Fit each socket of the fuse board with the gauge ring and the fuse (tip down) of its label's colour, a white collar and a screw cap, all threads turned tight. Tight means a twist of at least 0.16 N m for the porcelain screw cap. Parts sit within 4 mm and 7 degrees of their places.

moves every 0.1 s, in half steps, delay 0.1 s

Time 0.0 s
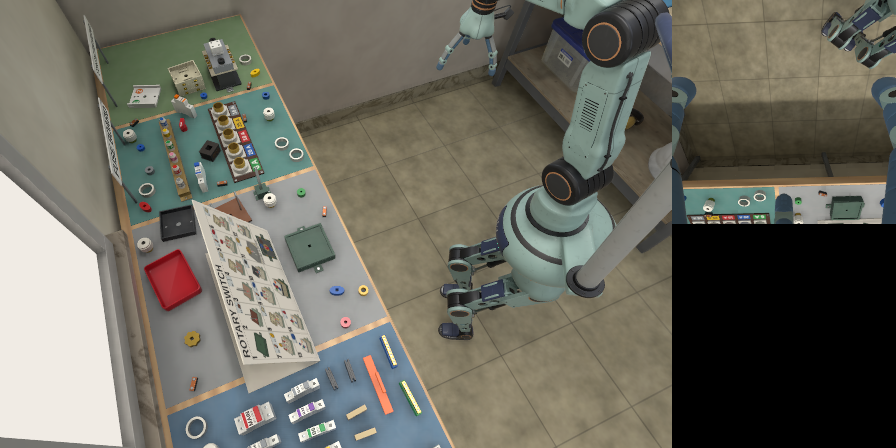C560 R594694497500600499483499401142t500418647i571541647m429541647e634620421

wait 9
R500500496t500501500i499500500m501500500
R494504483t500512500i490494500m510494500
R488510463
R481514442t500511499i491495499m509495499
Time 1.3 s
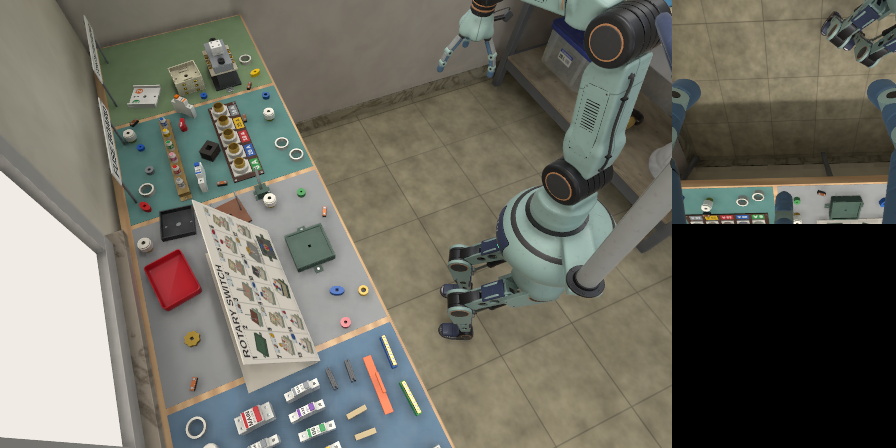C560 R593694495500600499483499401134t500425647i565537647m435537647e634619420

R475520422t500507499i491495499m509495499
R470522415t500506500i490495500m510495500
R470522411t500505500i490494500m510494500
R470522409t500506500i489494500m511494500
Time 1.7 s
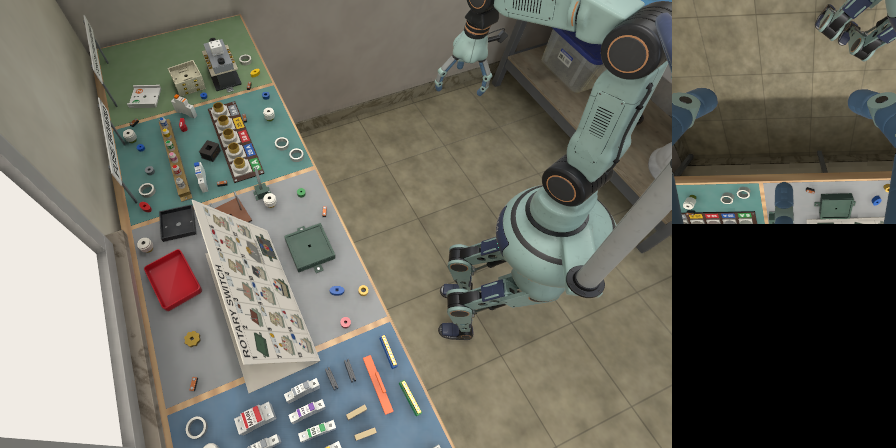C560 R587699478500600500483500401110t500435647i553531647m447531647e638618412

R469522407t500507500i490494500m510494500
R469524407t500508500i490494500m510494500
R469524407t500508500i490494500m510494500
R470522409t500509500i490494500m510494500
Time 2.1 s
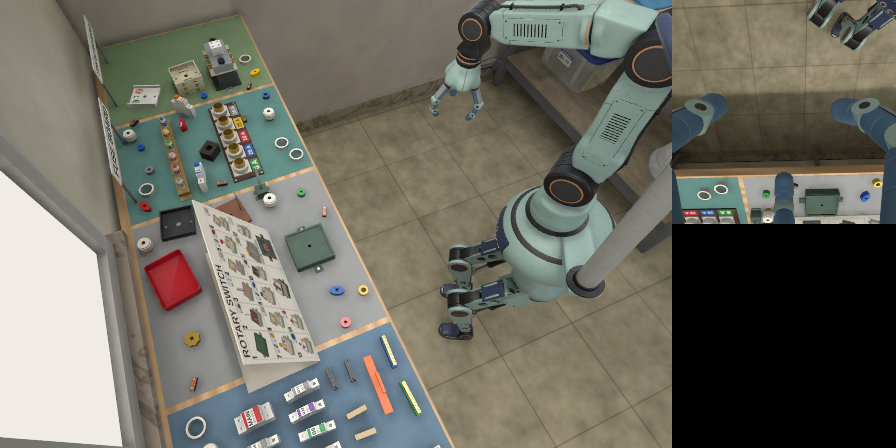C560 R581704457501600500483500401086t500444647i542524647m458524647e645617406

R468524409t500509500i490494500m510494500
R469524407t500510500i490494500m510494500
R470524409498500502500t500512500i490494500m510494500
R471524407t500512500i496497500m504497500
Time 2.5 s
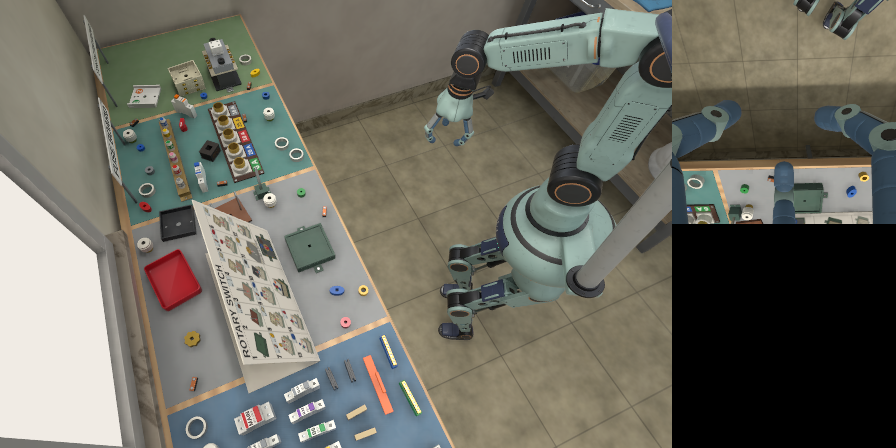C560 R575709437501600501483501401060t500455647i530517647m470517647e649617406

R475524406t500512500i495497500m505497500
R483524405t500512500
R489524403t500506498i489494496m511494496
R497526404t500504500i499499500m501499500
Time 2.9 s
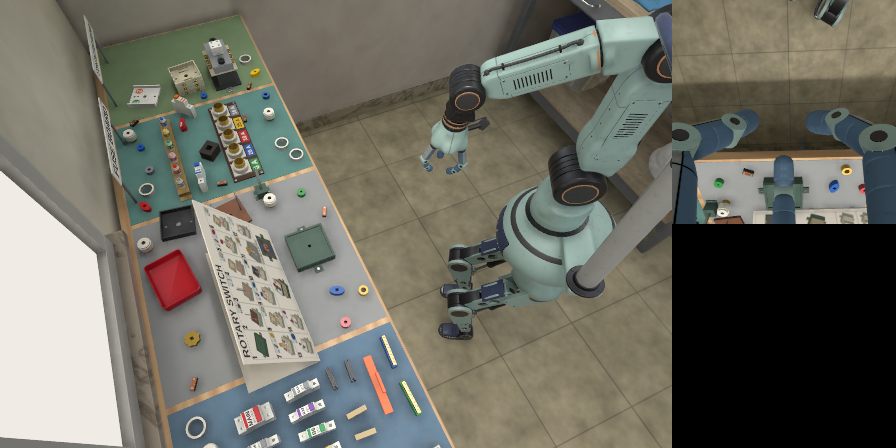C560 R570714417500600501483501401041t500470647i524514647m476514647e649617408

R505526405t500507498i491495497m509495497
R513524404t500515495i485491493m515491493
R520524405t500500501i503502501m497502501
R524524407
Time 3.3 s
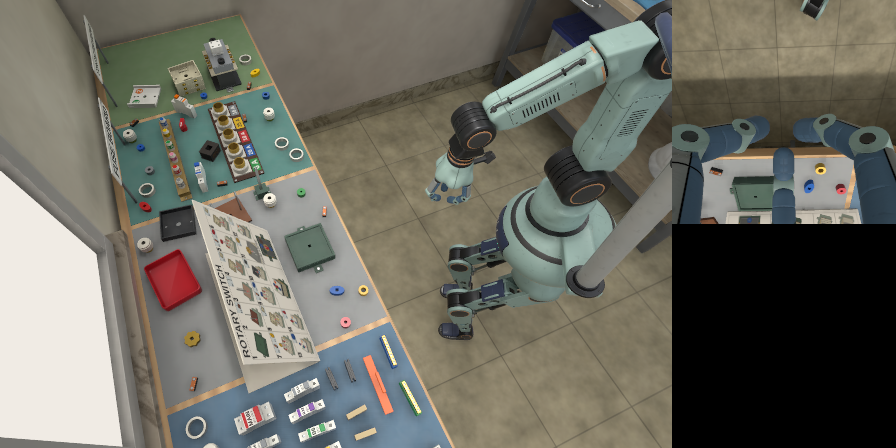C560 R572720396500600501483501401015t500481643i512507642m488507642e647617411

R528524408
R530524406
R530524406
R528524404
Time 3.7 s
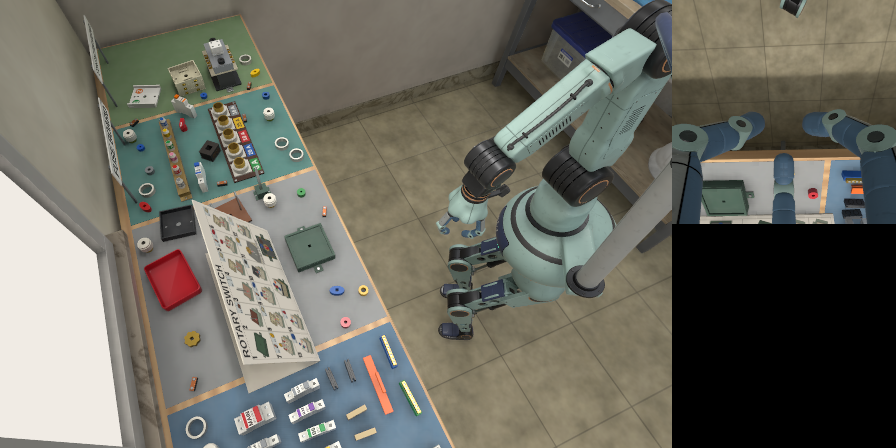C560 R578725376500600501483501401036t500474647i523513646m477513646e644617412

R530524404
R530524406
R530524406
R528524406
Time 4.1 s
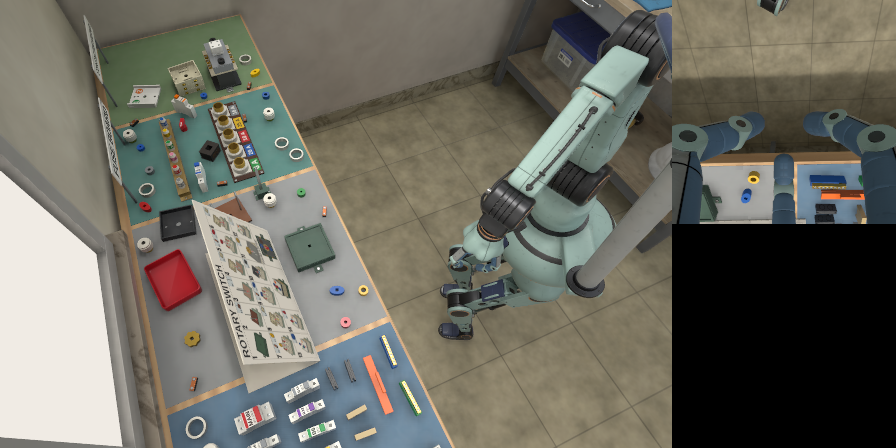C560 R585730356500600501483501401037t500473647i523513646m477513646e636618407

R528524406
R524520425
R510510463
R501504492
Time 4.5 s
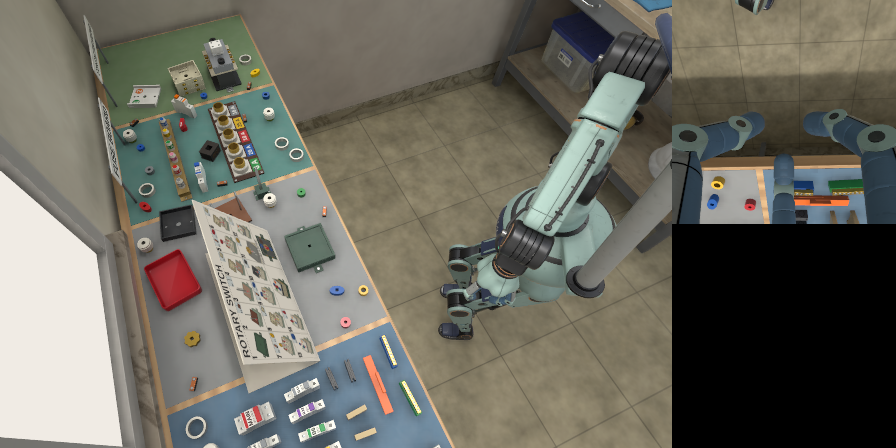C560 R590734339500600501483501401037t500473647i523513646m477513646e629620397

hold
hold
R500500498498500500500
hold
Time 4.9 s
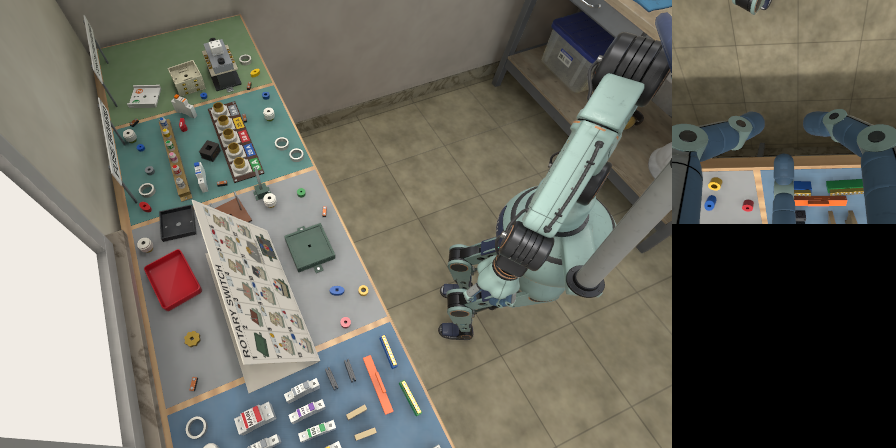C560 R590735339500600500483500401037t500473647i523513646m477513646e629620396

hold
R498498502
R498490502e500490500
R498478500e500476496
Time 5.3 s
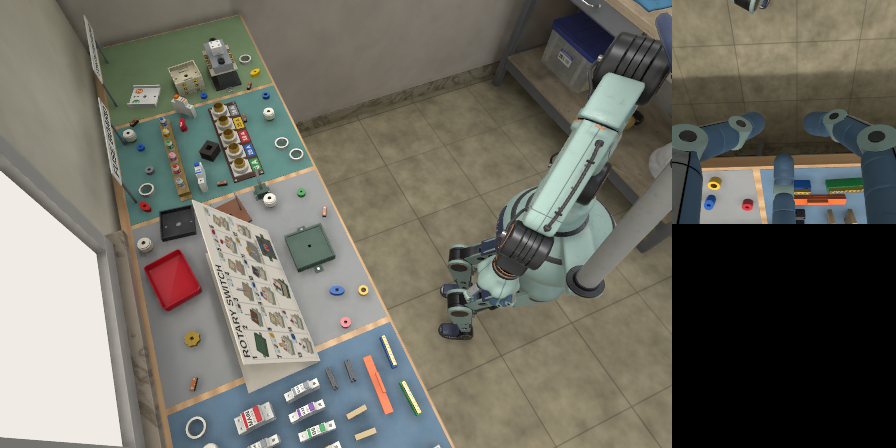C560 R590734339500600500483500401037t500473647i523513646m477513646e629620397

R498474500e497468494
R500484500e497476494
hold
hold
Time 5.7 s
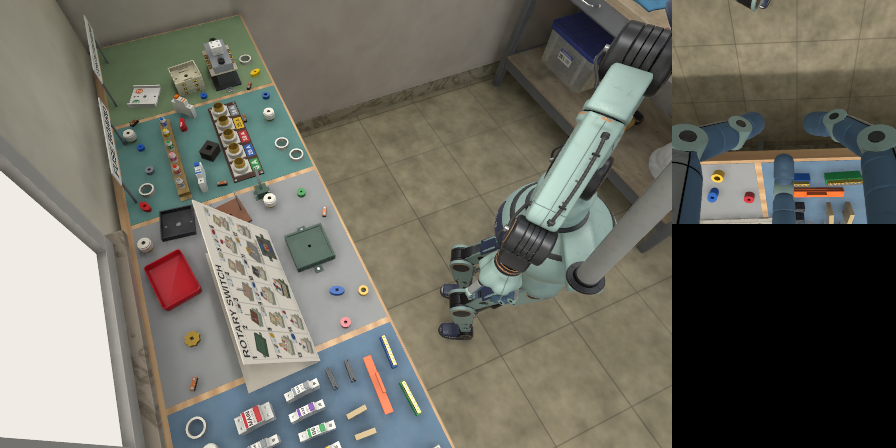C560 R590730339500600500483500401037t500473647i523513646m477513646e629615396

hold
hold
hold
R490516501
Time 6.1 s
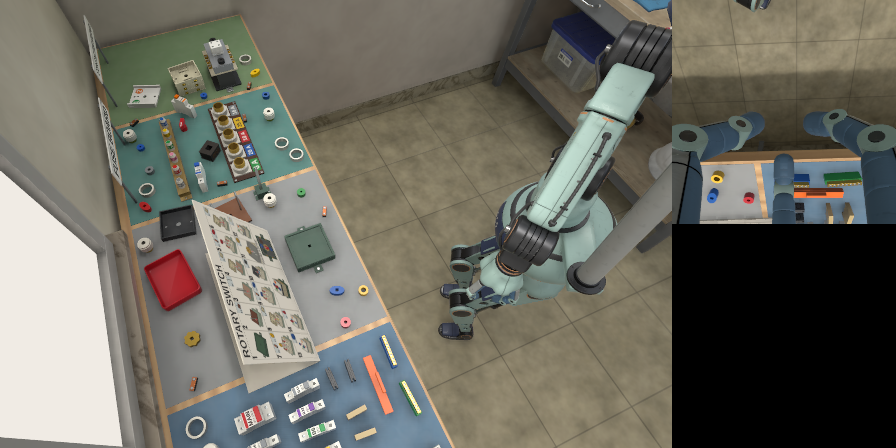C560 R590730339500600500483500401037t500473647i523513646m477513646e629615396

R482534504
R473550507
R467558508
R469552508
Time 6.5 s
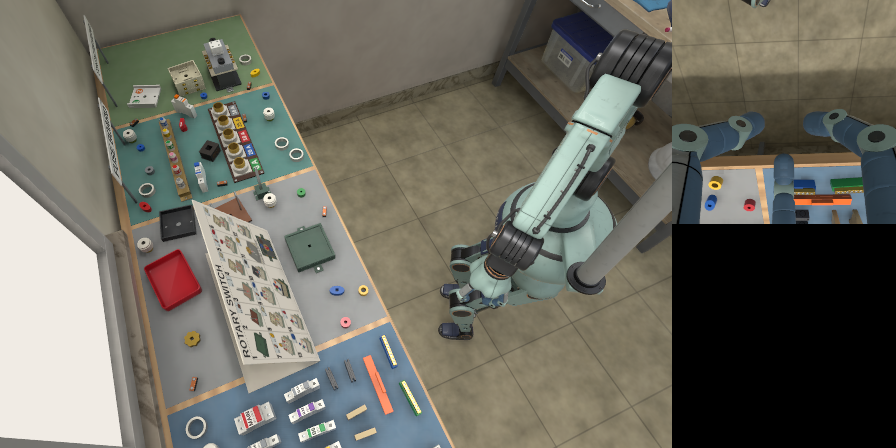C560 R586738340500600500483500401037t500473647i523513646m477513646e625617392

R476538505500500500500
R488518503
R496506502500500500500
hold
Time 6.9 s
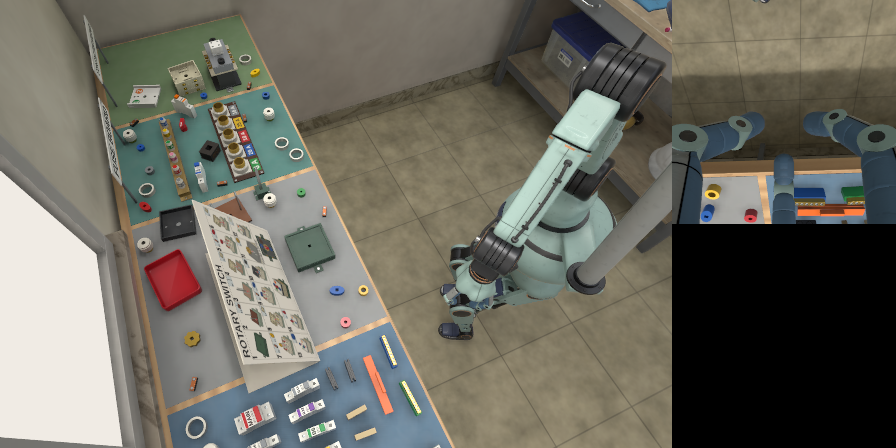C560 R581745341500600500483500401037t500473647i523513646m477513646e619620387

R502500500
hold
B505500503
B513500509
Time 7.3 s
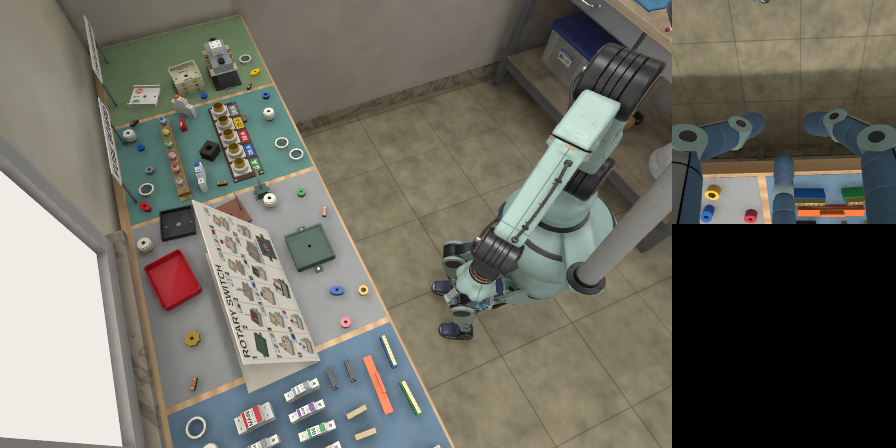C560 R582745341500600500483500401037t500473647i523513646m477513646e619620387

B523499517
B531499523
B539500529
B547500534
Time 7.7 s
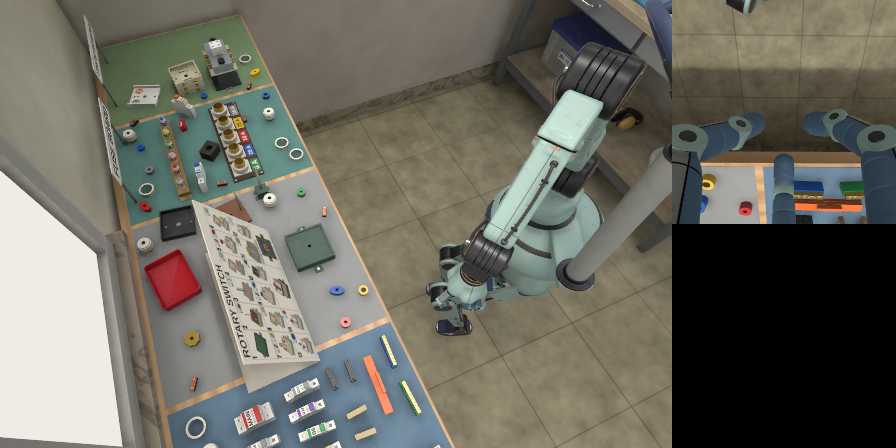C560 R575745339500600500488500401037t500473647i523513646m477513646e611620388

B554500539
B559500542
R498500500 B564500546
B566500549
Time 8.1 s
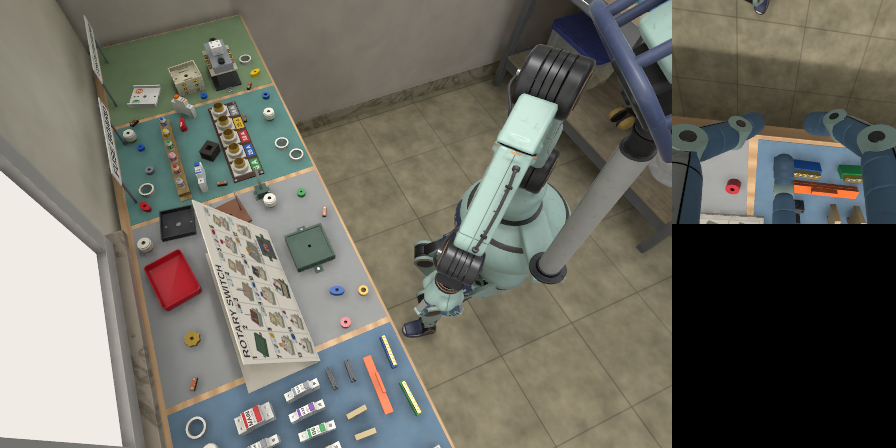C560 R560745334500600500501500400037t500473647i523513646m477513646e591620387

B569501551
B569501550
B569501550
B566501549
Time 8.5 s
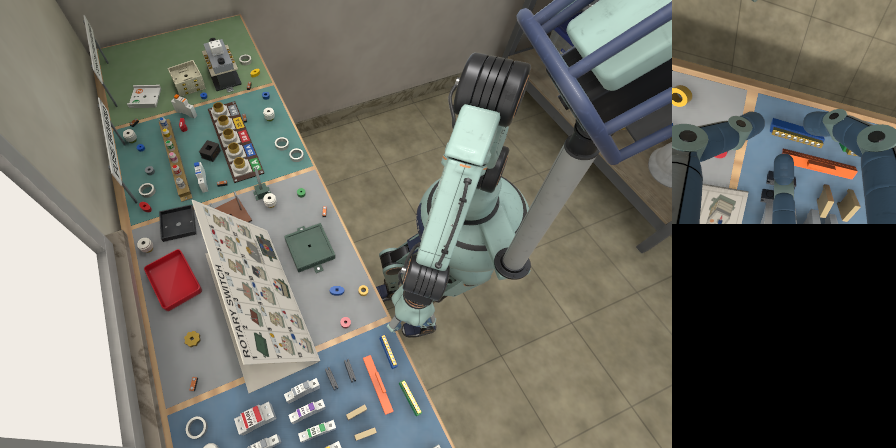C560 R542745326500600500516500401037t500473647i523513646m477513646e565620383

B563501546
B558500542
B554500540
B547500535
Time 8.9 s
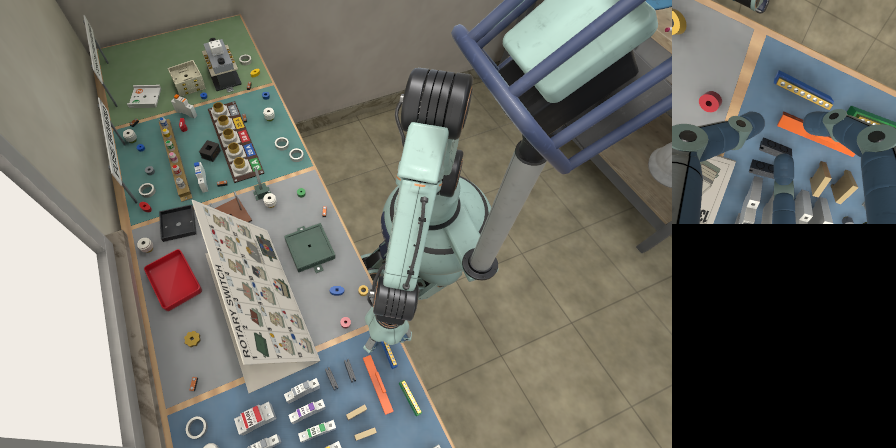C560 R528745316500600500529500404037t500473647i523513646m477513646e542620375

B540500529
B531499523
B523499517
B514499510
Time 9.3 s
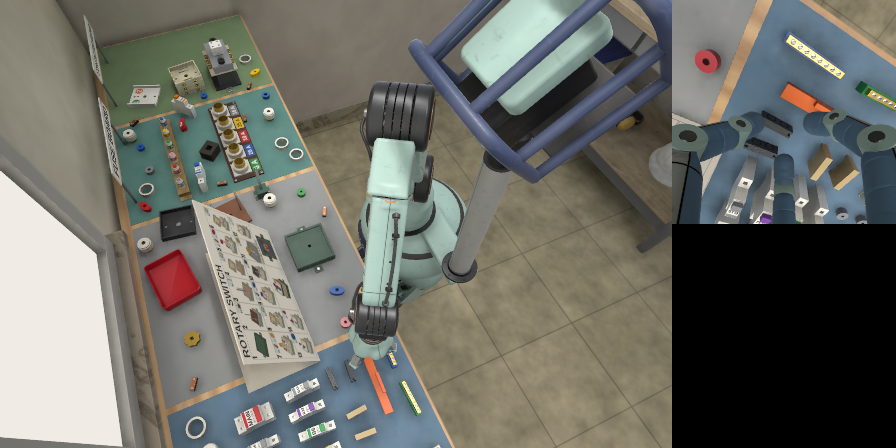C560 R520745309500600500537500407037t500473647i523513646m477513646e528620369

hold
hold
R502500504 B500500500
R492508519500502500500
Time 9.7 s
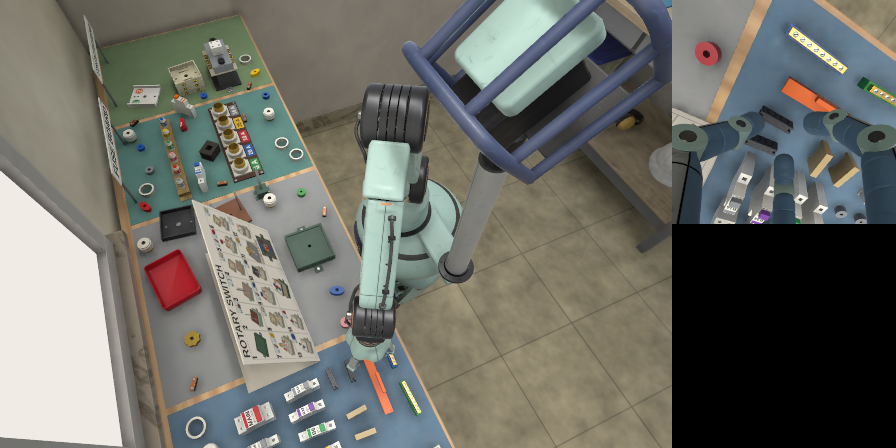C560 R519745308500600500538500408037t500473647i523513646m477513646e525620367

R480518538500504500500
R474528559500506500500
R470538576500508500500
R467546580500510502500
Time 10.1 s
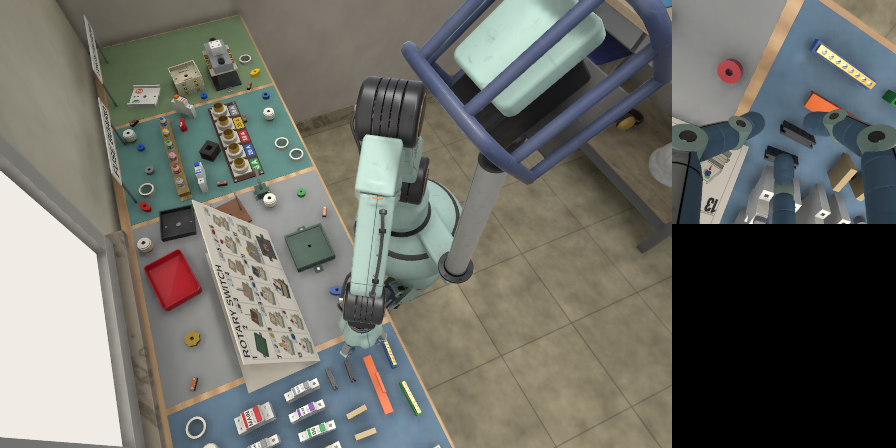C560 R514751320501600500534500406037t500473647i523513646m477513646e523619371

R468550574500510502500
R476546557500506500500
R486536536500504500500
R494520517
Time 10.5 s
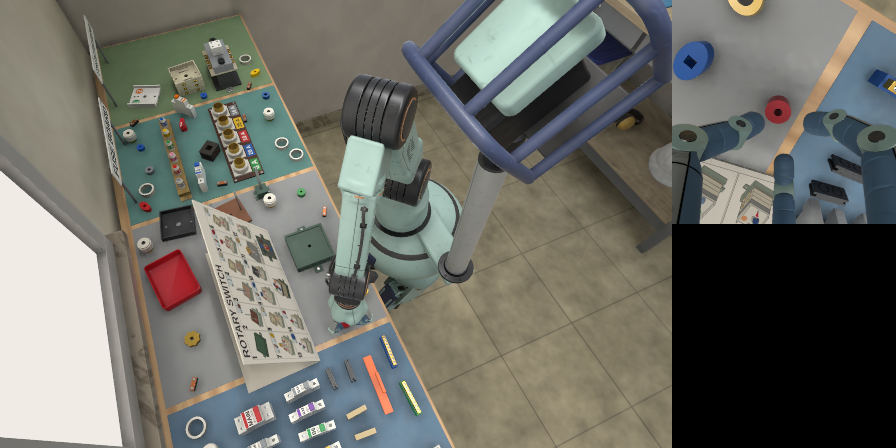C560 R509760332501600500529499404037t500473647i523513646m477513646e519620371

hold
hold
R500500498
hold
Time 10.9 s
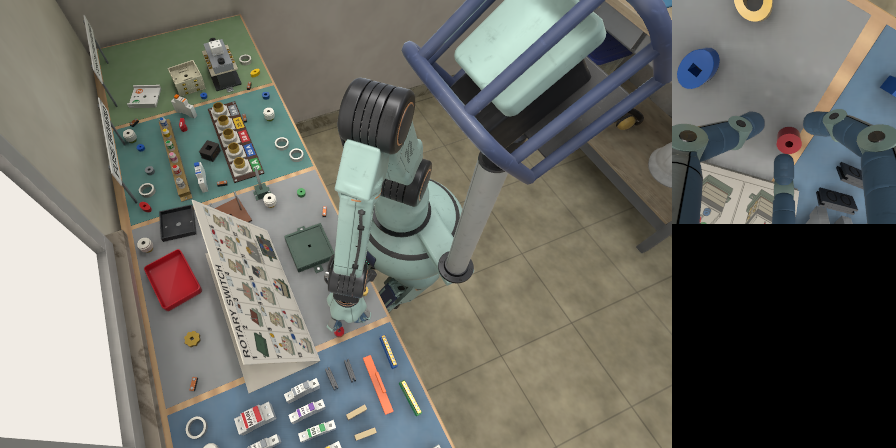C560 R508762334500600500529500404037t500473647i523513646m477513646e518621370

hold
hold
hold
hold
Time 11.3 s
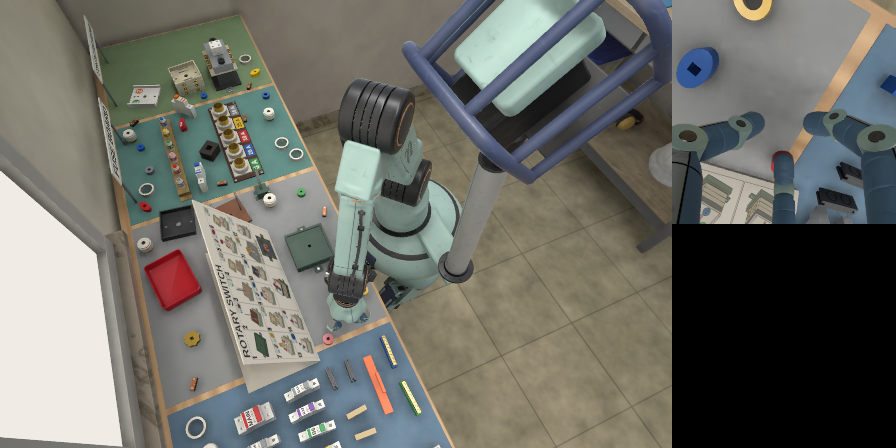C560 R508762333500600500529500404037t500473647i523513646m477513646e518621369

R491480491500492500500
R480464480500482500500
R464476466500470500500
R453498455500464502500
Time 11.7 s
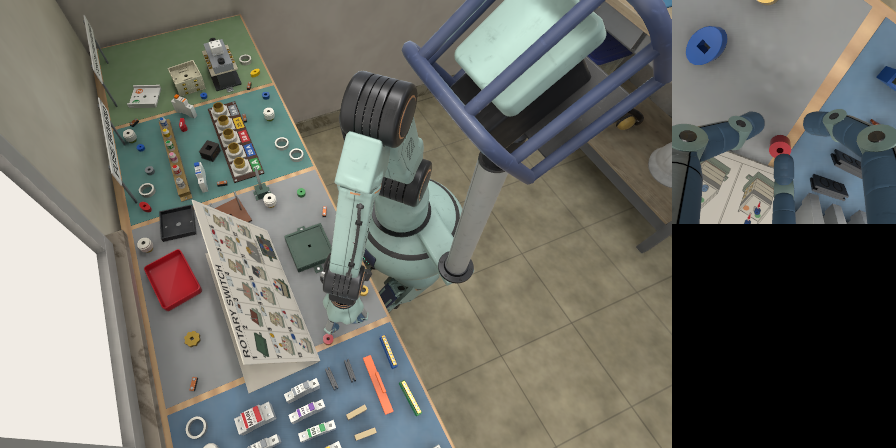C560 R505757330500600500538500407037t500473647i523513646m477513646e519619372

R459520460502468502500
R475532475502478500500
R489524489500488500500
hold
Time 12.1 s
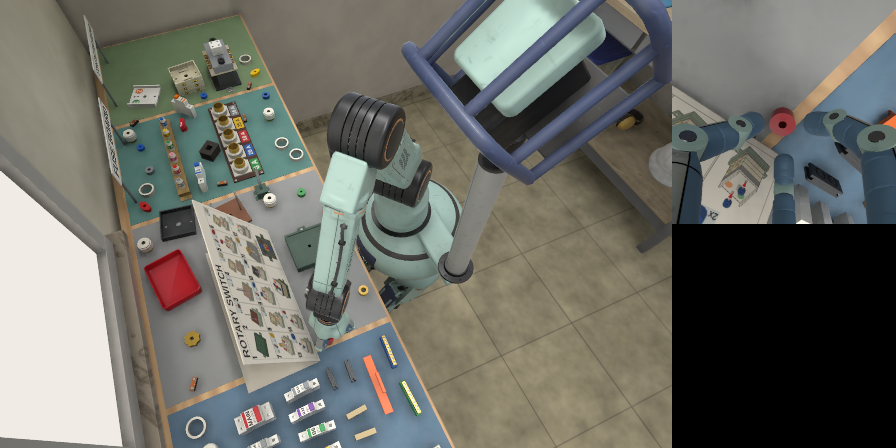C560 R498761323500600501556501417037t500473647i523513646m477513646e514624365

hold
R500500500
R500502498498496500500
R498502496500474500500
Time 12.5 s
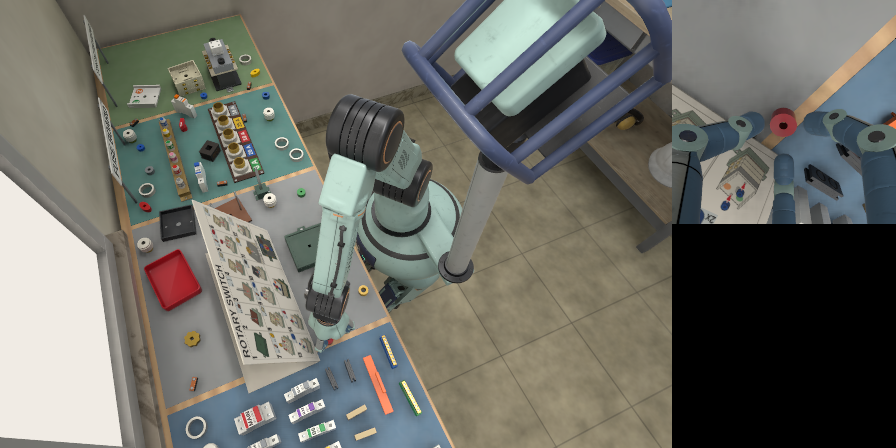C560 R498762323500600500557500418037t500473647i523513646m477513646e513624364

R498502496500452500500
R495504494500438500500
R495510494500434500500
R497522494500448500500
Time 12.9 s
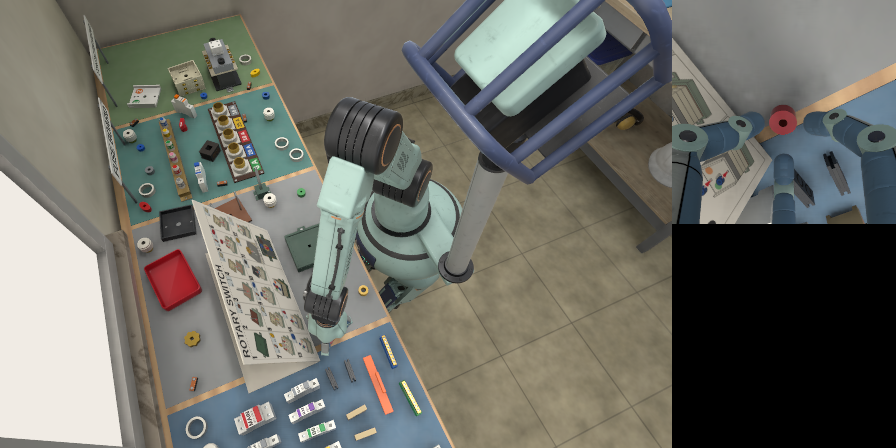C560 R497763322500600500587500450037t500473647i523513646m477513646e512625362

R498532496498468502500t500505500i496498500m504498500
R498534498498484500500
R500528500500496500500t500505500
R500516500t500505500i496498500m504498500
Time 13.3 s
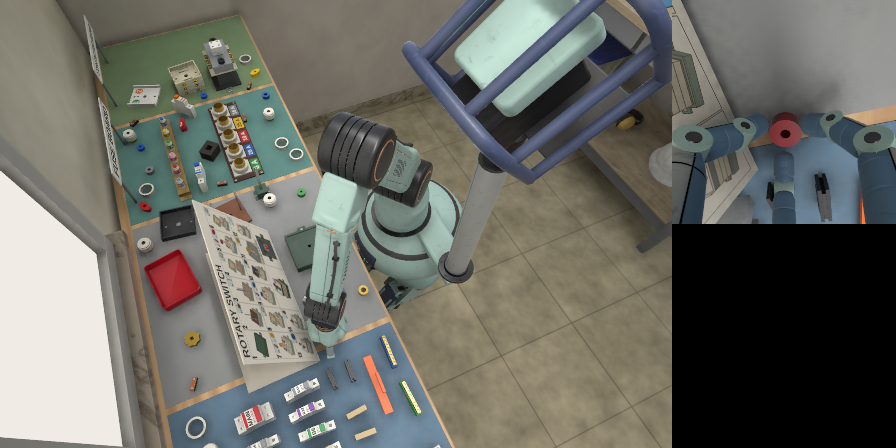C560 R496769321500600500593500464030t500478647i520512646m480512646e510628359

Rt500505500i496498500m504498500
Rt500505500i496498500m504498500
Rt500501500i499499500m500499500
Rt500504498i495497498m505497498
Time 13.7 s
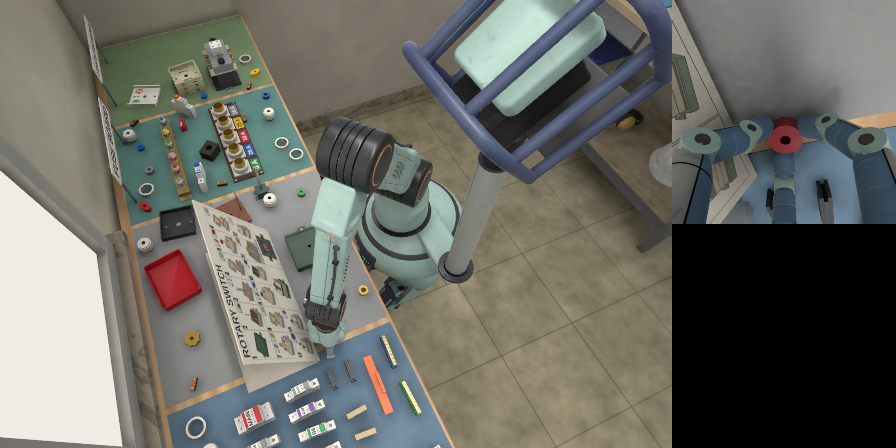C560 R496770321500600500593500464024t500482647i518511647m482511647e509630357

Rt500507496i491494495m509495495
R500498502t500509495i489493494m511494494
R498478504500502500500t500507496i491494495m509495495
R495452509500506500500t500507497i491495496m508495496
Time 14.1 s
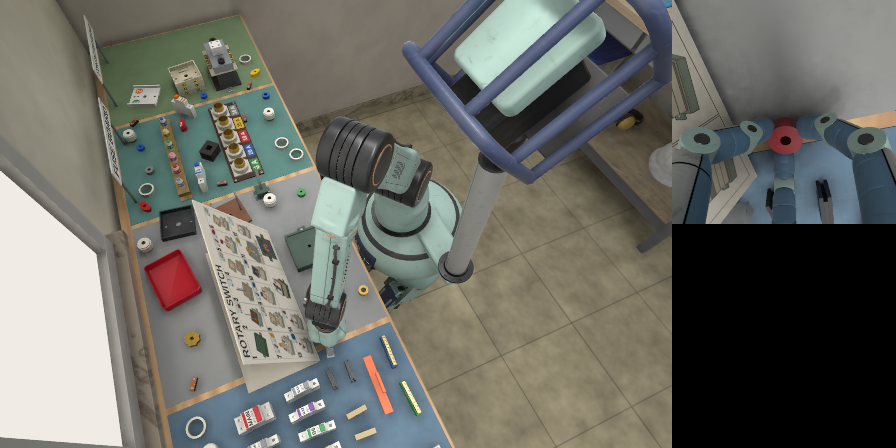C560 R496770322500600500593500463021t500483646i517510646m484510646e510629357

R485426528500516500500t500506498i492495496m507496497
R475408549500526500500
R467400562500534500500i492496496
R462402571500538500500
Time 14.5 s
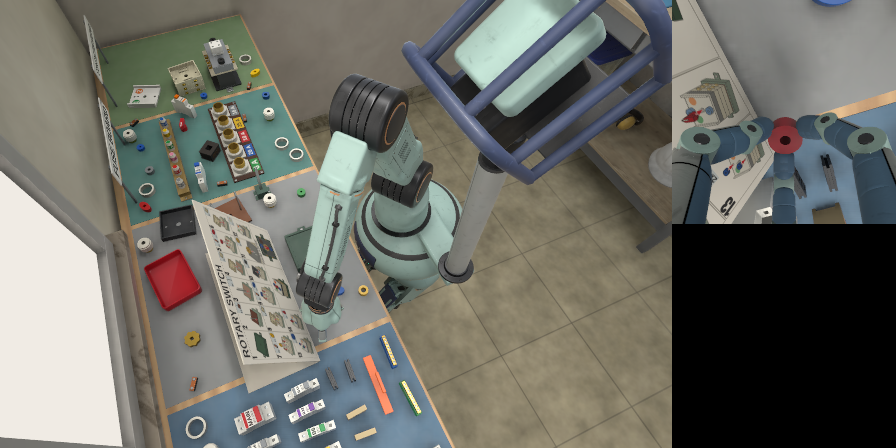C560 R492752329500600499587500450022t500482646i517510646m484510646e515621371

R453420582502540500500
R444438591502542500500
R434458598502542500500
R427474603502542500500
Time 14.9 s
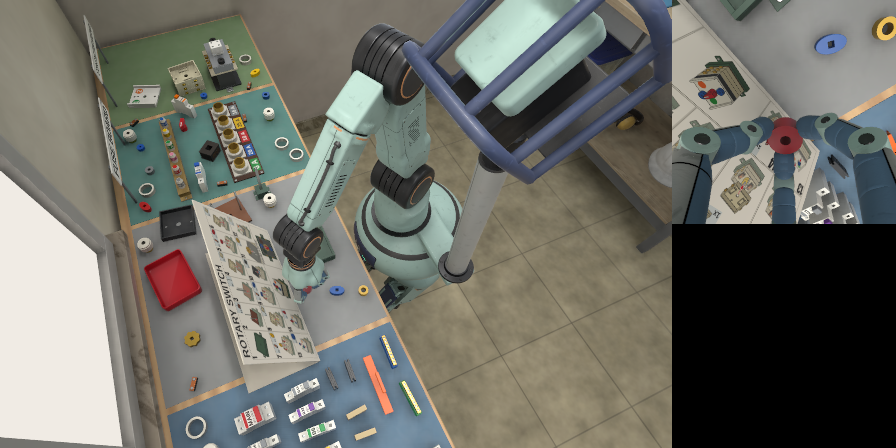C560 R482736347500600499568499426022t500482646i517510646m483510646e525614391

R425488603502540500500
R423498605502540500500
R423502607504540500500
R423502605504538502500
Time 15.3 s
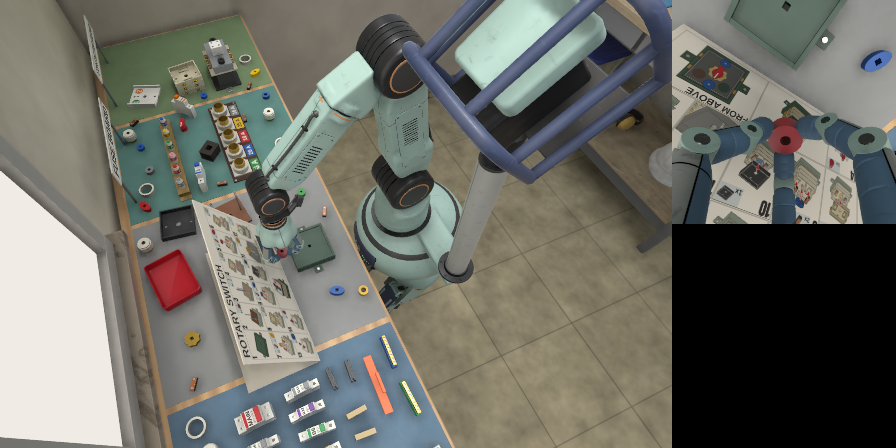C560 R464734373501600499539499408022t500482646i517510646m483510646e524613395

R423502605502538502500
R423502607502538502500
R428502611504538502500
R432502614504540502500
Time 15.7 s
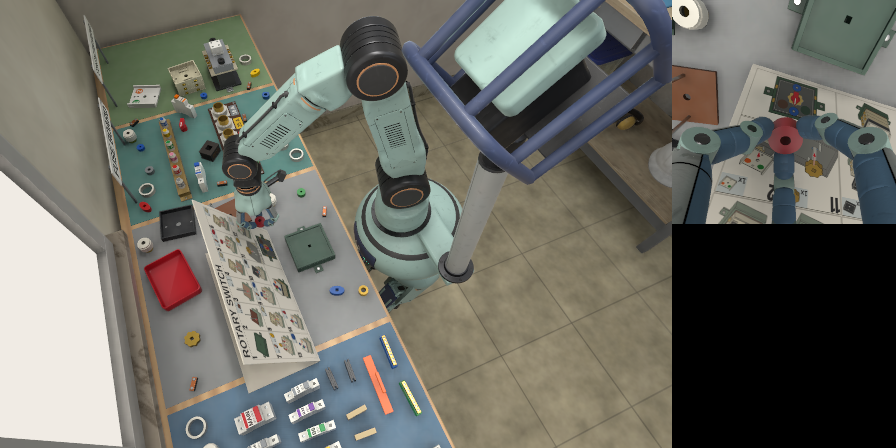C560 R450734392500600499515499401022t500482646i517510646m483510646e517615396

R436502616502540502500
R443502619502540500500
R451502620502538500500
R455502624502538502500
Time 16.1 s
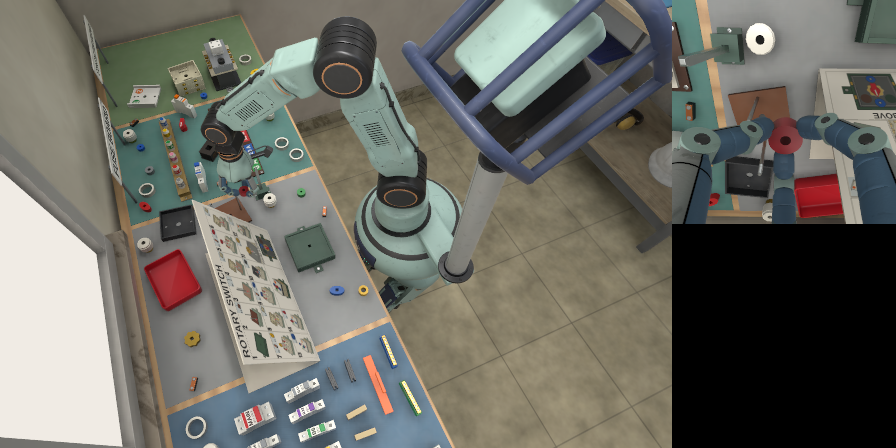C560 R437734417500600499486499401022t500482646i517510646m483510646e506619401

R458502625502538502500
R460504625502540500500
R460504625502540500500m507497497
R459504623502538500500
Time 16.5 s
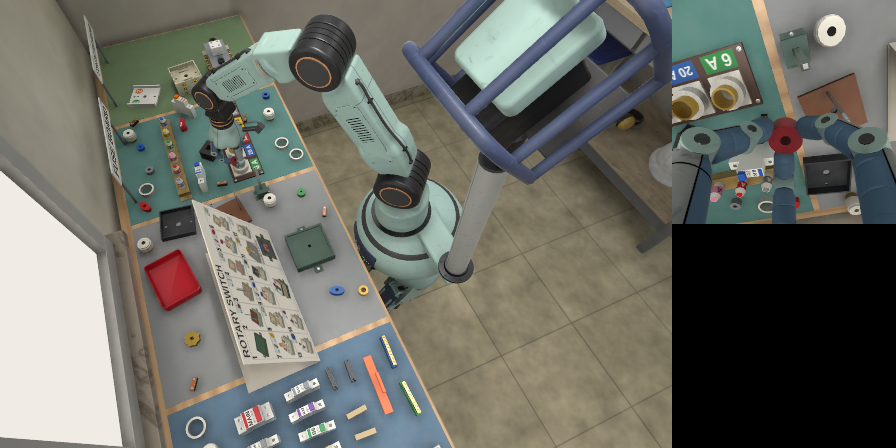C560 R428734443500600499458499409022t500482646i517510646m483510646e496624412

R459508623502538502500
R459514623502540502500
R461530619502542500500
R460548611502542500500
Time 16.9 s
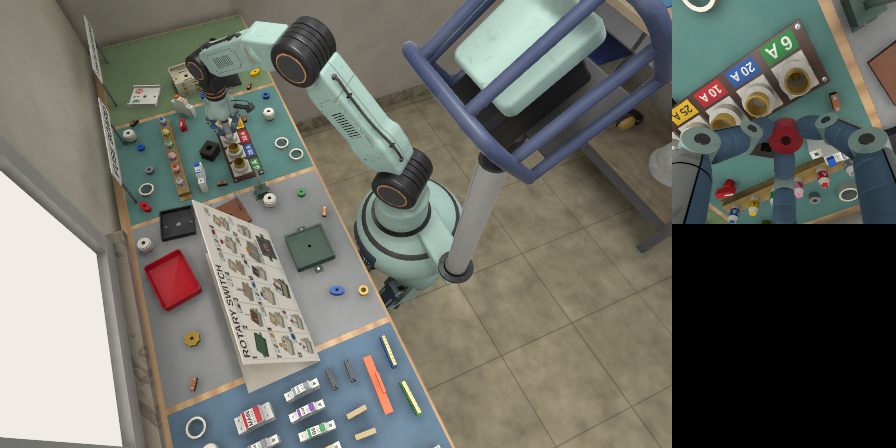C560 R419736470500600500433500425022t500482646i517510646m484510646e486634426

R461566597502542502500
R463578585502540502500
R473572561502532502500
R480558540502522502500
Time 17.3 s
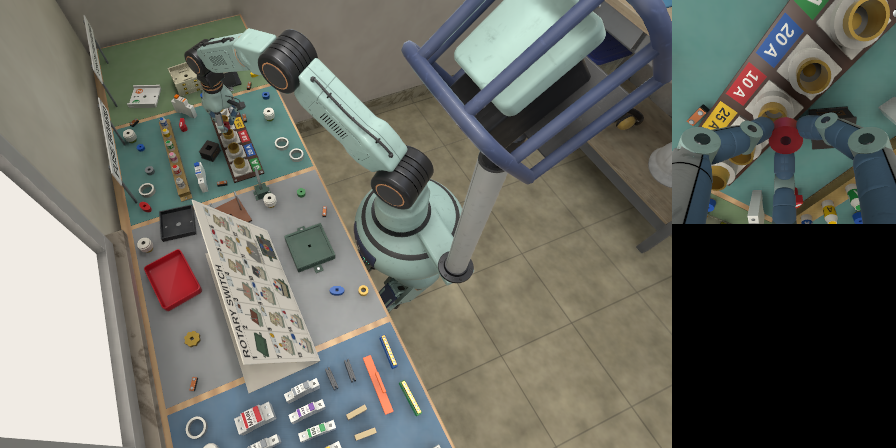C560 R411752491501600500413500451022t500482646i517510646m484510646e474655443

R490532517500510502500
R496512504
hold
R500500500502500500500
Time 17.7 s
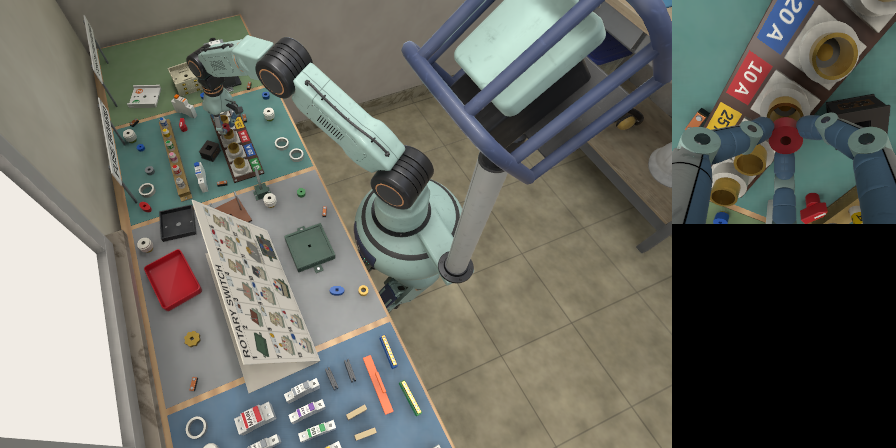C560 R409756494500600500411500455022t500482646i517510646m484510646e472659445

R500500500
hold
hold
R502504498
R504506498
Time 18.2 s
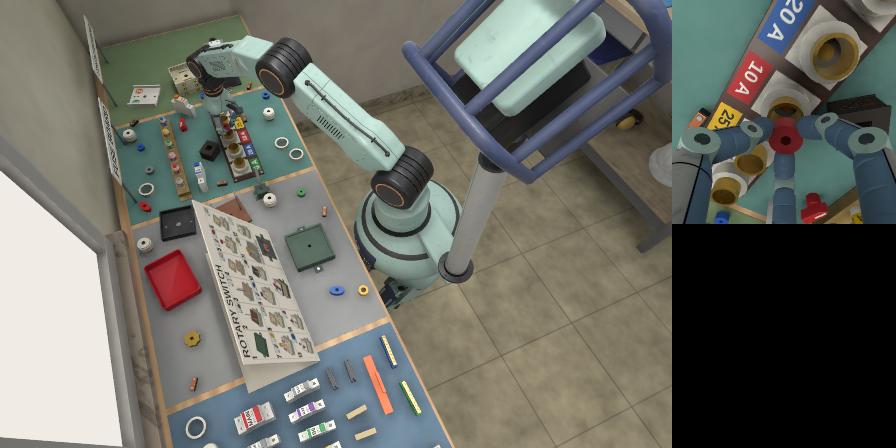C560 R410756494500600501411500455022t500482646i517510646m484510646e472659445

R504508498
R504508498
R502510498
R502510500
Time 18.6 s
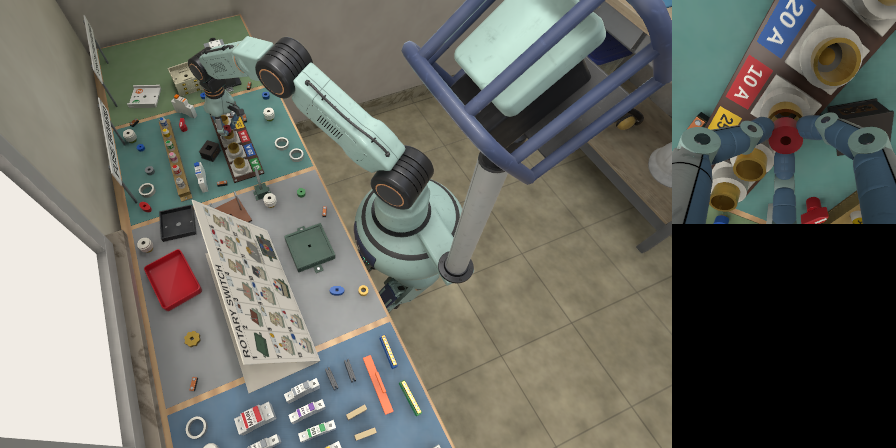C560 R410757493500600501411500455022t500482646i517510646m484510646e472659445

R500510500
R500508500
R500508500
R500510500
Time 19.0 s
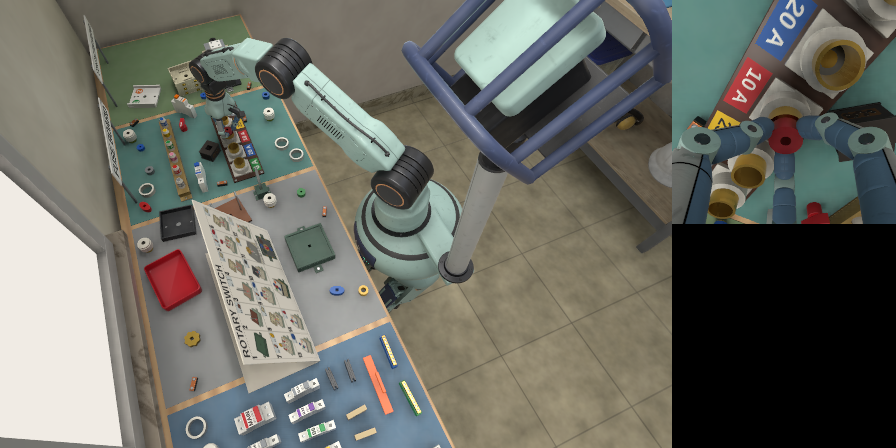C560 R410759493500600501411500455022t500482646i517510646m484510646e472659445

R500500500
hold
hold
hold
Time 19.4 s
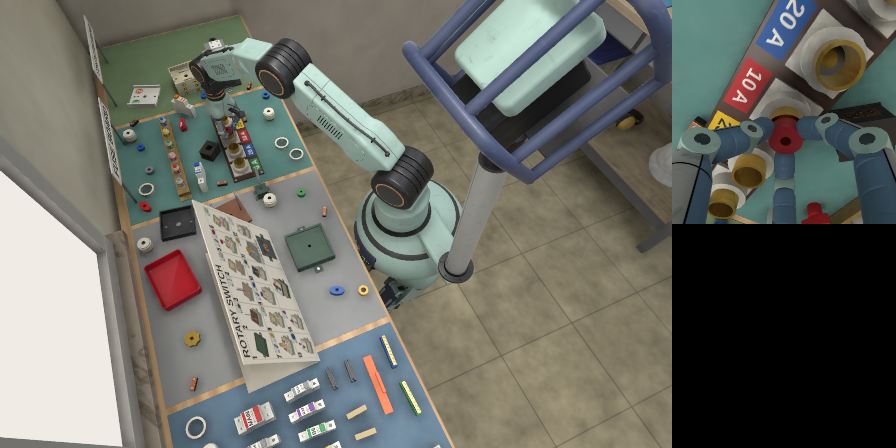C560 R410759493500600501411500455022t500483646i517510646m483510646e472659445

hold
hold
Ri493496497
Rt500502499i497498499m503498499
Rt500499500i501500500m499500500
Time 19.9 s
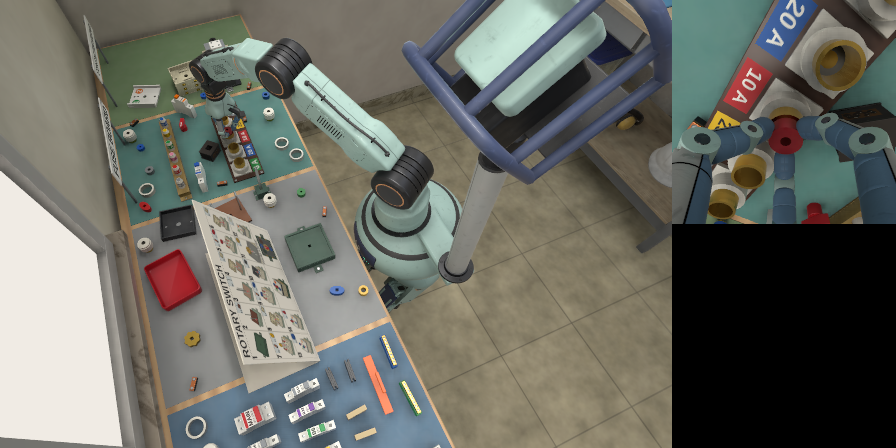C560 R410759493500600501411500455022t500483646i517510646m483510646e472659445

Rt500497500i502501500m498501500
Rt500496500i503502500m497502500
hold
Ri501501500
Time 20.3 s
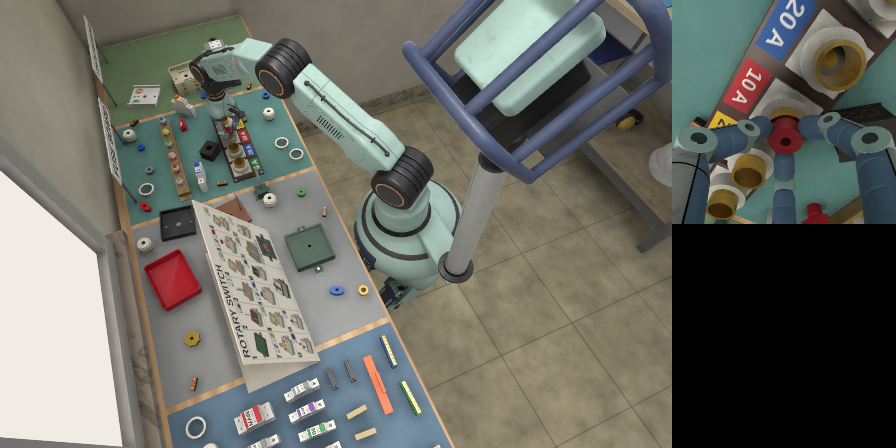C560 R410759493500600501411500455027t500480646i519511646m481511646e472659445

Ri499500500
Rt500498500i500499500
R498490496i501500500
R493474493500502500500t500498500i501500501m499500500
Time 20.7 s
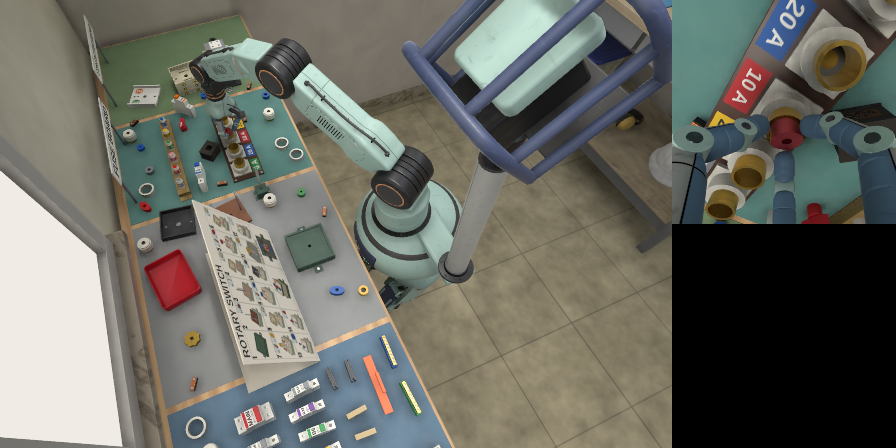C560 R410759493500600501411500455030t500478646i520512646m480512646e472659445

R475470475
R450478451500504500500
R432488433500506500500
R427494426498506500500
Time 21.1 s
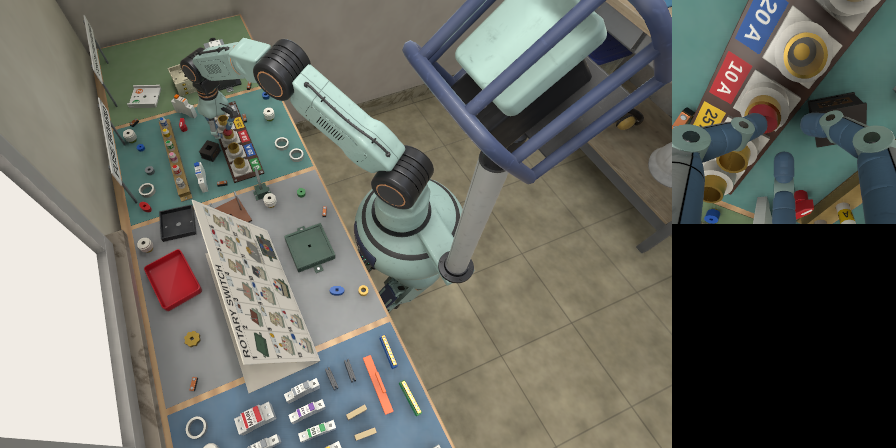C560 R405754487500600501410500456032t500476646i521512647m479512646e471659441

R425494422498506500500
R423496422500506500500
R425496426500506502500i501500500
R427496426500506502500
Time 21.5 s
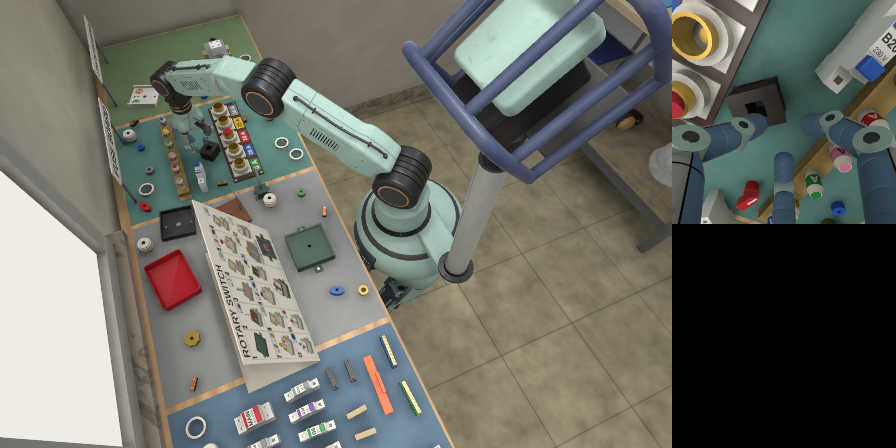C560 R388753471501600500408501461032t500476646i521512647m479512646e463666434

R437496437498506500500
R455498455
R473500475500502502500
R489498489
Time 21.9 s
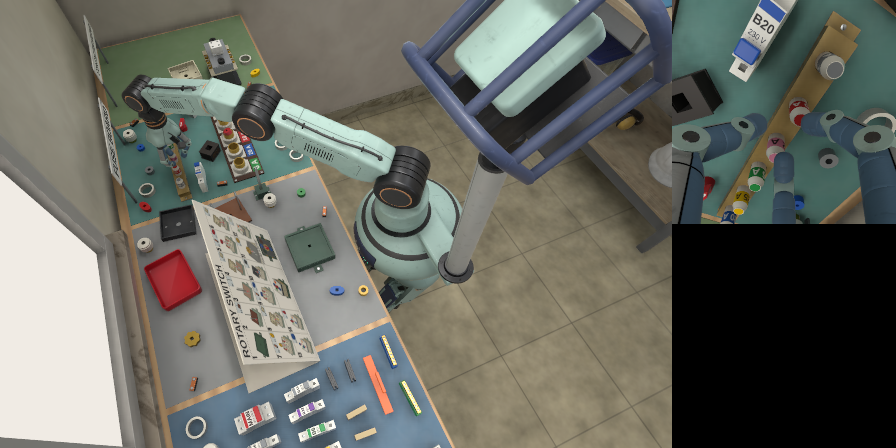C560 R375752457501600500407501464033t500476646i521512647m479512646e456679429

hold
hold
hold
hold
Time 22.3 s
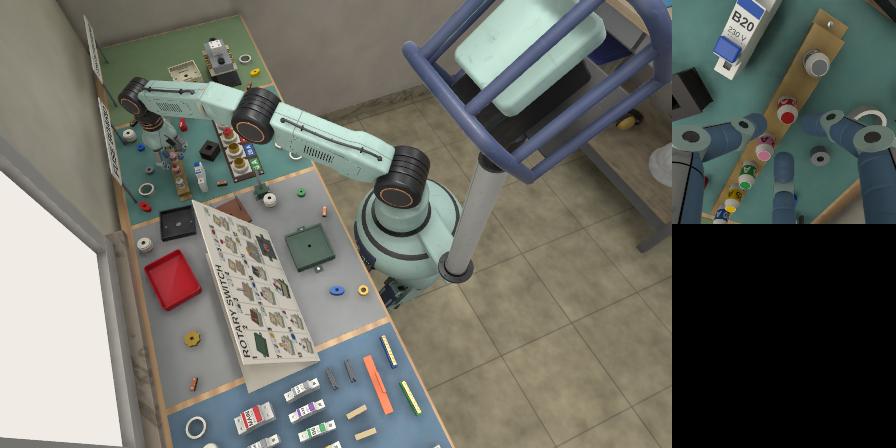C560 R374752456500600500406500465033t500476646i522512647m479512646e456679428

R498516498
R498532496
R498542496
R500542496t500504500i495498500m504498500
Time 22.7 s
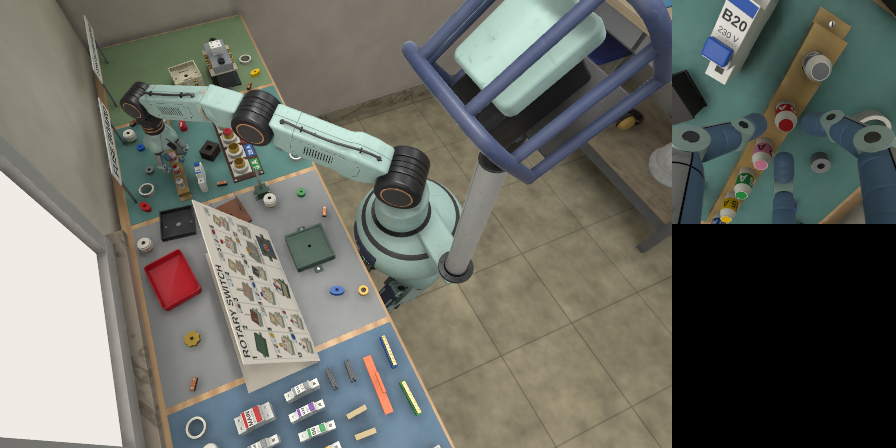C560 R373756455500600500406500465033t500476646i522512647m479512646e455681428

R500536498
R500526500t500504500i495497500m504498500
R500516500t500504500i495497500m504498500
R500506500t500504500i495497500m504498500
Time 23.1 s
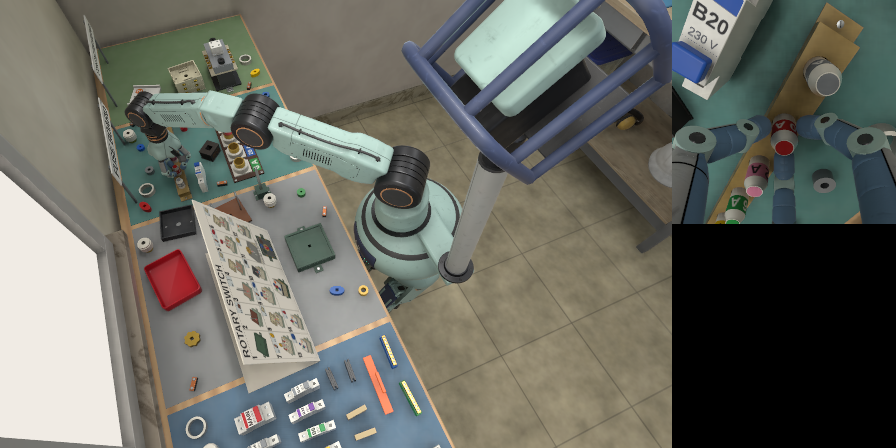C560 R373763455500600500406500465024t500480646i517510647m483510646e454684428

Rt500504500i495497500m504498500
Rt500500501i499499499m504497500
Rt500502499i495497497m503498498
Rt500507496i490494494m509495495
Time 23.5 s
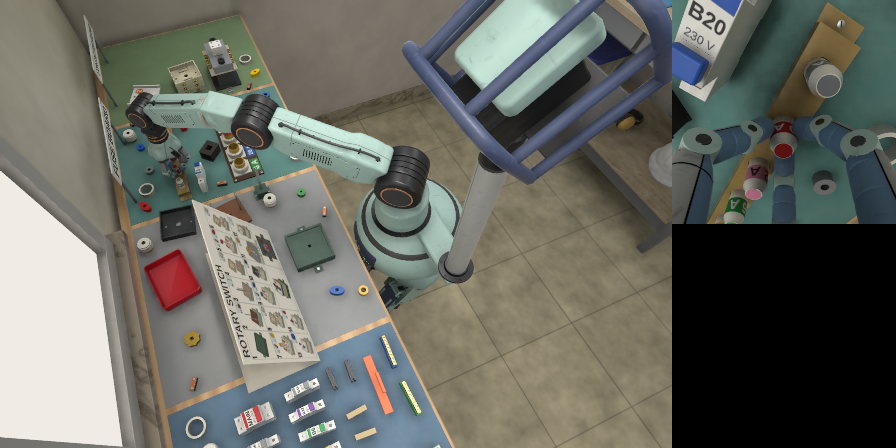C560 R373763455500600500406500465019t500482647i515508647m485509647e454684428

R500498500t500509495i488493494m510494494
R500486500
R500470502t500508497
R505452508
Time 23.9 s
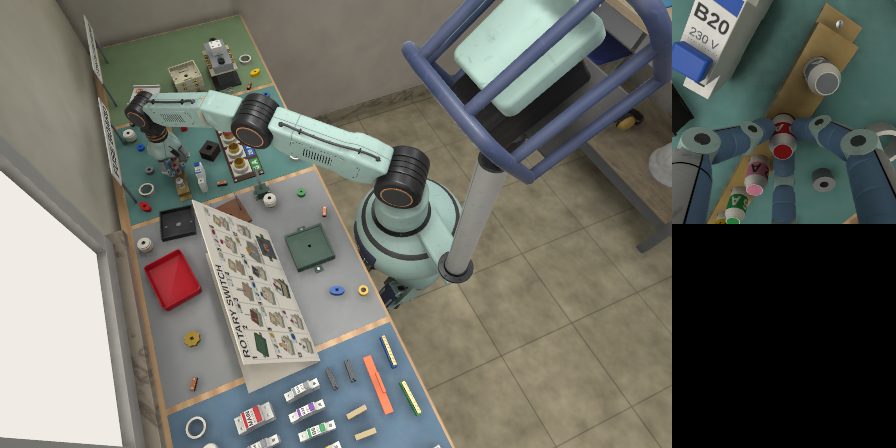C560 R373761455500600500406500465016t500483646i513508646m486508646e454683428

R512438517
R531440541498498498500
R549454563498496498500
R561470582500496500500
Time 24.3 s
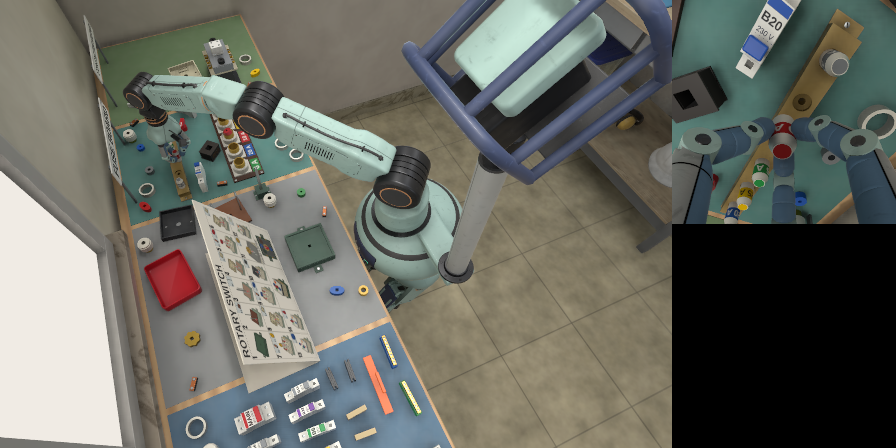C560 R378749461500600500407500464016t500483646i513507646m486508646e457676430

R566486585
R566496587500498498500
R566500589500496498500
R564506587
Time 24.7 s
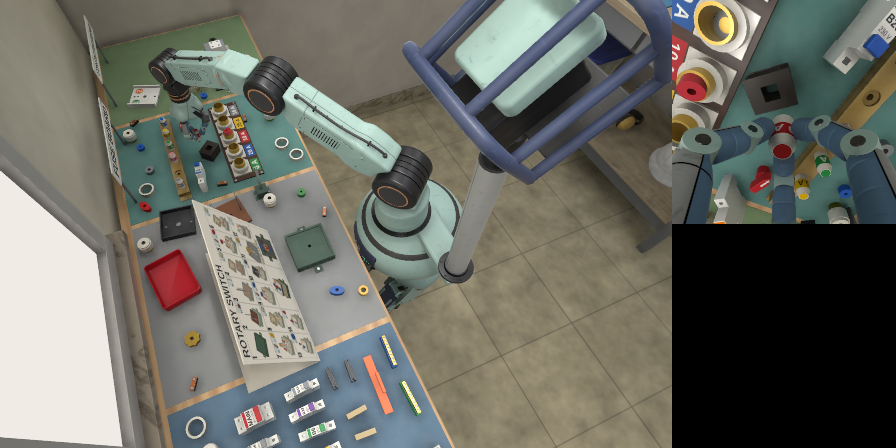C560 R392747480500600499408500462016t500483646i513507646m486508646e465665438

R561510578502498500500
R547516561
R531518541
R514512521
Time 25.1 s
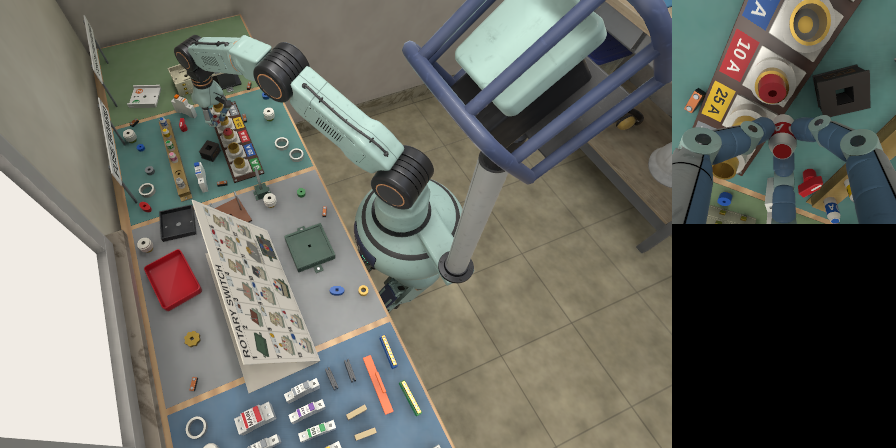C560 R404749495500600500408500460016t500483646i513507646m486508646e470662445

hold
hold
hold
R511504491
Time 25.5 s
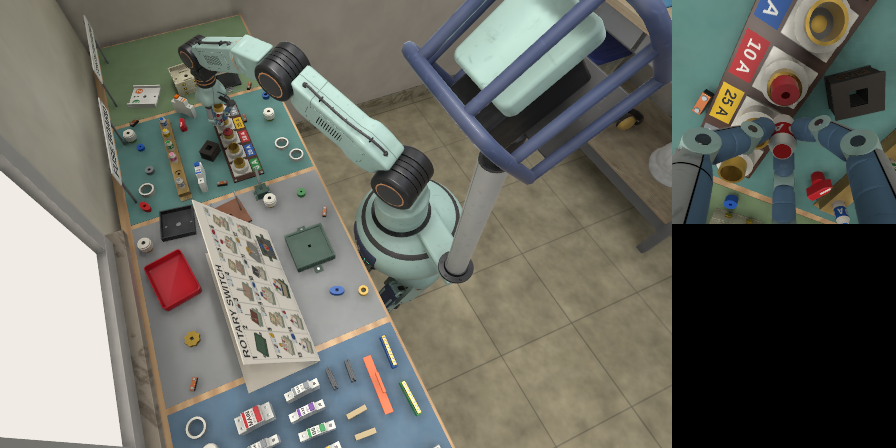C560 R405750497500600500408500460016t500483646i513507646m486508646e471663447

R522508481502498498500
R524512479
R520518482
R513526489t500509496
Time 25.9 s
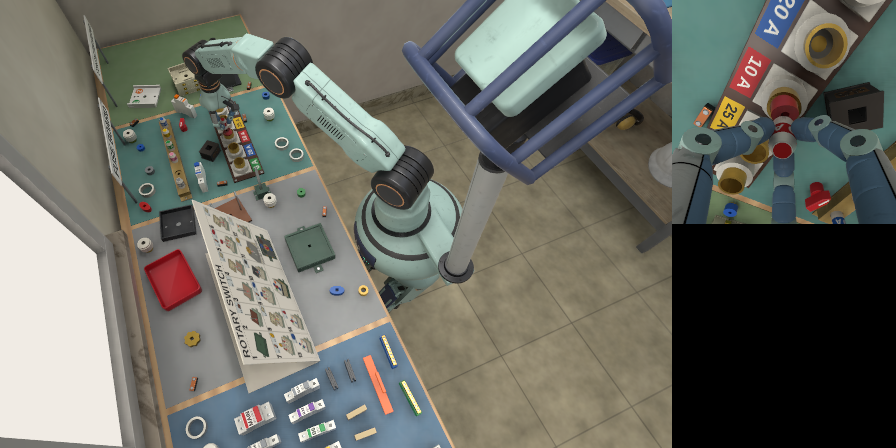C560 R409752494501600501409501460016t500483646i513507646m486508646e472658444

R506534495t500510495i488493494m511492494
R502532500500500498500t500512494i487493493m513490493
R504528498m514489493
R504522498i487494493m513487493
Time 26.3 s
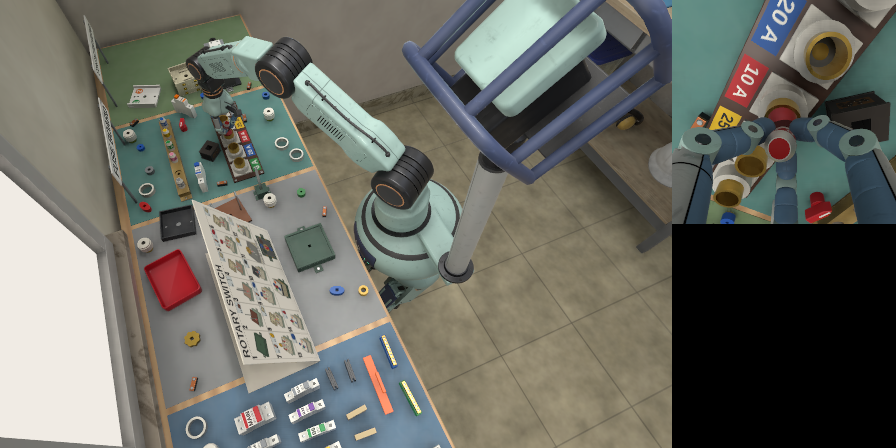C560 R410756493500600502409501460017t500483646i513506646m485511646e472658444

Rt500509496i490495495m511490494
Rt500507497i493496497m509491495
hold
R500498500500502500500
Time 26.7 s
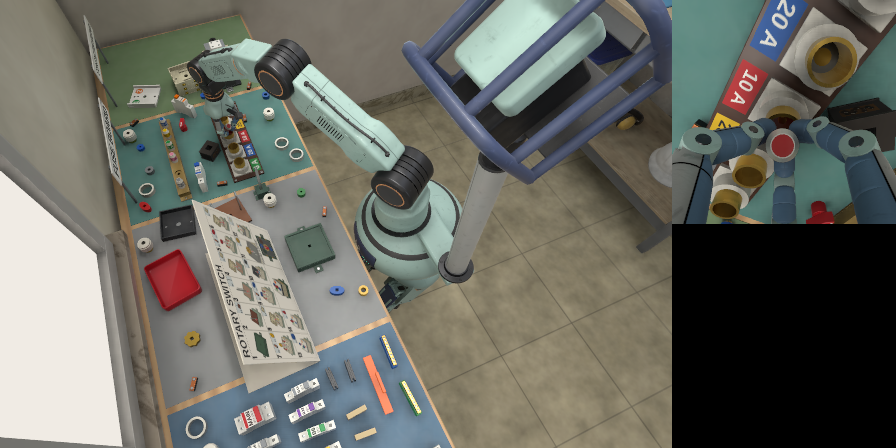C560 R410759492501600501409502460015t500484646i512507646m485509646e472659444

R500494500498510500500
R500490500496520498500
R500490502494532497500
R500494502490542497500
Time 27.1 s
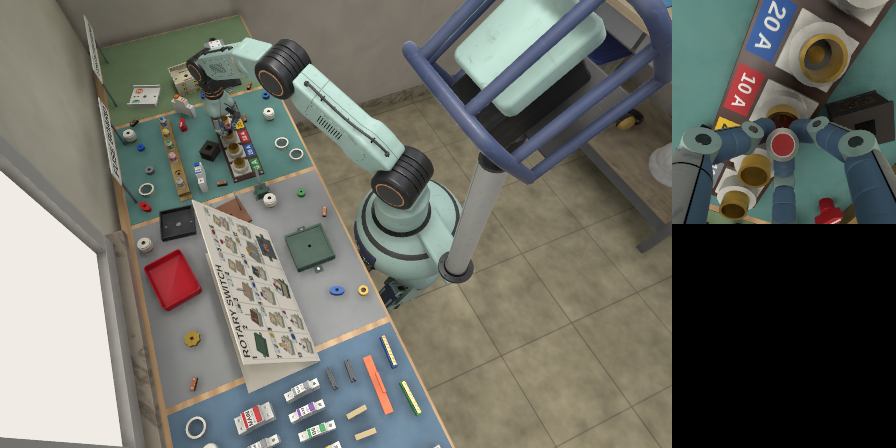C560 R410757492502600499405502470015t500484646i512507646m485509646e472659445

R500500500490546497500
R500500500490544499500t500509496i491496496m511491494
R500498502488542499500t500508496i493497496m510491494
R500500502486542502500
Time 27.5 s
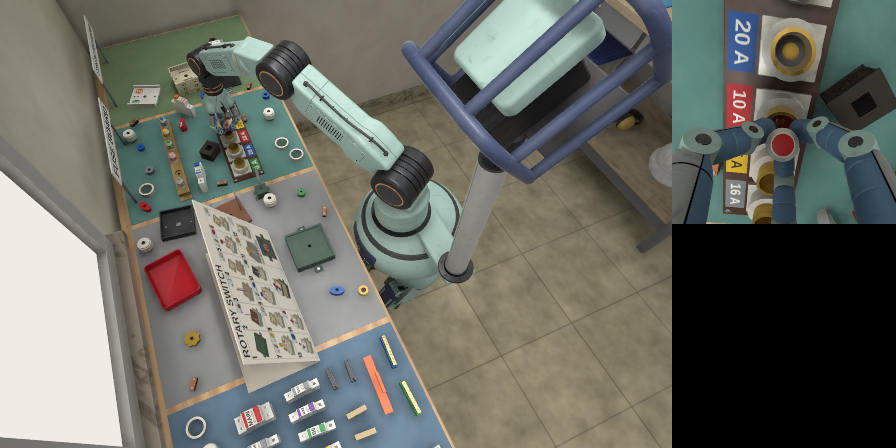C560 R410756492502600491400502503015t500484646i511507646m485509646e472662447

R500500502486540502500
R500500502486540502500
R500500502486538502500
R500500502484536502500
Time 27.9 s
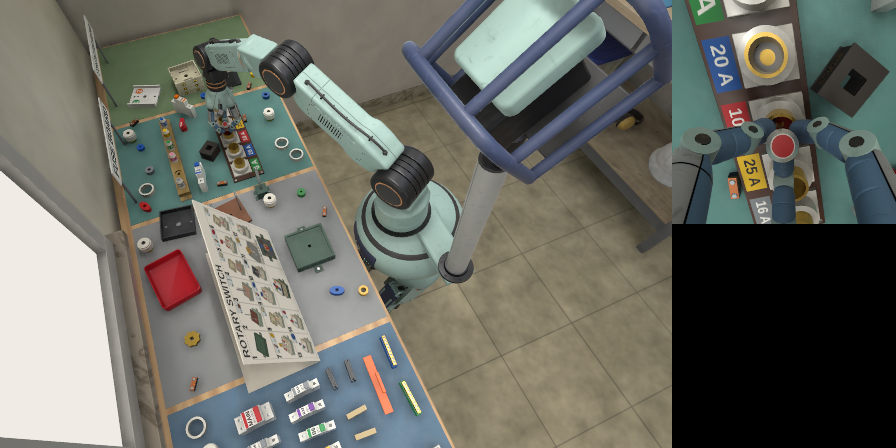C560 R410757492497598480406503533015t500484646i511507646m485508646e473664451

R502500504482538502500
R502500504484536502500
R500500502484534502500
R500500502482534502500i494497497
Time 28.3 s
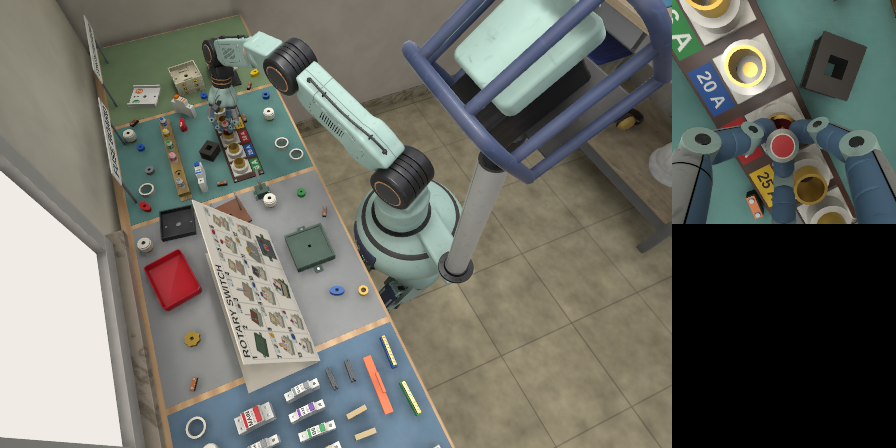C560 R410756493489595471418508557015t500484646i511507646m485508646e475666455

R502500504480534500500
R502500502480532498500
R502500502482528500500
R500500502484524500500
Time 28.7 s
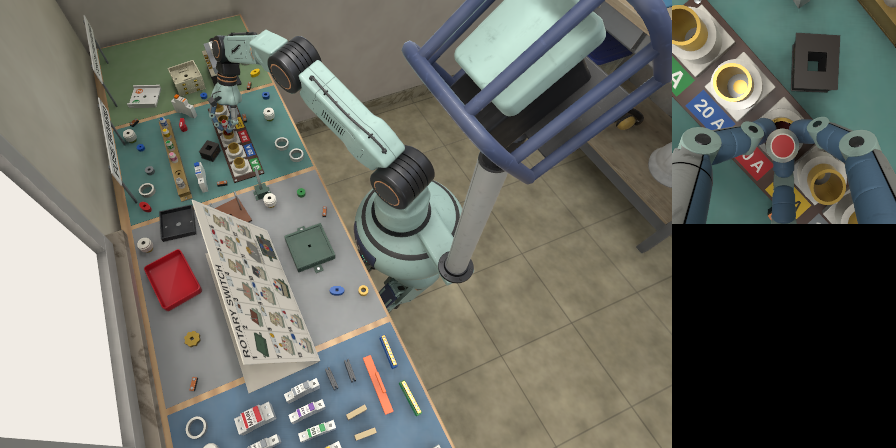C560 R410756493481590461434518573015t500484646i511507646m485508646e477667458

R500500502490516499500
Rt499508496i495497498m511491494
hold
hold
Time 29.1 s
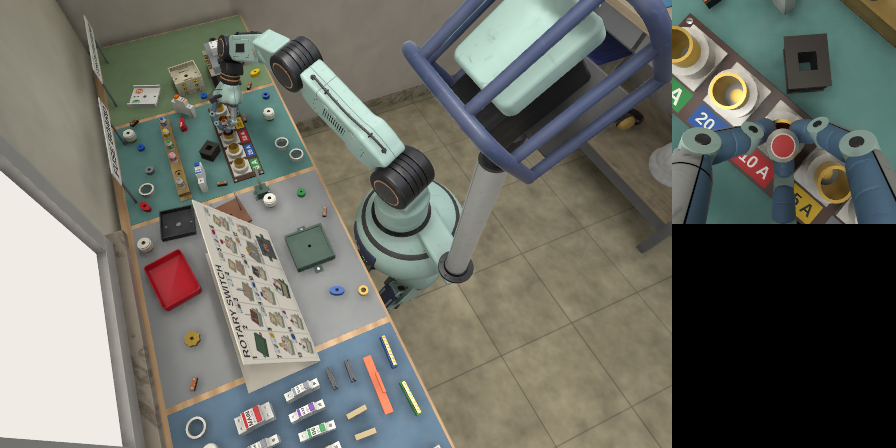C560 R410756493477588458442522578015t500484646i512507646m485508646e478668460

R502502500
R500506500
R500506500
R500506500
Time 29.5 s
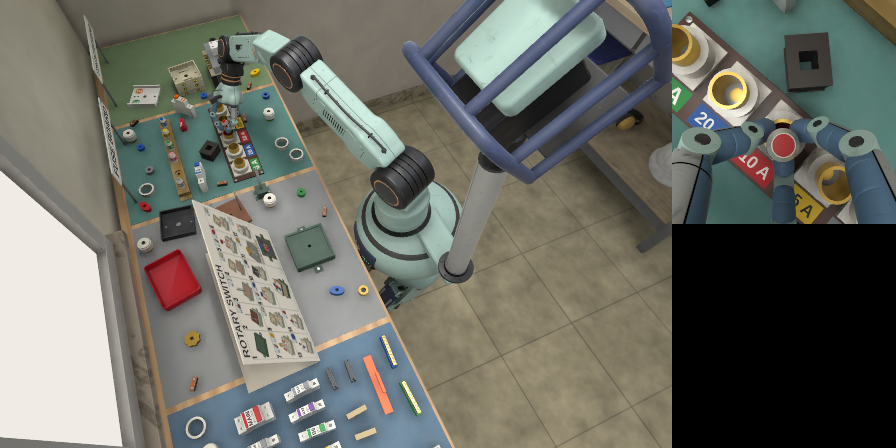C560 R410757493477588458442522578015t500484646i512507646m485508646e478668460

hold
Rt499506497i496498498m508493495
Rt500502499i499499499m503497498
Rt500499500i501501500m499501500
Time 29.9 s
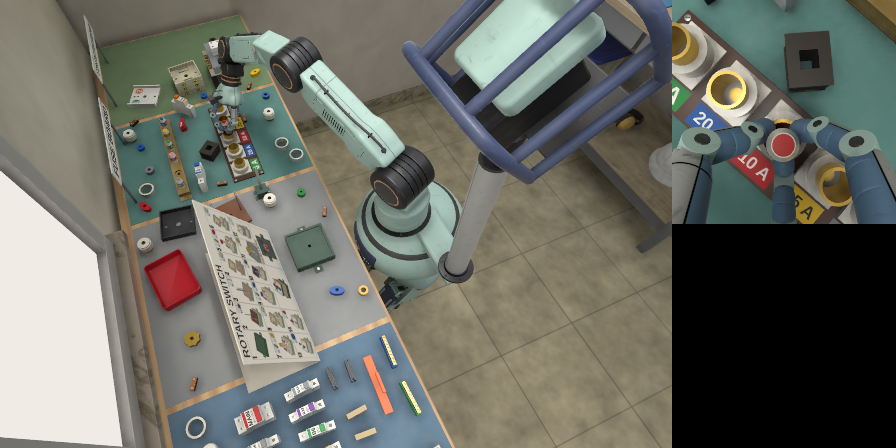C560 R410757493477588458442522578016t500483646i512507646m485508646e478669460

Rt500498500i502501500m498501500
Rt500498500i502501500
hold
hold
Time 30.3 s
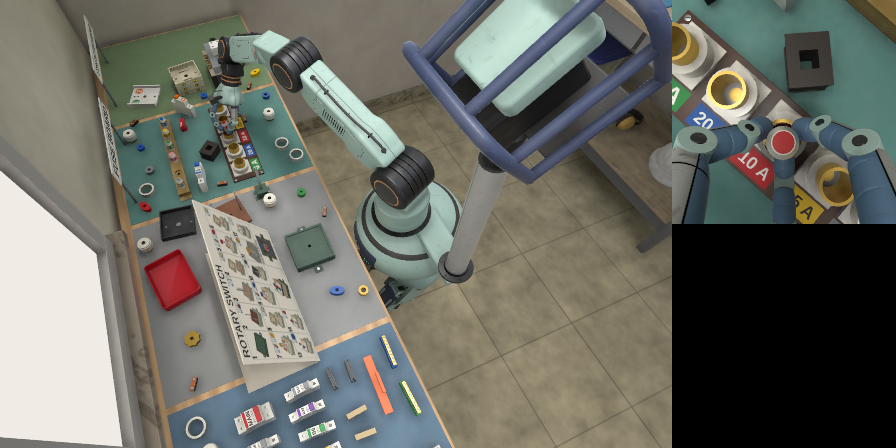C560 R410757493477588458442522578020t500481646i514508646m484509646e478669460

Rm499501500
Rm498501500
hold
hold
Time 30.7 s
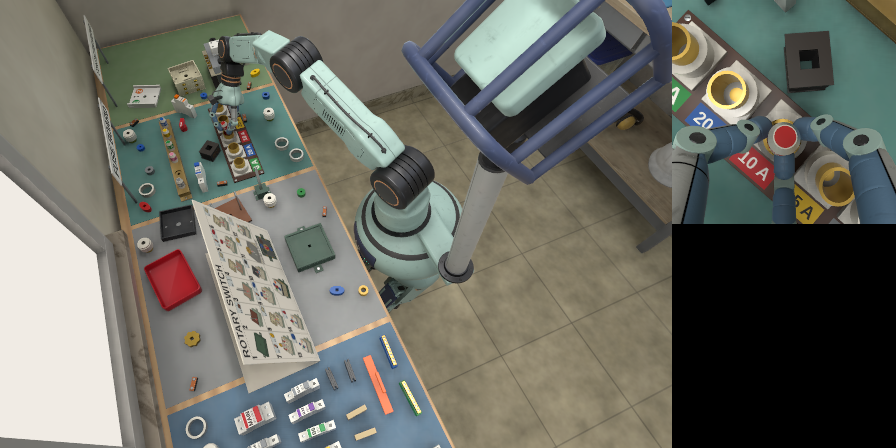C560 R410757493477588458442522578021t500480646i515508646m483510646e478669460

hold
R500498502m499500501
R500496504
R501498508
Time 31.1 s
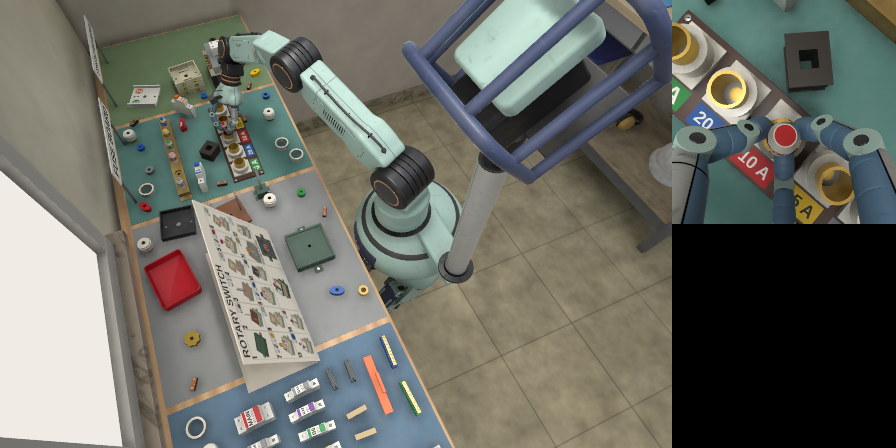C560 R410757493477588458442522578022t500480646i515508646m482510646e478669460

R501500510
R501502510m501500500
R501504506
R500506502
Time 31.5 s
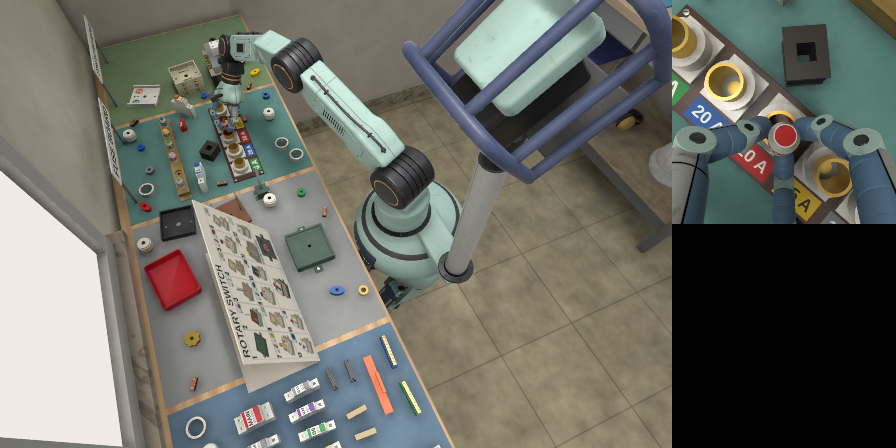C560 R410757495477588458442522578022t500480646i515508646m482510647e478670462

R500506500m501499500
hold
hold
hold
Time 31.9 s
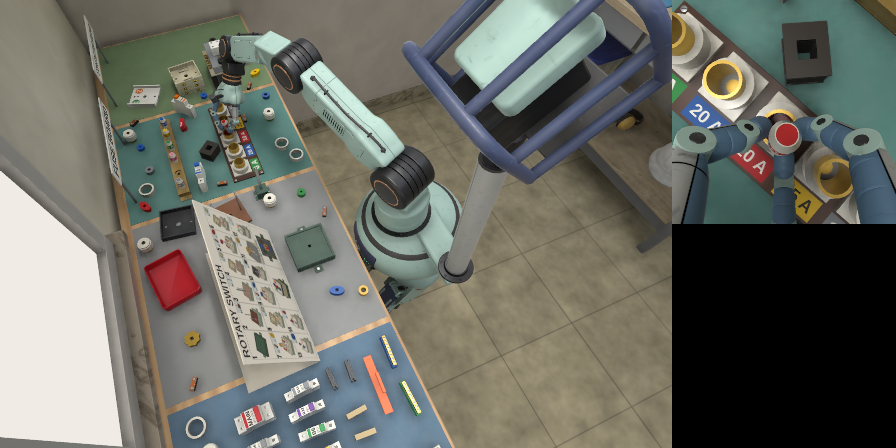C560 R410758495477588458442522578021t500480646i515508646m483510646e478671462

R502500504t500498500i502501500m498501500
R503498506
R500498504508500495500i501501500
R500498500515500492500
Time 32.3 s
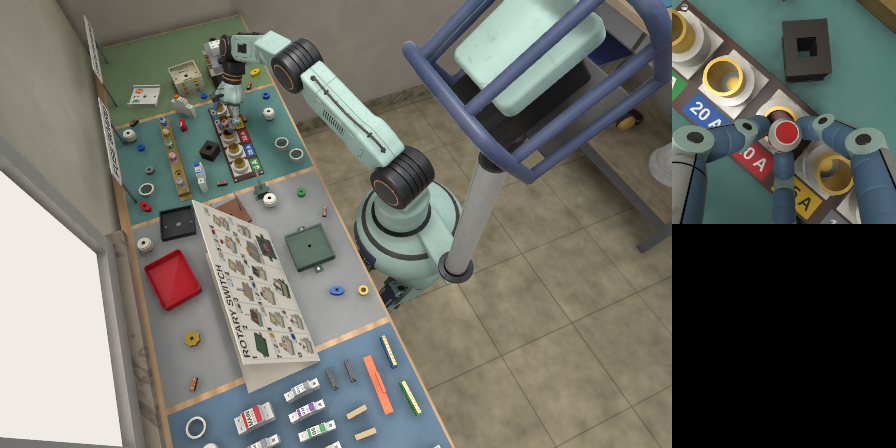C560 R411758496477588458442522578024t500479646i516509646m482510646e478671462

R498496496523500487500
R498494498528500485500
R498492496532500482500
R498492496532500482500
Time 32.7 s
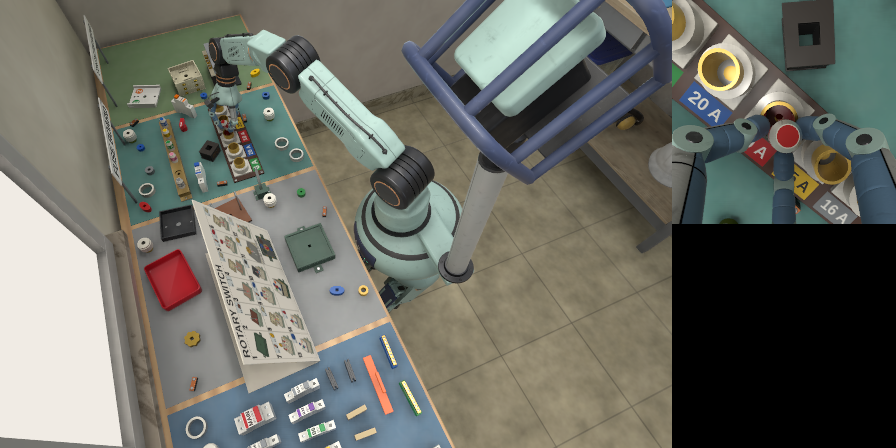C560 R410758496487596475444513581025t500478646i516509646m481511647e476666456

R497492494530500485500
R498490496526500485500
R498488496519500490500
R498488498511500495500
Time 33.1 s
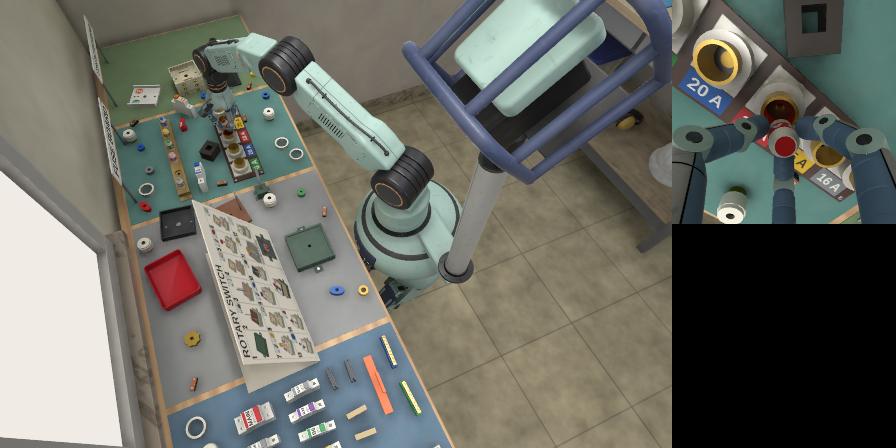C560 R410756496498600496444502583025t500478646i516510646m481511647e474660448

R500490498506500495500
R500492498
hold
hold
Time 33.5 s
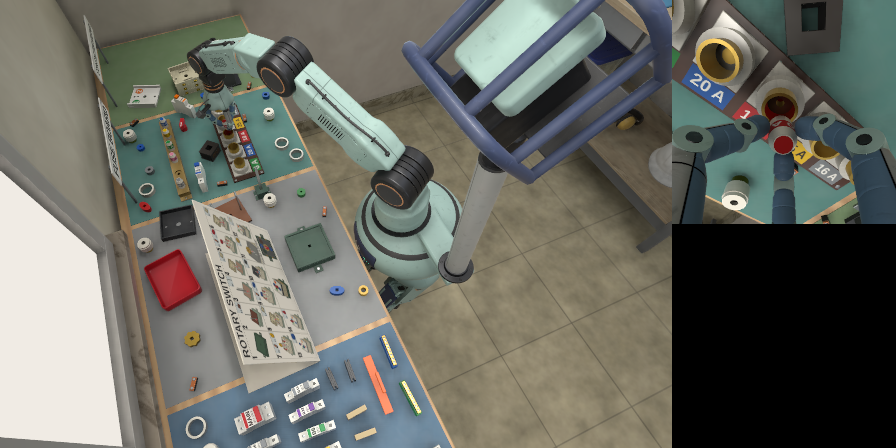C560 R410754496500600500445500583025t500478646i516510646m481511647e473659446

hold
R504498502t500504500i496498500m504498500
R506496503
R504496502m504498500
Rt500498500i501500500m504497500
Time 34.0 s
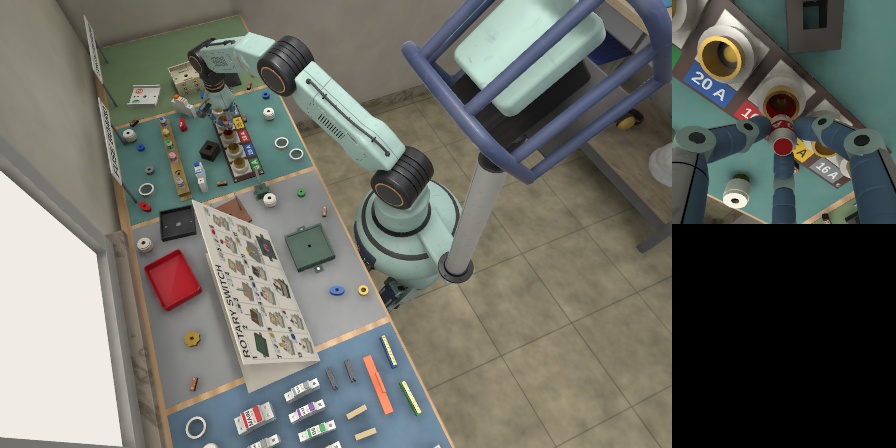C560 R411753496500600500445500583021t500480646i515509647m483510647e474658446

Rm504497500
Rm505497500
Rm505497500
Rm505497500
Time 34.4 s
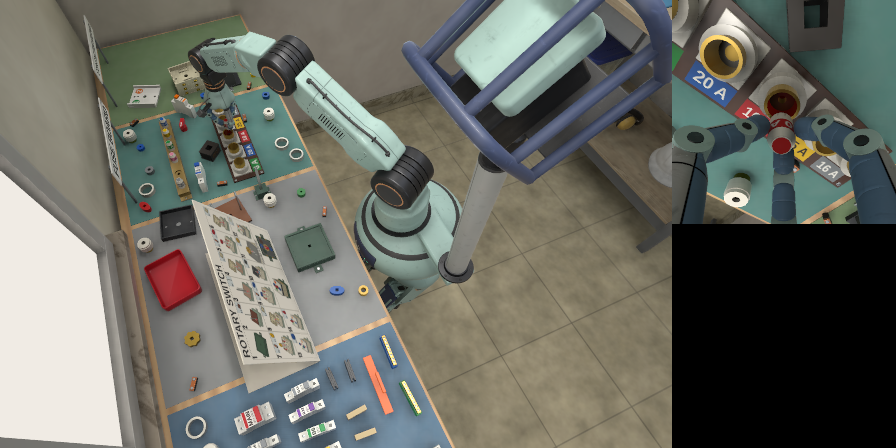C560 R411753496500600500445500583020t500478647i515509647m488507647e474658446

R500496498t500503499i495497498m504498498
R497492494t500507498i491494496m507496495
R494494487t500509497i488493494m509495494
R494498483
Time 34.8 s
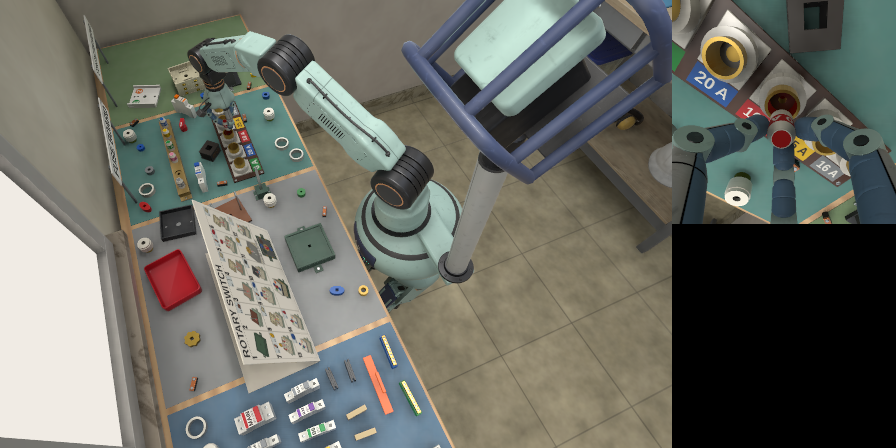C560 R411752495500600500445500583016t500479646i514509647m491505646e474657445

R497498488
R500498496i491492495m508496495
Rt500508496i490492494
Rt500509496m508495495
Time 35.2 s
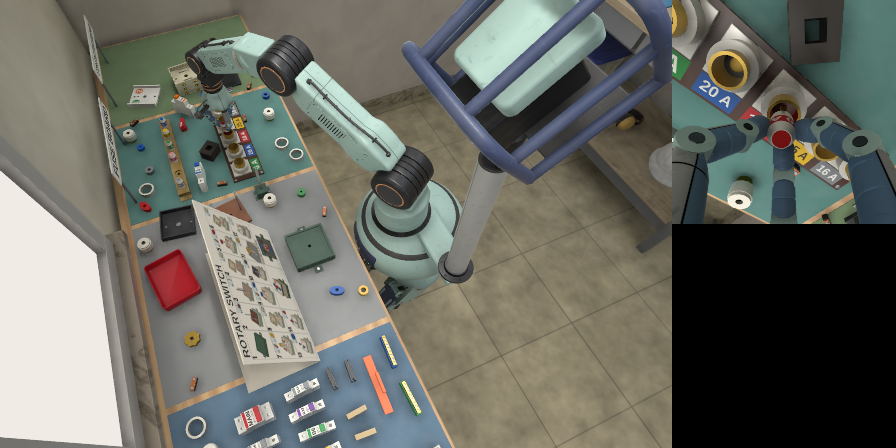C560 R410752493500600500445500583015t500479646i513509646m492505646e473656444

hold
R500500502496500502500i489492494
R500500504492500505500t500510496i489491494m509495495
R501500506492500505500i489491493m509495494
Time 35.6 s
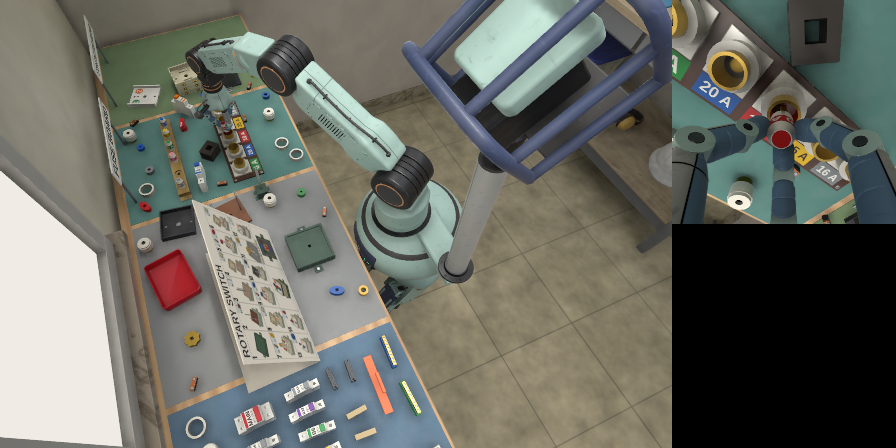C560 R410752493500600499445501583015t500479646i513509646m492504645e474657444

R502502504492500505500
R502502504491500505500i488491493
R502502504491500505500
R503504506491500505500t500511495i488490493m510495494
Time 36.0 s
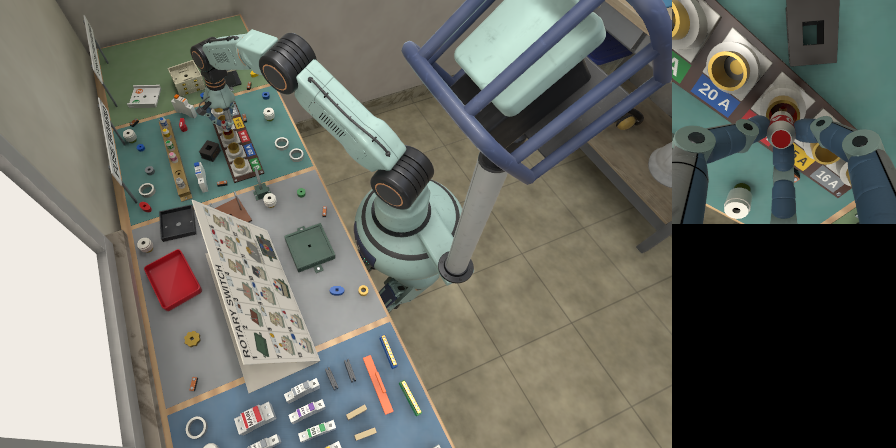C560 R410752494496600492444504583014t500479646i513509646m492504645e475657447

R503504506491500505500
R500504504491500505500i488490492m510494494
R500508504492500505500
R502518504494500503500
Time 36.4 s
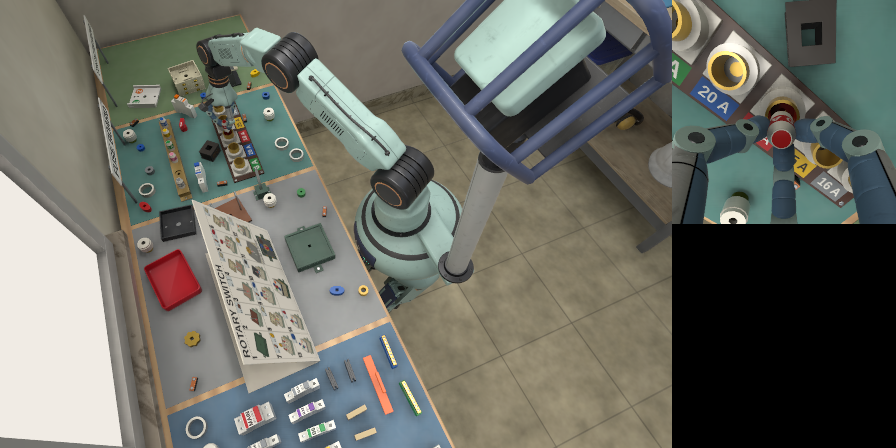C560 R410753495492599485444508583014t500480646i513509646m492504645e476659450

R502526502496500502500
R500526500
R500520500
R500510500
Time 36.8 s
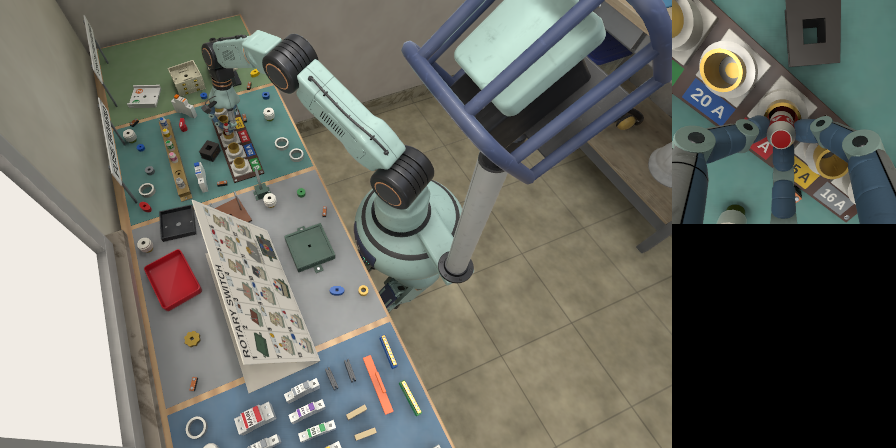C560 R411757495490598482444509582014t500480646i513509646m492504645e475662452

hold
hold
R500502500t500509496i491491495m507496496
R500500500t500503499i497497499m502499499
R502484500500498500500t500499500i501501500m499501500
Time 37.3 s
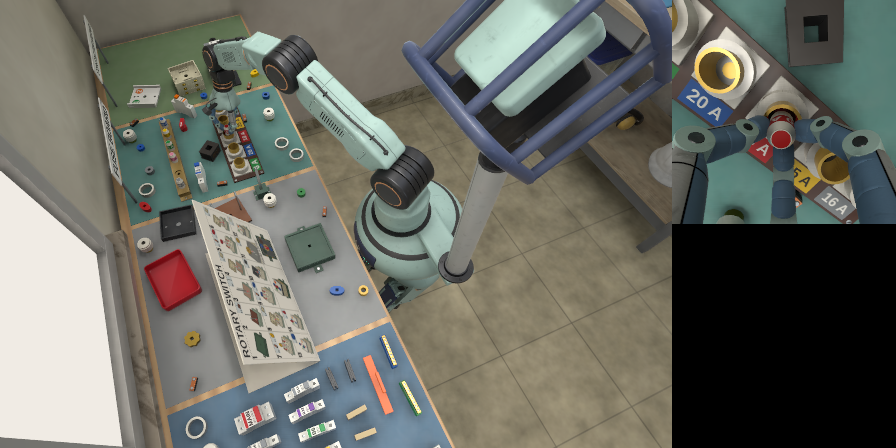C560 R411759495490598483444509582014t500480646i513509646m492504645e475662452

R508464499500494500500
R532452494506482499500t500498500i502501500m498501500
R559450491510466501500t500496500i504502500m496502500
R585464486512456501500t500483500i516508500m480511501
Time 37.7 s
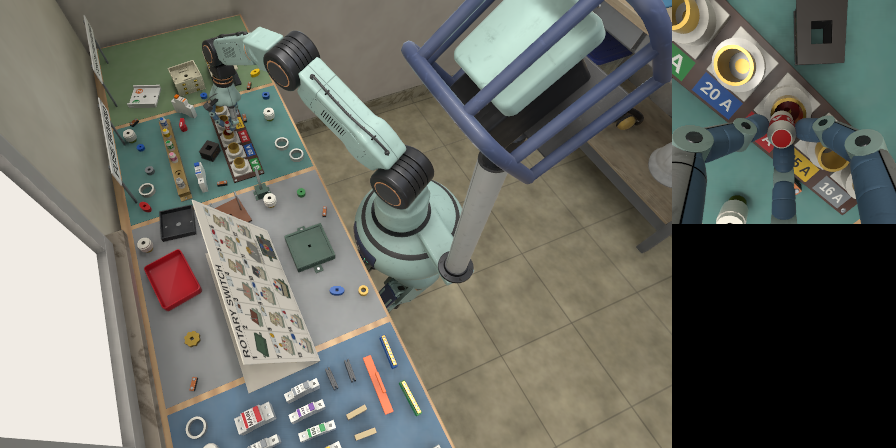C560 R414753495491598484439508579018t500478646i515510646m490505646e477657450

R603484484514452498500i516508500m480512501
R609504484514450498500t500491500m483510501
R605520484514448496500t500499500
R597538487511448495500
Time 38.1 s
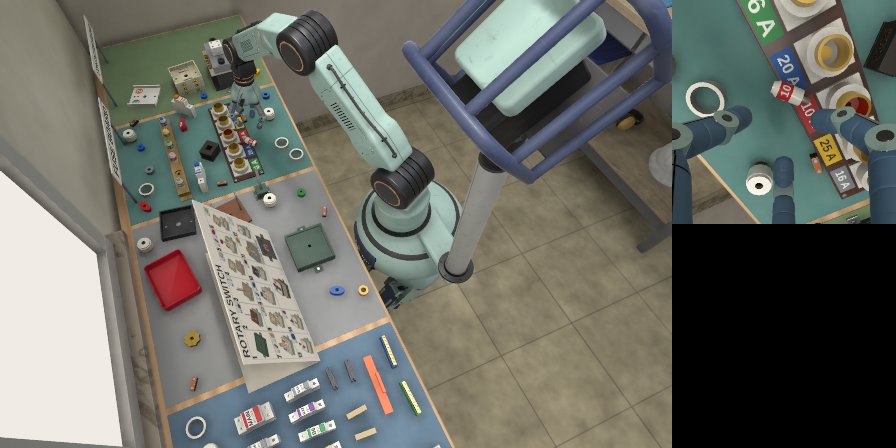C560 R435749492494599491415500553053t500462646i529518647m472516647e488640443

R583552489511450495500i501500500
R559550491509462495500
R538542494506474495500
R516522496504486498500
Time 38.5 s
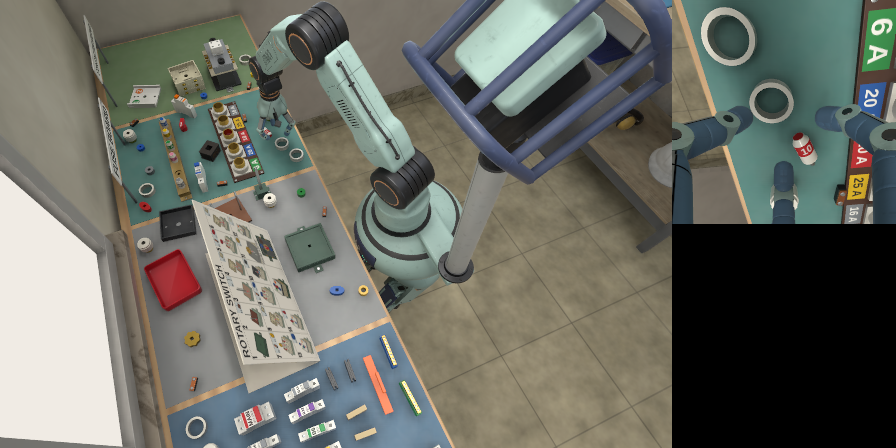C560 R453758489499600499402499520057t500463647i532518647m469518647e492636441

R504508500
hold
R500500500
hold
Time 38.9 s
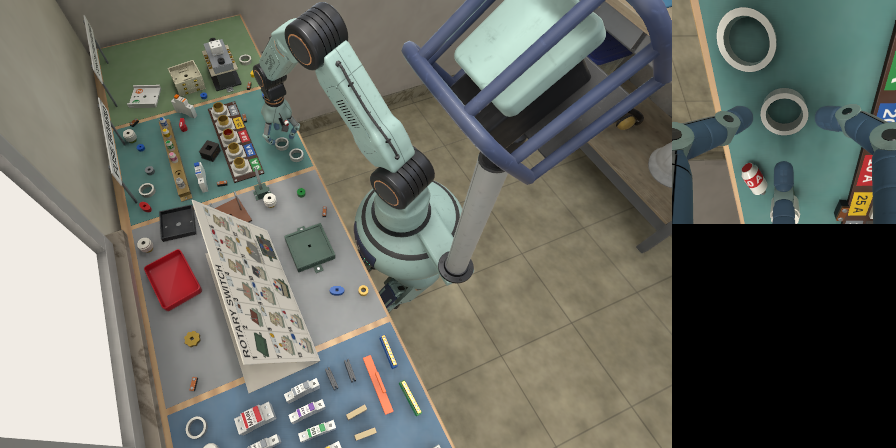C560 R455761489500600500401500514057t500463647i532518647m469518647e492636441

hold
R500512498500496500500
R502524496500490500500
R502532496500490500500
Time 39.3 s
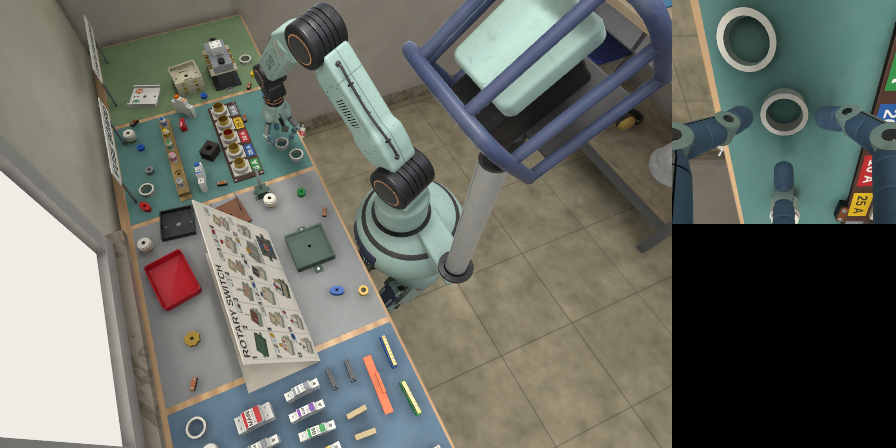C560 R455762489500600500401500513057t500463647i532518647m469518647e491637442

R500534498500492500500t500505500i496497500m505497500
R500530498500494500500
R500520500t500505500i496498500
R502512500t500505500i496498500m505497500
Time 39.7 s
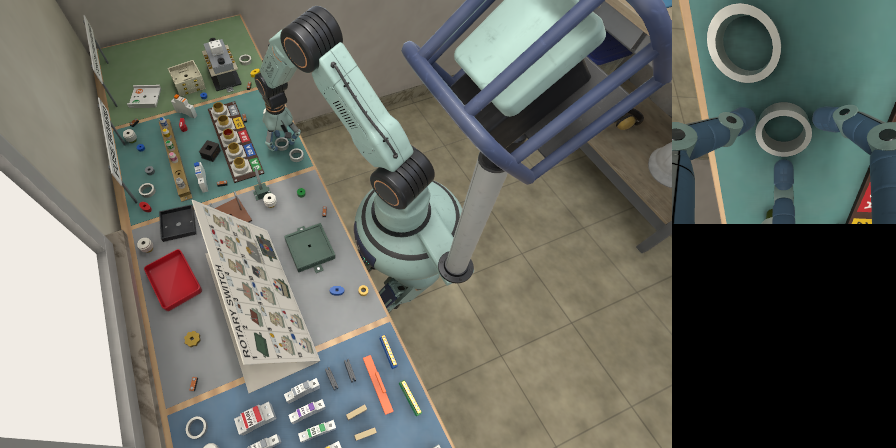C560 R455769488500600500400500507050t500467647i529517647m472516647e489640444

R500504500t500505500i496498500m505498500
Rt500505500i496498500m505497500
Rt500502499i497498499m503498499
Rt500505498i493496497m507495497
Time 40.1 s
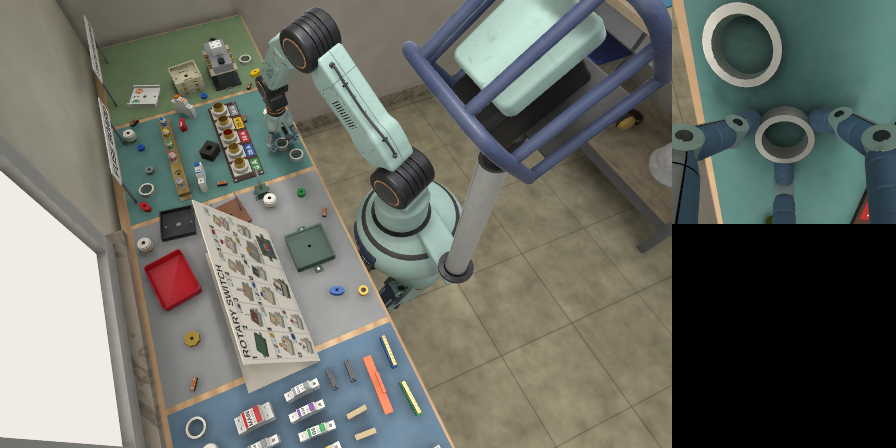C560 R455770488500600500400500506043t500471647i527515647m475515647e488641444

Rt500508496i488493495m512493494
Ri489494496m511494495
R498486500i491495497m510495496
R496468500500498500500t500507498
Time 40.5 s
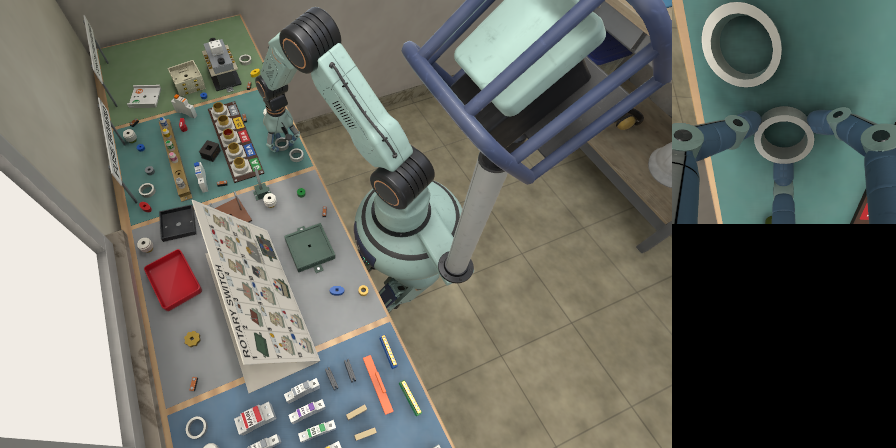C560 R455771488500600500400500506041t500471646i525515646m476514646e488641444

R480448502500492500500m509495497
R460432504500484498500i492495497
R432438508500476498500
R409458512500472500500t500506498
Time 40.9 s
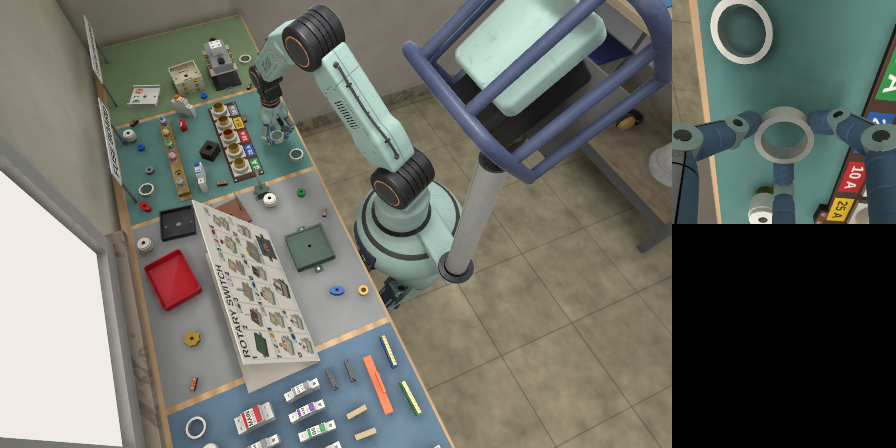C560 R451760489500600500400500500041t500471646i526515646m476514646e490637441

R395476514500470500500m508496497
R393488514498470500500
R393492514500472500500
R397494514500474502500
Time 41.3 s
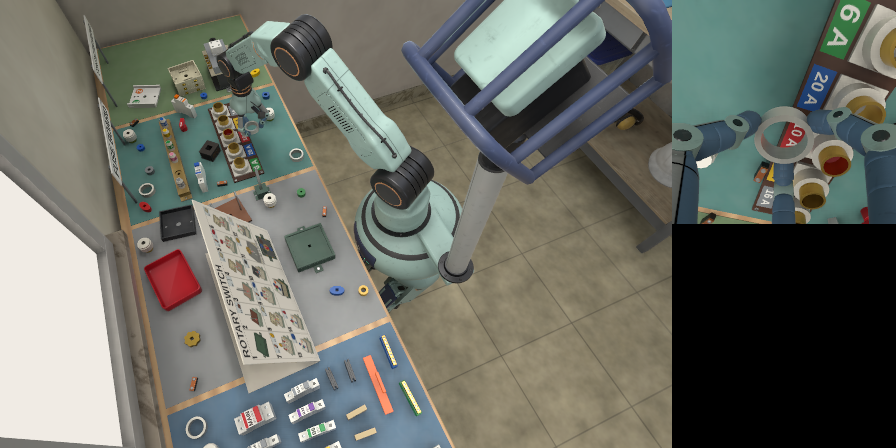C560 R429753491501600500402501478042t500471646i526515646m476514646e482645442

R415496510500478502500
R436498507500484502500
R462498504500490502500
hold
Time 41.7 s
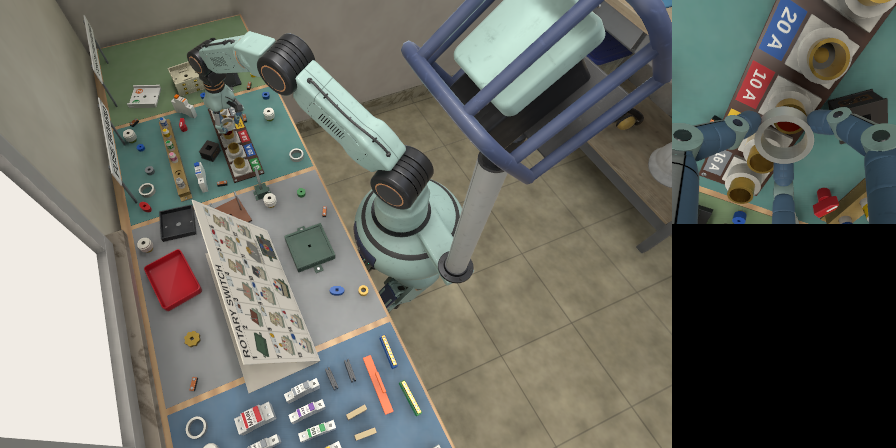C560 R410752494501600500407501462042t500471646i526515646m476514646e473657445

R498500500
hold
hold
R504508498500500502500
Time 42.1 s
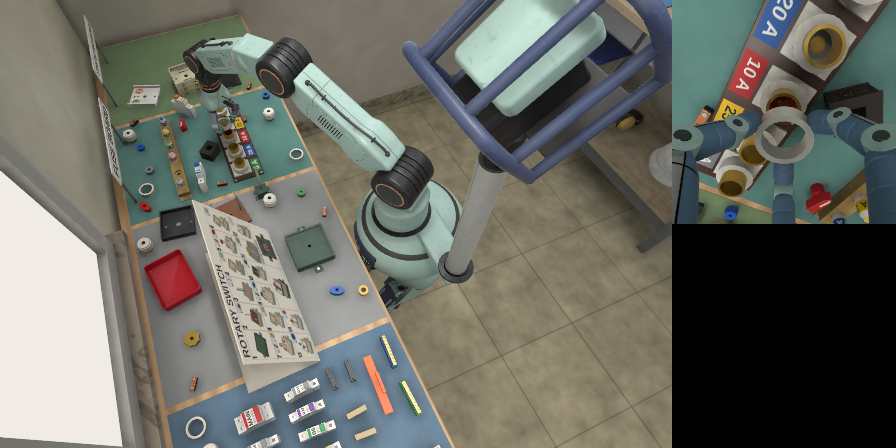C560 R408752494500600500408500461042t500471646i526515646m476514646e472659445

R509518495
R509526495
R506528497
R500524498
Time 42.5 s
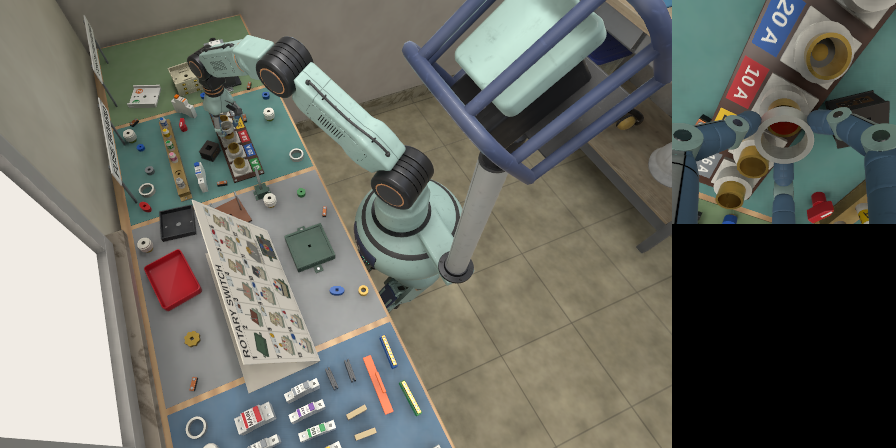C560 R410756493500600500408500461042t500471646i526515646m476514646e473658445

R500518500
R500510500
hold
hold
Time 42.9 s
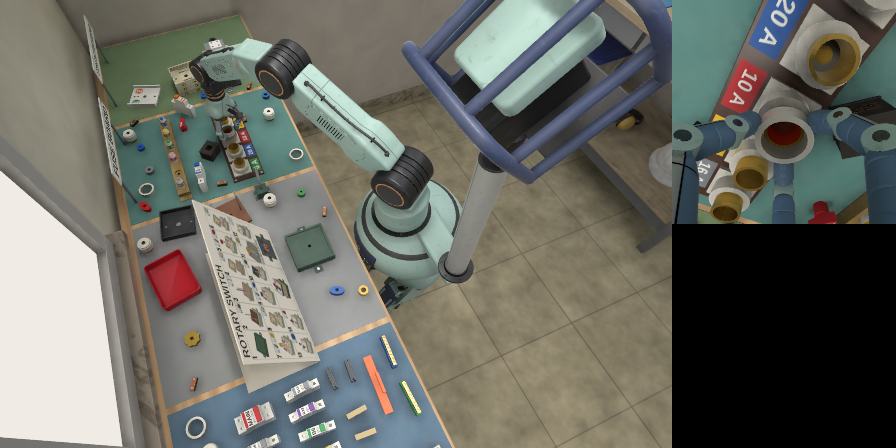C560 R410760493500600500408500461042t500471646i526515646m476514646e472660445

R500508500
R500516500
R500518500
R500512500t500505499i494497498m506496498
Rt500502499i498499499m502499499
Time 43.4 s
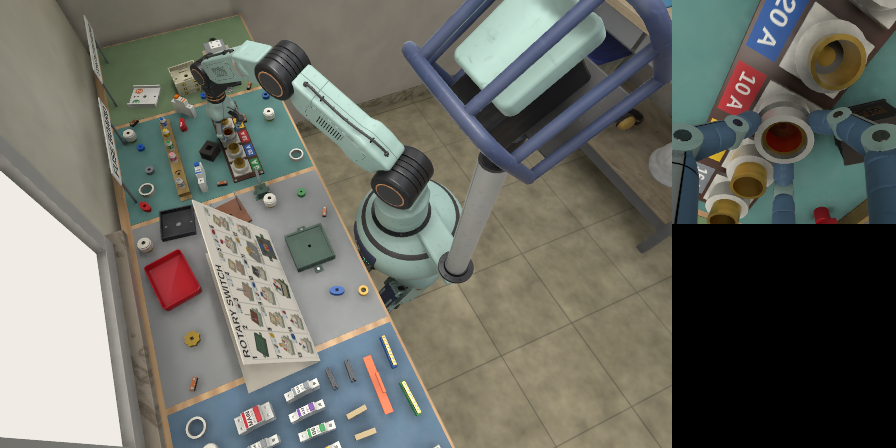C560 R410762493500600500408500461042t500471646i526515646m476514646e471661446

Rt500499500i501501500m499501500
Rt500497500i503501500m497502500
R500500500t500496500i503501500
Rt500497500i502501500
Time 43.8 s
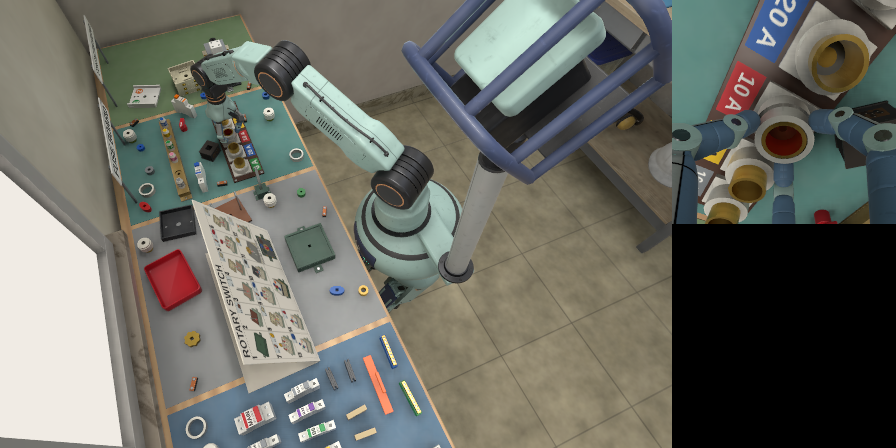C560 R410763493500600500408500461045t500469646i527516646m474515647e471661446

Rm498501500
Rm498501500
R500496500
R500480500m499501500
R504460498t500504500i496498500m505498500
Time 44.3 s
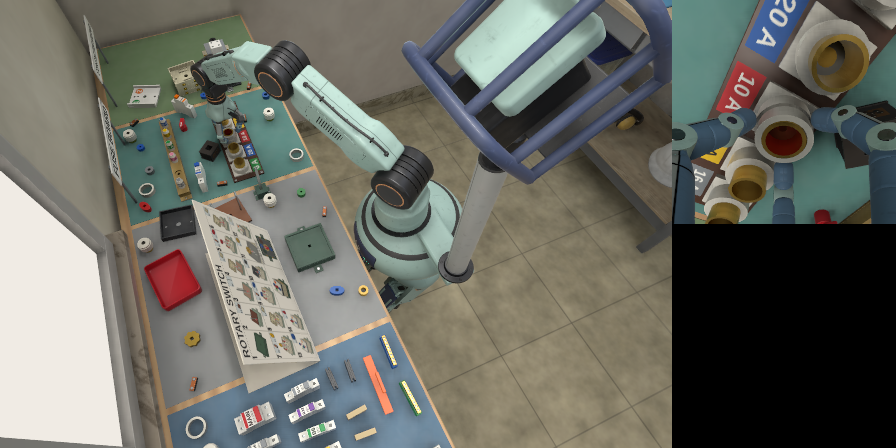C560 R410763493500600500408500461051t500467646i529516646m471516647e471661446

R520440484m505498500
R538430466500498500500t500504500i496498500
R560450445500496500500t500501500i499500500m501499500
R579476431500496500500t500504499i495497498m505497498
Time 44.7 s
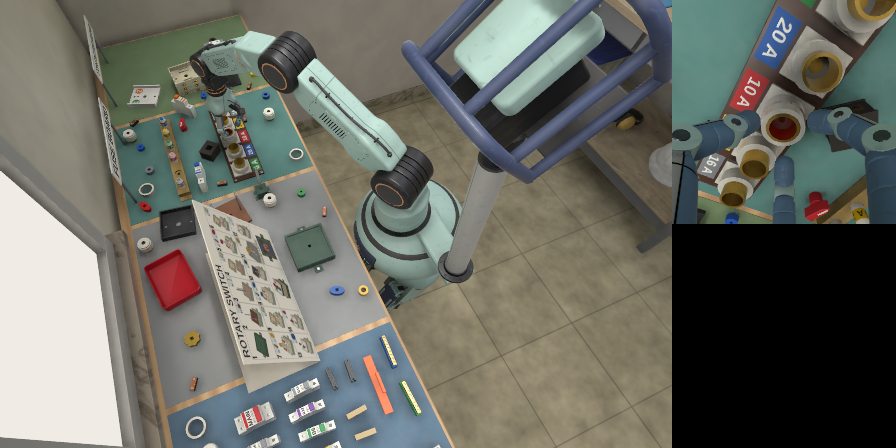C560 R414751489499600500408499460043t500470646i526515646m475515647e476651441

R586492424500496498500t500502500i498499500m501499500
R586498424500496498500t500502500i497498499m504498499
R586500424500496498500t500498501i502501501m499501501
R588500424t500502499i497498499m504498499
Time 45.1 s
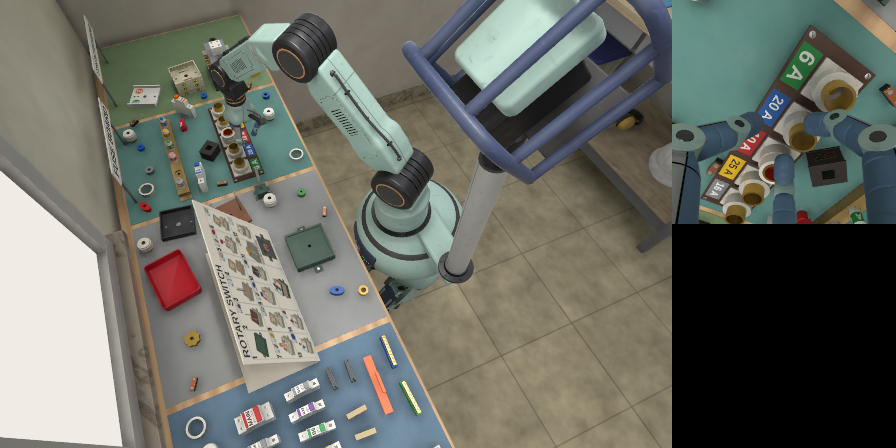C560 R432748473499600501410499457037t500473646i523513646m477513646e487634430

R586500422498496498500t500499500i501501500m499500500
R586502422498496498500t500503499i496498499m504497499
R586512424498496498500t500500501i501501501m498501501
R582522426500496498500m498501501
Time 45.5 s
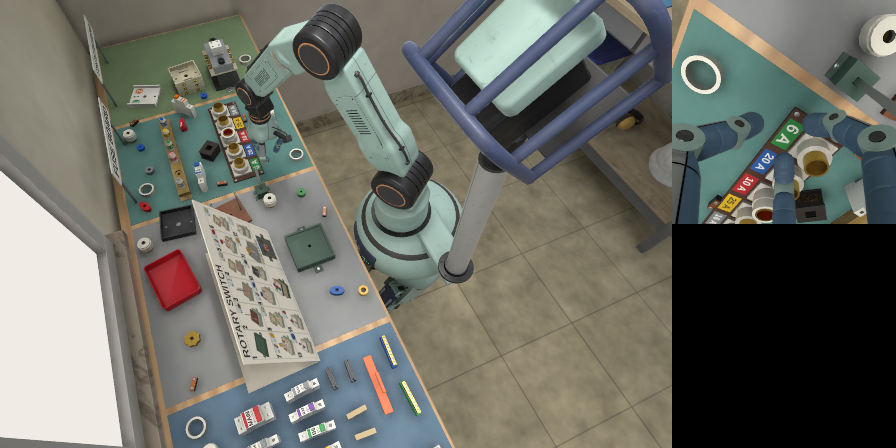C560 R451748456499600501411499455035t500473646i522513645m479512646e499623419

R577538431500496498500i502501501
R568550440498496498500
R551550456
R533542472500498498500
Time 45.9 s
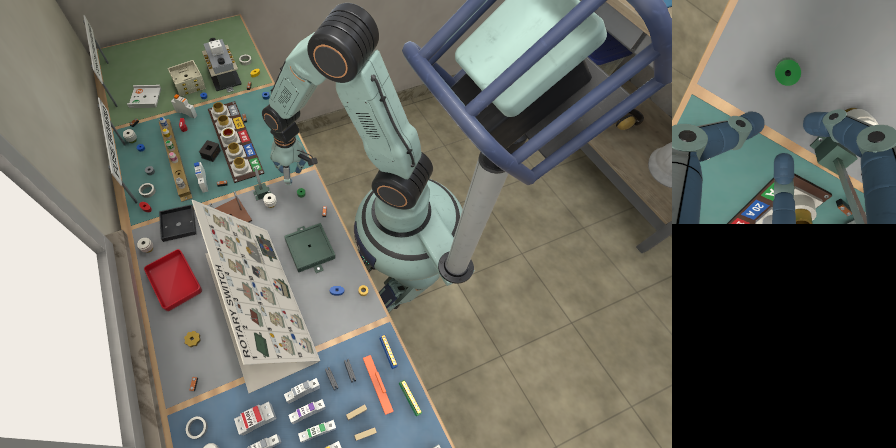C560 R468756441499600500412500452037t500473647i523513646m477513647e505620413

R515524488
R504508498
hold
hold
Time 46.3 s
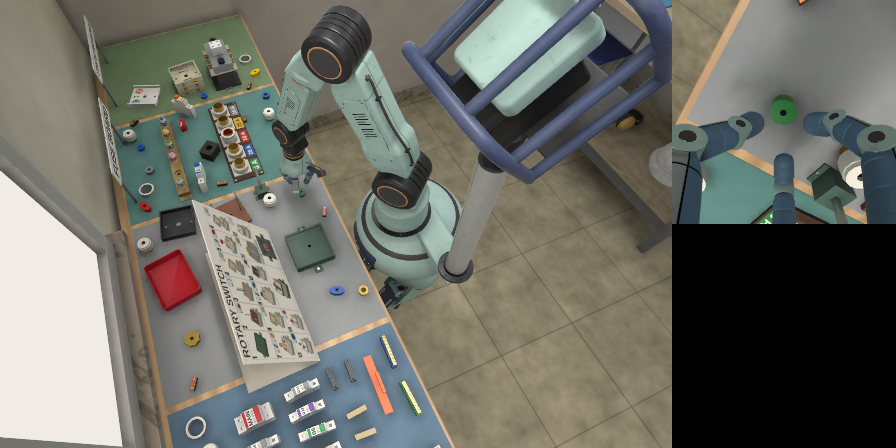C560 R473762438500600501413500451037t500473647i523513646m477513647e502621413

R502512498500516500500
R506524497500530500500
R506530497498532500500
R504532500498526500500t500505500i496498500m504498500
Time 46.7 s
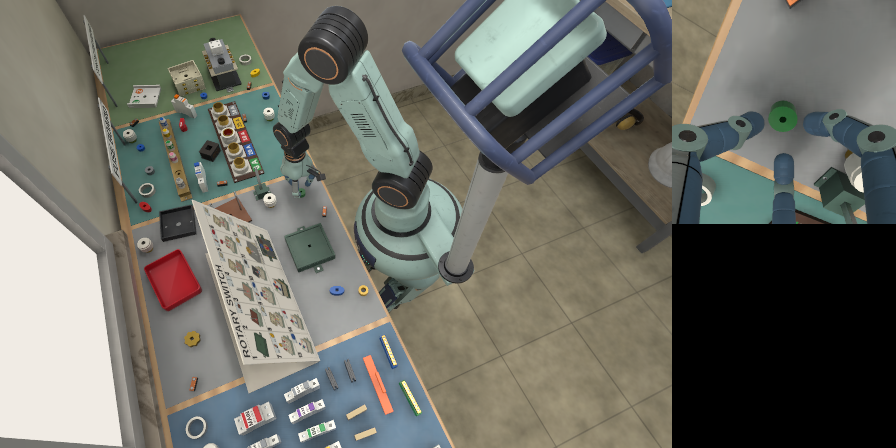C560 R474764437500600500408500462037t500473647i523513646m477513647e500622415

R502530500500516500500
R502522500t500505500i496498500m504497500
Rt500505500i496498500m504497500
Rt500505500i496498500m504497500
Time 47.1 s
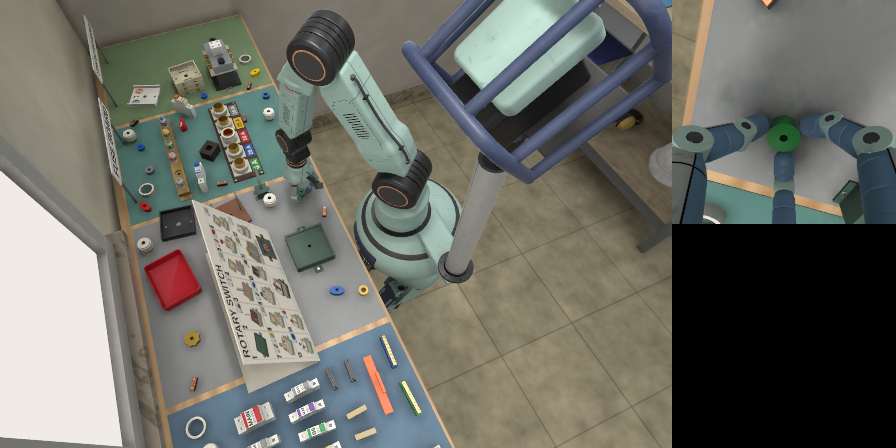C560 R474770437500600500404500474029t500478647i519512646m480511647e494626418

R500500500t500505500i496498500m505498500
Rt500501499i499499499m502499499
Rt500504498i495496497m506497497
Rt500507496i491494495m510494494
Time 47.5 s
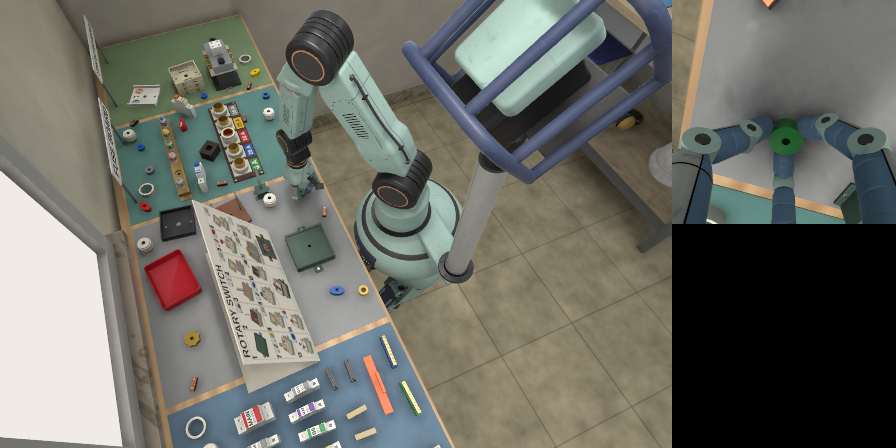C560 R474771437500600500404500474023t500481647i518511647m483510647e494626418

R498498500t500509496i489494495m511494494
R496480500t500508497i490495496m509495496
R492458503t500507497i491495496
R477434511i492496496m508495496
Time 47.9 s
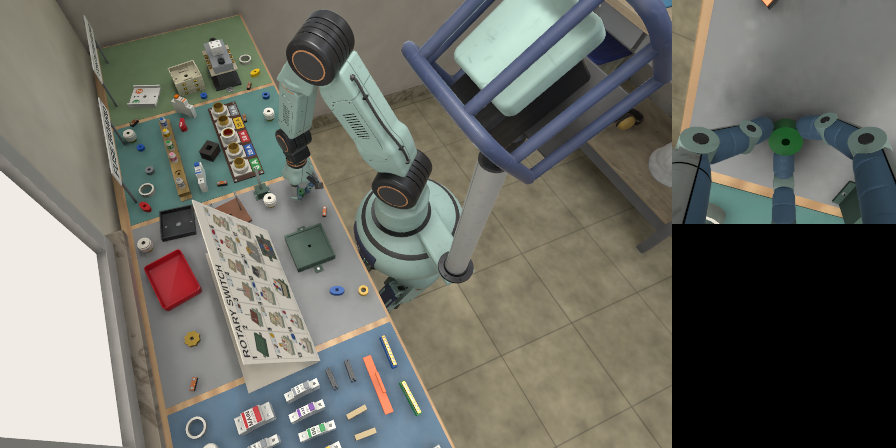C560 R474769437500600500404500474021t500482646i517510646m484509646e496625417

R458420521
R440424537500494500500t500506497
R423438551500486500500
R412460562500476500500i492496497
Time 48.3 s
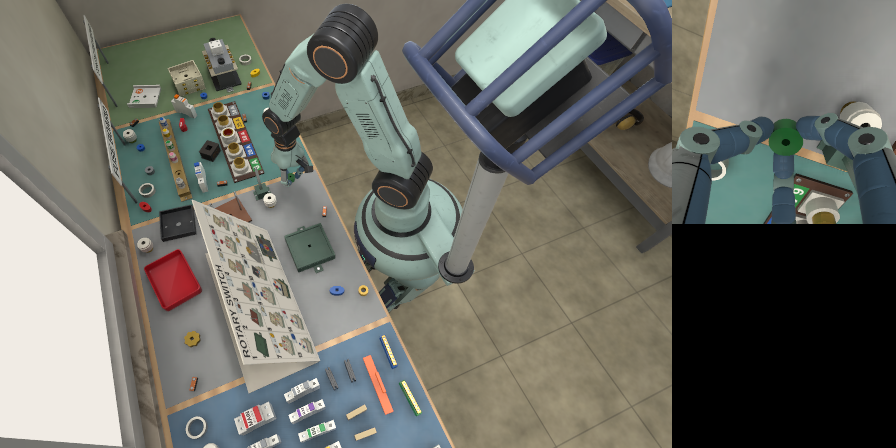C560 R465753442500600500404500472022t500482646i517510646m484509646e505620412

R409484567500472500500t500506498m508496497
R404502561500472500500
R399514554500474500500
R398526542502482502500
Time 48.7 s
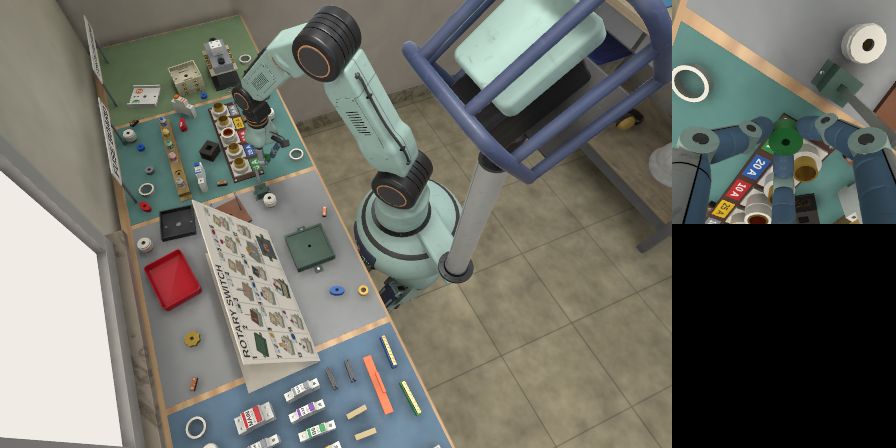C560 R446748455501600499411500454022t500482646i517510646m483509646e496625419

R400534527502488502500
R419532513500494502500
R442524506
R472512501
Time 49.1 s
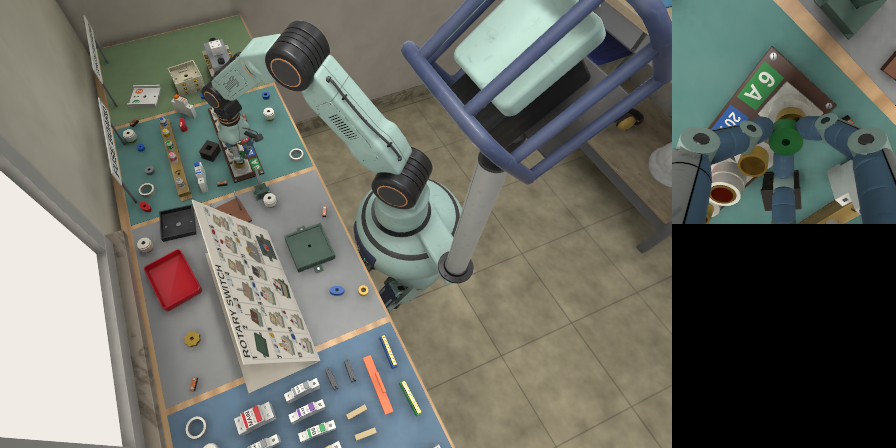C560 R425754462501600500416501445022t500482646i517510646m483509647e482637426

R492504499
hold
hold
R502502500
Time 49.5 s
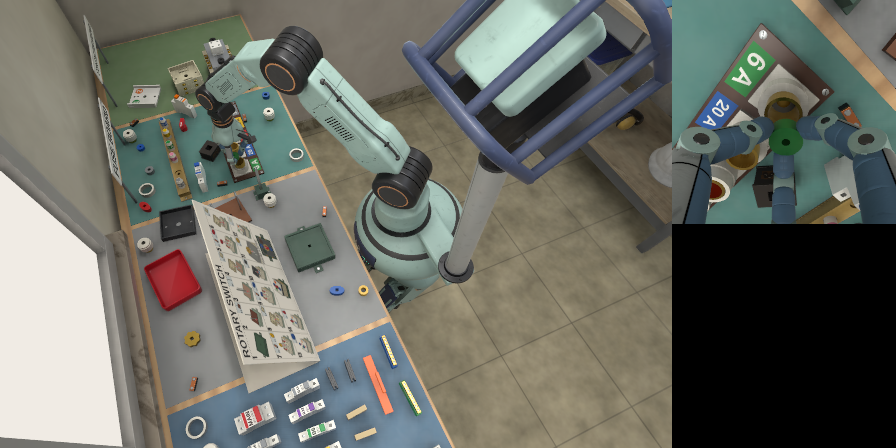C560 R421756462500600500416500445022t500482646i517510646m483509647e479640427

R506504499500500502500
R508506497
R510508497
R508508497
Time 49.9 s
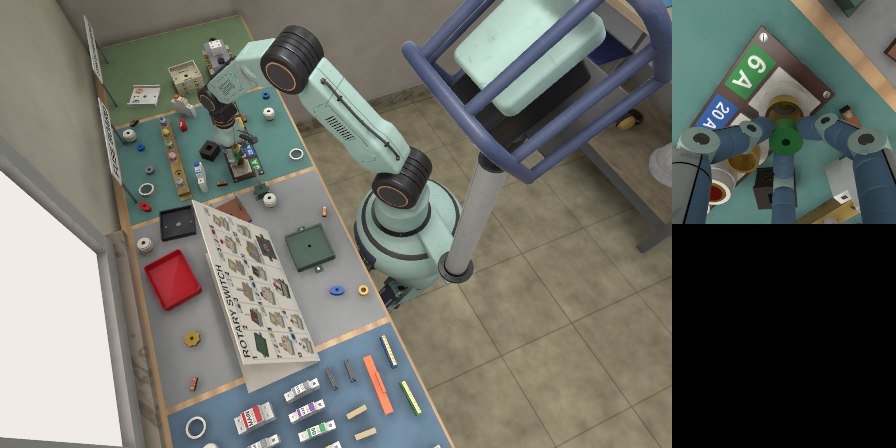C560 R422757462499600500416499445022t500482646i517510646m483509647e480639427

R506508497
R504508498
R502510500
R502512500
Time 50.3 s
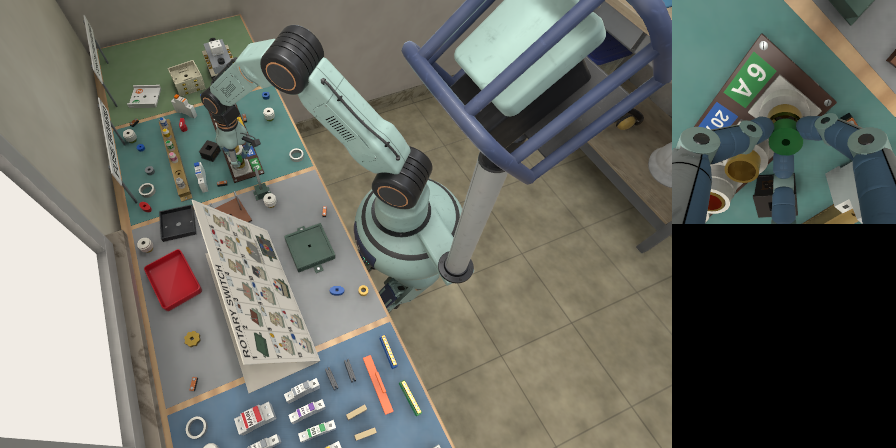C560 R424759462499600500416499445022t500482646i517510646m483509647e480639427

R502512500
R500500500
hold
hold
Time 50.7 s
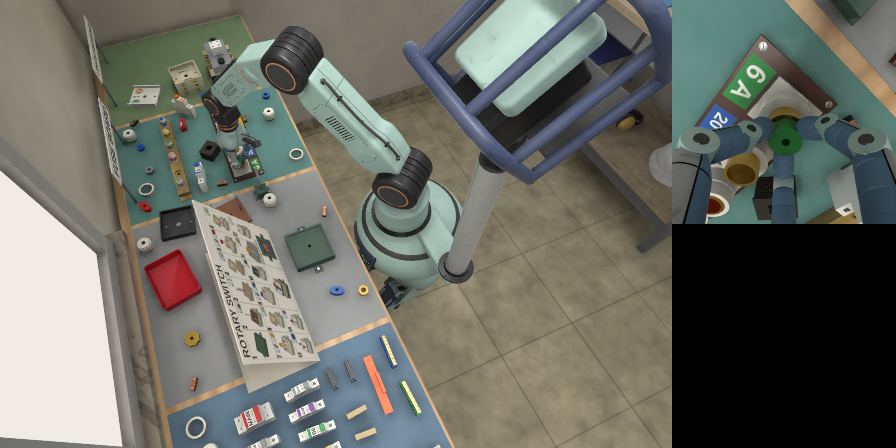C560 R424759462499600500416499445022t500482646i517510646m483509646e480640427

hold
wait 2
Rt500504499i495497498m506497498
R502500500t500501500i499499500m501499500
Rt500498500i501501500m499501500
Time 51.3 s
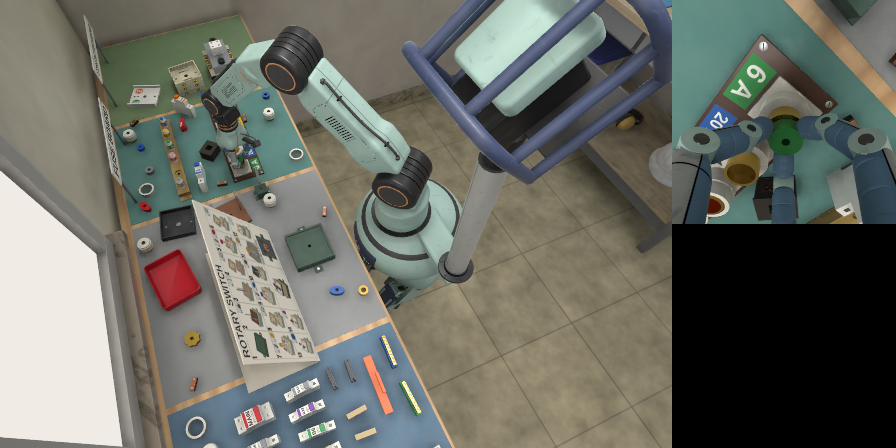C560 R424759462499600500416499445022t500482647i517510646m483509647e479640427

R500500500t500496500i503502500m497502500
Rt500496500i503502500m496502500
Rt500497500i503502500
Rt500498500i501501500
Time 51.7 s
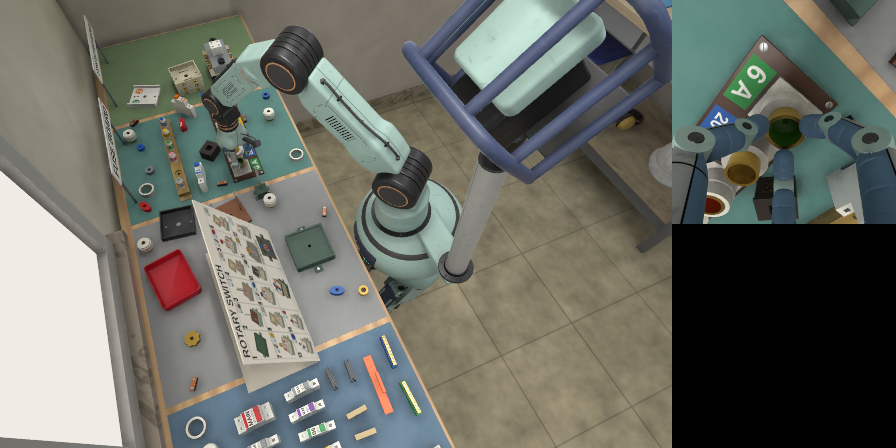C560 R424759462499600500416499445030t500478647i520512647m480511647e480640427

Rm499501500
R502494500t500492500i506503500m494504500
R512476501502504500500t500481500i516509500m484510500
R530458501502508500500
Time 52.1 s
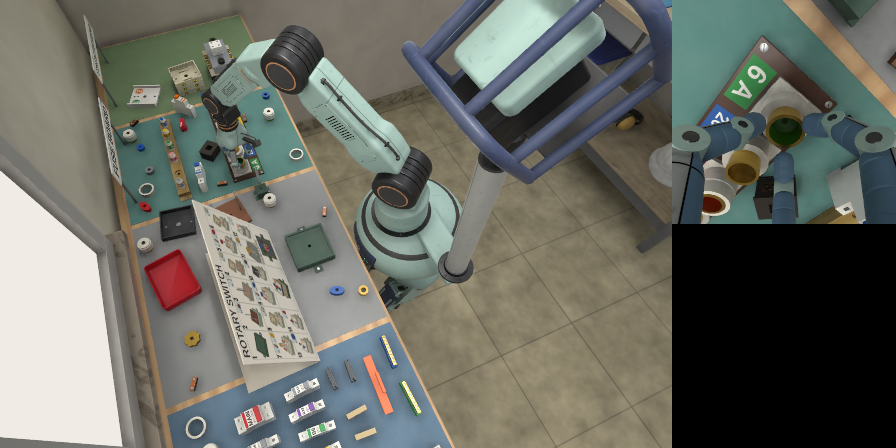C560 R424758462499600500416499446039t500472647i523514647m476514647e480639427

R565446503500514500500
R593440504498522500500
R607436504498524500500i502501500
R611436506500524498500
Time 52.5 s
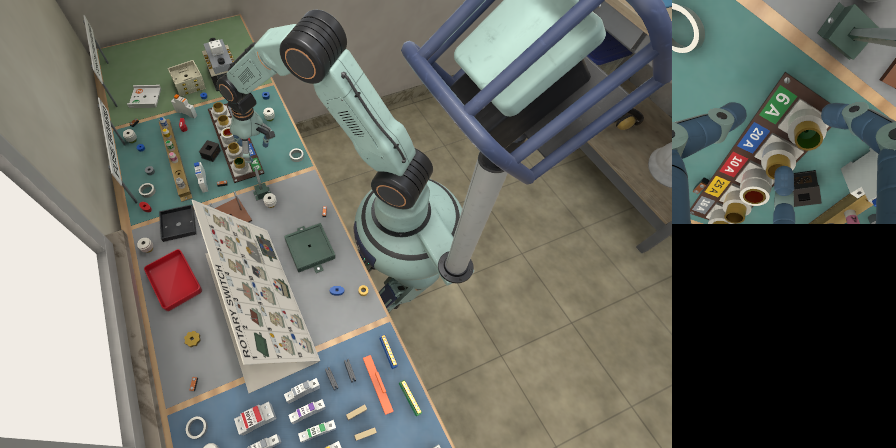C560 R439746462498600500410499457069t500458647i536521647m463521647e491629423

R613436505500526498500
R611438504500526498500
R611438504500524498500
R611438506500524496500
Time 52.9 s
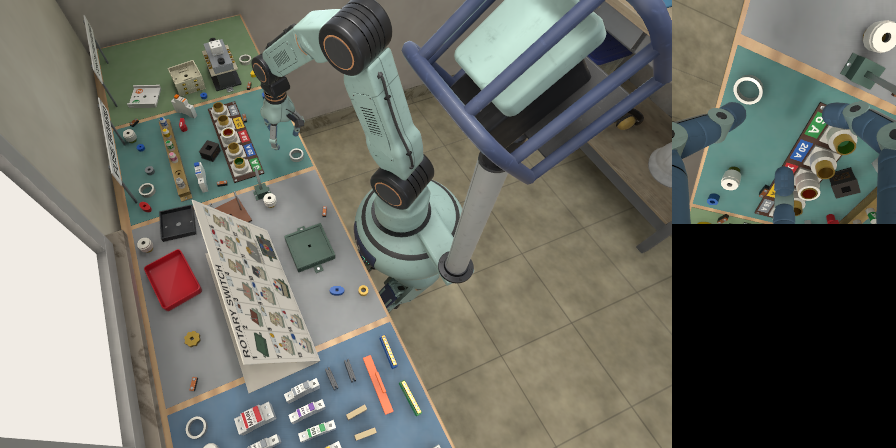C560 R464733463498600501403498474069t500457647i537522647m463522647e510618415

R611438506500526496500
R603442505500524496500
R583454503500518498500
R557468504500512498500
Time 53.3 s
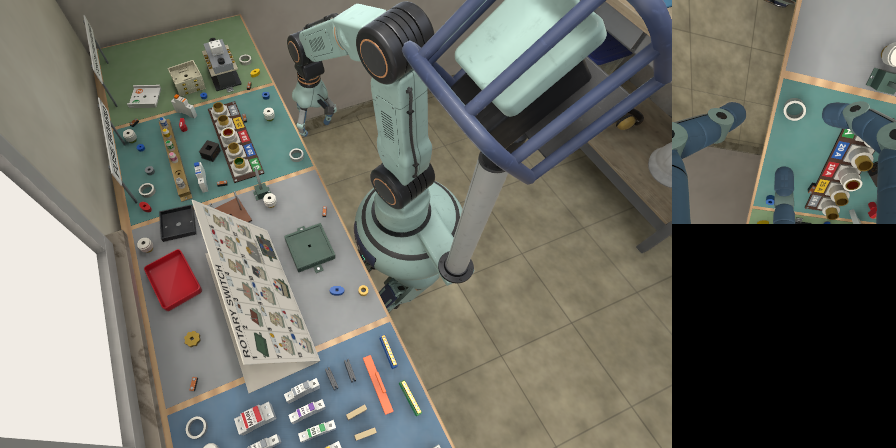C560 R486720464499600501400499492069t500457647i537522647m463522647e526613403

R528484503
hold
hold
hold
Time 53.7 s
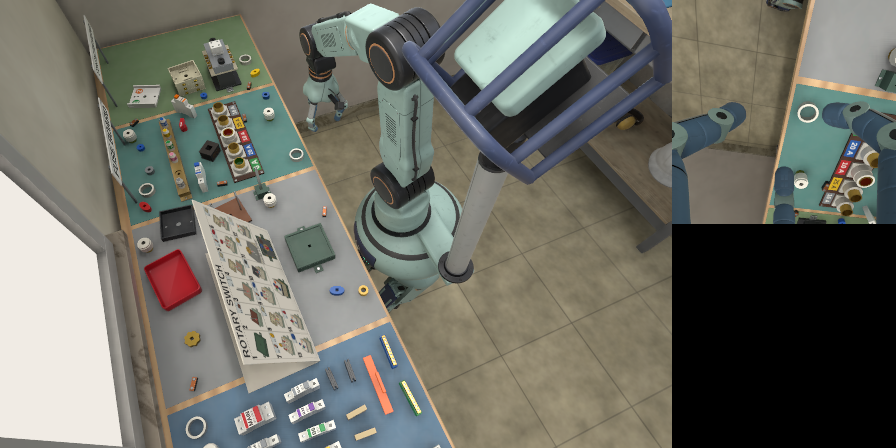C560 R492717464499600500400499495069t500457647i537522647m463522647e530612398

R521494512500492500500t500492500i507504500m493504500
R547486525500480500500t500480500i517510500m483510500
R575480538500468498500t500476500i521512500m479512500
R592476548500458498500m484509499
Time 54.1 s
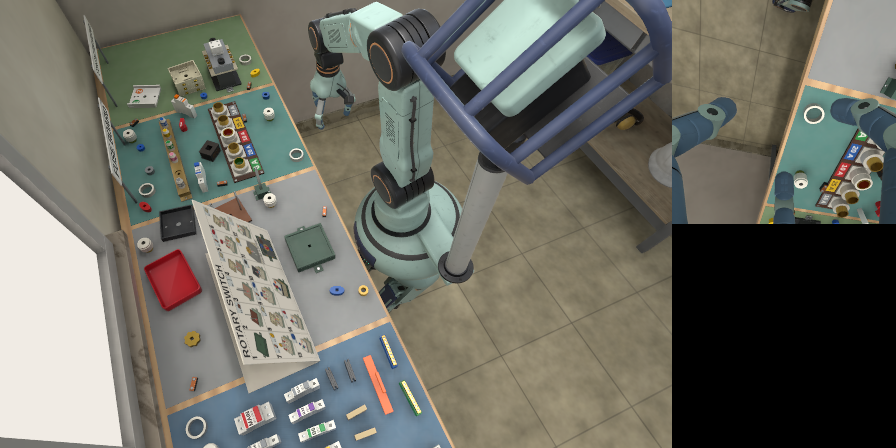C560 R499715468499600500401499485093t500445647i547527647m453527648e531612398

R601474555500454498500
R603474555500454498500
R605474557502454498500
R607474554502452498500
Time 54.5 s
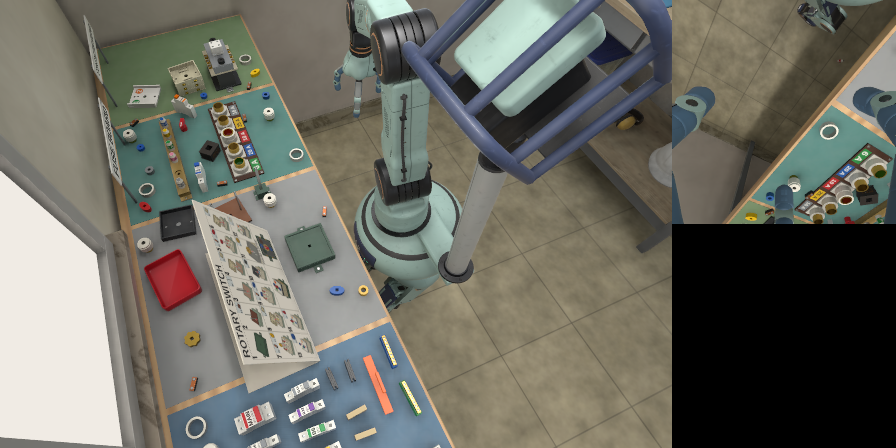C560 R523708481499600500414499449119t500432647i558534647m441534646e530612402

R607472554502452496500
R605474557502452496500
R603474555500454496500
R596476552500458498500
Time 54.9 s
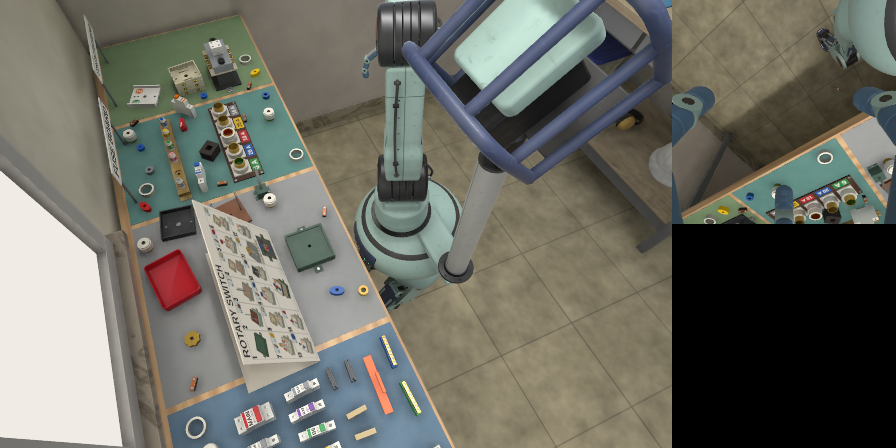C560 R543703491499600500434499425120t500432647i558534647m441534646e532612409

R581480543500464498500
R558488530502474498500
R528494515502486498500
hold
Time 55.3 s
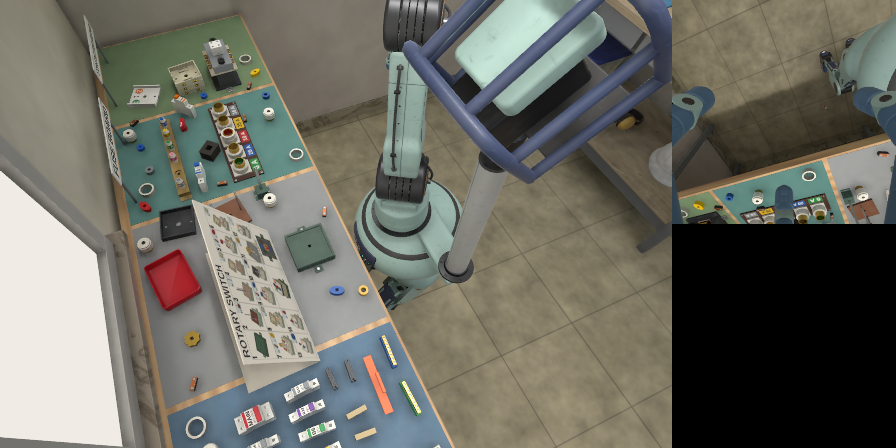C560 R558699499499600500454500411120t500432647i558534647m441534646e536613419

hold
R500500500
hold
B497497500
B491492500
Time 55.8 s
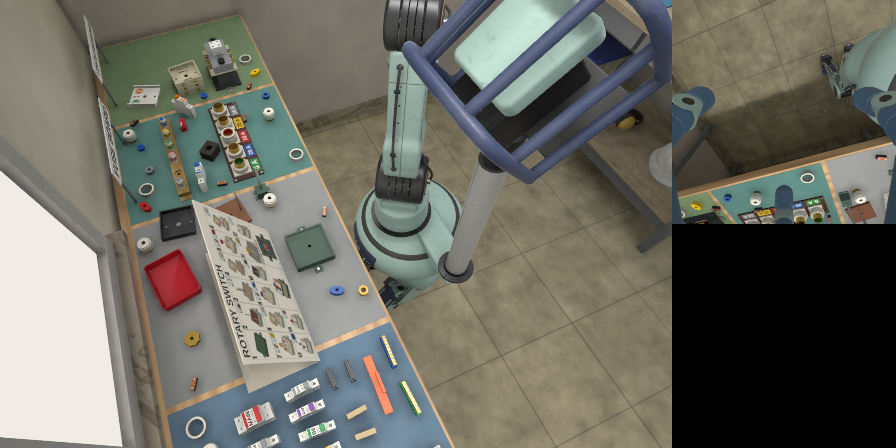C560 R558699499500600500454500411120t500432647i558534647m441534646e536613419

B484486500
B478481500
B473477500
B468473499
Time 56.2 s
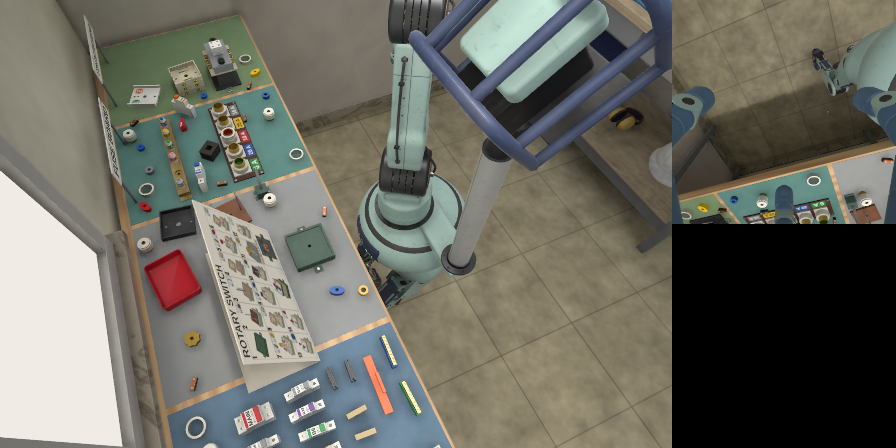C560 R562699507500600500454500411120t500432647i558534647m441534646e540613426

B464469499
B461467499
B459465500
B459464500
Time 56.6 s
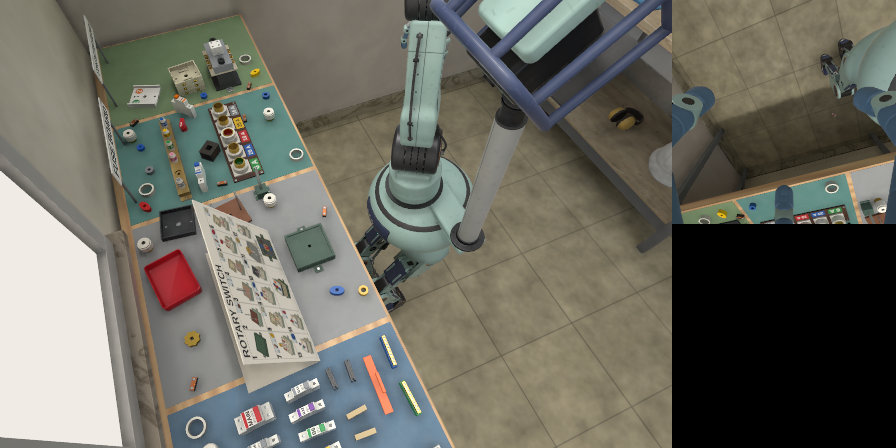C560 R571699525500600500454500411120t500432647i558534647m441534646e549613444

B459464500
B460465499
B462467499
B465470499
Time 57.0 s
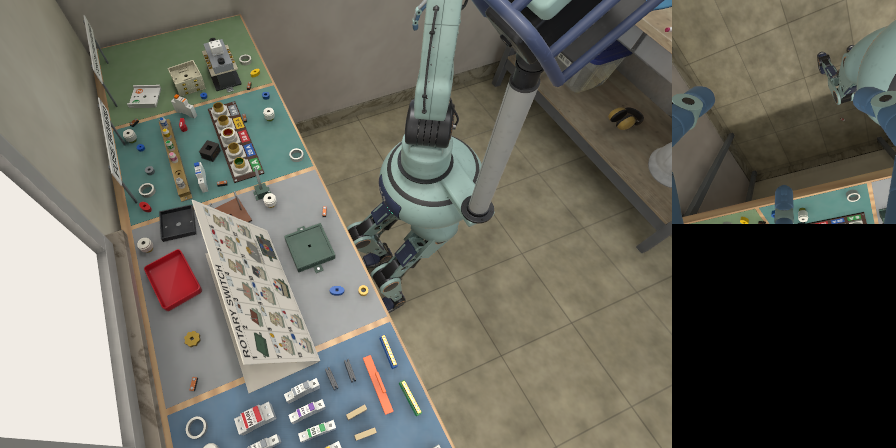C560 R582699546500600500453500412120t500432647i558534647m441534646e560613466

B469473500
B474477500
B479482500
B485488500
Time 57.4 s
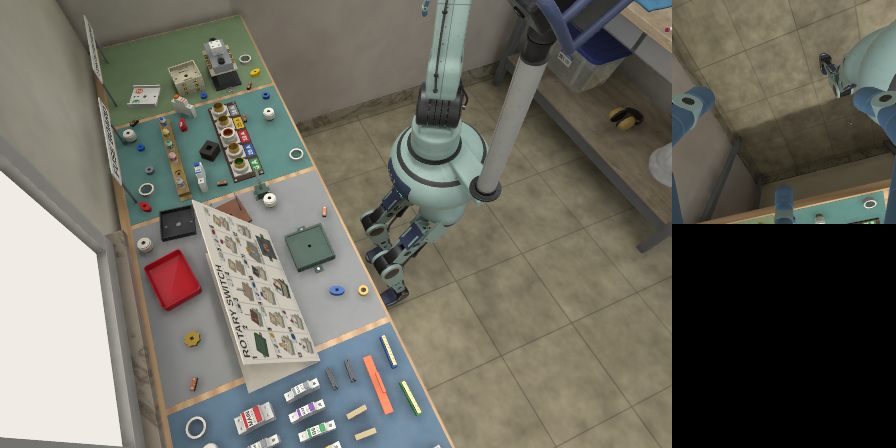C560 R590699563500600500453500412120t500432647i558534647m441534646e568613482

B492493500
hold
hold
hold
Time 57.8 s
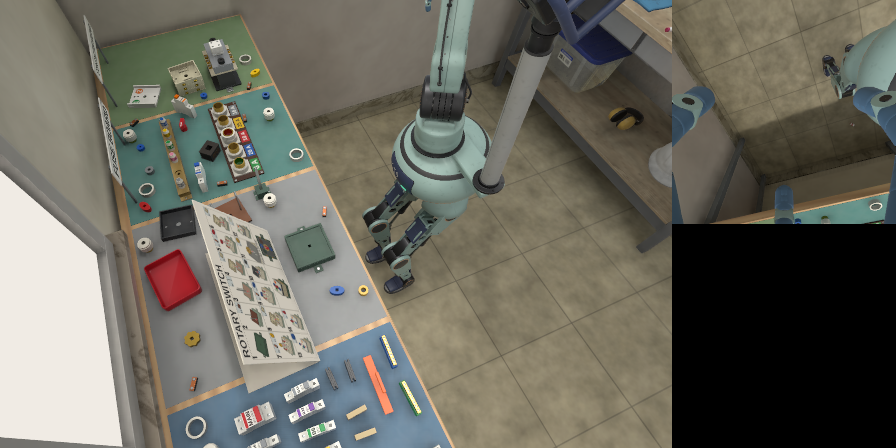C560 R593699568500600500453500412120t500432647i558534647m441534646e570613488

hold
hold
hold
hold
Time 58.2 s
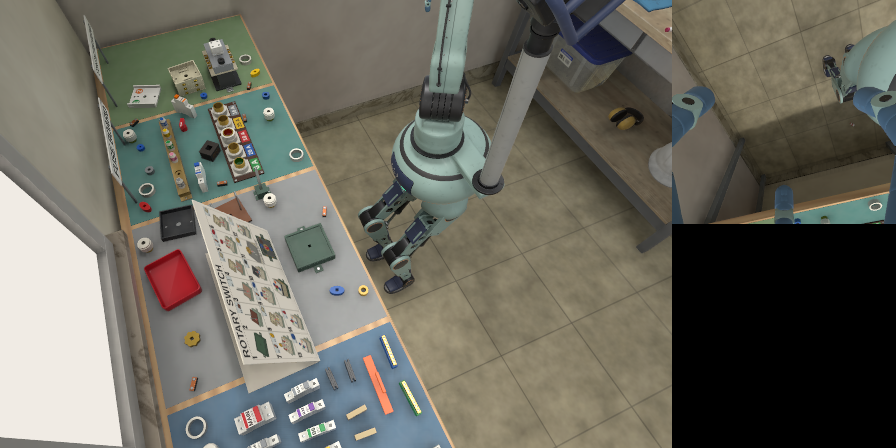C560 R593699568500600500453500412120t500432647i558534647m441534646e570613487

hold
R500504500
R502510500e500512500
R502520500e498524498
R502530502e498536498
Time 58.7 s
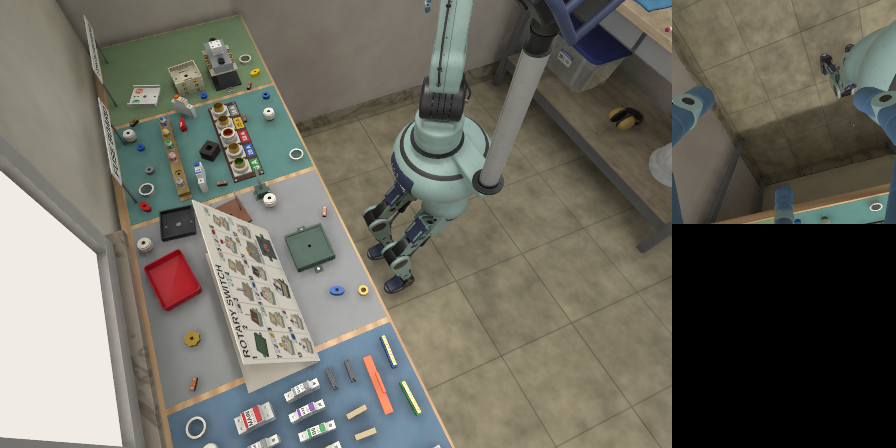C560 R593700568500600500453500412120t500432647i558534647m441534646e570614487

R502536502500500500500e498542498
R500542500e498544500
R498550500e498544502
R498550500e498542502
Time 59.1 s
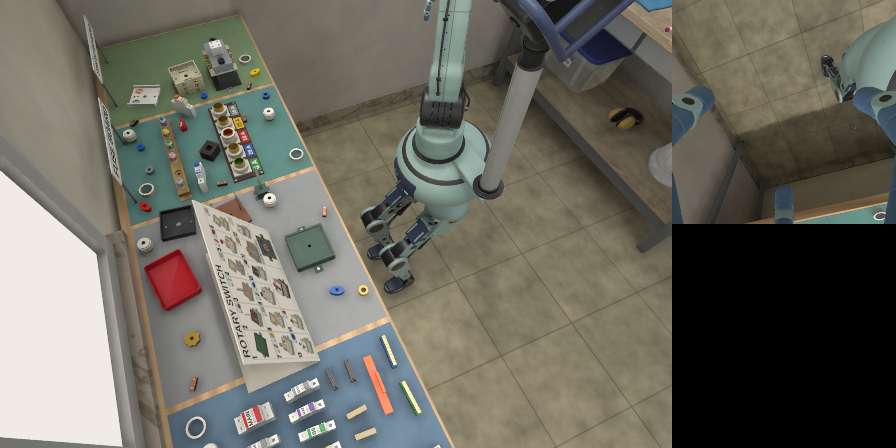C560 R593708568500600500453500412120t500432647i558534647m441534646e570622487

R498544500e498540500
R500540498e498540500
R500538498e498540500
R500542500e498540500
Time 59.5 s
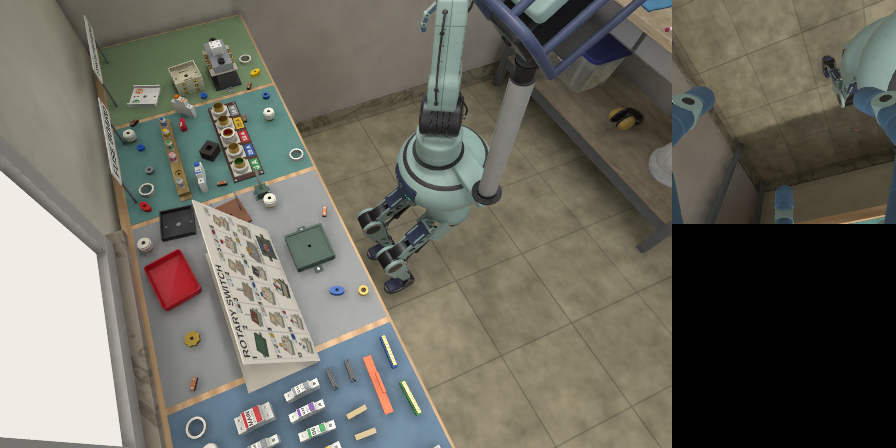C560 R593718568500600500453500412120t500432647i558534647m441534646e569631488

R498540500e498540500
R498540500e496540500
R500542500e496540500
R500542500e496540500
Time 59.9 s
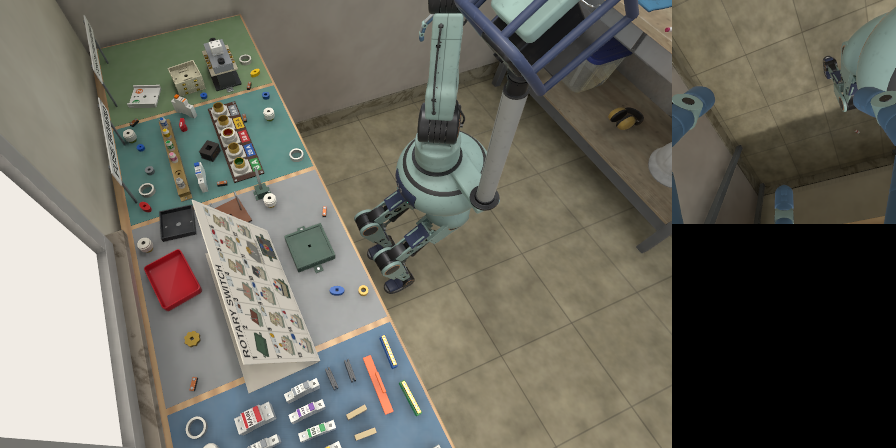C560 R593727568500600500453500412120t500432647i558534647m441534646e569640488

R500538500e494540501
R498540498e494542501
R498540498e494542501
R500542500e492542501
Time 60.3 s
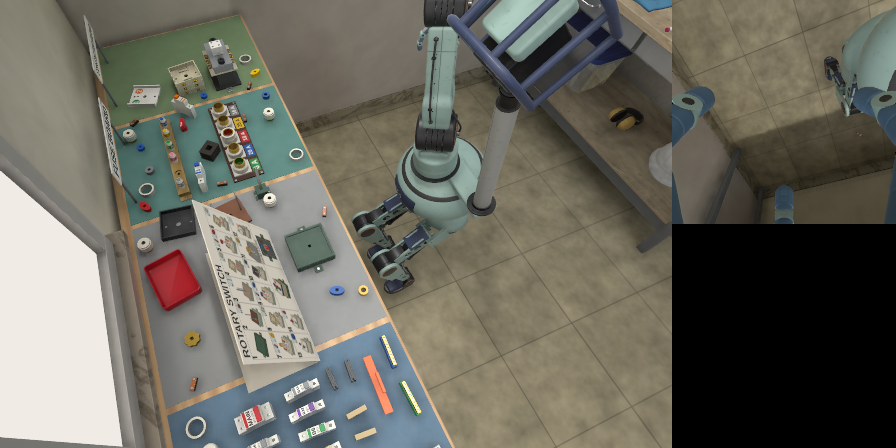C560 R592736568500600500453500412120t500432647i558534647m441534646e568649488

R500540500e492544501
R500542500e492546501
R500542500e490546501
R498542500e490546501
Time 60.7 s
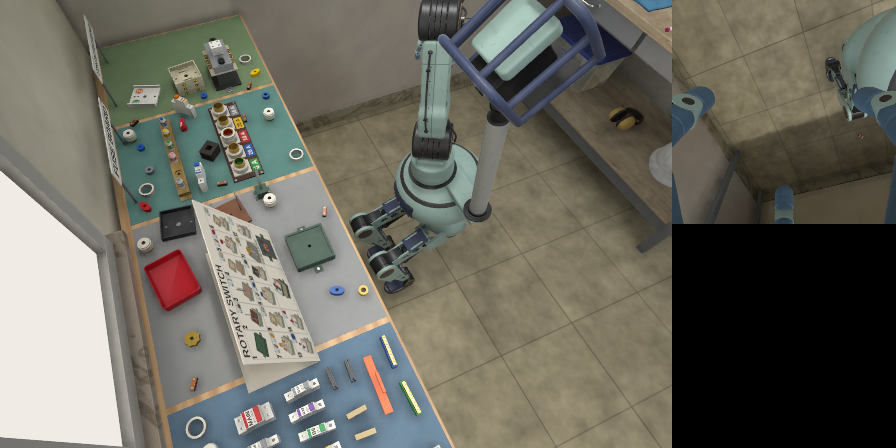C560 R592746568500600500453500412120t500432647i558534647m441534646e566659488

R496540500e490546499
R494540499500500498500e488546497
R494540497e485544496
R491538495e487544493
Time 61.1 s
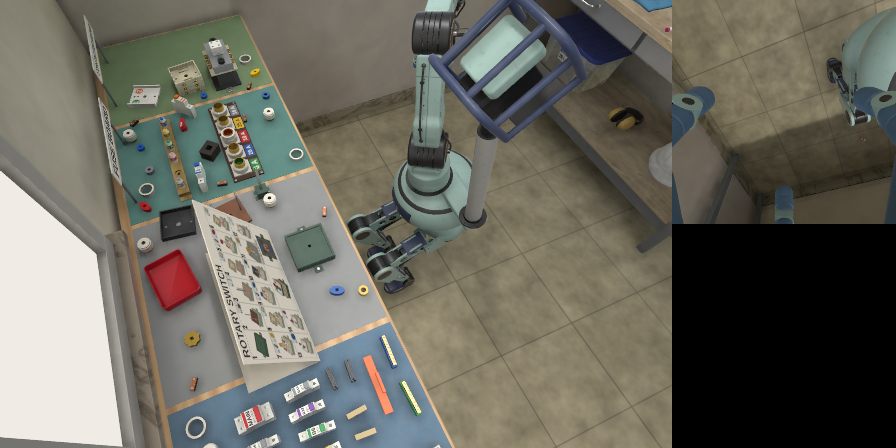C560 R592755567501600500453501412120t500432647i558534647m441534646e564669489

R492534497e487542493
R492528499e489540493
R496522498e491530495
R498514498e496518496
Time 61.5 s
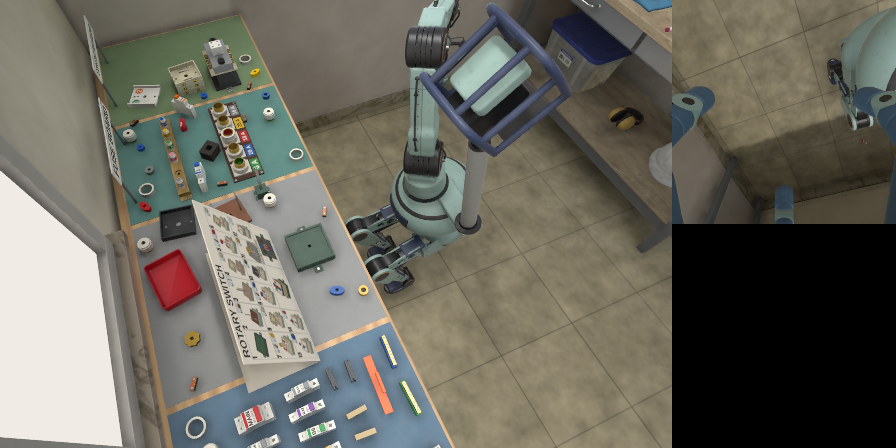C560 R590762567501600500453501412120t500432647i558534647m441534646e561678487

hold
hold
hold
hold
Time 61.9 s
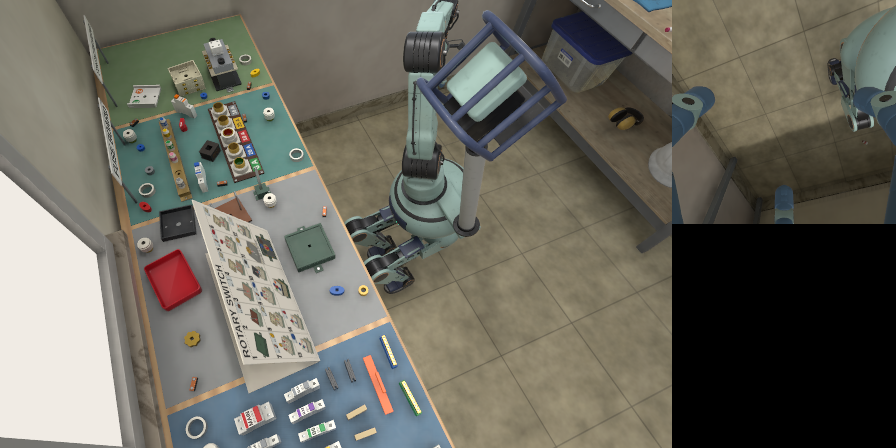C560 R590764567501600500453501412120t500432647i558534647m441534646e561680487

R499522512498512498500t500506500i495497500m506497500
R497544527496524498500t500512500i490494500m511494500
R491572543494534501500i490494500m511494500
R486592554492546501500t500508500i490494500m511493500
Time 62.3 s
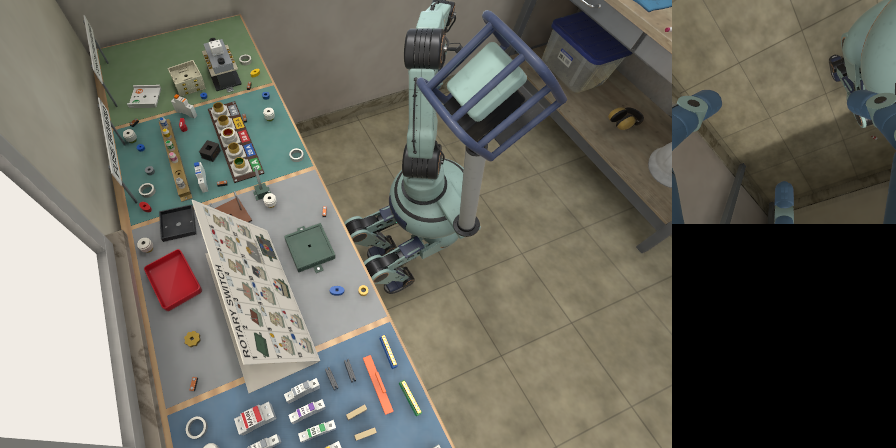C560 R589770570502600498443499418104t500440647i552530647m448530646e561681492

R481614561490556499500i490494500m511493500
R474626559490560499500t500503500i490494500m511494500
R468634556492564497500t500505500i490494500m511494500
R463632550493564495500t500508500i490494500m510494500
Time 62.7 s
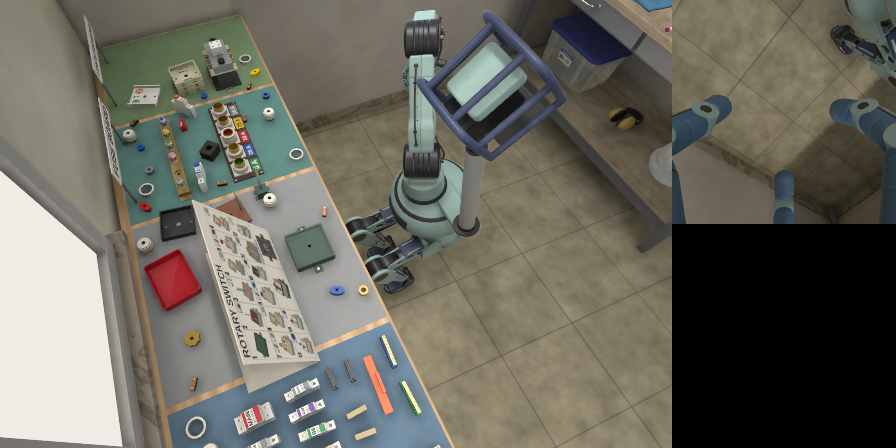C560 R584795583500599489414494449082t500446647i541524647m461523646e564690514

R456634541493564493500t500509500i490494500m510494500
R454634535493564493500t500511500i491495500m504497500
R451634530495566491500t500512500i495497500m504498500
R448636524495566491500t500512500i497498500m502499500
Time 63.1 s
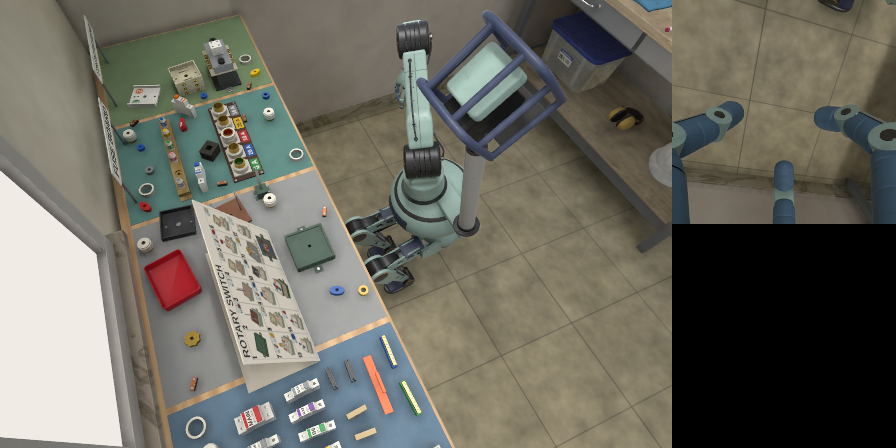C560 R575825591499598482400498496058t500458647i530517647m470517646e562706535

R441636517497564490500t500503499i495497499m506497499
R439634511499564488500t500505500i499499500m501499500
R436632503499566488500t500504499i496498499m504498499
R435630497499566488500t500503500i501501500m499501500
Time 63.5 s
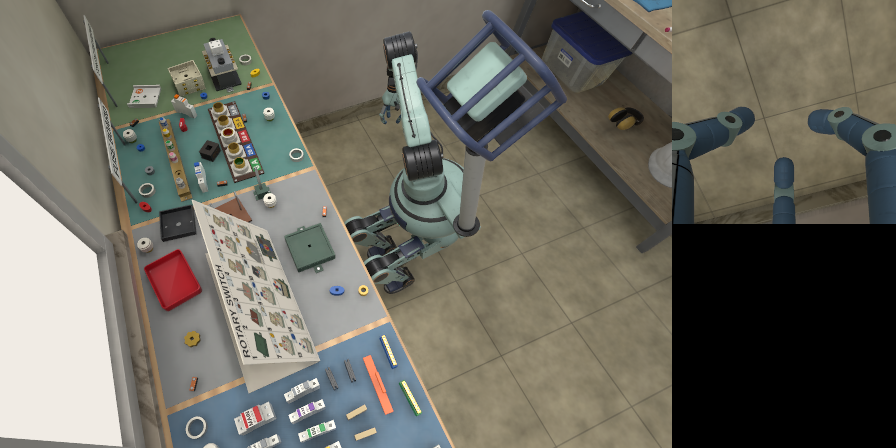C560 R562854595499598479410508544047t500466647i526515646m473515646e555726549

R433630491499566488500
R430626486501564488500
R427626478503564488500
R426624472503566488500
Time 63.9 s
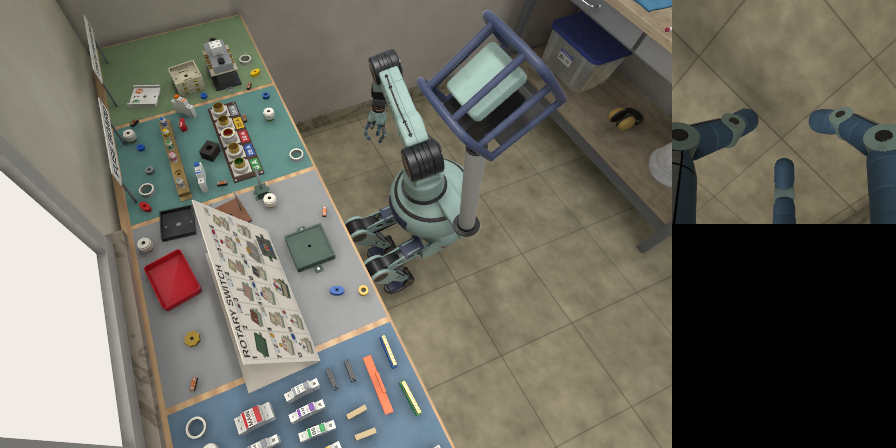C560 R547883592499598478443517580047t500468647i527516646m473516646e545748556

R424622464503566488500
R423616458503564490500
R420614451503566490500
R418610447503566490500
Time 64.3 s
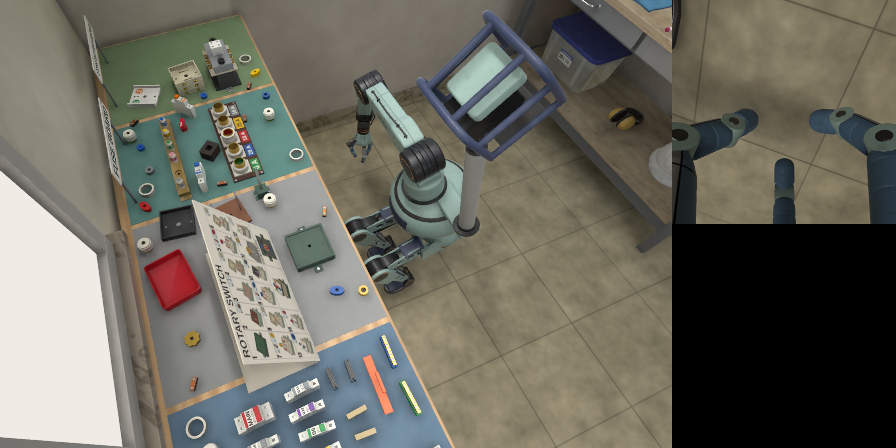C560 R531909584499598480490520597047t500468647i527516646m473516646e534769555

R419604441505564491500
R416602431505562491500
R417598425503562494500
R418592419504560496500
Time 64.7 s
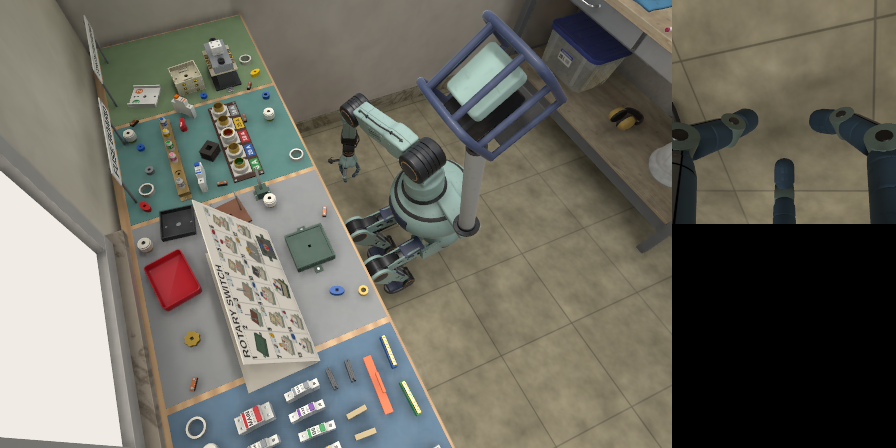C560 R514932570498598483538517591047t500468647i527516646m473516646e521790546

R418584411504558496500
R419578406504558498500
R422572400502556498500
R424568394500552500500
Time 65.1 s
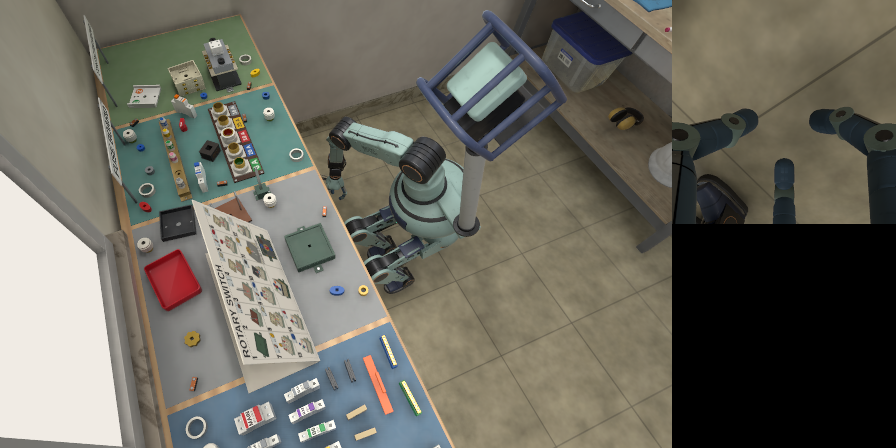C560 R497950550496599486574512566047t500468647i527516646m473516646e511806531

R427562385500550500500
R432556381498548500500
R436550376496546502500
R441544370496544502500
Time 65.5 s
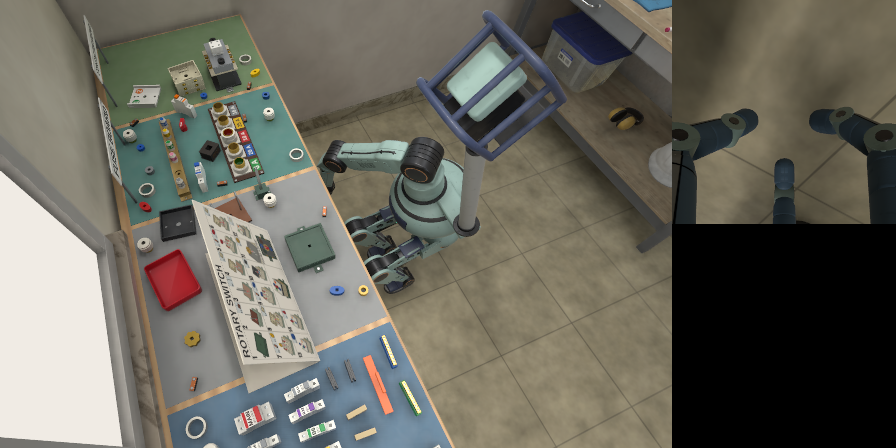C560 R482964525492599487593512534047t500468647i527516646m473516646e504818512

R449538369494540501500
R453534366492536501500
R461528364492534501500
R466524361492534501500
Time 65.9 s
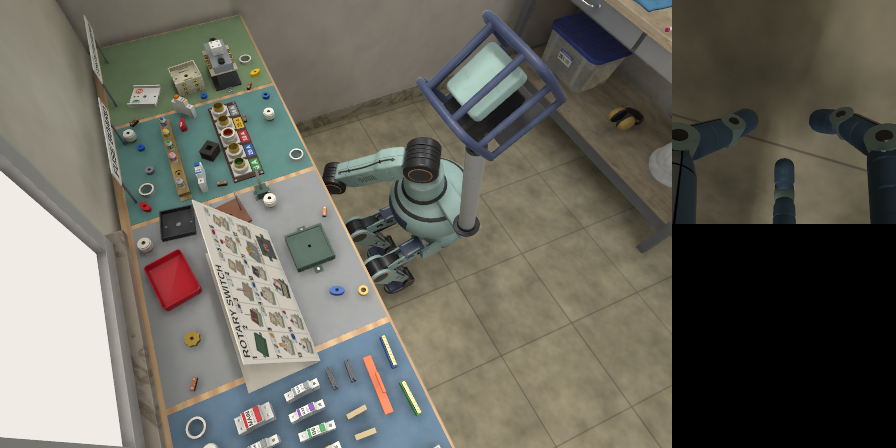C560 R471972495489598486599512505047t500468647i527516646m473516646e501827492

R476520356490532501500
R482516357488528501500
R488512354488526499500
R494510354488526499500
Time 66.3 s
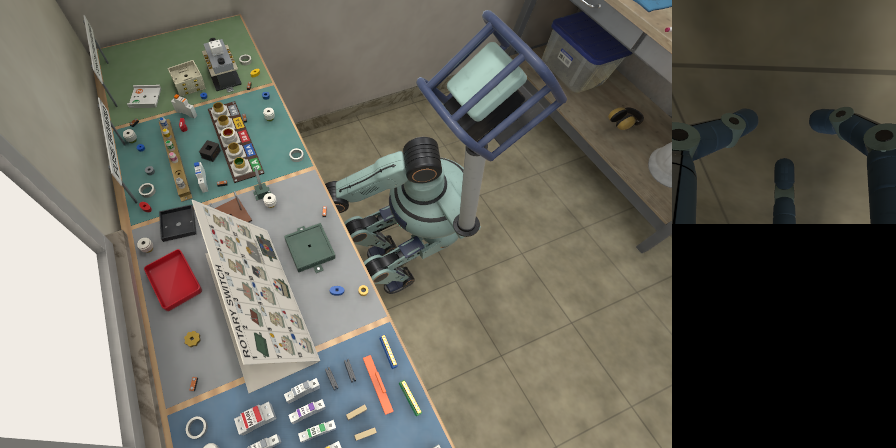C560 R466976460485597482597511479047t500468647i527516646m473516646e501832468

R504506353488524497500
R508502358488522497500
R513498366488520497500
R518496375488516497500
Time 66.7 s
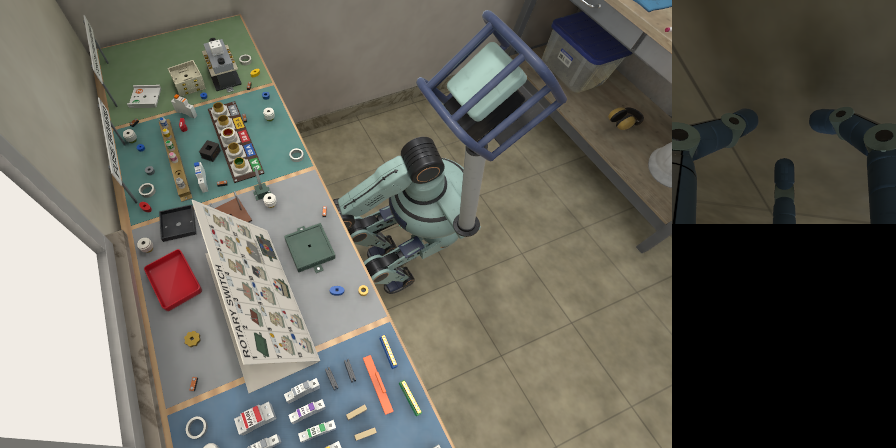C560 R467976432484596477593507463047t500468647i527516646m473516646e505834454

R520494395490512497500
R519494415492510497500
R515494436492508497500
R511496456
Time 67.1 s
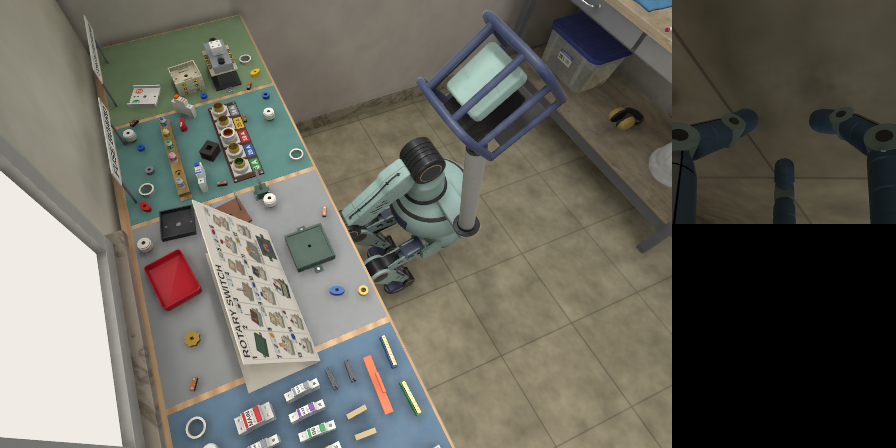C560 R472975410483595472589502454047t500468647i527516646m473516646e509835442

R506498477498502498500
hold
hold
hold
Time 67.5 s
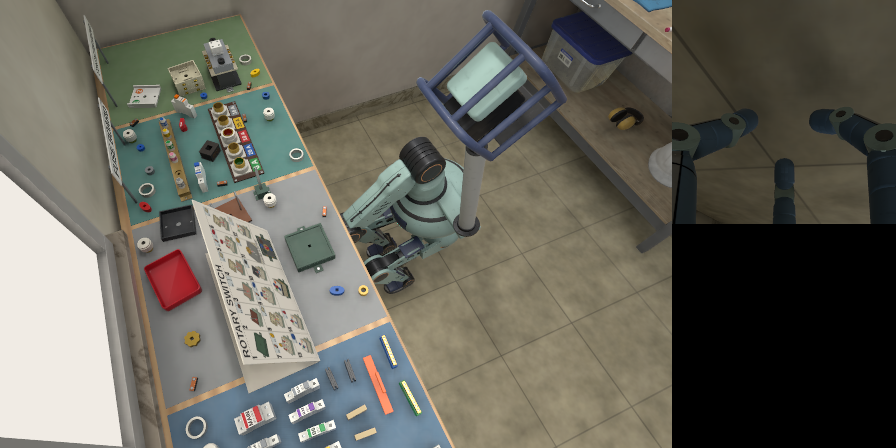C560 R473975406484594471588500453047t500468647i527516646m473516646e511835439

R500500500 B504500500
B514498500
B529496499
B543493498
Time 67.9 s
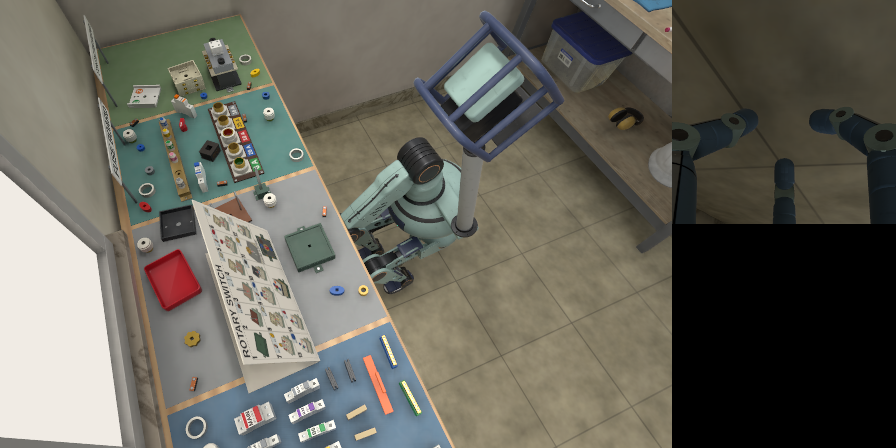C560 R469974405484594471588500453047t500468647i527516646m473516646e508835438

B553492498
B556492498
B556492498
B552492499
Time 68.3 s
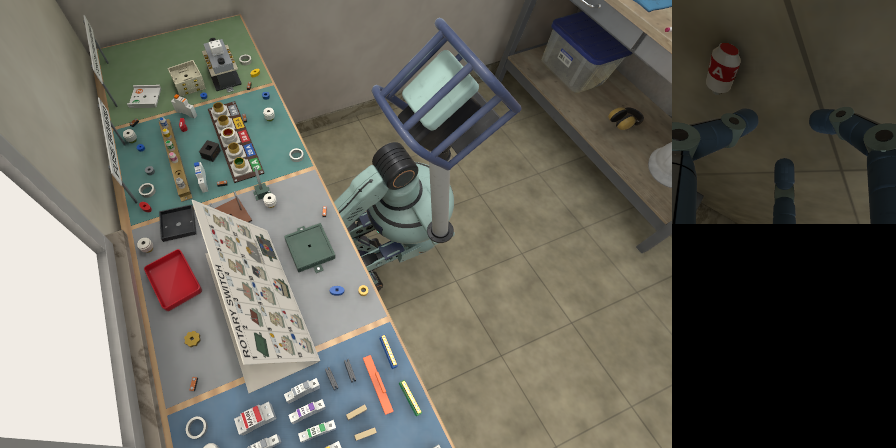C560 R446975400484594471588500452047t500468647i527516646m473516646e487835433

B542493499
B529495499
B513498499
hold
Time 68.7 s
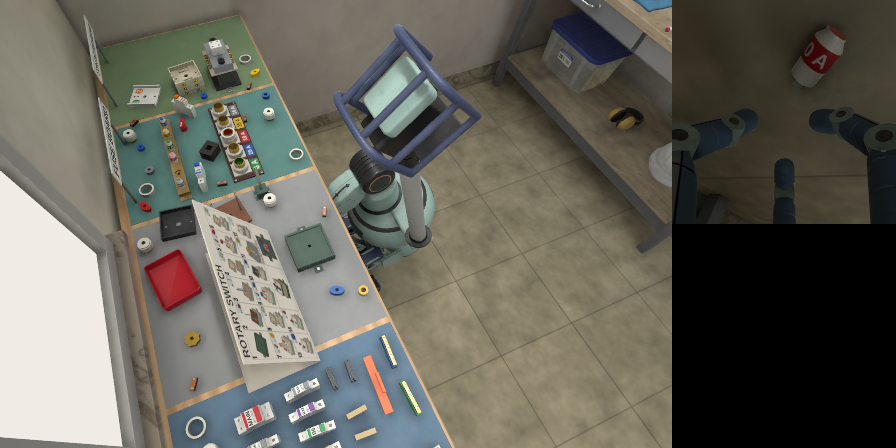C560 R429975397484594471588500452047t500468647i527516646m473516646e468835429

hold
hold
hold
hold
R505504511
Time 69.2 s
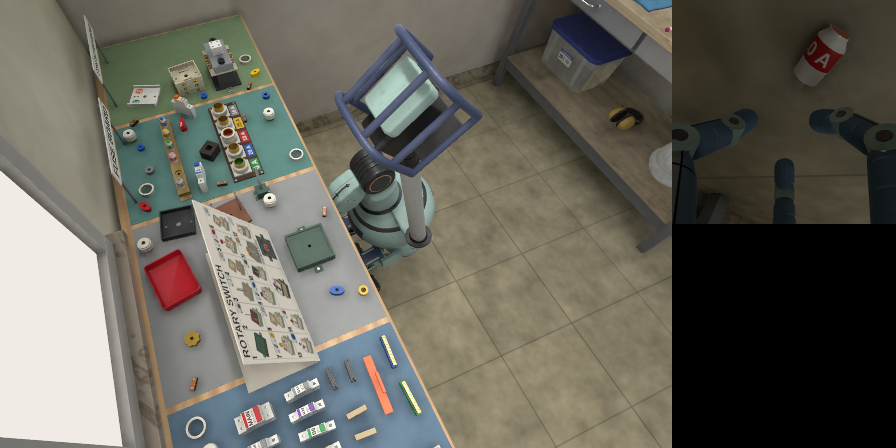C560 R430975397484594471588500452047t500468647i527516646m473516646e468835429

R511508523
R516512532
R516514536498500500500
R518516538
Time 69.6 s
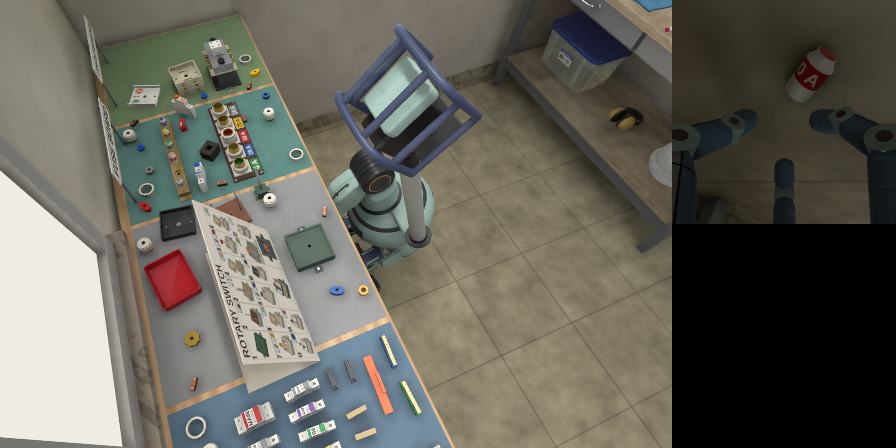C560 R431976401484594471588500452047t500468647i527516646m473516646e467835431

R518520536
R513518527
R510514517
R507510509
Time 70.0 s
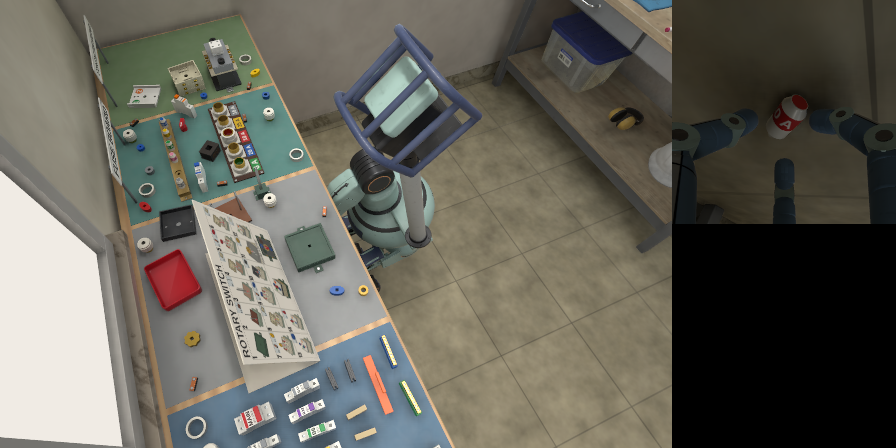C560 R435980408483594470588500452047t500468647i527516646m473516646e468838436

hold
Ri502500501
hold
Ri503500501
R500502500504500498500
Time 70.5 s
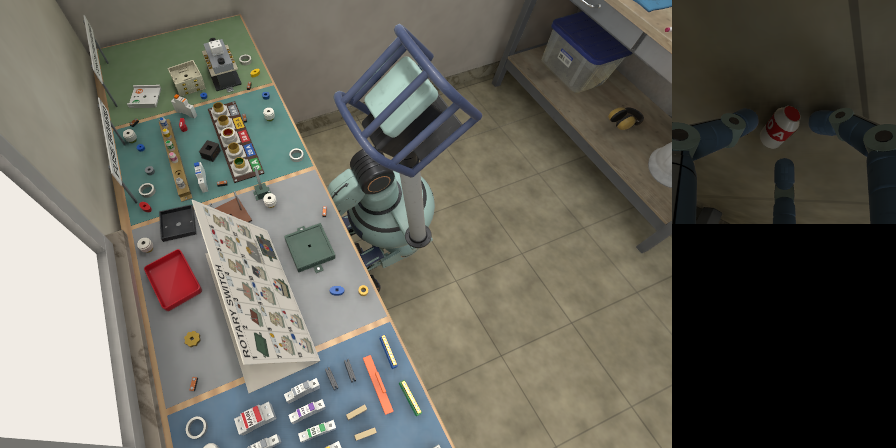C560 R436981409484594470588500452047t500468647i526516646m473516646e469839436

R498502500508500495500t500505500i498497501m503498501
R500502502508500495500i498497501
R498502502508500497500t500505500i497497500m503498500
Rt500505500i496497500m505497500
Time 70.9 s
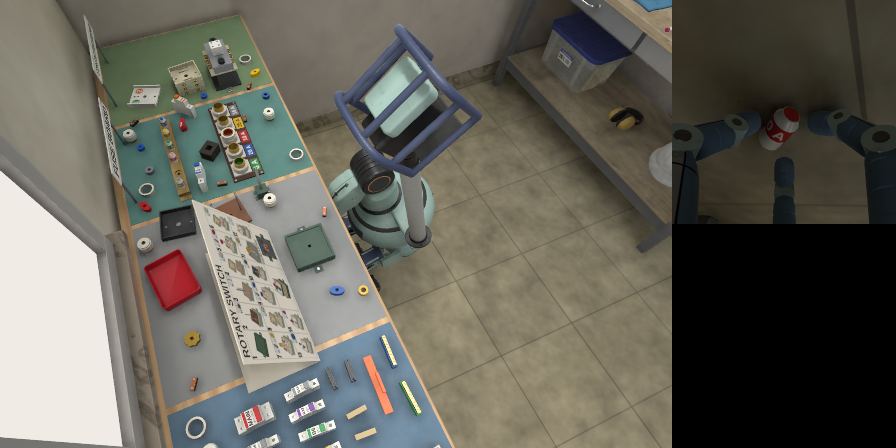C560 R436981410486596474588499452042t500471647i524515647m474515647e469839435

R500502498t500505500i496497500m505497500
R500504500t500505500i496497500
Rt500505500i496497500m505497500
R500502500t500505500i496497500m505497500
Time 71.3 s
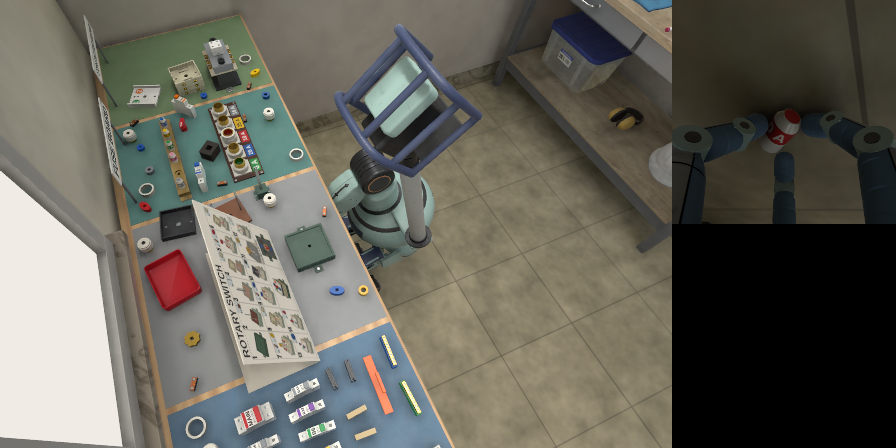C560 R436982410487596476588500452031t500477647i520512646m479512647e470839435

Rt500500499i501499500m505497500
Rt500503499i497497499m504497498
Rt500508496i491494495m509494494
Rt500513495i485491493m514491492
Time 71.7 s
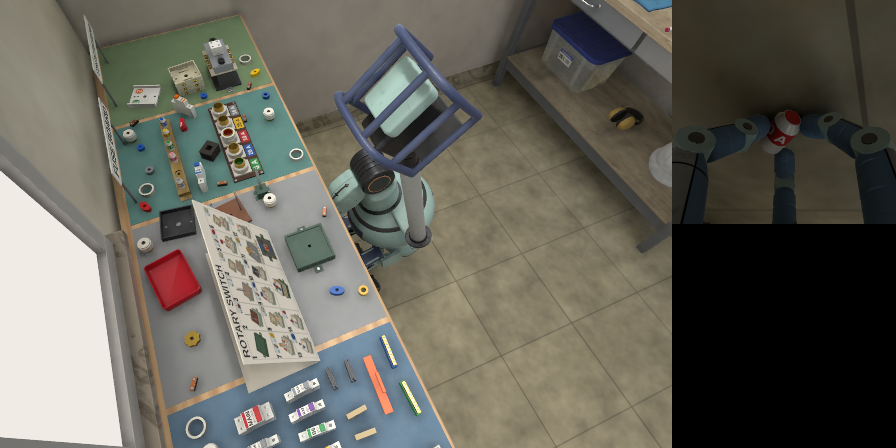C560 R436982410487596476588500452027t500478647i519512647m482511647e470839435

Rt500511495i488492494m509493495
R500498498t500509496i492493496m506495497
R498496496t500509496m507494496
R497490494
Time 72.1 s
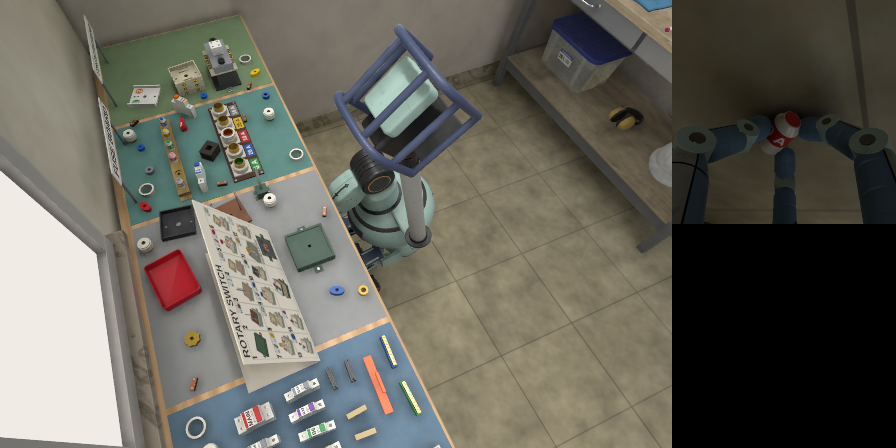C560 R436982410487596476588500452023t500480646i516511646m484510646e470840435

R497486492m506494496
R495484491i493492496
R497484492
R495486494
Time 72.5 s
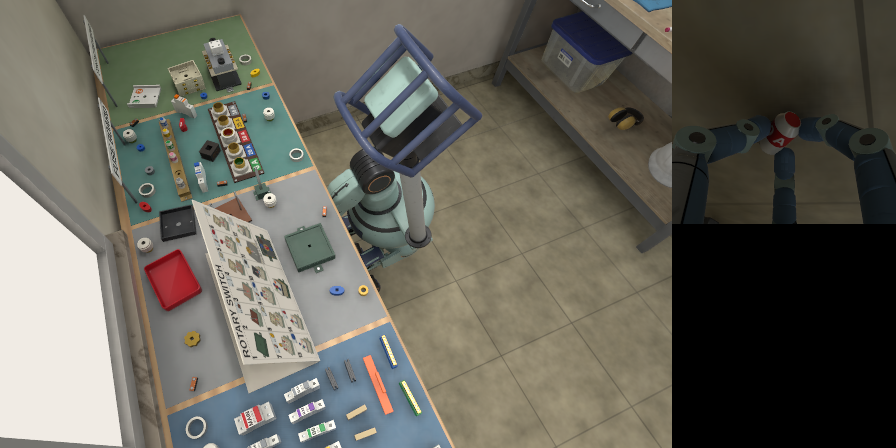C560 R435979408487596476588500452023t500480646i516511646m484510646e467835433

R498492496
R500496498
hold
hold
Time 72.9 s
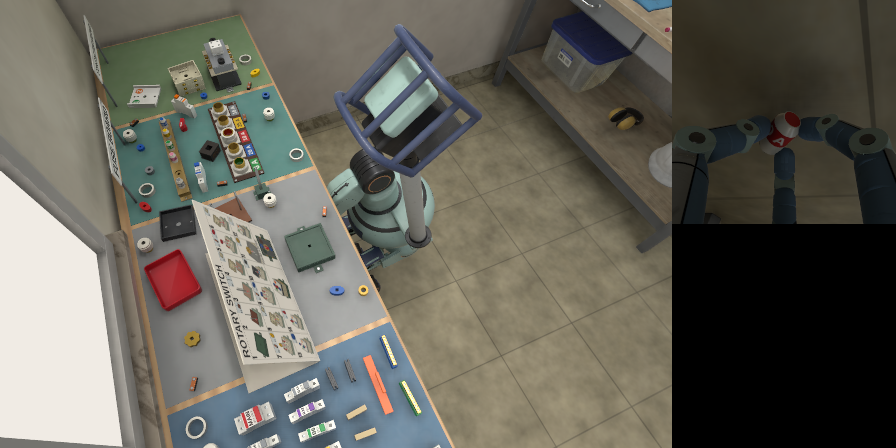C560 R434977407487596476588500452023t500480646i516511646m484510646e466834432

Ri494491496m506494497 B499500500
B493499500
B482498500
B469497500
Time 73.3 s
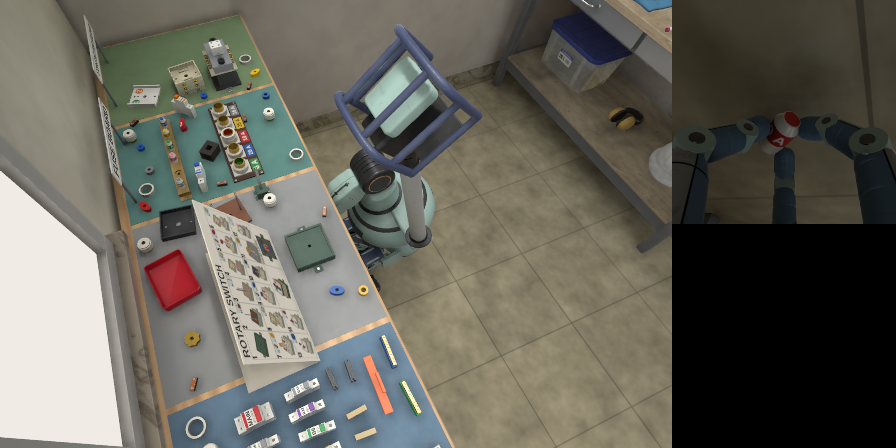C560 R435977408487596476588500452023t500479646i517510646m484510646e467834433

B458496499
B449495499
B442494499
B438494500
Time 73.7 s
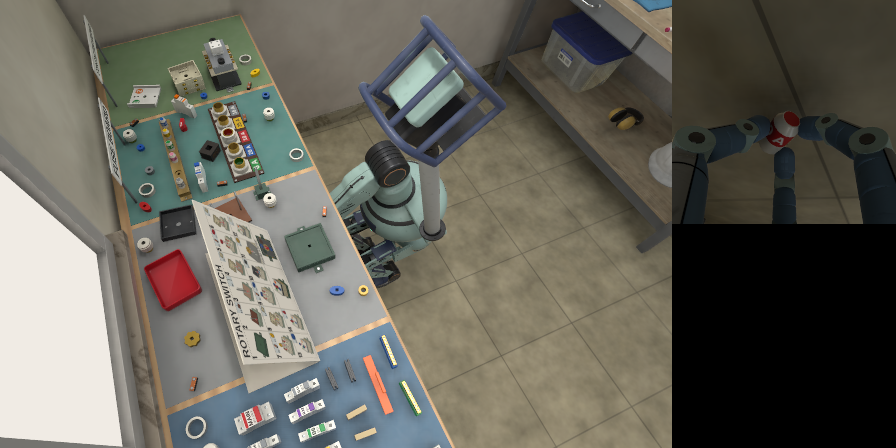C560 R450977416487596476588500452023t500479646i517510646m484510646e482834441

Rt500510496m504494497 B436494500
B439494499
B444494499
B451495500
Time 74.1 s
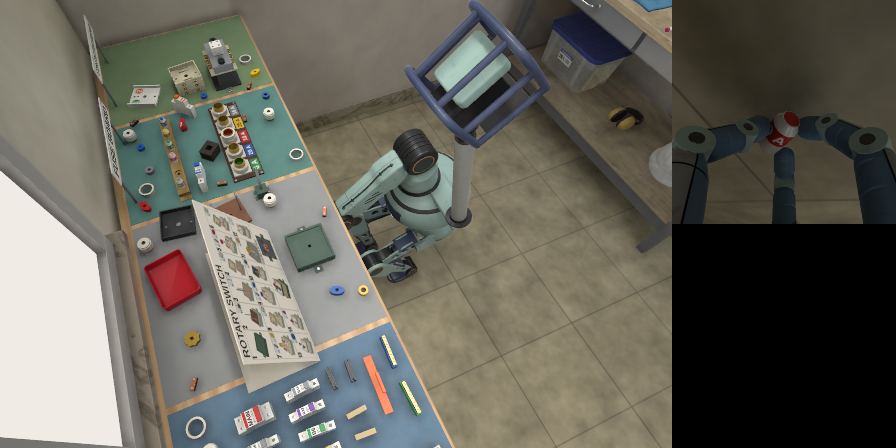C560 R475977429487596476587500452023t500479646i517510646m484509646e506834454

B459496500
B470497500
B482498500
hold
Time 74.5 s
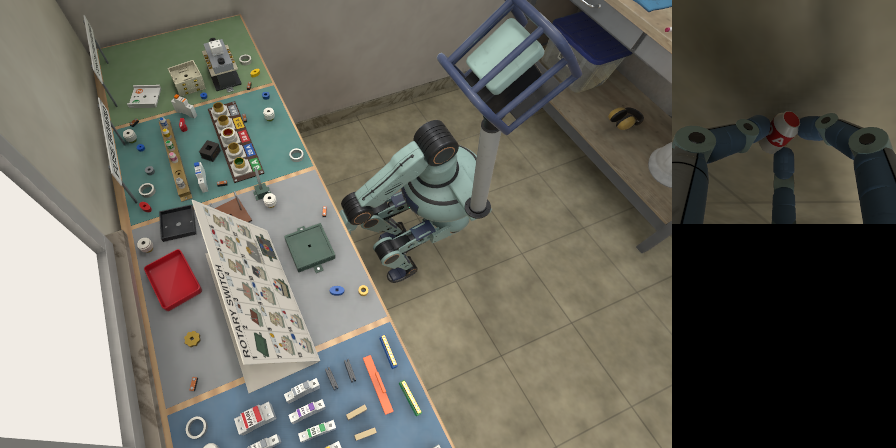C560 R491977437486596476587500451023t500479646i517510646m484509646e523834462

hold
Rt500511495i494491496m503495498 B500500500
R500496500
R500488500e502488500
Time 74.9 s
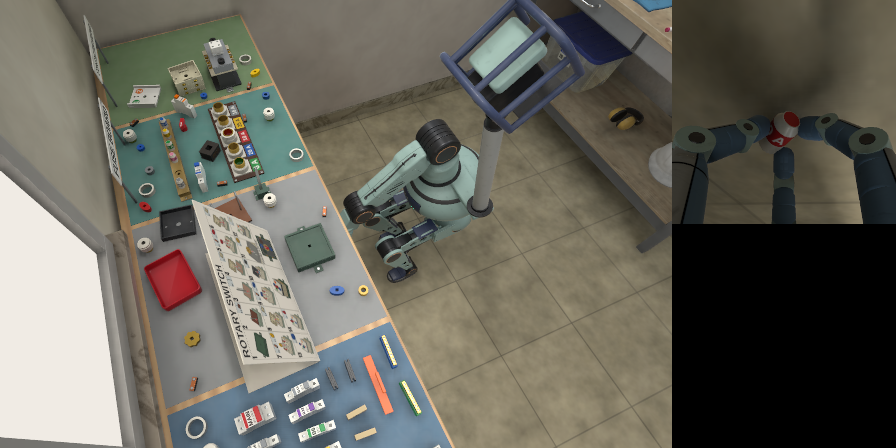C560 R492977438487596476587500452023t500479646i517510646m484509646e524834463

R500478500e504478502
R502466502e506466503
R500454500e504456502
R500446500e500446500
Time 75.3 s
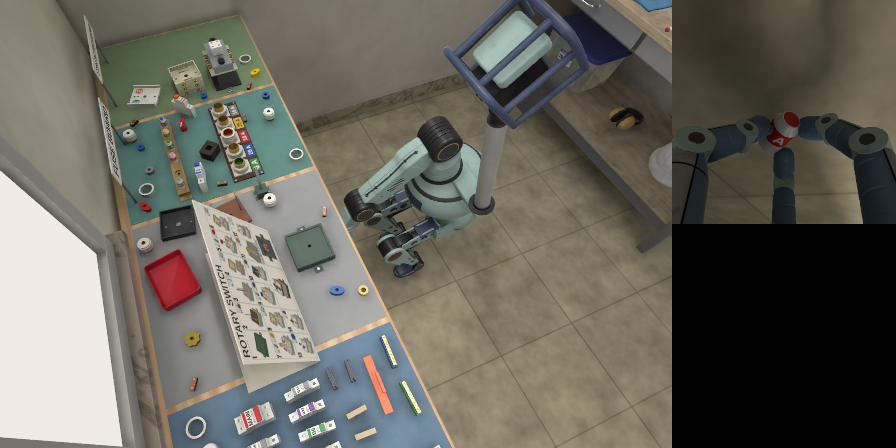C560 R493973438487596476587500451023t500479646i517510646m484509646e524829463

R500448500e502448502
R500454500e511458505
R500458500e515464506
R500458500e515464506
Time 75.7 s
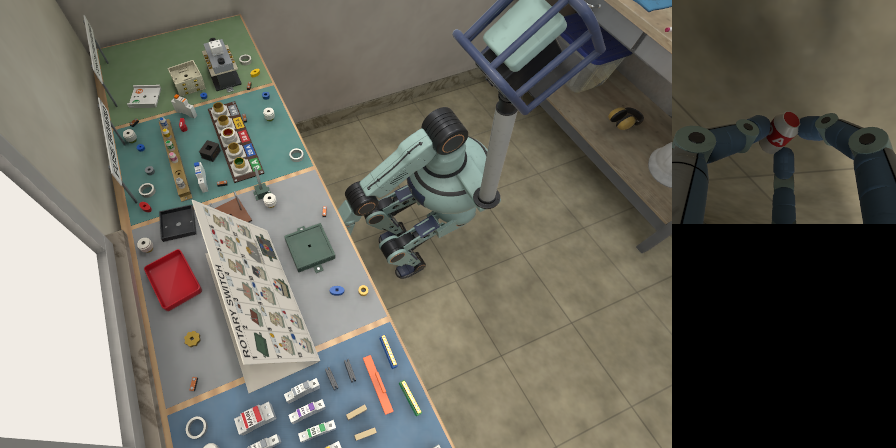C560 R492961438487596476587500451023t500479646i517510646m484509646e526819464

R500458500500500502500e515464506
R498458498e515464506
R500462500e517468508
R500462500e515468506
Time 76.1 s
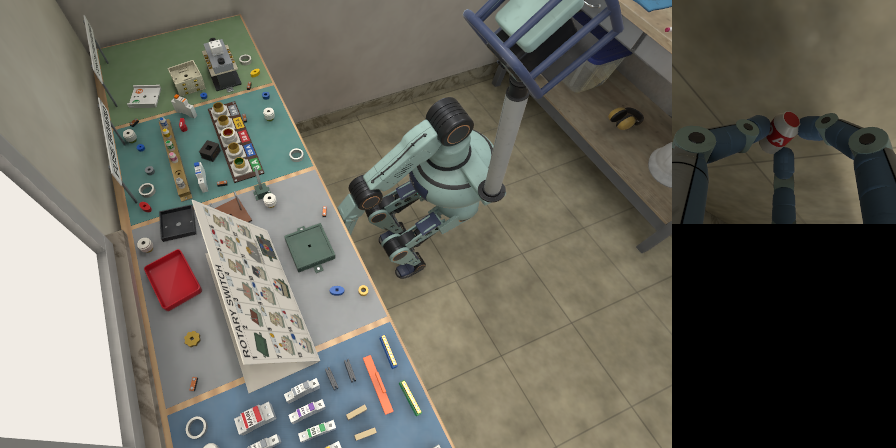C560 R492952438486596476587501452023t500479646i517510646m484509646e529810465

R500458500e509464505
R500458500t501512495m502495498e508462503
R500456500e504458504
R500458500e500458502
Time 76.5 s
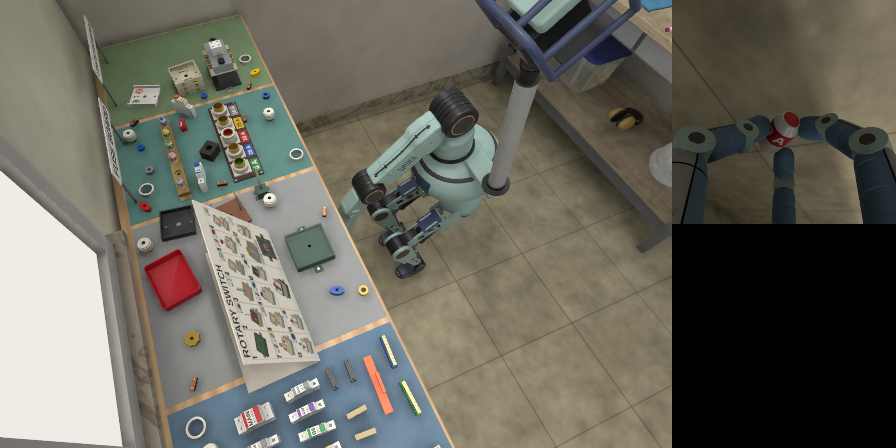C560 R492943438486596476587501452023t500479646i517510646m484509646e531802466

R500460500e498458500
R502462500e498460500
R502462500e498460500
R500462500e498462500
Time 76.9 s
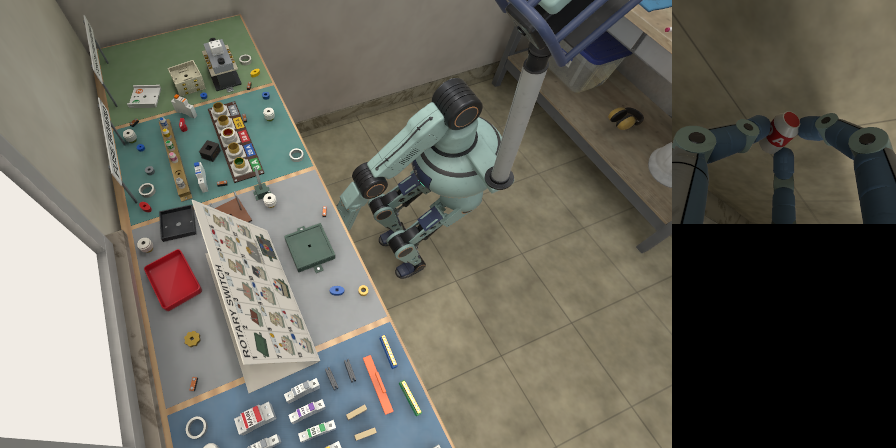C560 R492934438486596476587501452023t500479646i517510646m484509646e531793466

R502468502e504470504
R502478502e511484507
R502490500
hold
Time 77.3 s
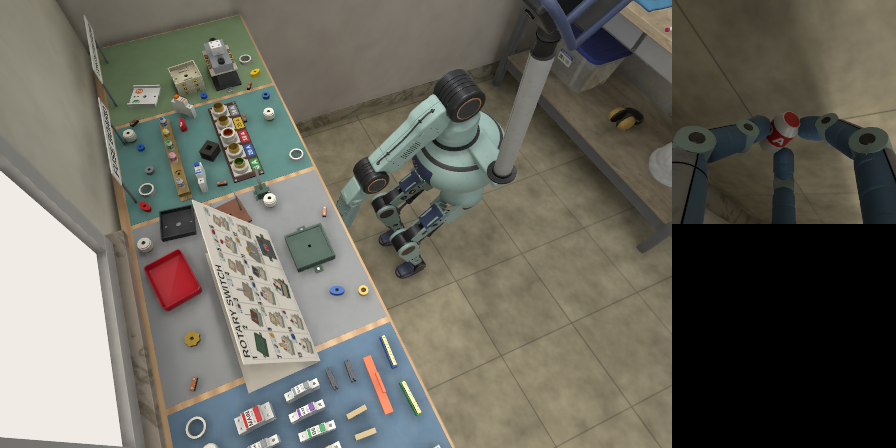C560 R492927438486596476587501452023t500479646i517510646m484509646e532787466

R500500500
hold
hold
R491500523
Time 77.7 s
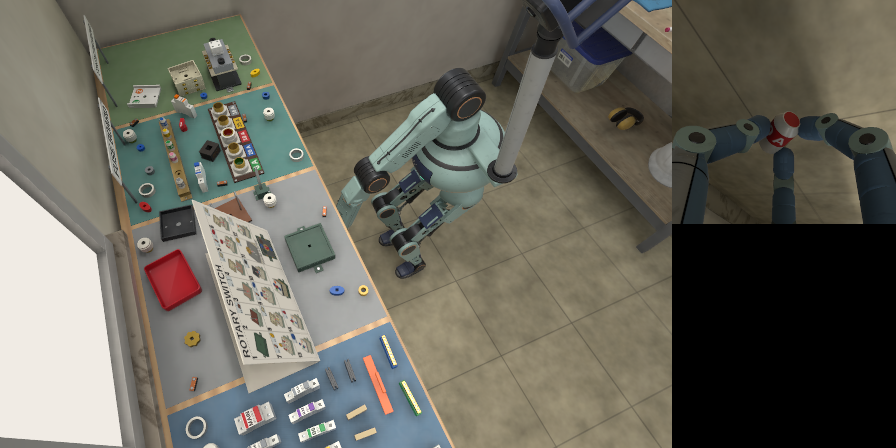C560 R493927438486596476587501452023t500479646i517510646m484509646e532787466

R481500550502502500500
R475498581
R472496606504500500500
R474492624
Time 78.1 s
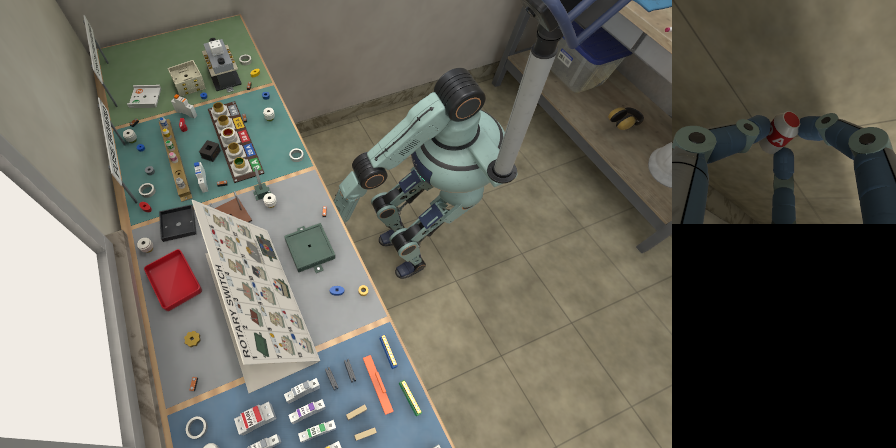C560 R489927449486596477587501451023t500479646i517510646m484509646e530786472

R477490639504500500500
R484486641504498500500
R490482644504496500500
R500478645502496500500
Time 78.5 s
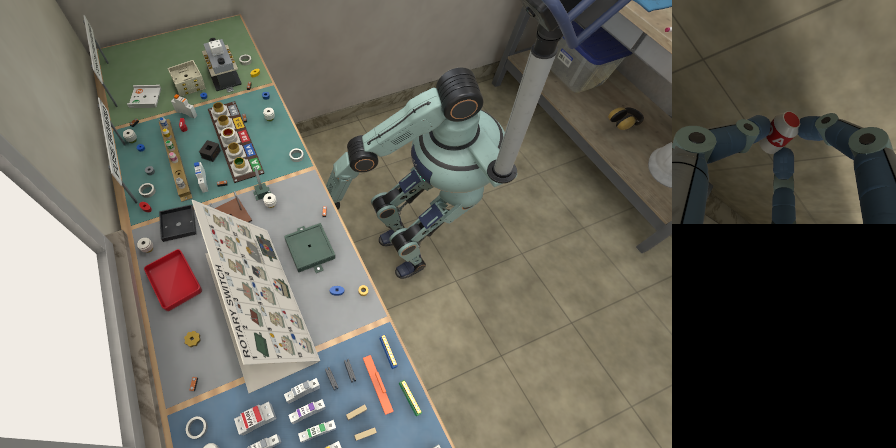C560 R484925482486597479588502452023t500479646i517510646m484509646e523782494

R510472640502494502500
R518466639502492502500m502495499
R523460638500490502500
R533454633498486504500t501513494i493490495m503494498
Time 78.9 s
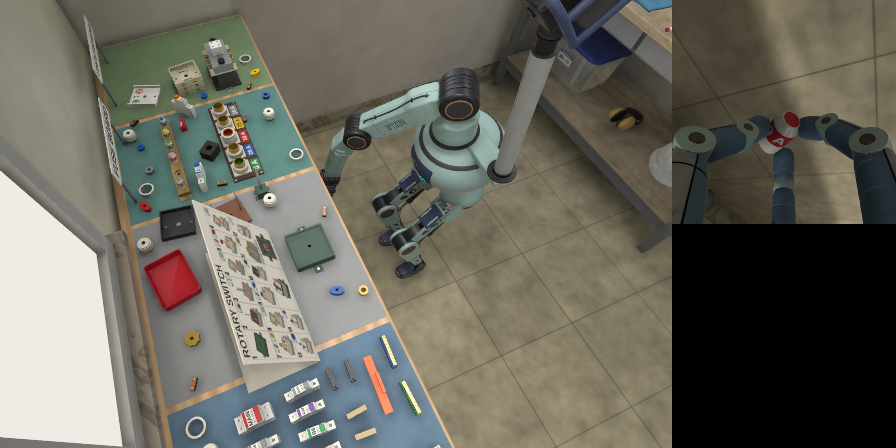C560 R486919509486597479590504456023t500479646i517510646m484509646e521777510

R538446627497484506500i493490496
R542434620495482509500t501512495
R547424613495478513500i492489495m504494497
R550410603496474517500t501514494i491488494m506493497
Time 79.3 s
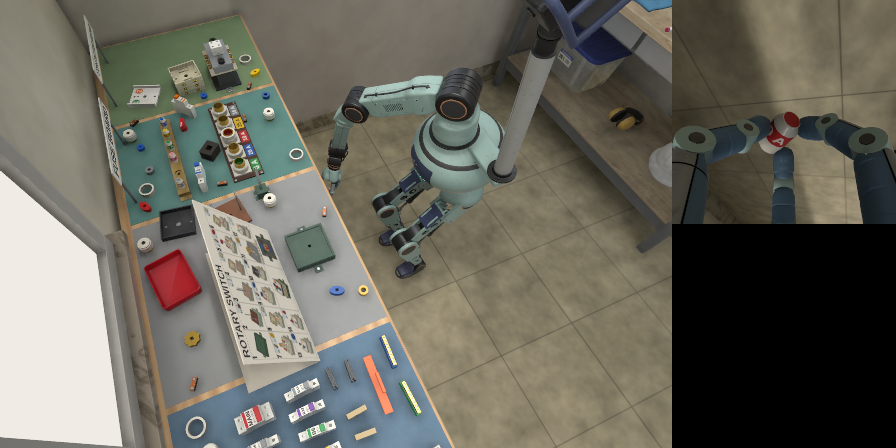C560 R494907537483595475594508466023t500480646i517510646m484509646e522765533

R548400587496470521500t501515493i490488493m506492496
R545386576499466526500t501514493
R539376560500464532500t501514494
R529370543504462536500
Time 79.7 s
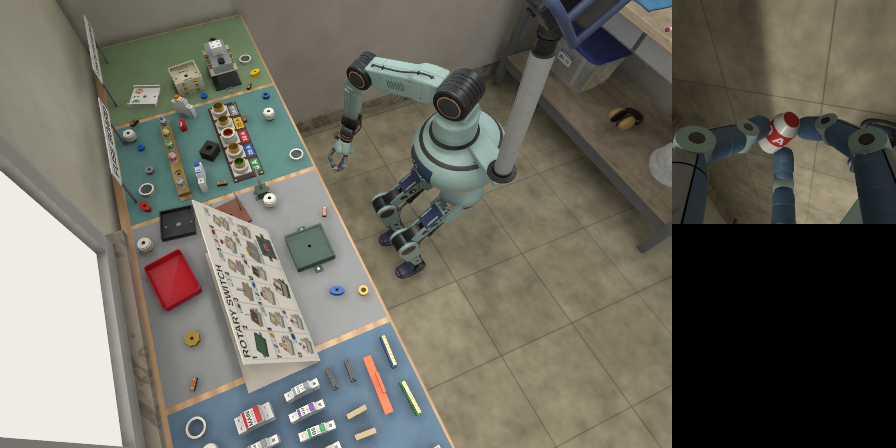C560 R504885557473591469596523486023t500479646i516510645m484509646e528745554

R519362530508460539500
R508360513513458541500
R498356502517458544500
R491358489519458544500
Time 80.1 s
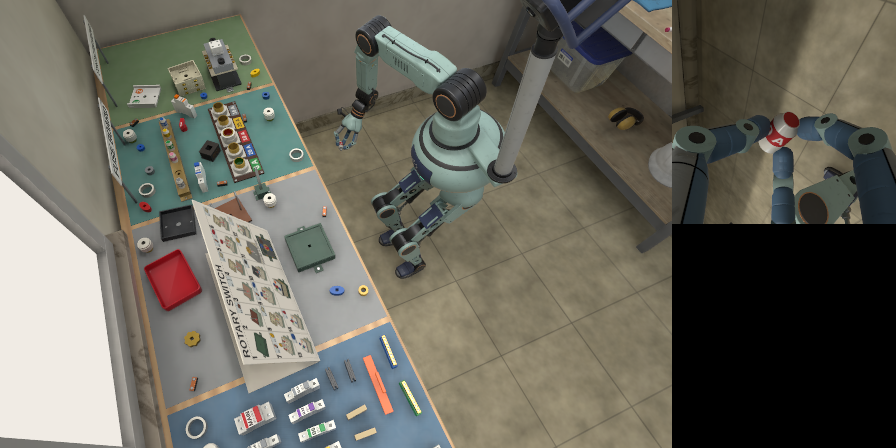C560 R508855564457583465585550516023t500479646i516510645m484509646e535719564

R484360480523458544500
R477362470527460545500
R472362463531460545500i491487494
R467364453535460544500
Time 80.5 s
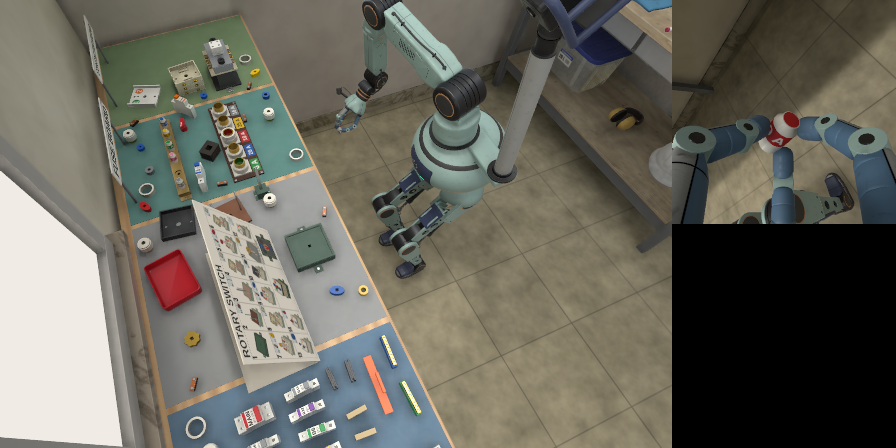C560 R505824561442573465555568548023t500479646i516510645m484509646e539694562

R464370446537460546500
R463376440539460544500
R460378432541460544500
R459380424543462545500
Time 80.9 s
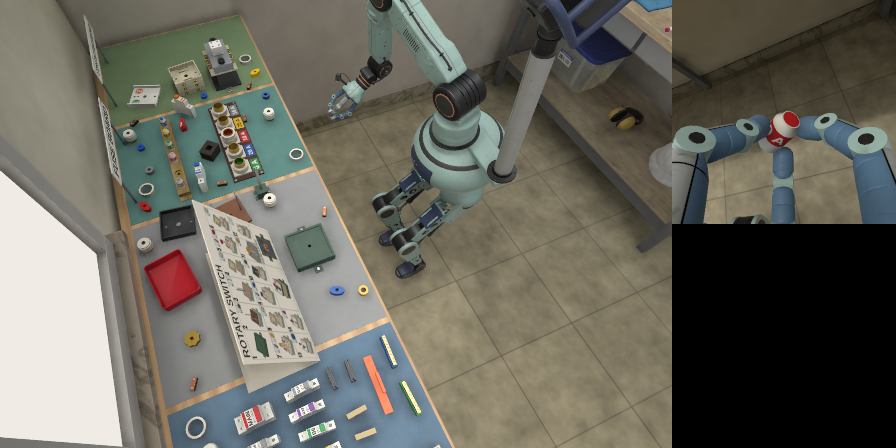C560 R498795550429562466515560578023t500479646i517510646m484509646e540672551

R463386420543464543500
R465394417541464542500
R469404419539468540500m505493497
R476420428534474534500
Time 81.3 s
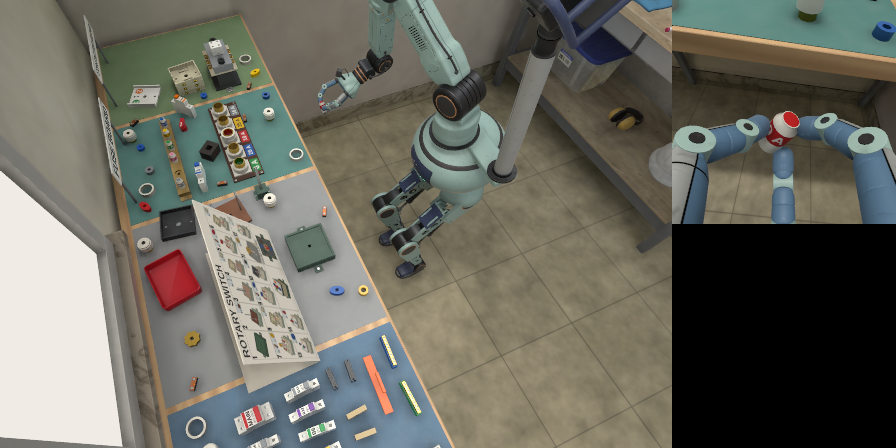C560 R490770533421550464477530593023t500479646i517510646m484509646e542655533

R483438441527478527500
R489456457518484520500
R493470471512490515500
R496484484505494508500t501510495i495492496m502496498
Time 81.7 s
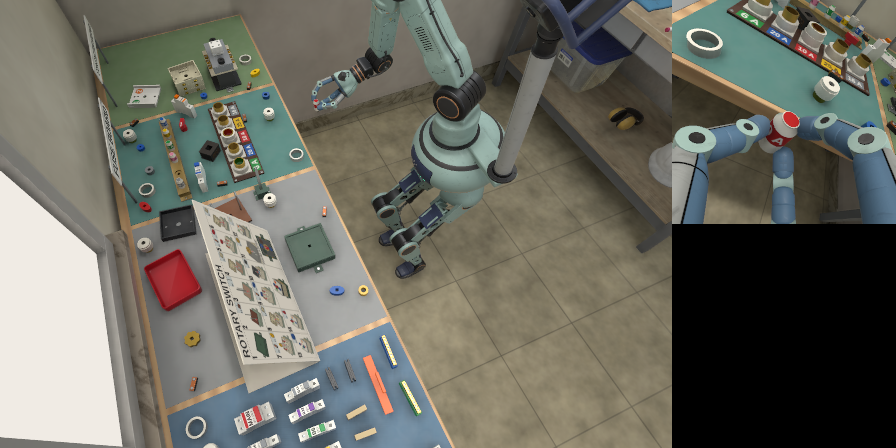C560 R486755520417541461458503591023t500479646i516510646m484509646e545647520

hold
hold
R500502502500500502500t501513495
hold
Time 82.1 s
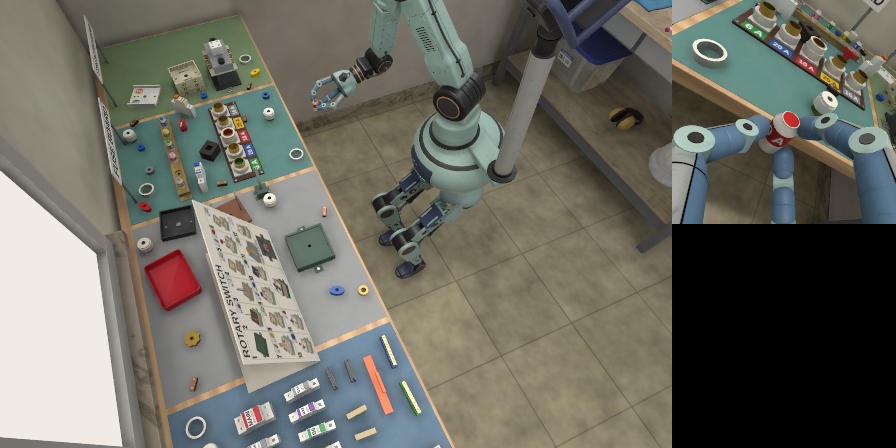C560 R486753518417539460456499590023t500479646i517510645m484509646e546646519

R500500500500500500500
Rt501511495
R498490500e502490500
R498474500e500474500
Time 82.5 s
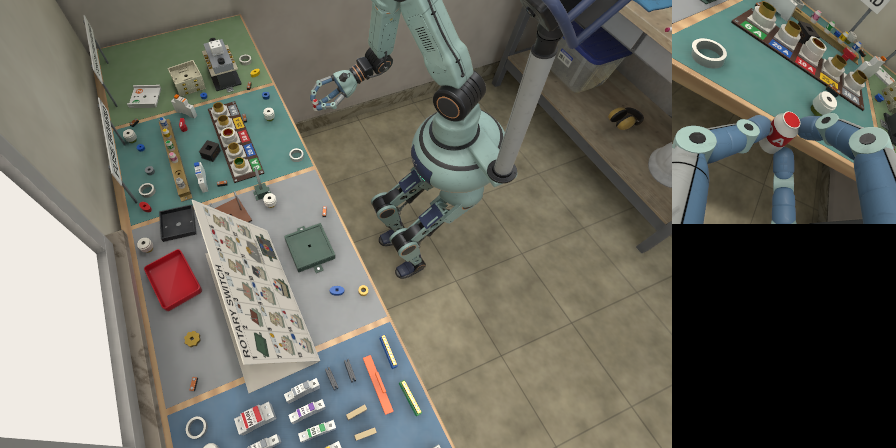C560 R486753518417538460456499590023t500480646i517510645m484509646e546646519

R498458498e502458502
R498450498e504450500
R498444498e508446499
R498450500e503450506
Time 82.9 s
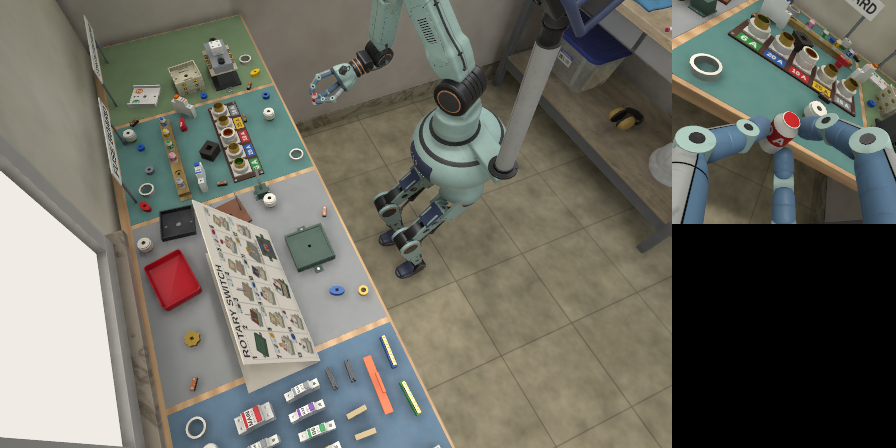C560 R485745518417538460456499590023t500480646i517510645m484509646e547638519

R498458500e497456512
R498460500e496458517
R502466500e493460523
R504480500e489472529
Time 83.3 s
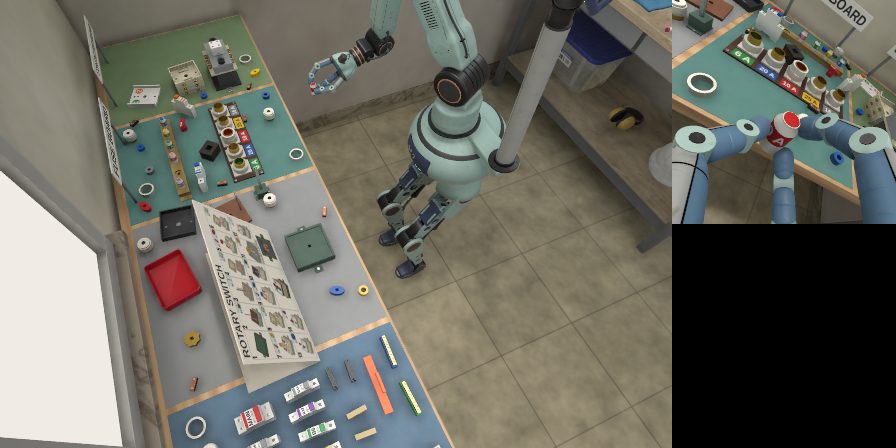C560 R485734518417538460456499590023t500480646i517510645m484509646e547627520

R504498502
hold
hold
hold
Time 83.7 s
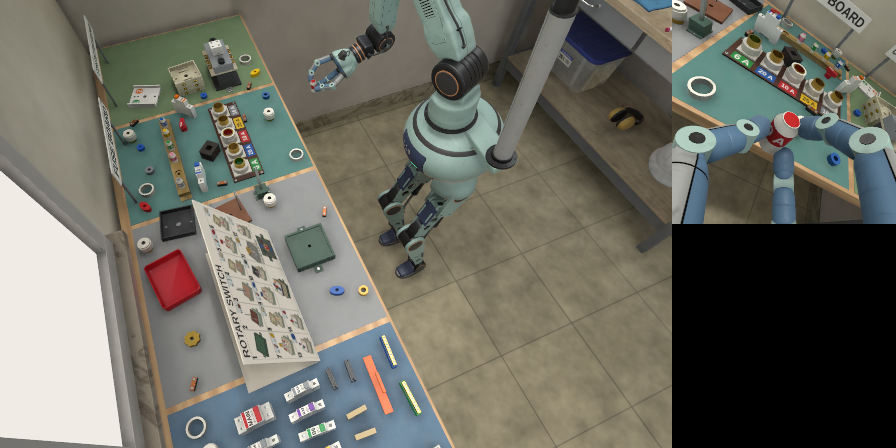C560 R485733518417539460456499590023t500480646i517510645m484509646e545624525

hold
B501500500
B508499500
B518498500
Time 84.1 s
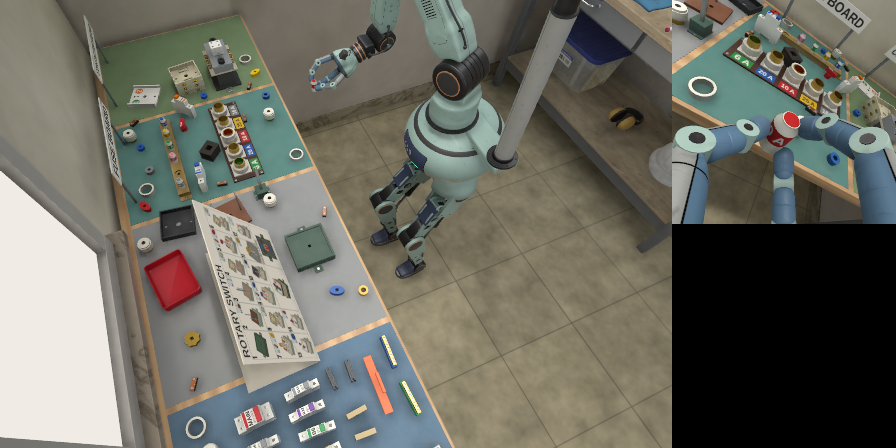C560 R485732518417539460456499590023t500480646i517510645m484509646e545624524

B530497500
B541496500
B550495500
B557495501
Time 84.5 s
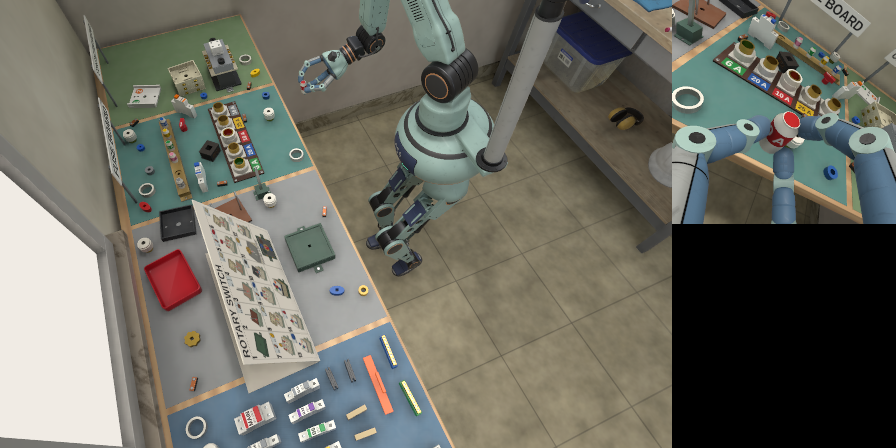C560 R474732515417538460456499590023t500480646i517510645m484509646e534624521

B562495501
B565494500
B565493500
B563494500
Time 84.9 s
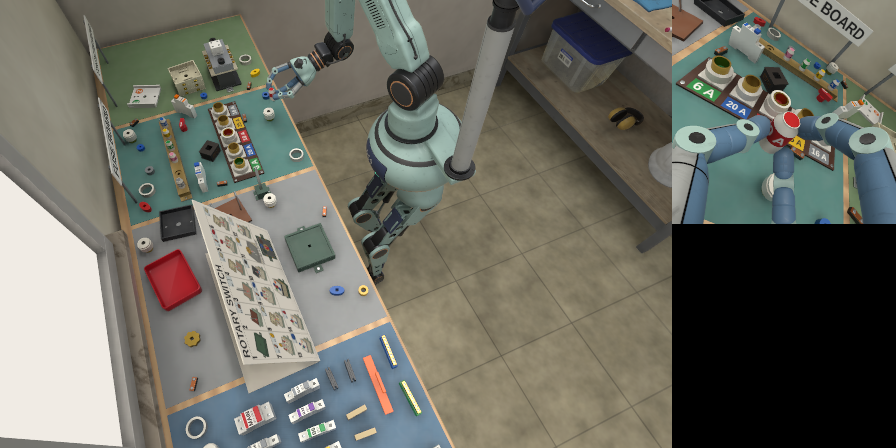C560 R448732507417538460456499590023t500480646i517510645m484509646e508624513

B561494500
B554495500
B547496501
B538496501
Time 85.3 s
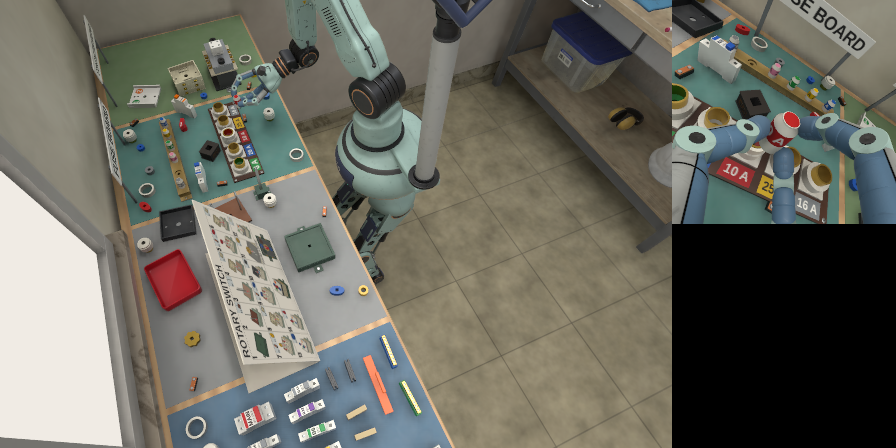C560 R422732499417539460456499590023t500480646i517510645m484509646e483624506

B529497500
B517498500
hold
hold
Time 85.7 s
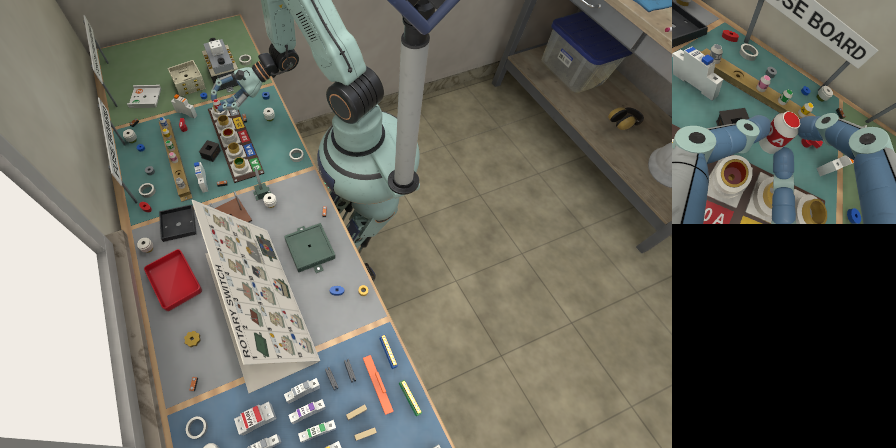C560 R409732495417539460456499590023t500480646i517510645m484509646e470624502

Rt501512494i494490496m503495498 B496500500
B491501500
Rt501512495
hold
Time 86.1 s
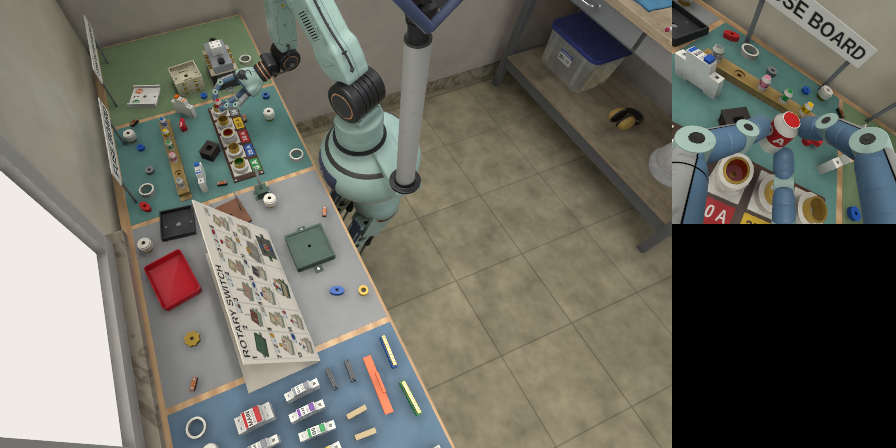C560 R411732496417539460456499590023t500480646i517510645m484509646e472624503

hold
hold
hold
hold
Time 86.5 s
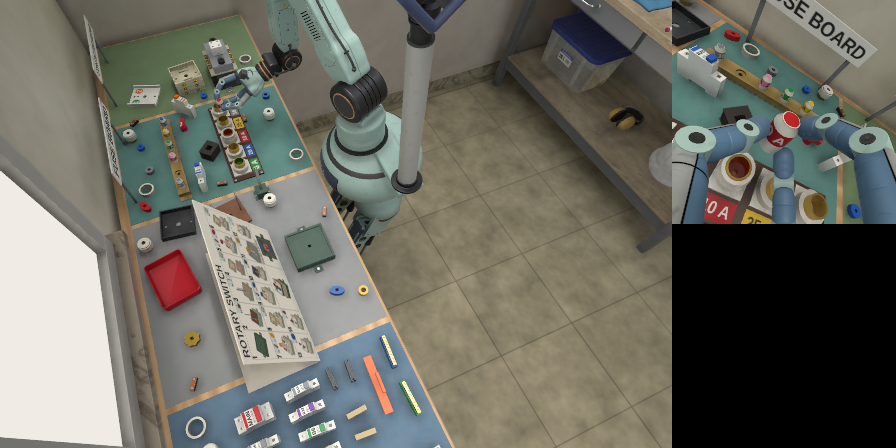C560 R412732496417539460456499590023t500480646i517510645m484509646e473624503

hold
hold
hold
hold
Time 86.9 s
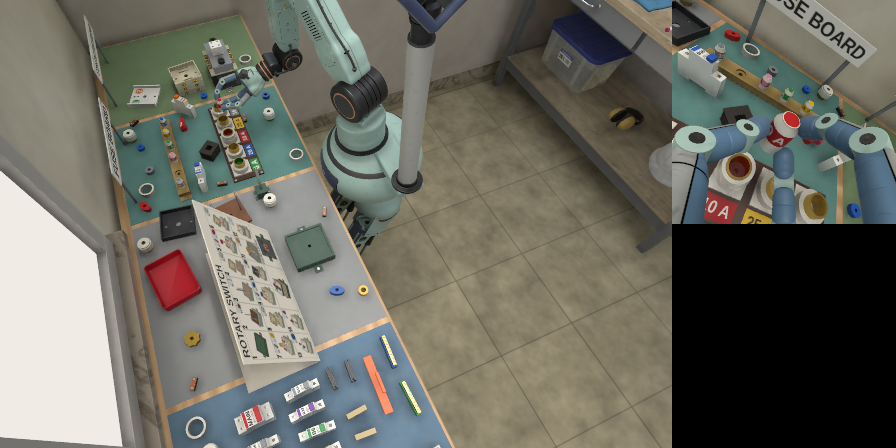C560 R412732496417539460456499590023t500480646i517510645m484509646e473624503

hold
hold
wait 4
B498500500
B495500500
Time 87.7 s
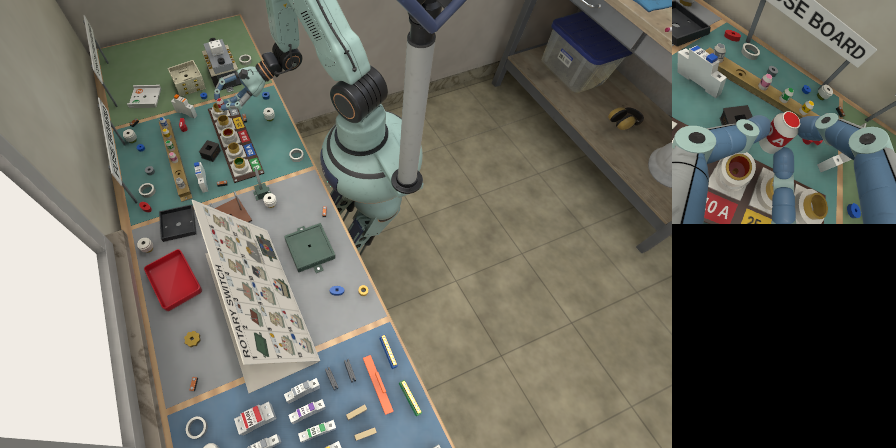C560 R412732496417539460456499590023t500480646i517510645m484509646e473624503

B494501500
hold
R500506498 B502499500
R496520496500502500500
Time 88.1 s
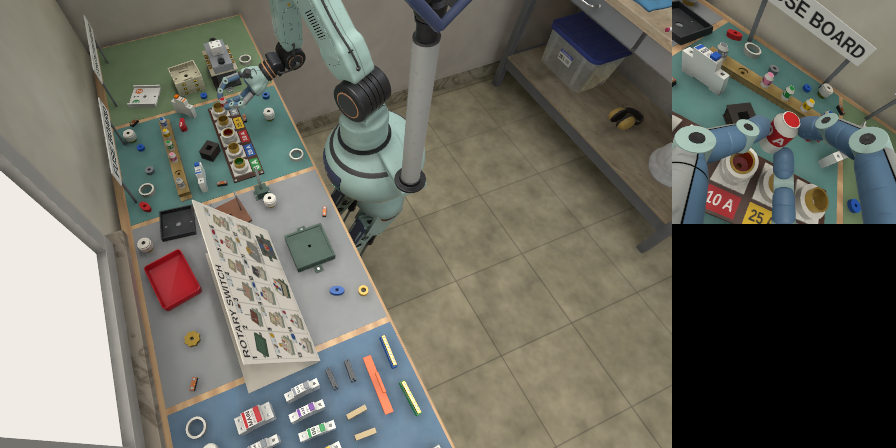C560 R414732497417538460456499590023t500480646i517510645m484509646e474624504

R492538497498504502500
R498554496496504504500
R499562494496504504500
R497564494498504502500
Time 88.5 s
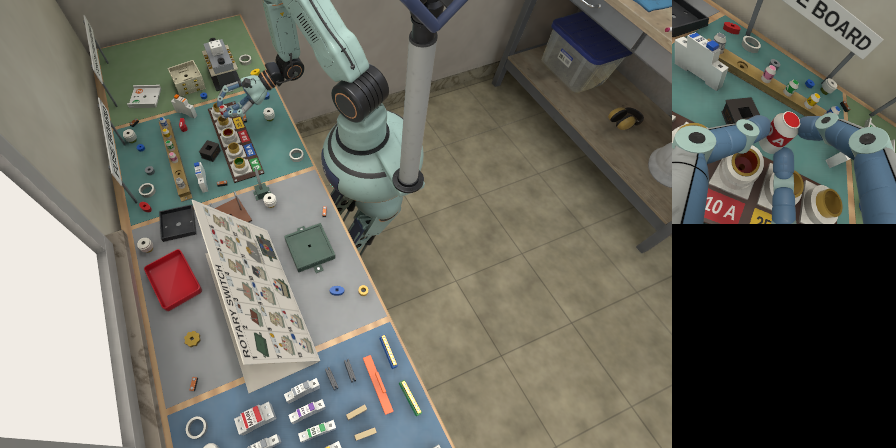C560 R413743496415536461458499591023t500480646i517510645m484509646e464634511

R496556496500502502500
R498542498500502502500
R502524500
R502510500
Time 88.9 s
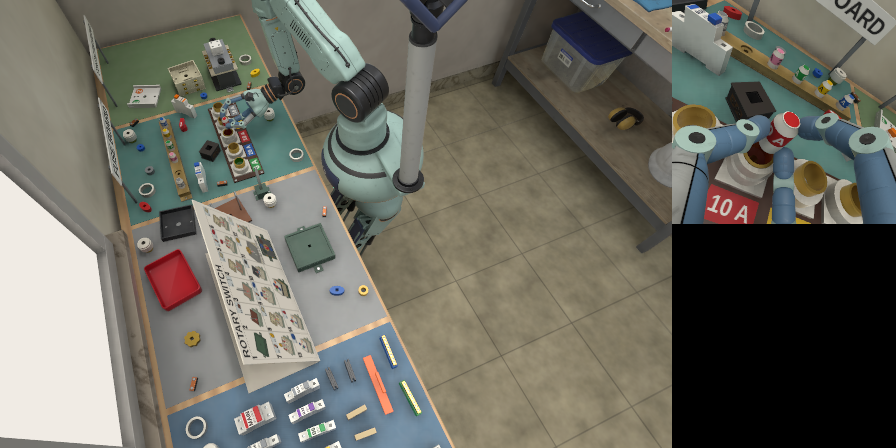C560 R412752495414534463460499592023t500480646i517510645m484509646e458644516

hold
hold
hold
R498504498
R496506498
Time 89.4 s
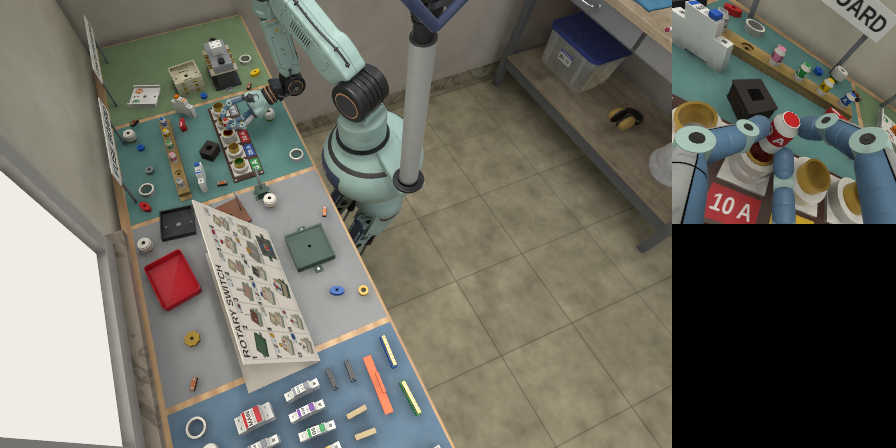C560 R412753495414535463460499592023t500480646i517510645m484509646e458645516

R496508500
R498508500
R500510500
R500510500t501511495i494491496m502495498
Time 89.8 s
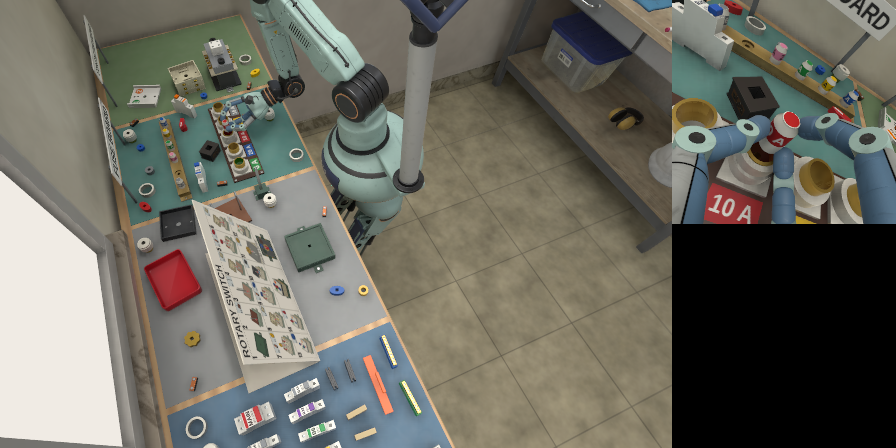C560 R411754495414535463460499592023t500480646i517510645m484509646e456646517

R500510500498500500500
R500508500
R500500500
Rt501513494i492490495m503494498
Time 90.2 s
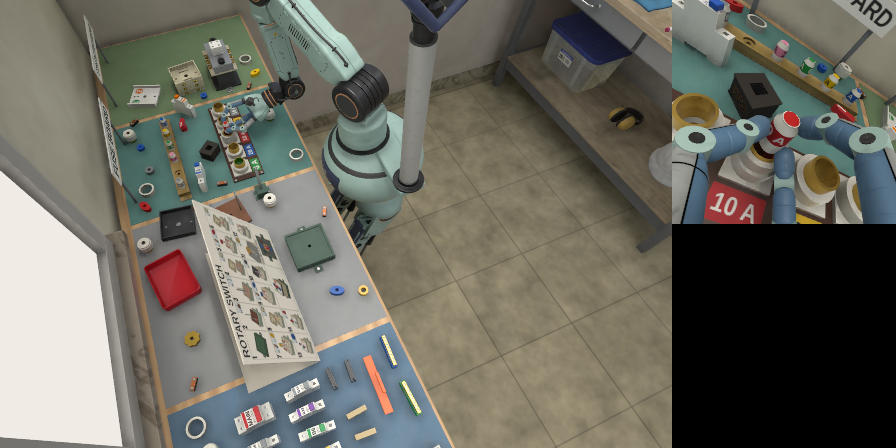C560 R411756495414534462460500592023t500479646i517510646m484509646e455649518

Rt501513494
Rm503494498
Rt501512495
hold
Rt501511495i492492496m503495498
Rt500505498i497495498m501497499
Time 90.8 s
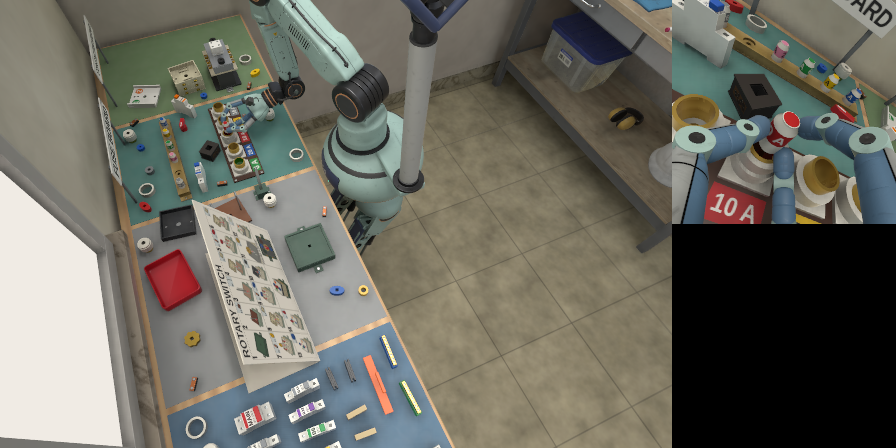C560 R411756495414534462460500592023t500480646i517510645m484509646e456648517

Rt500499500i501500500m499500500
Rt500498500i502501500m498501500
Rt500496500i504502500m496502500
Rt500492499i509504500m490506500
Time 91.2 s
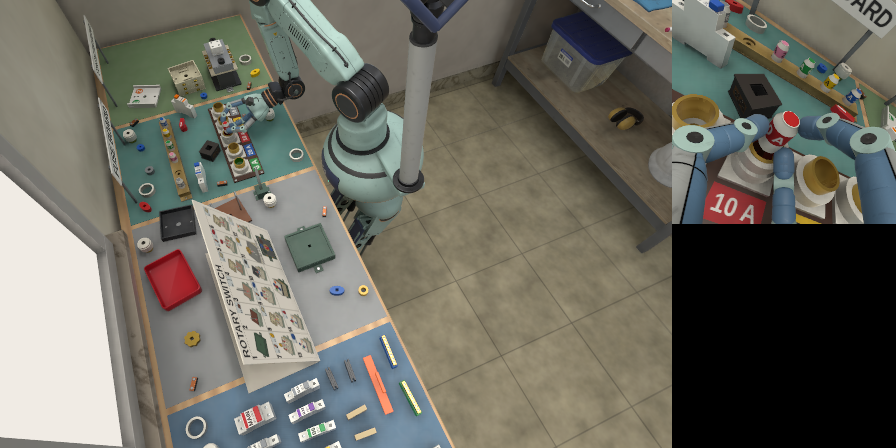C560 R411756495414534462460500592026t500477647i518511646m484509646e456648517

Rt500492500i508504501m488507501
R500500498m487507501
Rm487506502
Rm486505502
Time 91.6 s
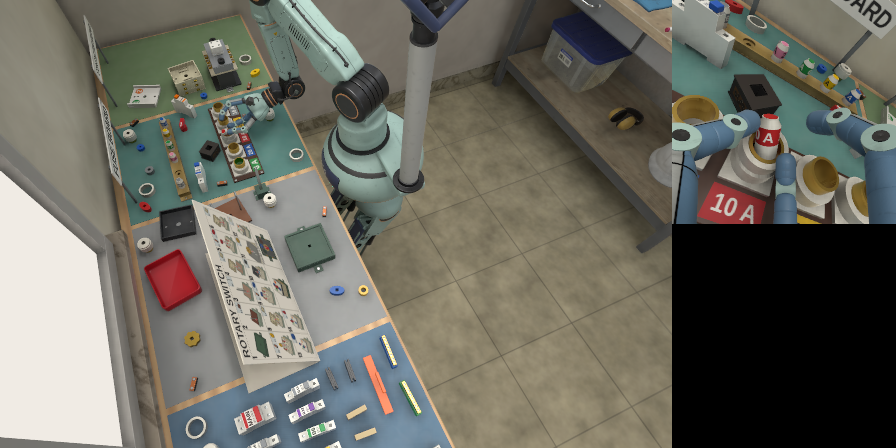C560 R412755495414534462460500592041t500469646i526515646m479514644e456648517

Rm486504503
Rm485504504
Rm484504504
Rm483504504
Rm482504504
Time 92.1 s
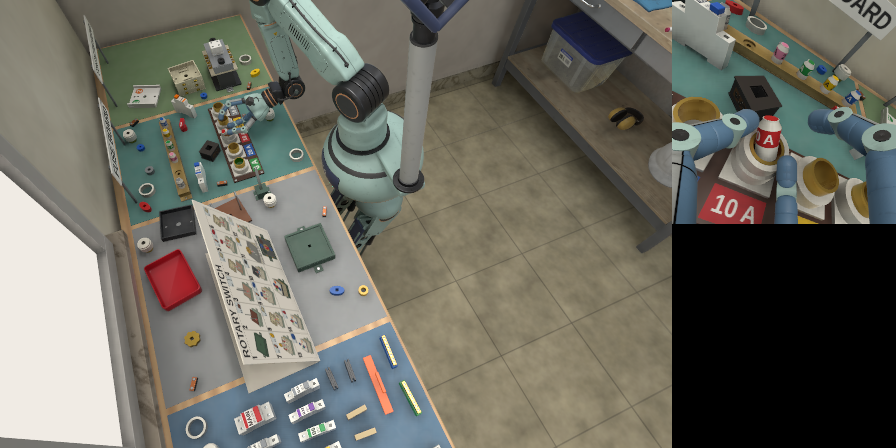C560 R412755495414534462460499592043t500469646i526515647m478516644e456648517

Rm481504504
Rm480504505
Rm479504505
R498502502m478504504
R498494502m477504504
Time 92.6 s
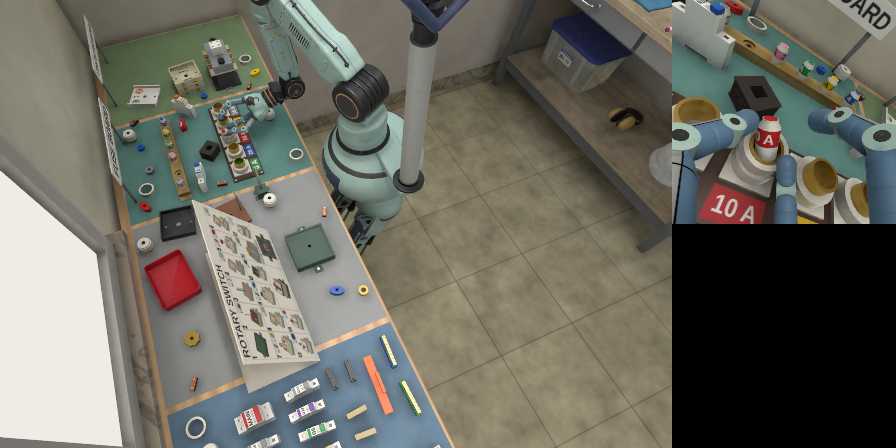C560 R412755495414534462460499592043t500469646i526515647m478515646e456648517

R504486504
R517476506500498500500m480504502
R527460491502484500500
R534444464506464499500m503499499
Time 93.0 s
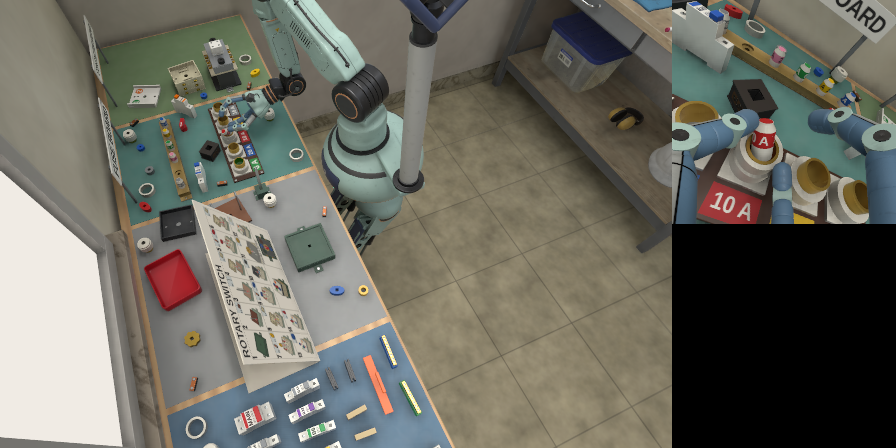C560 R413751496414534462459499591054t500469646i526515647m461518649e459644517

R538450439512446497500m514497498
R536472424517434494500m516497498
R536490428523428493500m511498498
R538502439530426495500
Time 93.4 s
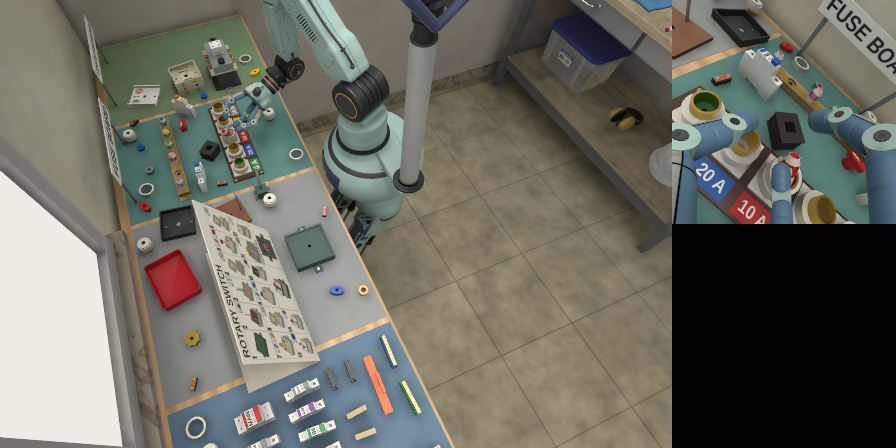C560 R421742483433540437430494571050t500469646i526515647m467517648e466632509

R540508457534426496500
R537512474536430496500
R531514492540432498500
R523514507542434501500
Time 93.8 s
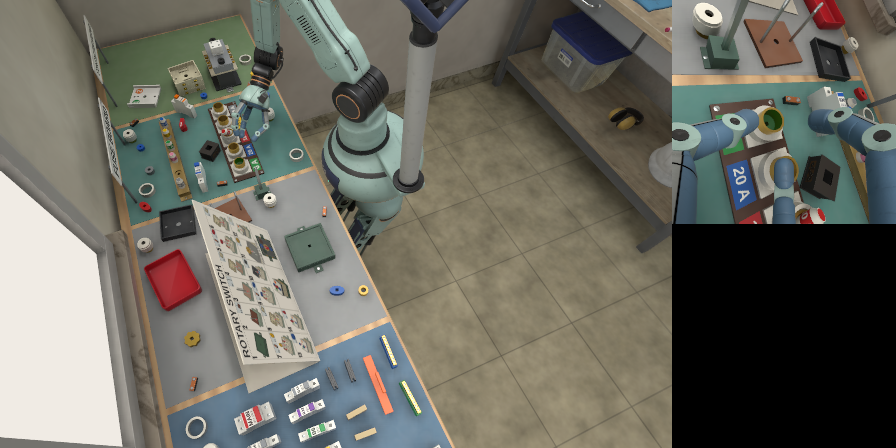C560 R431744473473559424404485522047t500469646i526515647m472516647e467626498

R510512521545436503500
R498510532547438507500t500501500i499499500
R480504540547440511500t500505500i496498500m504498500
R465496546548442513500
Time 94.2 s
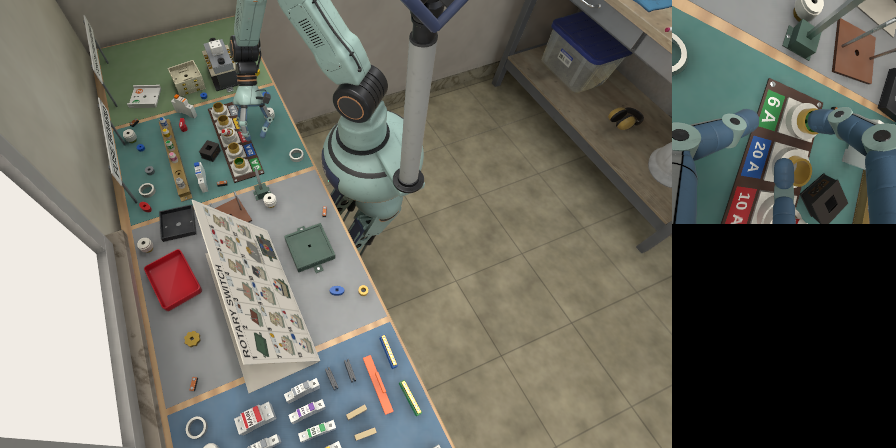C560 R435748477504582443406484470046t500469646i526515647m472516647e468622488

R449490546548444517500t500504500m504498500
R432486544547446521500t500502499i497498499m503498499
R425484534541454522500t500506498i492495497m507495497
R426486524534462520500t500502499i497498499m503498499
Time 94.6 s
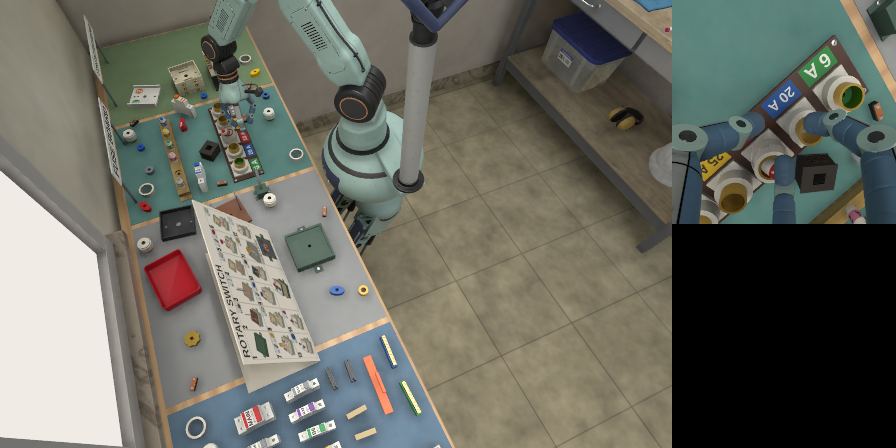C560 R425746489510597479430492429037t500474646i523513646m477514646e470619480

R439494513526472515500t500504499i495497498m505497498
R458506503515482510500t500497502i504502502m497502502
R476508499507492505500m497502502
hold
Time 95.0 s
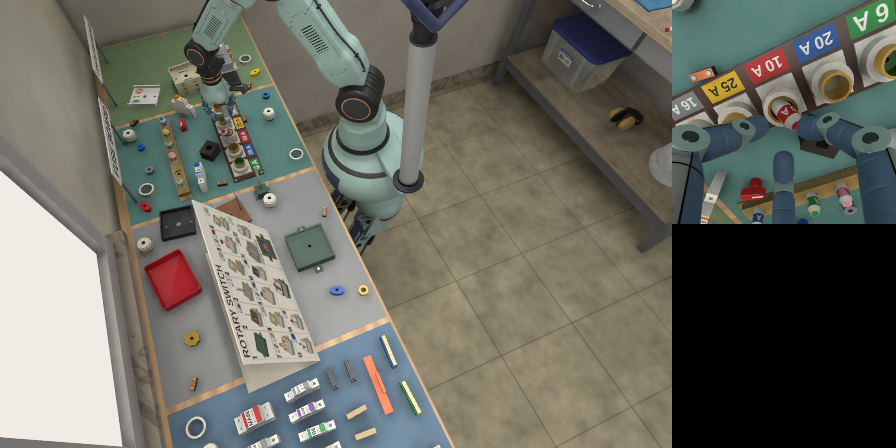C560 R411745493501600499448500414028t500477645i518510645m481511645e468620476

R500502498
Ri501501500
hold
hold
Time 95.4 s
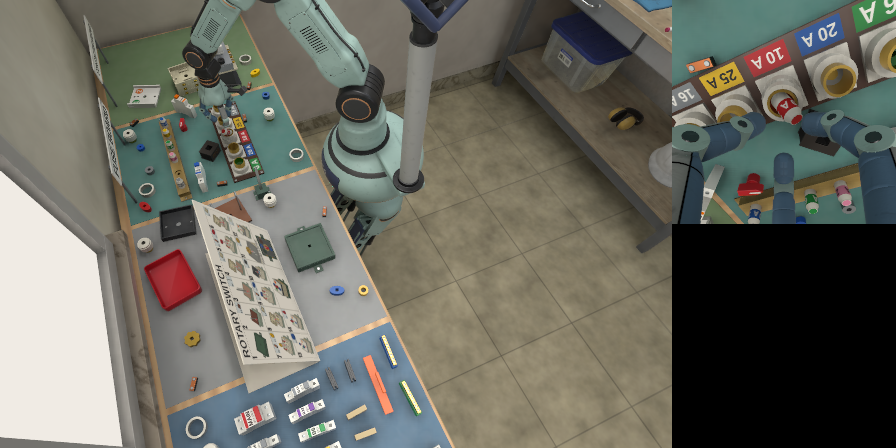C560 R410746492500600500449500414035t500474647i522513647m478513647e467620476

R498516496
R495532491
R495538489
R497538490
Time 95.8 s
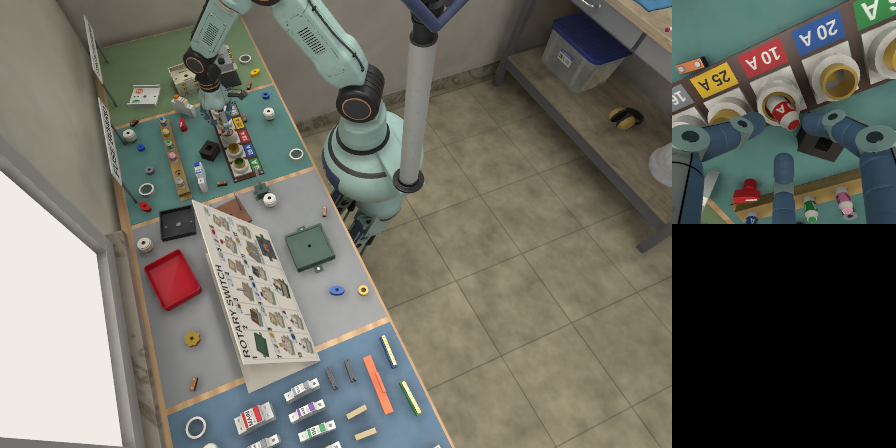C560 R409750491500600500449500414035t500474647i522513647m478513647e465622476

R497536494
R500534498
R500520500
hold
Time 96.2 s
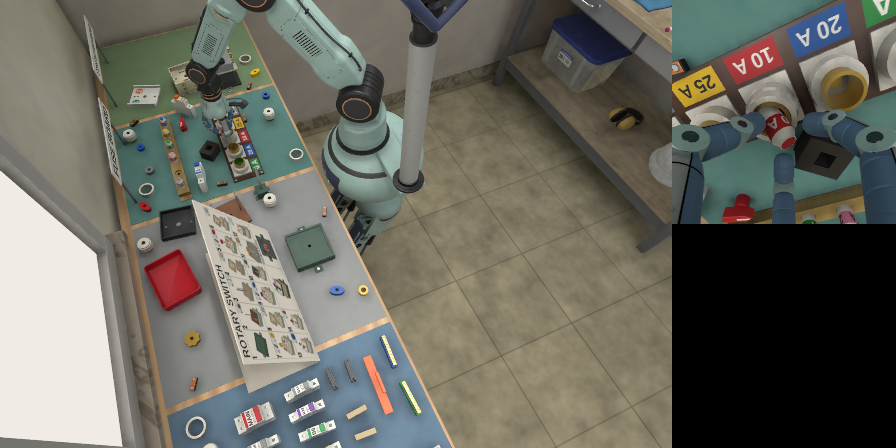C560 R409758490500600500449500414035t500474647i522513647m478513647e460626476

hold
Rt500504500i497498500m503498500
Rt500505498i496497498m505497498
Rt500503500i497498500m503498500
Rt500504498i496498498m504498498
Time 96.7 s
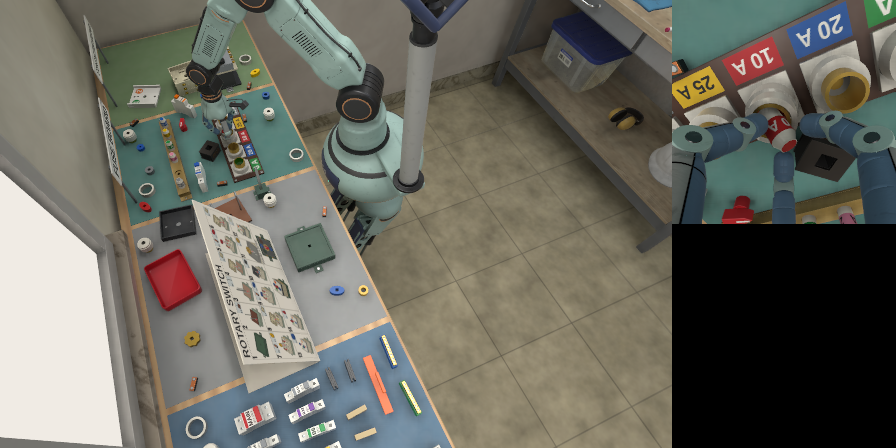C560 R409758490500600500449500414029t500477646i520511646m481511646e459626477

R500500500t500505498i495497498m505497498
R502500504t500506498i495497498m506497498
R503500508m504498499
R505500509t500504499i497498499
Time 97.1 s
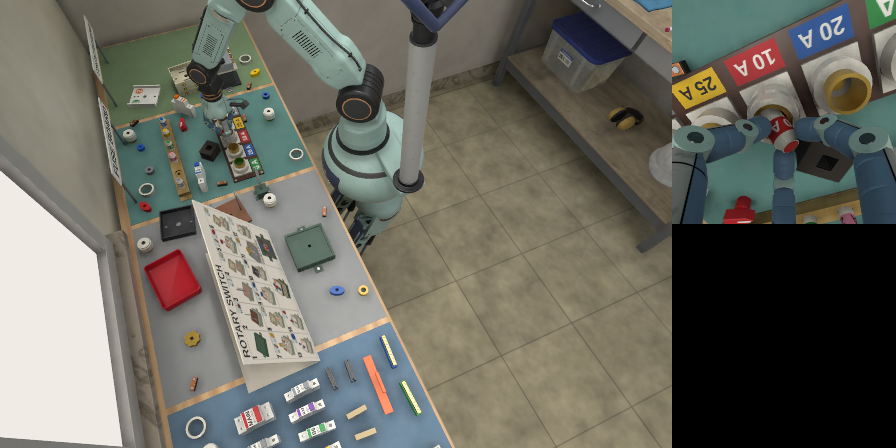C560 R409758491500600500449500414021t500480645i516509644m485509644e459626477

R505502509t500504498i495497498m504497498
R507502509t500504499i494496498m505496498
R507502511t500504499i493494497m507494497
R509504511t500504499
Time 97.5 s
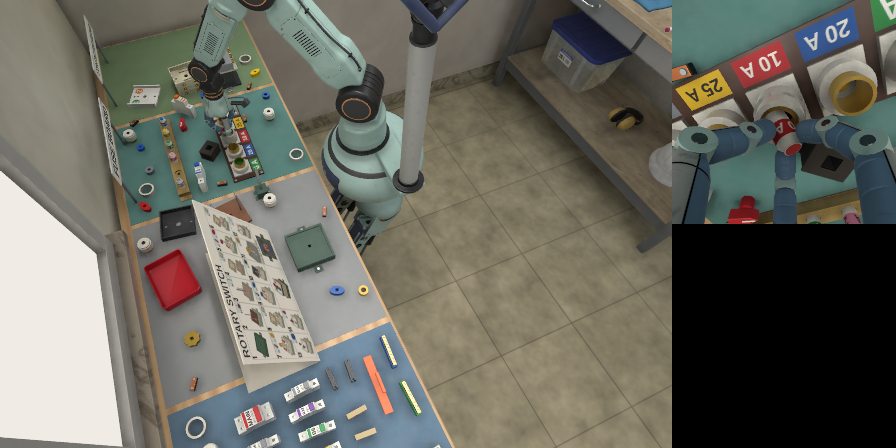C560 R410757492500600500449500414019t500484644i515511645m485510645e460626478

R509506511t500504498i492493496m509493496
R505504508t500505498i491495496m510496495
Rt500506497i490495495m511496495
Ri489495495
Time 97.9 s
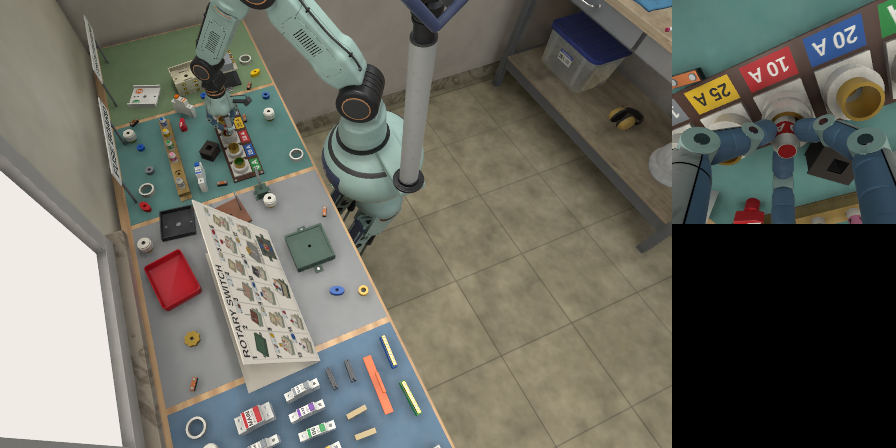C560 R411758494500600500449500414017t500485644i515509644m485508644e460625478

hold
Rm511496495
hold
Ri489495495
Ri489496495
hold
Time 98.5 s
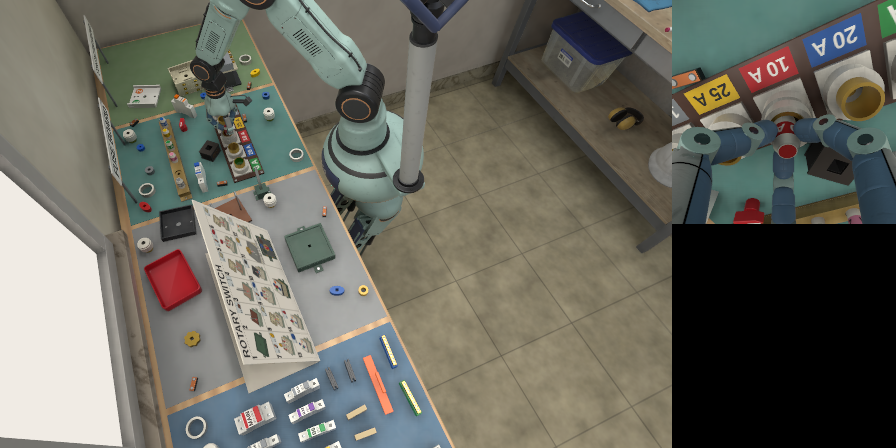C560 R411758494500600500449500414016t500485644i515509644m485508644e460625478

R502500502
R502496502498500502500m512497495
R500496500496500504500
R500496500494500505500
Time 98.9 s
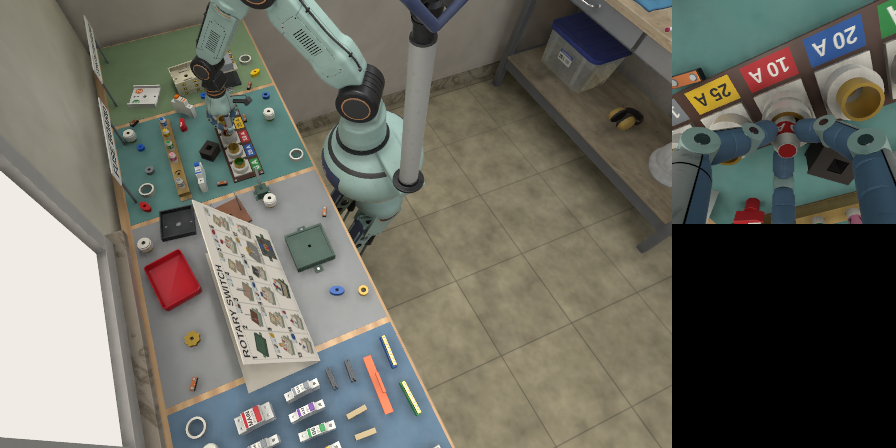C560 R411757494499600499449499414016t500485644i514509644m485508645e461625479

R500498500494498505500
R500498500495500507500
R500498500495500507500i488496495
R500500500496500504500
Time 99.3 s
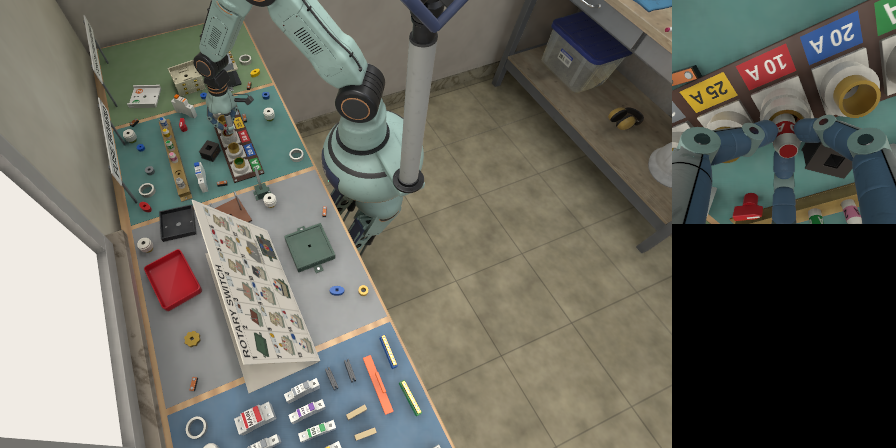C560 R411757494495600495449493414016t500486644i515509644m485509645e462624480

R500500500m512496494
R500500500498500500500
Ri488496494
hold
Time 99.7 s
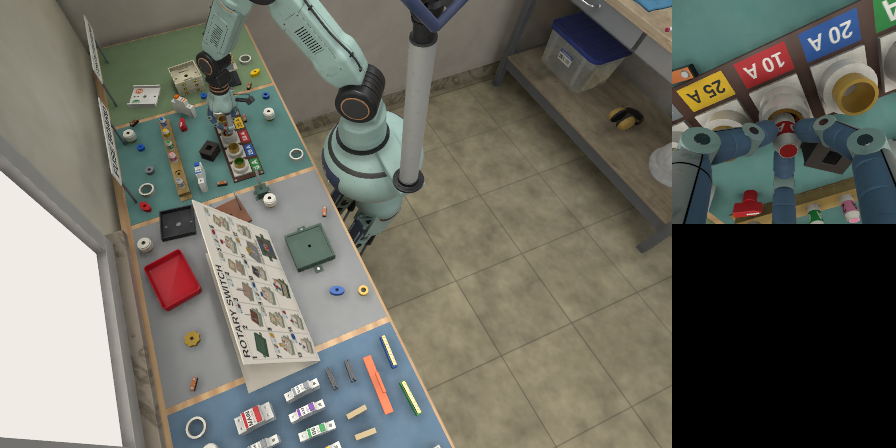C560 R411757494493600493449491414016t500486644i515509645m485509645e463624480

hold
R500502500498500500500
R500502500494500501500
R502506502494500501500t500504498i487496494
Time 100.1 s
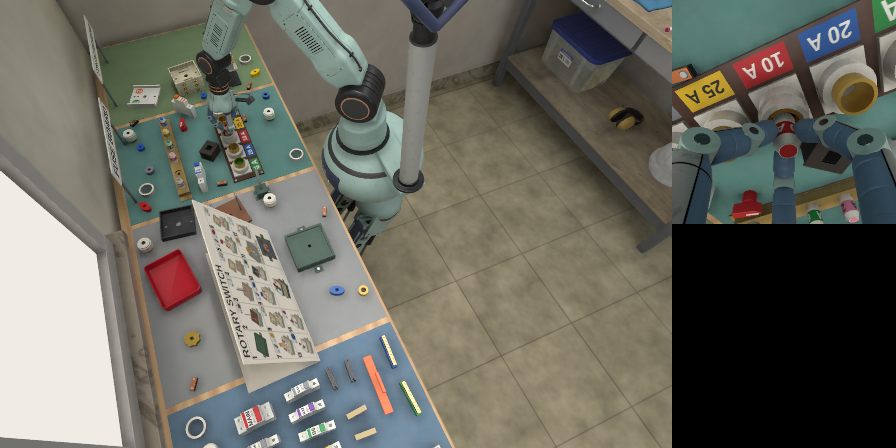C560 R411757494493599492449490414016t500486644i515509645m485509645e462624480

R502508502496500500500m513496494
R500506500
hold
hold
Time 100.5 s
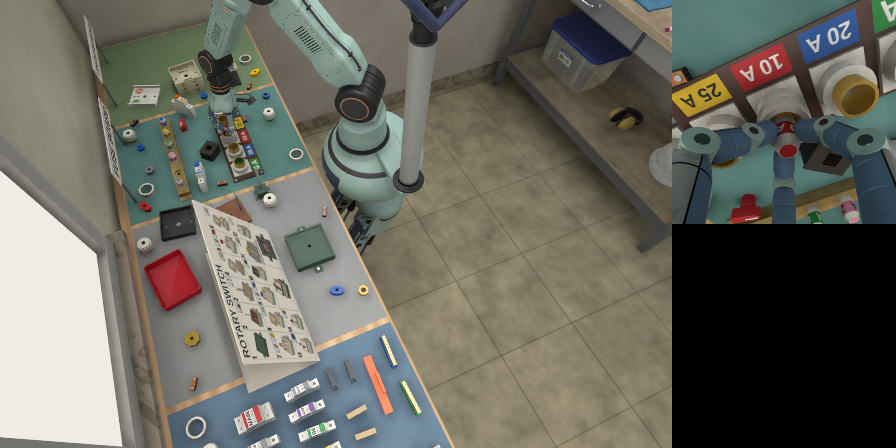C560 R411758494493599489449487415016t500486644i514510645m485509645e462625482

hold
R502504500
R502506500t500503499i490497496m510497496
R500506500t500501500i497499499m503499499
Rt500499500i501501500m499501500
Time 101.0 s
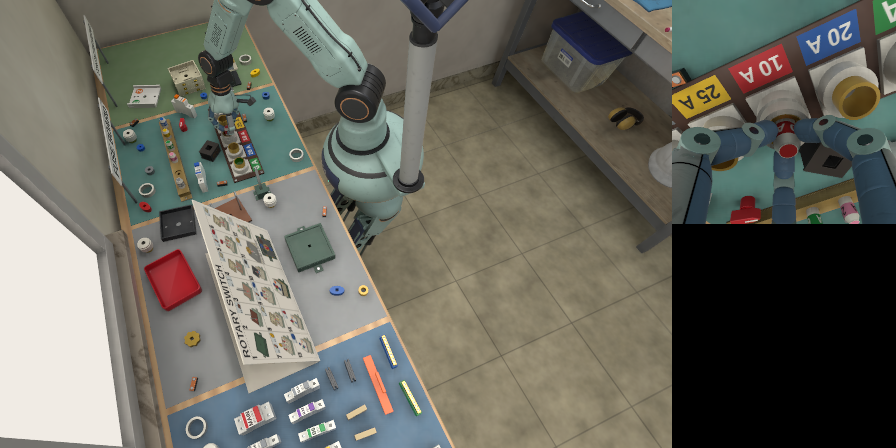C560 R411759494493599489449487415017t500486644i514510645m485509645e461625482

Rt500497500i503502500m497502500
Rt500495500i504502500m496503500
Rt500491501i507504500m493504500
Rt500491502i506503501m494503501
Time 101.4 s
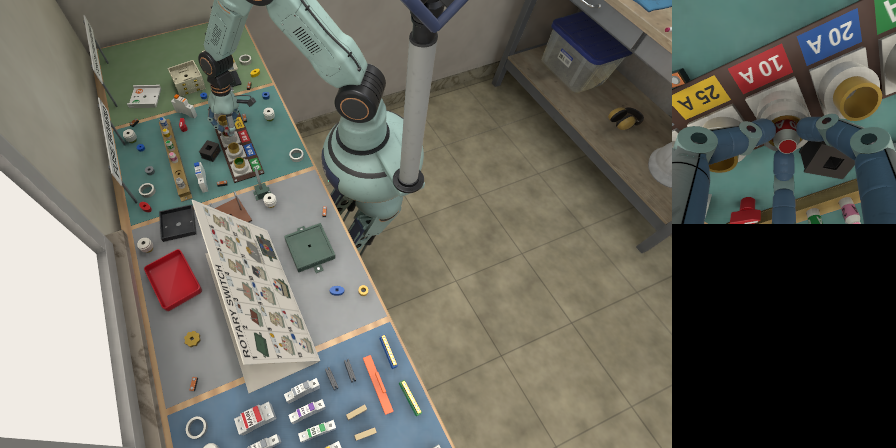C560 R411759494493599489449487415023t500483644i517511645m482510645e461626482

hold
Rt500496501i503501501m498501501
hold
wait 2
R503480494
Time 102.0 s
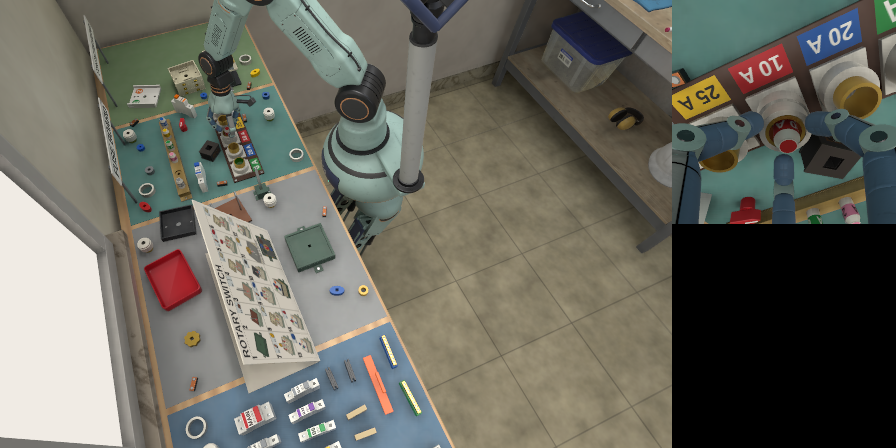C560 R411759494493599489449487415039t500473646i524514646m477513646e461626482

R510458483500498500500
R529450452500496500500t500503499i496497499m505498499
R548452424502494500500t500499500i501500500m500501500
R558454407502492500500t500503499i497498499m504498499
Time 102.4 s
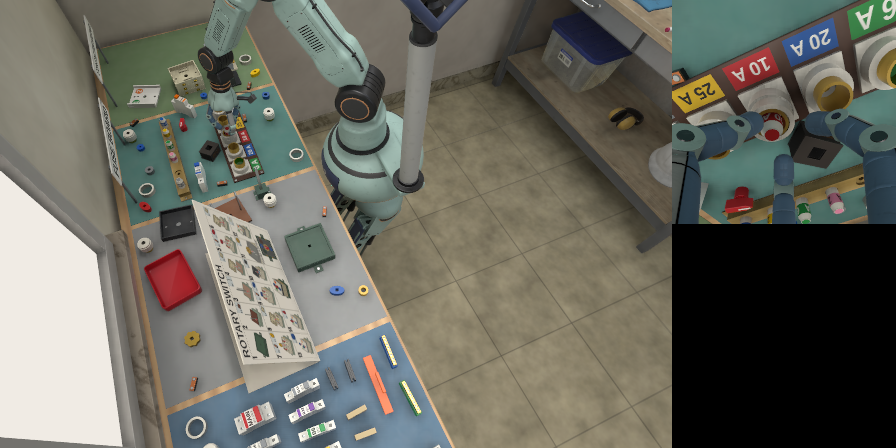C560 R414752489493599489451487414038t500473646i524514646m477513646e467620478

R562456403502492498500t500499501i501500501m498501501
R559458401502492498500
R561456399502492498500
R561456399500492498500
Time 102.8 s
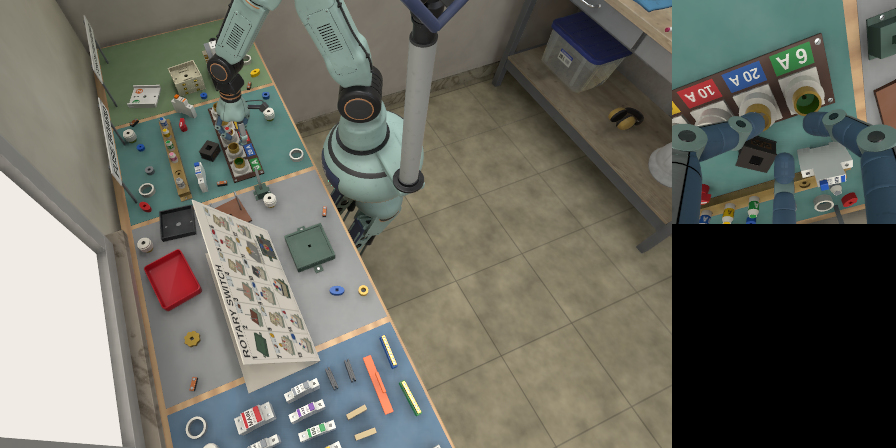C560 R427742468493599491456489411037t500473646i523513646m478513646e484611467

R561458399500490498500
R563468398500490498500
R569480396502492498500
R573494395502492498500
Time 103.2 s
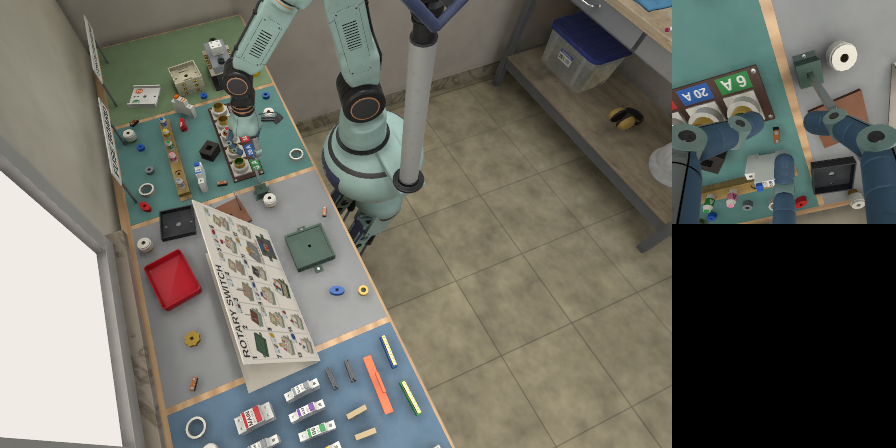C560 R441734446494600493461491408038t500473647i523513647m477514647e501607463

R575506397500492498500
R577516401500490496500
R580522403500490496500
R582526404500492496500
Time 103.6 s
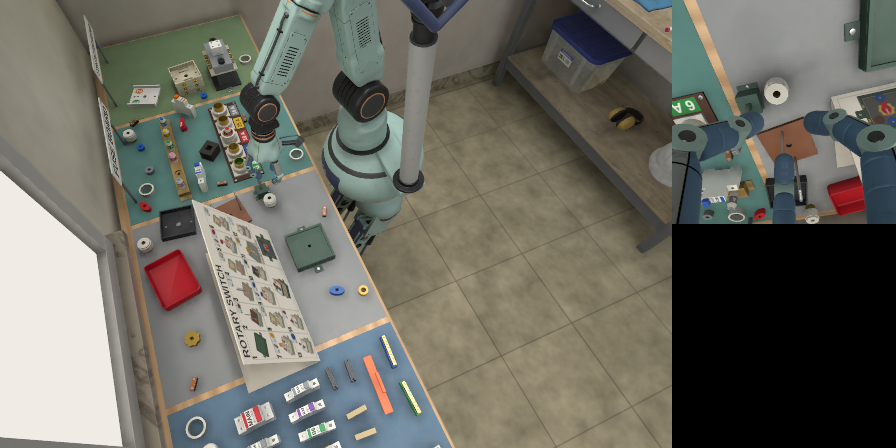C560 R457734425495600495467494406038t500473647i523513647m477514647e505606462

R584528404500492498500
R582530408500492498500
R584530408500492496500
R584530408500492496500
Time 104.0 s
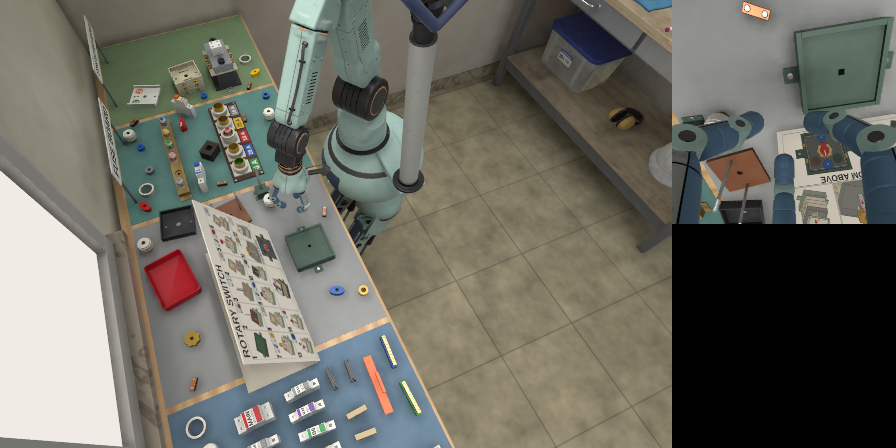C560 R474740405496600496473495404038t500473647i523513647m477514647e502608453

R587534410502490496500
R585534412502490496500
R585536410500492496500
R585538412500492496500
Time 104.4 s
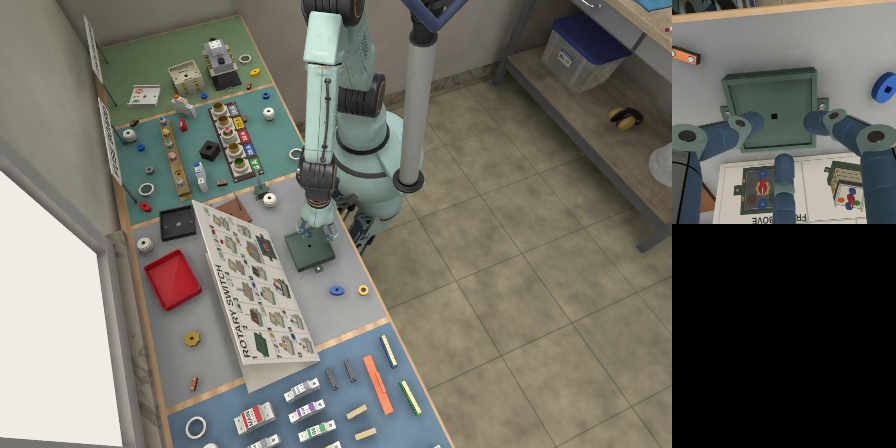C560 R493747386497600498479498402038t500473647i523513647m477514647e502613435

R583542412502492498500
R579544415502492498500
R575546419500492496500
R561540435500494496500
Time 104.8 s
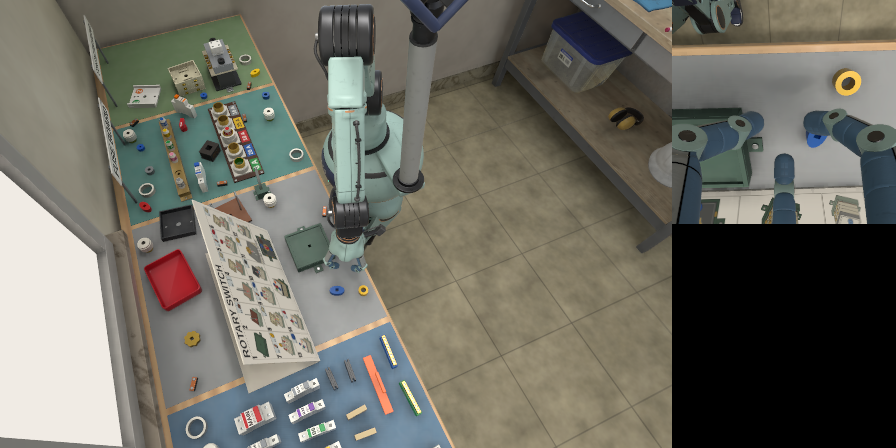C560 R512756365499600500486500401038t500473647i523513647m477514647e510624413

R545530453500496498500
R523516475
R507506491
hold
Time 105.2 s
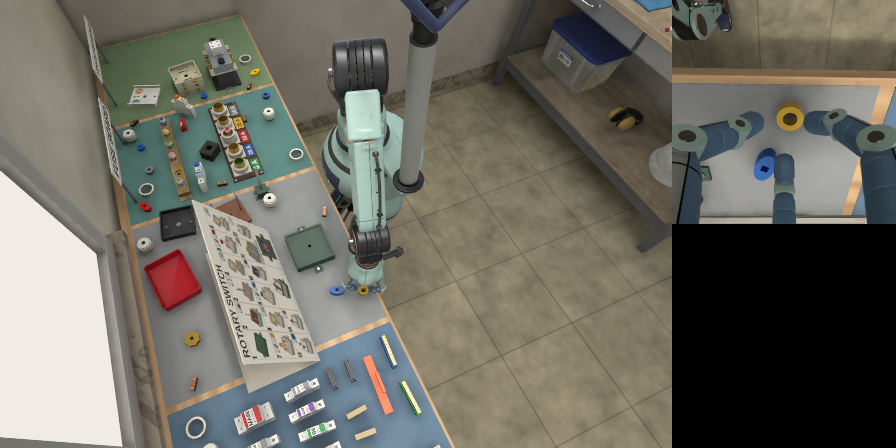C560 R520761357499600500488500401038t500473647i523513647m477514647e513628407

hold
R500512498500494500500
R500524496500488500500
R500532496500488500500
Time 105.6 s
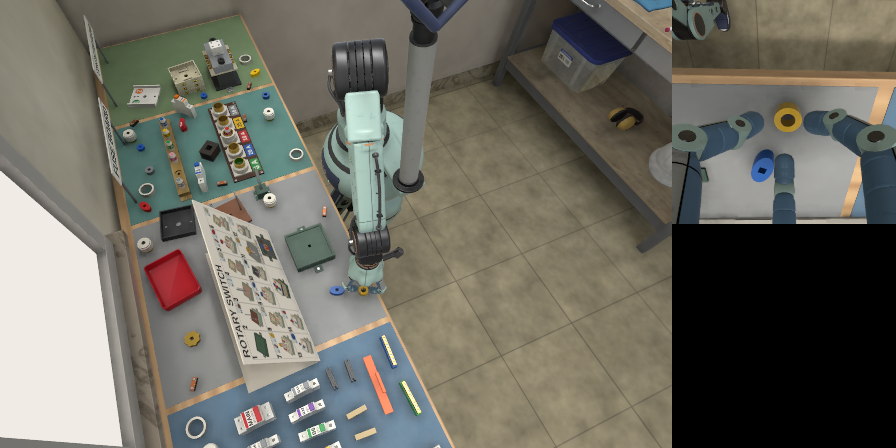C560 R520763356500600500490500401038t500473647i523513647m477514647e513629406

R500532496500492500500t500505500i495498500m505497500
R500526496500496500500
R500520500t500505500i495497500
R500512500t500505500i495497500m505497500
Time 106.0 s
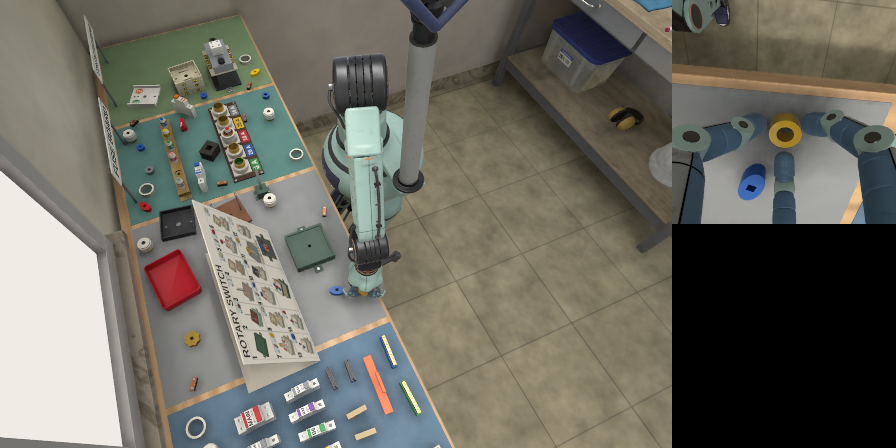C560 R520769356500600500496500400031t500476647i521512647m480512647e513633402

Rt500505500i495497500m505497500
Rt500505500i495497500m505497500
Rt500502499i497498498m503498498
Rt500505497i492496496m507496496
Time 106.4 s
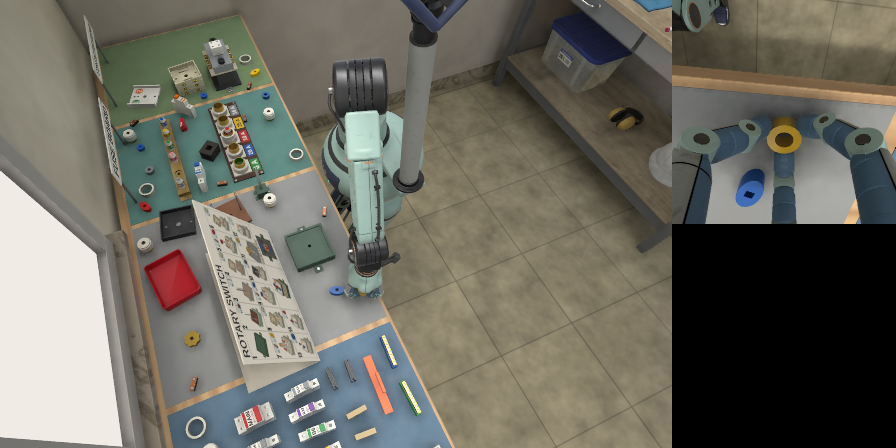C560 R520770355500600500496500400023t500481648i517510648m483510648e513634401

Rt500508495i488494493m511493493
R500496502t500509496i489494494
R496478504t500508497i490494495m510495495
R487456513500502500500i491495496
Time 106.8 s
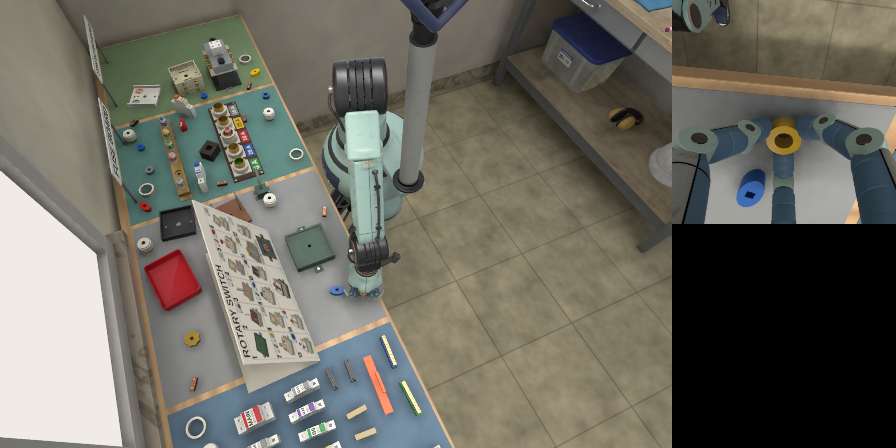C560 R520770356500600500496500400021t500481646i516509646m484509646e513634401

R464442536500508500500t500507497m509496496
R440436561500514500500
R424440577500516500500i491495496
R419448586500518500500m508495496
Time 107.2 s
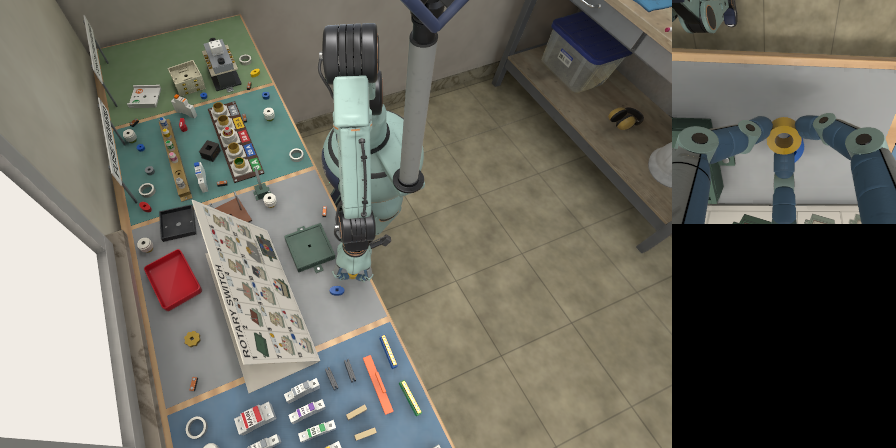C560 R511757365500600499489499401022t500481646i516509647m484509646e509625412

R417456590502518500500
R417462590502518500500t500506498
R414464592502518502500
R416466592502518502500
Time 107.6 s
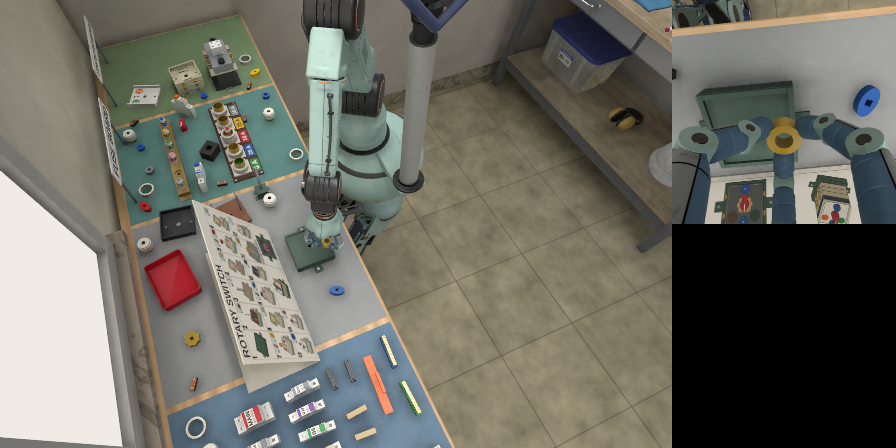C560 R493748385501600499476499403022t500481646i516509647m484509646e501614431

R414466594502518502500
R414468594502518502500
R416468594502518502500
R414468594502518502500
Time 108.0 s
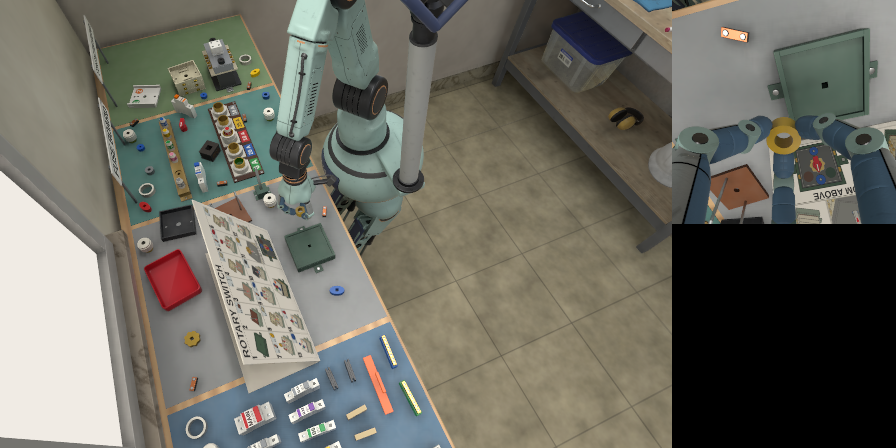C560 R475741405501600499463499407022t500481647i516509647m484509646e500609449

R412468594502520502500
R414472594502520502500t500507497i492495496m508496497
R414476596502518502500
R414480598504518502500
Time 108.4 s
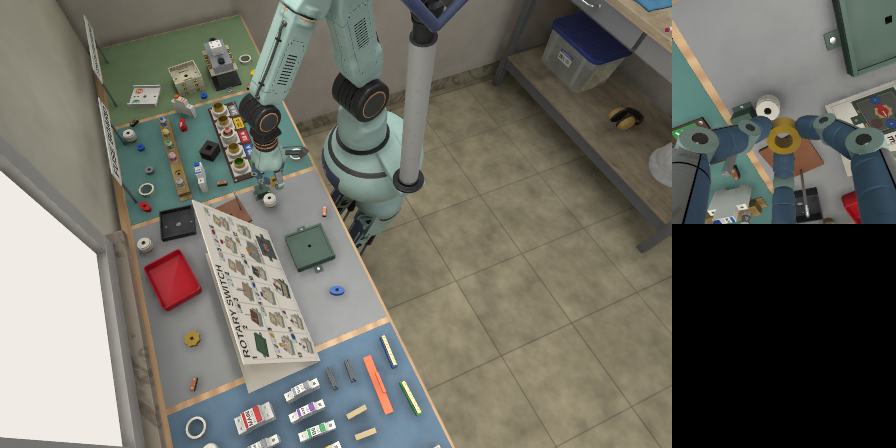C560 R457734425501600499450499413022t500481647i517509647m484509646e502607460

R417492602504518502500
R419504606502518502500
R424514609502518502500
R428522609502518502500
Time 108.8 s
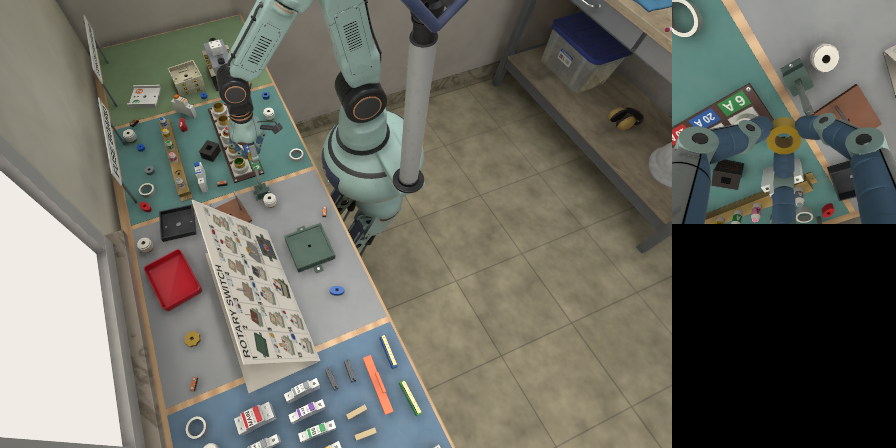C560 R439733447501600499439499421022t500481646i517509647m484509647e498607462

R432528608504518502500
R432530610504518502500
R434530610502518502500
R434530612502518500500
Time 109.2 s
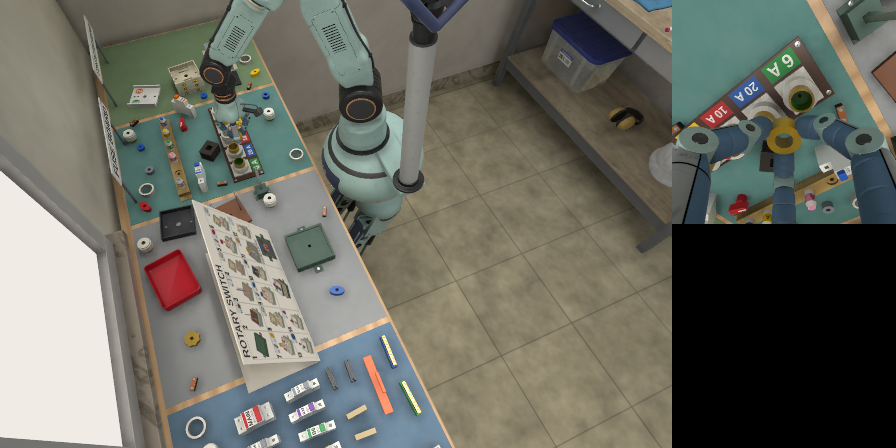C560 R425739470500600499429500430022t500481646i517509647m484509647e484611466

R436534612502518500500
R438540610502518502500
R440546607502520502500
R445550601502518502500
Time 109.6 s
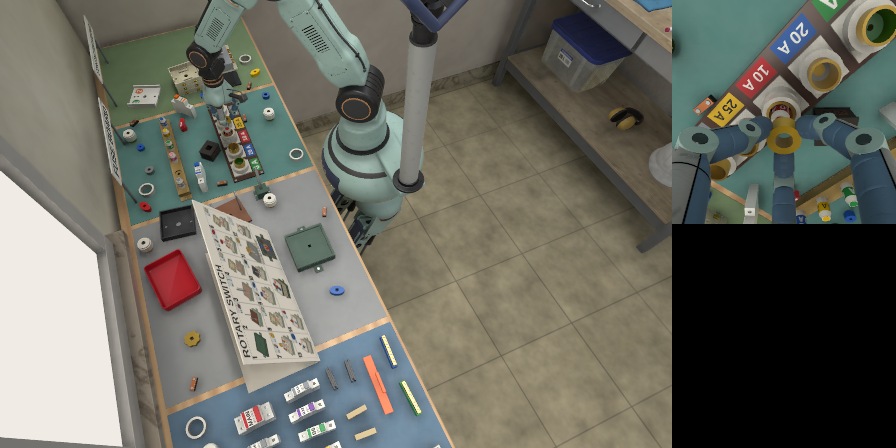C560 R411746494501600499420500440022t500481646i517509647m484509647e469619475

R459548579502514502500
R472540555502510502500
R483524530502506502500
hold
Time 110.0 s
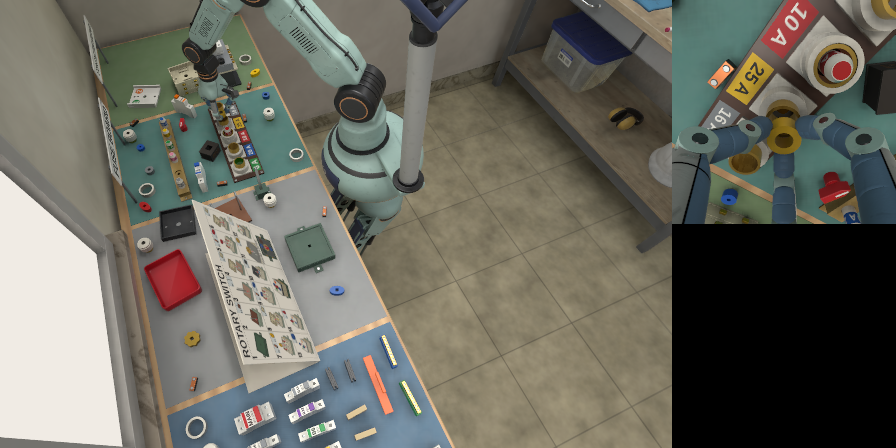C560 R404755509500600499414500448022t500481646i517509647m484509647e458629485

hold
hold
R502502500
R502506498
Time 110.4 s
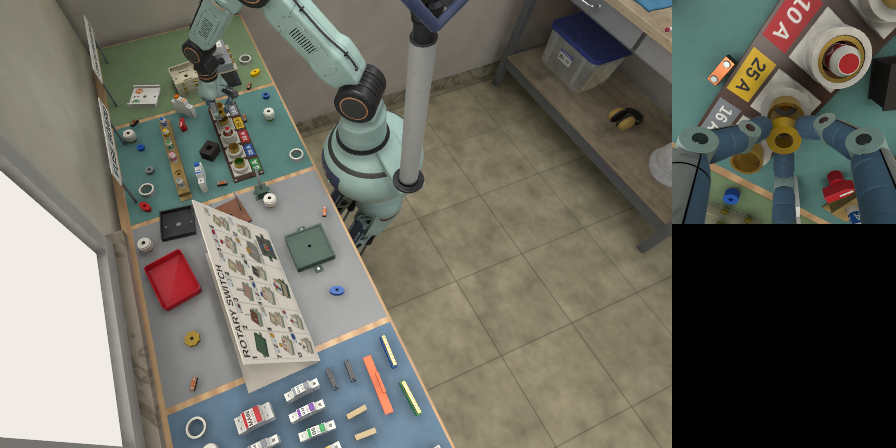C560 R403756510500600500414500449022t500481646i517509647m484509647e457630486

R502508496
R502508496
R504508498
R502508498500500502500
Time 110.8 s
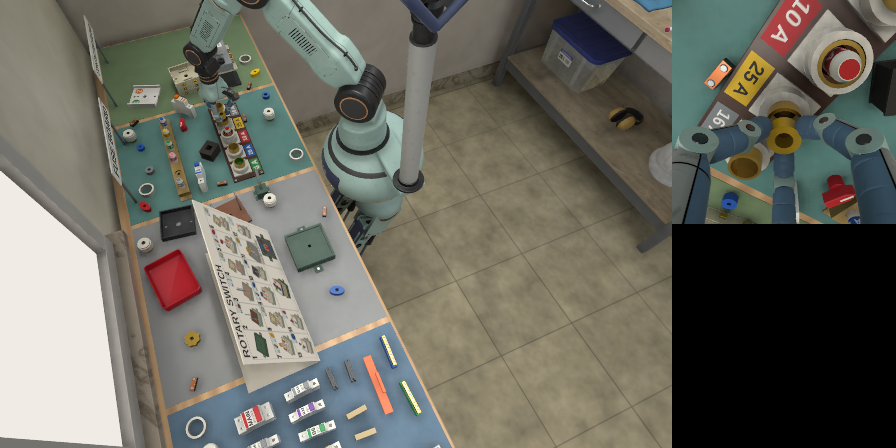C560 R404758509500600500414500449022t500481646i517509647m484509647e456630486

R502510498
R502510498
R500510500
R500510500
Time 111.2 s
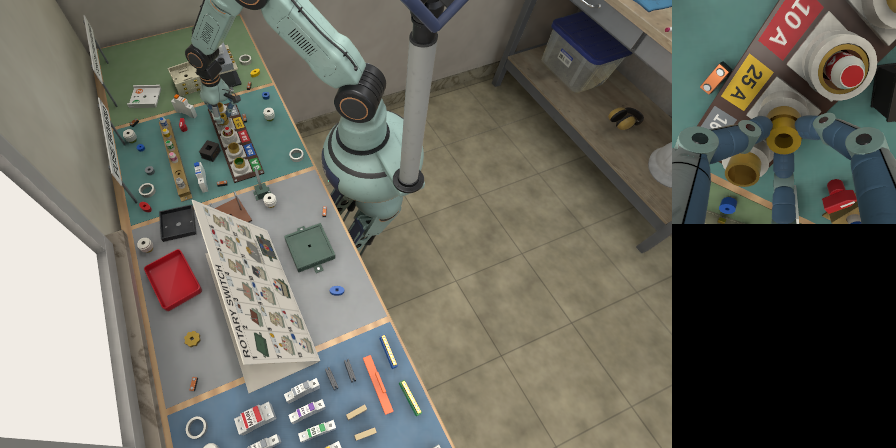C560 R404759509499600500414499448022t500481646i516509646m484509647e456631486

R500500500
hold
hold
hold
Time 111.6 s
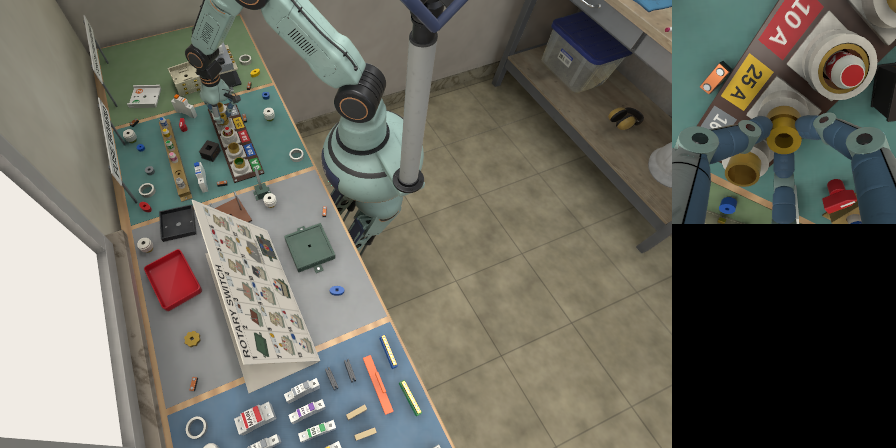C560 R404759509499600500414499449022t500481646i517509646m484509647e456631486

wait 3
R498500502t500505498i494496497m506497497
Rt500502499i498499499m502499499
Rt500499500i501501500m499500500
Rt500497500i503502500m497501500
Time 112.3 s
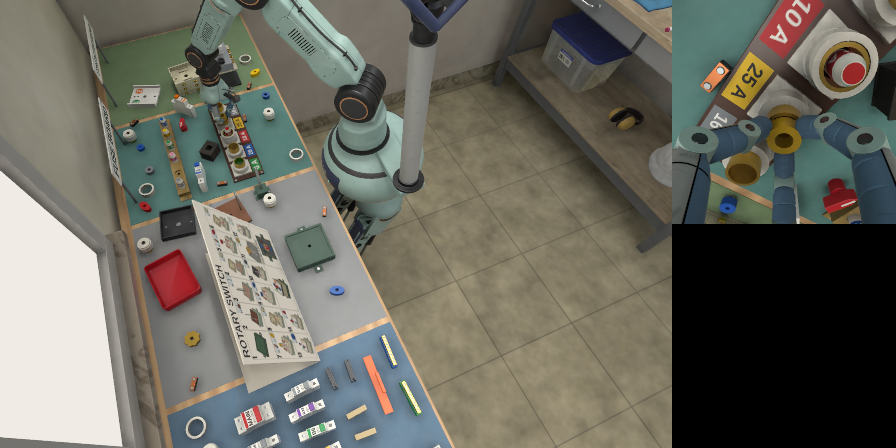C560 R404759509499600500414499449023t500480647i517509646m483510647e456631486

Rt500495500i504502500m496502500
hold
Rt500498500m497502500
Ri501501500
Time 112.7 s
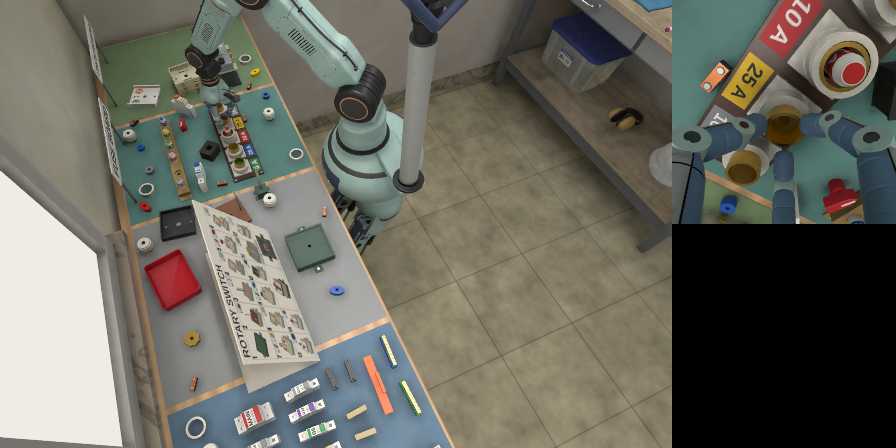C560 R404759509499600500414499449031t500476647i521511646m480511647e456631486

hold
hold
R500496498
R493478495500494500500
R484460486500486500500t500497500i502501500m498501500
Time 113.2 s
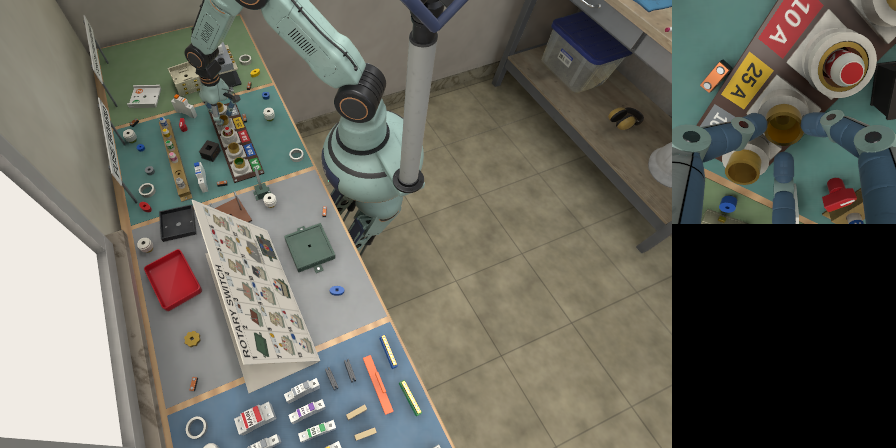C560 R404758509499600500415499448033t500476647i521512646m478512647e456630486

R462452464500470500500
R435454441500456498500i502501500
R419472427500450498500
R410488417500448500500
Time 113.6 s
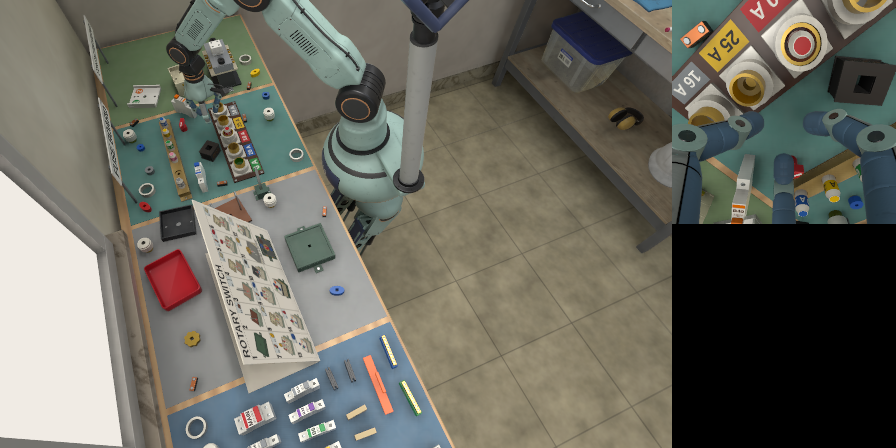C560 R393749499500600500430500428038t500473647i523513646m477513647e457629481

R406496416500448500500
R406500414500448500500
R408510414500448500500
R410520417500448502500
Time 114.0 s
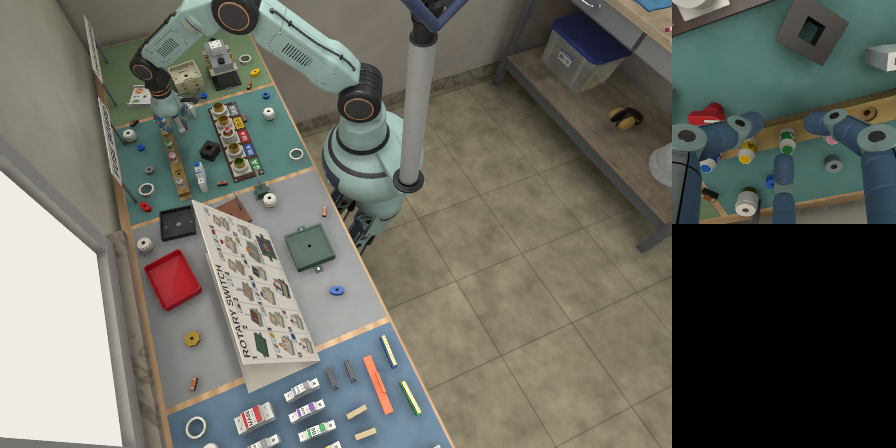C560 R373748481500600500464500407038t500473647i523513646m477513647e447638474

R415538425498446502500
R424552432498448502500
R444554448500458502500
R464546468500470502500
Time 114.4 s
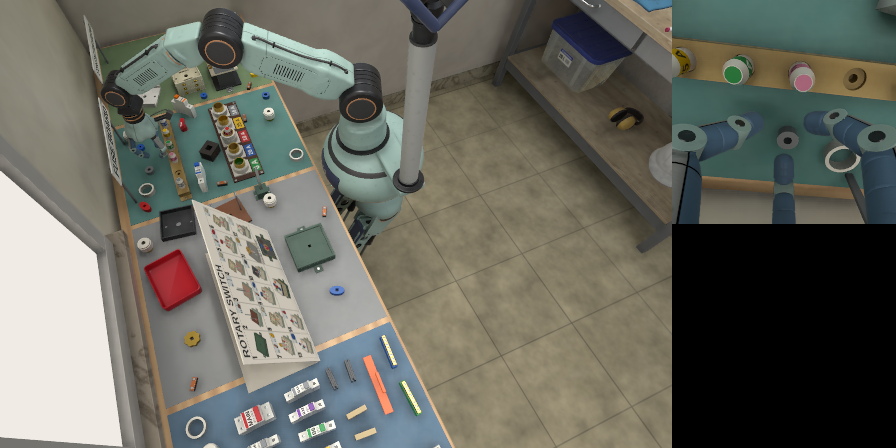C560 R356757465501600500502500400038t500473647i524513646m477513647e435655466

R484528486500484502500
R496510496
hold
hold
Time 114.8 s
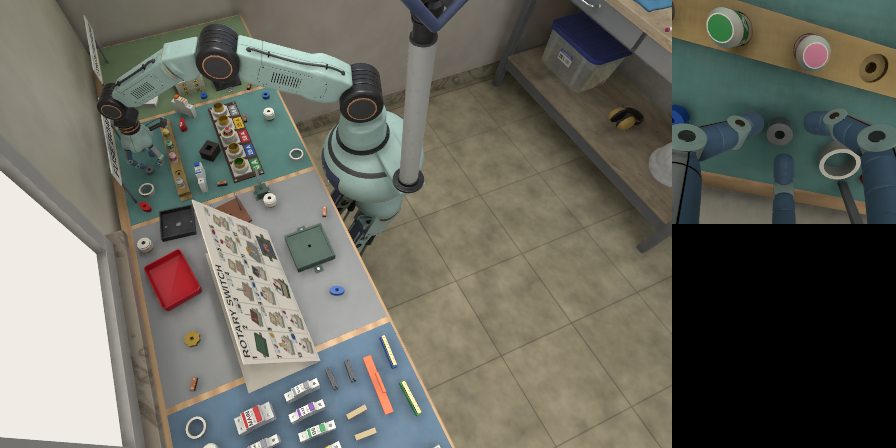C560 R352761462500600501513501401038t500473647i524513646m477513647e431663464

R492510497498504500500
R483520494498506500500
R479530492500506500500
R481532492500506500500t500505500i496498500m505497500
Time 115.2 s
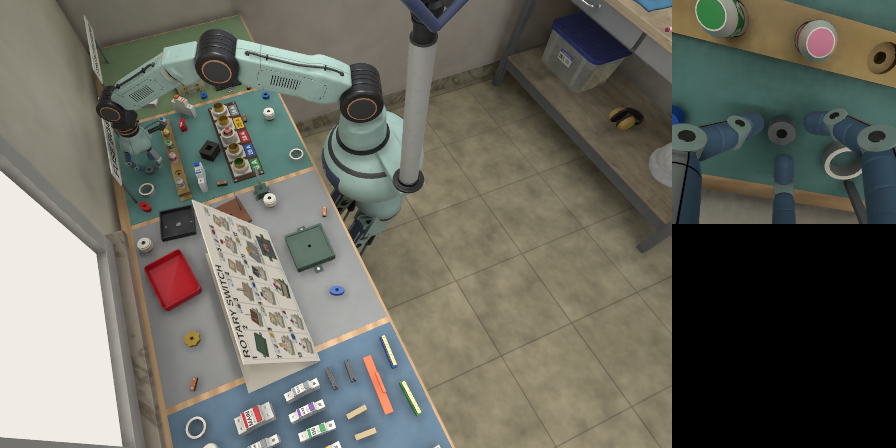C560 R350764461500600500510500400038t500473647i524513646m477513647e430667464

R489530495
R496524498t500505500i496498500m505497500
Rt500505500i496498500m505497500
R500504500t500505500i496498500m505497500
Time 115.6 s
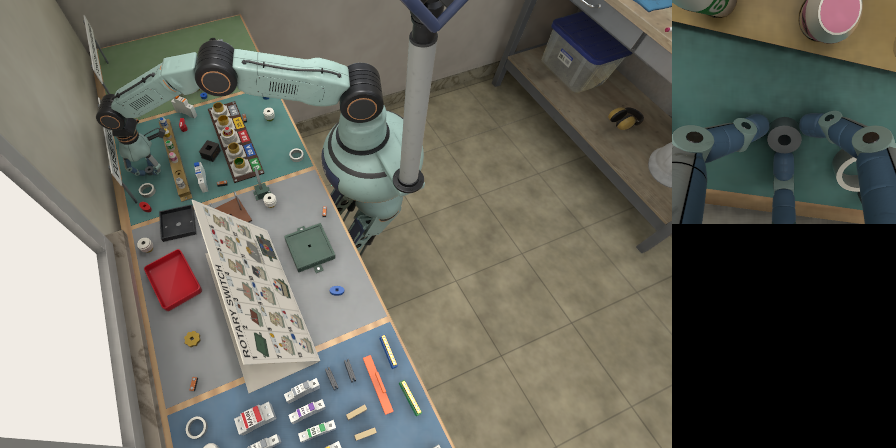C560 R348770460500600500507500400028t500478647i520511646m481511647e428674463

Rt500505500i496498500m505497500
Rt500501500i499499500m502499499
Rt500504498i495497498m506497497
Rt500507496i491495495m510494494
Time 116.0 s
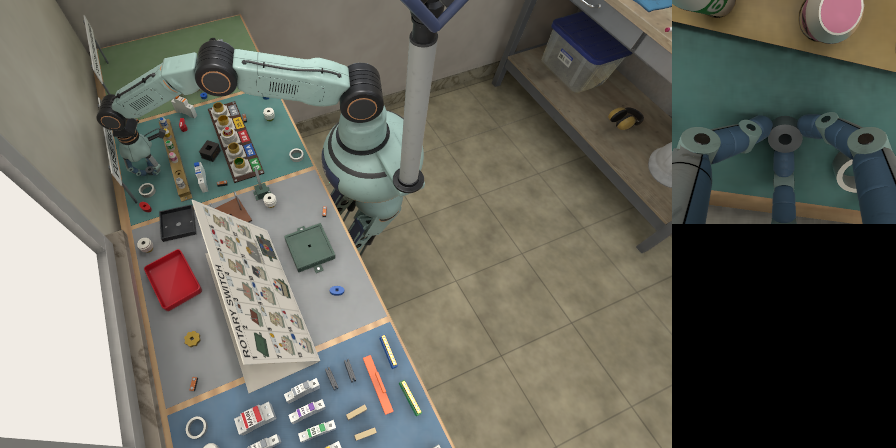C560 R348770460500600500507500400023t500481647i518510647m484509647e428674463

R500496500t500509496i489494494m511493494
R502476502t500507497m510494495
R509452507500502500500i491495496
R523426524500512500500m509495496
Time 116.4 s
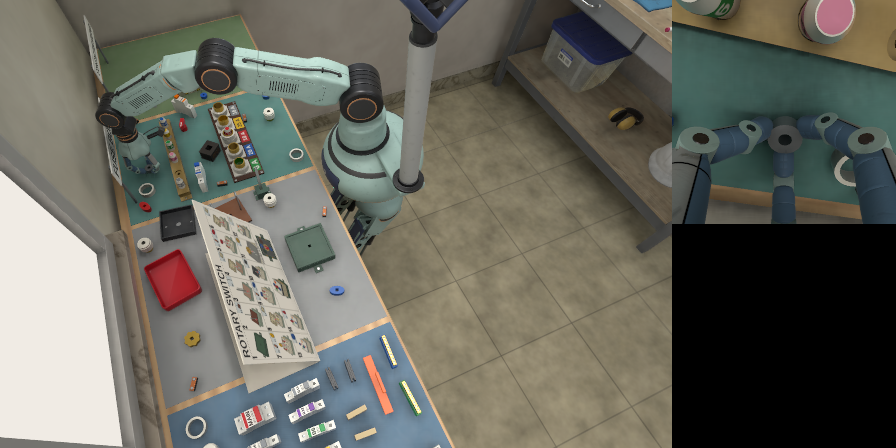C560 R348767460500600500507500400021t500482646i517510646m485509646e428672464

R537410542500524500500
R552420569500536500500t500506497
R564448587500542498500i492495496m508496496
R569472599500542498500
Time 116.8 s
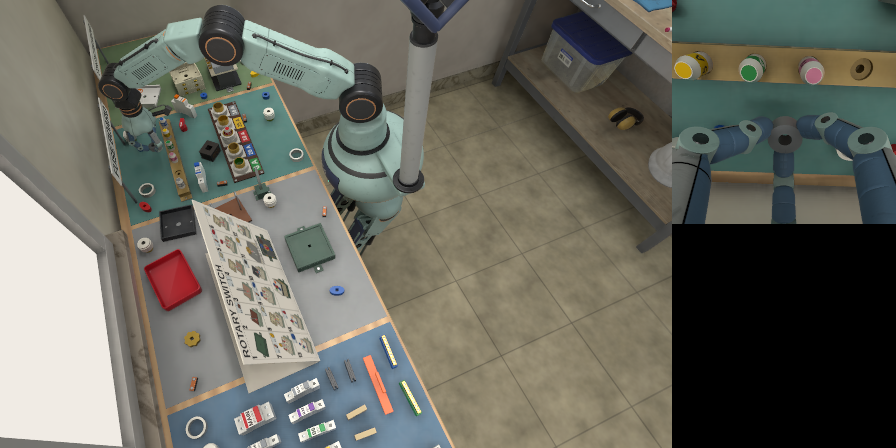C560 R357751472499600500486500401021t500482646i517510646m484509646e435654468

R572488603500542498500
R572496605500542498500
R572498605500540498500
R572500605502540498500
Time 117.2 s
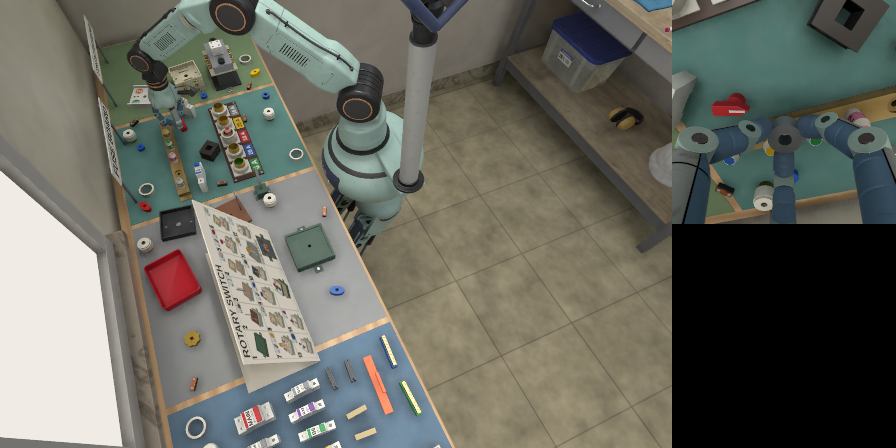C560 R373748494499600499456499410021t500481646i518510646m485509646e445641478

R574504604502542500500
R572514603502542500500
R567522595500540498500
R550532573500534498500
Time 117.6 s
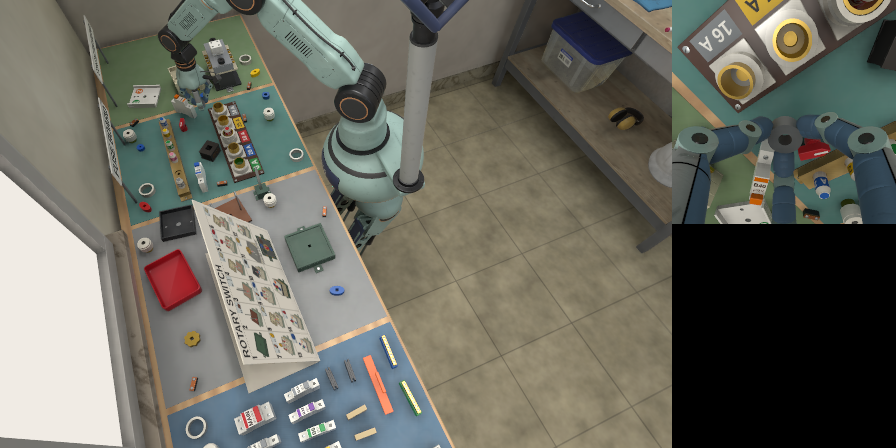C560 R389750517499600500430499428021t500481646i518510646m485509646e452635488

R531534547502524500500
R517524522502512500500
hold
hold
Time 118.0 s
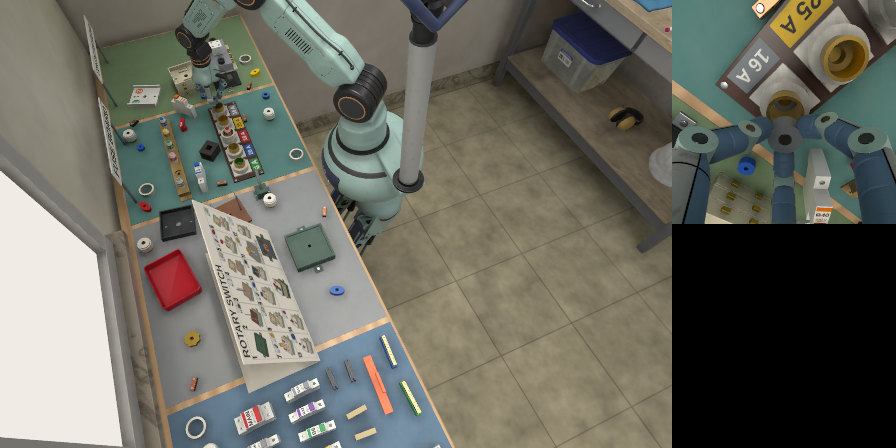C560 R395756526500600500420499440021t500481646i518510646m485509646e453636494

hold
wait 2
R502504500
R506506497
R506508497
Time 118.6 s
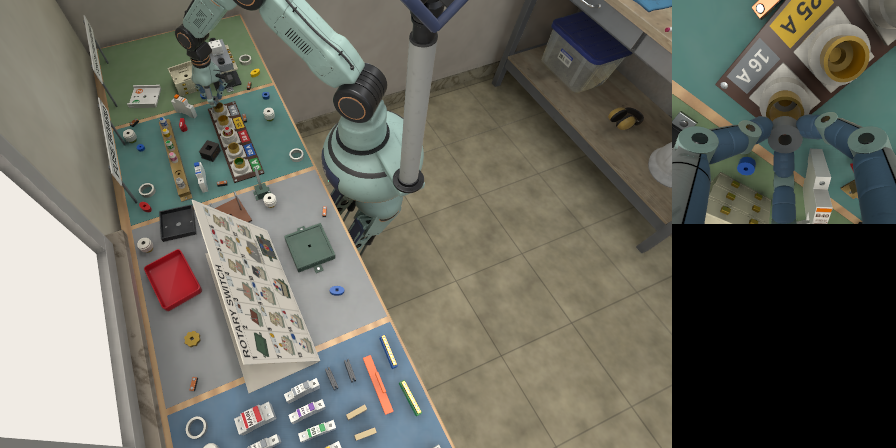C560 R395756525500600500420500439021t500481646i518510646m485509646e453636494

R506508497498500500500
R506510497
R506510499
R502510500t500506498i491496496
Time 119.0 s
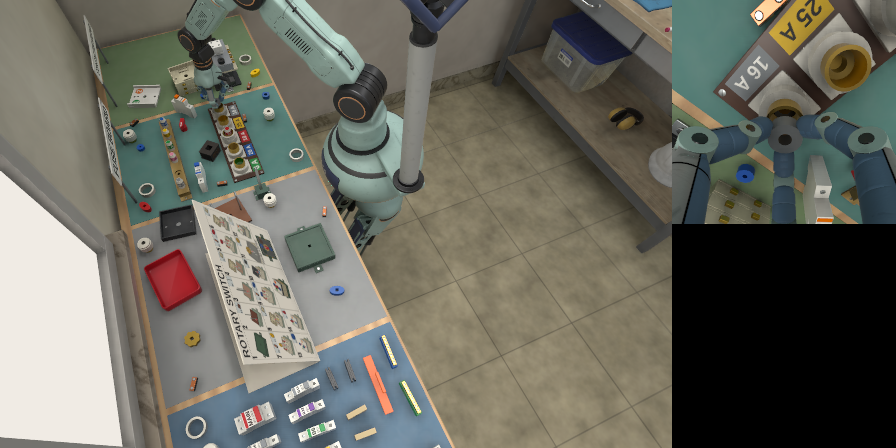C560 R397758525500600499420499439021t500481646i518510646m485509646e453636495

R500510500
R500512500
R500510500
R500498500
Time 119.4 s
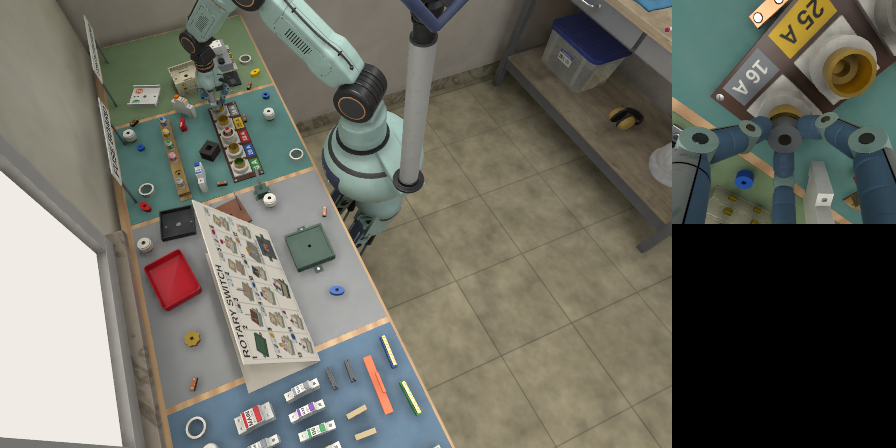C560 R397759525499600499420499439022t500481646i517510645m484509646e452637495

hold
hold
R500500500
hold
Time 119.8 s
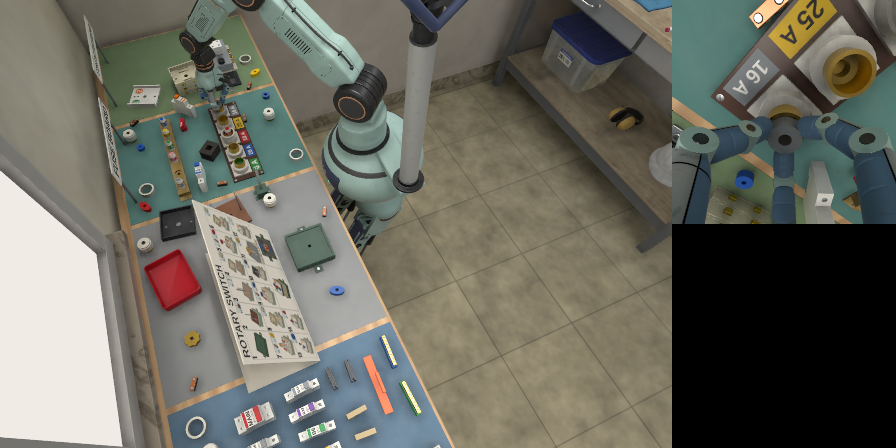C560 R397759525500600499420499439022t500482646i517510646m484509646e452637495

hold
Rt500503499i496498499m504498499
Rt500501500i499500500m501500500
Rt500498500i502501500m498501500
Rt500496500i504502500m497502500
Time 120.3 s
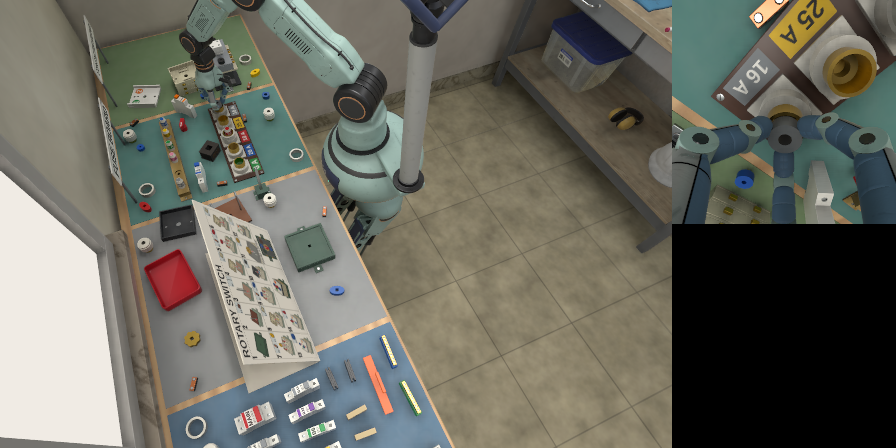C560 R397759525500600499420499439023t500481647i518511646m484509647e452637495

hold
Rt500497500i502501500m496502500
Rt500498500
hold
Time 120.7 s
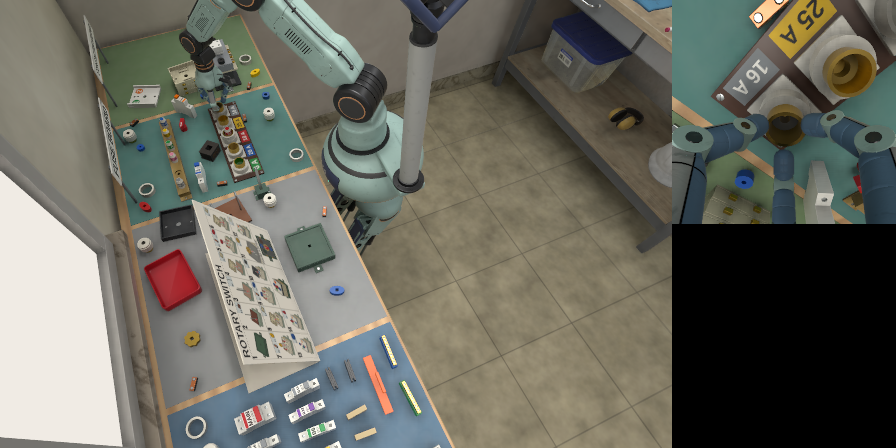C560 R397759525500600499420499439031t500477647i521512646m480511647e452637495

Rt500499500
hold
R504490502500502500500
R513474507500506500500
R536470520500516500500t500497500i502501500m498502500
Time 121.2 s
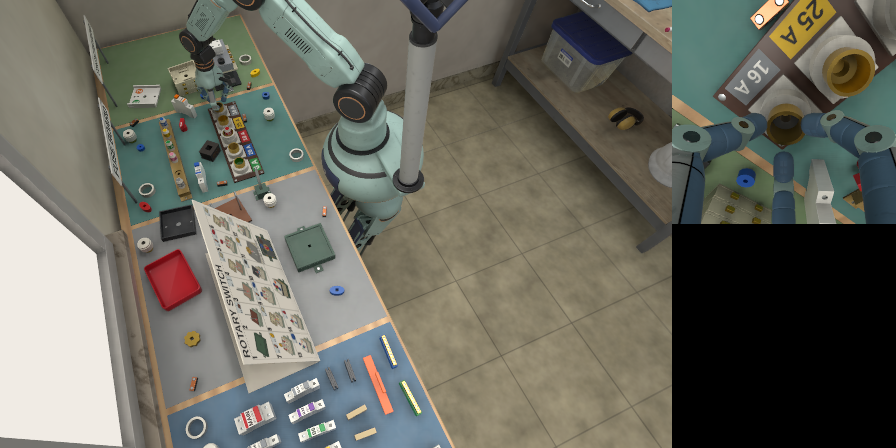C560 R398757525499600499419499441033t500476647i521512646m479512647e454635495

R569480541500526500500
R593492556500532500500
R603500561500536498500
R603506559500536498500
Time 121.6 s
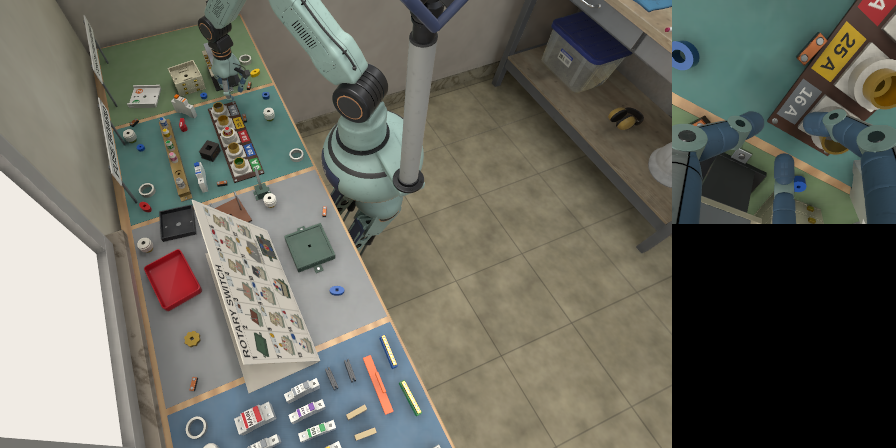C560 R414754535499600499409499458038t500473647i523513646m477514647e461630498

R601516557502538498500
R586526549502534498500
R560534536500526498500
R532528521500516498500
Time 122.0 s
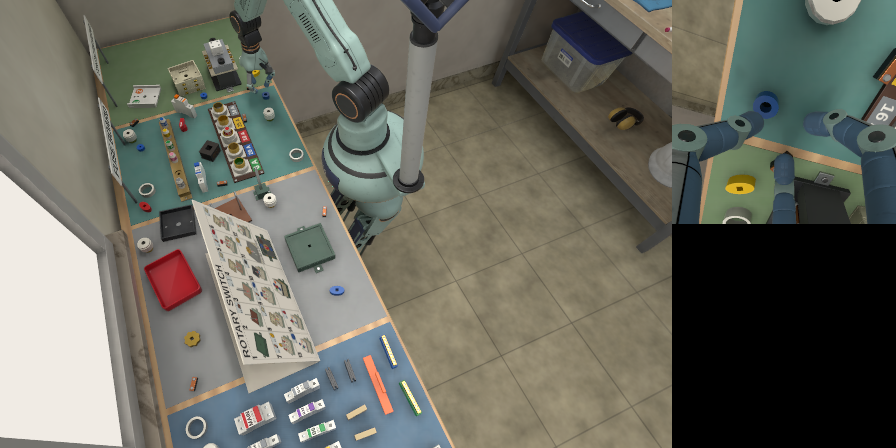C560 R433758546499600500401499483038t500473647i523513646m477514647e469627505

R513514507
hold
hold
hold
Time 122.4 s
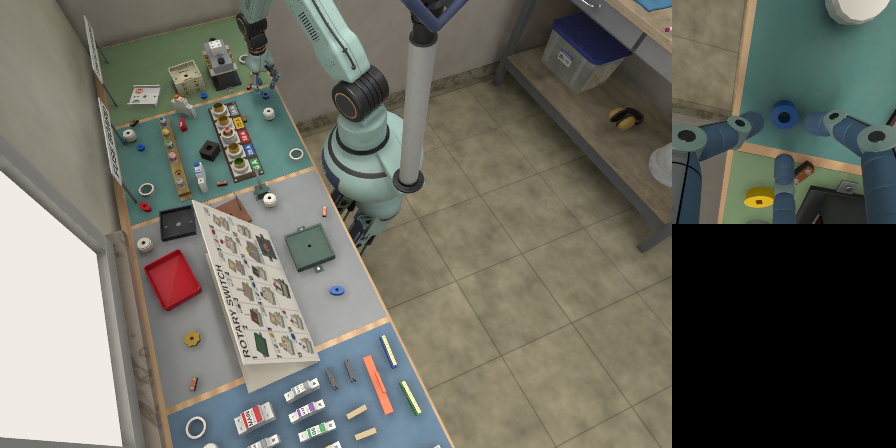C560 R436761547500600500401500488038t500473647i523513646m477514647e469629508

R500512500
R500524500502498500500
R500532500502496500500
R500534500t500505500i496498500m505497500
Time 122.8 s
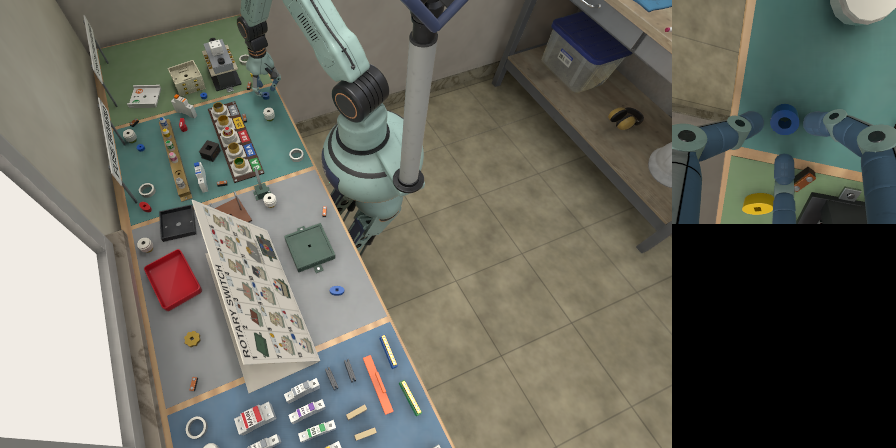C560 R436765547500600500401500487038t500473647i523513646m477514647e468630509

R500528500
R500520500t500505500m505497500
R500512498t500505500i496498500m505497500
Rt500505500i496498500m505497500
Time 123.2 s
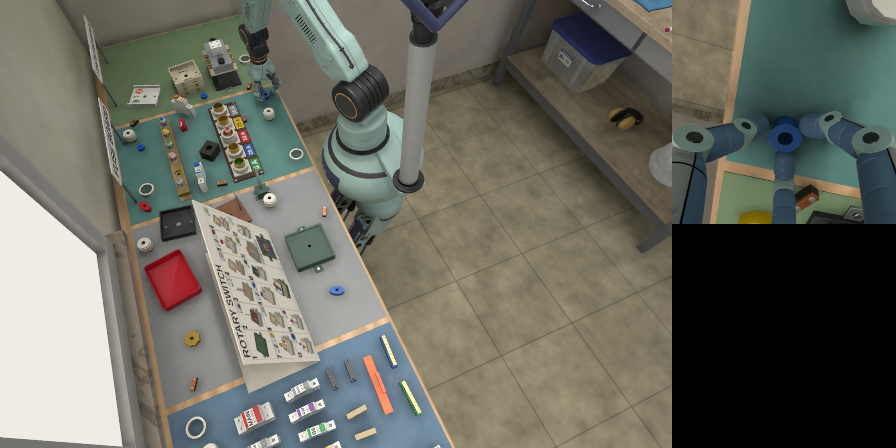C560 R436770547500600500401500486027t500479647i519511646m482511647e465634511

Rt500505500i496498500m505497500
Rt500501499i499499499m502498498
Rt500504497i495497497m506496496
Rt500508496i490494495m510494494
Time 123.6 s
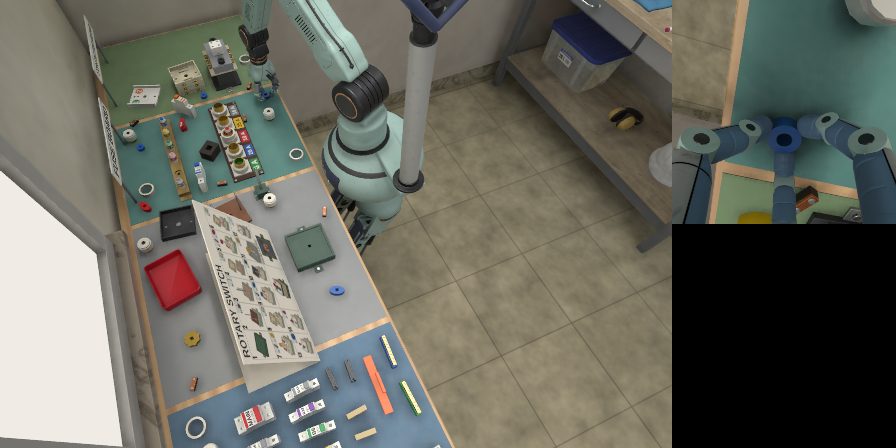C560 R436770547500600500401500486024t500480647i518511647m484510647e465634511

R500498500t500509496m511494494
R498480498500498500500t500508497m510494495
R497458492500496500500t500507497i492495496m509494496
R491432475500486500500
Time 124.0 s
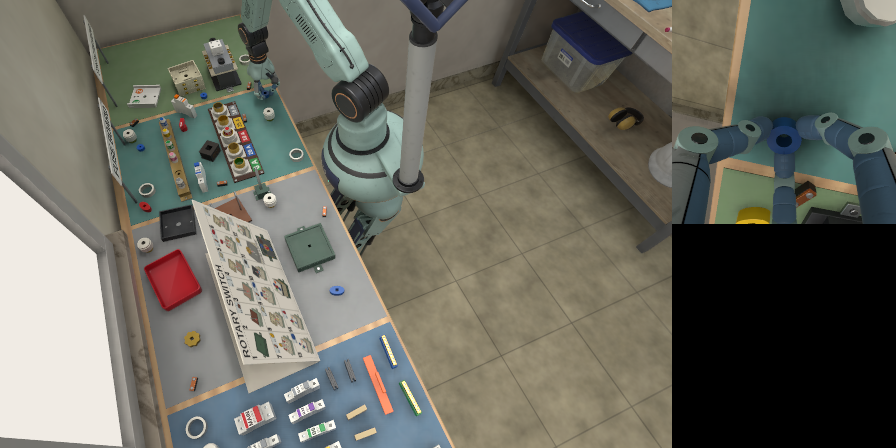C560 R436766547500600500401500484022t500481646i517510646m485509646e467631509

R485418453498476500500i492496497m508495497
R478426428498470500500t500506498
R472442409500466500500m508495496
R468462395500464500500
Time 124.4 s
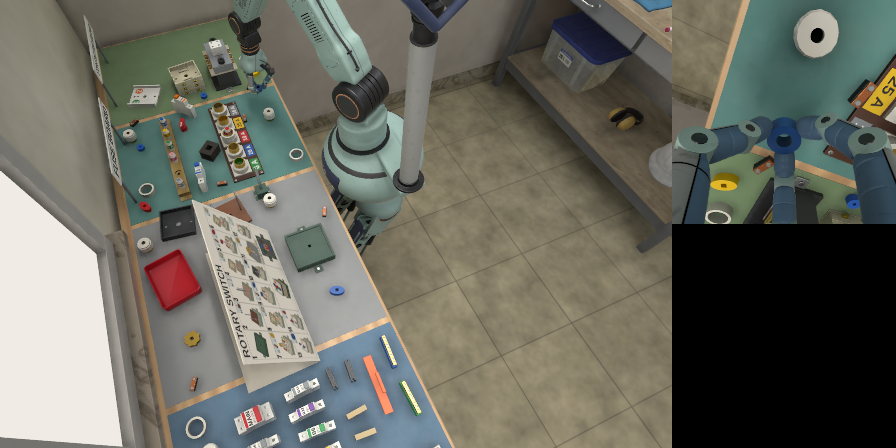C560 R432752535500600500406500467022t500481646i517510646m484509647e471623499

R465480389498464500500
R465492387498466500500
R465500387498466500500
R465504387498466500500
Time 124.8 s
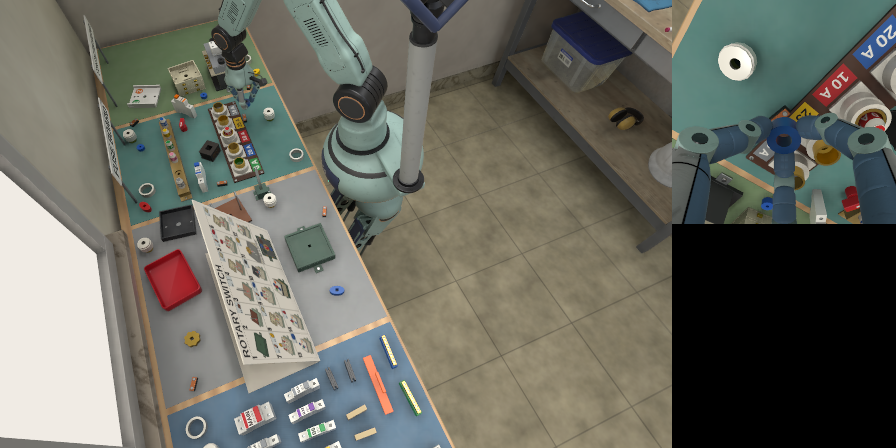C560 R425747511500600501418500443022t500481646i517510646m485509646e473618485

R463508385498466500500
R466514393498468500500
R469524399498468500500
R475532422498472500500
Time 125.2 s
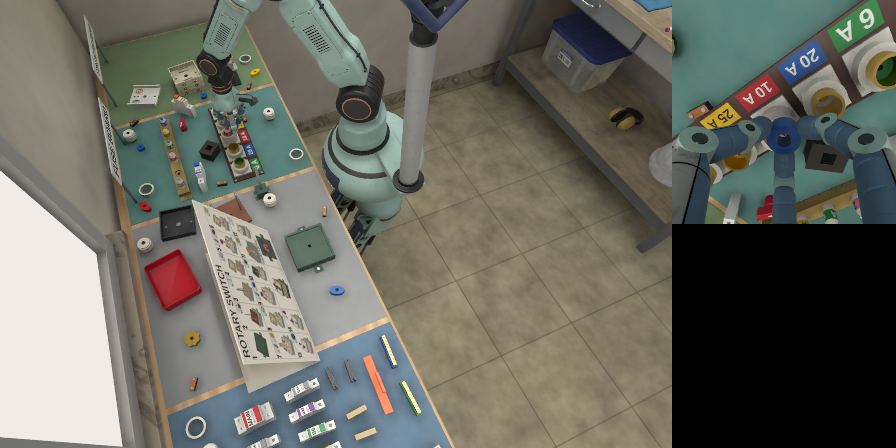C560 R418750487500600500435500424022t500481646i517510646m485509646e470618475

R485534451498480500500
R494522479
R497508494
hold
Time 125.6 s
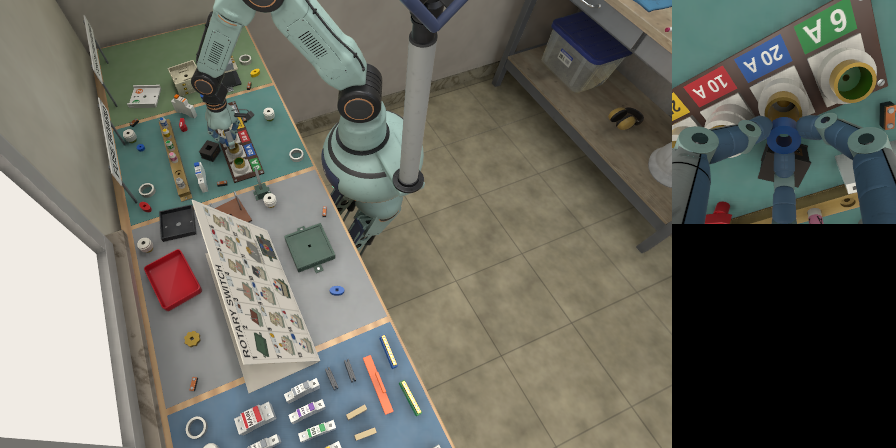C560 R415755477500600500444500417022t500481646i517510646m485509646e464622470

hold
R500502500
R504506500
R506508501
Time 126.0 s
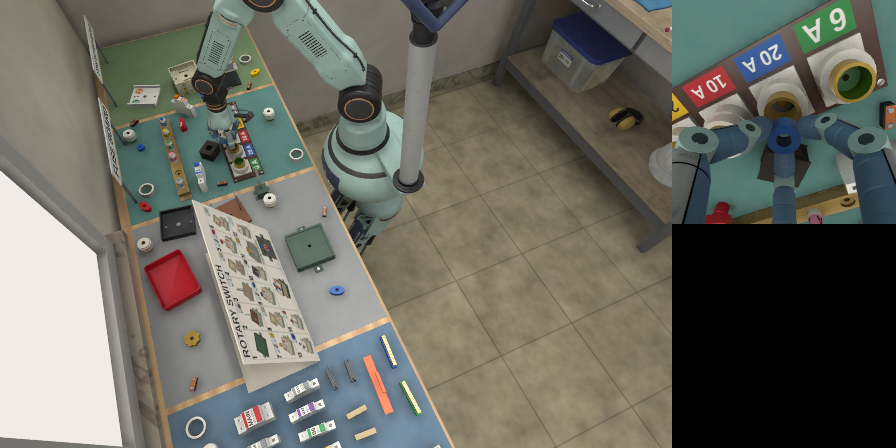C560 R415756477500600500444500417022t500481646i517510646m485509646e464622470

R508508501
R506510501
R506510501
R504510500
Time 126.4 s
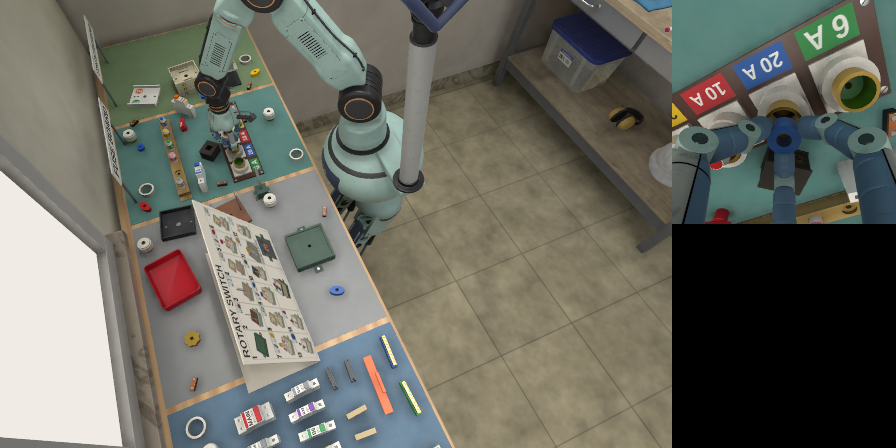C560 R416758478500600500444500417022t500481646i517510646m485509646e464622470

R502510500502498500500
R500510500
R500510500500500500500i493495496m507495496
R500500500
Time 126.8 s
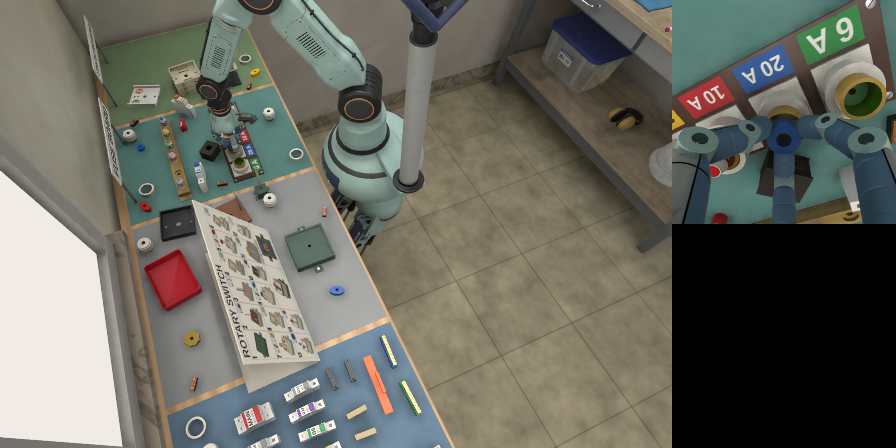C560 R417759478500600500445500417022t500481646i517510646m485509646e462623470

Rm506496498
hold
hold
hold
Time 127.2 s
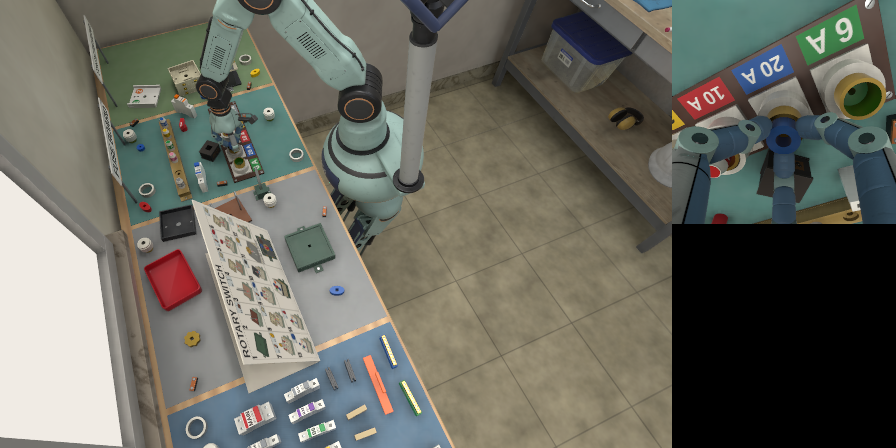C560 R417759478500600500445500417022t500481647i517509646m484509646e462623470

hold
Rt500504498i495497498m504497498
R500500500t500501500i499499500m501499500
Rt500498500i501501500m499501500
Rt500497500i503502500m497502500
Rt500497500m497502500
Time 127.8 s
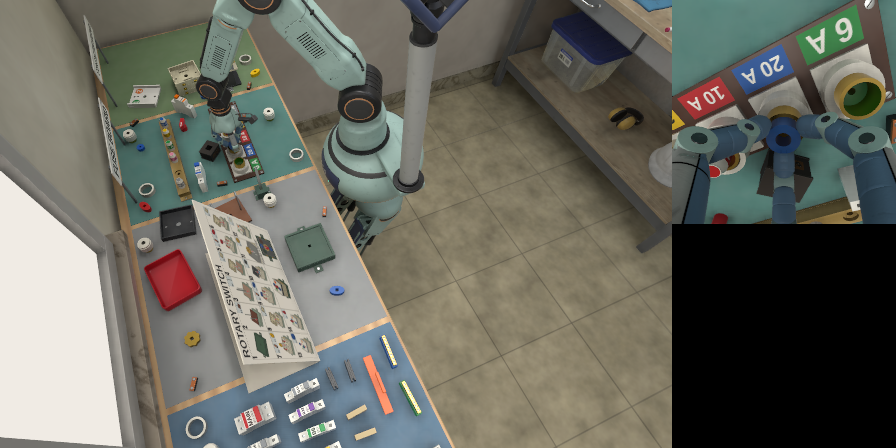C560 R417759478500600500445500417024t500479647i518510646m484509646e462623470

Ri502501500
R500498500t500498500m497501500
Rm498501500
R500500500i501501500m498501500
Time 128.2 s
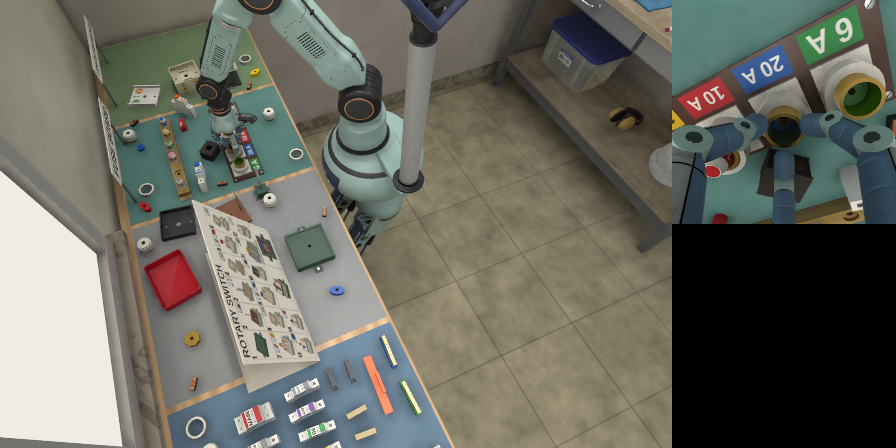C560 R417759478500600500445500417030t500477647i520511646m481511646e463623470

hold
R498494500
R490474503500498500500
R473458507500492500500
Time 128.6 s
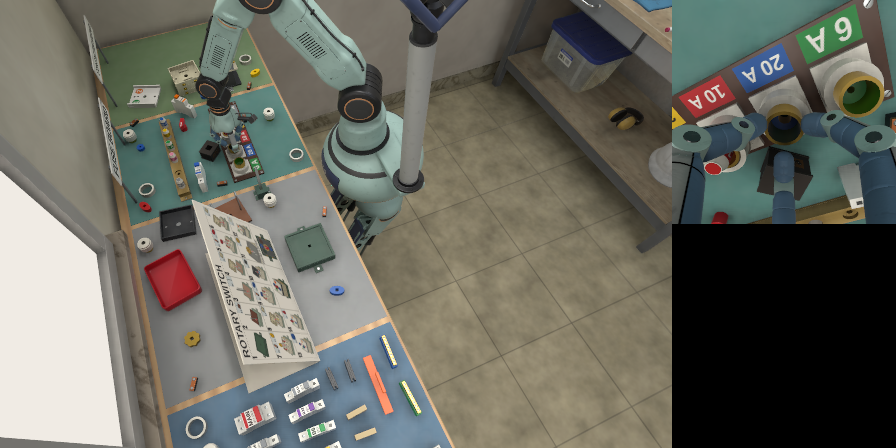C560 R417758478500600500445500417033t500476647i521512646m479512646e463623470

R438452517500484500500
R404458527500480500500
R385474533500478500500
R379490536500476500500
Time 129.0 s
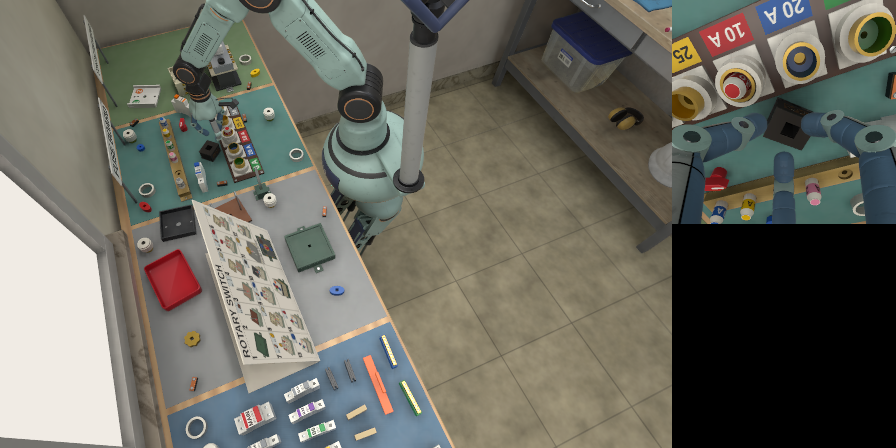C560 R401748482500600500455500411033t500476647i521512646m479512646e462623472

R377498534500476500500
R377502534500478502500
R377508534500478502500
R387516533500478502500
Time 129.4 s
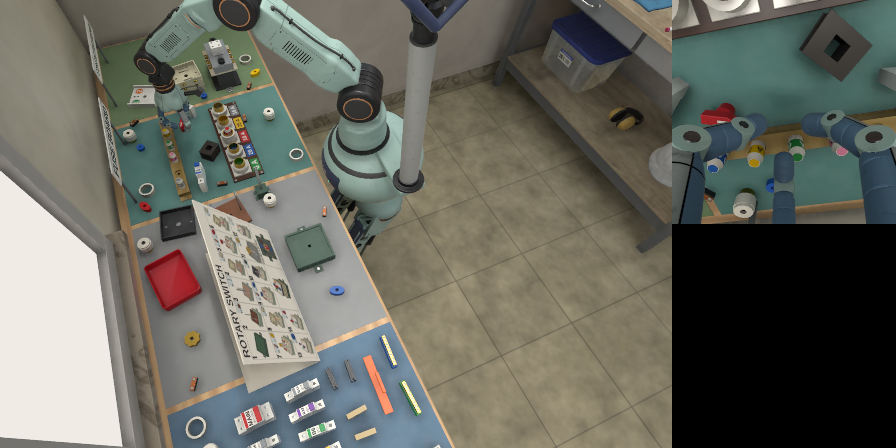C560 R374748489501600500472500404033t500476647i521512646m479512646e448637476

R412524524500482502500
R445526514500488502500
R475516507
hold
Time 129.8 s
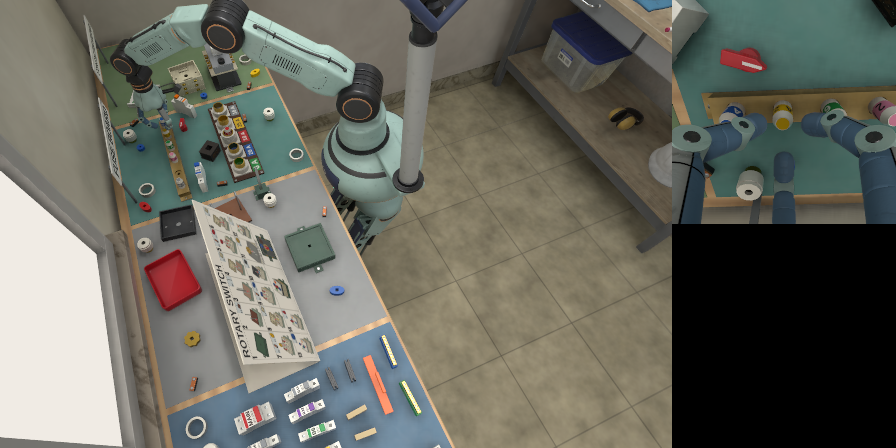C560 R358753494501600499483500401033t500476647i521512646m479512646e436655480

hold
hold
R498514498500490502500
R498528498500482502500
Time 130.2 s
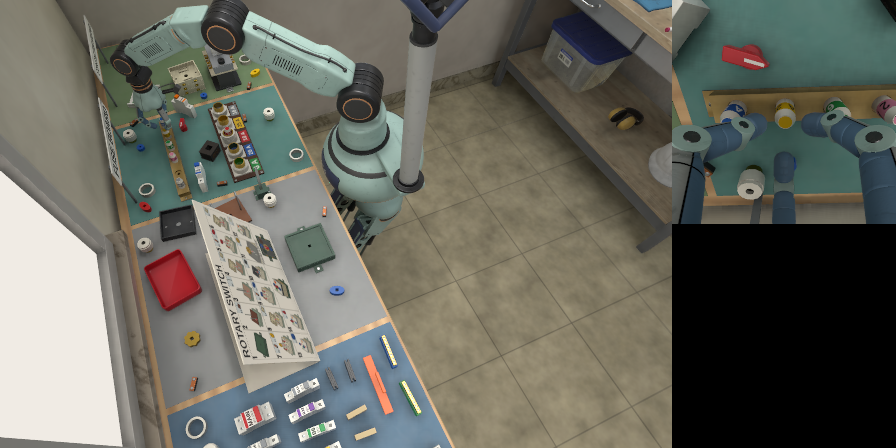C560 R357753494500600500484500401033t500476647i521512646m479512646e436656480

R500538498502486500500
R500538498502492500500t500505500i497498501m504498500
R500534498
R500524500t500505500i496498500m504498500
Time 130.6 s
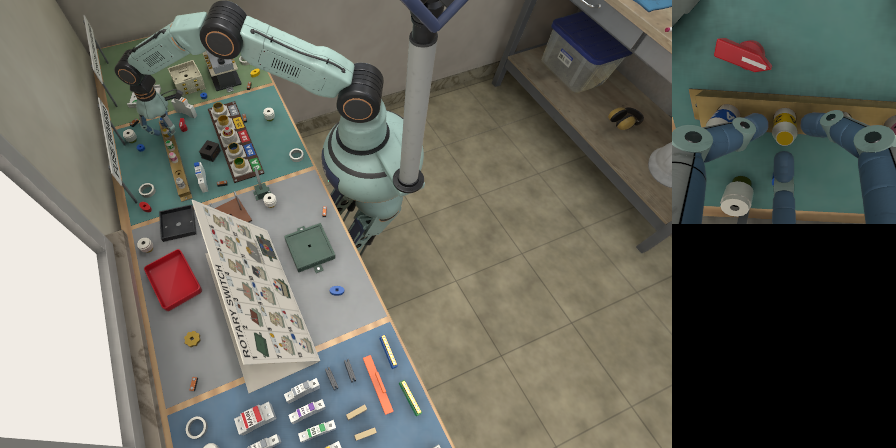C560 R357761494500600500493500400030t500478647i520512647m480511647e434659480

R500514500t500505500i495497500m504498500
Rt500505500i495497500m504498500
Rt500505500i495497500m504497500
Rt500501500i499500500m504497500
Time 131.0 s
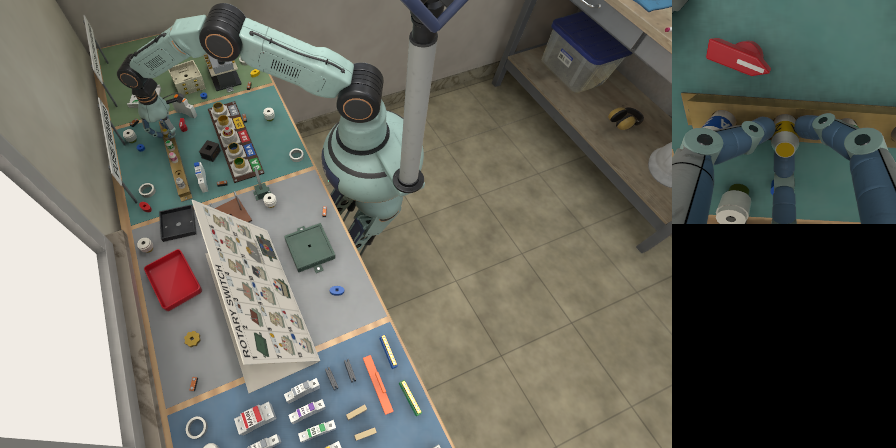C560 R357763494500600500493500400019t500484647i516509647m485509647e433661480

Rt500504498i495497497m504498498
Rt500508496i489494494m509495495
R500498500t500510495i488493493m511494493
R500486500m510494494
R502470502
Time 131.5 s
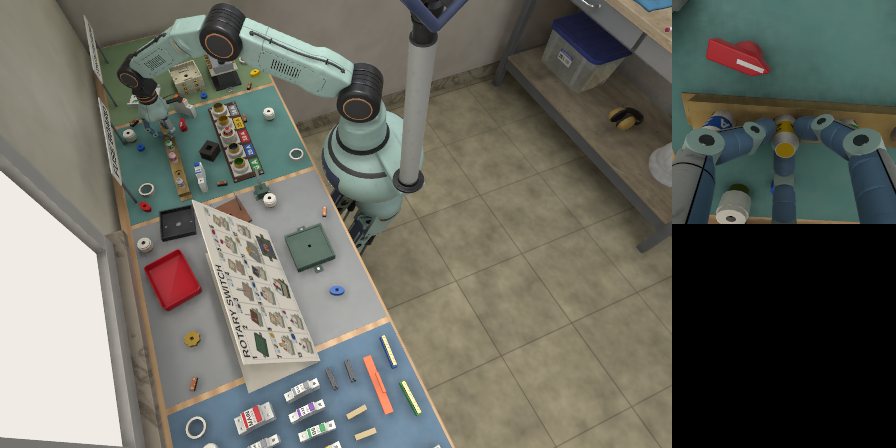C560 R357763494500600500493500400017t500485647i515508647m486508646e433661480

R508450503498506500500i489494495
R521434510498518500500
R553438522500536500500
R582454535500552500500
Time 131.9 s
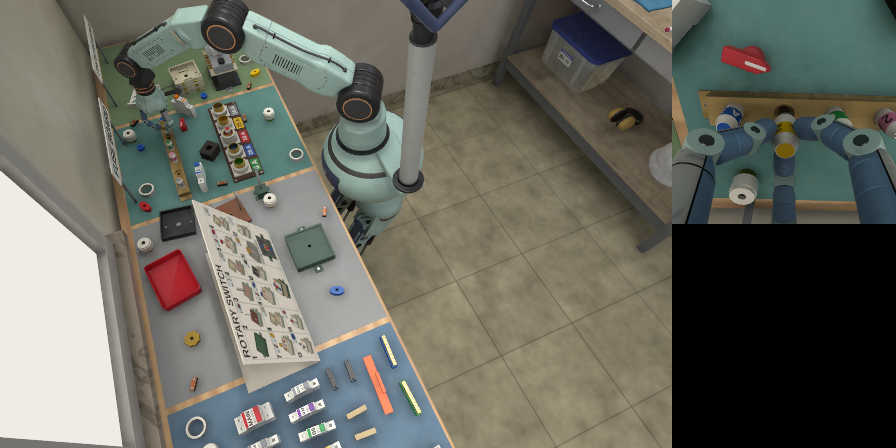C560 R359753495499600500487500401016t500485646i515509647m486508646e437653480

R601474543500558500500i488493494m511494494
R608490546500558498500t500510495i487492493m512493493
R606502547500558498500t500511495i485491492m514492493
R597508543500554498500t500512494i485491491m514492492
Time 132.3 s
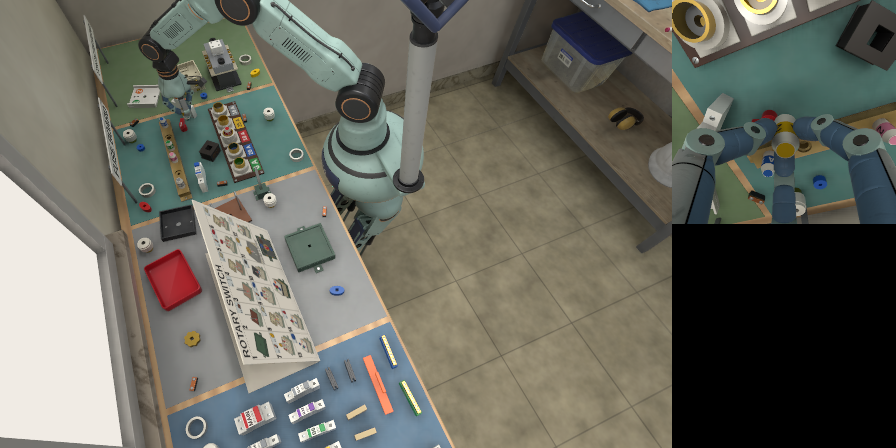C560 R380747503499600500448500414016t500485646i515508647m486508646e450636483

R576514534500542498500t500510496i487492493m512493494
R551520522500532498500t500511495i485491492m513492493
R525514509500518498500t500512494m514492492
hold
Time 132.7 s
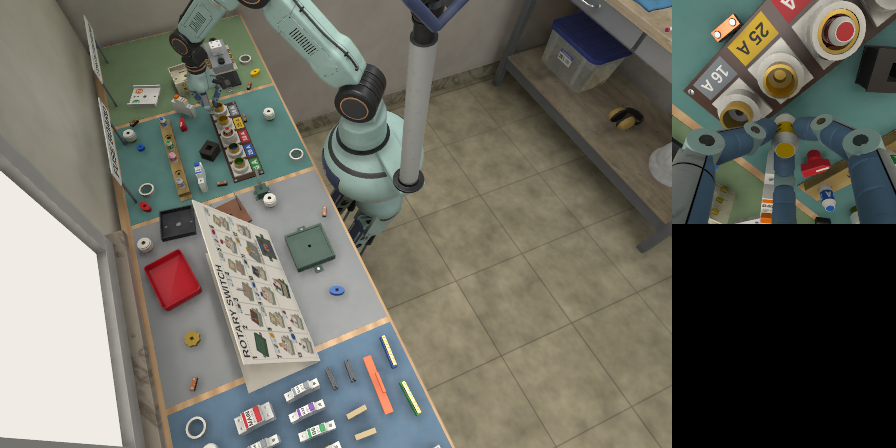C560 R397750511499600500423500436016t500485647i515508646m486508646e457630486

R500500500
hold
R502500500
R512502497
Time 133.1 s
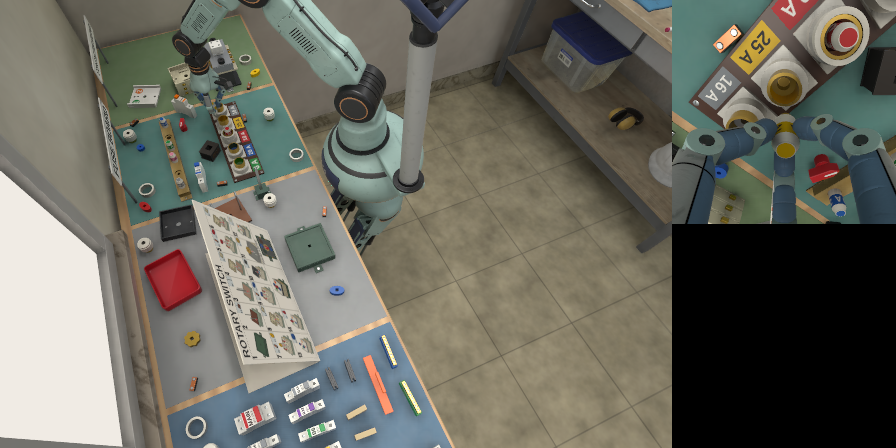C560 R398750511500600500421500438016t500485646i515508647m486508646e457630486

R523506491
R529512491
R527518491
R515526494
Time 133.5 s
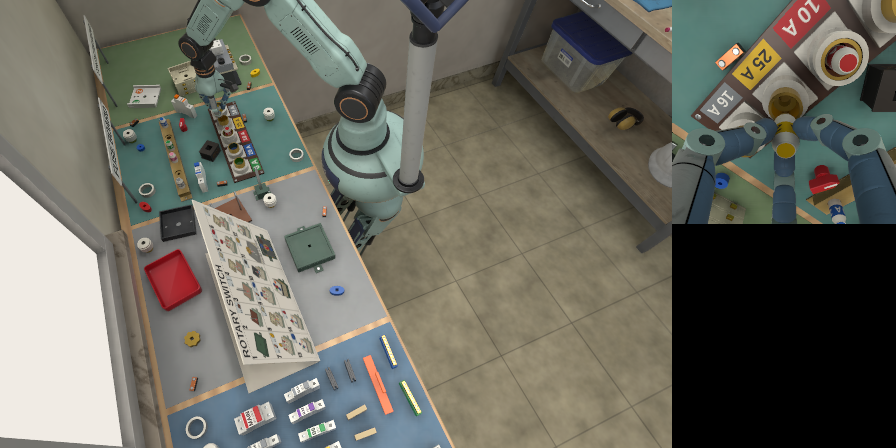C560 R403752510500600500421500438016t500485646i515508647m486508646e459628485

R506530497
R500526500
R500518500
R500508500
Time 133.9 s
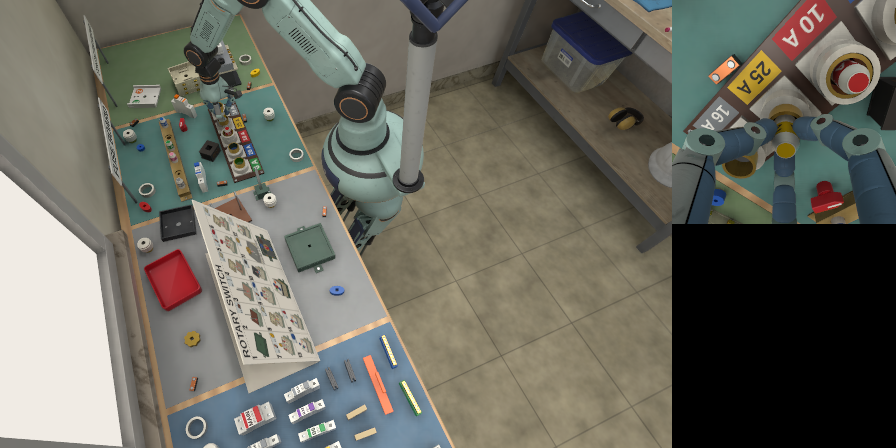C560 R404758509500600500421500438016t500485646i515508647m486508646e457630486

hold
hold
R500502500
hold
R500502500
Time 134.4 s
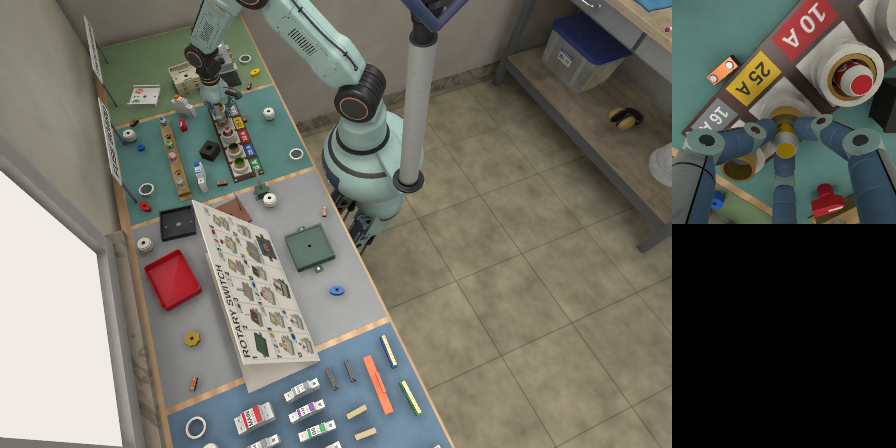C560 R404759509500600500421500438016t500485646i515508647m486508646e456630486

R500502500t500509496i488493494m511493494
Rt500503499i496498498m504498498
Rt500499500i501500500m499501500
Rt500497500i503502500m497502500
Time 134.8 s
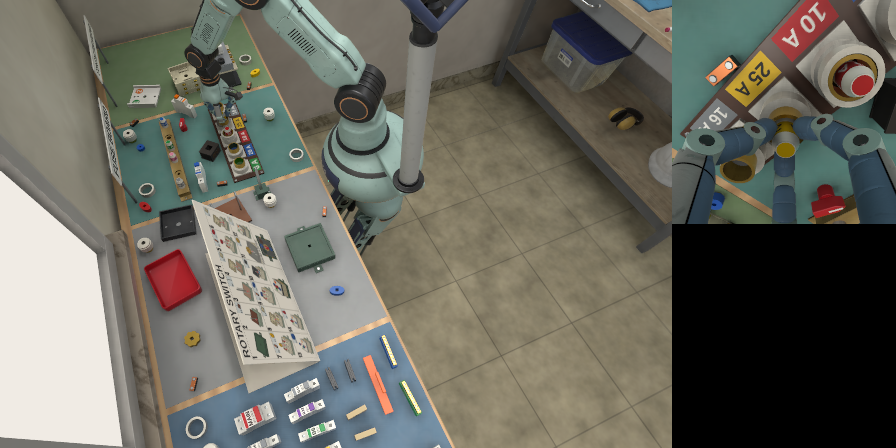C560 R404759509500600500421500438017t500485647i515509647m486509646e456631486

Rt500495500i504502500m496502500
hold
Rt500497500i502501500
Rt500498500
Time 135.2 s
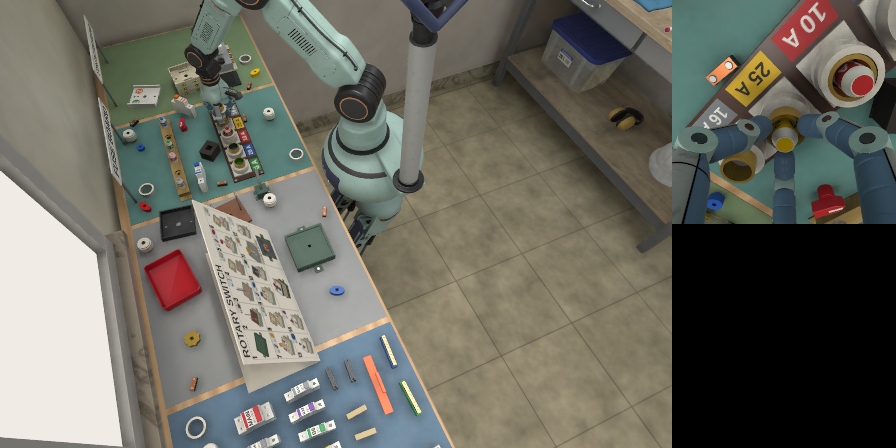C560 R404759509500600500421500438027t500479647i519511647m482511646e456631486

R500496500
R498476496500498500500
R494454487500496500500t500497500i502501500m497501500
R485434459500488500500
R474428430500480500500
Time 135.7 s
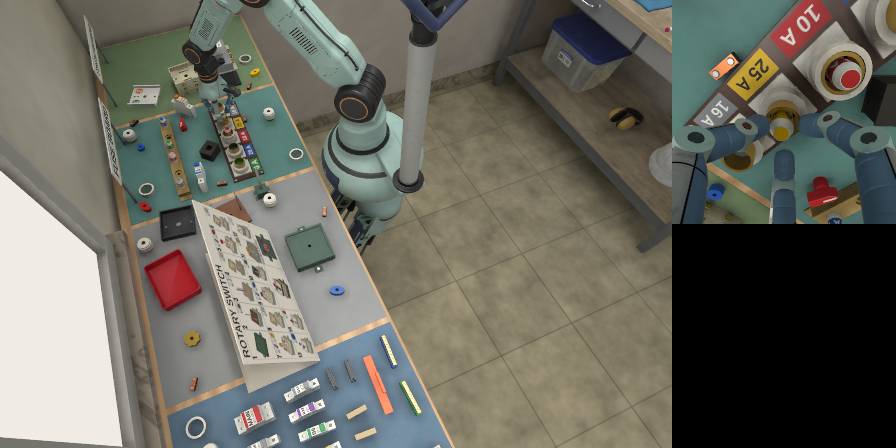C560 R404754508500600500422500437029t500478647i520511647m481511646e458628485

R463444405500476500500
R455468388500476498500
R453488383498476498500
R452498379498476500500
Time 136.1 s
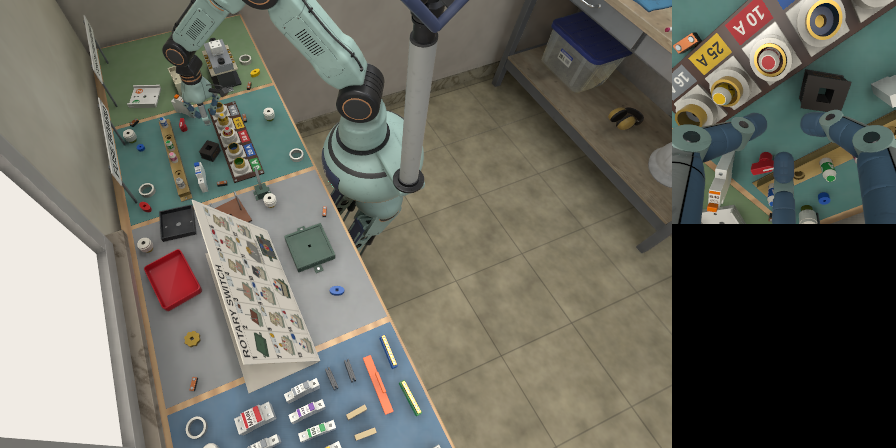C560 R396742489500600501434501425033t500476647i521512647m479512646e461624474

R454502376498476502500
R456508378498476500500
R457520382498476500500
R458534392498476502500
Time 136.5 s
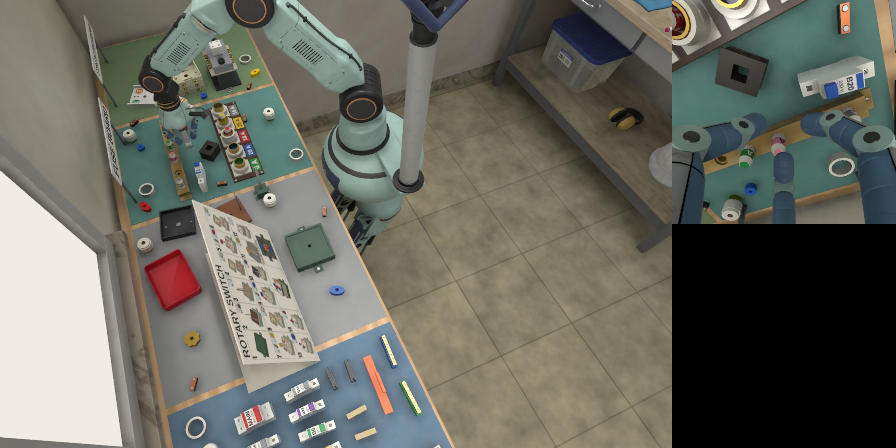C560 R386742462501600500449501414033t500476647i521512647m479512646e456629464

R467542417498480502500
R480542448500486500500
R491526475500492500500
hold
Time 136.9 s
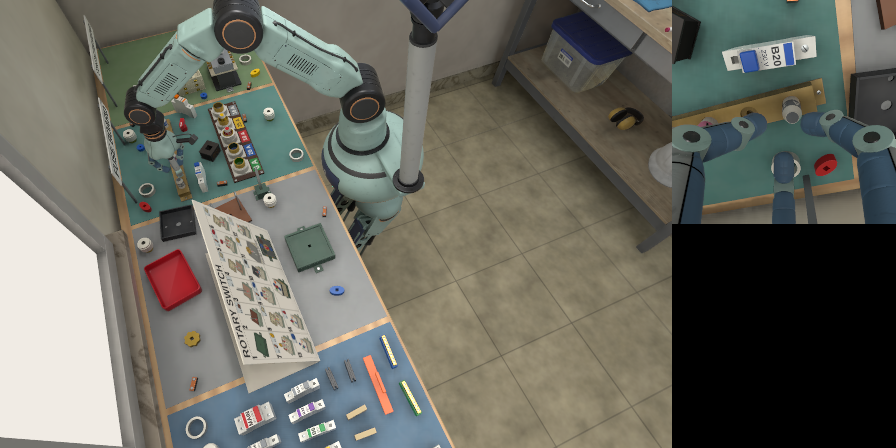C560 R379750444500600501462501408033t500476647i521512647m479512646e449637455

hold
hold
R500516500
R500532500498500500500
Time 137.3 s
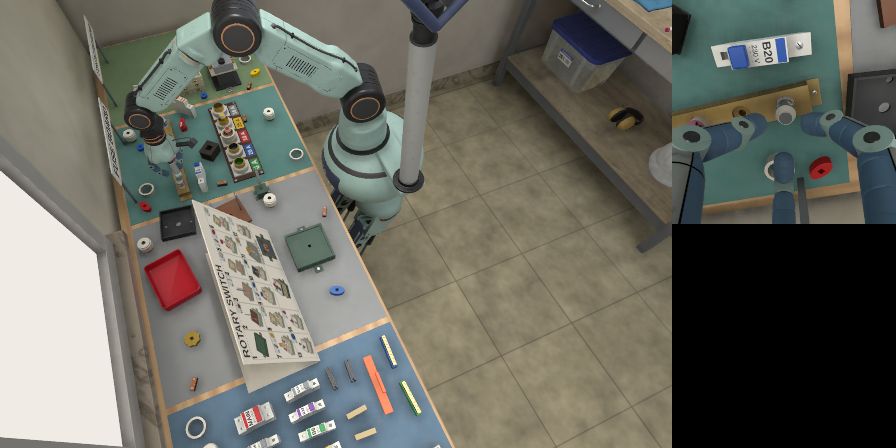C560 R379751443500600500463500407033t500476647i521512647m479512646e448638454

R500542498
R500542500t500505500i495498500m504498500
R500538500
R500528500t500505500i495497500
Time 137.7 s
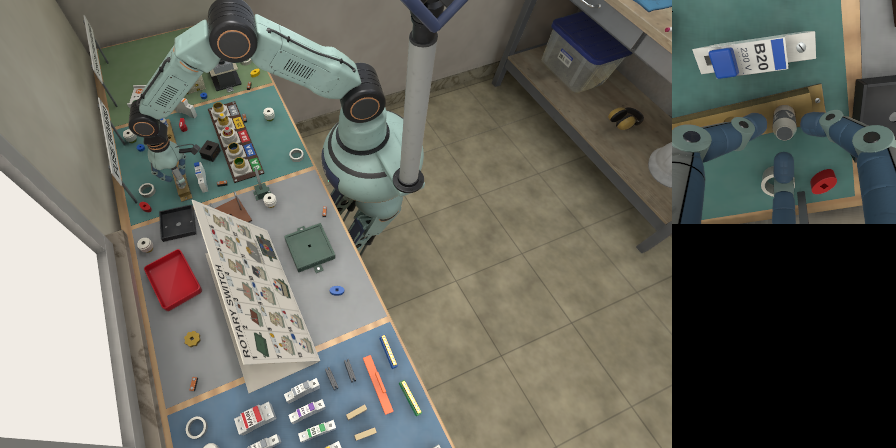C560 R379759442500600500463500407031t500476647i521512647m479512646e445642454

R500514500t500505500i495497500m504498500
Rt500505500i495497500m504498500
Rt500505500i495497500m504498500
R500500500t500500499i499500499m504497500
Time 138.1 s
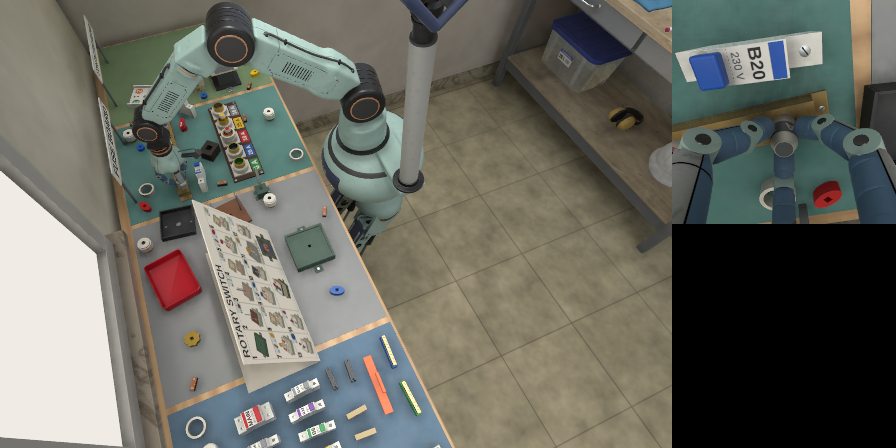C560 R379763443500600500463500407020t500483647i515509647m484509647e444644454

Rt500505497i493496496m505497497
Rt500509495i488492493m510494494
R500498500t500510496
R500486500
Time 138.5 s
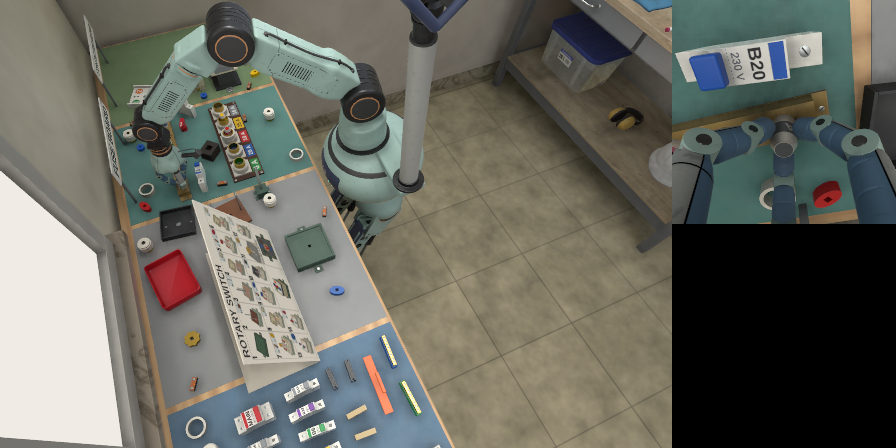C560 R379763443500600500463500407017t500484646i514508647m485508646e444644454

R500472502
R501450510500504500500
R503432524500508500500i489493494
R509438559500514500500
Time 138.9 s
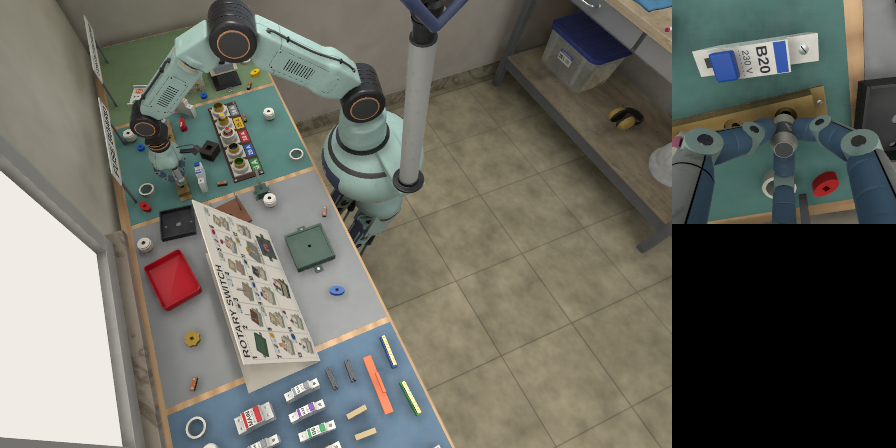C560 R379757443500600500462500407016t500484646i514508647m485508646e446640455

R515458595500520500500
R517476615500522500500
R515490619502522500500i488493494m510494495
R517498617502522498500i489493494m509494495
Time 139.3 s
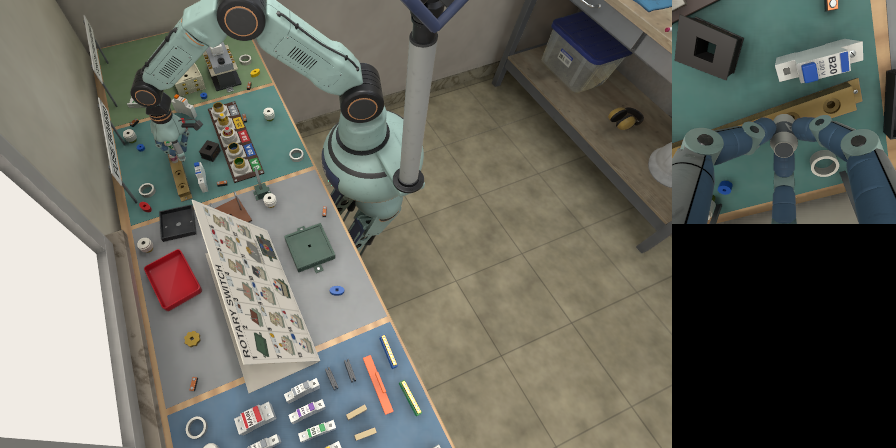C560 R382747462499600499450499413016t500484646i514508647m485509646e452633464

R517500619502522498500t500510495i487492493m511494494
R517500619502522500500t500509496i489493494m509495495
R517500619500522500500i488492494m510494495
R518500621500522500500i489493494m509494495
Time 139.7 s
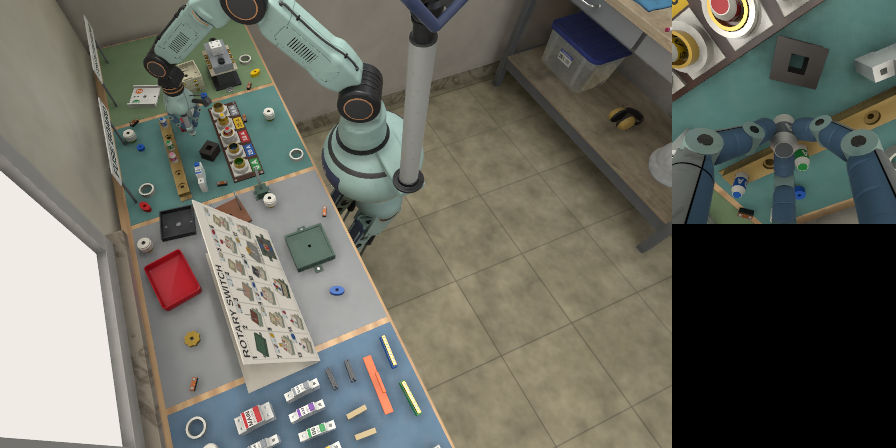C560 R385747487500600500436500423016t500484646i514508647m485509646e453631475

R518502621502522500500
R517504617502522500500i488492494m510494495
R516508609502520500500
R514516585502516500500
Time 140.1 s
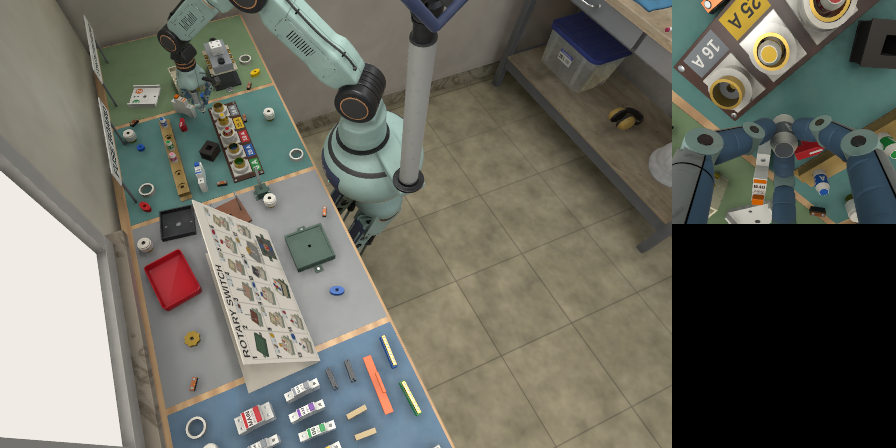C560 R389747513500600499424500435016t500484646i514508647m485509646e454633487

R508520557502512500500i489493494
R503514528m509494495
R501504510
hold
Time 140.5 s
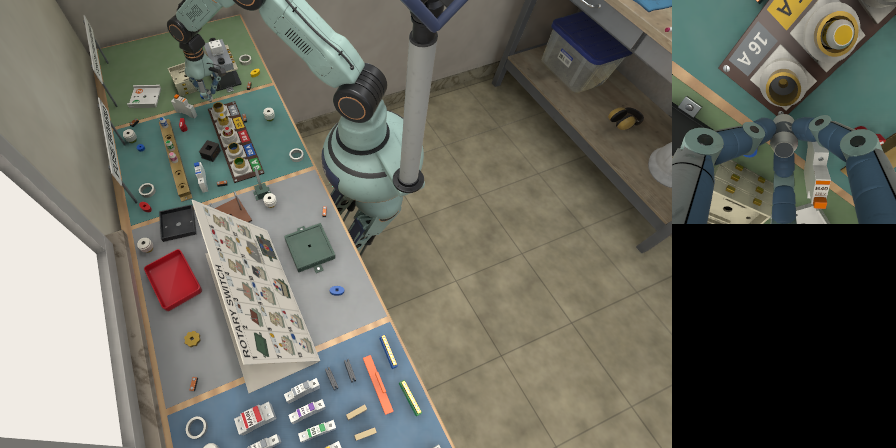C560 R391750527500600500419500442016t500484646i514508647m485508646e453636494

hold
R511502493
R525506487498502500500
R529510487498502498500
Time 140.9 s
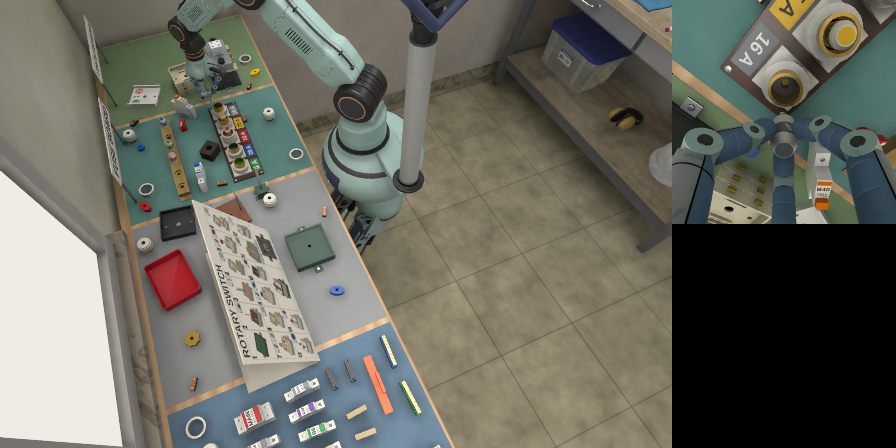C560 R392751527500600500419500442016t500484646i514508647m485508646e453636494

R525516489498500498500
R515524492
R506528497
R502526500
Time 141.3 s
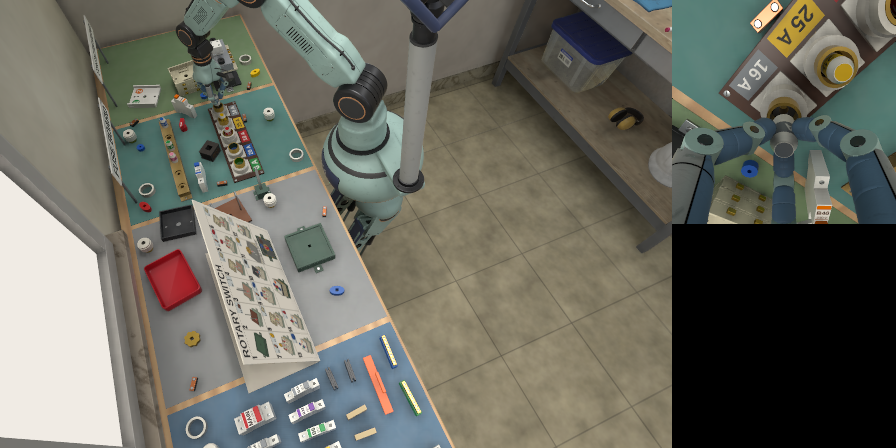C560 R397754524501600499418500442016t500484646i514508647m485508646e454635494

R500518500
hold
hold
Ri490492493m510495495
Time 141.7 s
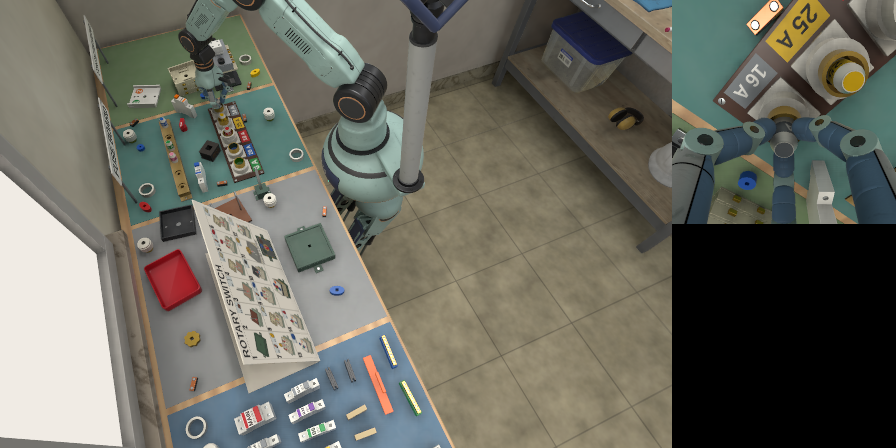C560 R398758524501600499418500442016t500484646i514508647m485508646e453637495

hold
hold
R500502500
R500504500
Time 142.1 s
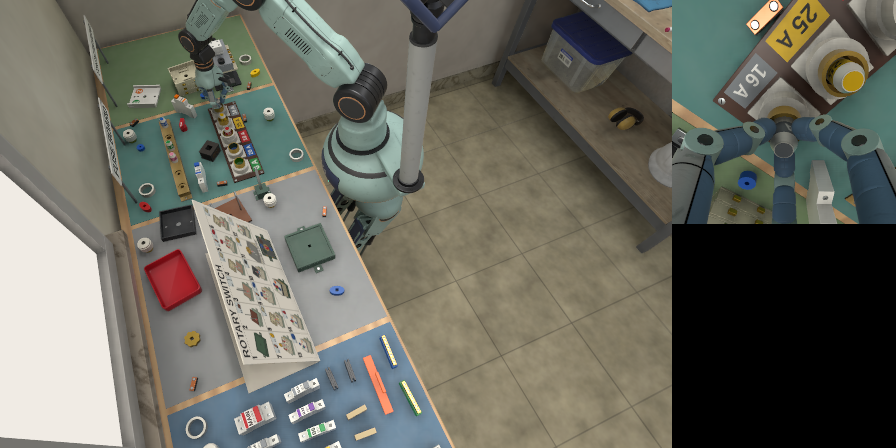C560 R398758524501600499418500442016t500484646i514508646m486509646e453636495

R500506500
Rt500506497i492494496m507495496
Rt500502499i497498499m502498499
Rt500499500i501501500m499501500
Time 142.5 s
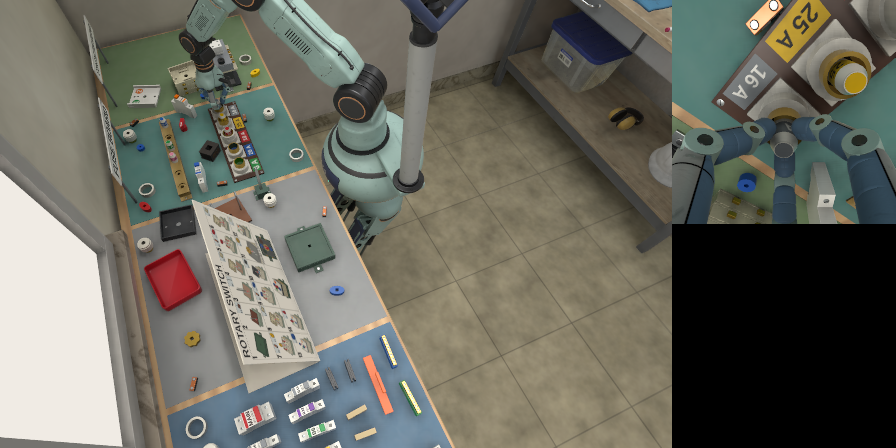C560 R398759524501600499418500442017t500484646i514508646m486509646e452637495

Rt500497500i503502500m497502500
Rt500496500i504502500m496502500
hold
Ri502501500m499501500
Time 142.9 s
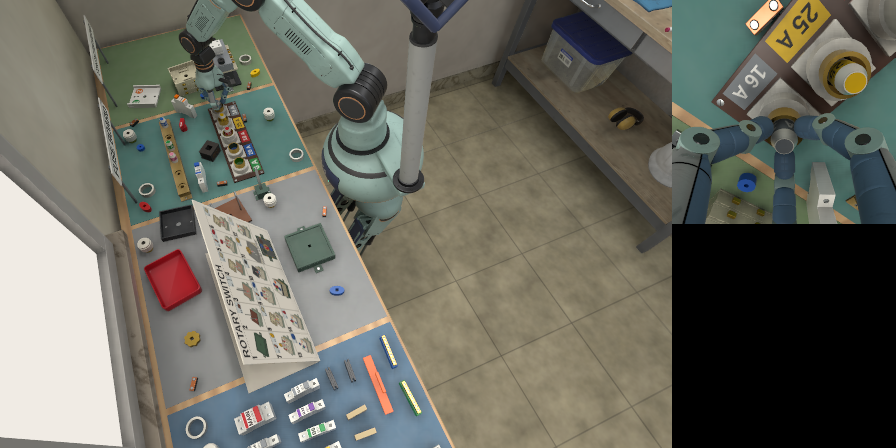C560 R398759524501600499418500442023t500481647i517509647m483510646e452637495

Rt500499500i501501500
R500496500t500499500m500500501
R500476504
R504452514t500494500i505503500m495502500
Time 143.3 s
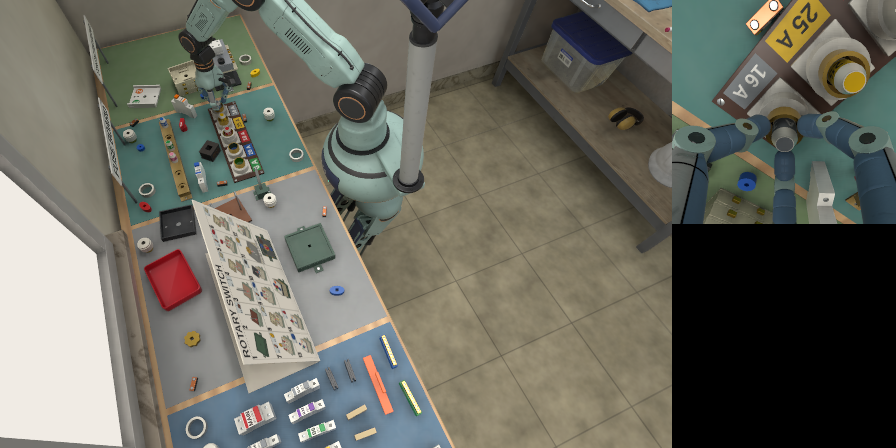C560 R398758524501600499418500442027t500479647i519510647m482511647e453637495

R508426535t500485500i513508500m487507500
R512406557
R516400573
R517404583
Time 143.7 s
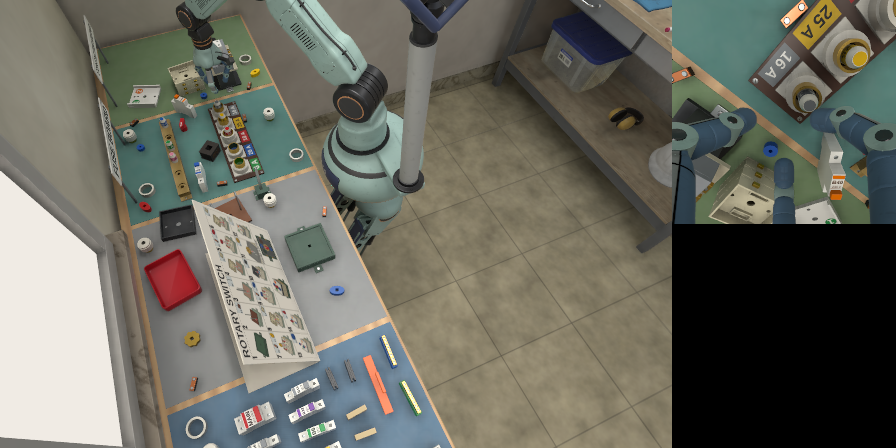C560 R400741533500600499418500442052t500465647i529517647m471517647e459631495

R521422594500504498500
R522442608502508500500
R525470620502510500500
R528496624502510500500
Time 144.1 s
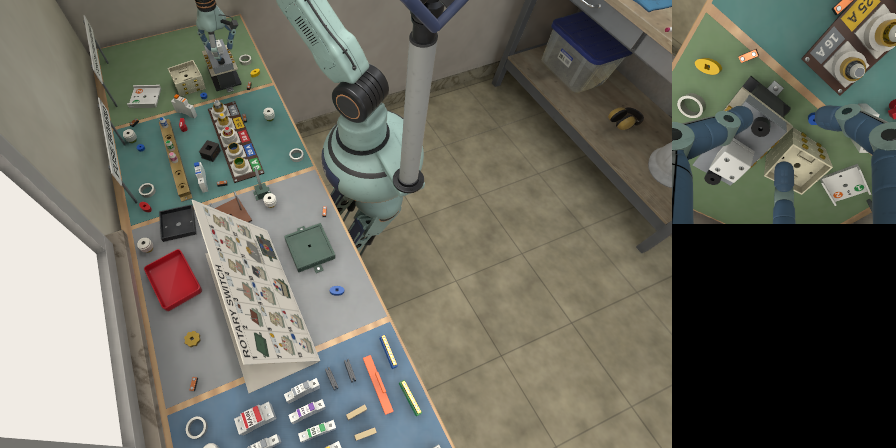C560 R404725555500600499416500445057t500463647i532518647m469518647e465629502

R525530620502508500500
R522558608502506502500
R521582594502504502500
R517596583
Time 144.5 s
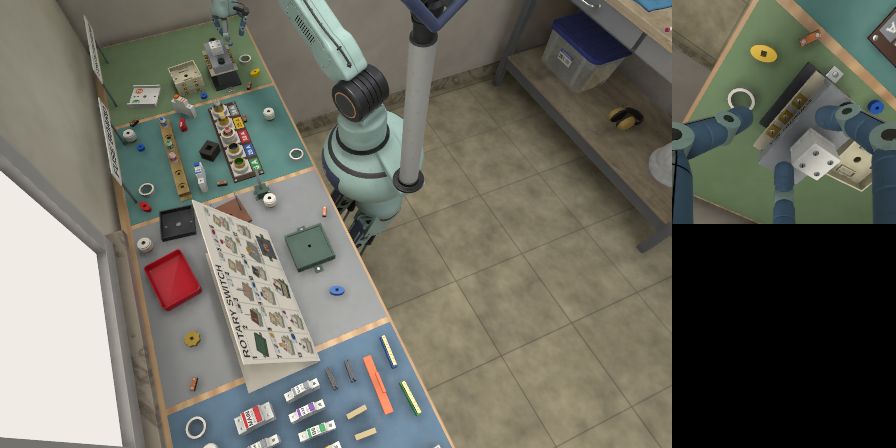C560 R410733580500600499413499450057t500463647i532518647m469518647e464640518

R514604573502502500500
R513604563
R512588549
R508564535
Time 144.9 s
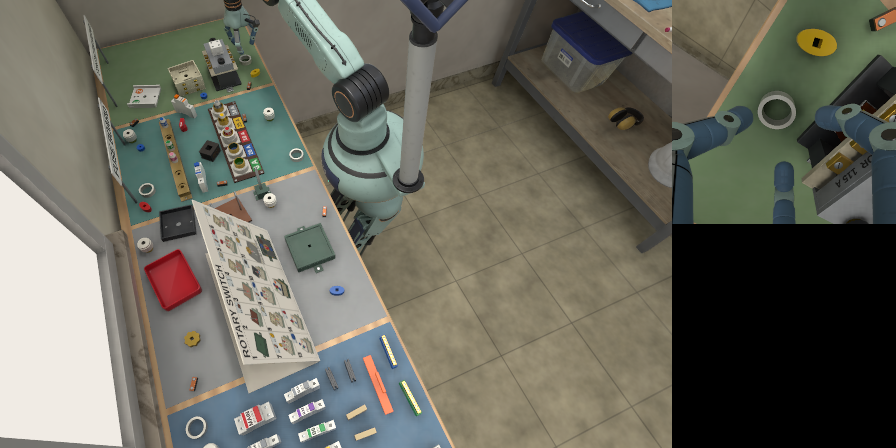C560 R413755596500600499413500451057t500463647i532518647m469518647e462657531

R504534520
hold
hold
R498500498
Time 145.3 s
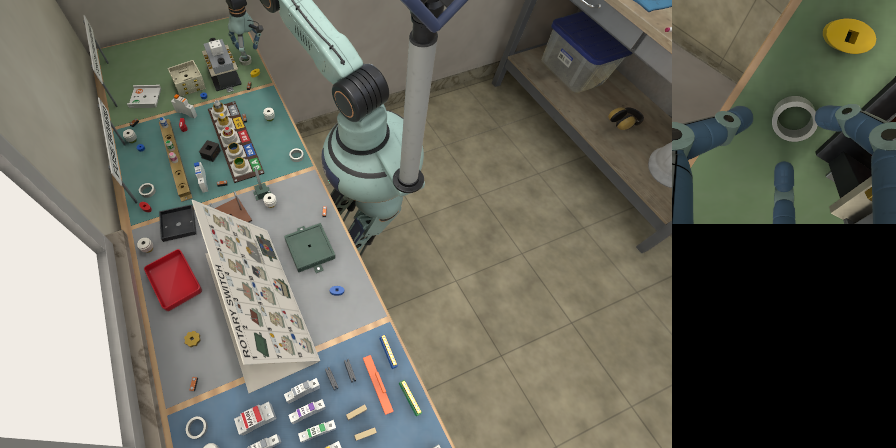C560 R414761599500600500413500451057t500463647i532518647m469518647e461664535

R498504498
R496512496
R491522493
R489530493
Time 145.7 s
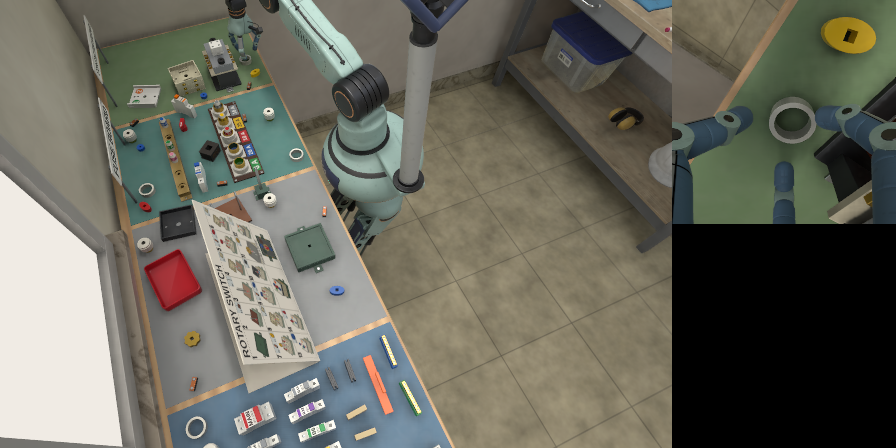C560 R413763599500600500413500451057t500463647i532518647m469518647e461665535

R489532493t500505500i495497500m505497500
R493530495
R498524498t500505500i495497500
R500514500t500505500i495497500m505497500
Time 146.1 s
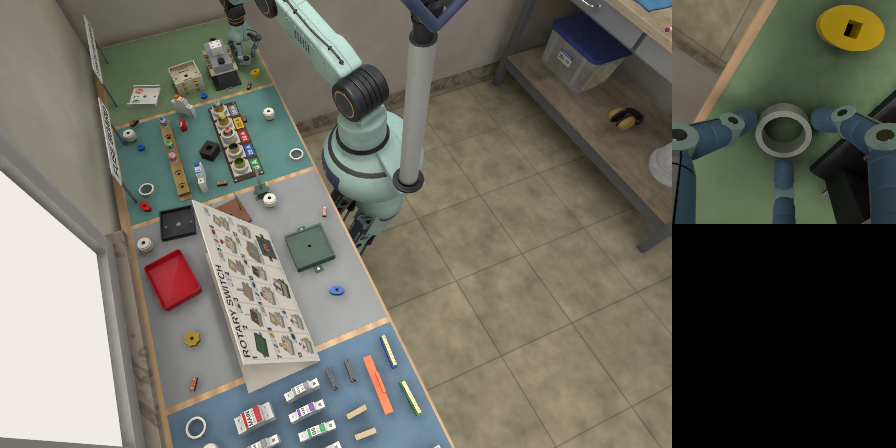C560 R411769597500600500413500451048t500468647i528516647m472516647e459669535

Rt500505500i495497500m505497500
Rt500502500i498499500m505497500
Rt500503499i496498498m504497498
Rt500506497i491495496m508495496
Rt500510497i488493495m512493495
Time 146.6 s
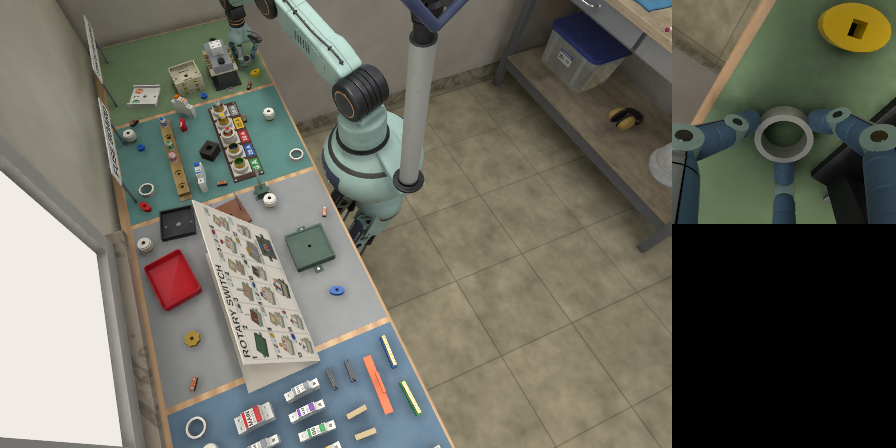C560 R411770597500600500413500451043t500470647i526515647m475515647e459670536

R500496500t500509497m511494496
R504478502t500508497i490494496m510495496
R506454499t500507498i491494497
R504424483500502500500
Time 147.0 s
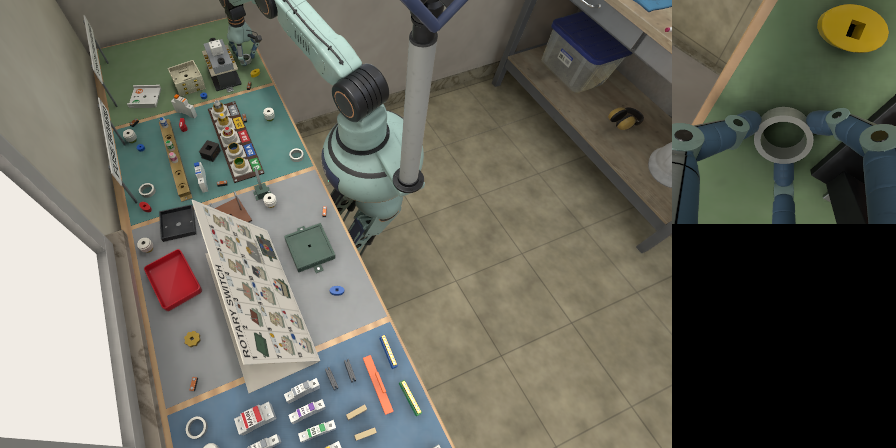C560 R412768598500600500413500451041t500471646i525514646m475514647e459668535

R502404464m509495497
R494398444500502500500t500507498i491495497
R488400431500504500500m508496497
R495414416i492495497
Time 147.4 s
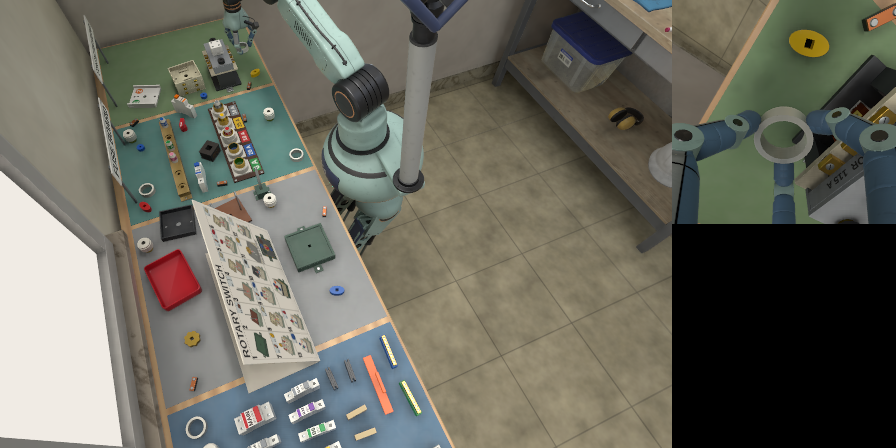C560 R412749590500600500412500452042t500471647i525514646m475514646e462652528

R501430401498504500500
R512458388498504498500
R513482380498504498500
R491496382498504500500
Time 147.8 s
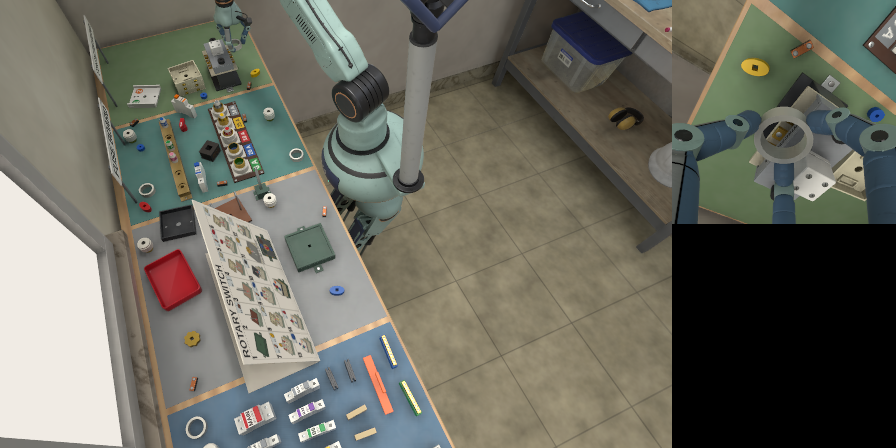C560 R412735569500600501411500455042t500471647i525514646m475514646e466634512

R465502385498504500500
R442514394498504498500
R433528405498504498500
R442554414498504500500
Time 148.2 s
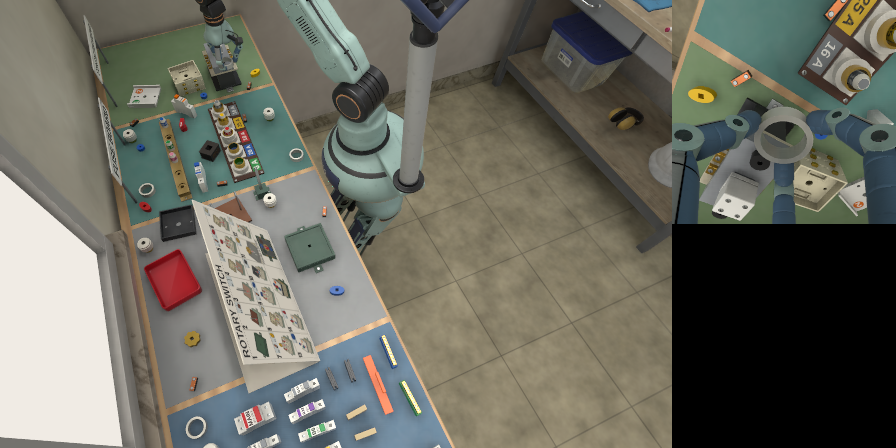C560 R406735545500600500409500458042t500471647i525514646m475514646e465628499

R459570422
R475568438500502500500
R487552459500502500500
R496530480
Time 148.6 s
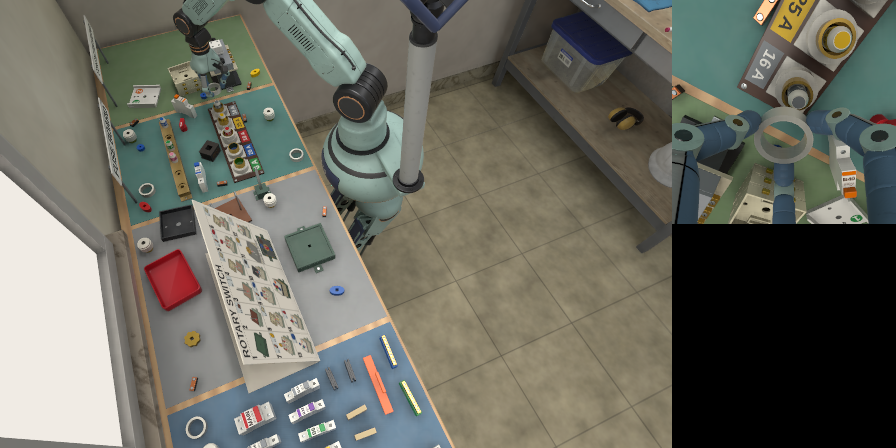C560 R396748528501600501408501460042t500471647i525514646m475514646e456633494

R499510494
hold
hold
R504510498
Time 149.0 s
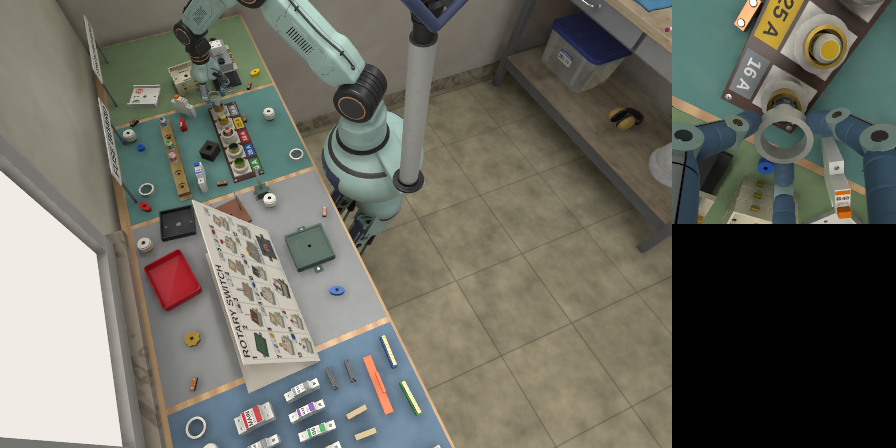C560 R396752525500600500408500460042t500471647i525514646m475514646e454634494

R509522493
R507528493
R504528496
R502522500
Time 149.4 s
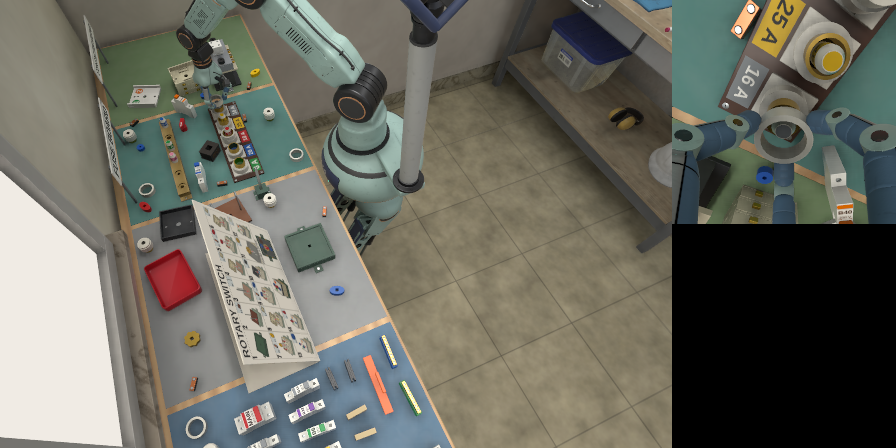C560 R397756524500600500408500460042t500471647i525514646m475514646e453635494

R502514500
R500508500
hold
hold
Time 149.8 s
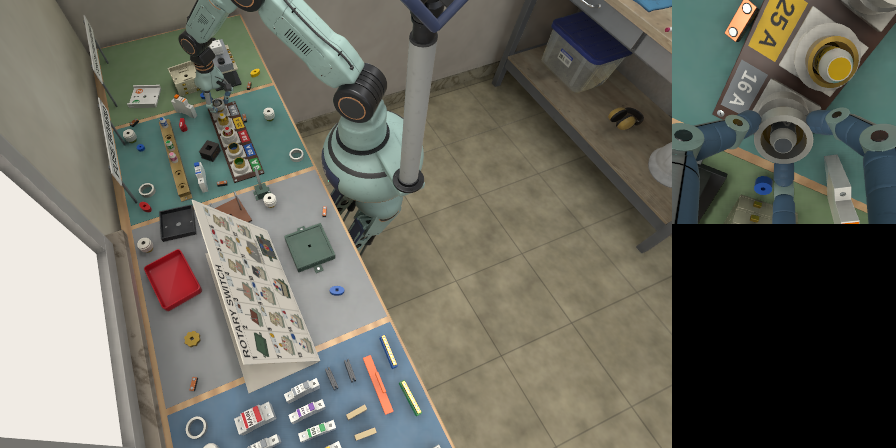C560 R397760524500600500408500460042t500471647i525514646m475514646e452637494

hold
R500506500
R500514500
R500516500
R500512500t500505498i494496498m506497498
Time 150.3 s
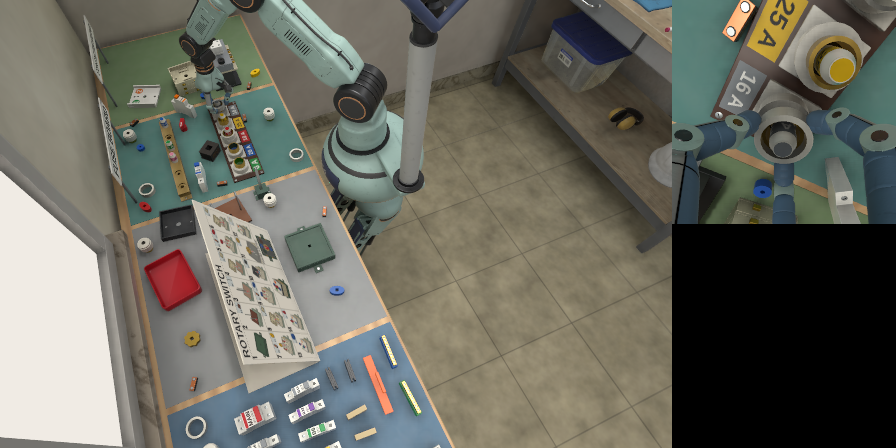C560 R397761524500600500408500460042t500471647i525514646m475514646e451638495

Rt500502499i498499499m502499499
Rt500499500i501501500m499501500
Rt500497500i503502500m497502500
Rt500496500i503502500m497502500
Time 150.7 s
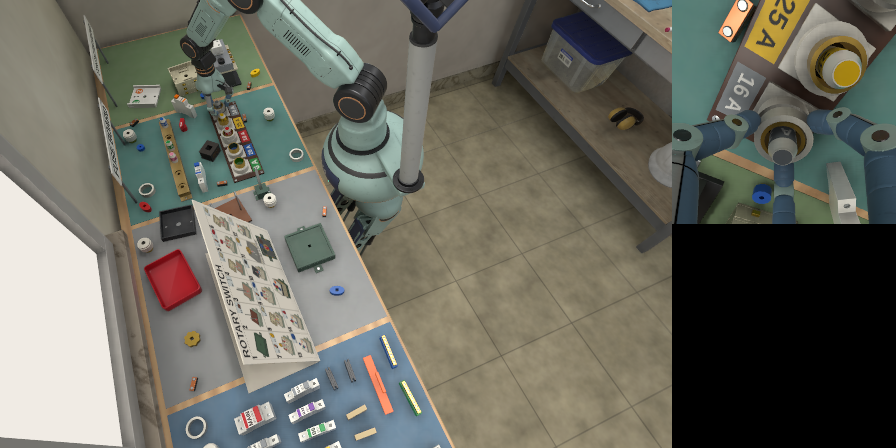C560 R397763524500600500408500460044t500470646i526515647m474515646e451639495

hold
Ri502501500m498501500
hold
R500496500
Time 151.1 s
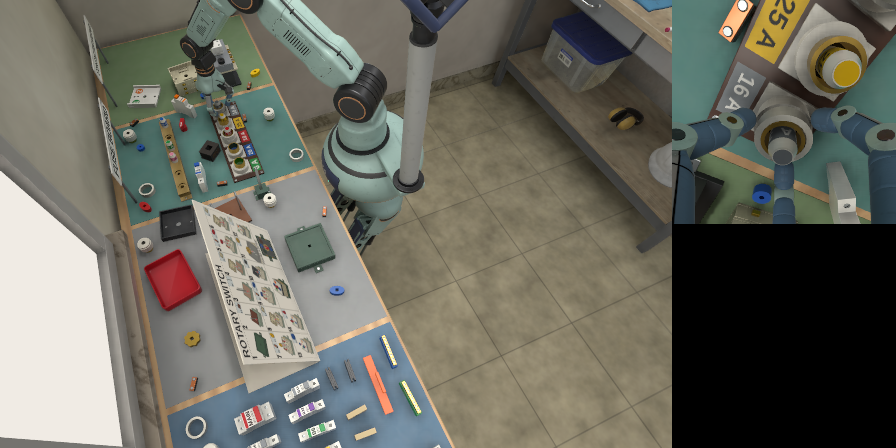C560 R397763524500600500408500460051t500466646i529517647m471517647e451639495

R500478500
R496458498t500505500i496498500m504497500
R477438489500494498500
R453432477500484498500i496498500m504498500
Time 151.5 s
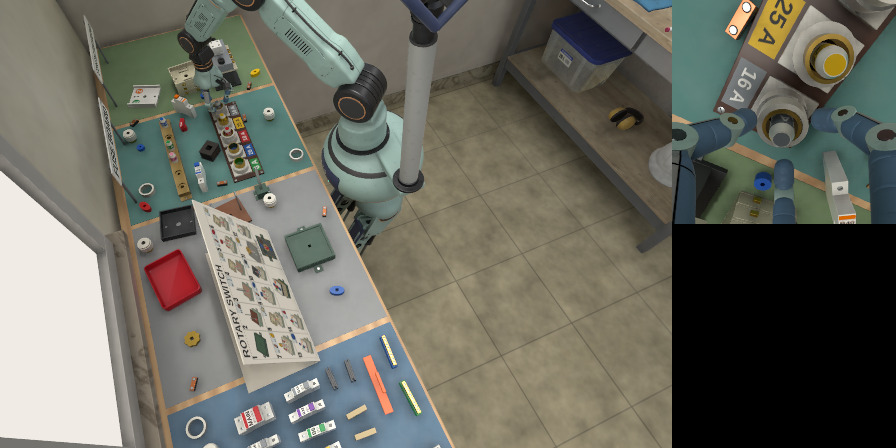C560 R396756524500600500408500460048t500468646i528516647m472516647e453636494

R427454460500478500500t500505500i496497500m504498500
R405480446500474500500t500505500i496497500m504498500
R395500445500474500500t500501500i498499500m502499500
R394508453500474502500t500504499i494497498m506496498
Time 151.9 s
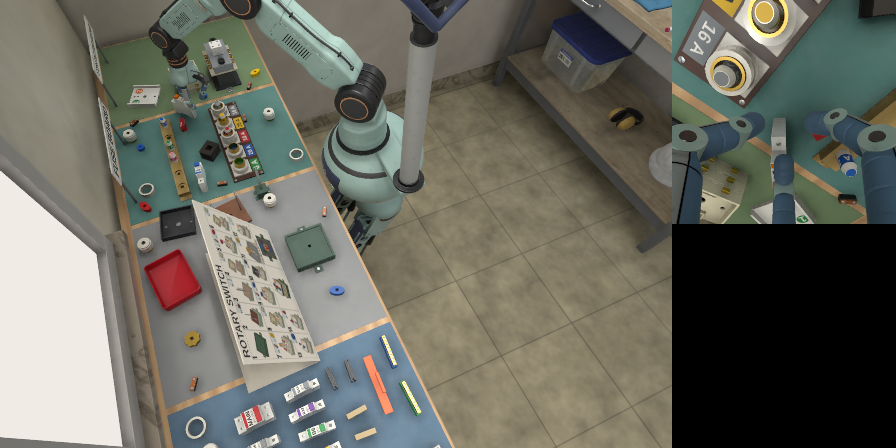C560 R379748515501600501417501445036t500475646i523513647m477513647e449638489

R393514464498474502500t500502499i497499499m502499499
R396516473498476502500t500505499i494497498m506497498
R414518483500480502500t500498501i502501501m498501501
R439514493500486502500t500501500i498499500m502499500
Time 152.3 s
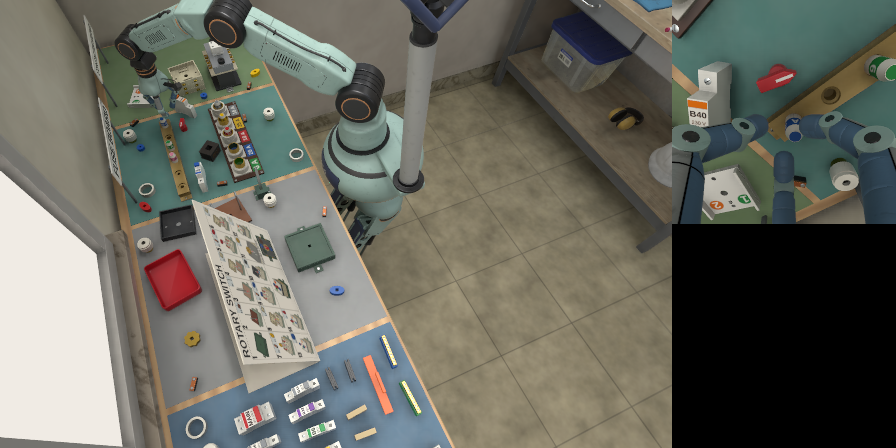C560 R356750507501600500428501430028t500478645i519511645m481511645e436656487

R468508500498492502500t500498501i503501502m498501502
hold
R500500500500500502500i502501501m498501501
hold
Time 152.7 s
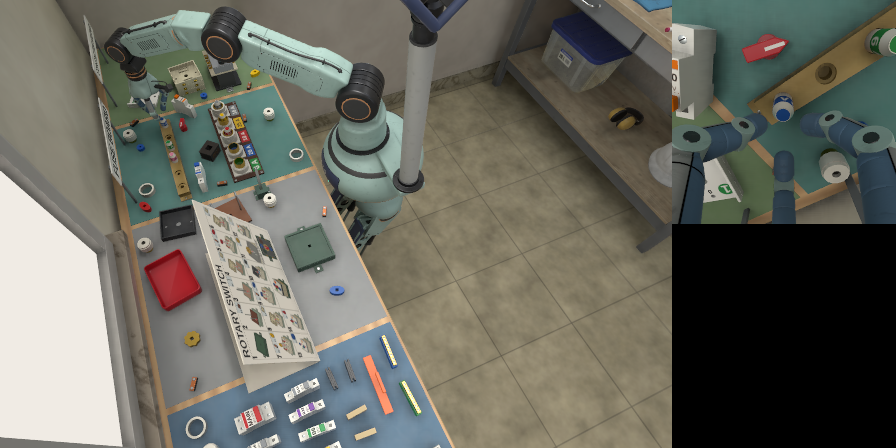C560 R350752507500600500432500427032t500476646i521512647m479512647e432667487

hold
R504514500
R506528501
R506538501
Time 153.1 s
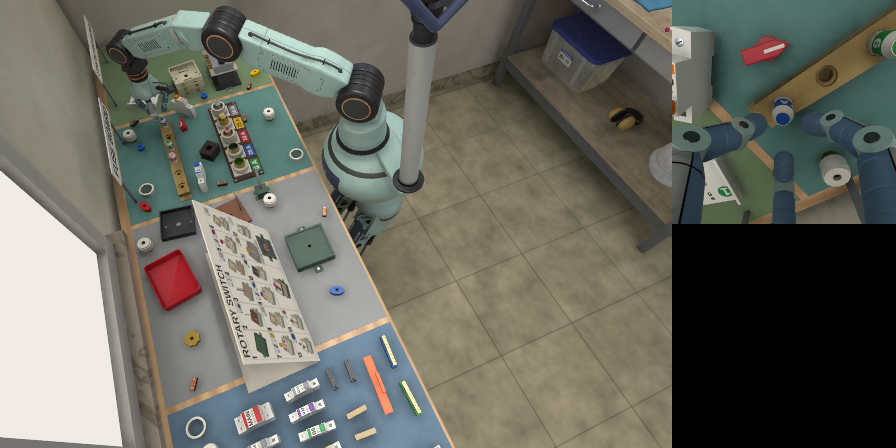C560 R351754507500600500432500427033t500476647i521512647m479512647e432666487

R504540500t500505500i495497500m505497500
R502534500
R502528500t500505500i495497500m505497500
R500514500t500505500i495497500m505497500
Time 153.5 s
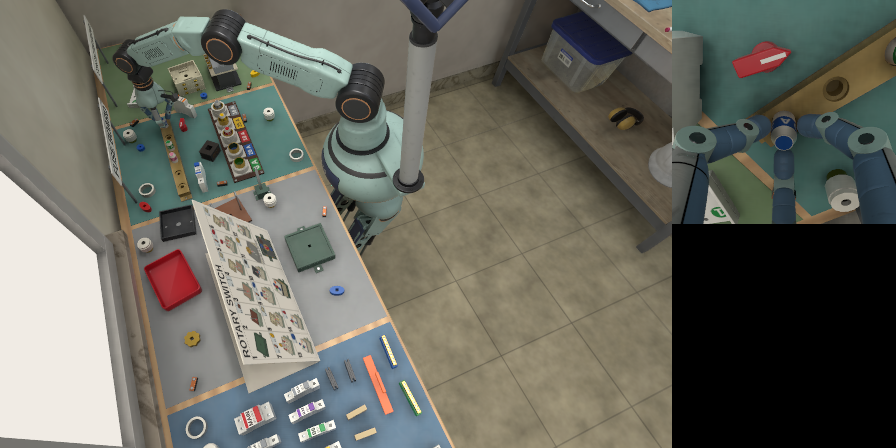C560 R352762507500600500432500427024t500480647i518510647m483510647e431669487

Rt500505500i495497500m505497500
R500500500t500505500i495497500m505497500
Rt500503498i495497497m505497497
Rt500507496i490494494m510494494
Rt500511494i484491490m515491490
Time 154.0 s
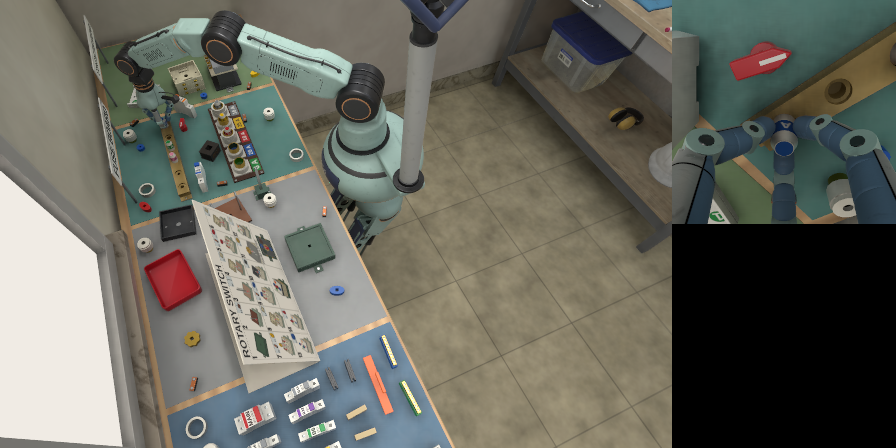C560 R352763507500600500432500427018t500483647i515508648m485508648e431670487

R500498500t500512494m516491491
R500486500m515492491
R502470498
R509446495
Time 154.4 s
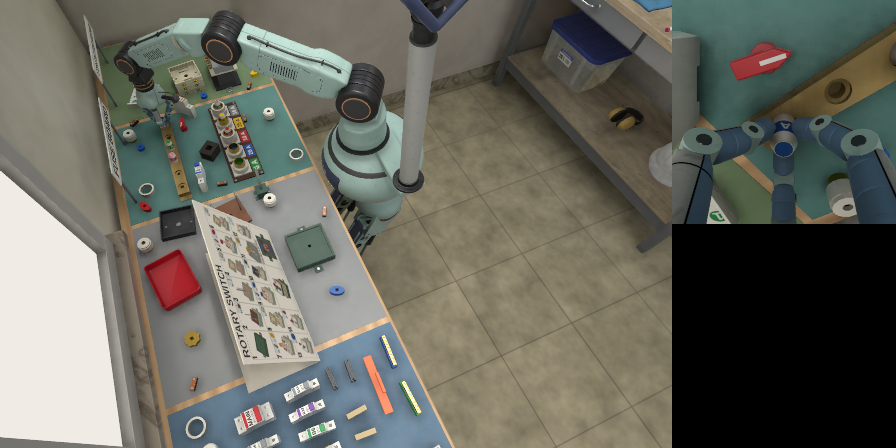C560 R352762507500600500432500427016t500484646i514508647m486508646e431669487

R525428487500498500500
R561436469500494500500
R595458453500492500500
R615478445500490500500
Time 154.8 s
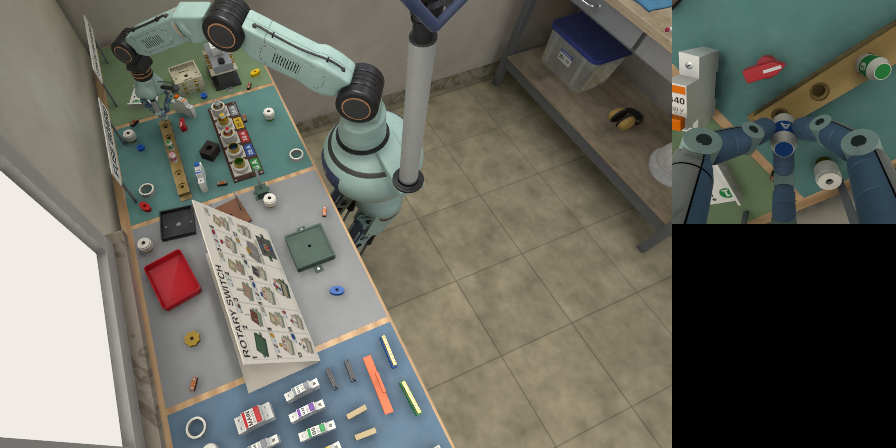C560 R358749503500600500433500425016t500484646i514508647m486508646e437654484

R616492443500490498500
R616498443500492498500
R618500443500492498500
R618504443500492498500
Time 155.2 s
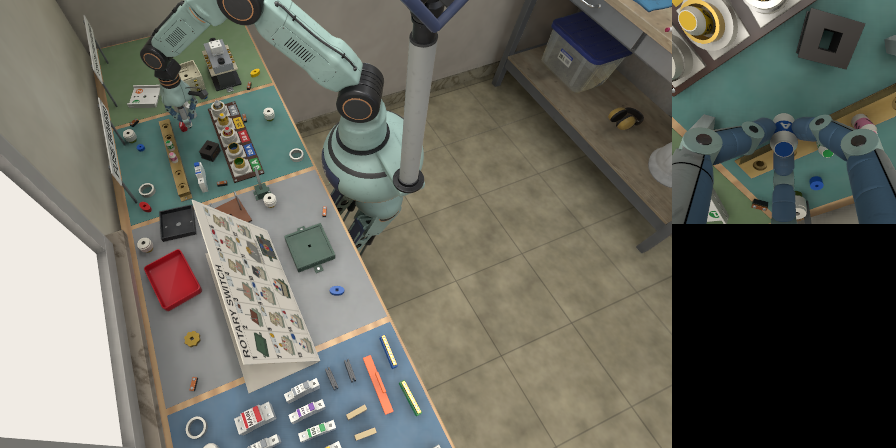C560 R383747491499600500439499421016t500484646i514508647m486508646e452632477

R611508445500492498500
R586516458500494498500
R559522471500494496500
R528516485
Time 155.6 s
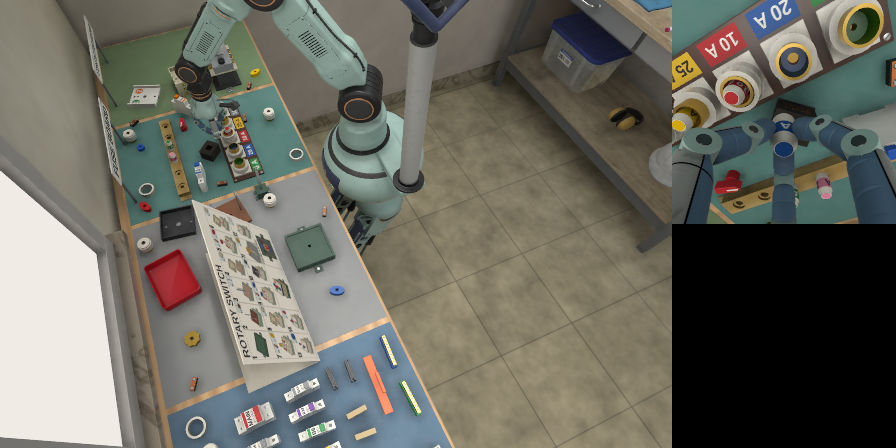C560 R407748480499600501443500418016t500484646i514508647m486508646e465622471

hold
R500500500
hold
R502500500
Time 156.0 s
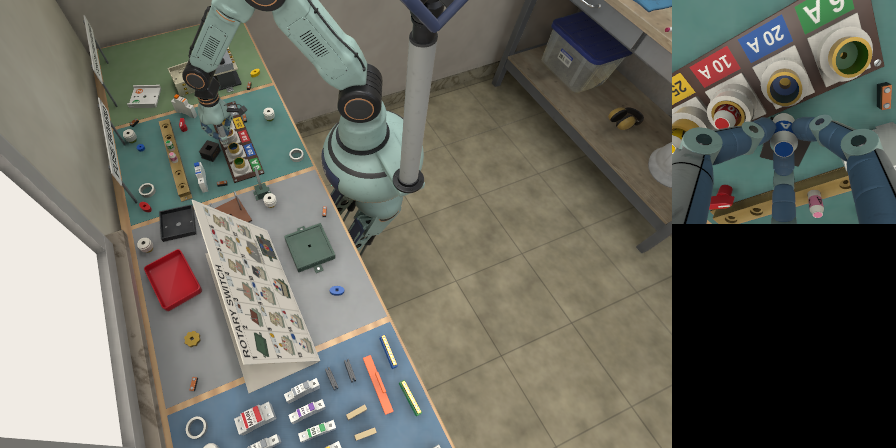C560 R411750478500600500444500417016t500484646i514508647m486508646e465621470

R512502499
R526506497498500498500
R530512497
R526518499
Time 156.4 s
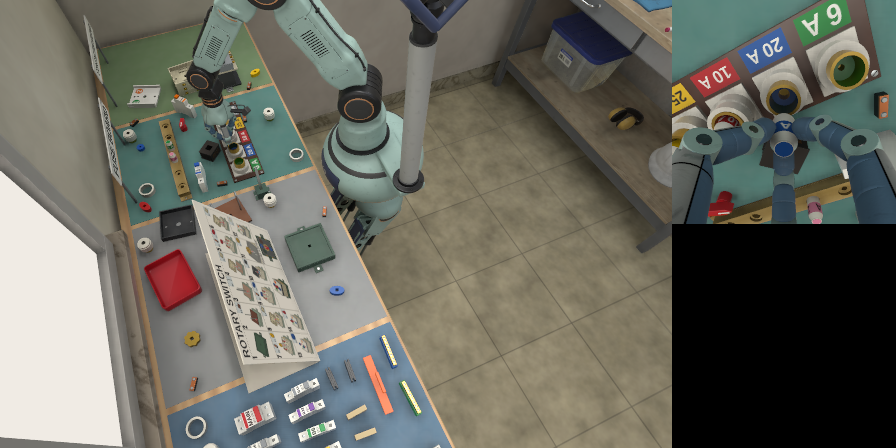C560 R414751478501600500444500417016t500484646i514508647m486508646e466621470

R516524498
R506528499
R502524500
R500516500i485490491m514492492
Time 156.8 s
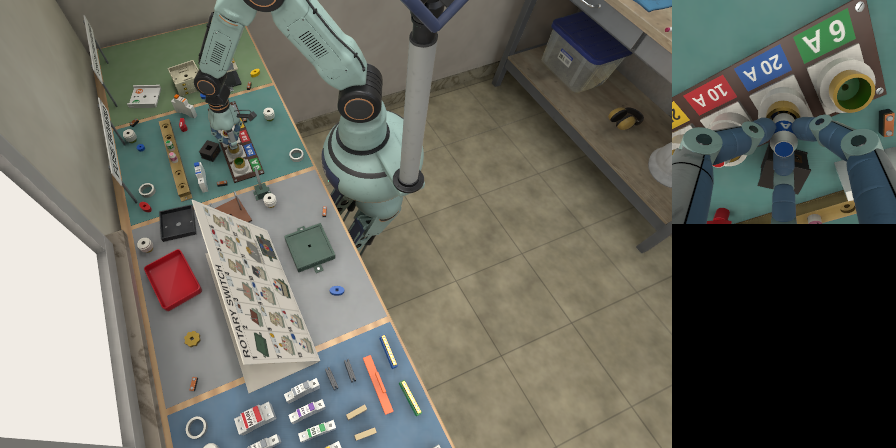C560 R417757477501600499444500417016t500484646i514508647m486508646e465622470

R500508500
R500502500
hold
R500500500
hold
R500502500
R500504500
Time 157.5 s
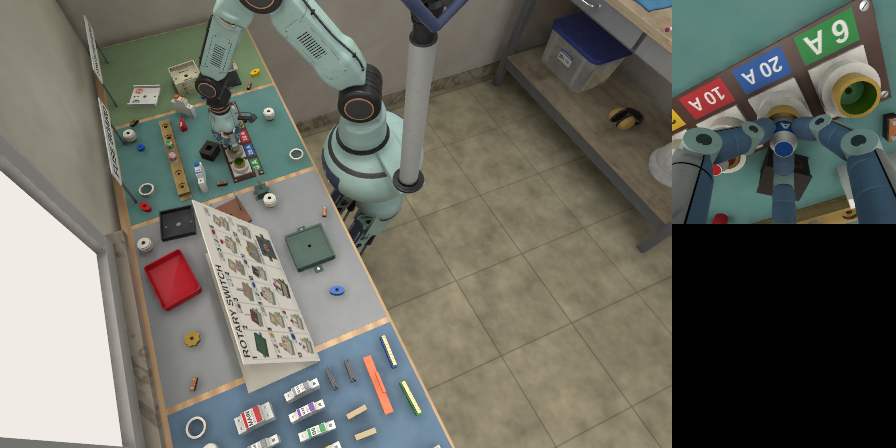C560 R417758477501600499444500417016t500484646i514508647m487508646e463623470

hold
R500502500t500509496i488493494m510494495
Rt500503499i496498498m504498498
Rt500499500i501500500m499501500
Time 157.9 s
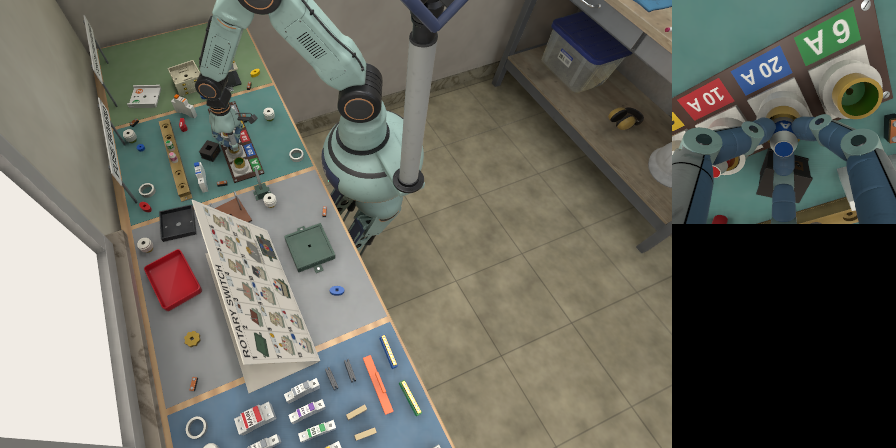C560 R417759477501600499444500417016t500484646i514508647m486508647e462623470

Rt500497500i503501500m497501500
Rt500495500i504502500m496502500
hold
Rt500498500i503502500
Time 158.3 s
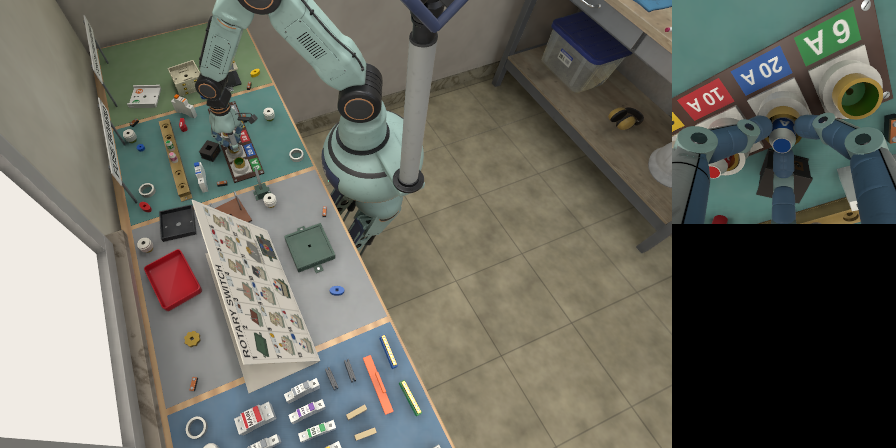C560 R417759477501600499444500417024t500479647i517509647m483509647e462623470

hold
R500496500m499501500
R498480500500498500500
R490462503500492502500t500495500i504503500m495503500
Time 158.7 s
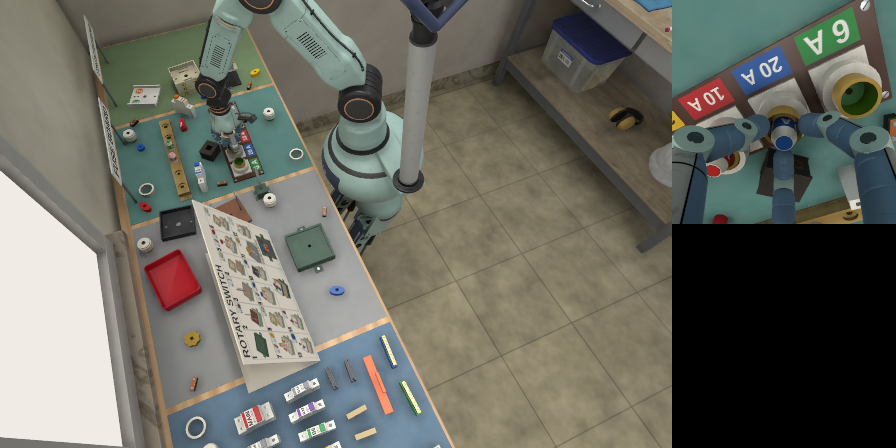C560 R417758477501600499444500417028t500478647i520511647m481510647e463623470

R461452508500478504500t500488500i510506500m490506500
R429454516503462506500
R406472521503454510500m493504500
R392488524503450510500
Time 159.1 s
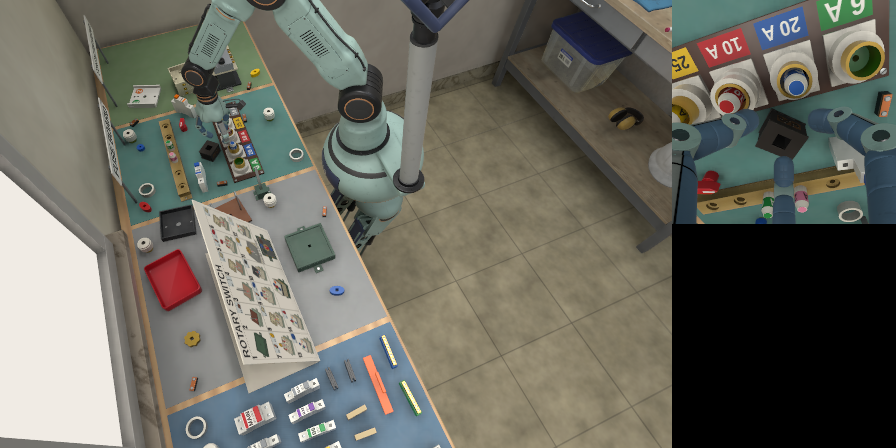C560 R406749480497600500463499407048t500467647i528516647m473516647e465621471

R386496525505448509500
R388500525505450511500
R386500525507450511500
R388500525507450511500
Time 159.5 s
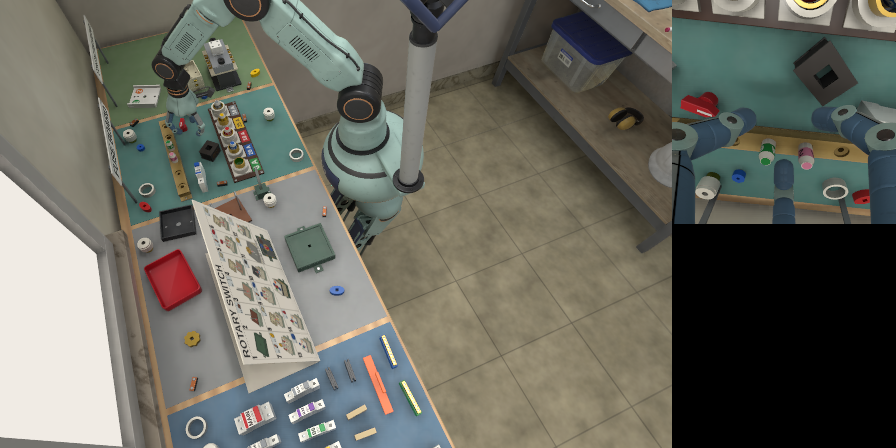C560 R381748485490600501500501400052t500466647i530517647m471517647e455629473

R386502525509450511500
R386502527509450511500
R386506527511450511500
R386510525511448513500
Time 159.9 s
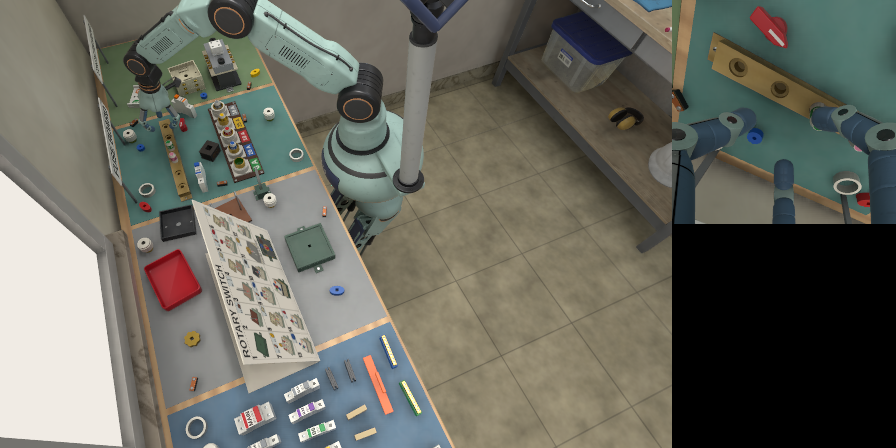C560 R357748491483599502537508408052t500466647i530517647m471517647e444642477

R390522524513448513500
R402532521513452511500
R427540516511460509500
R453540509509472507500
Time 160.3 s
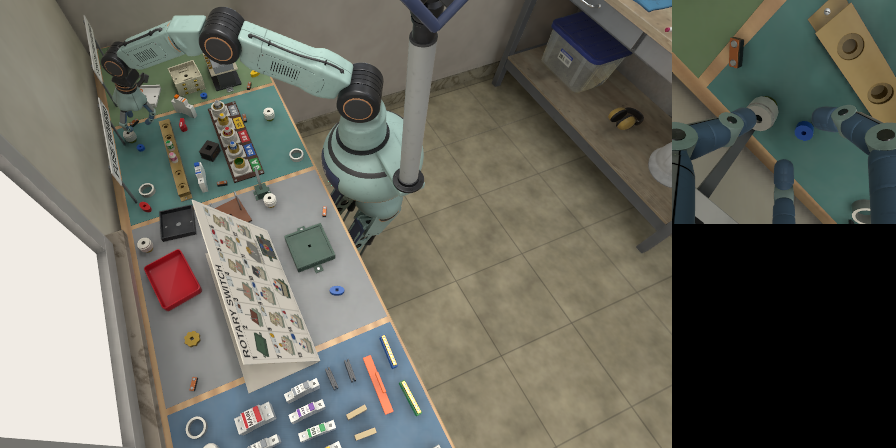C560 R334753496476597503568519429052t500466647i530517647m471517647e432663480

R476524505505486506500
hold
hold
hold
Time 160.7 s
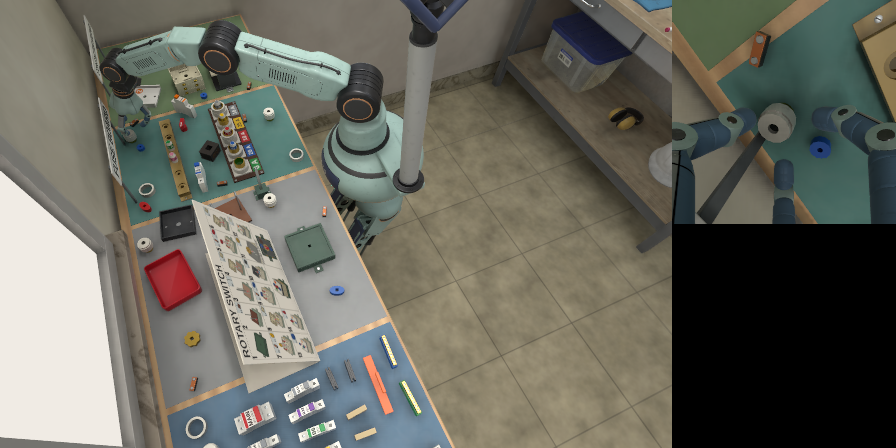C560 R330757497473596503574523436052t500466647i530517647m471517647e429672481

R489512495500502500500
R479526490500504500500
R475536491498506500500
R479536492498506502500t500505500i495497500m505497500
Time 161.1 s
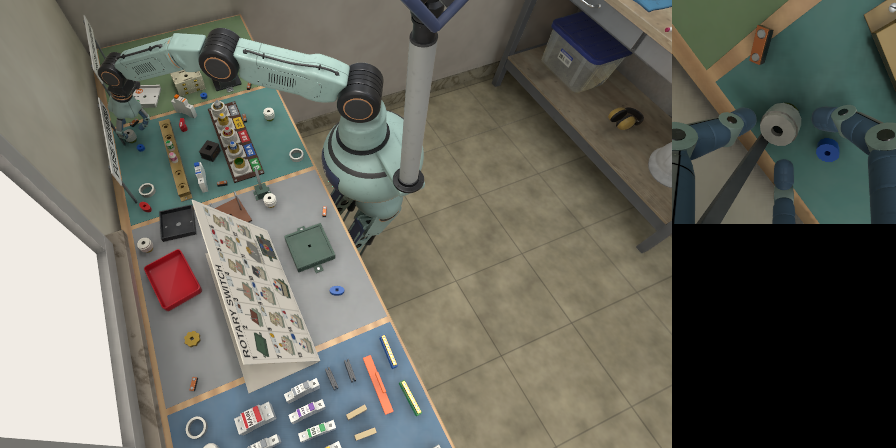C560 R326761495473596503572522434052t500466647i530517647m471517647e427681481

R487536495
R494530499t500505500i495497500m505497500
R498518500t500505500i494497500m505497500
Rt500505500i494497500m505497500
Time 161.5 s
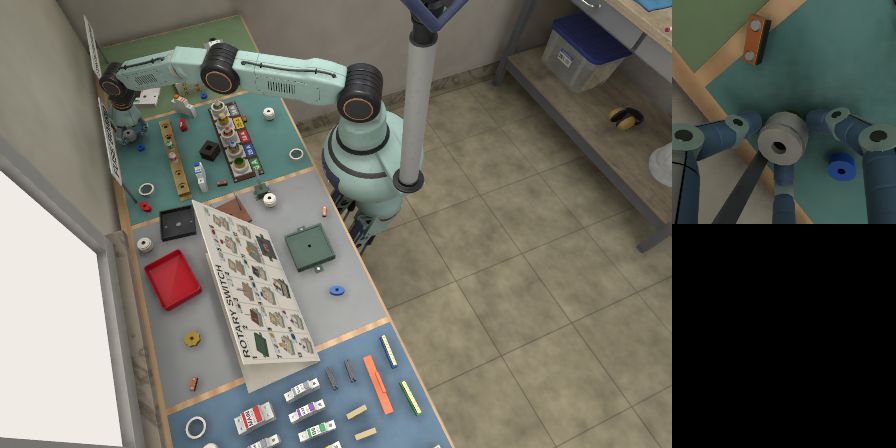C560 R324767495473596504571523433041t500472647i525514647m476514647e426688481

Rt500505500i494497500m505497500
Rt500501500i497499499m502499499
Rt500507497i490494495m510495495
Rt500513494i483490491m517490491
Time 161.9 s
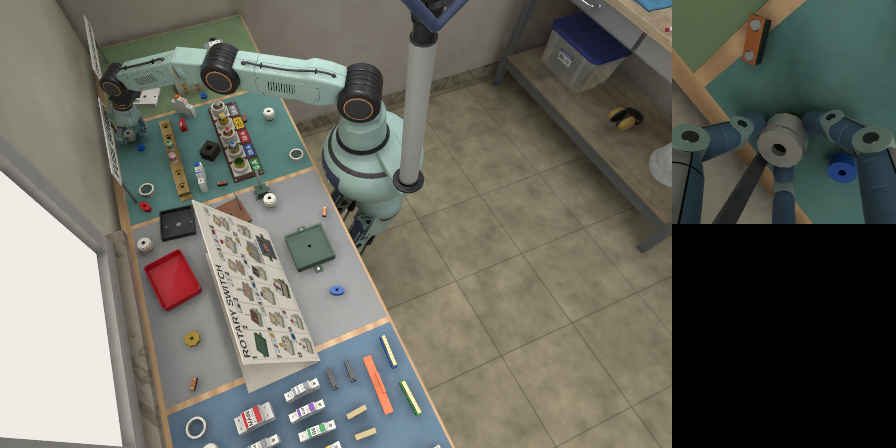C560 R324767495472596504571523433035t500474647i522513648m478513647e426688481

R500496500t500517492i479488488m521488488
R502480502t500516493m520488489
R509458505t500515494
R530436513500502500500
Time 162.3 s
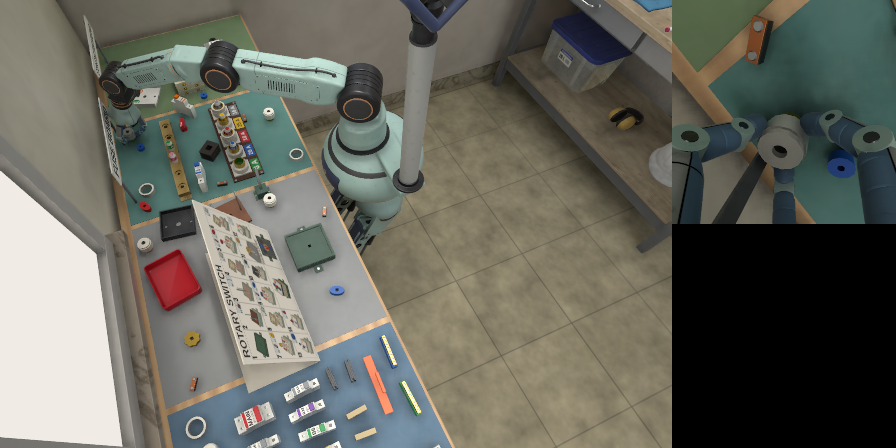C560 R325765495472596504571523433032t500476646i521511646m479512646e426687481

R557426522500504498500
R582438531500508498500
R601462537500510498500
R609482540500512498500
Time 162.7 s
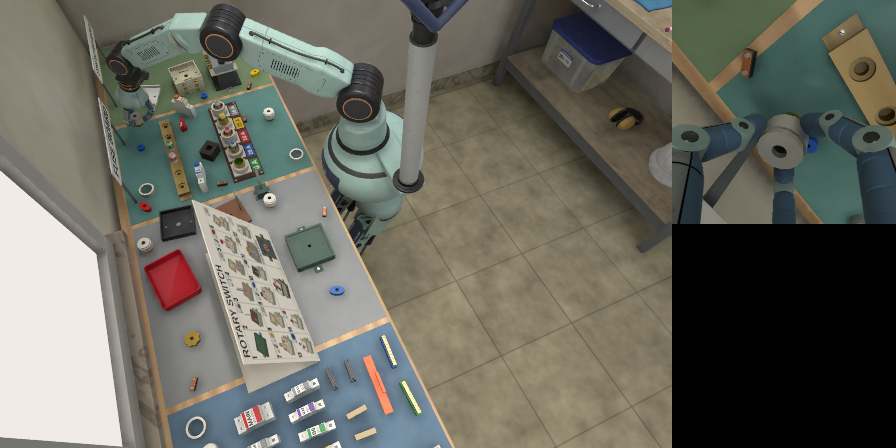C560 R338751500472596505568523430032t500476646i521511646m479512646e433662481

R611492542500512498500
R611498542500512498500
R611500542500512498500
R609500542500512498500i479490490
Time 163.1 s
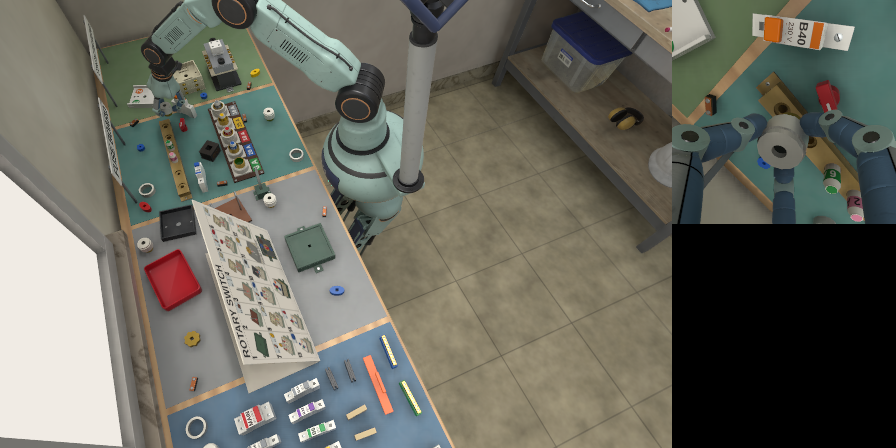C560 R362749509473596507561523424032t500476646i521511646m479512646e446641484

R609500542500512498500
R607500540500512498500
R601498537500510498500
R582498531500508498500
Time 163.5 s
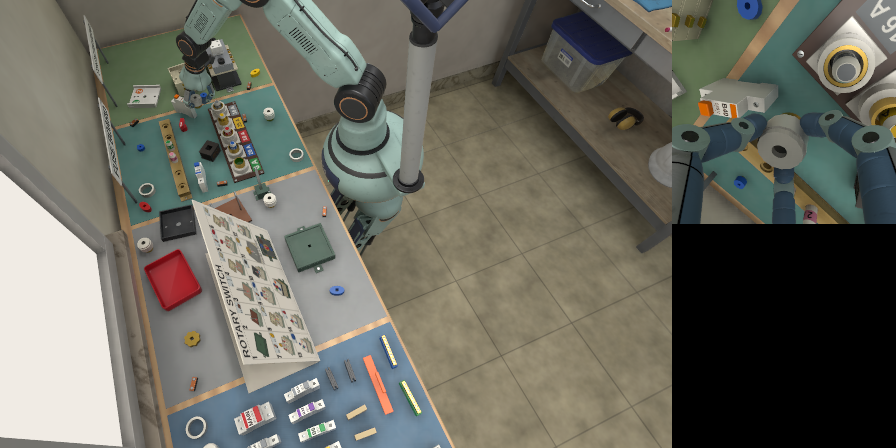C560 R386749518473596509554523419032t500476646i521511646m479512646e457629486

R557500522502506498500
R529502511502504498500
R508500503
Ri479491489
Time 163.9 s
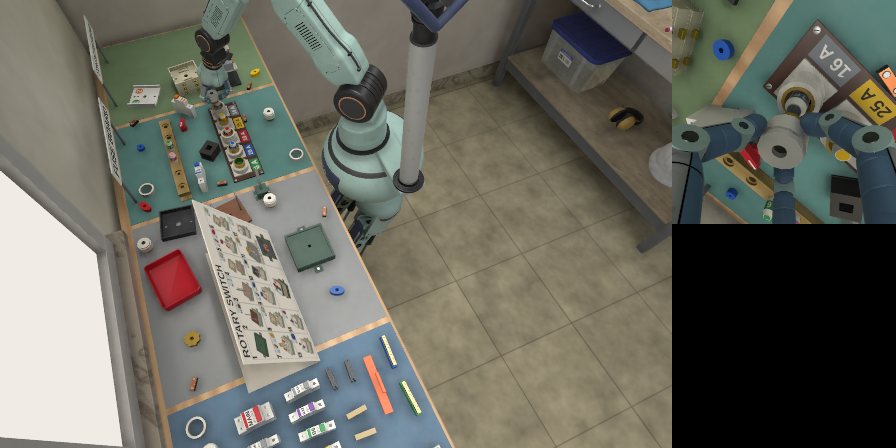C560 R397749522474596511551523417032t500476646i521511646m479512646e464625488

R500500500
R500502502500500498500
R503508510498500496500
R506516515497500494500
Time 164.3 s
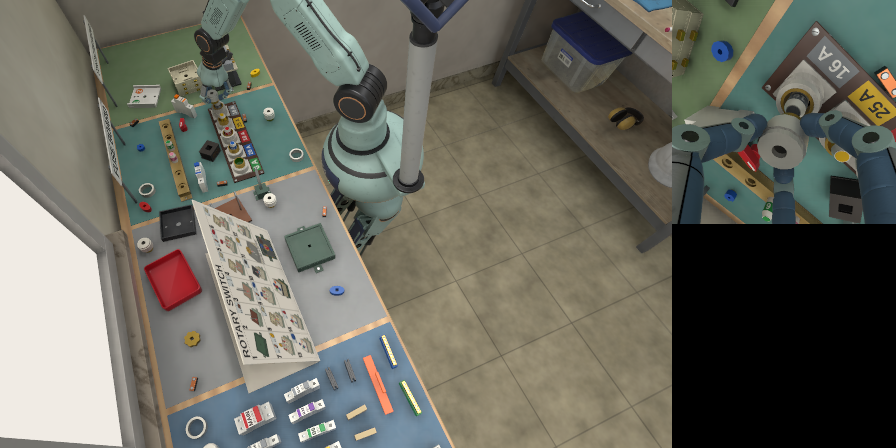C560 R397749523475596511551522417032t500476646i520511646m479512646e463625488

R505526511
R502532504500500498500
R500526500
R498518500
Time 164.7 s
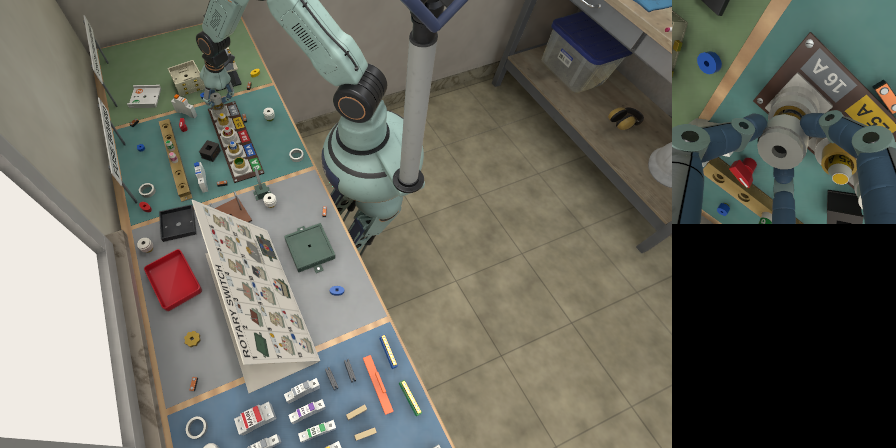C560 R398755525478597509552520417032t500476646i520511646m479512646e461628490

R500510500
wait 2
Rt500511496i484493493m515491493
Rt500504499i494498498m505497498
Rt500499500i501501500m499500500
Rt500497500i503502500m498502500
Rt500495500i504502500m496502500
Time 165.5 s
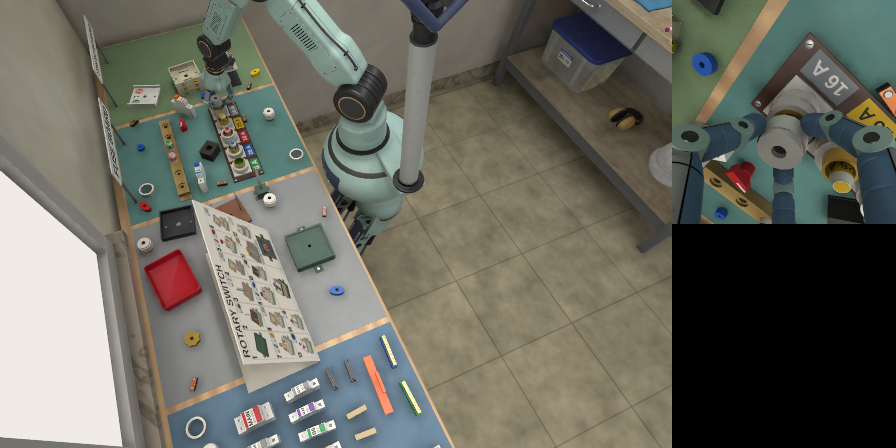C560 R398757525478597510552520417034t500475646i521512647m477512646e459629491

Rt500493500i507504500m495503500
Rt500495500i505503500
Rt500498500m498502500
hold
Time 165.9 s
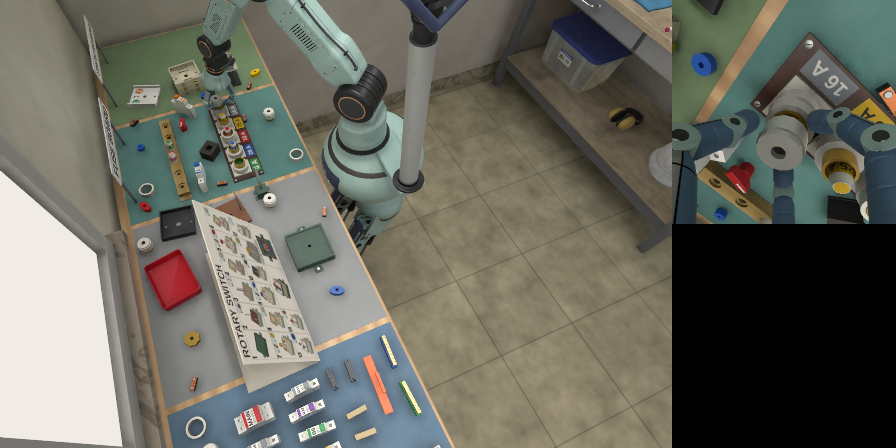C560 R398757525478597509552520417047t500468646i527515647m473515646e459629491

R498498500500496496500
R498498500499492492500i499500500
R498496500496484484500t500503500i495497499m505497499
R498494500494478479500t500500501i499500500m501500500
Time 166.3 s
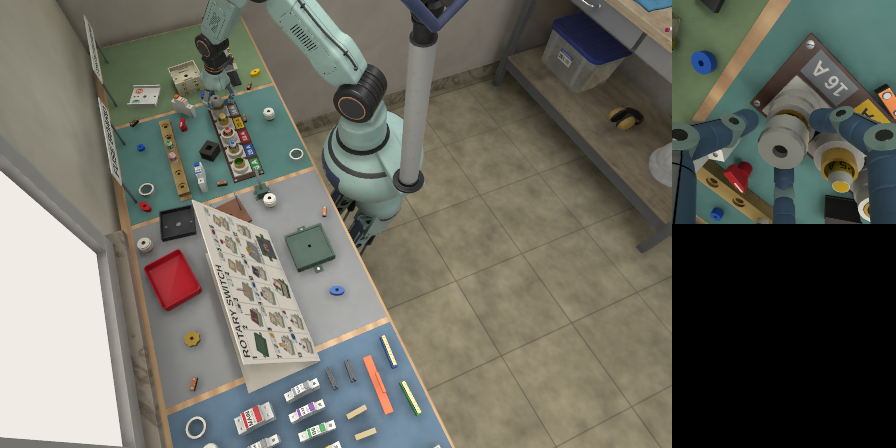C560 R398757525480598509555518418048t500468646i528516647m472516646e459630491

R496492500494476479500
R496492500494478479500t500499500
R498494500494482483500
R498496500497488488500
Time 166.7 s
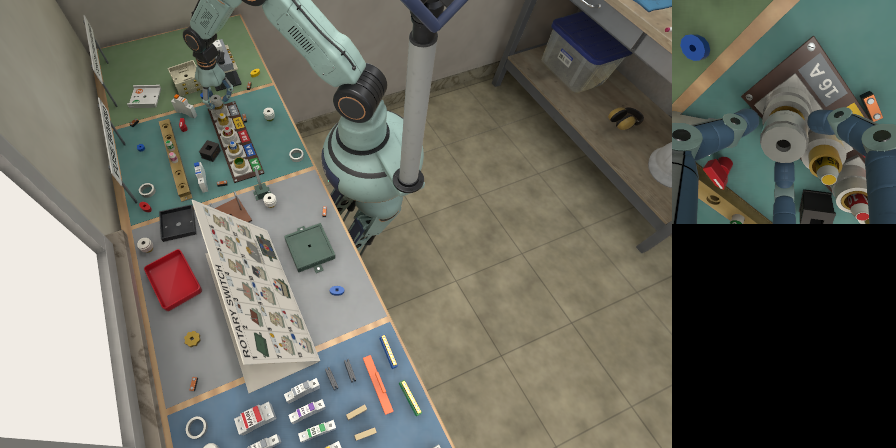C560 R397755524495600502570505428046t500469647i526515646m474516646e456633493

hold
hold
hold
Rt500505500i496497500m503497500
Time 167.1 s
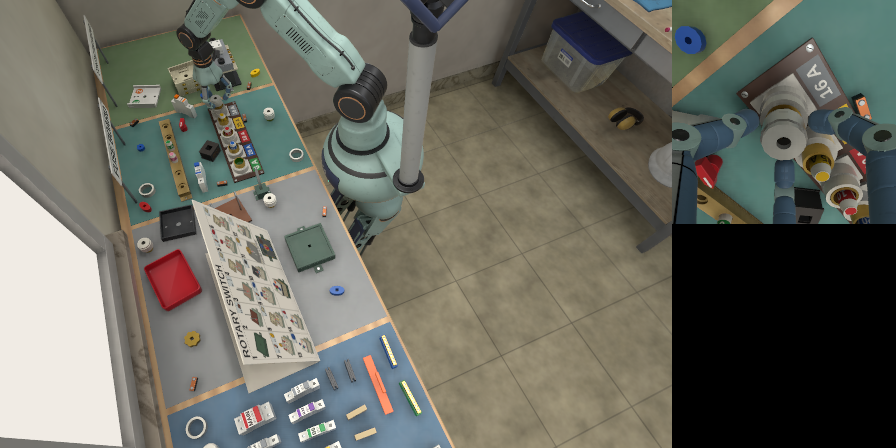C560 R397754524500600500573500432046t500469647i526516646m474516646e454634493

hold
Rt500505500m504498500
Rt500505500i496498500m504498500
Rt500505500i496498500m504498500
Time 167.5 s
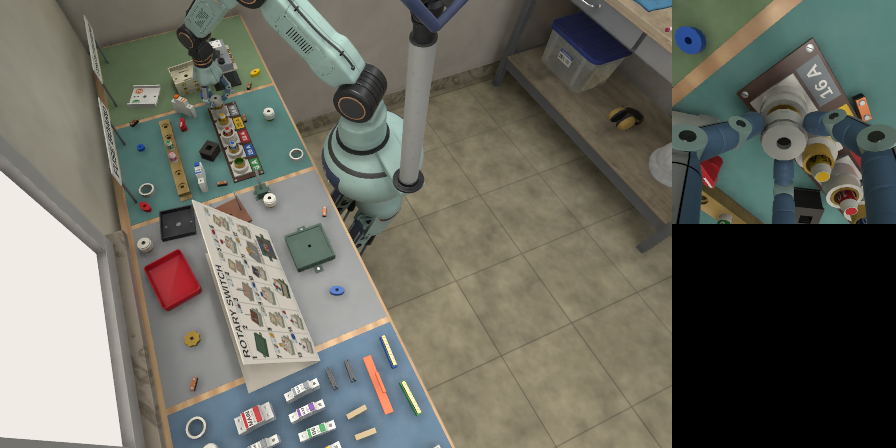C560 R397754524500600500573500432037t500474647i523513646m476513646e454634493

R500502500500498500500t500501500i496498500m499500500
Rt500503498i496498498m504497498
Rt500510496i488493495m513493495
Rt500515494i483490491m519490491
R498500500t500512496i487492494m515492494
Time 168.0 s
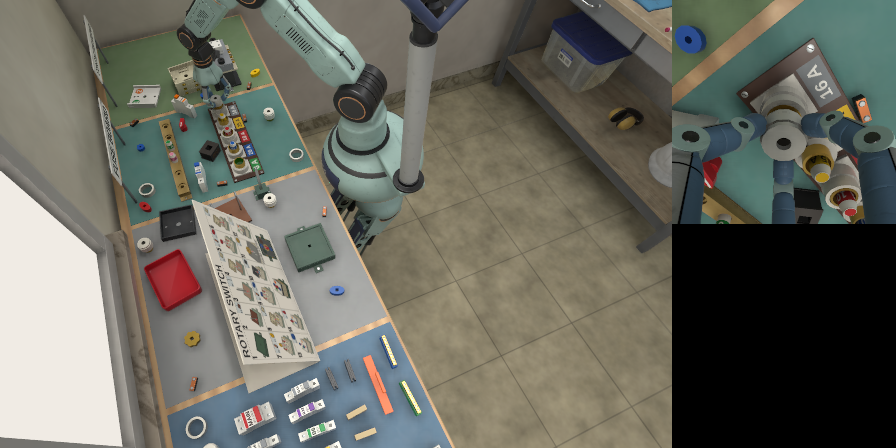C560 R397755524500600500574500433032t500476646i520512646m478512646e454635493

hold
Rt500510496
R500500500500510500500
R500500500500528500500
R500500500498556500500
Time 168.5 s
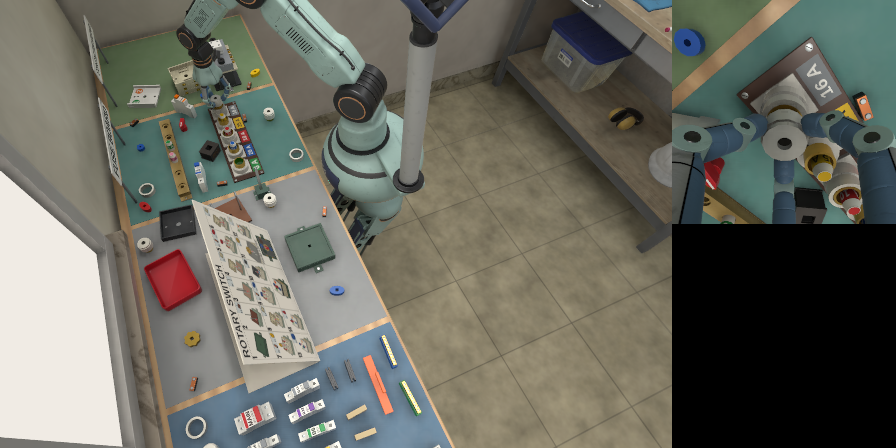C560 R397755524500600500570500428032t500477646i521512646m479512646e454635493

R500500500498588500500
R500500502500606500500
R500500500500610500500t500512495i484491492m515491493
R500500500500610500500t500514494i482490490m517489491
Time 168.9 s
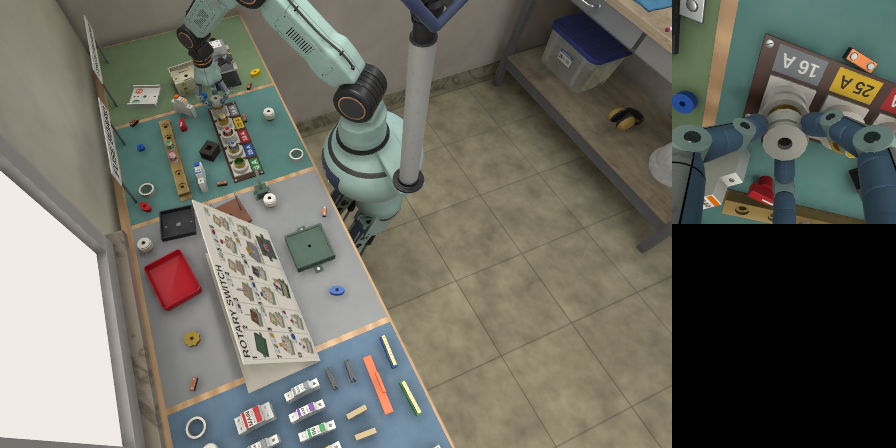C560 R397755524500600500511500401032t500477646i521512646m479513646e454635494

R500500500500612500500t500515493i479489489m519489490
R500500500500612502500
R500500500500614502500
R500500500498614500500
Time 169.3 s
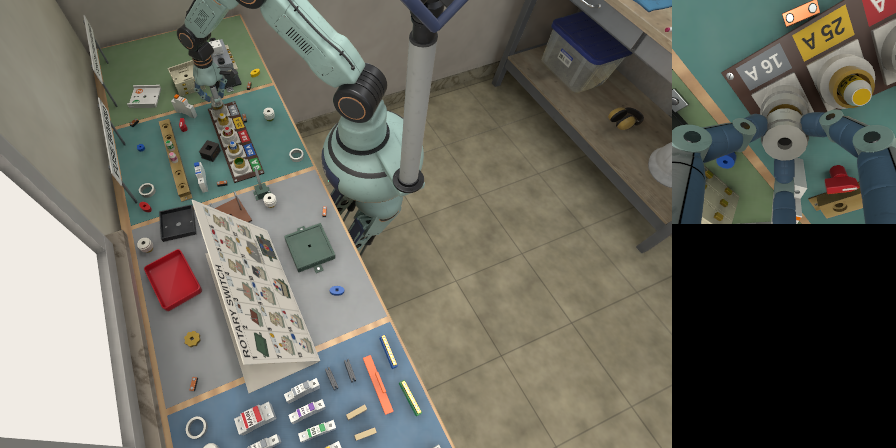C560 R397755525500600500433500426031t500477646i521511646m479512646e454635494

R500500500498612500500
R500500500500612500500
R498500500500610502500
R498500500500614502500
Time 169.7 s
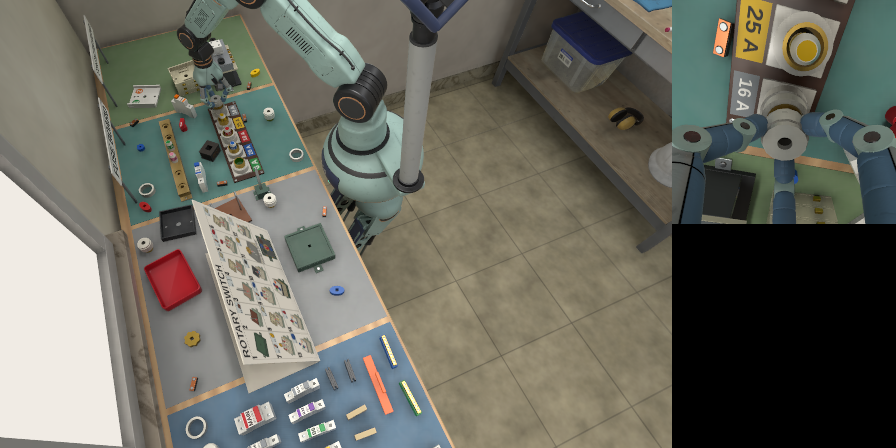C560 R397755524500600500400500501031t500477646i521511646m479512646e454635494

R498500500500612500500
R498500500500610500500
R498500500500612502500
R498500500500612502500
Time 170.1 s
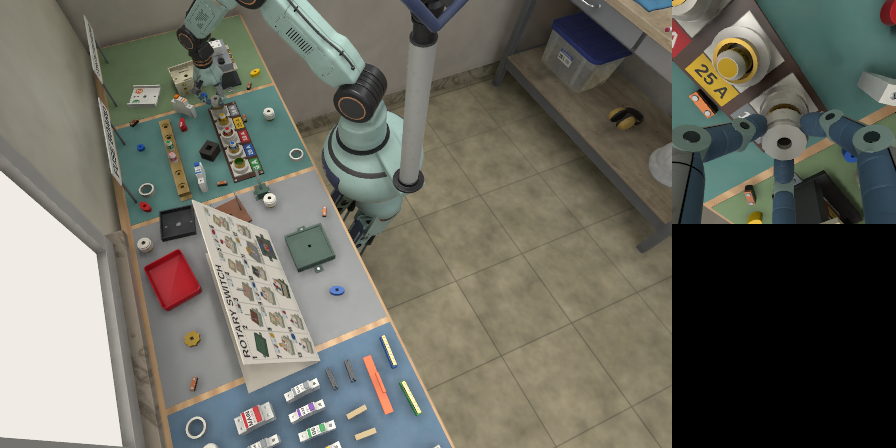C560 R397755524501600500434500575031t500477646i521511646m479512646e454635494

R498500500500612502500
R498500500500612502500
R498500502498612502500
R498500502498612500500
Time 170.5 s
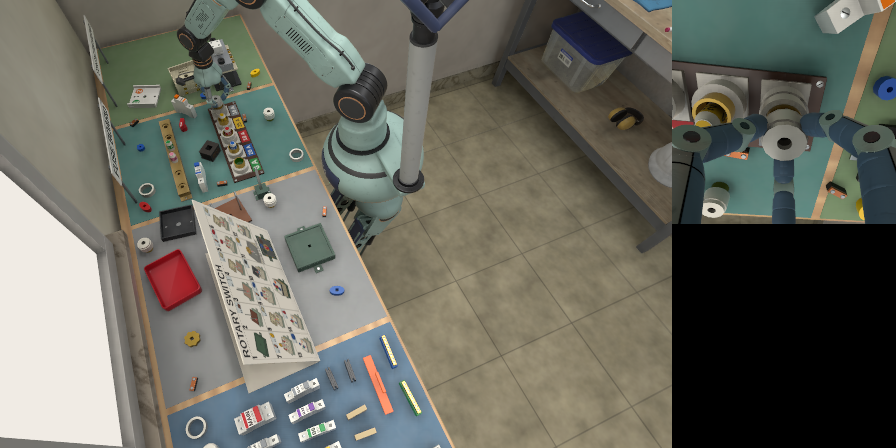C560 R397755524500600500513500599031t500477646i521511646m479512646e454635493

R498500502500612500500
R498500502500612500500
R498500502500612500500
R500500502500612500500
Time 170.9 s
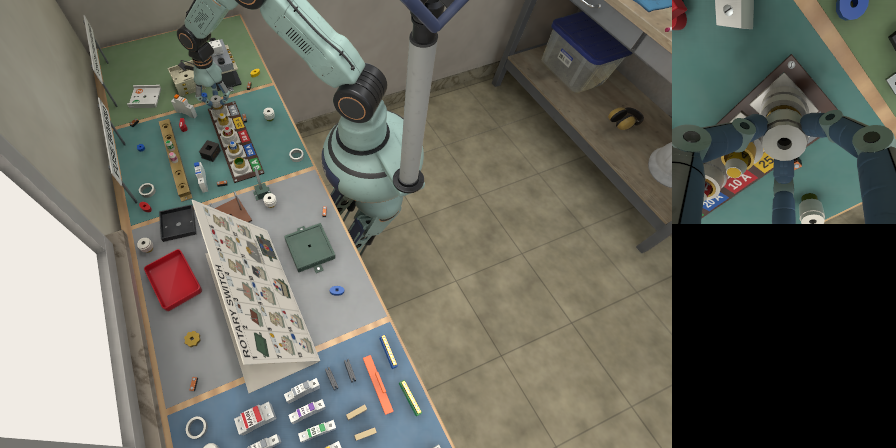C560 R397755524500600499583500556031t500477646i521511646m479512646e454635494

R500500502500612500500
R500500502500598500500t500508497i489495495m510494496
R500500502502572500500t500501500i499500500m501500500
R500500502502530500500t500498500i502501500m498501500
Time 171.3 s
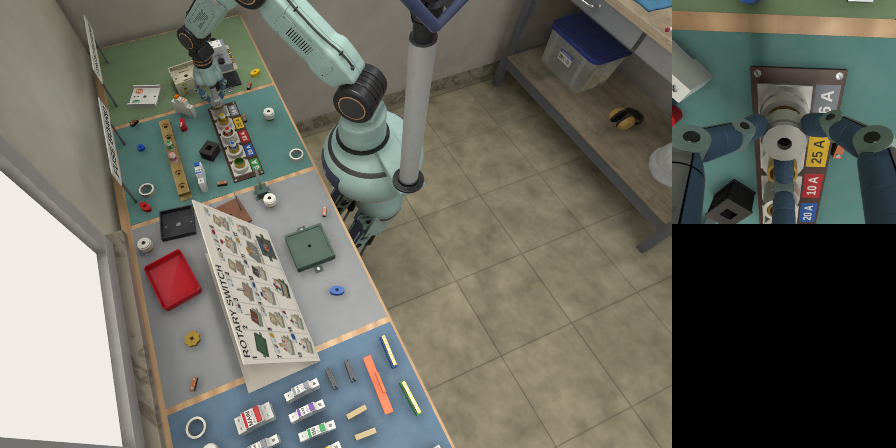C560 R397755524500600500599500484032t500476646i521512646m478512646e454635494

R500500500500488500500t500496500i503502500m497502500
R500500500500448500500
R500500502500414500500
R500500500500394500500i502500500
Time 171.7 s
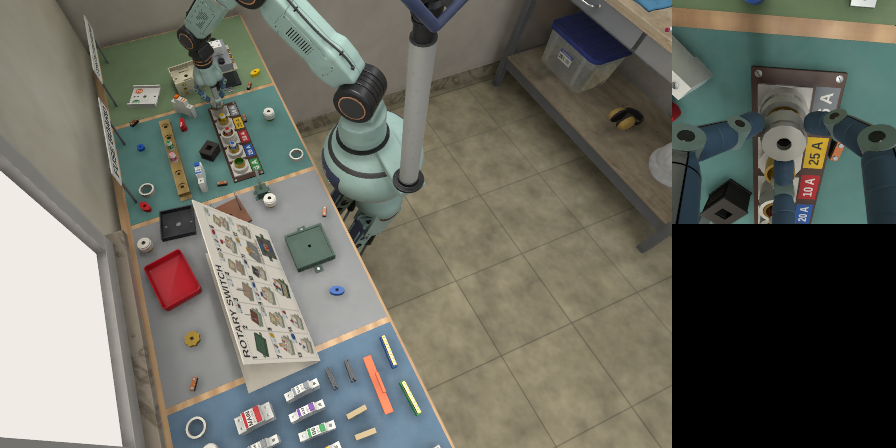C560 R397755525500600500600500502039t500473646i524514646m475514646e454635494

R500500500500388500500t500499500i501501500
R500500500500386500500i501501500
R500500500500386500500t500499500
R500500500502388500500
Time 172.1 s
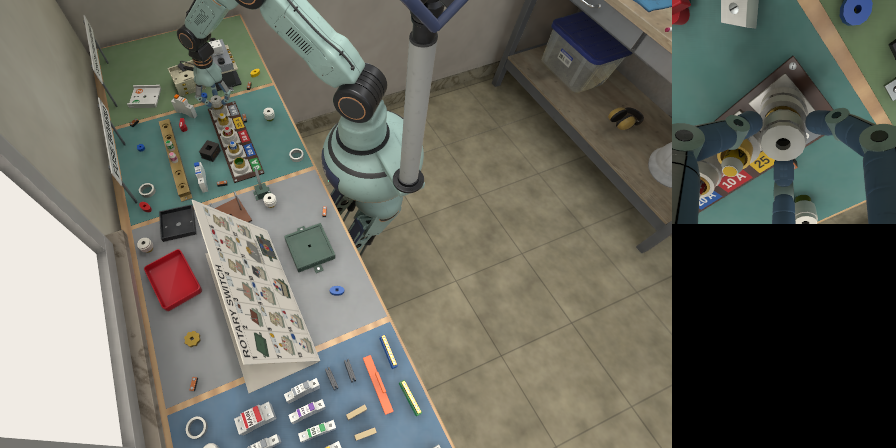C560 R397755525500600500565500576041t500472646i525514646m475514646e454635494

R500500500502386500500
R500500500500386498500
R500500500500388498500
R500500500500388500500
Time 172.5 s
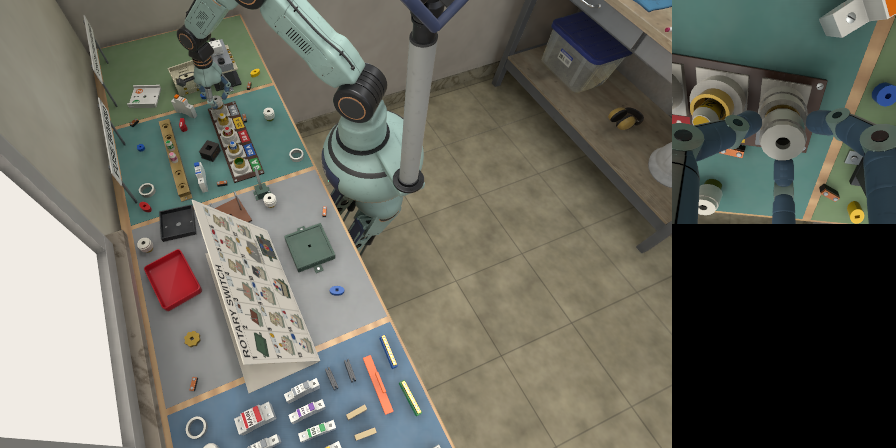C560 R397755525500600500486500599041t500471646i525515646m475514646e454635494

R500500500500388500500
R500500500500388500500
R500500500500386500500
R500500500502386500500
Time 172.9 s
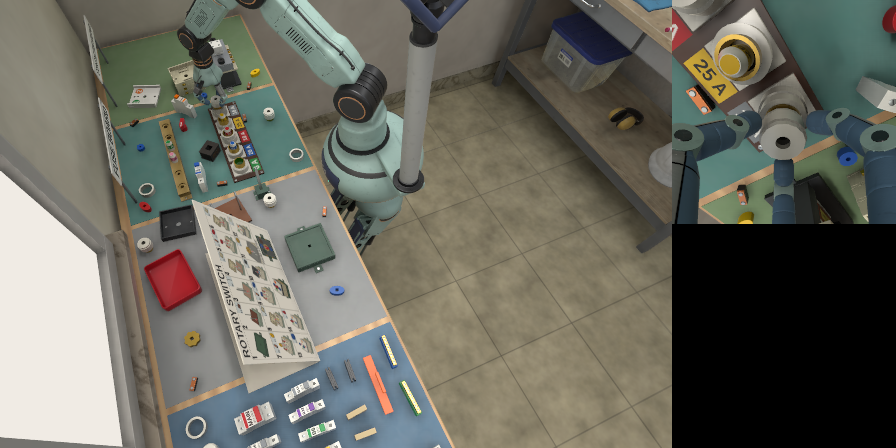C560 R397755525500600500417500555041t500471646i525515646m475514646e454635494

R500500500502388498500
R500500500500388498500
R500502500500388500500
R500500500500402500500t500504500i496498500m504498500
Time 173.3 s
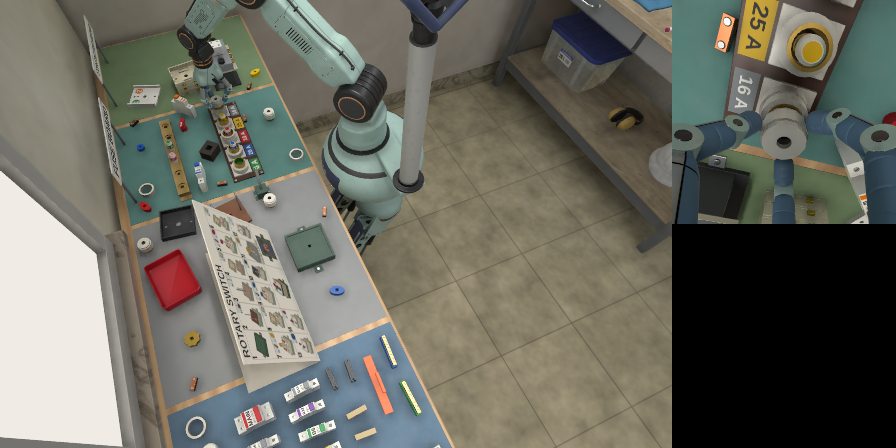C560 R397755525500600500404500474041t500471646i525515646m475514646e454635494

R500500500500428500500
R500500500t500504500i496498500m504498500
R500500500500510500500t500504500i499499500m504498500
R500500500500552500500t500501500m501499500
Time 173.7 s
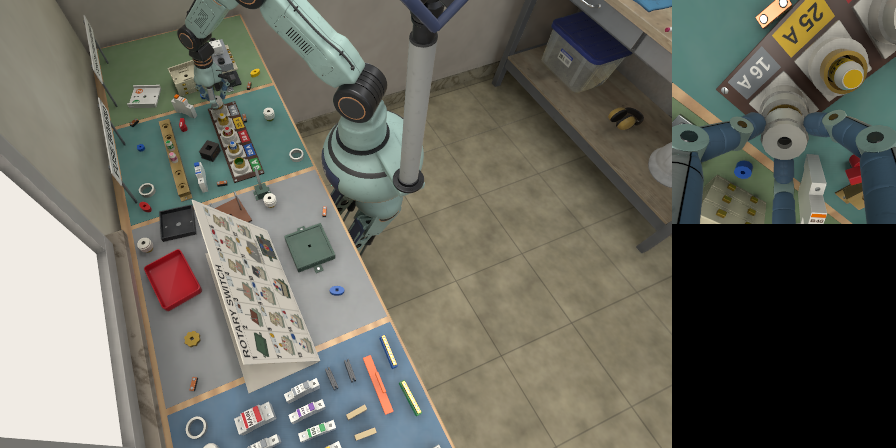C560 R397755525500600500422499437035t500475646i522514647m478513647e454635494

R500500500500588500500t500506497i491495496m509495496
R500502498500608500500t500512495i483491492m515490492
R500502498500612500500
R500500500500612500500t500513495i483491492m516490492
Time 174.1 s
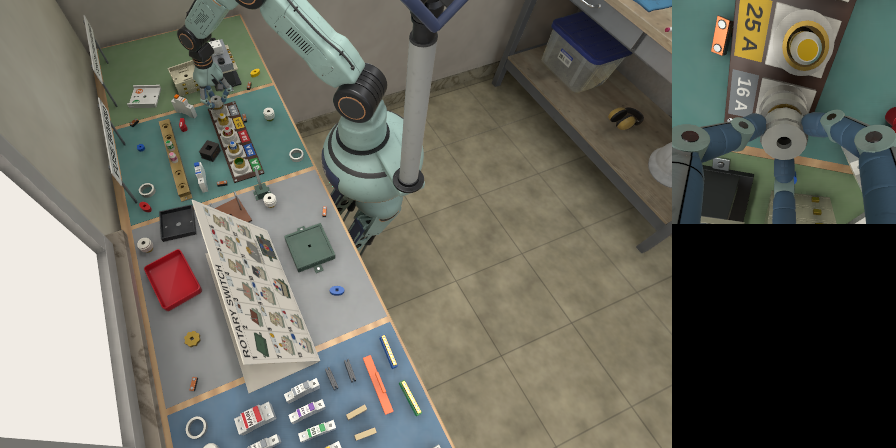C560 R397756525500600500400500500032t500476646i521512646m479512646e454635494

R500500500500612500500t500514494i482490491m518489491
R500500500500614502500t500515494i481490491m519489490
R500500498498614502500
R500500498498612502500
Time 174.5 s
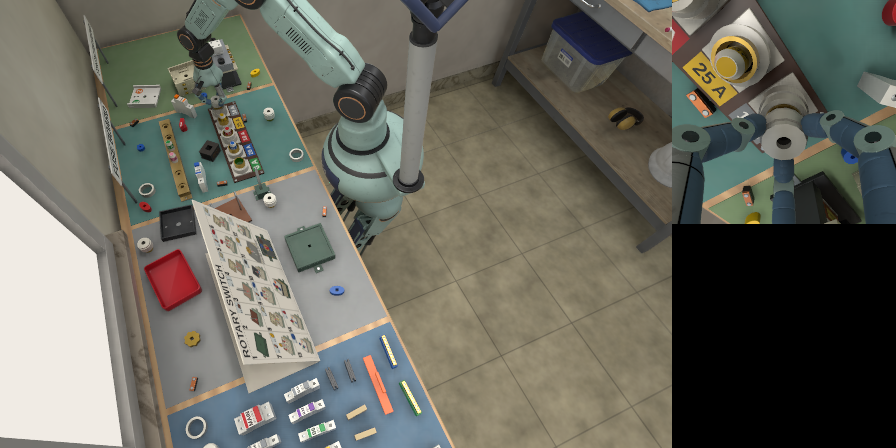C560 R397756525500600501433500575031t500476646i520512646m480512646e454635494

R498500500500612500500
R498500500500614500500
R498500500500614500500
R498500500500612502500
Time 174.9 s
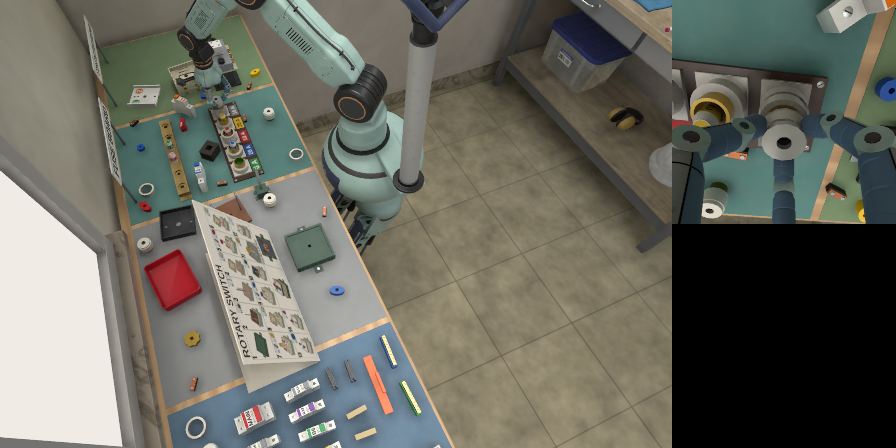C560 R397756524501600500512500599031t500476646i520512646m479512646e454635494

R498500500500612502500
R498500500500614502500
R498500502500614500500
R498500502500612500500
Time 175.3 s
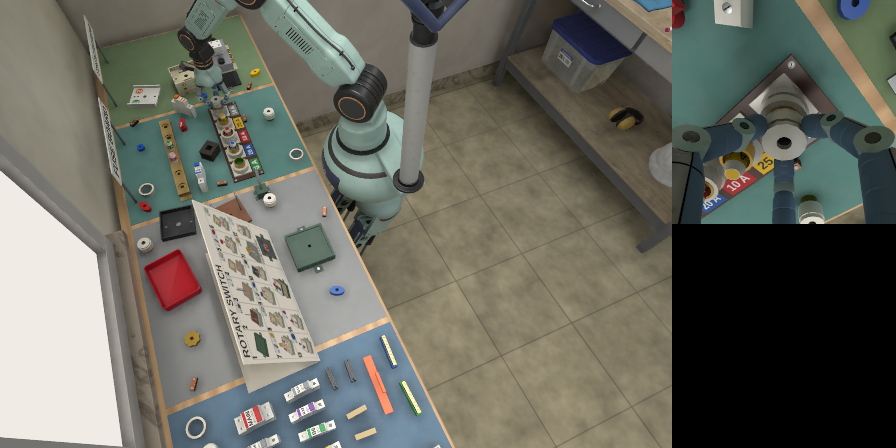C560 R397756524500600500582500557031t500477646i520512646m480512646e454635494

R498500502500614500500
R498500502500598502500t500508497i490494496m510494496
R498500502500570502500t500499500i499500500m501500500
R498500502500542500500t500498500i502501500m498501500
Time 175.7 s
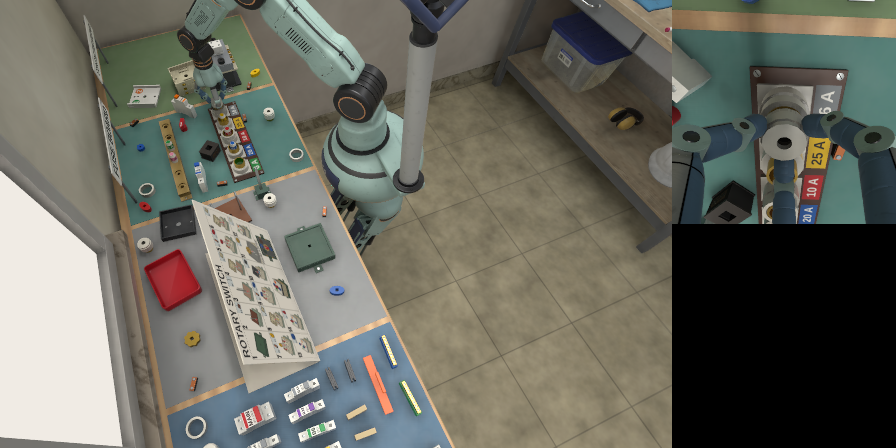C560 R397756524500600500599500484032t500476646i521513646m479512646e453635494

R500500502500518500500t500496500i503502500m497501500
R500500502
hold
hold
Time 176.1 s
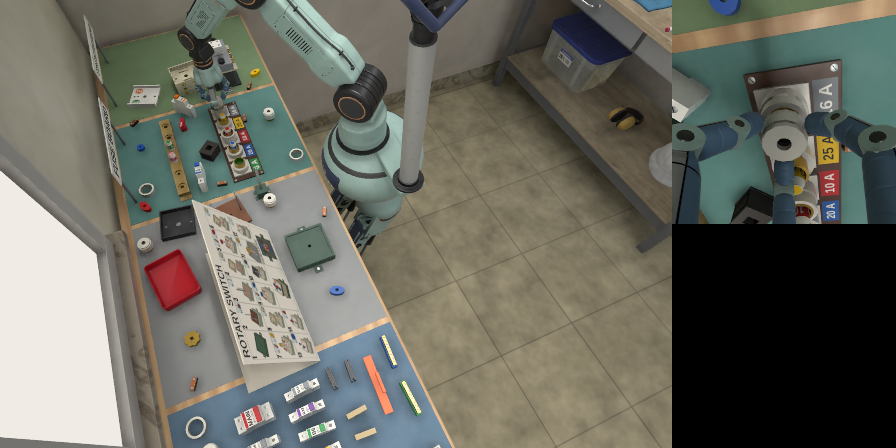C560 R397756525500600500596500471039t500472646i523514646m476514647e454635494

R500500500500480500500
R500500500500458500500
R500500500500428500500
R500500500502400500500
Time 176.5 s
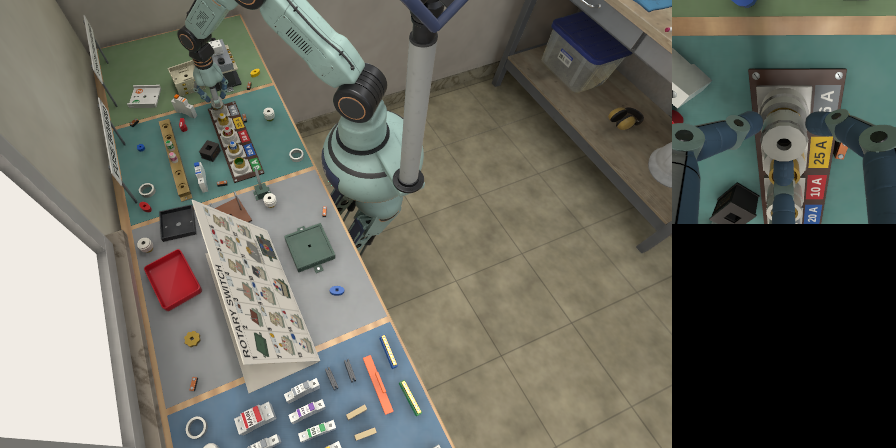C560 R397756525500600500600500493040t500472646i524515646m476514647e454635494

R500500500502390500500i501500500m499501500
R500500500500388498500t500499500
R500500500500386498500
R500500500500388500500
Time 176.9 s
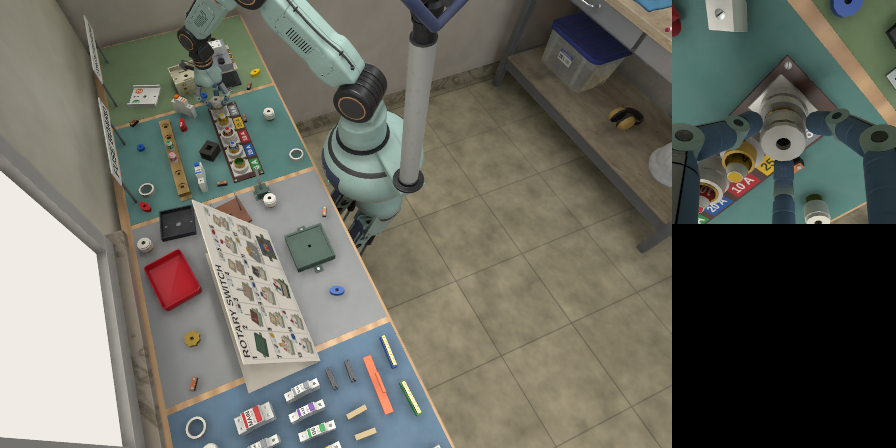C560 R397756525501600500573500569041t500472646i525515646m475514647e454635494

R500500500500388500500
R500500500500386500500
R500500500500386500500
R500500500500388500500
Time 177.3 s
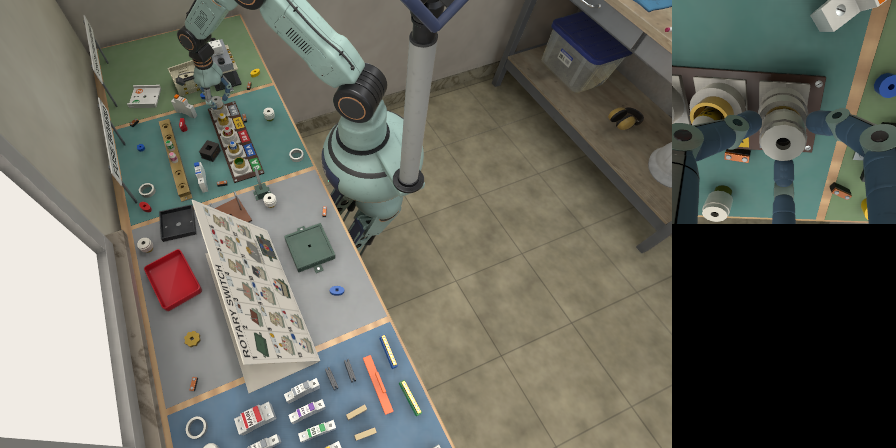C560 R397756524500600500496500600042t500471646i525515646m475514647e454635494

R500500500500386500500
R500500500502388500500
R500500500502388500500
R500500500500386498500
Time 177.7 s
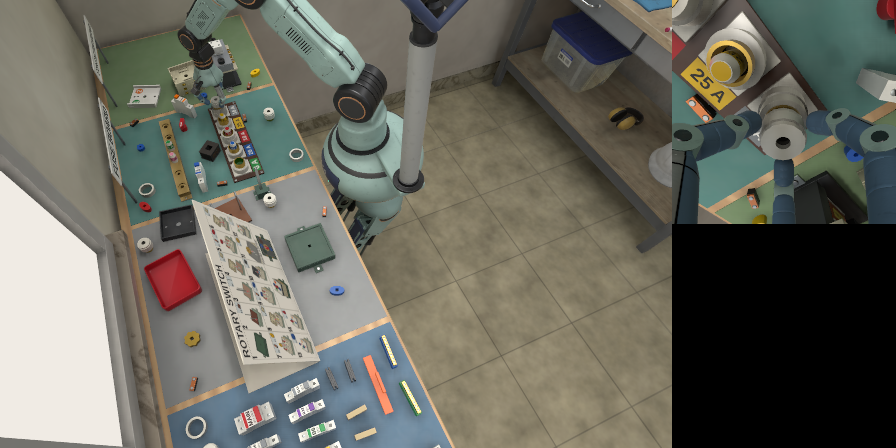C560 R397756525500600500423499564042t500471646i525515646m475514647e454635494

R500500500500386498500
R500500500500388500500
R500500500500388500500
R500500500502392500500t500504500i496497500m504498500
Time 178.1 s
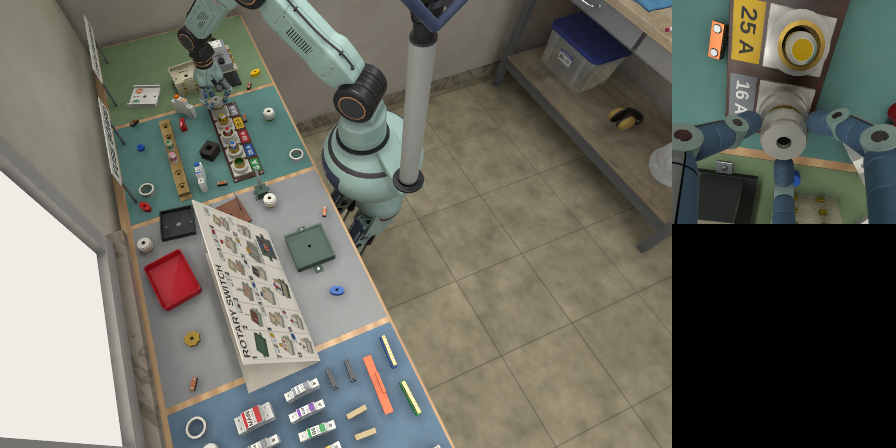C560 R397756524500600500401500484042t500471646i525515646m475514647e454635494

R500500500502414500500
R500500500500448500500t500504500m504498500
R500500500500492500500t500504500i501500500m504497500
R500500500500532500500t500499500i501500500m504497500
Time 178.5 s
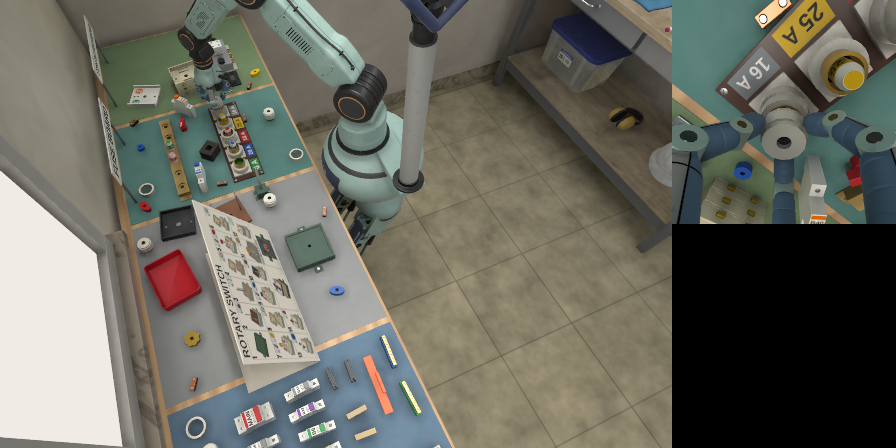C560 R397756524500600500423500436035t500475646i522514647m478513647e454635494

R500500500500570500500t500502499i496497498m504498498
R500502500500598500500t500507497i489493495m509494495
R502502500498612500500t500511496i486492494m511491494
R502500500498612500500t500512495i486492494m512490493
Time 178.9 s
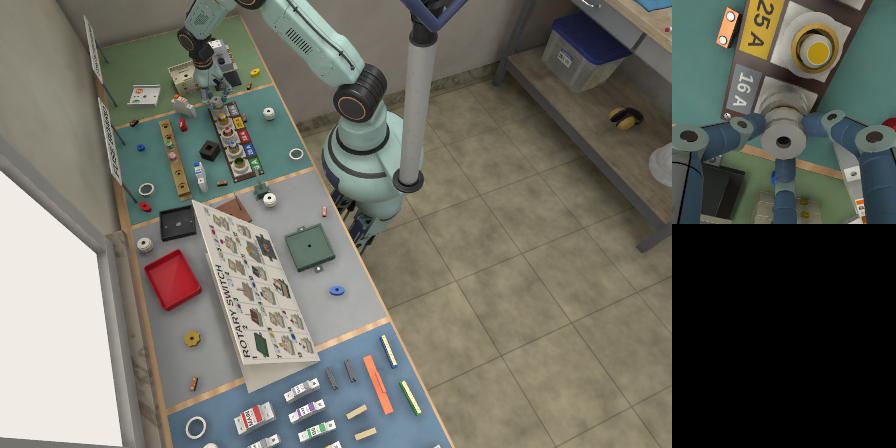C560 R397756525500600500401500488032t500475646i521512646m480513646e454635494

R500500500500614500500t500513495i485491493m514489492
R500500500500612500500t500514494i483489492m516488491
R500500500500612502500t500516493i482488491m518487490
R500500500500612502500
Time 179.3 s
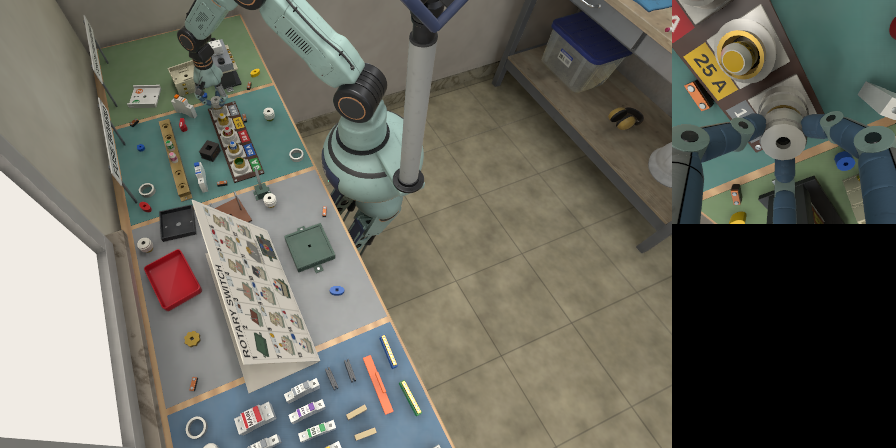C560 R397756525500600500426500567031t500476646i520512646m481512646e453636494

R500500498498614500500
R500500498498614500500m517487490
R498500500500612500500
R498500500500610502500
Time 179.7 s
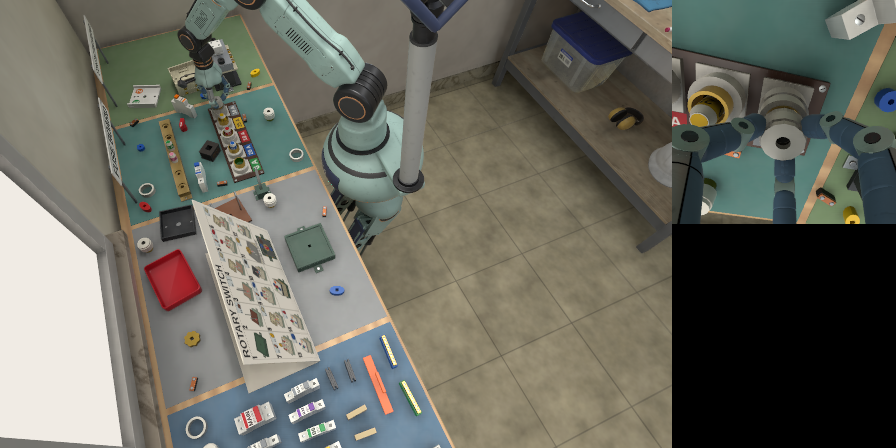C560 R397757525500600500502500600031t500476646i520512646m480512646e453636494

R498500498500612502500
R498500500500614500500
R498500500500614500500
R498500500500612500500
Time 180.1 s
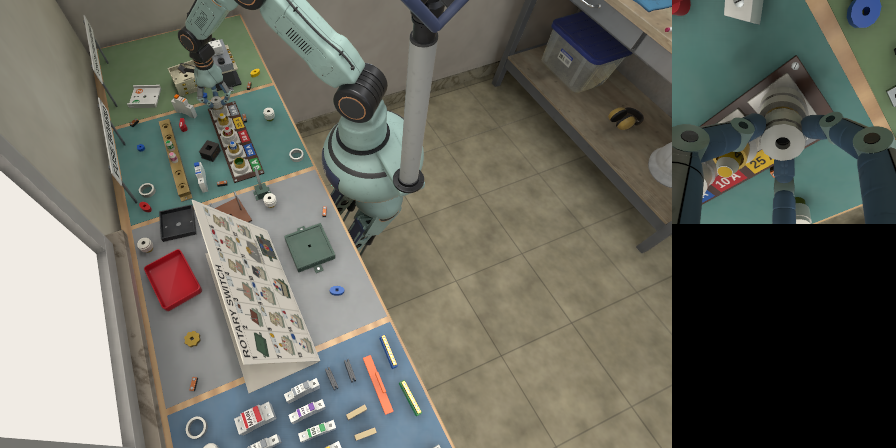C560 R397757524500600500576500564031t500476646i519512646m480512646e453636494

R496500500500610500500i484487491m517486490
R496500500500608502500t500512495i488490494m513489493
R496500502500586502500t500504498i496497498m505496498
R496500502500554500500t500499500i501500500m499500500
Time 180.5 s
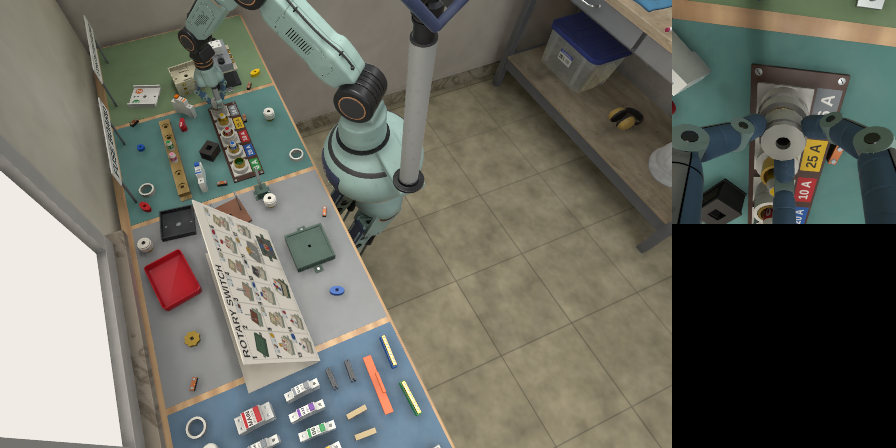C560 R397757524500600500599500490031t500476646i520512646m480512646e453636494

R496500502500510500500t500497500i503501500m498501500
R498500502502468500500t500497500i502501500m498501500
R500500502502428500500
R500500500500402500500
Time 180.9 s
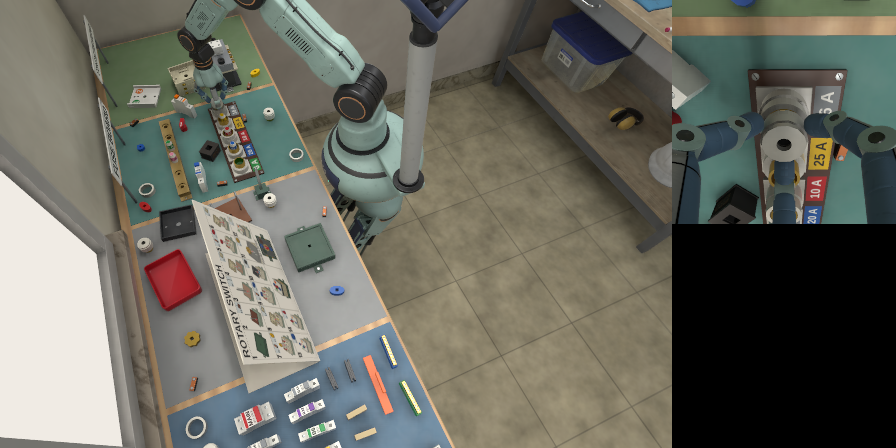C560 R397757525500600500600500494038t500473646i522514646m477514646e453636494

R500500500500390500500
R500500500500388500500t500501500
R500500500500388500500
R500500500500386500500t500501500i501500500m499500500
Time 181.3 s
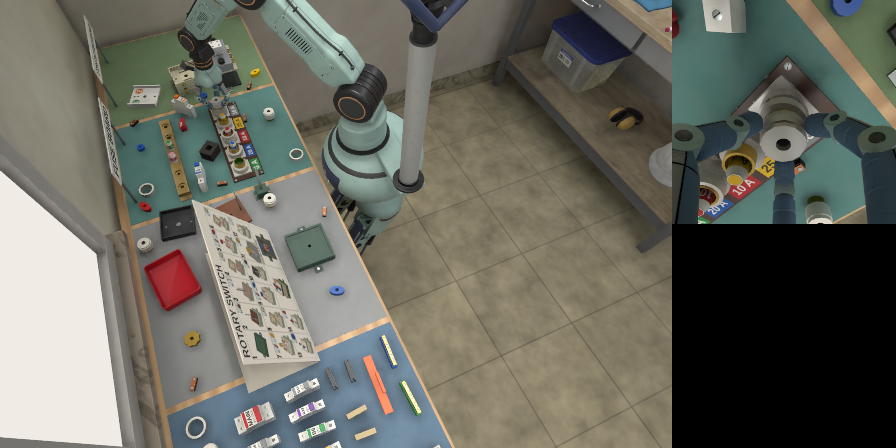C560 R397757525500600500573500568038t500473646i522514646m477514646e453636494

R500500500500388500500t500499500i502500500
R500500500502390500500
R500500500502390500500
R500500500500388498500i501500500
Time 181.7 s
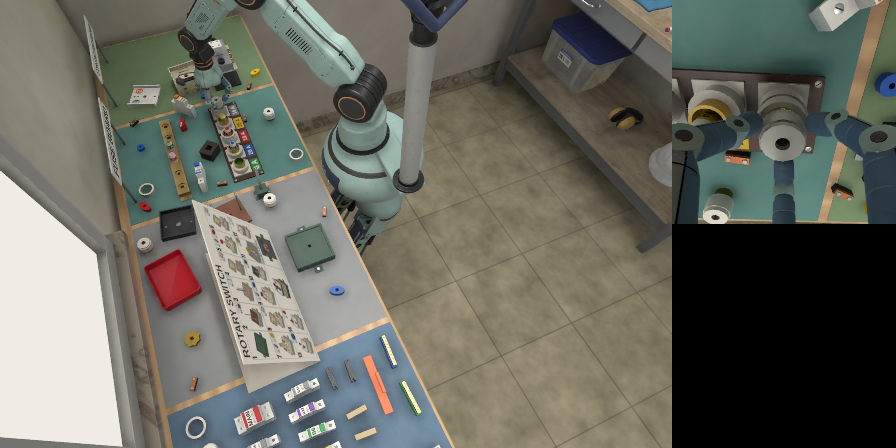C560 R397757525500600500498500600040t500472646i524514646m476514646e453636494

R500500500500386498500
R500500500500388500500t500499500i501500500m499501500
R500500500500388500500
R500500500500390500500
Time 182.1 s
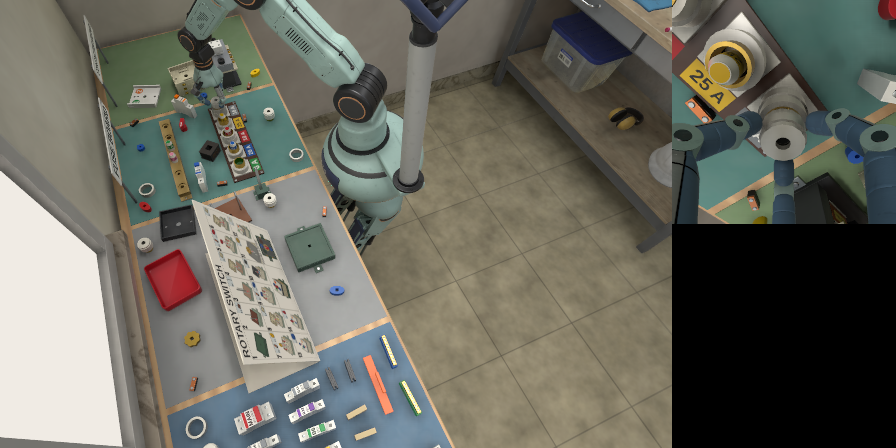C560 R397757524500600500423500564041t500471646i525514646m475514646e453636494

R500500500500388500500
R500500500502388500500
R500500500502388500500
R500500500500388500500
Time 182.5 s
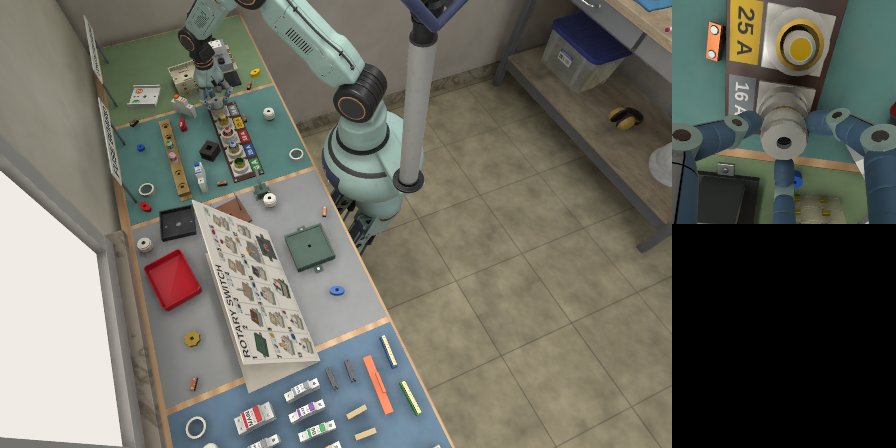C560 R397757525500600500401500486042t500471646i525514646m475515647e453636494

R500500500500386498500
R500500500502388498500
R500500500502390500500
R500500500500388500500
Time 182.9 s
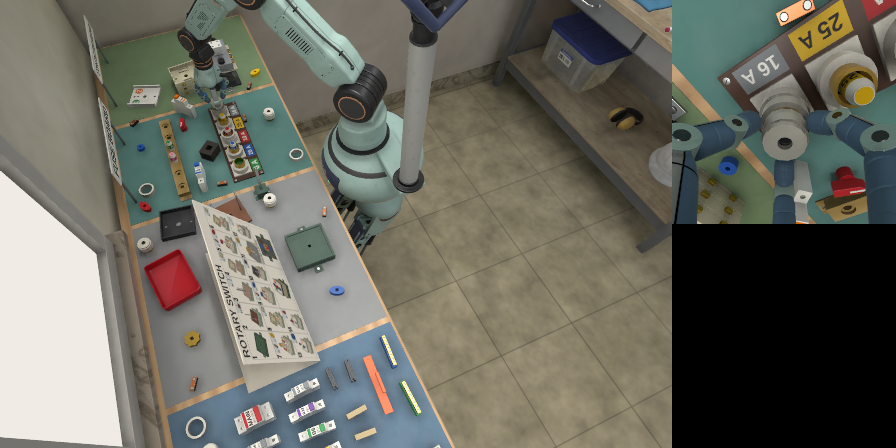C560 R397757525500600500445500417042t500471646i525514646m475515647e453636494

R500500500500388500500
R500500500500388500500
R500500500500388500500
R500500500502394500500t500503500i497498500m504497500
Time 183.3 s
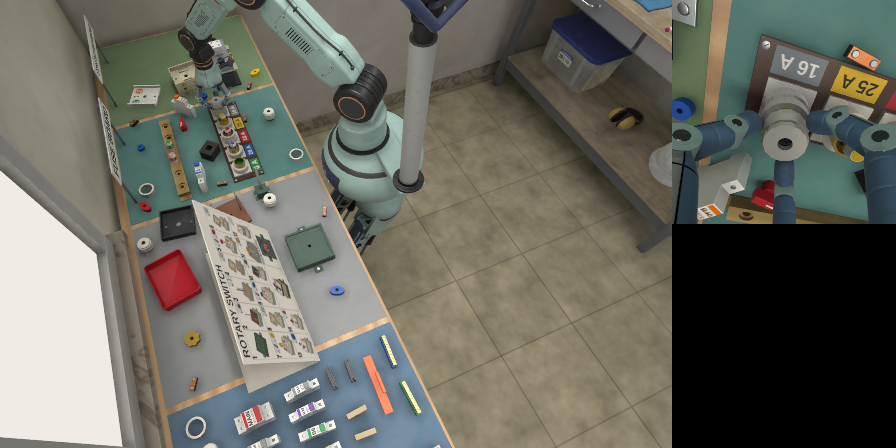C560 R397757525500600500527500404042t500471646i525514646m475515647e453636494

R500500500502416500500
R500500500500444500500t500503501i497498500m504497500
R500500500500472500500t500503501i501500500m504498500
Rt500504501m501500500
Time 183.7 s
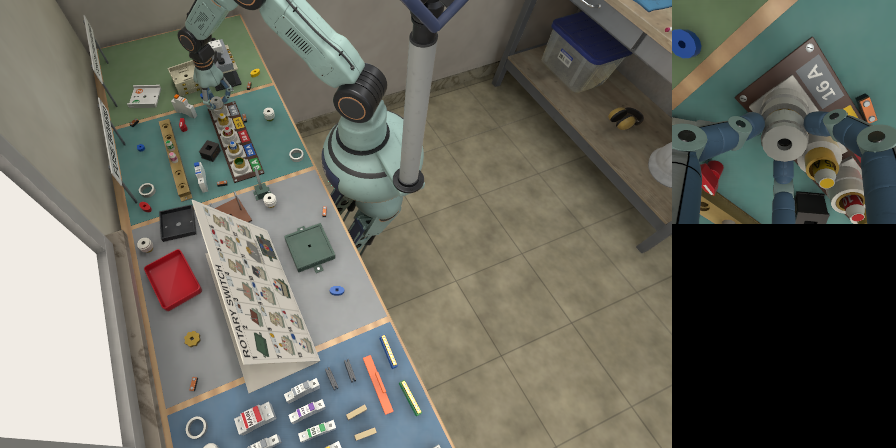C560 R397757524500600500573500432036t500474646i523513646m477512647e453636494

Rt500505500
Rt500503499i497498499m505498498
R500500500500504500500t500506497i491495497m510495496
R500500500500518500500t500507496i490494496m512493495
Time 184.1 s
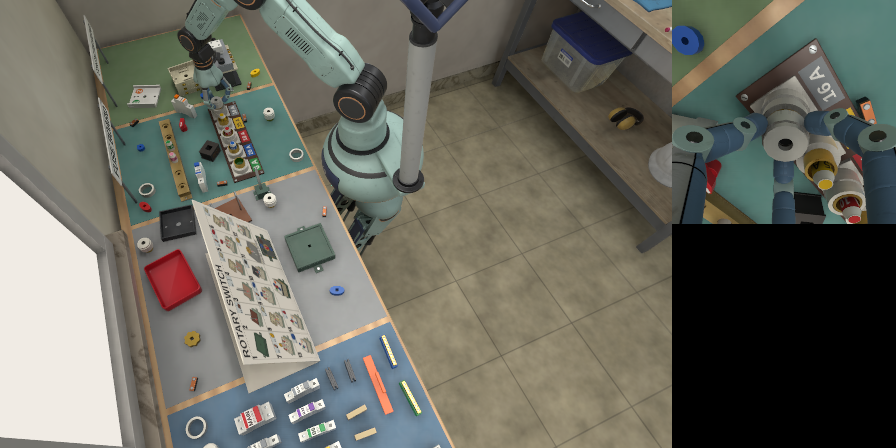C560 R397757525500600500573500432034t500476647i523513646m478512647e453636494

R502500500500540500500t500508496i490495496m512493495
R502500500500572500500t500509496i488495495m513492494
R500500500498598500500t500511496i486494495m515491493
R500500500498610500500t500512495i485494494m516490492
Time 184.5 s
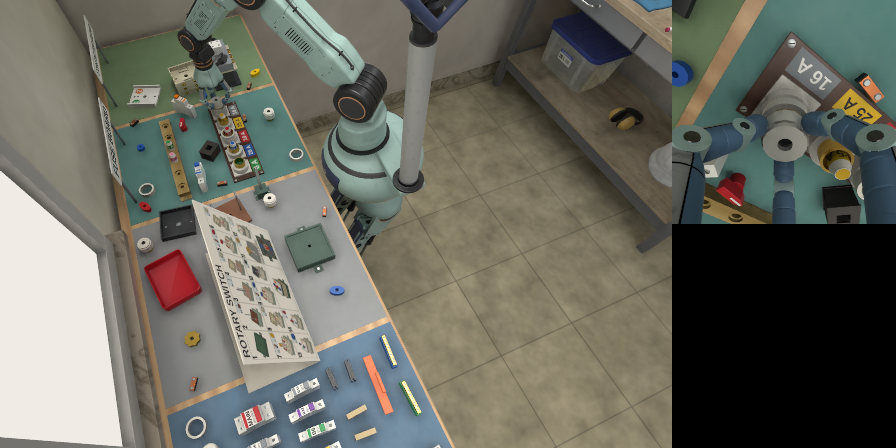C560 R397757525500600500531500405032t500477646i522511646m479512646e453636494

R500500500500612500500t500513495i483493493m518489491
R500500500500612500500t500514494i481492492m520488490
R500500500500614500500t500515493i480492491m520487489
R500500500500614500500
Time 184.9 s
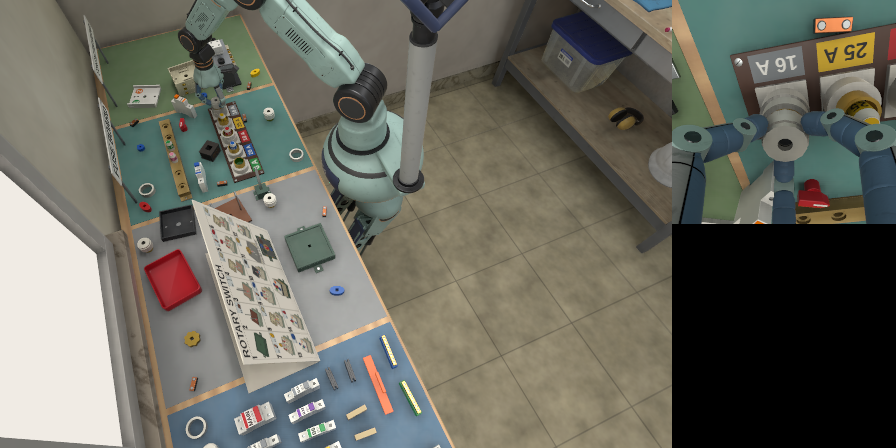C560 R397757525500600500459500409031t500477646i522511646m480512646e453636494

R498500500500614500500
R498500500500612502500
R498498500500610502500
R498500500500614500500
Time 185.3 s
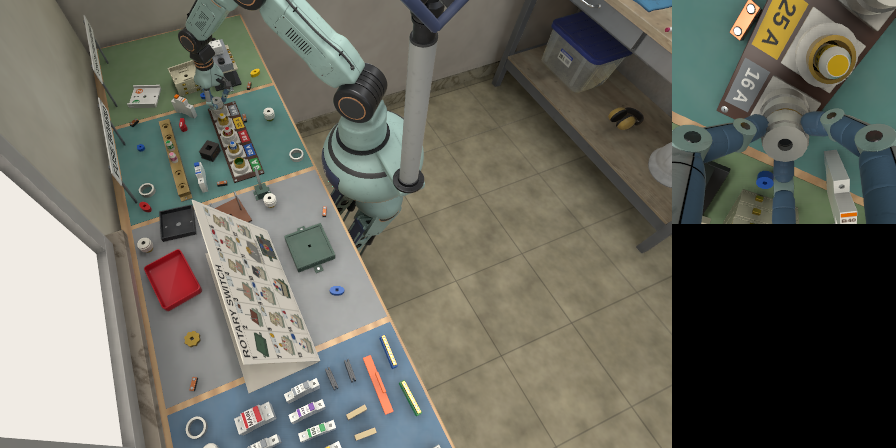C560 R397757524500600500404500471031t500477646i522511646m480512646e453636494

R498500500500612500500
R498498500500612502500i479493491m520487489
R498500502500614502500
R498500502498612502500
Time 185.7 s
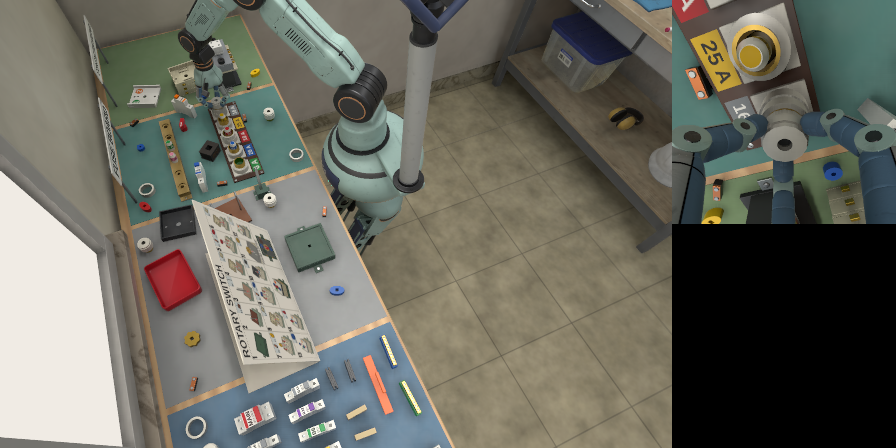C560 R397757524500600500415500552031t500477646i521511646m479511646e453636494

R498498502498612502500
R498500502500612500500
R498500502500614500500
R500500502500612500500
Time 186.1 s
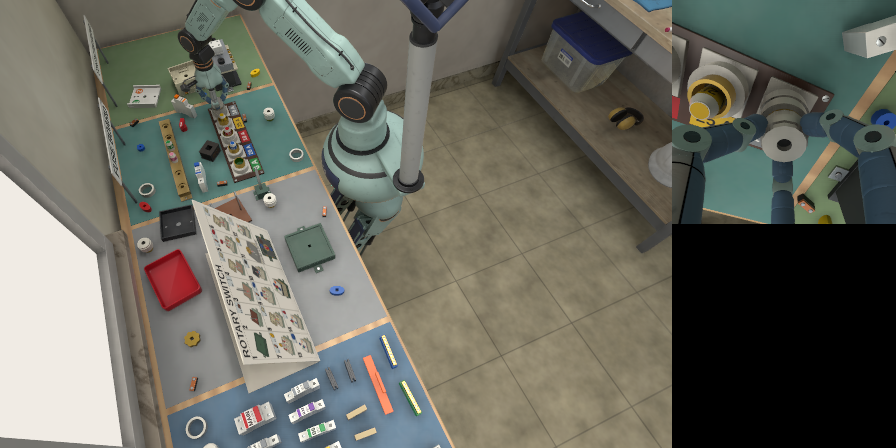C560 R397757524500600500483500598031t500477646i521511646m479511646e453636494

R500500502500612502500
R500500502500604502500
R500498502500592500500
R500500502500578500500
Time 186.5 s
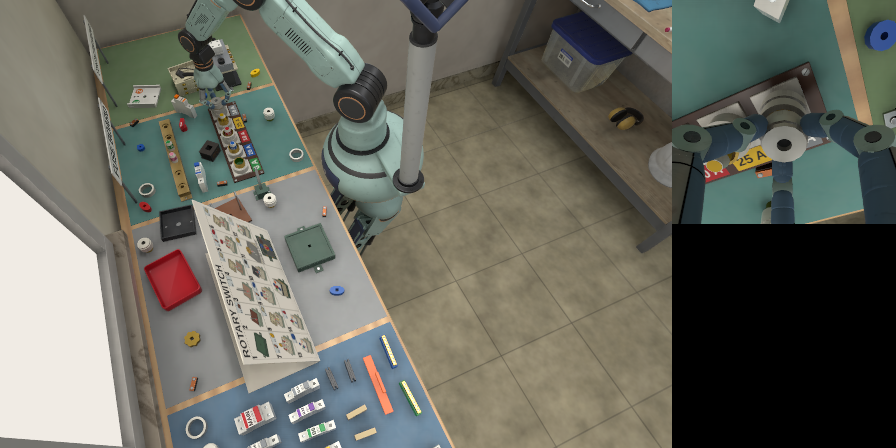C560 R397758524500600500559500581031t500477646i521511646m479511646e453636494

R500500502500568500500
R500498502500560500500
R500500502500556500500i479495491m519486489
R500500502500558500500
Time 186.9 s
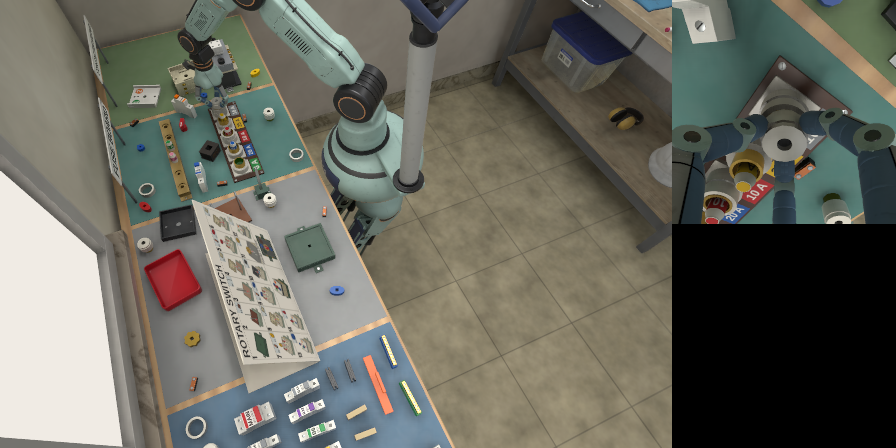C560 R397758524500600500590500543031t500477646i522509646m480513646e453636494

R500500502500556500500i478497491m518483489
R500500502500542500500i477498491
R500500500500480500500i476500491m516481489
Ri476502491m515479489
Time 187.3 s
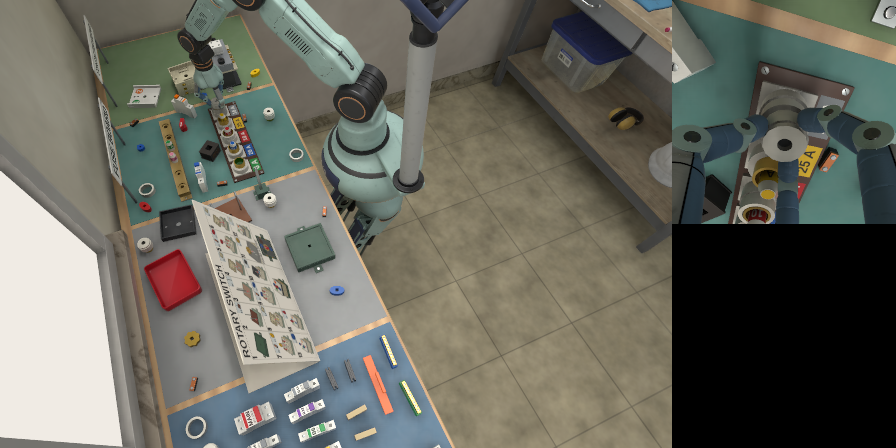C560 R397758524501600500599500515031t500478646i523507646m481515646e453636494

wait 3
Rt500507497i490498496m510491495
Rt500499500i499500500m501500500
Rt500498500i502501500m498501500
Rt500496500i503503500m497501500
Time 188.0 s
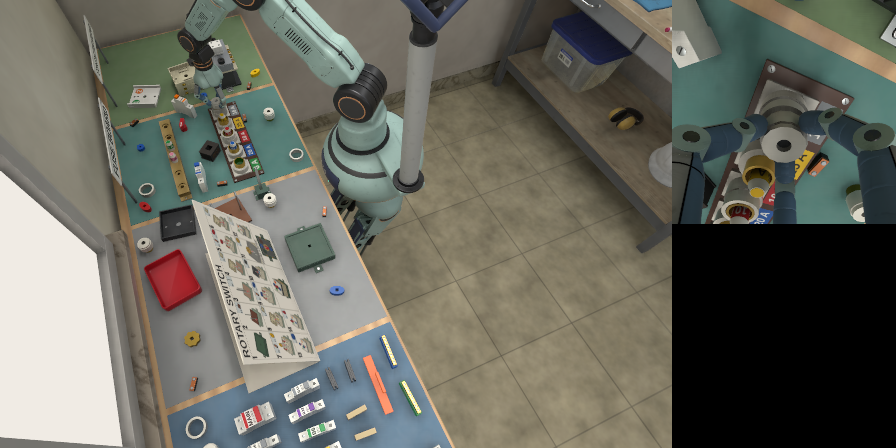C560 R397758525501600500596500527033t500476646i523509646m478514647e453636494

Rm497501500
Ri501502500
R500498500
hold
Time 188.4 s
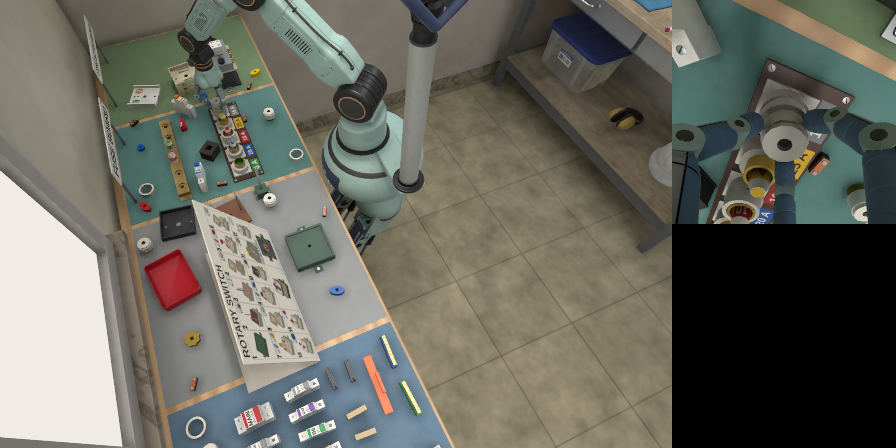C560 R397758524501600500596500527040t500473646i525512646m475515647e453636494

R500488498500496500500t500499500i500501500
R500468496500492500500i500502501
R494456479496474500500t500492501i506505501m494503500
R487460453494448501500i506505501
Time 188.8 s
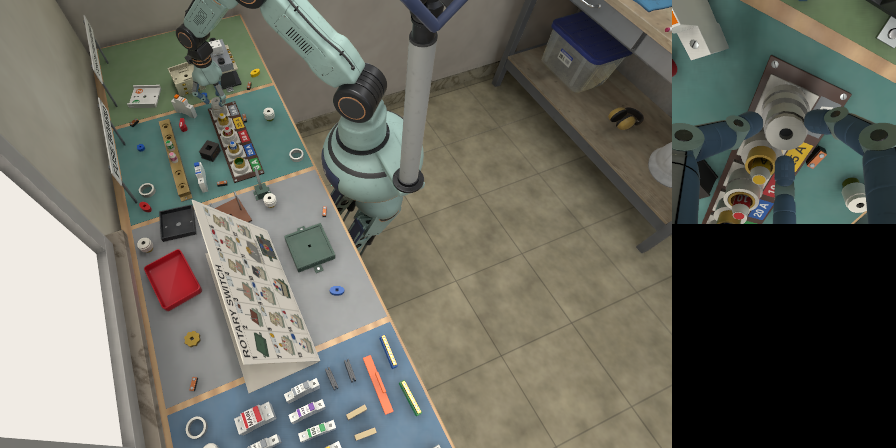C560 R397753523500600499595500532041t500472646i525513646m475515647e454634493

R480474432492428501500i505504500
R479488420490420503500
R477496416491418505500t500499500
R476498412491418505500
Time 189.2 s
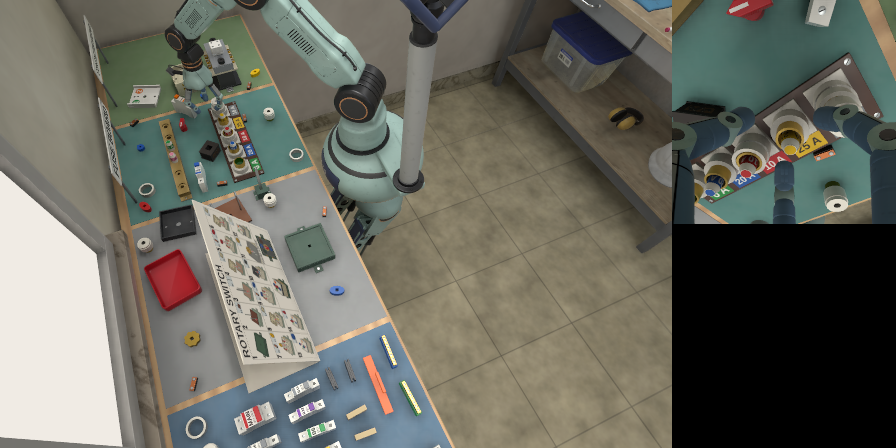C560 R393748508500600494565505576054t500465647i531518647m470518647e455632487

R476498410489418507500
R476500412489420509500
R476500412489418511500
R476500410489418511500
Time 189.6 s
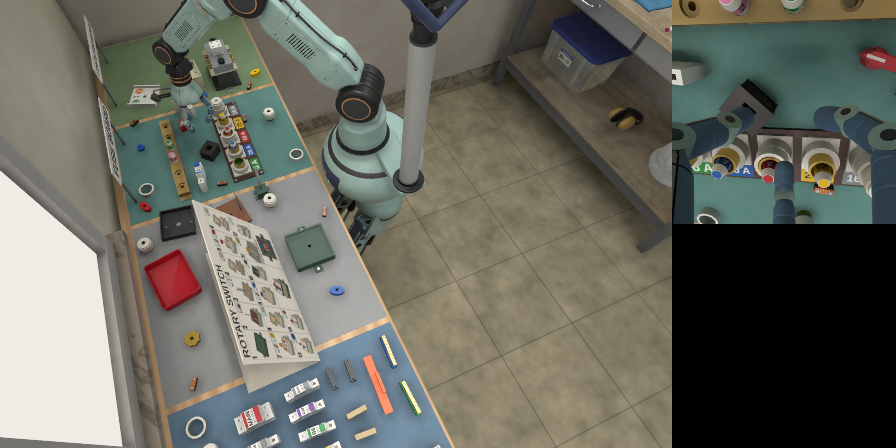C560 R388748488501599487508513599055t500465647i531518647m469518647e453632480

R476500410489418513500
R476502412490418515500
R478502410490418515500
R476500410490420517500
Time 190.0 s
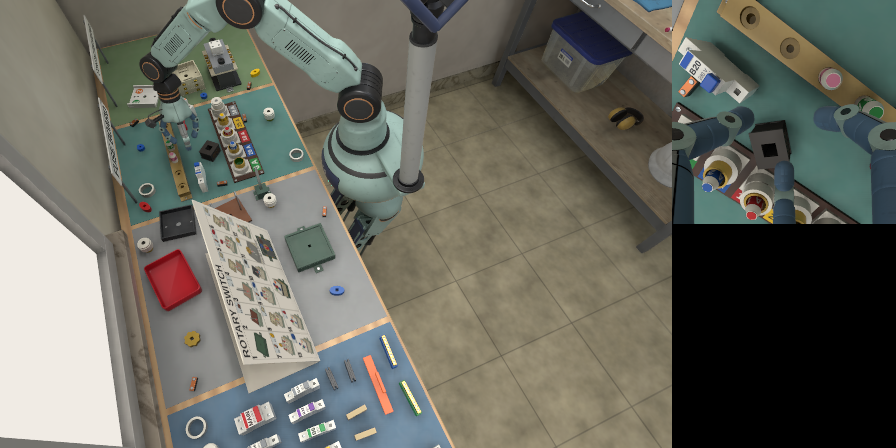C560 R382748469501598480447518583055t500465647i531518647m469518647e451634473

R476500412488420519500
R476500412488420519500
R478500412490420521500
R476500412489422523500
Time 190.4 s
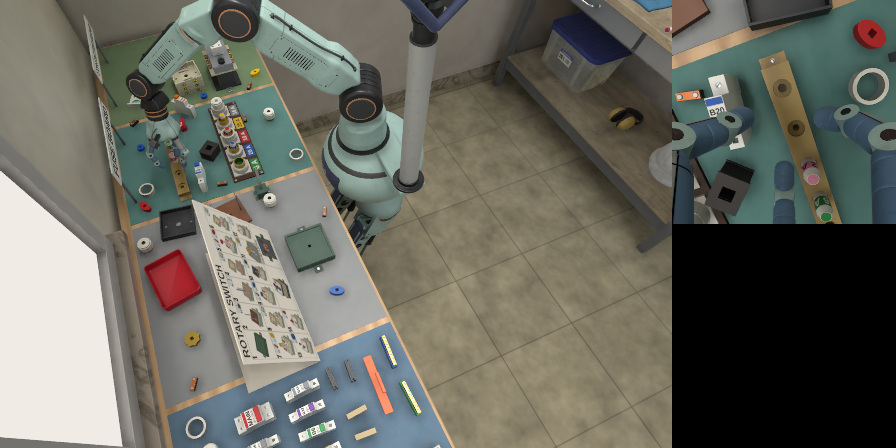C560 R377748449502596473408512537055t500465647i531518647m469518647e447637466

R476500410489422525500
R476500410489422525500
R476502412489422527500
R476504412489422529500
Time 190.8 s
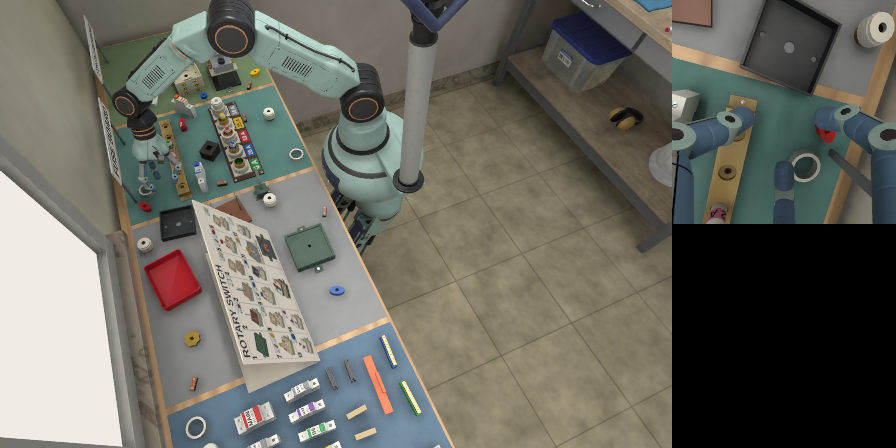C560 R372748429502594467403494478055t500465647i531518647m469518647e444642459

R478504414489424529500
R479508416489424531500
R479516422490426533500
R480526426490426533500
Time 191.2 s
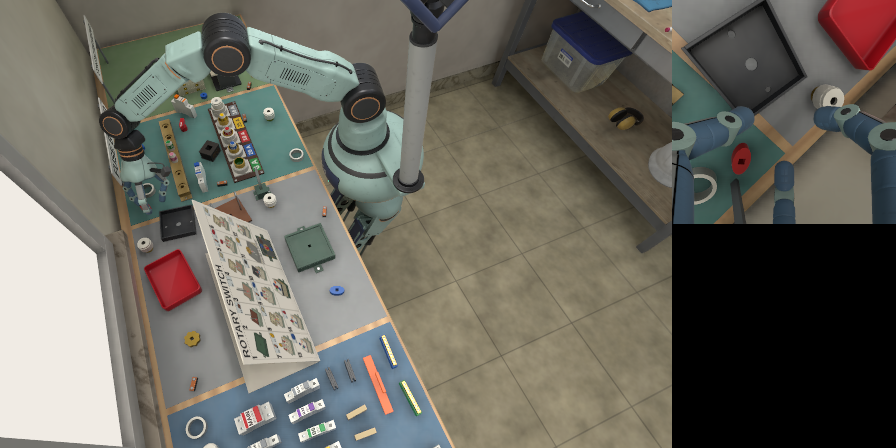C560 R367749410502592460434471430055t500465647i531518647m469518647e441649452

R483530438489434529500
R487532457491450523500
R493526475494470517500
R499512490497488508500
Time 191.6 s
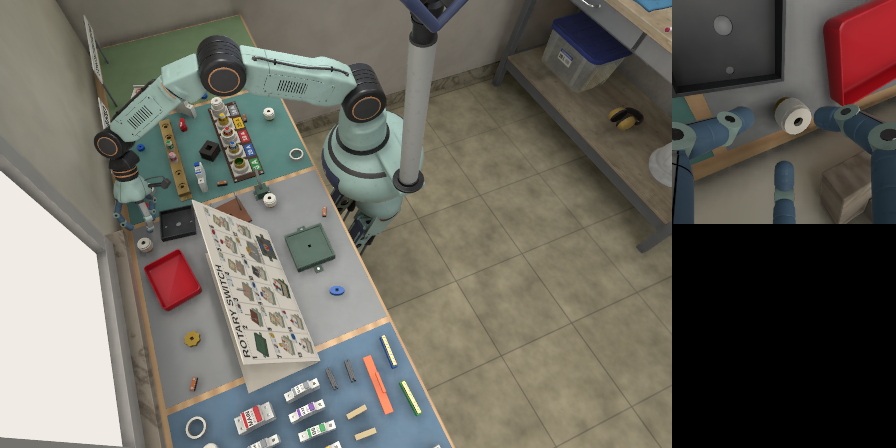C560 R364756398503589455477457413055t500465647i531518647m469518647e436658447

hold
hold
R498500502500500500500
hold
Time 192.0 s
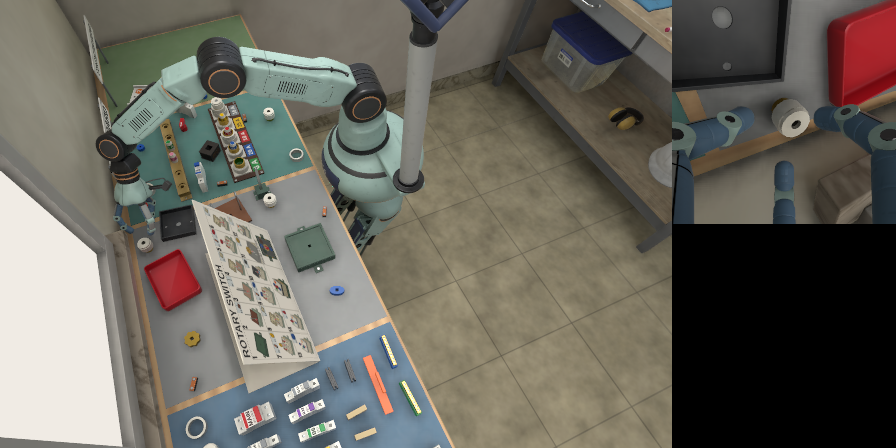C560 R364756398502589455480456413055t500465647i531518647m469518647e436659446

R500500500
R499506492502496498500
R494518481501488494500
R489530473501484492500
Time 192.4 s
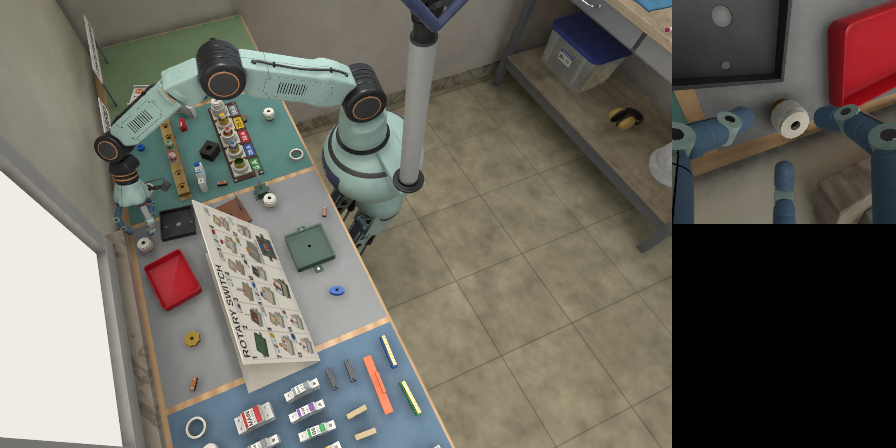C560 R364757397504589455482457412055t500465647i531518647m469518647e436661446

R488536469501484492500
R495536470501490494500t500505500i496498500m505497500
R500532478
R501522488t500505500i496498500m505497500
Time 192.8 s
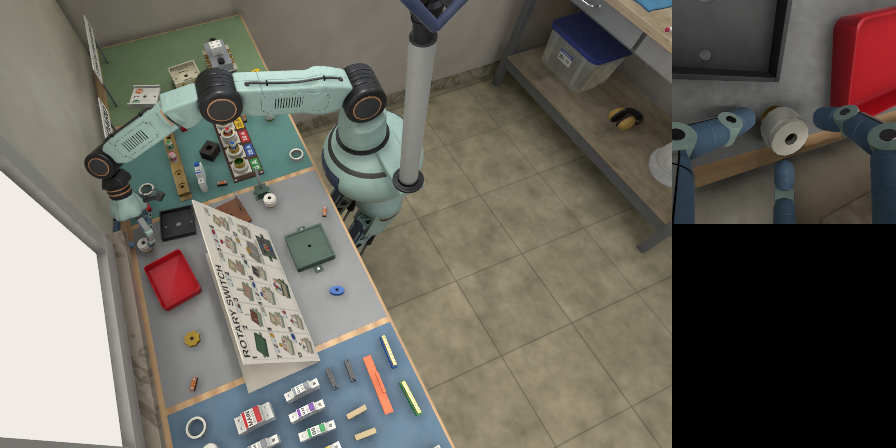C560 R362765390514589457488459410051t500467647i529517647m471517647e431676442

R499510494t500505500i496497500m505497500
Rt500505500i496497500m505497500
Rt500505500i496497500m505497500
Rt500505500i495498500m505497500
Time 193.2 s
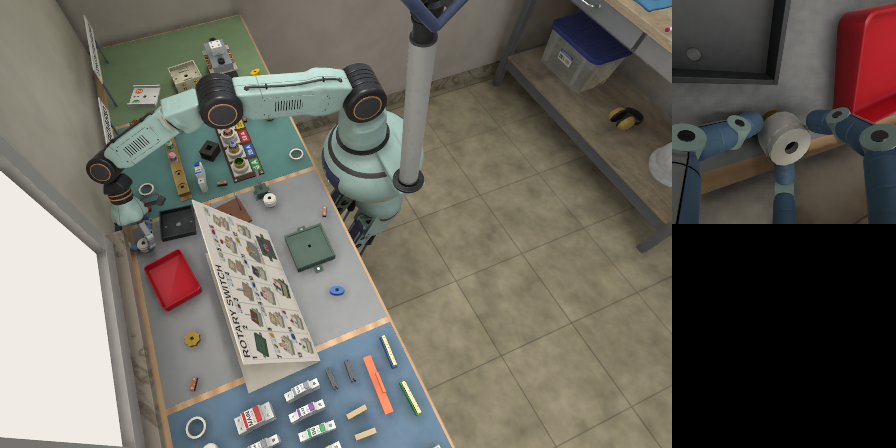C560 R362767389513589457488458410039t500473647i525514647m477514647e431680441

Rt500502499i498499499m502498499
Rt500507497i491495496m509494495
Rt500513494i484490492m517490491
Rt500517493i480488490m521488489
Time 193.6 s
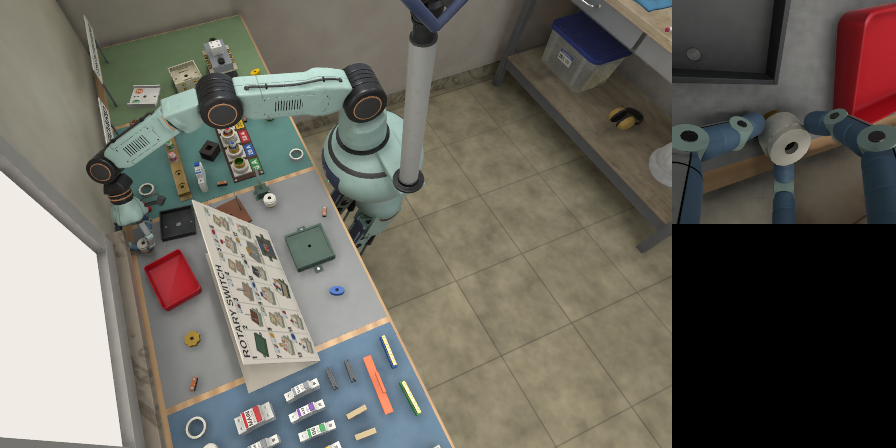C560 R362767389513589457488458410035t500474647i523513646m479512646e431679441

R501490506500498500500
R500472516i481490491
R506448534500496500500
R518428550502492502500
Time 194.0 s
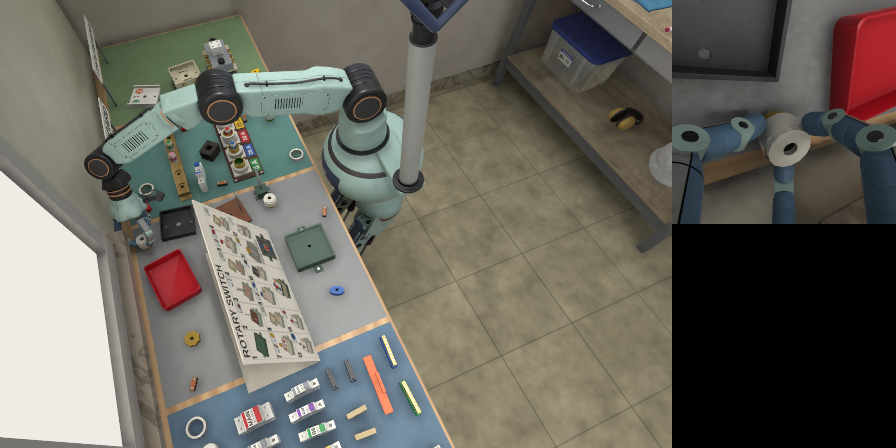C560 R362763392514589457489458410033t500476646i522512646m479512646e431677442

R527414561504484502500
R532410569504474504500
R535422577506466503500
R542440590506460503500
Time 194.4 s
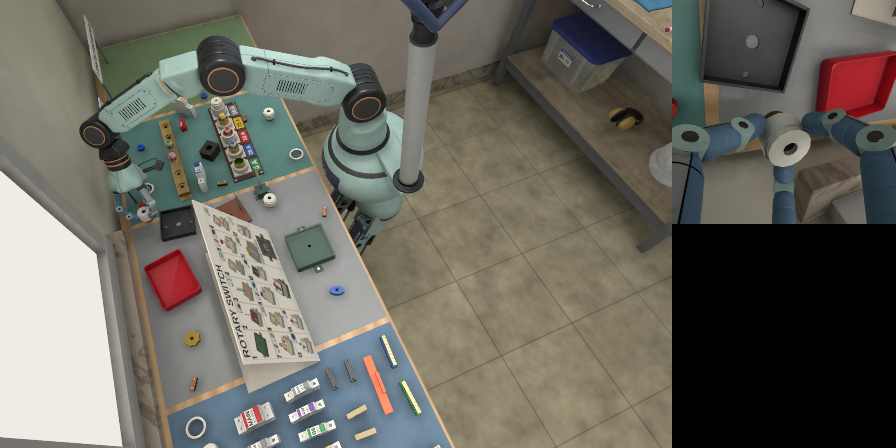C560 R368745406517591461503460408033t500476646i522512646m479512646e436660448

R547464599506462501500
R550480605506462499500
R552492607506462499500
R552498609504464500500
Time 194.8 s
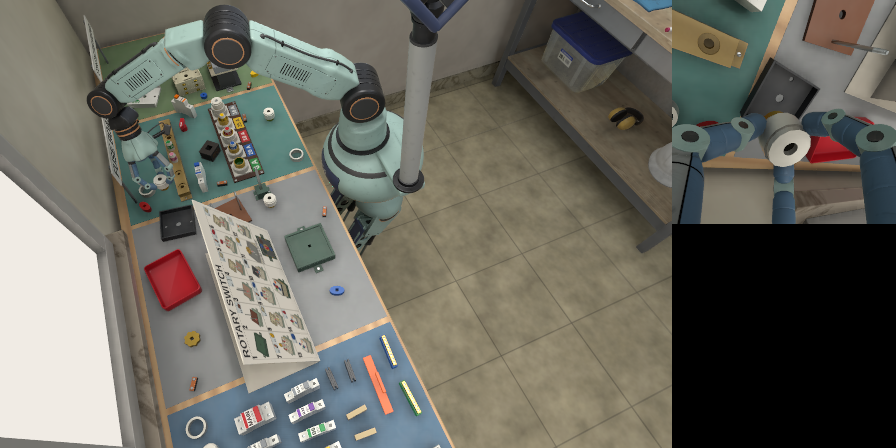C560 R379738428525592471530464412033t500476646i522512646m479512646e441647456

R553500611504464498500
R553500611504464498500
R550502607502464498500
R552502609502462496500
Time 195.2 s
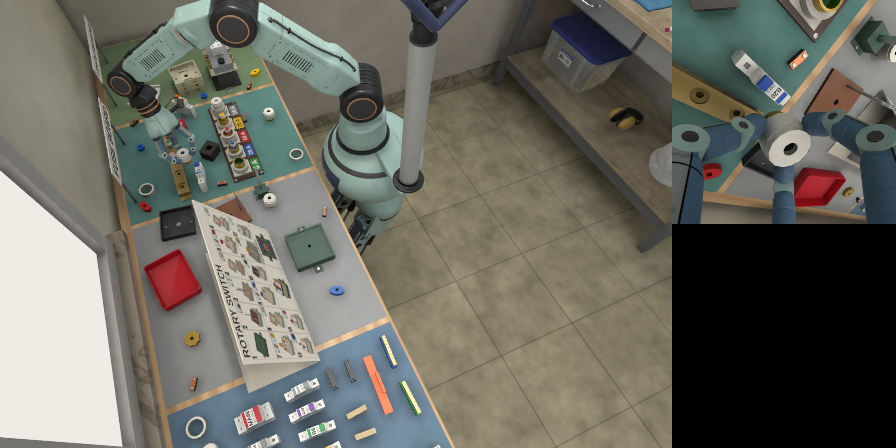C560 R390737451532593479551465422033t500476646i522512646m479512646e446639464

R552504609501462494500
R550508609501464494500
R550520607499462494500
R548536601499462492500i481491491
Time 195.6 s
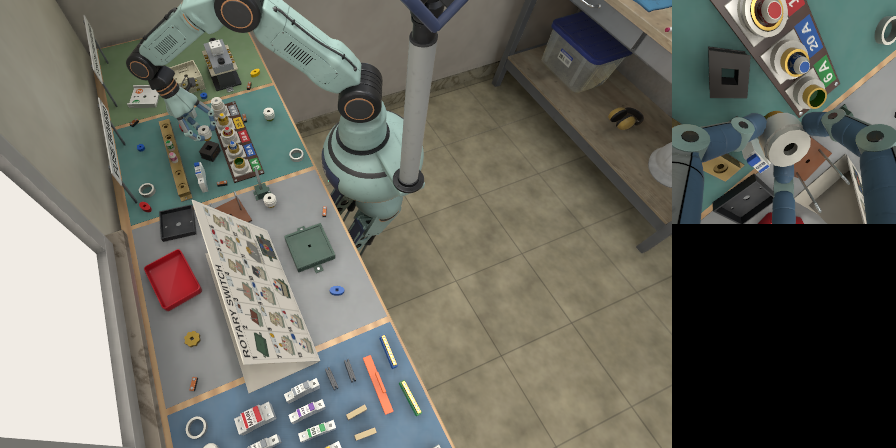C560 R402739475539591489569463438033t500476646i522512646m479512646e449635472

R539544582499466492500
R527546557499474494500
R516536532500484496500
hold
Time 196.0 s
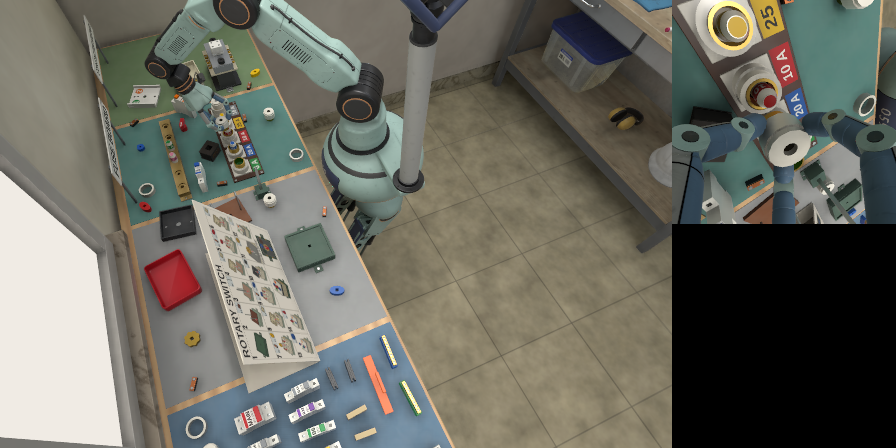C560 R409748490545589496579458456033t500476646i522512646m479512646e448637478

R500504502
hold
hold
R500502504500500504500
R501504508501500508500
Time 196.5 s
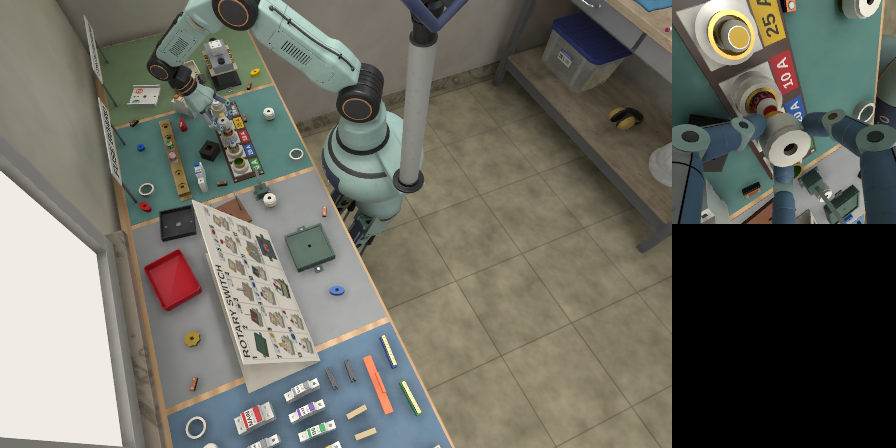C560 R410749491545589497580458457033t500476646i522512646m479512646e447638479

R501508510501500510500
R503514508501500510500
R500522504
R500528502500500502500
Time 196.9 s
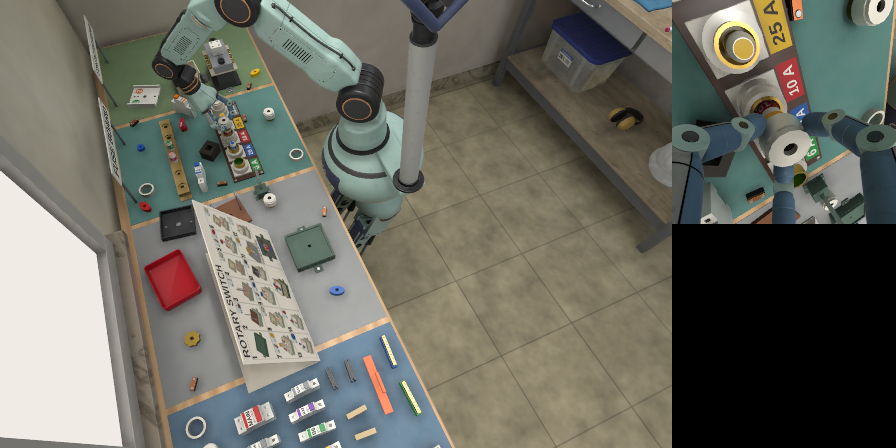C560 R410751493540592497582463456033t500476646i522512646m479512646e449637479

R500524502
R500518500
hold
R500502500
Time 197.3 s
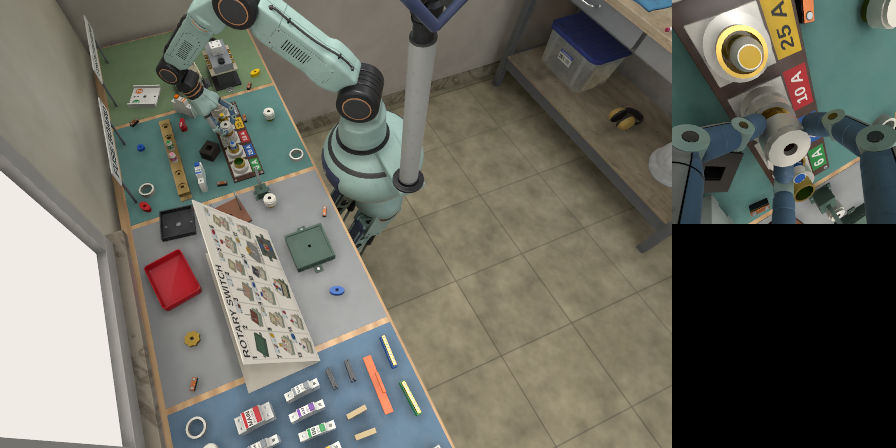C560 R410756493539592497583464456033t500476646i522512646m479512646e447639480

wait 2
Rt500508497i490495497m511494496
Rt500499500i499500500m501500500
Rt500498500i502501500m498501500
Rt500496500i503502500m497502500
Rt500493500i506504500m493504500
Rt500492500i507504500m493504500
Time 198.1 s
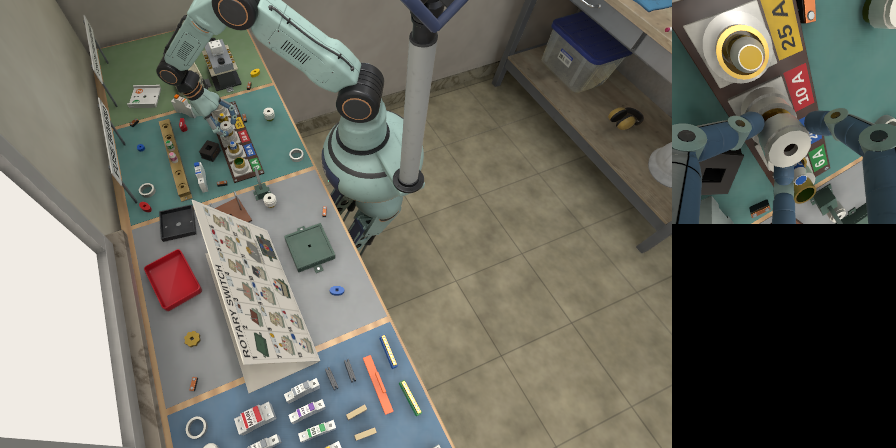C560 R410756493539592497583464456040t500472646i525514646m476514646e447639480

Rt500495500i504502500m495503500
Rm498501500
R500500500500500502500t500501500i499500500
R500498500501500508500m501500500
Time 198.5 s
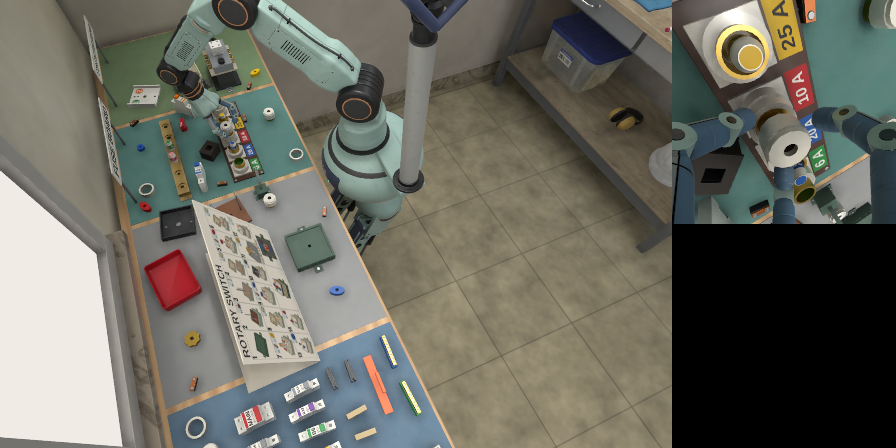C560 R410756493539592498583464456052t500466646i530517646m470517647e447639480

R502496500502502514500t500502500i498499500m503499500
R504494500502504522500t500506498i493496498m509495497
R504494500503506526500t500502500i498499500m503498500
R504494500503506528500t500507499i492496498m508495498
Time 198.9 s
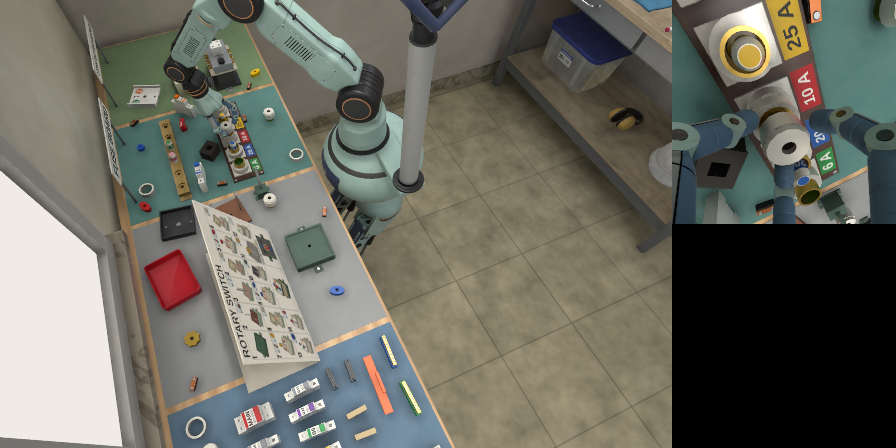C560 R410756493527596498586476454043t500470646i526515645m475514645e451634479

R504494500503506528500t500498501i502501501m497502501
R504494500503506528500
R502496502503504524500i504502502m495503501
R502496500502504516500i502501501
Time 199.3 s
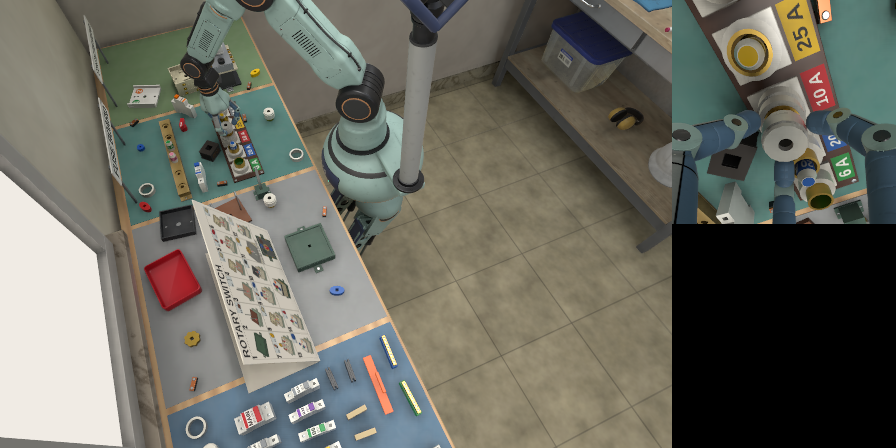C560 R410755493504600500586496450045t500469646i526515646m474515646e460625478

R502498500501502510500m499500500
hold
hold
hold
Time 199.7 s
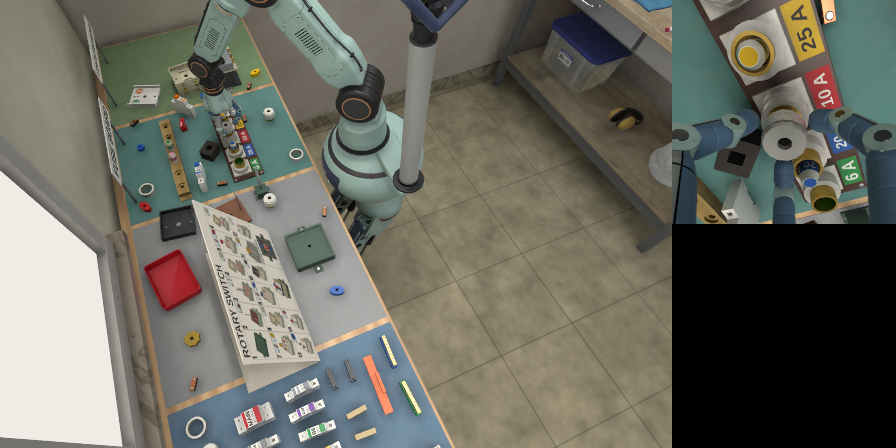C560 R410754493500600501586501449046t500469646i527516647m473516646e462624477

Rt500504500i495497500m504498500
hold
R500500498t500504500
Rt500504500i495497500m503498500
Rt500504500i499500499m503498500
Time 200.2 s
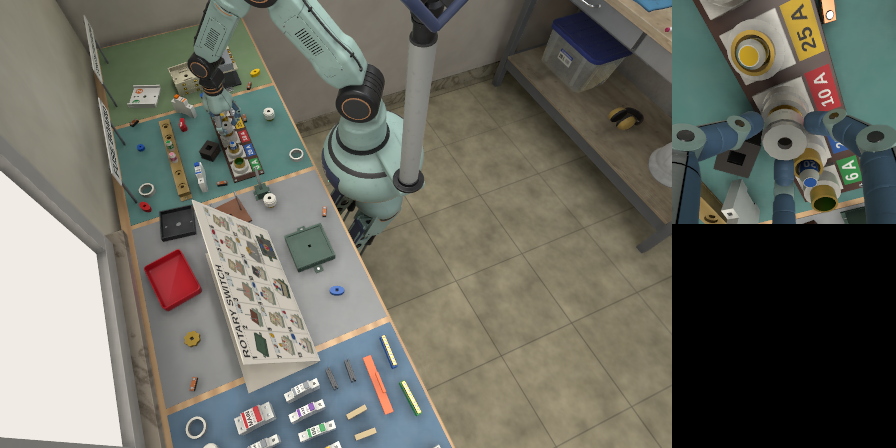C560 R410754493500600500586500449038t500473646i523513647m476514646e462624477

R500500500t500504500i499500499m503498500
Rt500504500m499500500
Rt500503499i494497498m504498498
Rt500508496i485492494m512493494
Rt500514494i479488490m520489491
Rt500512494i481489491m517490492
Rt500510496i485492493m513492494
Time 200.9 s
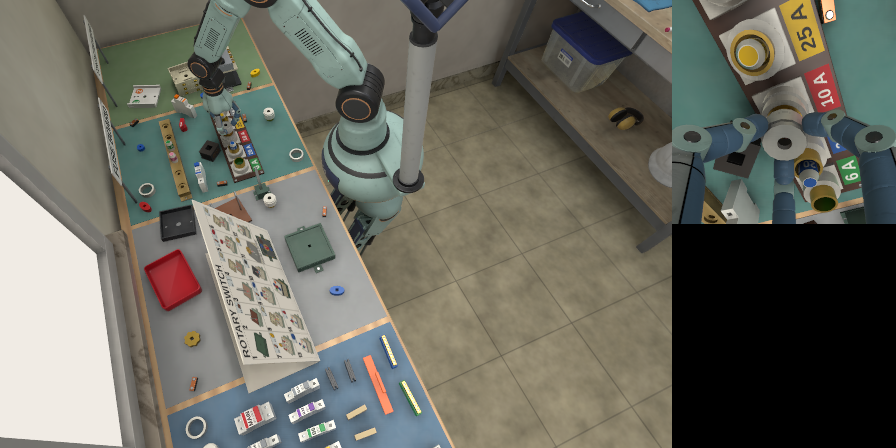C560 R410754493500600500586500449032t500477646i521512646m479512646e462624477

R500500500500510500500
R500500500500528500500
R500500500498556500500m513492494
R500500500498588500500
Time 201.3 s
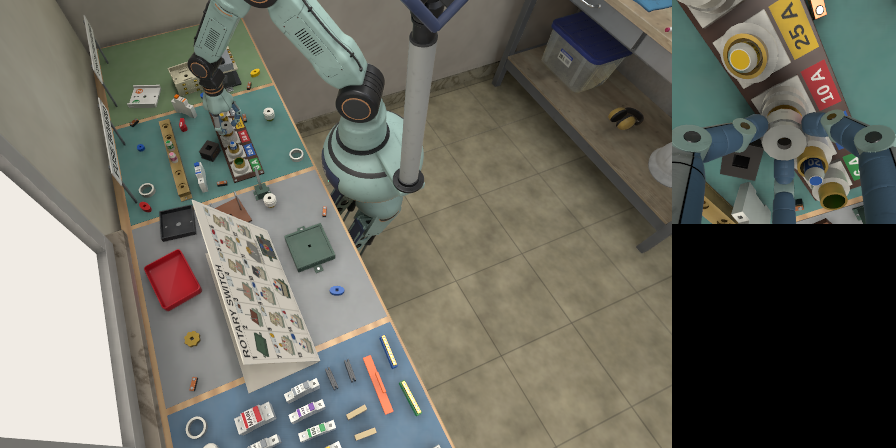C560 R410754493500600500577500436032t500477646i522512646m479512646e462624477

R500500500500606500500
R498500500500610500500t500512495i483491492m515491493
R498500500500610500500t500513494i481490491m517490492
R498500500500612500500t500515494i479489490m519489491
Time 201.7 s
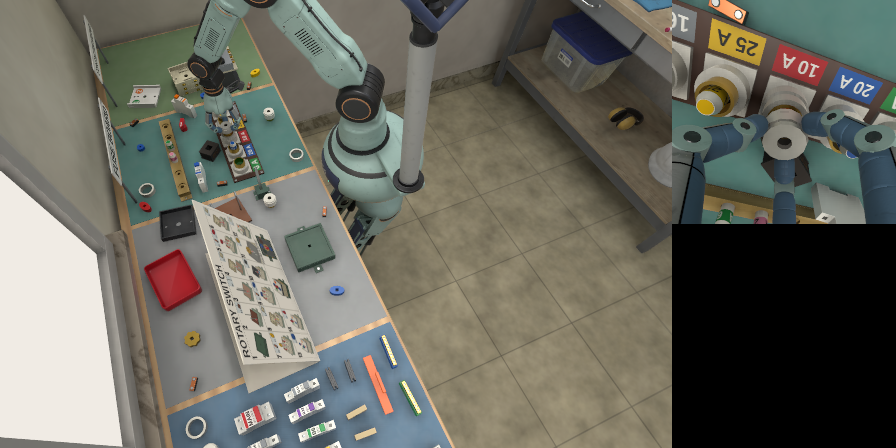C560 R410755493500600500510500400032t500477646i522512646m479513646e462624477

R498500500500612500500
R500500500498612502500m518488491
R500500500498612502500
R498500500500614500500
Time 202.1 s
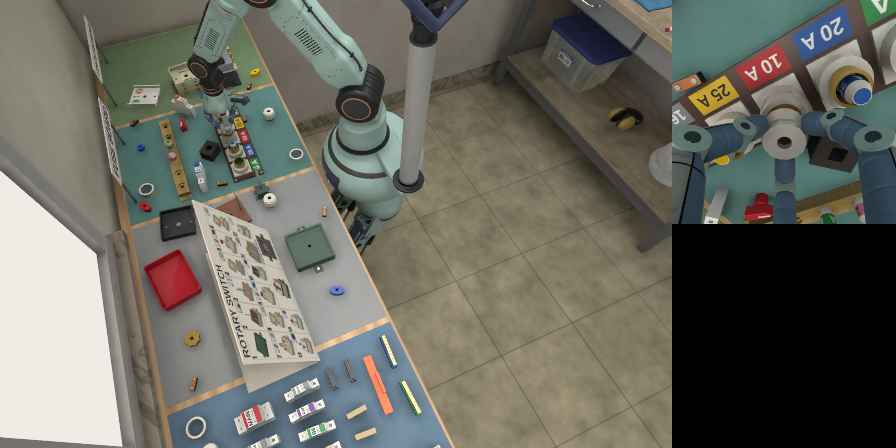C560 R410755493500600500433500426032t500477646i522511646m480513646e462624478

R498500500500614500500
R498500500500612500500
R500500500498612500500
R500500500498612502500
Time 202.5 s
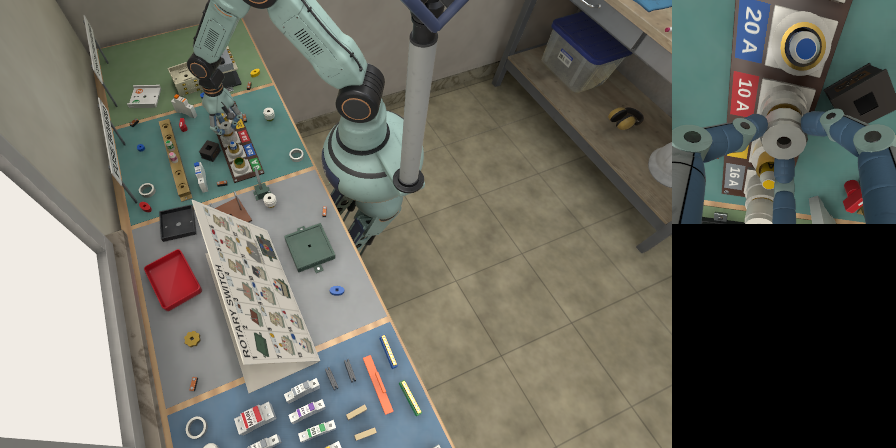C560 R410755493501600500400501502031t500477646i522511646m480512646e462624478

R498500500500612502500
R498500500500612500500
R498500502500612500500
R500500502500612500500
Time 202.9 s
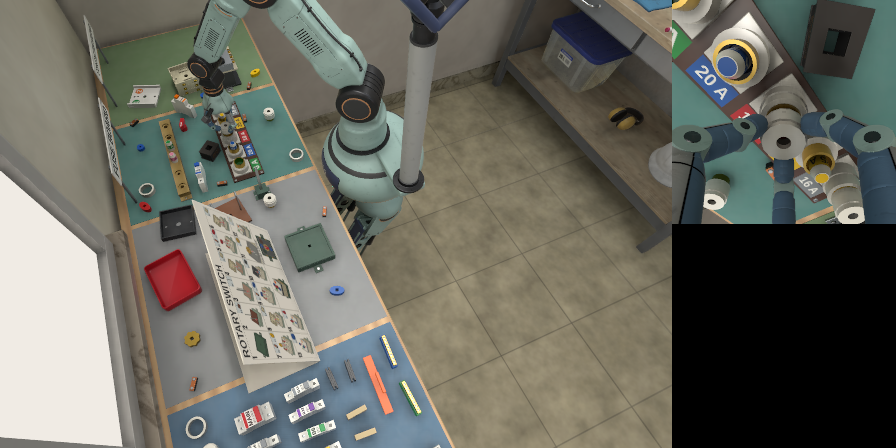C560 R410755493500600500435501576031t500477646i521511646m479512646e462624478

R500500500500610502500
R500500500500612502500
R500500500500612500500
R500500500500612500500
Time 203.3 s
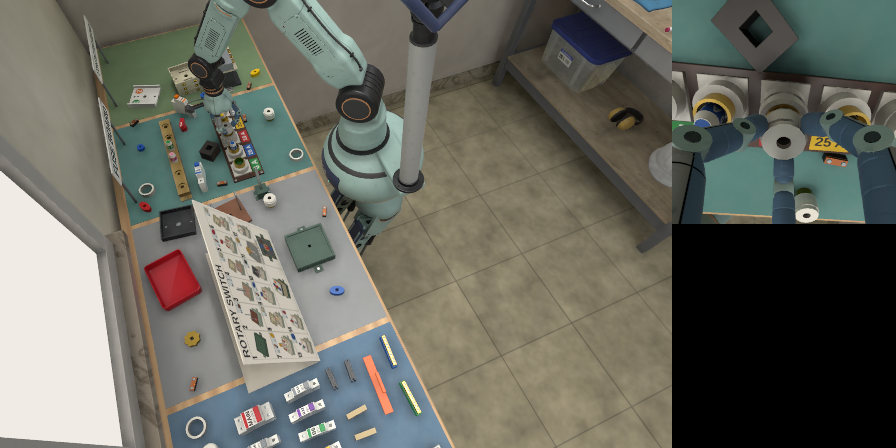C560 R410755493500600500514500599031t500477646i521511646m479512646e462624478

R500500500500612502500
R500500500500614502500
R500500500500610500500
R498500500500610500500
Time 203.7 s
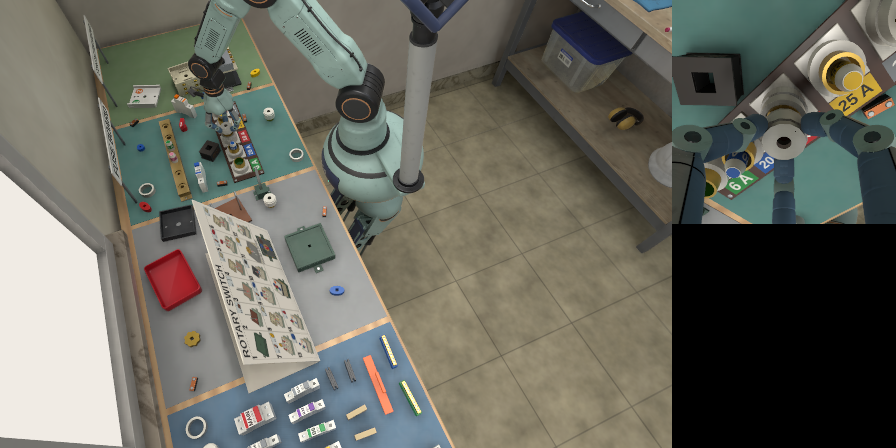C560 R410755493500600500583500555031t500477646i521512646m479512646e462624478

R498500500500598500500t500508497i489495496m509494496
R500500500500570500500t500499500i500499500m500499500
Rt500497500i502501500m498501500
R500500500500490500500t500496500i503502500m497502500
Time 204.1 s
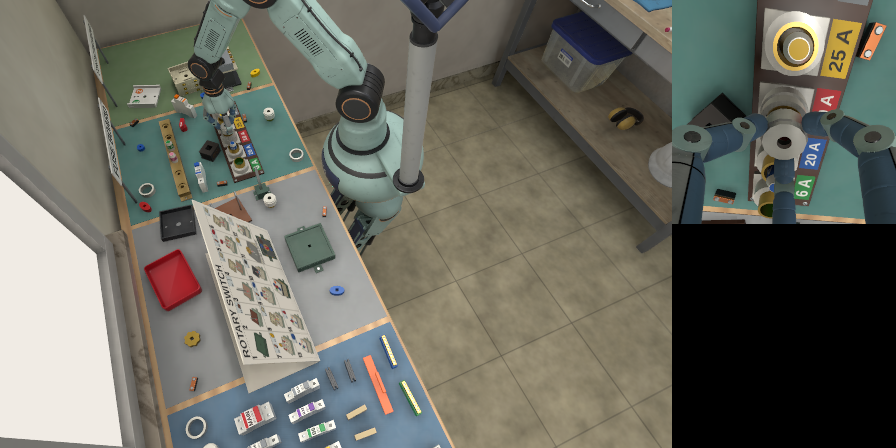C560 R410755493500600500600500497034t500476646i523512647m478513646e462624478

R500500500500448500500t500497500
R500500500500412500500
R500500500500394500500t500498500m499500500
R500500500500388500500
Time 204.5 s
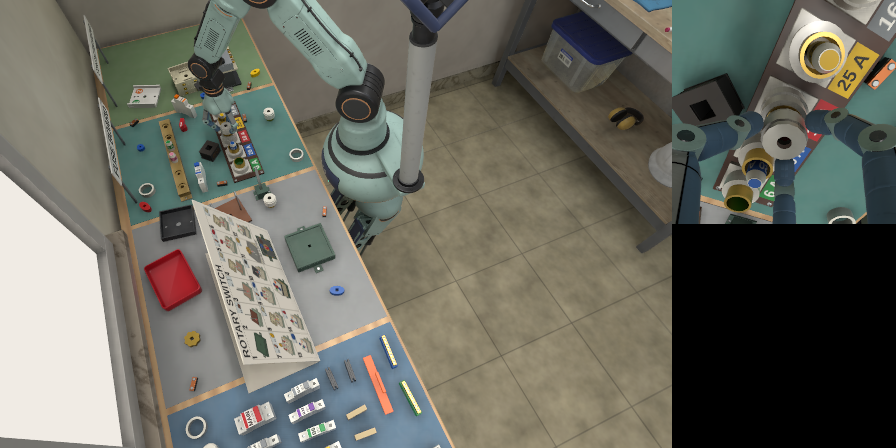C560 R410755493500600500591500542040t500472647i525514647m476514646e462624478

R500500500500388500500m499500500
R500500500502386500500
R500500502502386500500
R500500500500386500500
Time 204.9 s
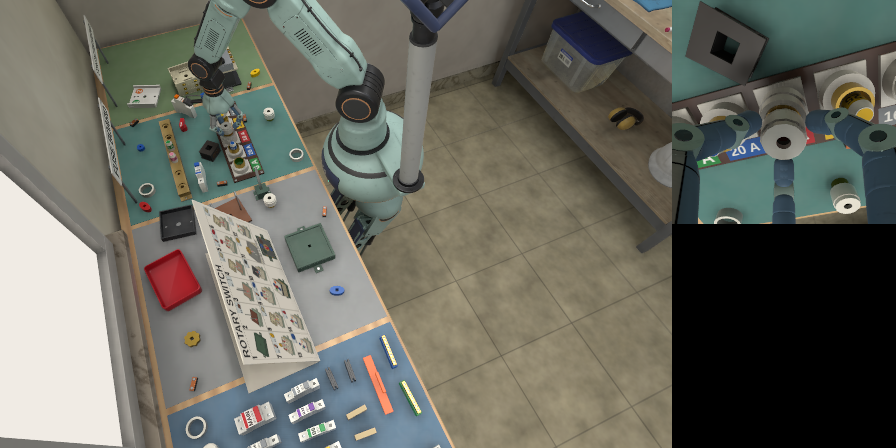C560 R410755493500600500529500596042t500471646i525514647m475514646e462624478

R500500500500388500500
R500500500500388500500i500501500
R500500500500388498500
R500502500502388498500
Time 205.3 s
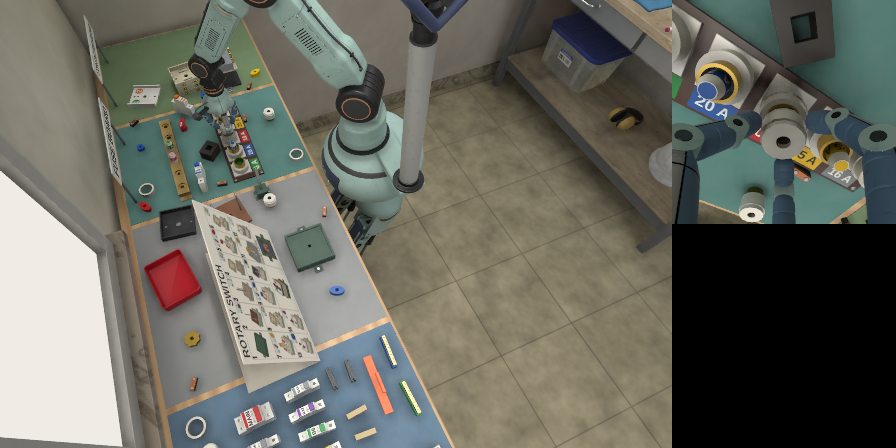C560 R410755493500600500447500585042t500471646i525514647m475514646e462624478

R500500500502388500500
R500500500500388500500
R500500500500388500500
R500500500500388500500
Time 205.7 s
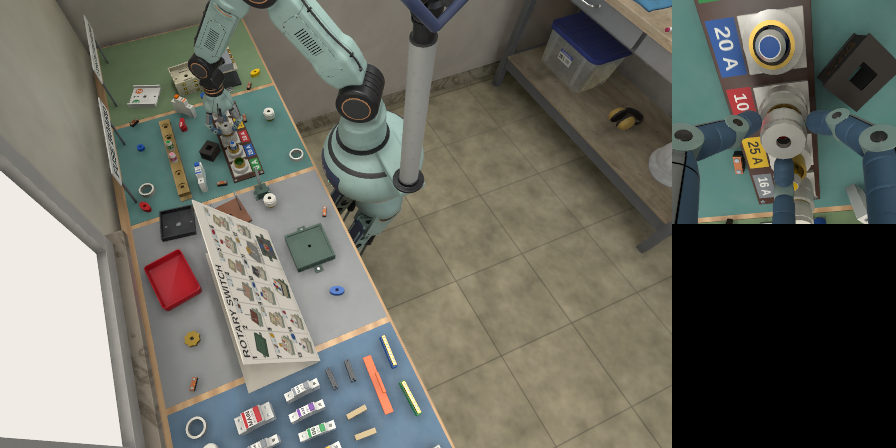C560 R410755493500600500401500516042t500471646i525515647m475514646e462624478

R500500500500388500500
R500500500502386500500
R500500500502402500500t500505500i495497499m504498500
R500500500500430500500
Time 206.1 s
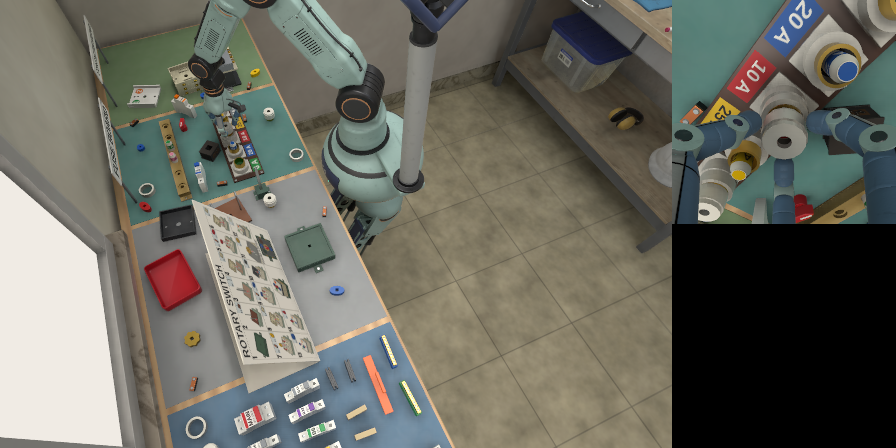C560 R410755493500600500422500437042t500471646i525515647m475514646e462624478

Ri495497500
R500500500500510500500t500500501i501499500m504498500
R498500500500552500500t500499500i501499500m504498500
R498500500500588500500t500504499i495497498m503498499
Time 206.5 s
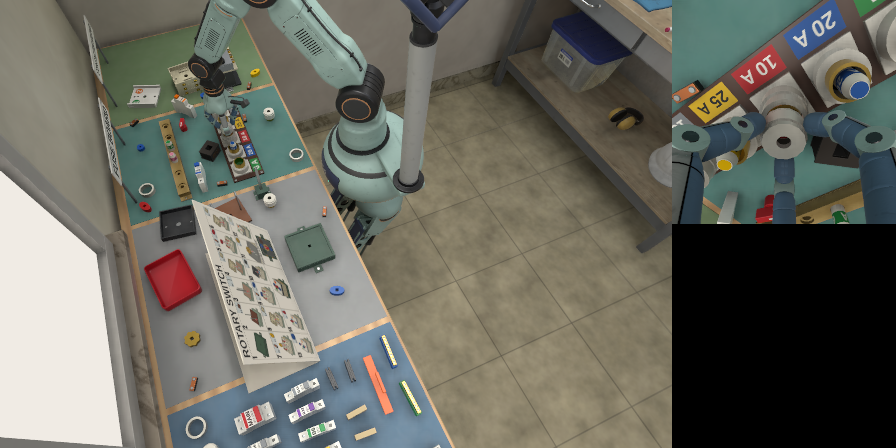C560 R410755493500600500430500429035t500474647i523513647m479513647e462624478

R500502500500606500500t500510496i488493495m508493496
R502502500500612500500t500516493i482489491m514488491
R502500500498614500500t500518492i480488490m517486490
R500500500498614500500i481488490
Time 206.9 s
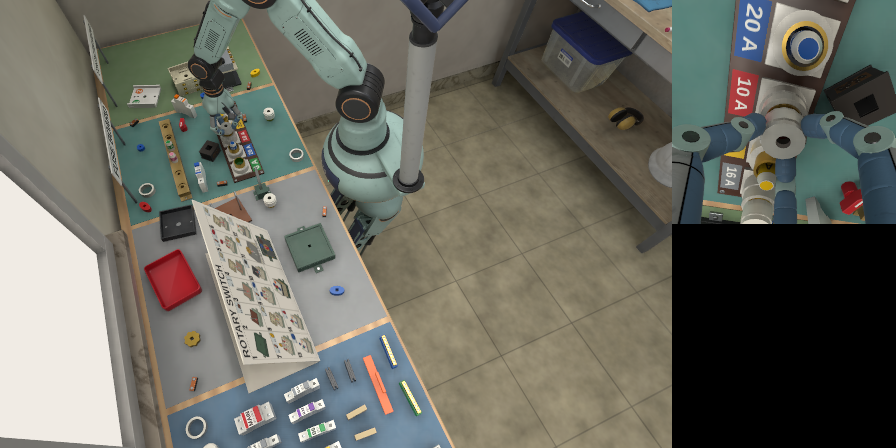C560 R410755493500600500400500500031t500476646i520512646m481513646e461625478

R500500500500612500500
R500500500500612500500i483487491m517487490
R500500500498612500500
R500500500498614500500
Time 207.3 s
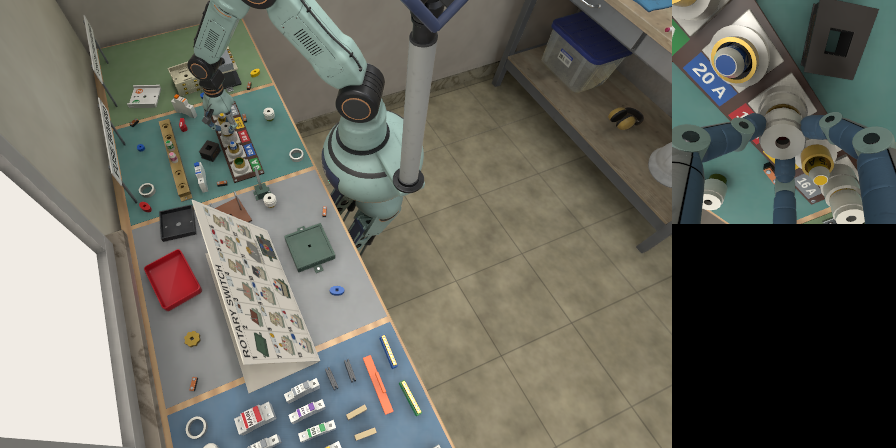C560 R410756493500600500434500575031t500476646i519512646m480512646e461625478

R500500498500612500500
R500500498500614500500
R500500498500614502500m517486490
R498500498500614502500
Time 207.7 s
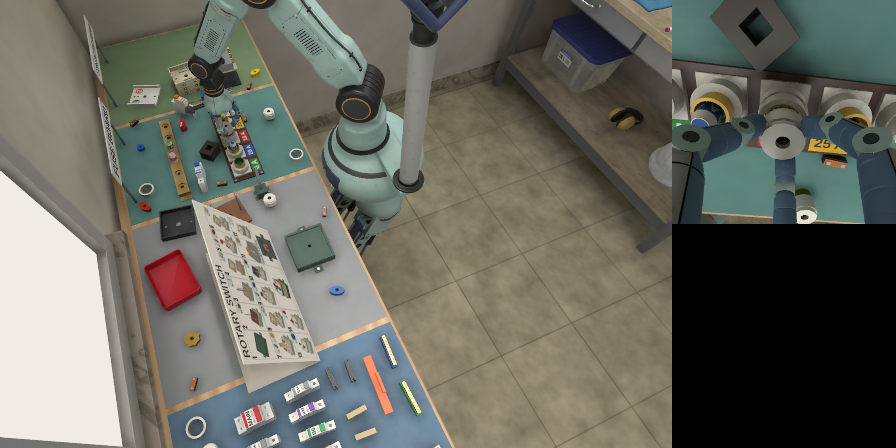C560 R411756493500600500513500599031t500476646i519512646m481512646e461625478

R498500498500614500500
R498500500500614500500
R498500500500614502500i484486491m516485490
R498498500500612502500
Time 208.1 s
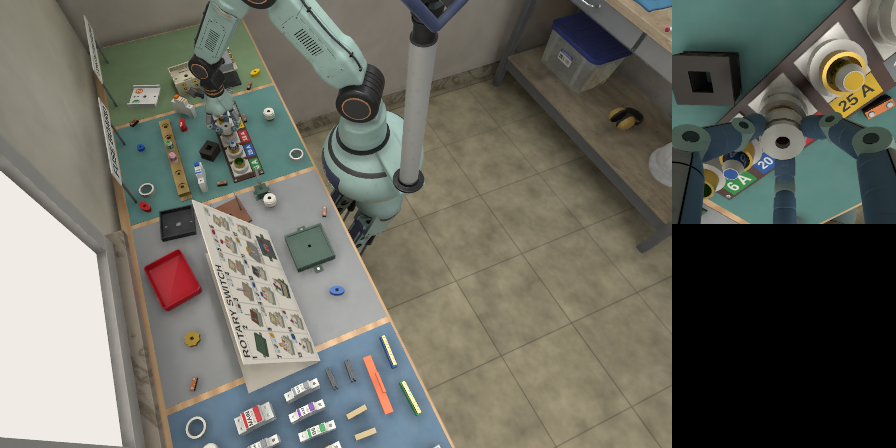C560 R411756493500600500583500556031t500476646i519512646m480512646e461625478

R496498500500598500500t500509497i492493496m508492496
R496500500500572500500t500501500i499500500m501500500
R496500500500540502500t500498500i502501500m498501500
R498500500500516502500t500496500i503502500m497502500
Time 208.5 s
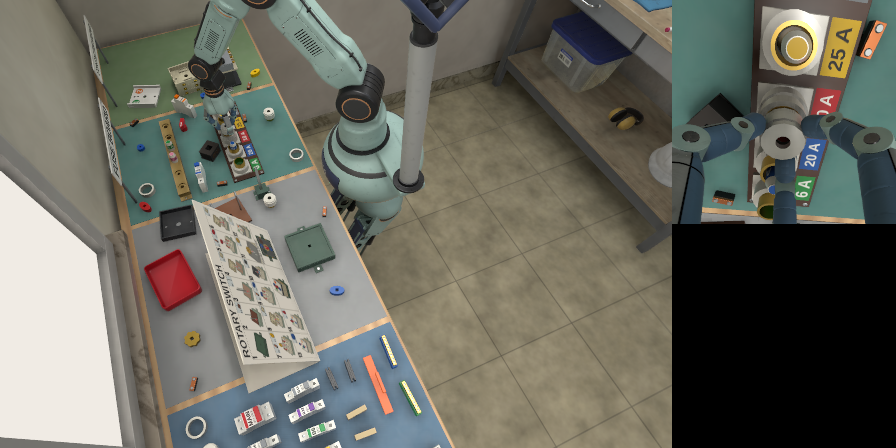C560 R411756493500600500600500495033t500475647i520513646m479514646e461625478

R498500500500504500500
Rt500498500
Ri501500500
R500500500500490500500
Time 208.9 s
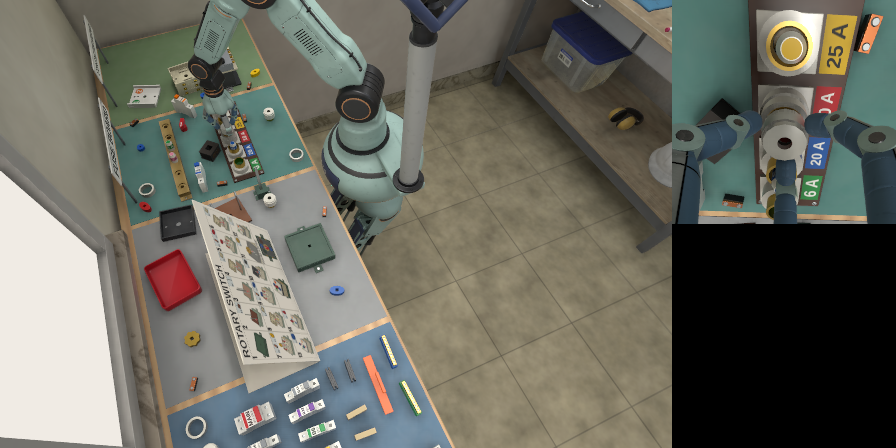C560 R410756493500600500600500492039t500471647i522515646m477515646e461625478

R500500502500472500500
R500500502500444500500i501500500m499500500
R500500500500414500500i502500500
R500500500500394500500m498500500
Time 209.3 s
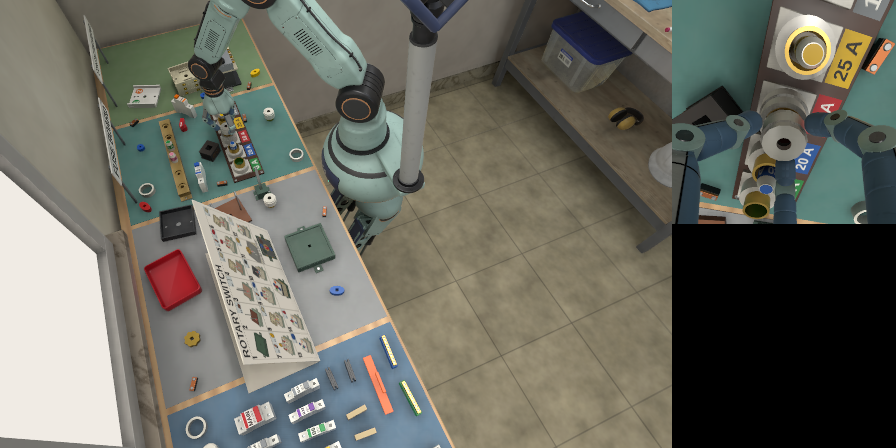C560 R410756493500600500597500522040t500472647i523514646m476515646e461625478

R500500500500388500500t500499500i502500500
R500500500500388500500
R500500500500386500500
R500500500502388500500
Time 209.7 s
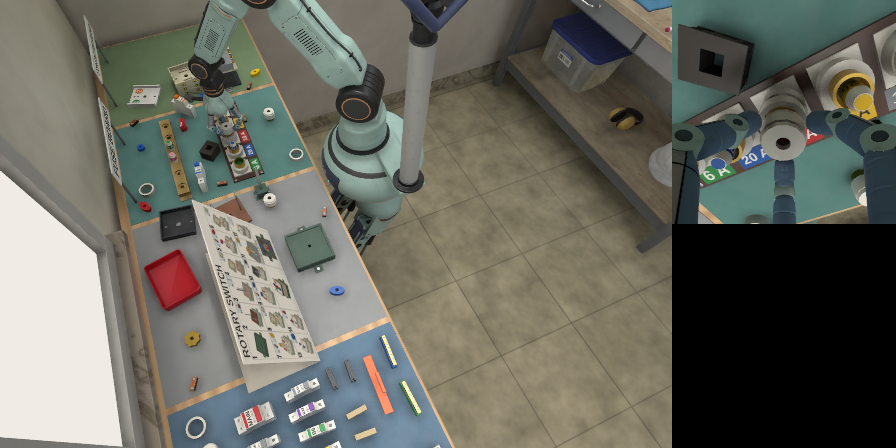C560 R410756493500600500548500588042t500471647i525514646m475515646e461625478

R500500500502388500500
R500500500500386500500
R500500500500388500500
R500500500500386500500
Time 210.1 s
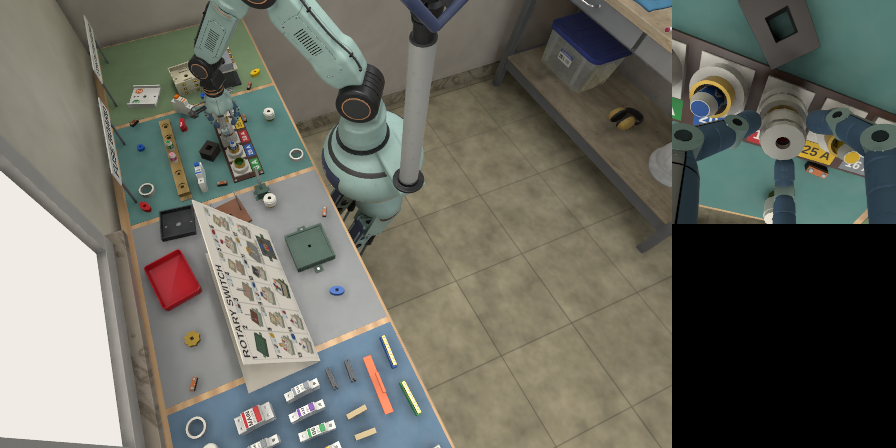C560 R410756493500600500467500594042t500471647i525514646m475515646e461625478

R500500500500386498500
R498500500502388500500
R498500500502388500500
R500500500500388500500
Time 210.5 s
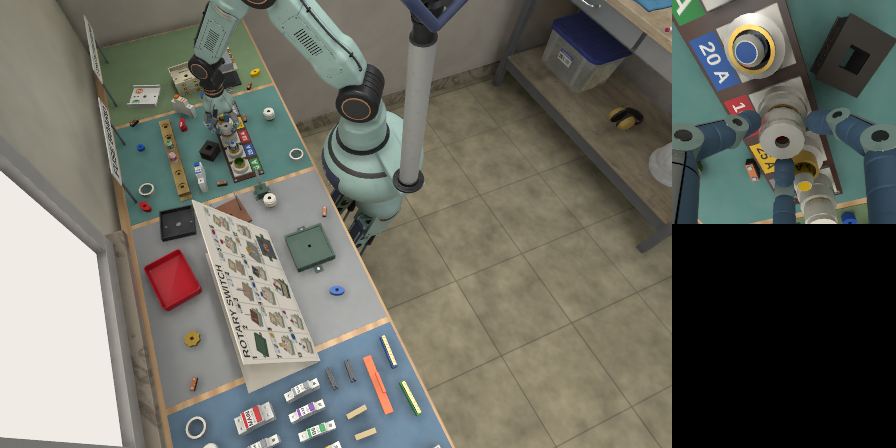C560 R410756493500600500407500536043t500471647i525514646m475515646e461625478

R500500500500388500500
R500500500502386500500
R500500500502386498500
R500500500500402498500t500505500i496498500m504497500
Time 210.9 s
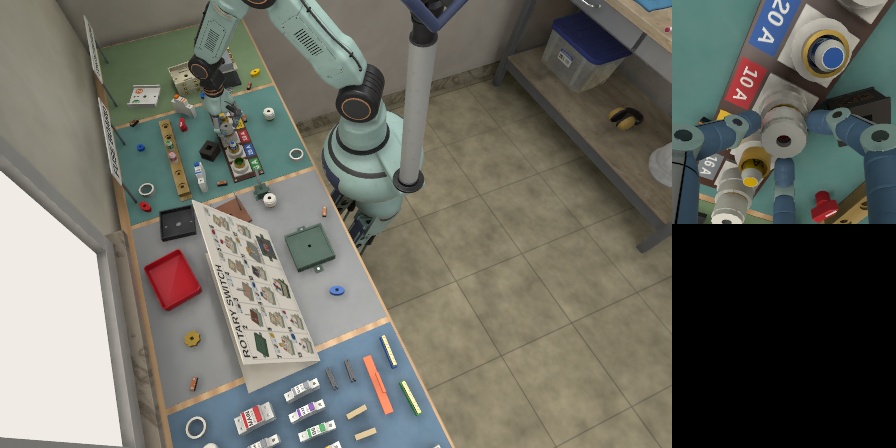C560 R410756493500600500411500454043t500471647i525514646m475515646e461625478

R500500500500430500500
Rt500505500i496498500
R500500500500512500500t500505500i501500500m504498500
R500500500500552500500t500500499m504498500
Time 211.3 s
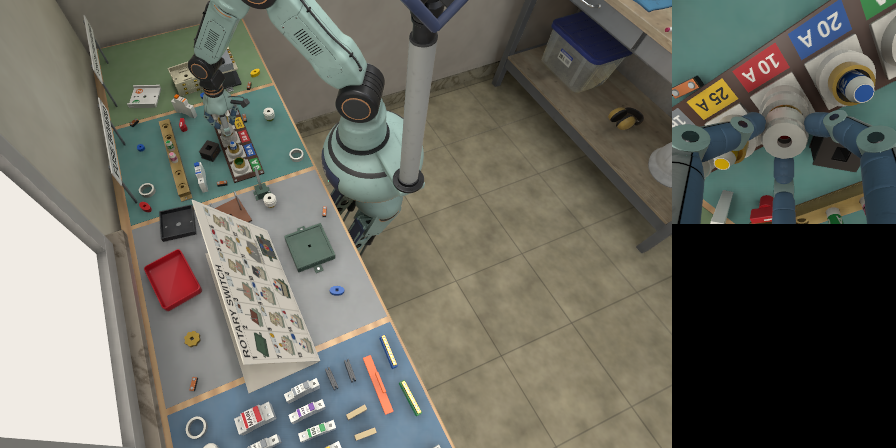C560 R410756493500600500436500423035t500475647i522514647m478513646e461625478

R500500500500586500500t500502500i499499500m500499500
R500500498500606500500t500508497i490494497m507494497
R500502500498612500500t500515494i483490492m514490492
R500502500498614500500t500519492i480488490m519487489
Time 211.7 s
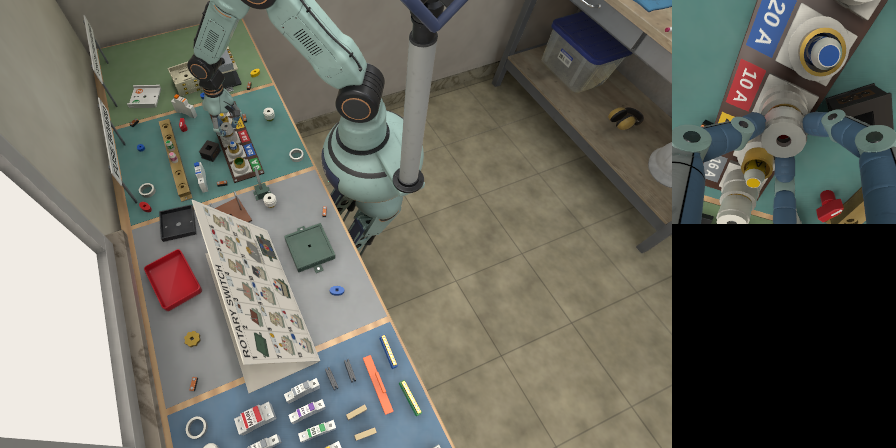C560 R410756493500600500402500478033t500475647i521513646m480512647e461625478

R500500500500614500500
R500500498500612500500
R500500498500614502500
R500500500500612502500i483488491m518487490
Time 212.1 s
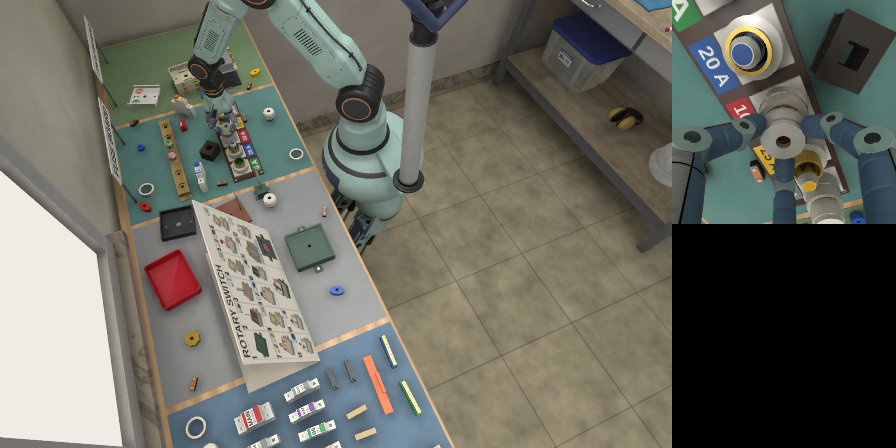C560 R410756493501600500420500559031t500476647i520513646m481512646e461625478

R498500500500614500500
R498500498498614500500
R498500498500612502500
R498500500500614502500
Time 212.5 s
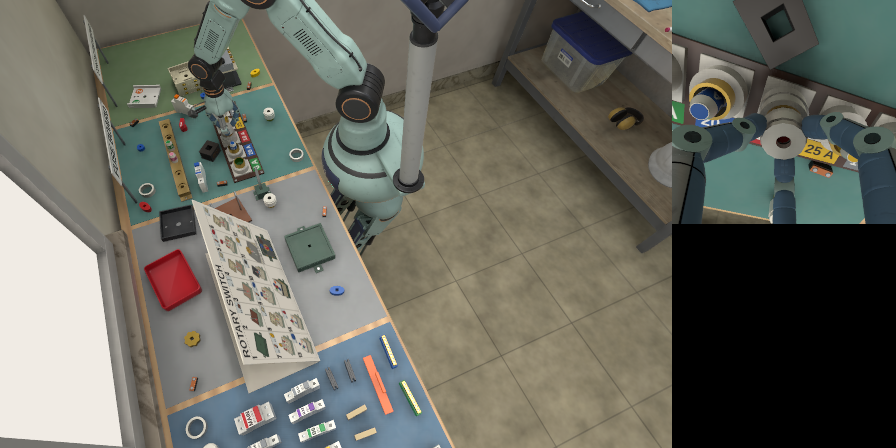C560 R411756493501600500492501600031t500476647i520513646m480512646e461625478

R496500500500612502500
R496500500500614500500i484487491
R496500500500612500500
R496500500500614502500
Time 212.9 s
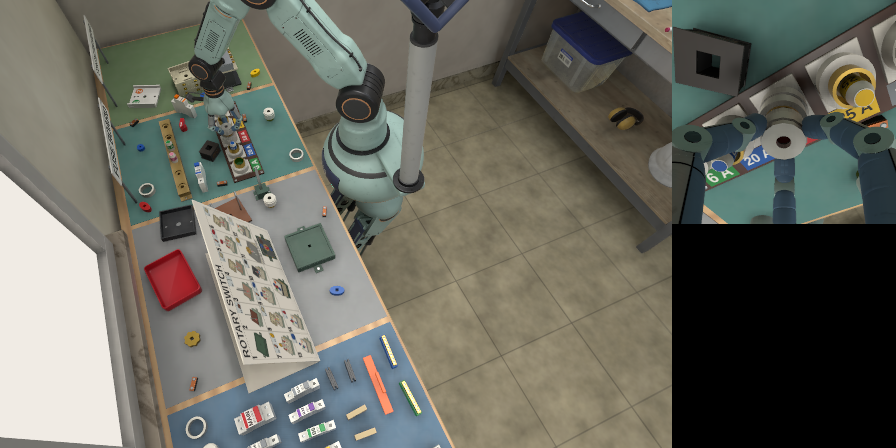C560 R411756493501600500570500572031t500476647i520513646m480512646e461625478

R496500500500612502500t500517492i484486491m518486489
R496500502500598500500t500509496i492493496m509492495
R496500502500570500500t500499500i499500500m500499500
Rt500498500i502501500m498501500
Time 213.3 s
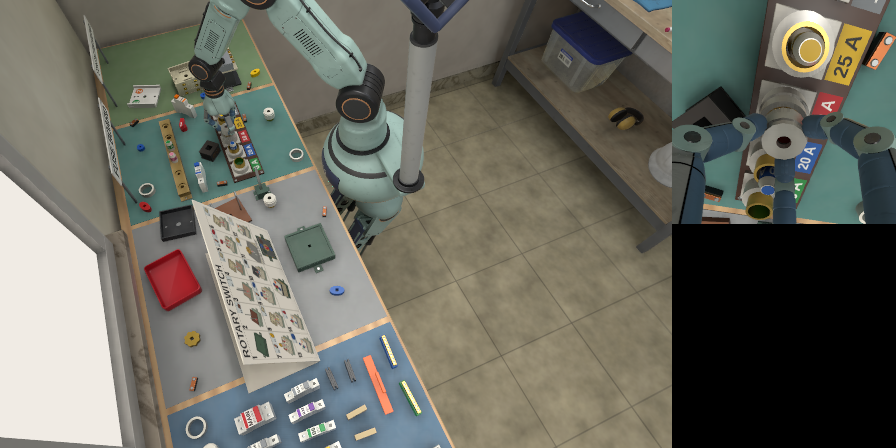C560 R411756493500600500600500504032t500476647i520513646m480512646e461625478

R498500502500490502500t500496500i504502500m497502500
R498500502500448500500t500496500
R500500500502414500500
R500500500502394500500i501500500m499500500
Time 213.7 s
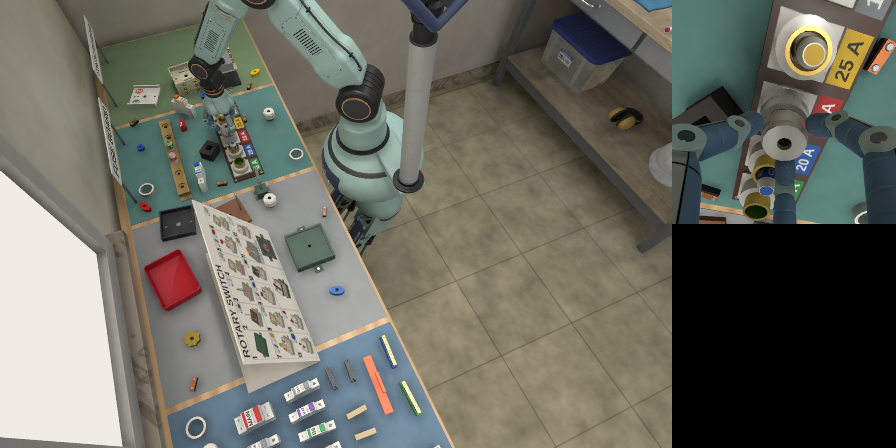C560 R410756493500600500598500522040t500472647i523515646m477515646e461625478

R500500500500388500500m499500500
R500500500500388500500i501499500m499500500
R500500500500388500500
R500500500500386500500
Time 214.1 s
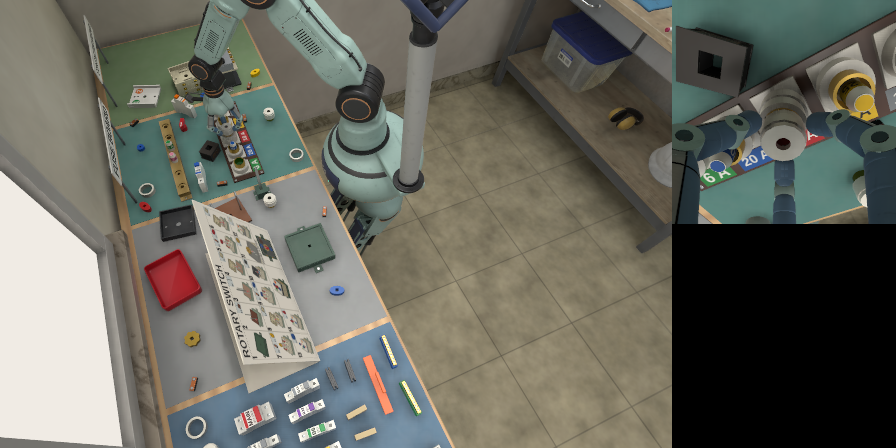C560 R410756493500600500549500587041t500471647i524515646m476515646e461625478

R500500500500388500500m499500500
R500500500502390500500
R500500500502388500500i501500500
R500500500500386500500
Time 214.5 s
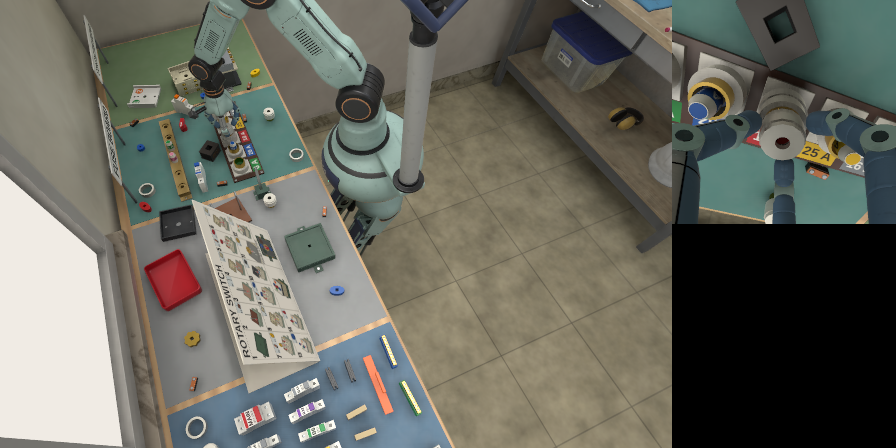C560 R410756493500600500468500595042t500471647i525515646m475515646e461625478

R500500500500386498500
R500500500502390498500
R500500500500388500500
R500500500500388500500
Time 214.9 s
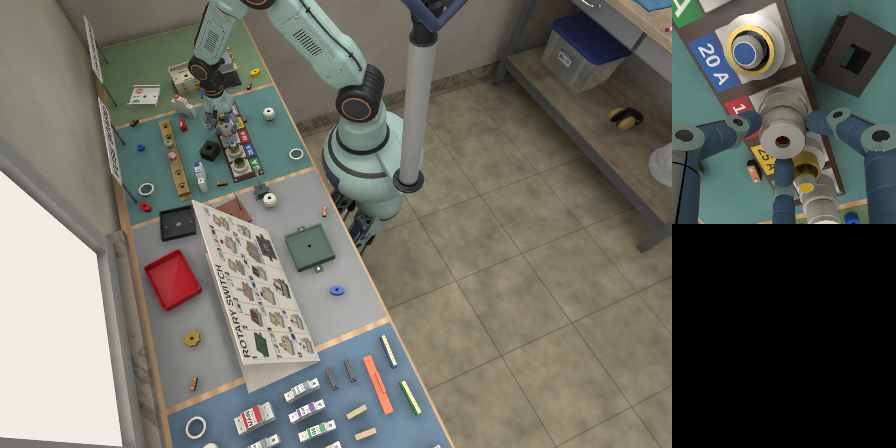C560 R410756493500600500408500538042t500471647i525515646m475515647e461625478

R500500500500388500500
R500500500500388500500
R500500500502388500500
R500500500502388500500
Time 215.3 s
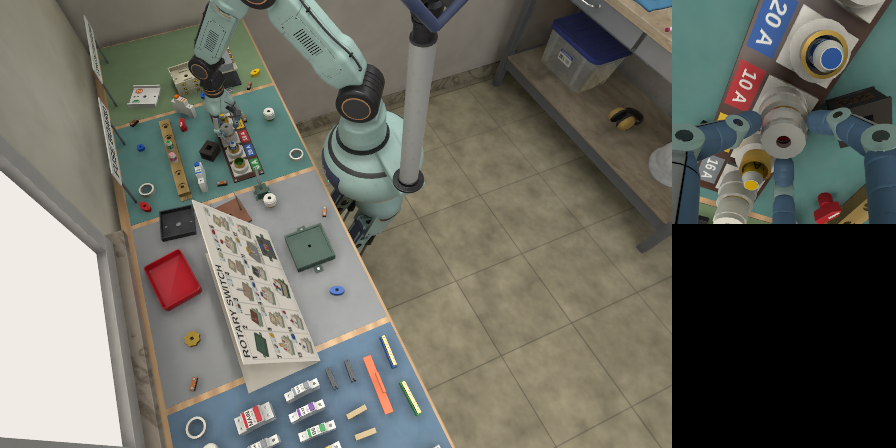C560 R410756493500600500410500456042t500471647i525515646m475515647e461625478

R500500500500388500500
R500500500500388500500
R500500500502388500500
R500500500502388500500
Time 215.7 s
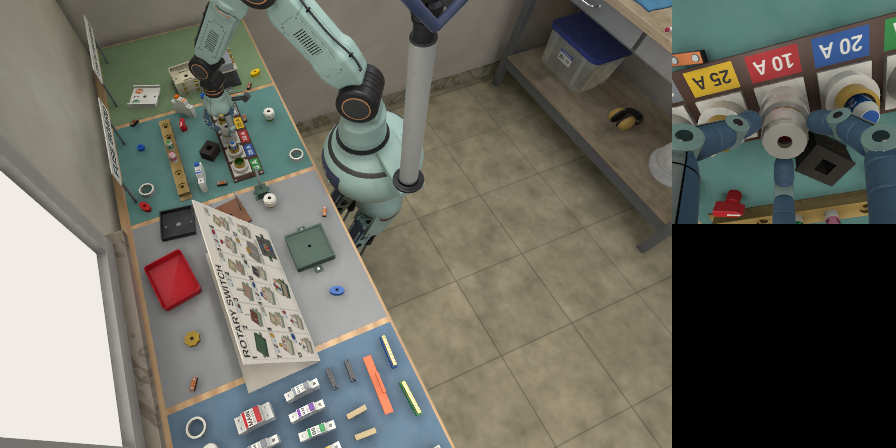C560 R410756493500600500474500404042t500471647i525515646m475515647e461625478

R500500500500390500500
R500500500500390500500
R500500500502388500500
R500500500502402500500t500505500i496498500m504498500
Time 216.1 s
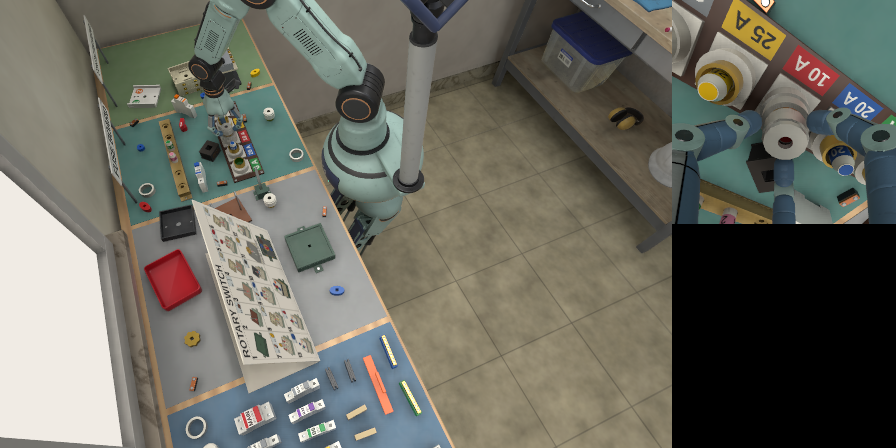C560 R410756493500600500554500416042t500471647i525515646m475515647e461625478

R500500500500430500500
R500500500500458500500t500505500m504498500
Rt500505500i501500500m504498500
Rt500501500i499499500m501499500
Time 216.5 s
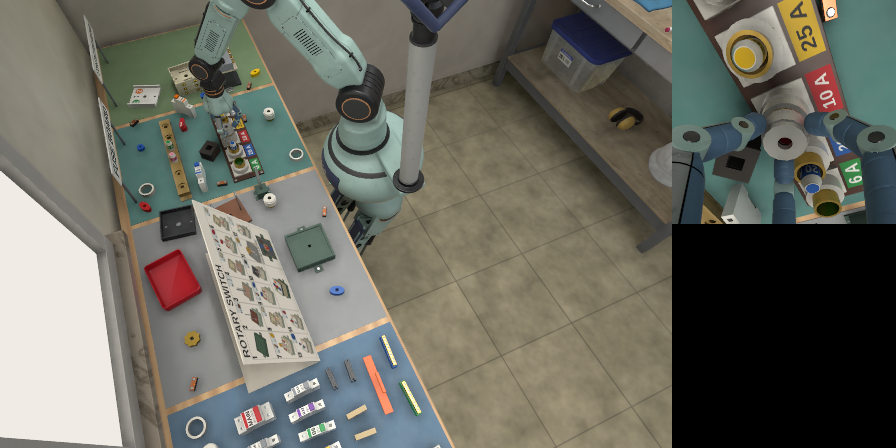C560 R410756493500600500586500449035t500476647i523514647m478513647e461625478

R500500500500500500500t500507497i491494496m509495496
Rt500511494i485491493m515491492
Rt500512495
R500500500500510500500i487493494
R500498500500528500500i487493495m514492494
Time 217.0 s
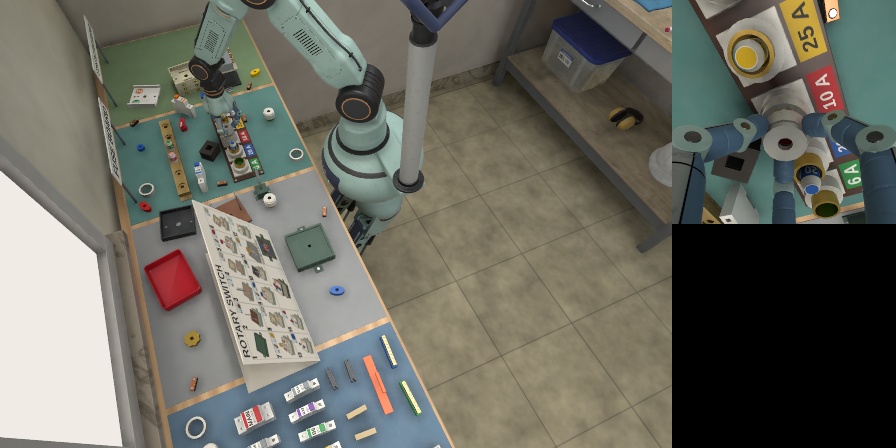C560 R410757493500600500585500448032t500477646i522512646m479512646e461625478

R500498500500556500500
R500500500500588500500
R502500500498606500500
R500500500498612500500t500511495i485493494m515490493
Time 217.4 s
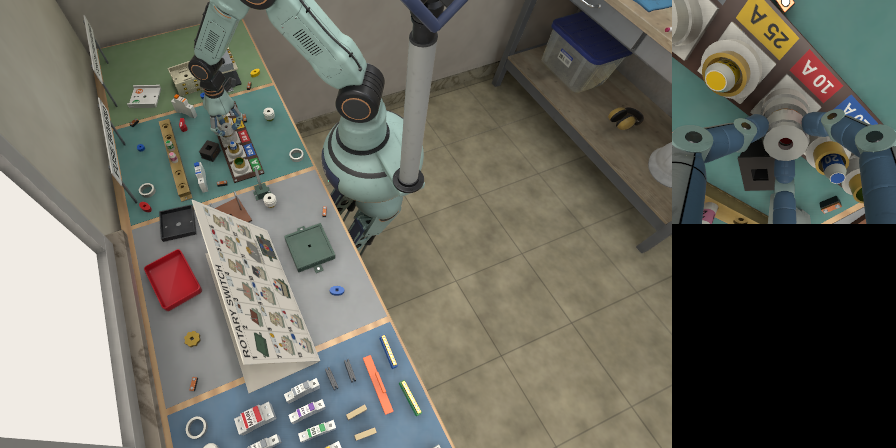C560 R410757493500600500549500413032t500478646i522512646m480513646e461625478

R500500500500612500500t500513494i483493492m516489491
R500500498500612500500t500515493i480491491m518488490
R500500498500612500500m519487489
R498500500498612500500m519488490
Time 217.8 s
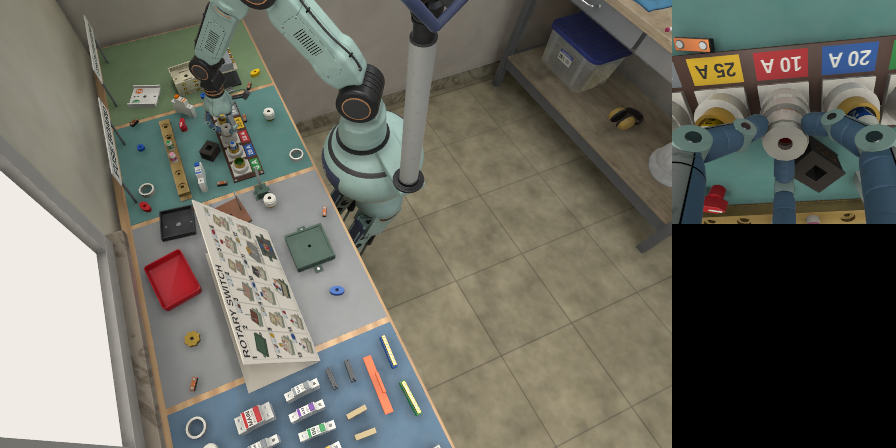C560 R411757493500600500468500405031t500478646i522512646m479512646e461625478

R498500500498612500500
R498500500500614502500
R498500500500614502500
R498500500500612500500
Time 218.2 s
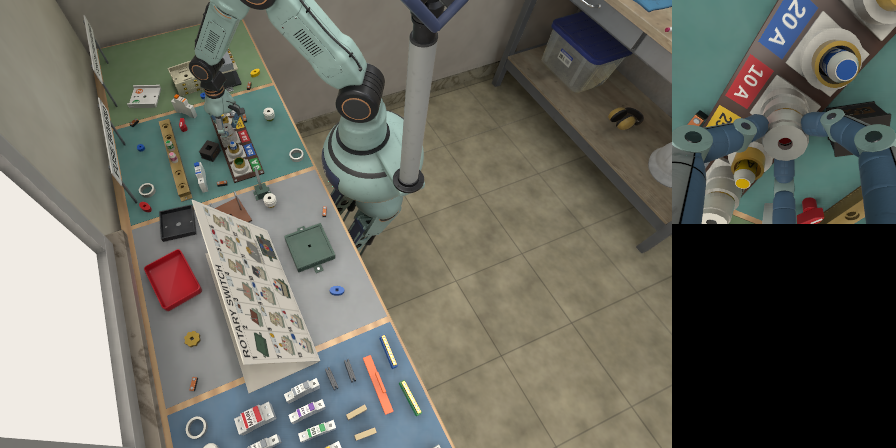C560 R411757493500600500408500461031t500477646i522511646m480512646e461625478

R498500500498612500500i480493491m518487490
R496500500500614502500
R498500502500612502500
R498500502498612500500
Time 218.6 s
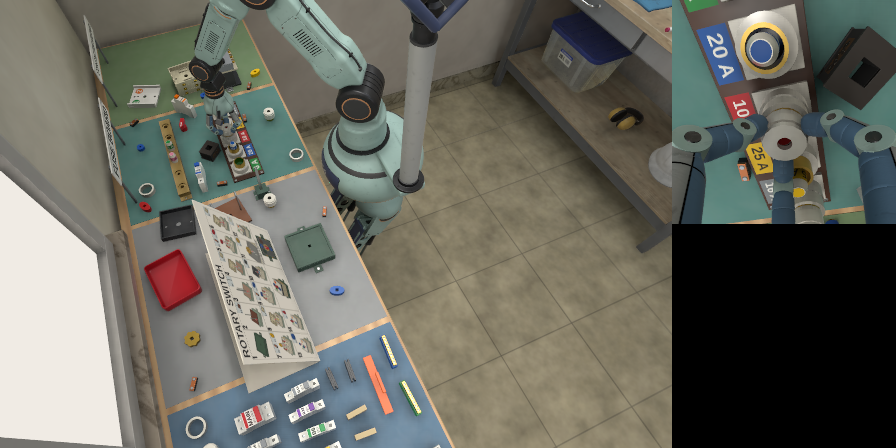C560 R411757493500600500410500544031t500477646i521512646m479511646e460625478

R498500502498614500500
R498500502500612500500
R498500502500612502500
R498500502500612502500
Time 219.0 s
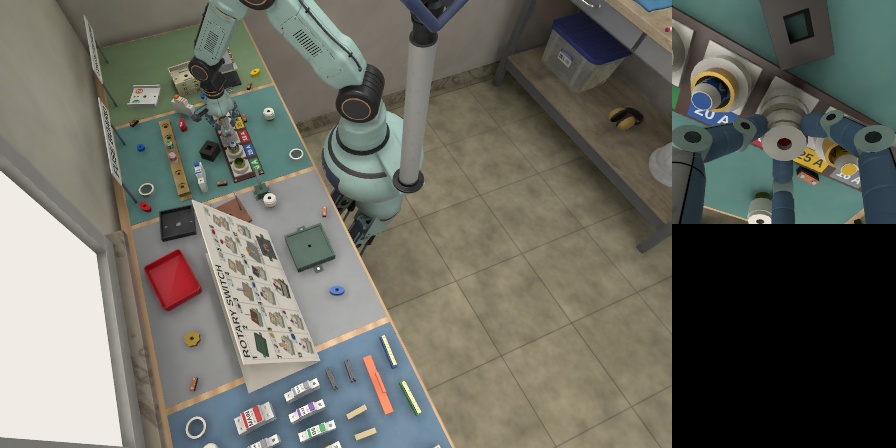C560 R410757493500600500474500597031t500477646i521512646m479511646e460625478

R500500502500606500500
R500500502500598500500
R500500502500586500500
R500500502500574500500
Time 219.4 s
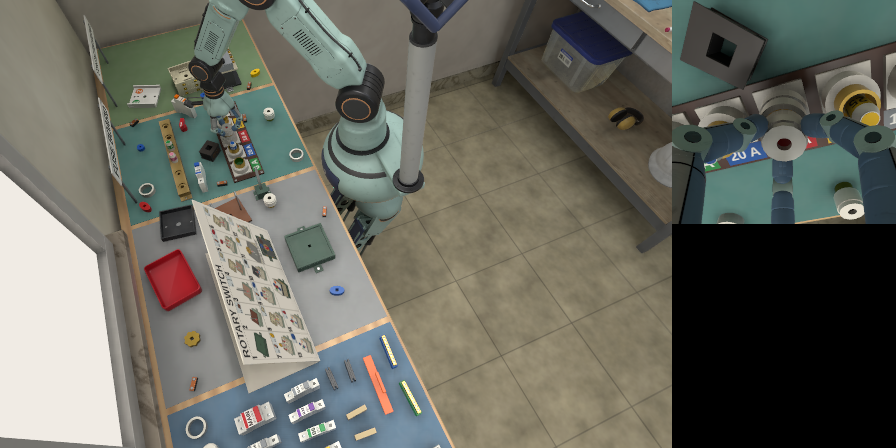C560 R410757493500600500548500588031t500477646i520512646m479511646e460625478

R500500502500564500500
R500500502500558500500
R500500502500556500500
R500498502500558500500
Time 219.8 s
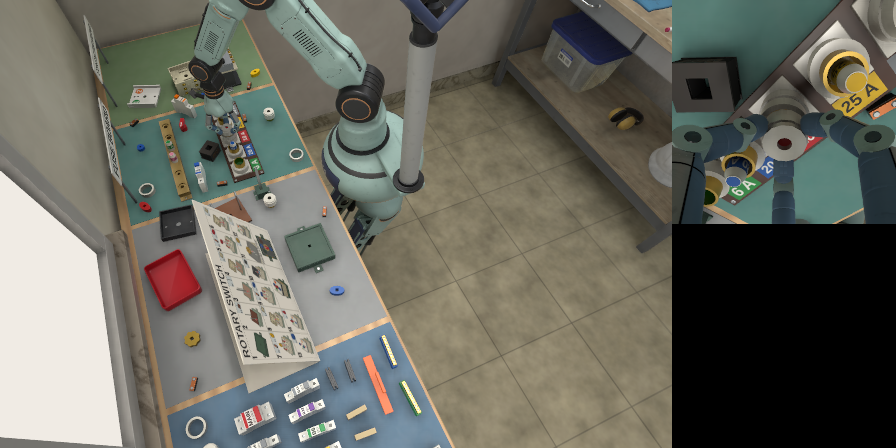C560 R410757493500600500583500556031t500477646i521511646m479512646e460626478

R500498502500548500500
R500500502500534500500i479496491m518485489
R500500502500524500500
R500498502500520500500
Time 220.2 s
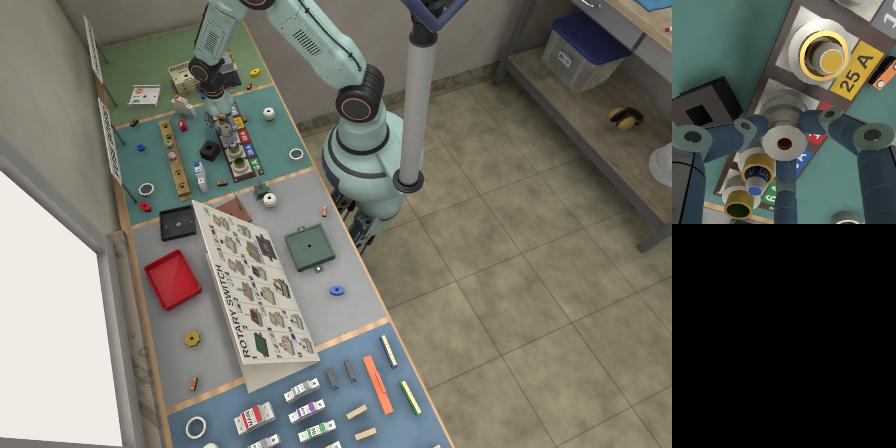C560 R410757493500600500596500528031t500478646i522509646m480514646e460626478

R500500500500496500500i478498491m517483489
hold
Ri478499491m516482489
R500500500500500500500
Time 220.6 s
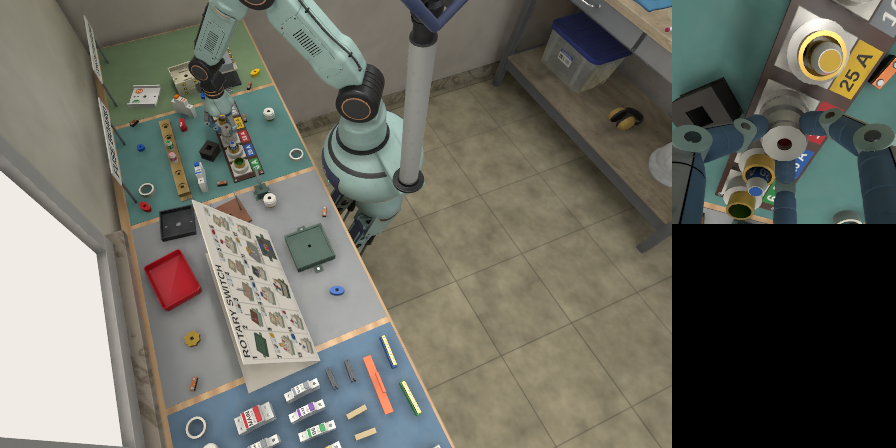C560 R410757493500600500596500529031t500478646i522510646m480513646e460626478

hold
Rt500510496i487496495m512490494
Rt500502499i497500499m503497499
Rt500498500i501501500m499501500
Rt500496500i503502500m497501500
Rm497501500
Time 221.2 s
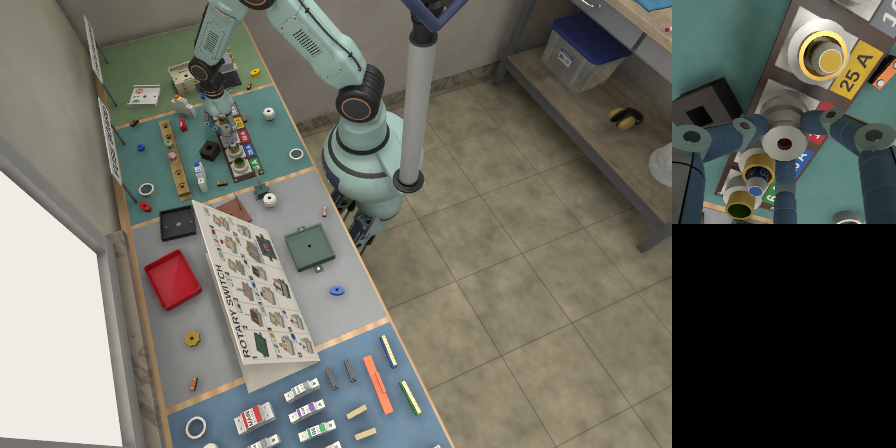C560 R410757493500600500596500529034t500476646i523510646m479514646e460626478

R500500500
Rt500498500
Ri500502500m499500500
R500492500t500498500m499500500
R498474498500496500500
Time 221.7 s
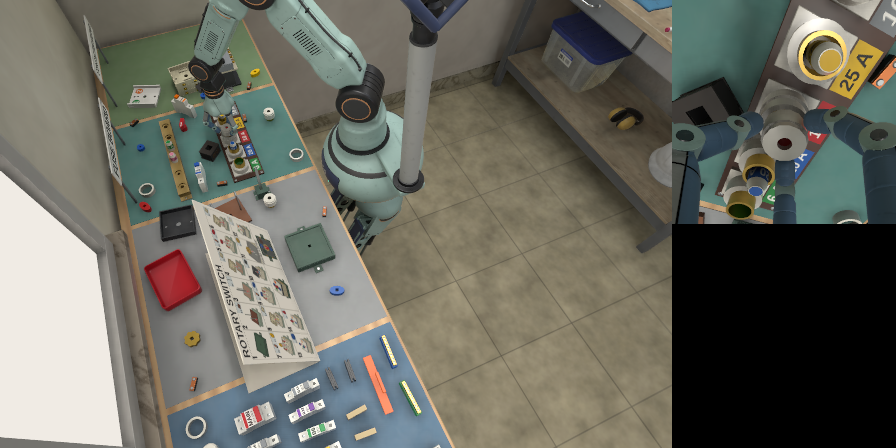C560 R410757493500600500596500529040t500472646i525512646m476515646e460626478

R489458487500484502500t500507500i493497500m507495500
R464458464501458506500t500511500i491495500m509494500
R439470440501436508500t500506501i496498501m504497500
R421482426501424510500t500504499i494497498m507496497
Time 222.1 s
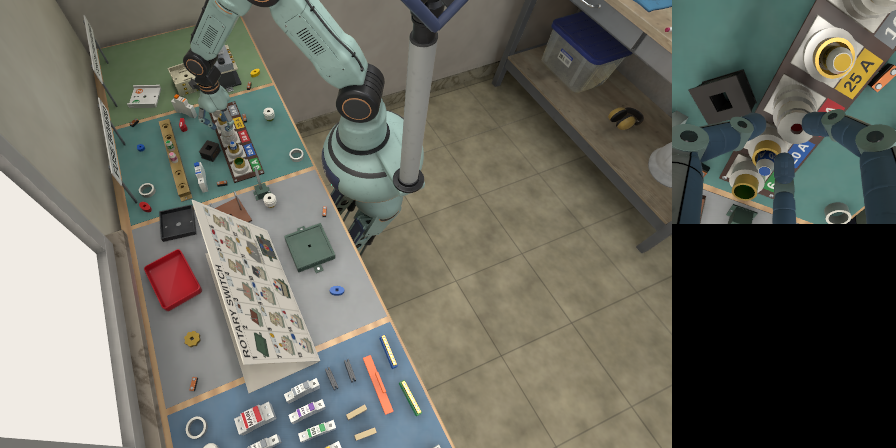C560 R407750490498600500590502543030t500477646i521511646m480512647e463623475

R415494421501420510500t500503500i497499500m503498500
R414500417503418512500t500506498i493496497m507496497
R414502417505420511500t500500501i501501501m498501501
R414502419508422513500t500502499i497499499m503499499
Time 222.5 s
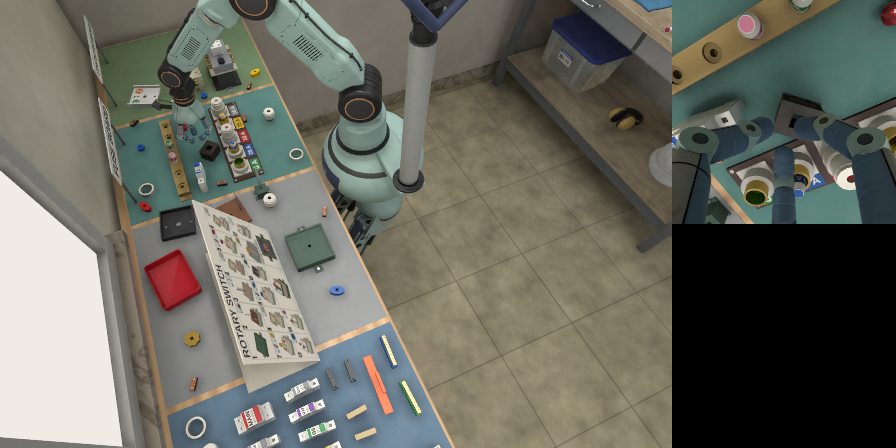C560 R388748473492600498550506586018t500483646i515509645m485508646e458627469

R415508421508420513500t500499501i502502502m497501502
R419518423510420513500t500503499i497498499m503498499
R424532428511420513500t500507497i492495496m508495496
R432546435511422513500t500499501i500500501m499501501
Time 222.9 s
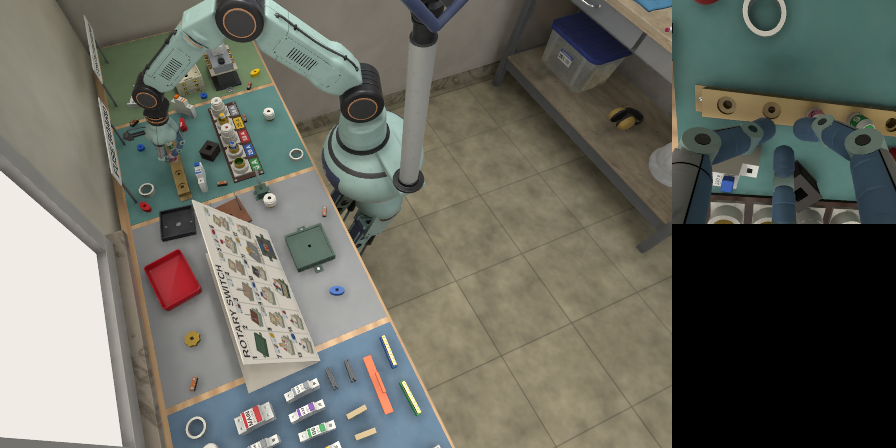C560 R370749455484599498492501600017t500484646i515509646m486508646e449636461

R441556444511428513500m497502502
R457554460509442511500i505503503
R473544475507460509500
R487524489503482506500
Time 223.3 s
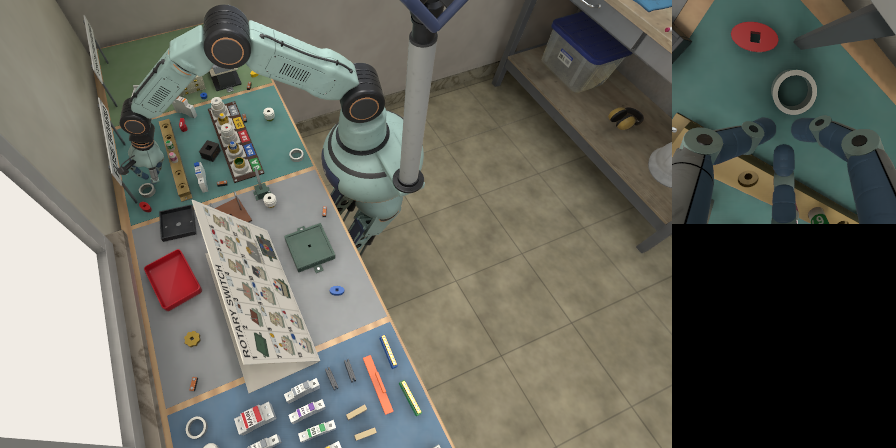C560 R357761443478597496440490580017t500483647i514508646m486508646e439650455

hold
R500500500500500500500
R502500500
hold
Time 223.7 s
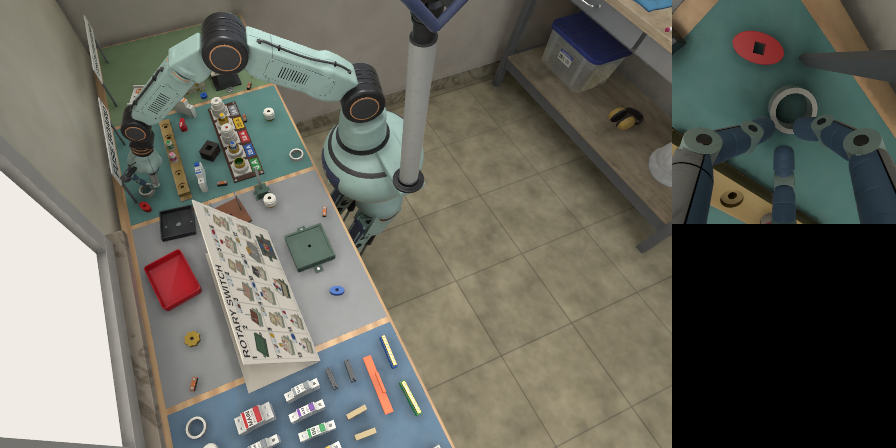C560 R355763442476597495437488576018t500483647i515509647m485508646e439650455

R500504500
R500512500
R502520498
R502524498
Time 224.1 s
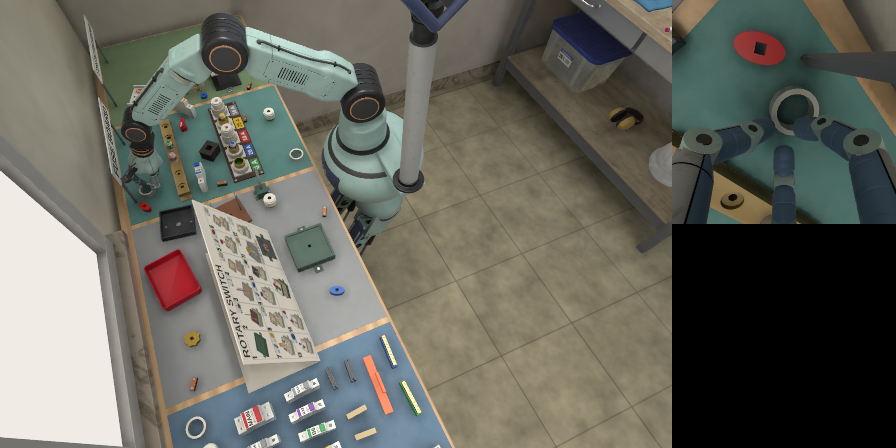C560 R356764442476597495437488577018t500483647i515509647m485508646e439651455

R502522498500500502500
R502520498
R502516500
hold
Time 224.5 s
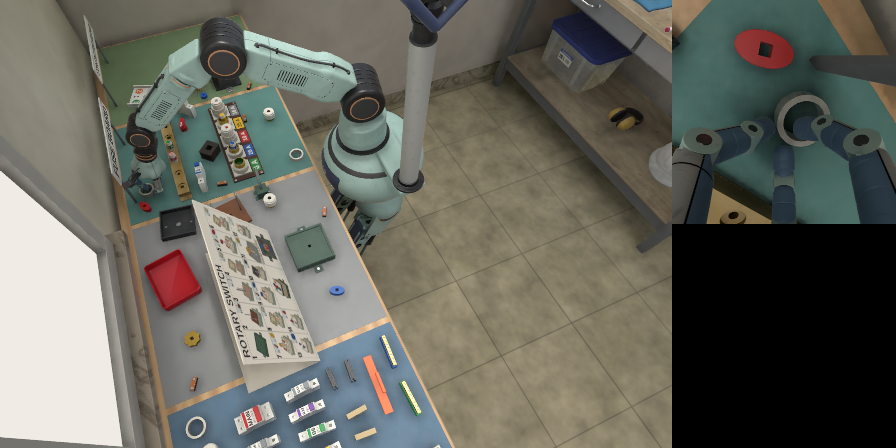C560 R356769441476597496437488577018t500483647i515509647m485508646e437653454

R498502500
hold
hold
Rt500505500i496497500m504498500
hold
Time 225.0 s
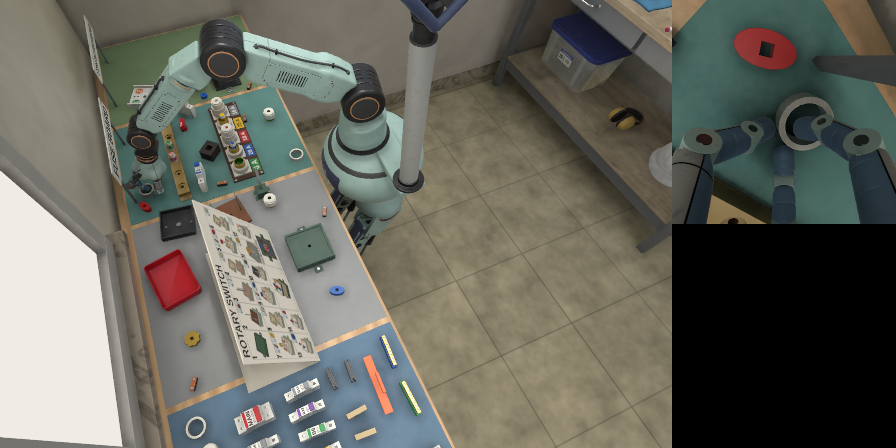C560 R356770441476597496437488577018t500483647i515509647m485508646e437654454

Rt500506500i495497500m504498500
Rt500506500i495497500m504497500
Rt500505500i495497500m504498500
Rt500500499i499500500m504497500
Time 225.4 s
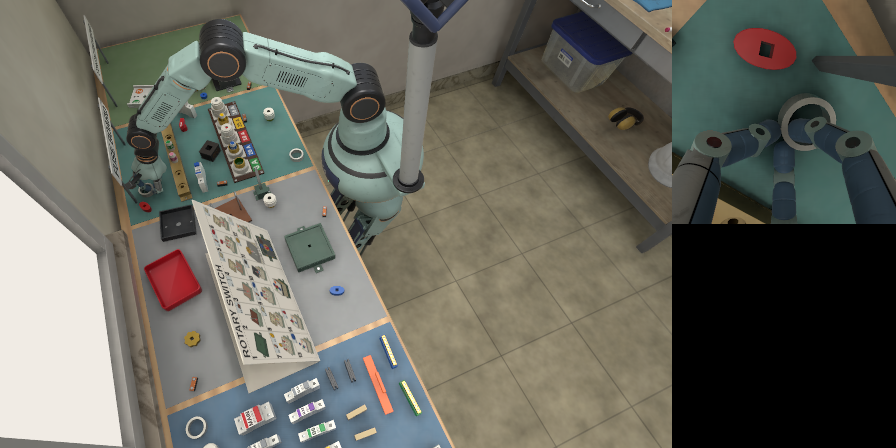C560 R356770441476597496437488577008t500489647i511506647m489506647e437654454

Rt500503499i496498498m502499499
Rt500506497i492495495m506497496
Rt500509496i487493492m509495494
Rt500509496i487492492m510495494
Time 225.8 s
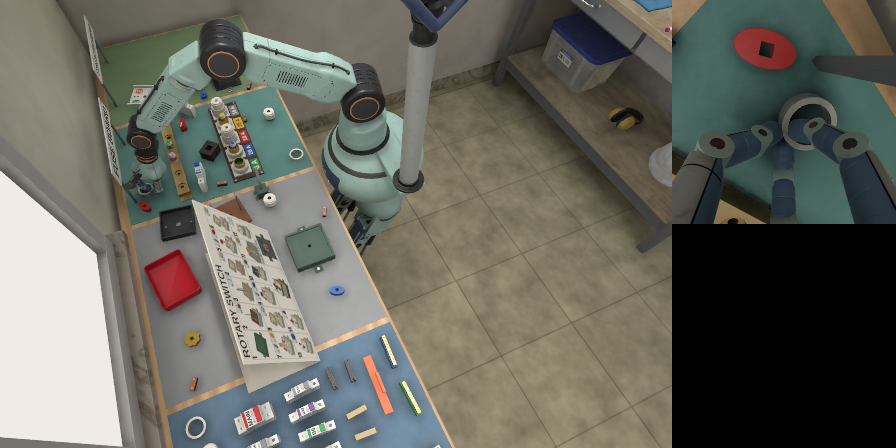C560 R356770441476597496437488577004t500491647i510506648m491505647e437654454

R502500502t500508496i487492492
R506500503
R513500505i488492493
R517500506m510497495
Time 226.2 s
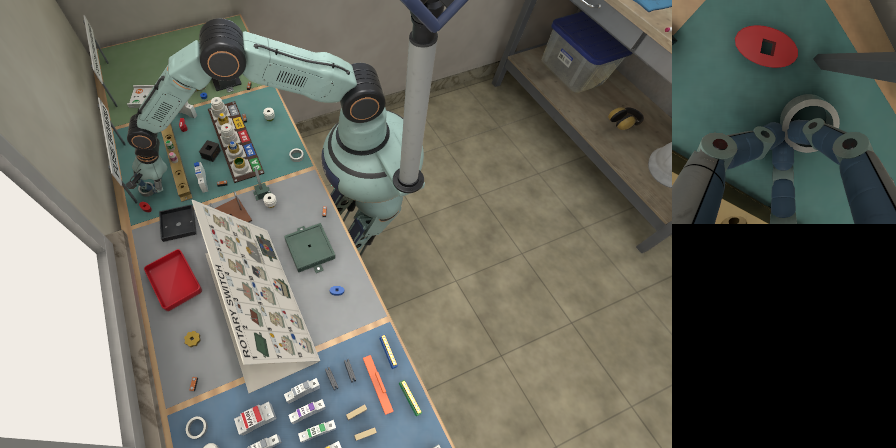C560 R356770441476597496437488577002t500493646i509506647m492504646e437653454

R519500508
R517500508
R513500505
hold
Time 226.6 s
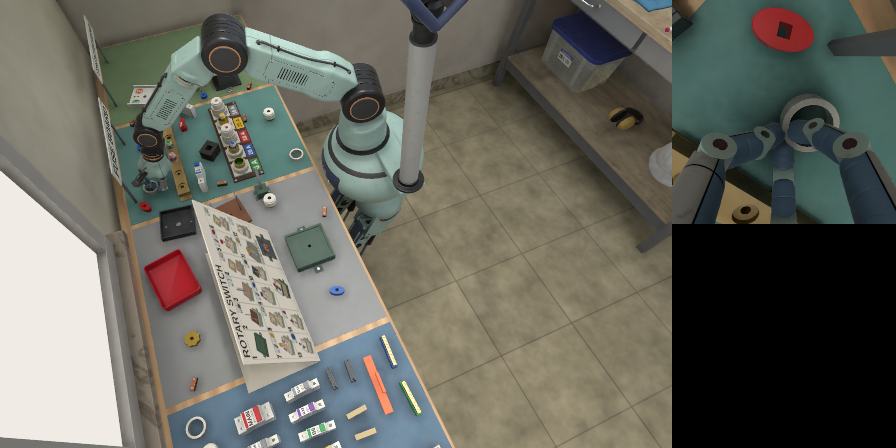C560 R360770443475597496437488577002t500493646i509506647m492504646e439651455

R502500500
hold
hold
Rt500505498i492495496m506498497
Rt500501499i498499499m502500499
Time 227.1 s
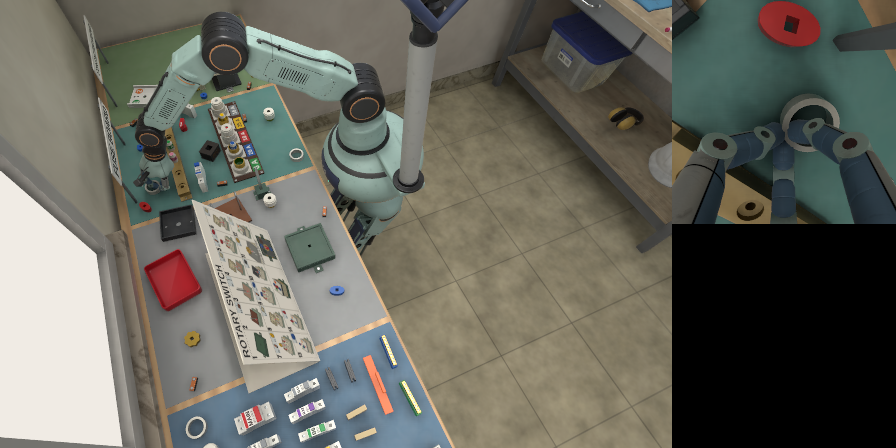C560 R361770443476597496437488577002t500493646i510506647m492504646e439650455

Rt500498500i501501500m499501500
Rt500496500i503502500m497502500
Rt500492500i505503499m494504500
Rt500490500i507504499m492505500
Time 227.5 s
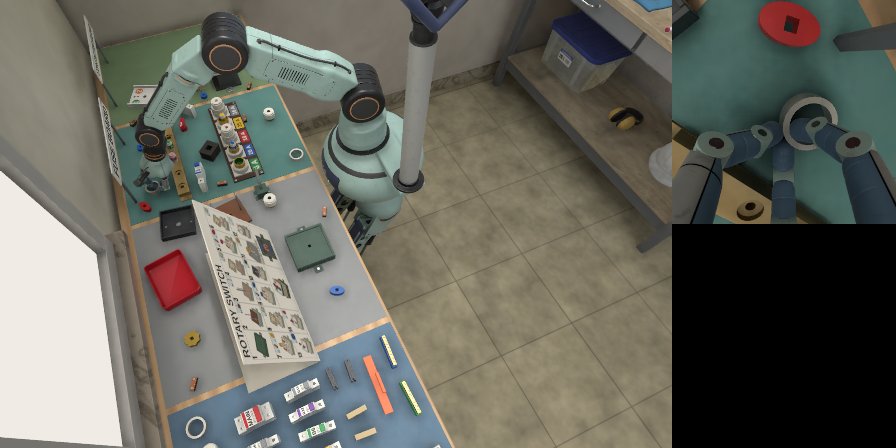C560 R361770443476597496437488577007t500490646i512507647m490505646e439650455

Rt500493500i504502499m495503500
Rm497502501
R500494500500498500500
R500482502502496498500
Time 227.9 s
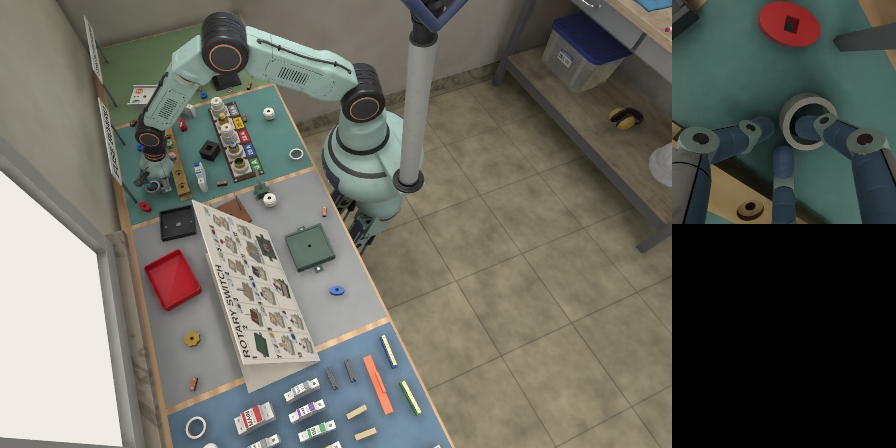C560 R361770443476597496437488576021t500482646i517510646m484509646e439650455

R498464502503492494500t500491500i507504500m492505500
R498444504507484487500t500482500i515509500m485509500
R497438508508474481500
R498460514507470477500
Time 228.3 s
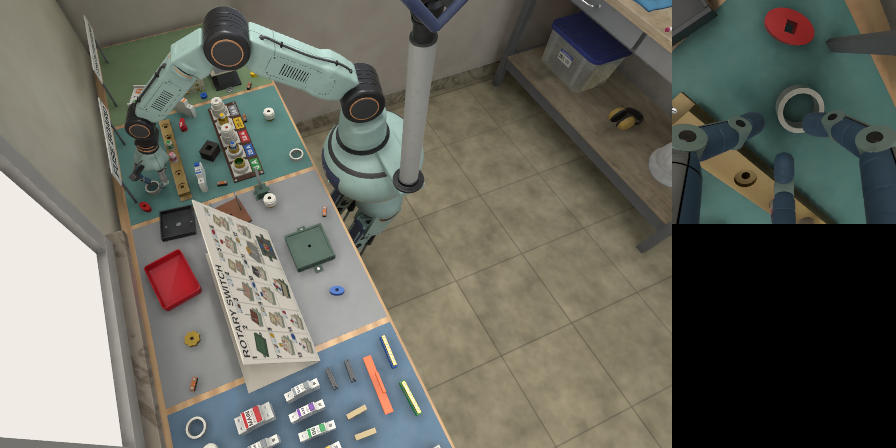C560 R361761444483598497429490570043t500470647i525515646m475514647e441648456

R496488519507472477500
R496516517506476481500m498501500
R499526508503484488500
R500518502501492494500
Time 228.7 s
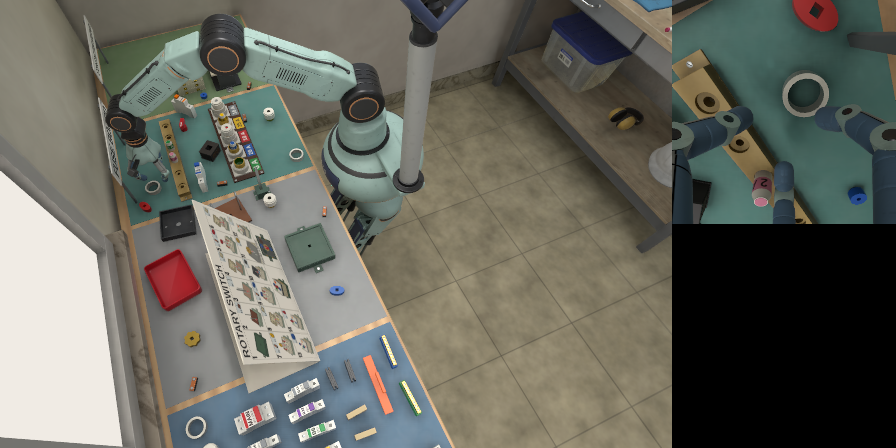C560 R361759447498600499416499554057t500464646i531518646m469518647e437653457

hold
R500500500
hold
R500500500500494500500
R498500496500470500500
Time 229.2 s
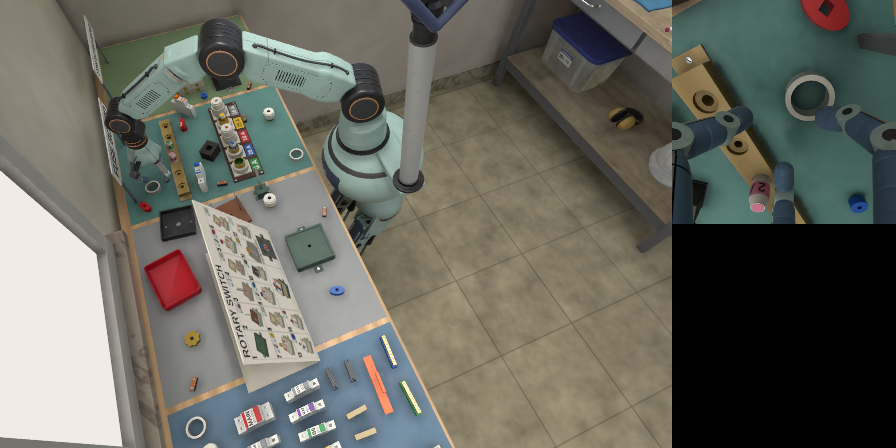C560 R361761448500600500415500552057t500464646i531518646m469518647e436655457

R493502495500446500500
R493504493502434500500
R493504493502430500500
R493502493500428500500
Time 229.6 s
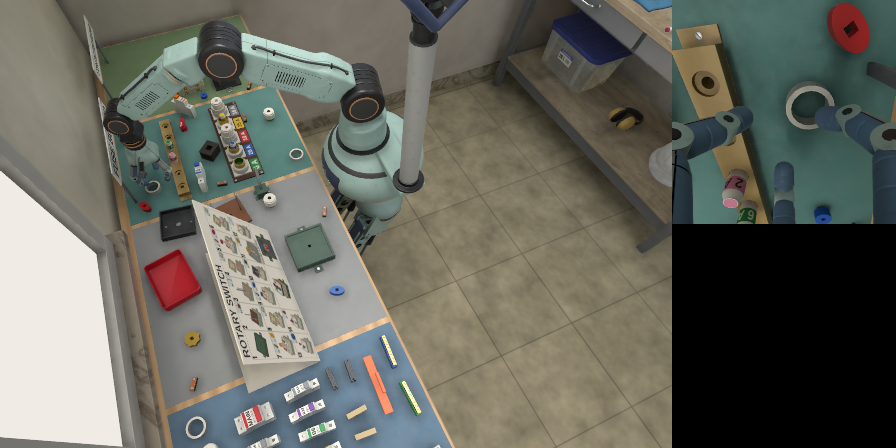C560 R360761447500600500402500520057t500464646i531518646m468518647e435657456

R491502493500426500500
R491502493500426500500
R493504493500426500500
R493506493502426500500
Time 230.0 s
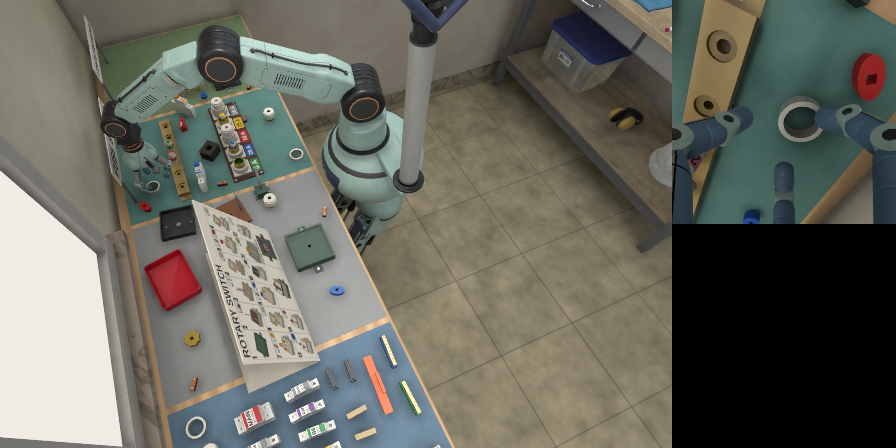C560 R358762445500600500406500465057t500464646i531518646m468518647e434659456

R489512491502434500500
R485524490500454500500
R485534492500478500500t500505500i496498500m504497500
R492532497500492500500
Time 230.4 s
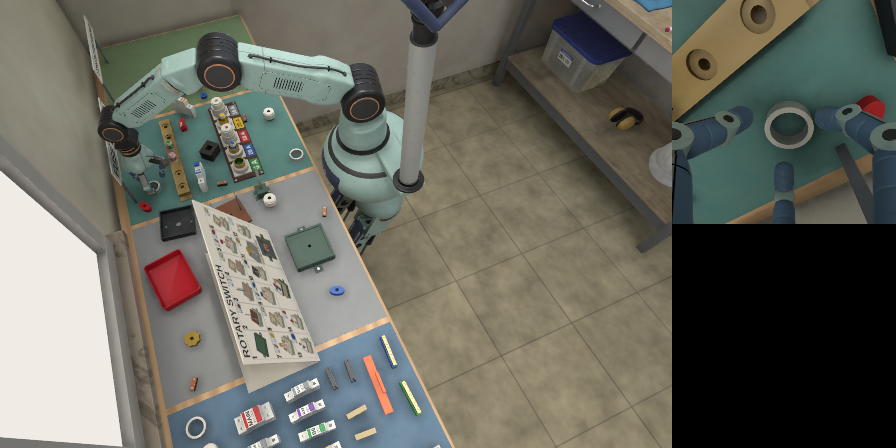C560 R356765443500600500432500427057t500464646i531518646m468518647e432663455

R498526498i496498500m504497500
R500514500t500504500i496497500m505498500
Rt500504500m505498500
Rt500504500i496498500m505498500
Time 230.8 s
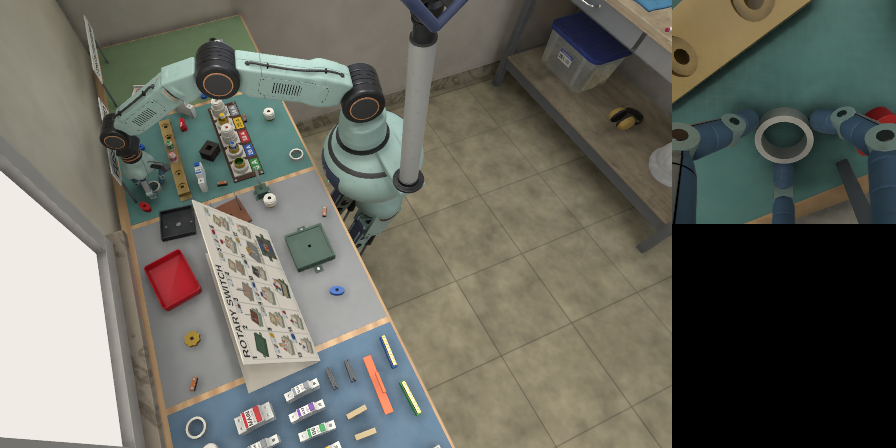C560 R355770442500600500435500424047t500469646i527516646m473515647e431668454

Rt500501500i499499500m502499499
Rt500504499i494497498m506496498
Rt500507497i490494496m510494496
R500494500t500508497i489494496
R502472502i491495496
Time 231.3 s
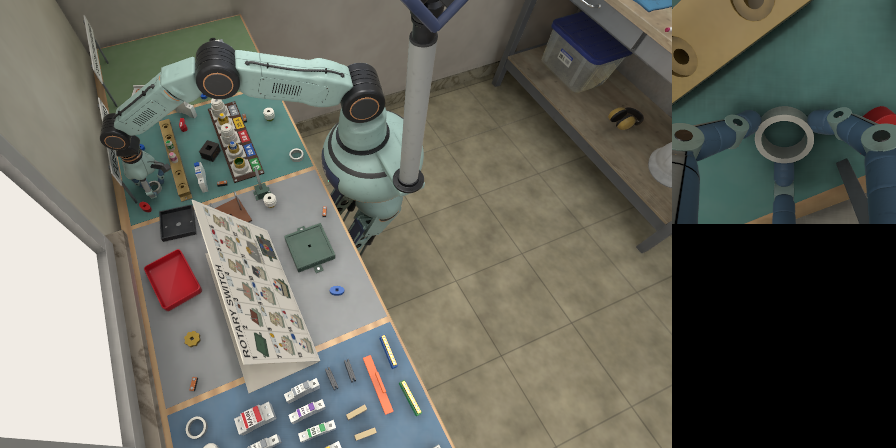C560 R355770443500600500435500424042t500471646i525515646m475514647e431667454

R511450509500502500500t500506498i492495497
R527432529500506500500
R544428553500512500500
R559450580500518500500m508495497
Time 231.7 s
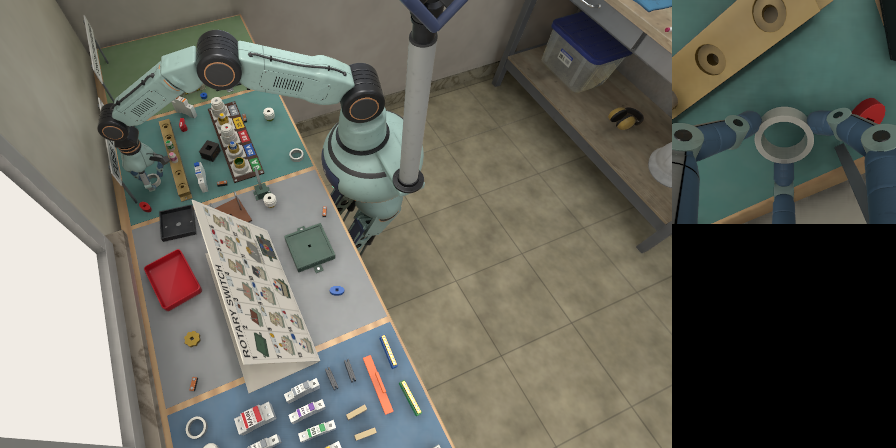C560 R358761445500600500433500425042t500471646i525515646m475514647e434659456

R567476597500520498500i493496498
R570490603500520498500
R570494605500520498500
R570496603502520498500
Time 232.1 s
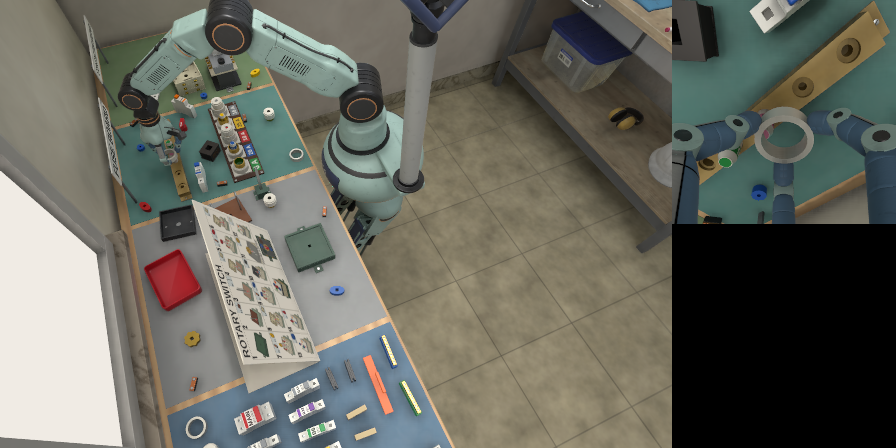C560 R371753465500600500423499436042t500471646i525515646m475514647e443642465

R570498603502520500500
R570498603500520500500
R570496601500520498500
R568496603502520498500
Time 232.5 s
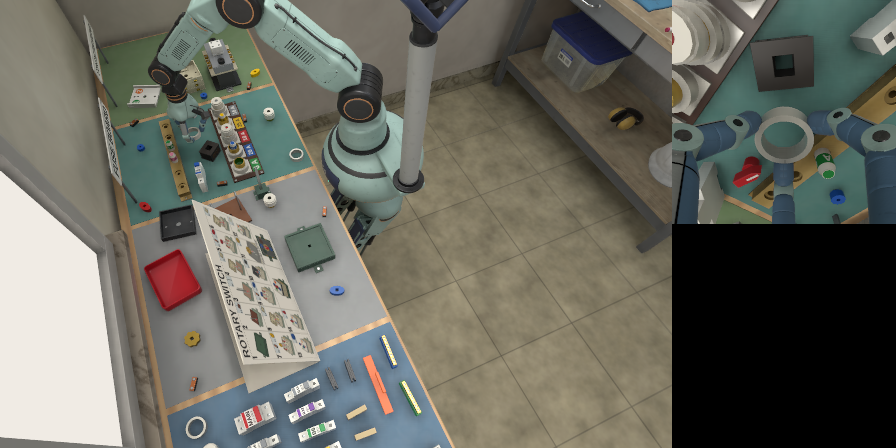C560 R387753487499600499415499448042t500471646i525515646m475514647e451633475

R563496594502518498500
R550498573502516500500
R534498551502510500500
R517500524
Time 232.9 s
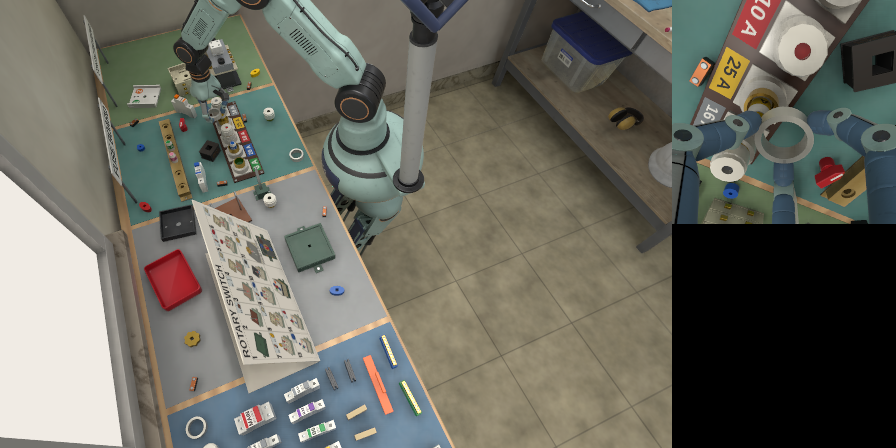C560 R400752507499600500408499460042t500471646i525515646m475514647e458629484

R505500508500502498500
R500500500
hold
R500504498i493495498m509496497
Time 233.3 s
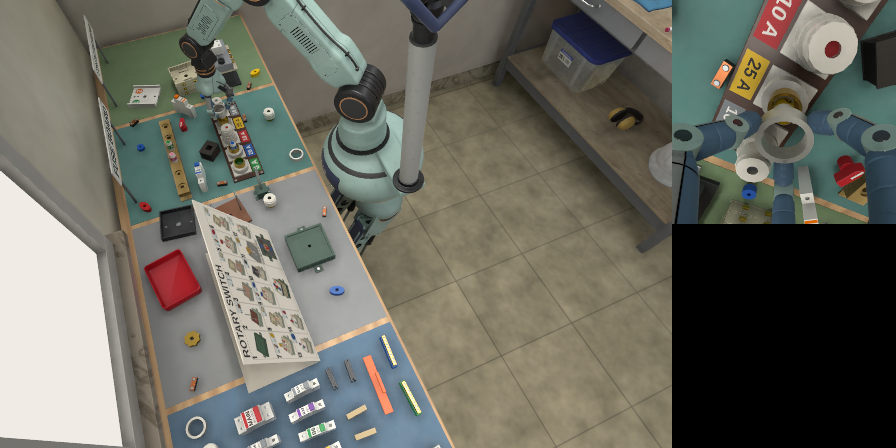C560 R402752510500600500407500462042t500471646i525515646m475514647e459628486

R506514495502500502500
R509522493
R507526493
R504526496
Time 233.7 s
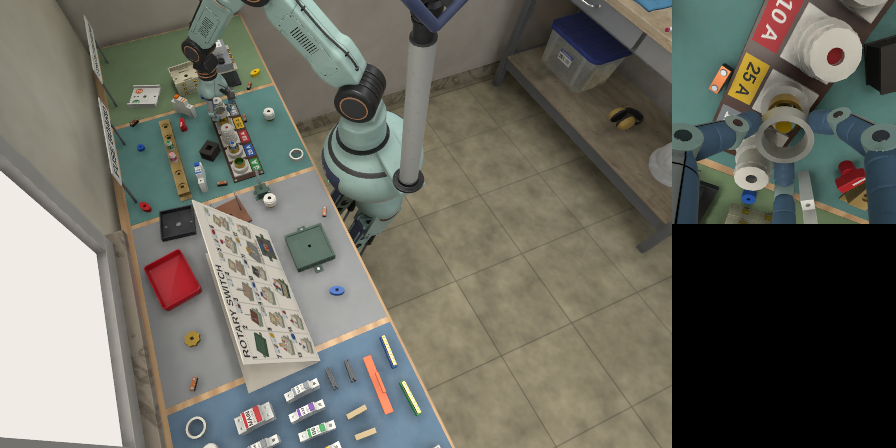C560 R404755509500600501407500462042t500471646i526515646m475515647e458629485

R502522500
R500514500
R500506500
hold
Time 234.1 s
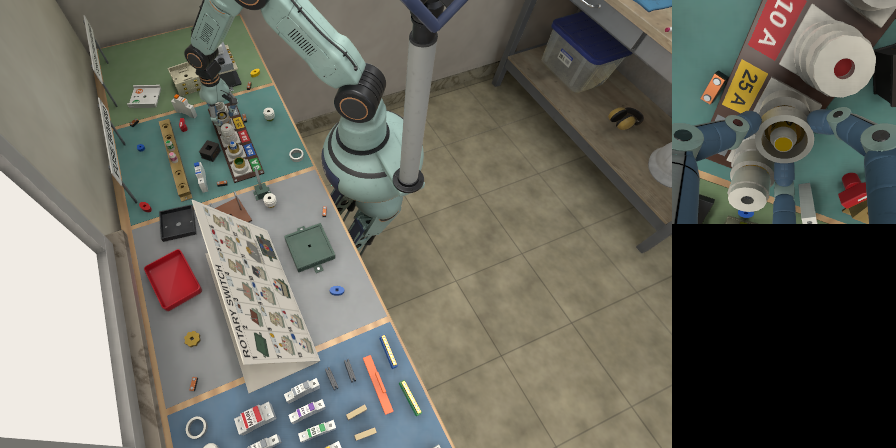C560 R404759509500600501407500462042t500471646i526515646m475515647e456631486

hold
R500508500
R500514500
R500516500
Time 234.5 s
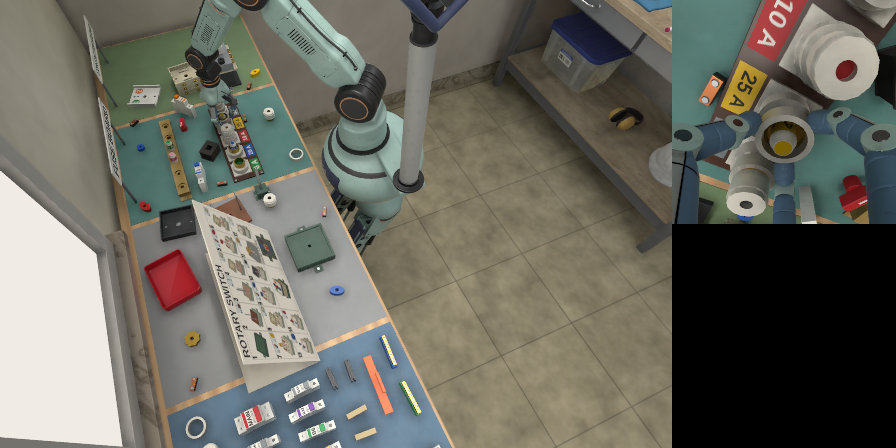C560 R404761509500600501407500462042t500471646i526515646m475515647e455631486

R500512500t500504499i494497498m506496498
Rt500501499i498499499m502499499
R500500500t500499500i501501500m499501500
Rt500497500i503502500m497502500
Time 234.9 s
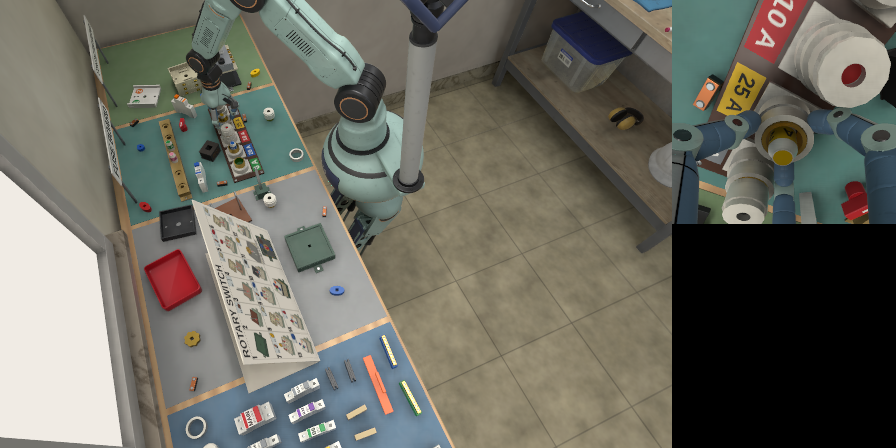C560 R404763509499600501407500462043t500470646i526515646m475515647e454633487

Rt500496500i503502500m497502500
hold
Rm497501500
Rm498501500
R500496500
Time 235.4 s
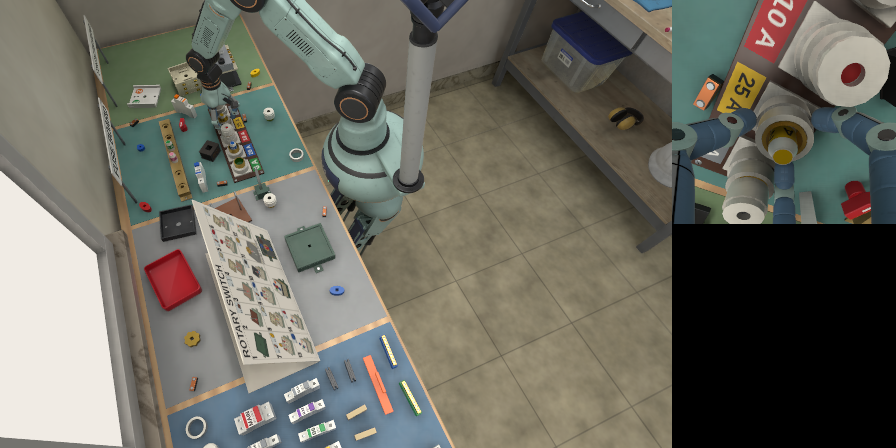C560 R404763509499600501407500462051t500466646i529517646m472517647e454632487

R502476500500498500500
R506454501500494500500i499500500m501499500
R531436511500472500500t500503500i495497499m506497499
R563434519500446498500t500499500i500499500m501499500
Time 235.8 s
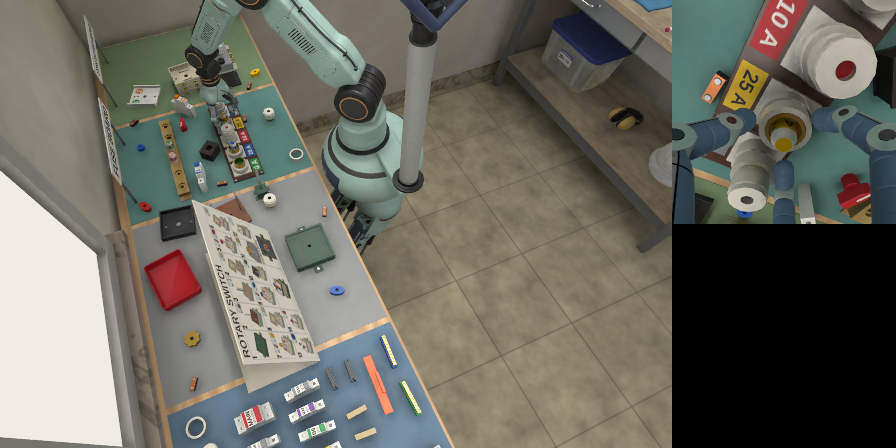C560 R404757509499600501408500461052t500466646i529517646m470517647e457629486

R592456530500430498500t500503500i496497499m504497499
R613486536500420498500t500499500i502501500m498501500
R615512535502416498500
R606528532502420498500i502502501
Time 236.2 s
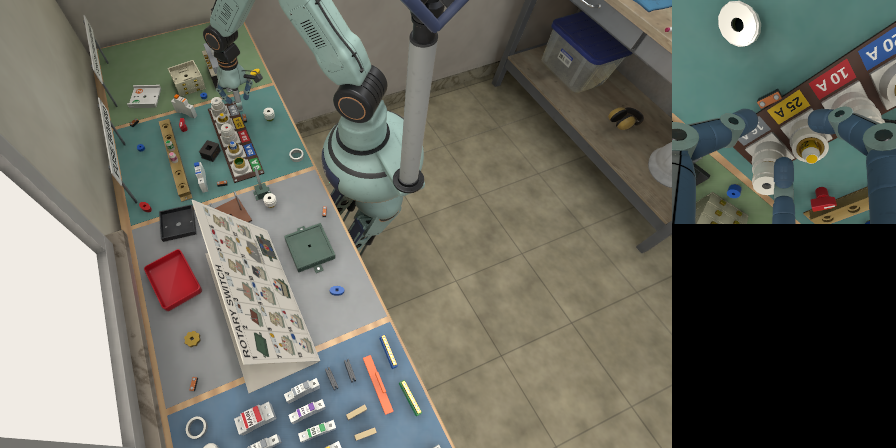C560 R423748515499600500438499422046t500468646i527515646m474515646e471619486

R579538525500434498500
R552542516500450498500
R525528507502472498500
hold
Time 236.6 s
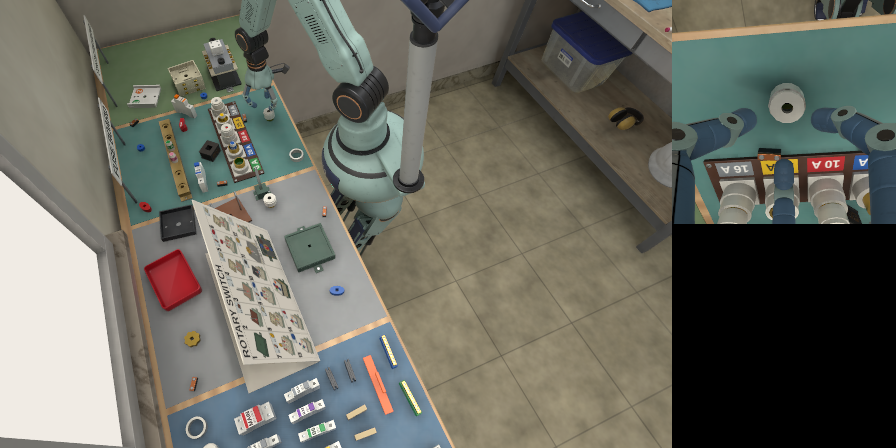C560 R441756520499600499483499401050t500467646i529517647m472516646e474619491

hold
R500500500
R500504500
R502514500500506500500
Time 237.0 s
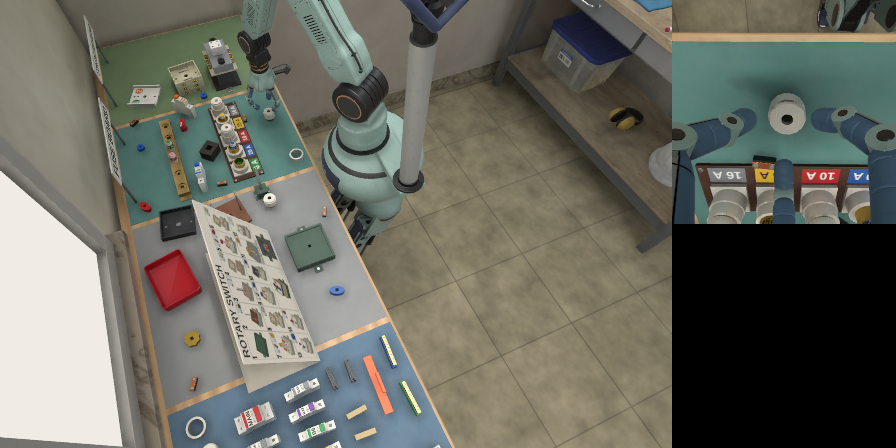C560 R442757520500600500487500401050t500467646i529517647m472516646e474619491

R502526498500510500500
R502534496500510500500
R502536498500506500500t500504501i495497500m504498501
R500532500500504500500
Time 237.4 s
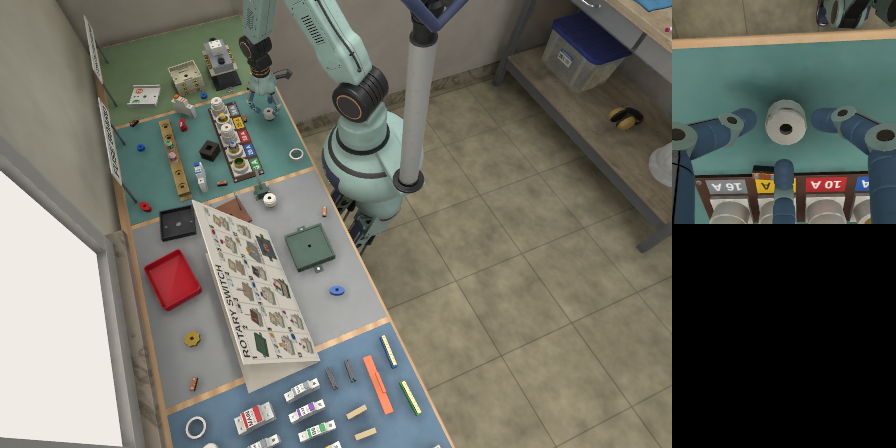C560 R442762520500600500481500402050t500467646i529517647m472516646e470622493

R500524500t500504500m504498500
R500512500t500506500i495497500m505497500
Rt500506500i495497500m505497500
R500500500t500505500i495497500m505497500
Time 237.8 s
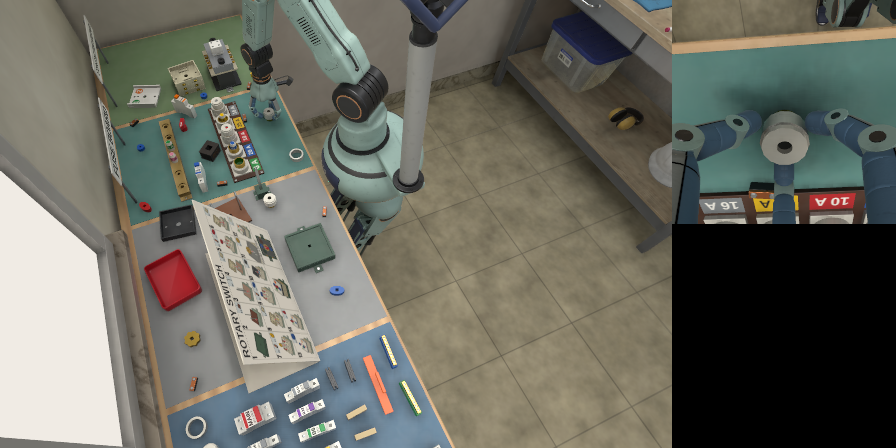C560 R442767520500600500480500402038t500473647i523513647m477514647e467625496

Ri499499500m503498500
Rt500506497i492495496m509495496
Rt500512495i484491492m516491492
R500498500t500515494i481489490m518489490
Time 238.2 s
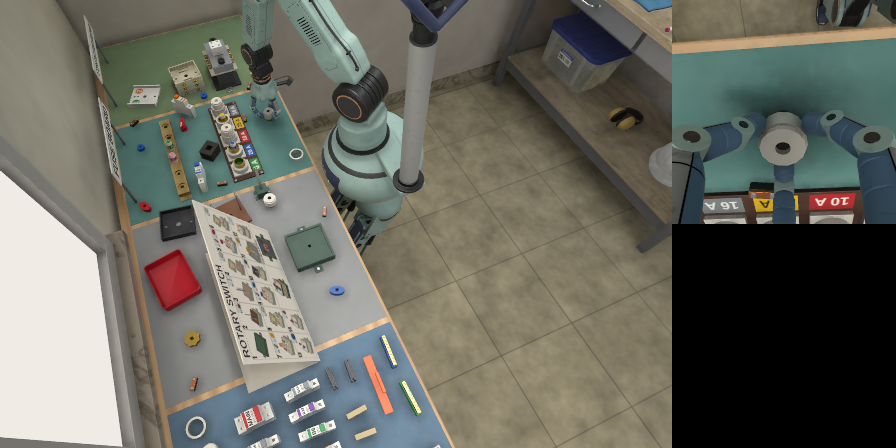C560 R442767520500600500480500402033t500475647i521512647m479512647e467625496

R498478498500496500500t500512495i485492493m514491493
R492454497500490500500m514492493
R471434489500468500500
R443428480500444500500
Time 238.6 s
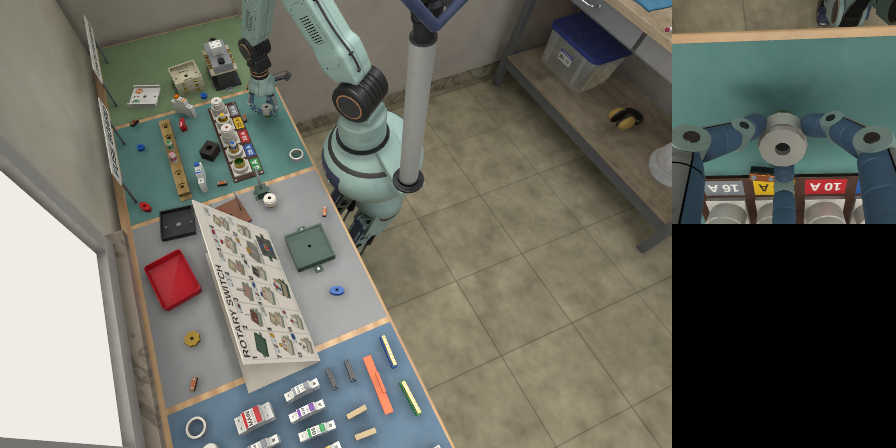C560 R441760519500600500486500401032t500476646i520512646m479512647e470622493

R416444471500428500500i485491492m515491492
R396468465500422500500t500513494i483490491m517489491
R387484462498420500500t500515494i481489490m519488490
R389492462498422500500t500516493i480488489m520488489
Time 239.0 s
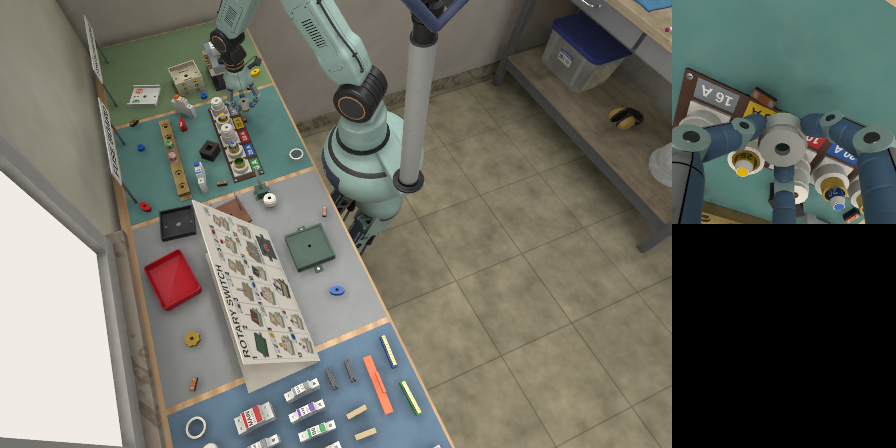C560 R421750513500600500540500408031t500476646i520512646m479512646e471620486

R410496470500438500500
R435498477500454500500
R466500488500476502500
Rt500514495i483490492m517490492
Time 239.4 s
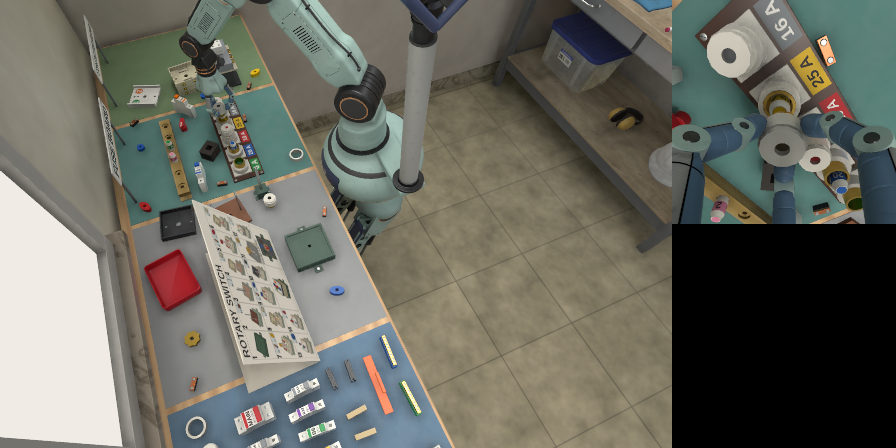C560 R404749507501600500574499433031t500476646i520512646m479512646e461625483

Rt500511496i486492494m514492494
hold
R500500502
R503508510498500502500m514491493
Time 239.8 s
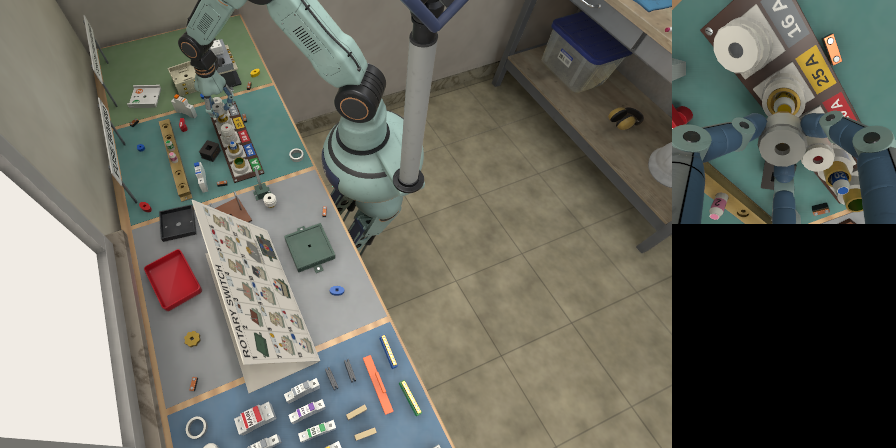C560 R404749507500600500575500434032t500476646i520512646m479512647e461626483

R506518515
R505526511500500502500
R502530504
R500524500
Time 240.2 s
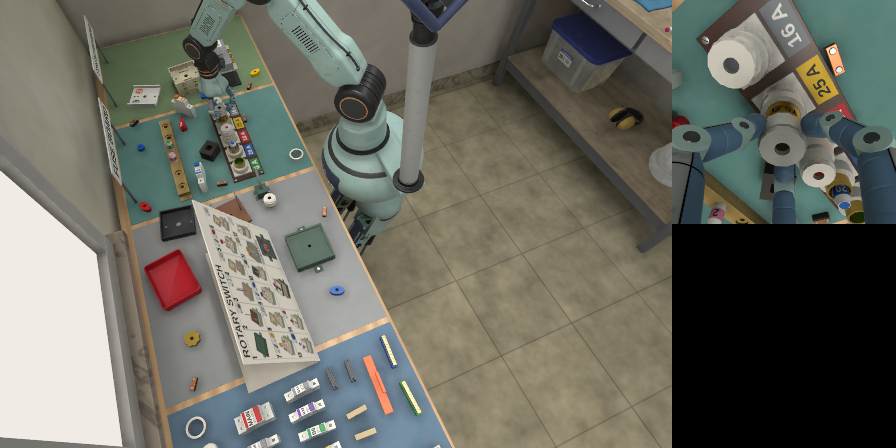C560 R404753509499600500575501434032t500476646i520512646m479512646e460627485

R500516500
R500508500
hold
Rt500512495i486491493m516491492
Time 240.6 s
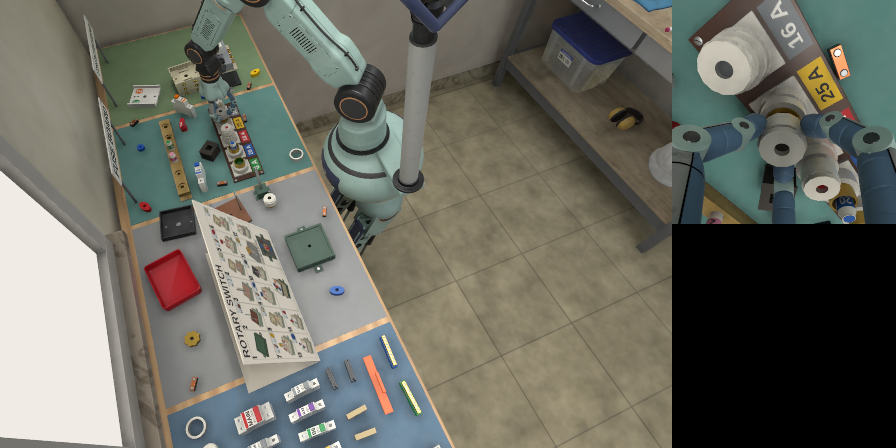C560 R404756509499600500575501434032t500476646i520512646m479512647e458629486

Ri487491494m515492493
R500500500500504500500
R500500500500518500500
R500500500500540500500
R500500500500570500500
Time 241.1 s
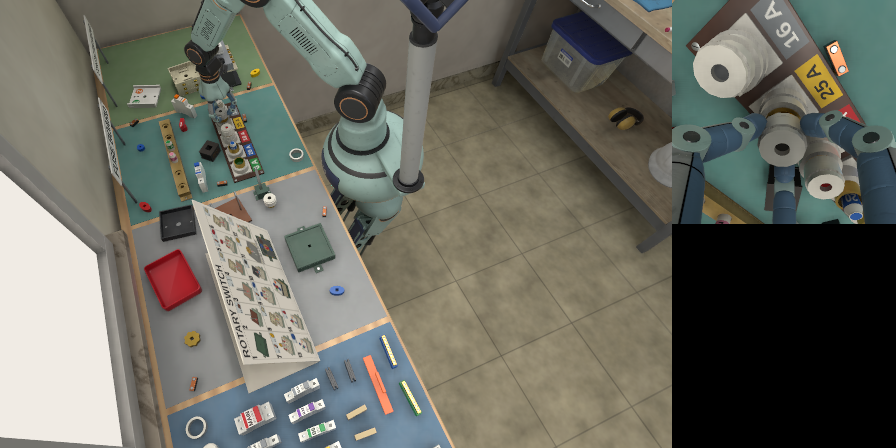C560 R404756509499600500568501427032t500476646i520512646m479512647e458629486

R500500500500596500500
R500500498500608500500i485491493m515490493
R498500498500610500500t500514494i483490491m517488491
R498500500500612500500t500515493i481489490m519487490
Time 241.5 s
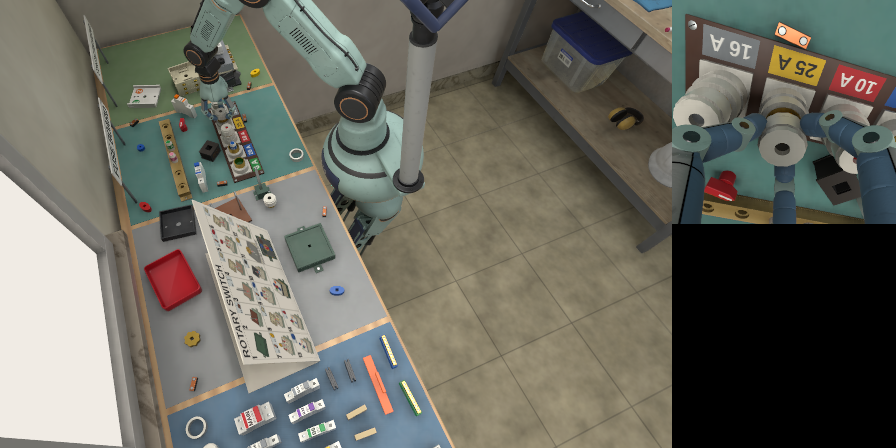C560 R404756509499600501504501400032t500476646i521511646m479512646e458629485

R498500500498612502500t500516493i480489489m519487489
R498500500498612502500
R498500502500610500500
R496500502500610500500
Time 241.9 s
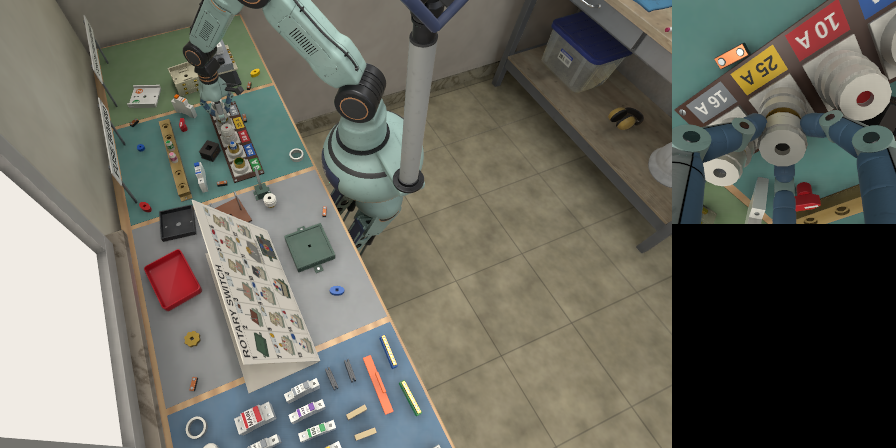C560 R404756508500600501428501431031t500476646i520512646m480512646e457629485

R496500502500610500500
R498500502500612502500
R498500502500612502500
R498500504500612502500
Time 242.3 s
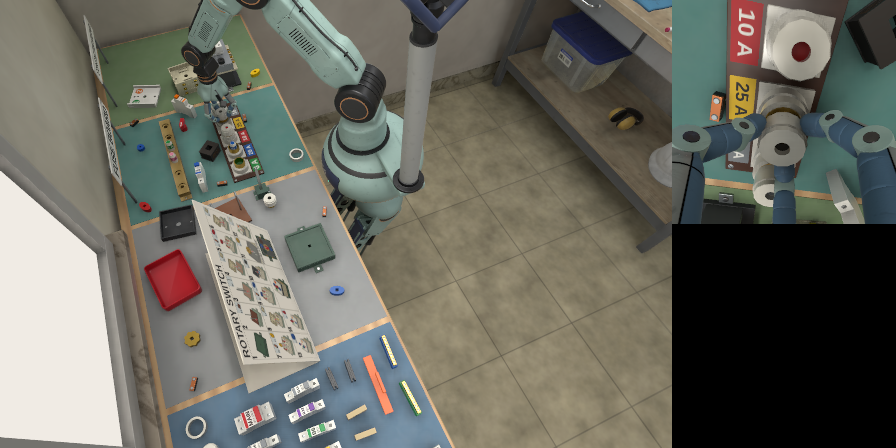C560 R404757509501600501400501507031t500476646i520511646m480512646e457630485

R498500504498610500500
R498500504498612500500
R498500504500610500500
R500500504500610502500
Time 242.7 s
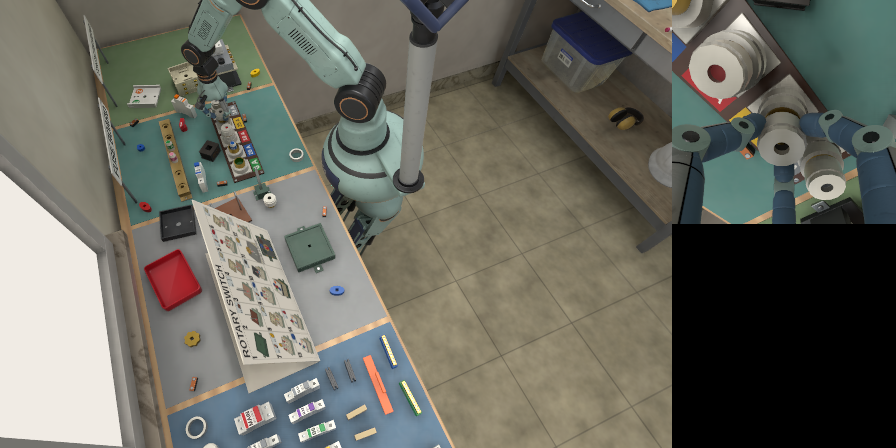C560 R403757509502600499438502579031t500476646i520511646m480512646e456630486

R500500504500612502500
R500500504500610500500
R500500504500610500500
R502500502500610500500
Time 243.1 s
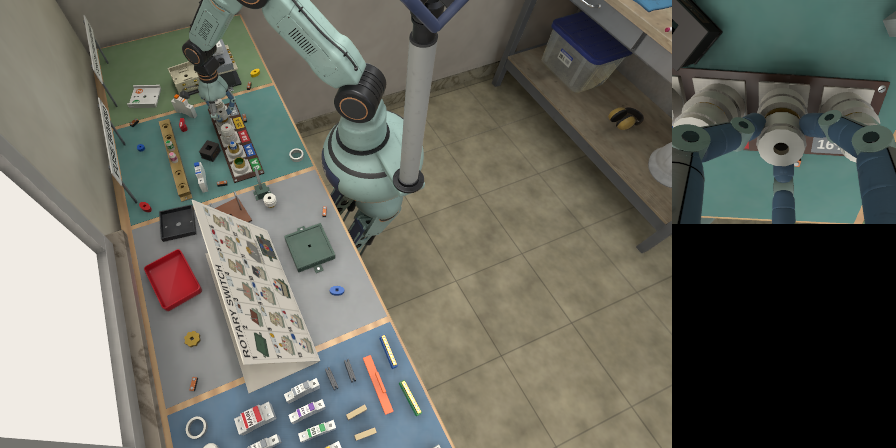C560 R404757509501600498517501599031t500475646i520511646m480511646e456630487

R502500502500612500500i481491491m518488490
R502500502500610500500
R502500502500612500500
R502500502500610500500
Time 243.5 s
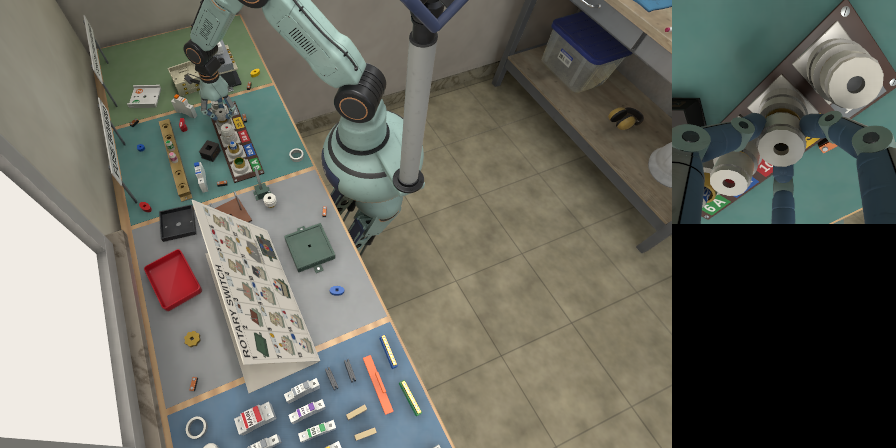C560 R404757509500600498584501554031t500476646i520511646m479511646e457630487

R502500500500608500500t500513495i486492493m514490493
R502500500500584500500t500504498i495497498m505497498
R500500500500552500500t500499500i501500500m500501500
R500500500502508500500t500497500i503501500m498502500
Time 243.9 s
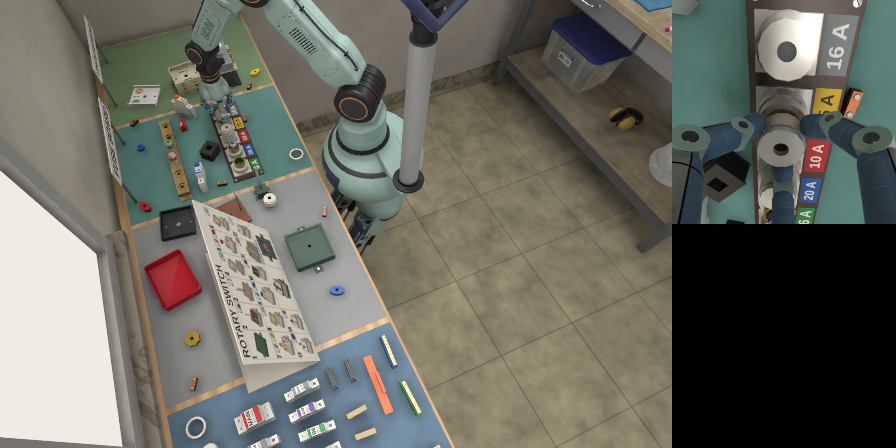C560 R404757509499600499599501488033t500475646i520512646m478512646e457629486

R500500500502468500500t500496500i503502500m497501500
R500500500502430500500t500497500
R500498500502400500500t500499500i502501500m498501500
R500498500502388500500i502501500m499501500
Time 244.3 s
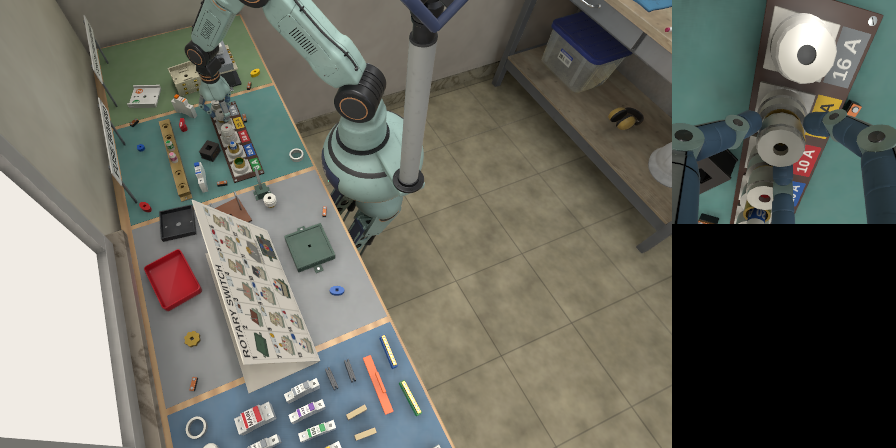C560 R404757509499600500598501521040t500471646i523513646m475513647e457629486

R500498500502388498500
R500498500502386498500m500501500
R498498500500386500500
R500498500500386500500
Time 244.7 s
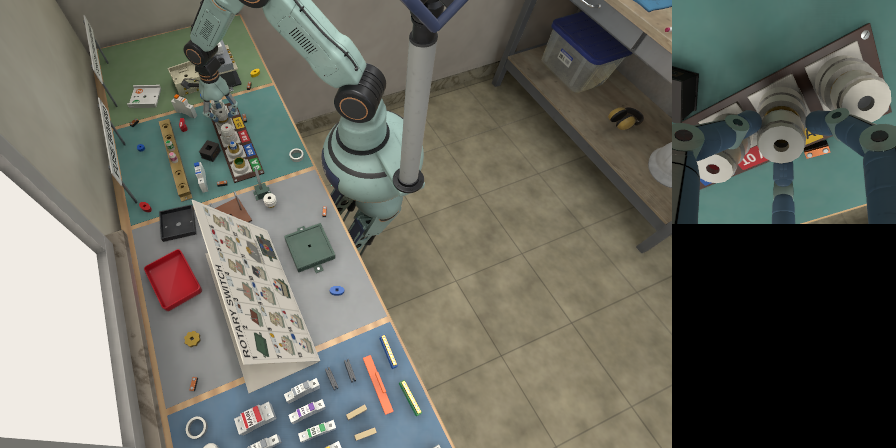C560 R404756509500600500548500588041t500471647i525514646m475514647e457629486

R500498500502388500500
R500498498502388500500
R500498498502386500500
R500498500502386500500
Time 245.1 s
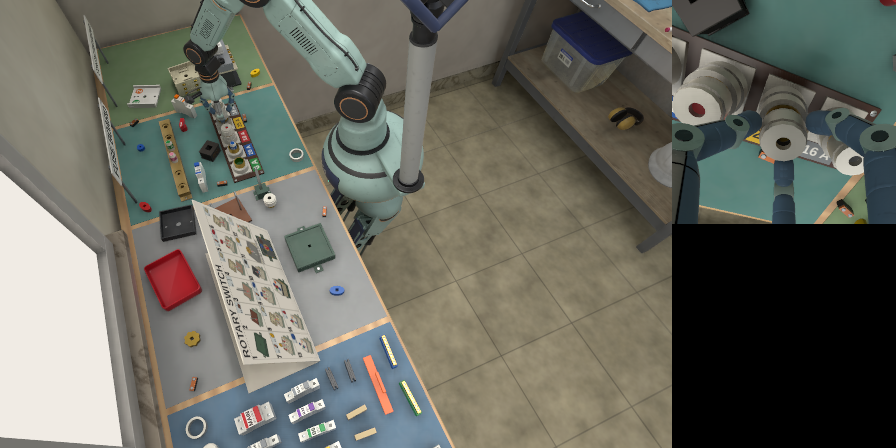C560 R404756509499600500466500594041t500471647i525514646m475514647e458629486

R500498500502384498500
R500500500500386498500
R498500500500386500500
R498498500502388500500
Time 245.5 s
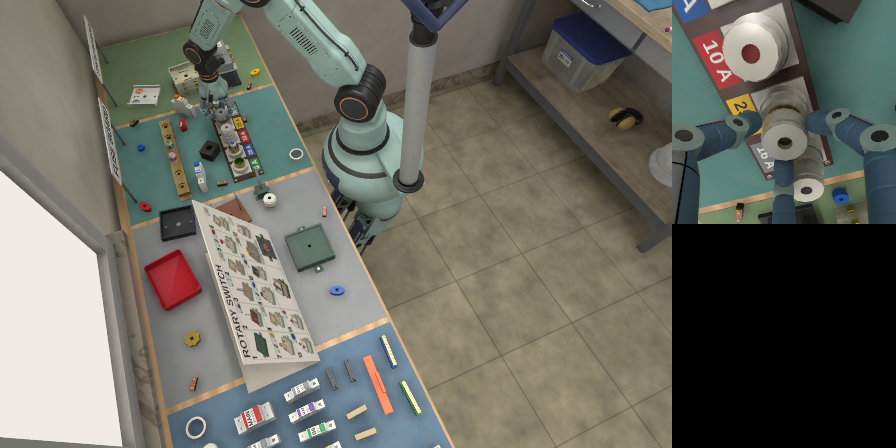C560 R404756509500600500406500535041t500471647i525514646m475514647e458629486

R500498500502386500500
R500498500502386498500
R500498500500392498500t500505500i496498500m504498500
R500498500500416500500
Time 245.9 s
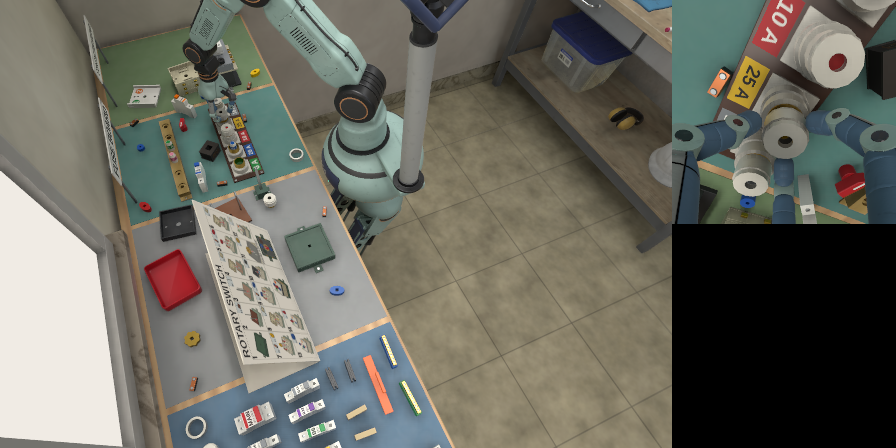C560 R404755509500600500412500452041t500471647i525514646m475514647e458629486

R500500500500448500500t500505500m504497500
R500500500500490500500t500501500i501500500m505497500
R498500500500530500500i499499500m501499500
R498500500500572500500t500507497i492495496m509496496
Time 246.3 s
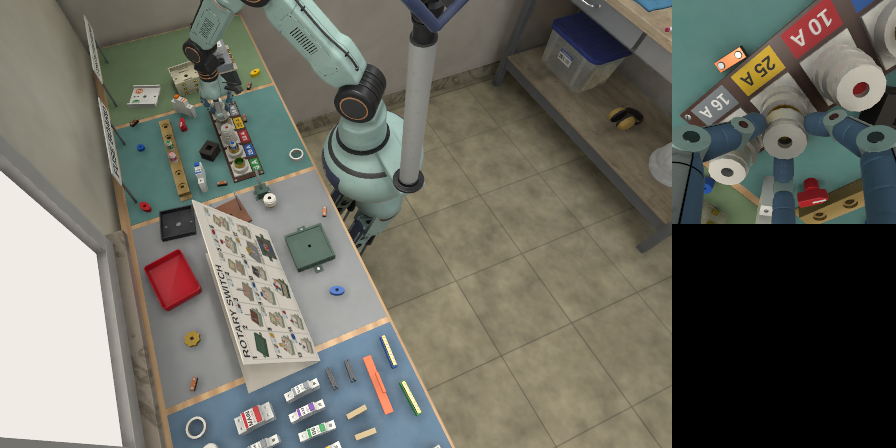C560 R404755509500600500427499432035t500475647i523514647m479512647e458629486

R500502500500600500500t500513494i483491492m514491492
R502502500500610500500t500516493i480489490m517488490
R500500500500614500500t500516493i479489490m518487490
R500500500500616500500m517487490
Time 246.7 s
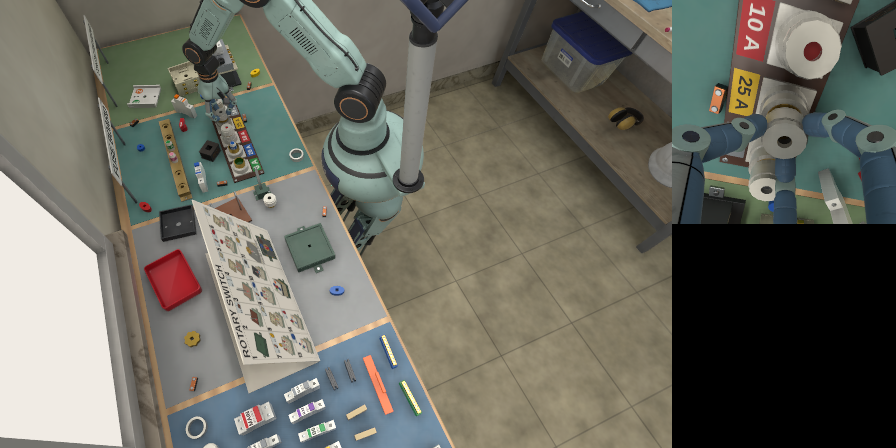C560 R404755509500600500400500498031t500477646i522513646m481512646e458629486

R500498500500614502500
R500498500498614502500t500516493
R500500500498612500500
R500500500500614500500
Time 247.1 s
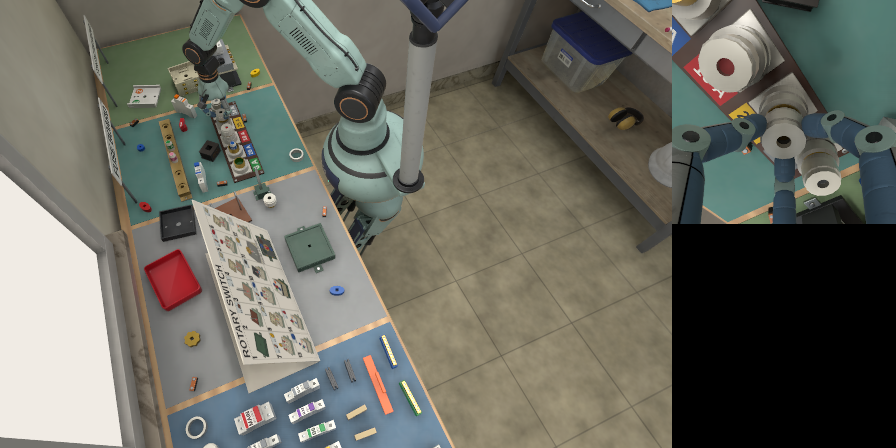C560 R404755509500600500433500574031t500476646i521512646m481512646e458629485

R500498500500616500500
R500498500500614502500
R498500500500614502500
R498500500500614500500
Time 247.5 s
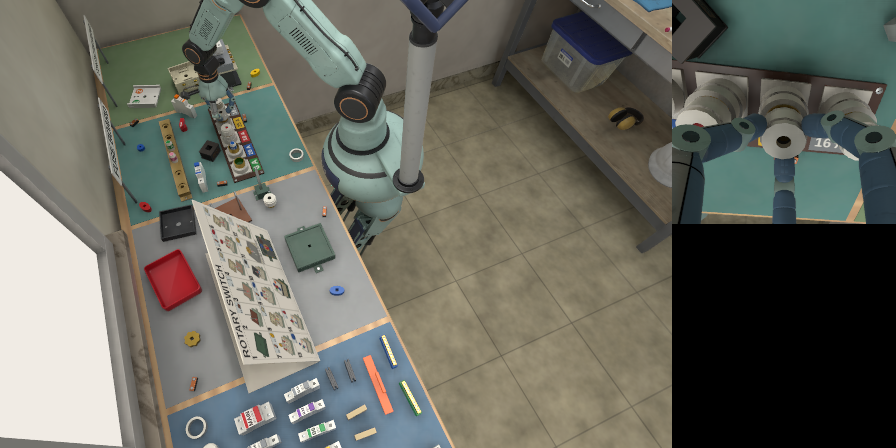C560 R404756509500600500513500599031t500476646i521512646m481512646e457629486

R498498502500612500500
R498500502500614502500
R498500502500614502500
R498498502500614500500i483489491m518487490
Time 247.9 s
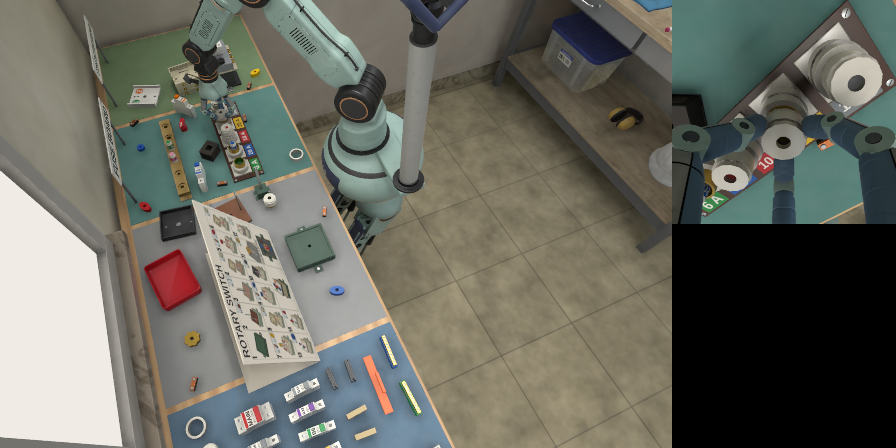C560 R404756509500600500583500556031t500476646i520513646m480511646e457629486

R498500502500610500500t500512495i487491494m514490493
R498500502500586500500t500504498i495497498m505497498
R498498502500556502500t500499500i501500500m499500500
R498500502500530502500t500497500i503501500m498501500
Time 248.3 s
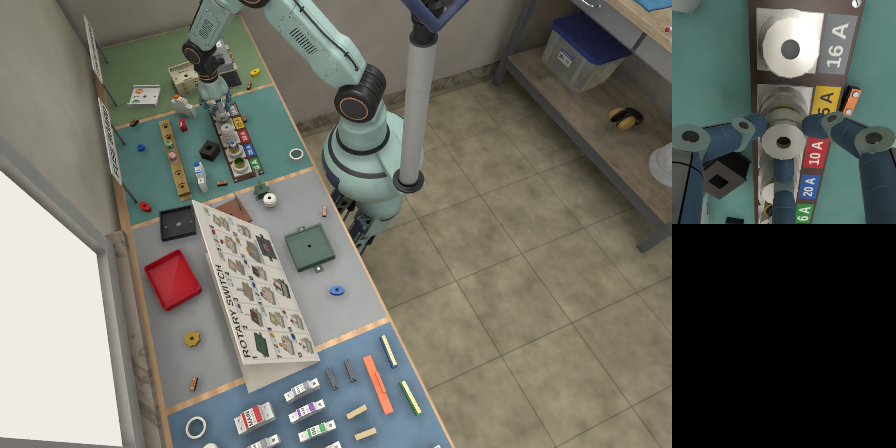C560 R404756509500600499599499488033t500476646i521513646m479512646e457629486

R500500502500508500500t500497500i503501500m498501500
Ri502501500
Ri500501500
R500500500500496500500
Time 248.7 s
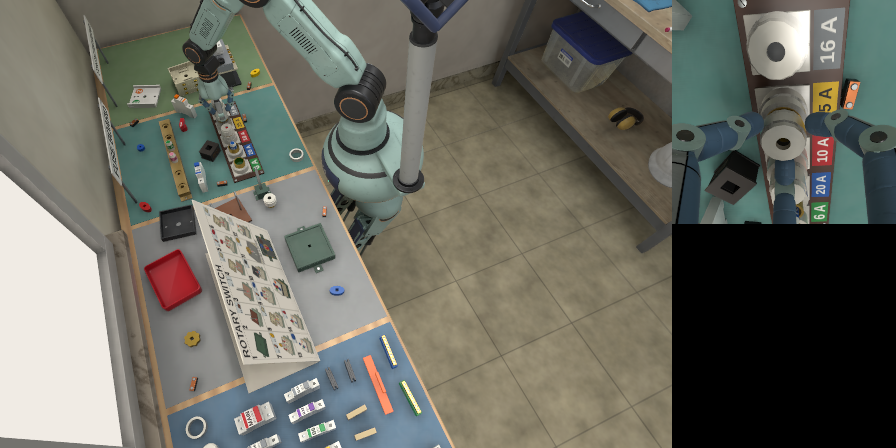C560 R404756509500600500598500480039t500473646i523515646m477514647e457629486

R500500498500480500500m500499499
R498500498502460500500
R498500500502428500500m499500500
R500500500500400500500t500499500i501499500
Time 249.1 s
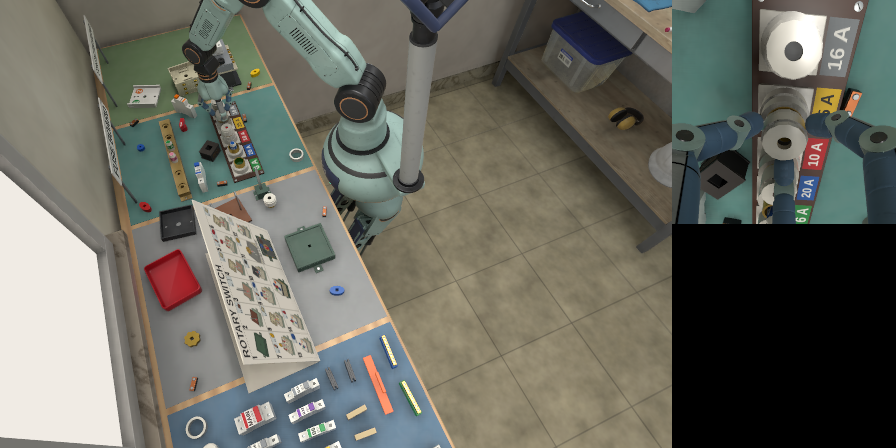C560 R404756509500600500600500503038t500473646i523515646m477513646e457629486

R500500500500390500500
R500500500500388500500
R500500500500386500500
R500500500500384500500
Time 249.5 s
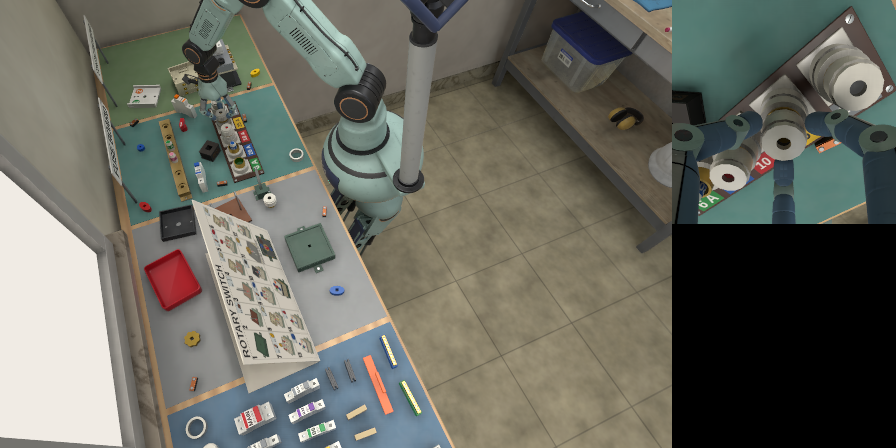C560 R404756509500600500566500575040t500472646i524514646m476514646e457629486

R500500500502386500500i501500500m499501500
R500500500502386500500
R500500500500386498500t500499500
R500500500500388498500
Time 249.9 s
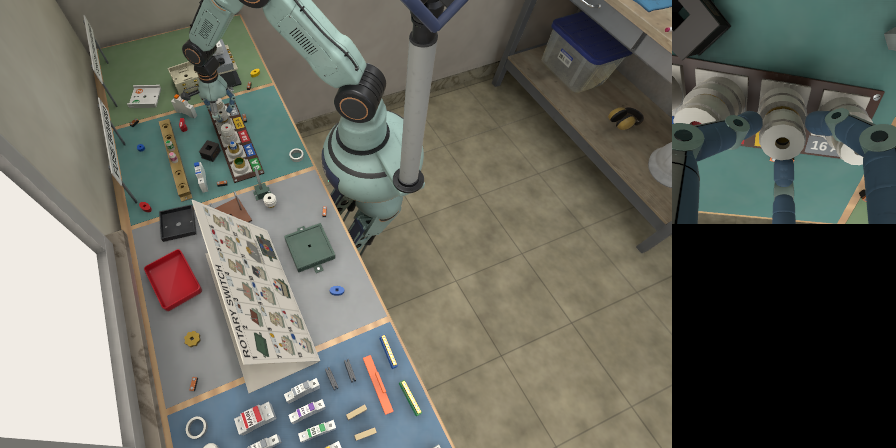C560 R404756509500600500486500599041t500472646i524514646m475514646e457629485

R500500500500386500500
R500500500500386500500i501500500
R500500500500386500500
R500500500502388500500
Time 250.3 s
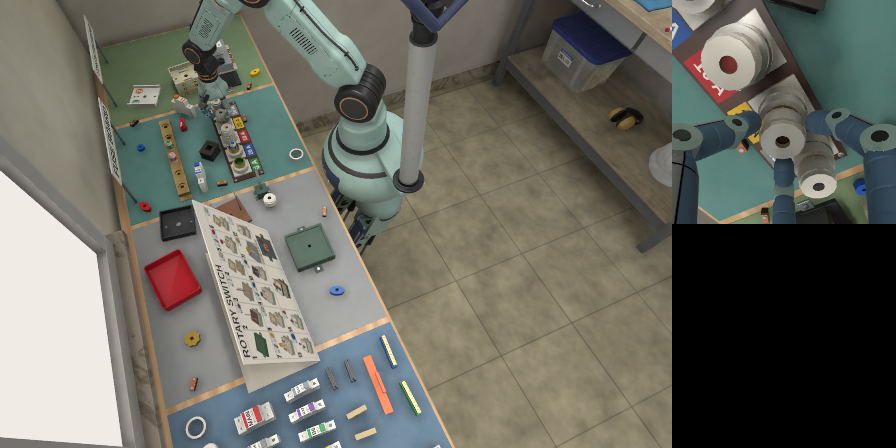C560 R404756509500600500416500555042t500471646i525514646m475515646e457629486

R500500500502386500500
R500500500500386500500
R500500500500386498500
R500500500502392498500t500504500i496498500m504498500
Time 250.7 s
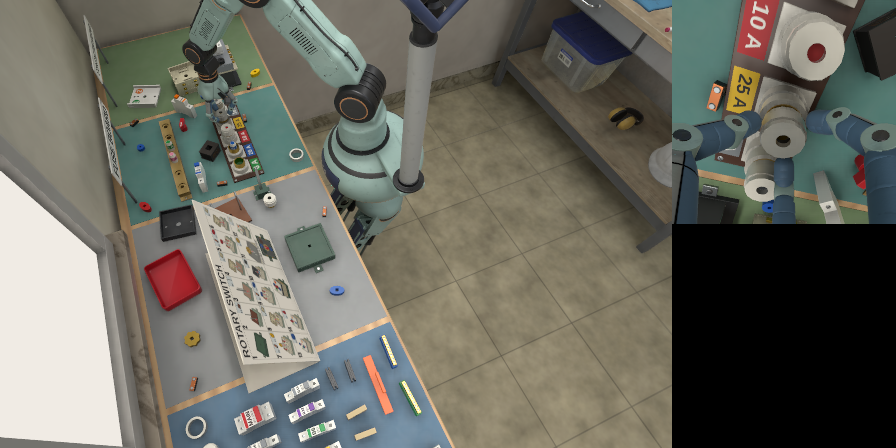C560 R404756509500600500407500462042t500471646i525514646m475515646e457629486

R500500500500414500500
R500500500500448500500m504498500
R500500500500490500500t500499500i501500500m504498500
R500500500500532500500m504498500
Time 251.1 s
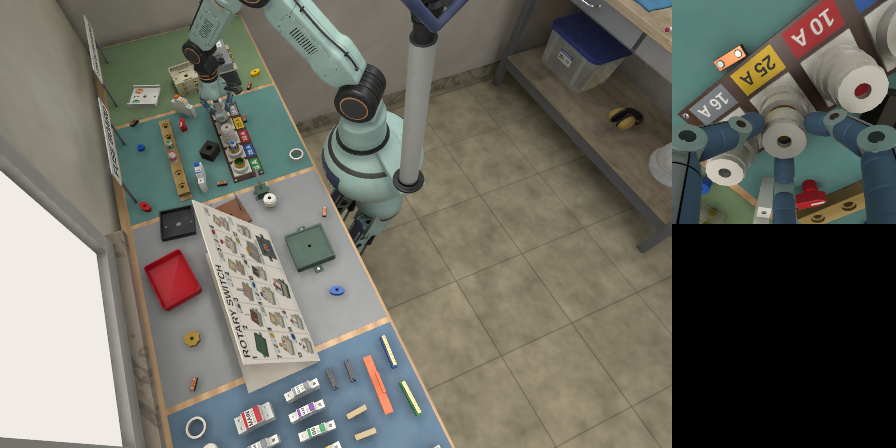C560 R404756509500600500431500427036t500474646i523514647m478513646e457629486

R500500502500572500500m504497500
R500500500500600500500t500505499i492496498m506496498
R500502500500612500500t500511496i485492494m512491493
R502502500500612500500t500516494i479488490m518487489
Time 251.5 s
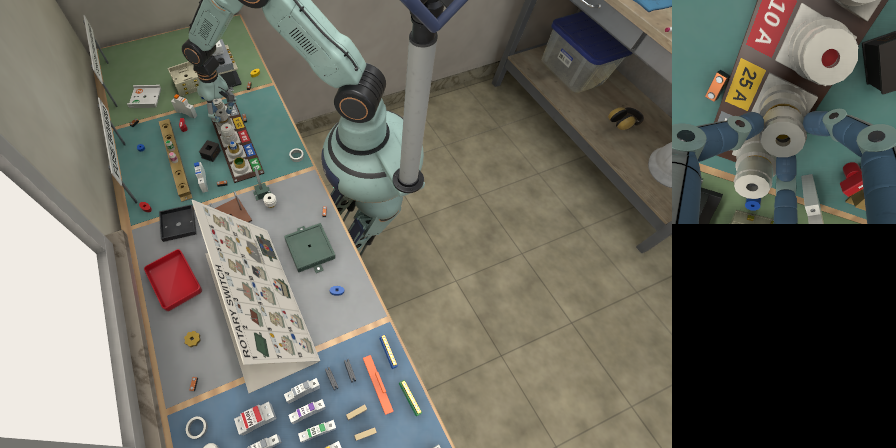C560 R403756509500600500403500477033t500474646i522512646m481513647e457629486

R502500500500614502500m518487489
R502500500498614502500t500515494i483490491
R500500500498614500500
R500500498500614500500
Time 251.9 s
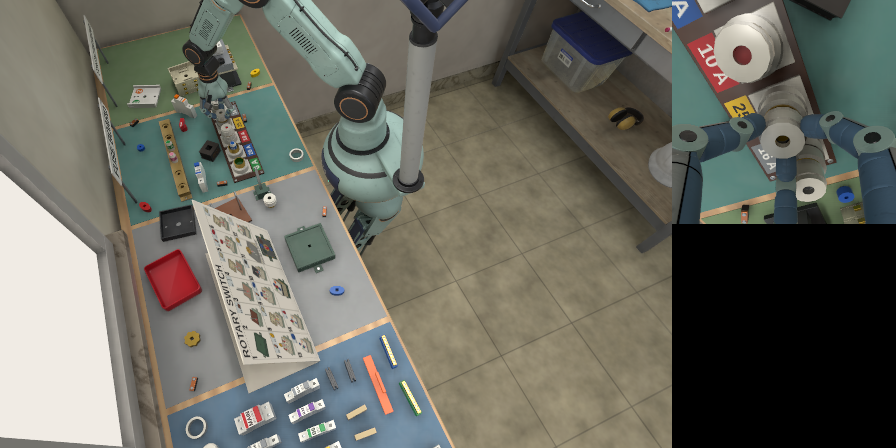C560 R404756509500600500419500559031t500475646i520512645m482513646e457629486

R500500498500612500500
R500500498500616502500
R498500498500616502500
R498500498500614502500
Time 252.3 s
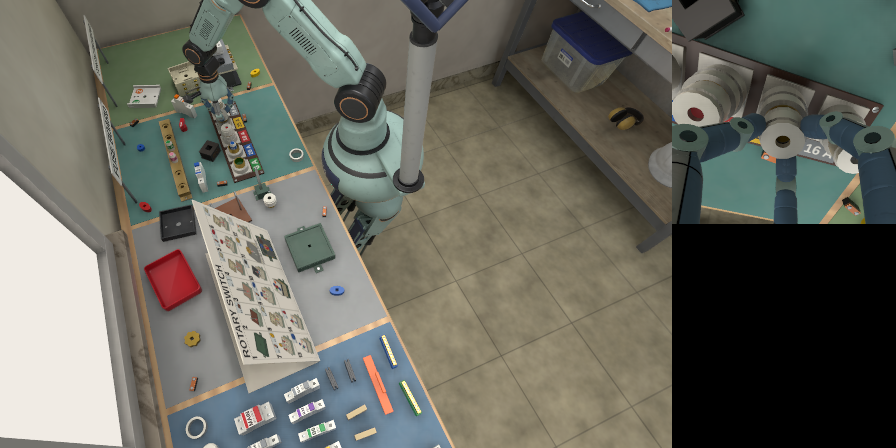C560 R404756509500600500492500600031t500475646i519512645m482513646e457629486

R498500498500612500500
R496500498500612500500
R496500500500614502500
R496500500500614502500
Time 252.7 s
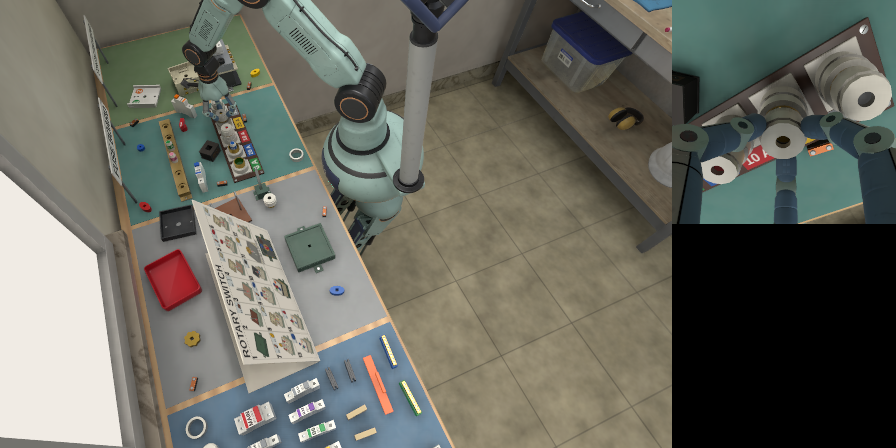C560 R404756509501600500569499572031t500476646i519513645m481513646e457630486

R496500500500616502500i484488491
R496500500500608502500t500511496i488491494m514490493
R496500500500584502500t500504499i496497498m505496498
R496500502500554500500t500499500i501501500m499500500
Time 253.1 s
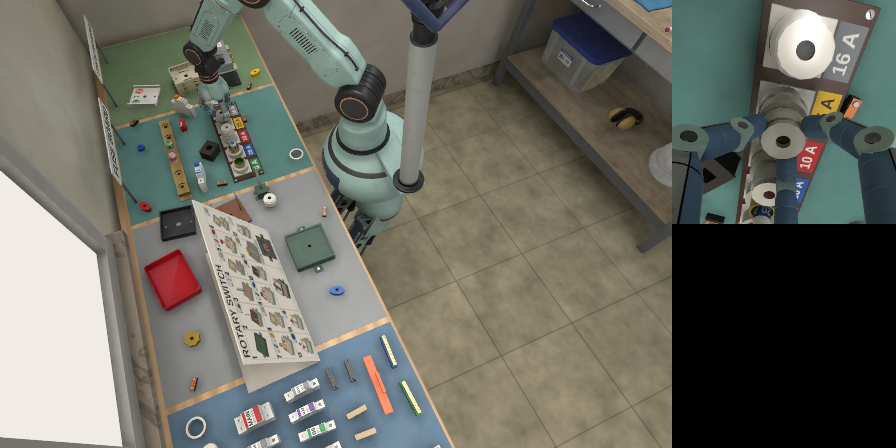C560 R404756509500600500600500499031t500476646i520512646m482513646e457629486

R496500502500510500500t500497500i502502500m497501500
R496500502500470500500i502501500
R498500502500430500500t500498500
R500500500502400500500t500501500
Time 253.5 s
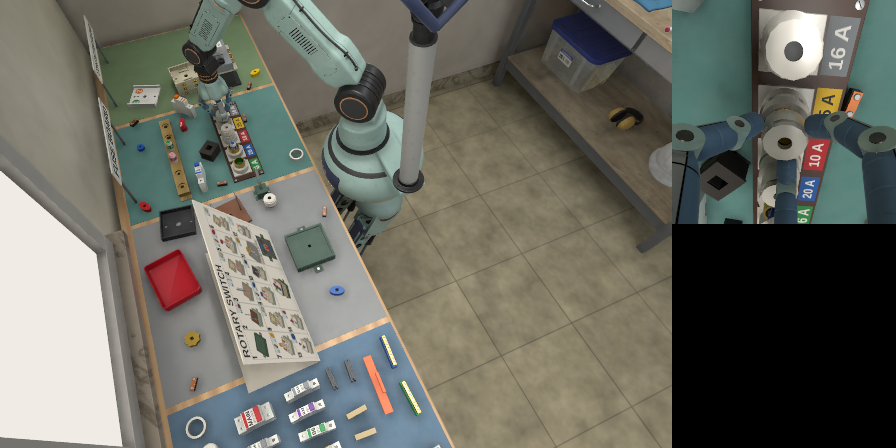C560 R404756509500600500600500502038t500473646i522515646m478515647e457630486

R500500500502390500500t500501500
R500500500500388500500
R500500500500390500500
R500500500500390500500
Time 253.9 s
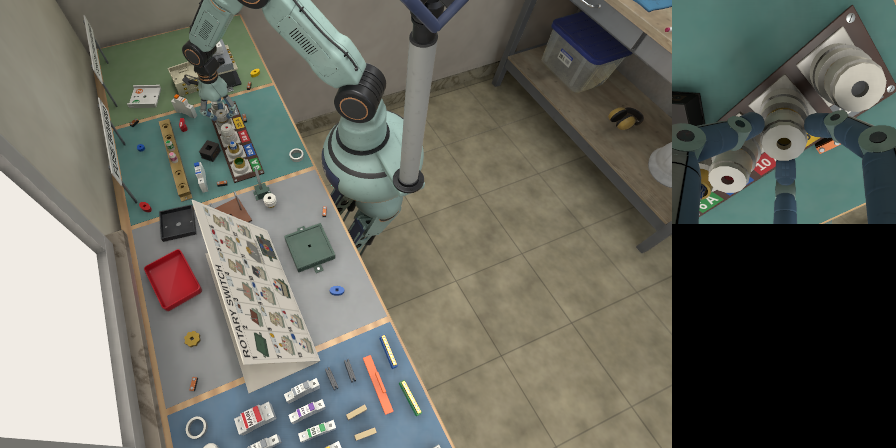C560 R404756509500600500567500574037t500474646i522514646m478515647e457630486

R500500500500388500500m499501500
R500500500500386500500
R500500500500388500500m499501500
R500500500502388500500t500499500i501500500
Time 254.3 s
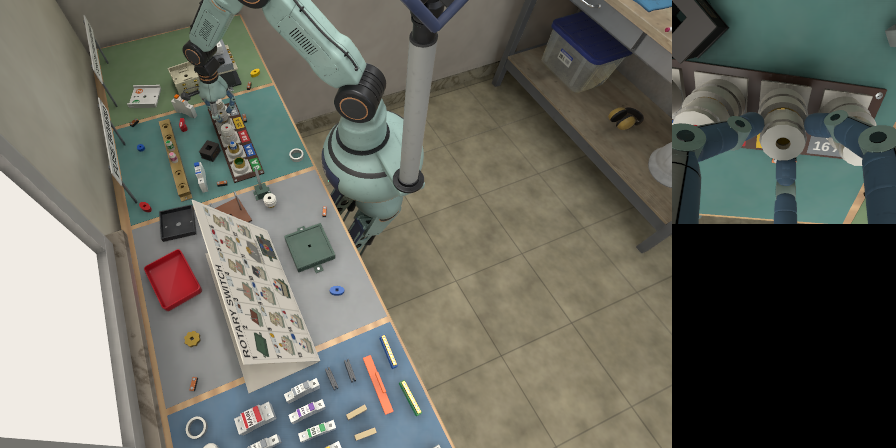C560 R404756509500600500489500599038t500473646i522514646m477516647e457629486

R500500500502388500500t500498500i502500500m499500500
R500500500500390498500
R500500502500388498500m499499500
R500500502500388500500t500499501i501500501
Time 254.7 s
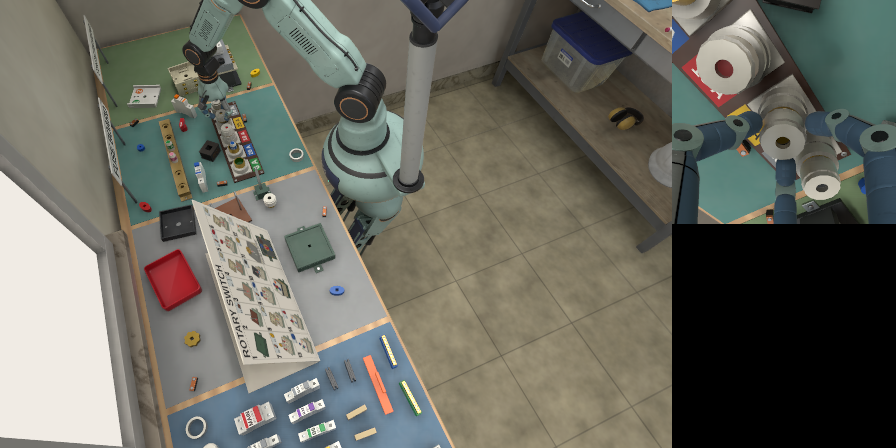C560 R404756509500600500418500558041t500472646i524514646m476516647e457629486

R500500500500388500500m499499500
R500500498502388500500
R500500500502388500500
R500500500500388500500
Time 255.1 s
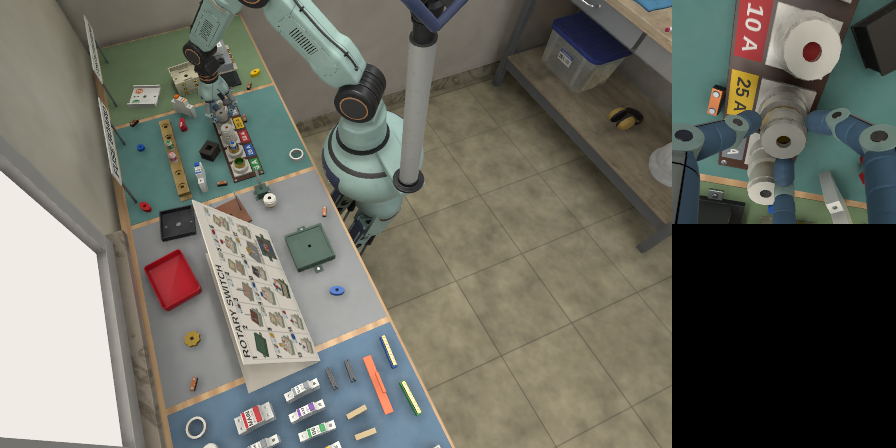C560 R404756509500600500403500477042t500471647i525515647m475515647e457629486

R500500500500388500500
R500500500502388500500
R500500500502388500500
R500500500502388498500
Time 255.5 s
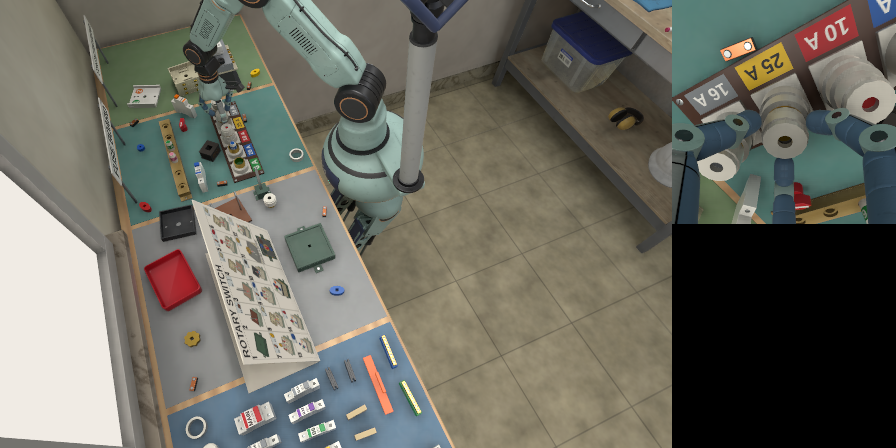C560 R404756509500600500453500412042t500471647i525514647m475515647e457629486

R500500500500390498500
R500500500500388500500
R500500500500388500500
R500500500500392500500t500506500i495497500m504497500
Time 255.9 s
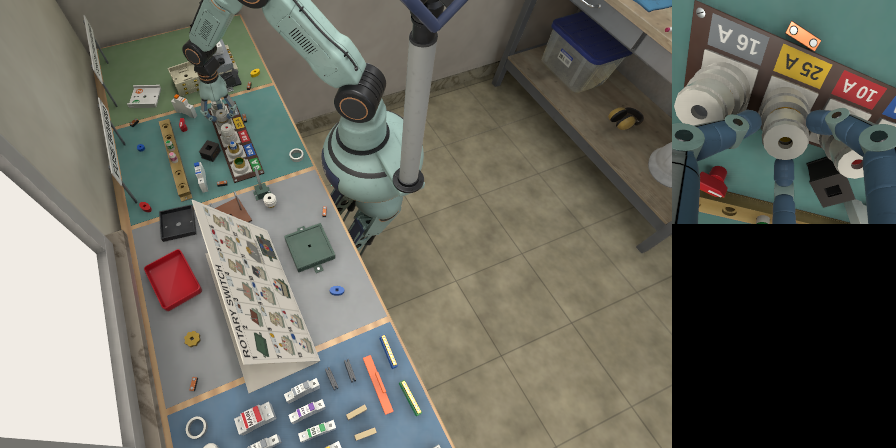C560 R404756509500600500534500406042t500471647i525514647m475515647e457630486

R500500500500416500500
R500500500502444500500t500506500i495497500m504497500
R498500500502472500500t500506500i500499500m501500500
R498500500500490500500t500504498i494495497m506498498
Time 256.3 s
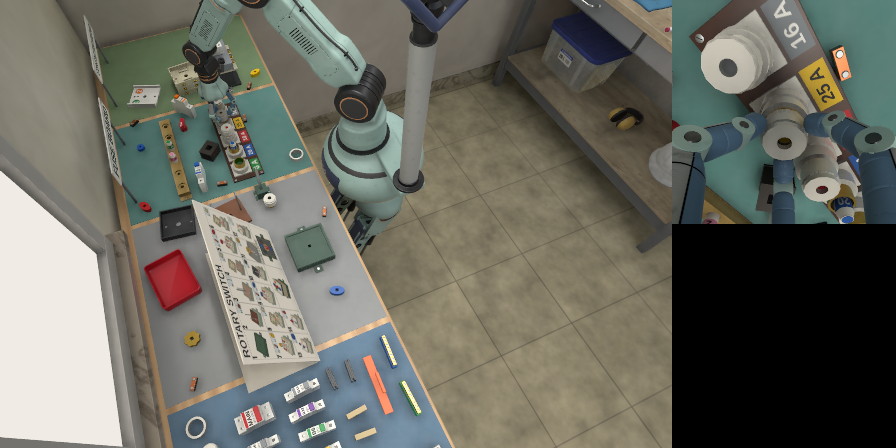C560 R404756509500600500578500438035t500476647i522514648m477512647e457630486

Rt500510495i486490493m514493494
R500500500t500515492i478486488m521488489
R500498500500504502500t500516493i478486488m521488489
R500498500500520502500t500511496i485489493m514492494
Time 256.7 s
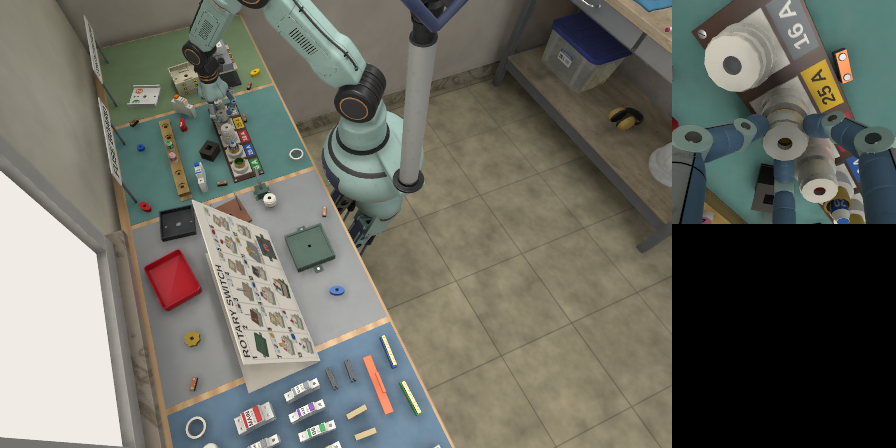C560 R404756509500600500579500439032t500478646i521514647m479512646e457630486

R500498500500540500500
R500498500500572500500
R500500500500598500500t500511495
R500500500498608500500t500512495i483490492m514490493
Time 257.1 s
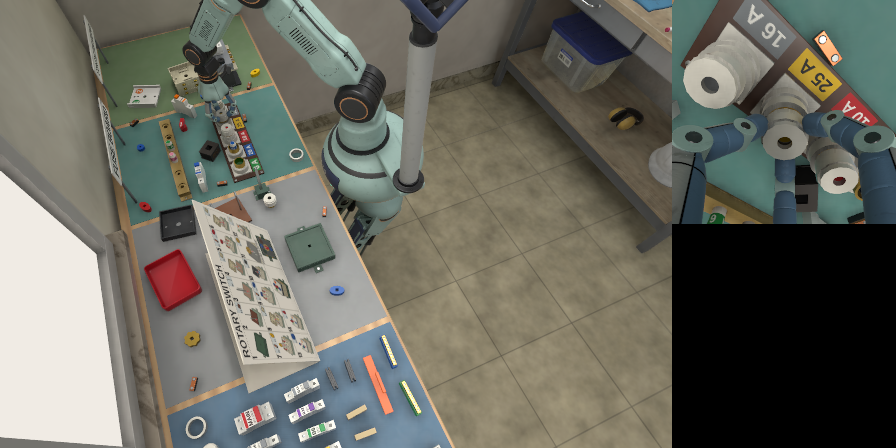C560 R404756509500600500548500412032t500477647i521513647m480513646e457629486

R500500500498612500500t500514494i481489491m515489492
R500500500500614500500t500515493i479489489m517488490
R500498500500614500500t500516493i478488489m518487490
R500498500500612500500
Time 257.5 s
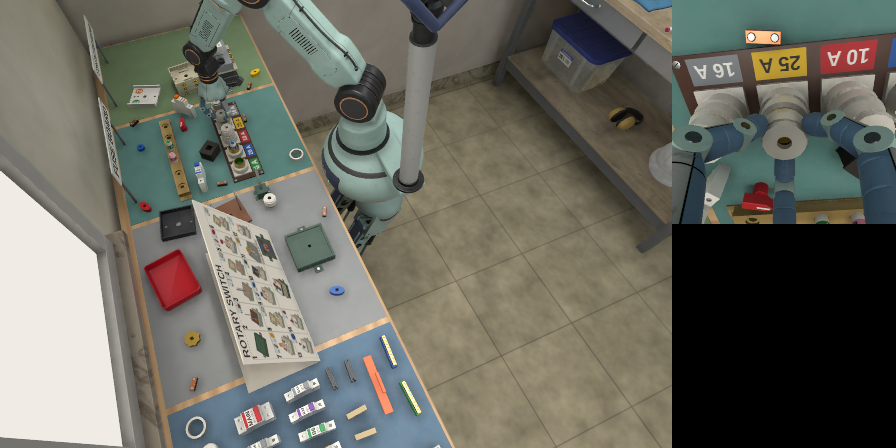C560 R404757509500600500467500406031t500477646i521513647m480512646e457630486

R500500500500612502500
R500498500500612502500
R500498500498614500500
R498500500498612500500
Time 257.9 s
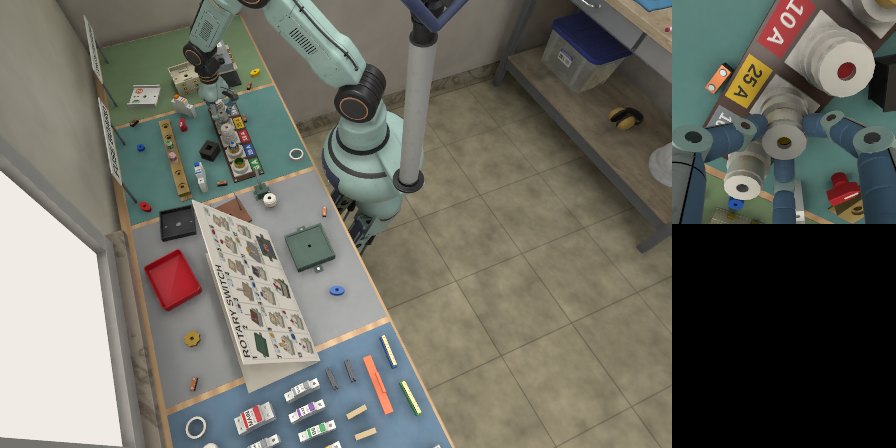C560 R404757509500600500407500462031t500477646i521513647m480512646e457630486

R500500500500614500500
R500498500500612502500
R500498500500612502500
R500500502500612500500
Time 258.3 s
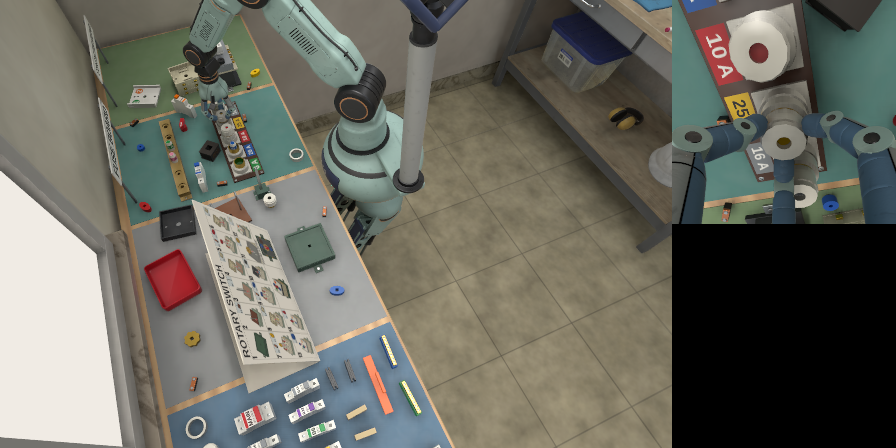C560 R404757509500600500410500544031t500477646i521513647m480512646e457630486

R498500500500614500500
R498498500500612502500
R500498502500612502500
R500500502498612500500
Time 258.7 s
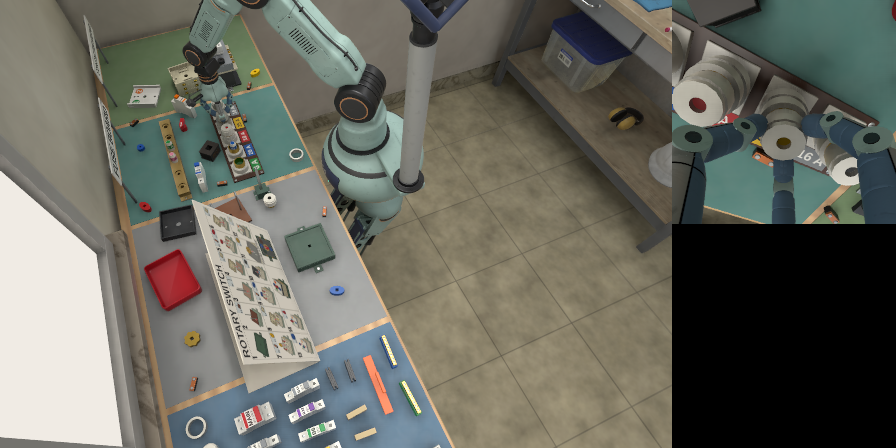C560 R404757509500600500474500597031t500477646i520513647m479512646e457630486

R500500500498612500500
R500498500500602500500
R500498500500592500500
R500498500500580500500
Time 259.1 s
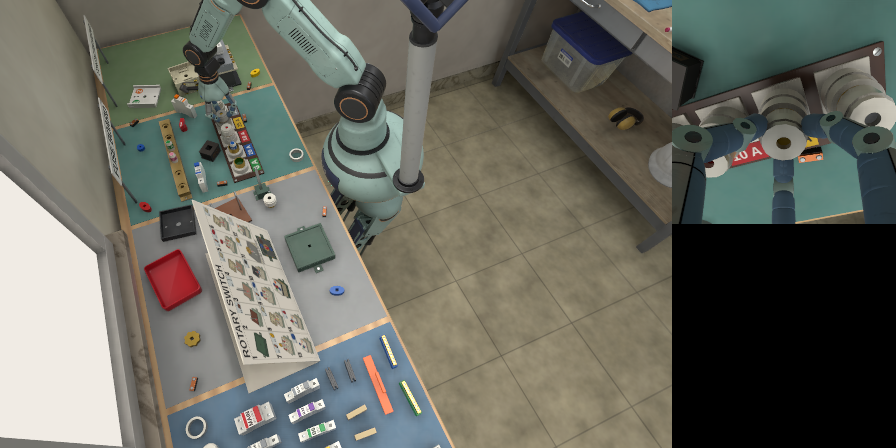C560 R404757509500600499551500586031t500477646i520513647m479512646e457630486

R500498500500568500500t500514494i483489491m515489492
R500498500500560500500t500512495i486491493m512491494
R500498500500558500500
R500498500500556500500
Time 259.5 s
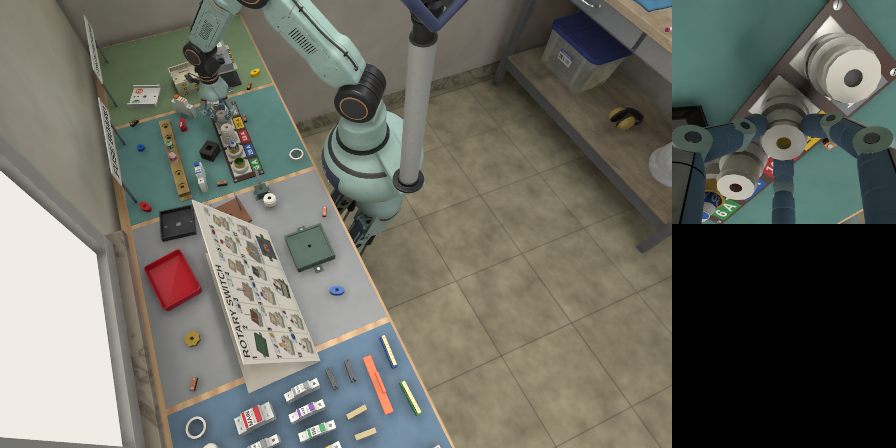C560 R404757509500600499586500550032t500477647i520513647m479512646e457630486

R500500500500556500500
R500498500500556500500i484490492m513489493
R500498502500556500500t500514494i482490491m515488492
R498500502500556500500t500516493i479490490m516486491
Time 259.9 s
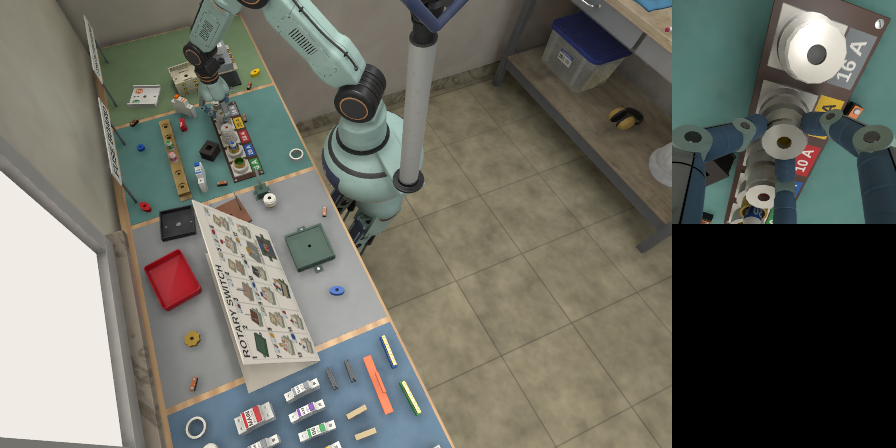C560 R404757509500600499599500510032t500477647i522511647m480513646e457630486

R498500502500552500500i478491489m516484490
R500498502502534500500i477491489m515483490
Ri477492489m515482490
R500500500500498500500
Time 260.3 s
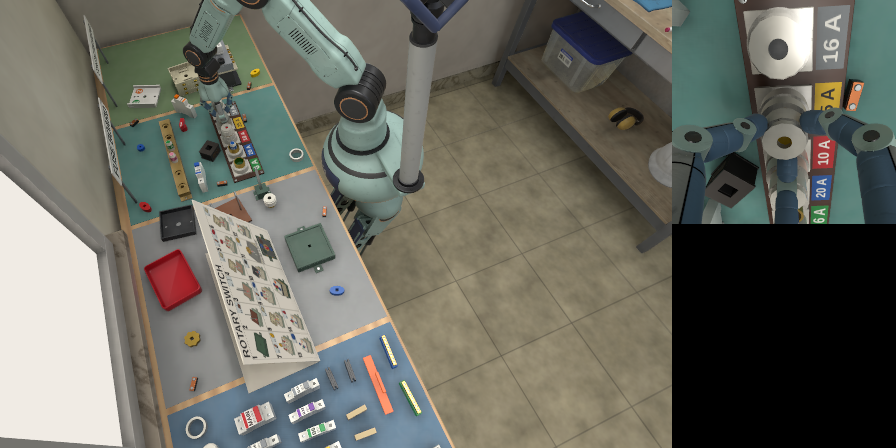C560 R404757509500600500598500481031t500477646i522510647m481514646e457630486

Ri476493489m513481490
hold
R500500502500502500500i476494489m513481490
hold
Rt501514494i479494491m512483492
Rt500506498i491498497m505493497
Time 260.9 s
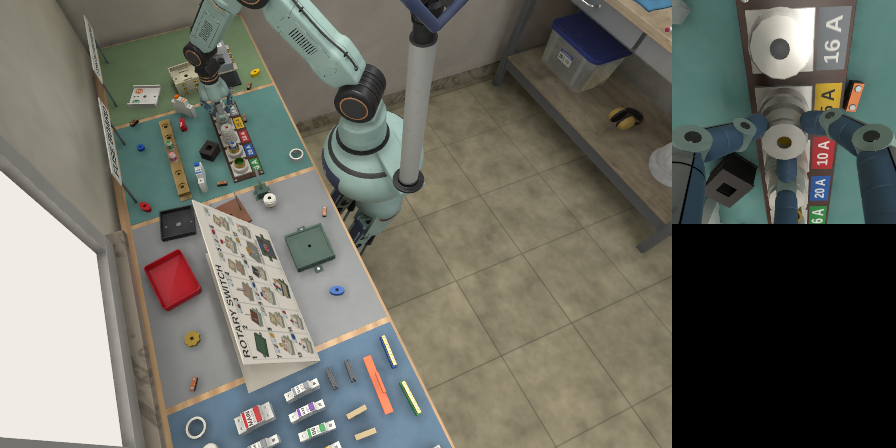C560 R404757509500600500598500483032t500476647i523510647m481514646e457630486

Rt500499500i501500500m499500500
Rt500497500i502501500m498501500
Rt500495500i504502500m496502500
R500500500
Rt500498500
Ri500501500m498500500
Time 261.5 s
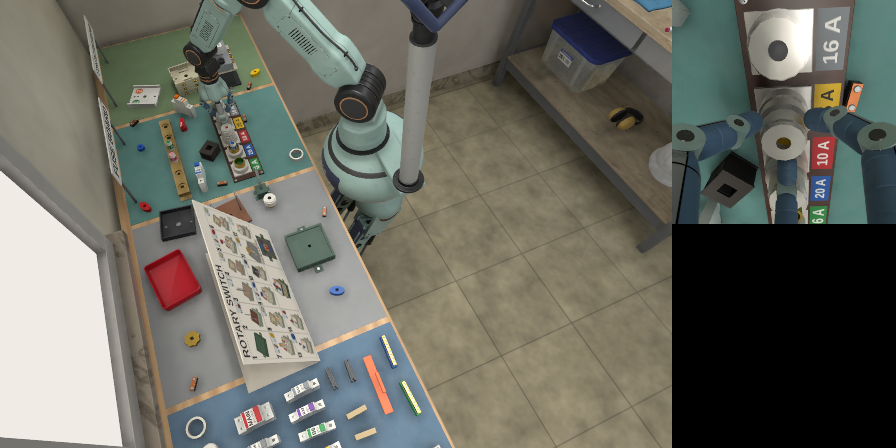C560 R404757509500600500598500482041t500471647i526512647m477516646e457630486

R500498500i499502500m498499500
R498484498500498500500
R496466496500492500500t500504500i495499500m502497500
R478460484500472500500t500504499i495498498m503497499
R456464471500448500500t500502500i497499500m501498500
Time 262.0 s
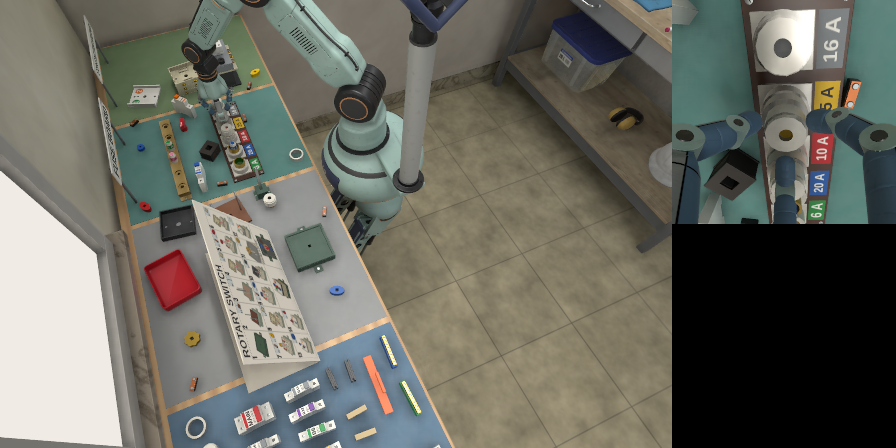C560 R403754508500600500599500484041t500472647i525514647m476515646e458628485

R439476461500432500500t500504499i494497498m505497499
R430488453500426500500t500501501i499500501m501499501
R426496450500424500500t500504499i496498499m505497499
R424498450500424500500t500499501i502501501m499500501
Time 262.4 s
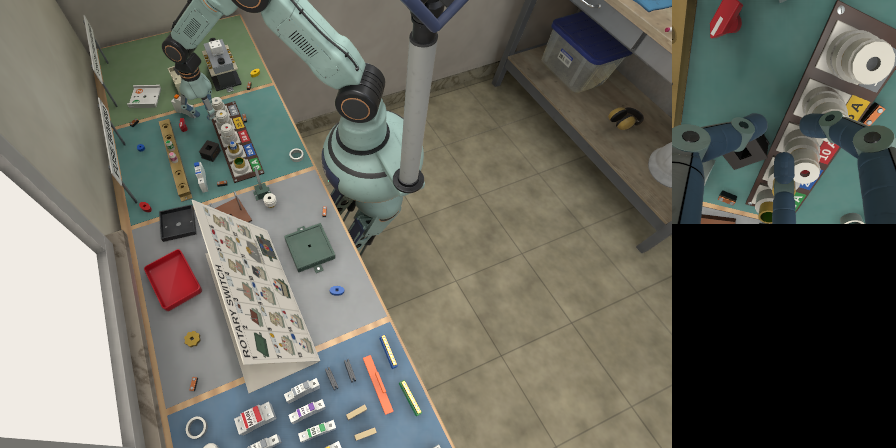C560 R391748500500600500595500531031t500476646i520511646m479512646e455630481

R424502450500424500500t500499500
R424504450500422500500
R428506452500424502500
R435510455498430502500
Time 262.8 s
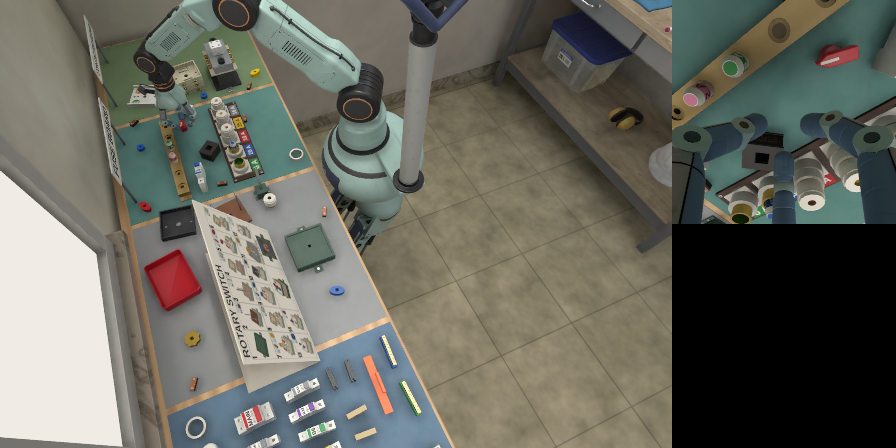C560 R375748489501600500562499579032t500476647i521512647m479512647e446639476

R448516464498440500500
R465518476500456500500
R481512488500476502500
hold
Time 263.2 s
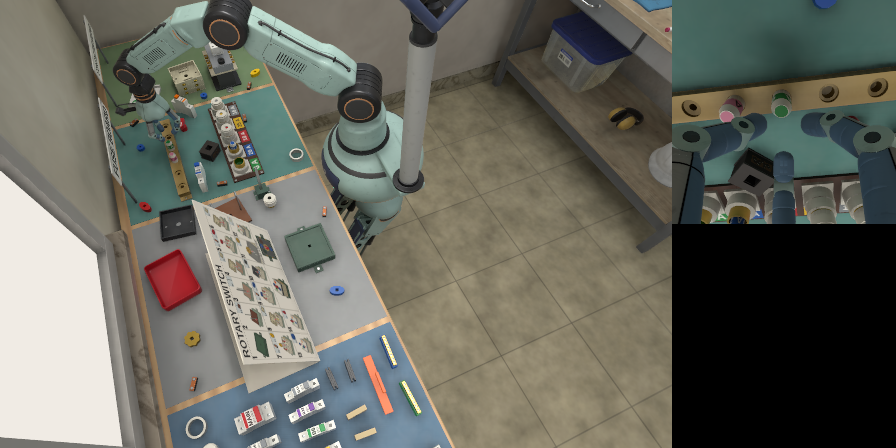C560 R363751481501600500522500598033t500476647i521512647m479512647e439648473

hold
hold
R500514500
R500530500
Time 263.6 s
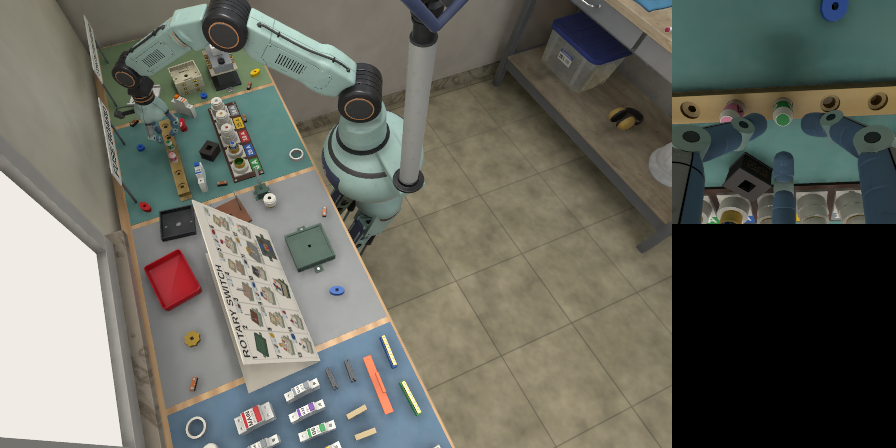C560 R362751481500600500518500598033t500476647i521512647m479512647e439649473

R502542500
R502542500t500505500i496498500m505497500
R500536500
R500528500t500505500i495497500m505497500
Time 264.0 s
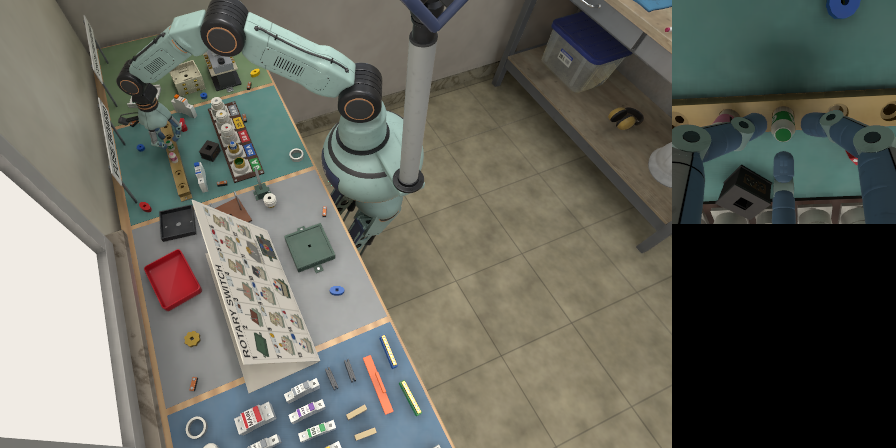C560 R362759481500600500519500598031t500477647i521512647m479512647e437653473

R500514500t500505500i495497500m505497500
R502504500t500505500i495497500m505497500
Rt500505500i495497500m506497500
Rt500501499i498499499m503498498
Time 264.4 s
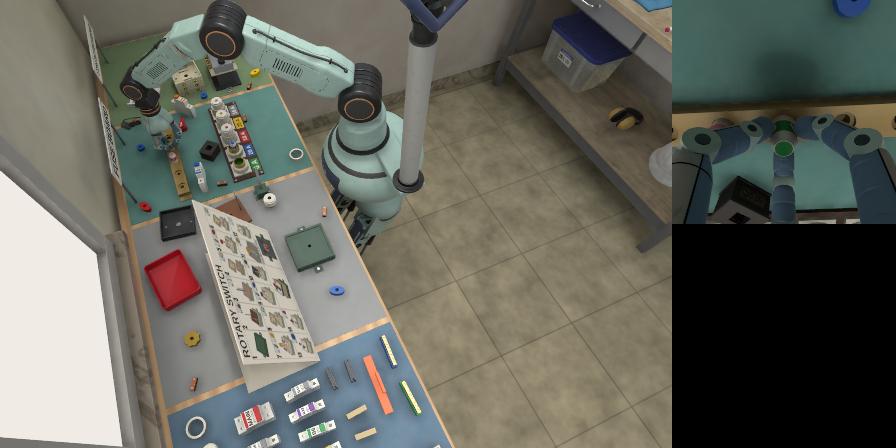C560 R362763481500600500519500598019t500483647i515509647m485509648e436654473

Rt500505497i492496496m508495495
Rt500510495i487493492m514492492
R498498500t500513494i484491491m516491491
R498486500m516491491
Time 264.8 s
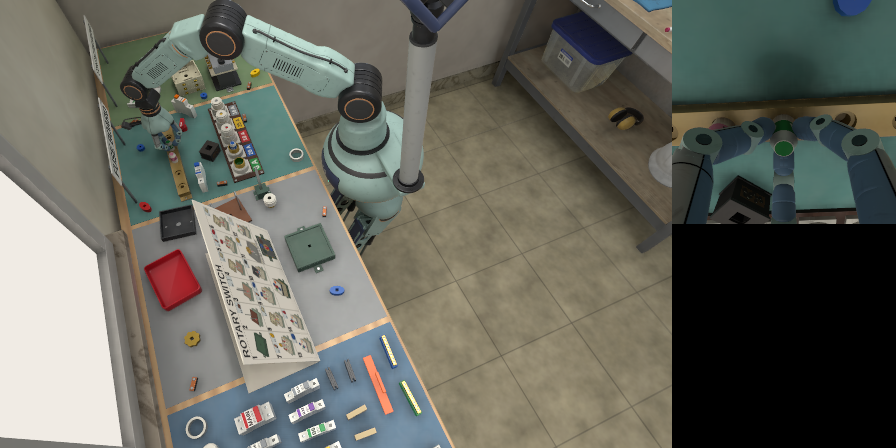C560 R363763481500600500519500598017t500483646i514508647m486508647e436654473

R502472500500498500500
R508450497500486500500
R518438496500472500500
R537444490500452500500
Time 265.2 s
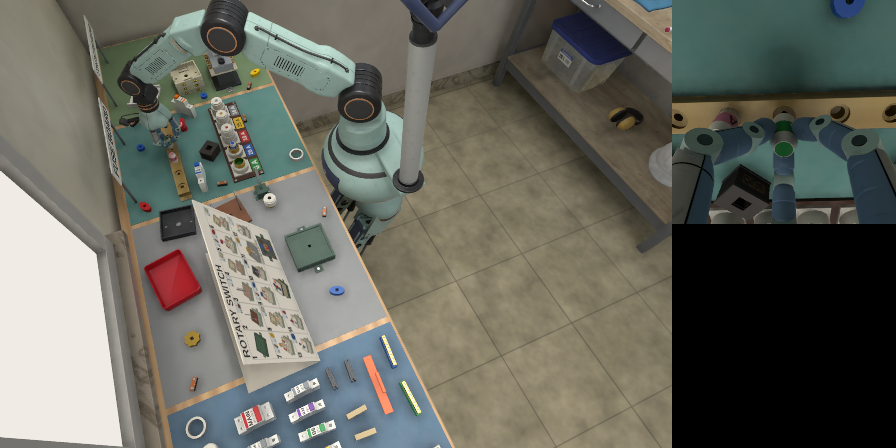C560 R363757481500600500514500599016t500484646i514508646m486508647e438651473

R559458485500432500500
R570474482500424500500
R578486481500424498500
R580494479502424498500
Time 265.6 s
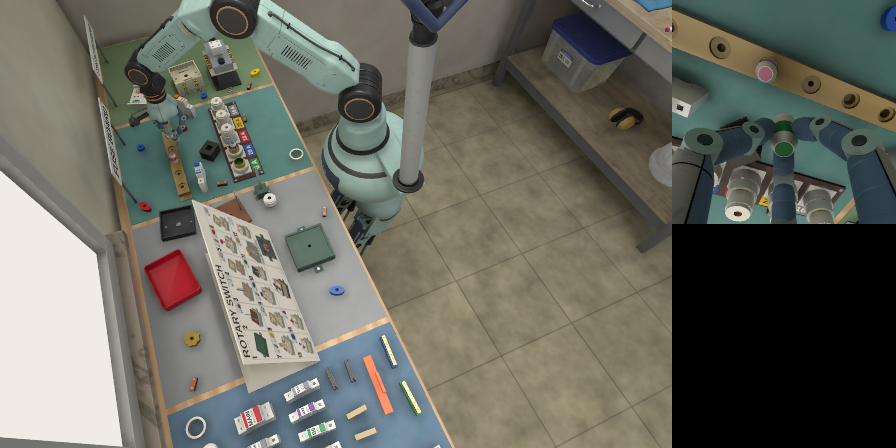C560 R375747478499600500469500595016t500484646i514508646m486508647e447637471

R582496479502422498500
R584498479500422498500
R582500479500424498500
R582502479500424498500
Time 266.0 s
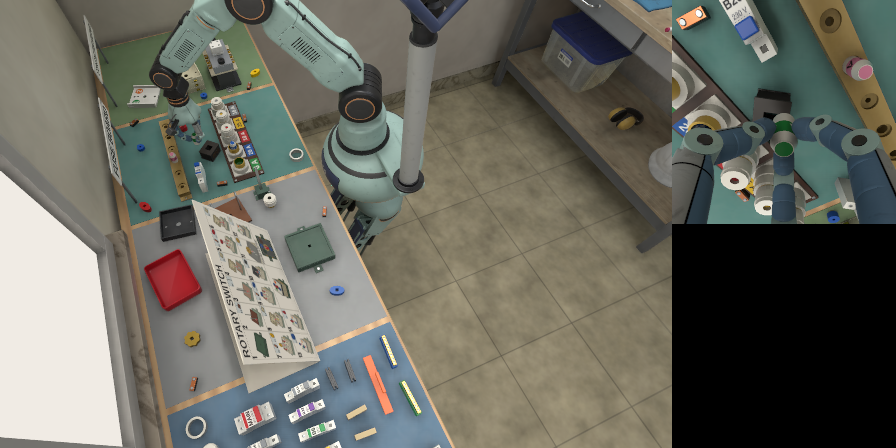C560 R393746473500600500421500562016t500484646i514508646m486508647e458627468

R582504479500422498500
R578506481500424500500
R570510482500430500500
R553514486500444498500
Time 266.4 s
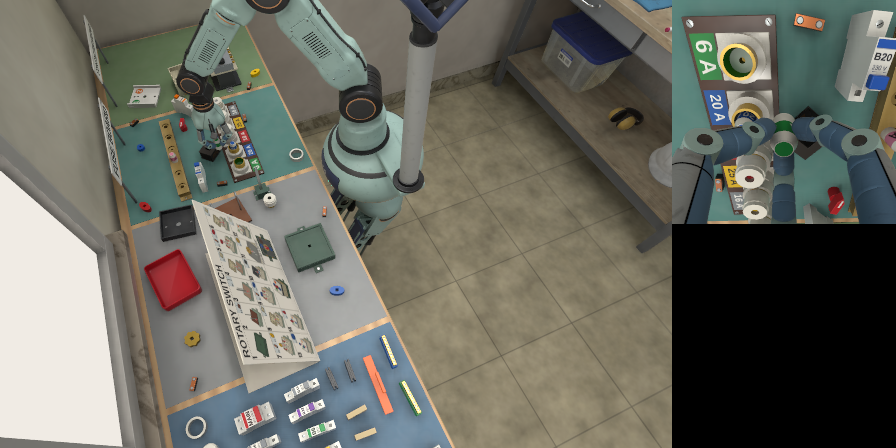C560 R411747469499600500400499509016t500484646i514508646m486508647e468620466

R535516492500458498500
R516510496500478498500
hold
hold
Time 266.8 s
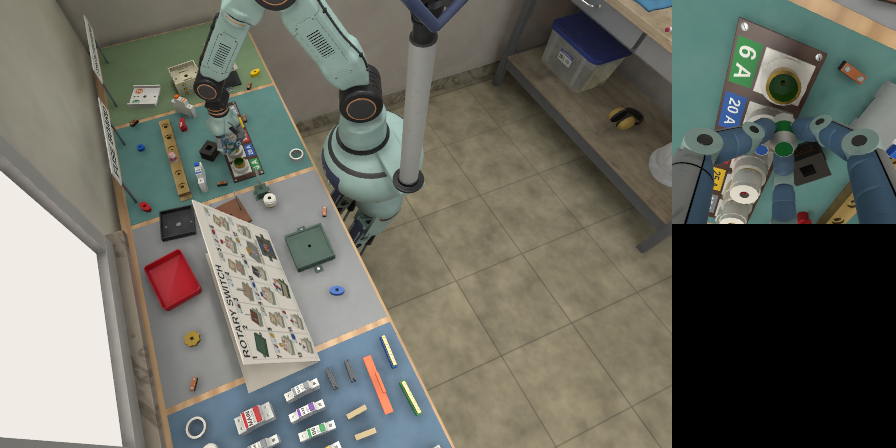C560 R419750467500600500403500477016t500484646i514508646m486508647e471618465

hold
R509502491
R520506482
R522512477
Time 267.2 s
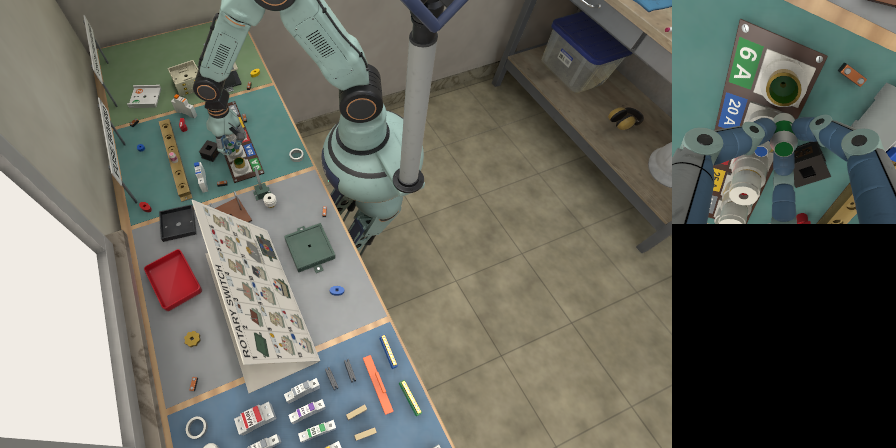C560 R420750466500600500403500477016t500484646i514508646m486508647e471618465

R518518480
R511524489
R504528496
R502524500
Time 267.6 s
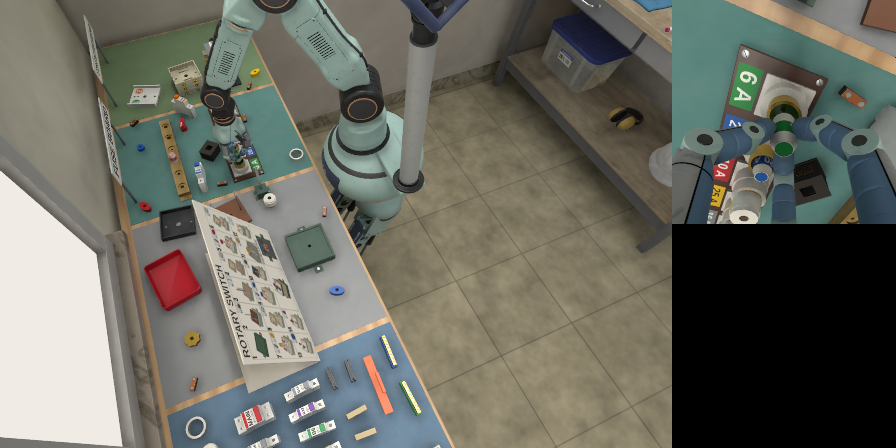C560 R424754462500600500403500477016t500484646i514508646m486508647e470618463

R500518500
hold
R500502500
hold
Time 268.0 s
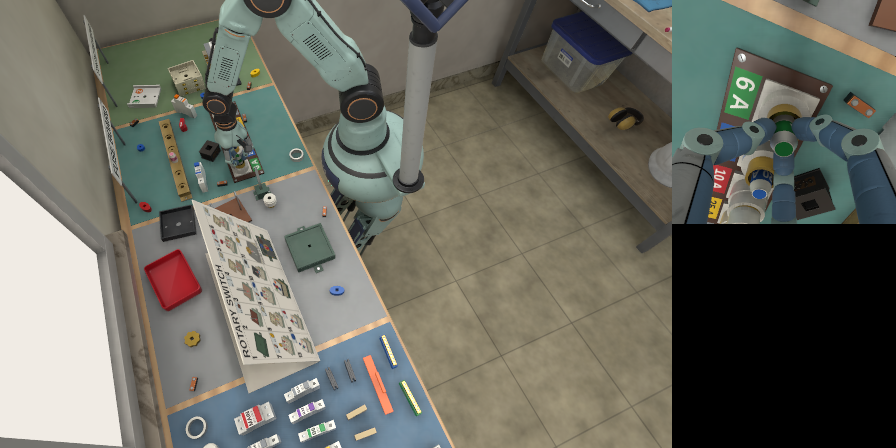C560 R424758462501600500403500477016t500484646i514508646m486508647e467620463

hold
R500502500
R500504500
R500504500
R500504500t500509496i489494494m512492494
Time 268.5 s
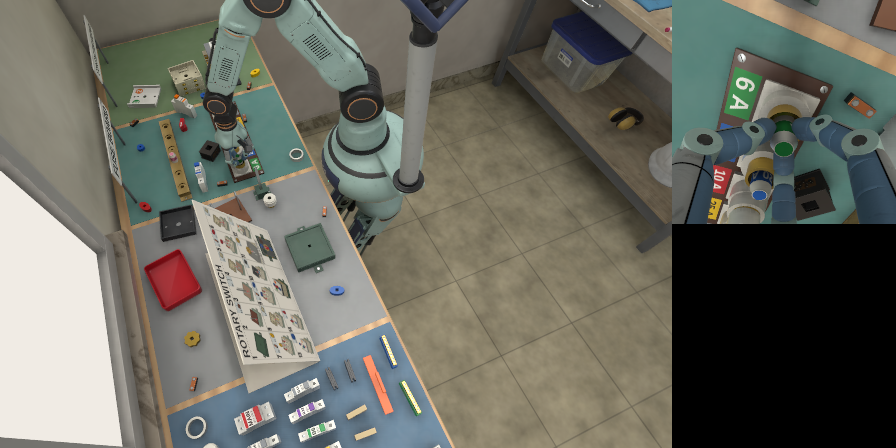C560 R424759462500600500403500477016t500484646i514508646m486508647e466621463

Rt500503499i496498498m504497498
R500500500t500499500i501501500m499501500
Rt500497500i503502500m497502500
Rt500495500i504502500m496502500
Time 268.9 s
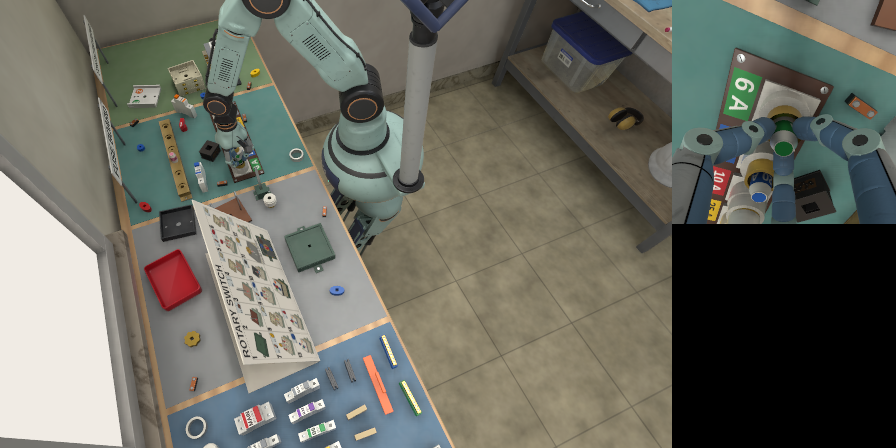C560 R424759462500600500403500477018t500483647i515508647m485508647e466621463

Rm497502500
Rt500498500m497502500
Ri501501500
R500496500
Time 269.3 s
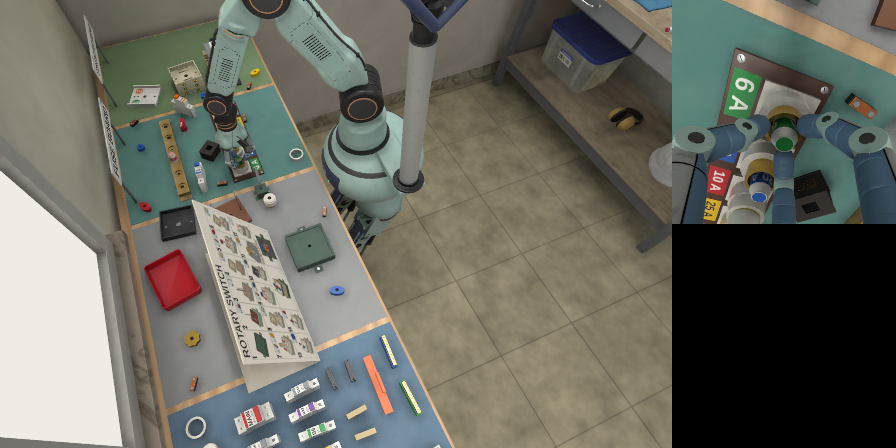C560 R424759462500600500403500477027t500478647i519510647m481511647e466621463

R498480496500498500500
R495458491500496500500t500494500i505503500m496502500
R487434473500492500500t500485500i513507500m488507500
R479416454500486500500i512507500
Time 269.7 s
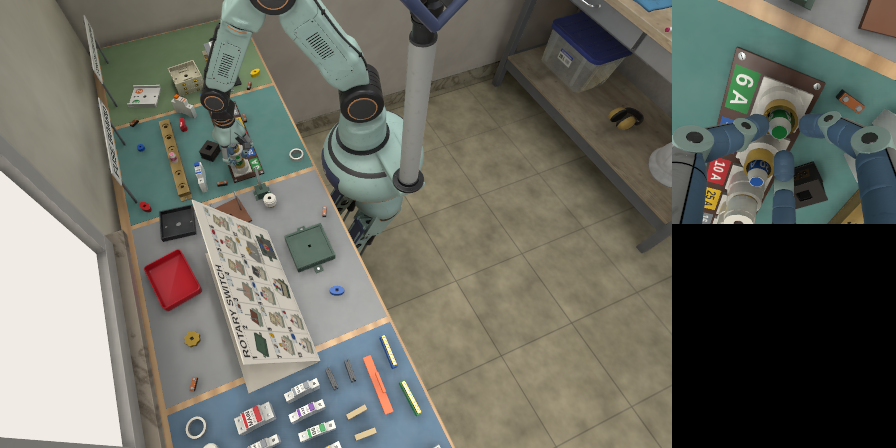C560 R423753460500600500403500475033t500476647i521512647m479512647e470619463

R471408441500482500500
R466408433500480500500
R461420422500478500500
R456436412500478500500
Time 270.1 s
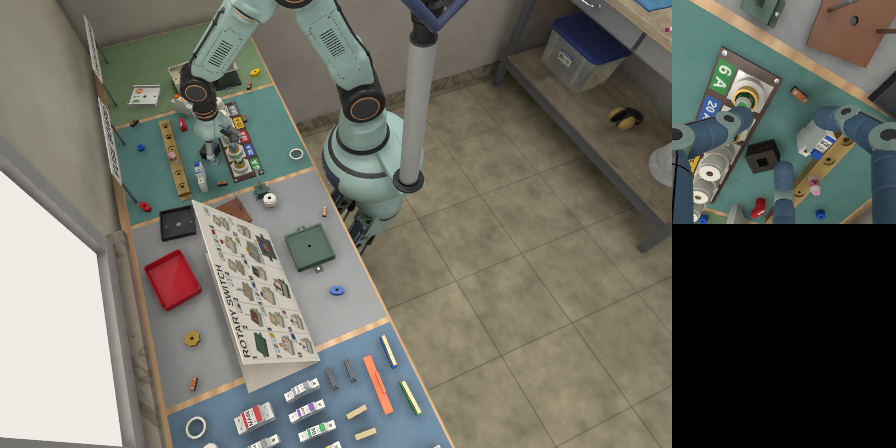C560 R416733447500600500408500462056t500464647i531518647m469518647e480614460

R453458403500478500500
R450474397500478500500
R448486391498478500500
R448496393498480500500
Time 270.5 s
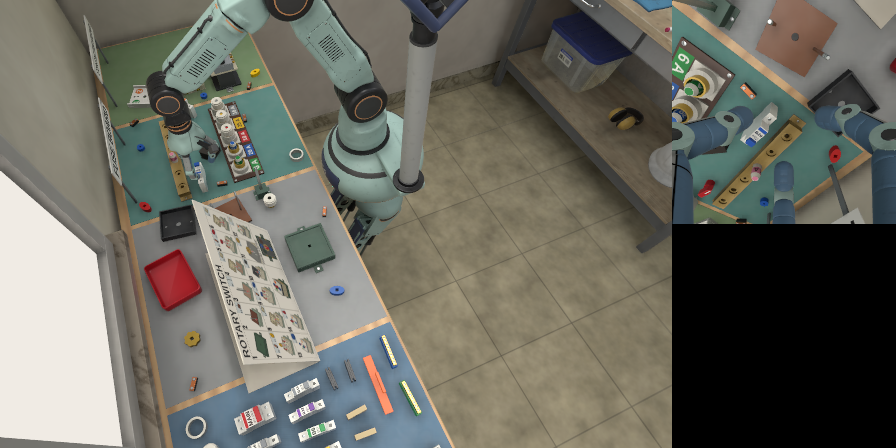C560 R406724426500600501415500447057t500464647i532518647m469518647e476616453

R448502393498480500500
R446502393498480500500
R448504393498480500500
R448510395498480502500
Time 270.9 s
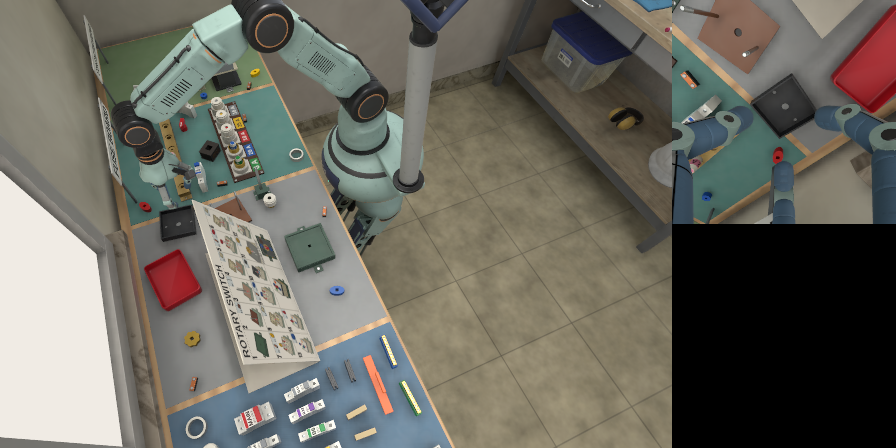C560 R394724402501600500425501434057t500464647i532518647m469518647e465626442

R450522399498480502500
R453532407500480500500
R464538430500484500500
R477538454498488502500
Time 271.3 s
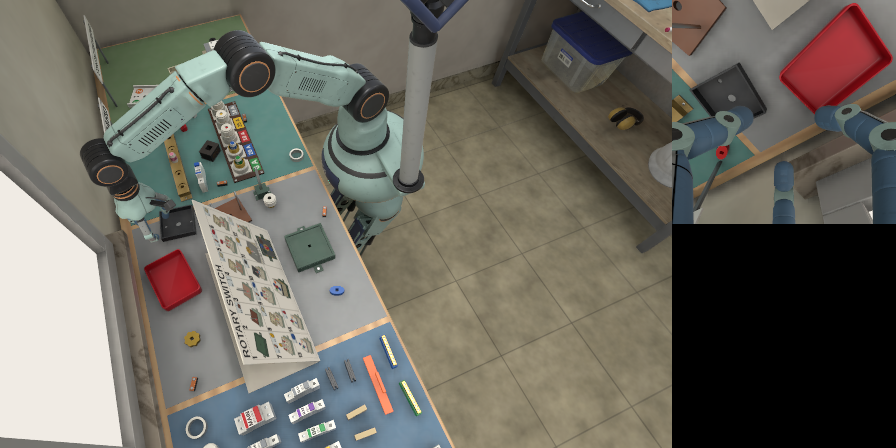C560 R384729381501600501435502424057t500464647i532518647m469518647e454643429

R490522479
hold
hold
R500500500
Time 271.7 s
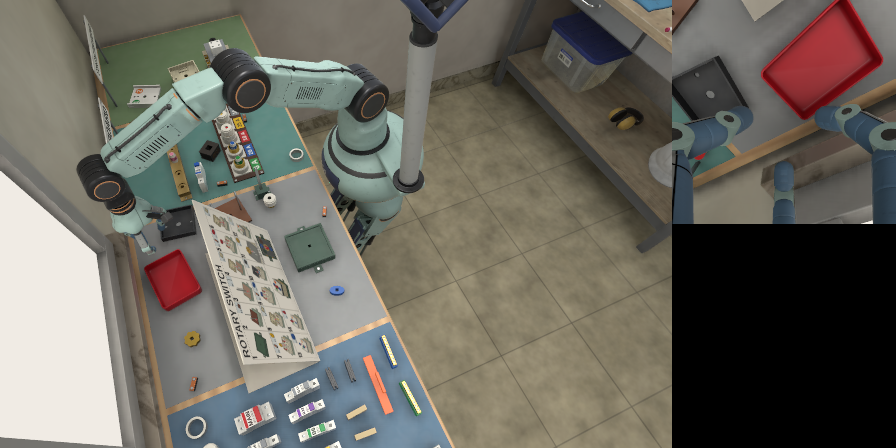C560 R382733377500600500438500421057t500464647i532518647m469518647e451650425

hold
B500502500
B500505500
B500508500
B500511500
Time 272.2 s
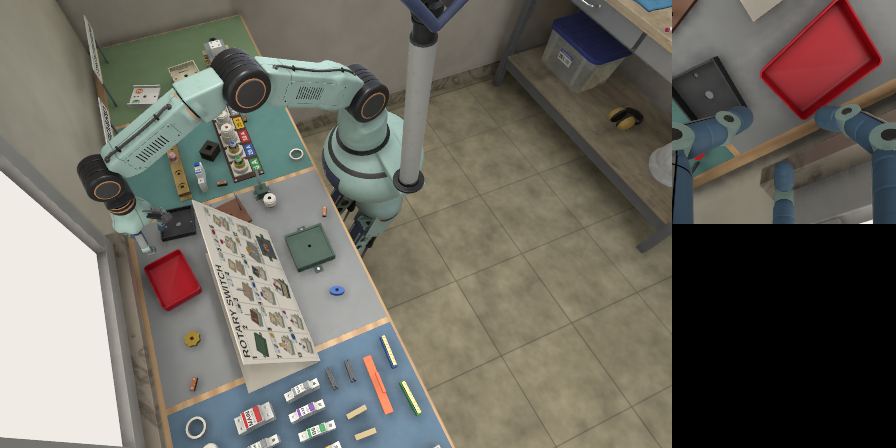C560 R382733376500600500438500421057t500464647i532518647m469518647e452650424

B500515500
B500518500
B499521500
B499524501
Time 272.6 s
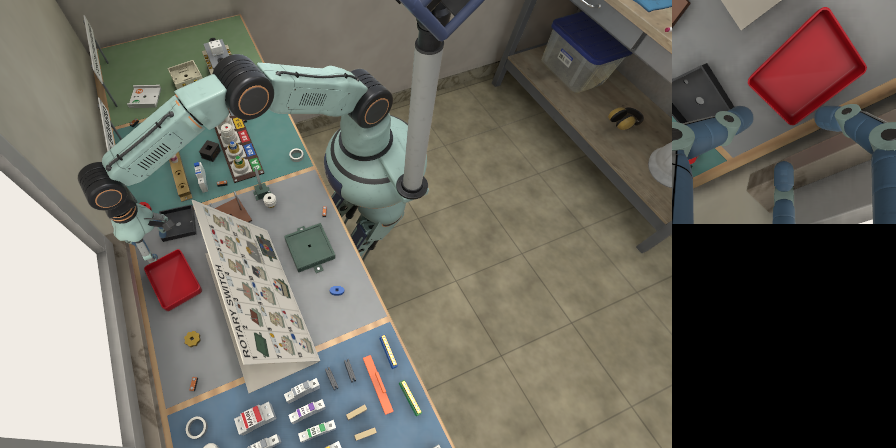C560 R384733370500600500438500421057t500464647i532518647m469518647e454650418

B500526501
B500529500
B499531500
B499533500
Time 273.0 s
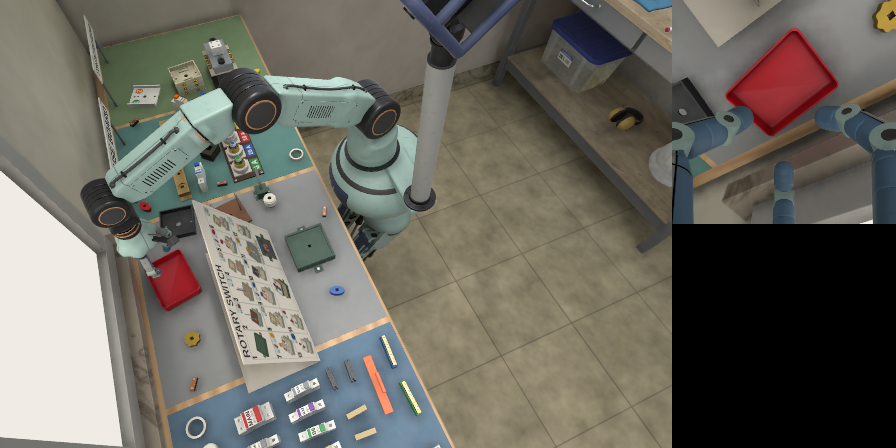C560 R389733360500600500438500421057t500464647i532518647m469518647e458650408

B500535501
B500536501
B499537500
B499538500
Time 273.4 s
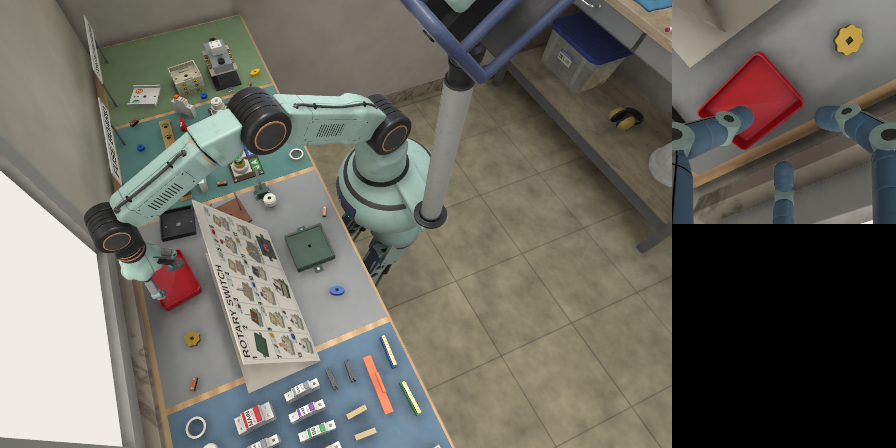C560 R395733345500600500438500421057t500464647i532518647m469518647e464650393

B499538500
B500539500
B500539500
B499538501
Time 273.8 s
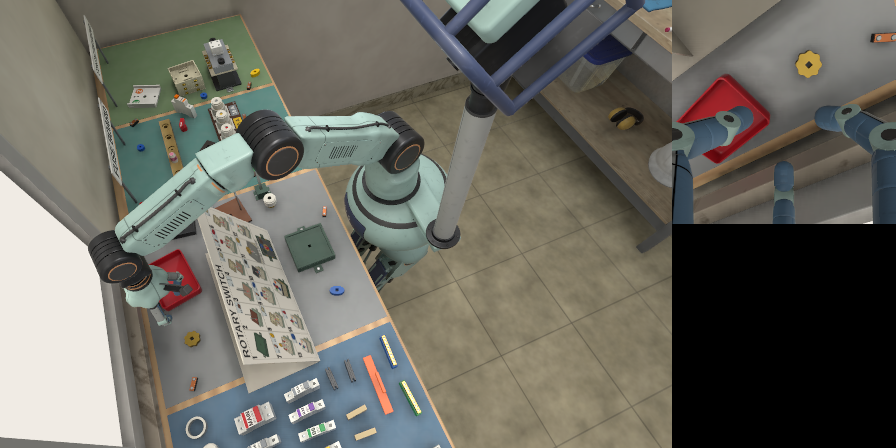C560 R402733330500600500438500421057t500464647i532518647m469518647e471650378

B499538501
B500537500
B500535500
B499534501
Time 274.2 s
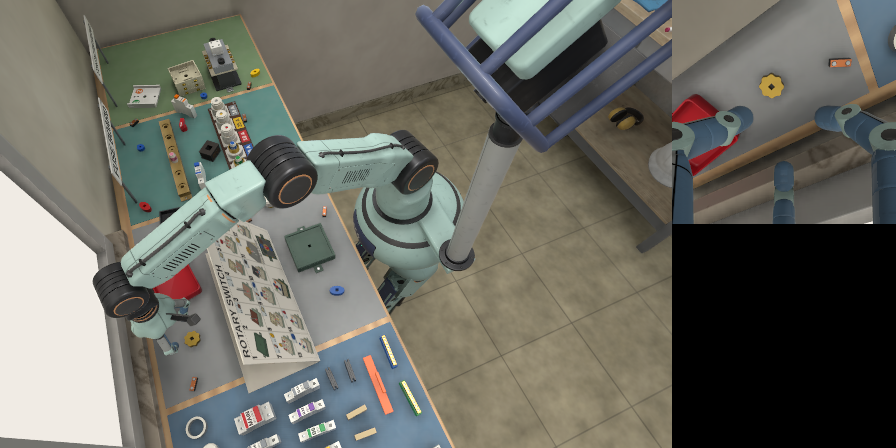C560 R409733314500600500438500421057t500464647i532518647m469518647e478650363

B499532501
B500530500
B500528500
B499526500
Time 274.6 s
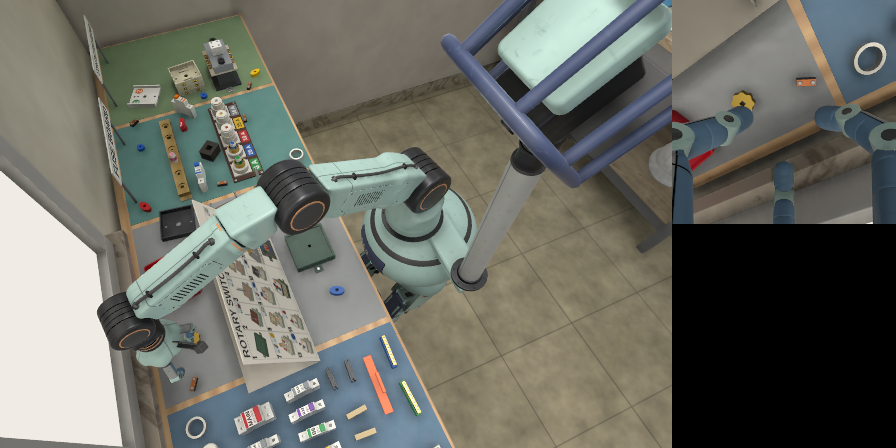C560 R414733301500600500439500421057t500464647i532518647m469518647e483650349

B499523500
B500520500
B500517500
B500514500
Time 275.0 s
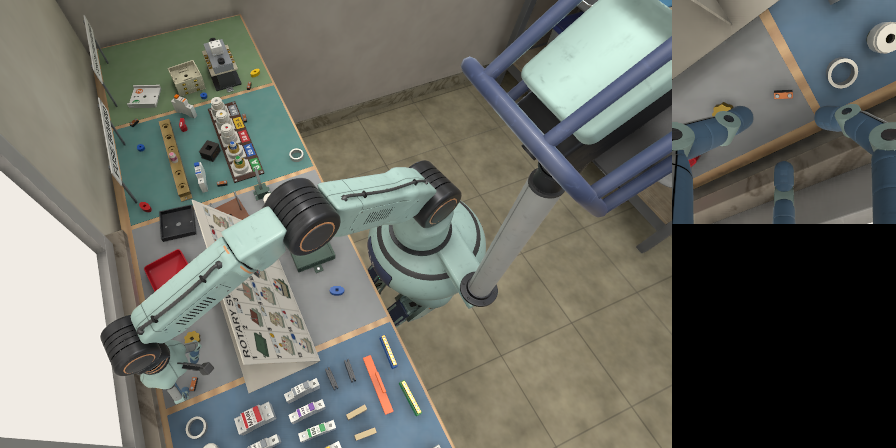C560 R419733292500600500439500421057t500464647i532518647m469518647e487650340

B500510500
B500507500
hold
hold
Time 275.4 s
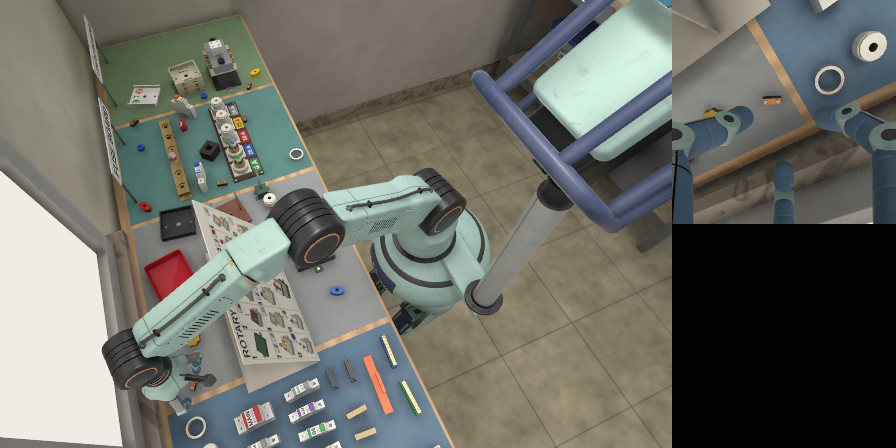C560 R420733287500600500439500421057t500464647i532518647m469518647e489650336

hold
R501518492500506500500
R504540479498512502500
R505564469498520504500
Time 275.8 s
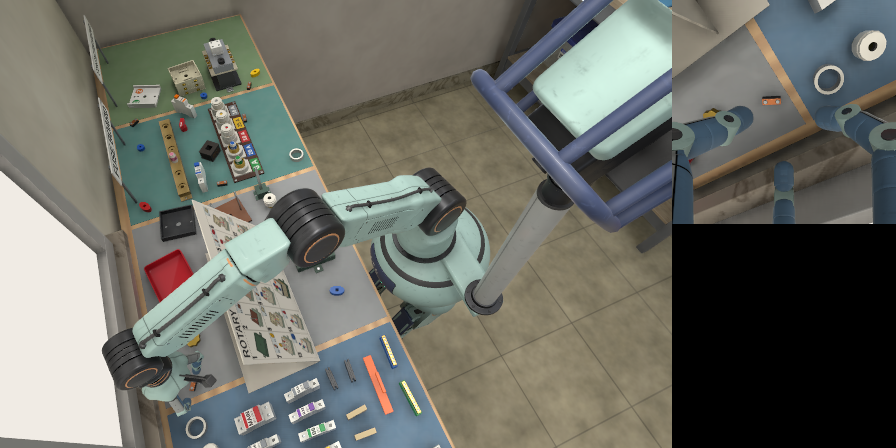C560 R420734287500600500437500422057t500464647i532518647m469518647e489651335

R506576463498526504500
R507584459496528502500
R507582457496526504500
R506562465496520504500
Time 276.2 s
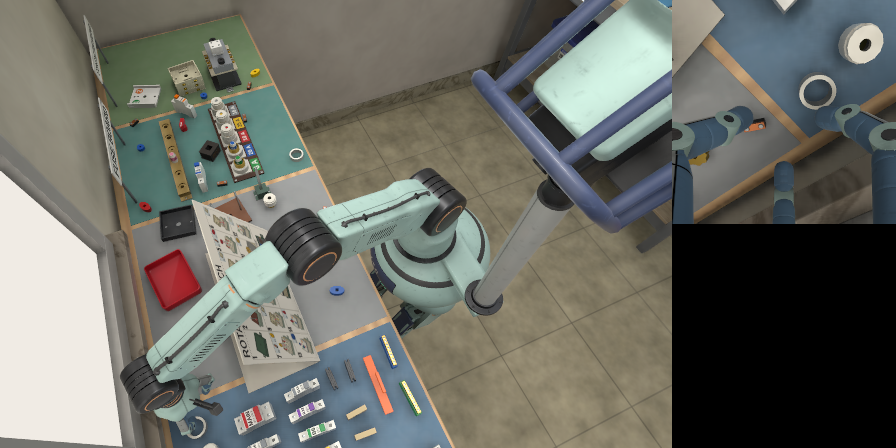C560 R422750279497600499424497435057t500464647i532518647m469518647e488659330

R505542475496514502500
R503522488498508500500
hold
hold
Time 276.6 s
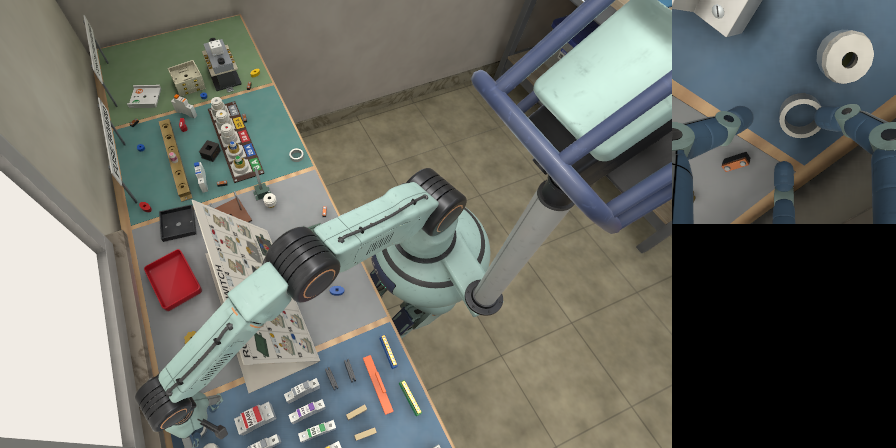C560 R423761273496600498417495444057t500464647i532518647m469518647e487665326

hold
R493510493500502502500
R488522485
R488532483500502500500
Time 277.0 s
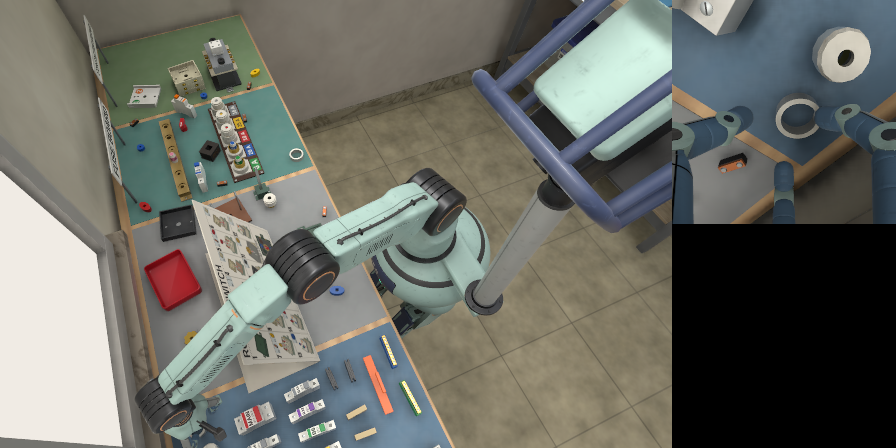C560 R421762272495600498417495445057t500464647i532518647m469518647e487667325

R488534485500504500500t500505500i495497500m505497500
R491532491
R496526496t500505500m505497500
R498514498t500505500i495497500m506497500
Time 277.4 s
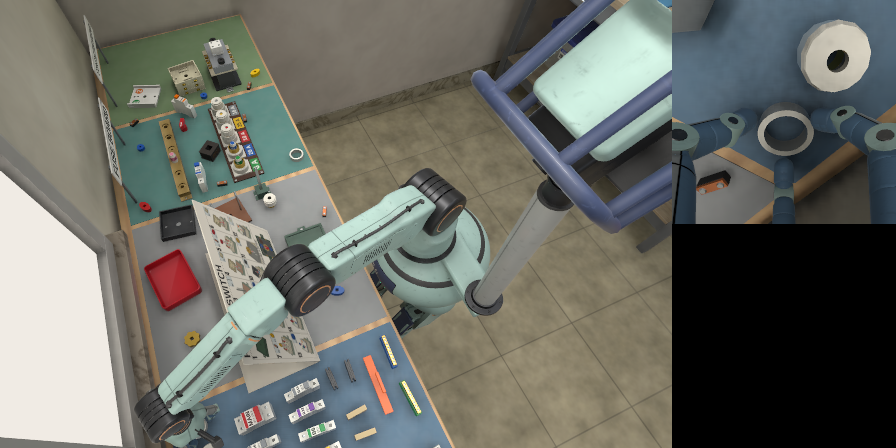C560 R419769269495600498416495446048t500468647i528516647m472516647e485676323

Rt500505500i495497500m506497500
Rt500501500i499499500m502499499
Rt500504498i495497497m506496497
Rt500507497i490495496m510494495
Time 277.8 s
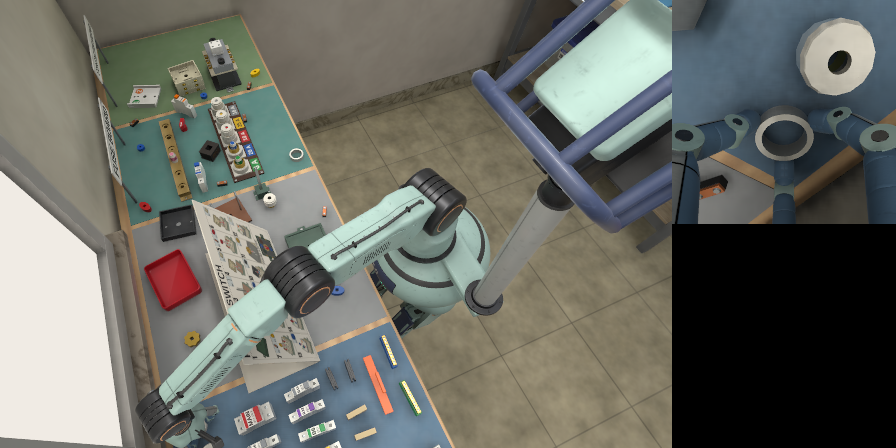C560 R419770269495600498416495446044t500470647i527515647m474515647e485677323

Rt500509497i488494495m512493495
R502496502i489494496
R505478506t500508498m510494497
R507454511t500507498i490495497m509494497
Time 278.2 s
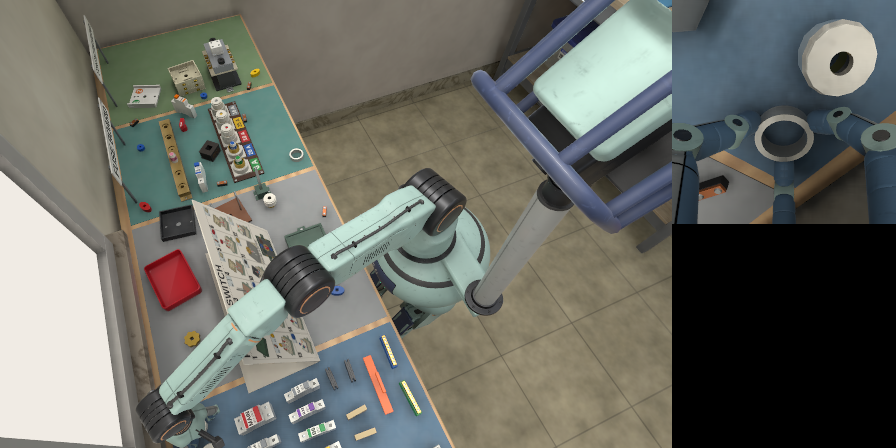C560 R420769270495600498416495446042t500471646i526514646m476514646e485677323

R513428529
R517408546i491496497
R512394557m509495497
R505392562
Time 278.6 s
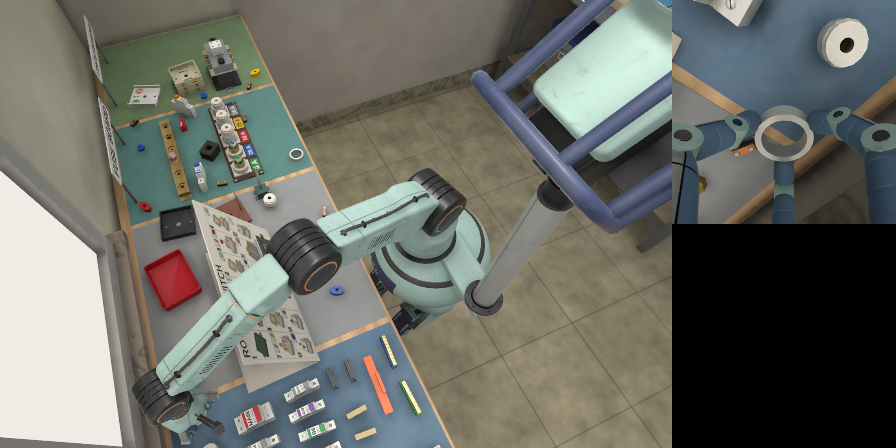C560 R422752277494600498416494446042t500471646i526515646m475514647e488661328

R496400571500502498500m508495497
R485410584t500506498
R474430595
R468446606
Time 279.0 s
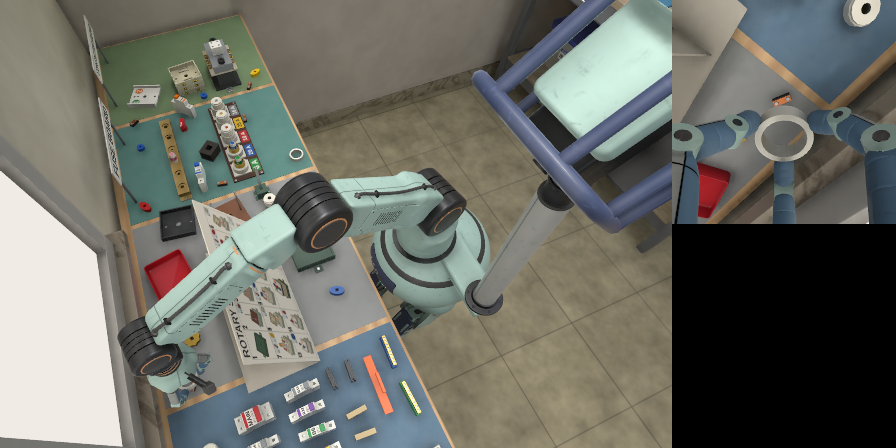C560 R421732293495600497415494447042t500471646i526515646m475514647e492643339

R460464609
R454474612502502500500
R452482612
R450486614
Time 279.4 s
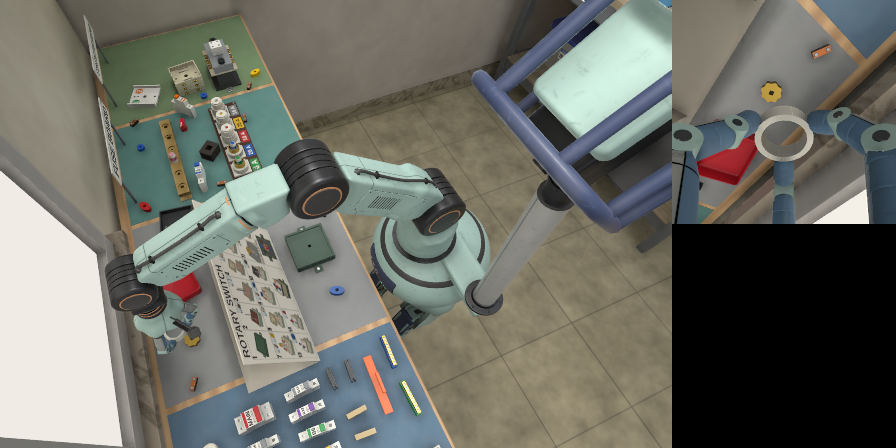C560 R412724318495600497415494448042t500471646i526515646m475514647e491637351

R452490614
R452490614
R450490612
R450490612
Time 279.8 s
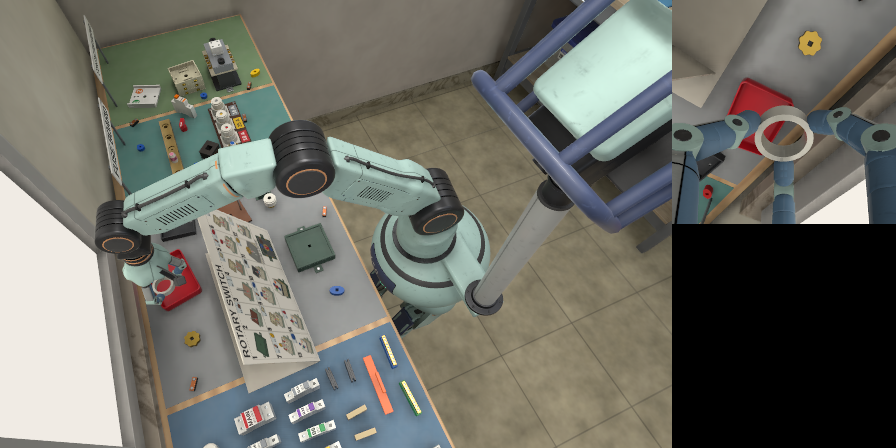C560 R401722343495600497415494448042t500471646i526515646m475514647e487638362

R452490614502502500500
R457490616
R465496617
R473500622
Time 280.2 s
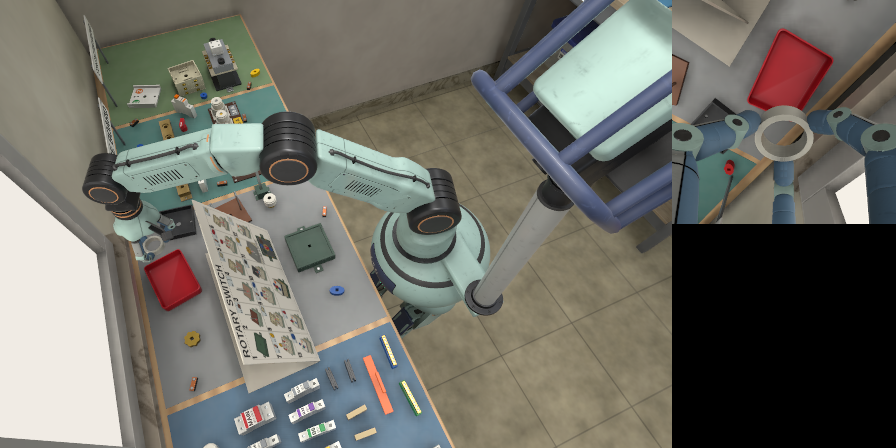C560 R391720368496600498415495448042t500471646i526515646m475514647e480644372

R485502622500502502500
R498506623
R513514619
R525518618i492495498
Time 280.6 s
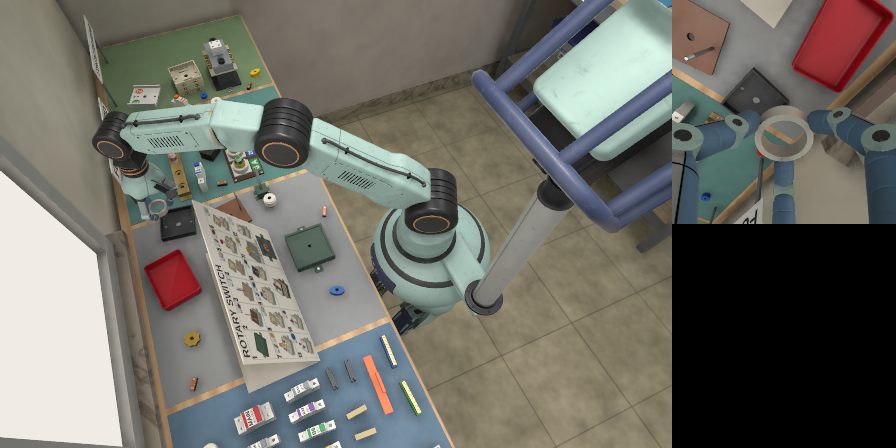C560 R389721395495600497414494449042t500471646i526515646m475514647e477647385

R537522615502502500500
R547526612
R554526607
R560528606
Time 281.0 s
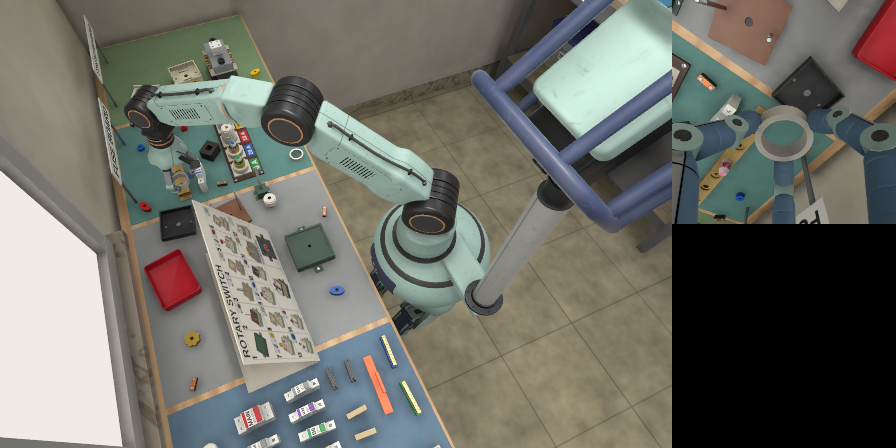C560 R397726419495600498414494450042t500470646i526514647m475514647e481644396

R562530604
R562532602
R559540600
R557548598
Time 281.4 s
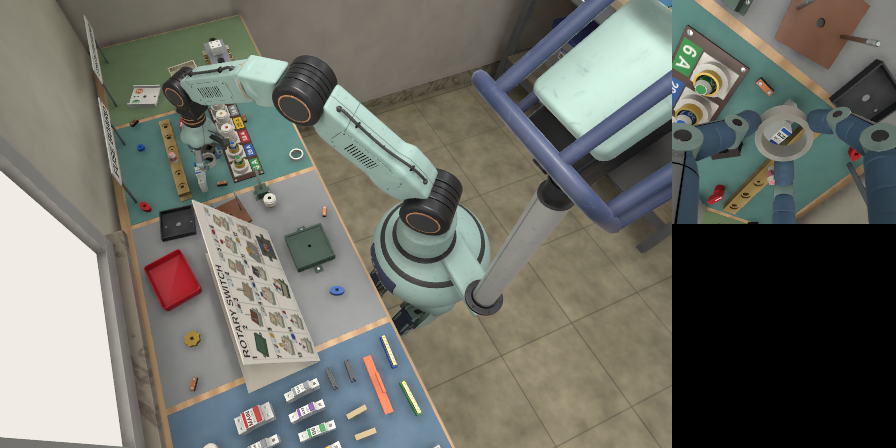C560 R411733442494600497414494450042t500470646i526514647m475514647e487641406

R550560589502502500500
R545570579
R531564557
R520552536
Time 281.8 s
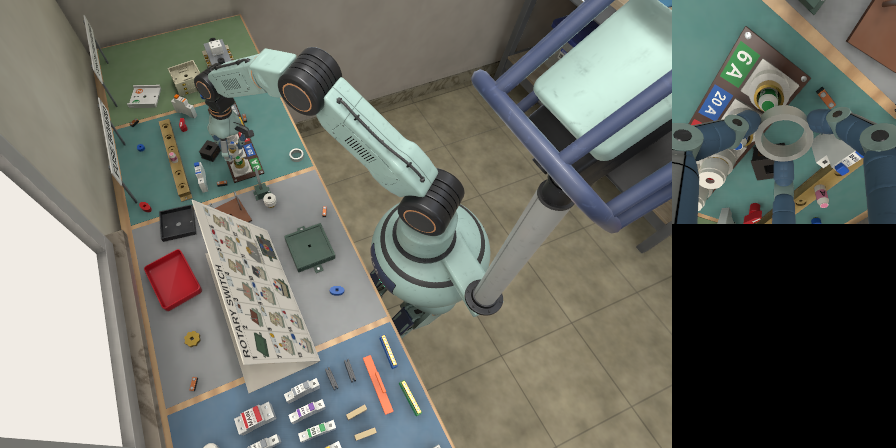C560 R422747461494600498413494450042t500470646i526514647m475514647e489644417

R508530515
R502510504
hold
hold
R499510492500502498500
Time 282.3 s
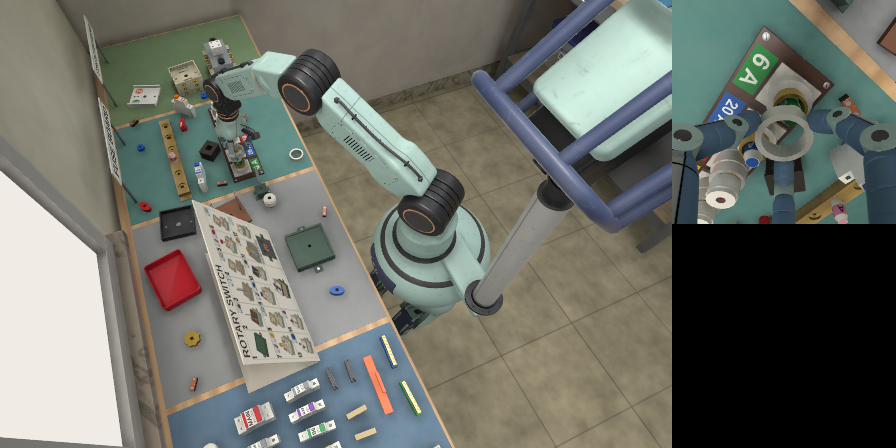C560 R423752464494600498413494450042t500470646i526514647m475514647e488648420

R500520486498500498500
R501526488
R501526494
R500522498
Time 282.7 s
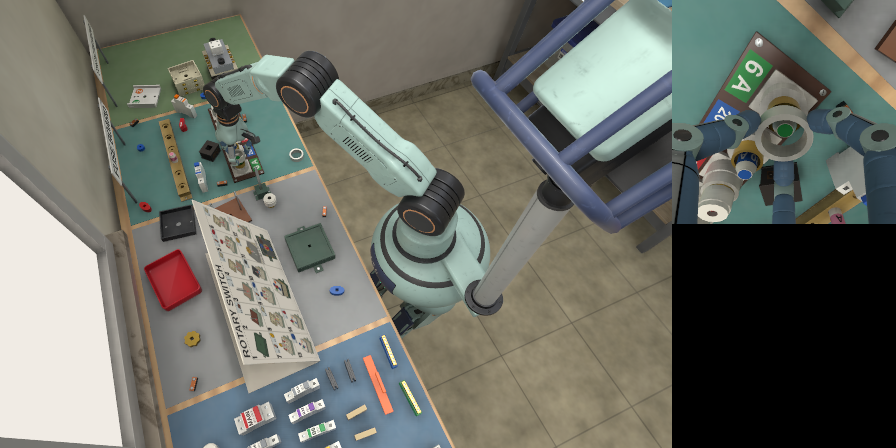C560 R423755462495600497413495450042t500470646i526514647m475514647e487649420

R500514500
R500508500
hold
hold
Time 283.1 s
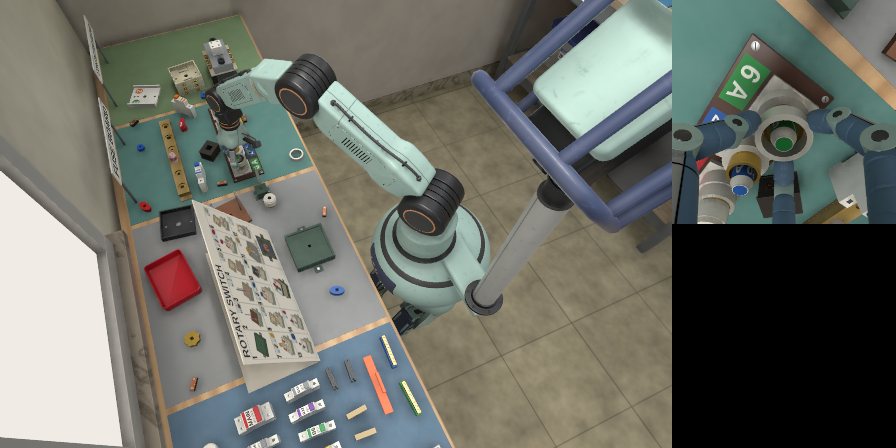C560 R423759462495600497413495450042t500470646i526514647m475514647e486651420

hold
R500506500
R500514500
R500516500
R500510500t500505498i493497497m505496498
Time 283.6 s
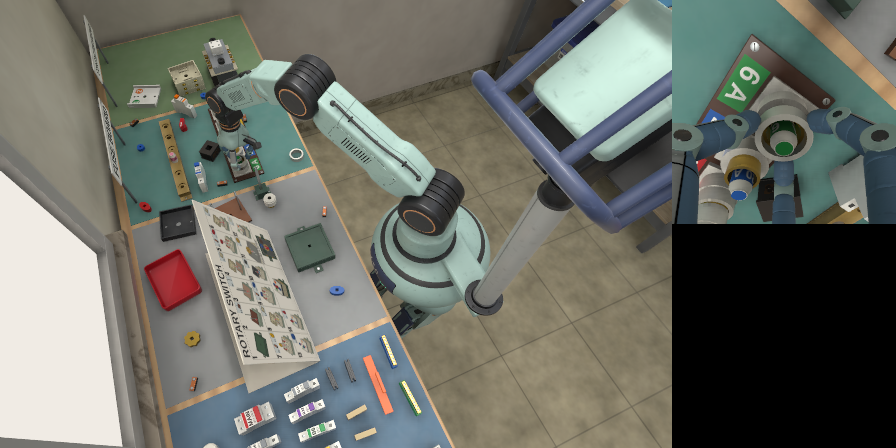C560 R423761462495600497413495450042t500470646i526514647m475514647e486651421

R500504500t500502499i498499499m502499499
Rt500499500i501501500m499501500
Rt500497500i503501500m498502500
Rt500496500i504502500m497502500
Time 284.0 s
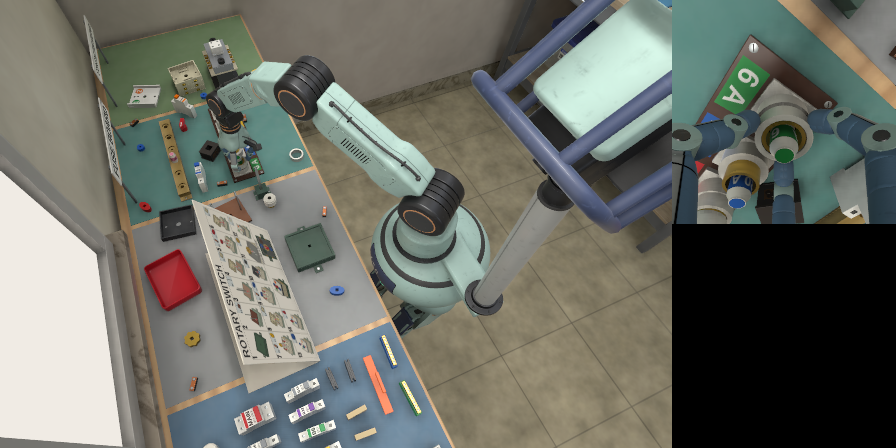C560 R423762462495600497413495450044t500470646i527515647m474515647e485652421

hold
Rm497501500
Rm498501500
R500496500
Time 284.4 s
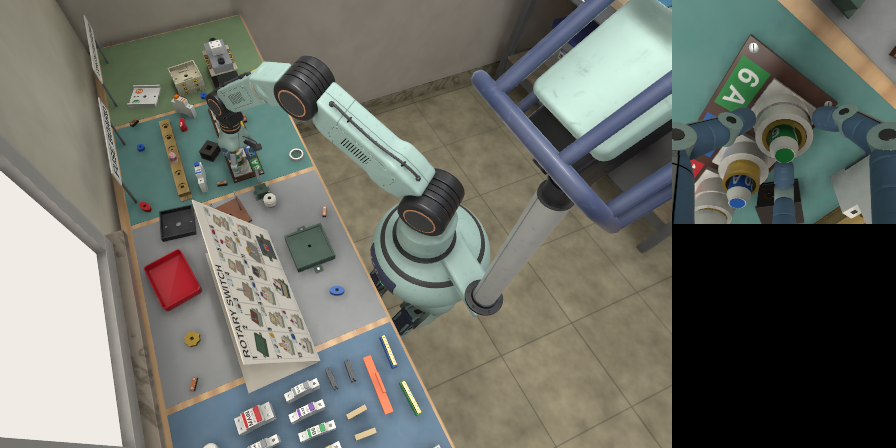C560 R423762462495600497413495450052t500466646i530517647m471517647e485652421

R502476502
R513458505500502500500t500498500i501501500m498501500
R550458517500508498500
R592472530500512496500
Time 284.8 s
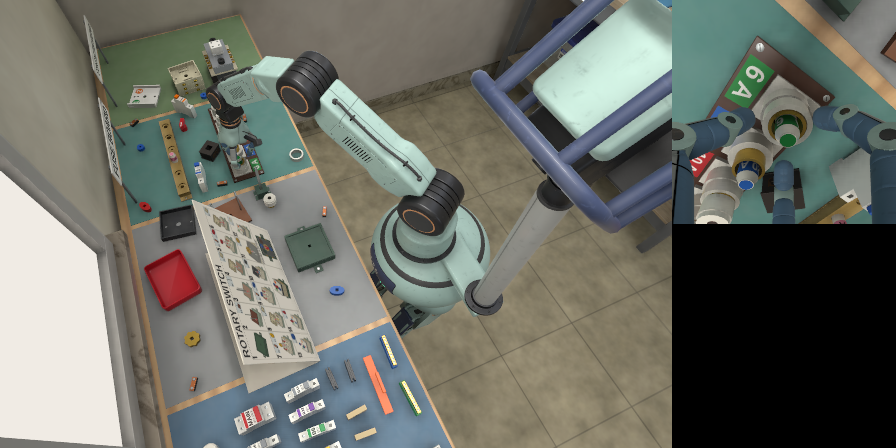C560 R426756462495600498413495451054t500465646i531517647m469517647e487649420

R615488539502514496500
R621502541502516496500
R619512539502516496500
R613522538501516494500
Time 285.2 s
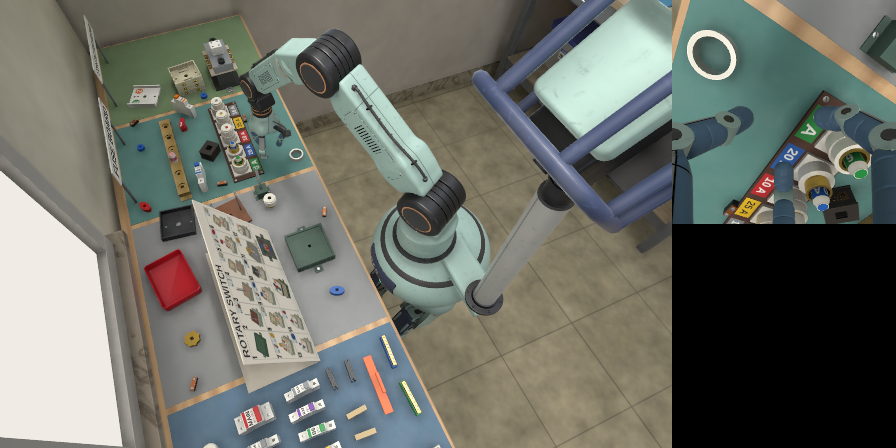C560 R450754471497600499408497462056t500464646i531518647m469518647e498638423

R588530528502512496500
R559534520502508496500
R529524509
R508508503500502498500
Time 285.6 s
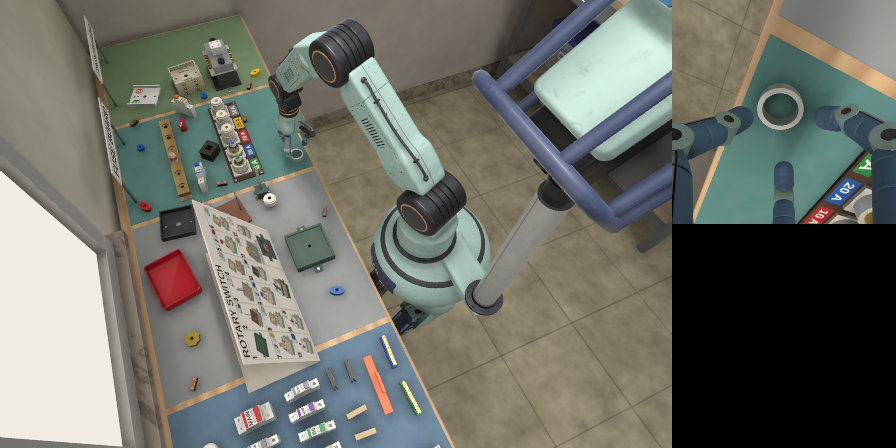C560 R467760476500600500405500469056t500464646i531518647m468518647e504636427

hold
hold
R500514498502496500500
R502526496502492500500
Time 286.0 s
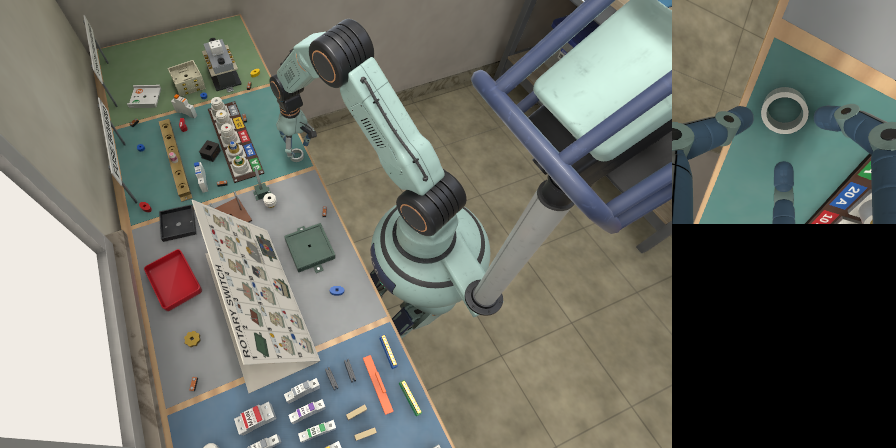C560 R468761476500600500405500469056t500464646i531518647m468518647e504637428

R504532496500492500500
R502532496500492500500t500505500i495498500m505497500
R502530498
R500522500m505497500
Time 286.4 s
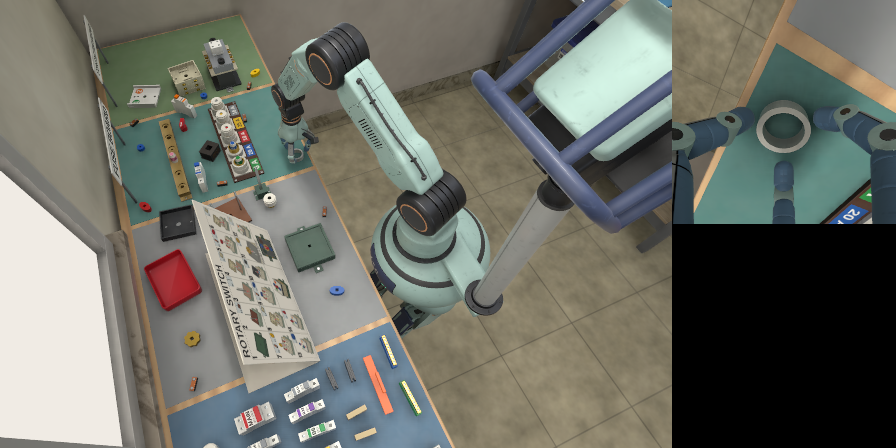C560 R468768475500600500407500464052t500466646i529517647m470517647e503639430

R500512500t500504500i496497500m505497500
Rt500504500i496497500m505497500
Rt500505500i496497500m502499500
Rt500502499i496498498m504498498
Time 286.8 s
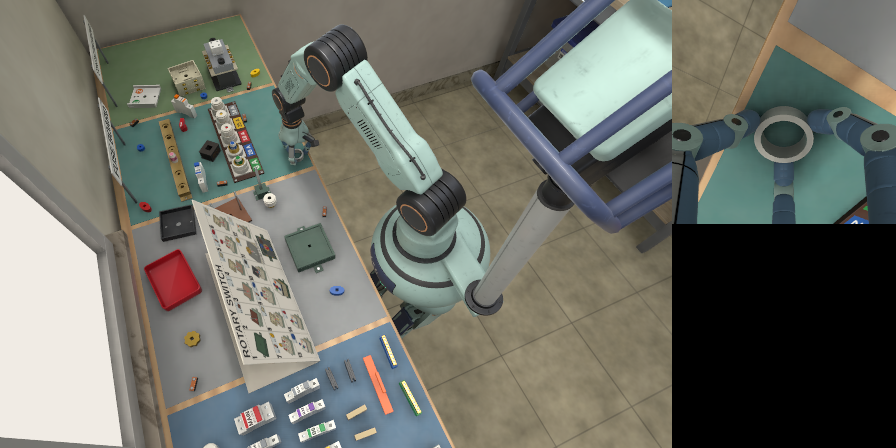C560 R468770475500600500407500464043t500470647i526515647m475515647e502641431

Rt500505498i492496497m508495497
Rt500508497i488493495m513492495
R500496500i489494496m511493495
R498480500500502500500i490495496m510494496
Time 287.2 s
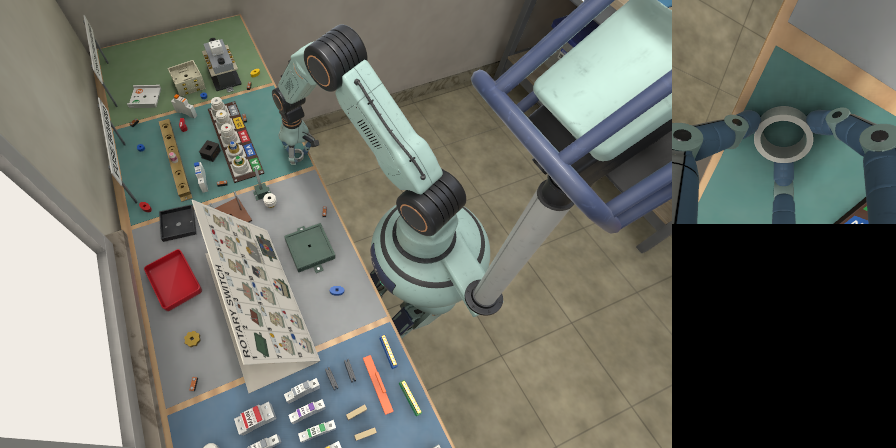C560 R468770475500600500407500464041t500470646i525514646m476514647e502641431

R490460501500508500500t500507498i491496497
R468438504500524500500m508495497
R444428504500542500500t500506498
R416444505500554500500
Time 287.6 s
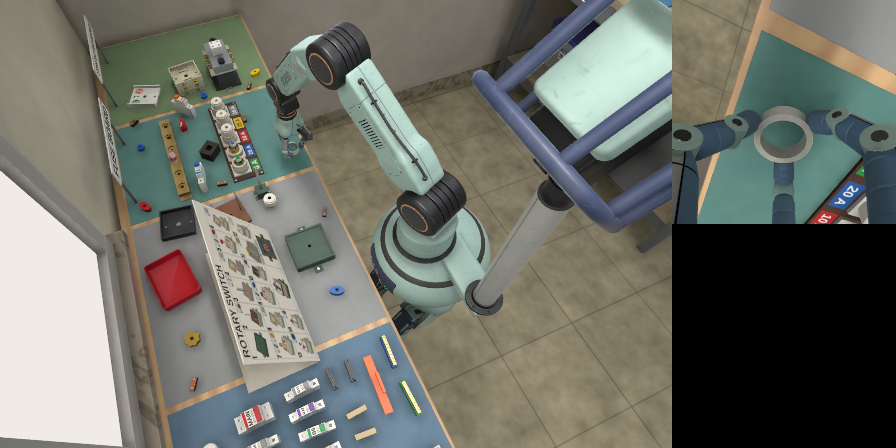C560 R464760476500600500403500476041t500470646i525514646m476514646e503638428

R392466508498560502500i492496497
R382484509498560502500
R382492509500560500500
R388494506500560500500
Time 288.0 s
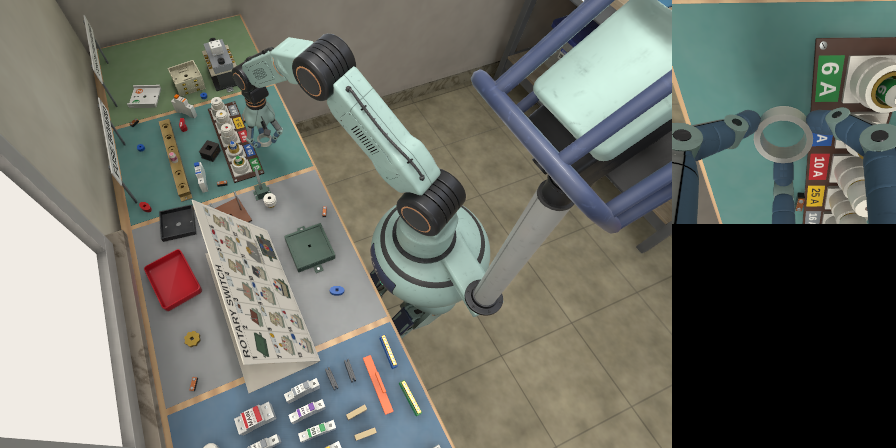C560 R441753478500600500402500520042t500470646i525514646m475514646e496644427

R392496506500556502500
R412496506500544502500
R436498505500532502500
R466498504500518504500
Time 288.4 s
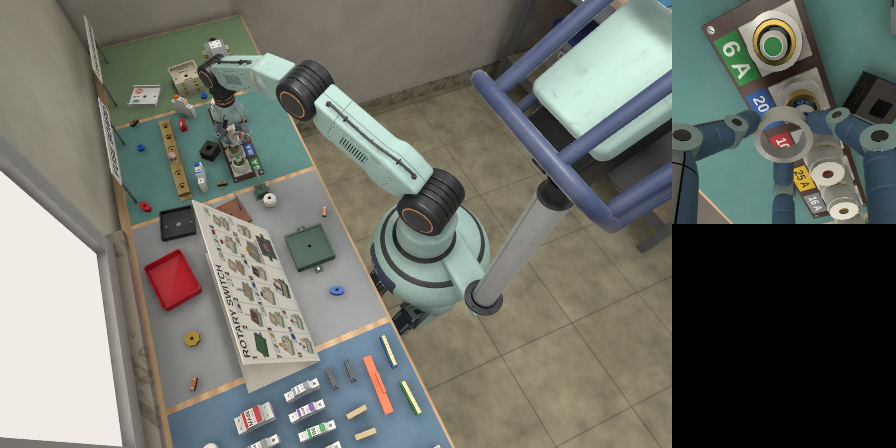C560 R420752479501600500416501554042t500470646i525514646m476514646e485661429

hold
hold
hold
R497512494500500498500
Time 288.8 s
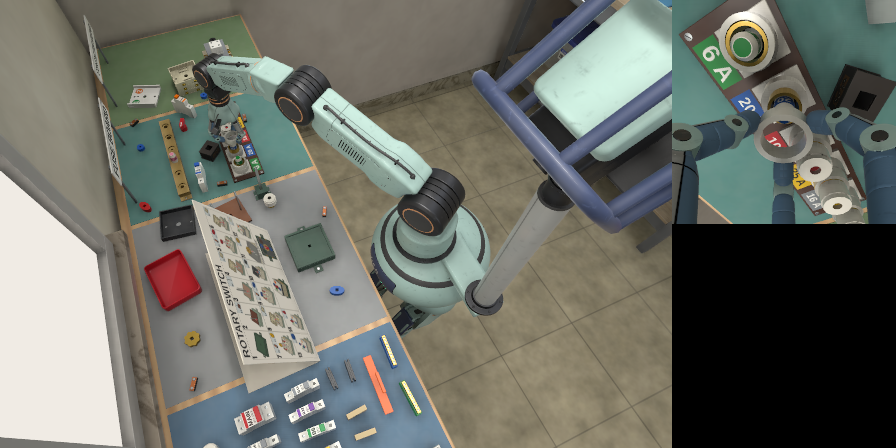C560 R417752479500600500419500559042t500470646i525514646m476514646e483665429

R497524488
R497528490
R500526496
R500522498
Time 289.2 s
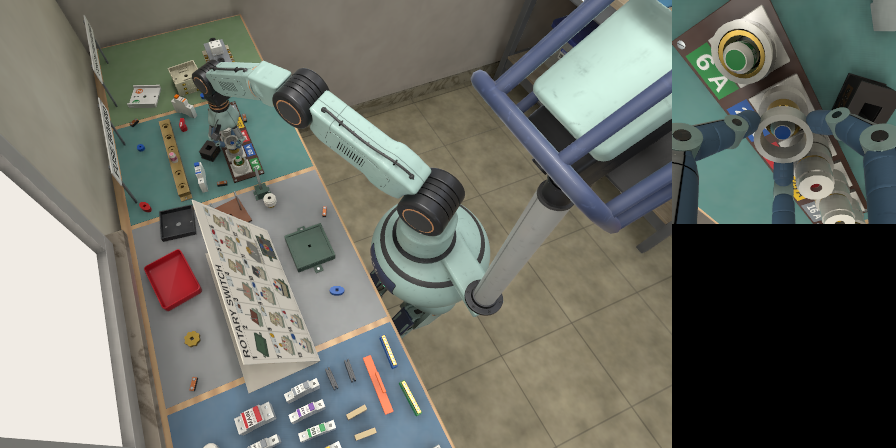C560 R416756477501600500419501559042t500470646i525514646m476514646e482666429

R500516500
R500508500
hold
hold
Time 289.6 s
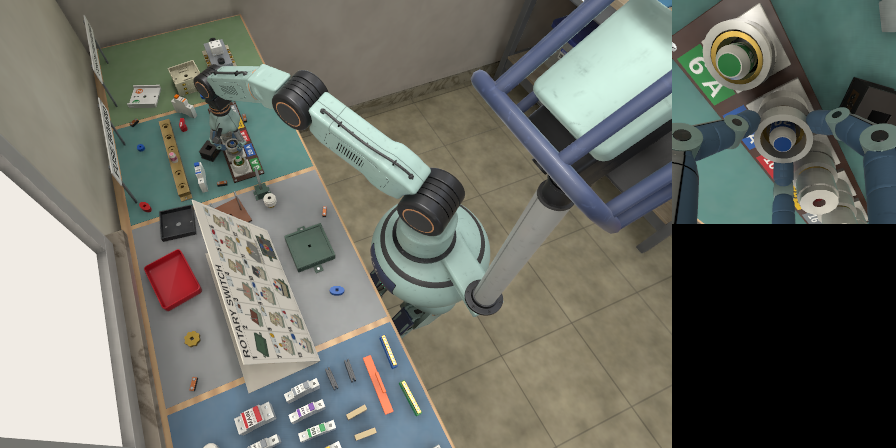C560 R416759477501600500419501559042t500470646i525514646m476514646e482668429

R500508500
R500516500
R500516500
R500512500t500505498i494497498m505496498
Rt500502499i498499499m502499499
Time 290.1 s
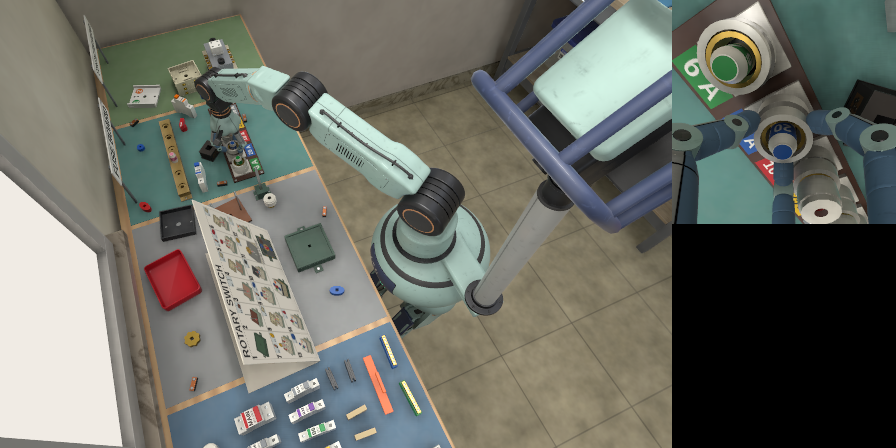C560 R416762477501600500419501559042t500470646i525514646m476514646e481669429

Rt500499500i501501500m499501500
Rt500497500i503502500m498502500
Rt500496500i503502500m497502500
hold
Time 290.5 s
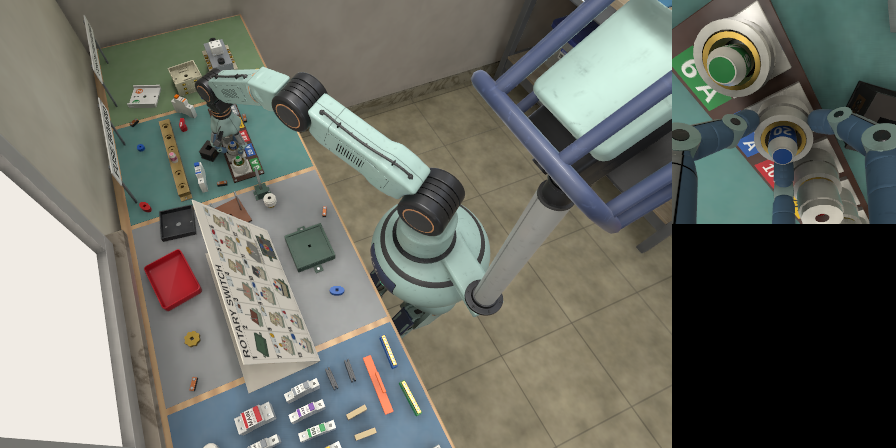C560 R416763477501600500419501559045t500469646i527515646m474515647e481670429

Rt500499500i502501500m497501500
Rm498501500
R500496500
R502476500
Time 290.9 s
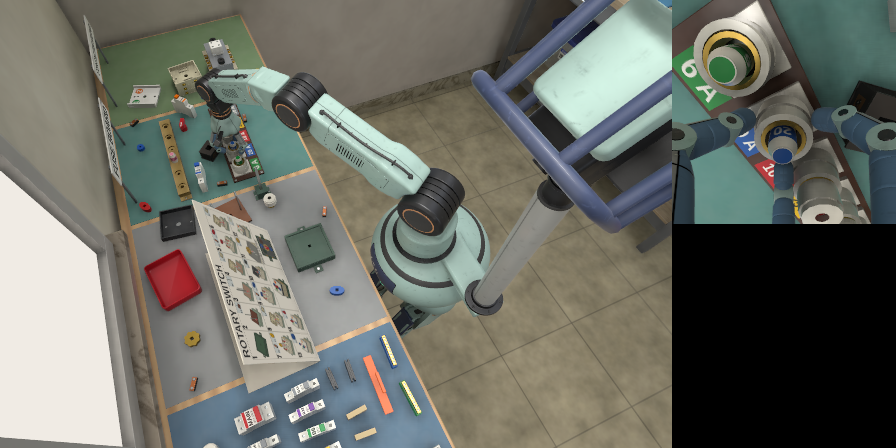C560 R416762477501600500419501559051t500466646i529517646m471517647e481669429

R510452499i499500500m501500500
R538432496t500503500i495497499m506497499
R569422490500496498500t500500501i499500500m501500500
R594430477502476500500
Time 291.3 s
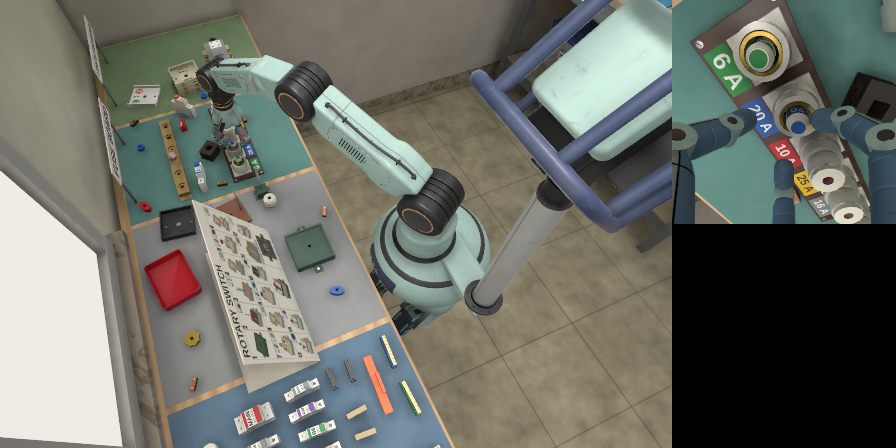C560 R422751477500600500419500558047t500468646i527516646m473516646e484661428

R607448466502454502500t500499500
R604470456504434502500
R595488451506422501500i501500500
R585496446508416501500
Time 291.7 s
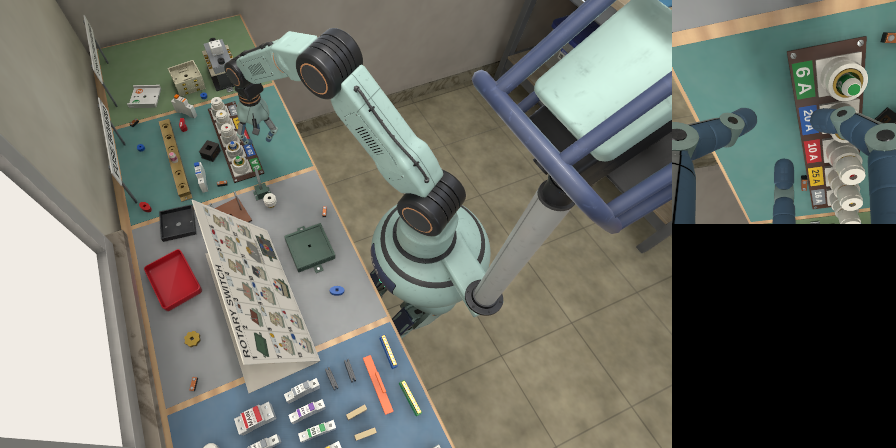C560 R444742469498600503403497523050t500467647i528516646m472516647e498636419

R574498441510416499500
R561500437510416499500
R553500430510414499500
R542500423512416497500
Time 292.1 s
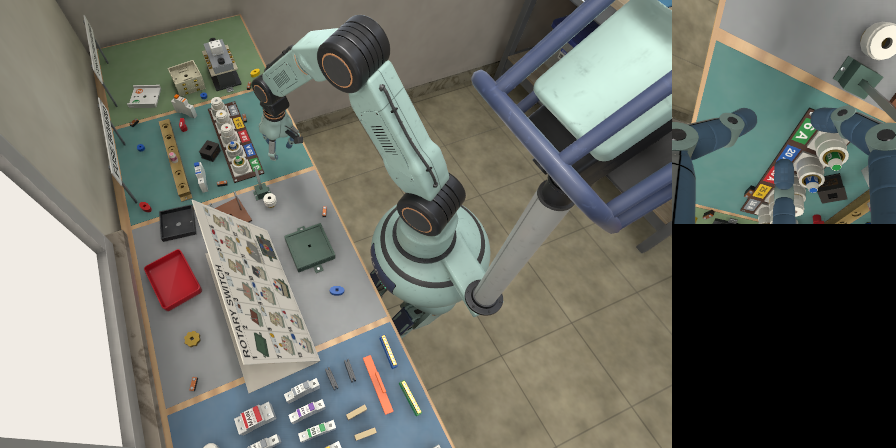C560 R459741456493599507408496460050t500467646i529516646m472517647e510622409

R531502418514418496500
R516508412513416494500
R498518414513420494500
R464544428511432495500
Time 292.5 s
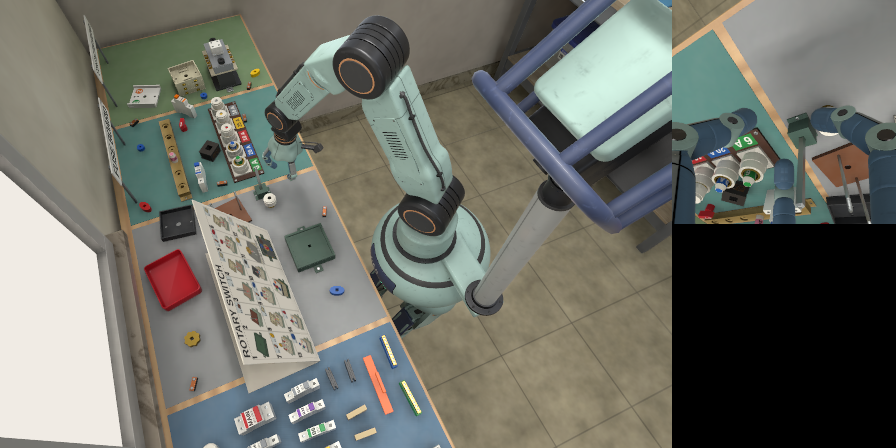C560 R465743438489599512450505414050t500467646i529516646m472517647e516615397

R434562449508452497500
R430562472504472498500
R447546490
R472524499
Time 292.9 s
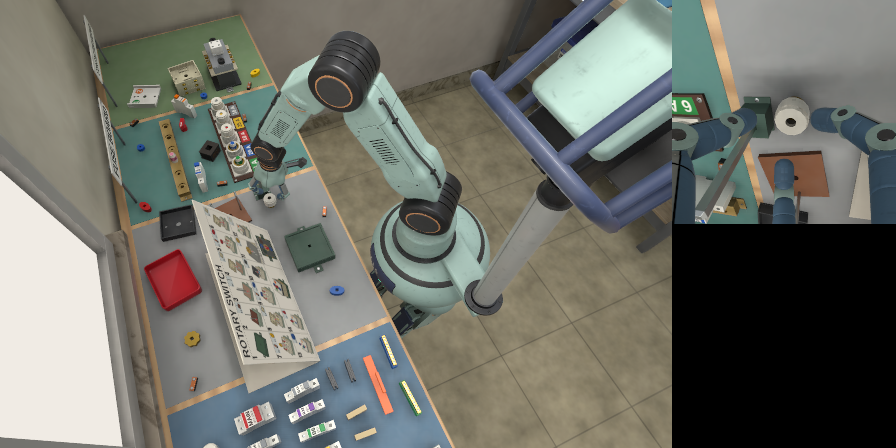C560 R452755428488598514479511403050t500467646i529516646m472517647e506621395

hold
R500500502500500502500
hold
hold
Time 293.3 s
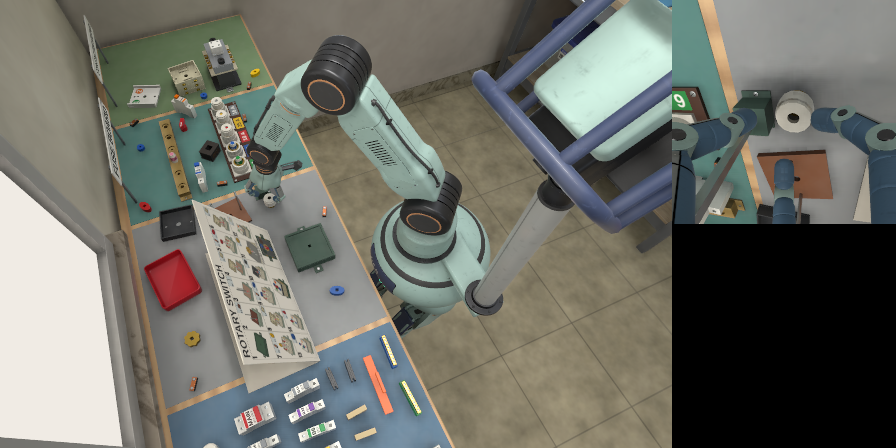C560 R450756428487598514479511403050t500467646i529516646m472517647e502624396

R500512498494512497500
R500528498489522495500
R500538498489522495500
R502538498491516495500t500505500i496498500m504497500
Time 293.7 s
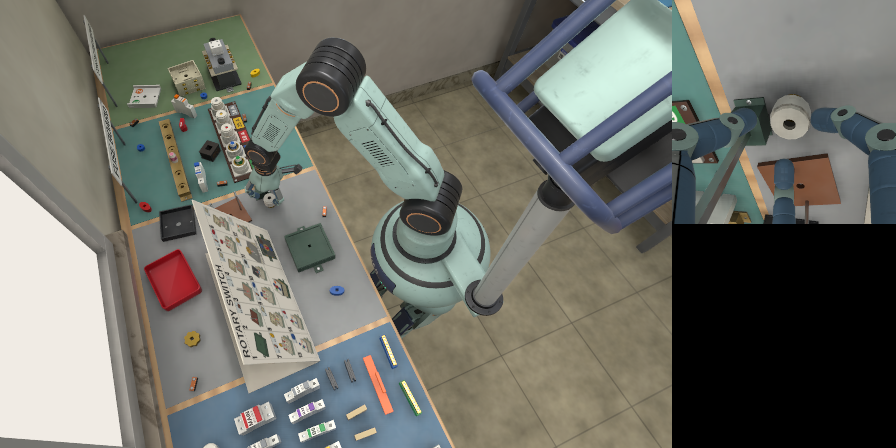C560 R450760428491599510469507405050t500467646i529516646m472517647e500626398

R502532498496510496500
R500526500t500505500i496498500m504497500
R500514500t500505500i496498500m504498500
Rt500505500i496498500m504498500
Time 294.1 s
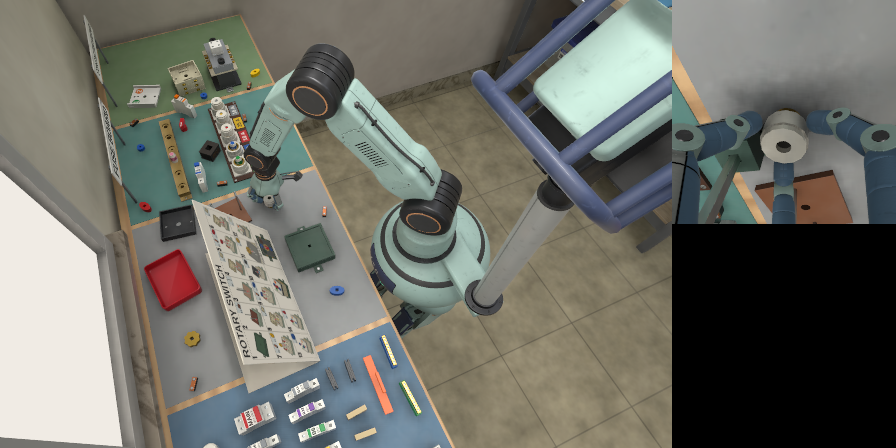C560 R451767428493599508464505407041t500472646i525514646m476514647e495630400

Rt500505500i496498500m504498500
Rt500505500i496498500m505498500
Rt500503499i496498499m505498498
Rt500509496i489493495m512493494
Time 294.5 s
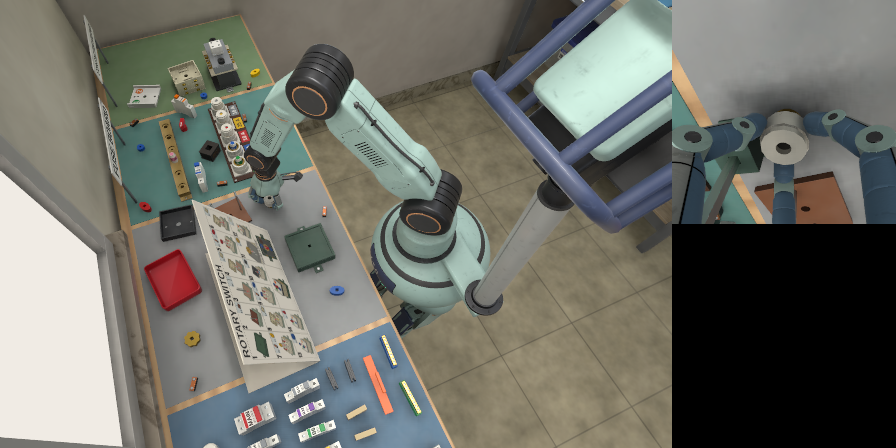C560 R451767428493599508464505407034t500476647i522513647m478513647e494631401

R500498500t500514493i481489490m519488489
R504480500t500516493i479488489m520488489
R512460501498498500500t500515493m519489490
R540446500498494500500
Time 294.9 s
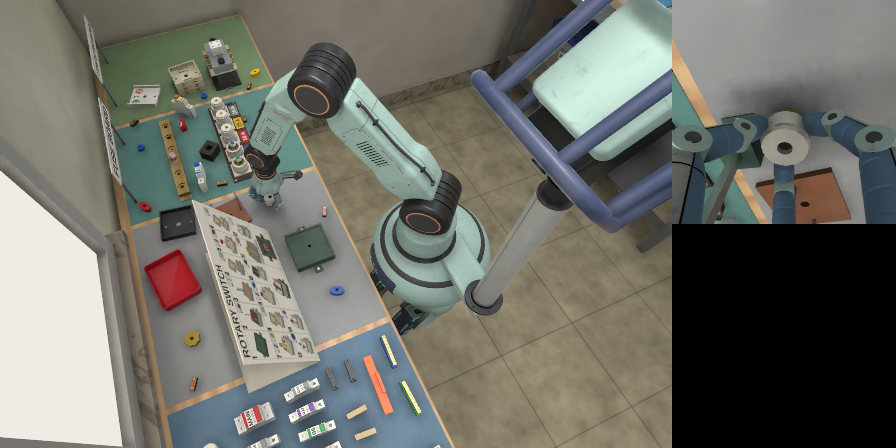C560 R451764427493599508464505407031t500478646i522512646m480512646e496630400

R565438505500490500500
R568442535500486500500m518489491
R552456569500482500500
R515476597500482498500
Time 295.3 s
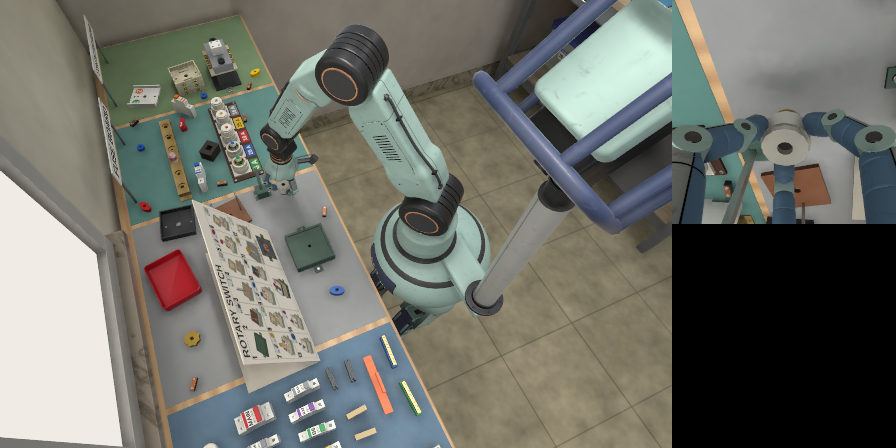C560 R464752432492599507472504404031t500478646i522512646m480512646e508620398

R480490609500484498500
R454496608502486498500
R438498597502486500500
R423498583502486500500
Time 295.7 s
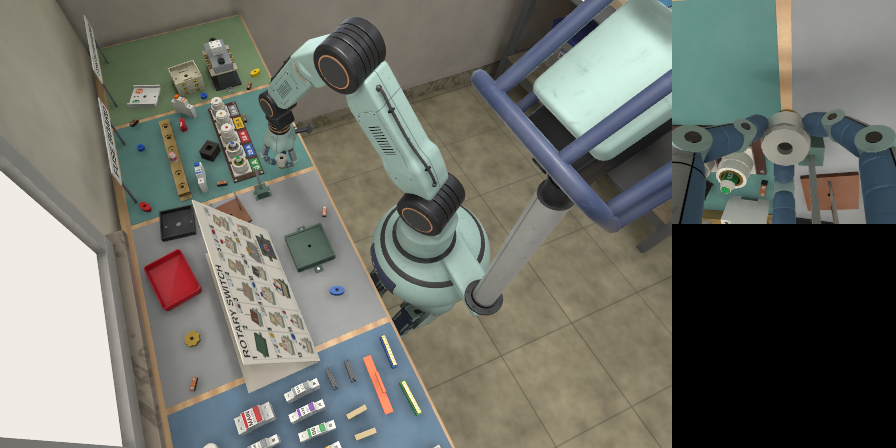C560 R458749455492600505484504401031t500478646i522513646m480512646e508623409

R409498572502486502500
R398498560502486502500t500512495i482490491m515491493
R393498548500486502500t500513494i480489489m517490491
R392500538500486502500t500514494i479488489m518490491
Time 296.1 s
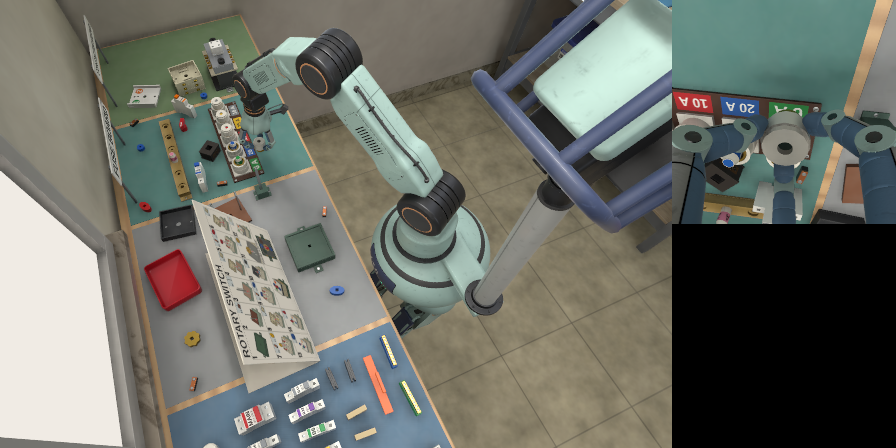C560 R438749470491600504495504400031t500478646i522513646m480512646e498635419

R395500530502488502500
R413500518502490502500
R437500509500492502500
R468498504500496502500
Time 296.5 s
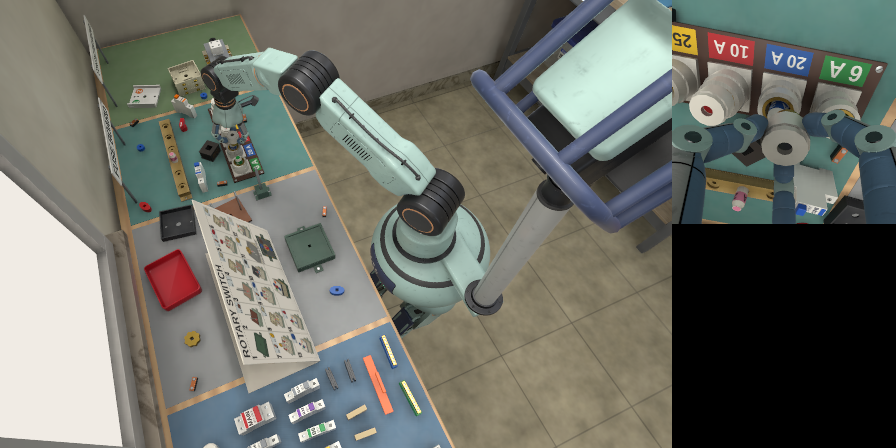C560 R418749476491600504504504400031t500478646i522512646m480512646e488652424

R490498499
Rt500509496i485492493m513494495
hold
R500502502
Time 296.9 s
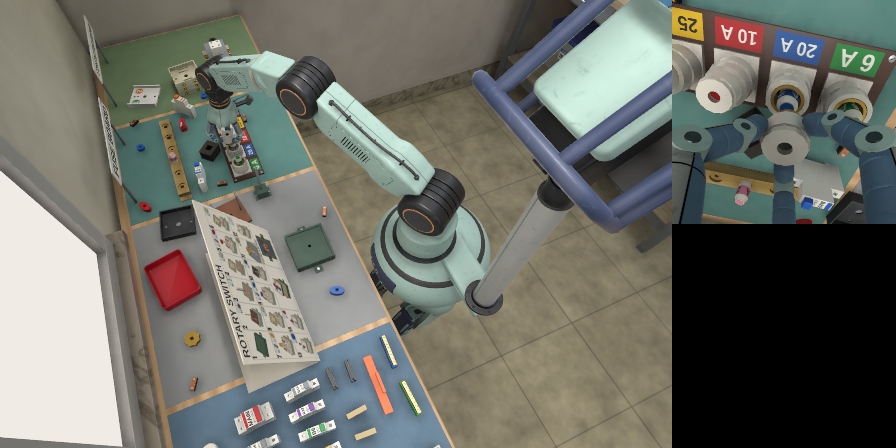C560 R415749476491599504505504400032t500477646i522513646m479512646e486655425

R505508508502500498500
R509514511501500494500
R507524507
R502530504500500498500
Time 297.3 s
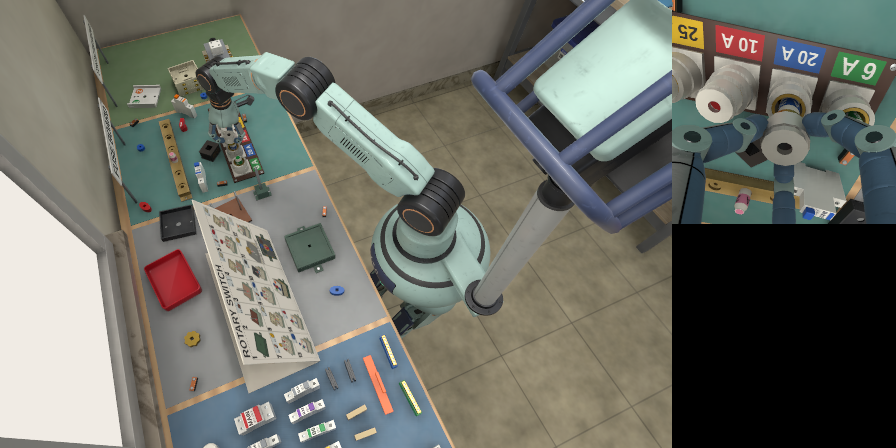C560 R416751477493600504505505400032t500477646i522513646m479512646e485657426

R502526500
R500518500
hold
hold
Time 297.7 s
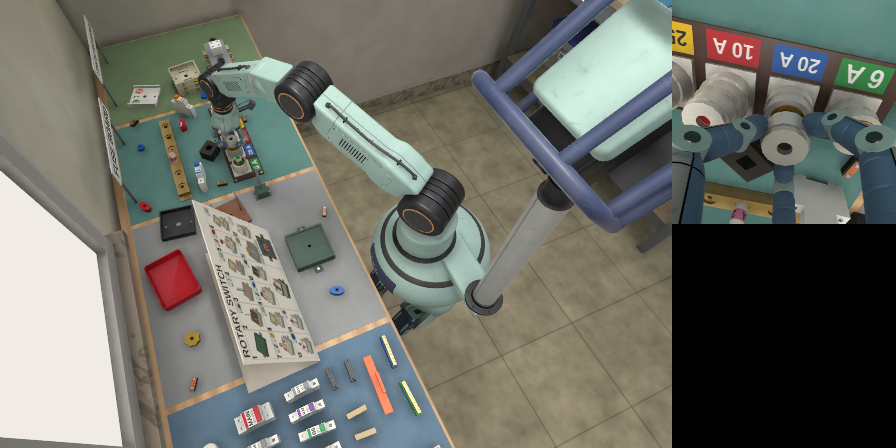C560 R416756477493600504505505400032t500477646i522513646m479512646e484660427

R500500500
hold
Rt500508497i488493495m511495496
Rt500503499i496498499m504498499
Rt500499500i501501500m499501500
Rt500497500i503502500m497502500
Rt500496500i503502500m496502500
hold
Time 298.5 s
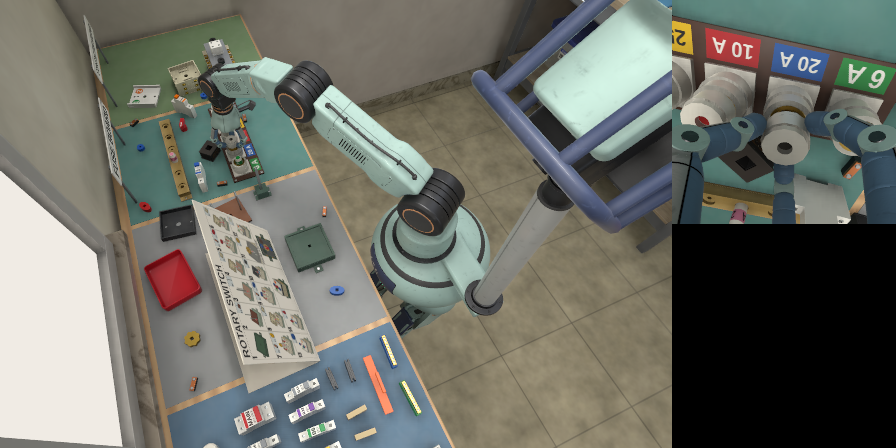C560 R416756477493600504505505400037t500475646i524514647m477513646e484660427

Rt500497500
Rt500498500m499501500
R500500500500502498500t500498500
R500498500498512498500
R500496500496524498500
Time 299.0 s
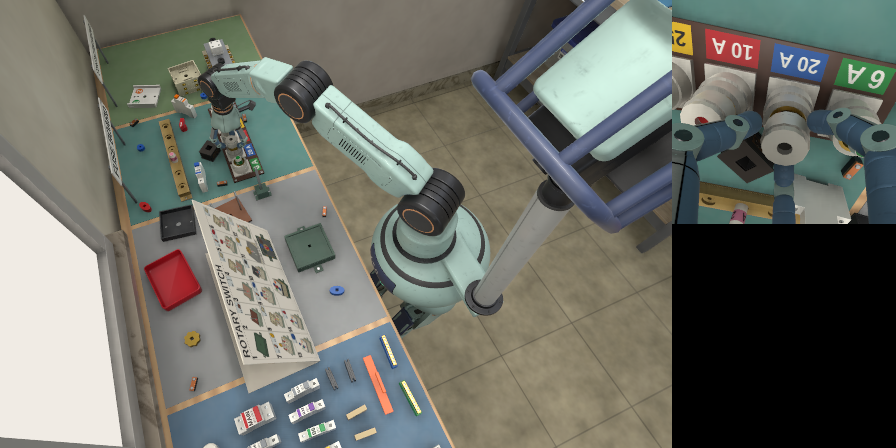C560 R416756477494600504505505400043t500471646i526515647m475515647e484660427

R500494500494544497500
R500492500493558493500t500504500i496497500m504497500
R500494500495550494500
R500496500496538496500t500504500i496497500m504497500
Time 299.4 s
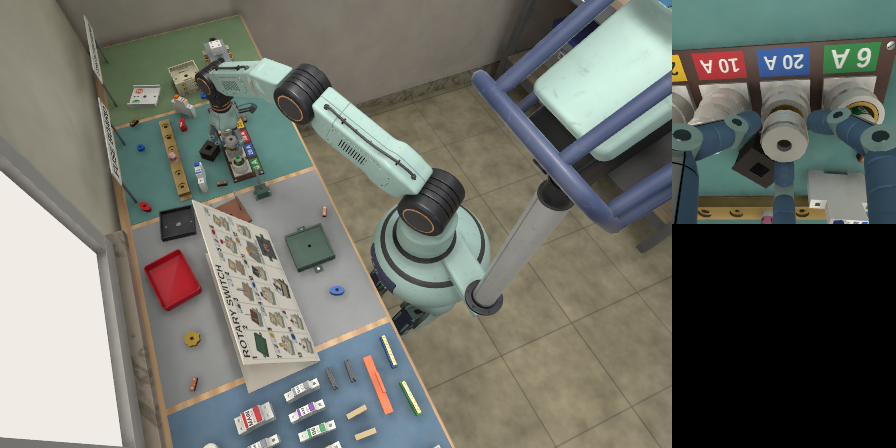C560 R417755477498600501475501403042t500471646i525515647m475515647e483663428

R500498500498536498500t500504500i495497500m505498500
R500498500500548500500t500504501i500501500m501500500
R500500500500574500500t500499500i498500499m501499499
R500500500498600500500t500505498i490496496m508494496
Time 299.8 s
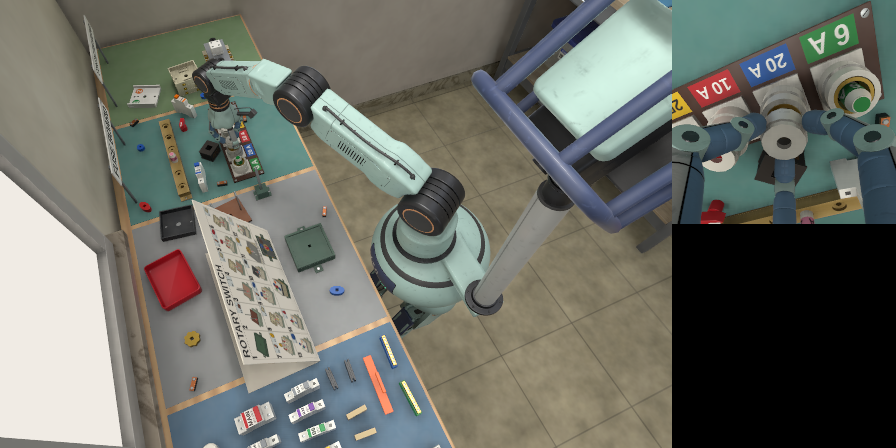C560 R417754477500600500445500416035t500476647i523512648m478513647e483664428

R500500500498612500500t500511495i482490492m516489492
R500500502500616500500t500517492i479488489m521485488
R500500502500616500500t500516493m520486489
R502500502500618502500
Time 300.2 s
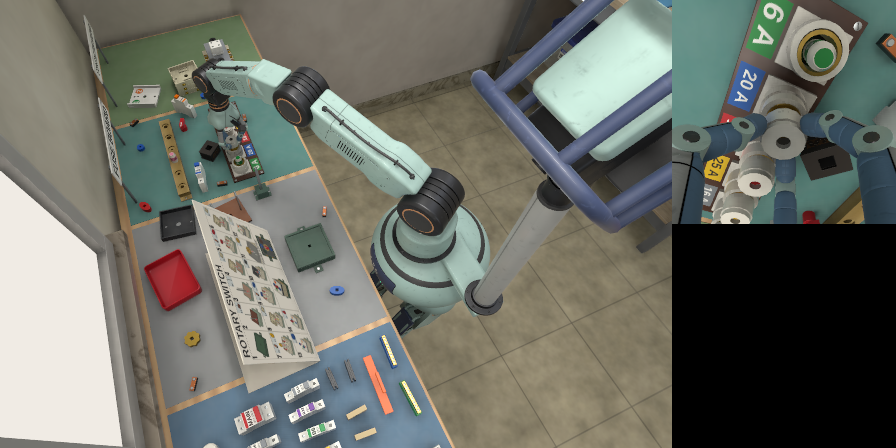C560 R416754477500600500402500481031t500476646i521511646m480513646e483665428

R502500500500618502500
R502498500500616500500m518485490
R502498500498616500500
R502500500500616500500
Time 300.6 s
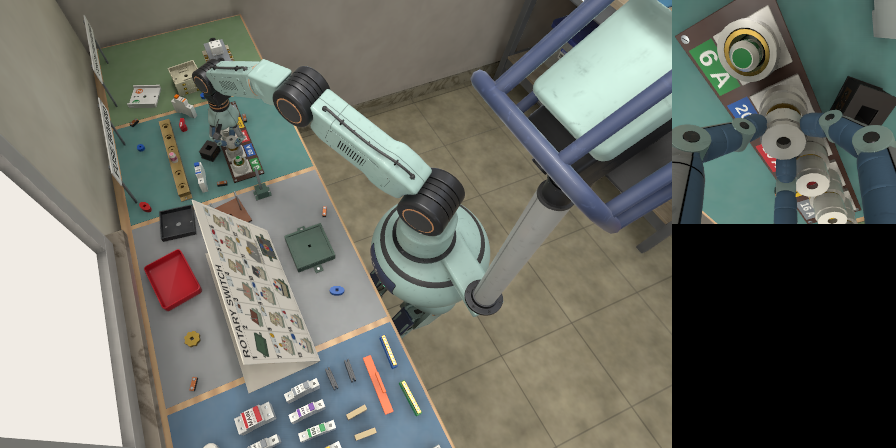C560 R417755477500600500430500571031t500476646i521511646m480513646e483665428

R502500500500618500500
R502500500500618502500
R502500500500616502500
R500498500500616500500
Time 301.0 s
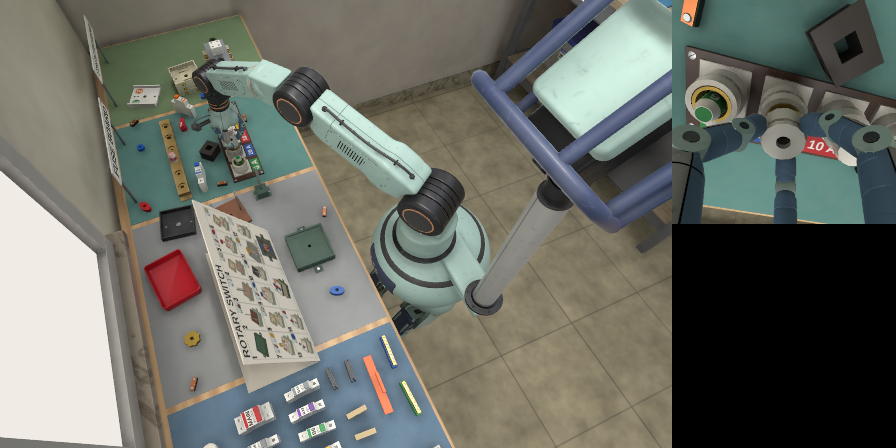C560 R417755477500600500499500600031t500476646i521511646m481513646e483665428

R500500500500616500500t500516493m517484490
R500500500500616502500
R500498500500616502500
R500500500500616500500
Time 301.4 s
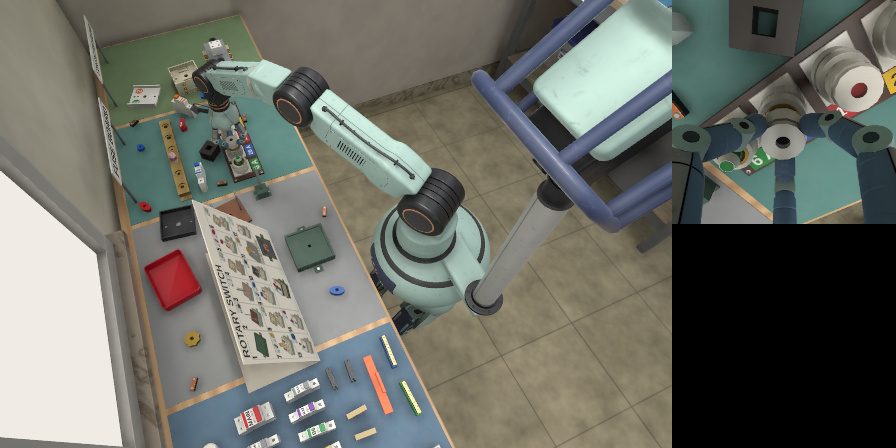C560 R417755477500600500576500565031t500476646i520511646m480512646e483665428

R500500500500616500500i482489491
R500500500500610502500t500512495i486491494m514488493
R500500500500588502500t500504498i495497498m505496498
R500498500500554500500t500499500i501500500m499500500
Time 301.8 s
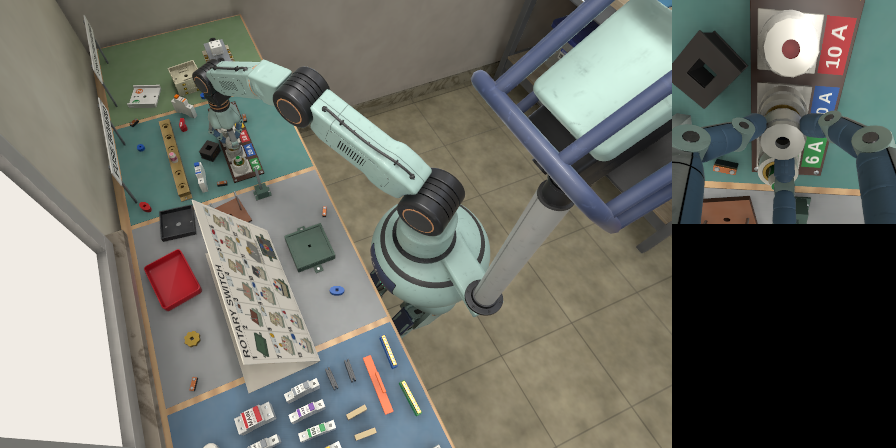C560 R417755477500600500599500485031t500476646i520511646m480512646e483665428

R498500500500510500500t500497500i503502500m497501500
R498500500500468500500t500497500i503502500m497502500
R500500500500428500500
R500500500500398500500t500499500
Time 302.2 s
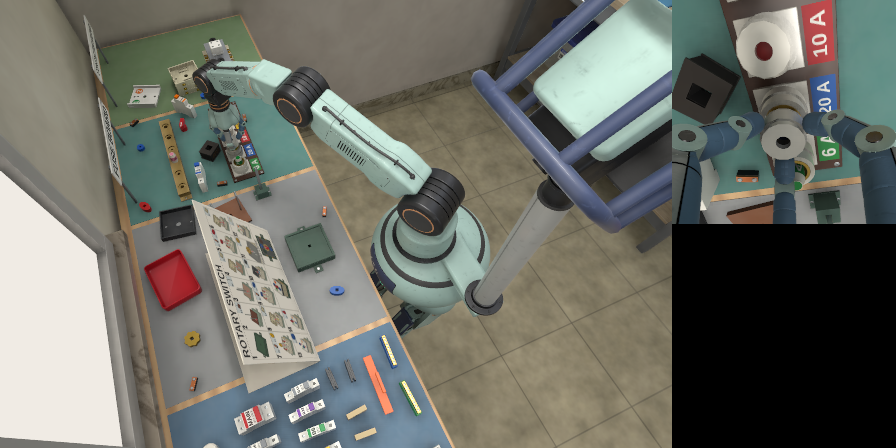C560 R417755477500600500596500473037t500473646i523513647m477514647e483665428

R500500500502386500500i501501500m499500500
R500500500502386500500i501501500m499500500
R500500500500386498500t500499500i501501500
R500500500500382498500
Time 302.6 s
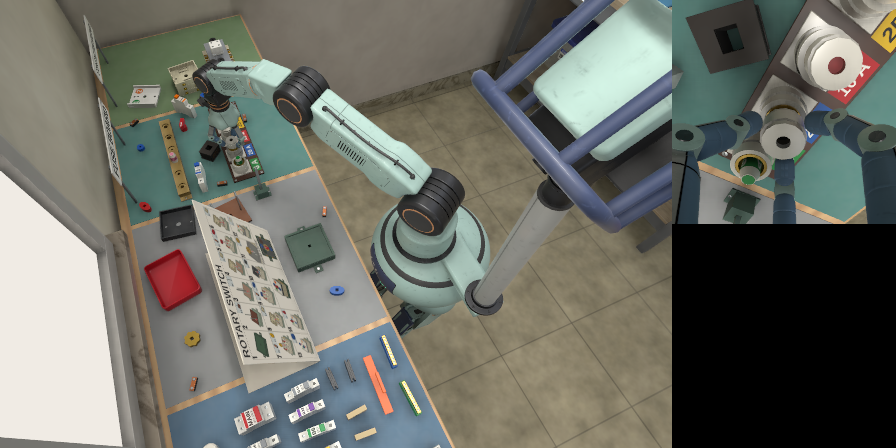C560 R417755477500600500586500551040t500472646i524514647m476515647e483664428

R500500500500384500500
R500500500500384500500i501500500
R500500500500384500500
R500500500500386500500
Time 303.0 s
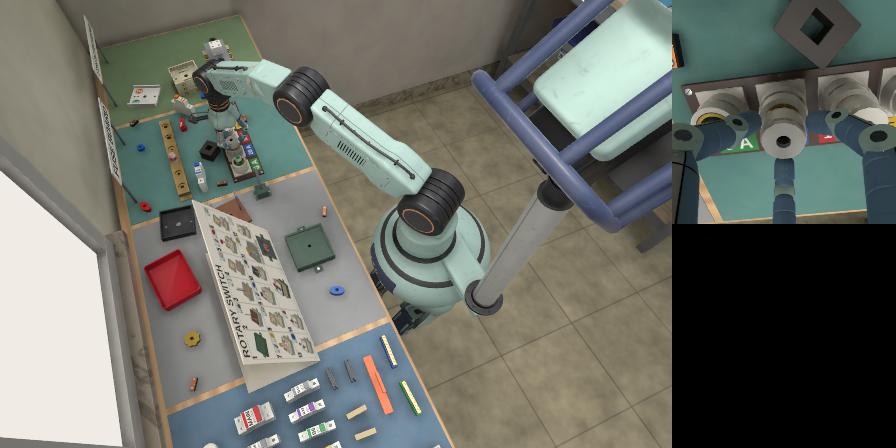C560 R417755477500600500515500599042t500471646i525514647m475515647e483665428

R500500500500384500500
R500500500502384498500
R500500500502384498500
R500500500500384500500
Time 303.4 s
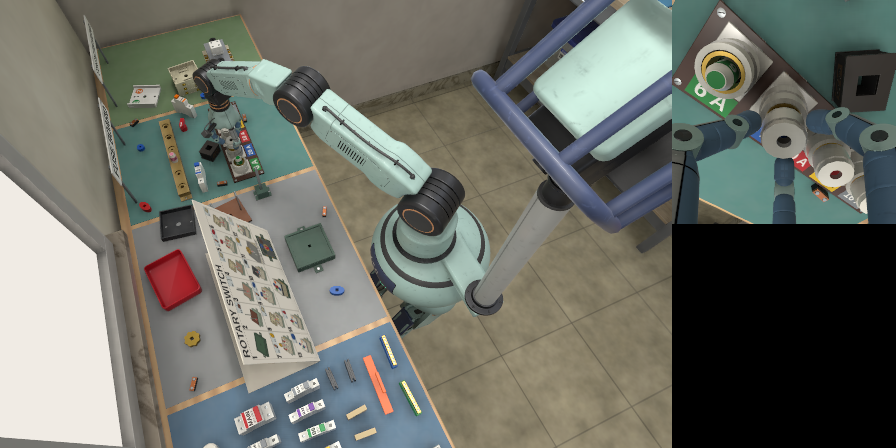C560 R417755477500600500434500575042t500471646i525514647m475515647e483665428

R500500500500384500500
R500500500500386498500
R500500500500384498500
R500500500500384500500
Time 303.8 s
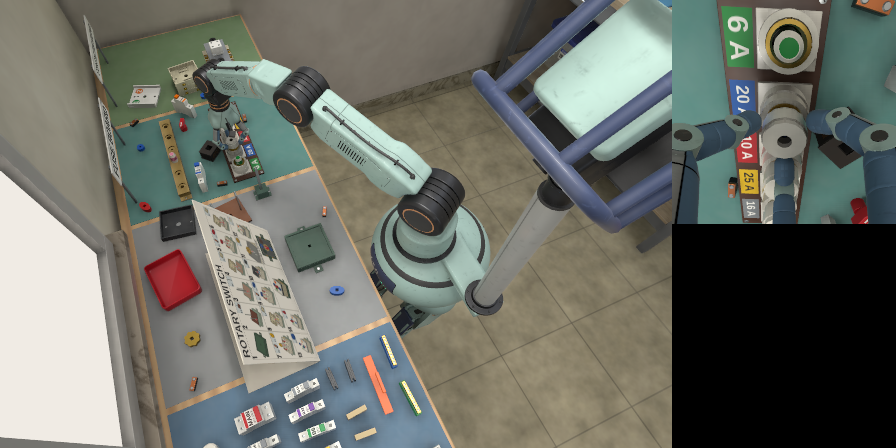C560 R417755477500600500400500498042t500471646i525514647m475515647e483665428

R500500500500384500500
R500500500502390500500t500504500i495498500m505497500
R500500500502416500500
R500500500500446500500t500504500i495498500m505497500
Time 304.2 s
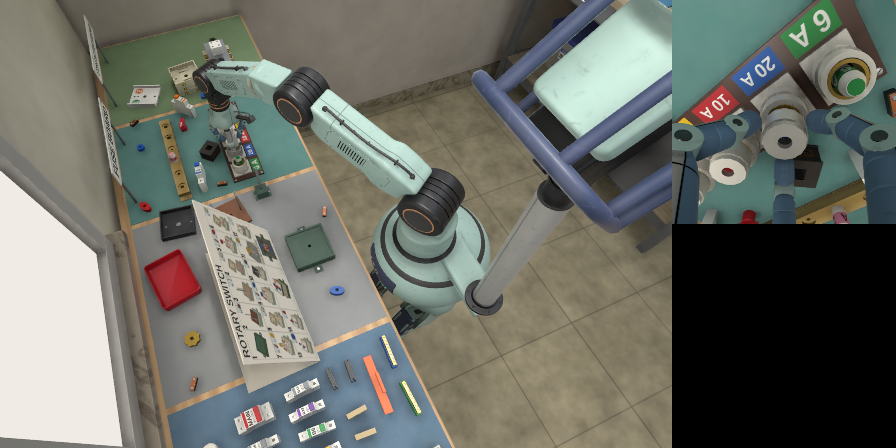C560 R417755477500600500437500423041t500472646i525514647m476514647e483665428

R500500500500490500500t500504500i495497499m501500499
R502500500500532500500t500504500i500499499
R502502500500572500500t500502499i496497498m506498498
R500502500498602500500t500507497i488494495m513492495
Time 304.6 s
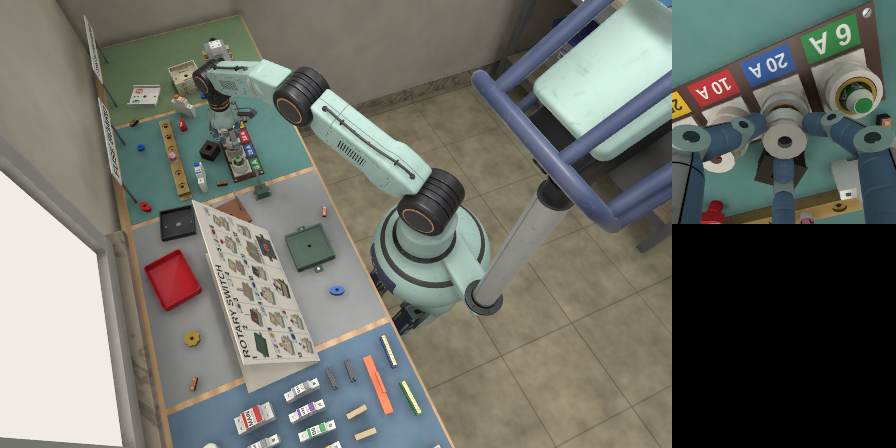C560 R417755477500600500446500416034t500476647i522513647m477513647e483665428

R500500498498614500500t500512494i481490491m519487491
R500500500500618500500t500516493i477489489m521486489
R500500500500616500500i478489489
R500500500500616502500
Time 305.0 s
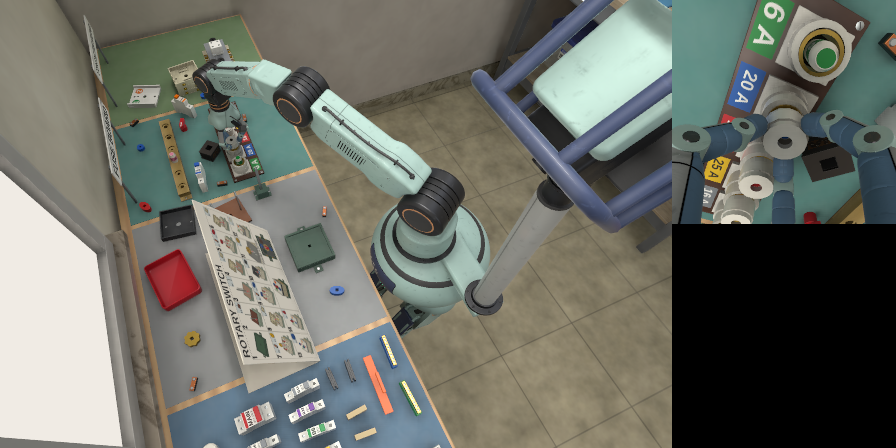C560 R417755477500600500402500481031t500477646i521512646m479511646e483665428

R500500500500616502500
R500500500500618500500i478490489
R500500500498616500500
R500500500500616502500
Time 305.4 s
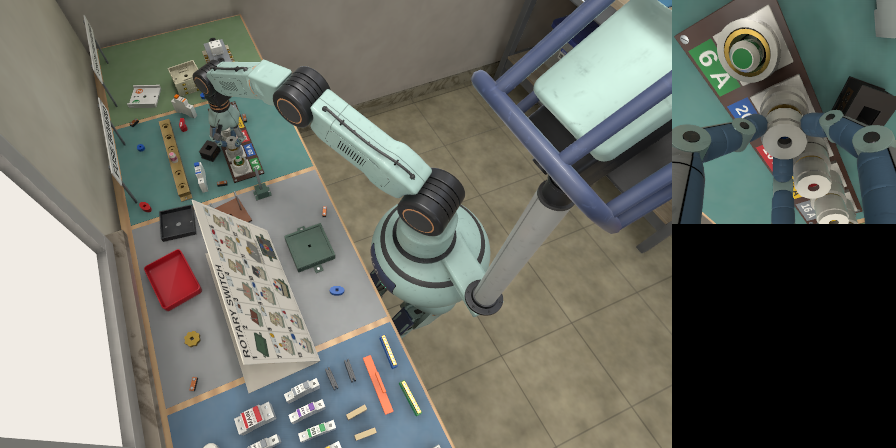C560 R417755477500600500422500563031t500477646i521512646m479511646e483665428

R500500500500614502500
R500500500500616500500
R500500502498618500500
R500500502500616502500
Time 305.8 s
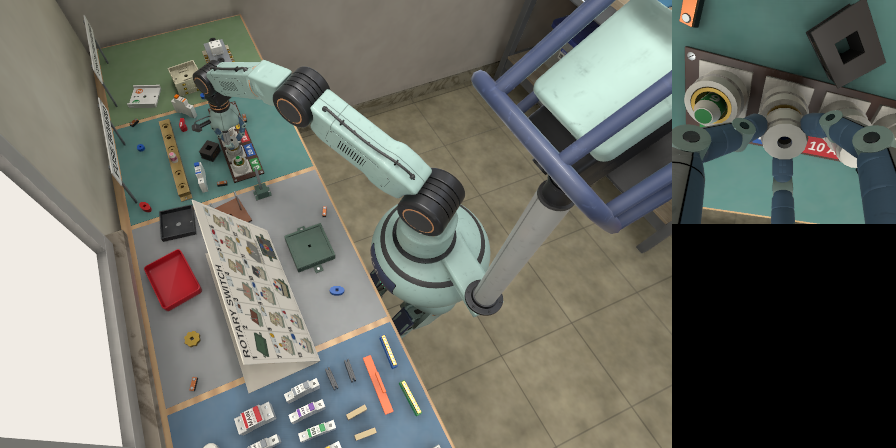C560 R417755477500600500499500600031t500477646i521512646m479511646e483665428

R500500502500616502500
R500500500500614500500
R500500502500616500500
R500500502500616500500
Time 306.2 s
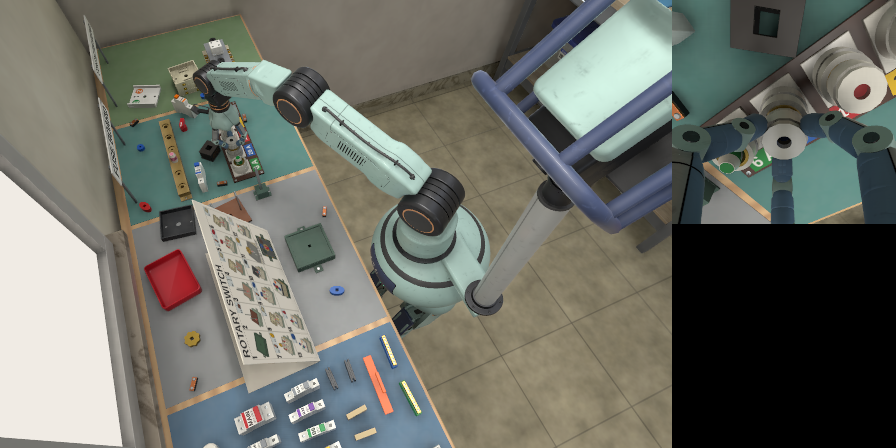C560 R417755477500600500576500565031t500476646i520512646m479510646e483665428

R500500502500618502500
R500500502500612502500t500512495i484493493m516492493
R502500500500586500500t500504499i494497498m506497498
R502500500500558500500t500499500i501500500m499500500
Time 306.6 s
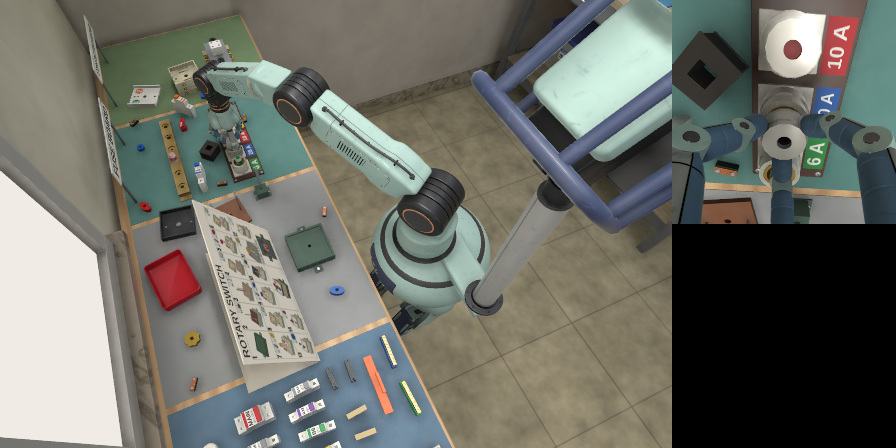C560 R417756477500600500599500485031t500476646i520512646m479510646e483665428

R500500500500530500500t500497500i503501500m498501500
Rt500496500i503502500m497502500
hold
Rt500499500
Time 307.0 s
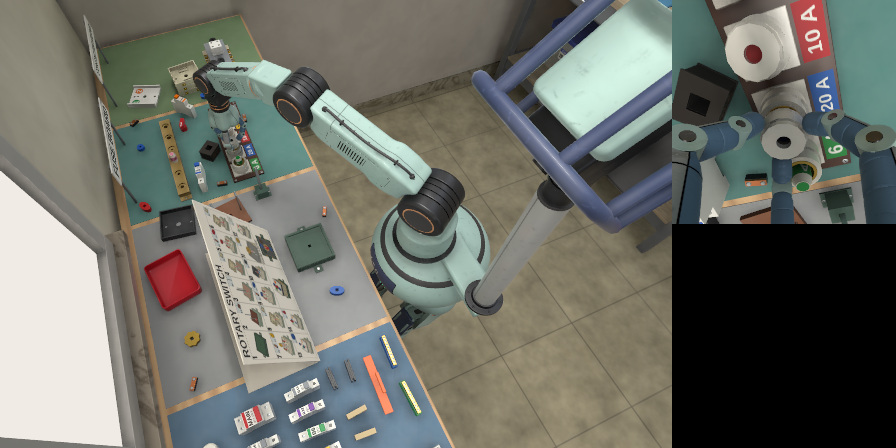C560 R417756477500600500591500458037t500473646i523513647m476511647e483665428

R500500500500496500500i501501500m499502500
R500500500500480500500i501501500
R498500502500458500500t500499500i501501500
R498500500500426500500m500501500
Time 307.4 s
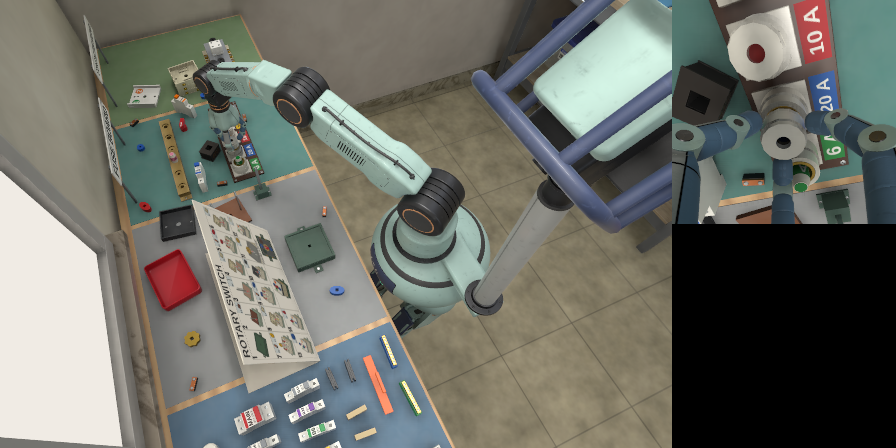C560 R417756477500600500593500464041t500472646i524514647m475513647e483665428

R500500500500400500500
R500500500502388500500
R500500500502384500500
R500500500500384498500
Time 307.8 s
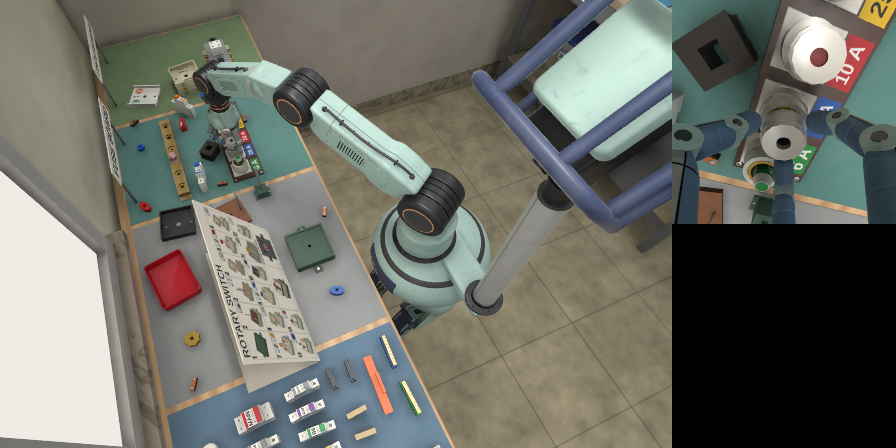C560 R416756477500600500595500531042t500471647i525515647m475514647e483665428

R500500500500384498500
R500500500500384500500
R500500500500382500500
R500500500500386500500
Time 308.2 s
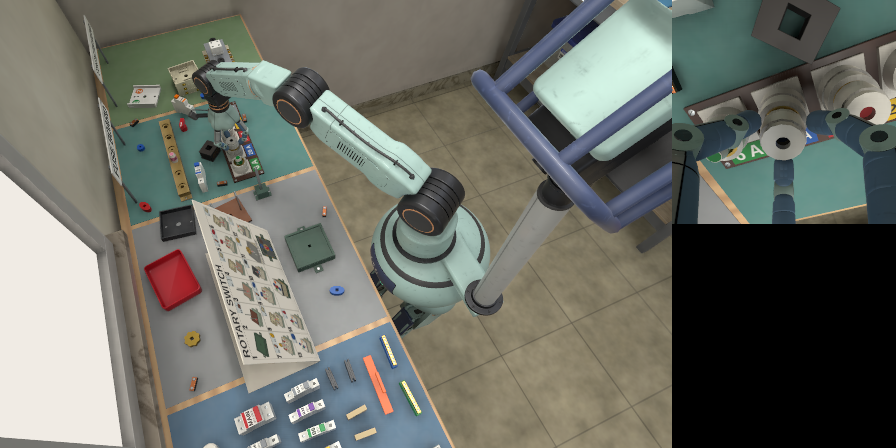C560 R416756477500600500536500593042t500471647i525515647m475514647e482665428

R500500500500384500500
R500500500500384500500
R500500500500386500500
R500500500502384498500
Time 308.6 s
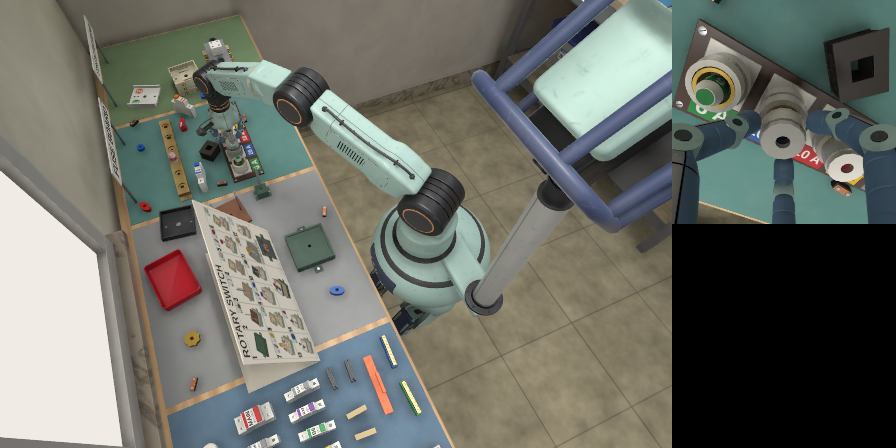C560 R416756477500600500452500588042t500471647i525515647m475514647e483665428

R500500500502386498500
R500500500500386500500
R500500500500384500500
R500500500500382500500
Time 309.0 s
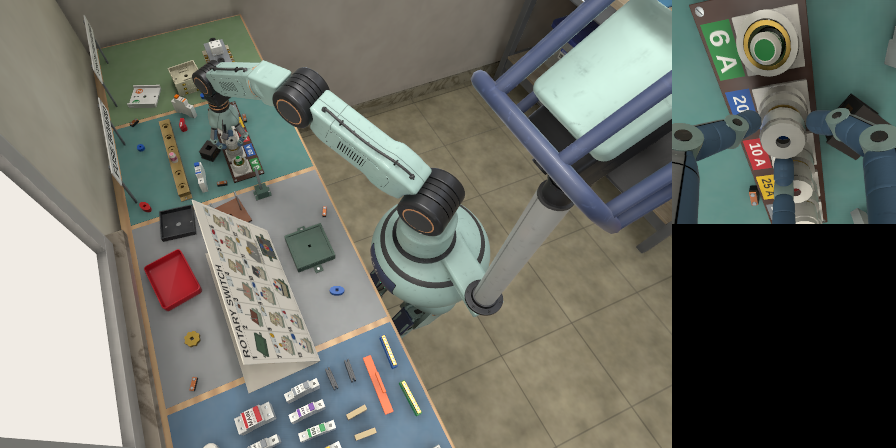C560 R416756477500600500402500520042t500471647i525515647m475514647e483665428

R500500500500384498500
R500500500502384498500
R500500500502388500500t500505500i495497500m505497500
R500500500500414500500
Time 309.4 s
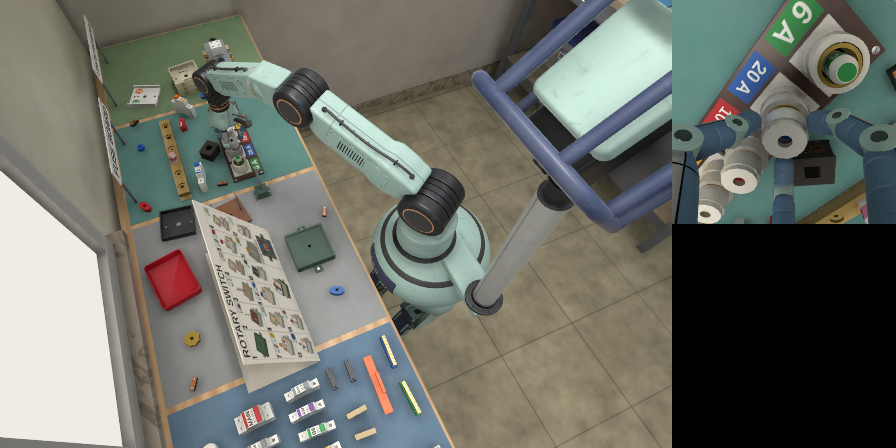C560 R416756477500600500422500437042t500471647i525515647m475514647e482666428

R500500500500446500500t500505500m505497500
R500500500500490500500t500501500i500499500m505497500
R500500500500532500500t500504499i494496498m506498498
R500500500500572500500t500510496i486491494m513494494
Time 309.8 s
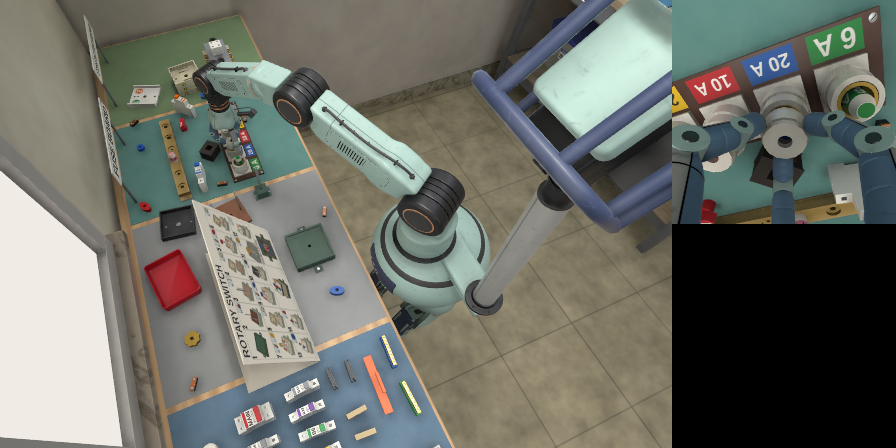C560 R416755477500600500453500412034t500475647i522514647m478511647e483665428

R500502500500602500500t500512495i483491492m515492492
R500500500500614500500t500513495i483491492m515491492
R500500500498614502500t500514494i481490490m516491491
R500500500500614502500t500515493i479489489m518490490
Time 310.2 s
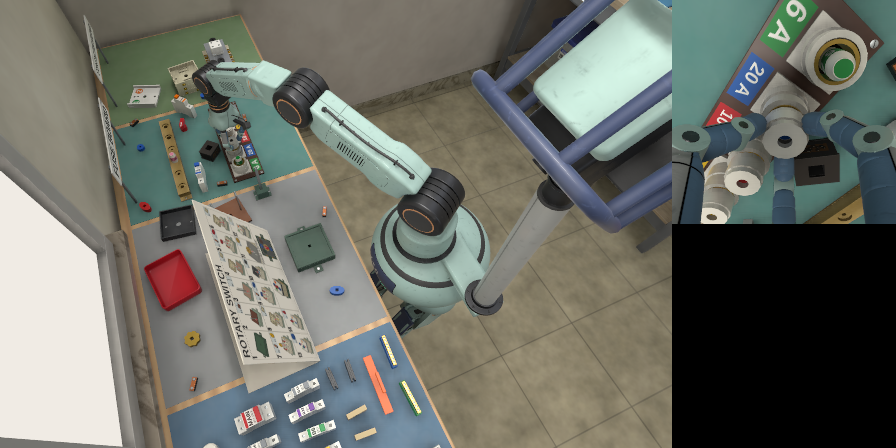C560 R416756478500600500408500461032t500476646i522512647m480511647e482666428

R500500500500616500500t500516493m519490490
R498500500500618500500i478488488
R498500500500618502500
R498500500500616502500
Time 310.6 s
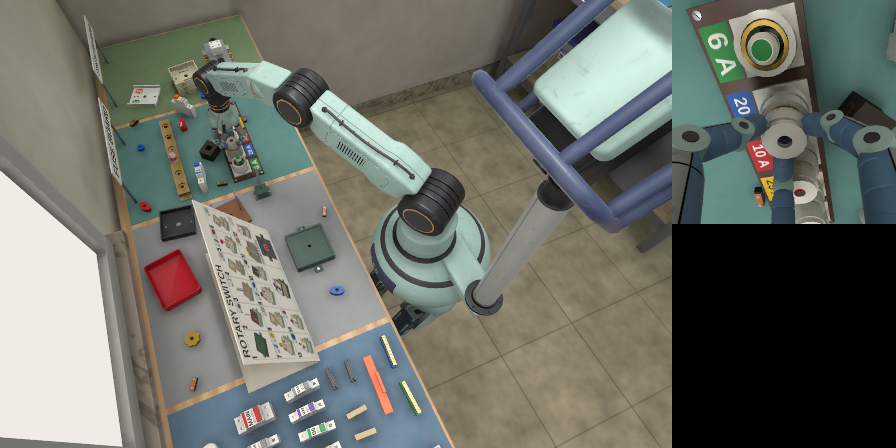C560 R417756478501600500411500545031t500476646i521512647m480510646e482666428

R498500500500616502500
R498500500500616502500
R498498500500616502500
R496500500500616502500
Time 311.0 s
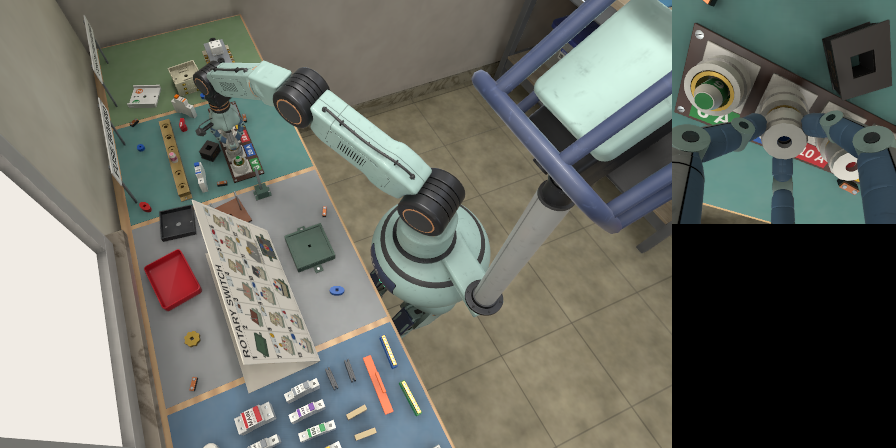C560 R417756477500600500477500597031t500476646i521512646m480510646e482665428

R496500502500616502500
R498498502500616500500i480487489m521491489
R498500502500618500500
R498500502500616502500
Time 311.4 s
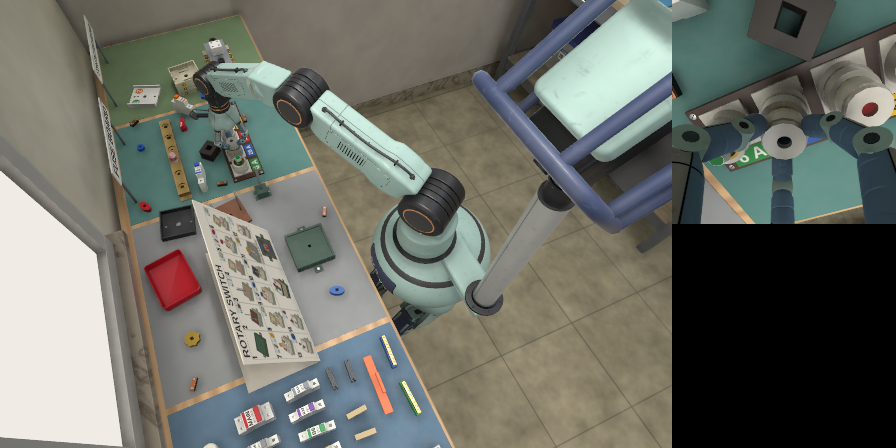C560 R417756477501600500560500580031t500476646i520512646m480510646e482666428

R498498502500614502500
R498500502500614502500
R498500502500612500500t500512495i485490492m516494492
R498498502500588500500t500504499i495496498m506498498
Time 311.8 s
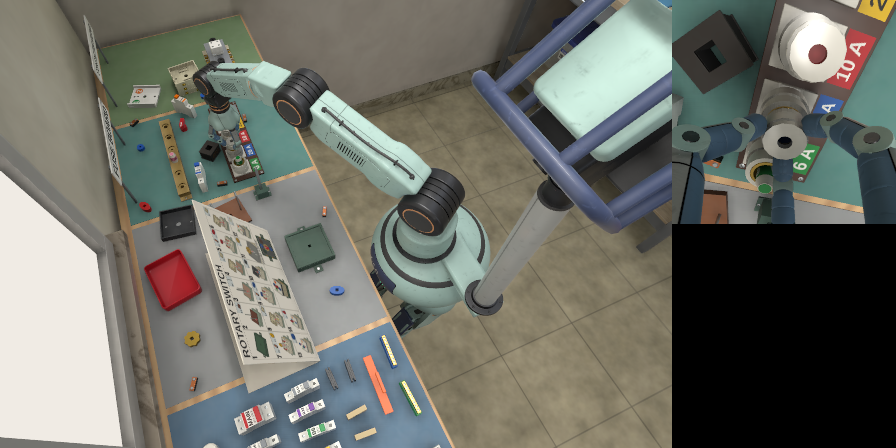C560 R416756477500600500600500506031t500476646i520512646m480510646e482666428

R498498504500554500500t500499500i501500500m499500500
R500498502502510500500t500496500i502501500m497501500
R500500502502470500500t500496500i503502500m497501500
R500500502500430500500
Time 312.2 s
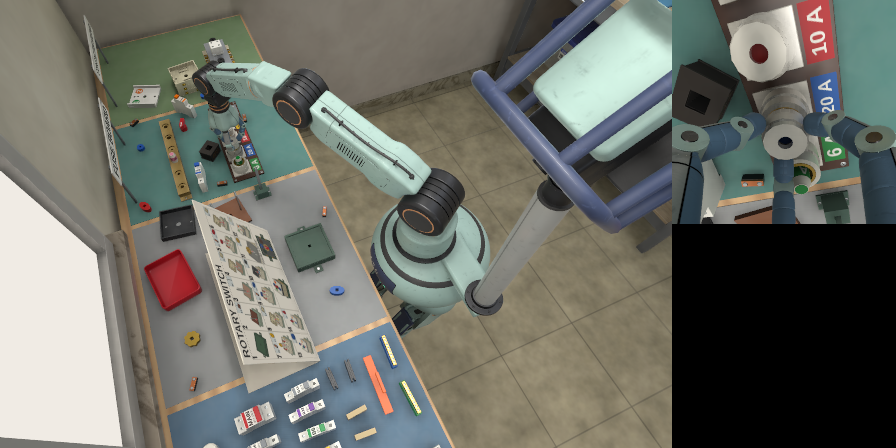C560 R416756477500600500594500465036t500474646i522513647m478512647e482666428

R500500502500400500500t500499500
R502500500500390500500
R502500500500388500500
R500500500500388500500m499501500
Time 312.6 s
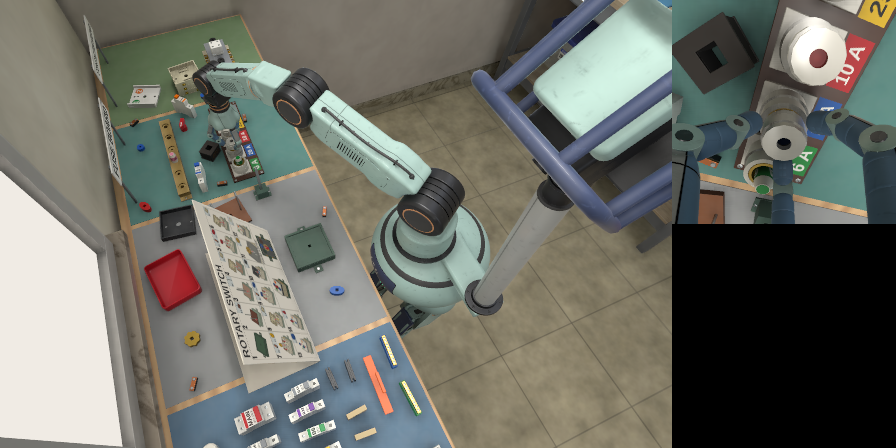C560 R416756477500600500596500529041t500472646i525515647m476513647e482666428

R500500500500388500500
R500500500500388500500
R500500500502390500500
R500500500502390500500t500499501m500501500
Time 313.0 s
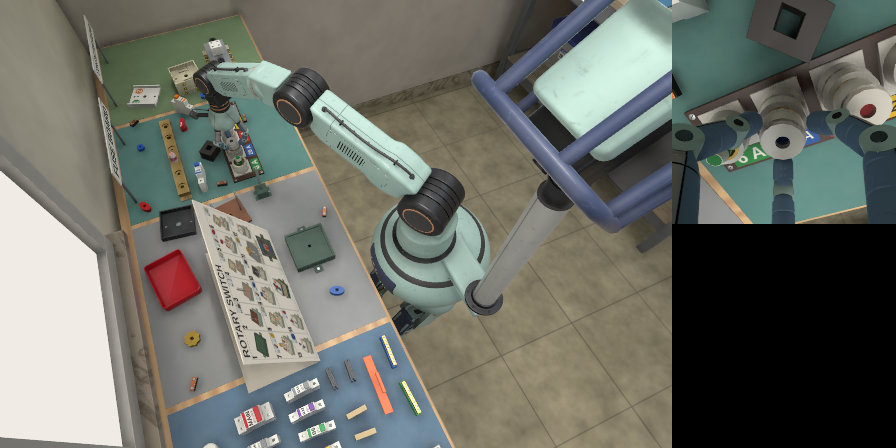C560 R416756477500600500541500591041t500472646i525515647m475514647e483666429

R500500500500388498500
R500500500500388498500t500499500
R500502500500388500500
R500500500500386500500
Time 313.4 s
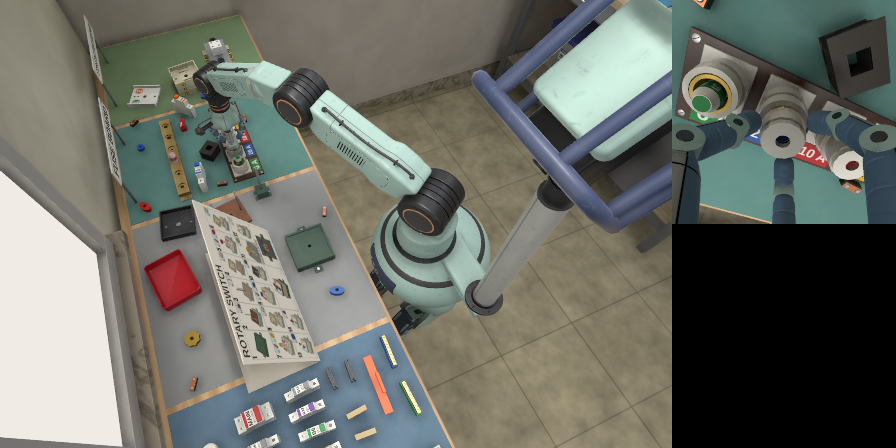C560 R416756478500600500460500592042t500471647i525515647m475515647e482666428

R500500500500388500500
R500500500500388500500
R500500500502388500500
R500500500502388498500
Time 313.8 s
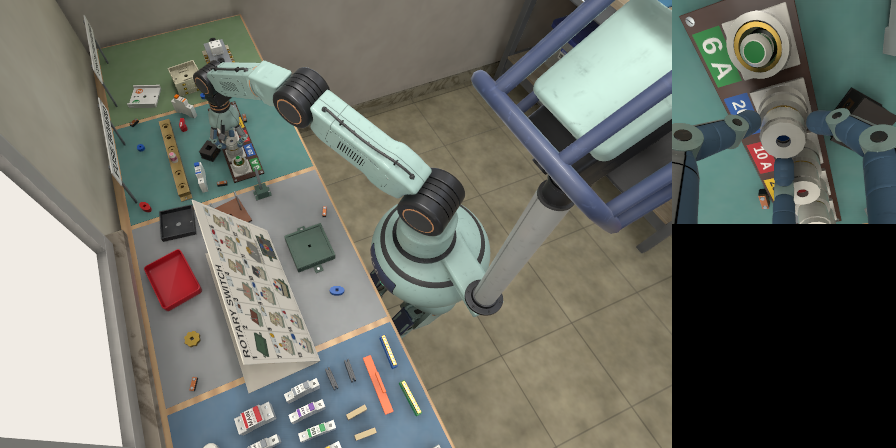C560 R416756477500600500405500530042t500471647i525515647m475515647e483666429

R500500498502386498500
R500500500500388500500
R500500500500388500500
R500500500500388500500
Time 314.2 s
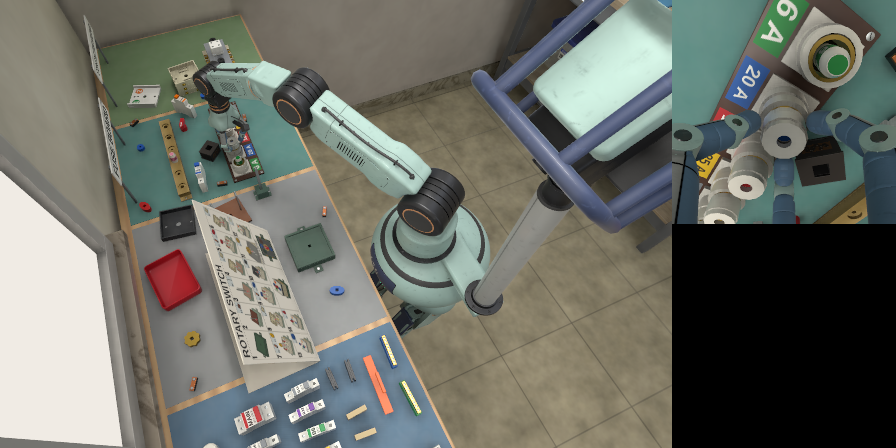C560 R416756477500600500414500449042t500471647i525515647m475515647e482666428

R500500500500388498500
R500500500502388500500
R498500500502390500500
R500498500500390500500
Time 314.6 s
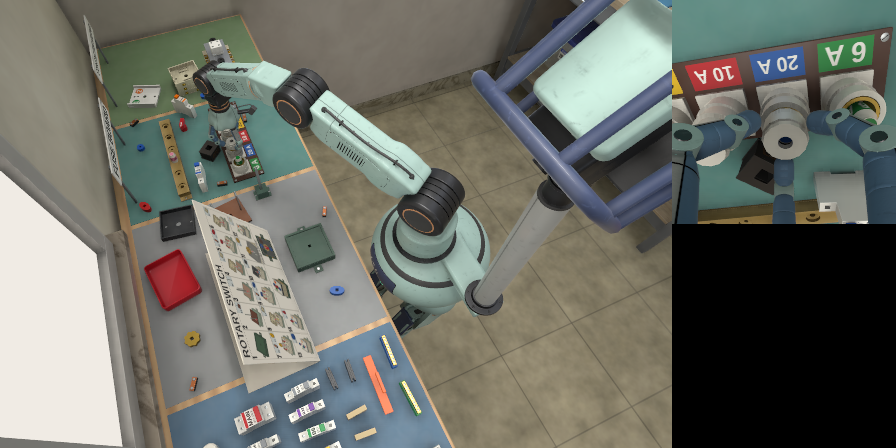C560 R416756477500600500482500402042t500471647i525515647m475515647e482666429

R500500500500392498500t500505500i495497500m505497500
R500500500500416500500
R500502500500444500500t500505500i495497500m505497500
R500500500500472500500t500505500i499499499m501500499
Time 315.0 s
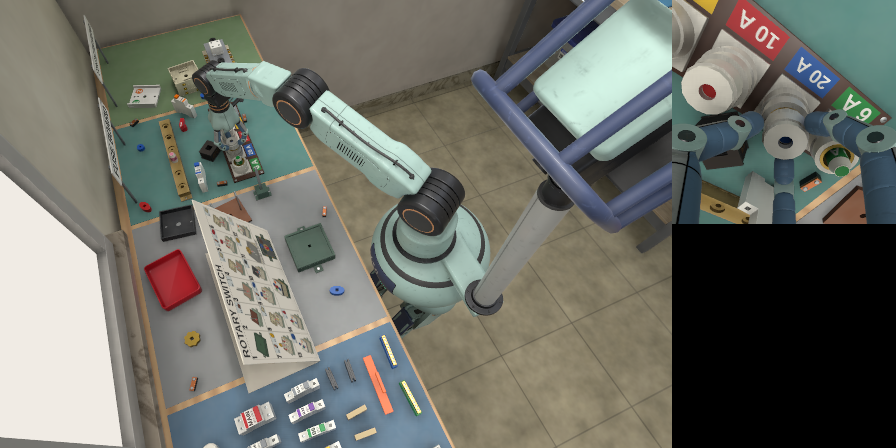C560 R416756477500600500554500416036t500474647i522514647m477513647e482666429

Rt500505500
Rt500503498i494495497m508497497
Rt500509496i485490494m516492494
R502500500500504500500t500514493i478486489m523488489
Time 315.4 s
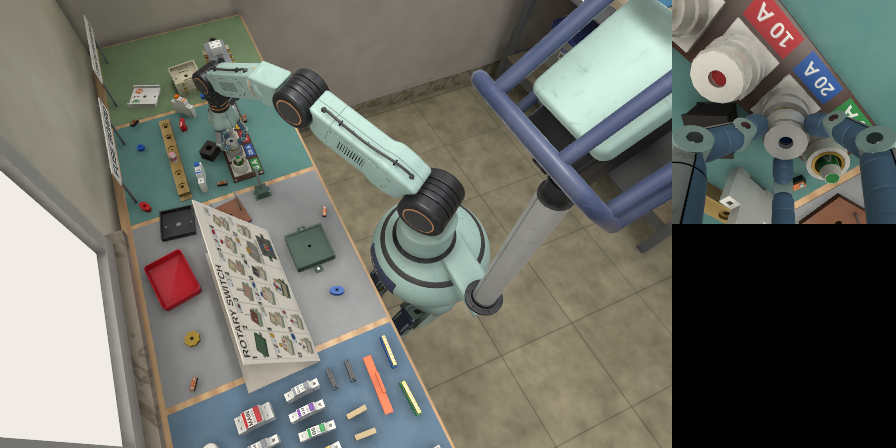C560 R416756477500600500564500423034t500477647i522514647m477512647e482666429

R500500500500518500500t500515493i478486488
R500500502500540500500i478487489
R500500502500572500500t500515493
R500500502500598500500
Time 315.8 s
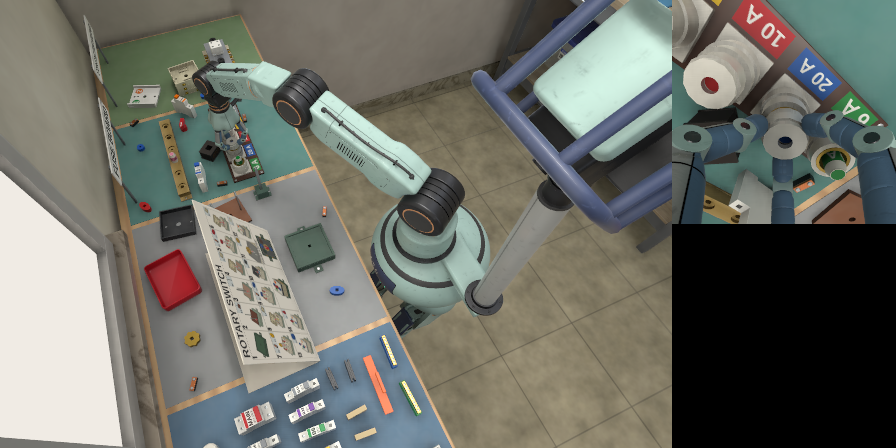C560 R416756477500600500551499414031t500477646i521512647m479511646e482666429

R500500500500608502500i478488488
R500500500500612502500
R500500500500614500500
R500500500500612500500
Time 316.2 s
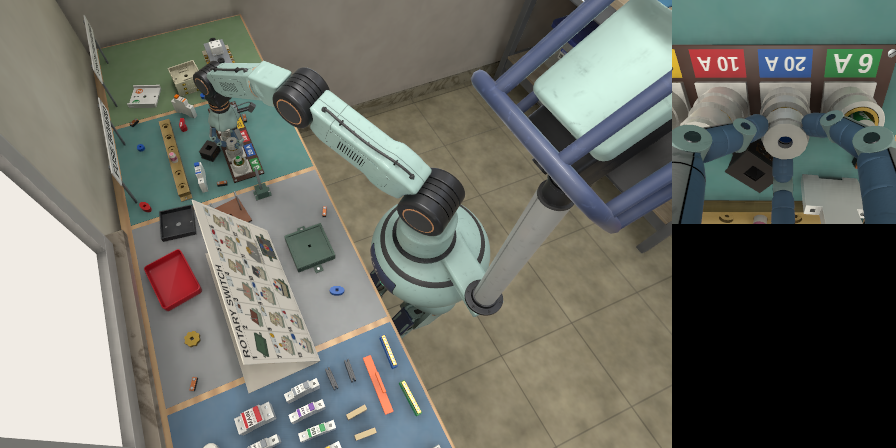C560 R416756477500600500476500403031t500477646i521512647m479511646e482666429

R500500500500612500500
R500500500500612500500
R500500500500612502500
R498500500500612502500
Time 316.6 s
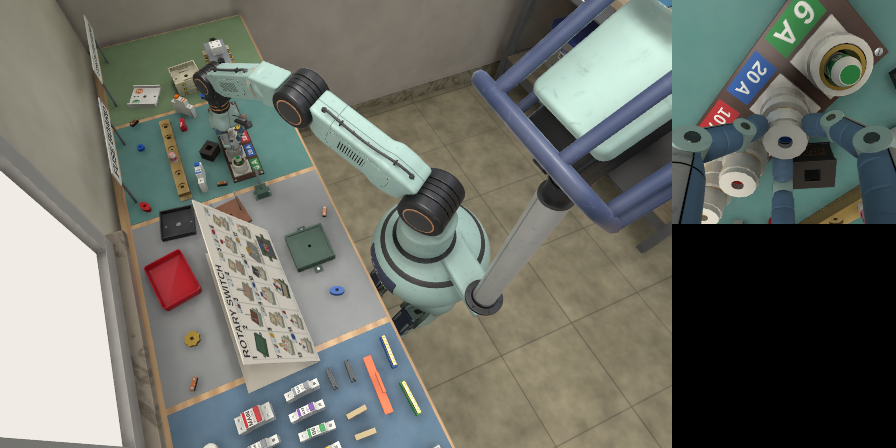C560 R417757477500600500411500454031t500477646i521512647m479511646e482666429

R498500500498612500500i477489488
R498500500498614500500
R498500500500612500500
R498500500500612502500
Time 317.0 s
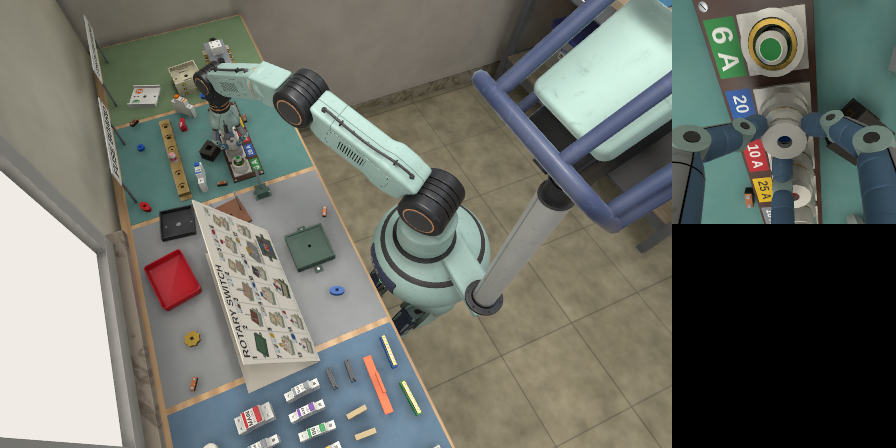C560 R417757477500600499407500537031t500477646i521512647m479510646e482666429

R498500500500612502500
R498500500500612500500
R498500500500612500500
R498500500500612500500
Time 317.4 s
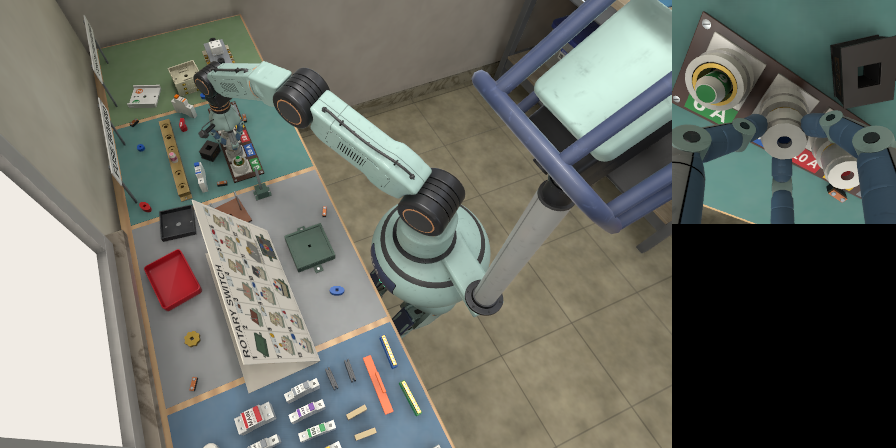C560 R417757477500600500465500594031t500477646i520512646m479510646e482666429

R498500502500614502500
R498500502500612502500
R498500502500604500500t500516493i478490489m521491490
R498500502500592500500
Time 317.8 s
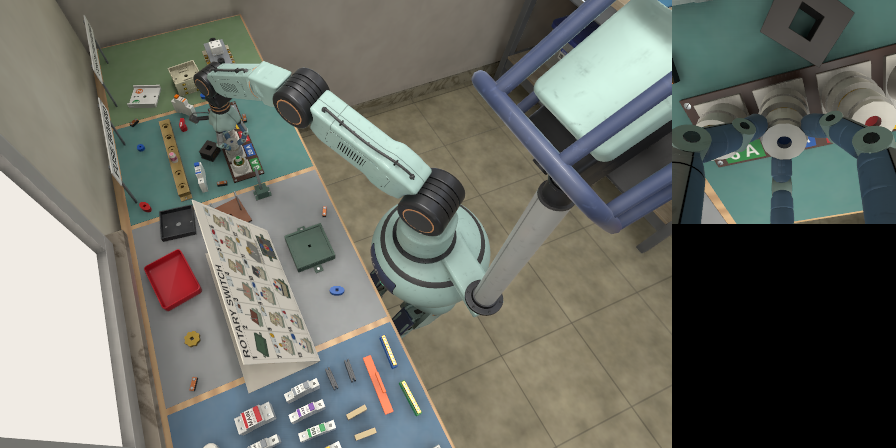C560 R417757477500600500547500588031t500477646i520512646m479510646e482666428

R498500502500578500500
R498500502500568500500
R498500502500560500500
R500500502500556502500
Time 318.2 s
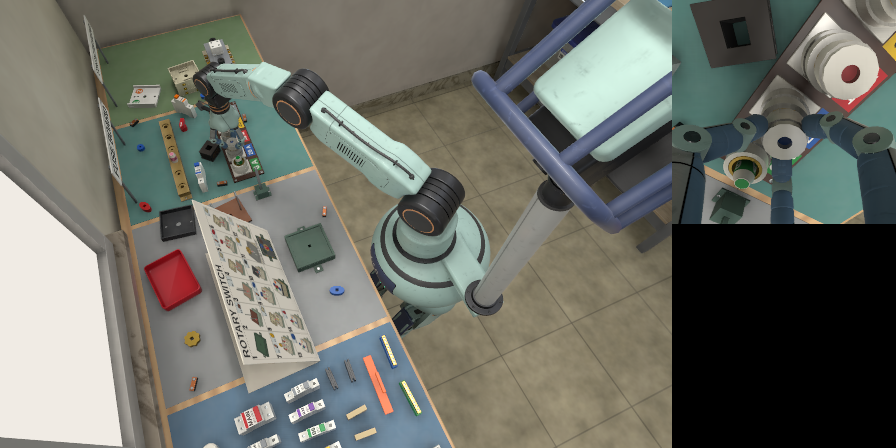C560 R416757477500600500589500545031t500477646i520513646m479510646e482667429

R500500504502556502500
R500500504500554500500
R500500504500542500500
R500500504500528500500i475492488m519487490
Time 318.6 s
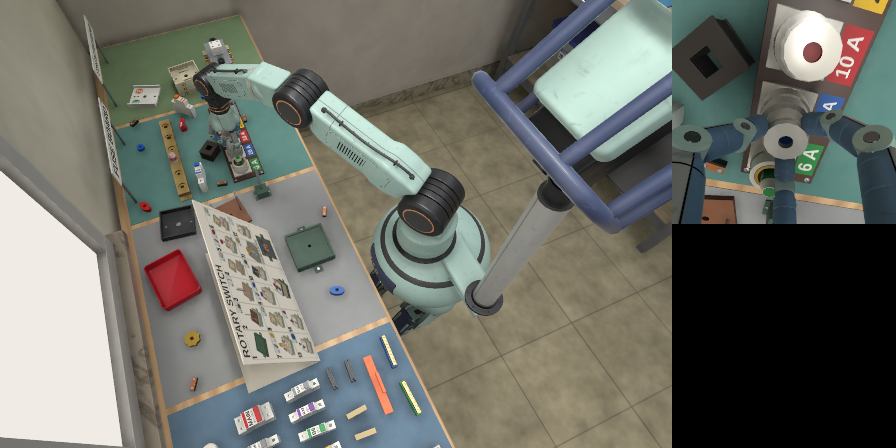C560 R416757477500600500600500505031t500477646i522511647m481513646e482666428

R500500500500500500500
Ri474493488m518486490
R500500502
hold
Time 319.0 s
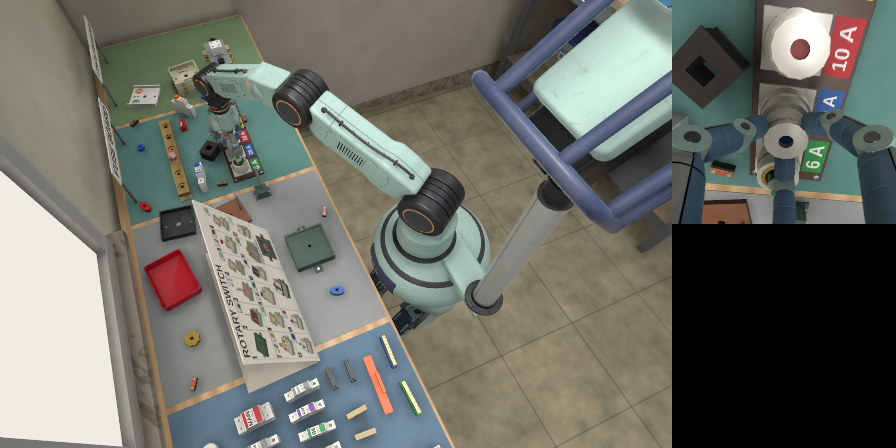C560 R416757477500600500600500499031t500477646i522512647m480512646e482666428

hold
Rt501514494i476491489m517488491
Rt500507497i488497496m509494496
Rt500499500i500500501m500500501
Rt500498500i502501500m498501500
Rt500496500i503502500m497502500
Ri503502499m497502499
R500500500
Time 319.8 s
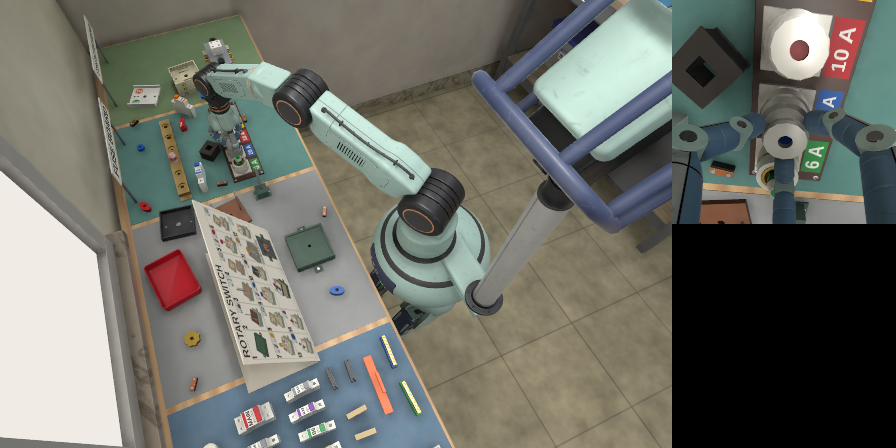C560 R416757477500600500600500499037t500474646i524513647m477513647e482666428

Rm498501500
Rt500499500
R500486496500496500500
R497464490500492500500t500498500i500501500m498501500
R491442471500472500500t500495501i503502500m496502500
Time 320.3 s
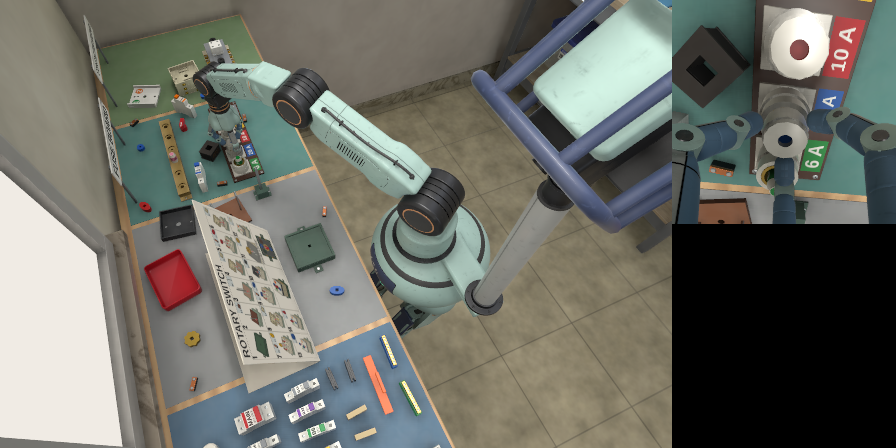C560 R416756477500600500600500500041t500472646i526514647m475515647e482665428

R482424444500446500500
R473422421500428500500
R463432402500418500500i501501500
R456446392500416498500
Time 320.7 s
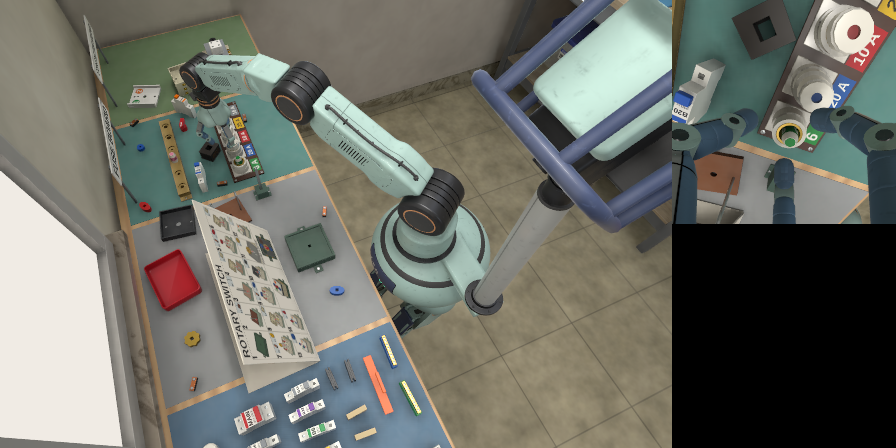C560 R413741466500600500594500535049t500468647i528516647m472516647e483655421

R451458389500418498500
R449464389500418500500
R449470389500418500500
R449470385498418500500
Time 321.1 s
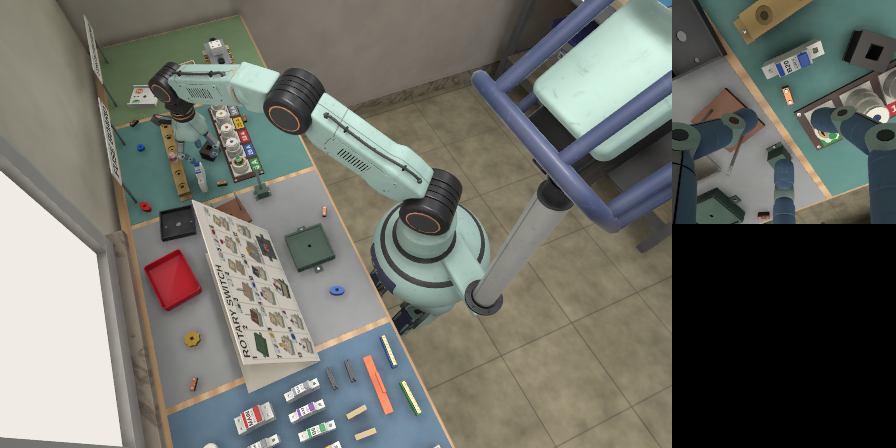C560 R403731442500600500555500583050t500467647i529517647m472517647e480650408

R449472387498420498500
R453472387500420500500
R457474384500416500500
R467476381500414500500
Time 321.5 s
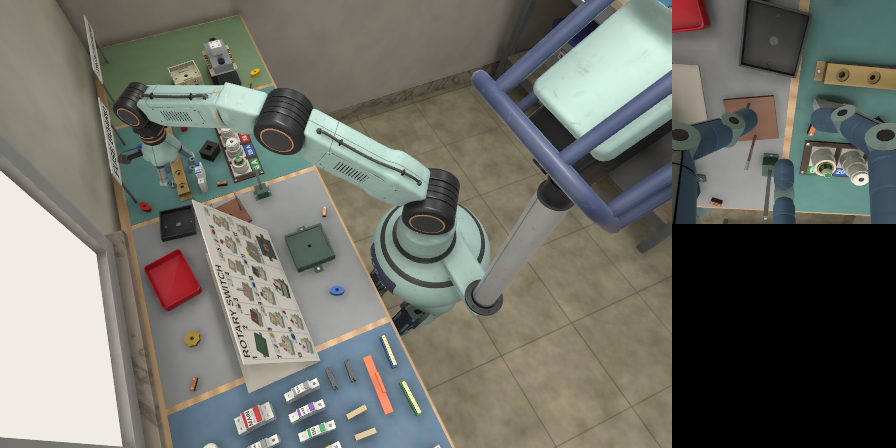C560 R392725417500600500497500600050t500467647i529517647m472517647e475653397

R477482380498416500500
R488484379498416500500
R499490379500414500500
R511494380500414500500
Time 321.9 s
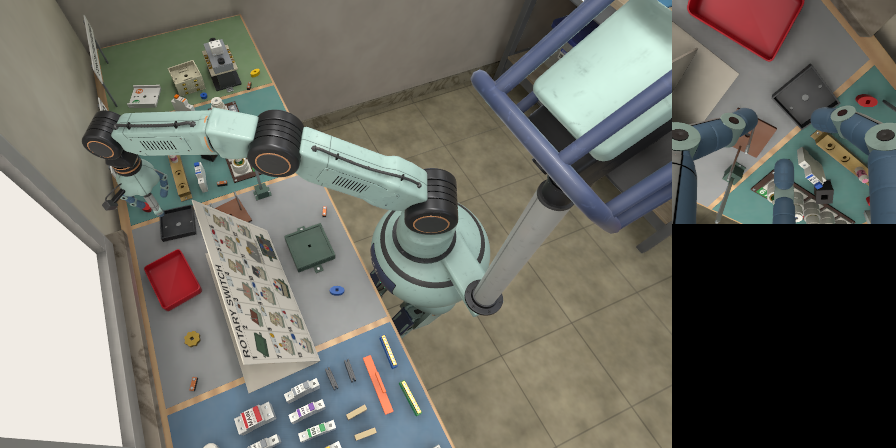C560 R386720391500600500437500577050t500467647i529517647m472517647e473655384

R522498377500414500500
R533500380500418500500
R541504381500418498500
R547506382500418498500
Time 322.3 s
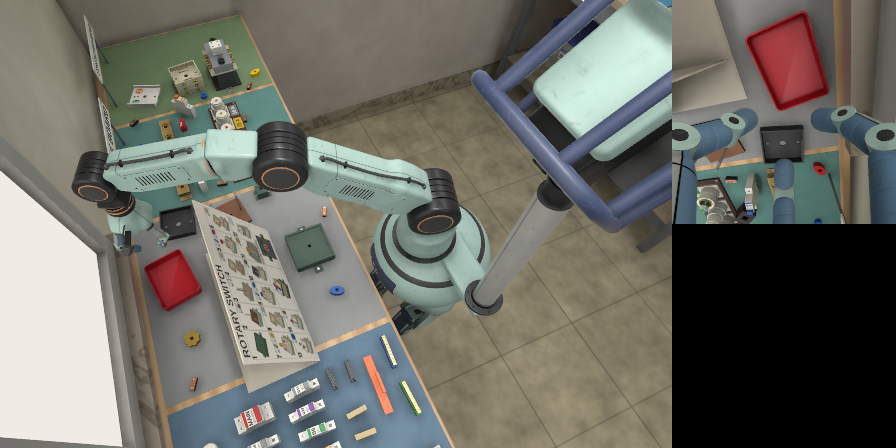C560 R391719364500600501403500524050t500467647i529517647m472517647e477649371

R549508384498418500500
R551508382498418500500
R551506384500420500500
R549508384500420500500
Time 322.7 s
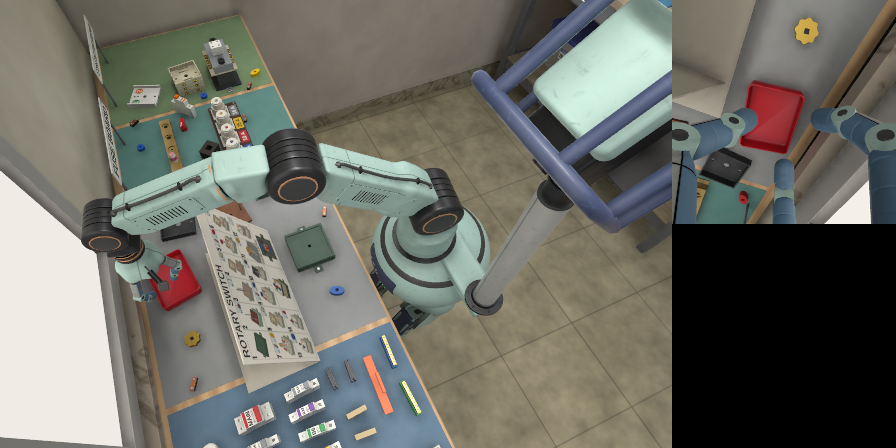C560 R401721338500600500407500463050t500467647i529517647m472517647e484642360

R549508382500418498500
R549508382500418498500
R549510384500420500500
R549514384500418500500
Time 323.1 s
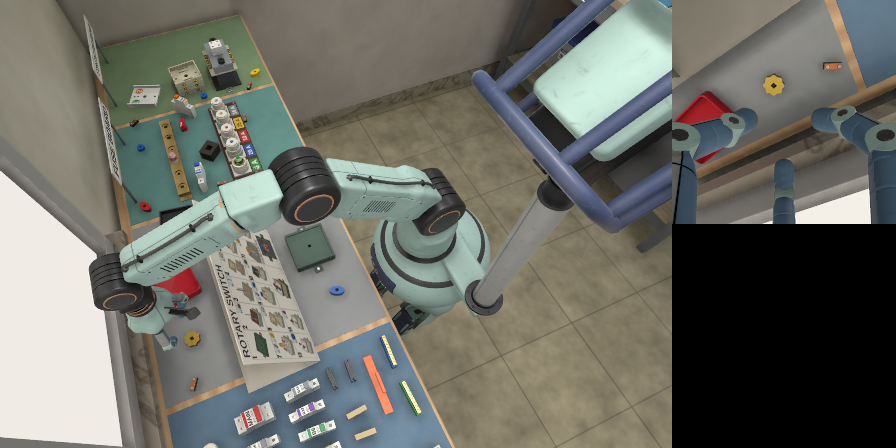C560 R412723313500600501446500416050t500467647i529517647m472517647e489641349

R547518384500416500500
R544530388498416498500
R538542393498414498500
R533556400500414500500
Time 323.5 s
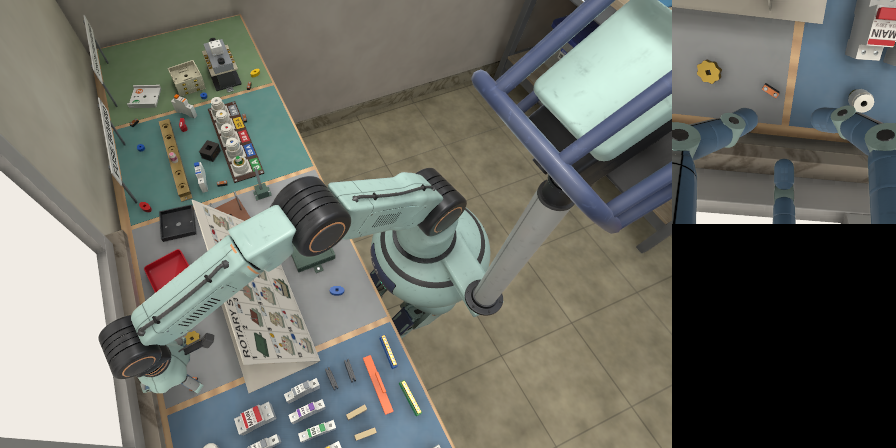C560 R423727288500600500506500400050t500467647i529517647m472517647e492646336

R530568404500414500500
R521578415498418500500
R515590422498418500500
R511586436500428500500
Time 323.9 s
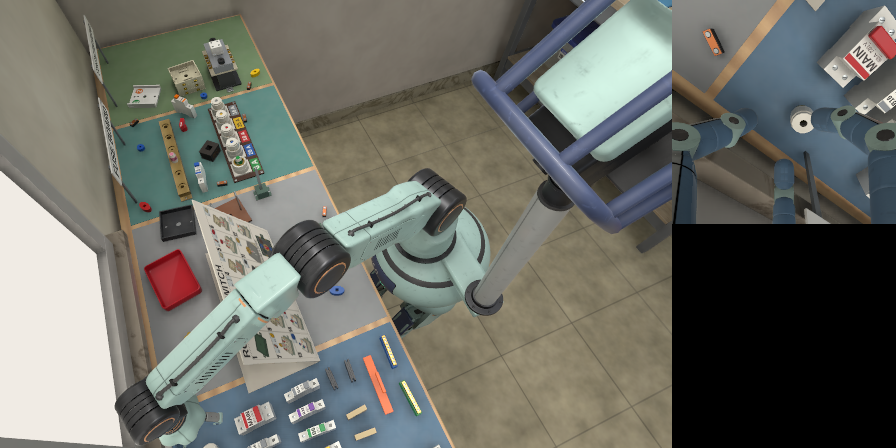C560 R429741267500600500565500424050t500467647i529517647m472517647e491661324

R505568455500446502500
R503542473498468502500
R501516490498486500500
hold
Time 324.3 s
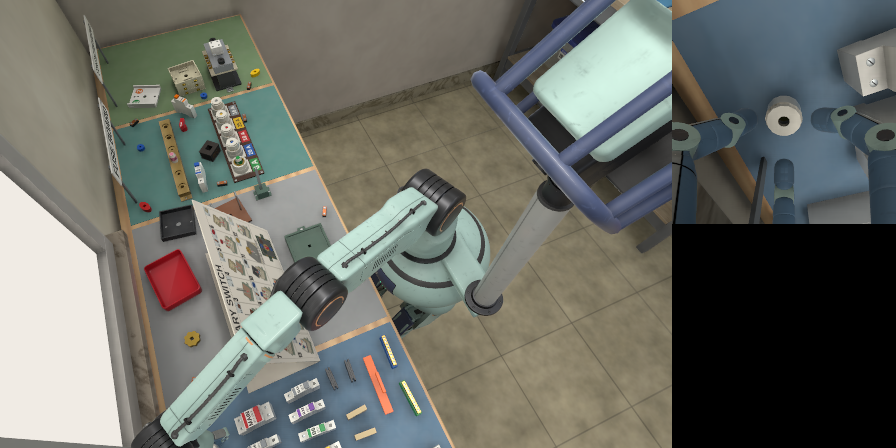C560 R431756256500600501590500457050t500467647i529517647m472517647e491677316

hold
R498504500
R498514500
R498528502500498500500
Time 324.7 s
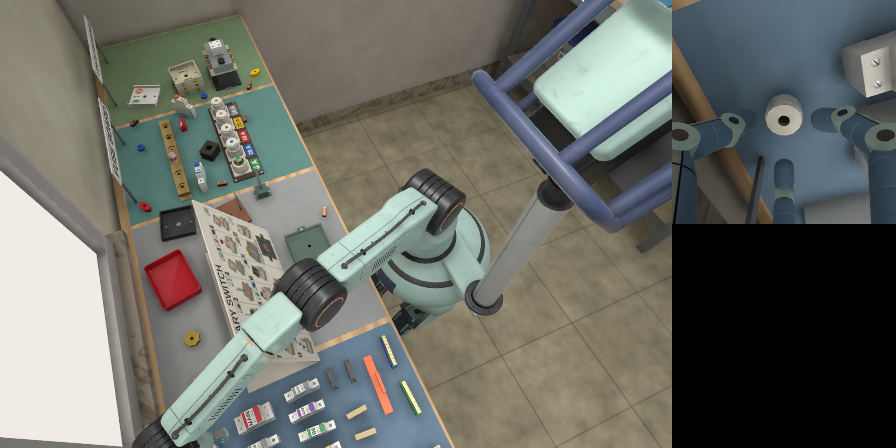C560 R430757256500600500591500459050t500467647i529517647m472517647e490677316

R500536502500496500500
R500538502500496500500t500506500i495497500m505497500
R500532500
R500526500t500506500
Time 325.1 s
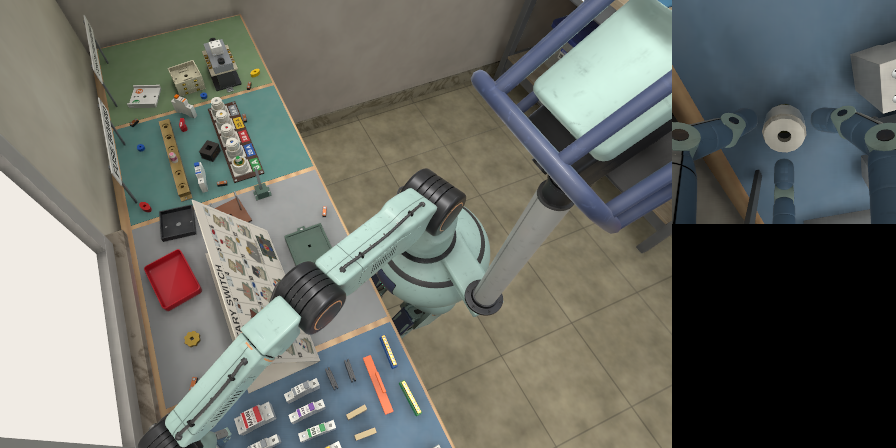C560 R430765256500600500592500461045t500470647i527515647m473516647e490682316

Rt500506500i495497500m505497500
R498504500t500506500i495497500m505497500
Rt500506500m505497500
R500500500t500504498i496498498m504497498
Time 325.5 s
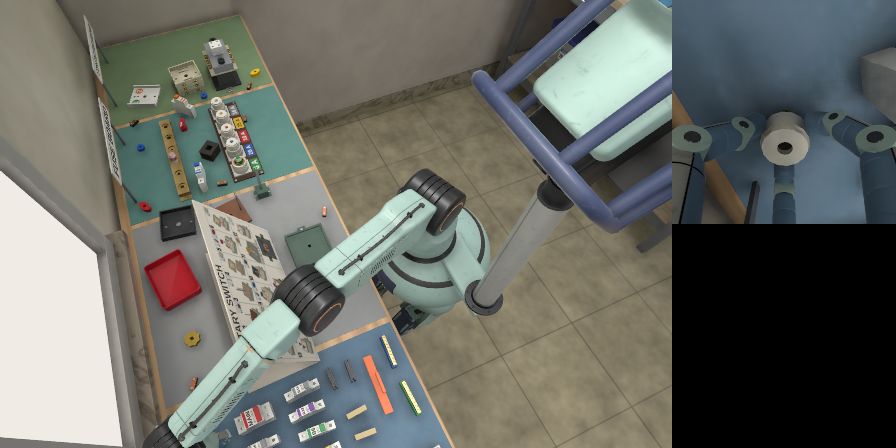C560 R430767256500600500592500461035t500476647i522513647m477513647e489683316

Rt500509495i488493494m512493494
Rt500515493i481489490m519488490
R500496500t500517492i479488489m521487488
R500476502m521488489
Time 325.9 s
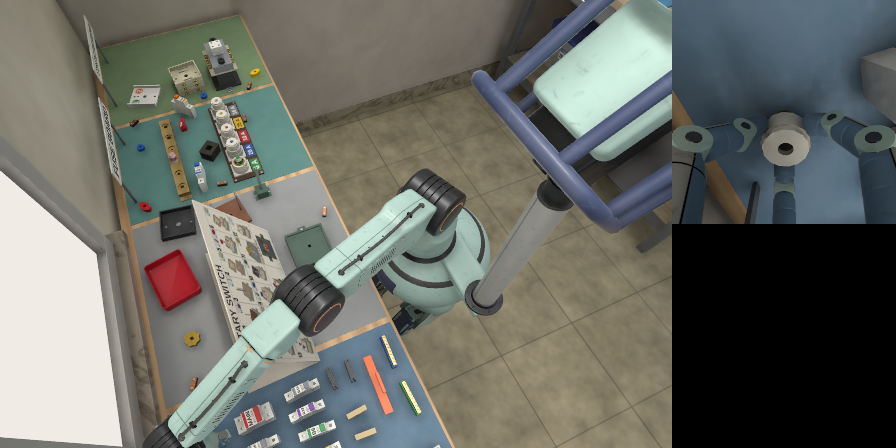C560 R430767256500600500592500461032t500478646i521512646m479513646e489683316

R499452508t500514494i483490491m517490491
R497422527500506502500t500511496i485491494m514492494
R495402547500512500500
R493396563500514500500t500512495i484491493m515492493
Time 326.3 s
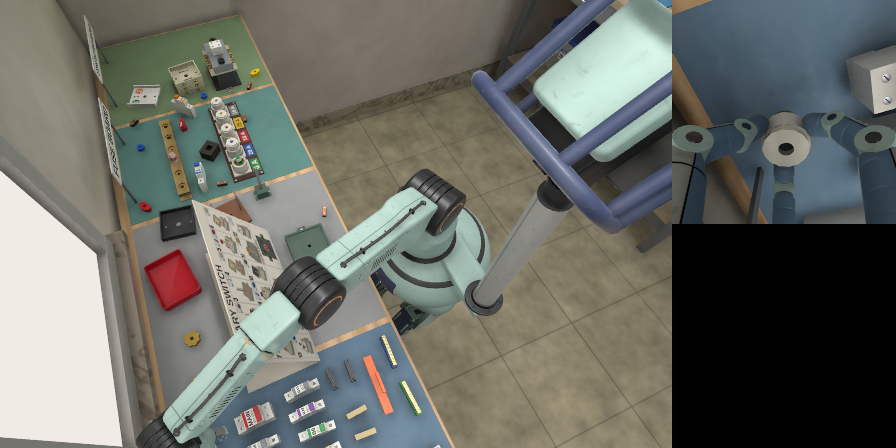C560 R430757259500600500591500459031t500478646i521512646m479512646e490673318

R488398574500516500500i484491492
R478414587500518500500t500514494i482490491m517491492
R469432600500520498500t500515493i480489489m519490490
R462450611502518498500t500514494i482490491m517491492
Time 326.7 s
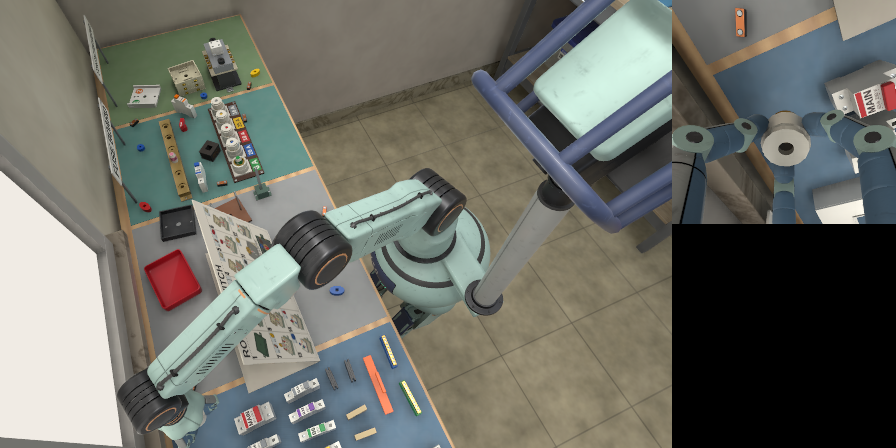C560 R427736275499600499586501448031t500478646i521512646m479512646e492652329

R456466614502518500500t500515493i480489489m519490490
R452478614502518500500t500513494i482490491m517491492
R453486616502516500500t500511496i485491493m514493494
R451490618500516500500
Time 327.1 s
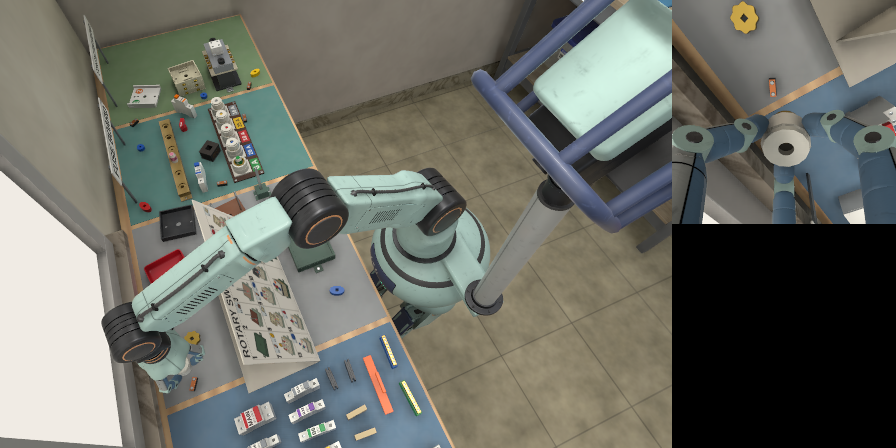C560 R418728299499600500577500437031t500478646i521512646m479512646e490643342

R451490616500516500500t500512495i484491492m515492493
R449490618502518500500t500511495i485492493m514493494
R449492618502518500500
R450492614500516500500t500512495i484491492m515492493
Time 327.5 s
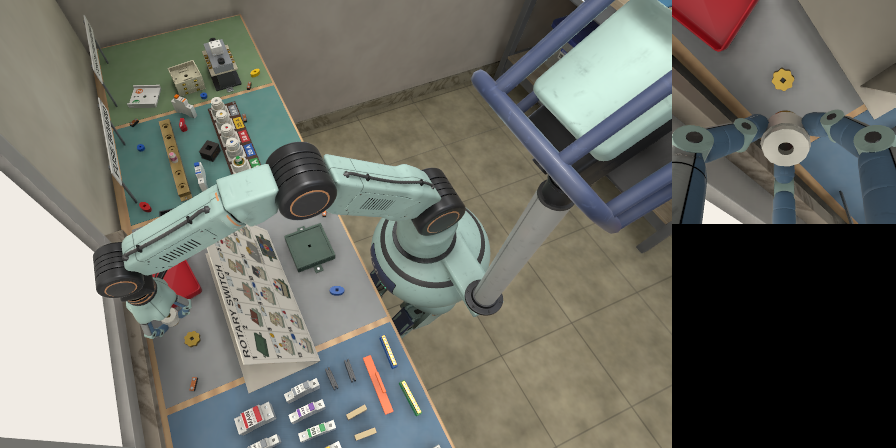C560 R407725325500600500569500427032t500478646i522512646m479512646e486642354

R452490614500516500500t500511496i485492493m514493494
R451490616502516500500
R451492616502516500500
R455494620502518502500
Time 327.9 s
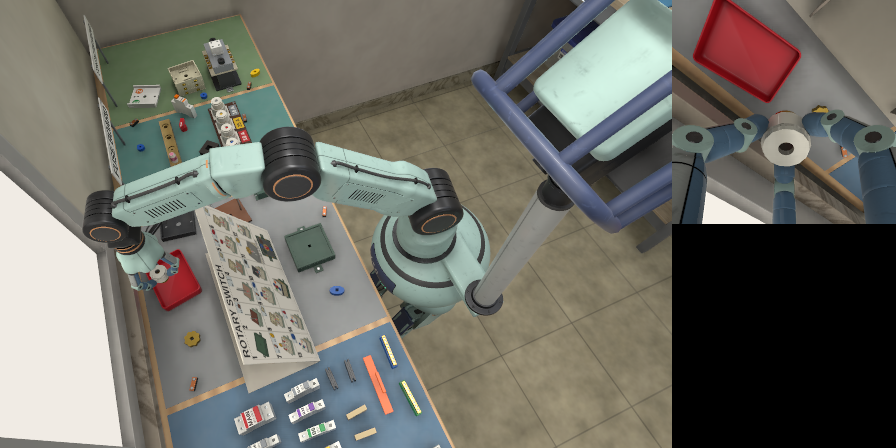C560 R395723354500600500558500419032t500478646i522512646m479512646e478647368

R461496621500518502500t500512495i483491492m515492493
R471498622500518500500i484492493m514493494
R484502625502518500500t500511496
R498506627502518500500
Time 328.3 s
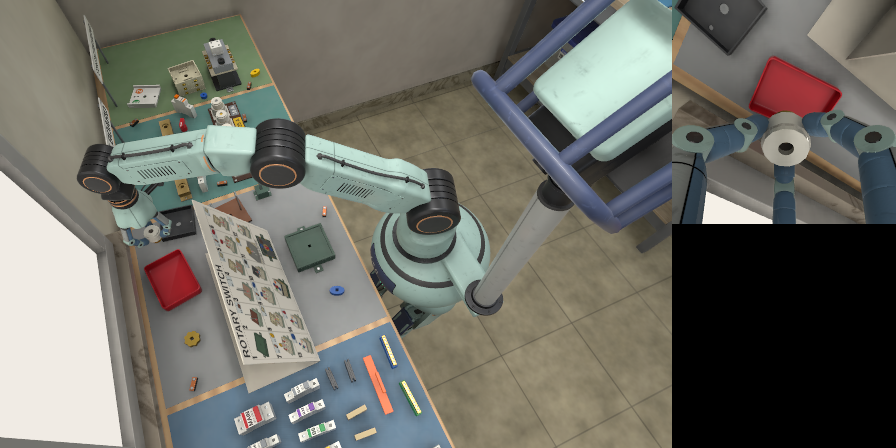C560 R388722377500600499548499412032t500478646i521512646m479512646e474653378

R512510625500518500500
R526514622500518502500
R537516619502518502500
R549518613502518500500t500512495i484491492m515492493
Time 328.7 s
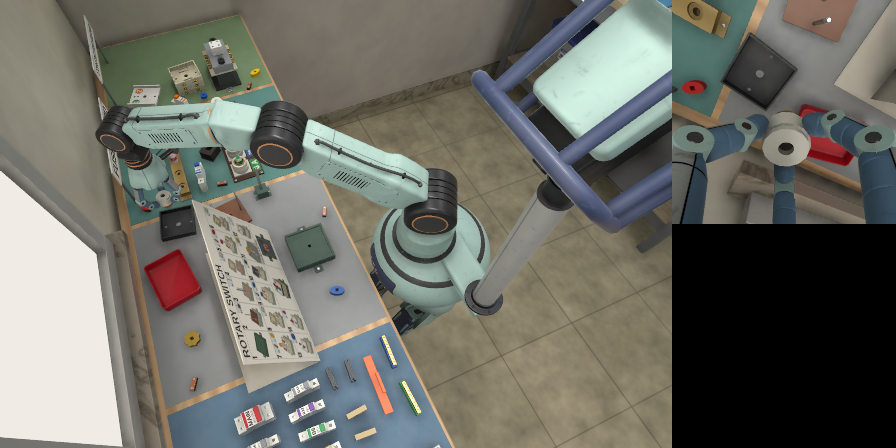C560 R390725404500600499535500406032t500478647i521512646m479512646e475652391

R557522612500518500500t500511495m514493494
R562524608500516500500t500513494i482490491m516492492
R564524608502516500500t500512495i483491492m515492493
R564530606502518500500t500513494i481490491m517491492
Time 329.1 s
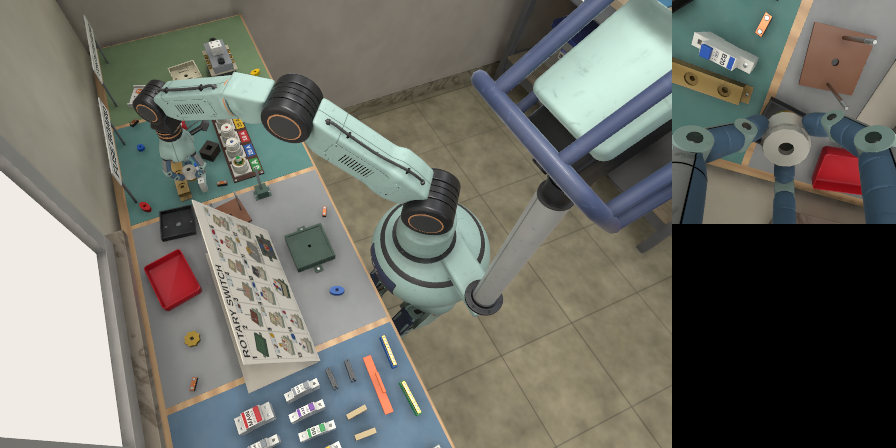C560 R402730429499600499523500403031t500478646i521512646m479513646e481646401

R562536602502518500500t500515493i479488489m519490490
R559550596500516498500t500513494i481490490m517491492
R554562585500516498500t500511495i483491492m515492493
R539560560502514500500
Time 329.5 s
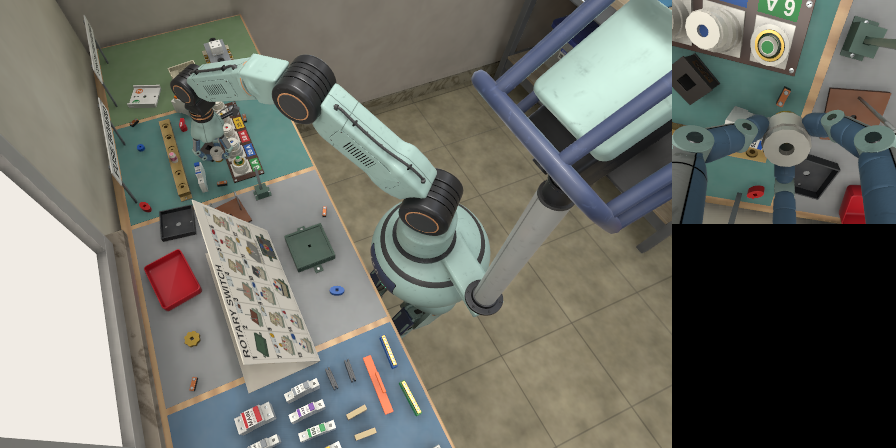C560 R415738451499600500510500400031t500478646i521513646m479513646e486644412

R526552537502510500500t500513495i481489491m517491492
R514530517t500515494i479488489m519490491
R502510504500502500500t500511496i484491493m514493494
hold
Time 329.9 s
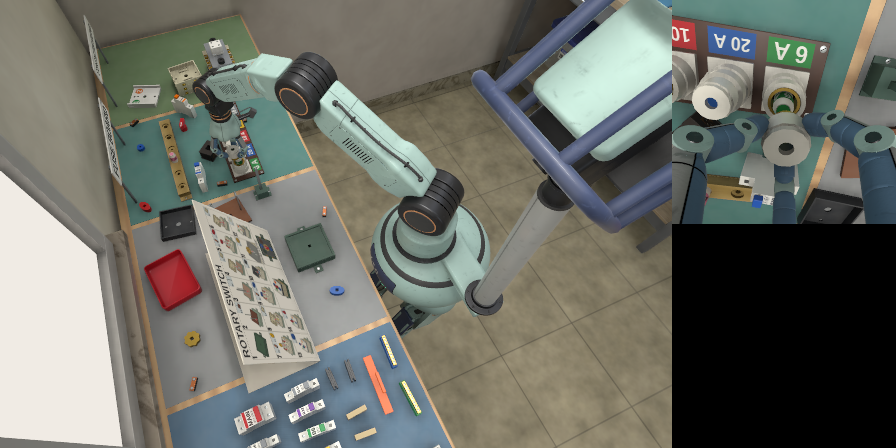C560 R422749461500600500502500400031t500478646i521512646m479512646e487648418

hold
R500498500i484491492
hold
R502504504
R509516507500500498500
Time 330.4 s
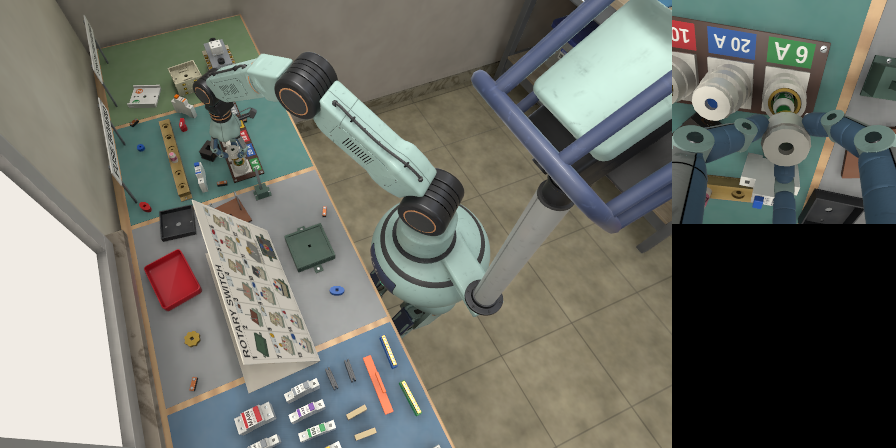C560 R422749461500600500502500400031t500478647i522512646m479512646e487648418

R509524509
R505528506
R500526502
R500520498
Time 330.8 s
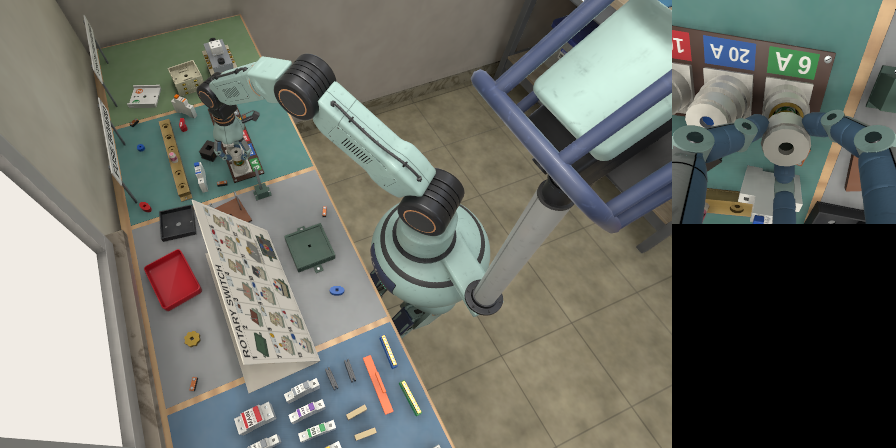C560 R423754462501600500502500400031t500478647i522512646m479512646e486650419

R500512498
hold
hold
R500500500500520500500
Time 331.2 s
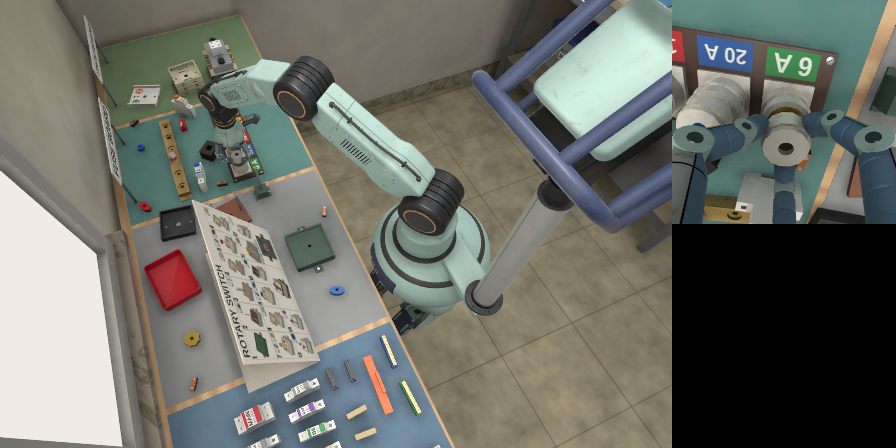C560 R423756462501600500502500400032t500478647i521512646m479513646e485651419

R500500500500544500500m514494494
R500500502500574500500i484492492
R502502502500600500500m514493494
R502502500500612500500t500512495i482492492m515492494
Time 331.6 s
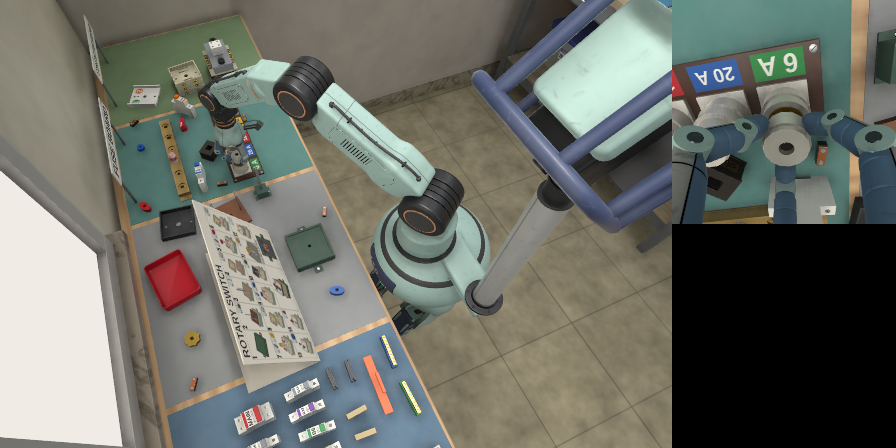C560 R423756462501600500461500408032t500478647i522512646m480513646e485651420

R502500500498614502500t501513494i480490490m516490492
R502500500498614502500t501515493i478489489m518489491
R500500500500614500500i477489488m519489490
R500500500500616500500
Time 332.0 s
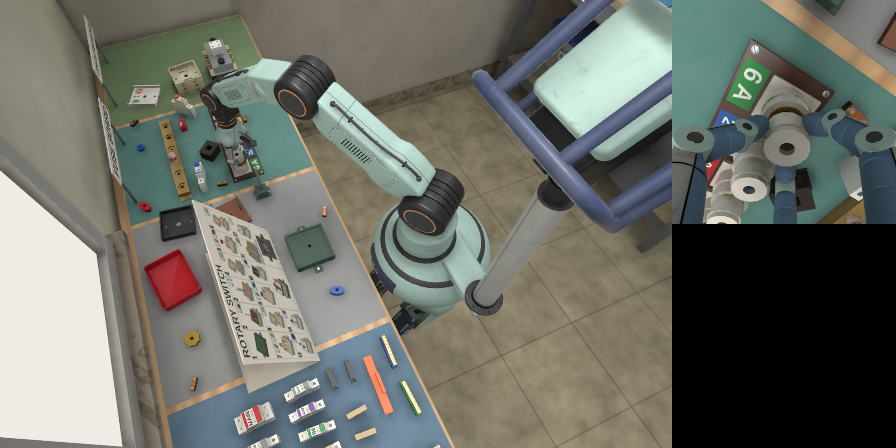C560 R424756462500600499405500470031t500479646i522512646m480513646e486651420

R500500500500614500500
R500500500498616500500
R500500500498616502500
R500500500500616502500
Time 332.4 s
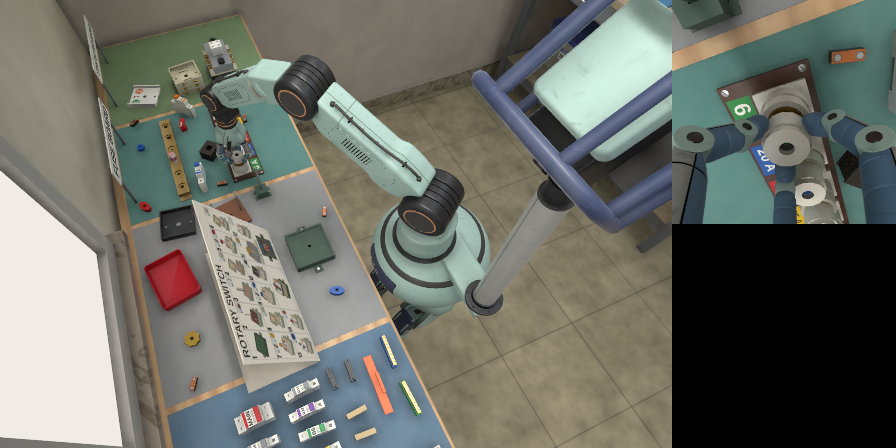C560 R424757462500600499416500554031t500478646i522512646m480513646e486651420

R498500500500614500500
R498500500500614500500
R498500500500616500500
R498500500500616502500
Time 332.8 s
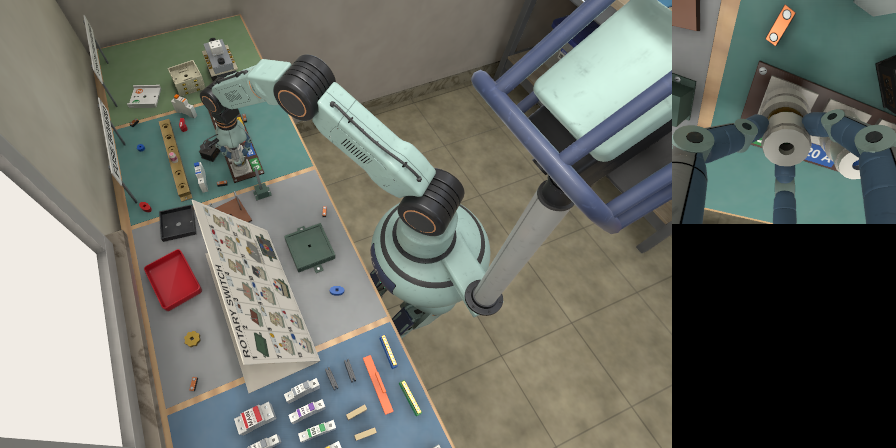C560 R424757461500600500486500599031t500478646i522512646m480513646e486650419

R498500502500614502500
R498500502500616500500
R498500502500616500500
R500500502500616502500
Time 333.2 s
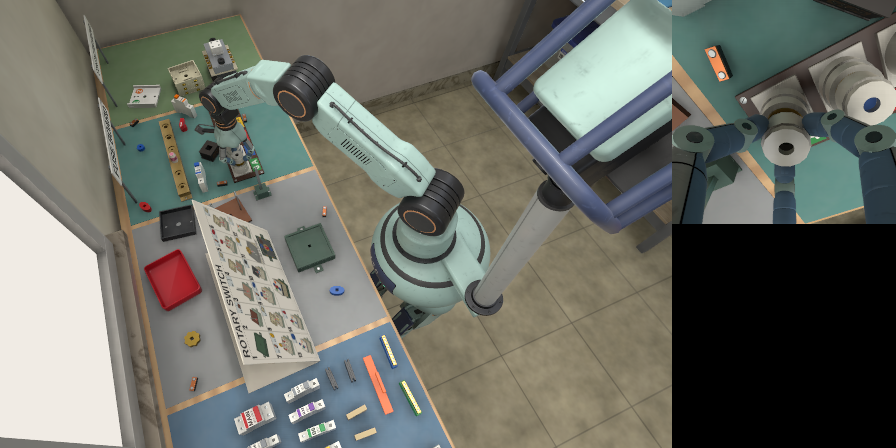C560 R423757461500600500567500574031t500478646i522512646m480513646e485651419

R500500502500614502500
R500500502500614500500
R500500502500610500500t501512495i482492492m515492493
R500500502500588500500t500504499i494497498m505497498
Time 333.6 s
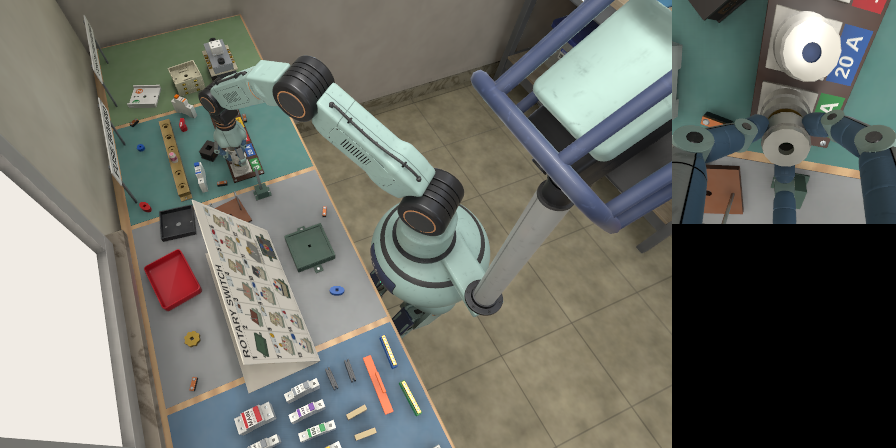C560 R423757461500600501600500498031t500478646i522512646m480513646e485651419

R500500502500556500500t500499500i501500500m499500500
R500500502500512500500t500497500i503502500m497501500
R502500502500468500500t500496500i504502500m497502500
R502500500500430498500
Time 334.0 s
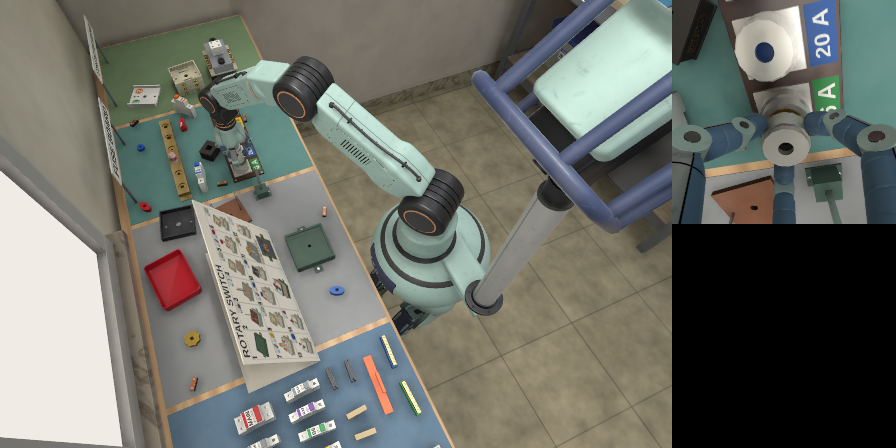C560 R423757462500600501596500471036t500475647i524513646m477513646e485651419

R500500500500402498500i501500500
R498498500500392500500t500498500
R500498500500388500500t500498500i499500500
R502498500500388498500m499500500
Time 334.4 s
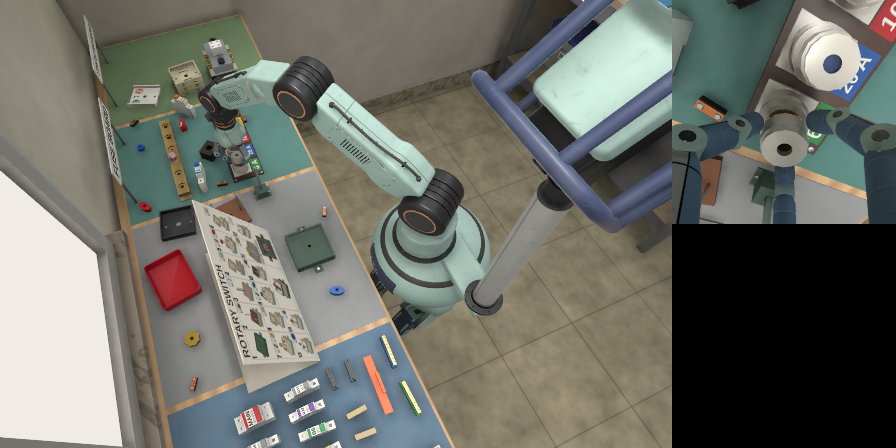C560 R423757462500600501591500542041t500472647i526514646m476515646e485651419

R500498500500390498500
R500498500500390500500
R500500500500390500500
R500498500500388498500
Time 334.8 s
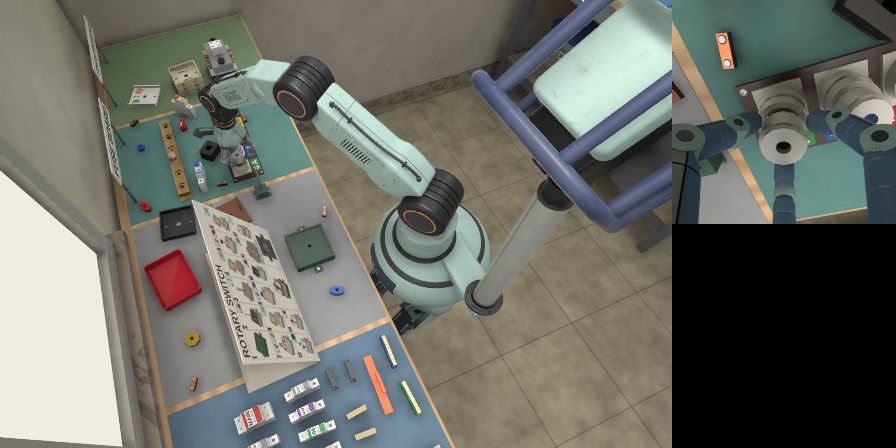C560 R423756462500600501531499595042t500471647i525514646m475515646e485651419

R500498500500388498500
R500498500500388498500
R500500500500388498500
R500500500500390500500
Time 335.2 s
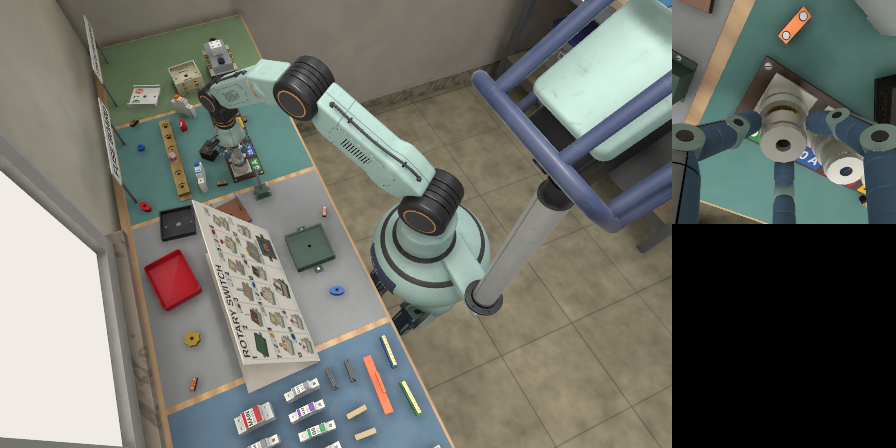C560 R423756462501600501449500586042t500471647i525514646m475515646e485651419

R500498500500390500500
R500498500500390498500
R500498500500388498500
R500498500500390498500
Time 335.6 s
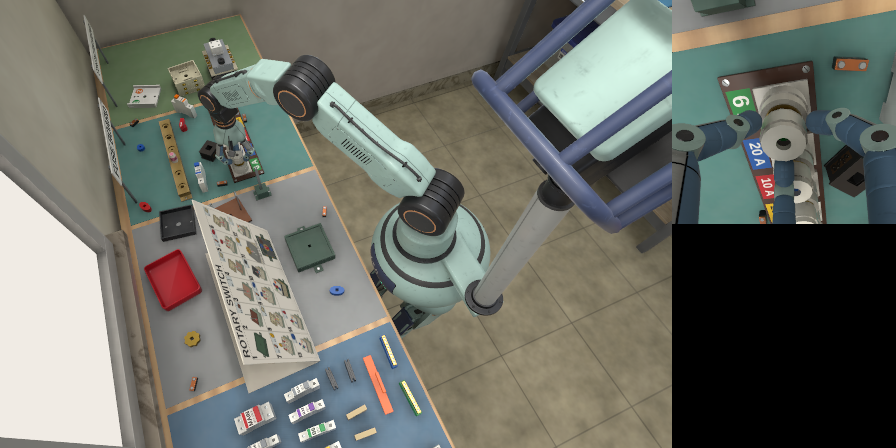C560 R423756462500600501402500520042t500471647i525514646m475515646e485650419

R502498500500388500500
R500500500500388500500
R500498500500392500500t500506500i496498500m504498500
R500498500500416500500
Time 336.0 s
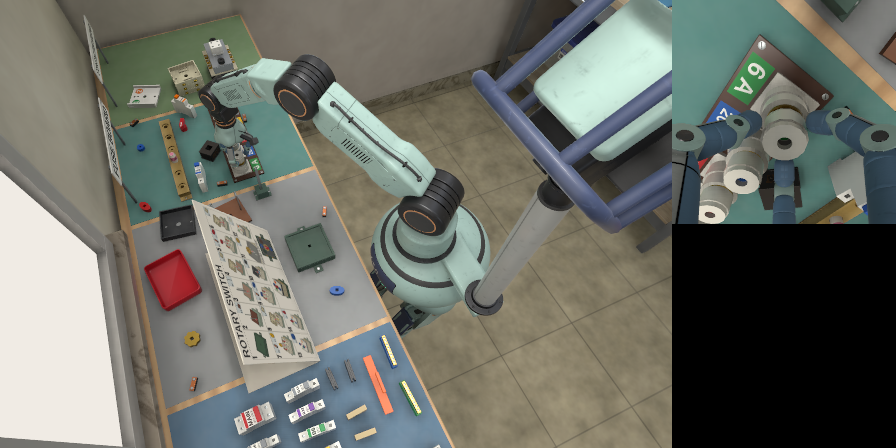C560 R423755462500600500419500441042t500471647i525514646m475515646e486650419

R500500500500448500500t500506500i496498500m504497500
R500500500500492500500t500501499i501500500m504497500
R498500500500530500500t500502499i499499500m501499500
R498502500500570500500t500508497i491495497m508495497
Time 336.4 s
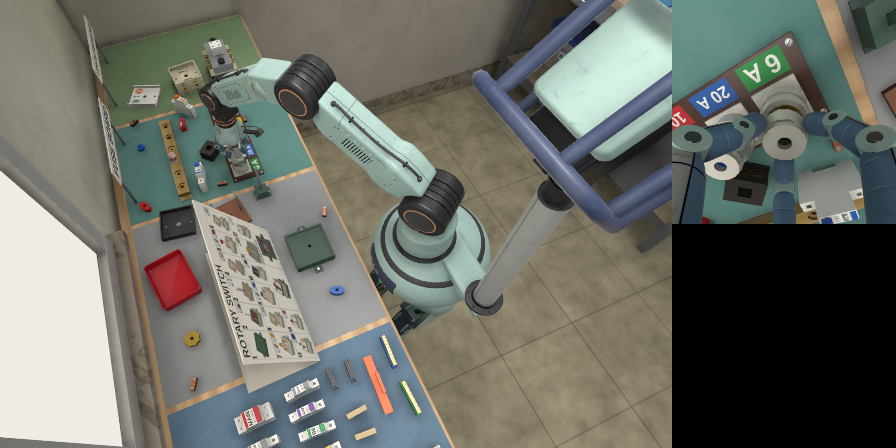C560 R423755462500600500437500422035t500475647i523513647m478513647e486650419

R500502500500598500500t500514495i484492493m513492493
R500500500500610500500t500514495i482492492m514491493
R500500500500610500500t500515494i481491491m516490492
R500500500500610500500t500516493i479490490m518489491
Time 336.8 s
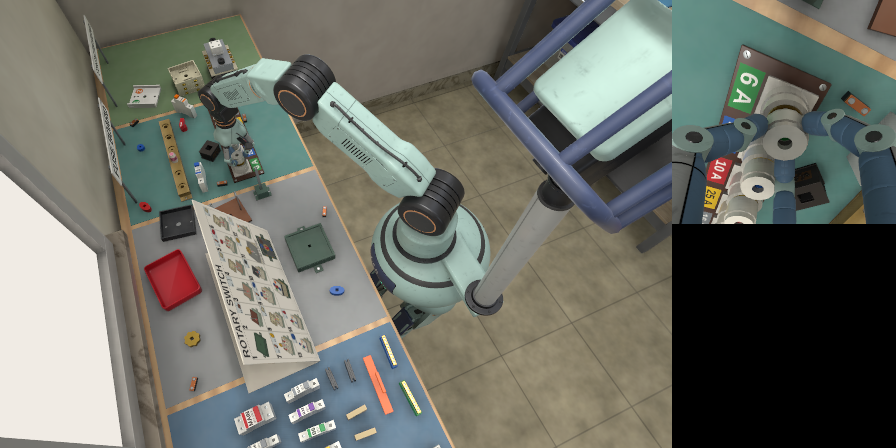C560 R423755462500600500401500483032t500477647i522512646m480512646e486650419

R498500500500612502500i478489489m518488490
R498500502500612502500t500516493
R500500502498610502500i478490489m519489490
R500500502498612502500
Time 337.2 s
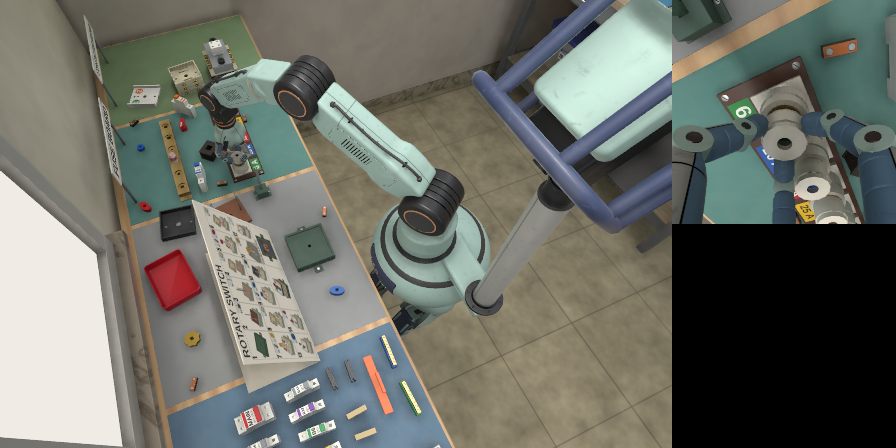C560 R423756461500600500421500562031t500477647i522512646m480512646e485650419

R500500502500612500500
R500500502500610500500
R500500502500610502500
R500500502500610502500
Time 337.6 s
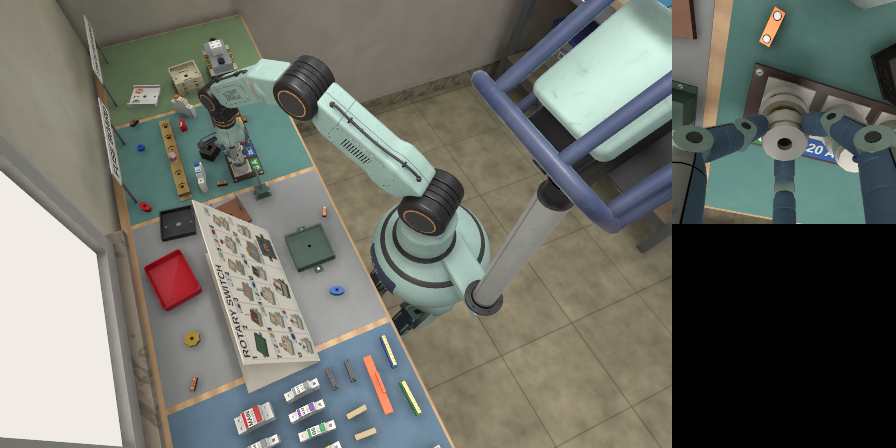C560 R423756461500600500493500600031t500477647i522512646m480512646e485651419

R500500502500612500500
R500500502500612500500
R500500502500612500500
R502500502500612500500
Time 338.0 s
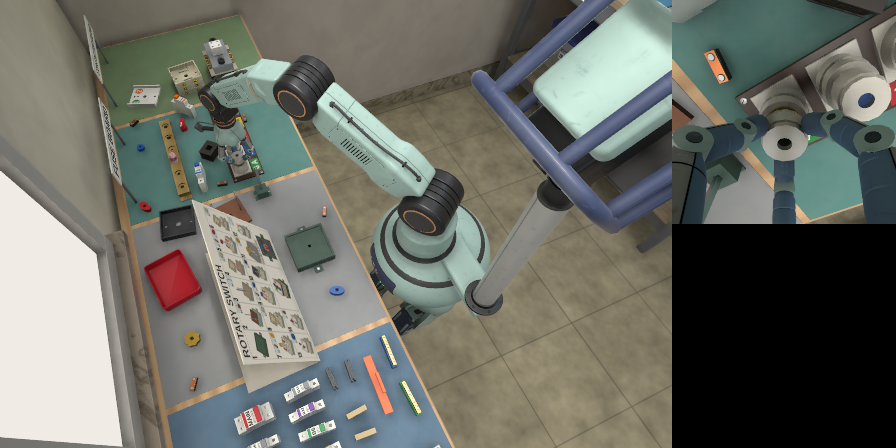C560 R423756461500600500570500572031t500477647i521512646m480512646e485651419

R502500502500610502500
R502500502500612502500
R502500502500606500500t500512495i483493493m515491493
R502500500500584500500t500504498i494498498m505497498
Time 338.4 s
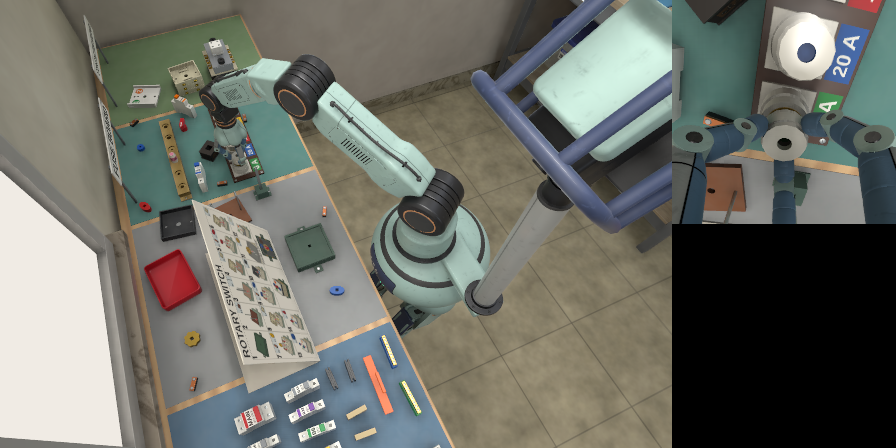C560 R423756462499600500600501497031t500477647i521512646m479512646e486650419

R502500500500556500500t500499500i501500500m499501500
R500500500500528500500t500497500i503501500m498502500
R500500500t500496500i504502500m497502500
hold
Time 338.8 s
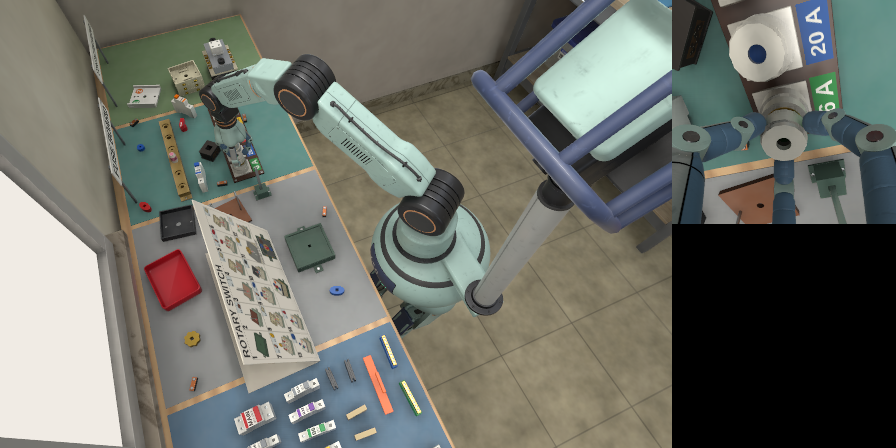C560 R423756462499600500593501462036t500474647i524513647m477513646e486650419

Rt500497500i501501500
R500500500500498500500i500501500
R498500500500482498500
R498500500500460498500m499500500
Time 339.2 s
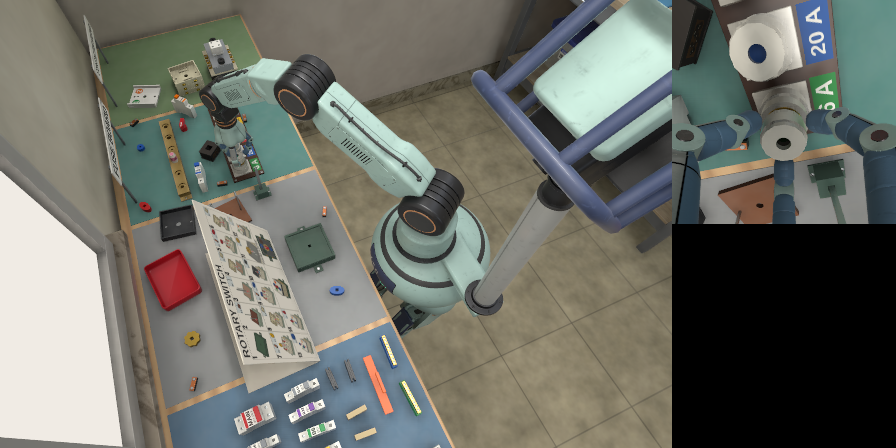C560 R423756462500600500593500464041t500471647i525514647m475514646e486650419

R500500500500430500500
R500500500500404500500
R500500500500392500500
R500500500500390500500
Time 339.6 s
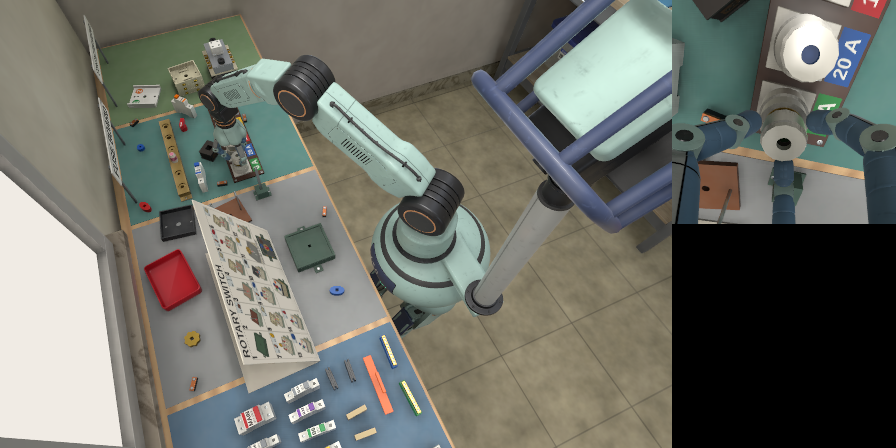C560 R423756462500600500598500521042t500471647i525514647m475514646e485651419

R500500500500388500500
R500500500502390500500
R500500500502388500500
R500500500500390500500
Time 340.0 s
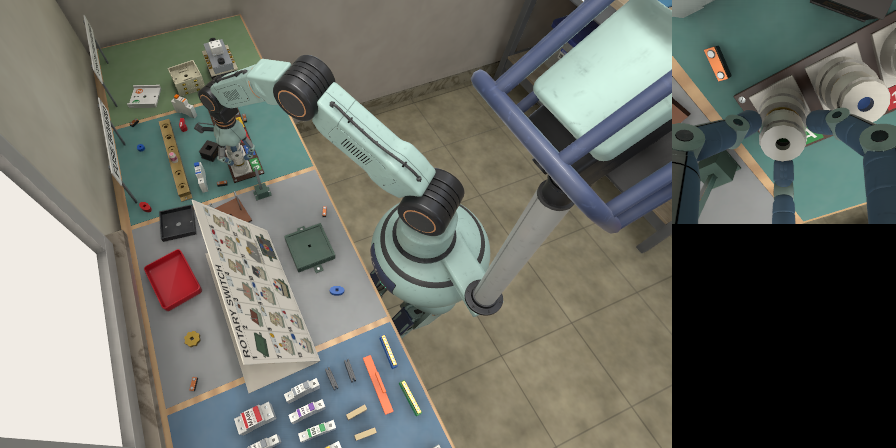C560 R423756462500600500549500587042t500471647i525514647m475514646e485651419

R500500500500390498500
R500500500500388498500
R500500500500388500500
R500500500500388500500
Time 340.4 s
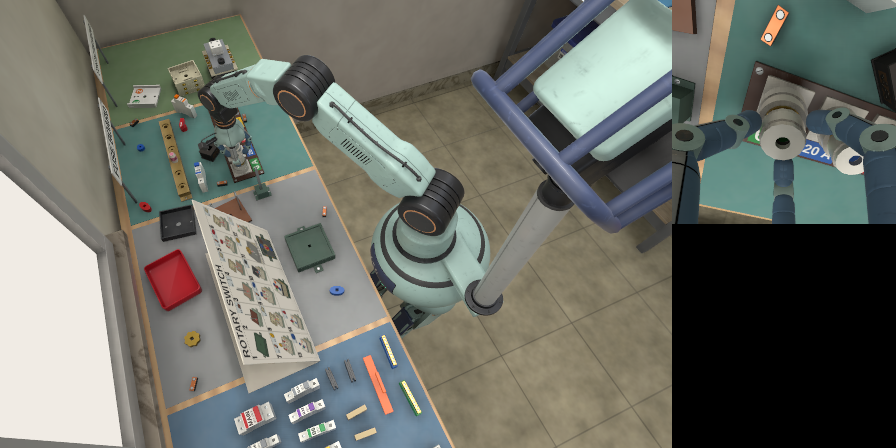C560 R423756462500600500469500595042t500471647i525514647m475514646e485651419

R500500500500388500500
R500500500500390500500
R500500500500388498500
R500500500502388498500
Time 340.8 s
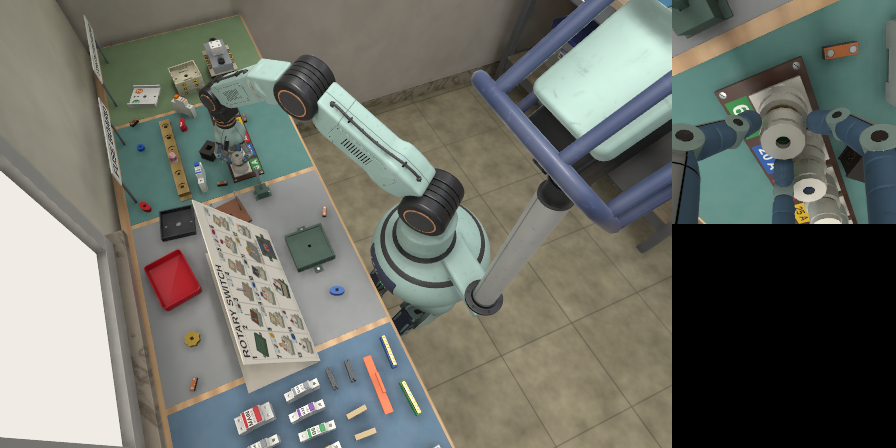C560 R423756462500600500408500540042t500471647i525514647m475514646e486650419

R500500500502388500500
R500500500500390500500
R500500500500390500500
R500500500500396500500t500506500i496498500m504498500
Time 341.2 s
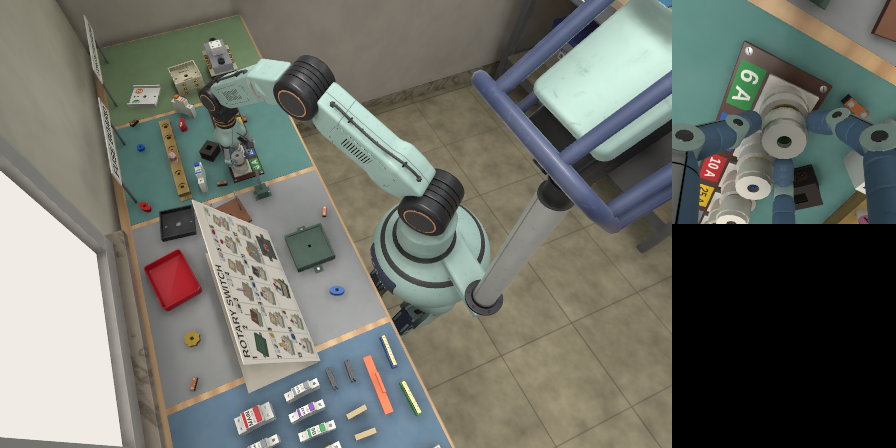C560 R423756462500600500409500459042t500471647i525514647m475514646e485650419

R500500500500416500500
R500500500500448500500t500506500i496498500m504498500
R500500500500490500500t500501500i495497500m504498500
R500500500500532500500t500504498i496497498m504498498
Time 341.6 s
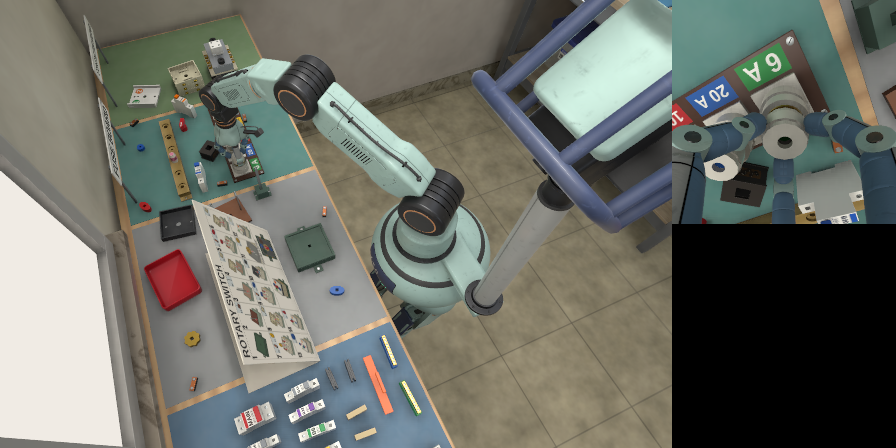C560 R423756462500600500442499419035t500476647i522514647m477512647e486650419

R500500500500570500500t500510496i488492495m512494495
R500502500500596500500t500517493i481489490m518489491
R500500500500608500500t500518492i479489489m519488490
R500500498500610500500
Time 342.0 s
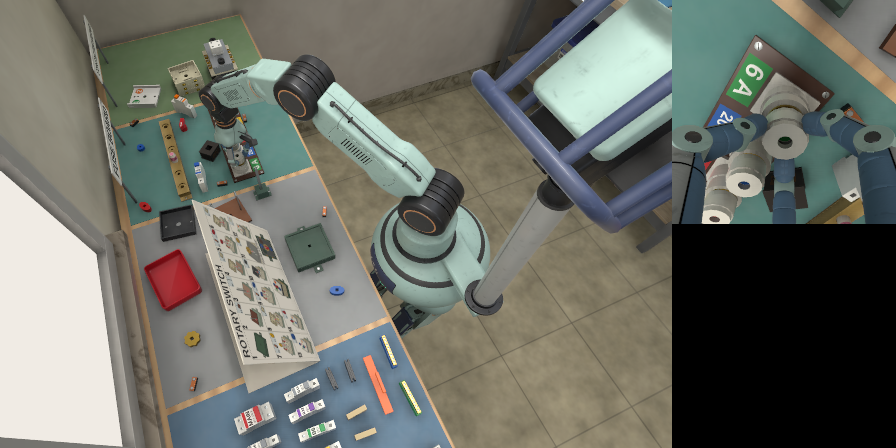C560 R423756462500600500407500463031t500477647i522512647m480512646e485650419

R498500498500610500500i479489489
R498500500498612500500
R498500500498612502500
R498500500500612502500
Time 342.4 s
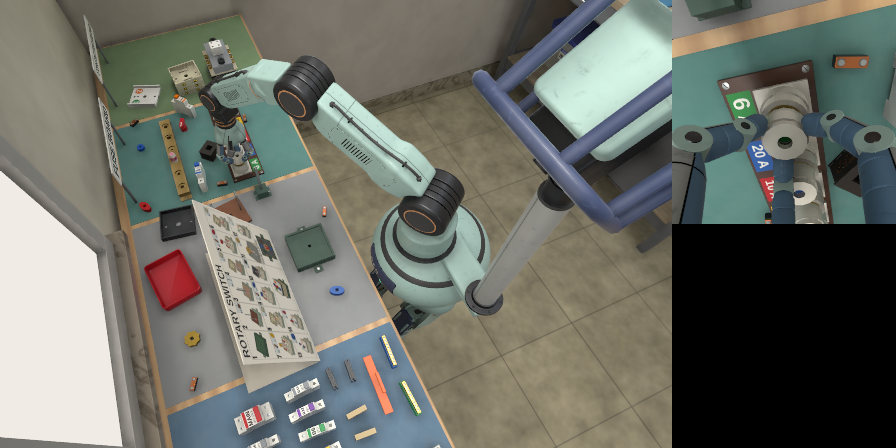C560 R423756462501600500410501544031t500477646i521512646m480511646e485651419

R498500500500612500500
R496500500500612500500
R496500500500612502500
R496500500500610502500
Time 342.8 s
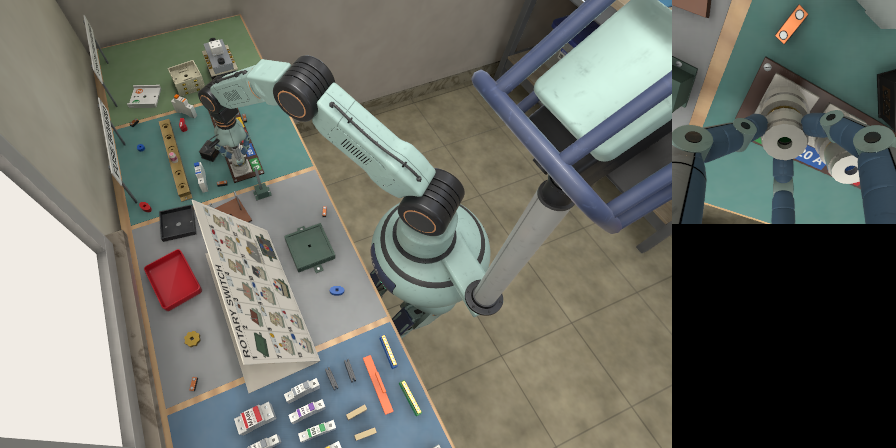C560 R423756462501600500473500596031t500477646i521512646m479511646e485651419

R496500502500610502500
R496500502500612502500
R498498502500612502500
R498498502500612500500
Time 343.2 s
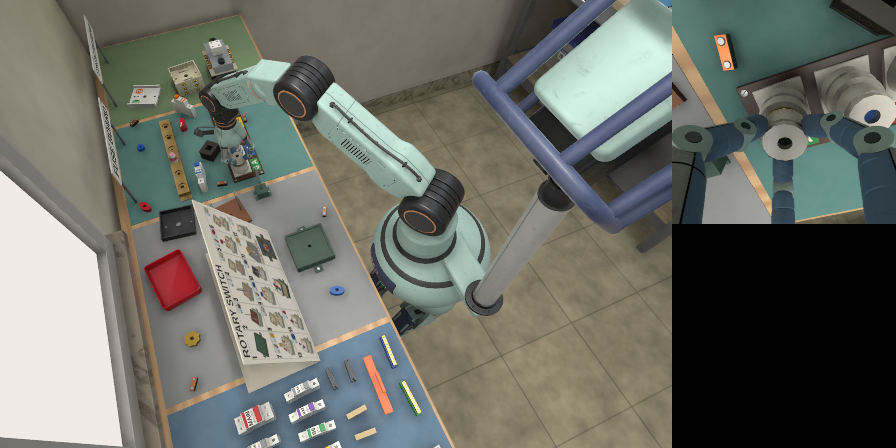C560 R423756461500600500554500584031t500477646i521512646m479511646e485651419

R498500502500610500500
R498500502500612502500
R498498502500612502500
R498498504500608500500t500512495i485491493m515493493
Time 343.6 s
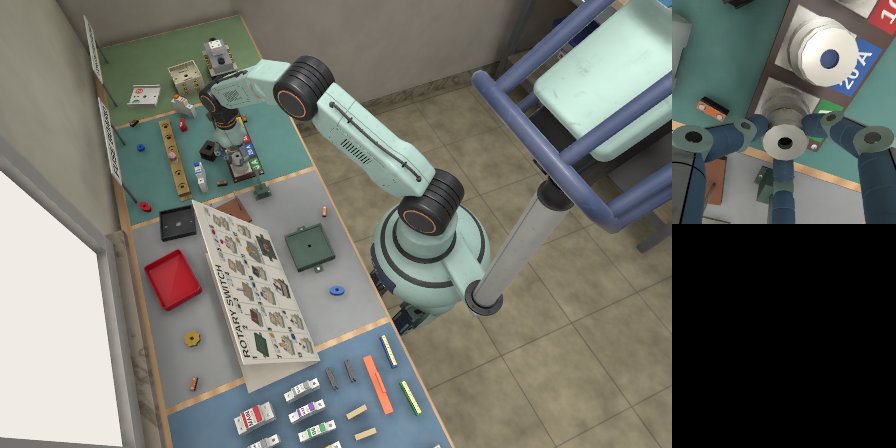C560 R423757461500600499598500517031t500477646i521512646m479511646e485651419

R500500504500584500500t500504498i495497498m505497498
R500500502502552500500t500499500i501500500m499500500
R500498502502508500500t500497500i503501500m498501500
R500500502500468500500t500496500i504502500m497502500
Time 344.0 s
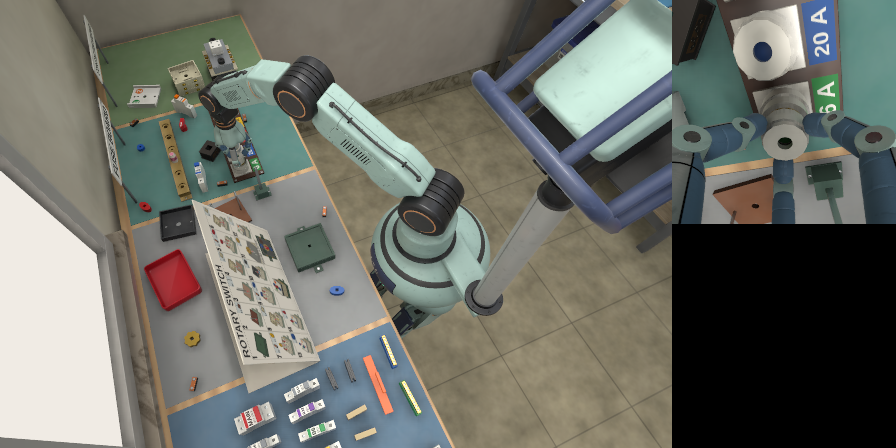C560 R423757461500600500594500466034t500476647i522513647m478512646e485651419

R500500502500430500500
R500500500500402500500i501501500
R500500500500390500500t500499500
R500500500500390500500t500499500
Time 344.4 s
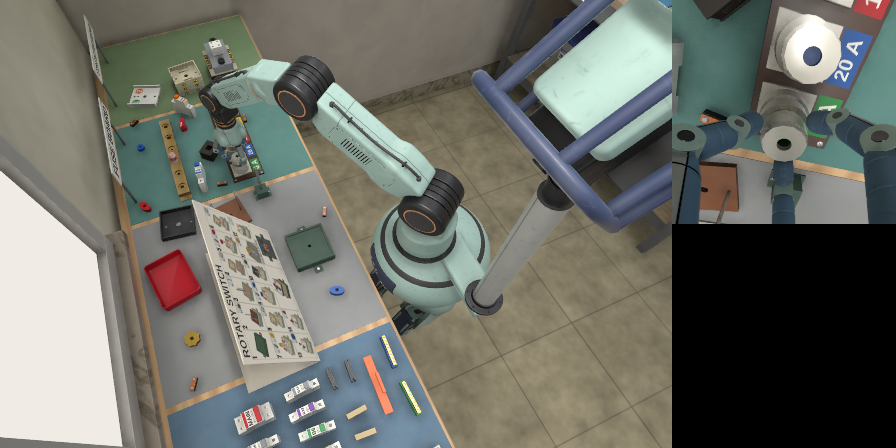C560 R423756462500600500597500523041t500472647i525515647m475514646e485651419

R500500500500388500500i501500500
R500500500502386500500t500499500
R500500500502388500500m500501500
R500500500500390500500
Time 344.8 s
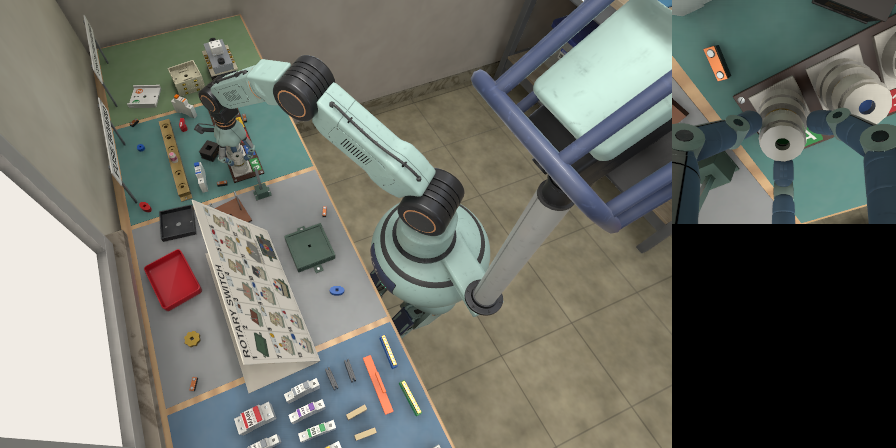C560 R423756462500600500548500588042t500471647i525515647m475514646e485651419

R500500500500388498500
R500500500500388498500
R500500500500386500500
R500500500500386500500
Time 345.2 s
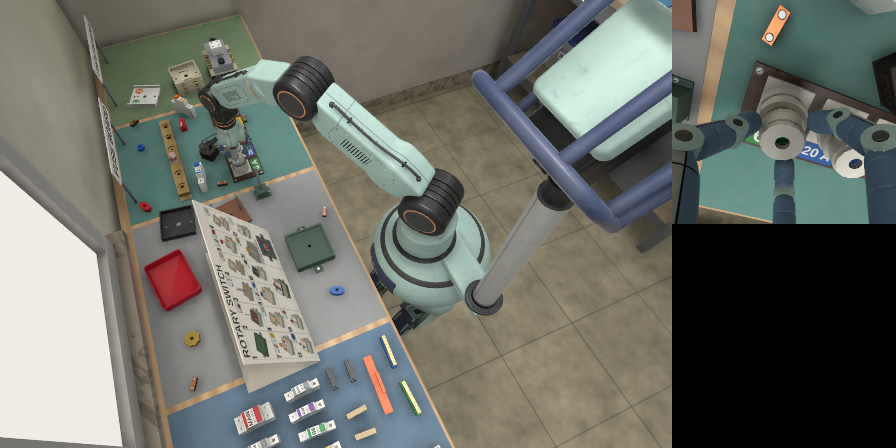C560 R423756462500600500466500594042t500471647i526515647m475515646e485651419

R500500500500388500500
R500500500500388500500
R500500500502390500500
R500500500502388500500
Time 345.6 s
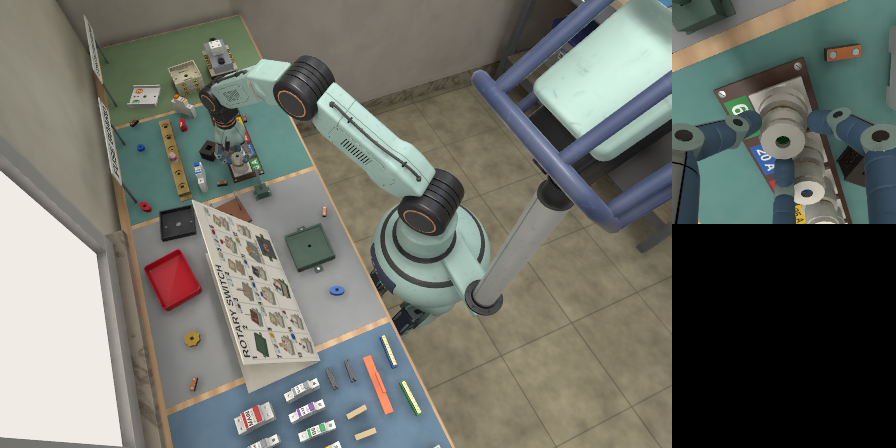C560 R423756462500600500407500537042t500471647i526515647m475515646e485651419

R500500500500388498500
R500500500500390498500
R500500500500390500500
R500500500502388500500
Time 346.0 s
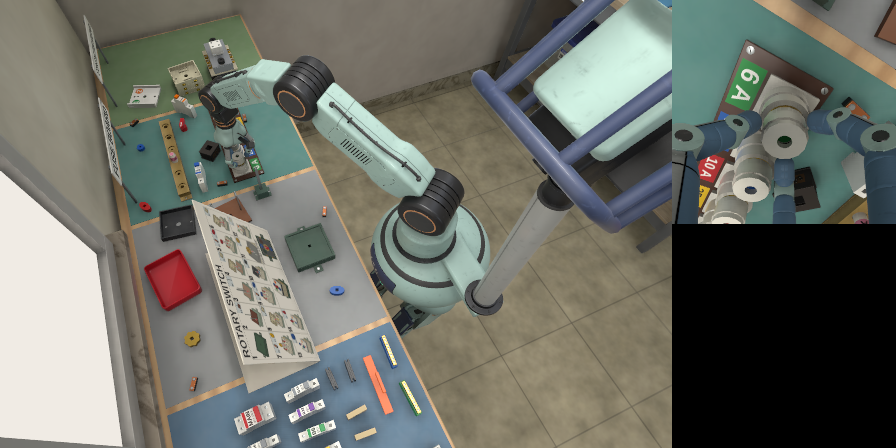C560 R423756462500600500410500456042t500471647i526515647m475515646e485651419

R500500500502386500500
R500500498500388500500
R500500500500390500500
R500500500502388500500
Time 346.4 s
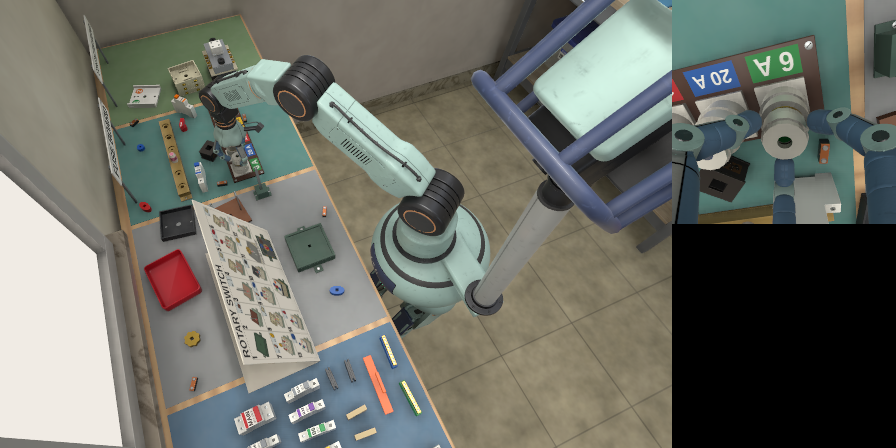C560 R423756462500600500474500404042t500471647i526515647m475515646e485651419

R500500500502386500500
R500500500500392498500t500505500i496497500m504498500
R500500500500418498500
R500500500500446500500t500505500i496498500m504498500
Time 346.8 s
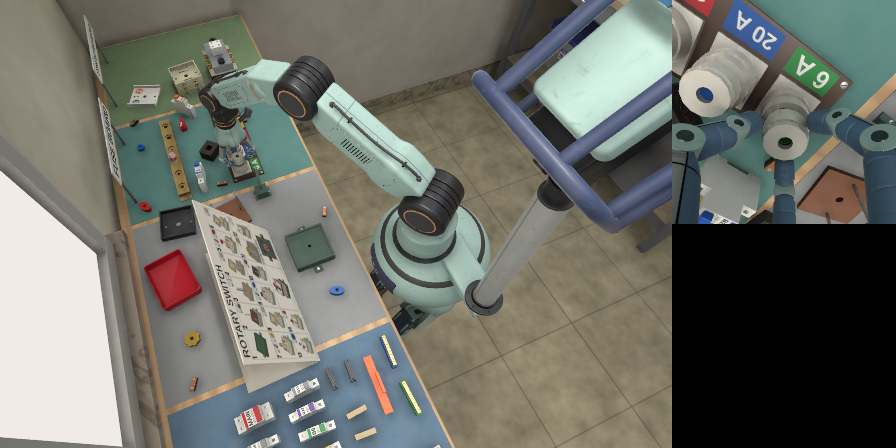C560 R423756462500600500552500414039t500473647i524514647m477514646e485651419

R500500500500472500500t500505500i499500500m499500500
R500500500500492500500t500501500i499498500m501499500
R500500500t500506497i491493496m509495496
Rt500512495i483489492m517490493
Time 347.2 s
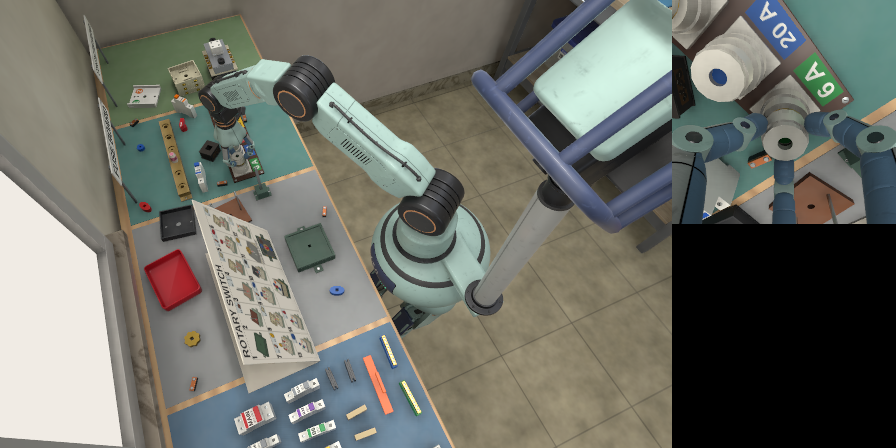C560 R423756462500600500566500425034t500476647i522514647m478513646e485651419

R500500500500502500500t500516492i479487488m521488489
R500500500500518500500m519489490
R500500500500540502500t500511495i486491493m513493494
R500498500500572502500t500510496
R500498500500600500500m512492495
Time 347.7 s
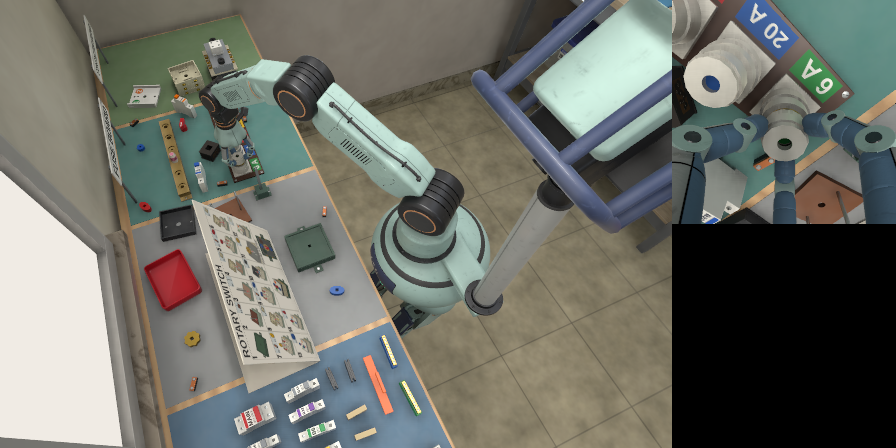C560 R423757462500600500555500416032t500477646i521513646m480513646e485651419

R500500500500612500500t500512495i485491493m513491494
R500500500500610500500t500513495i483490492m515490493
R500500500500610500500t500515493i481489490m517488491
R500500500500612500500t500516493i480488489m518488490
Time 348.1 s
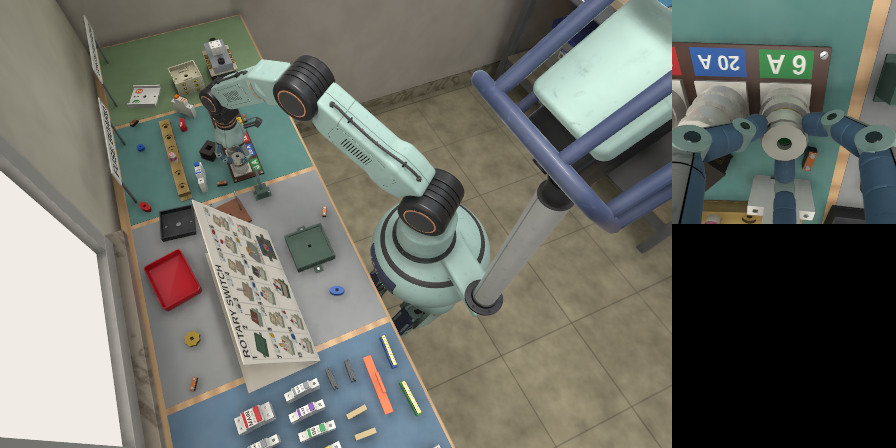C560 R423757462500600500479500402032t500477646i522512646m480513646e485651419

R500500500498612502500
R500500500498614502500m517488491
R500498500500614500500
R498498500500612500500
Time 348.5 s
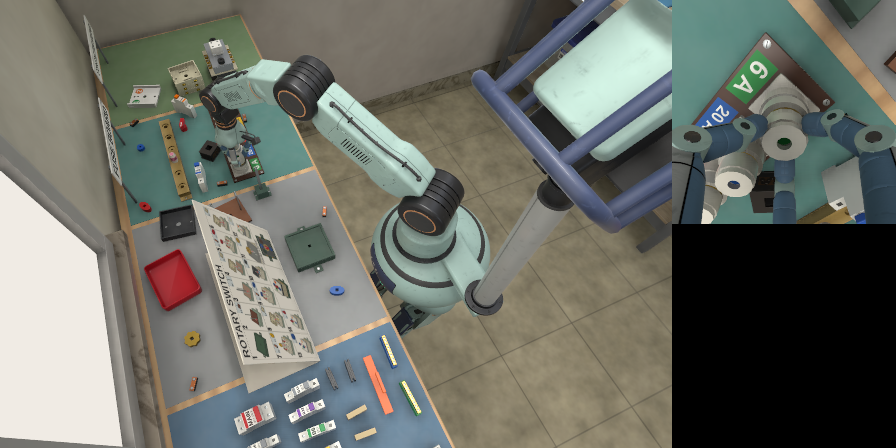C560 R423757462500600500413500451031t500477646i522512646m480512646e485651419

R498500500500614500500
R500500500498612502500
R500498500498610502500
R500498500500612500500
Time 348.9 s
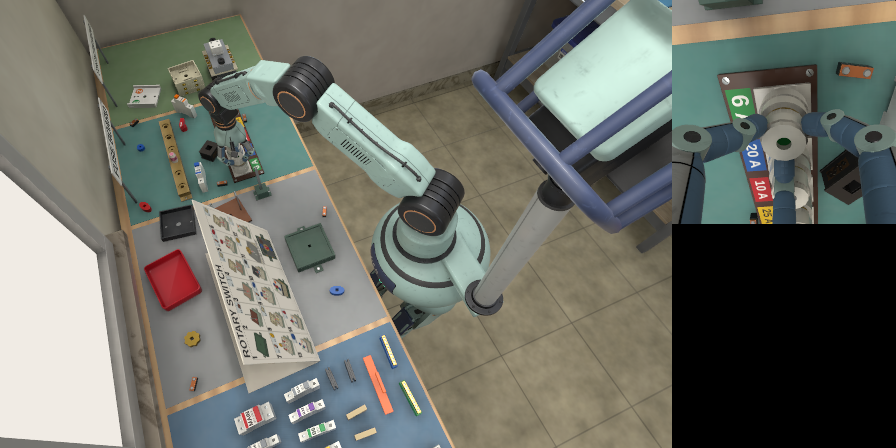C560 R423757462500600500406500533031t500477646i522512646m480512646e485651419

R500500500500614500500
R500500500500614502500
R500498502500612502500
R498500502500614500500
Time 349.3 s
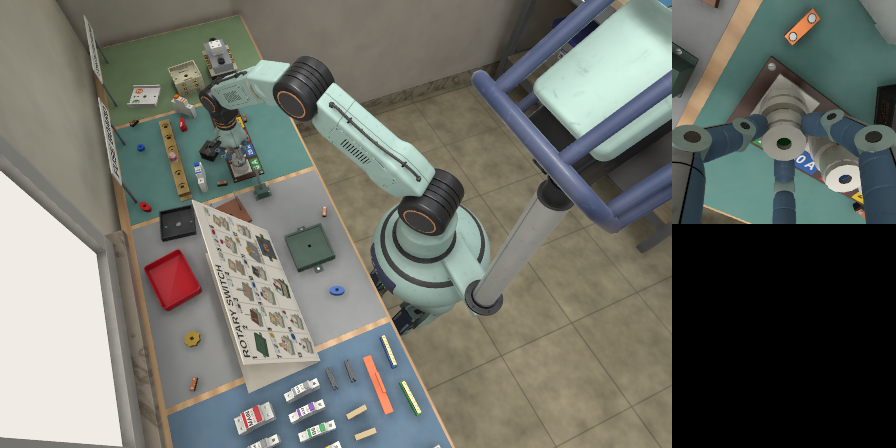C560 R423757462500600500462500592031t500477646i522512646m480512646e485651419

R498500500500614500500
R500498500500610502500
R500498502500602502500
R500500502500594500500
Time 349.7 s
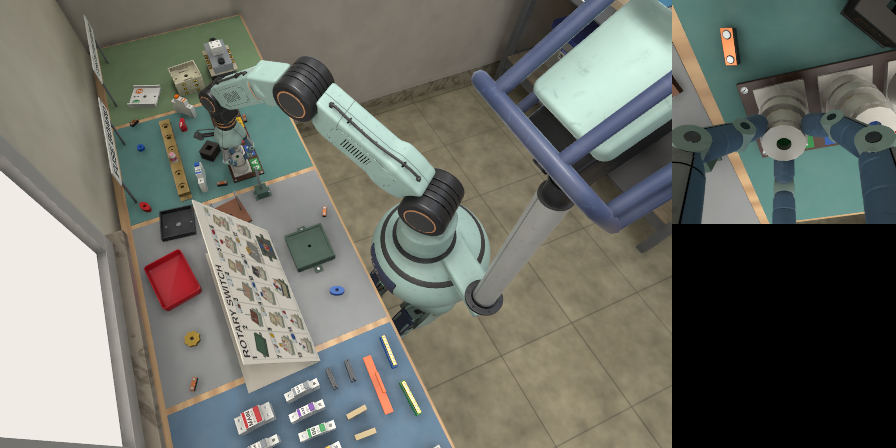C560 R423757462500600500543500590031t500477646i521512646m480512646e485651419

R500498500500578500500
R500498500500566502500i481489490m517487491
R500500502500560502500t500514494i483491492m513488493
R498498502500558500500t500515493i481490491m515486491
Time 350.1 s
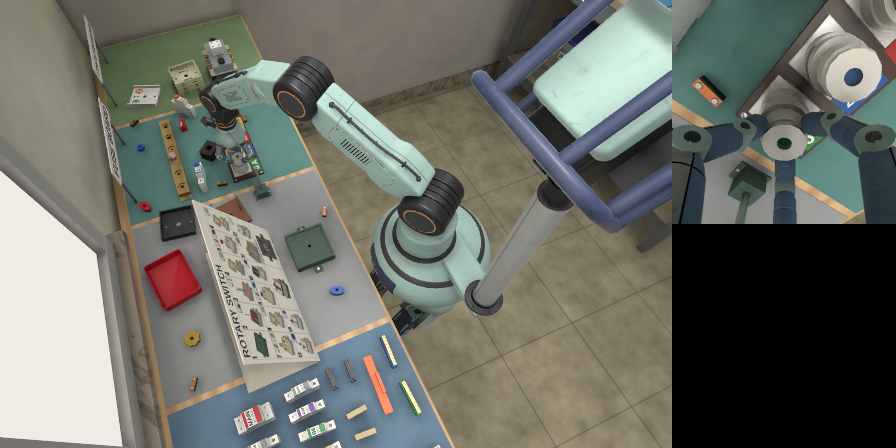C560 R423757461500600499587500549031t500477646i522511646m480513646e485651420

R498498502500558500500t500516493i479490490m515485491
R498500502502554500500i479491490
R498500502502542500500i478492490m514483491
R498498502500528500500
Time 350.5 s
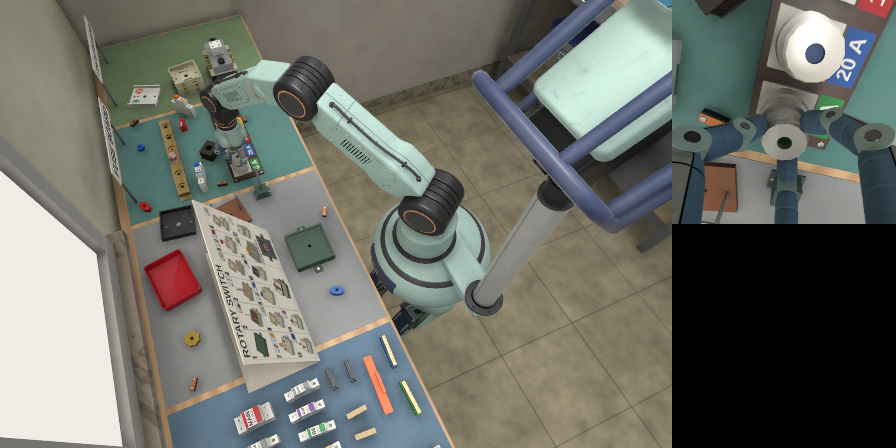C560 R423757461500600500600500509031t500477646i523510646m482514646e485651419

R500500502500488500500t501516493i476495490m511480491
hold
hold
R500500500
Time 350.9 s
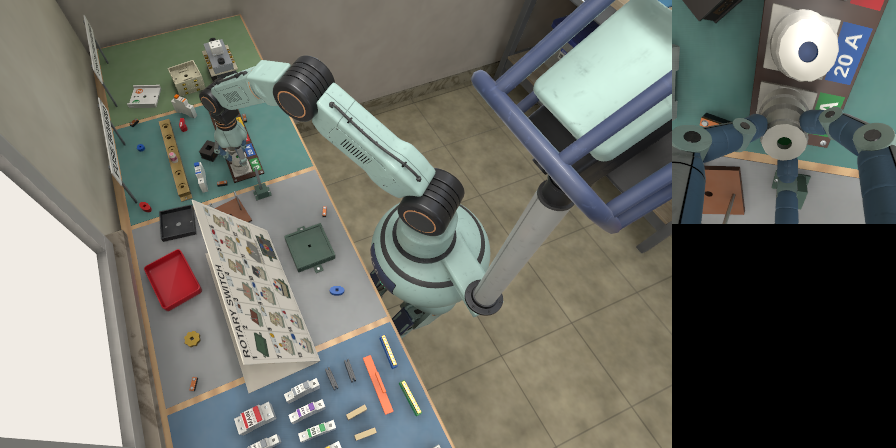C560 R423757461500600500600500508031t500477646i522510646m481514646e485651419

Rt501516493i477495490m512479490
Rt500509496i487496495m508489495
Rt500501500i499500500m501499500
Rt500498500i502501500m498501500
Rt500496500i503502500m496502500
Rm497501500
hold
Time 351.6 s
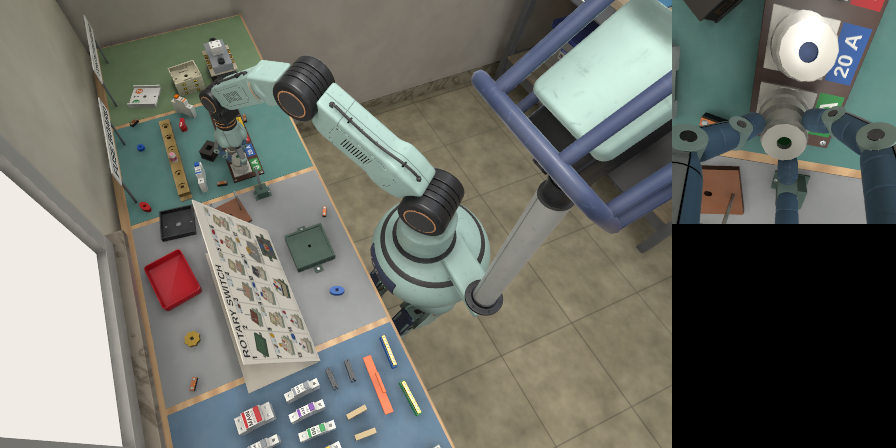C560 R423757461500600500600500508038t500473646i525511646m479516646e485651419

Rt500499500i500502500m498500500
Rt500499500i500502500m498499500
R500492500i500502500m498499500
R500476500i500502500
R498452498t500491500i507506500m491504500
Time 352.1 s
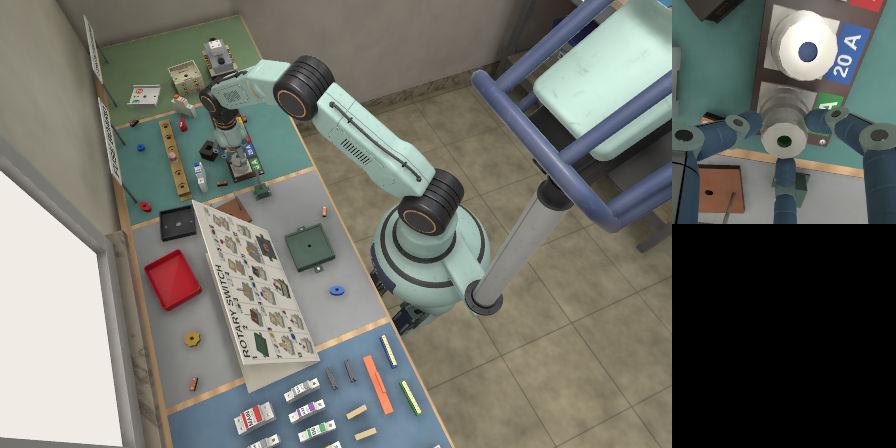C560 R423756461500600500600500508041t500472646i526513646m476515646e485651419

R496428496
R492410497t500492500
R492406497
R492414497
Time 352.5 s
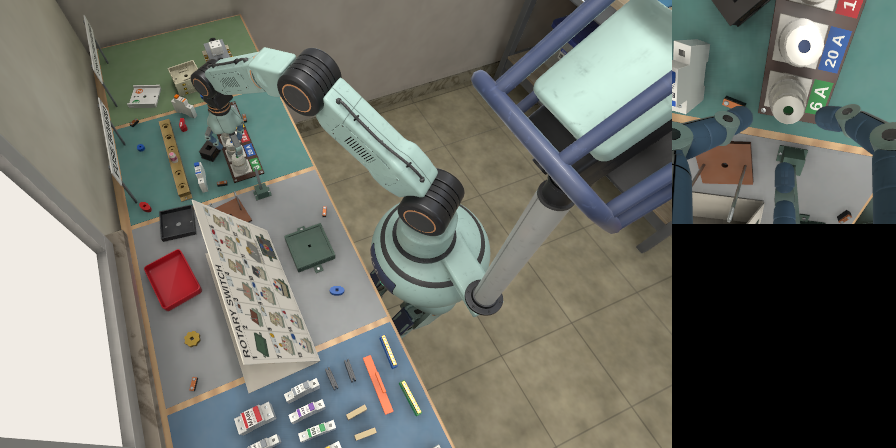C560 R422740461500600500600500508058t500463646i532519646m468519646e488645417

R494432499
R498458498
R498480500
hold
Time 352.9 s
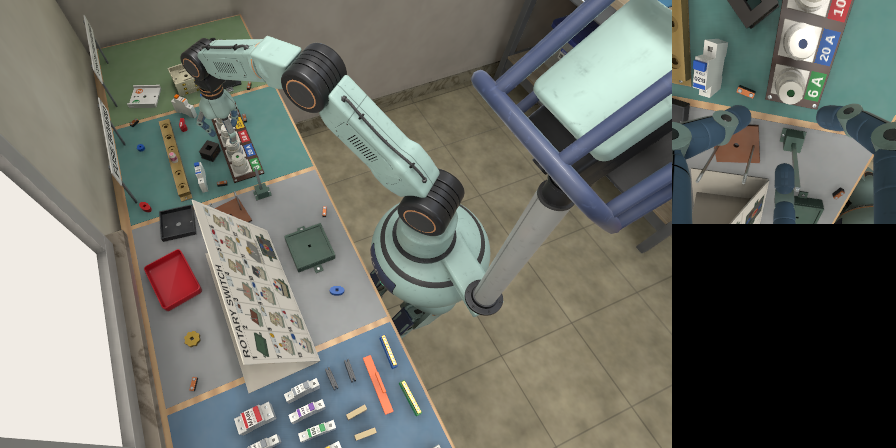C560 R421727460500600500600500508060t500462646i532519646m467519646e491641415

R500502500
hold
hold
hold
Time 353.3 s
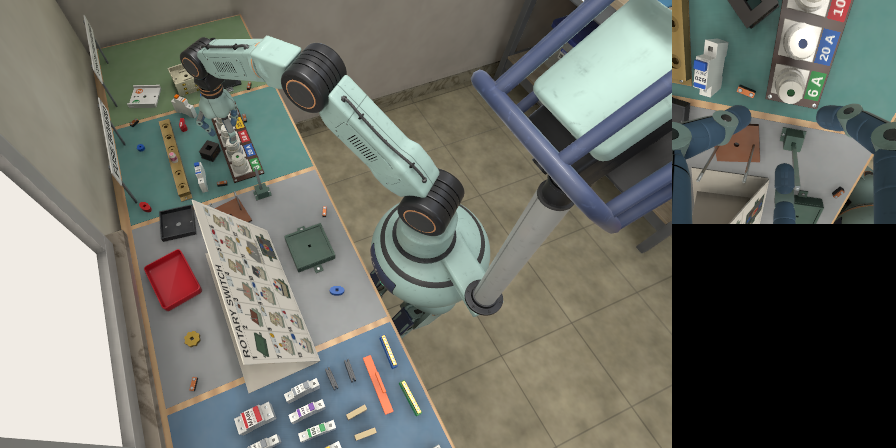C560 R421727460500600500600500508060t500462646i532519646m467519646e491641415

hold
hold
hold
hold
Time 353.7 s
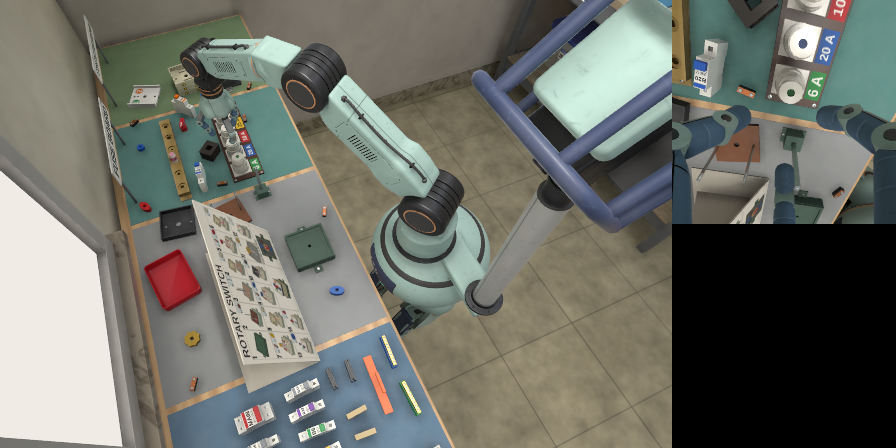C560 R421727460500600500600500508060t500462646i532519646m467519646e491641415

hold
hold
hold
hold
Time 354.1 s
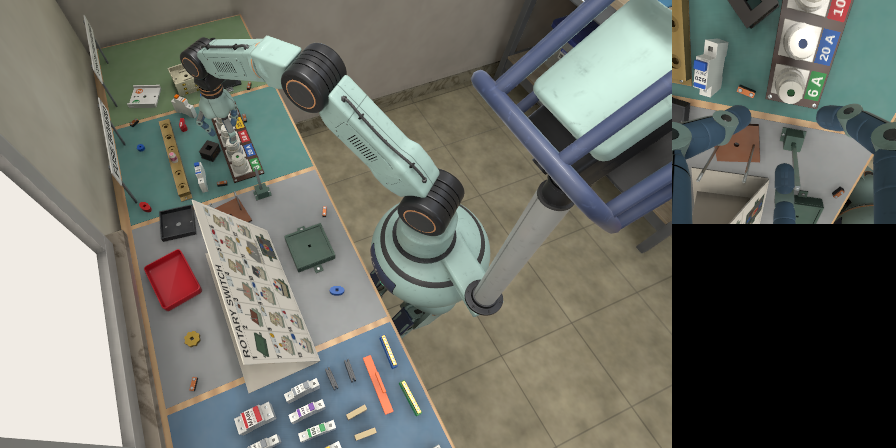C560 R421727460500600500600500508060t500462646i532519646m467519646e491641415

done
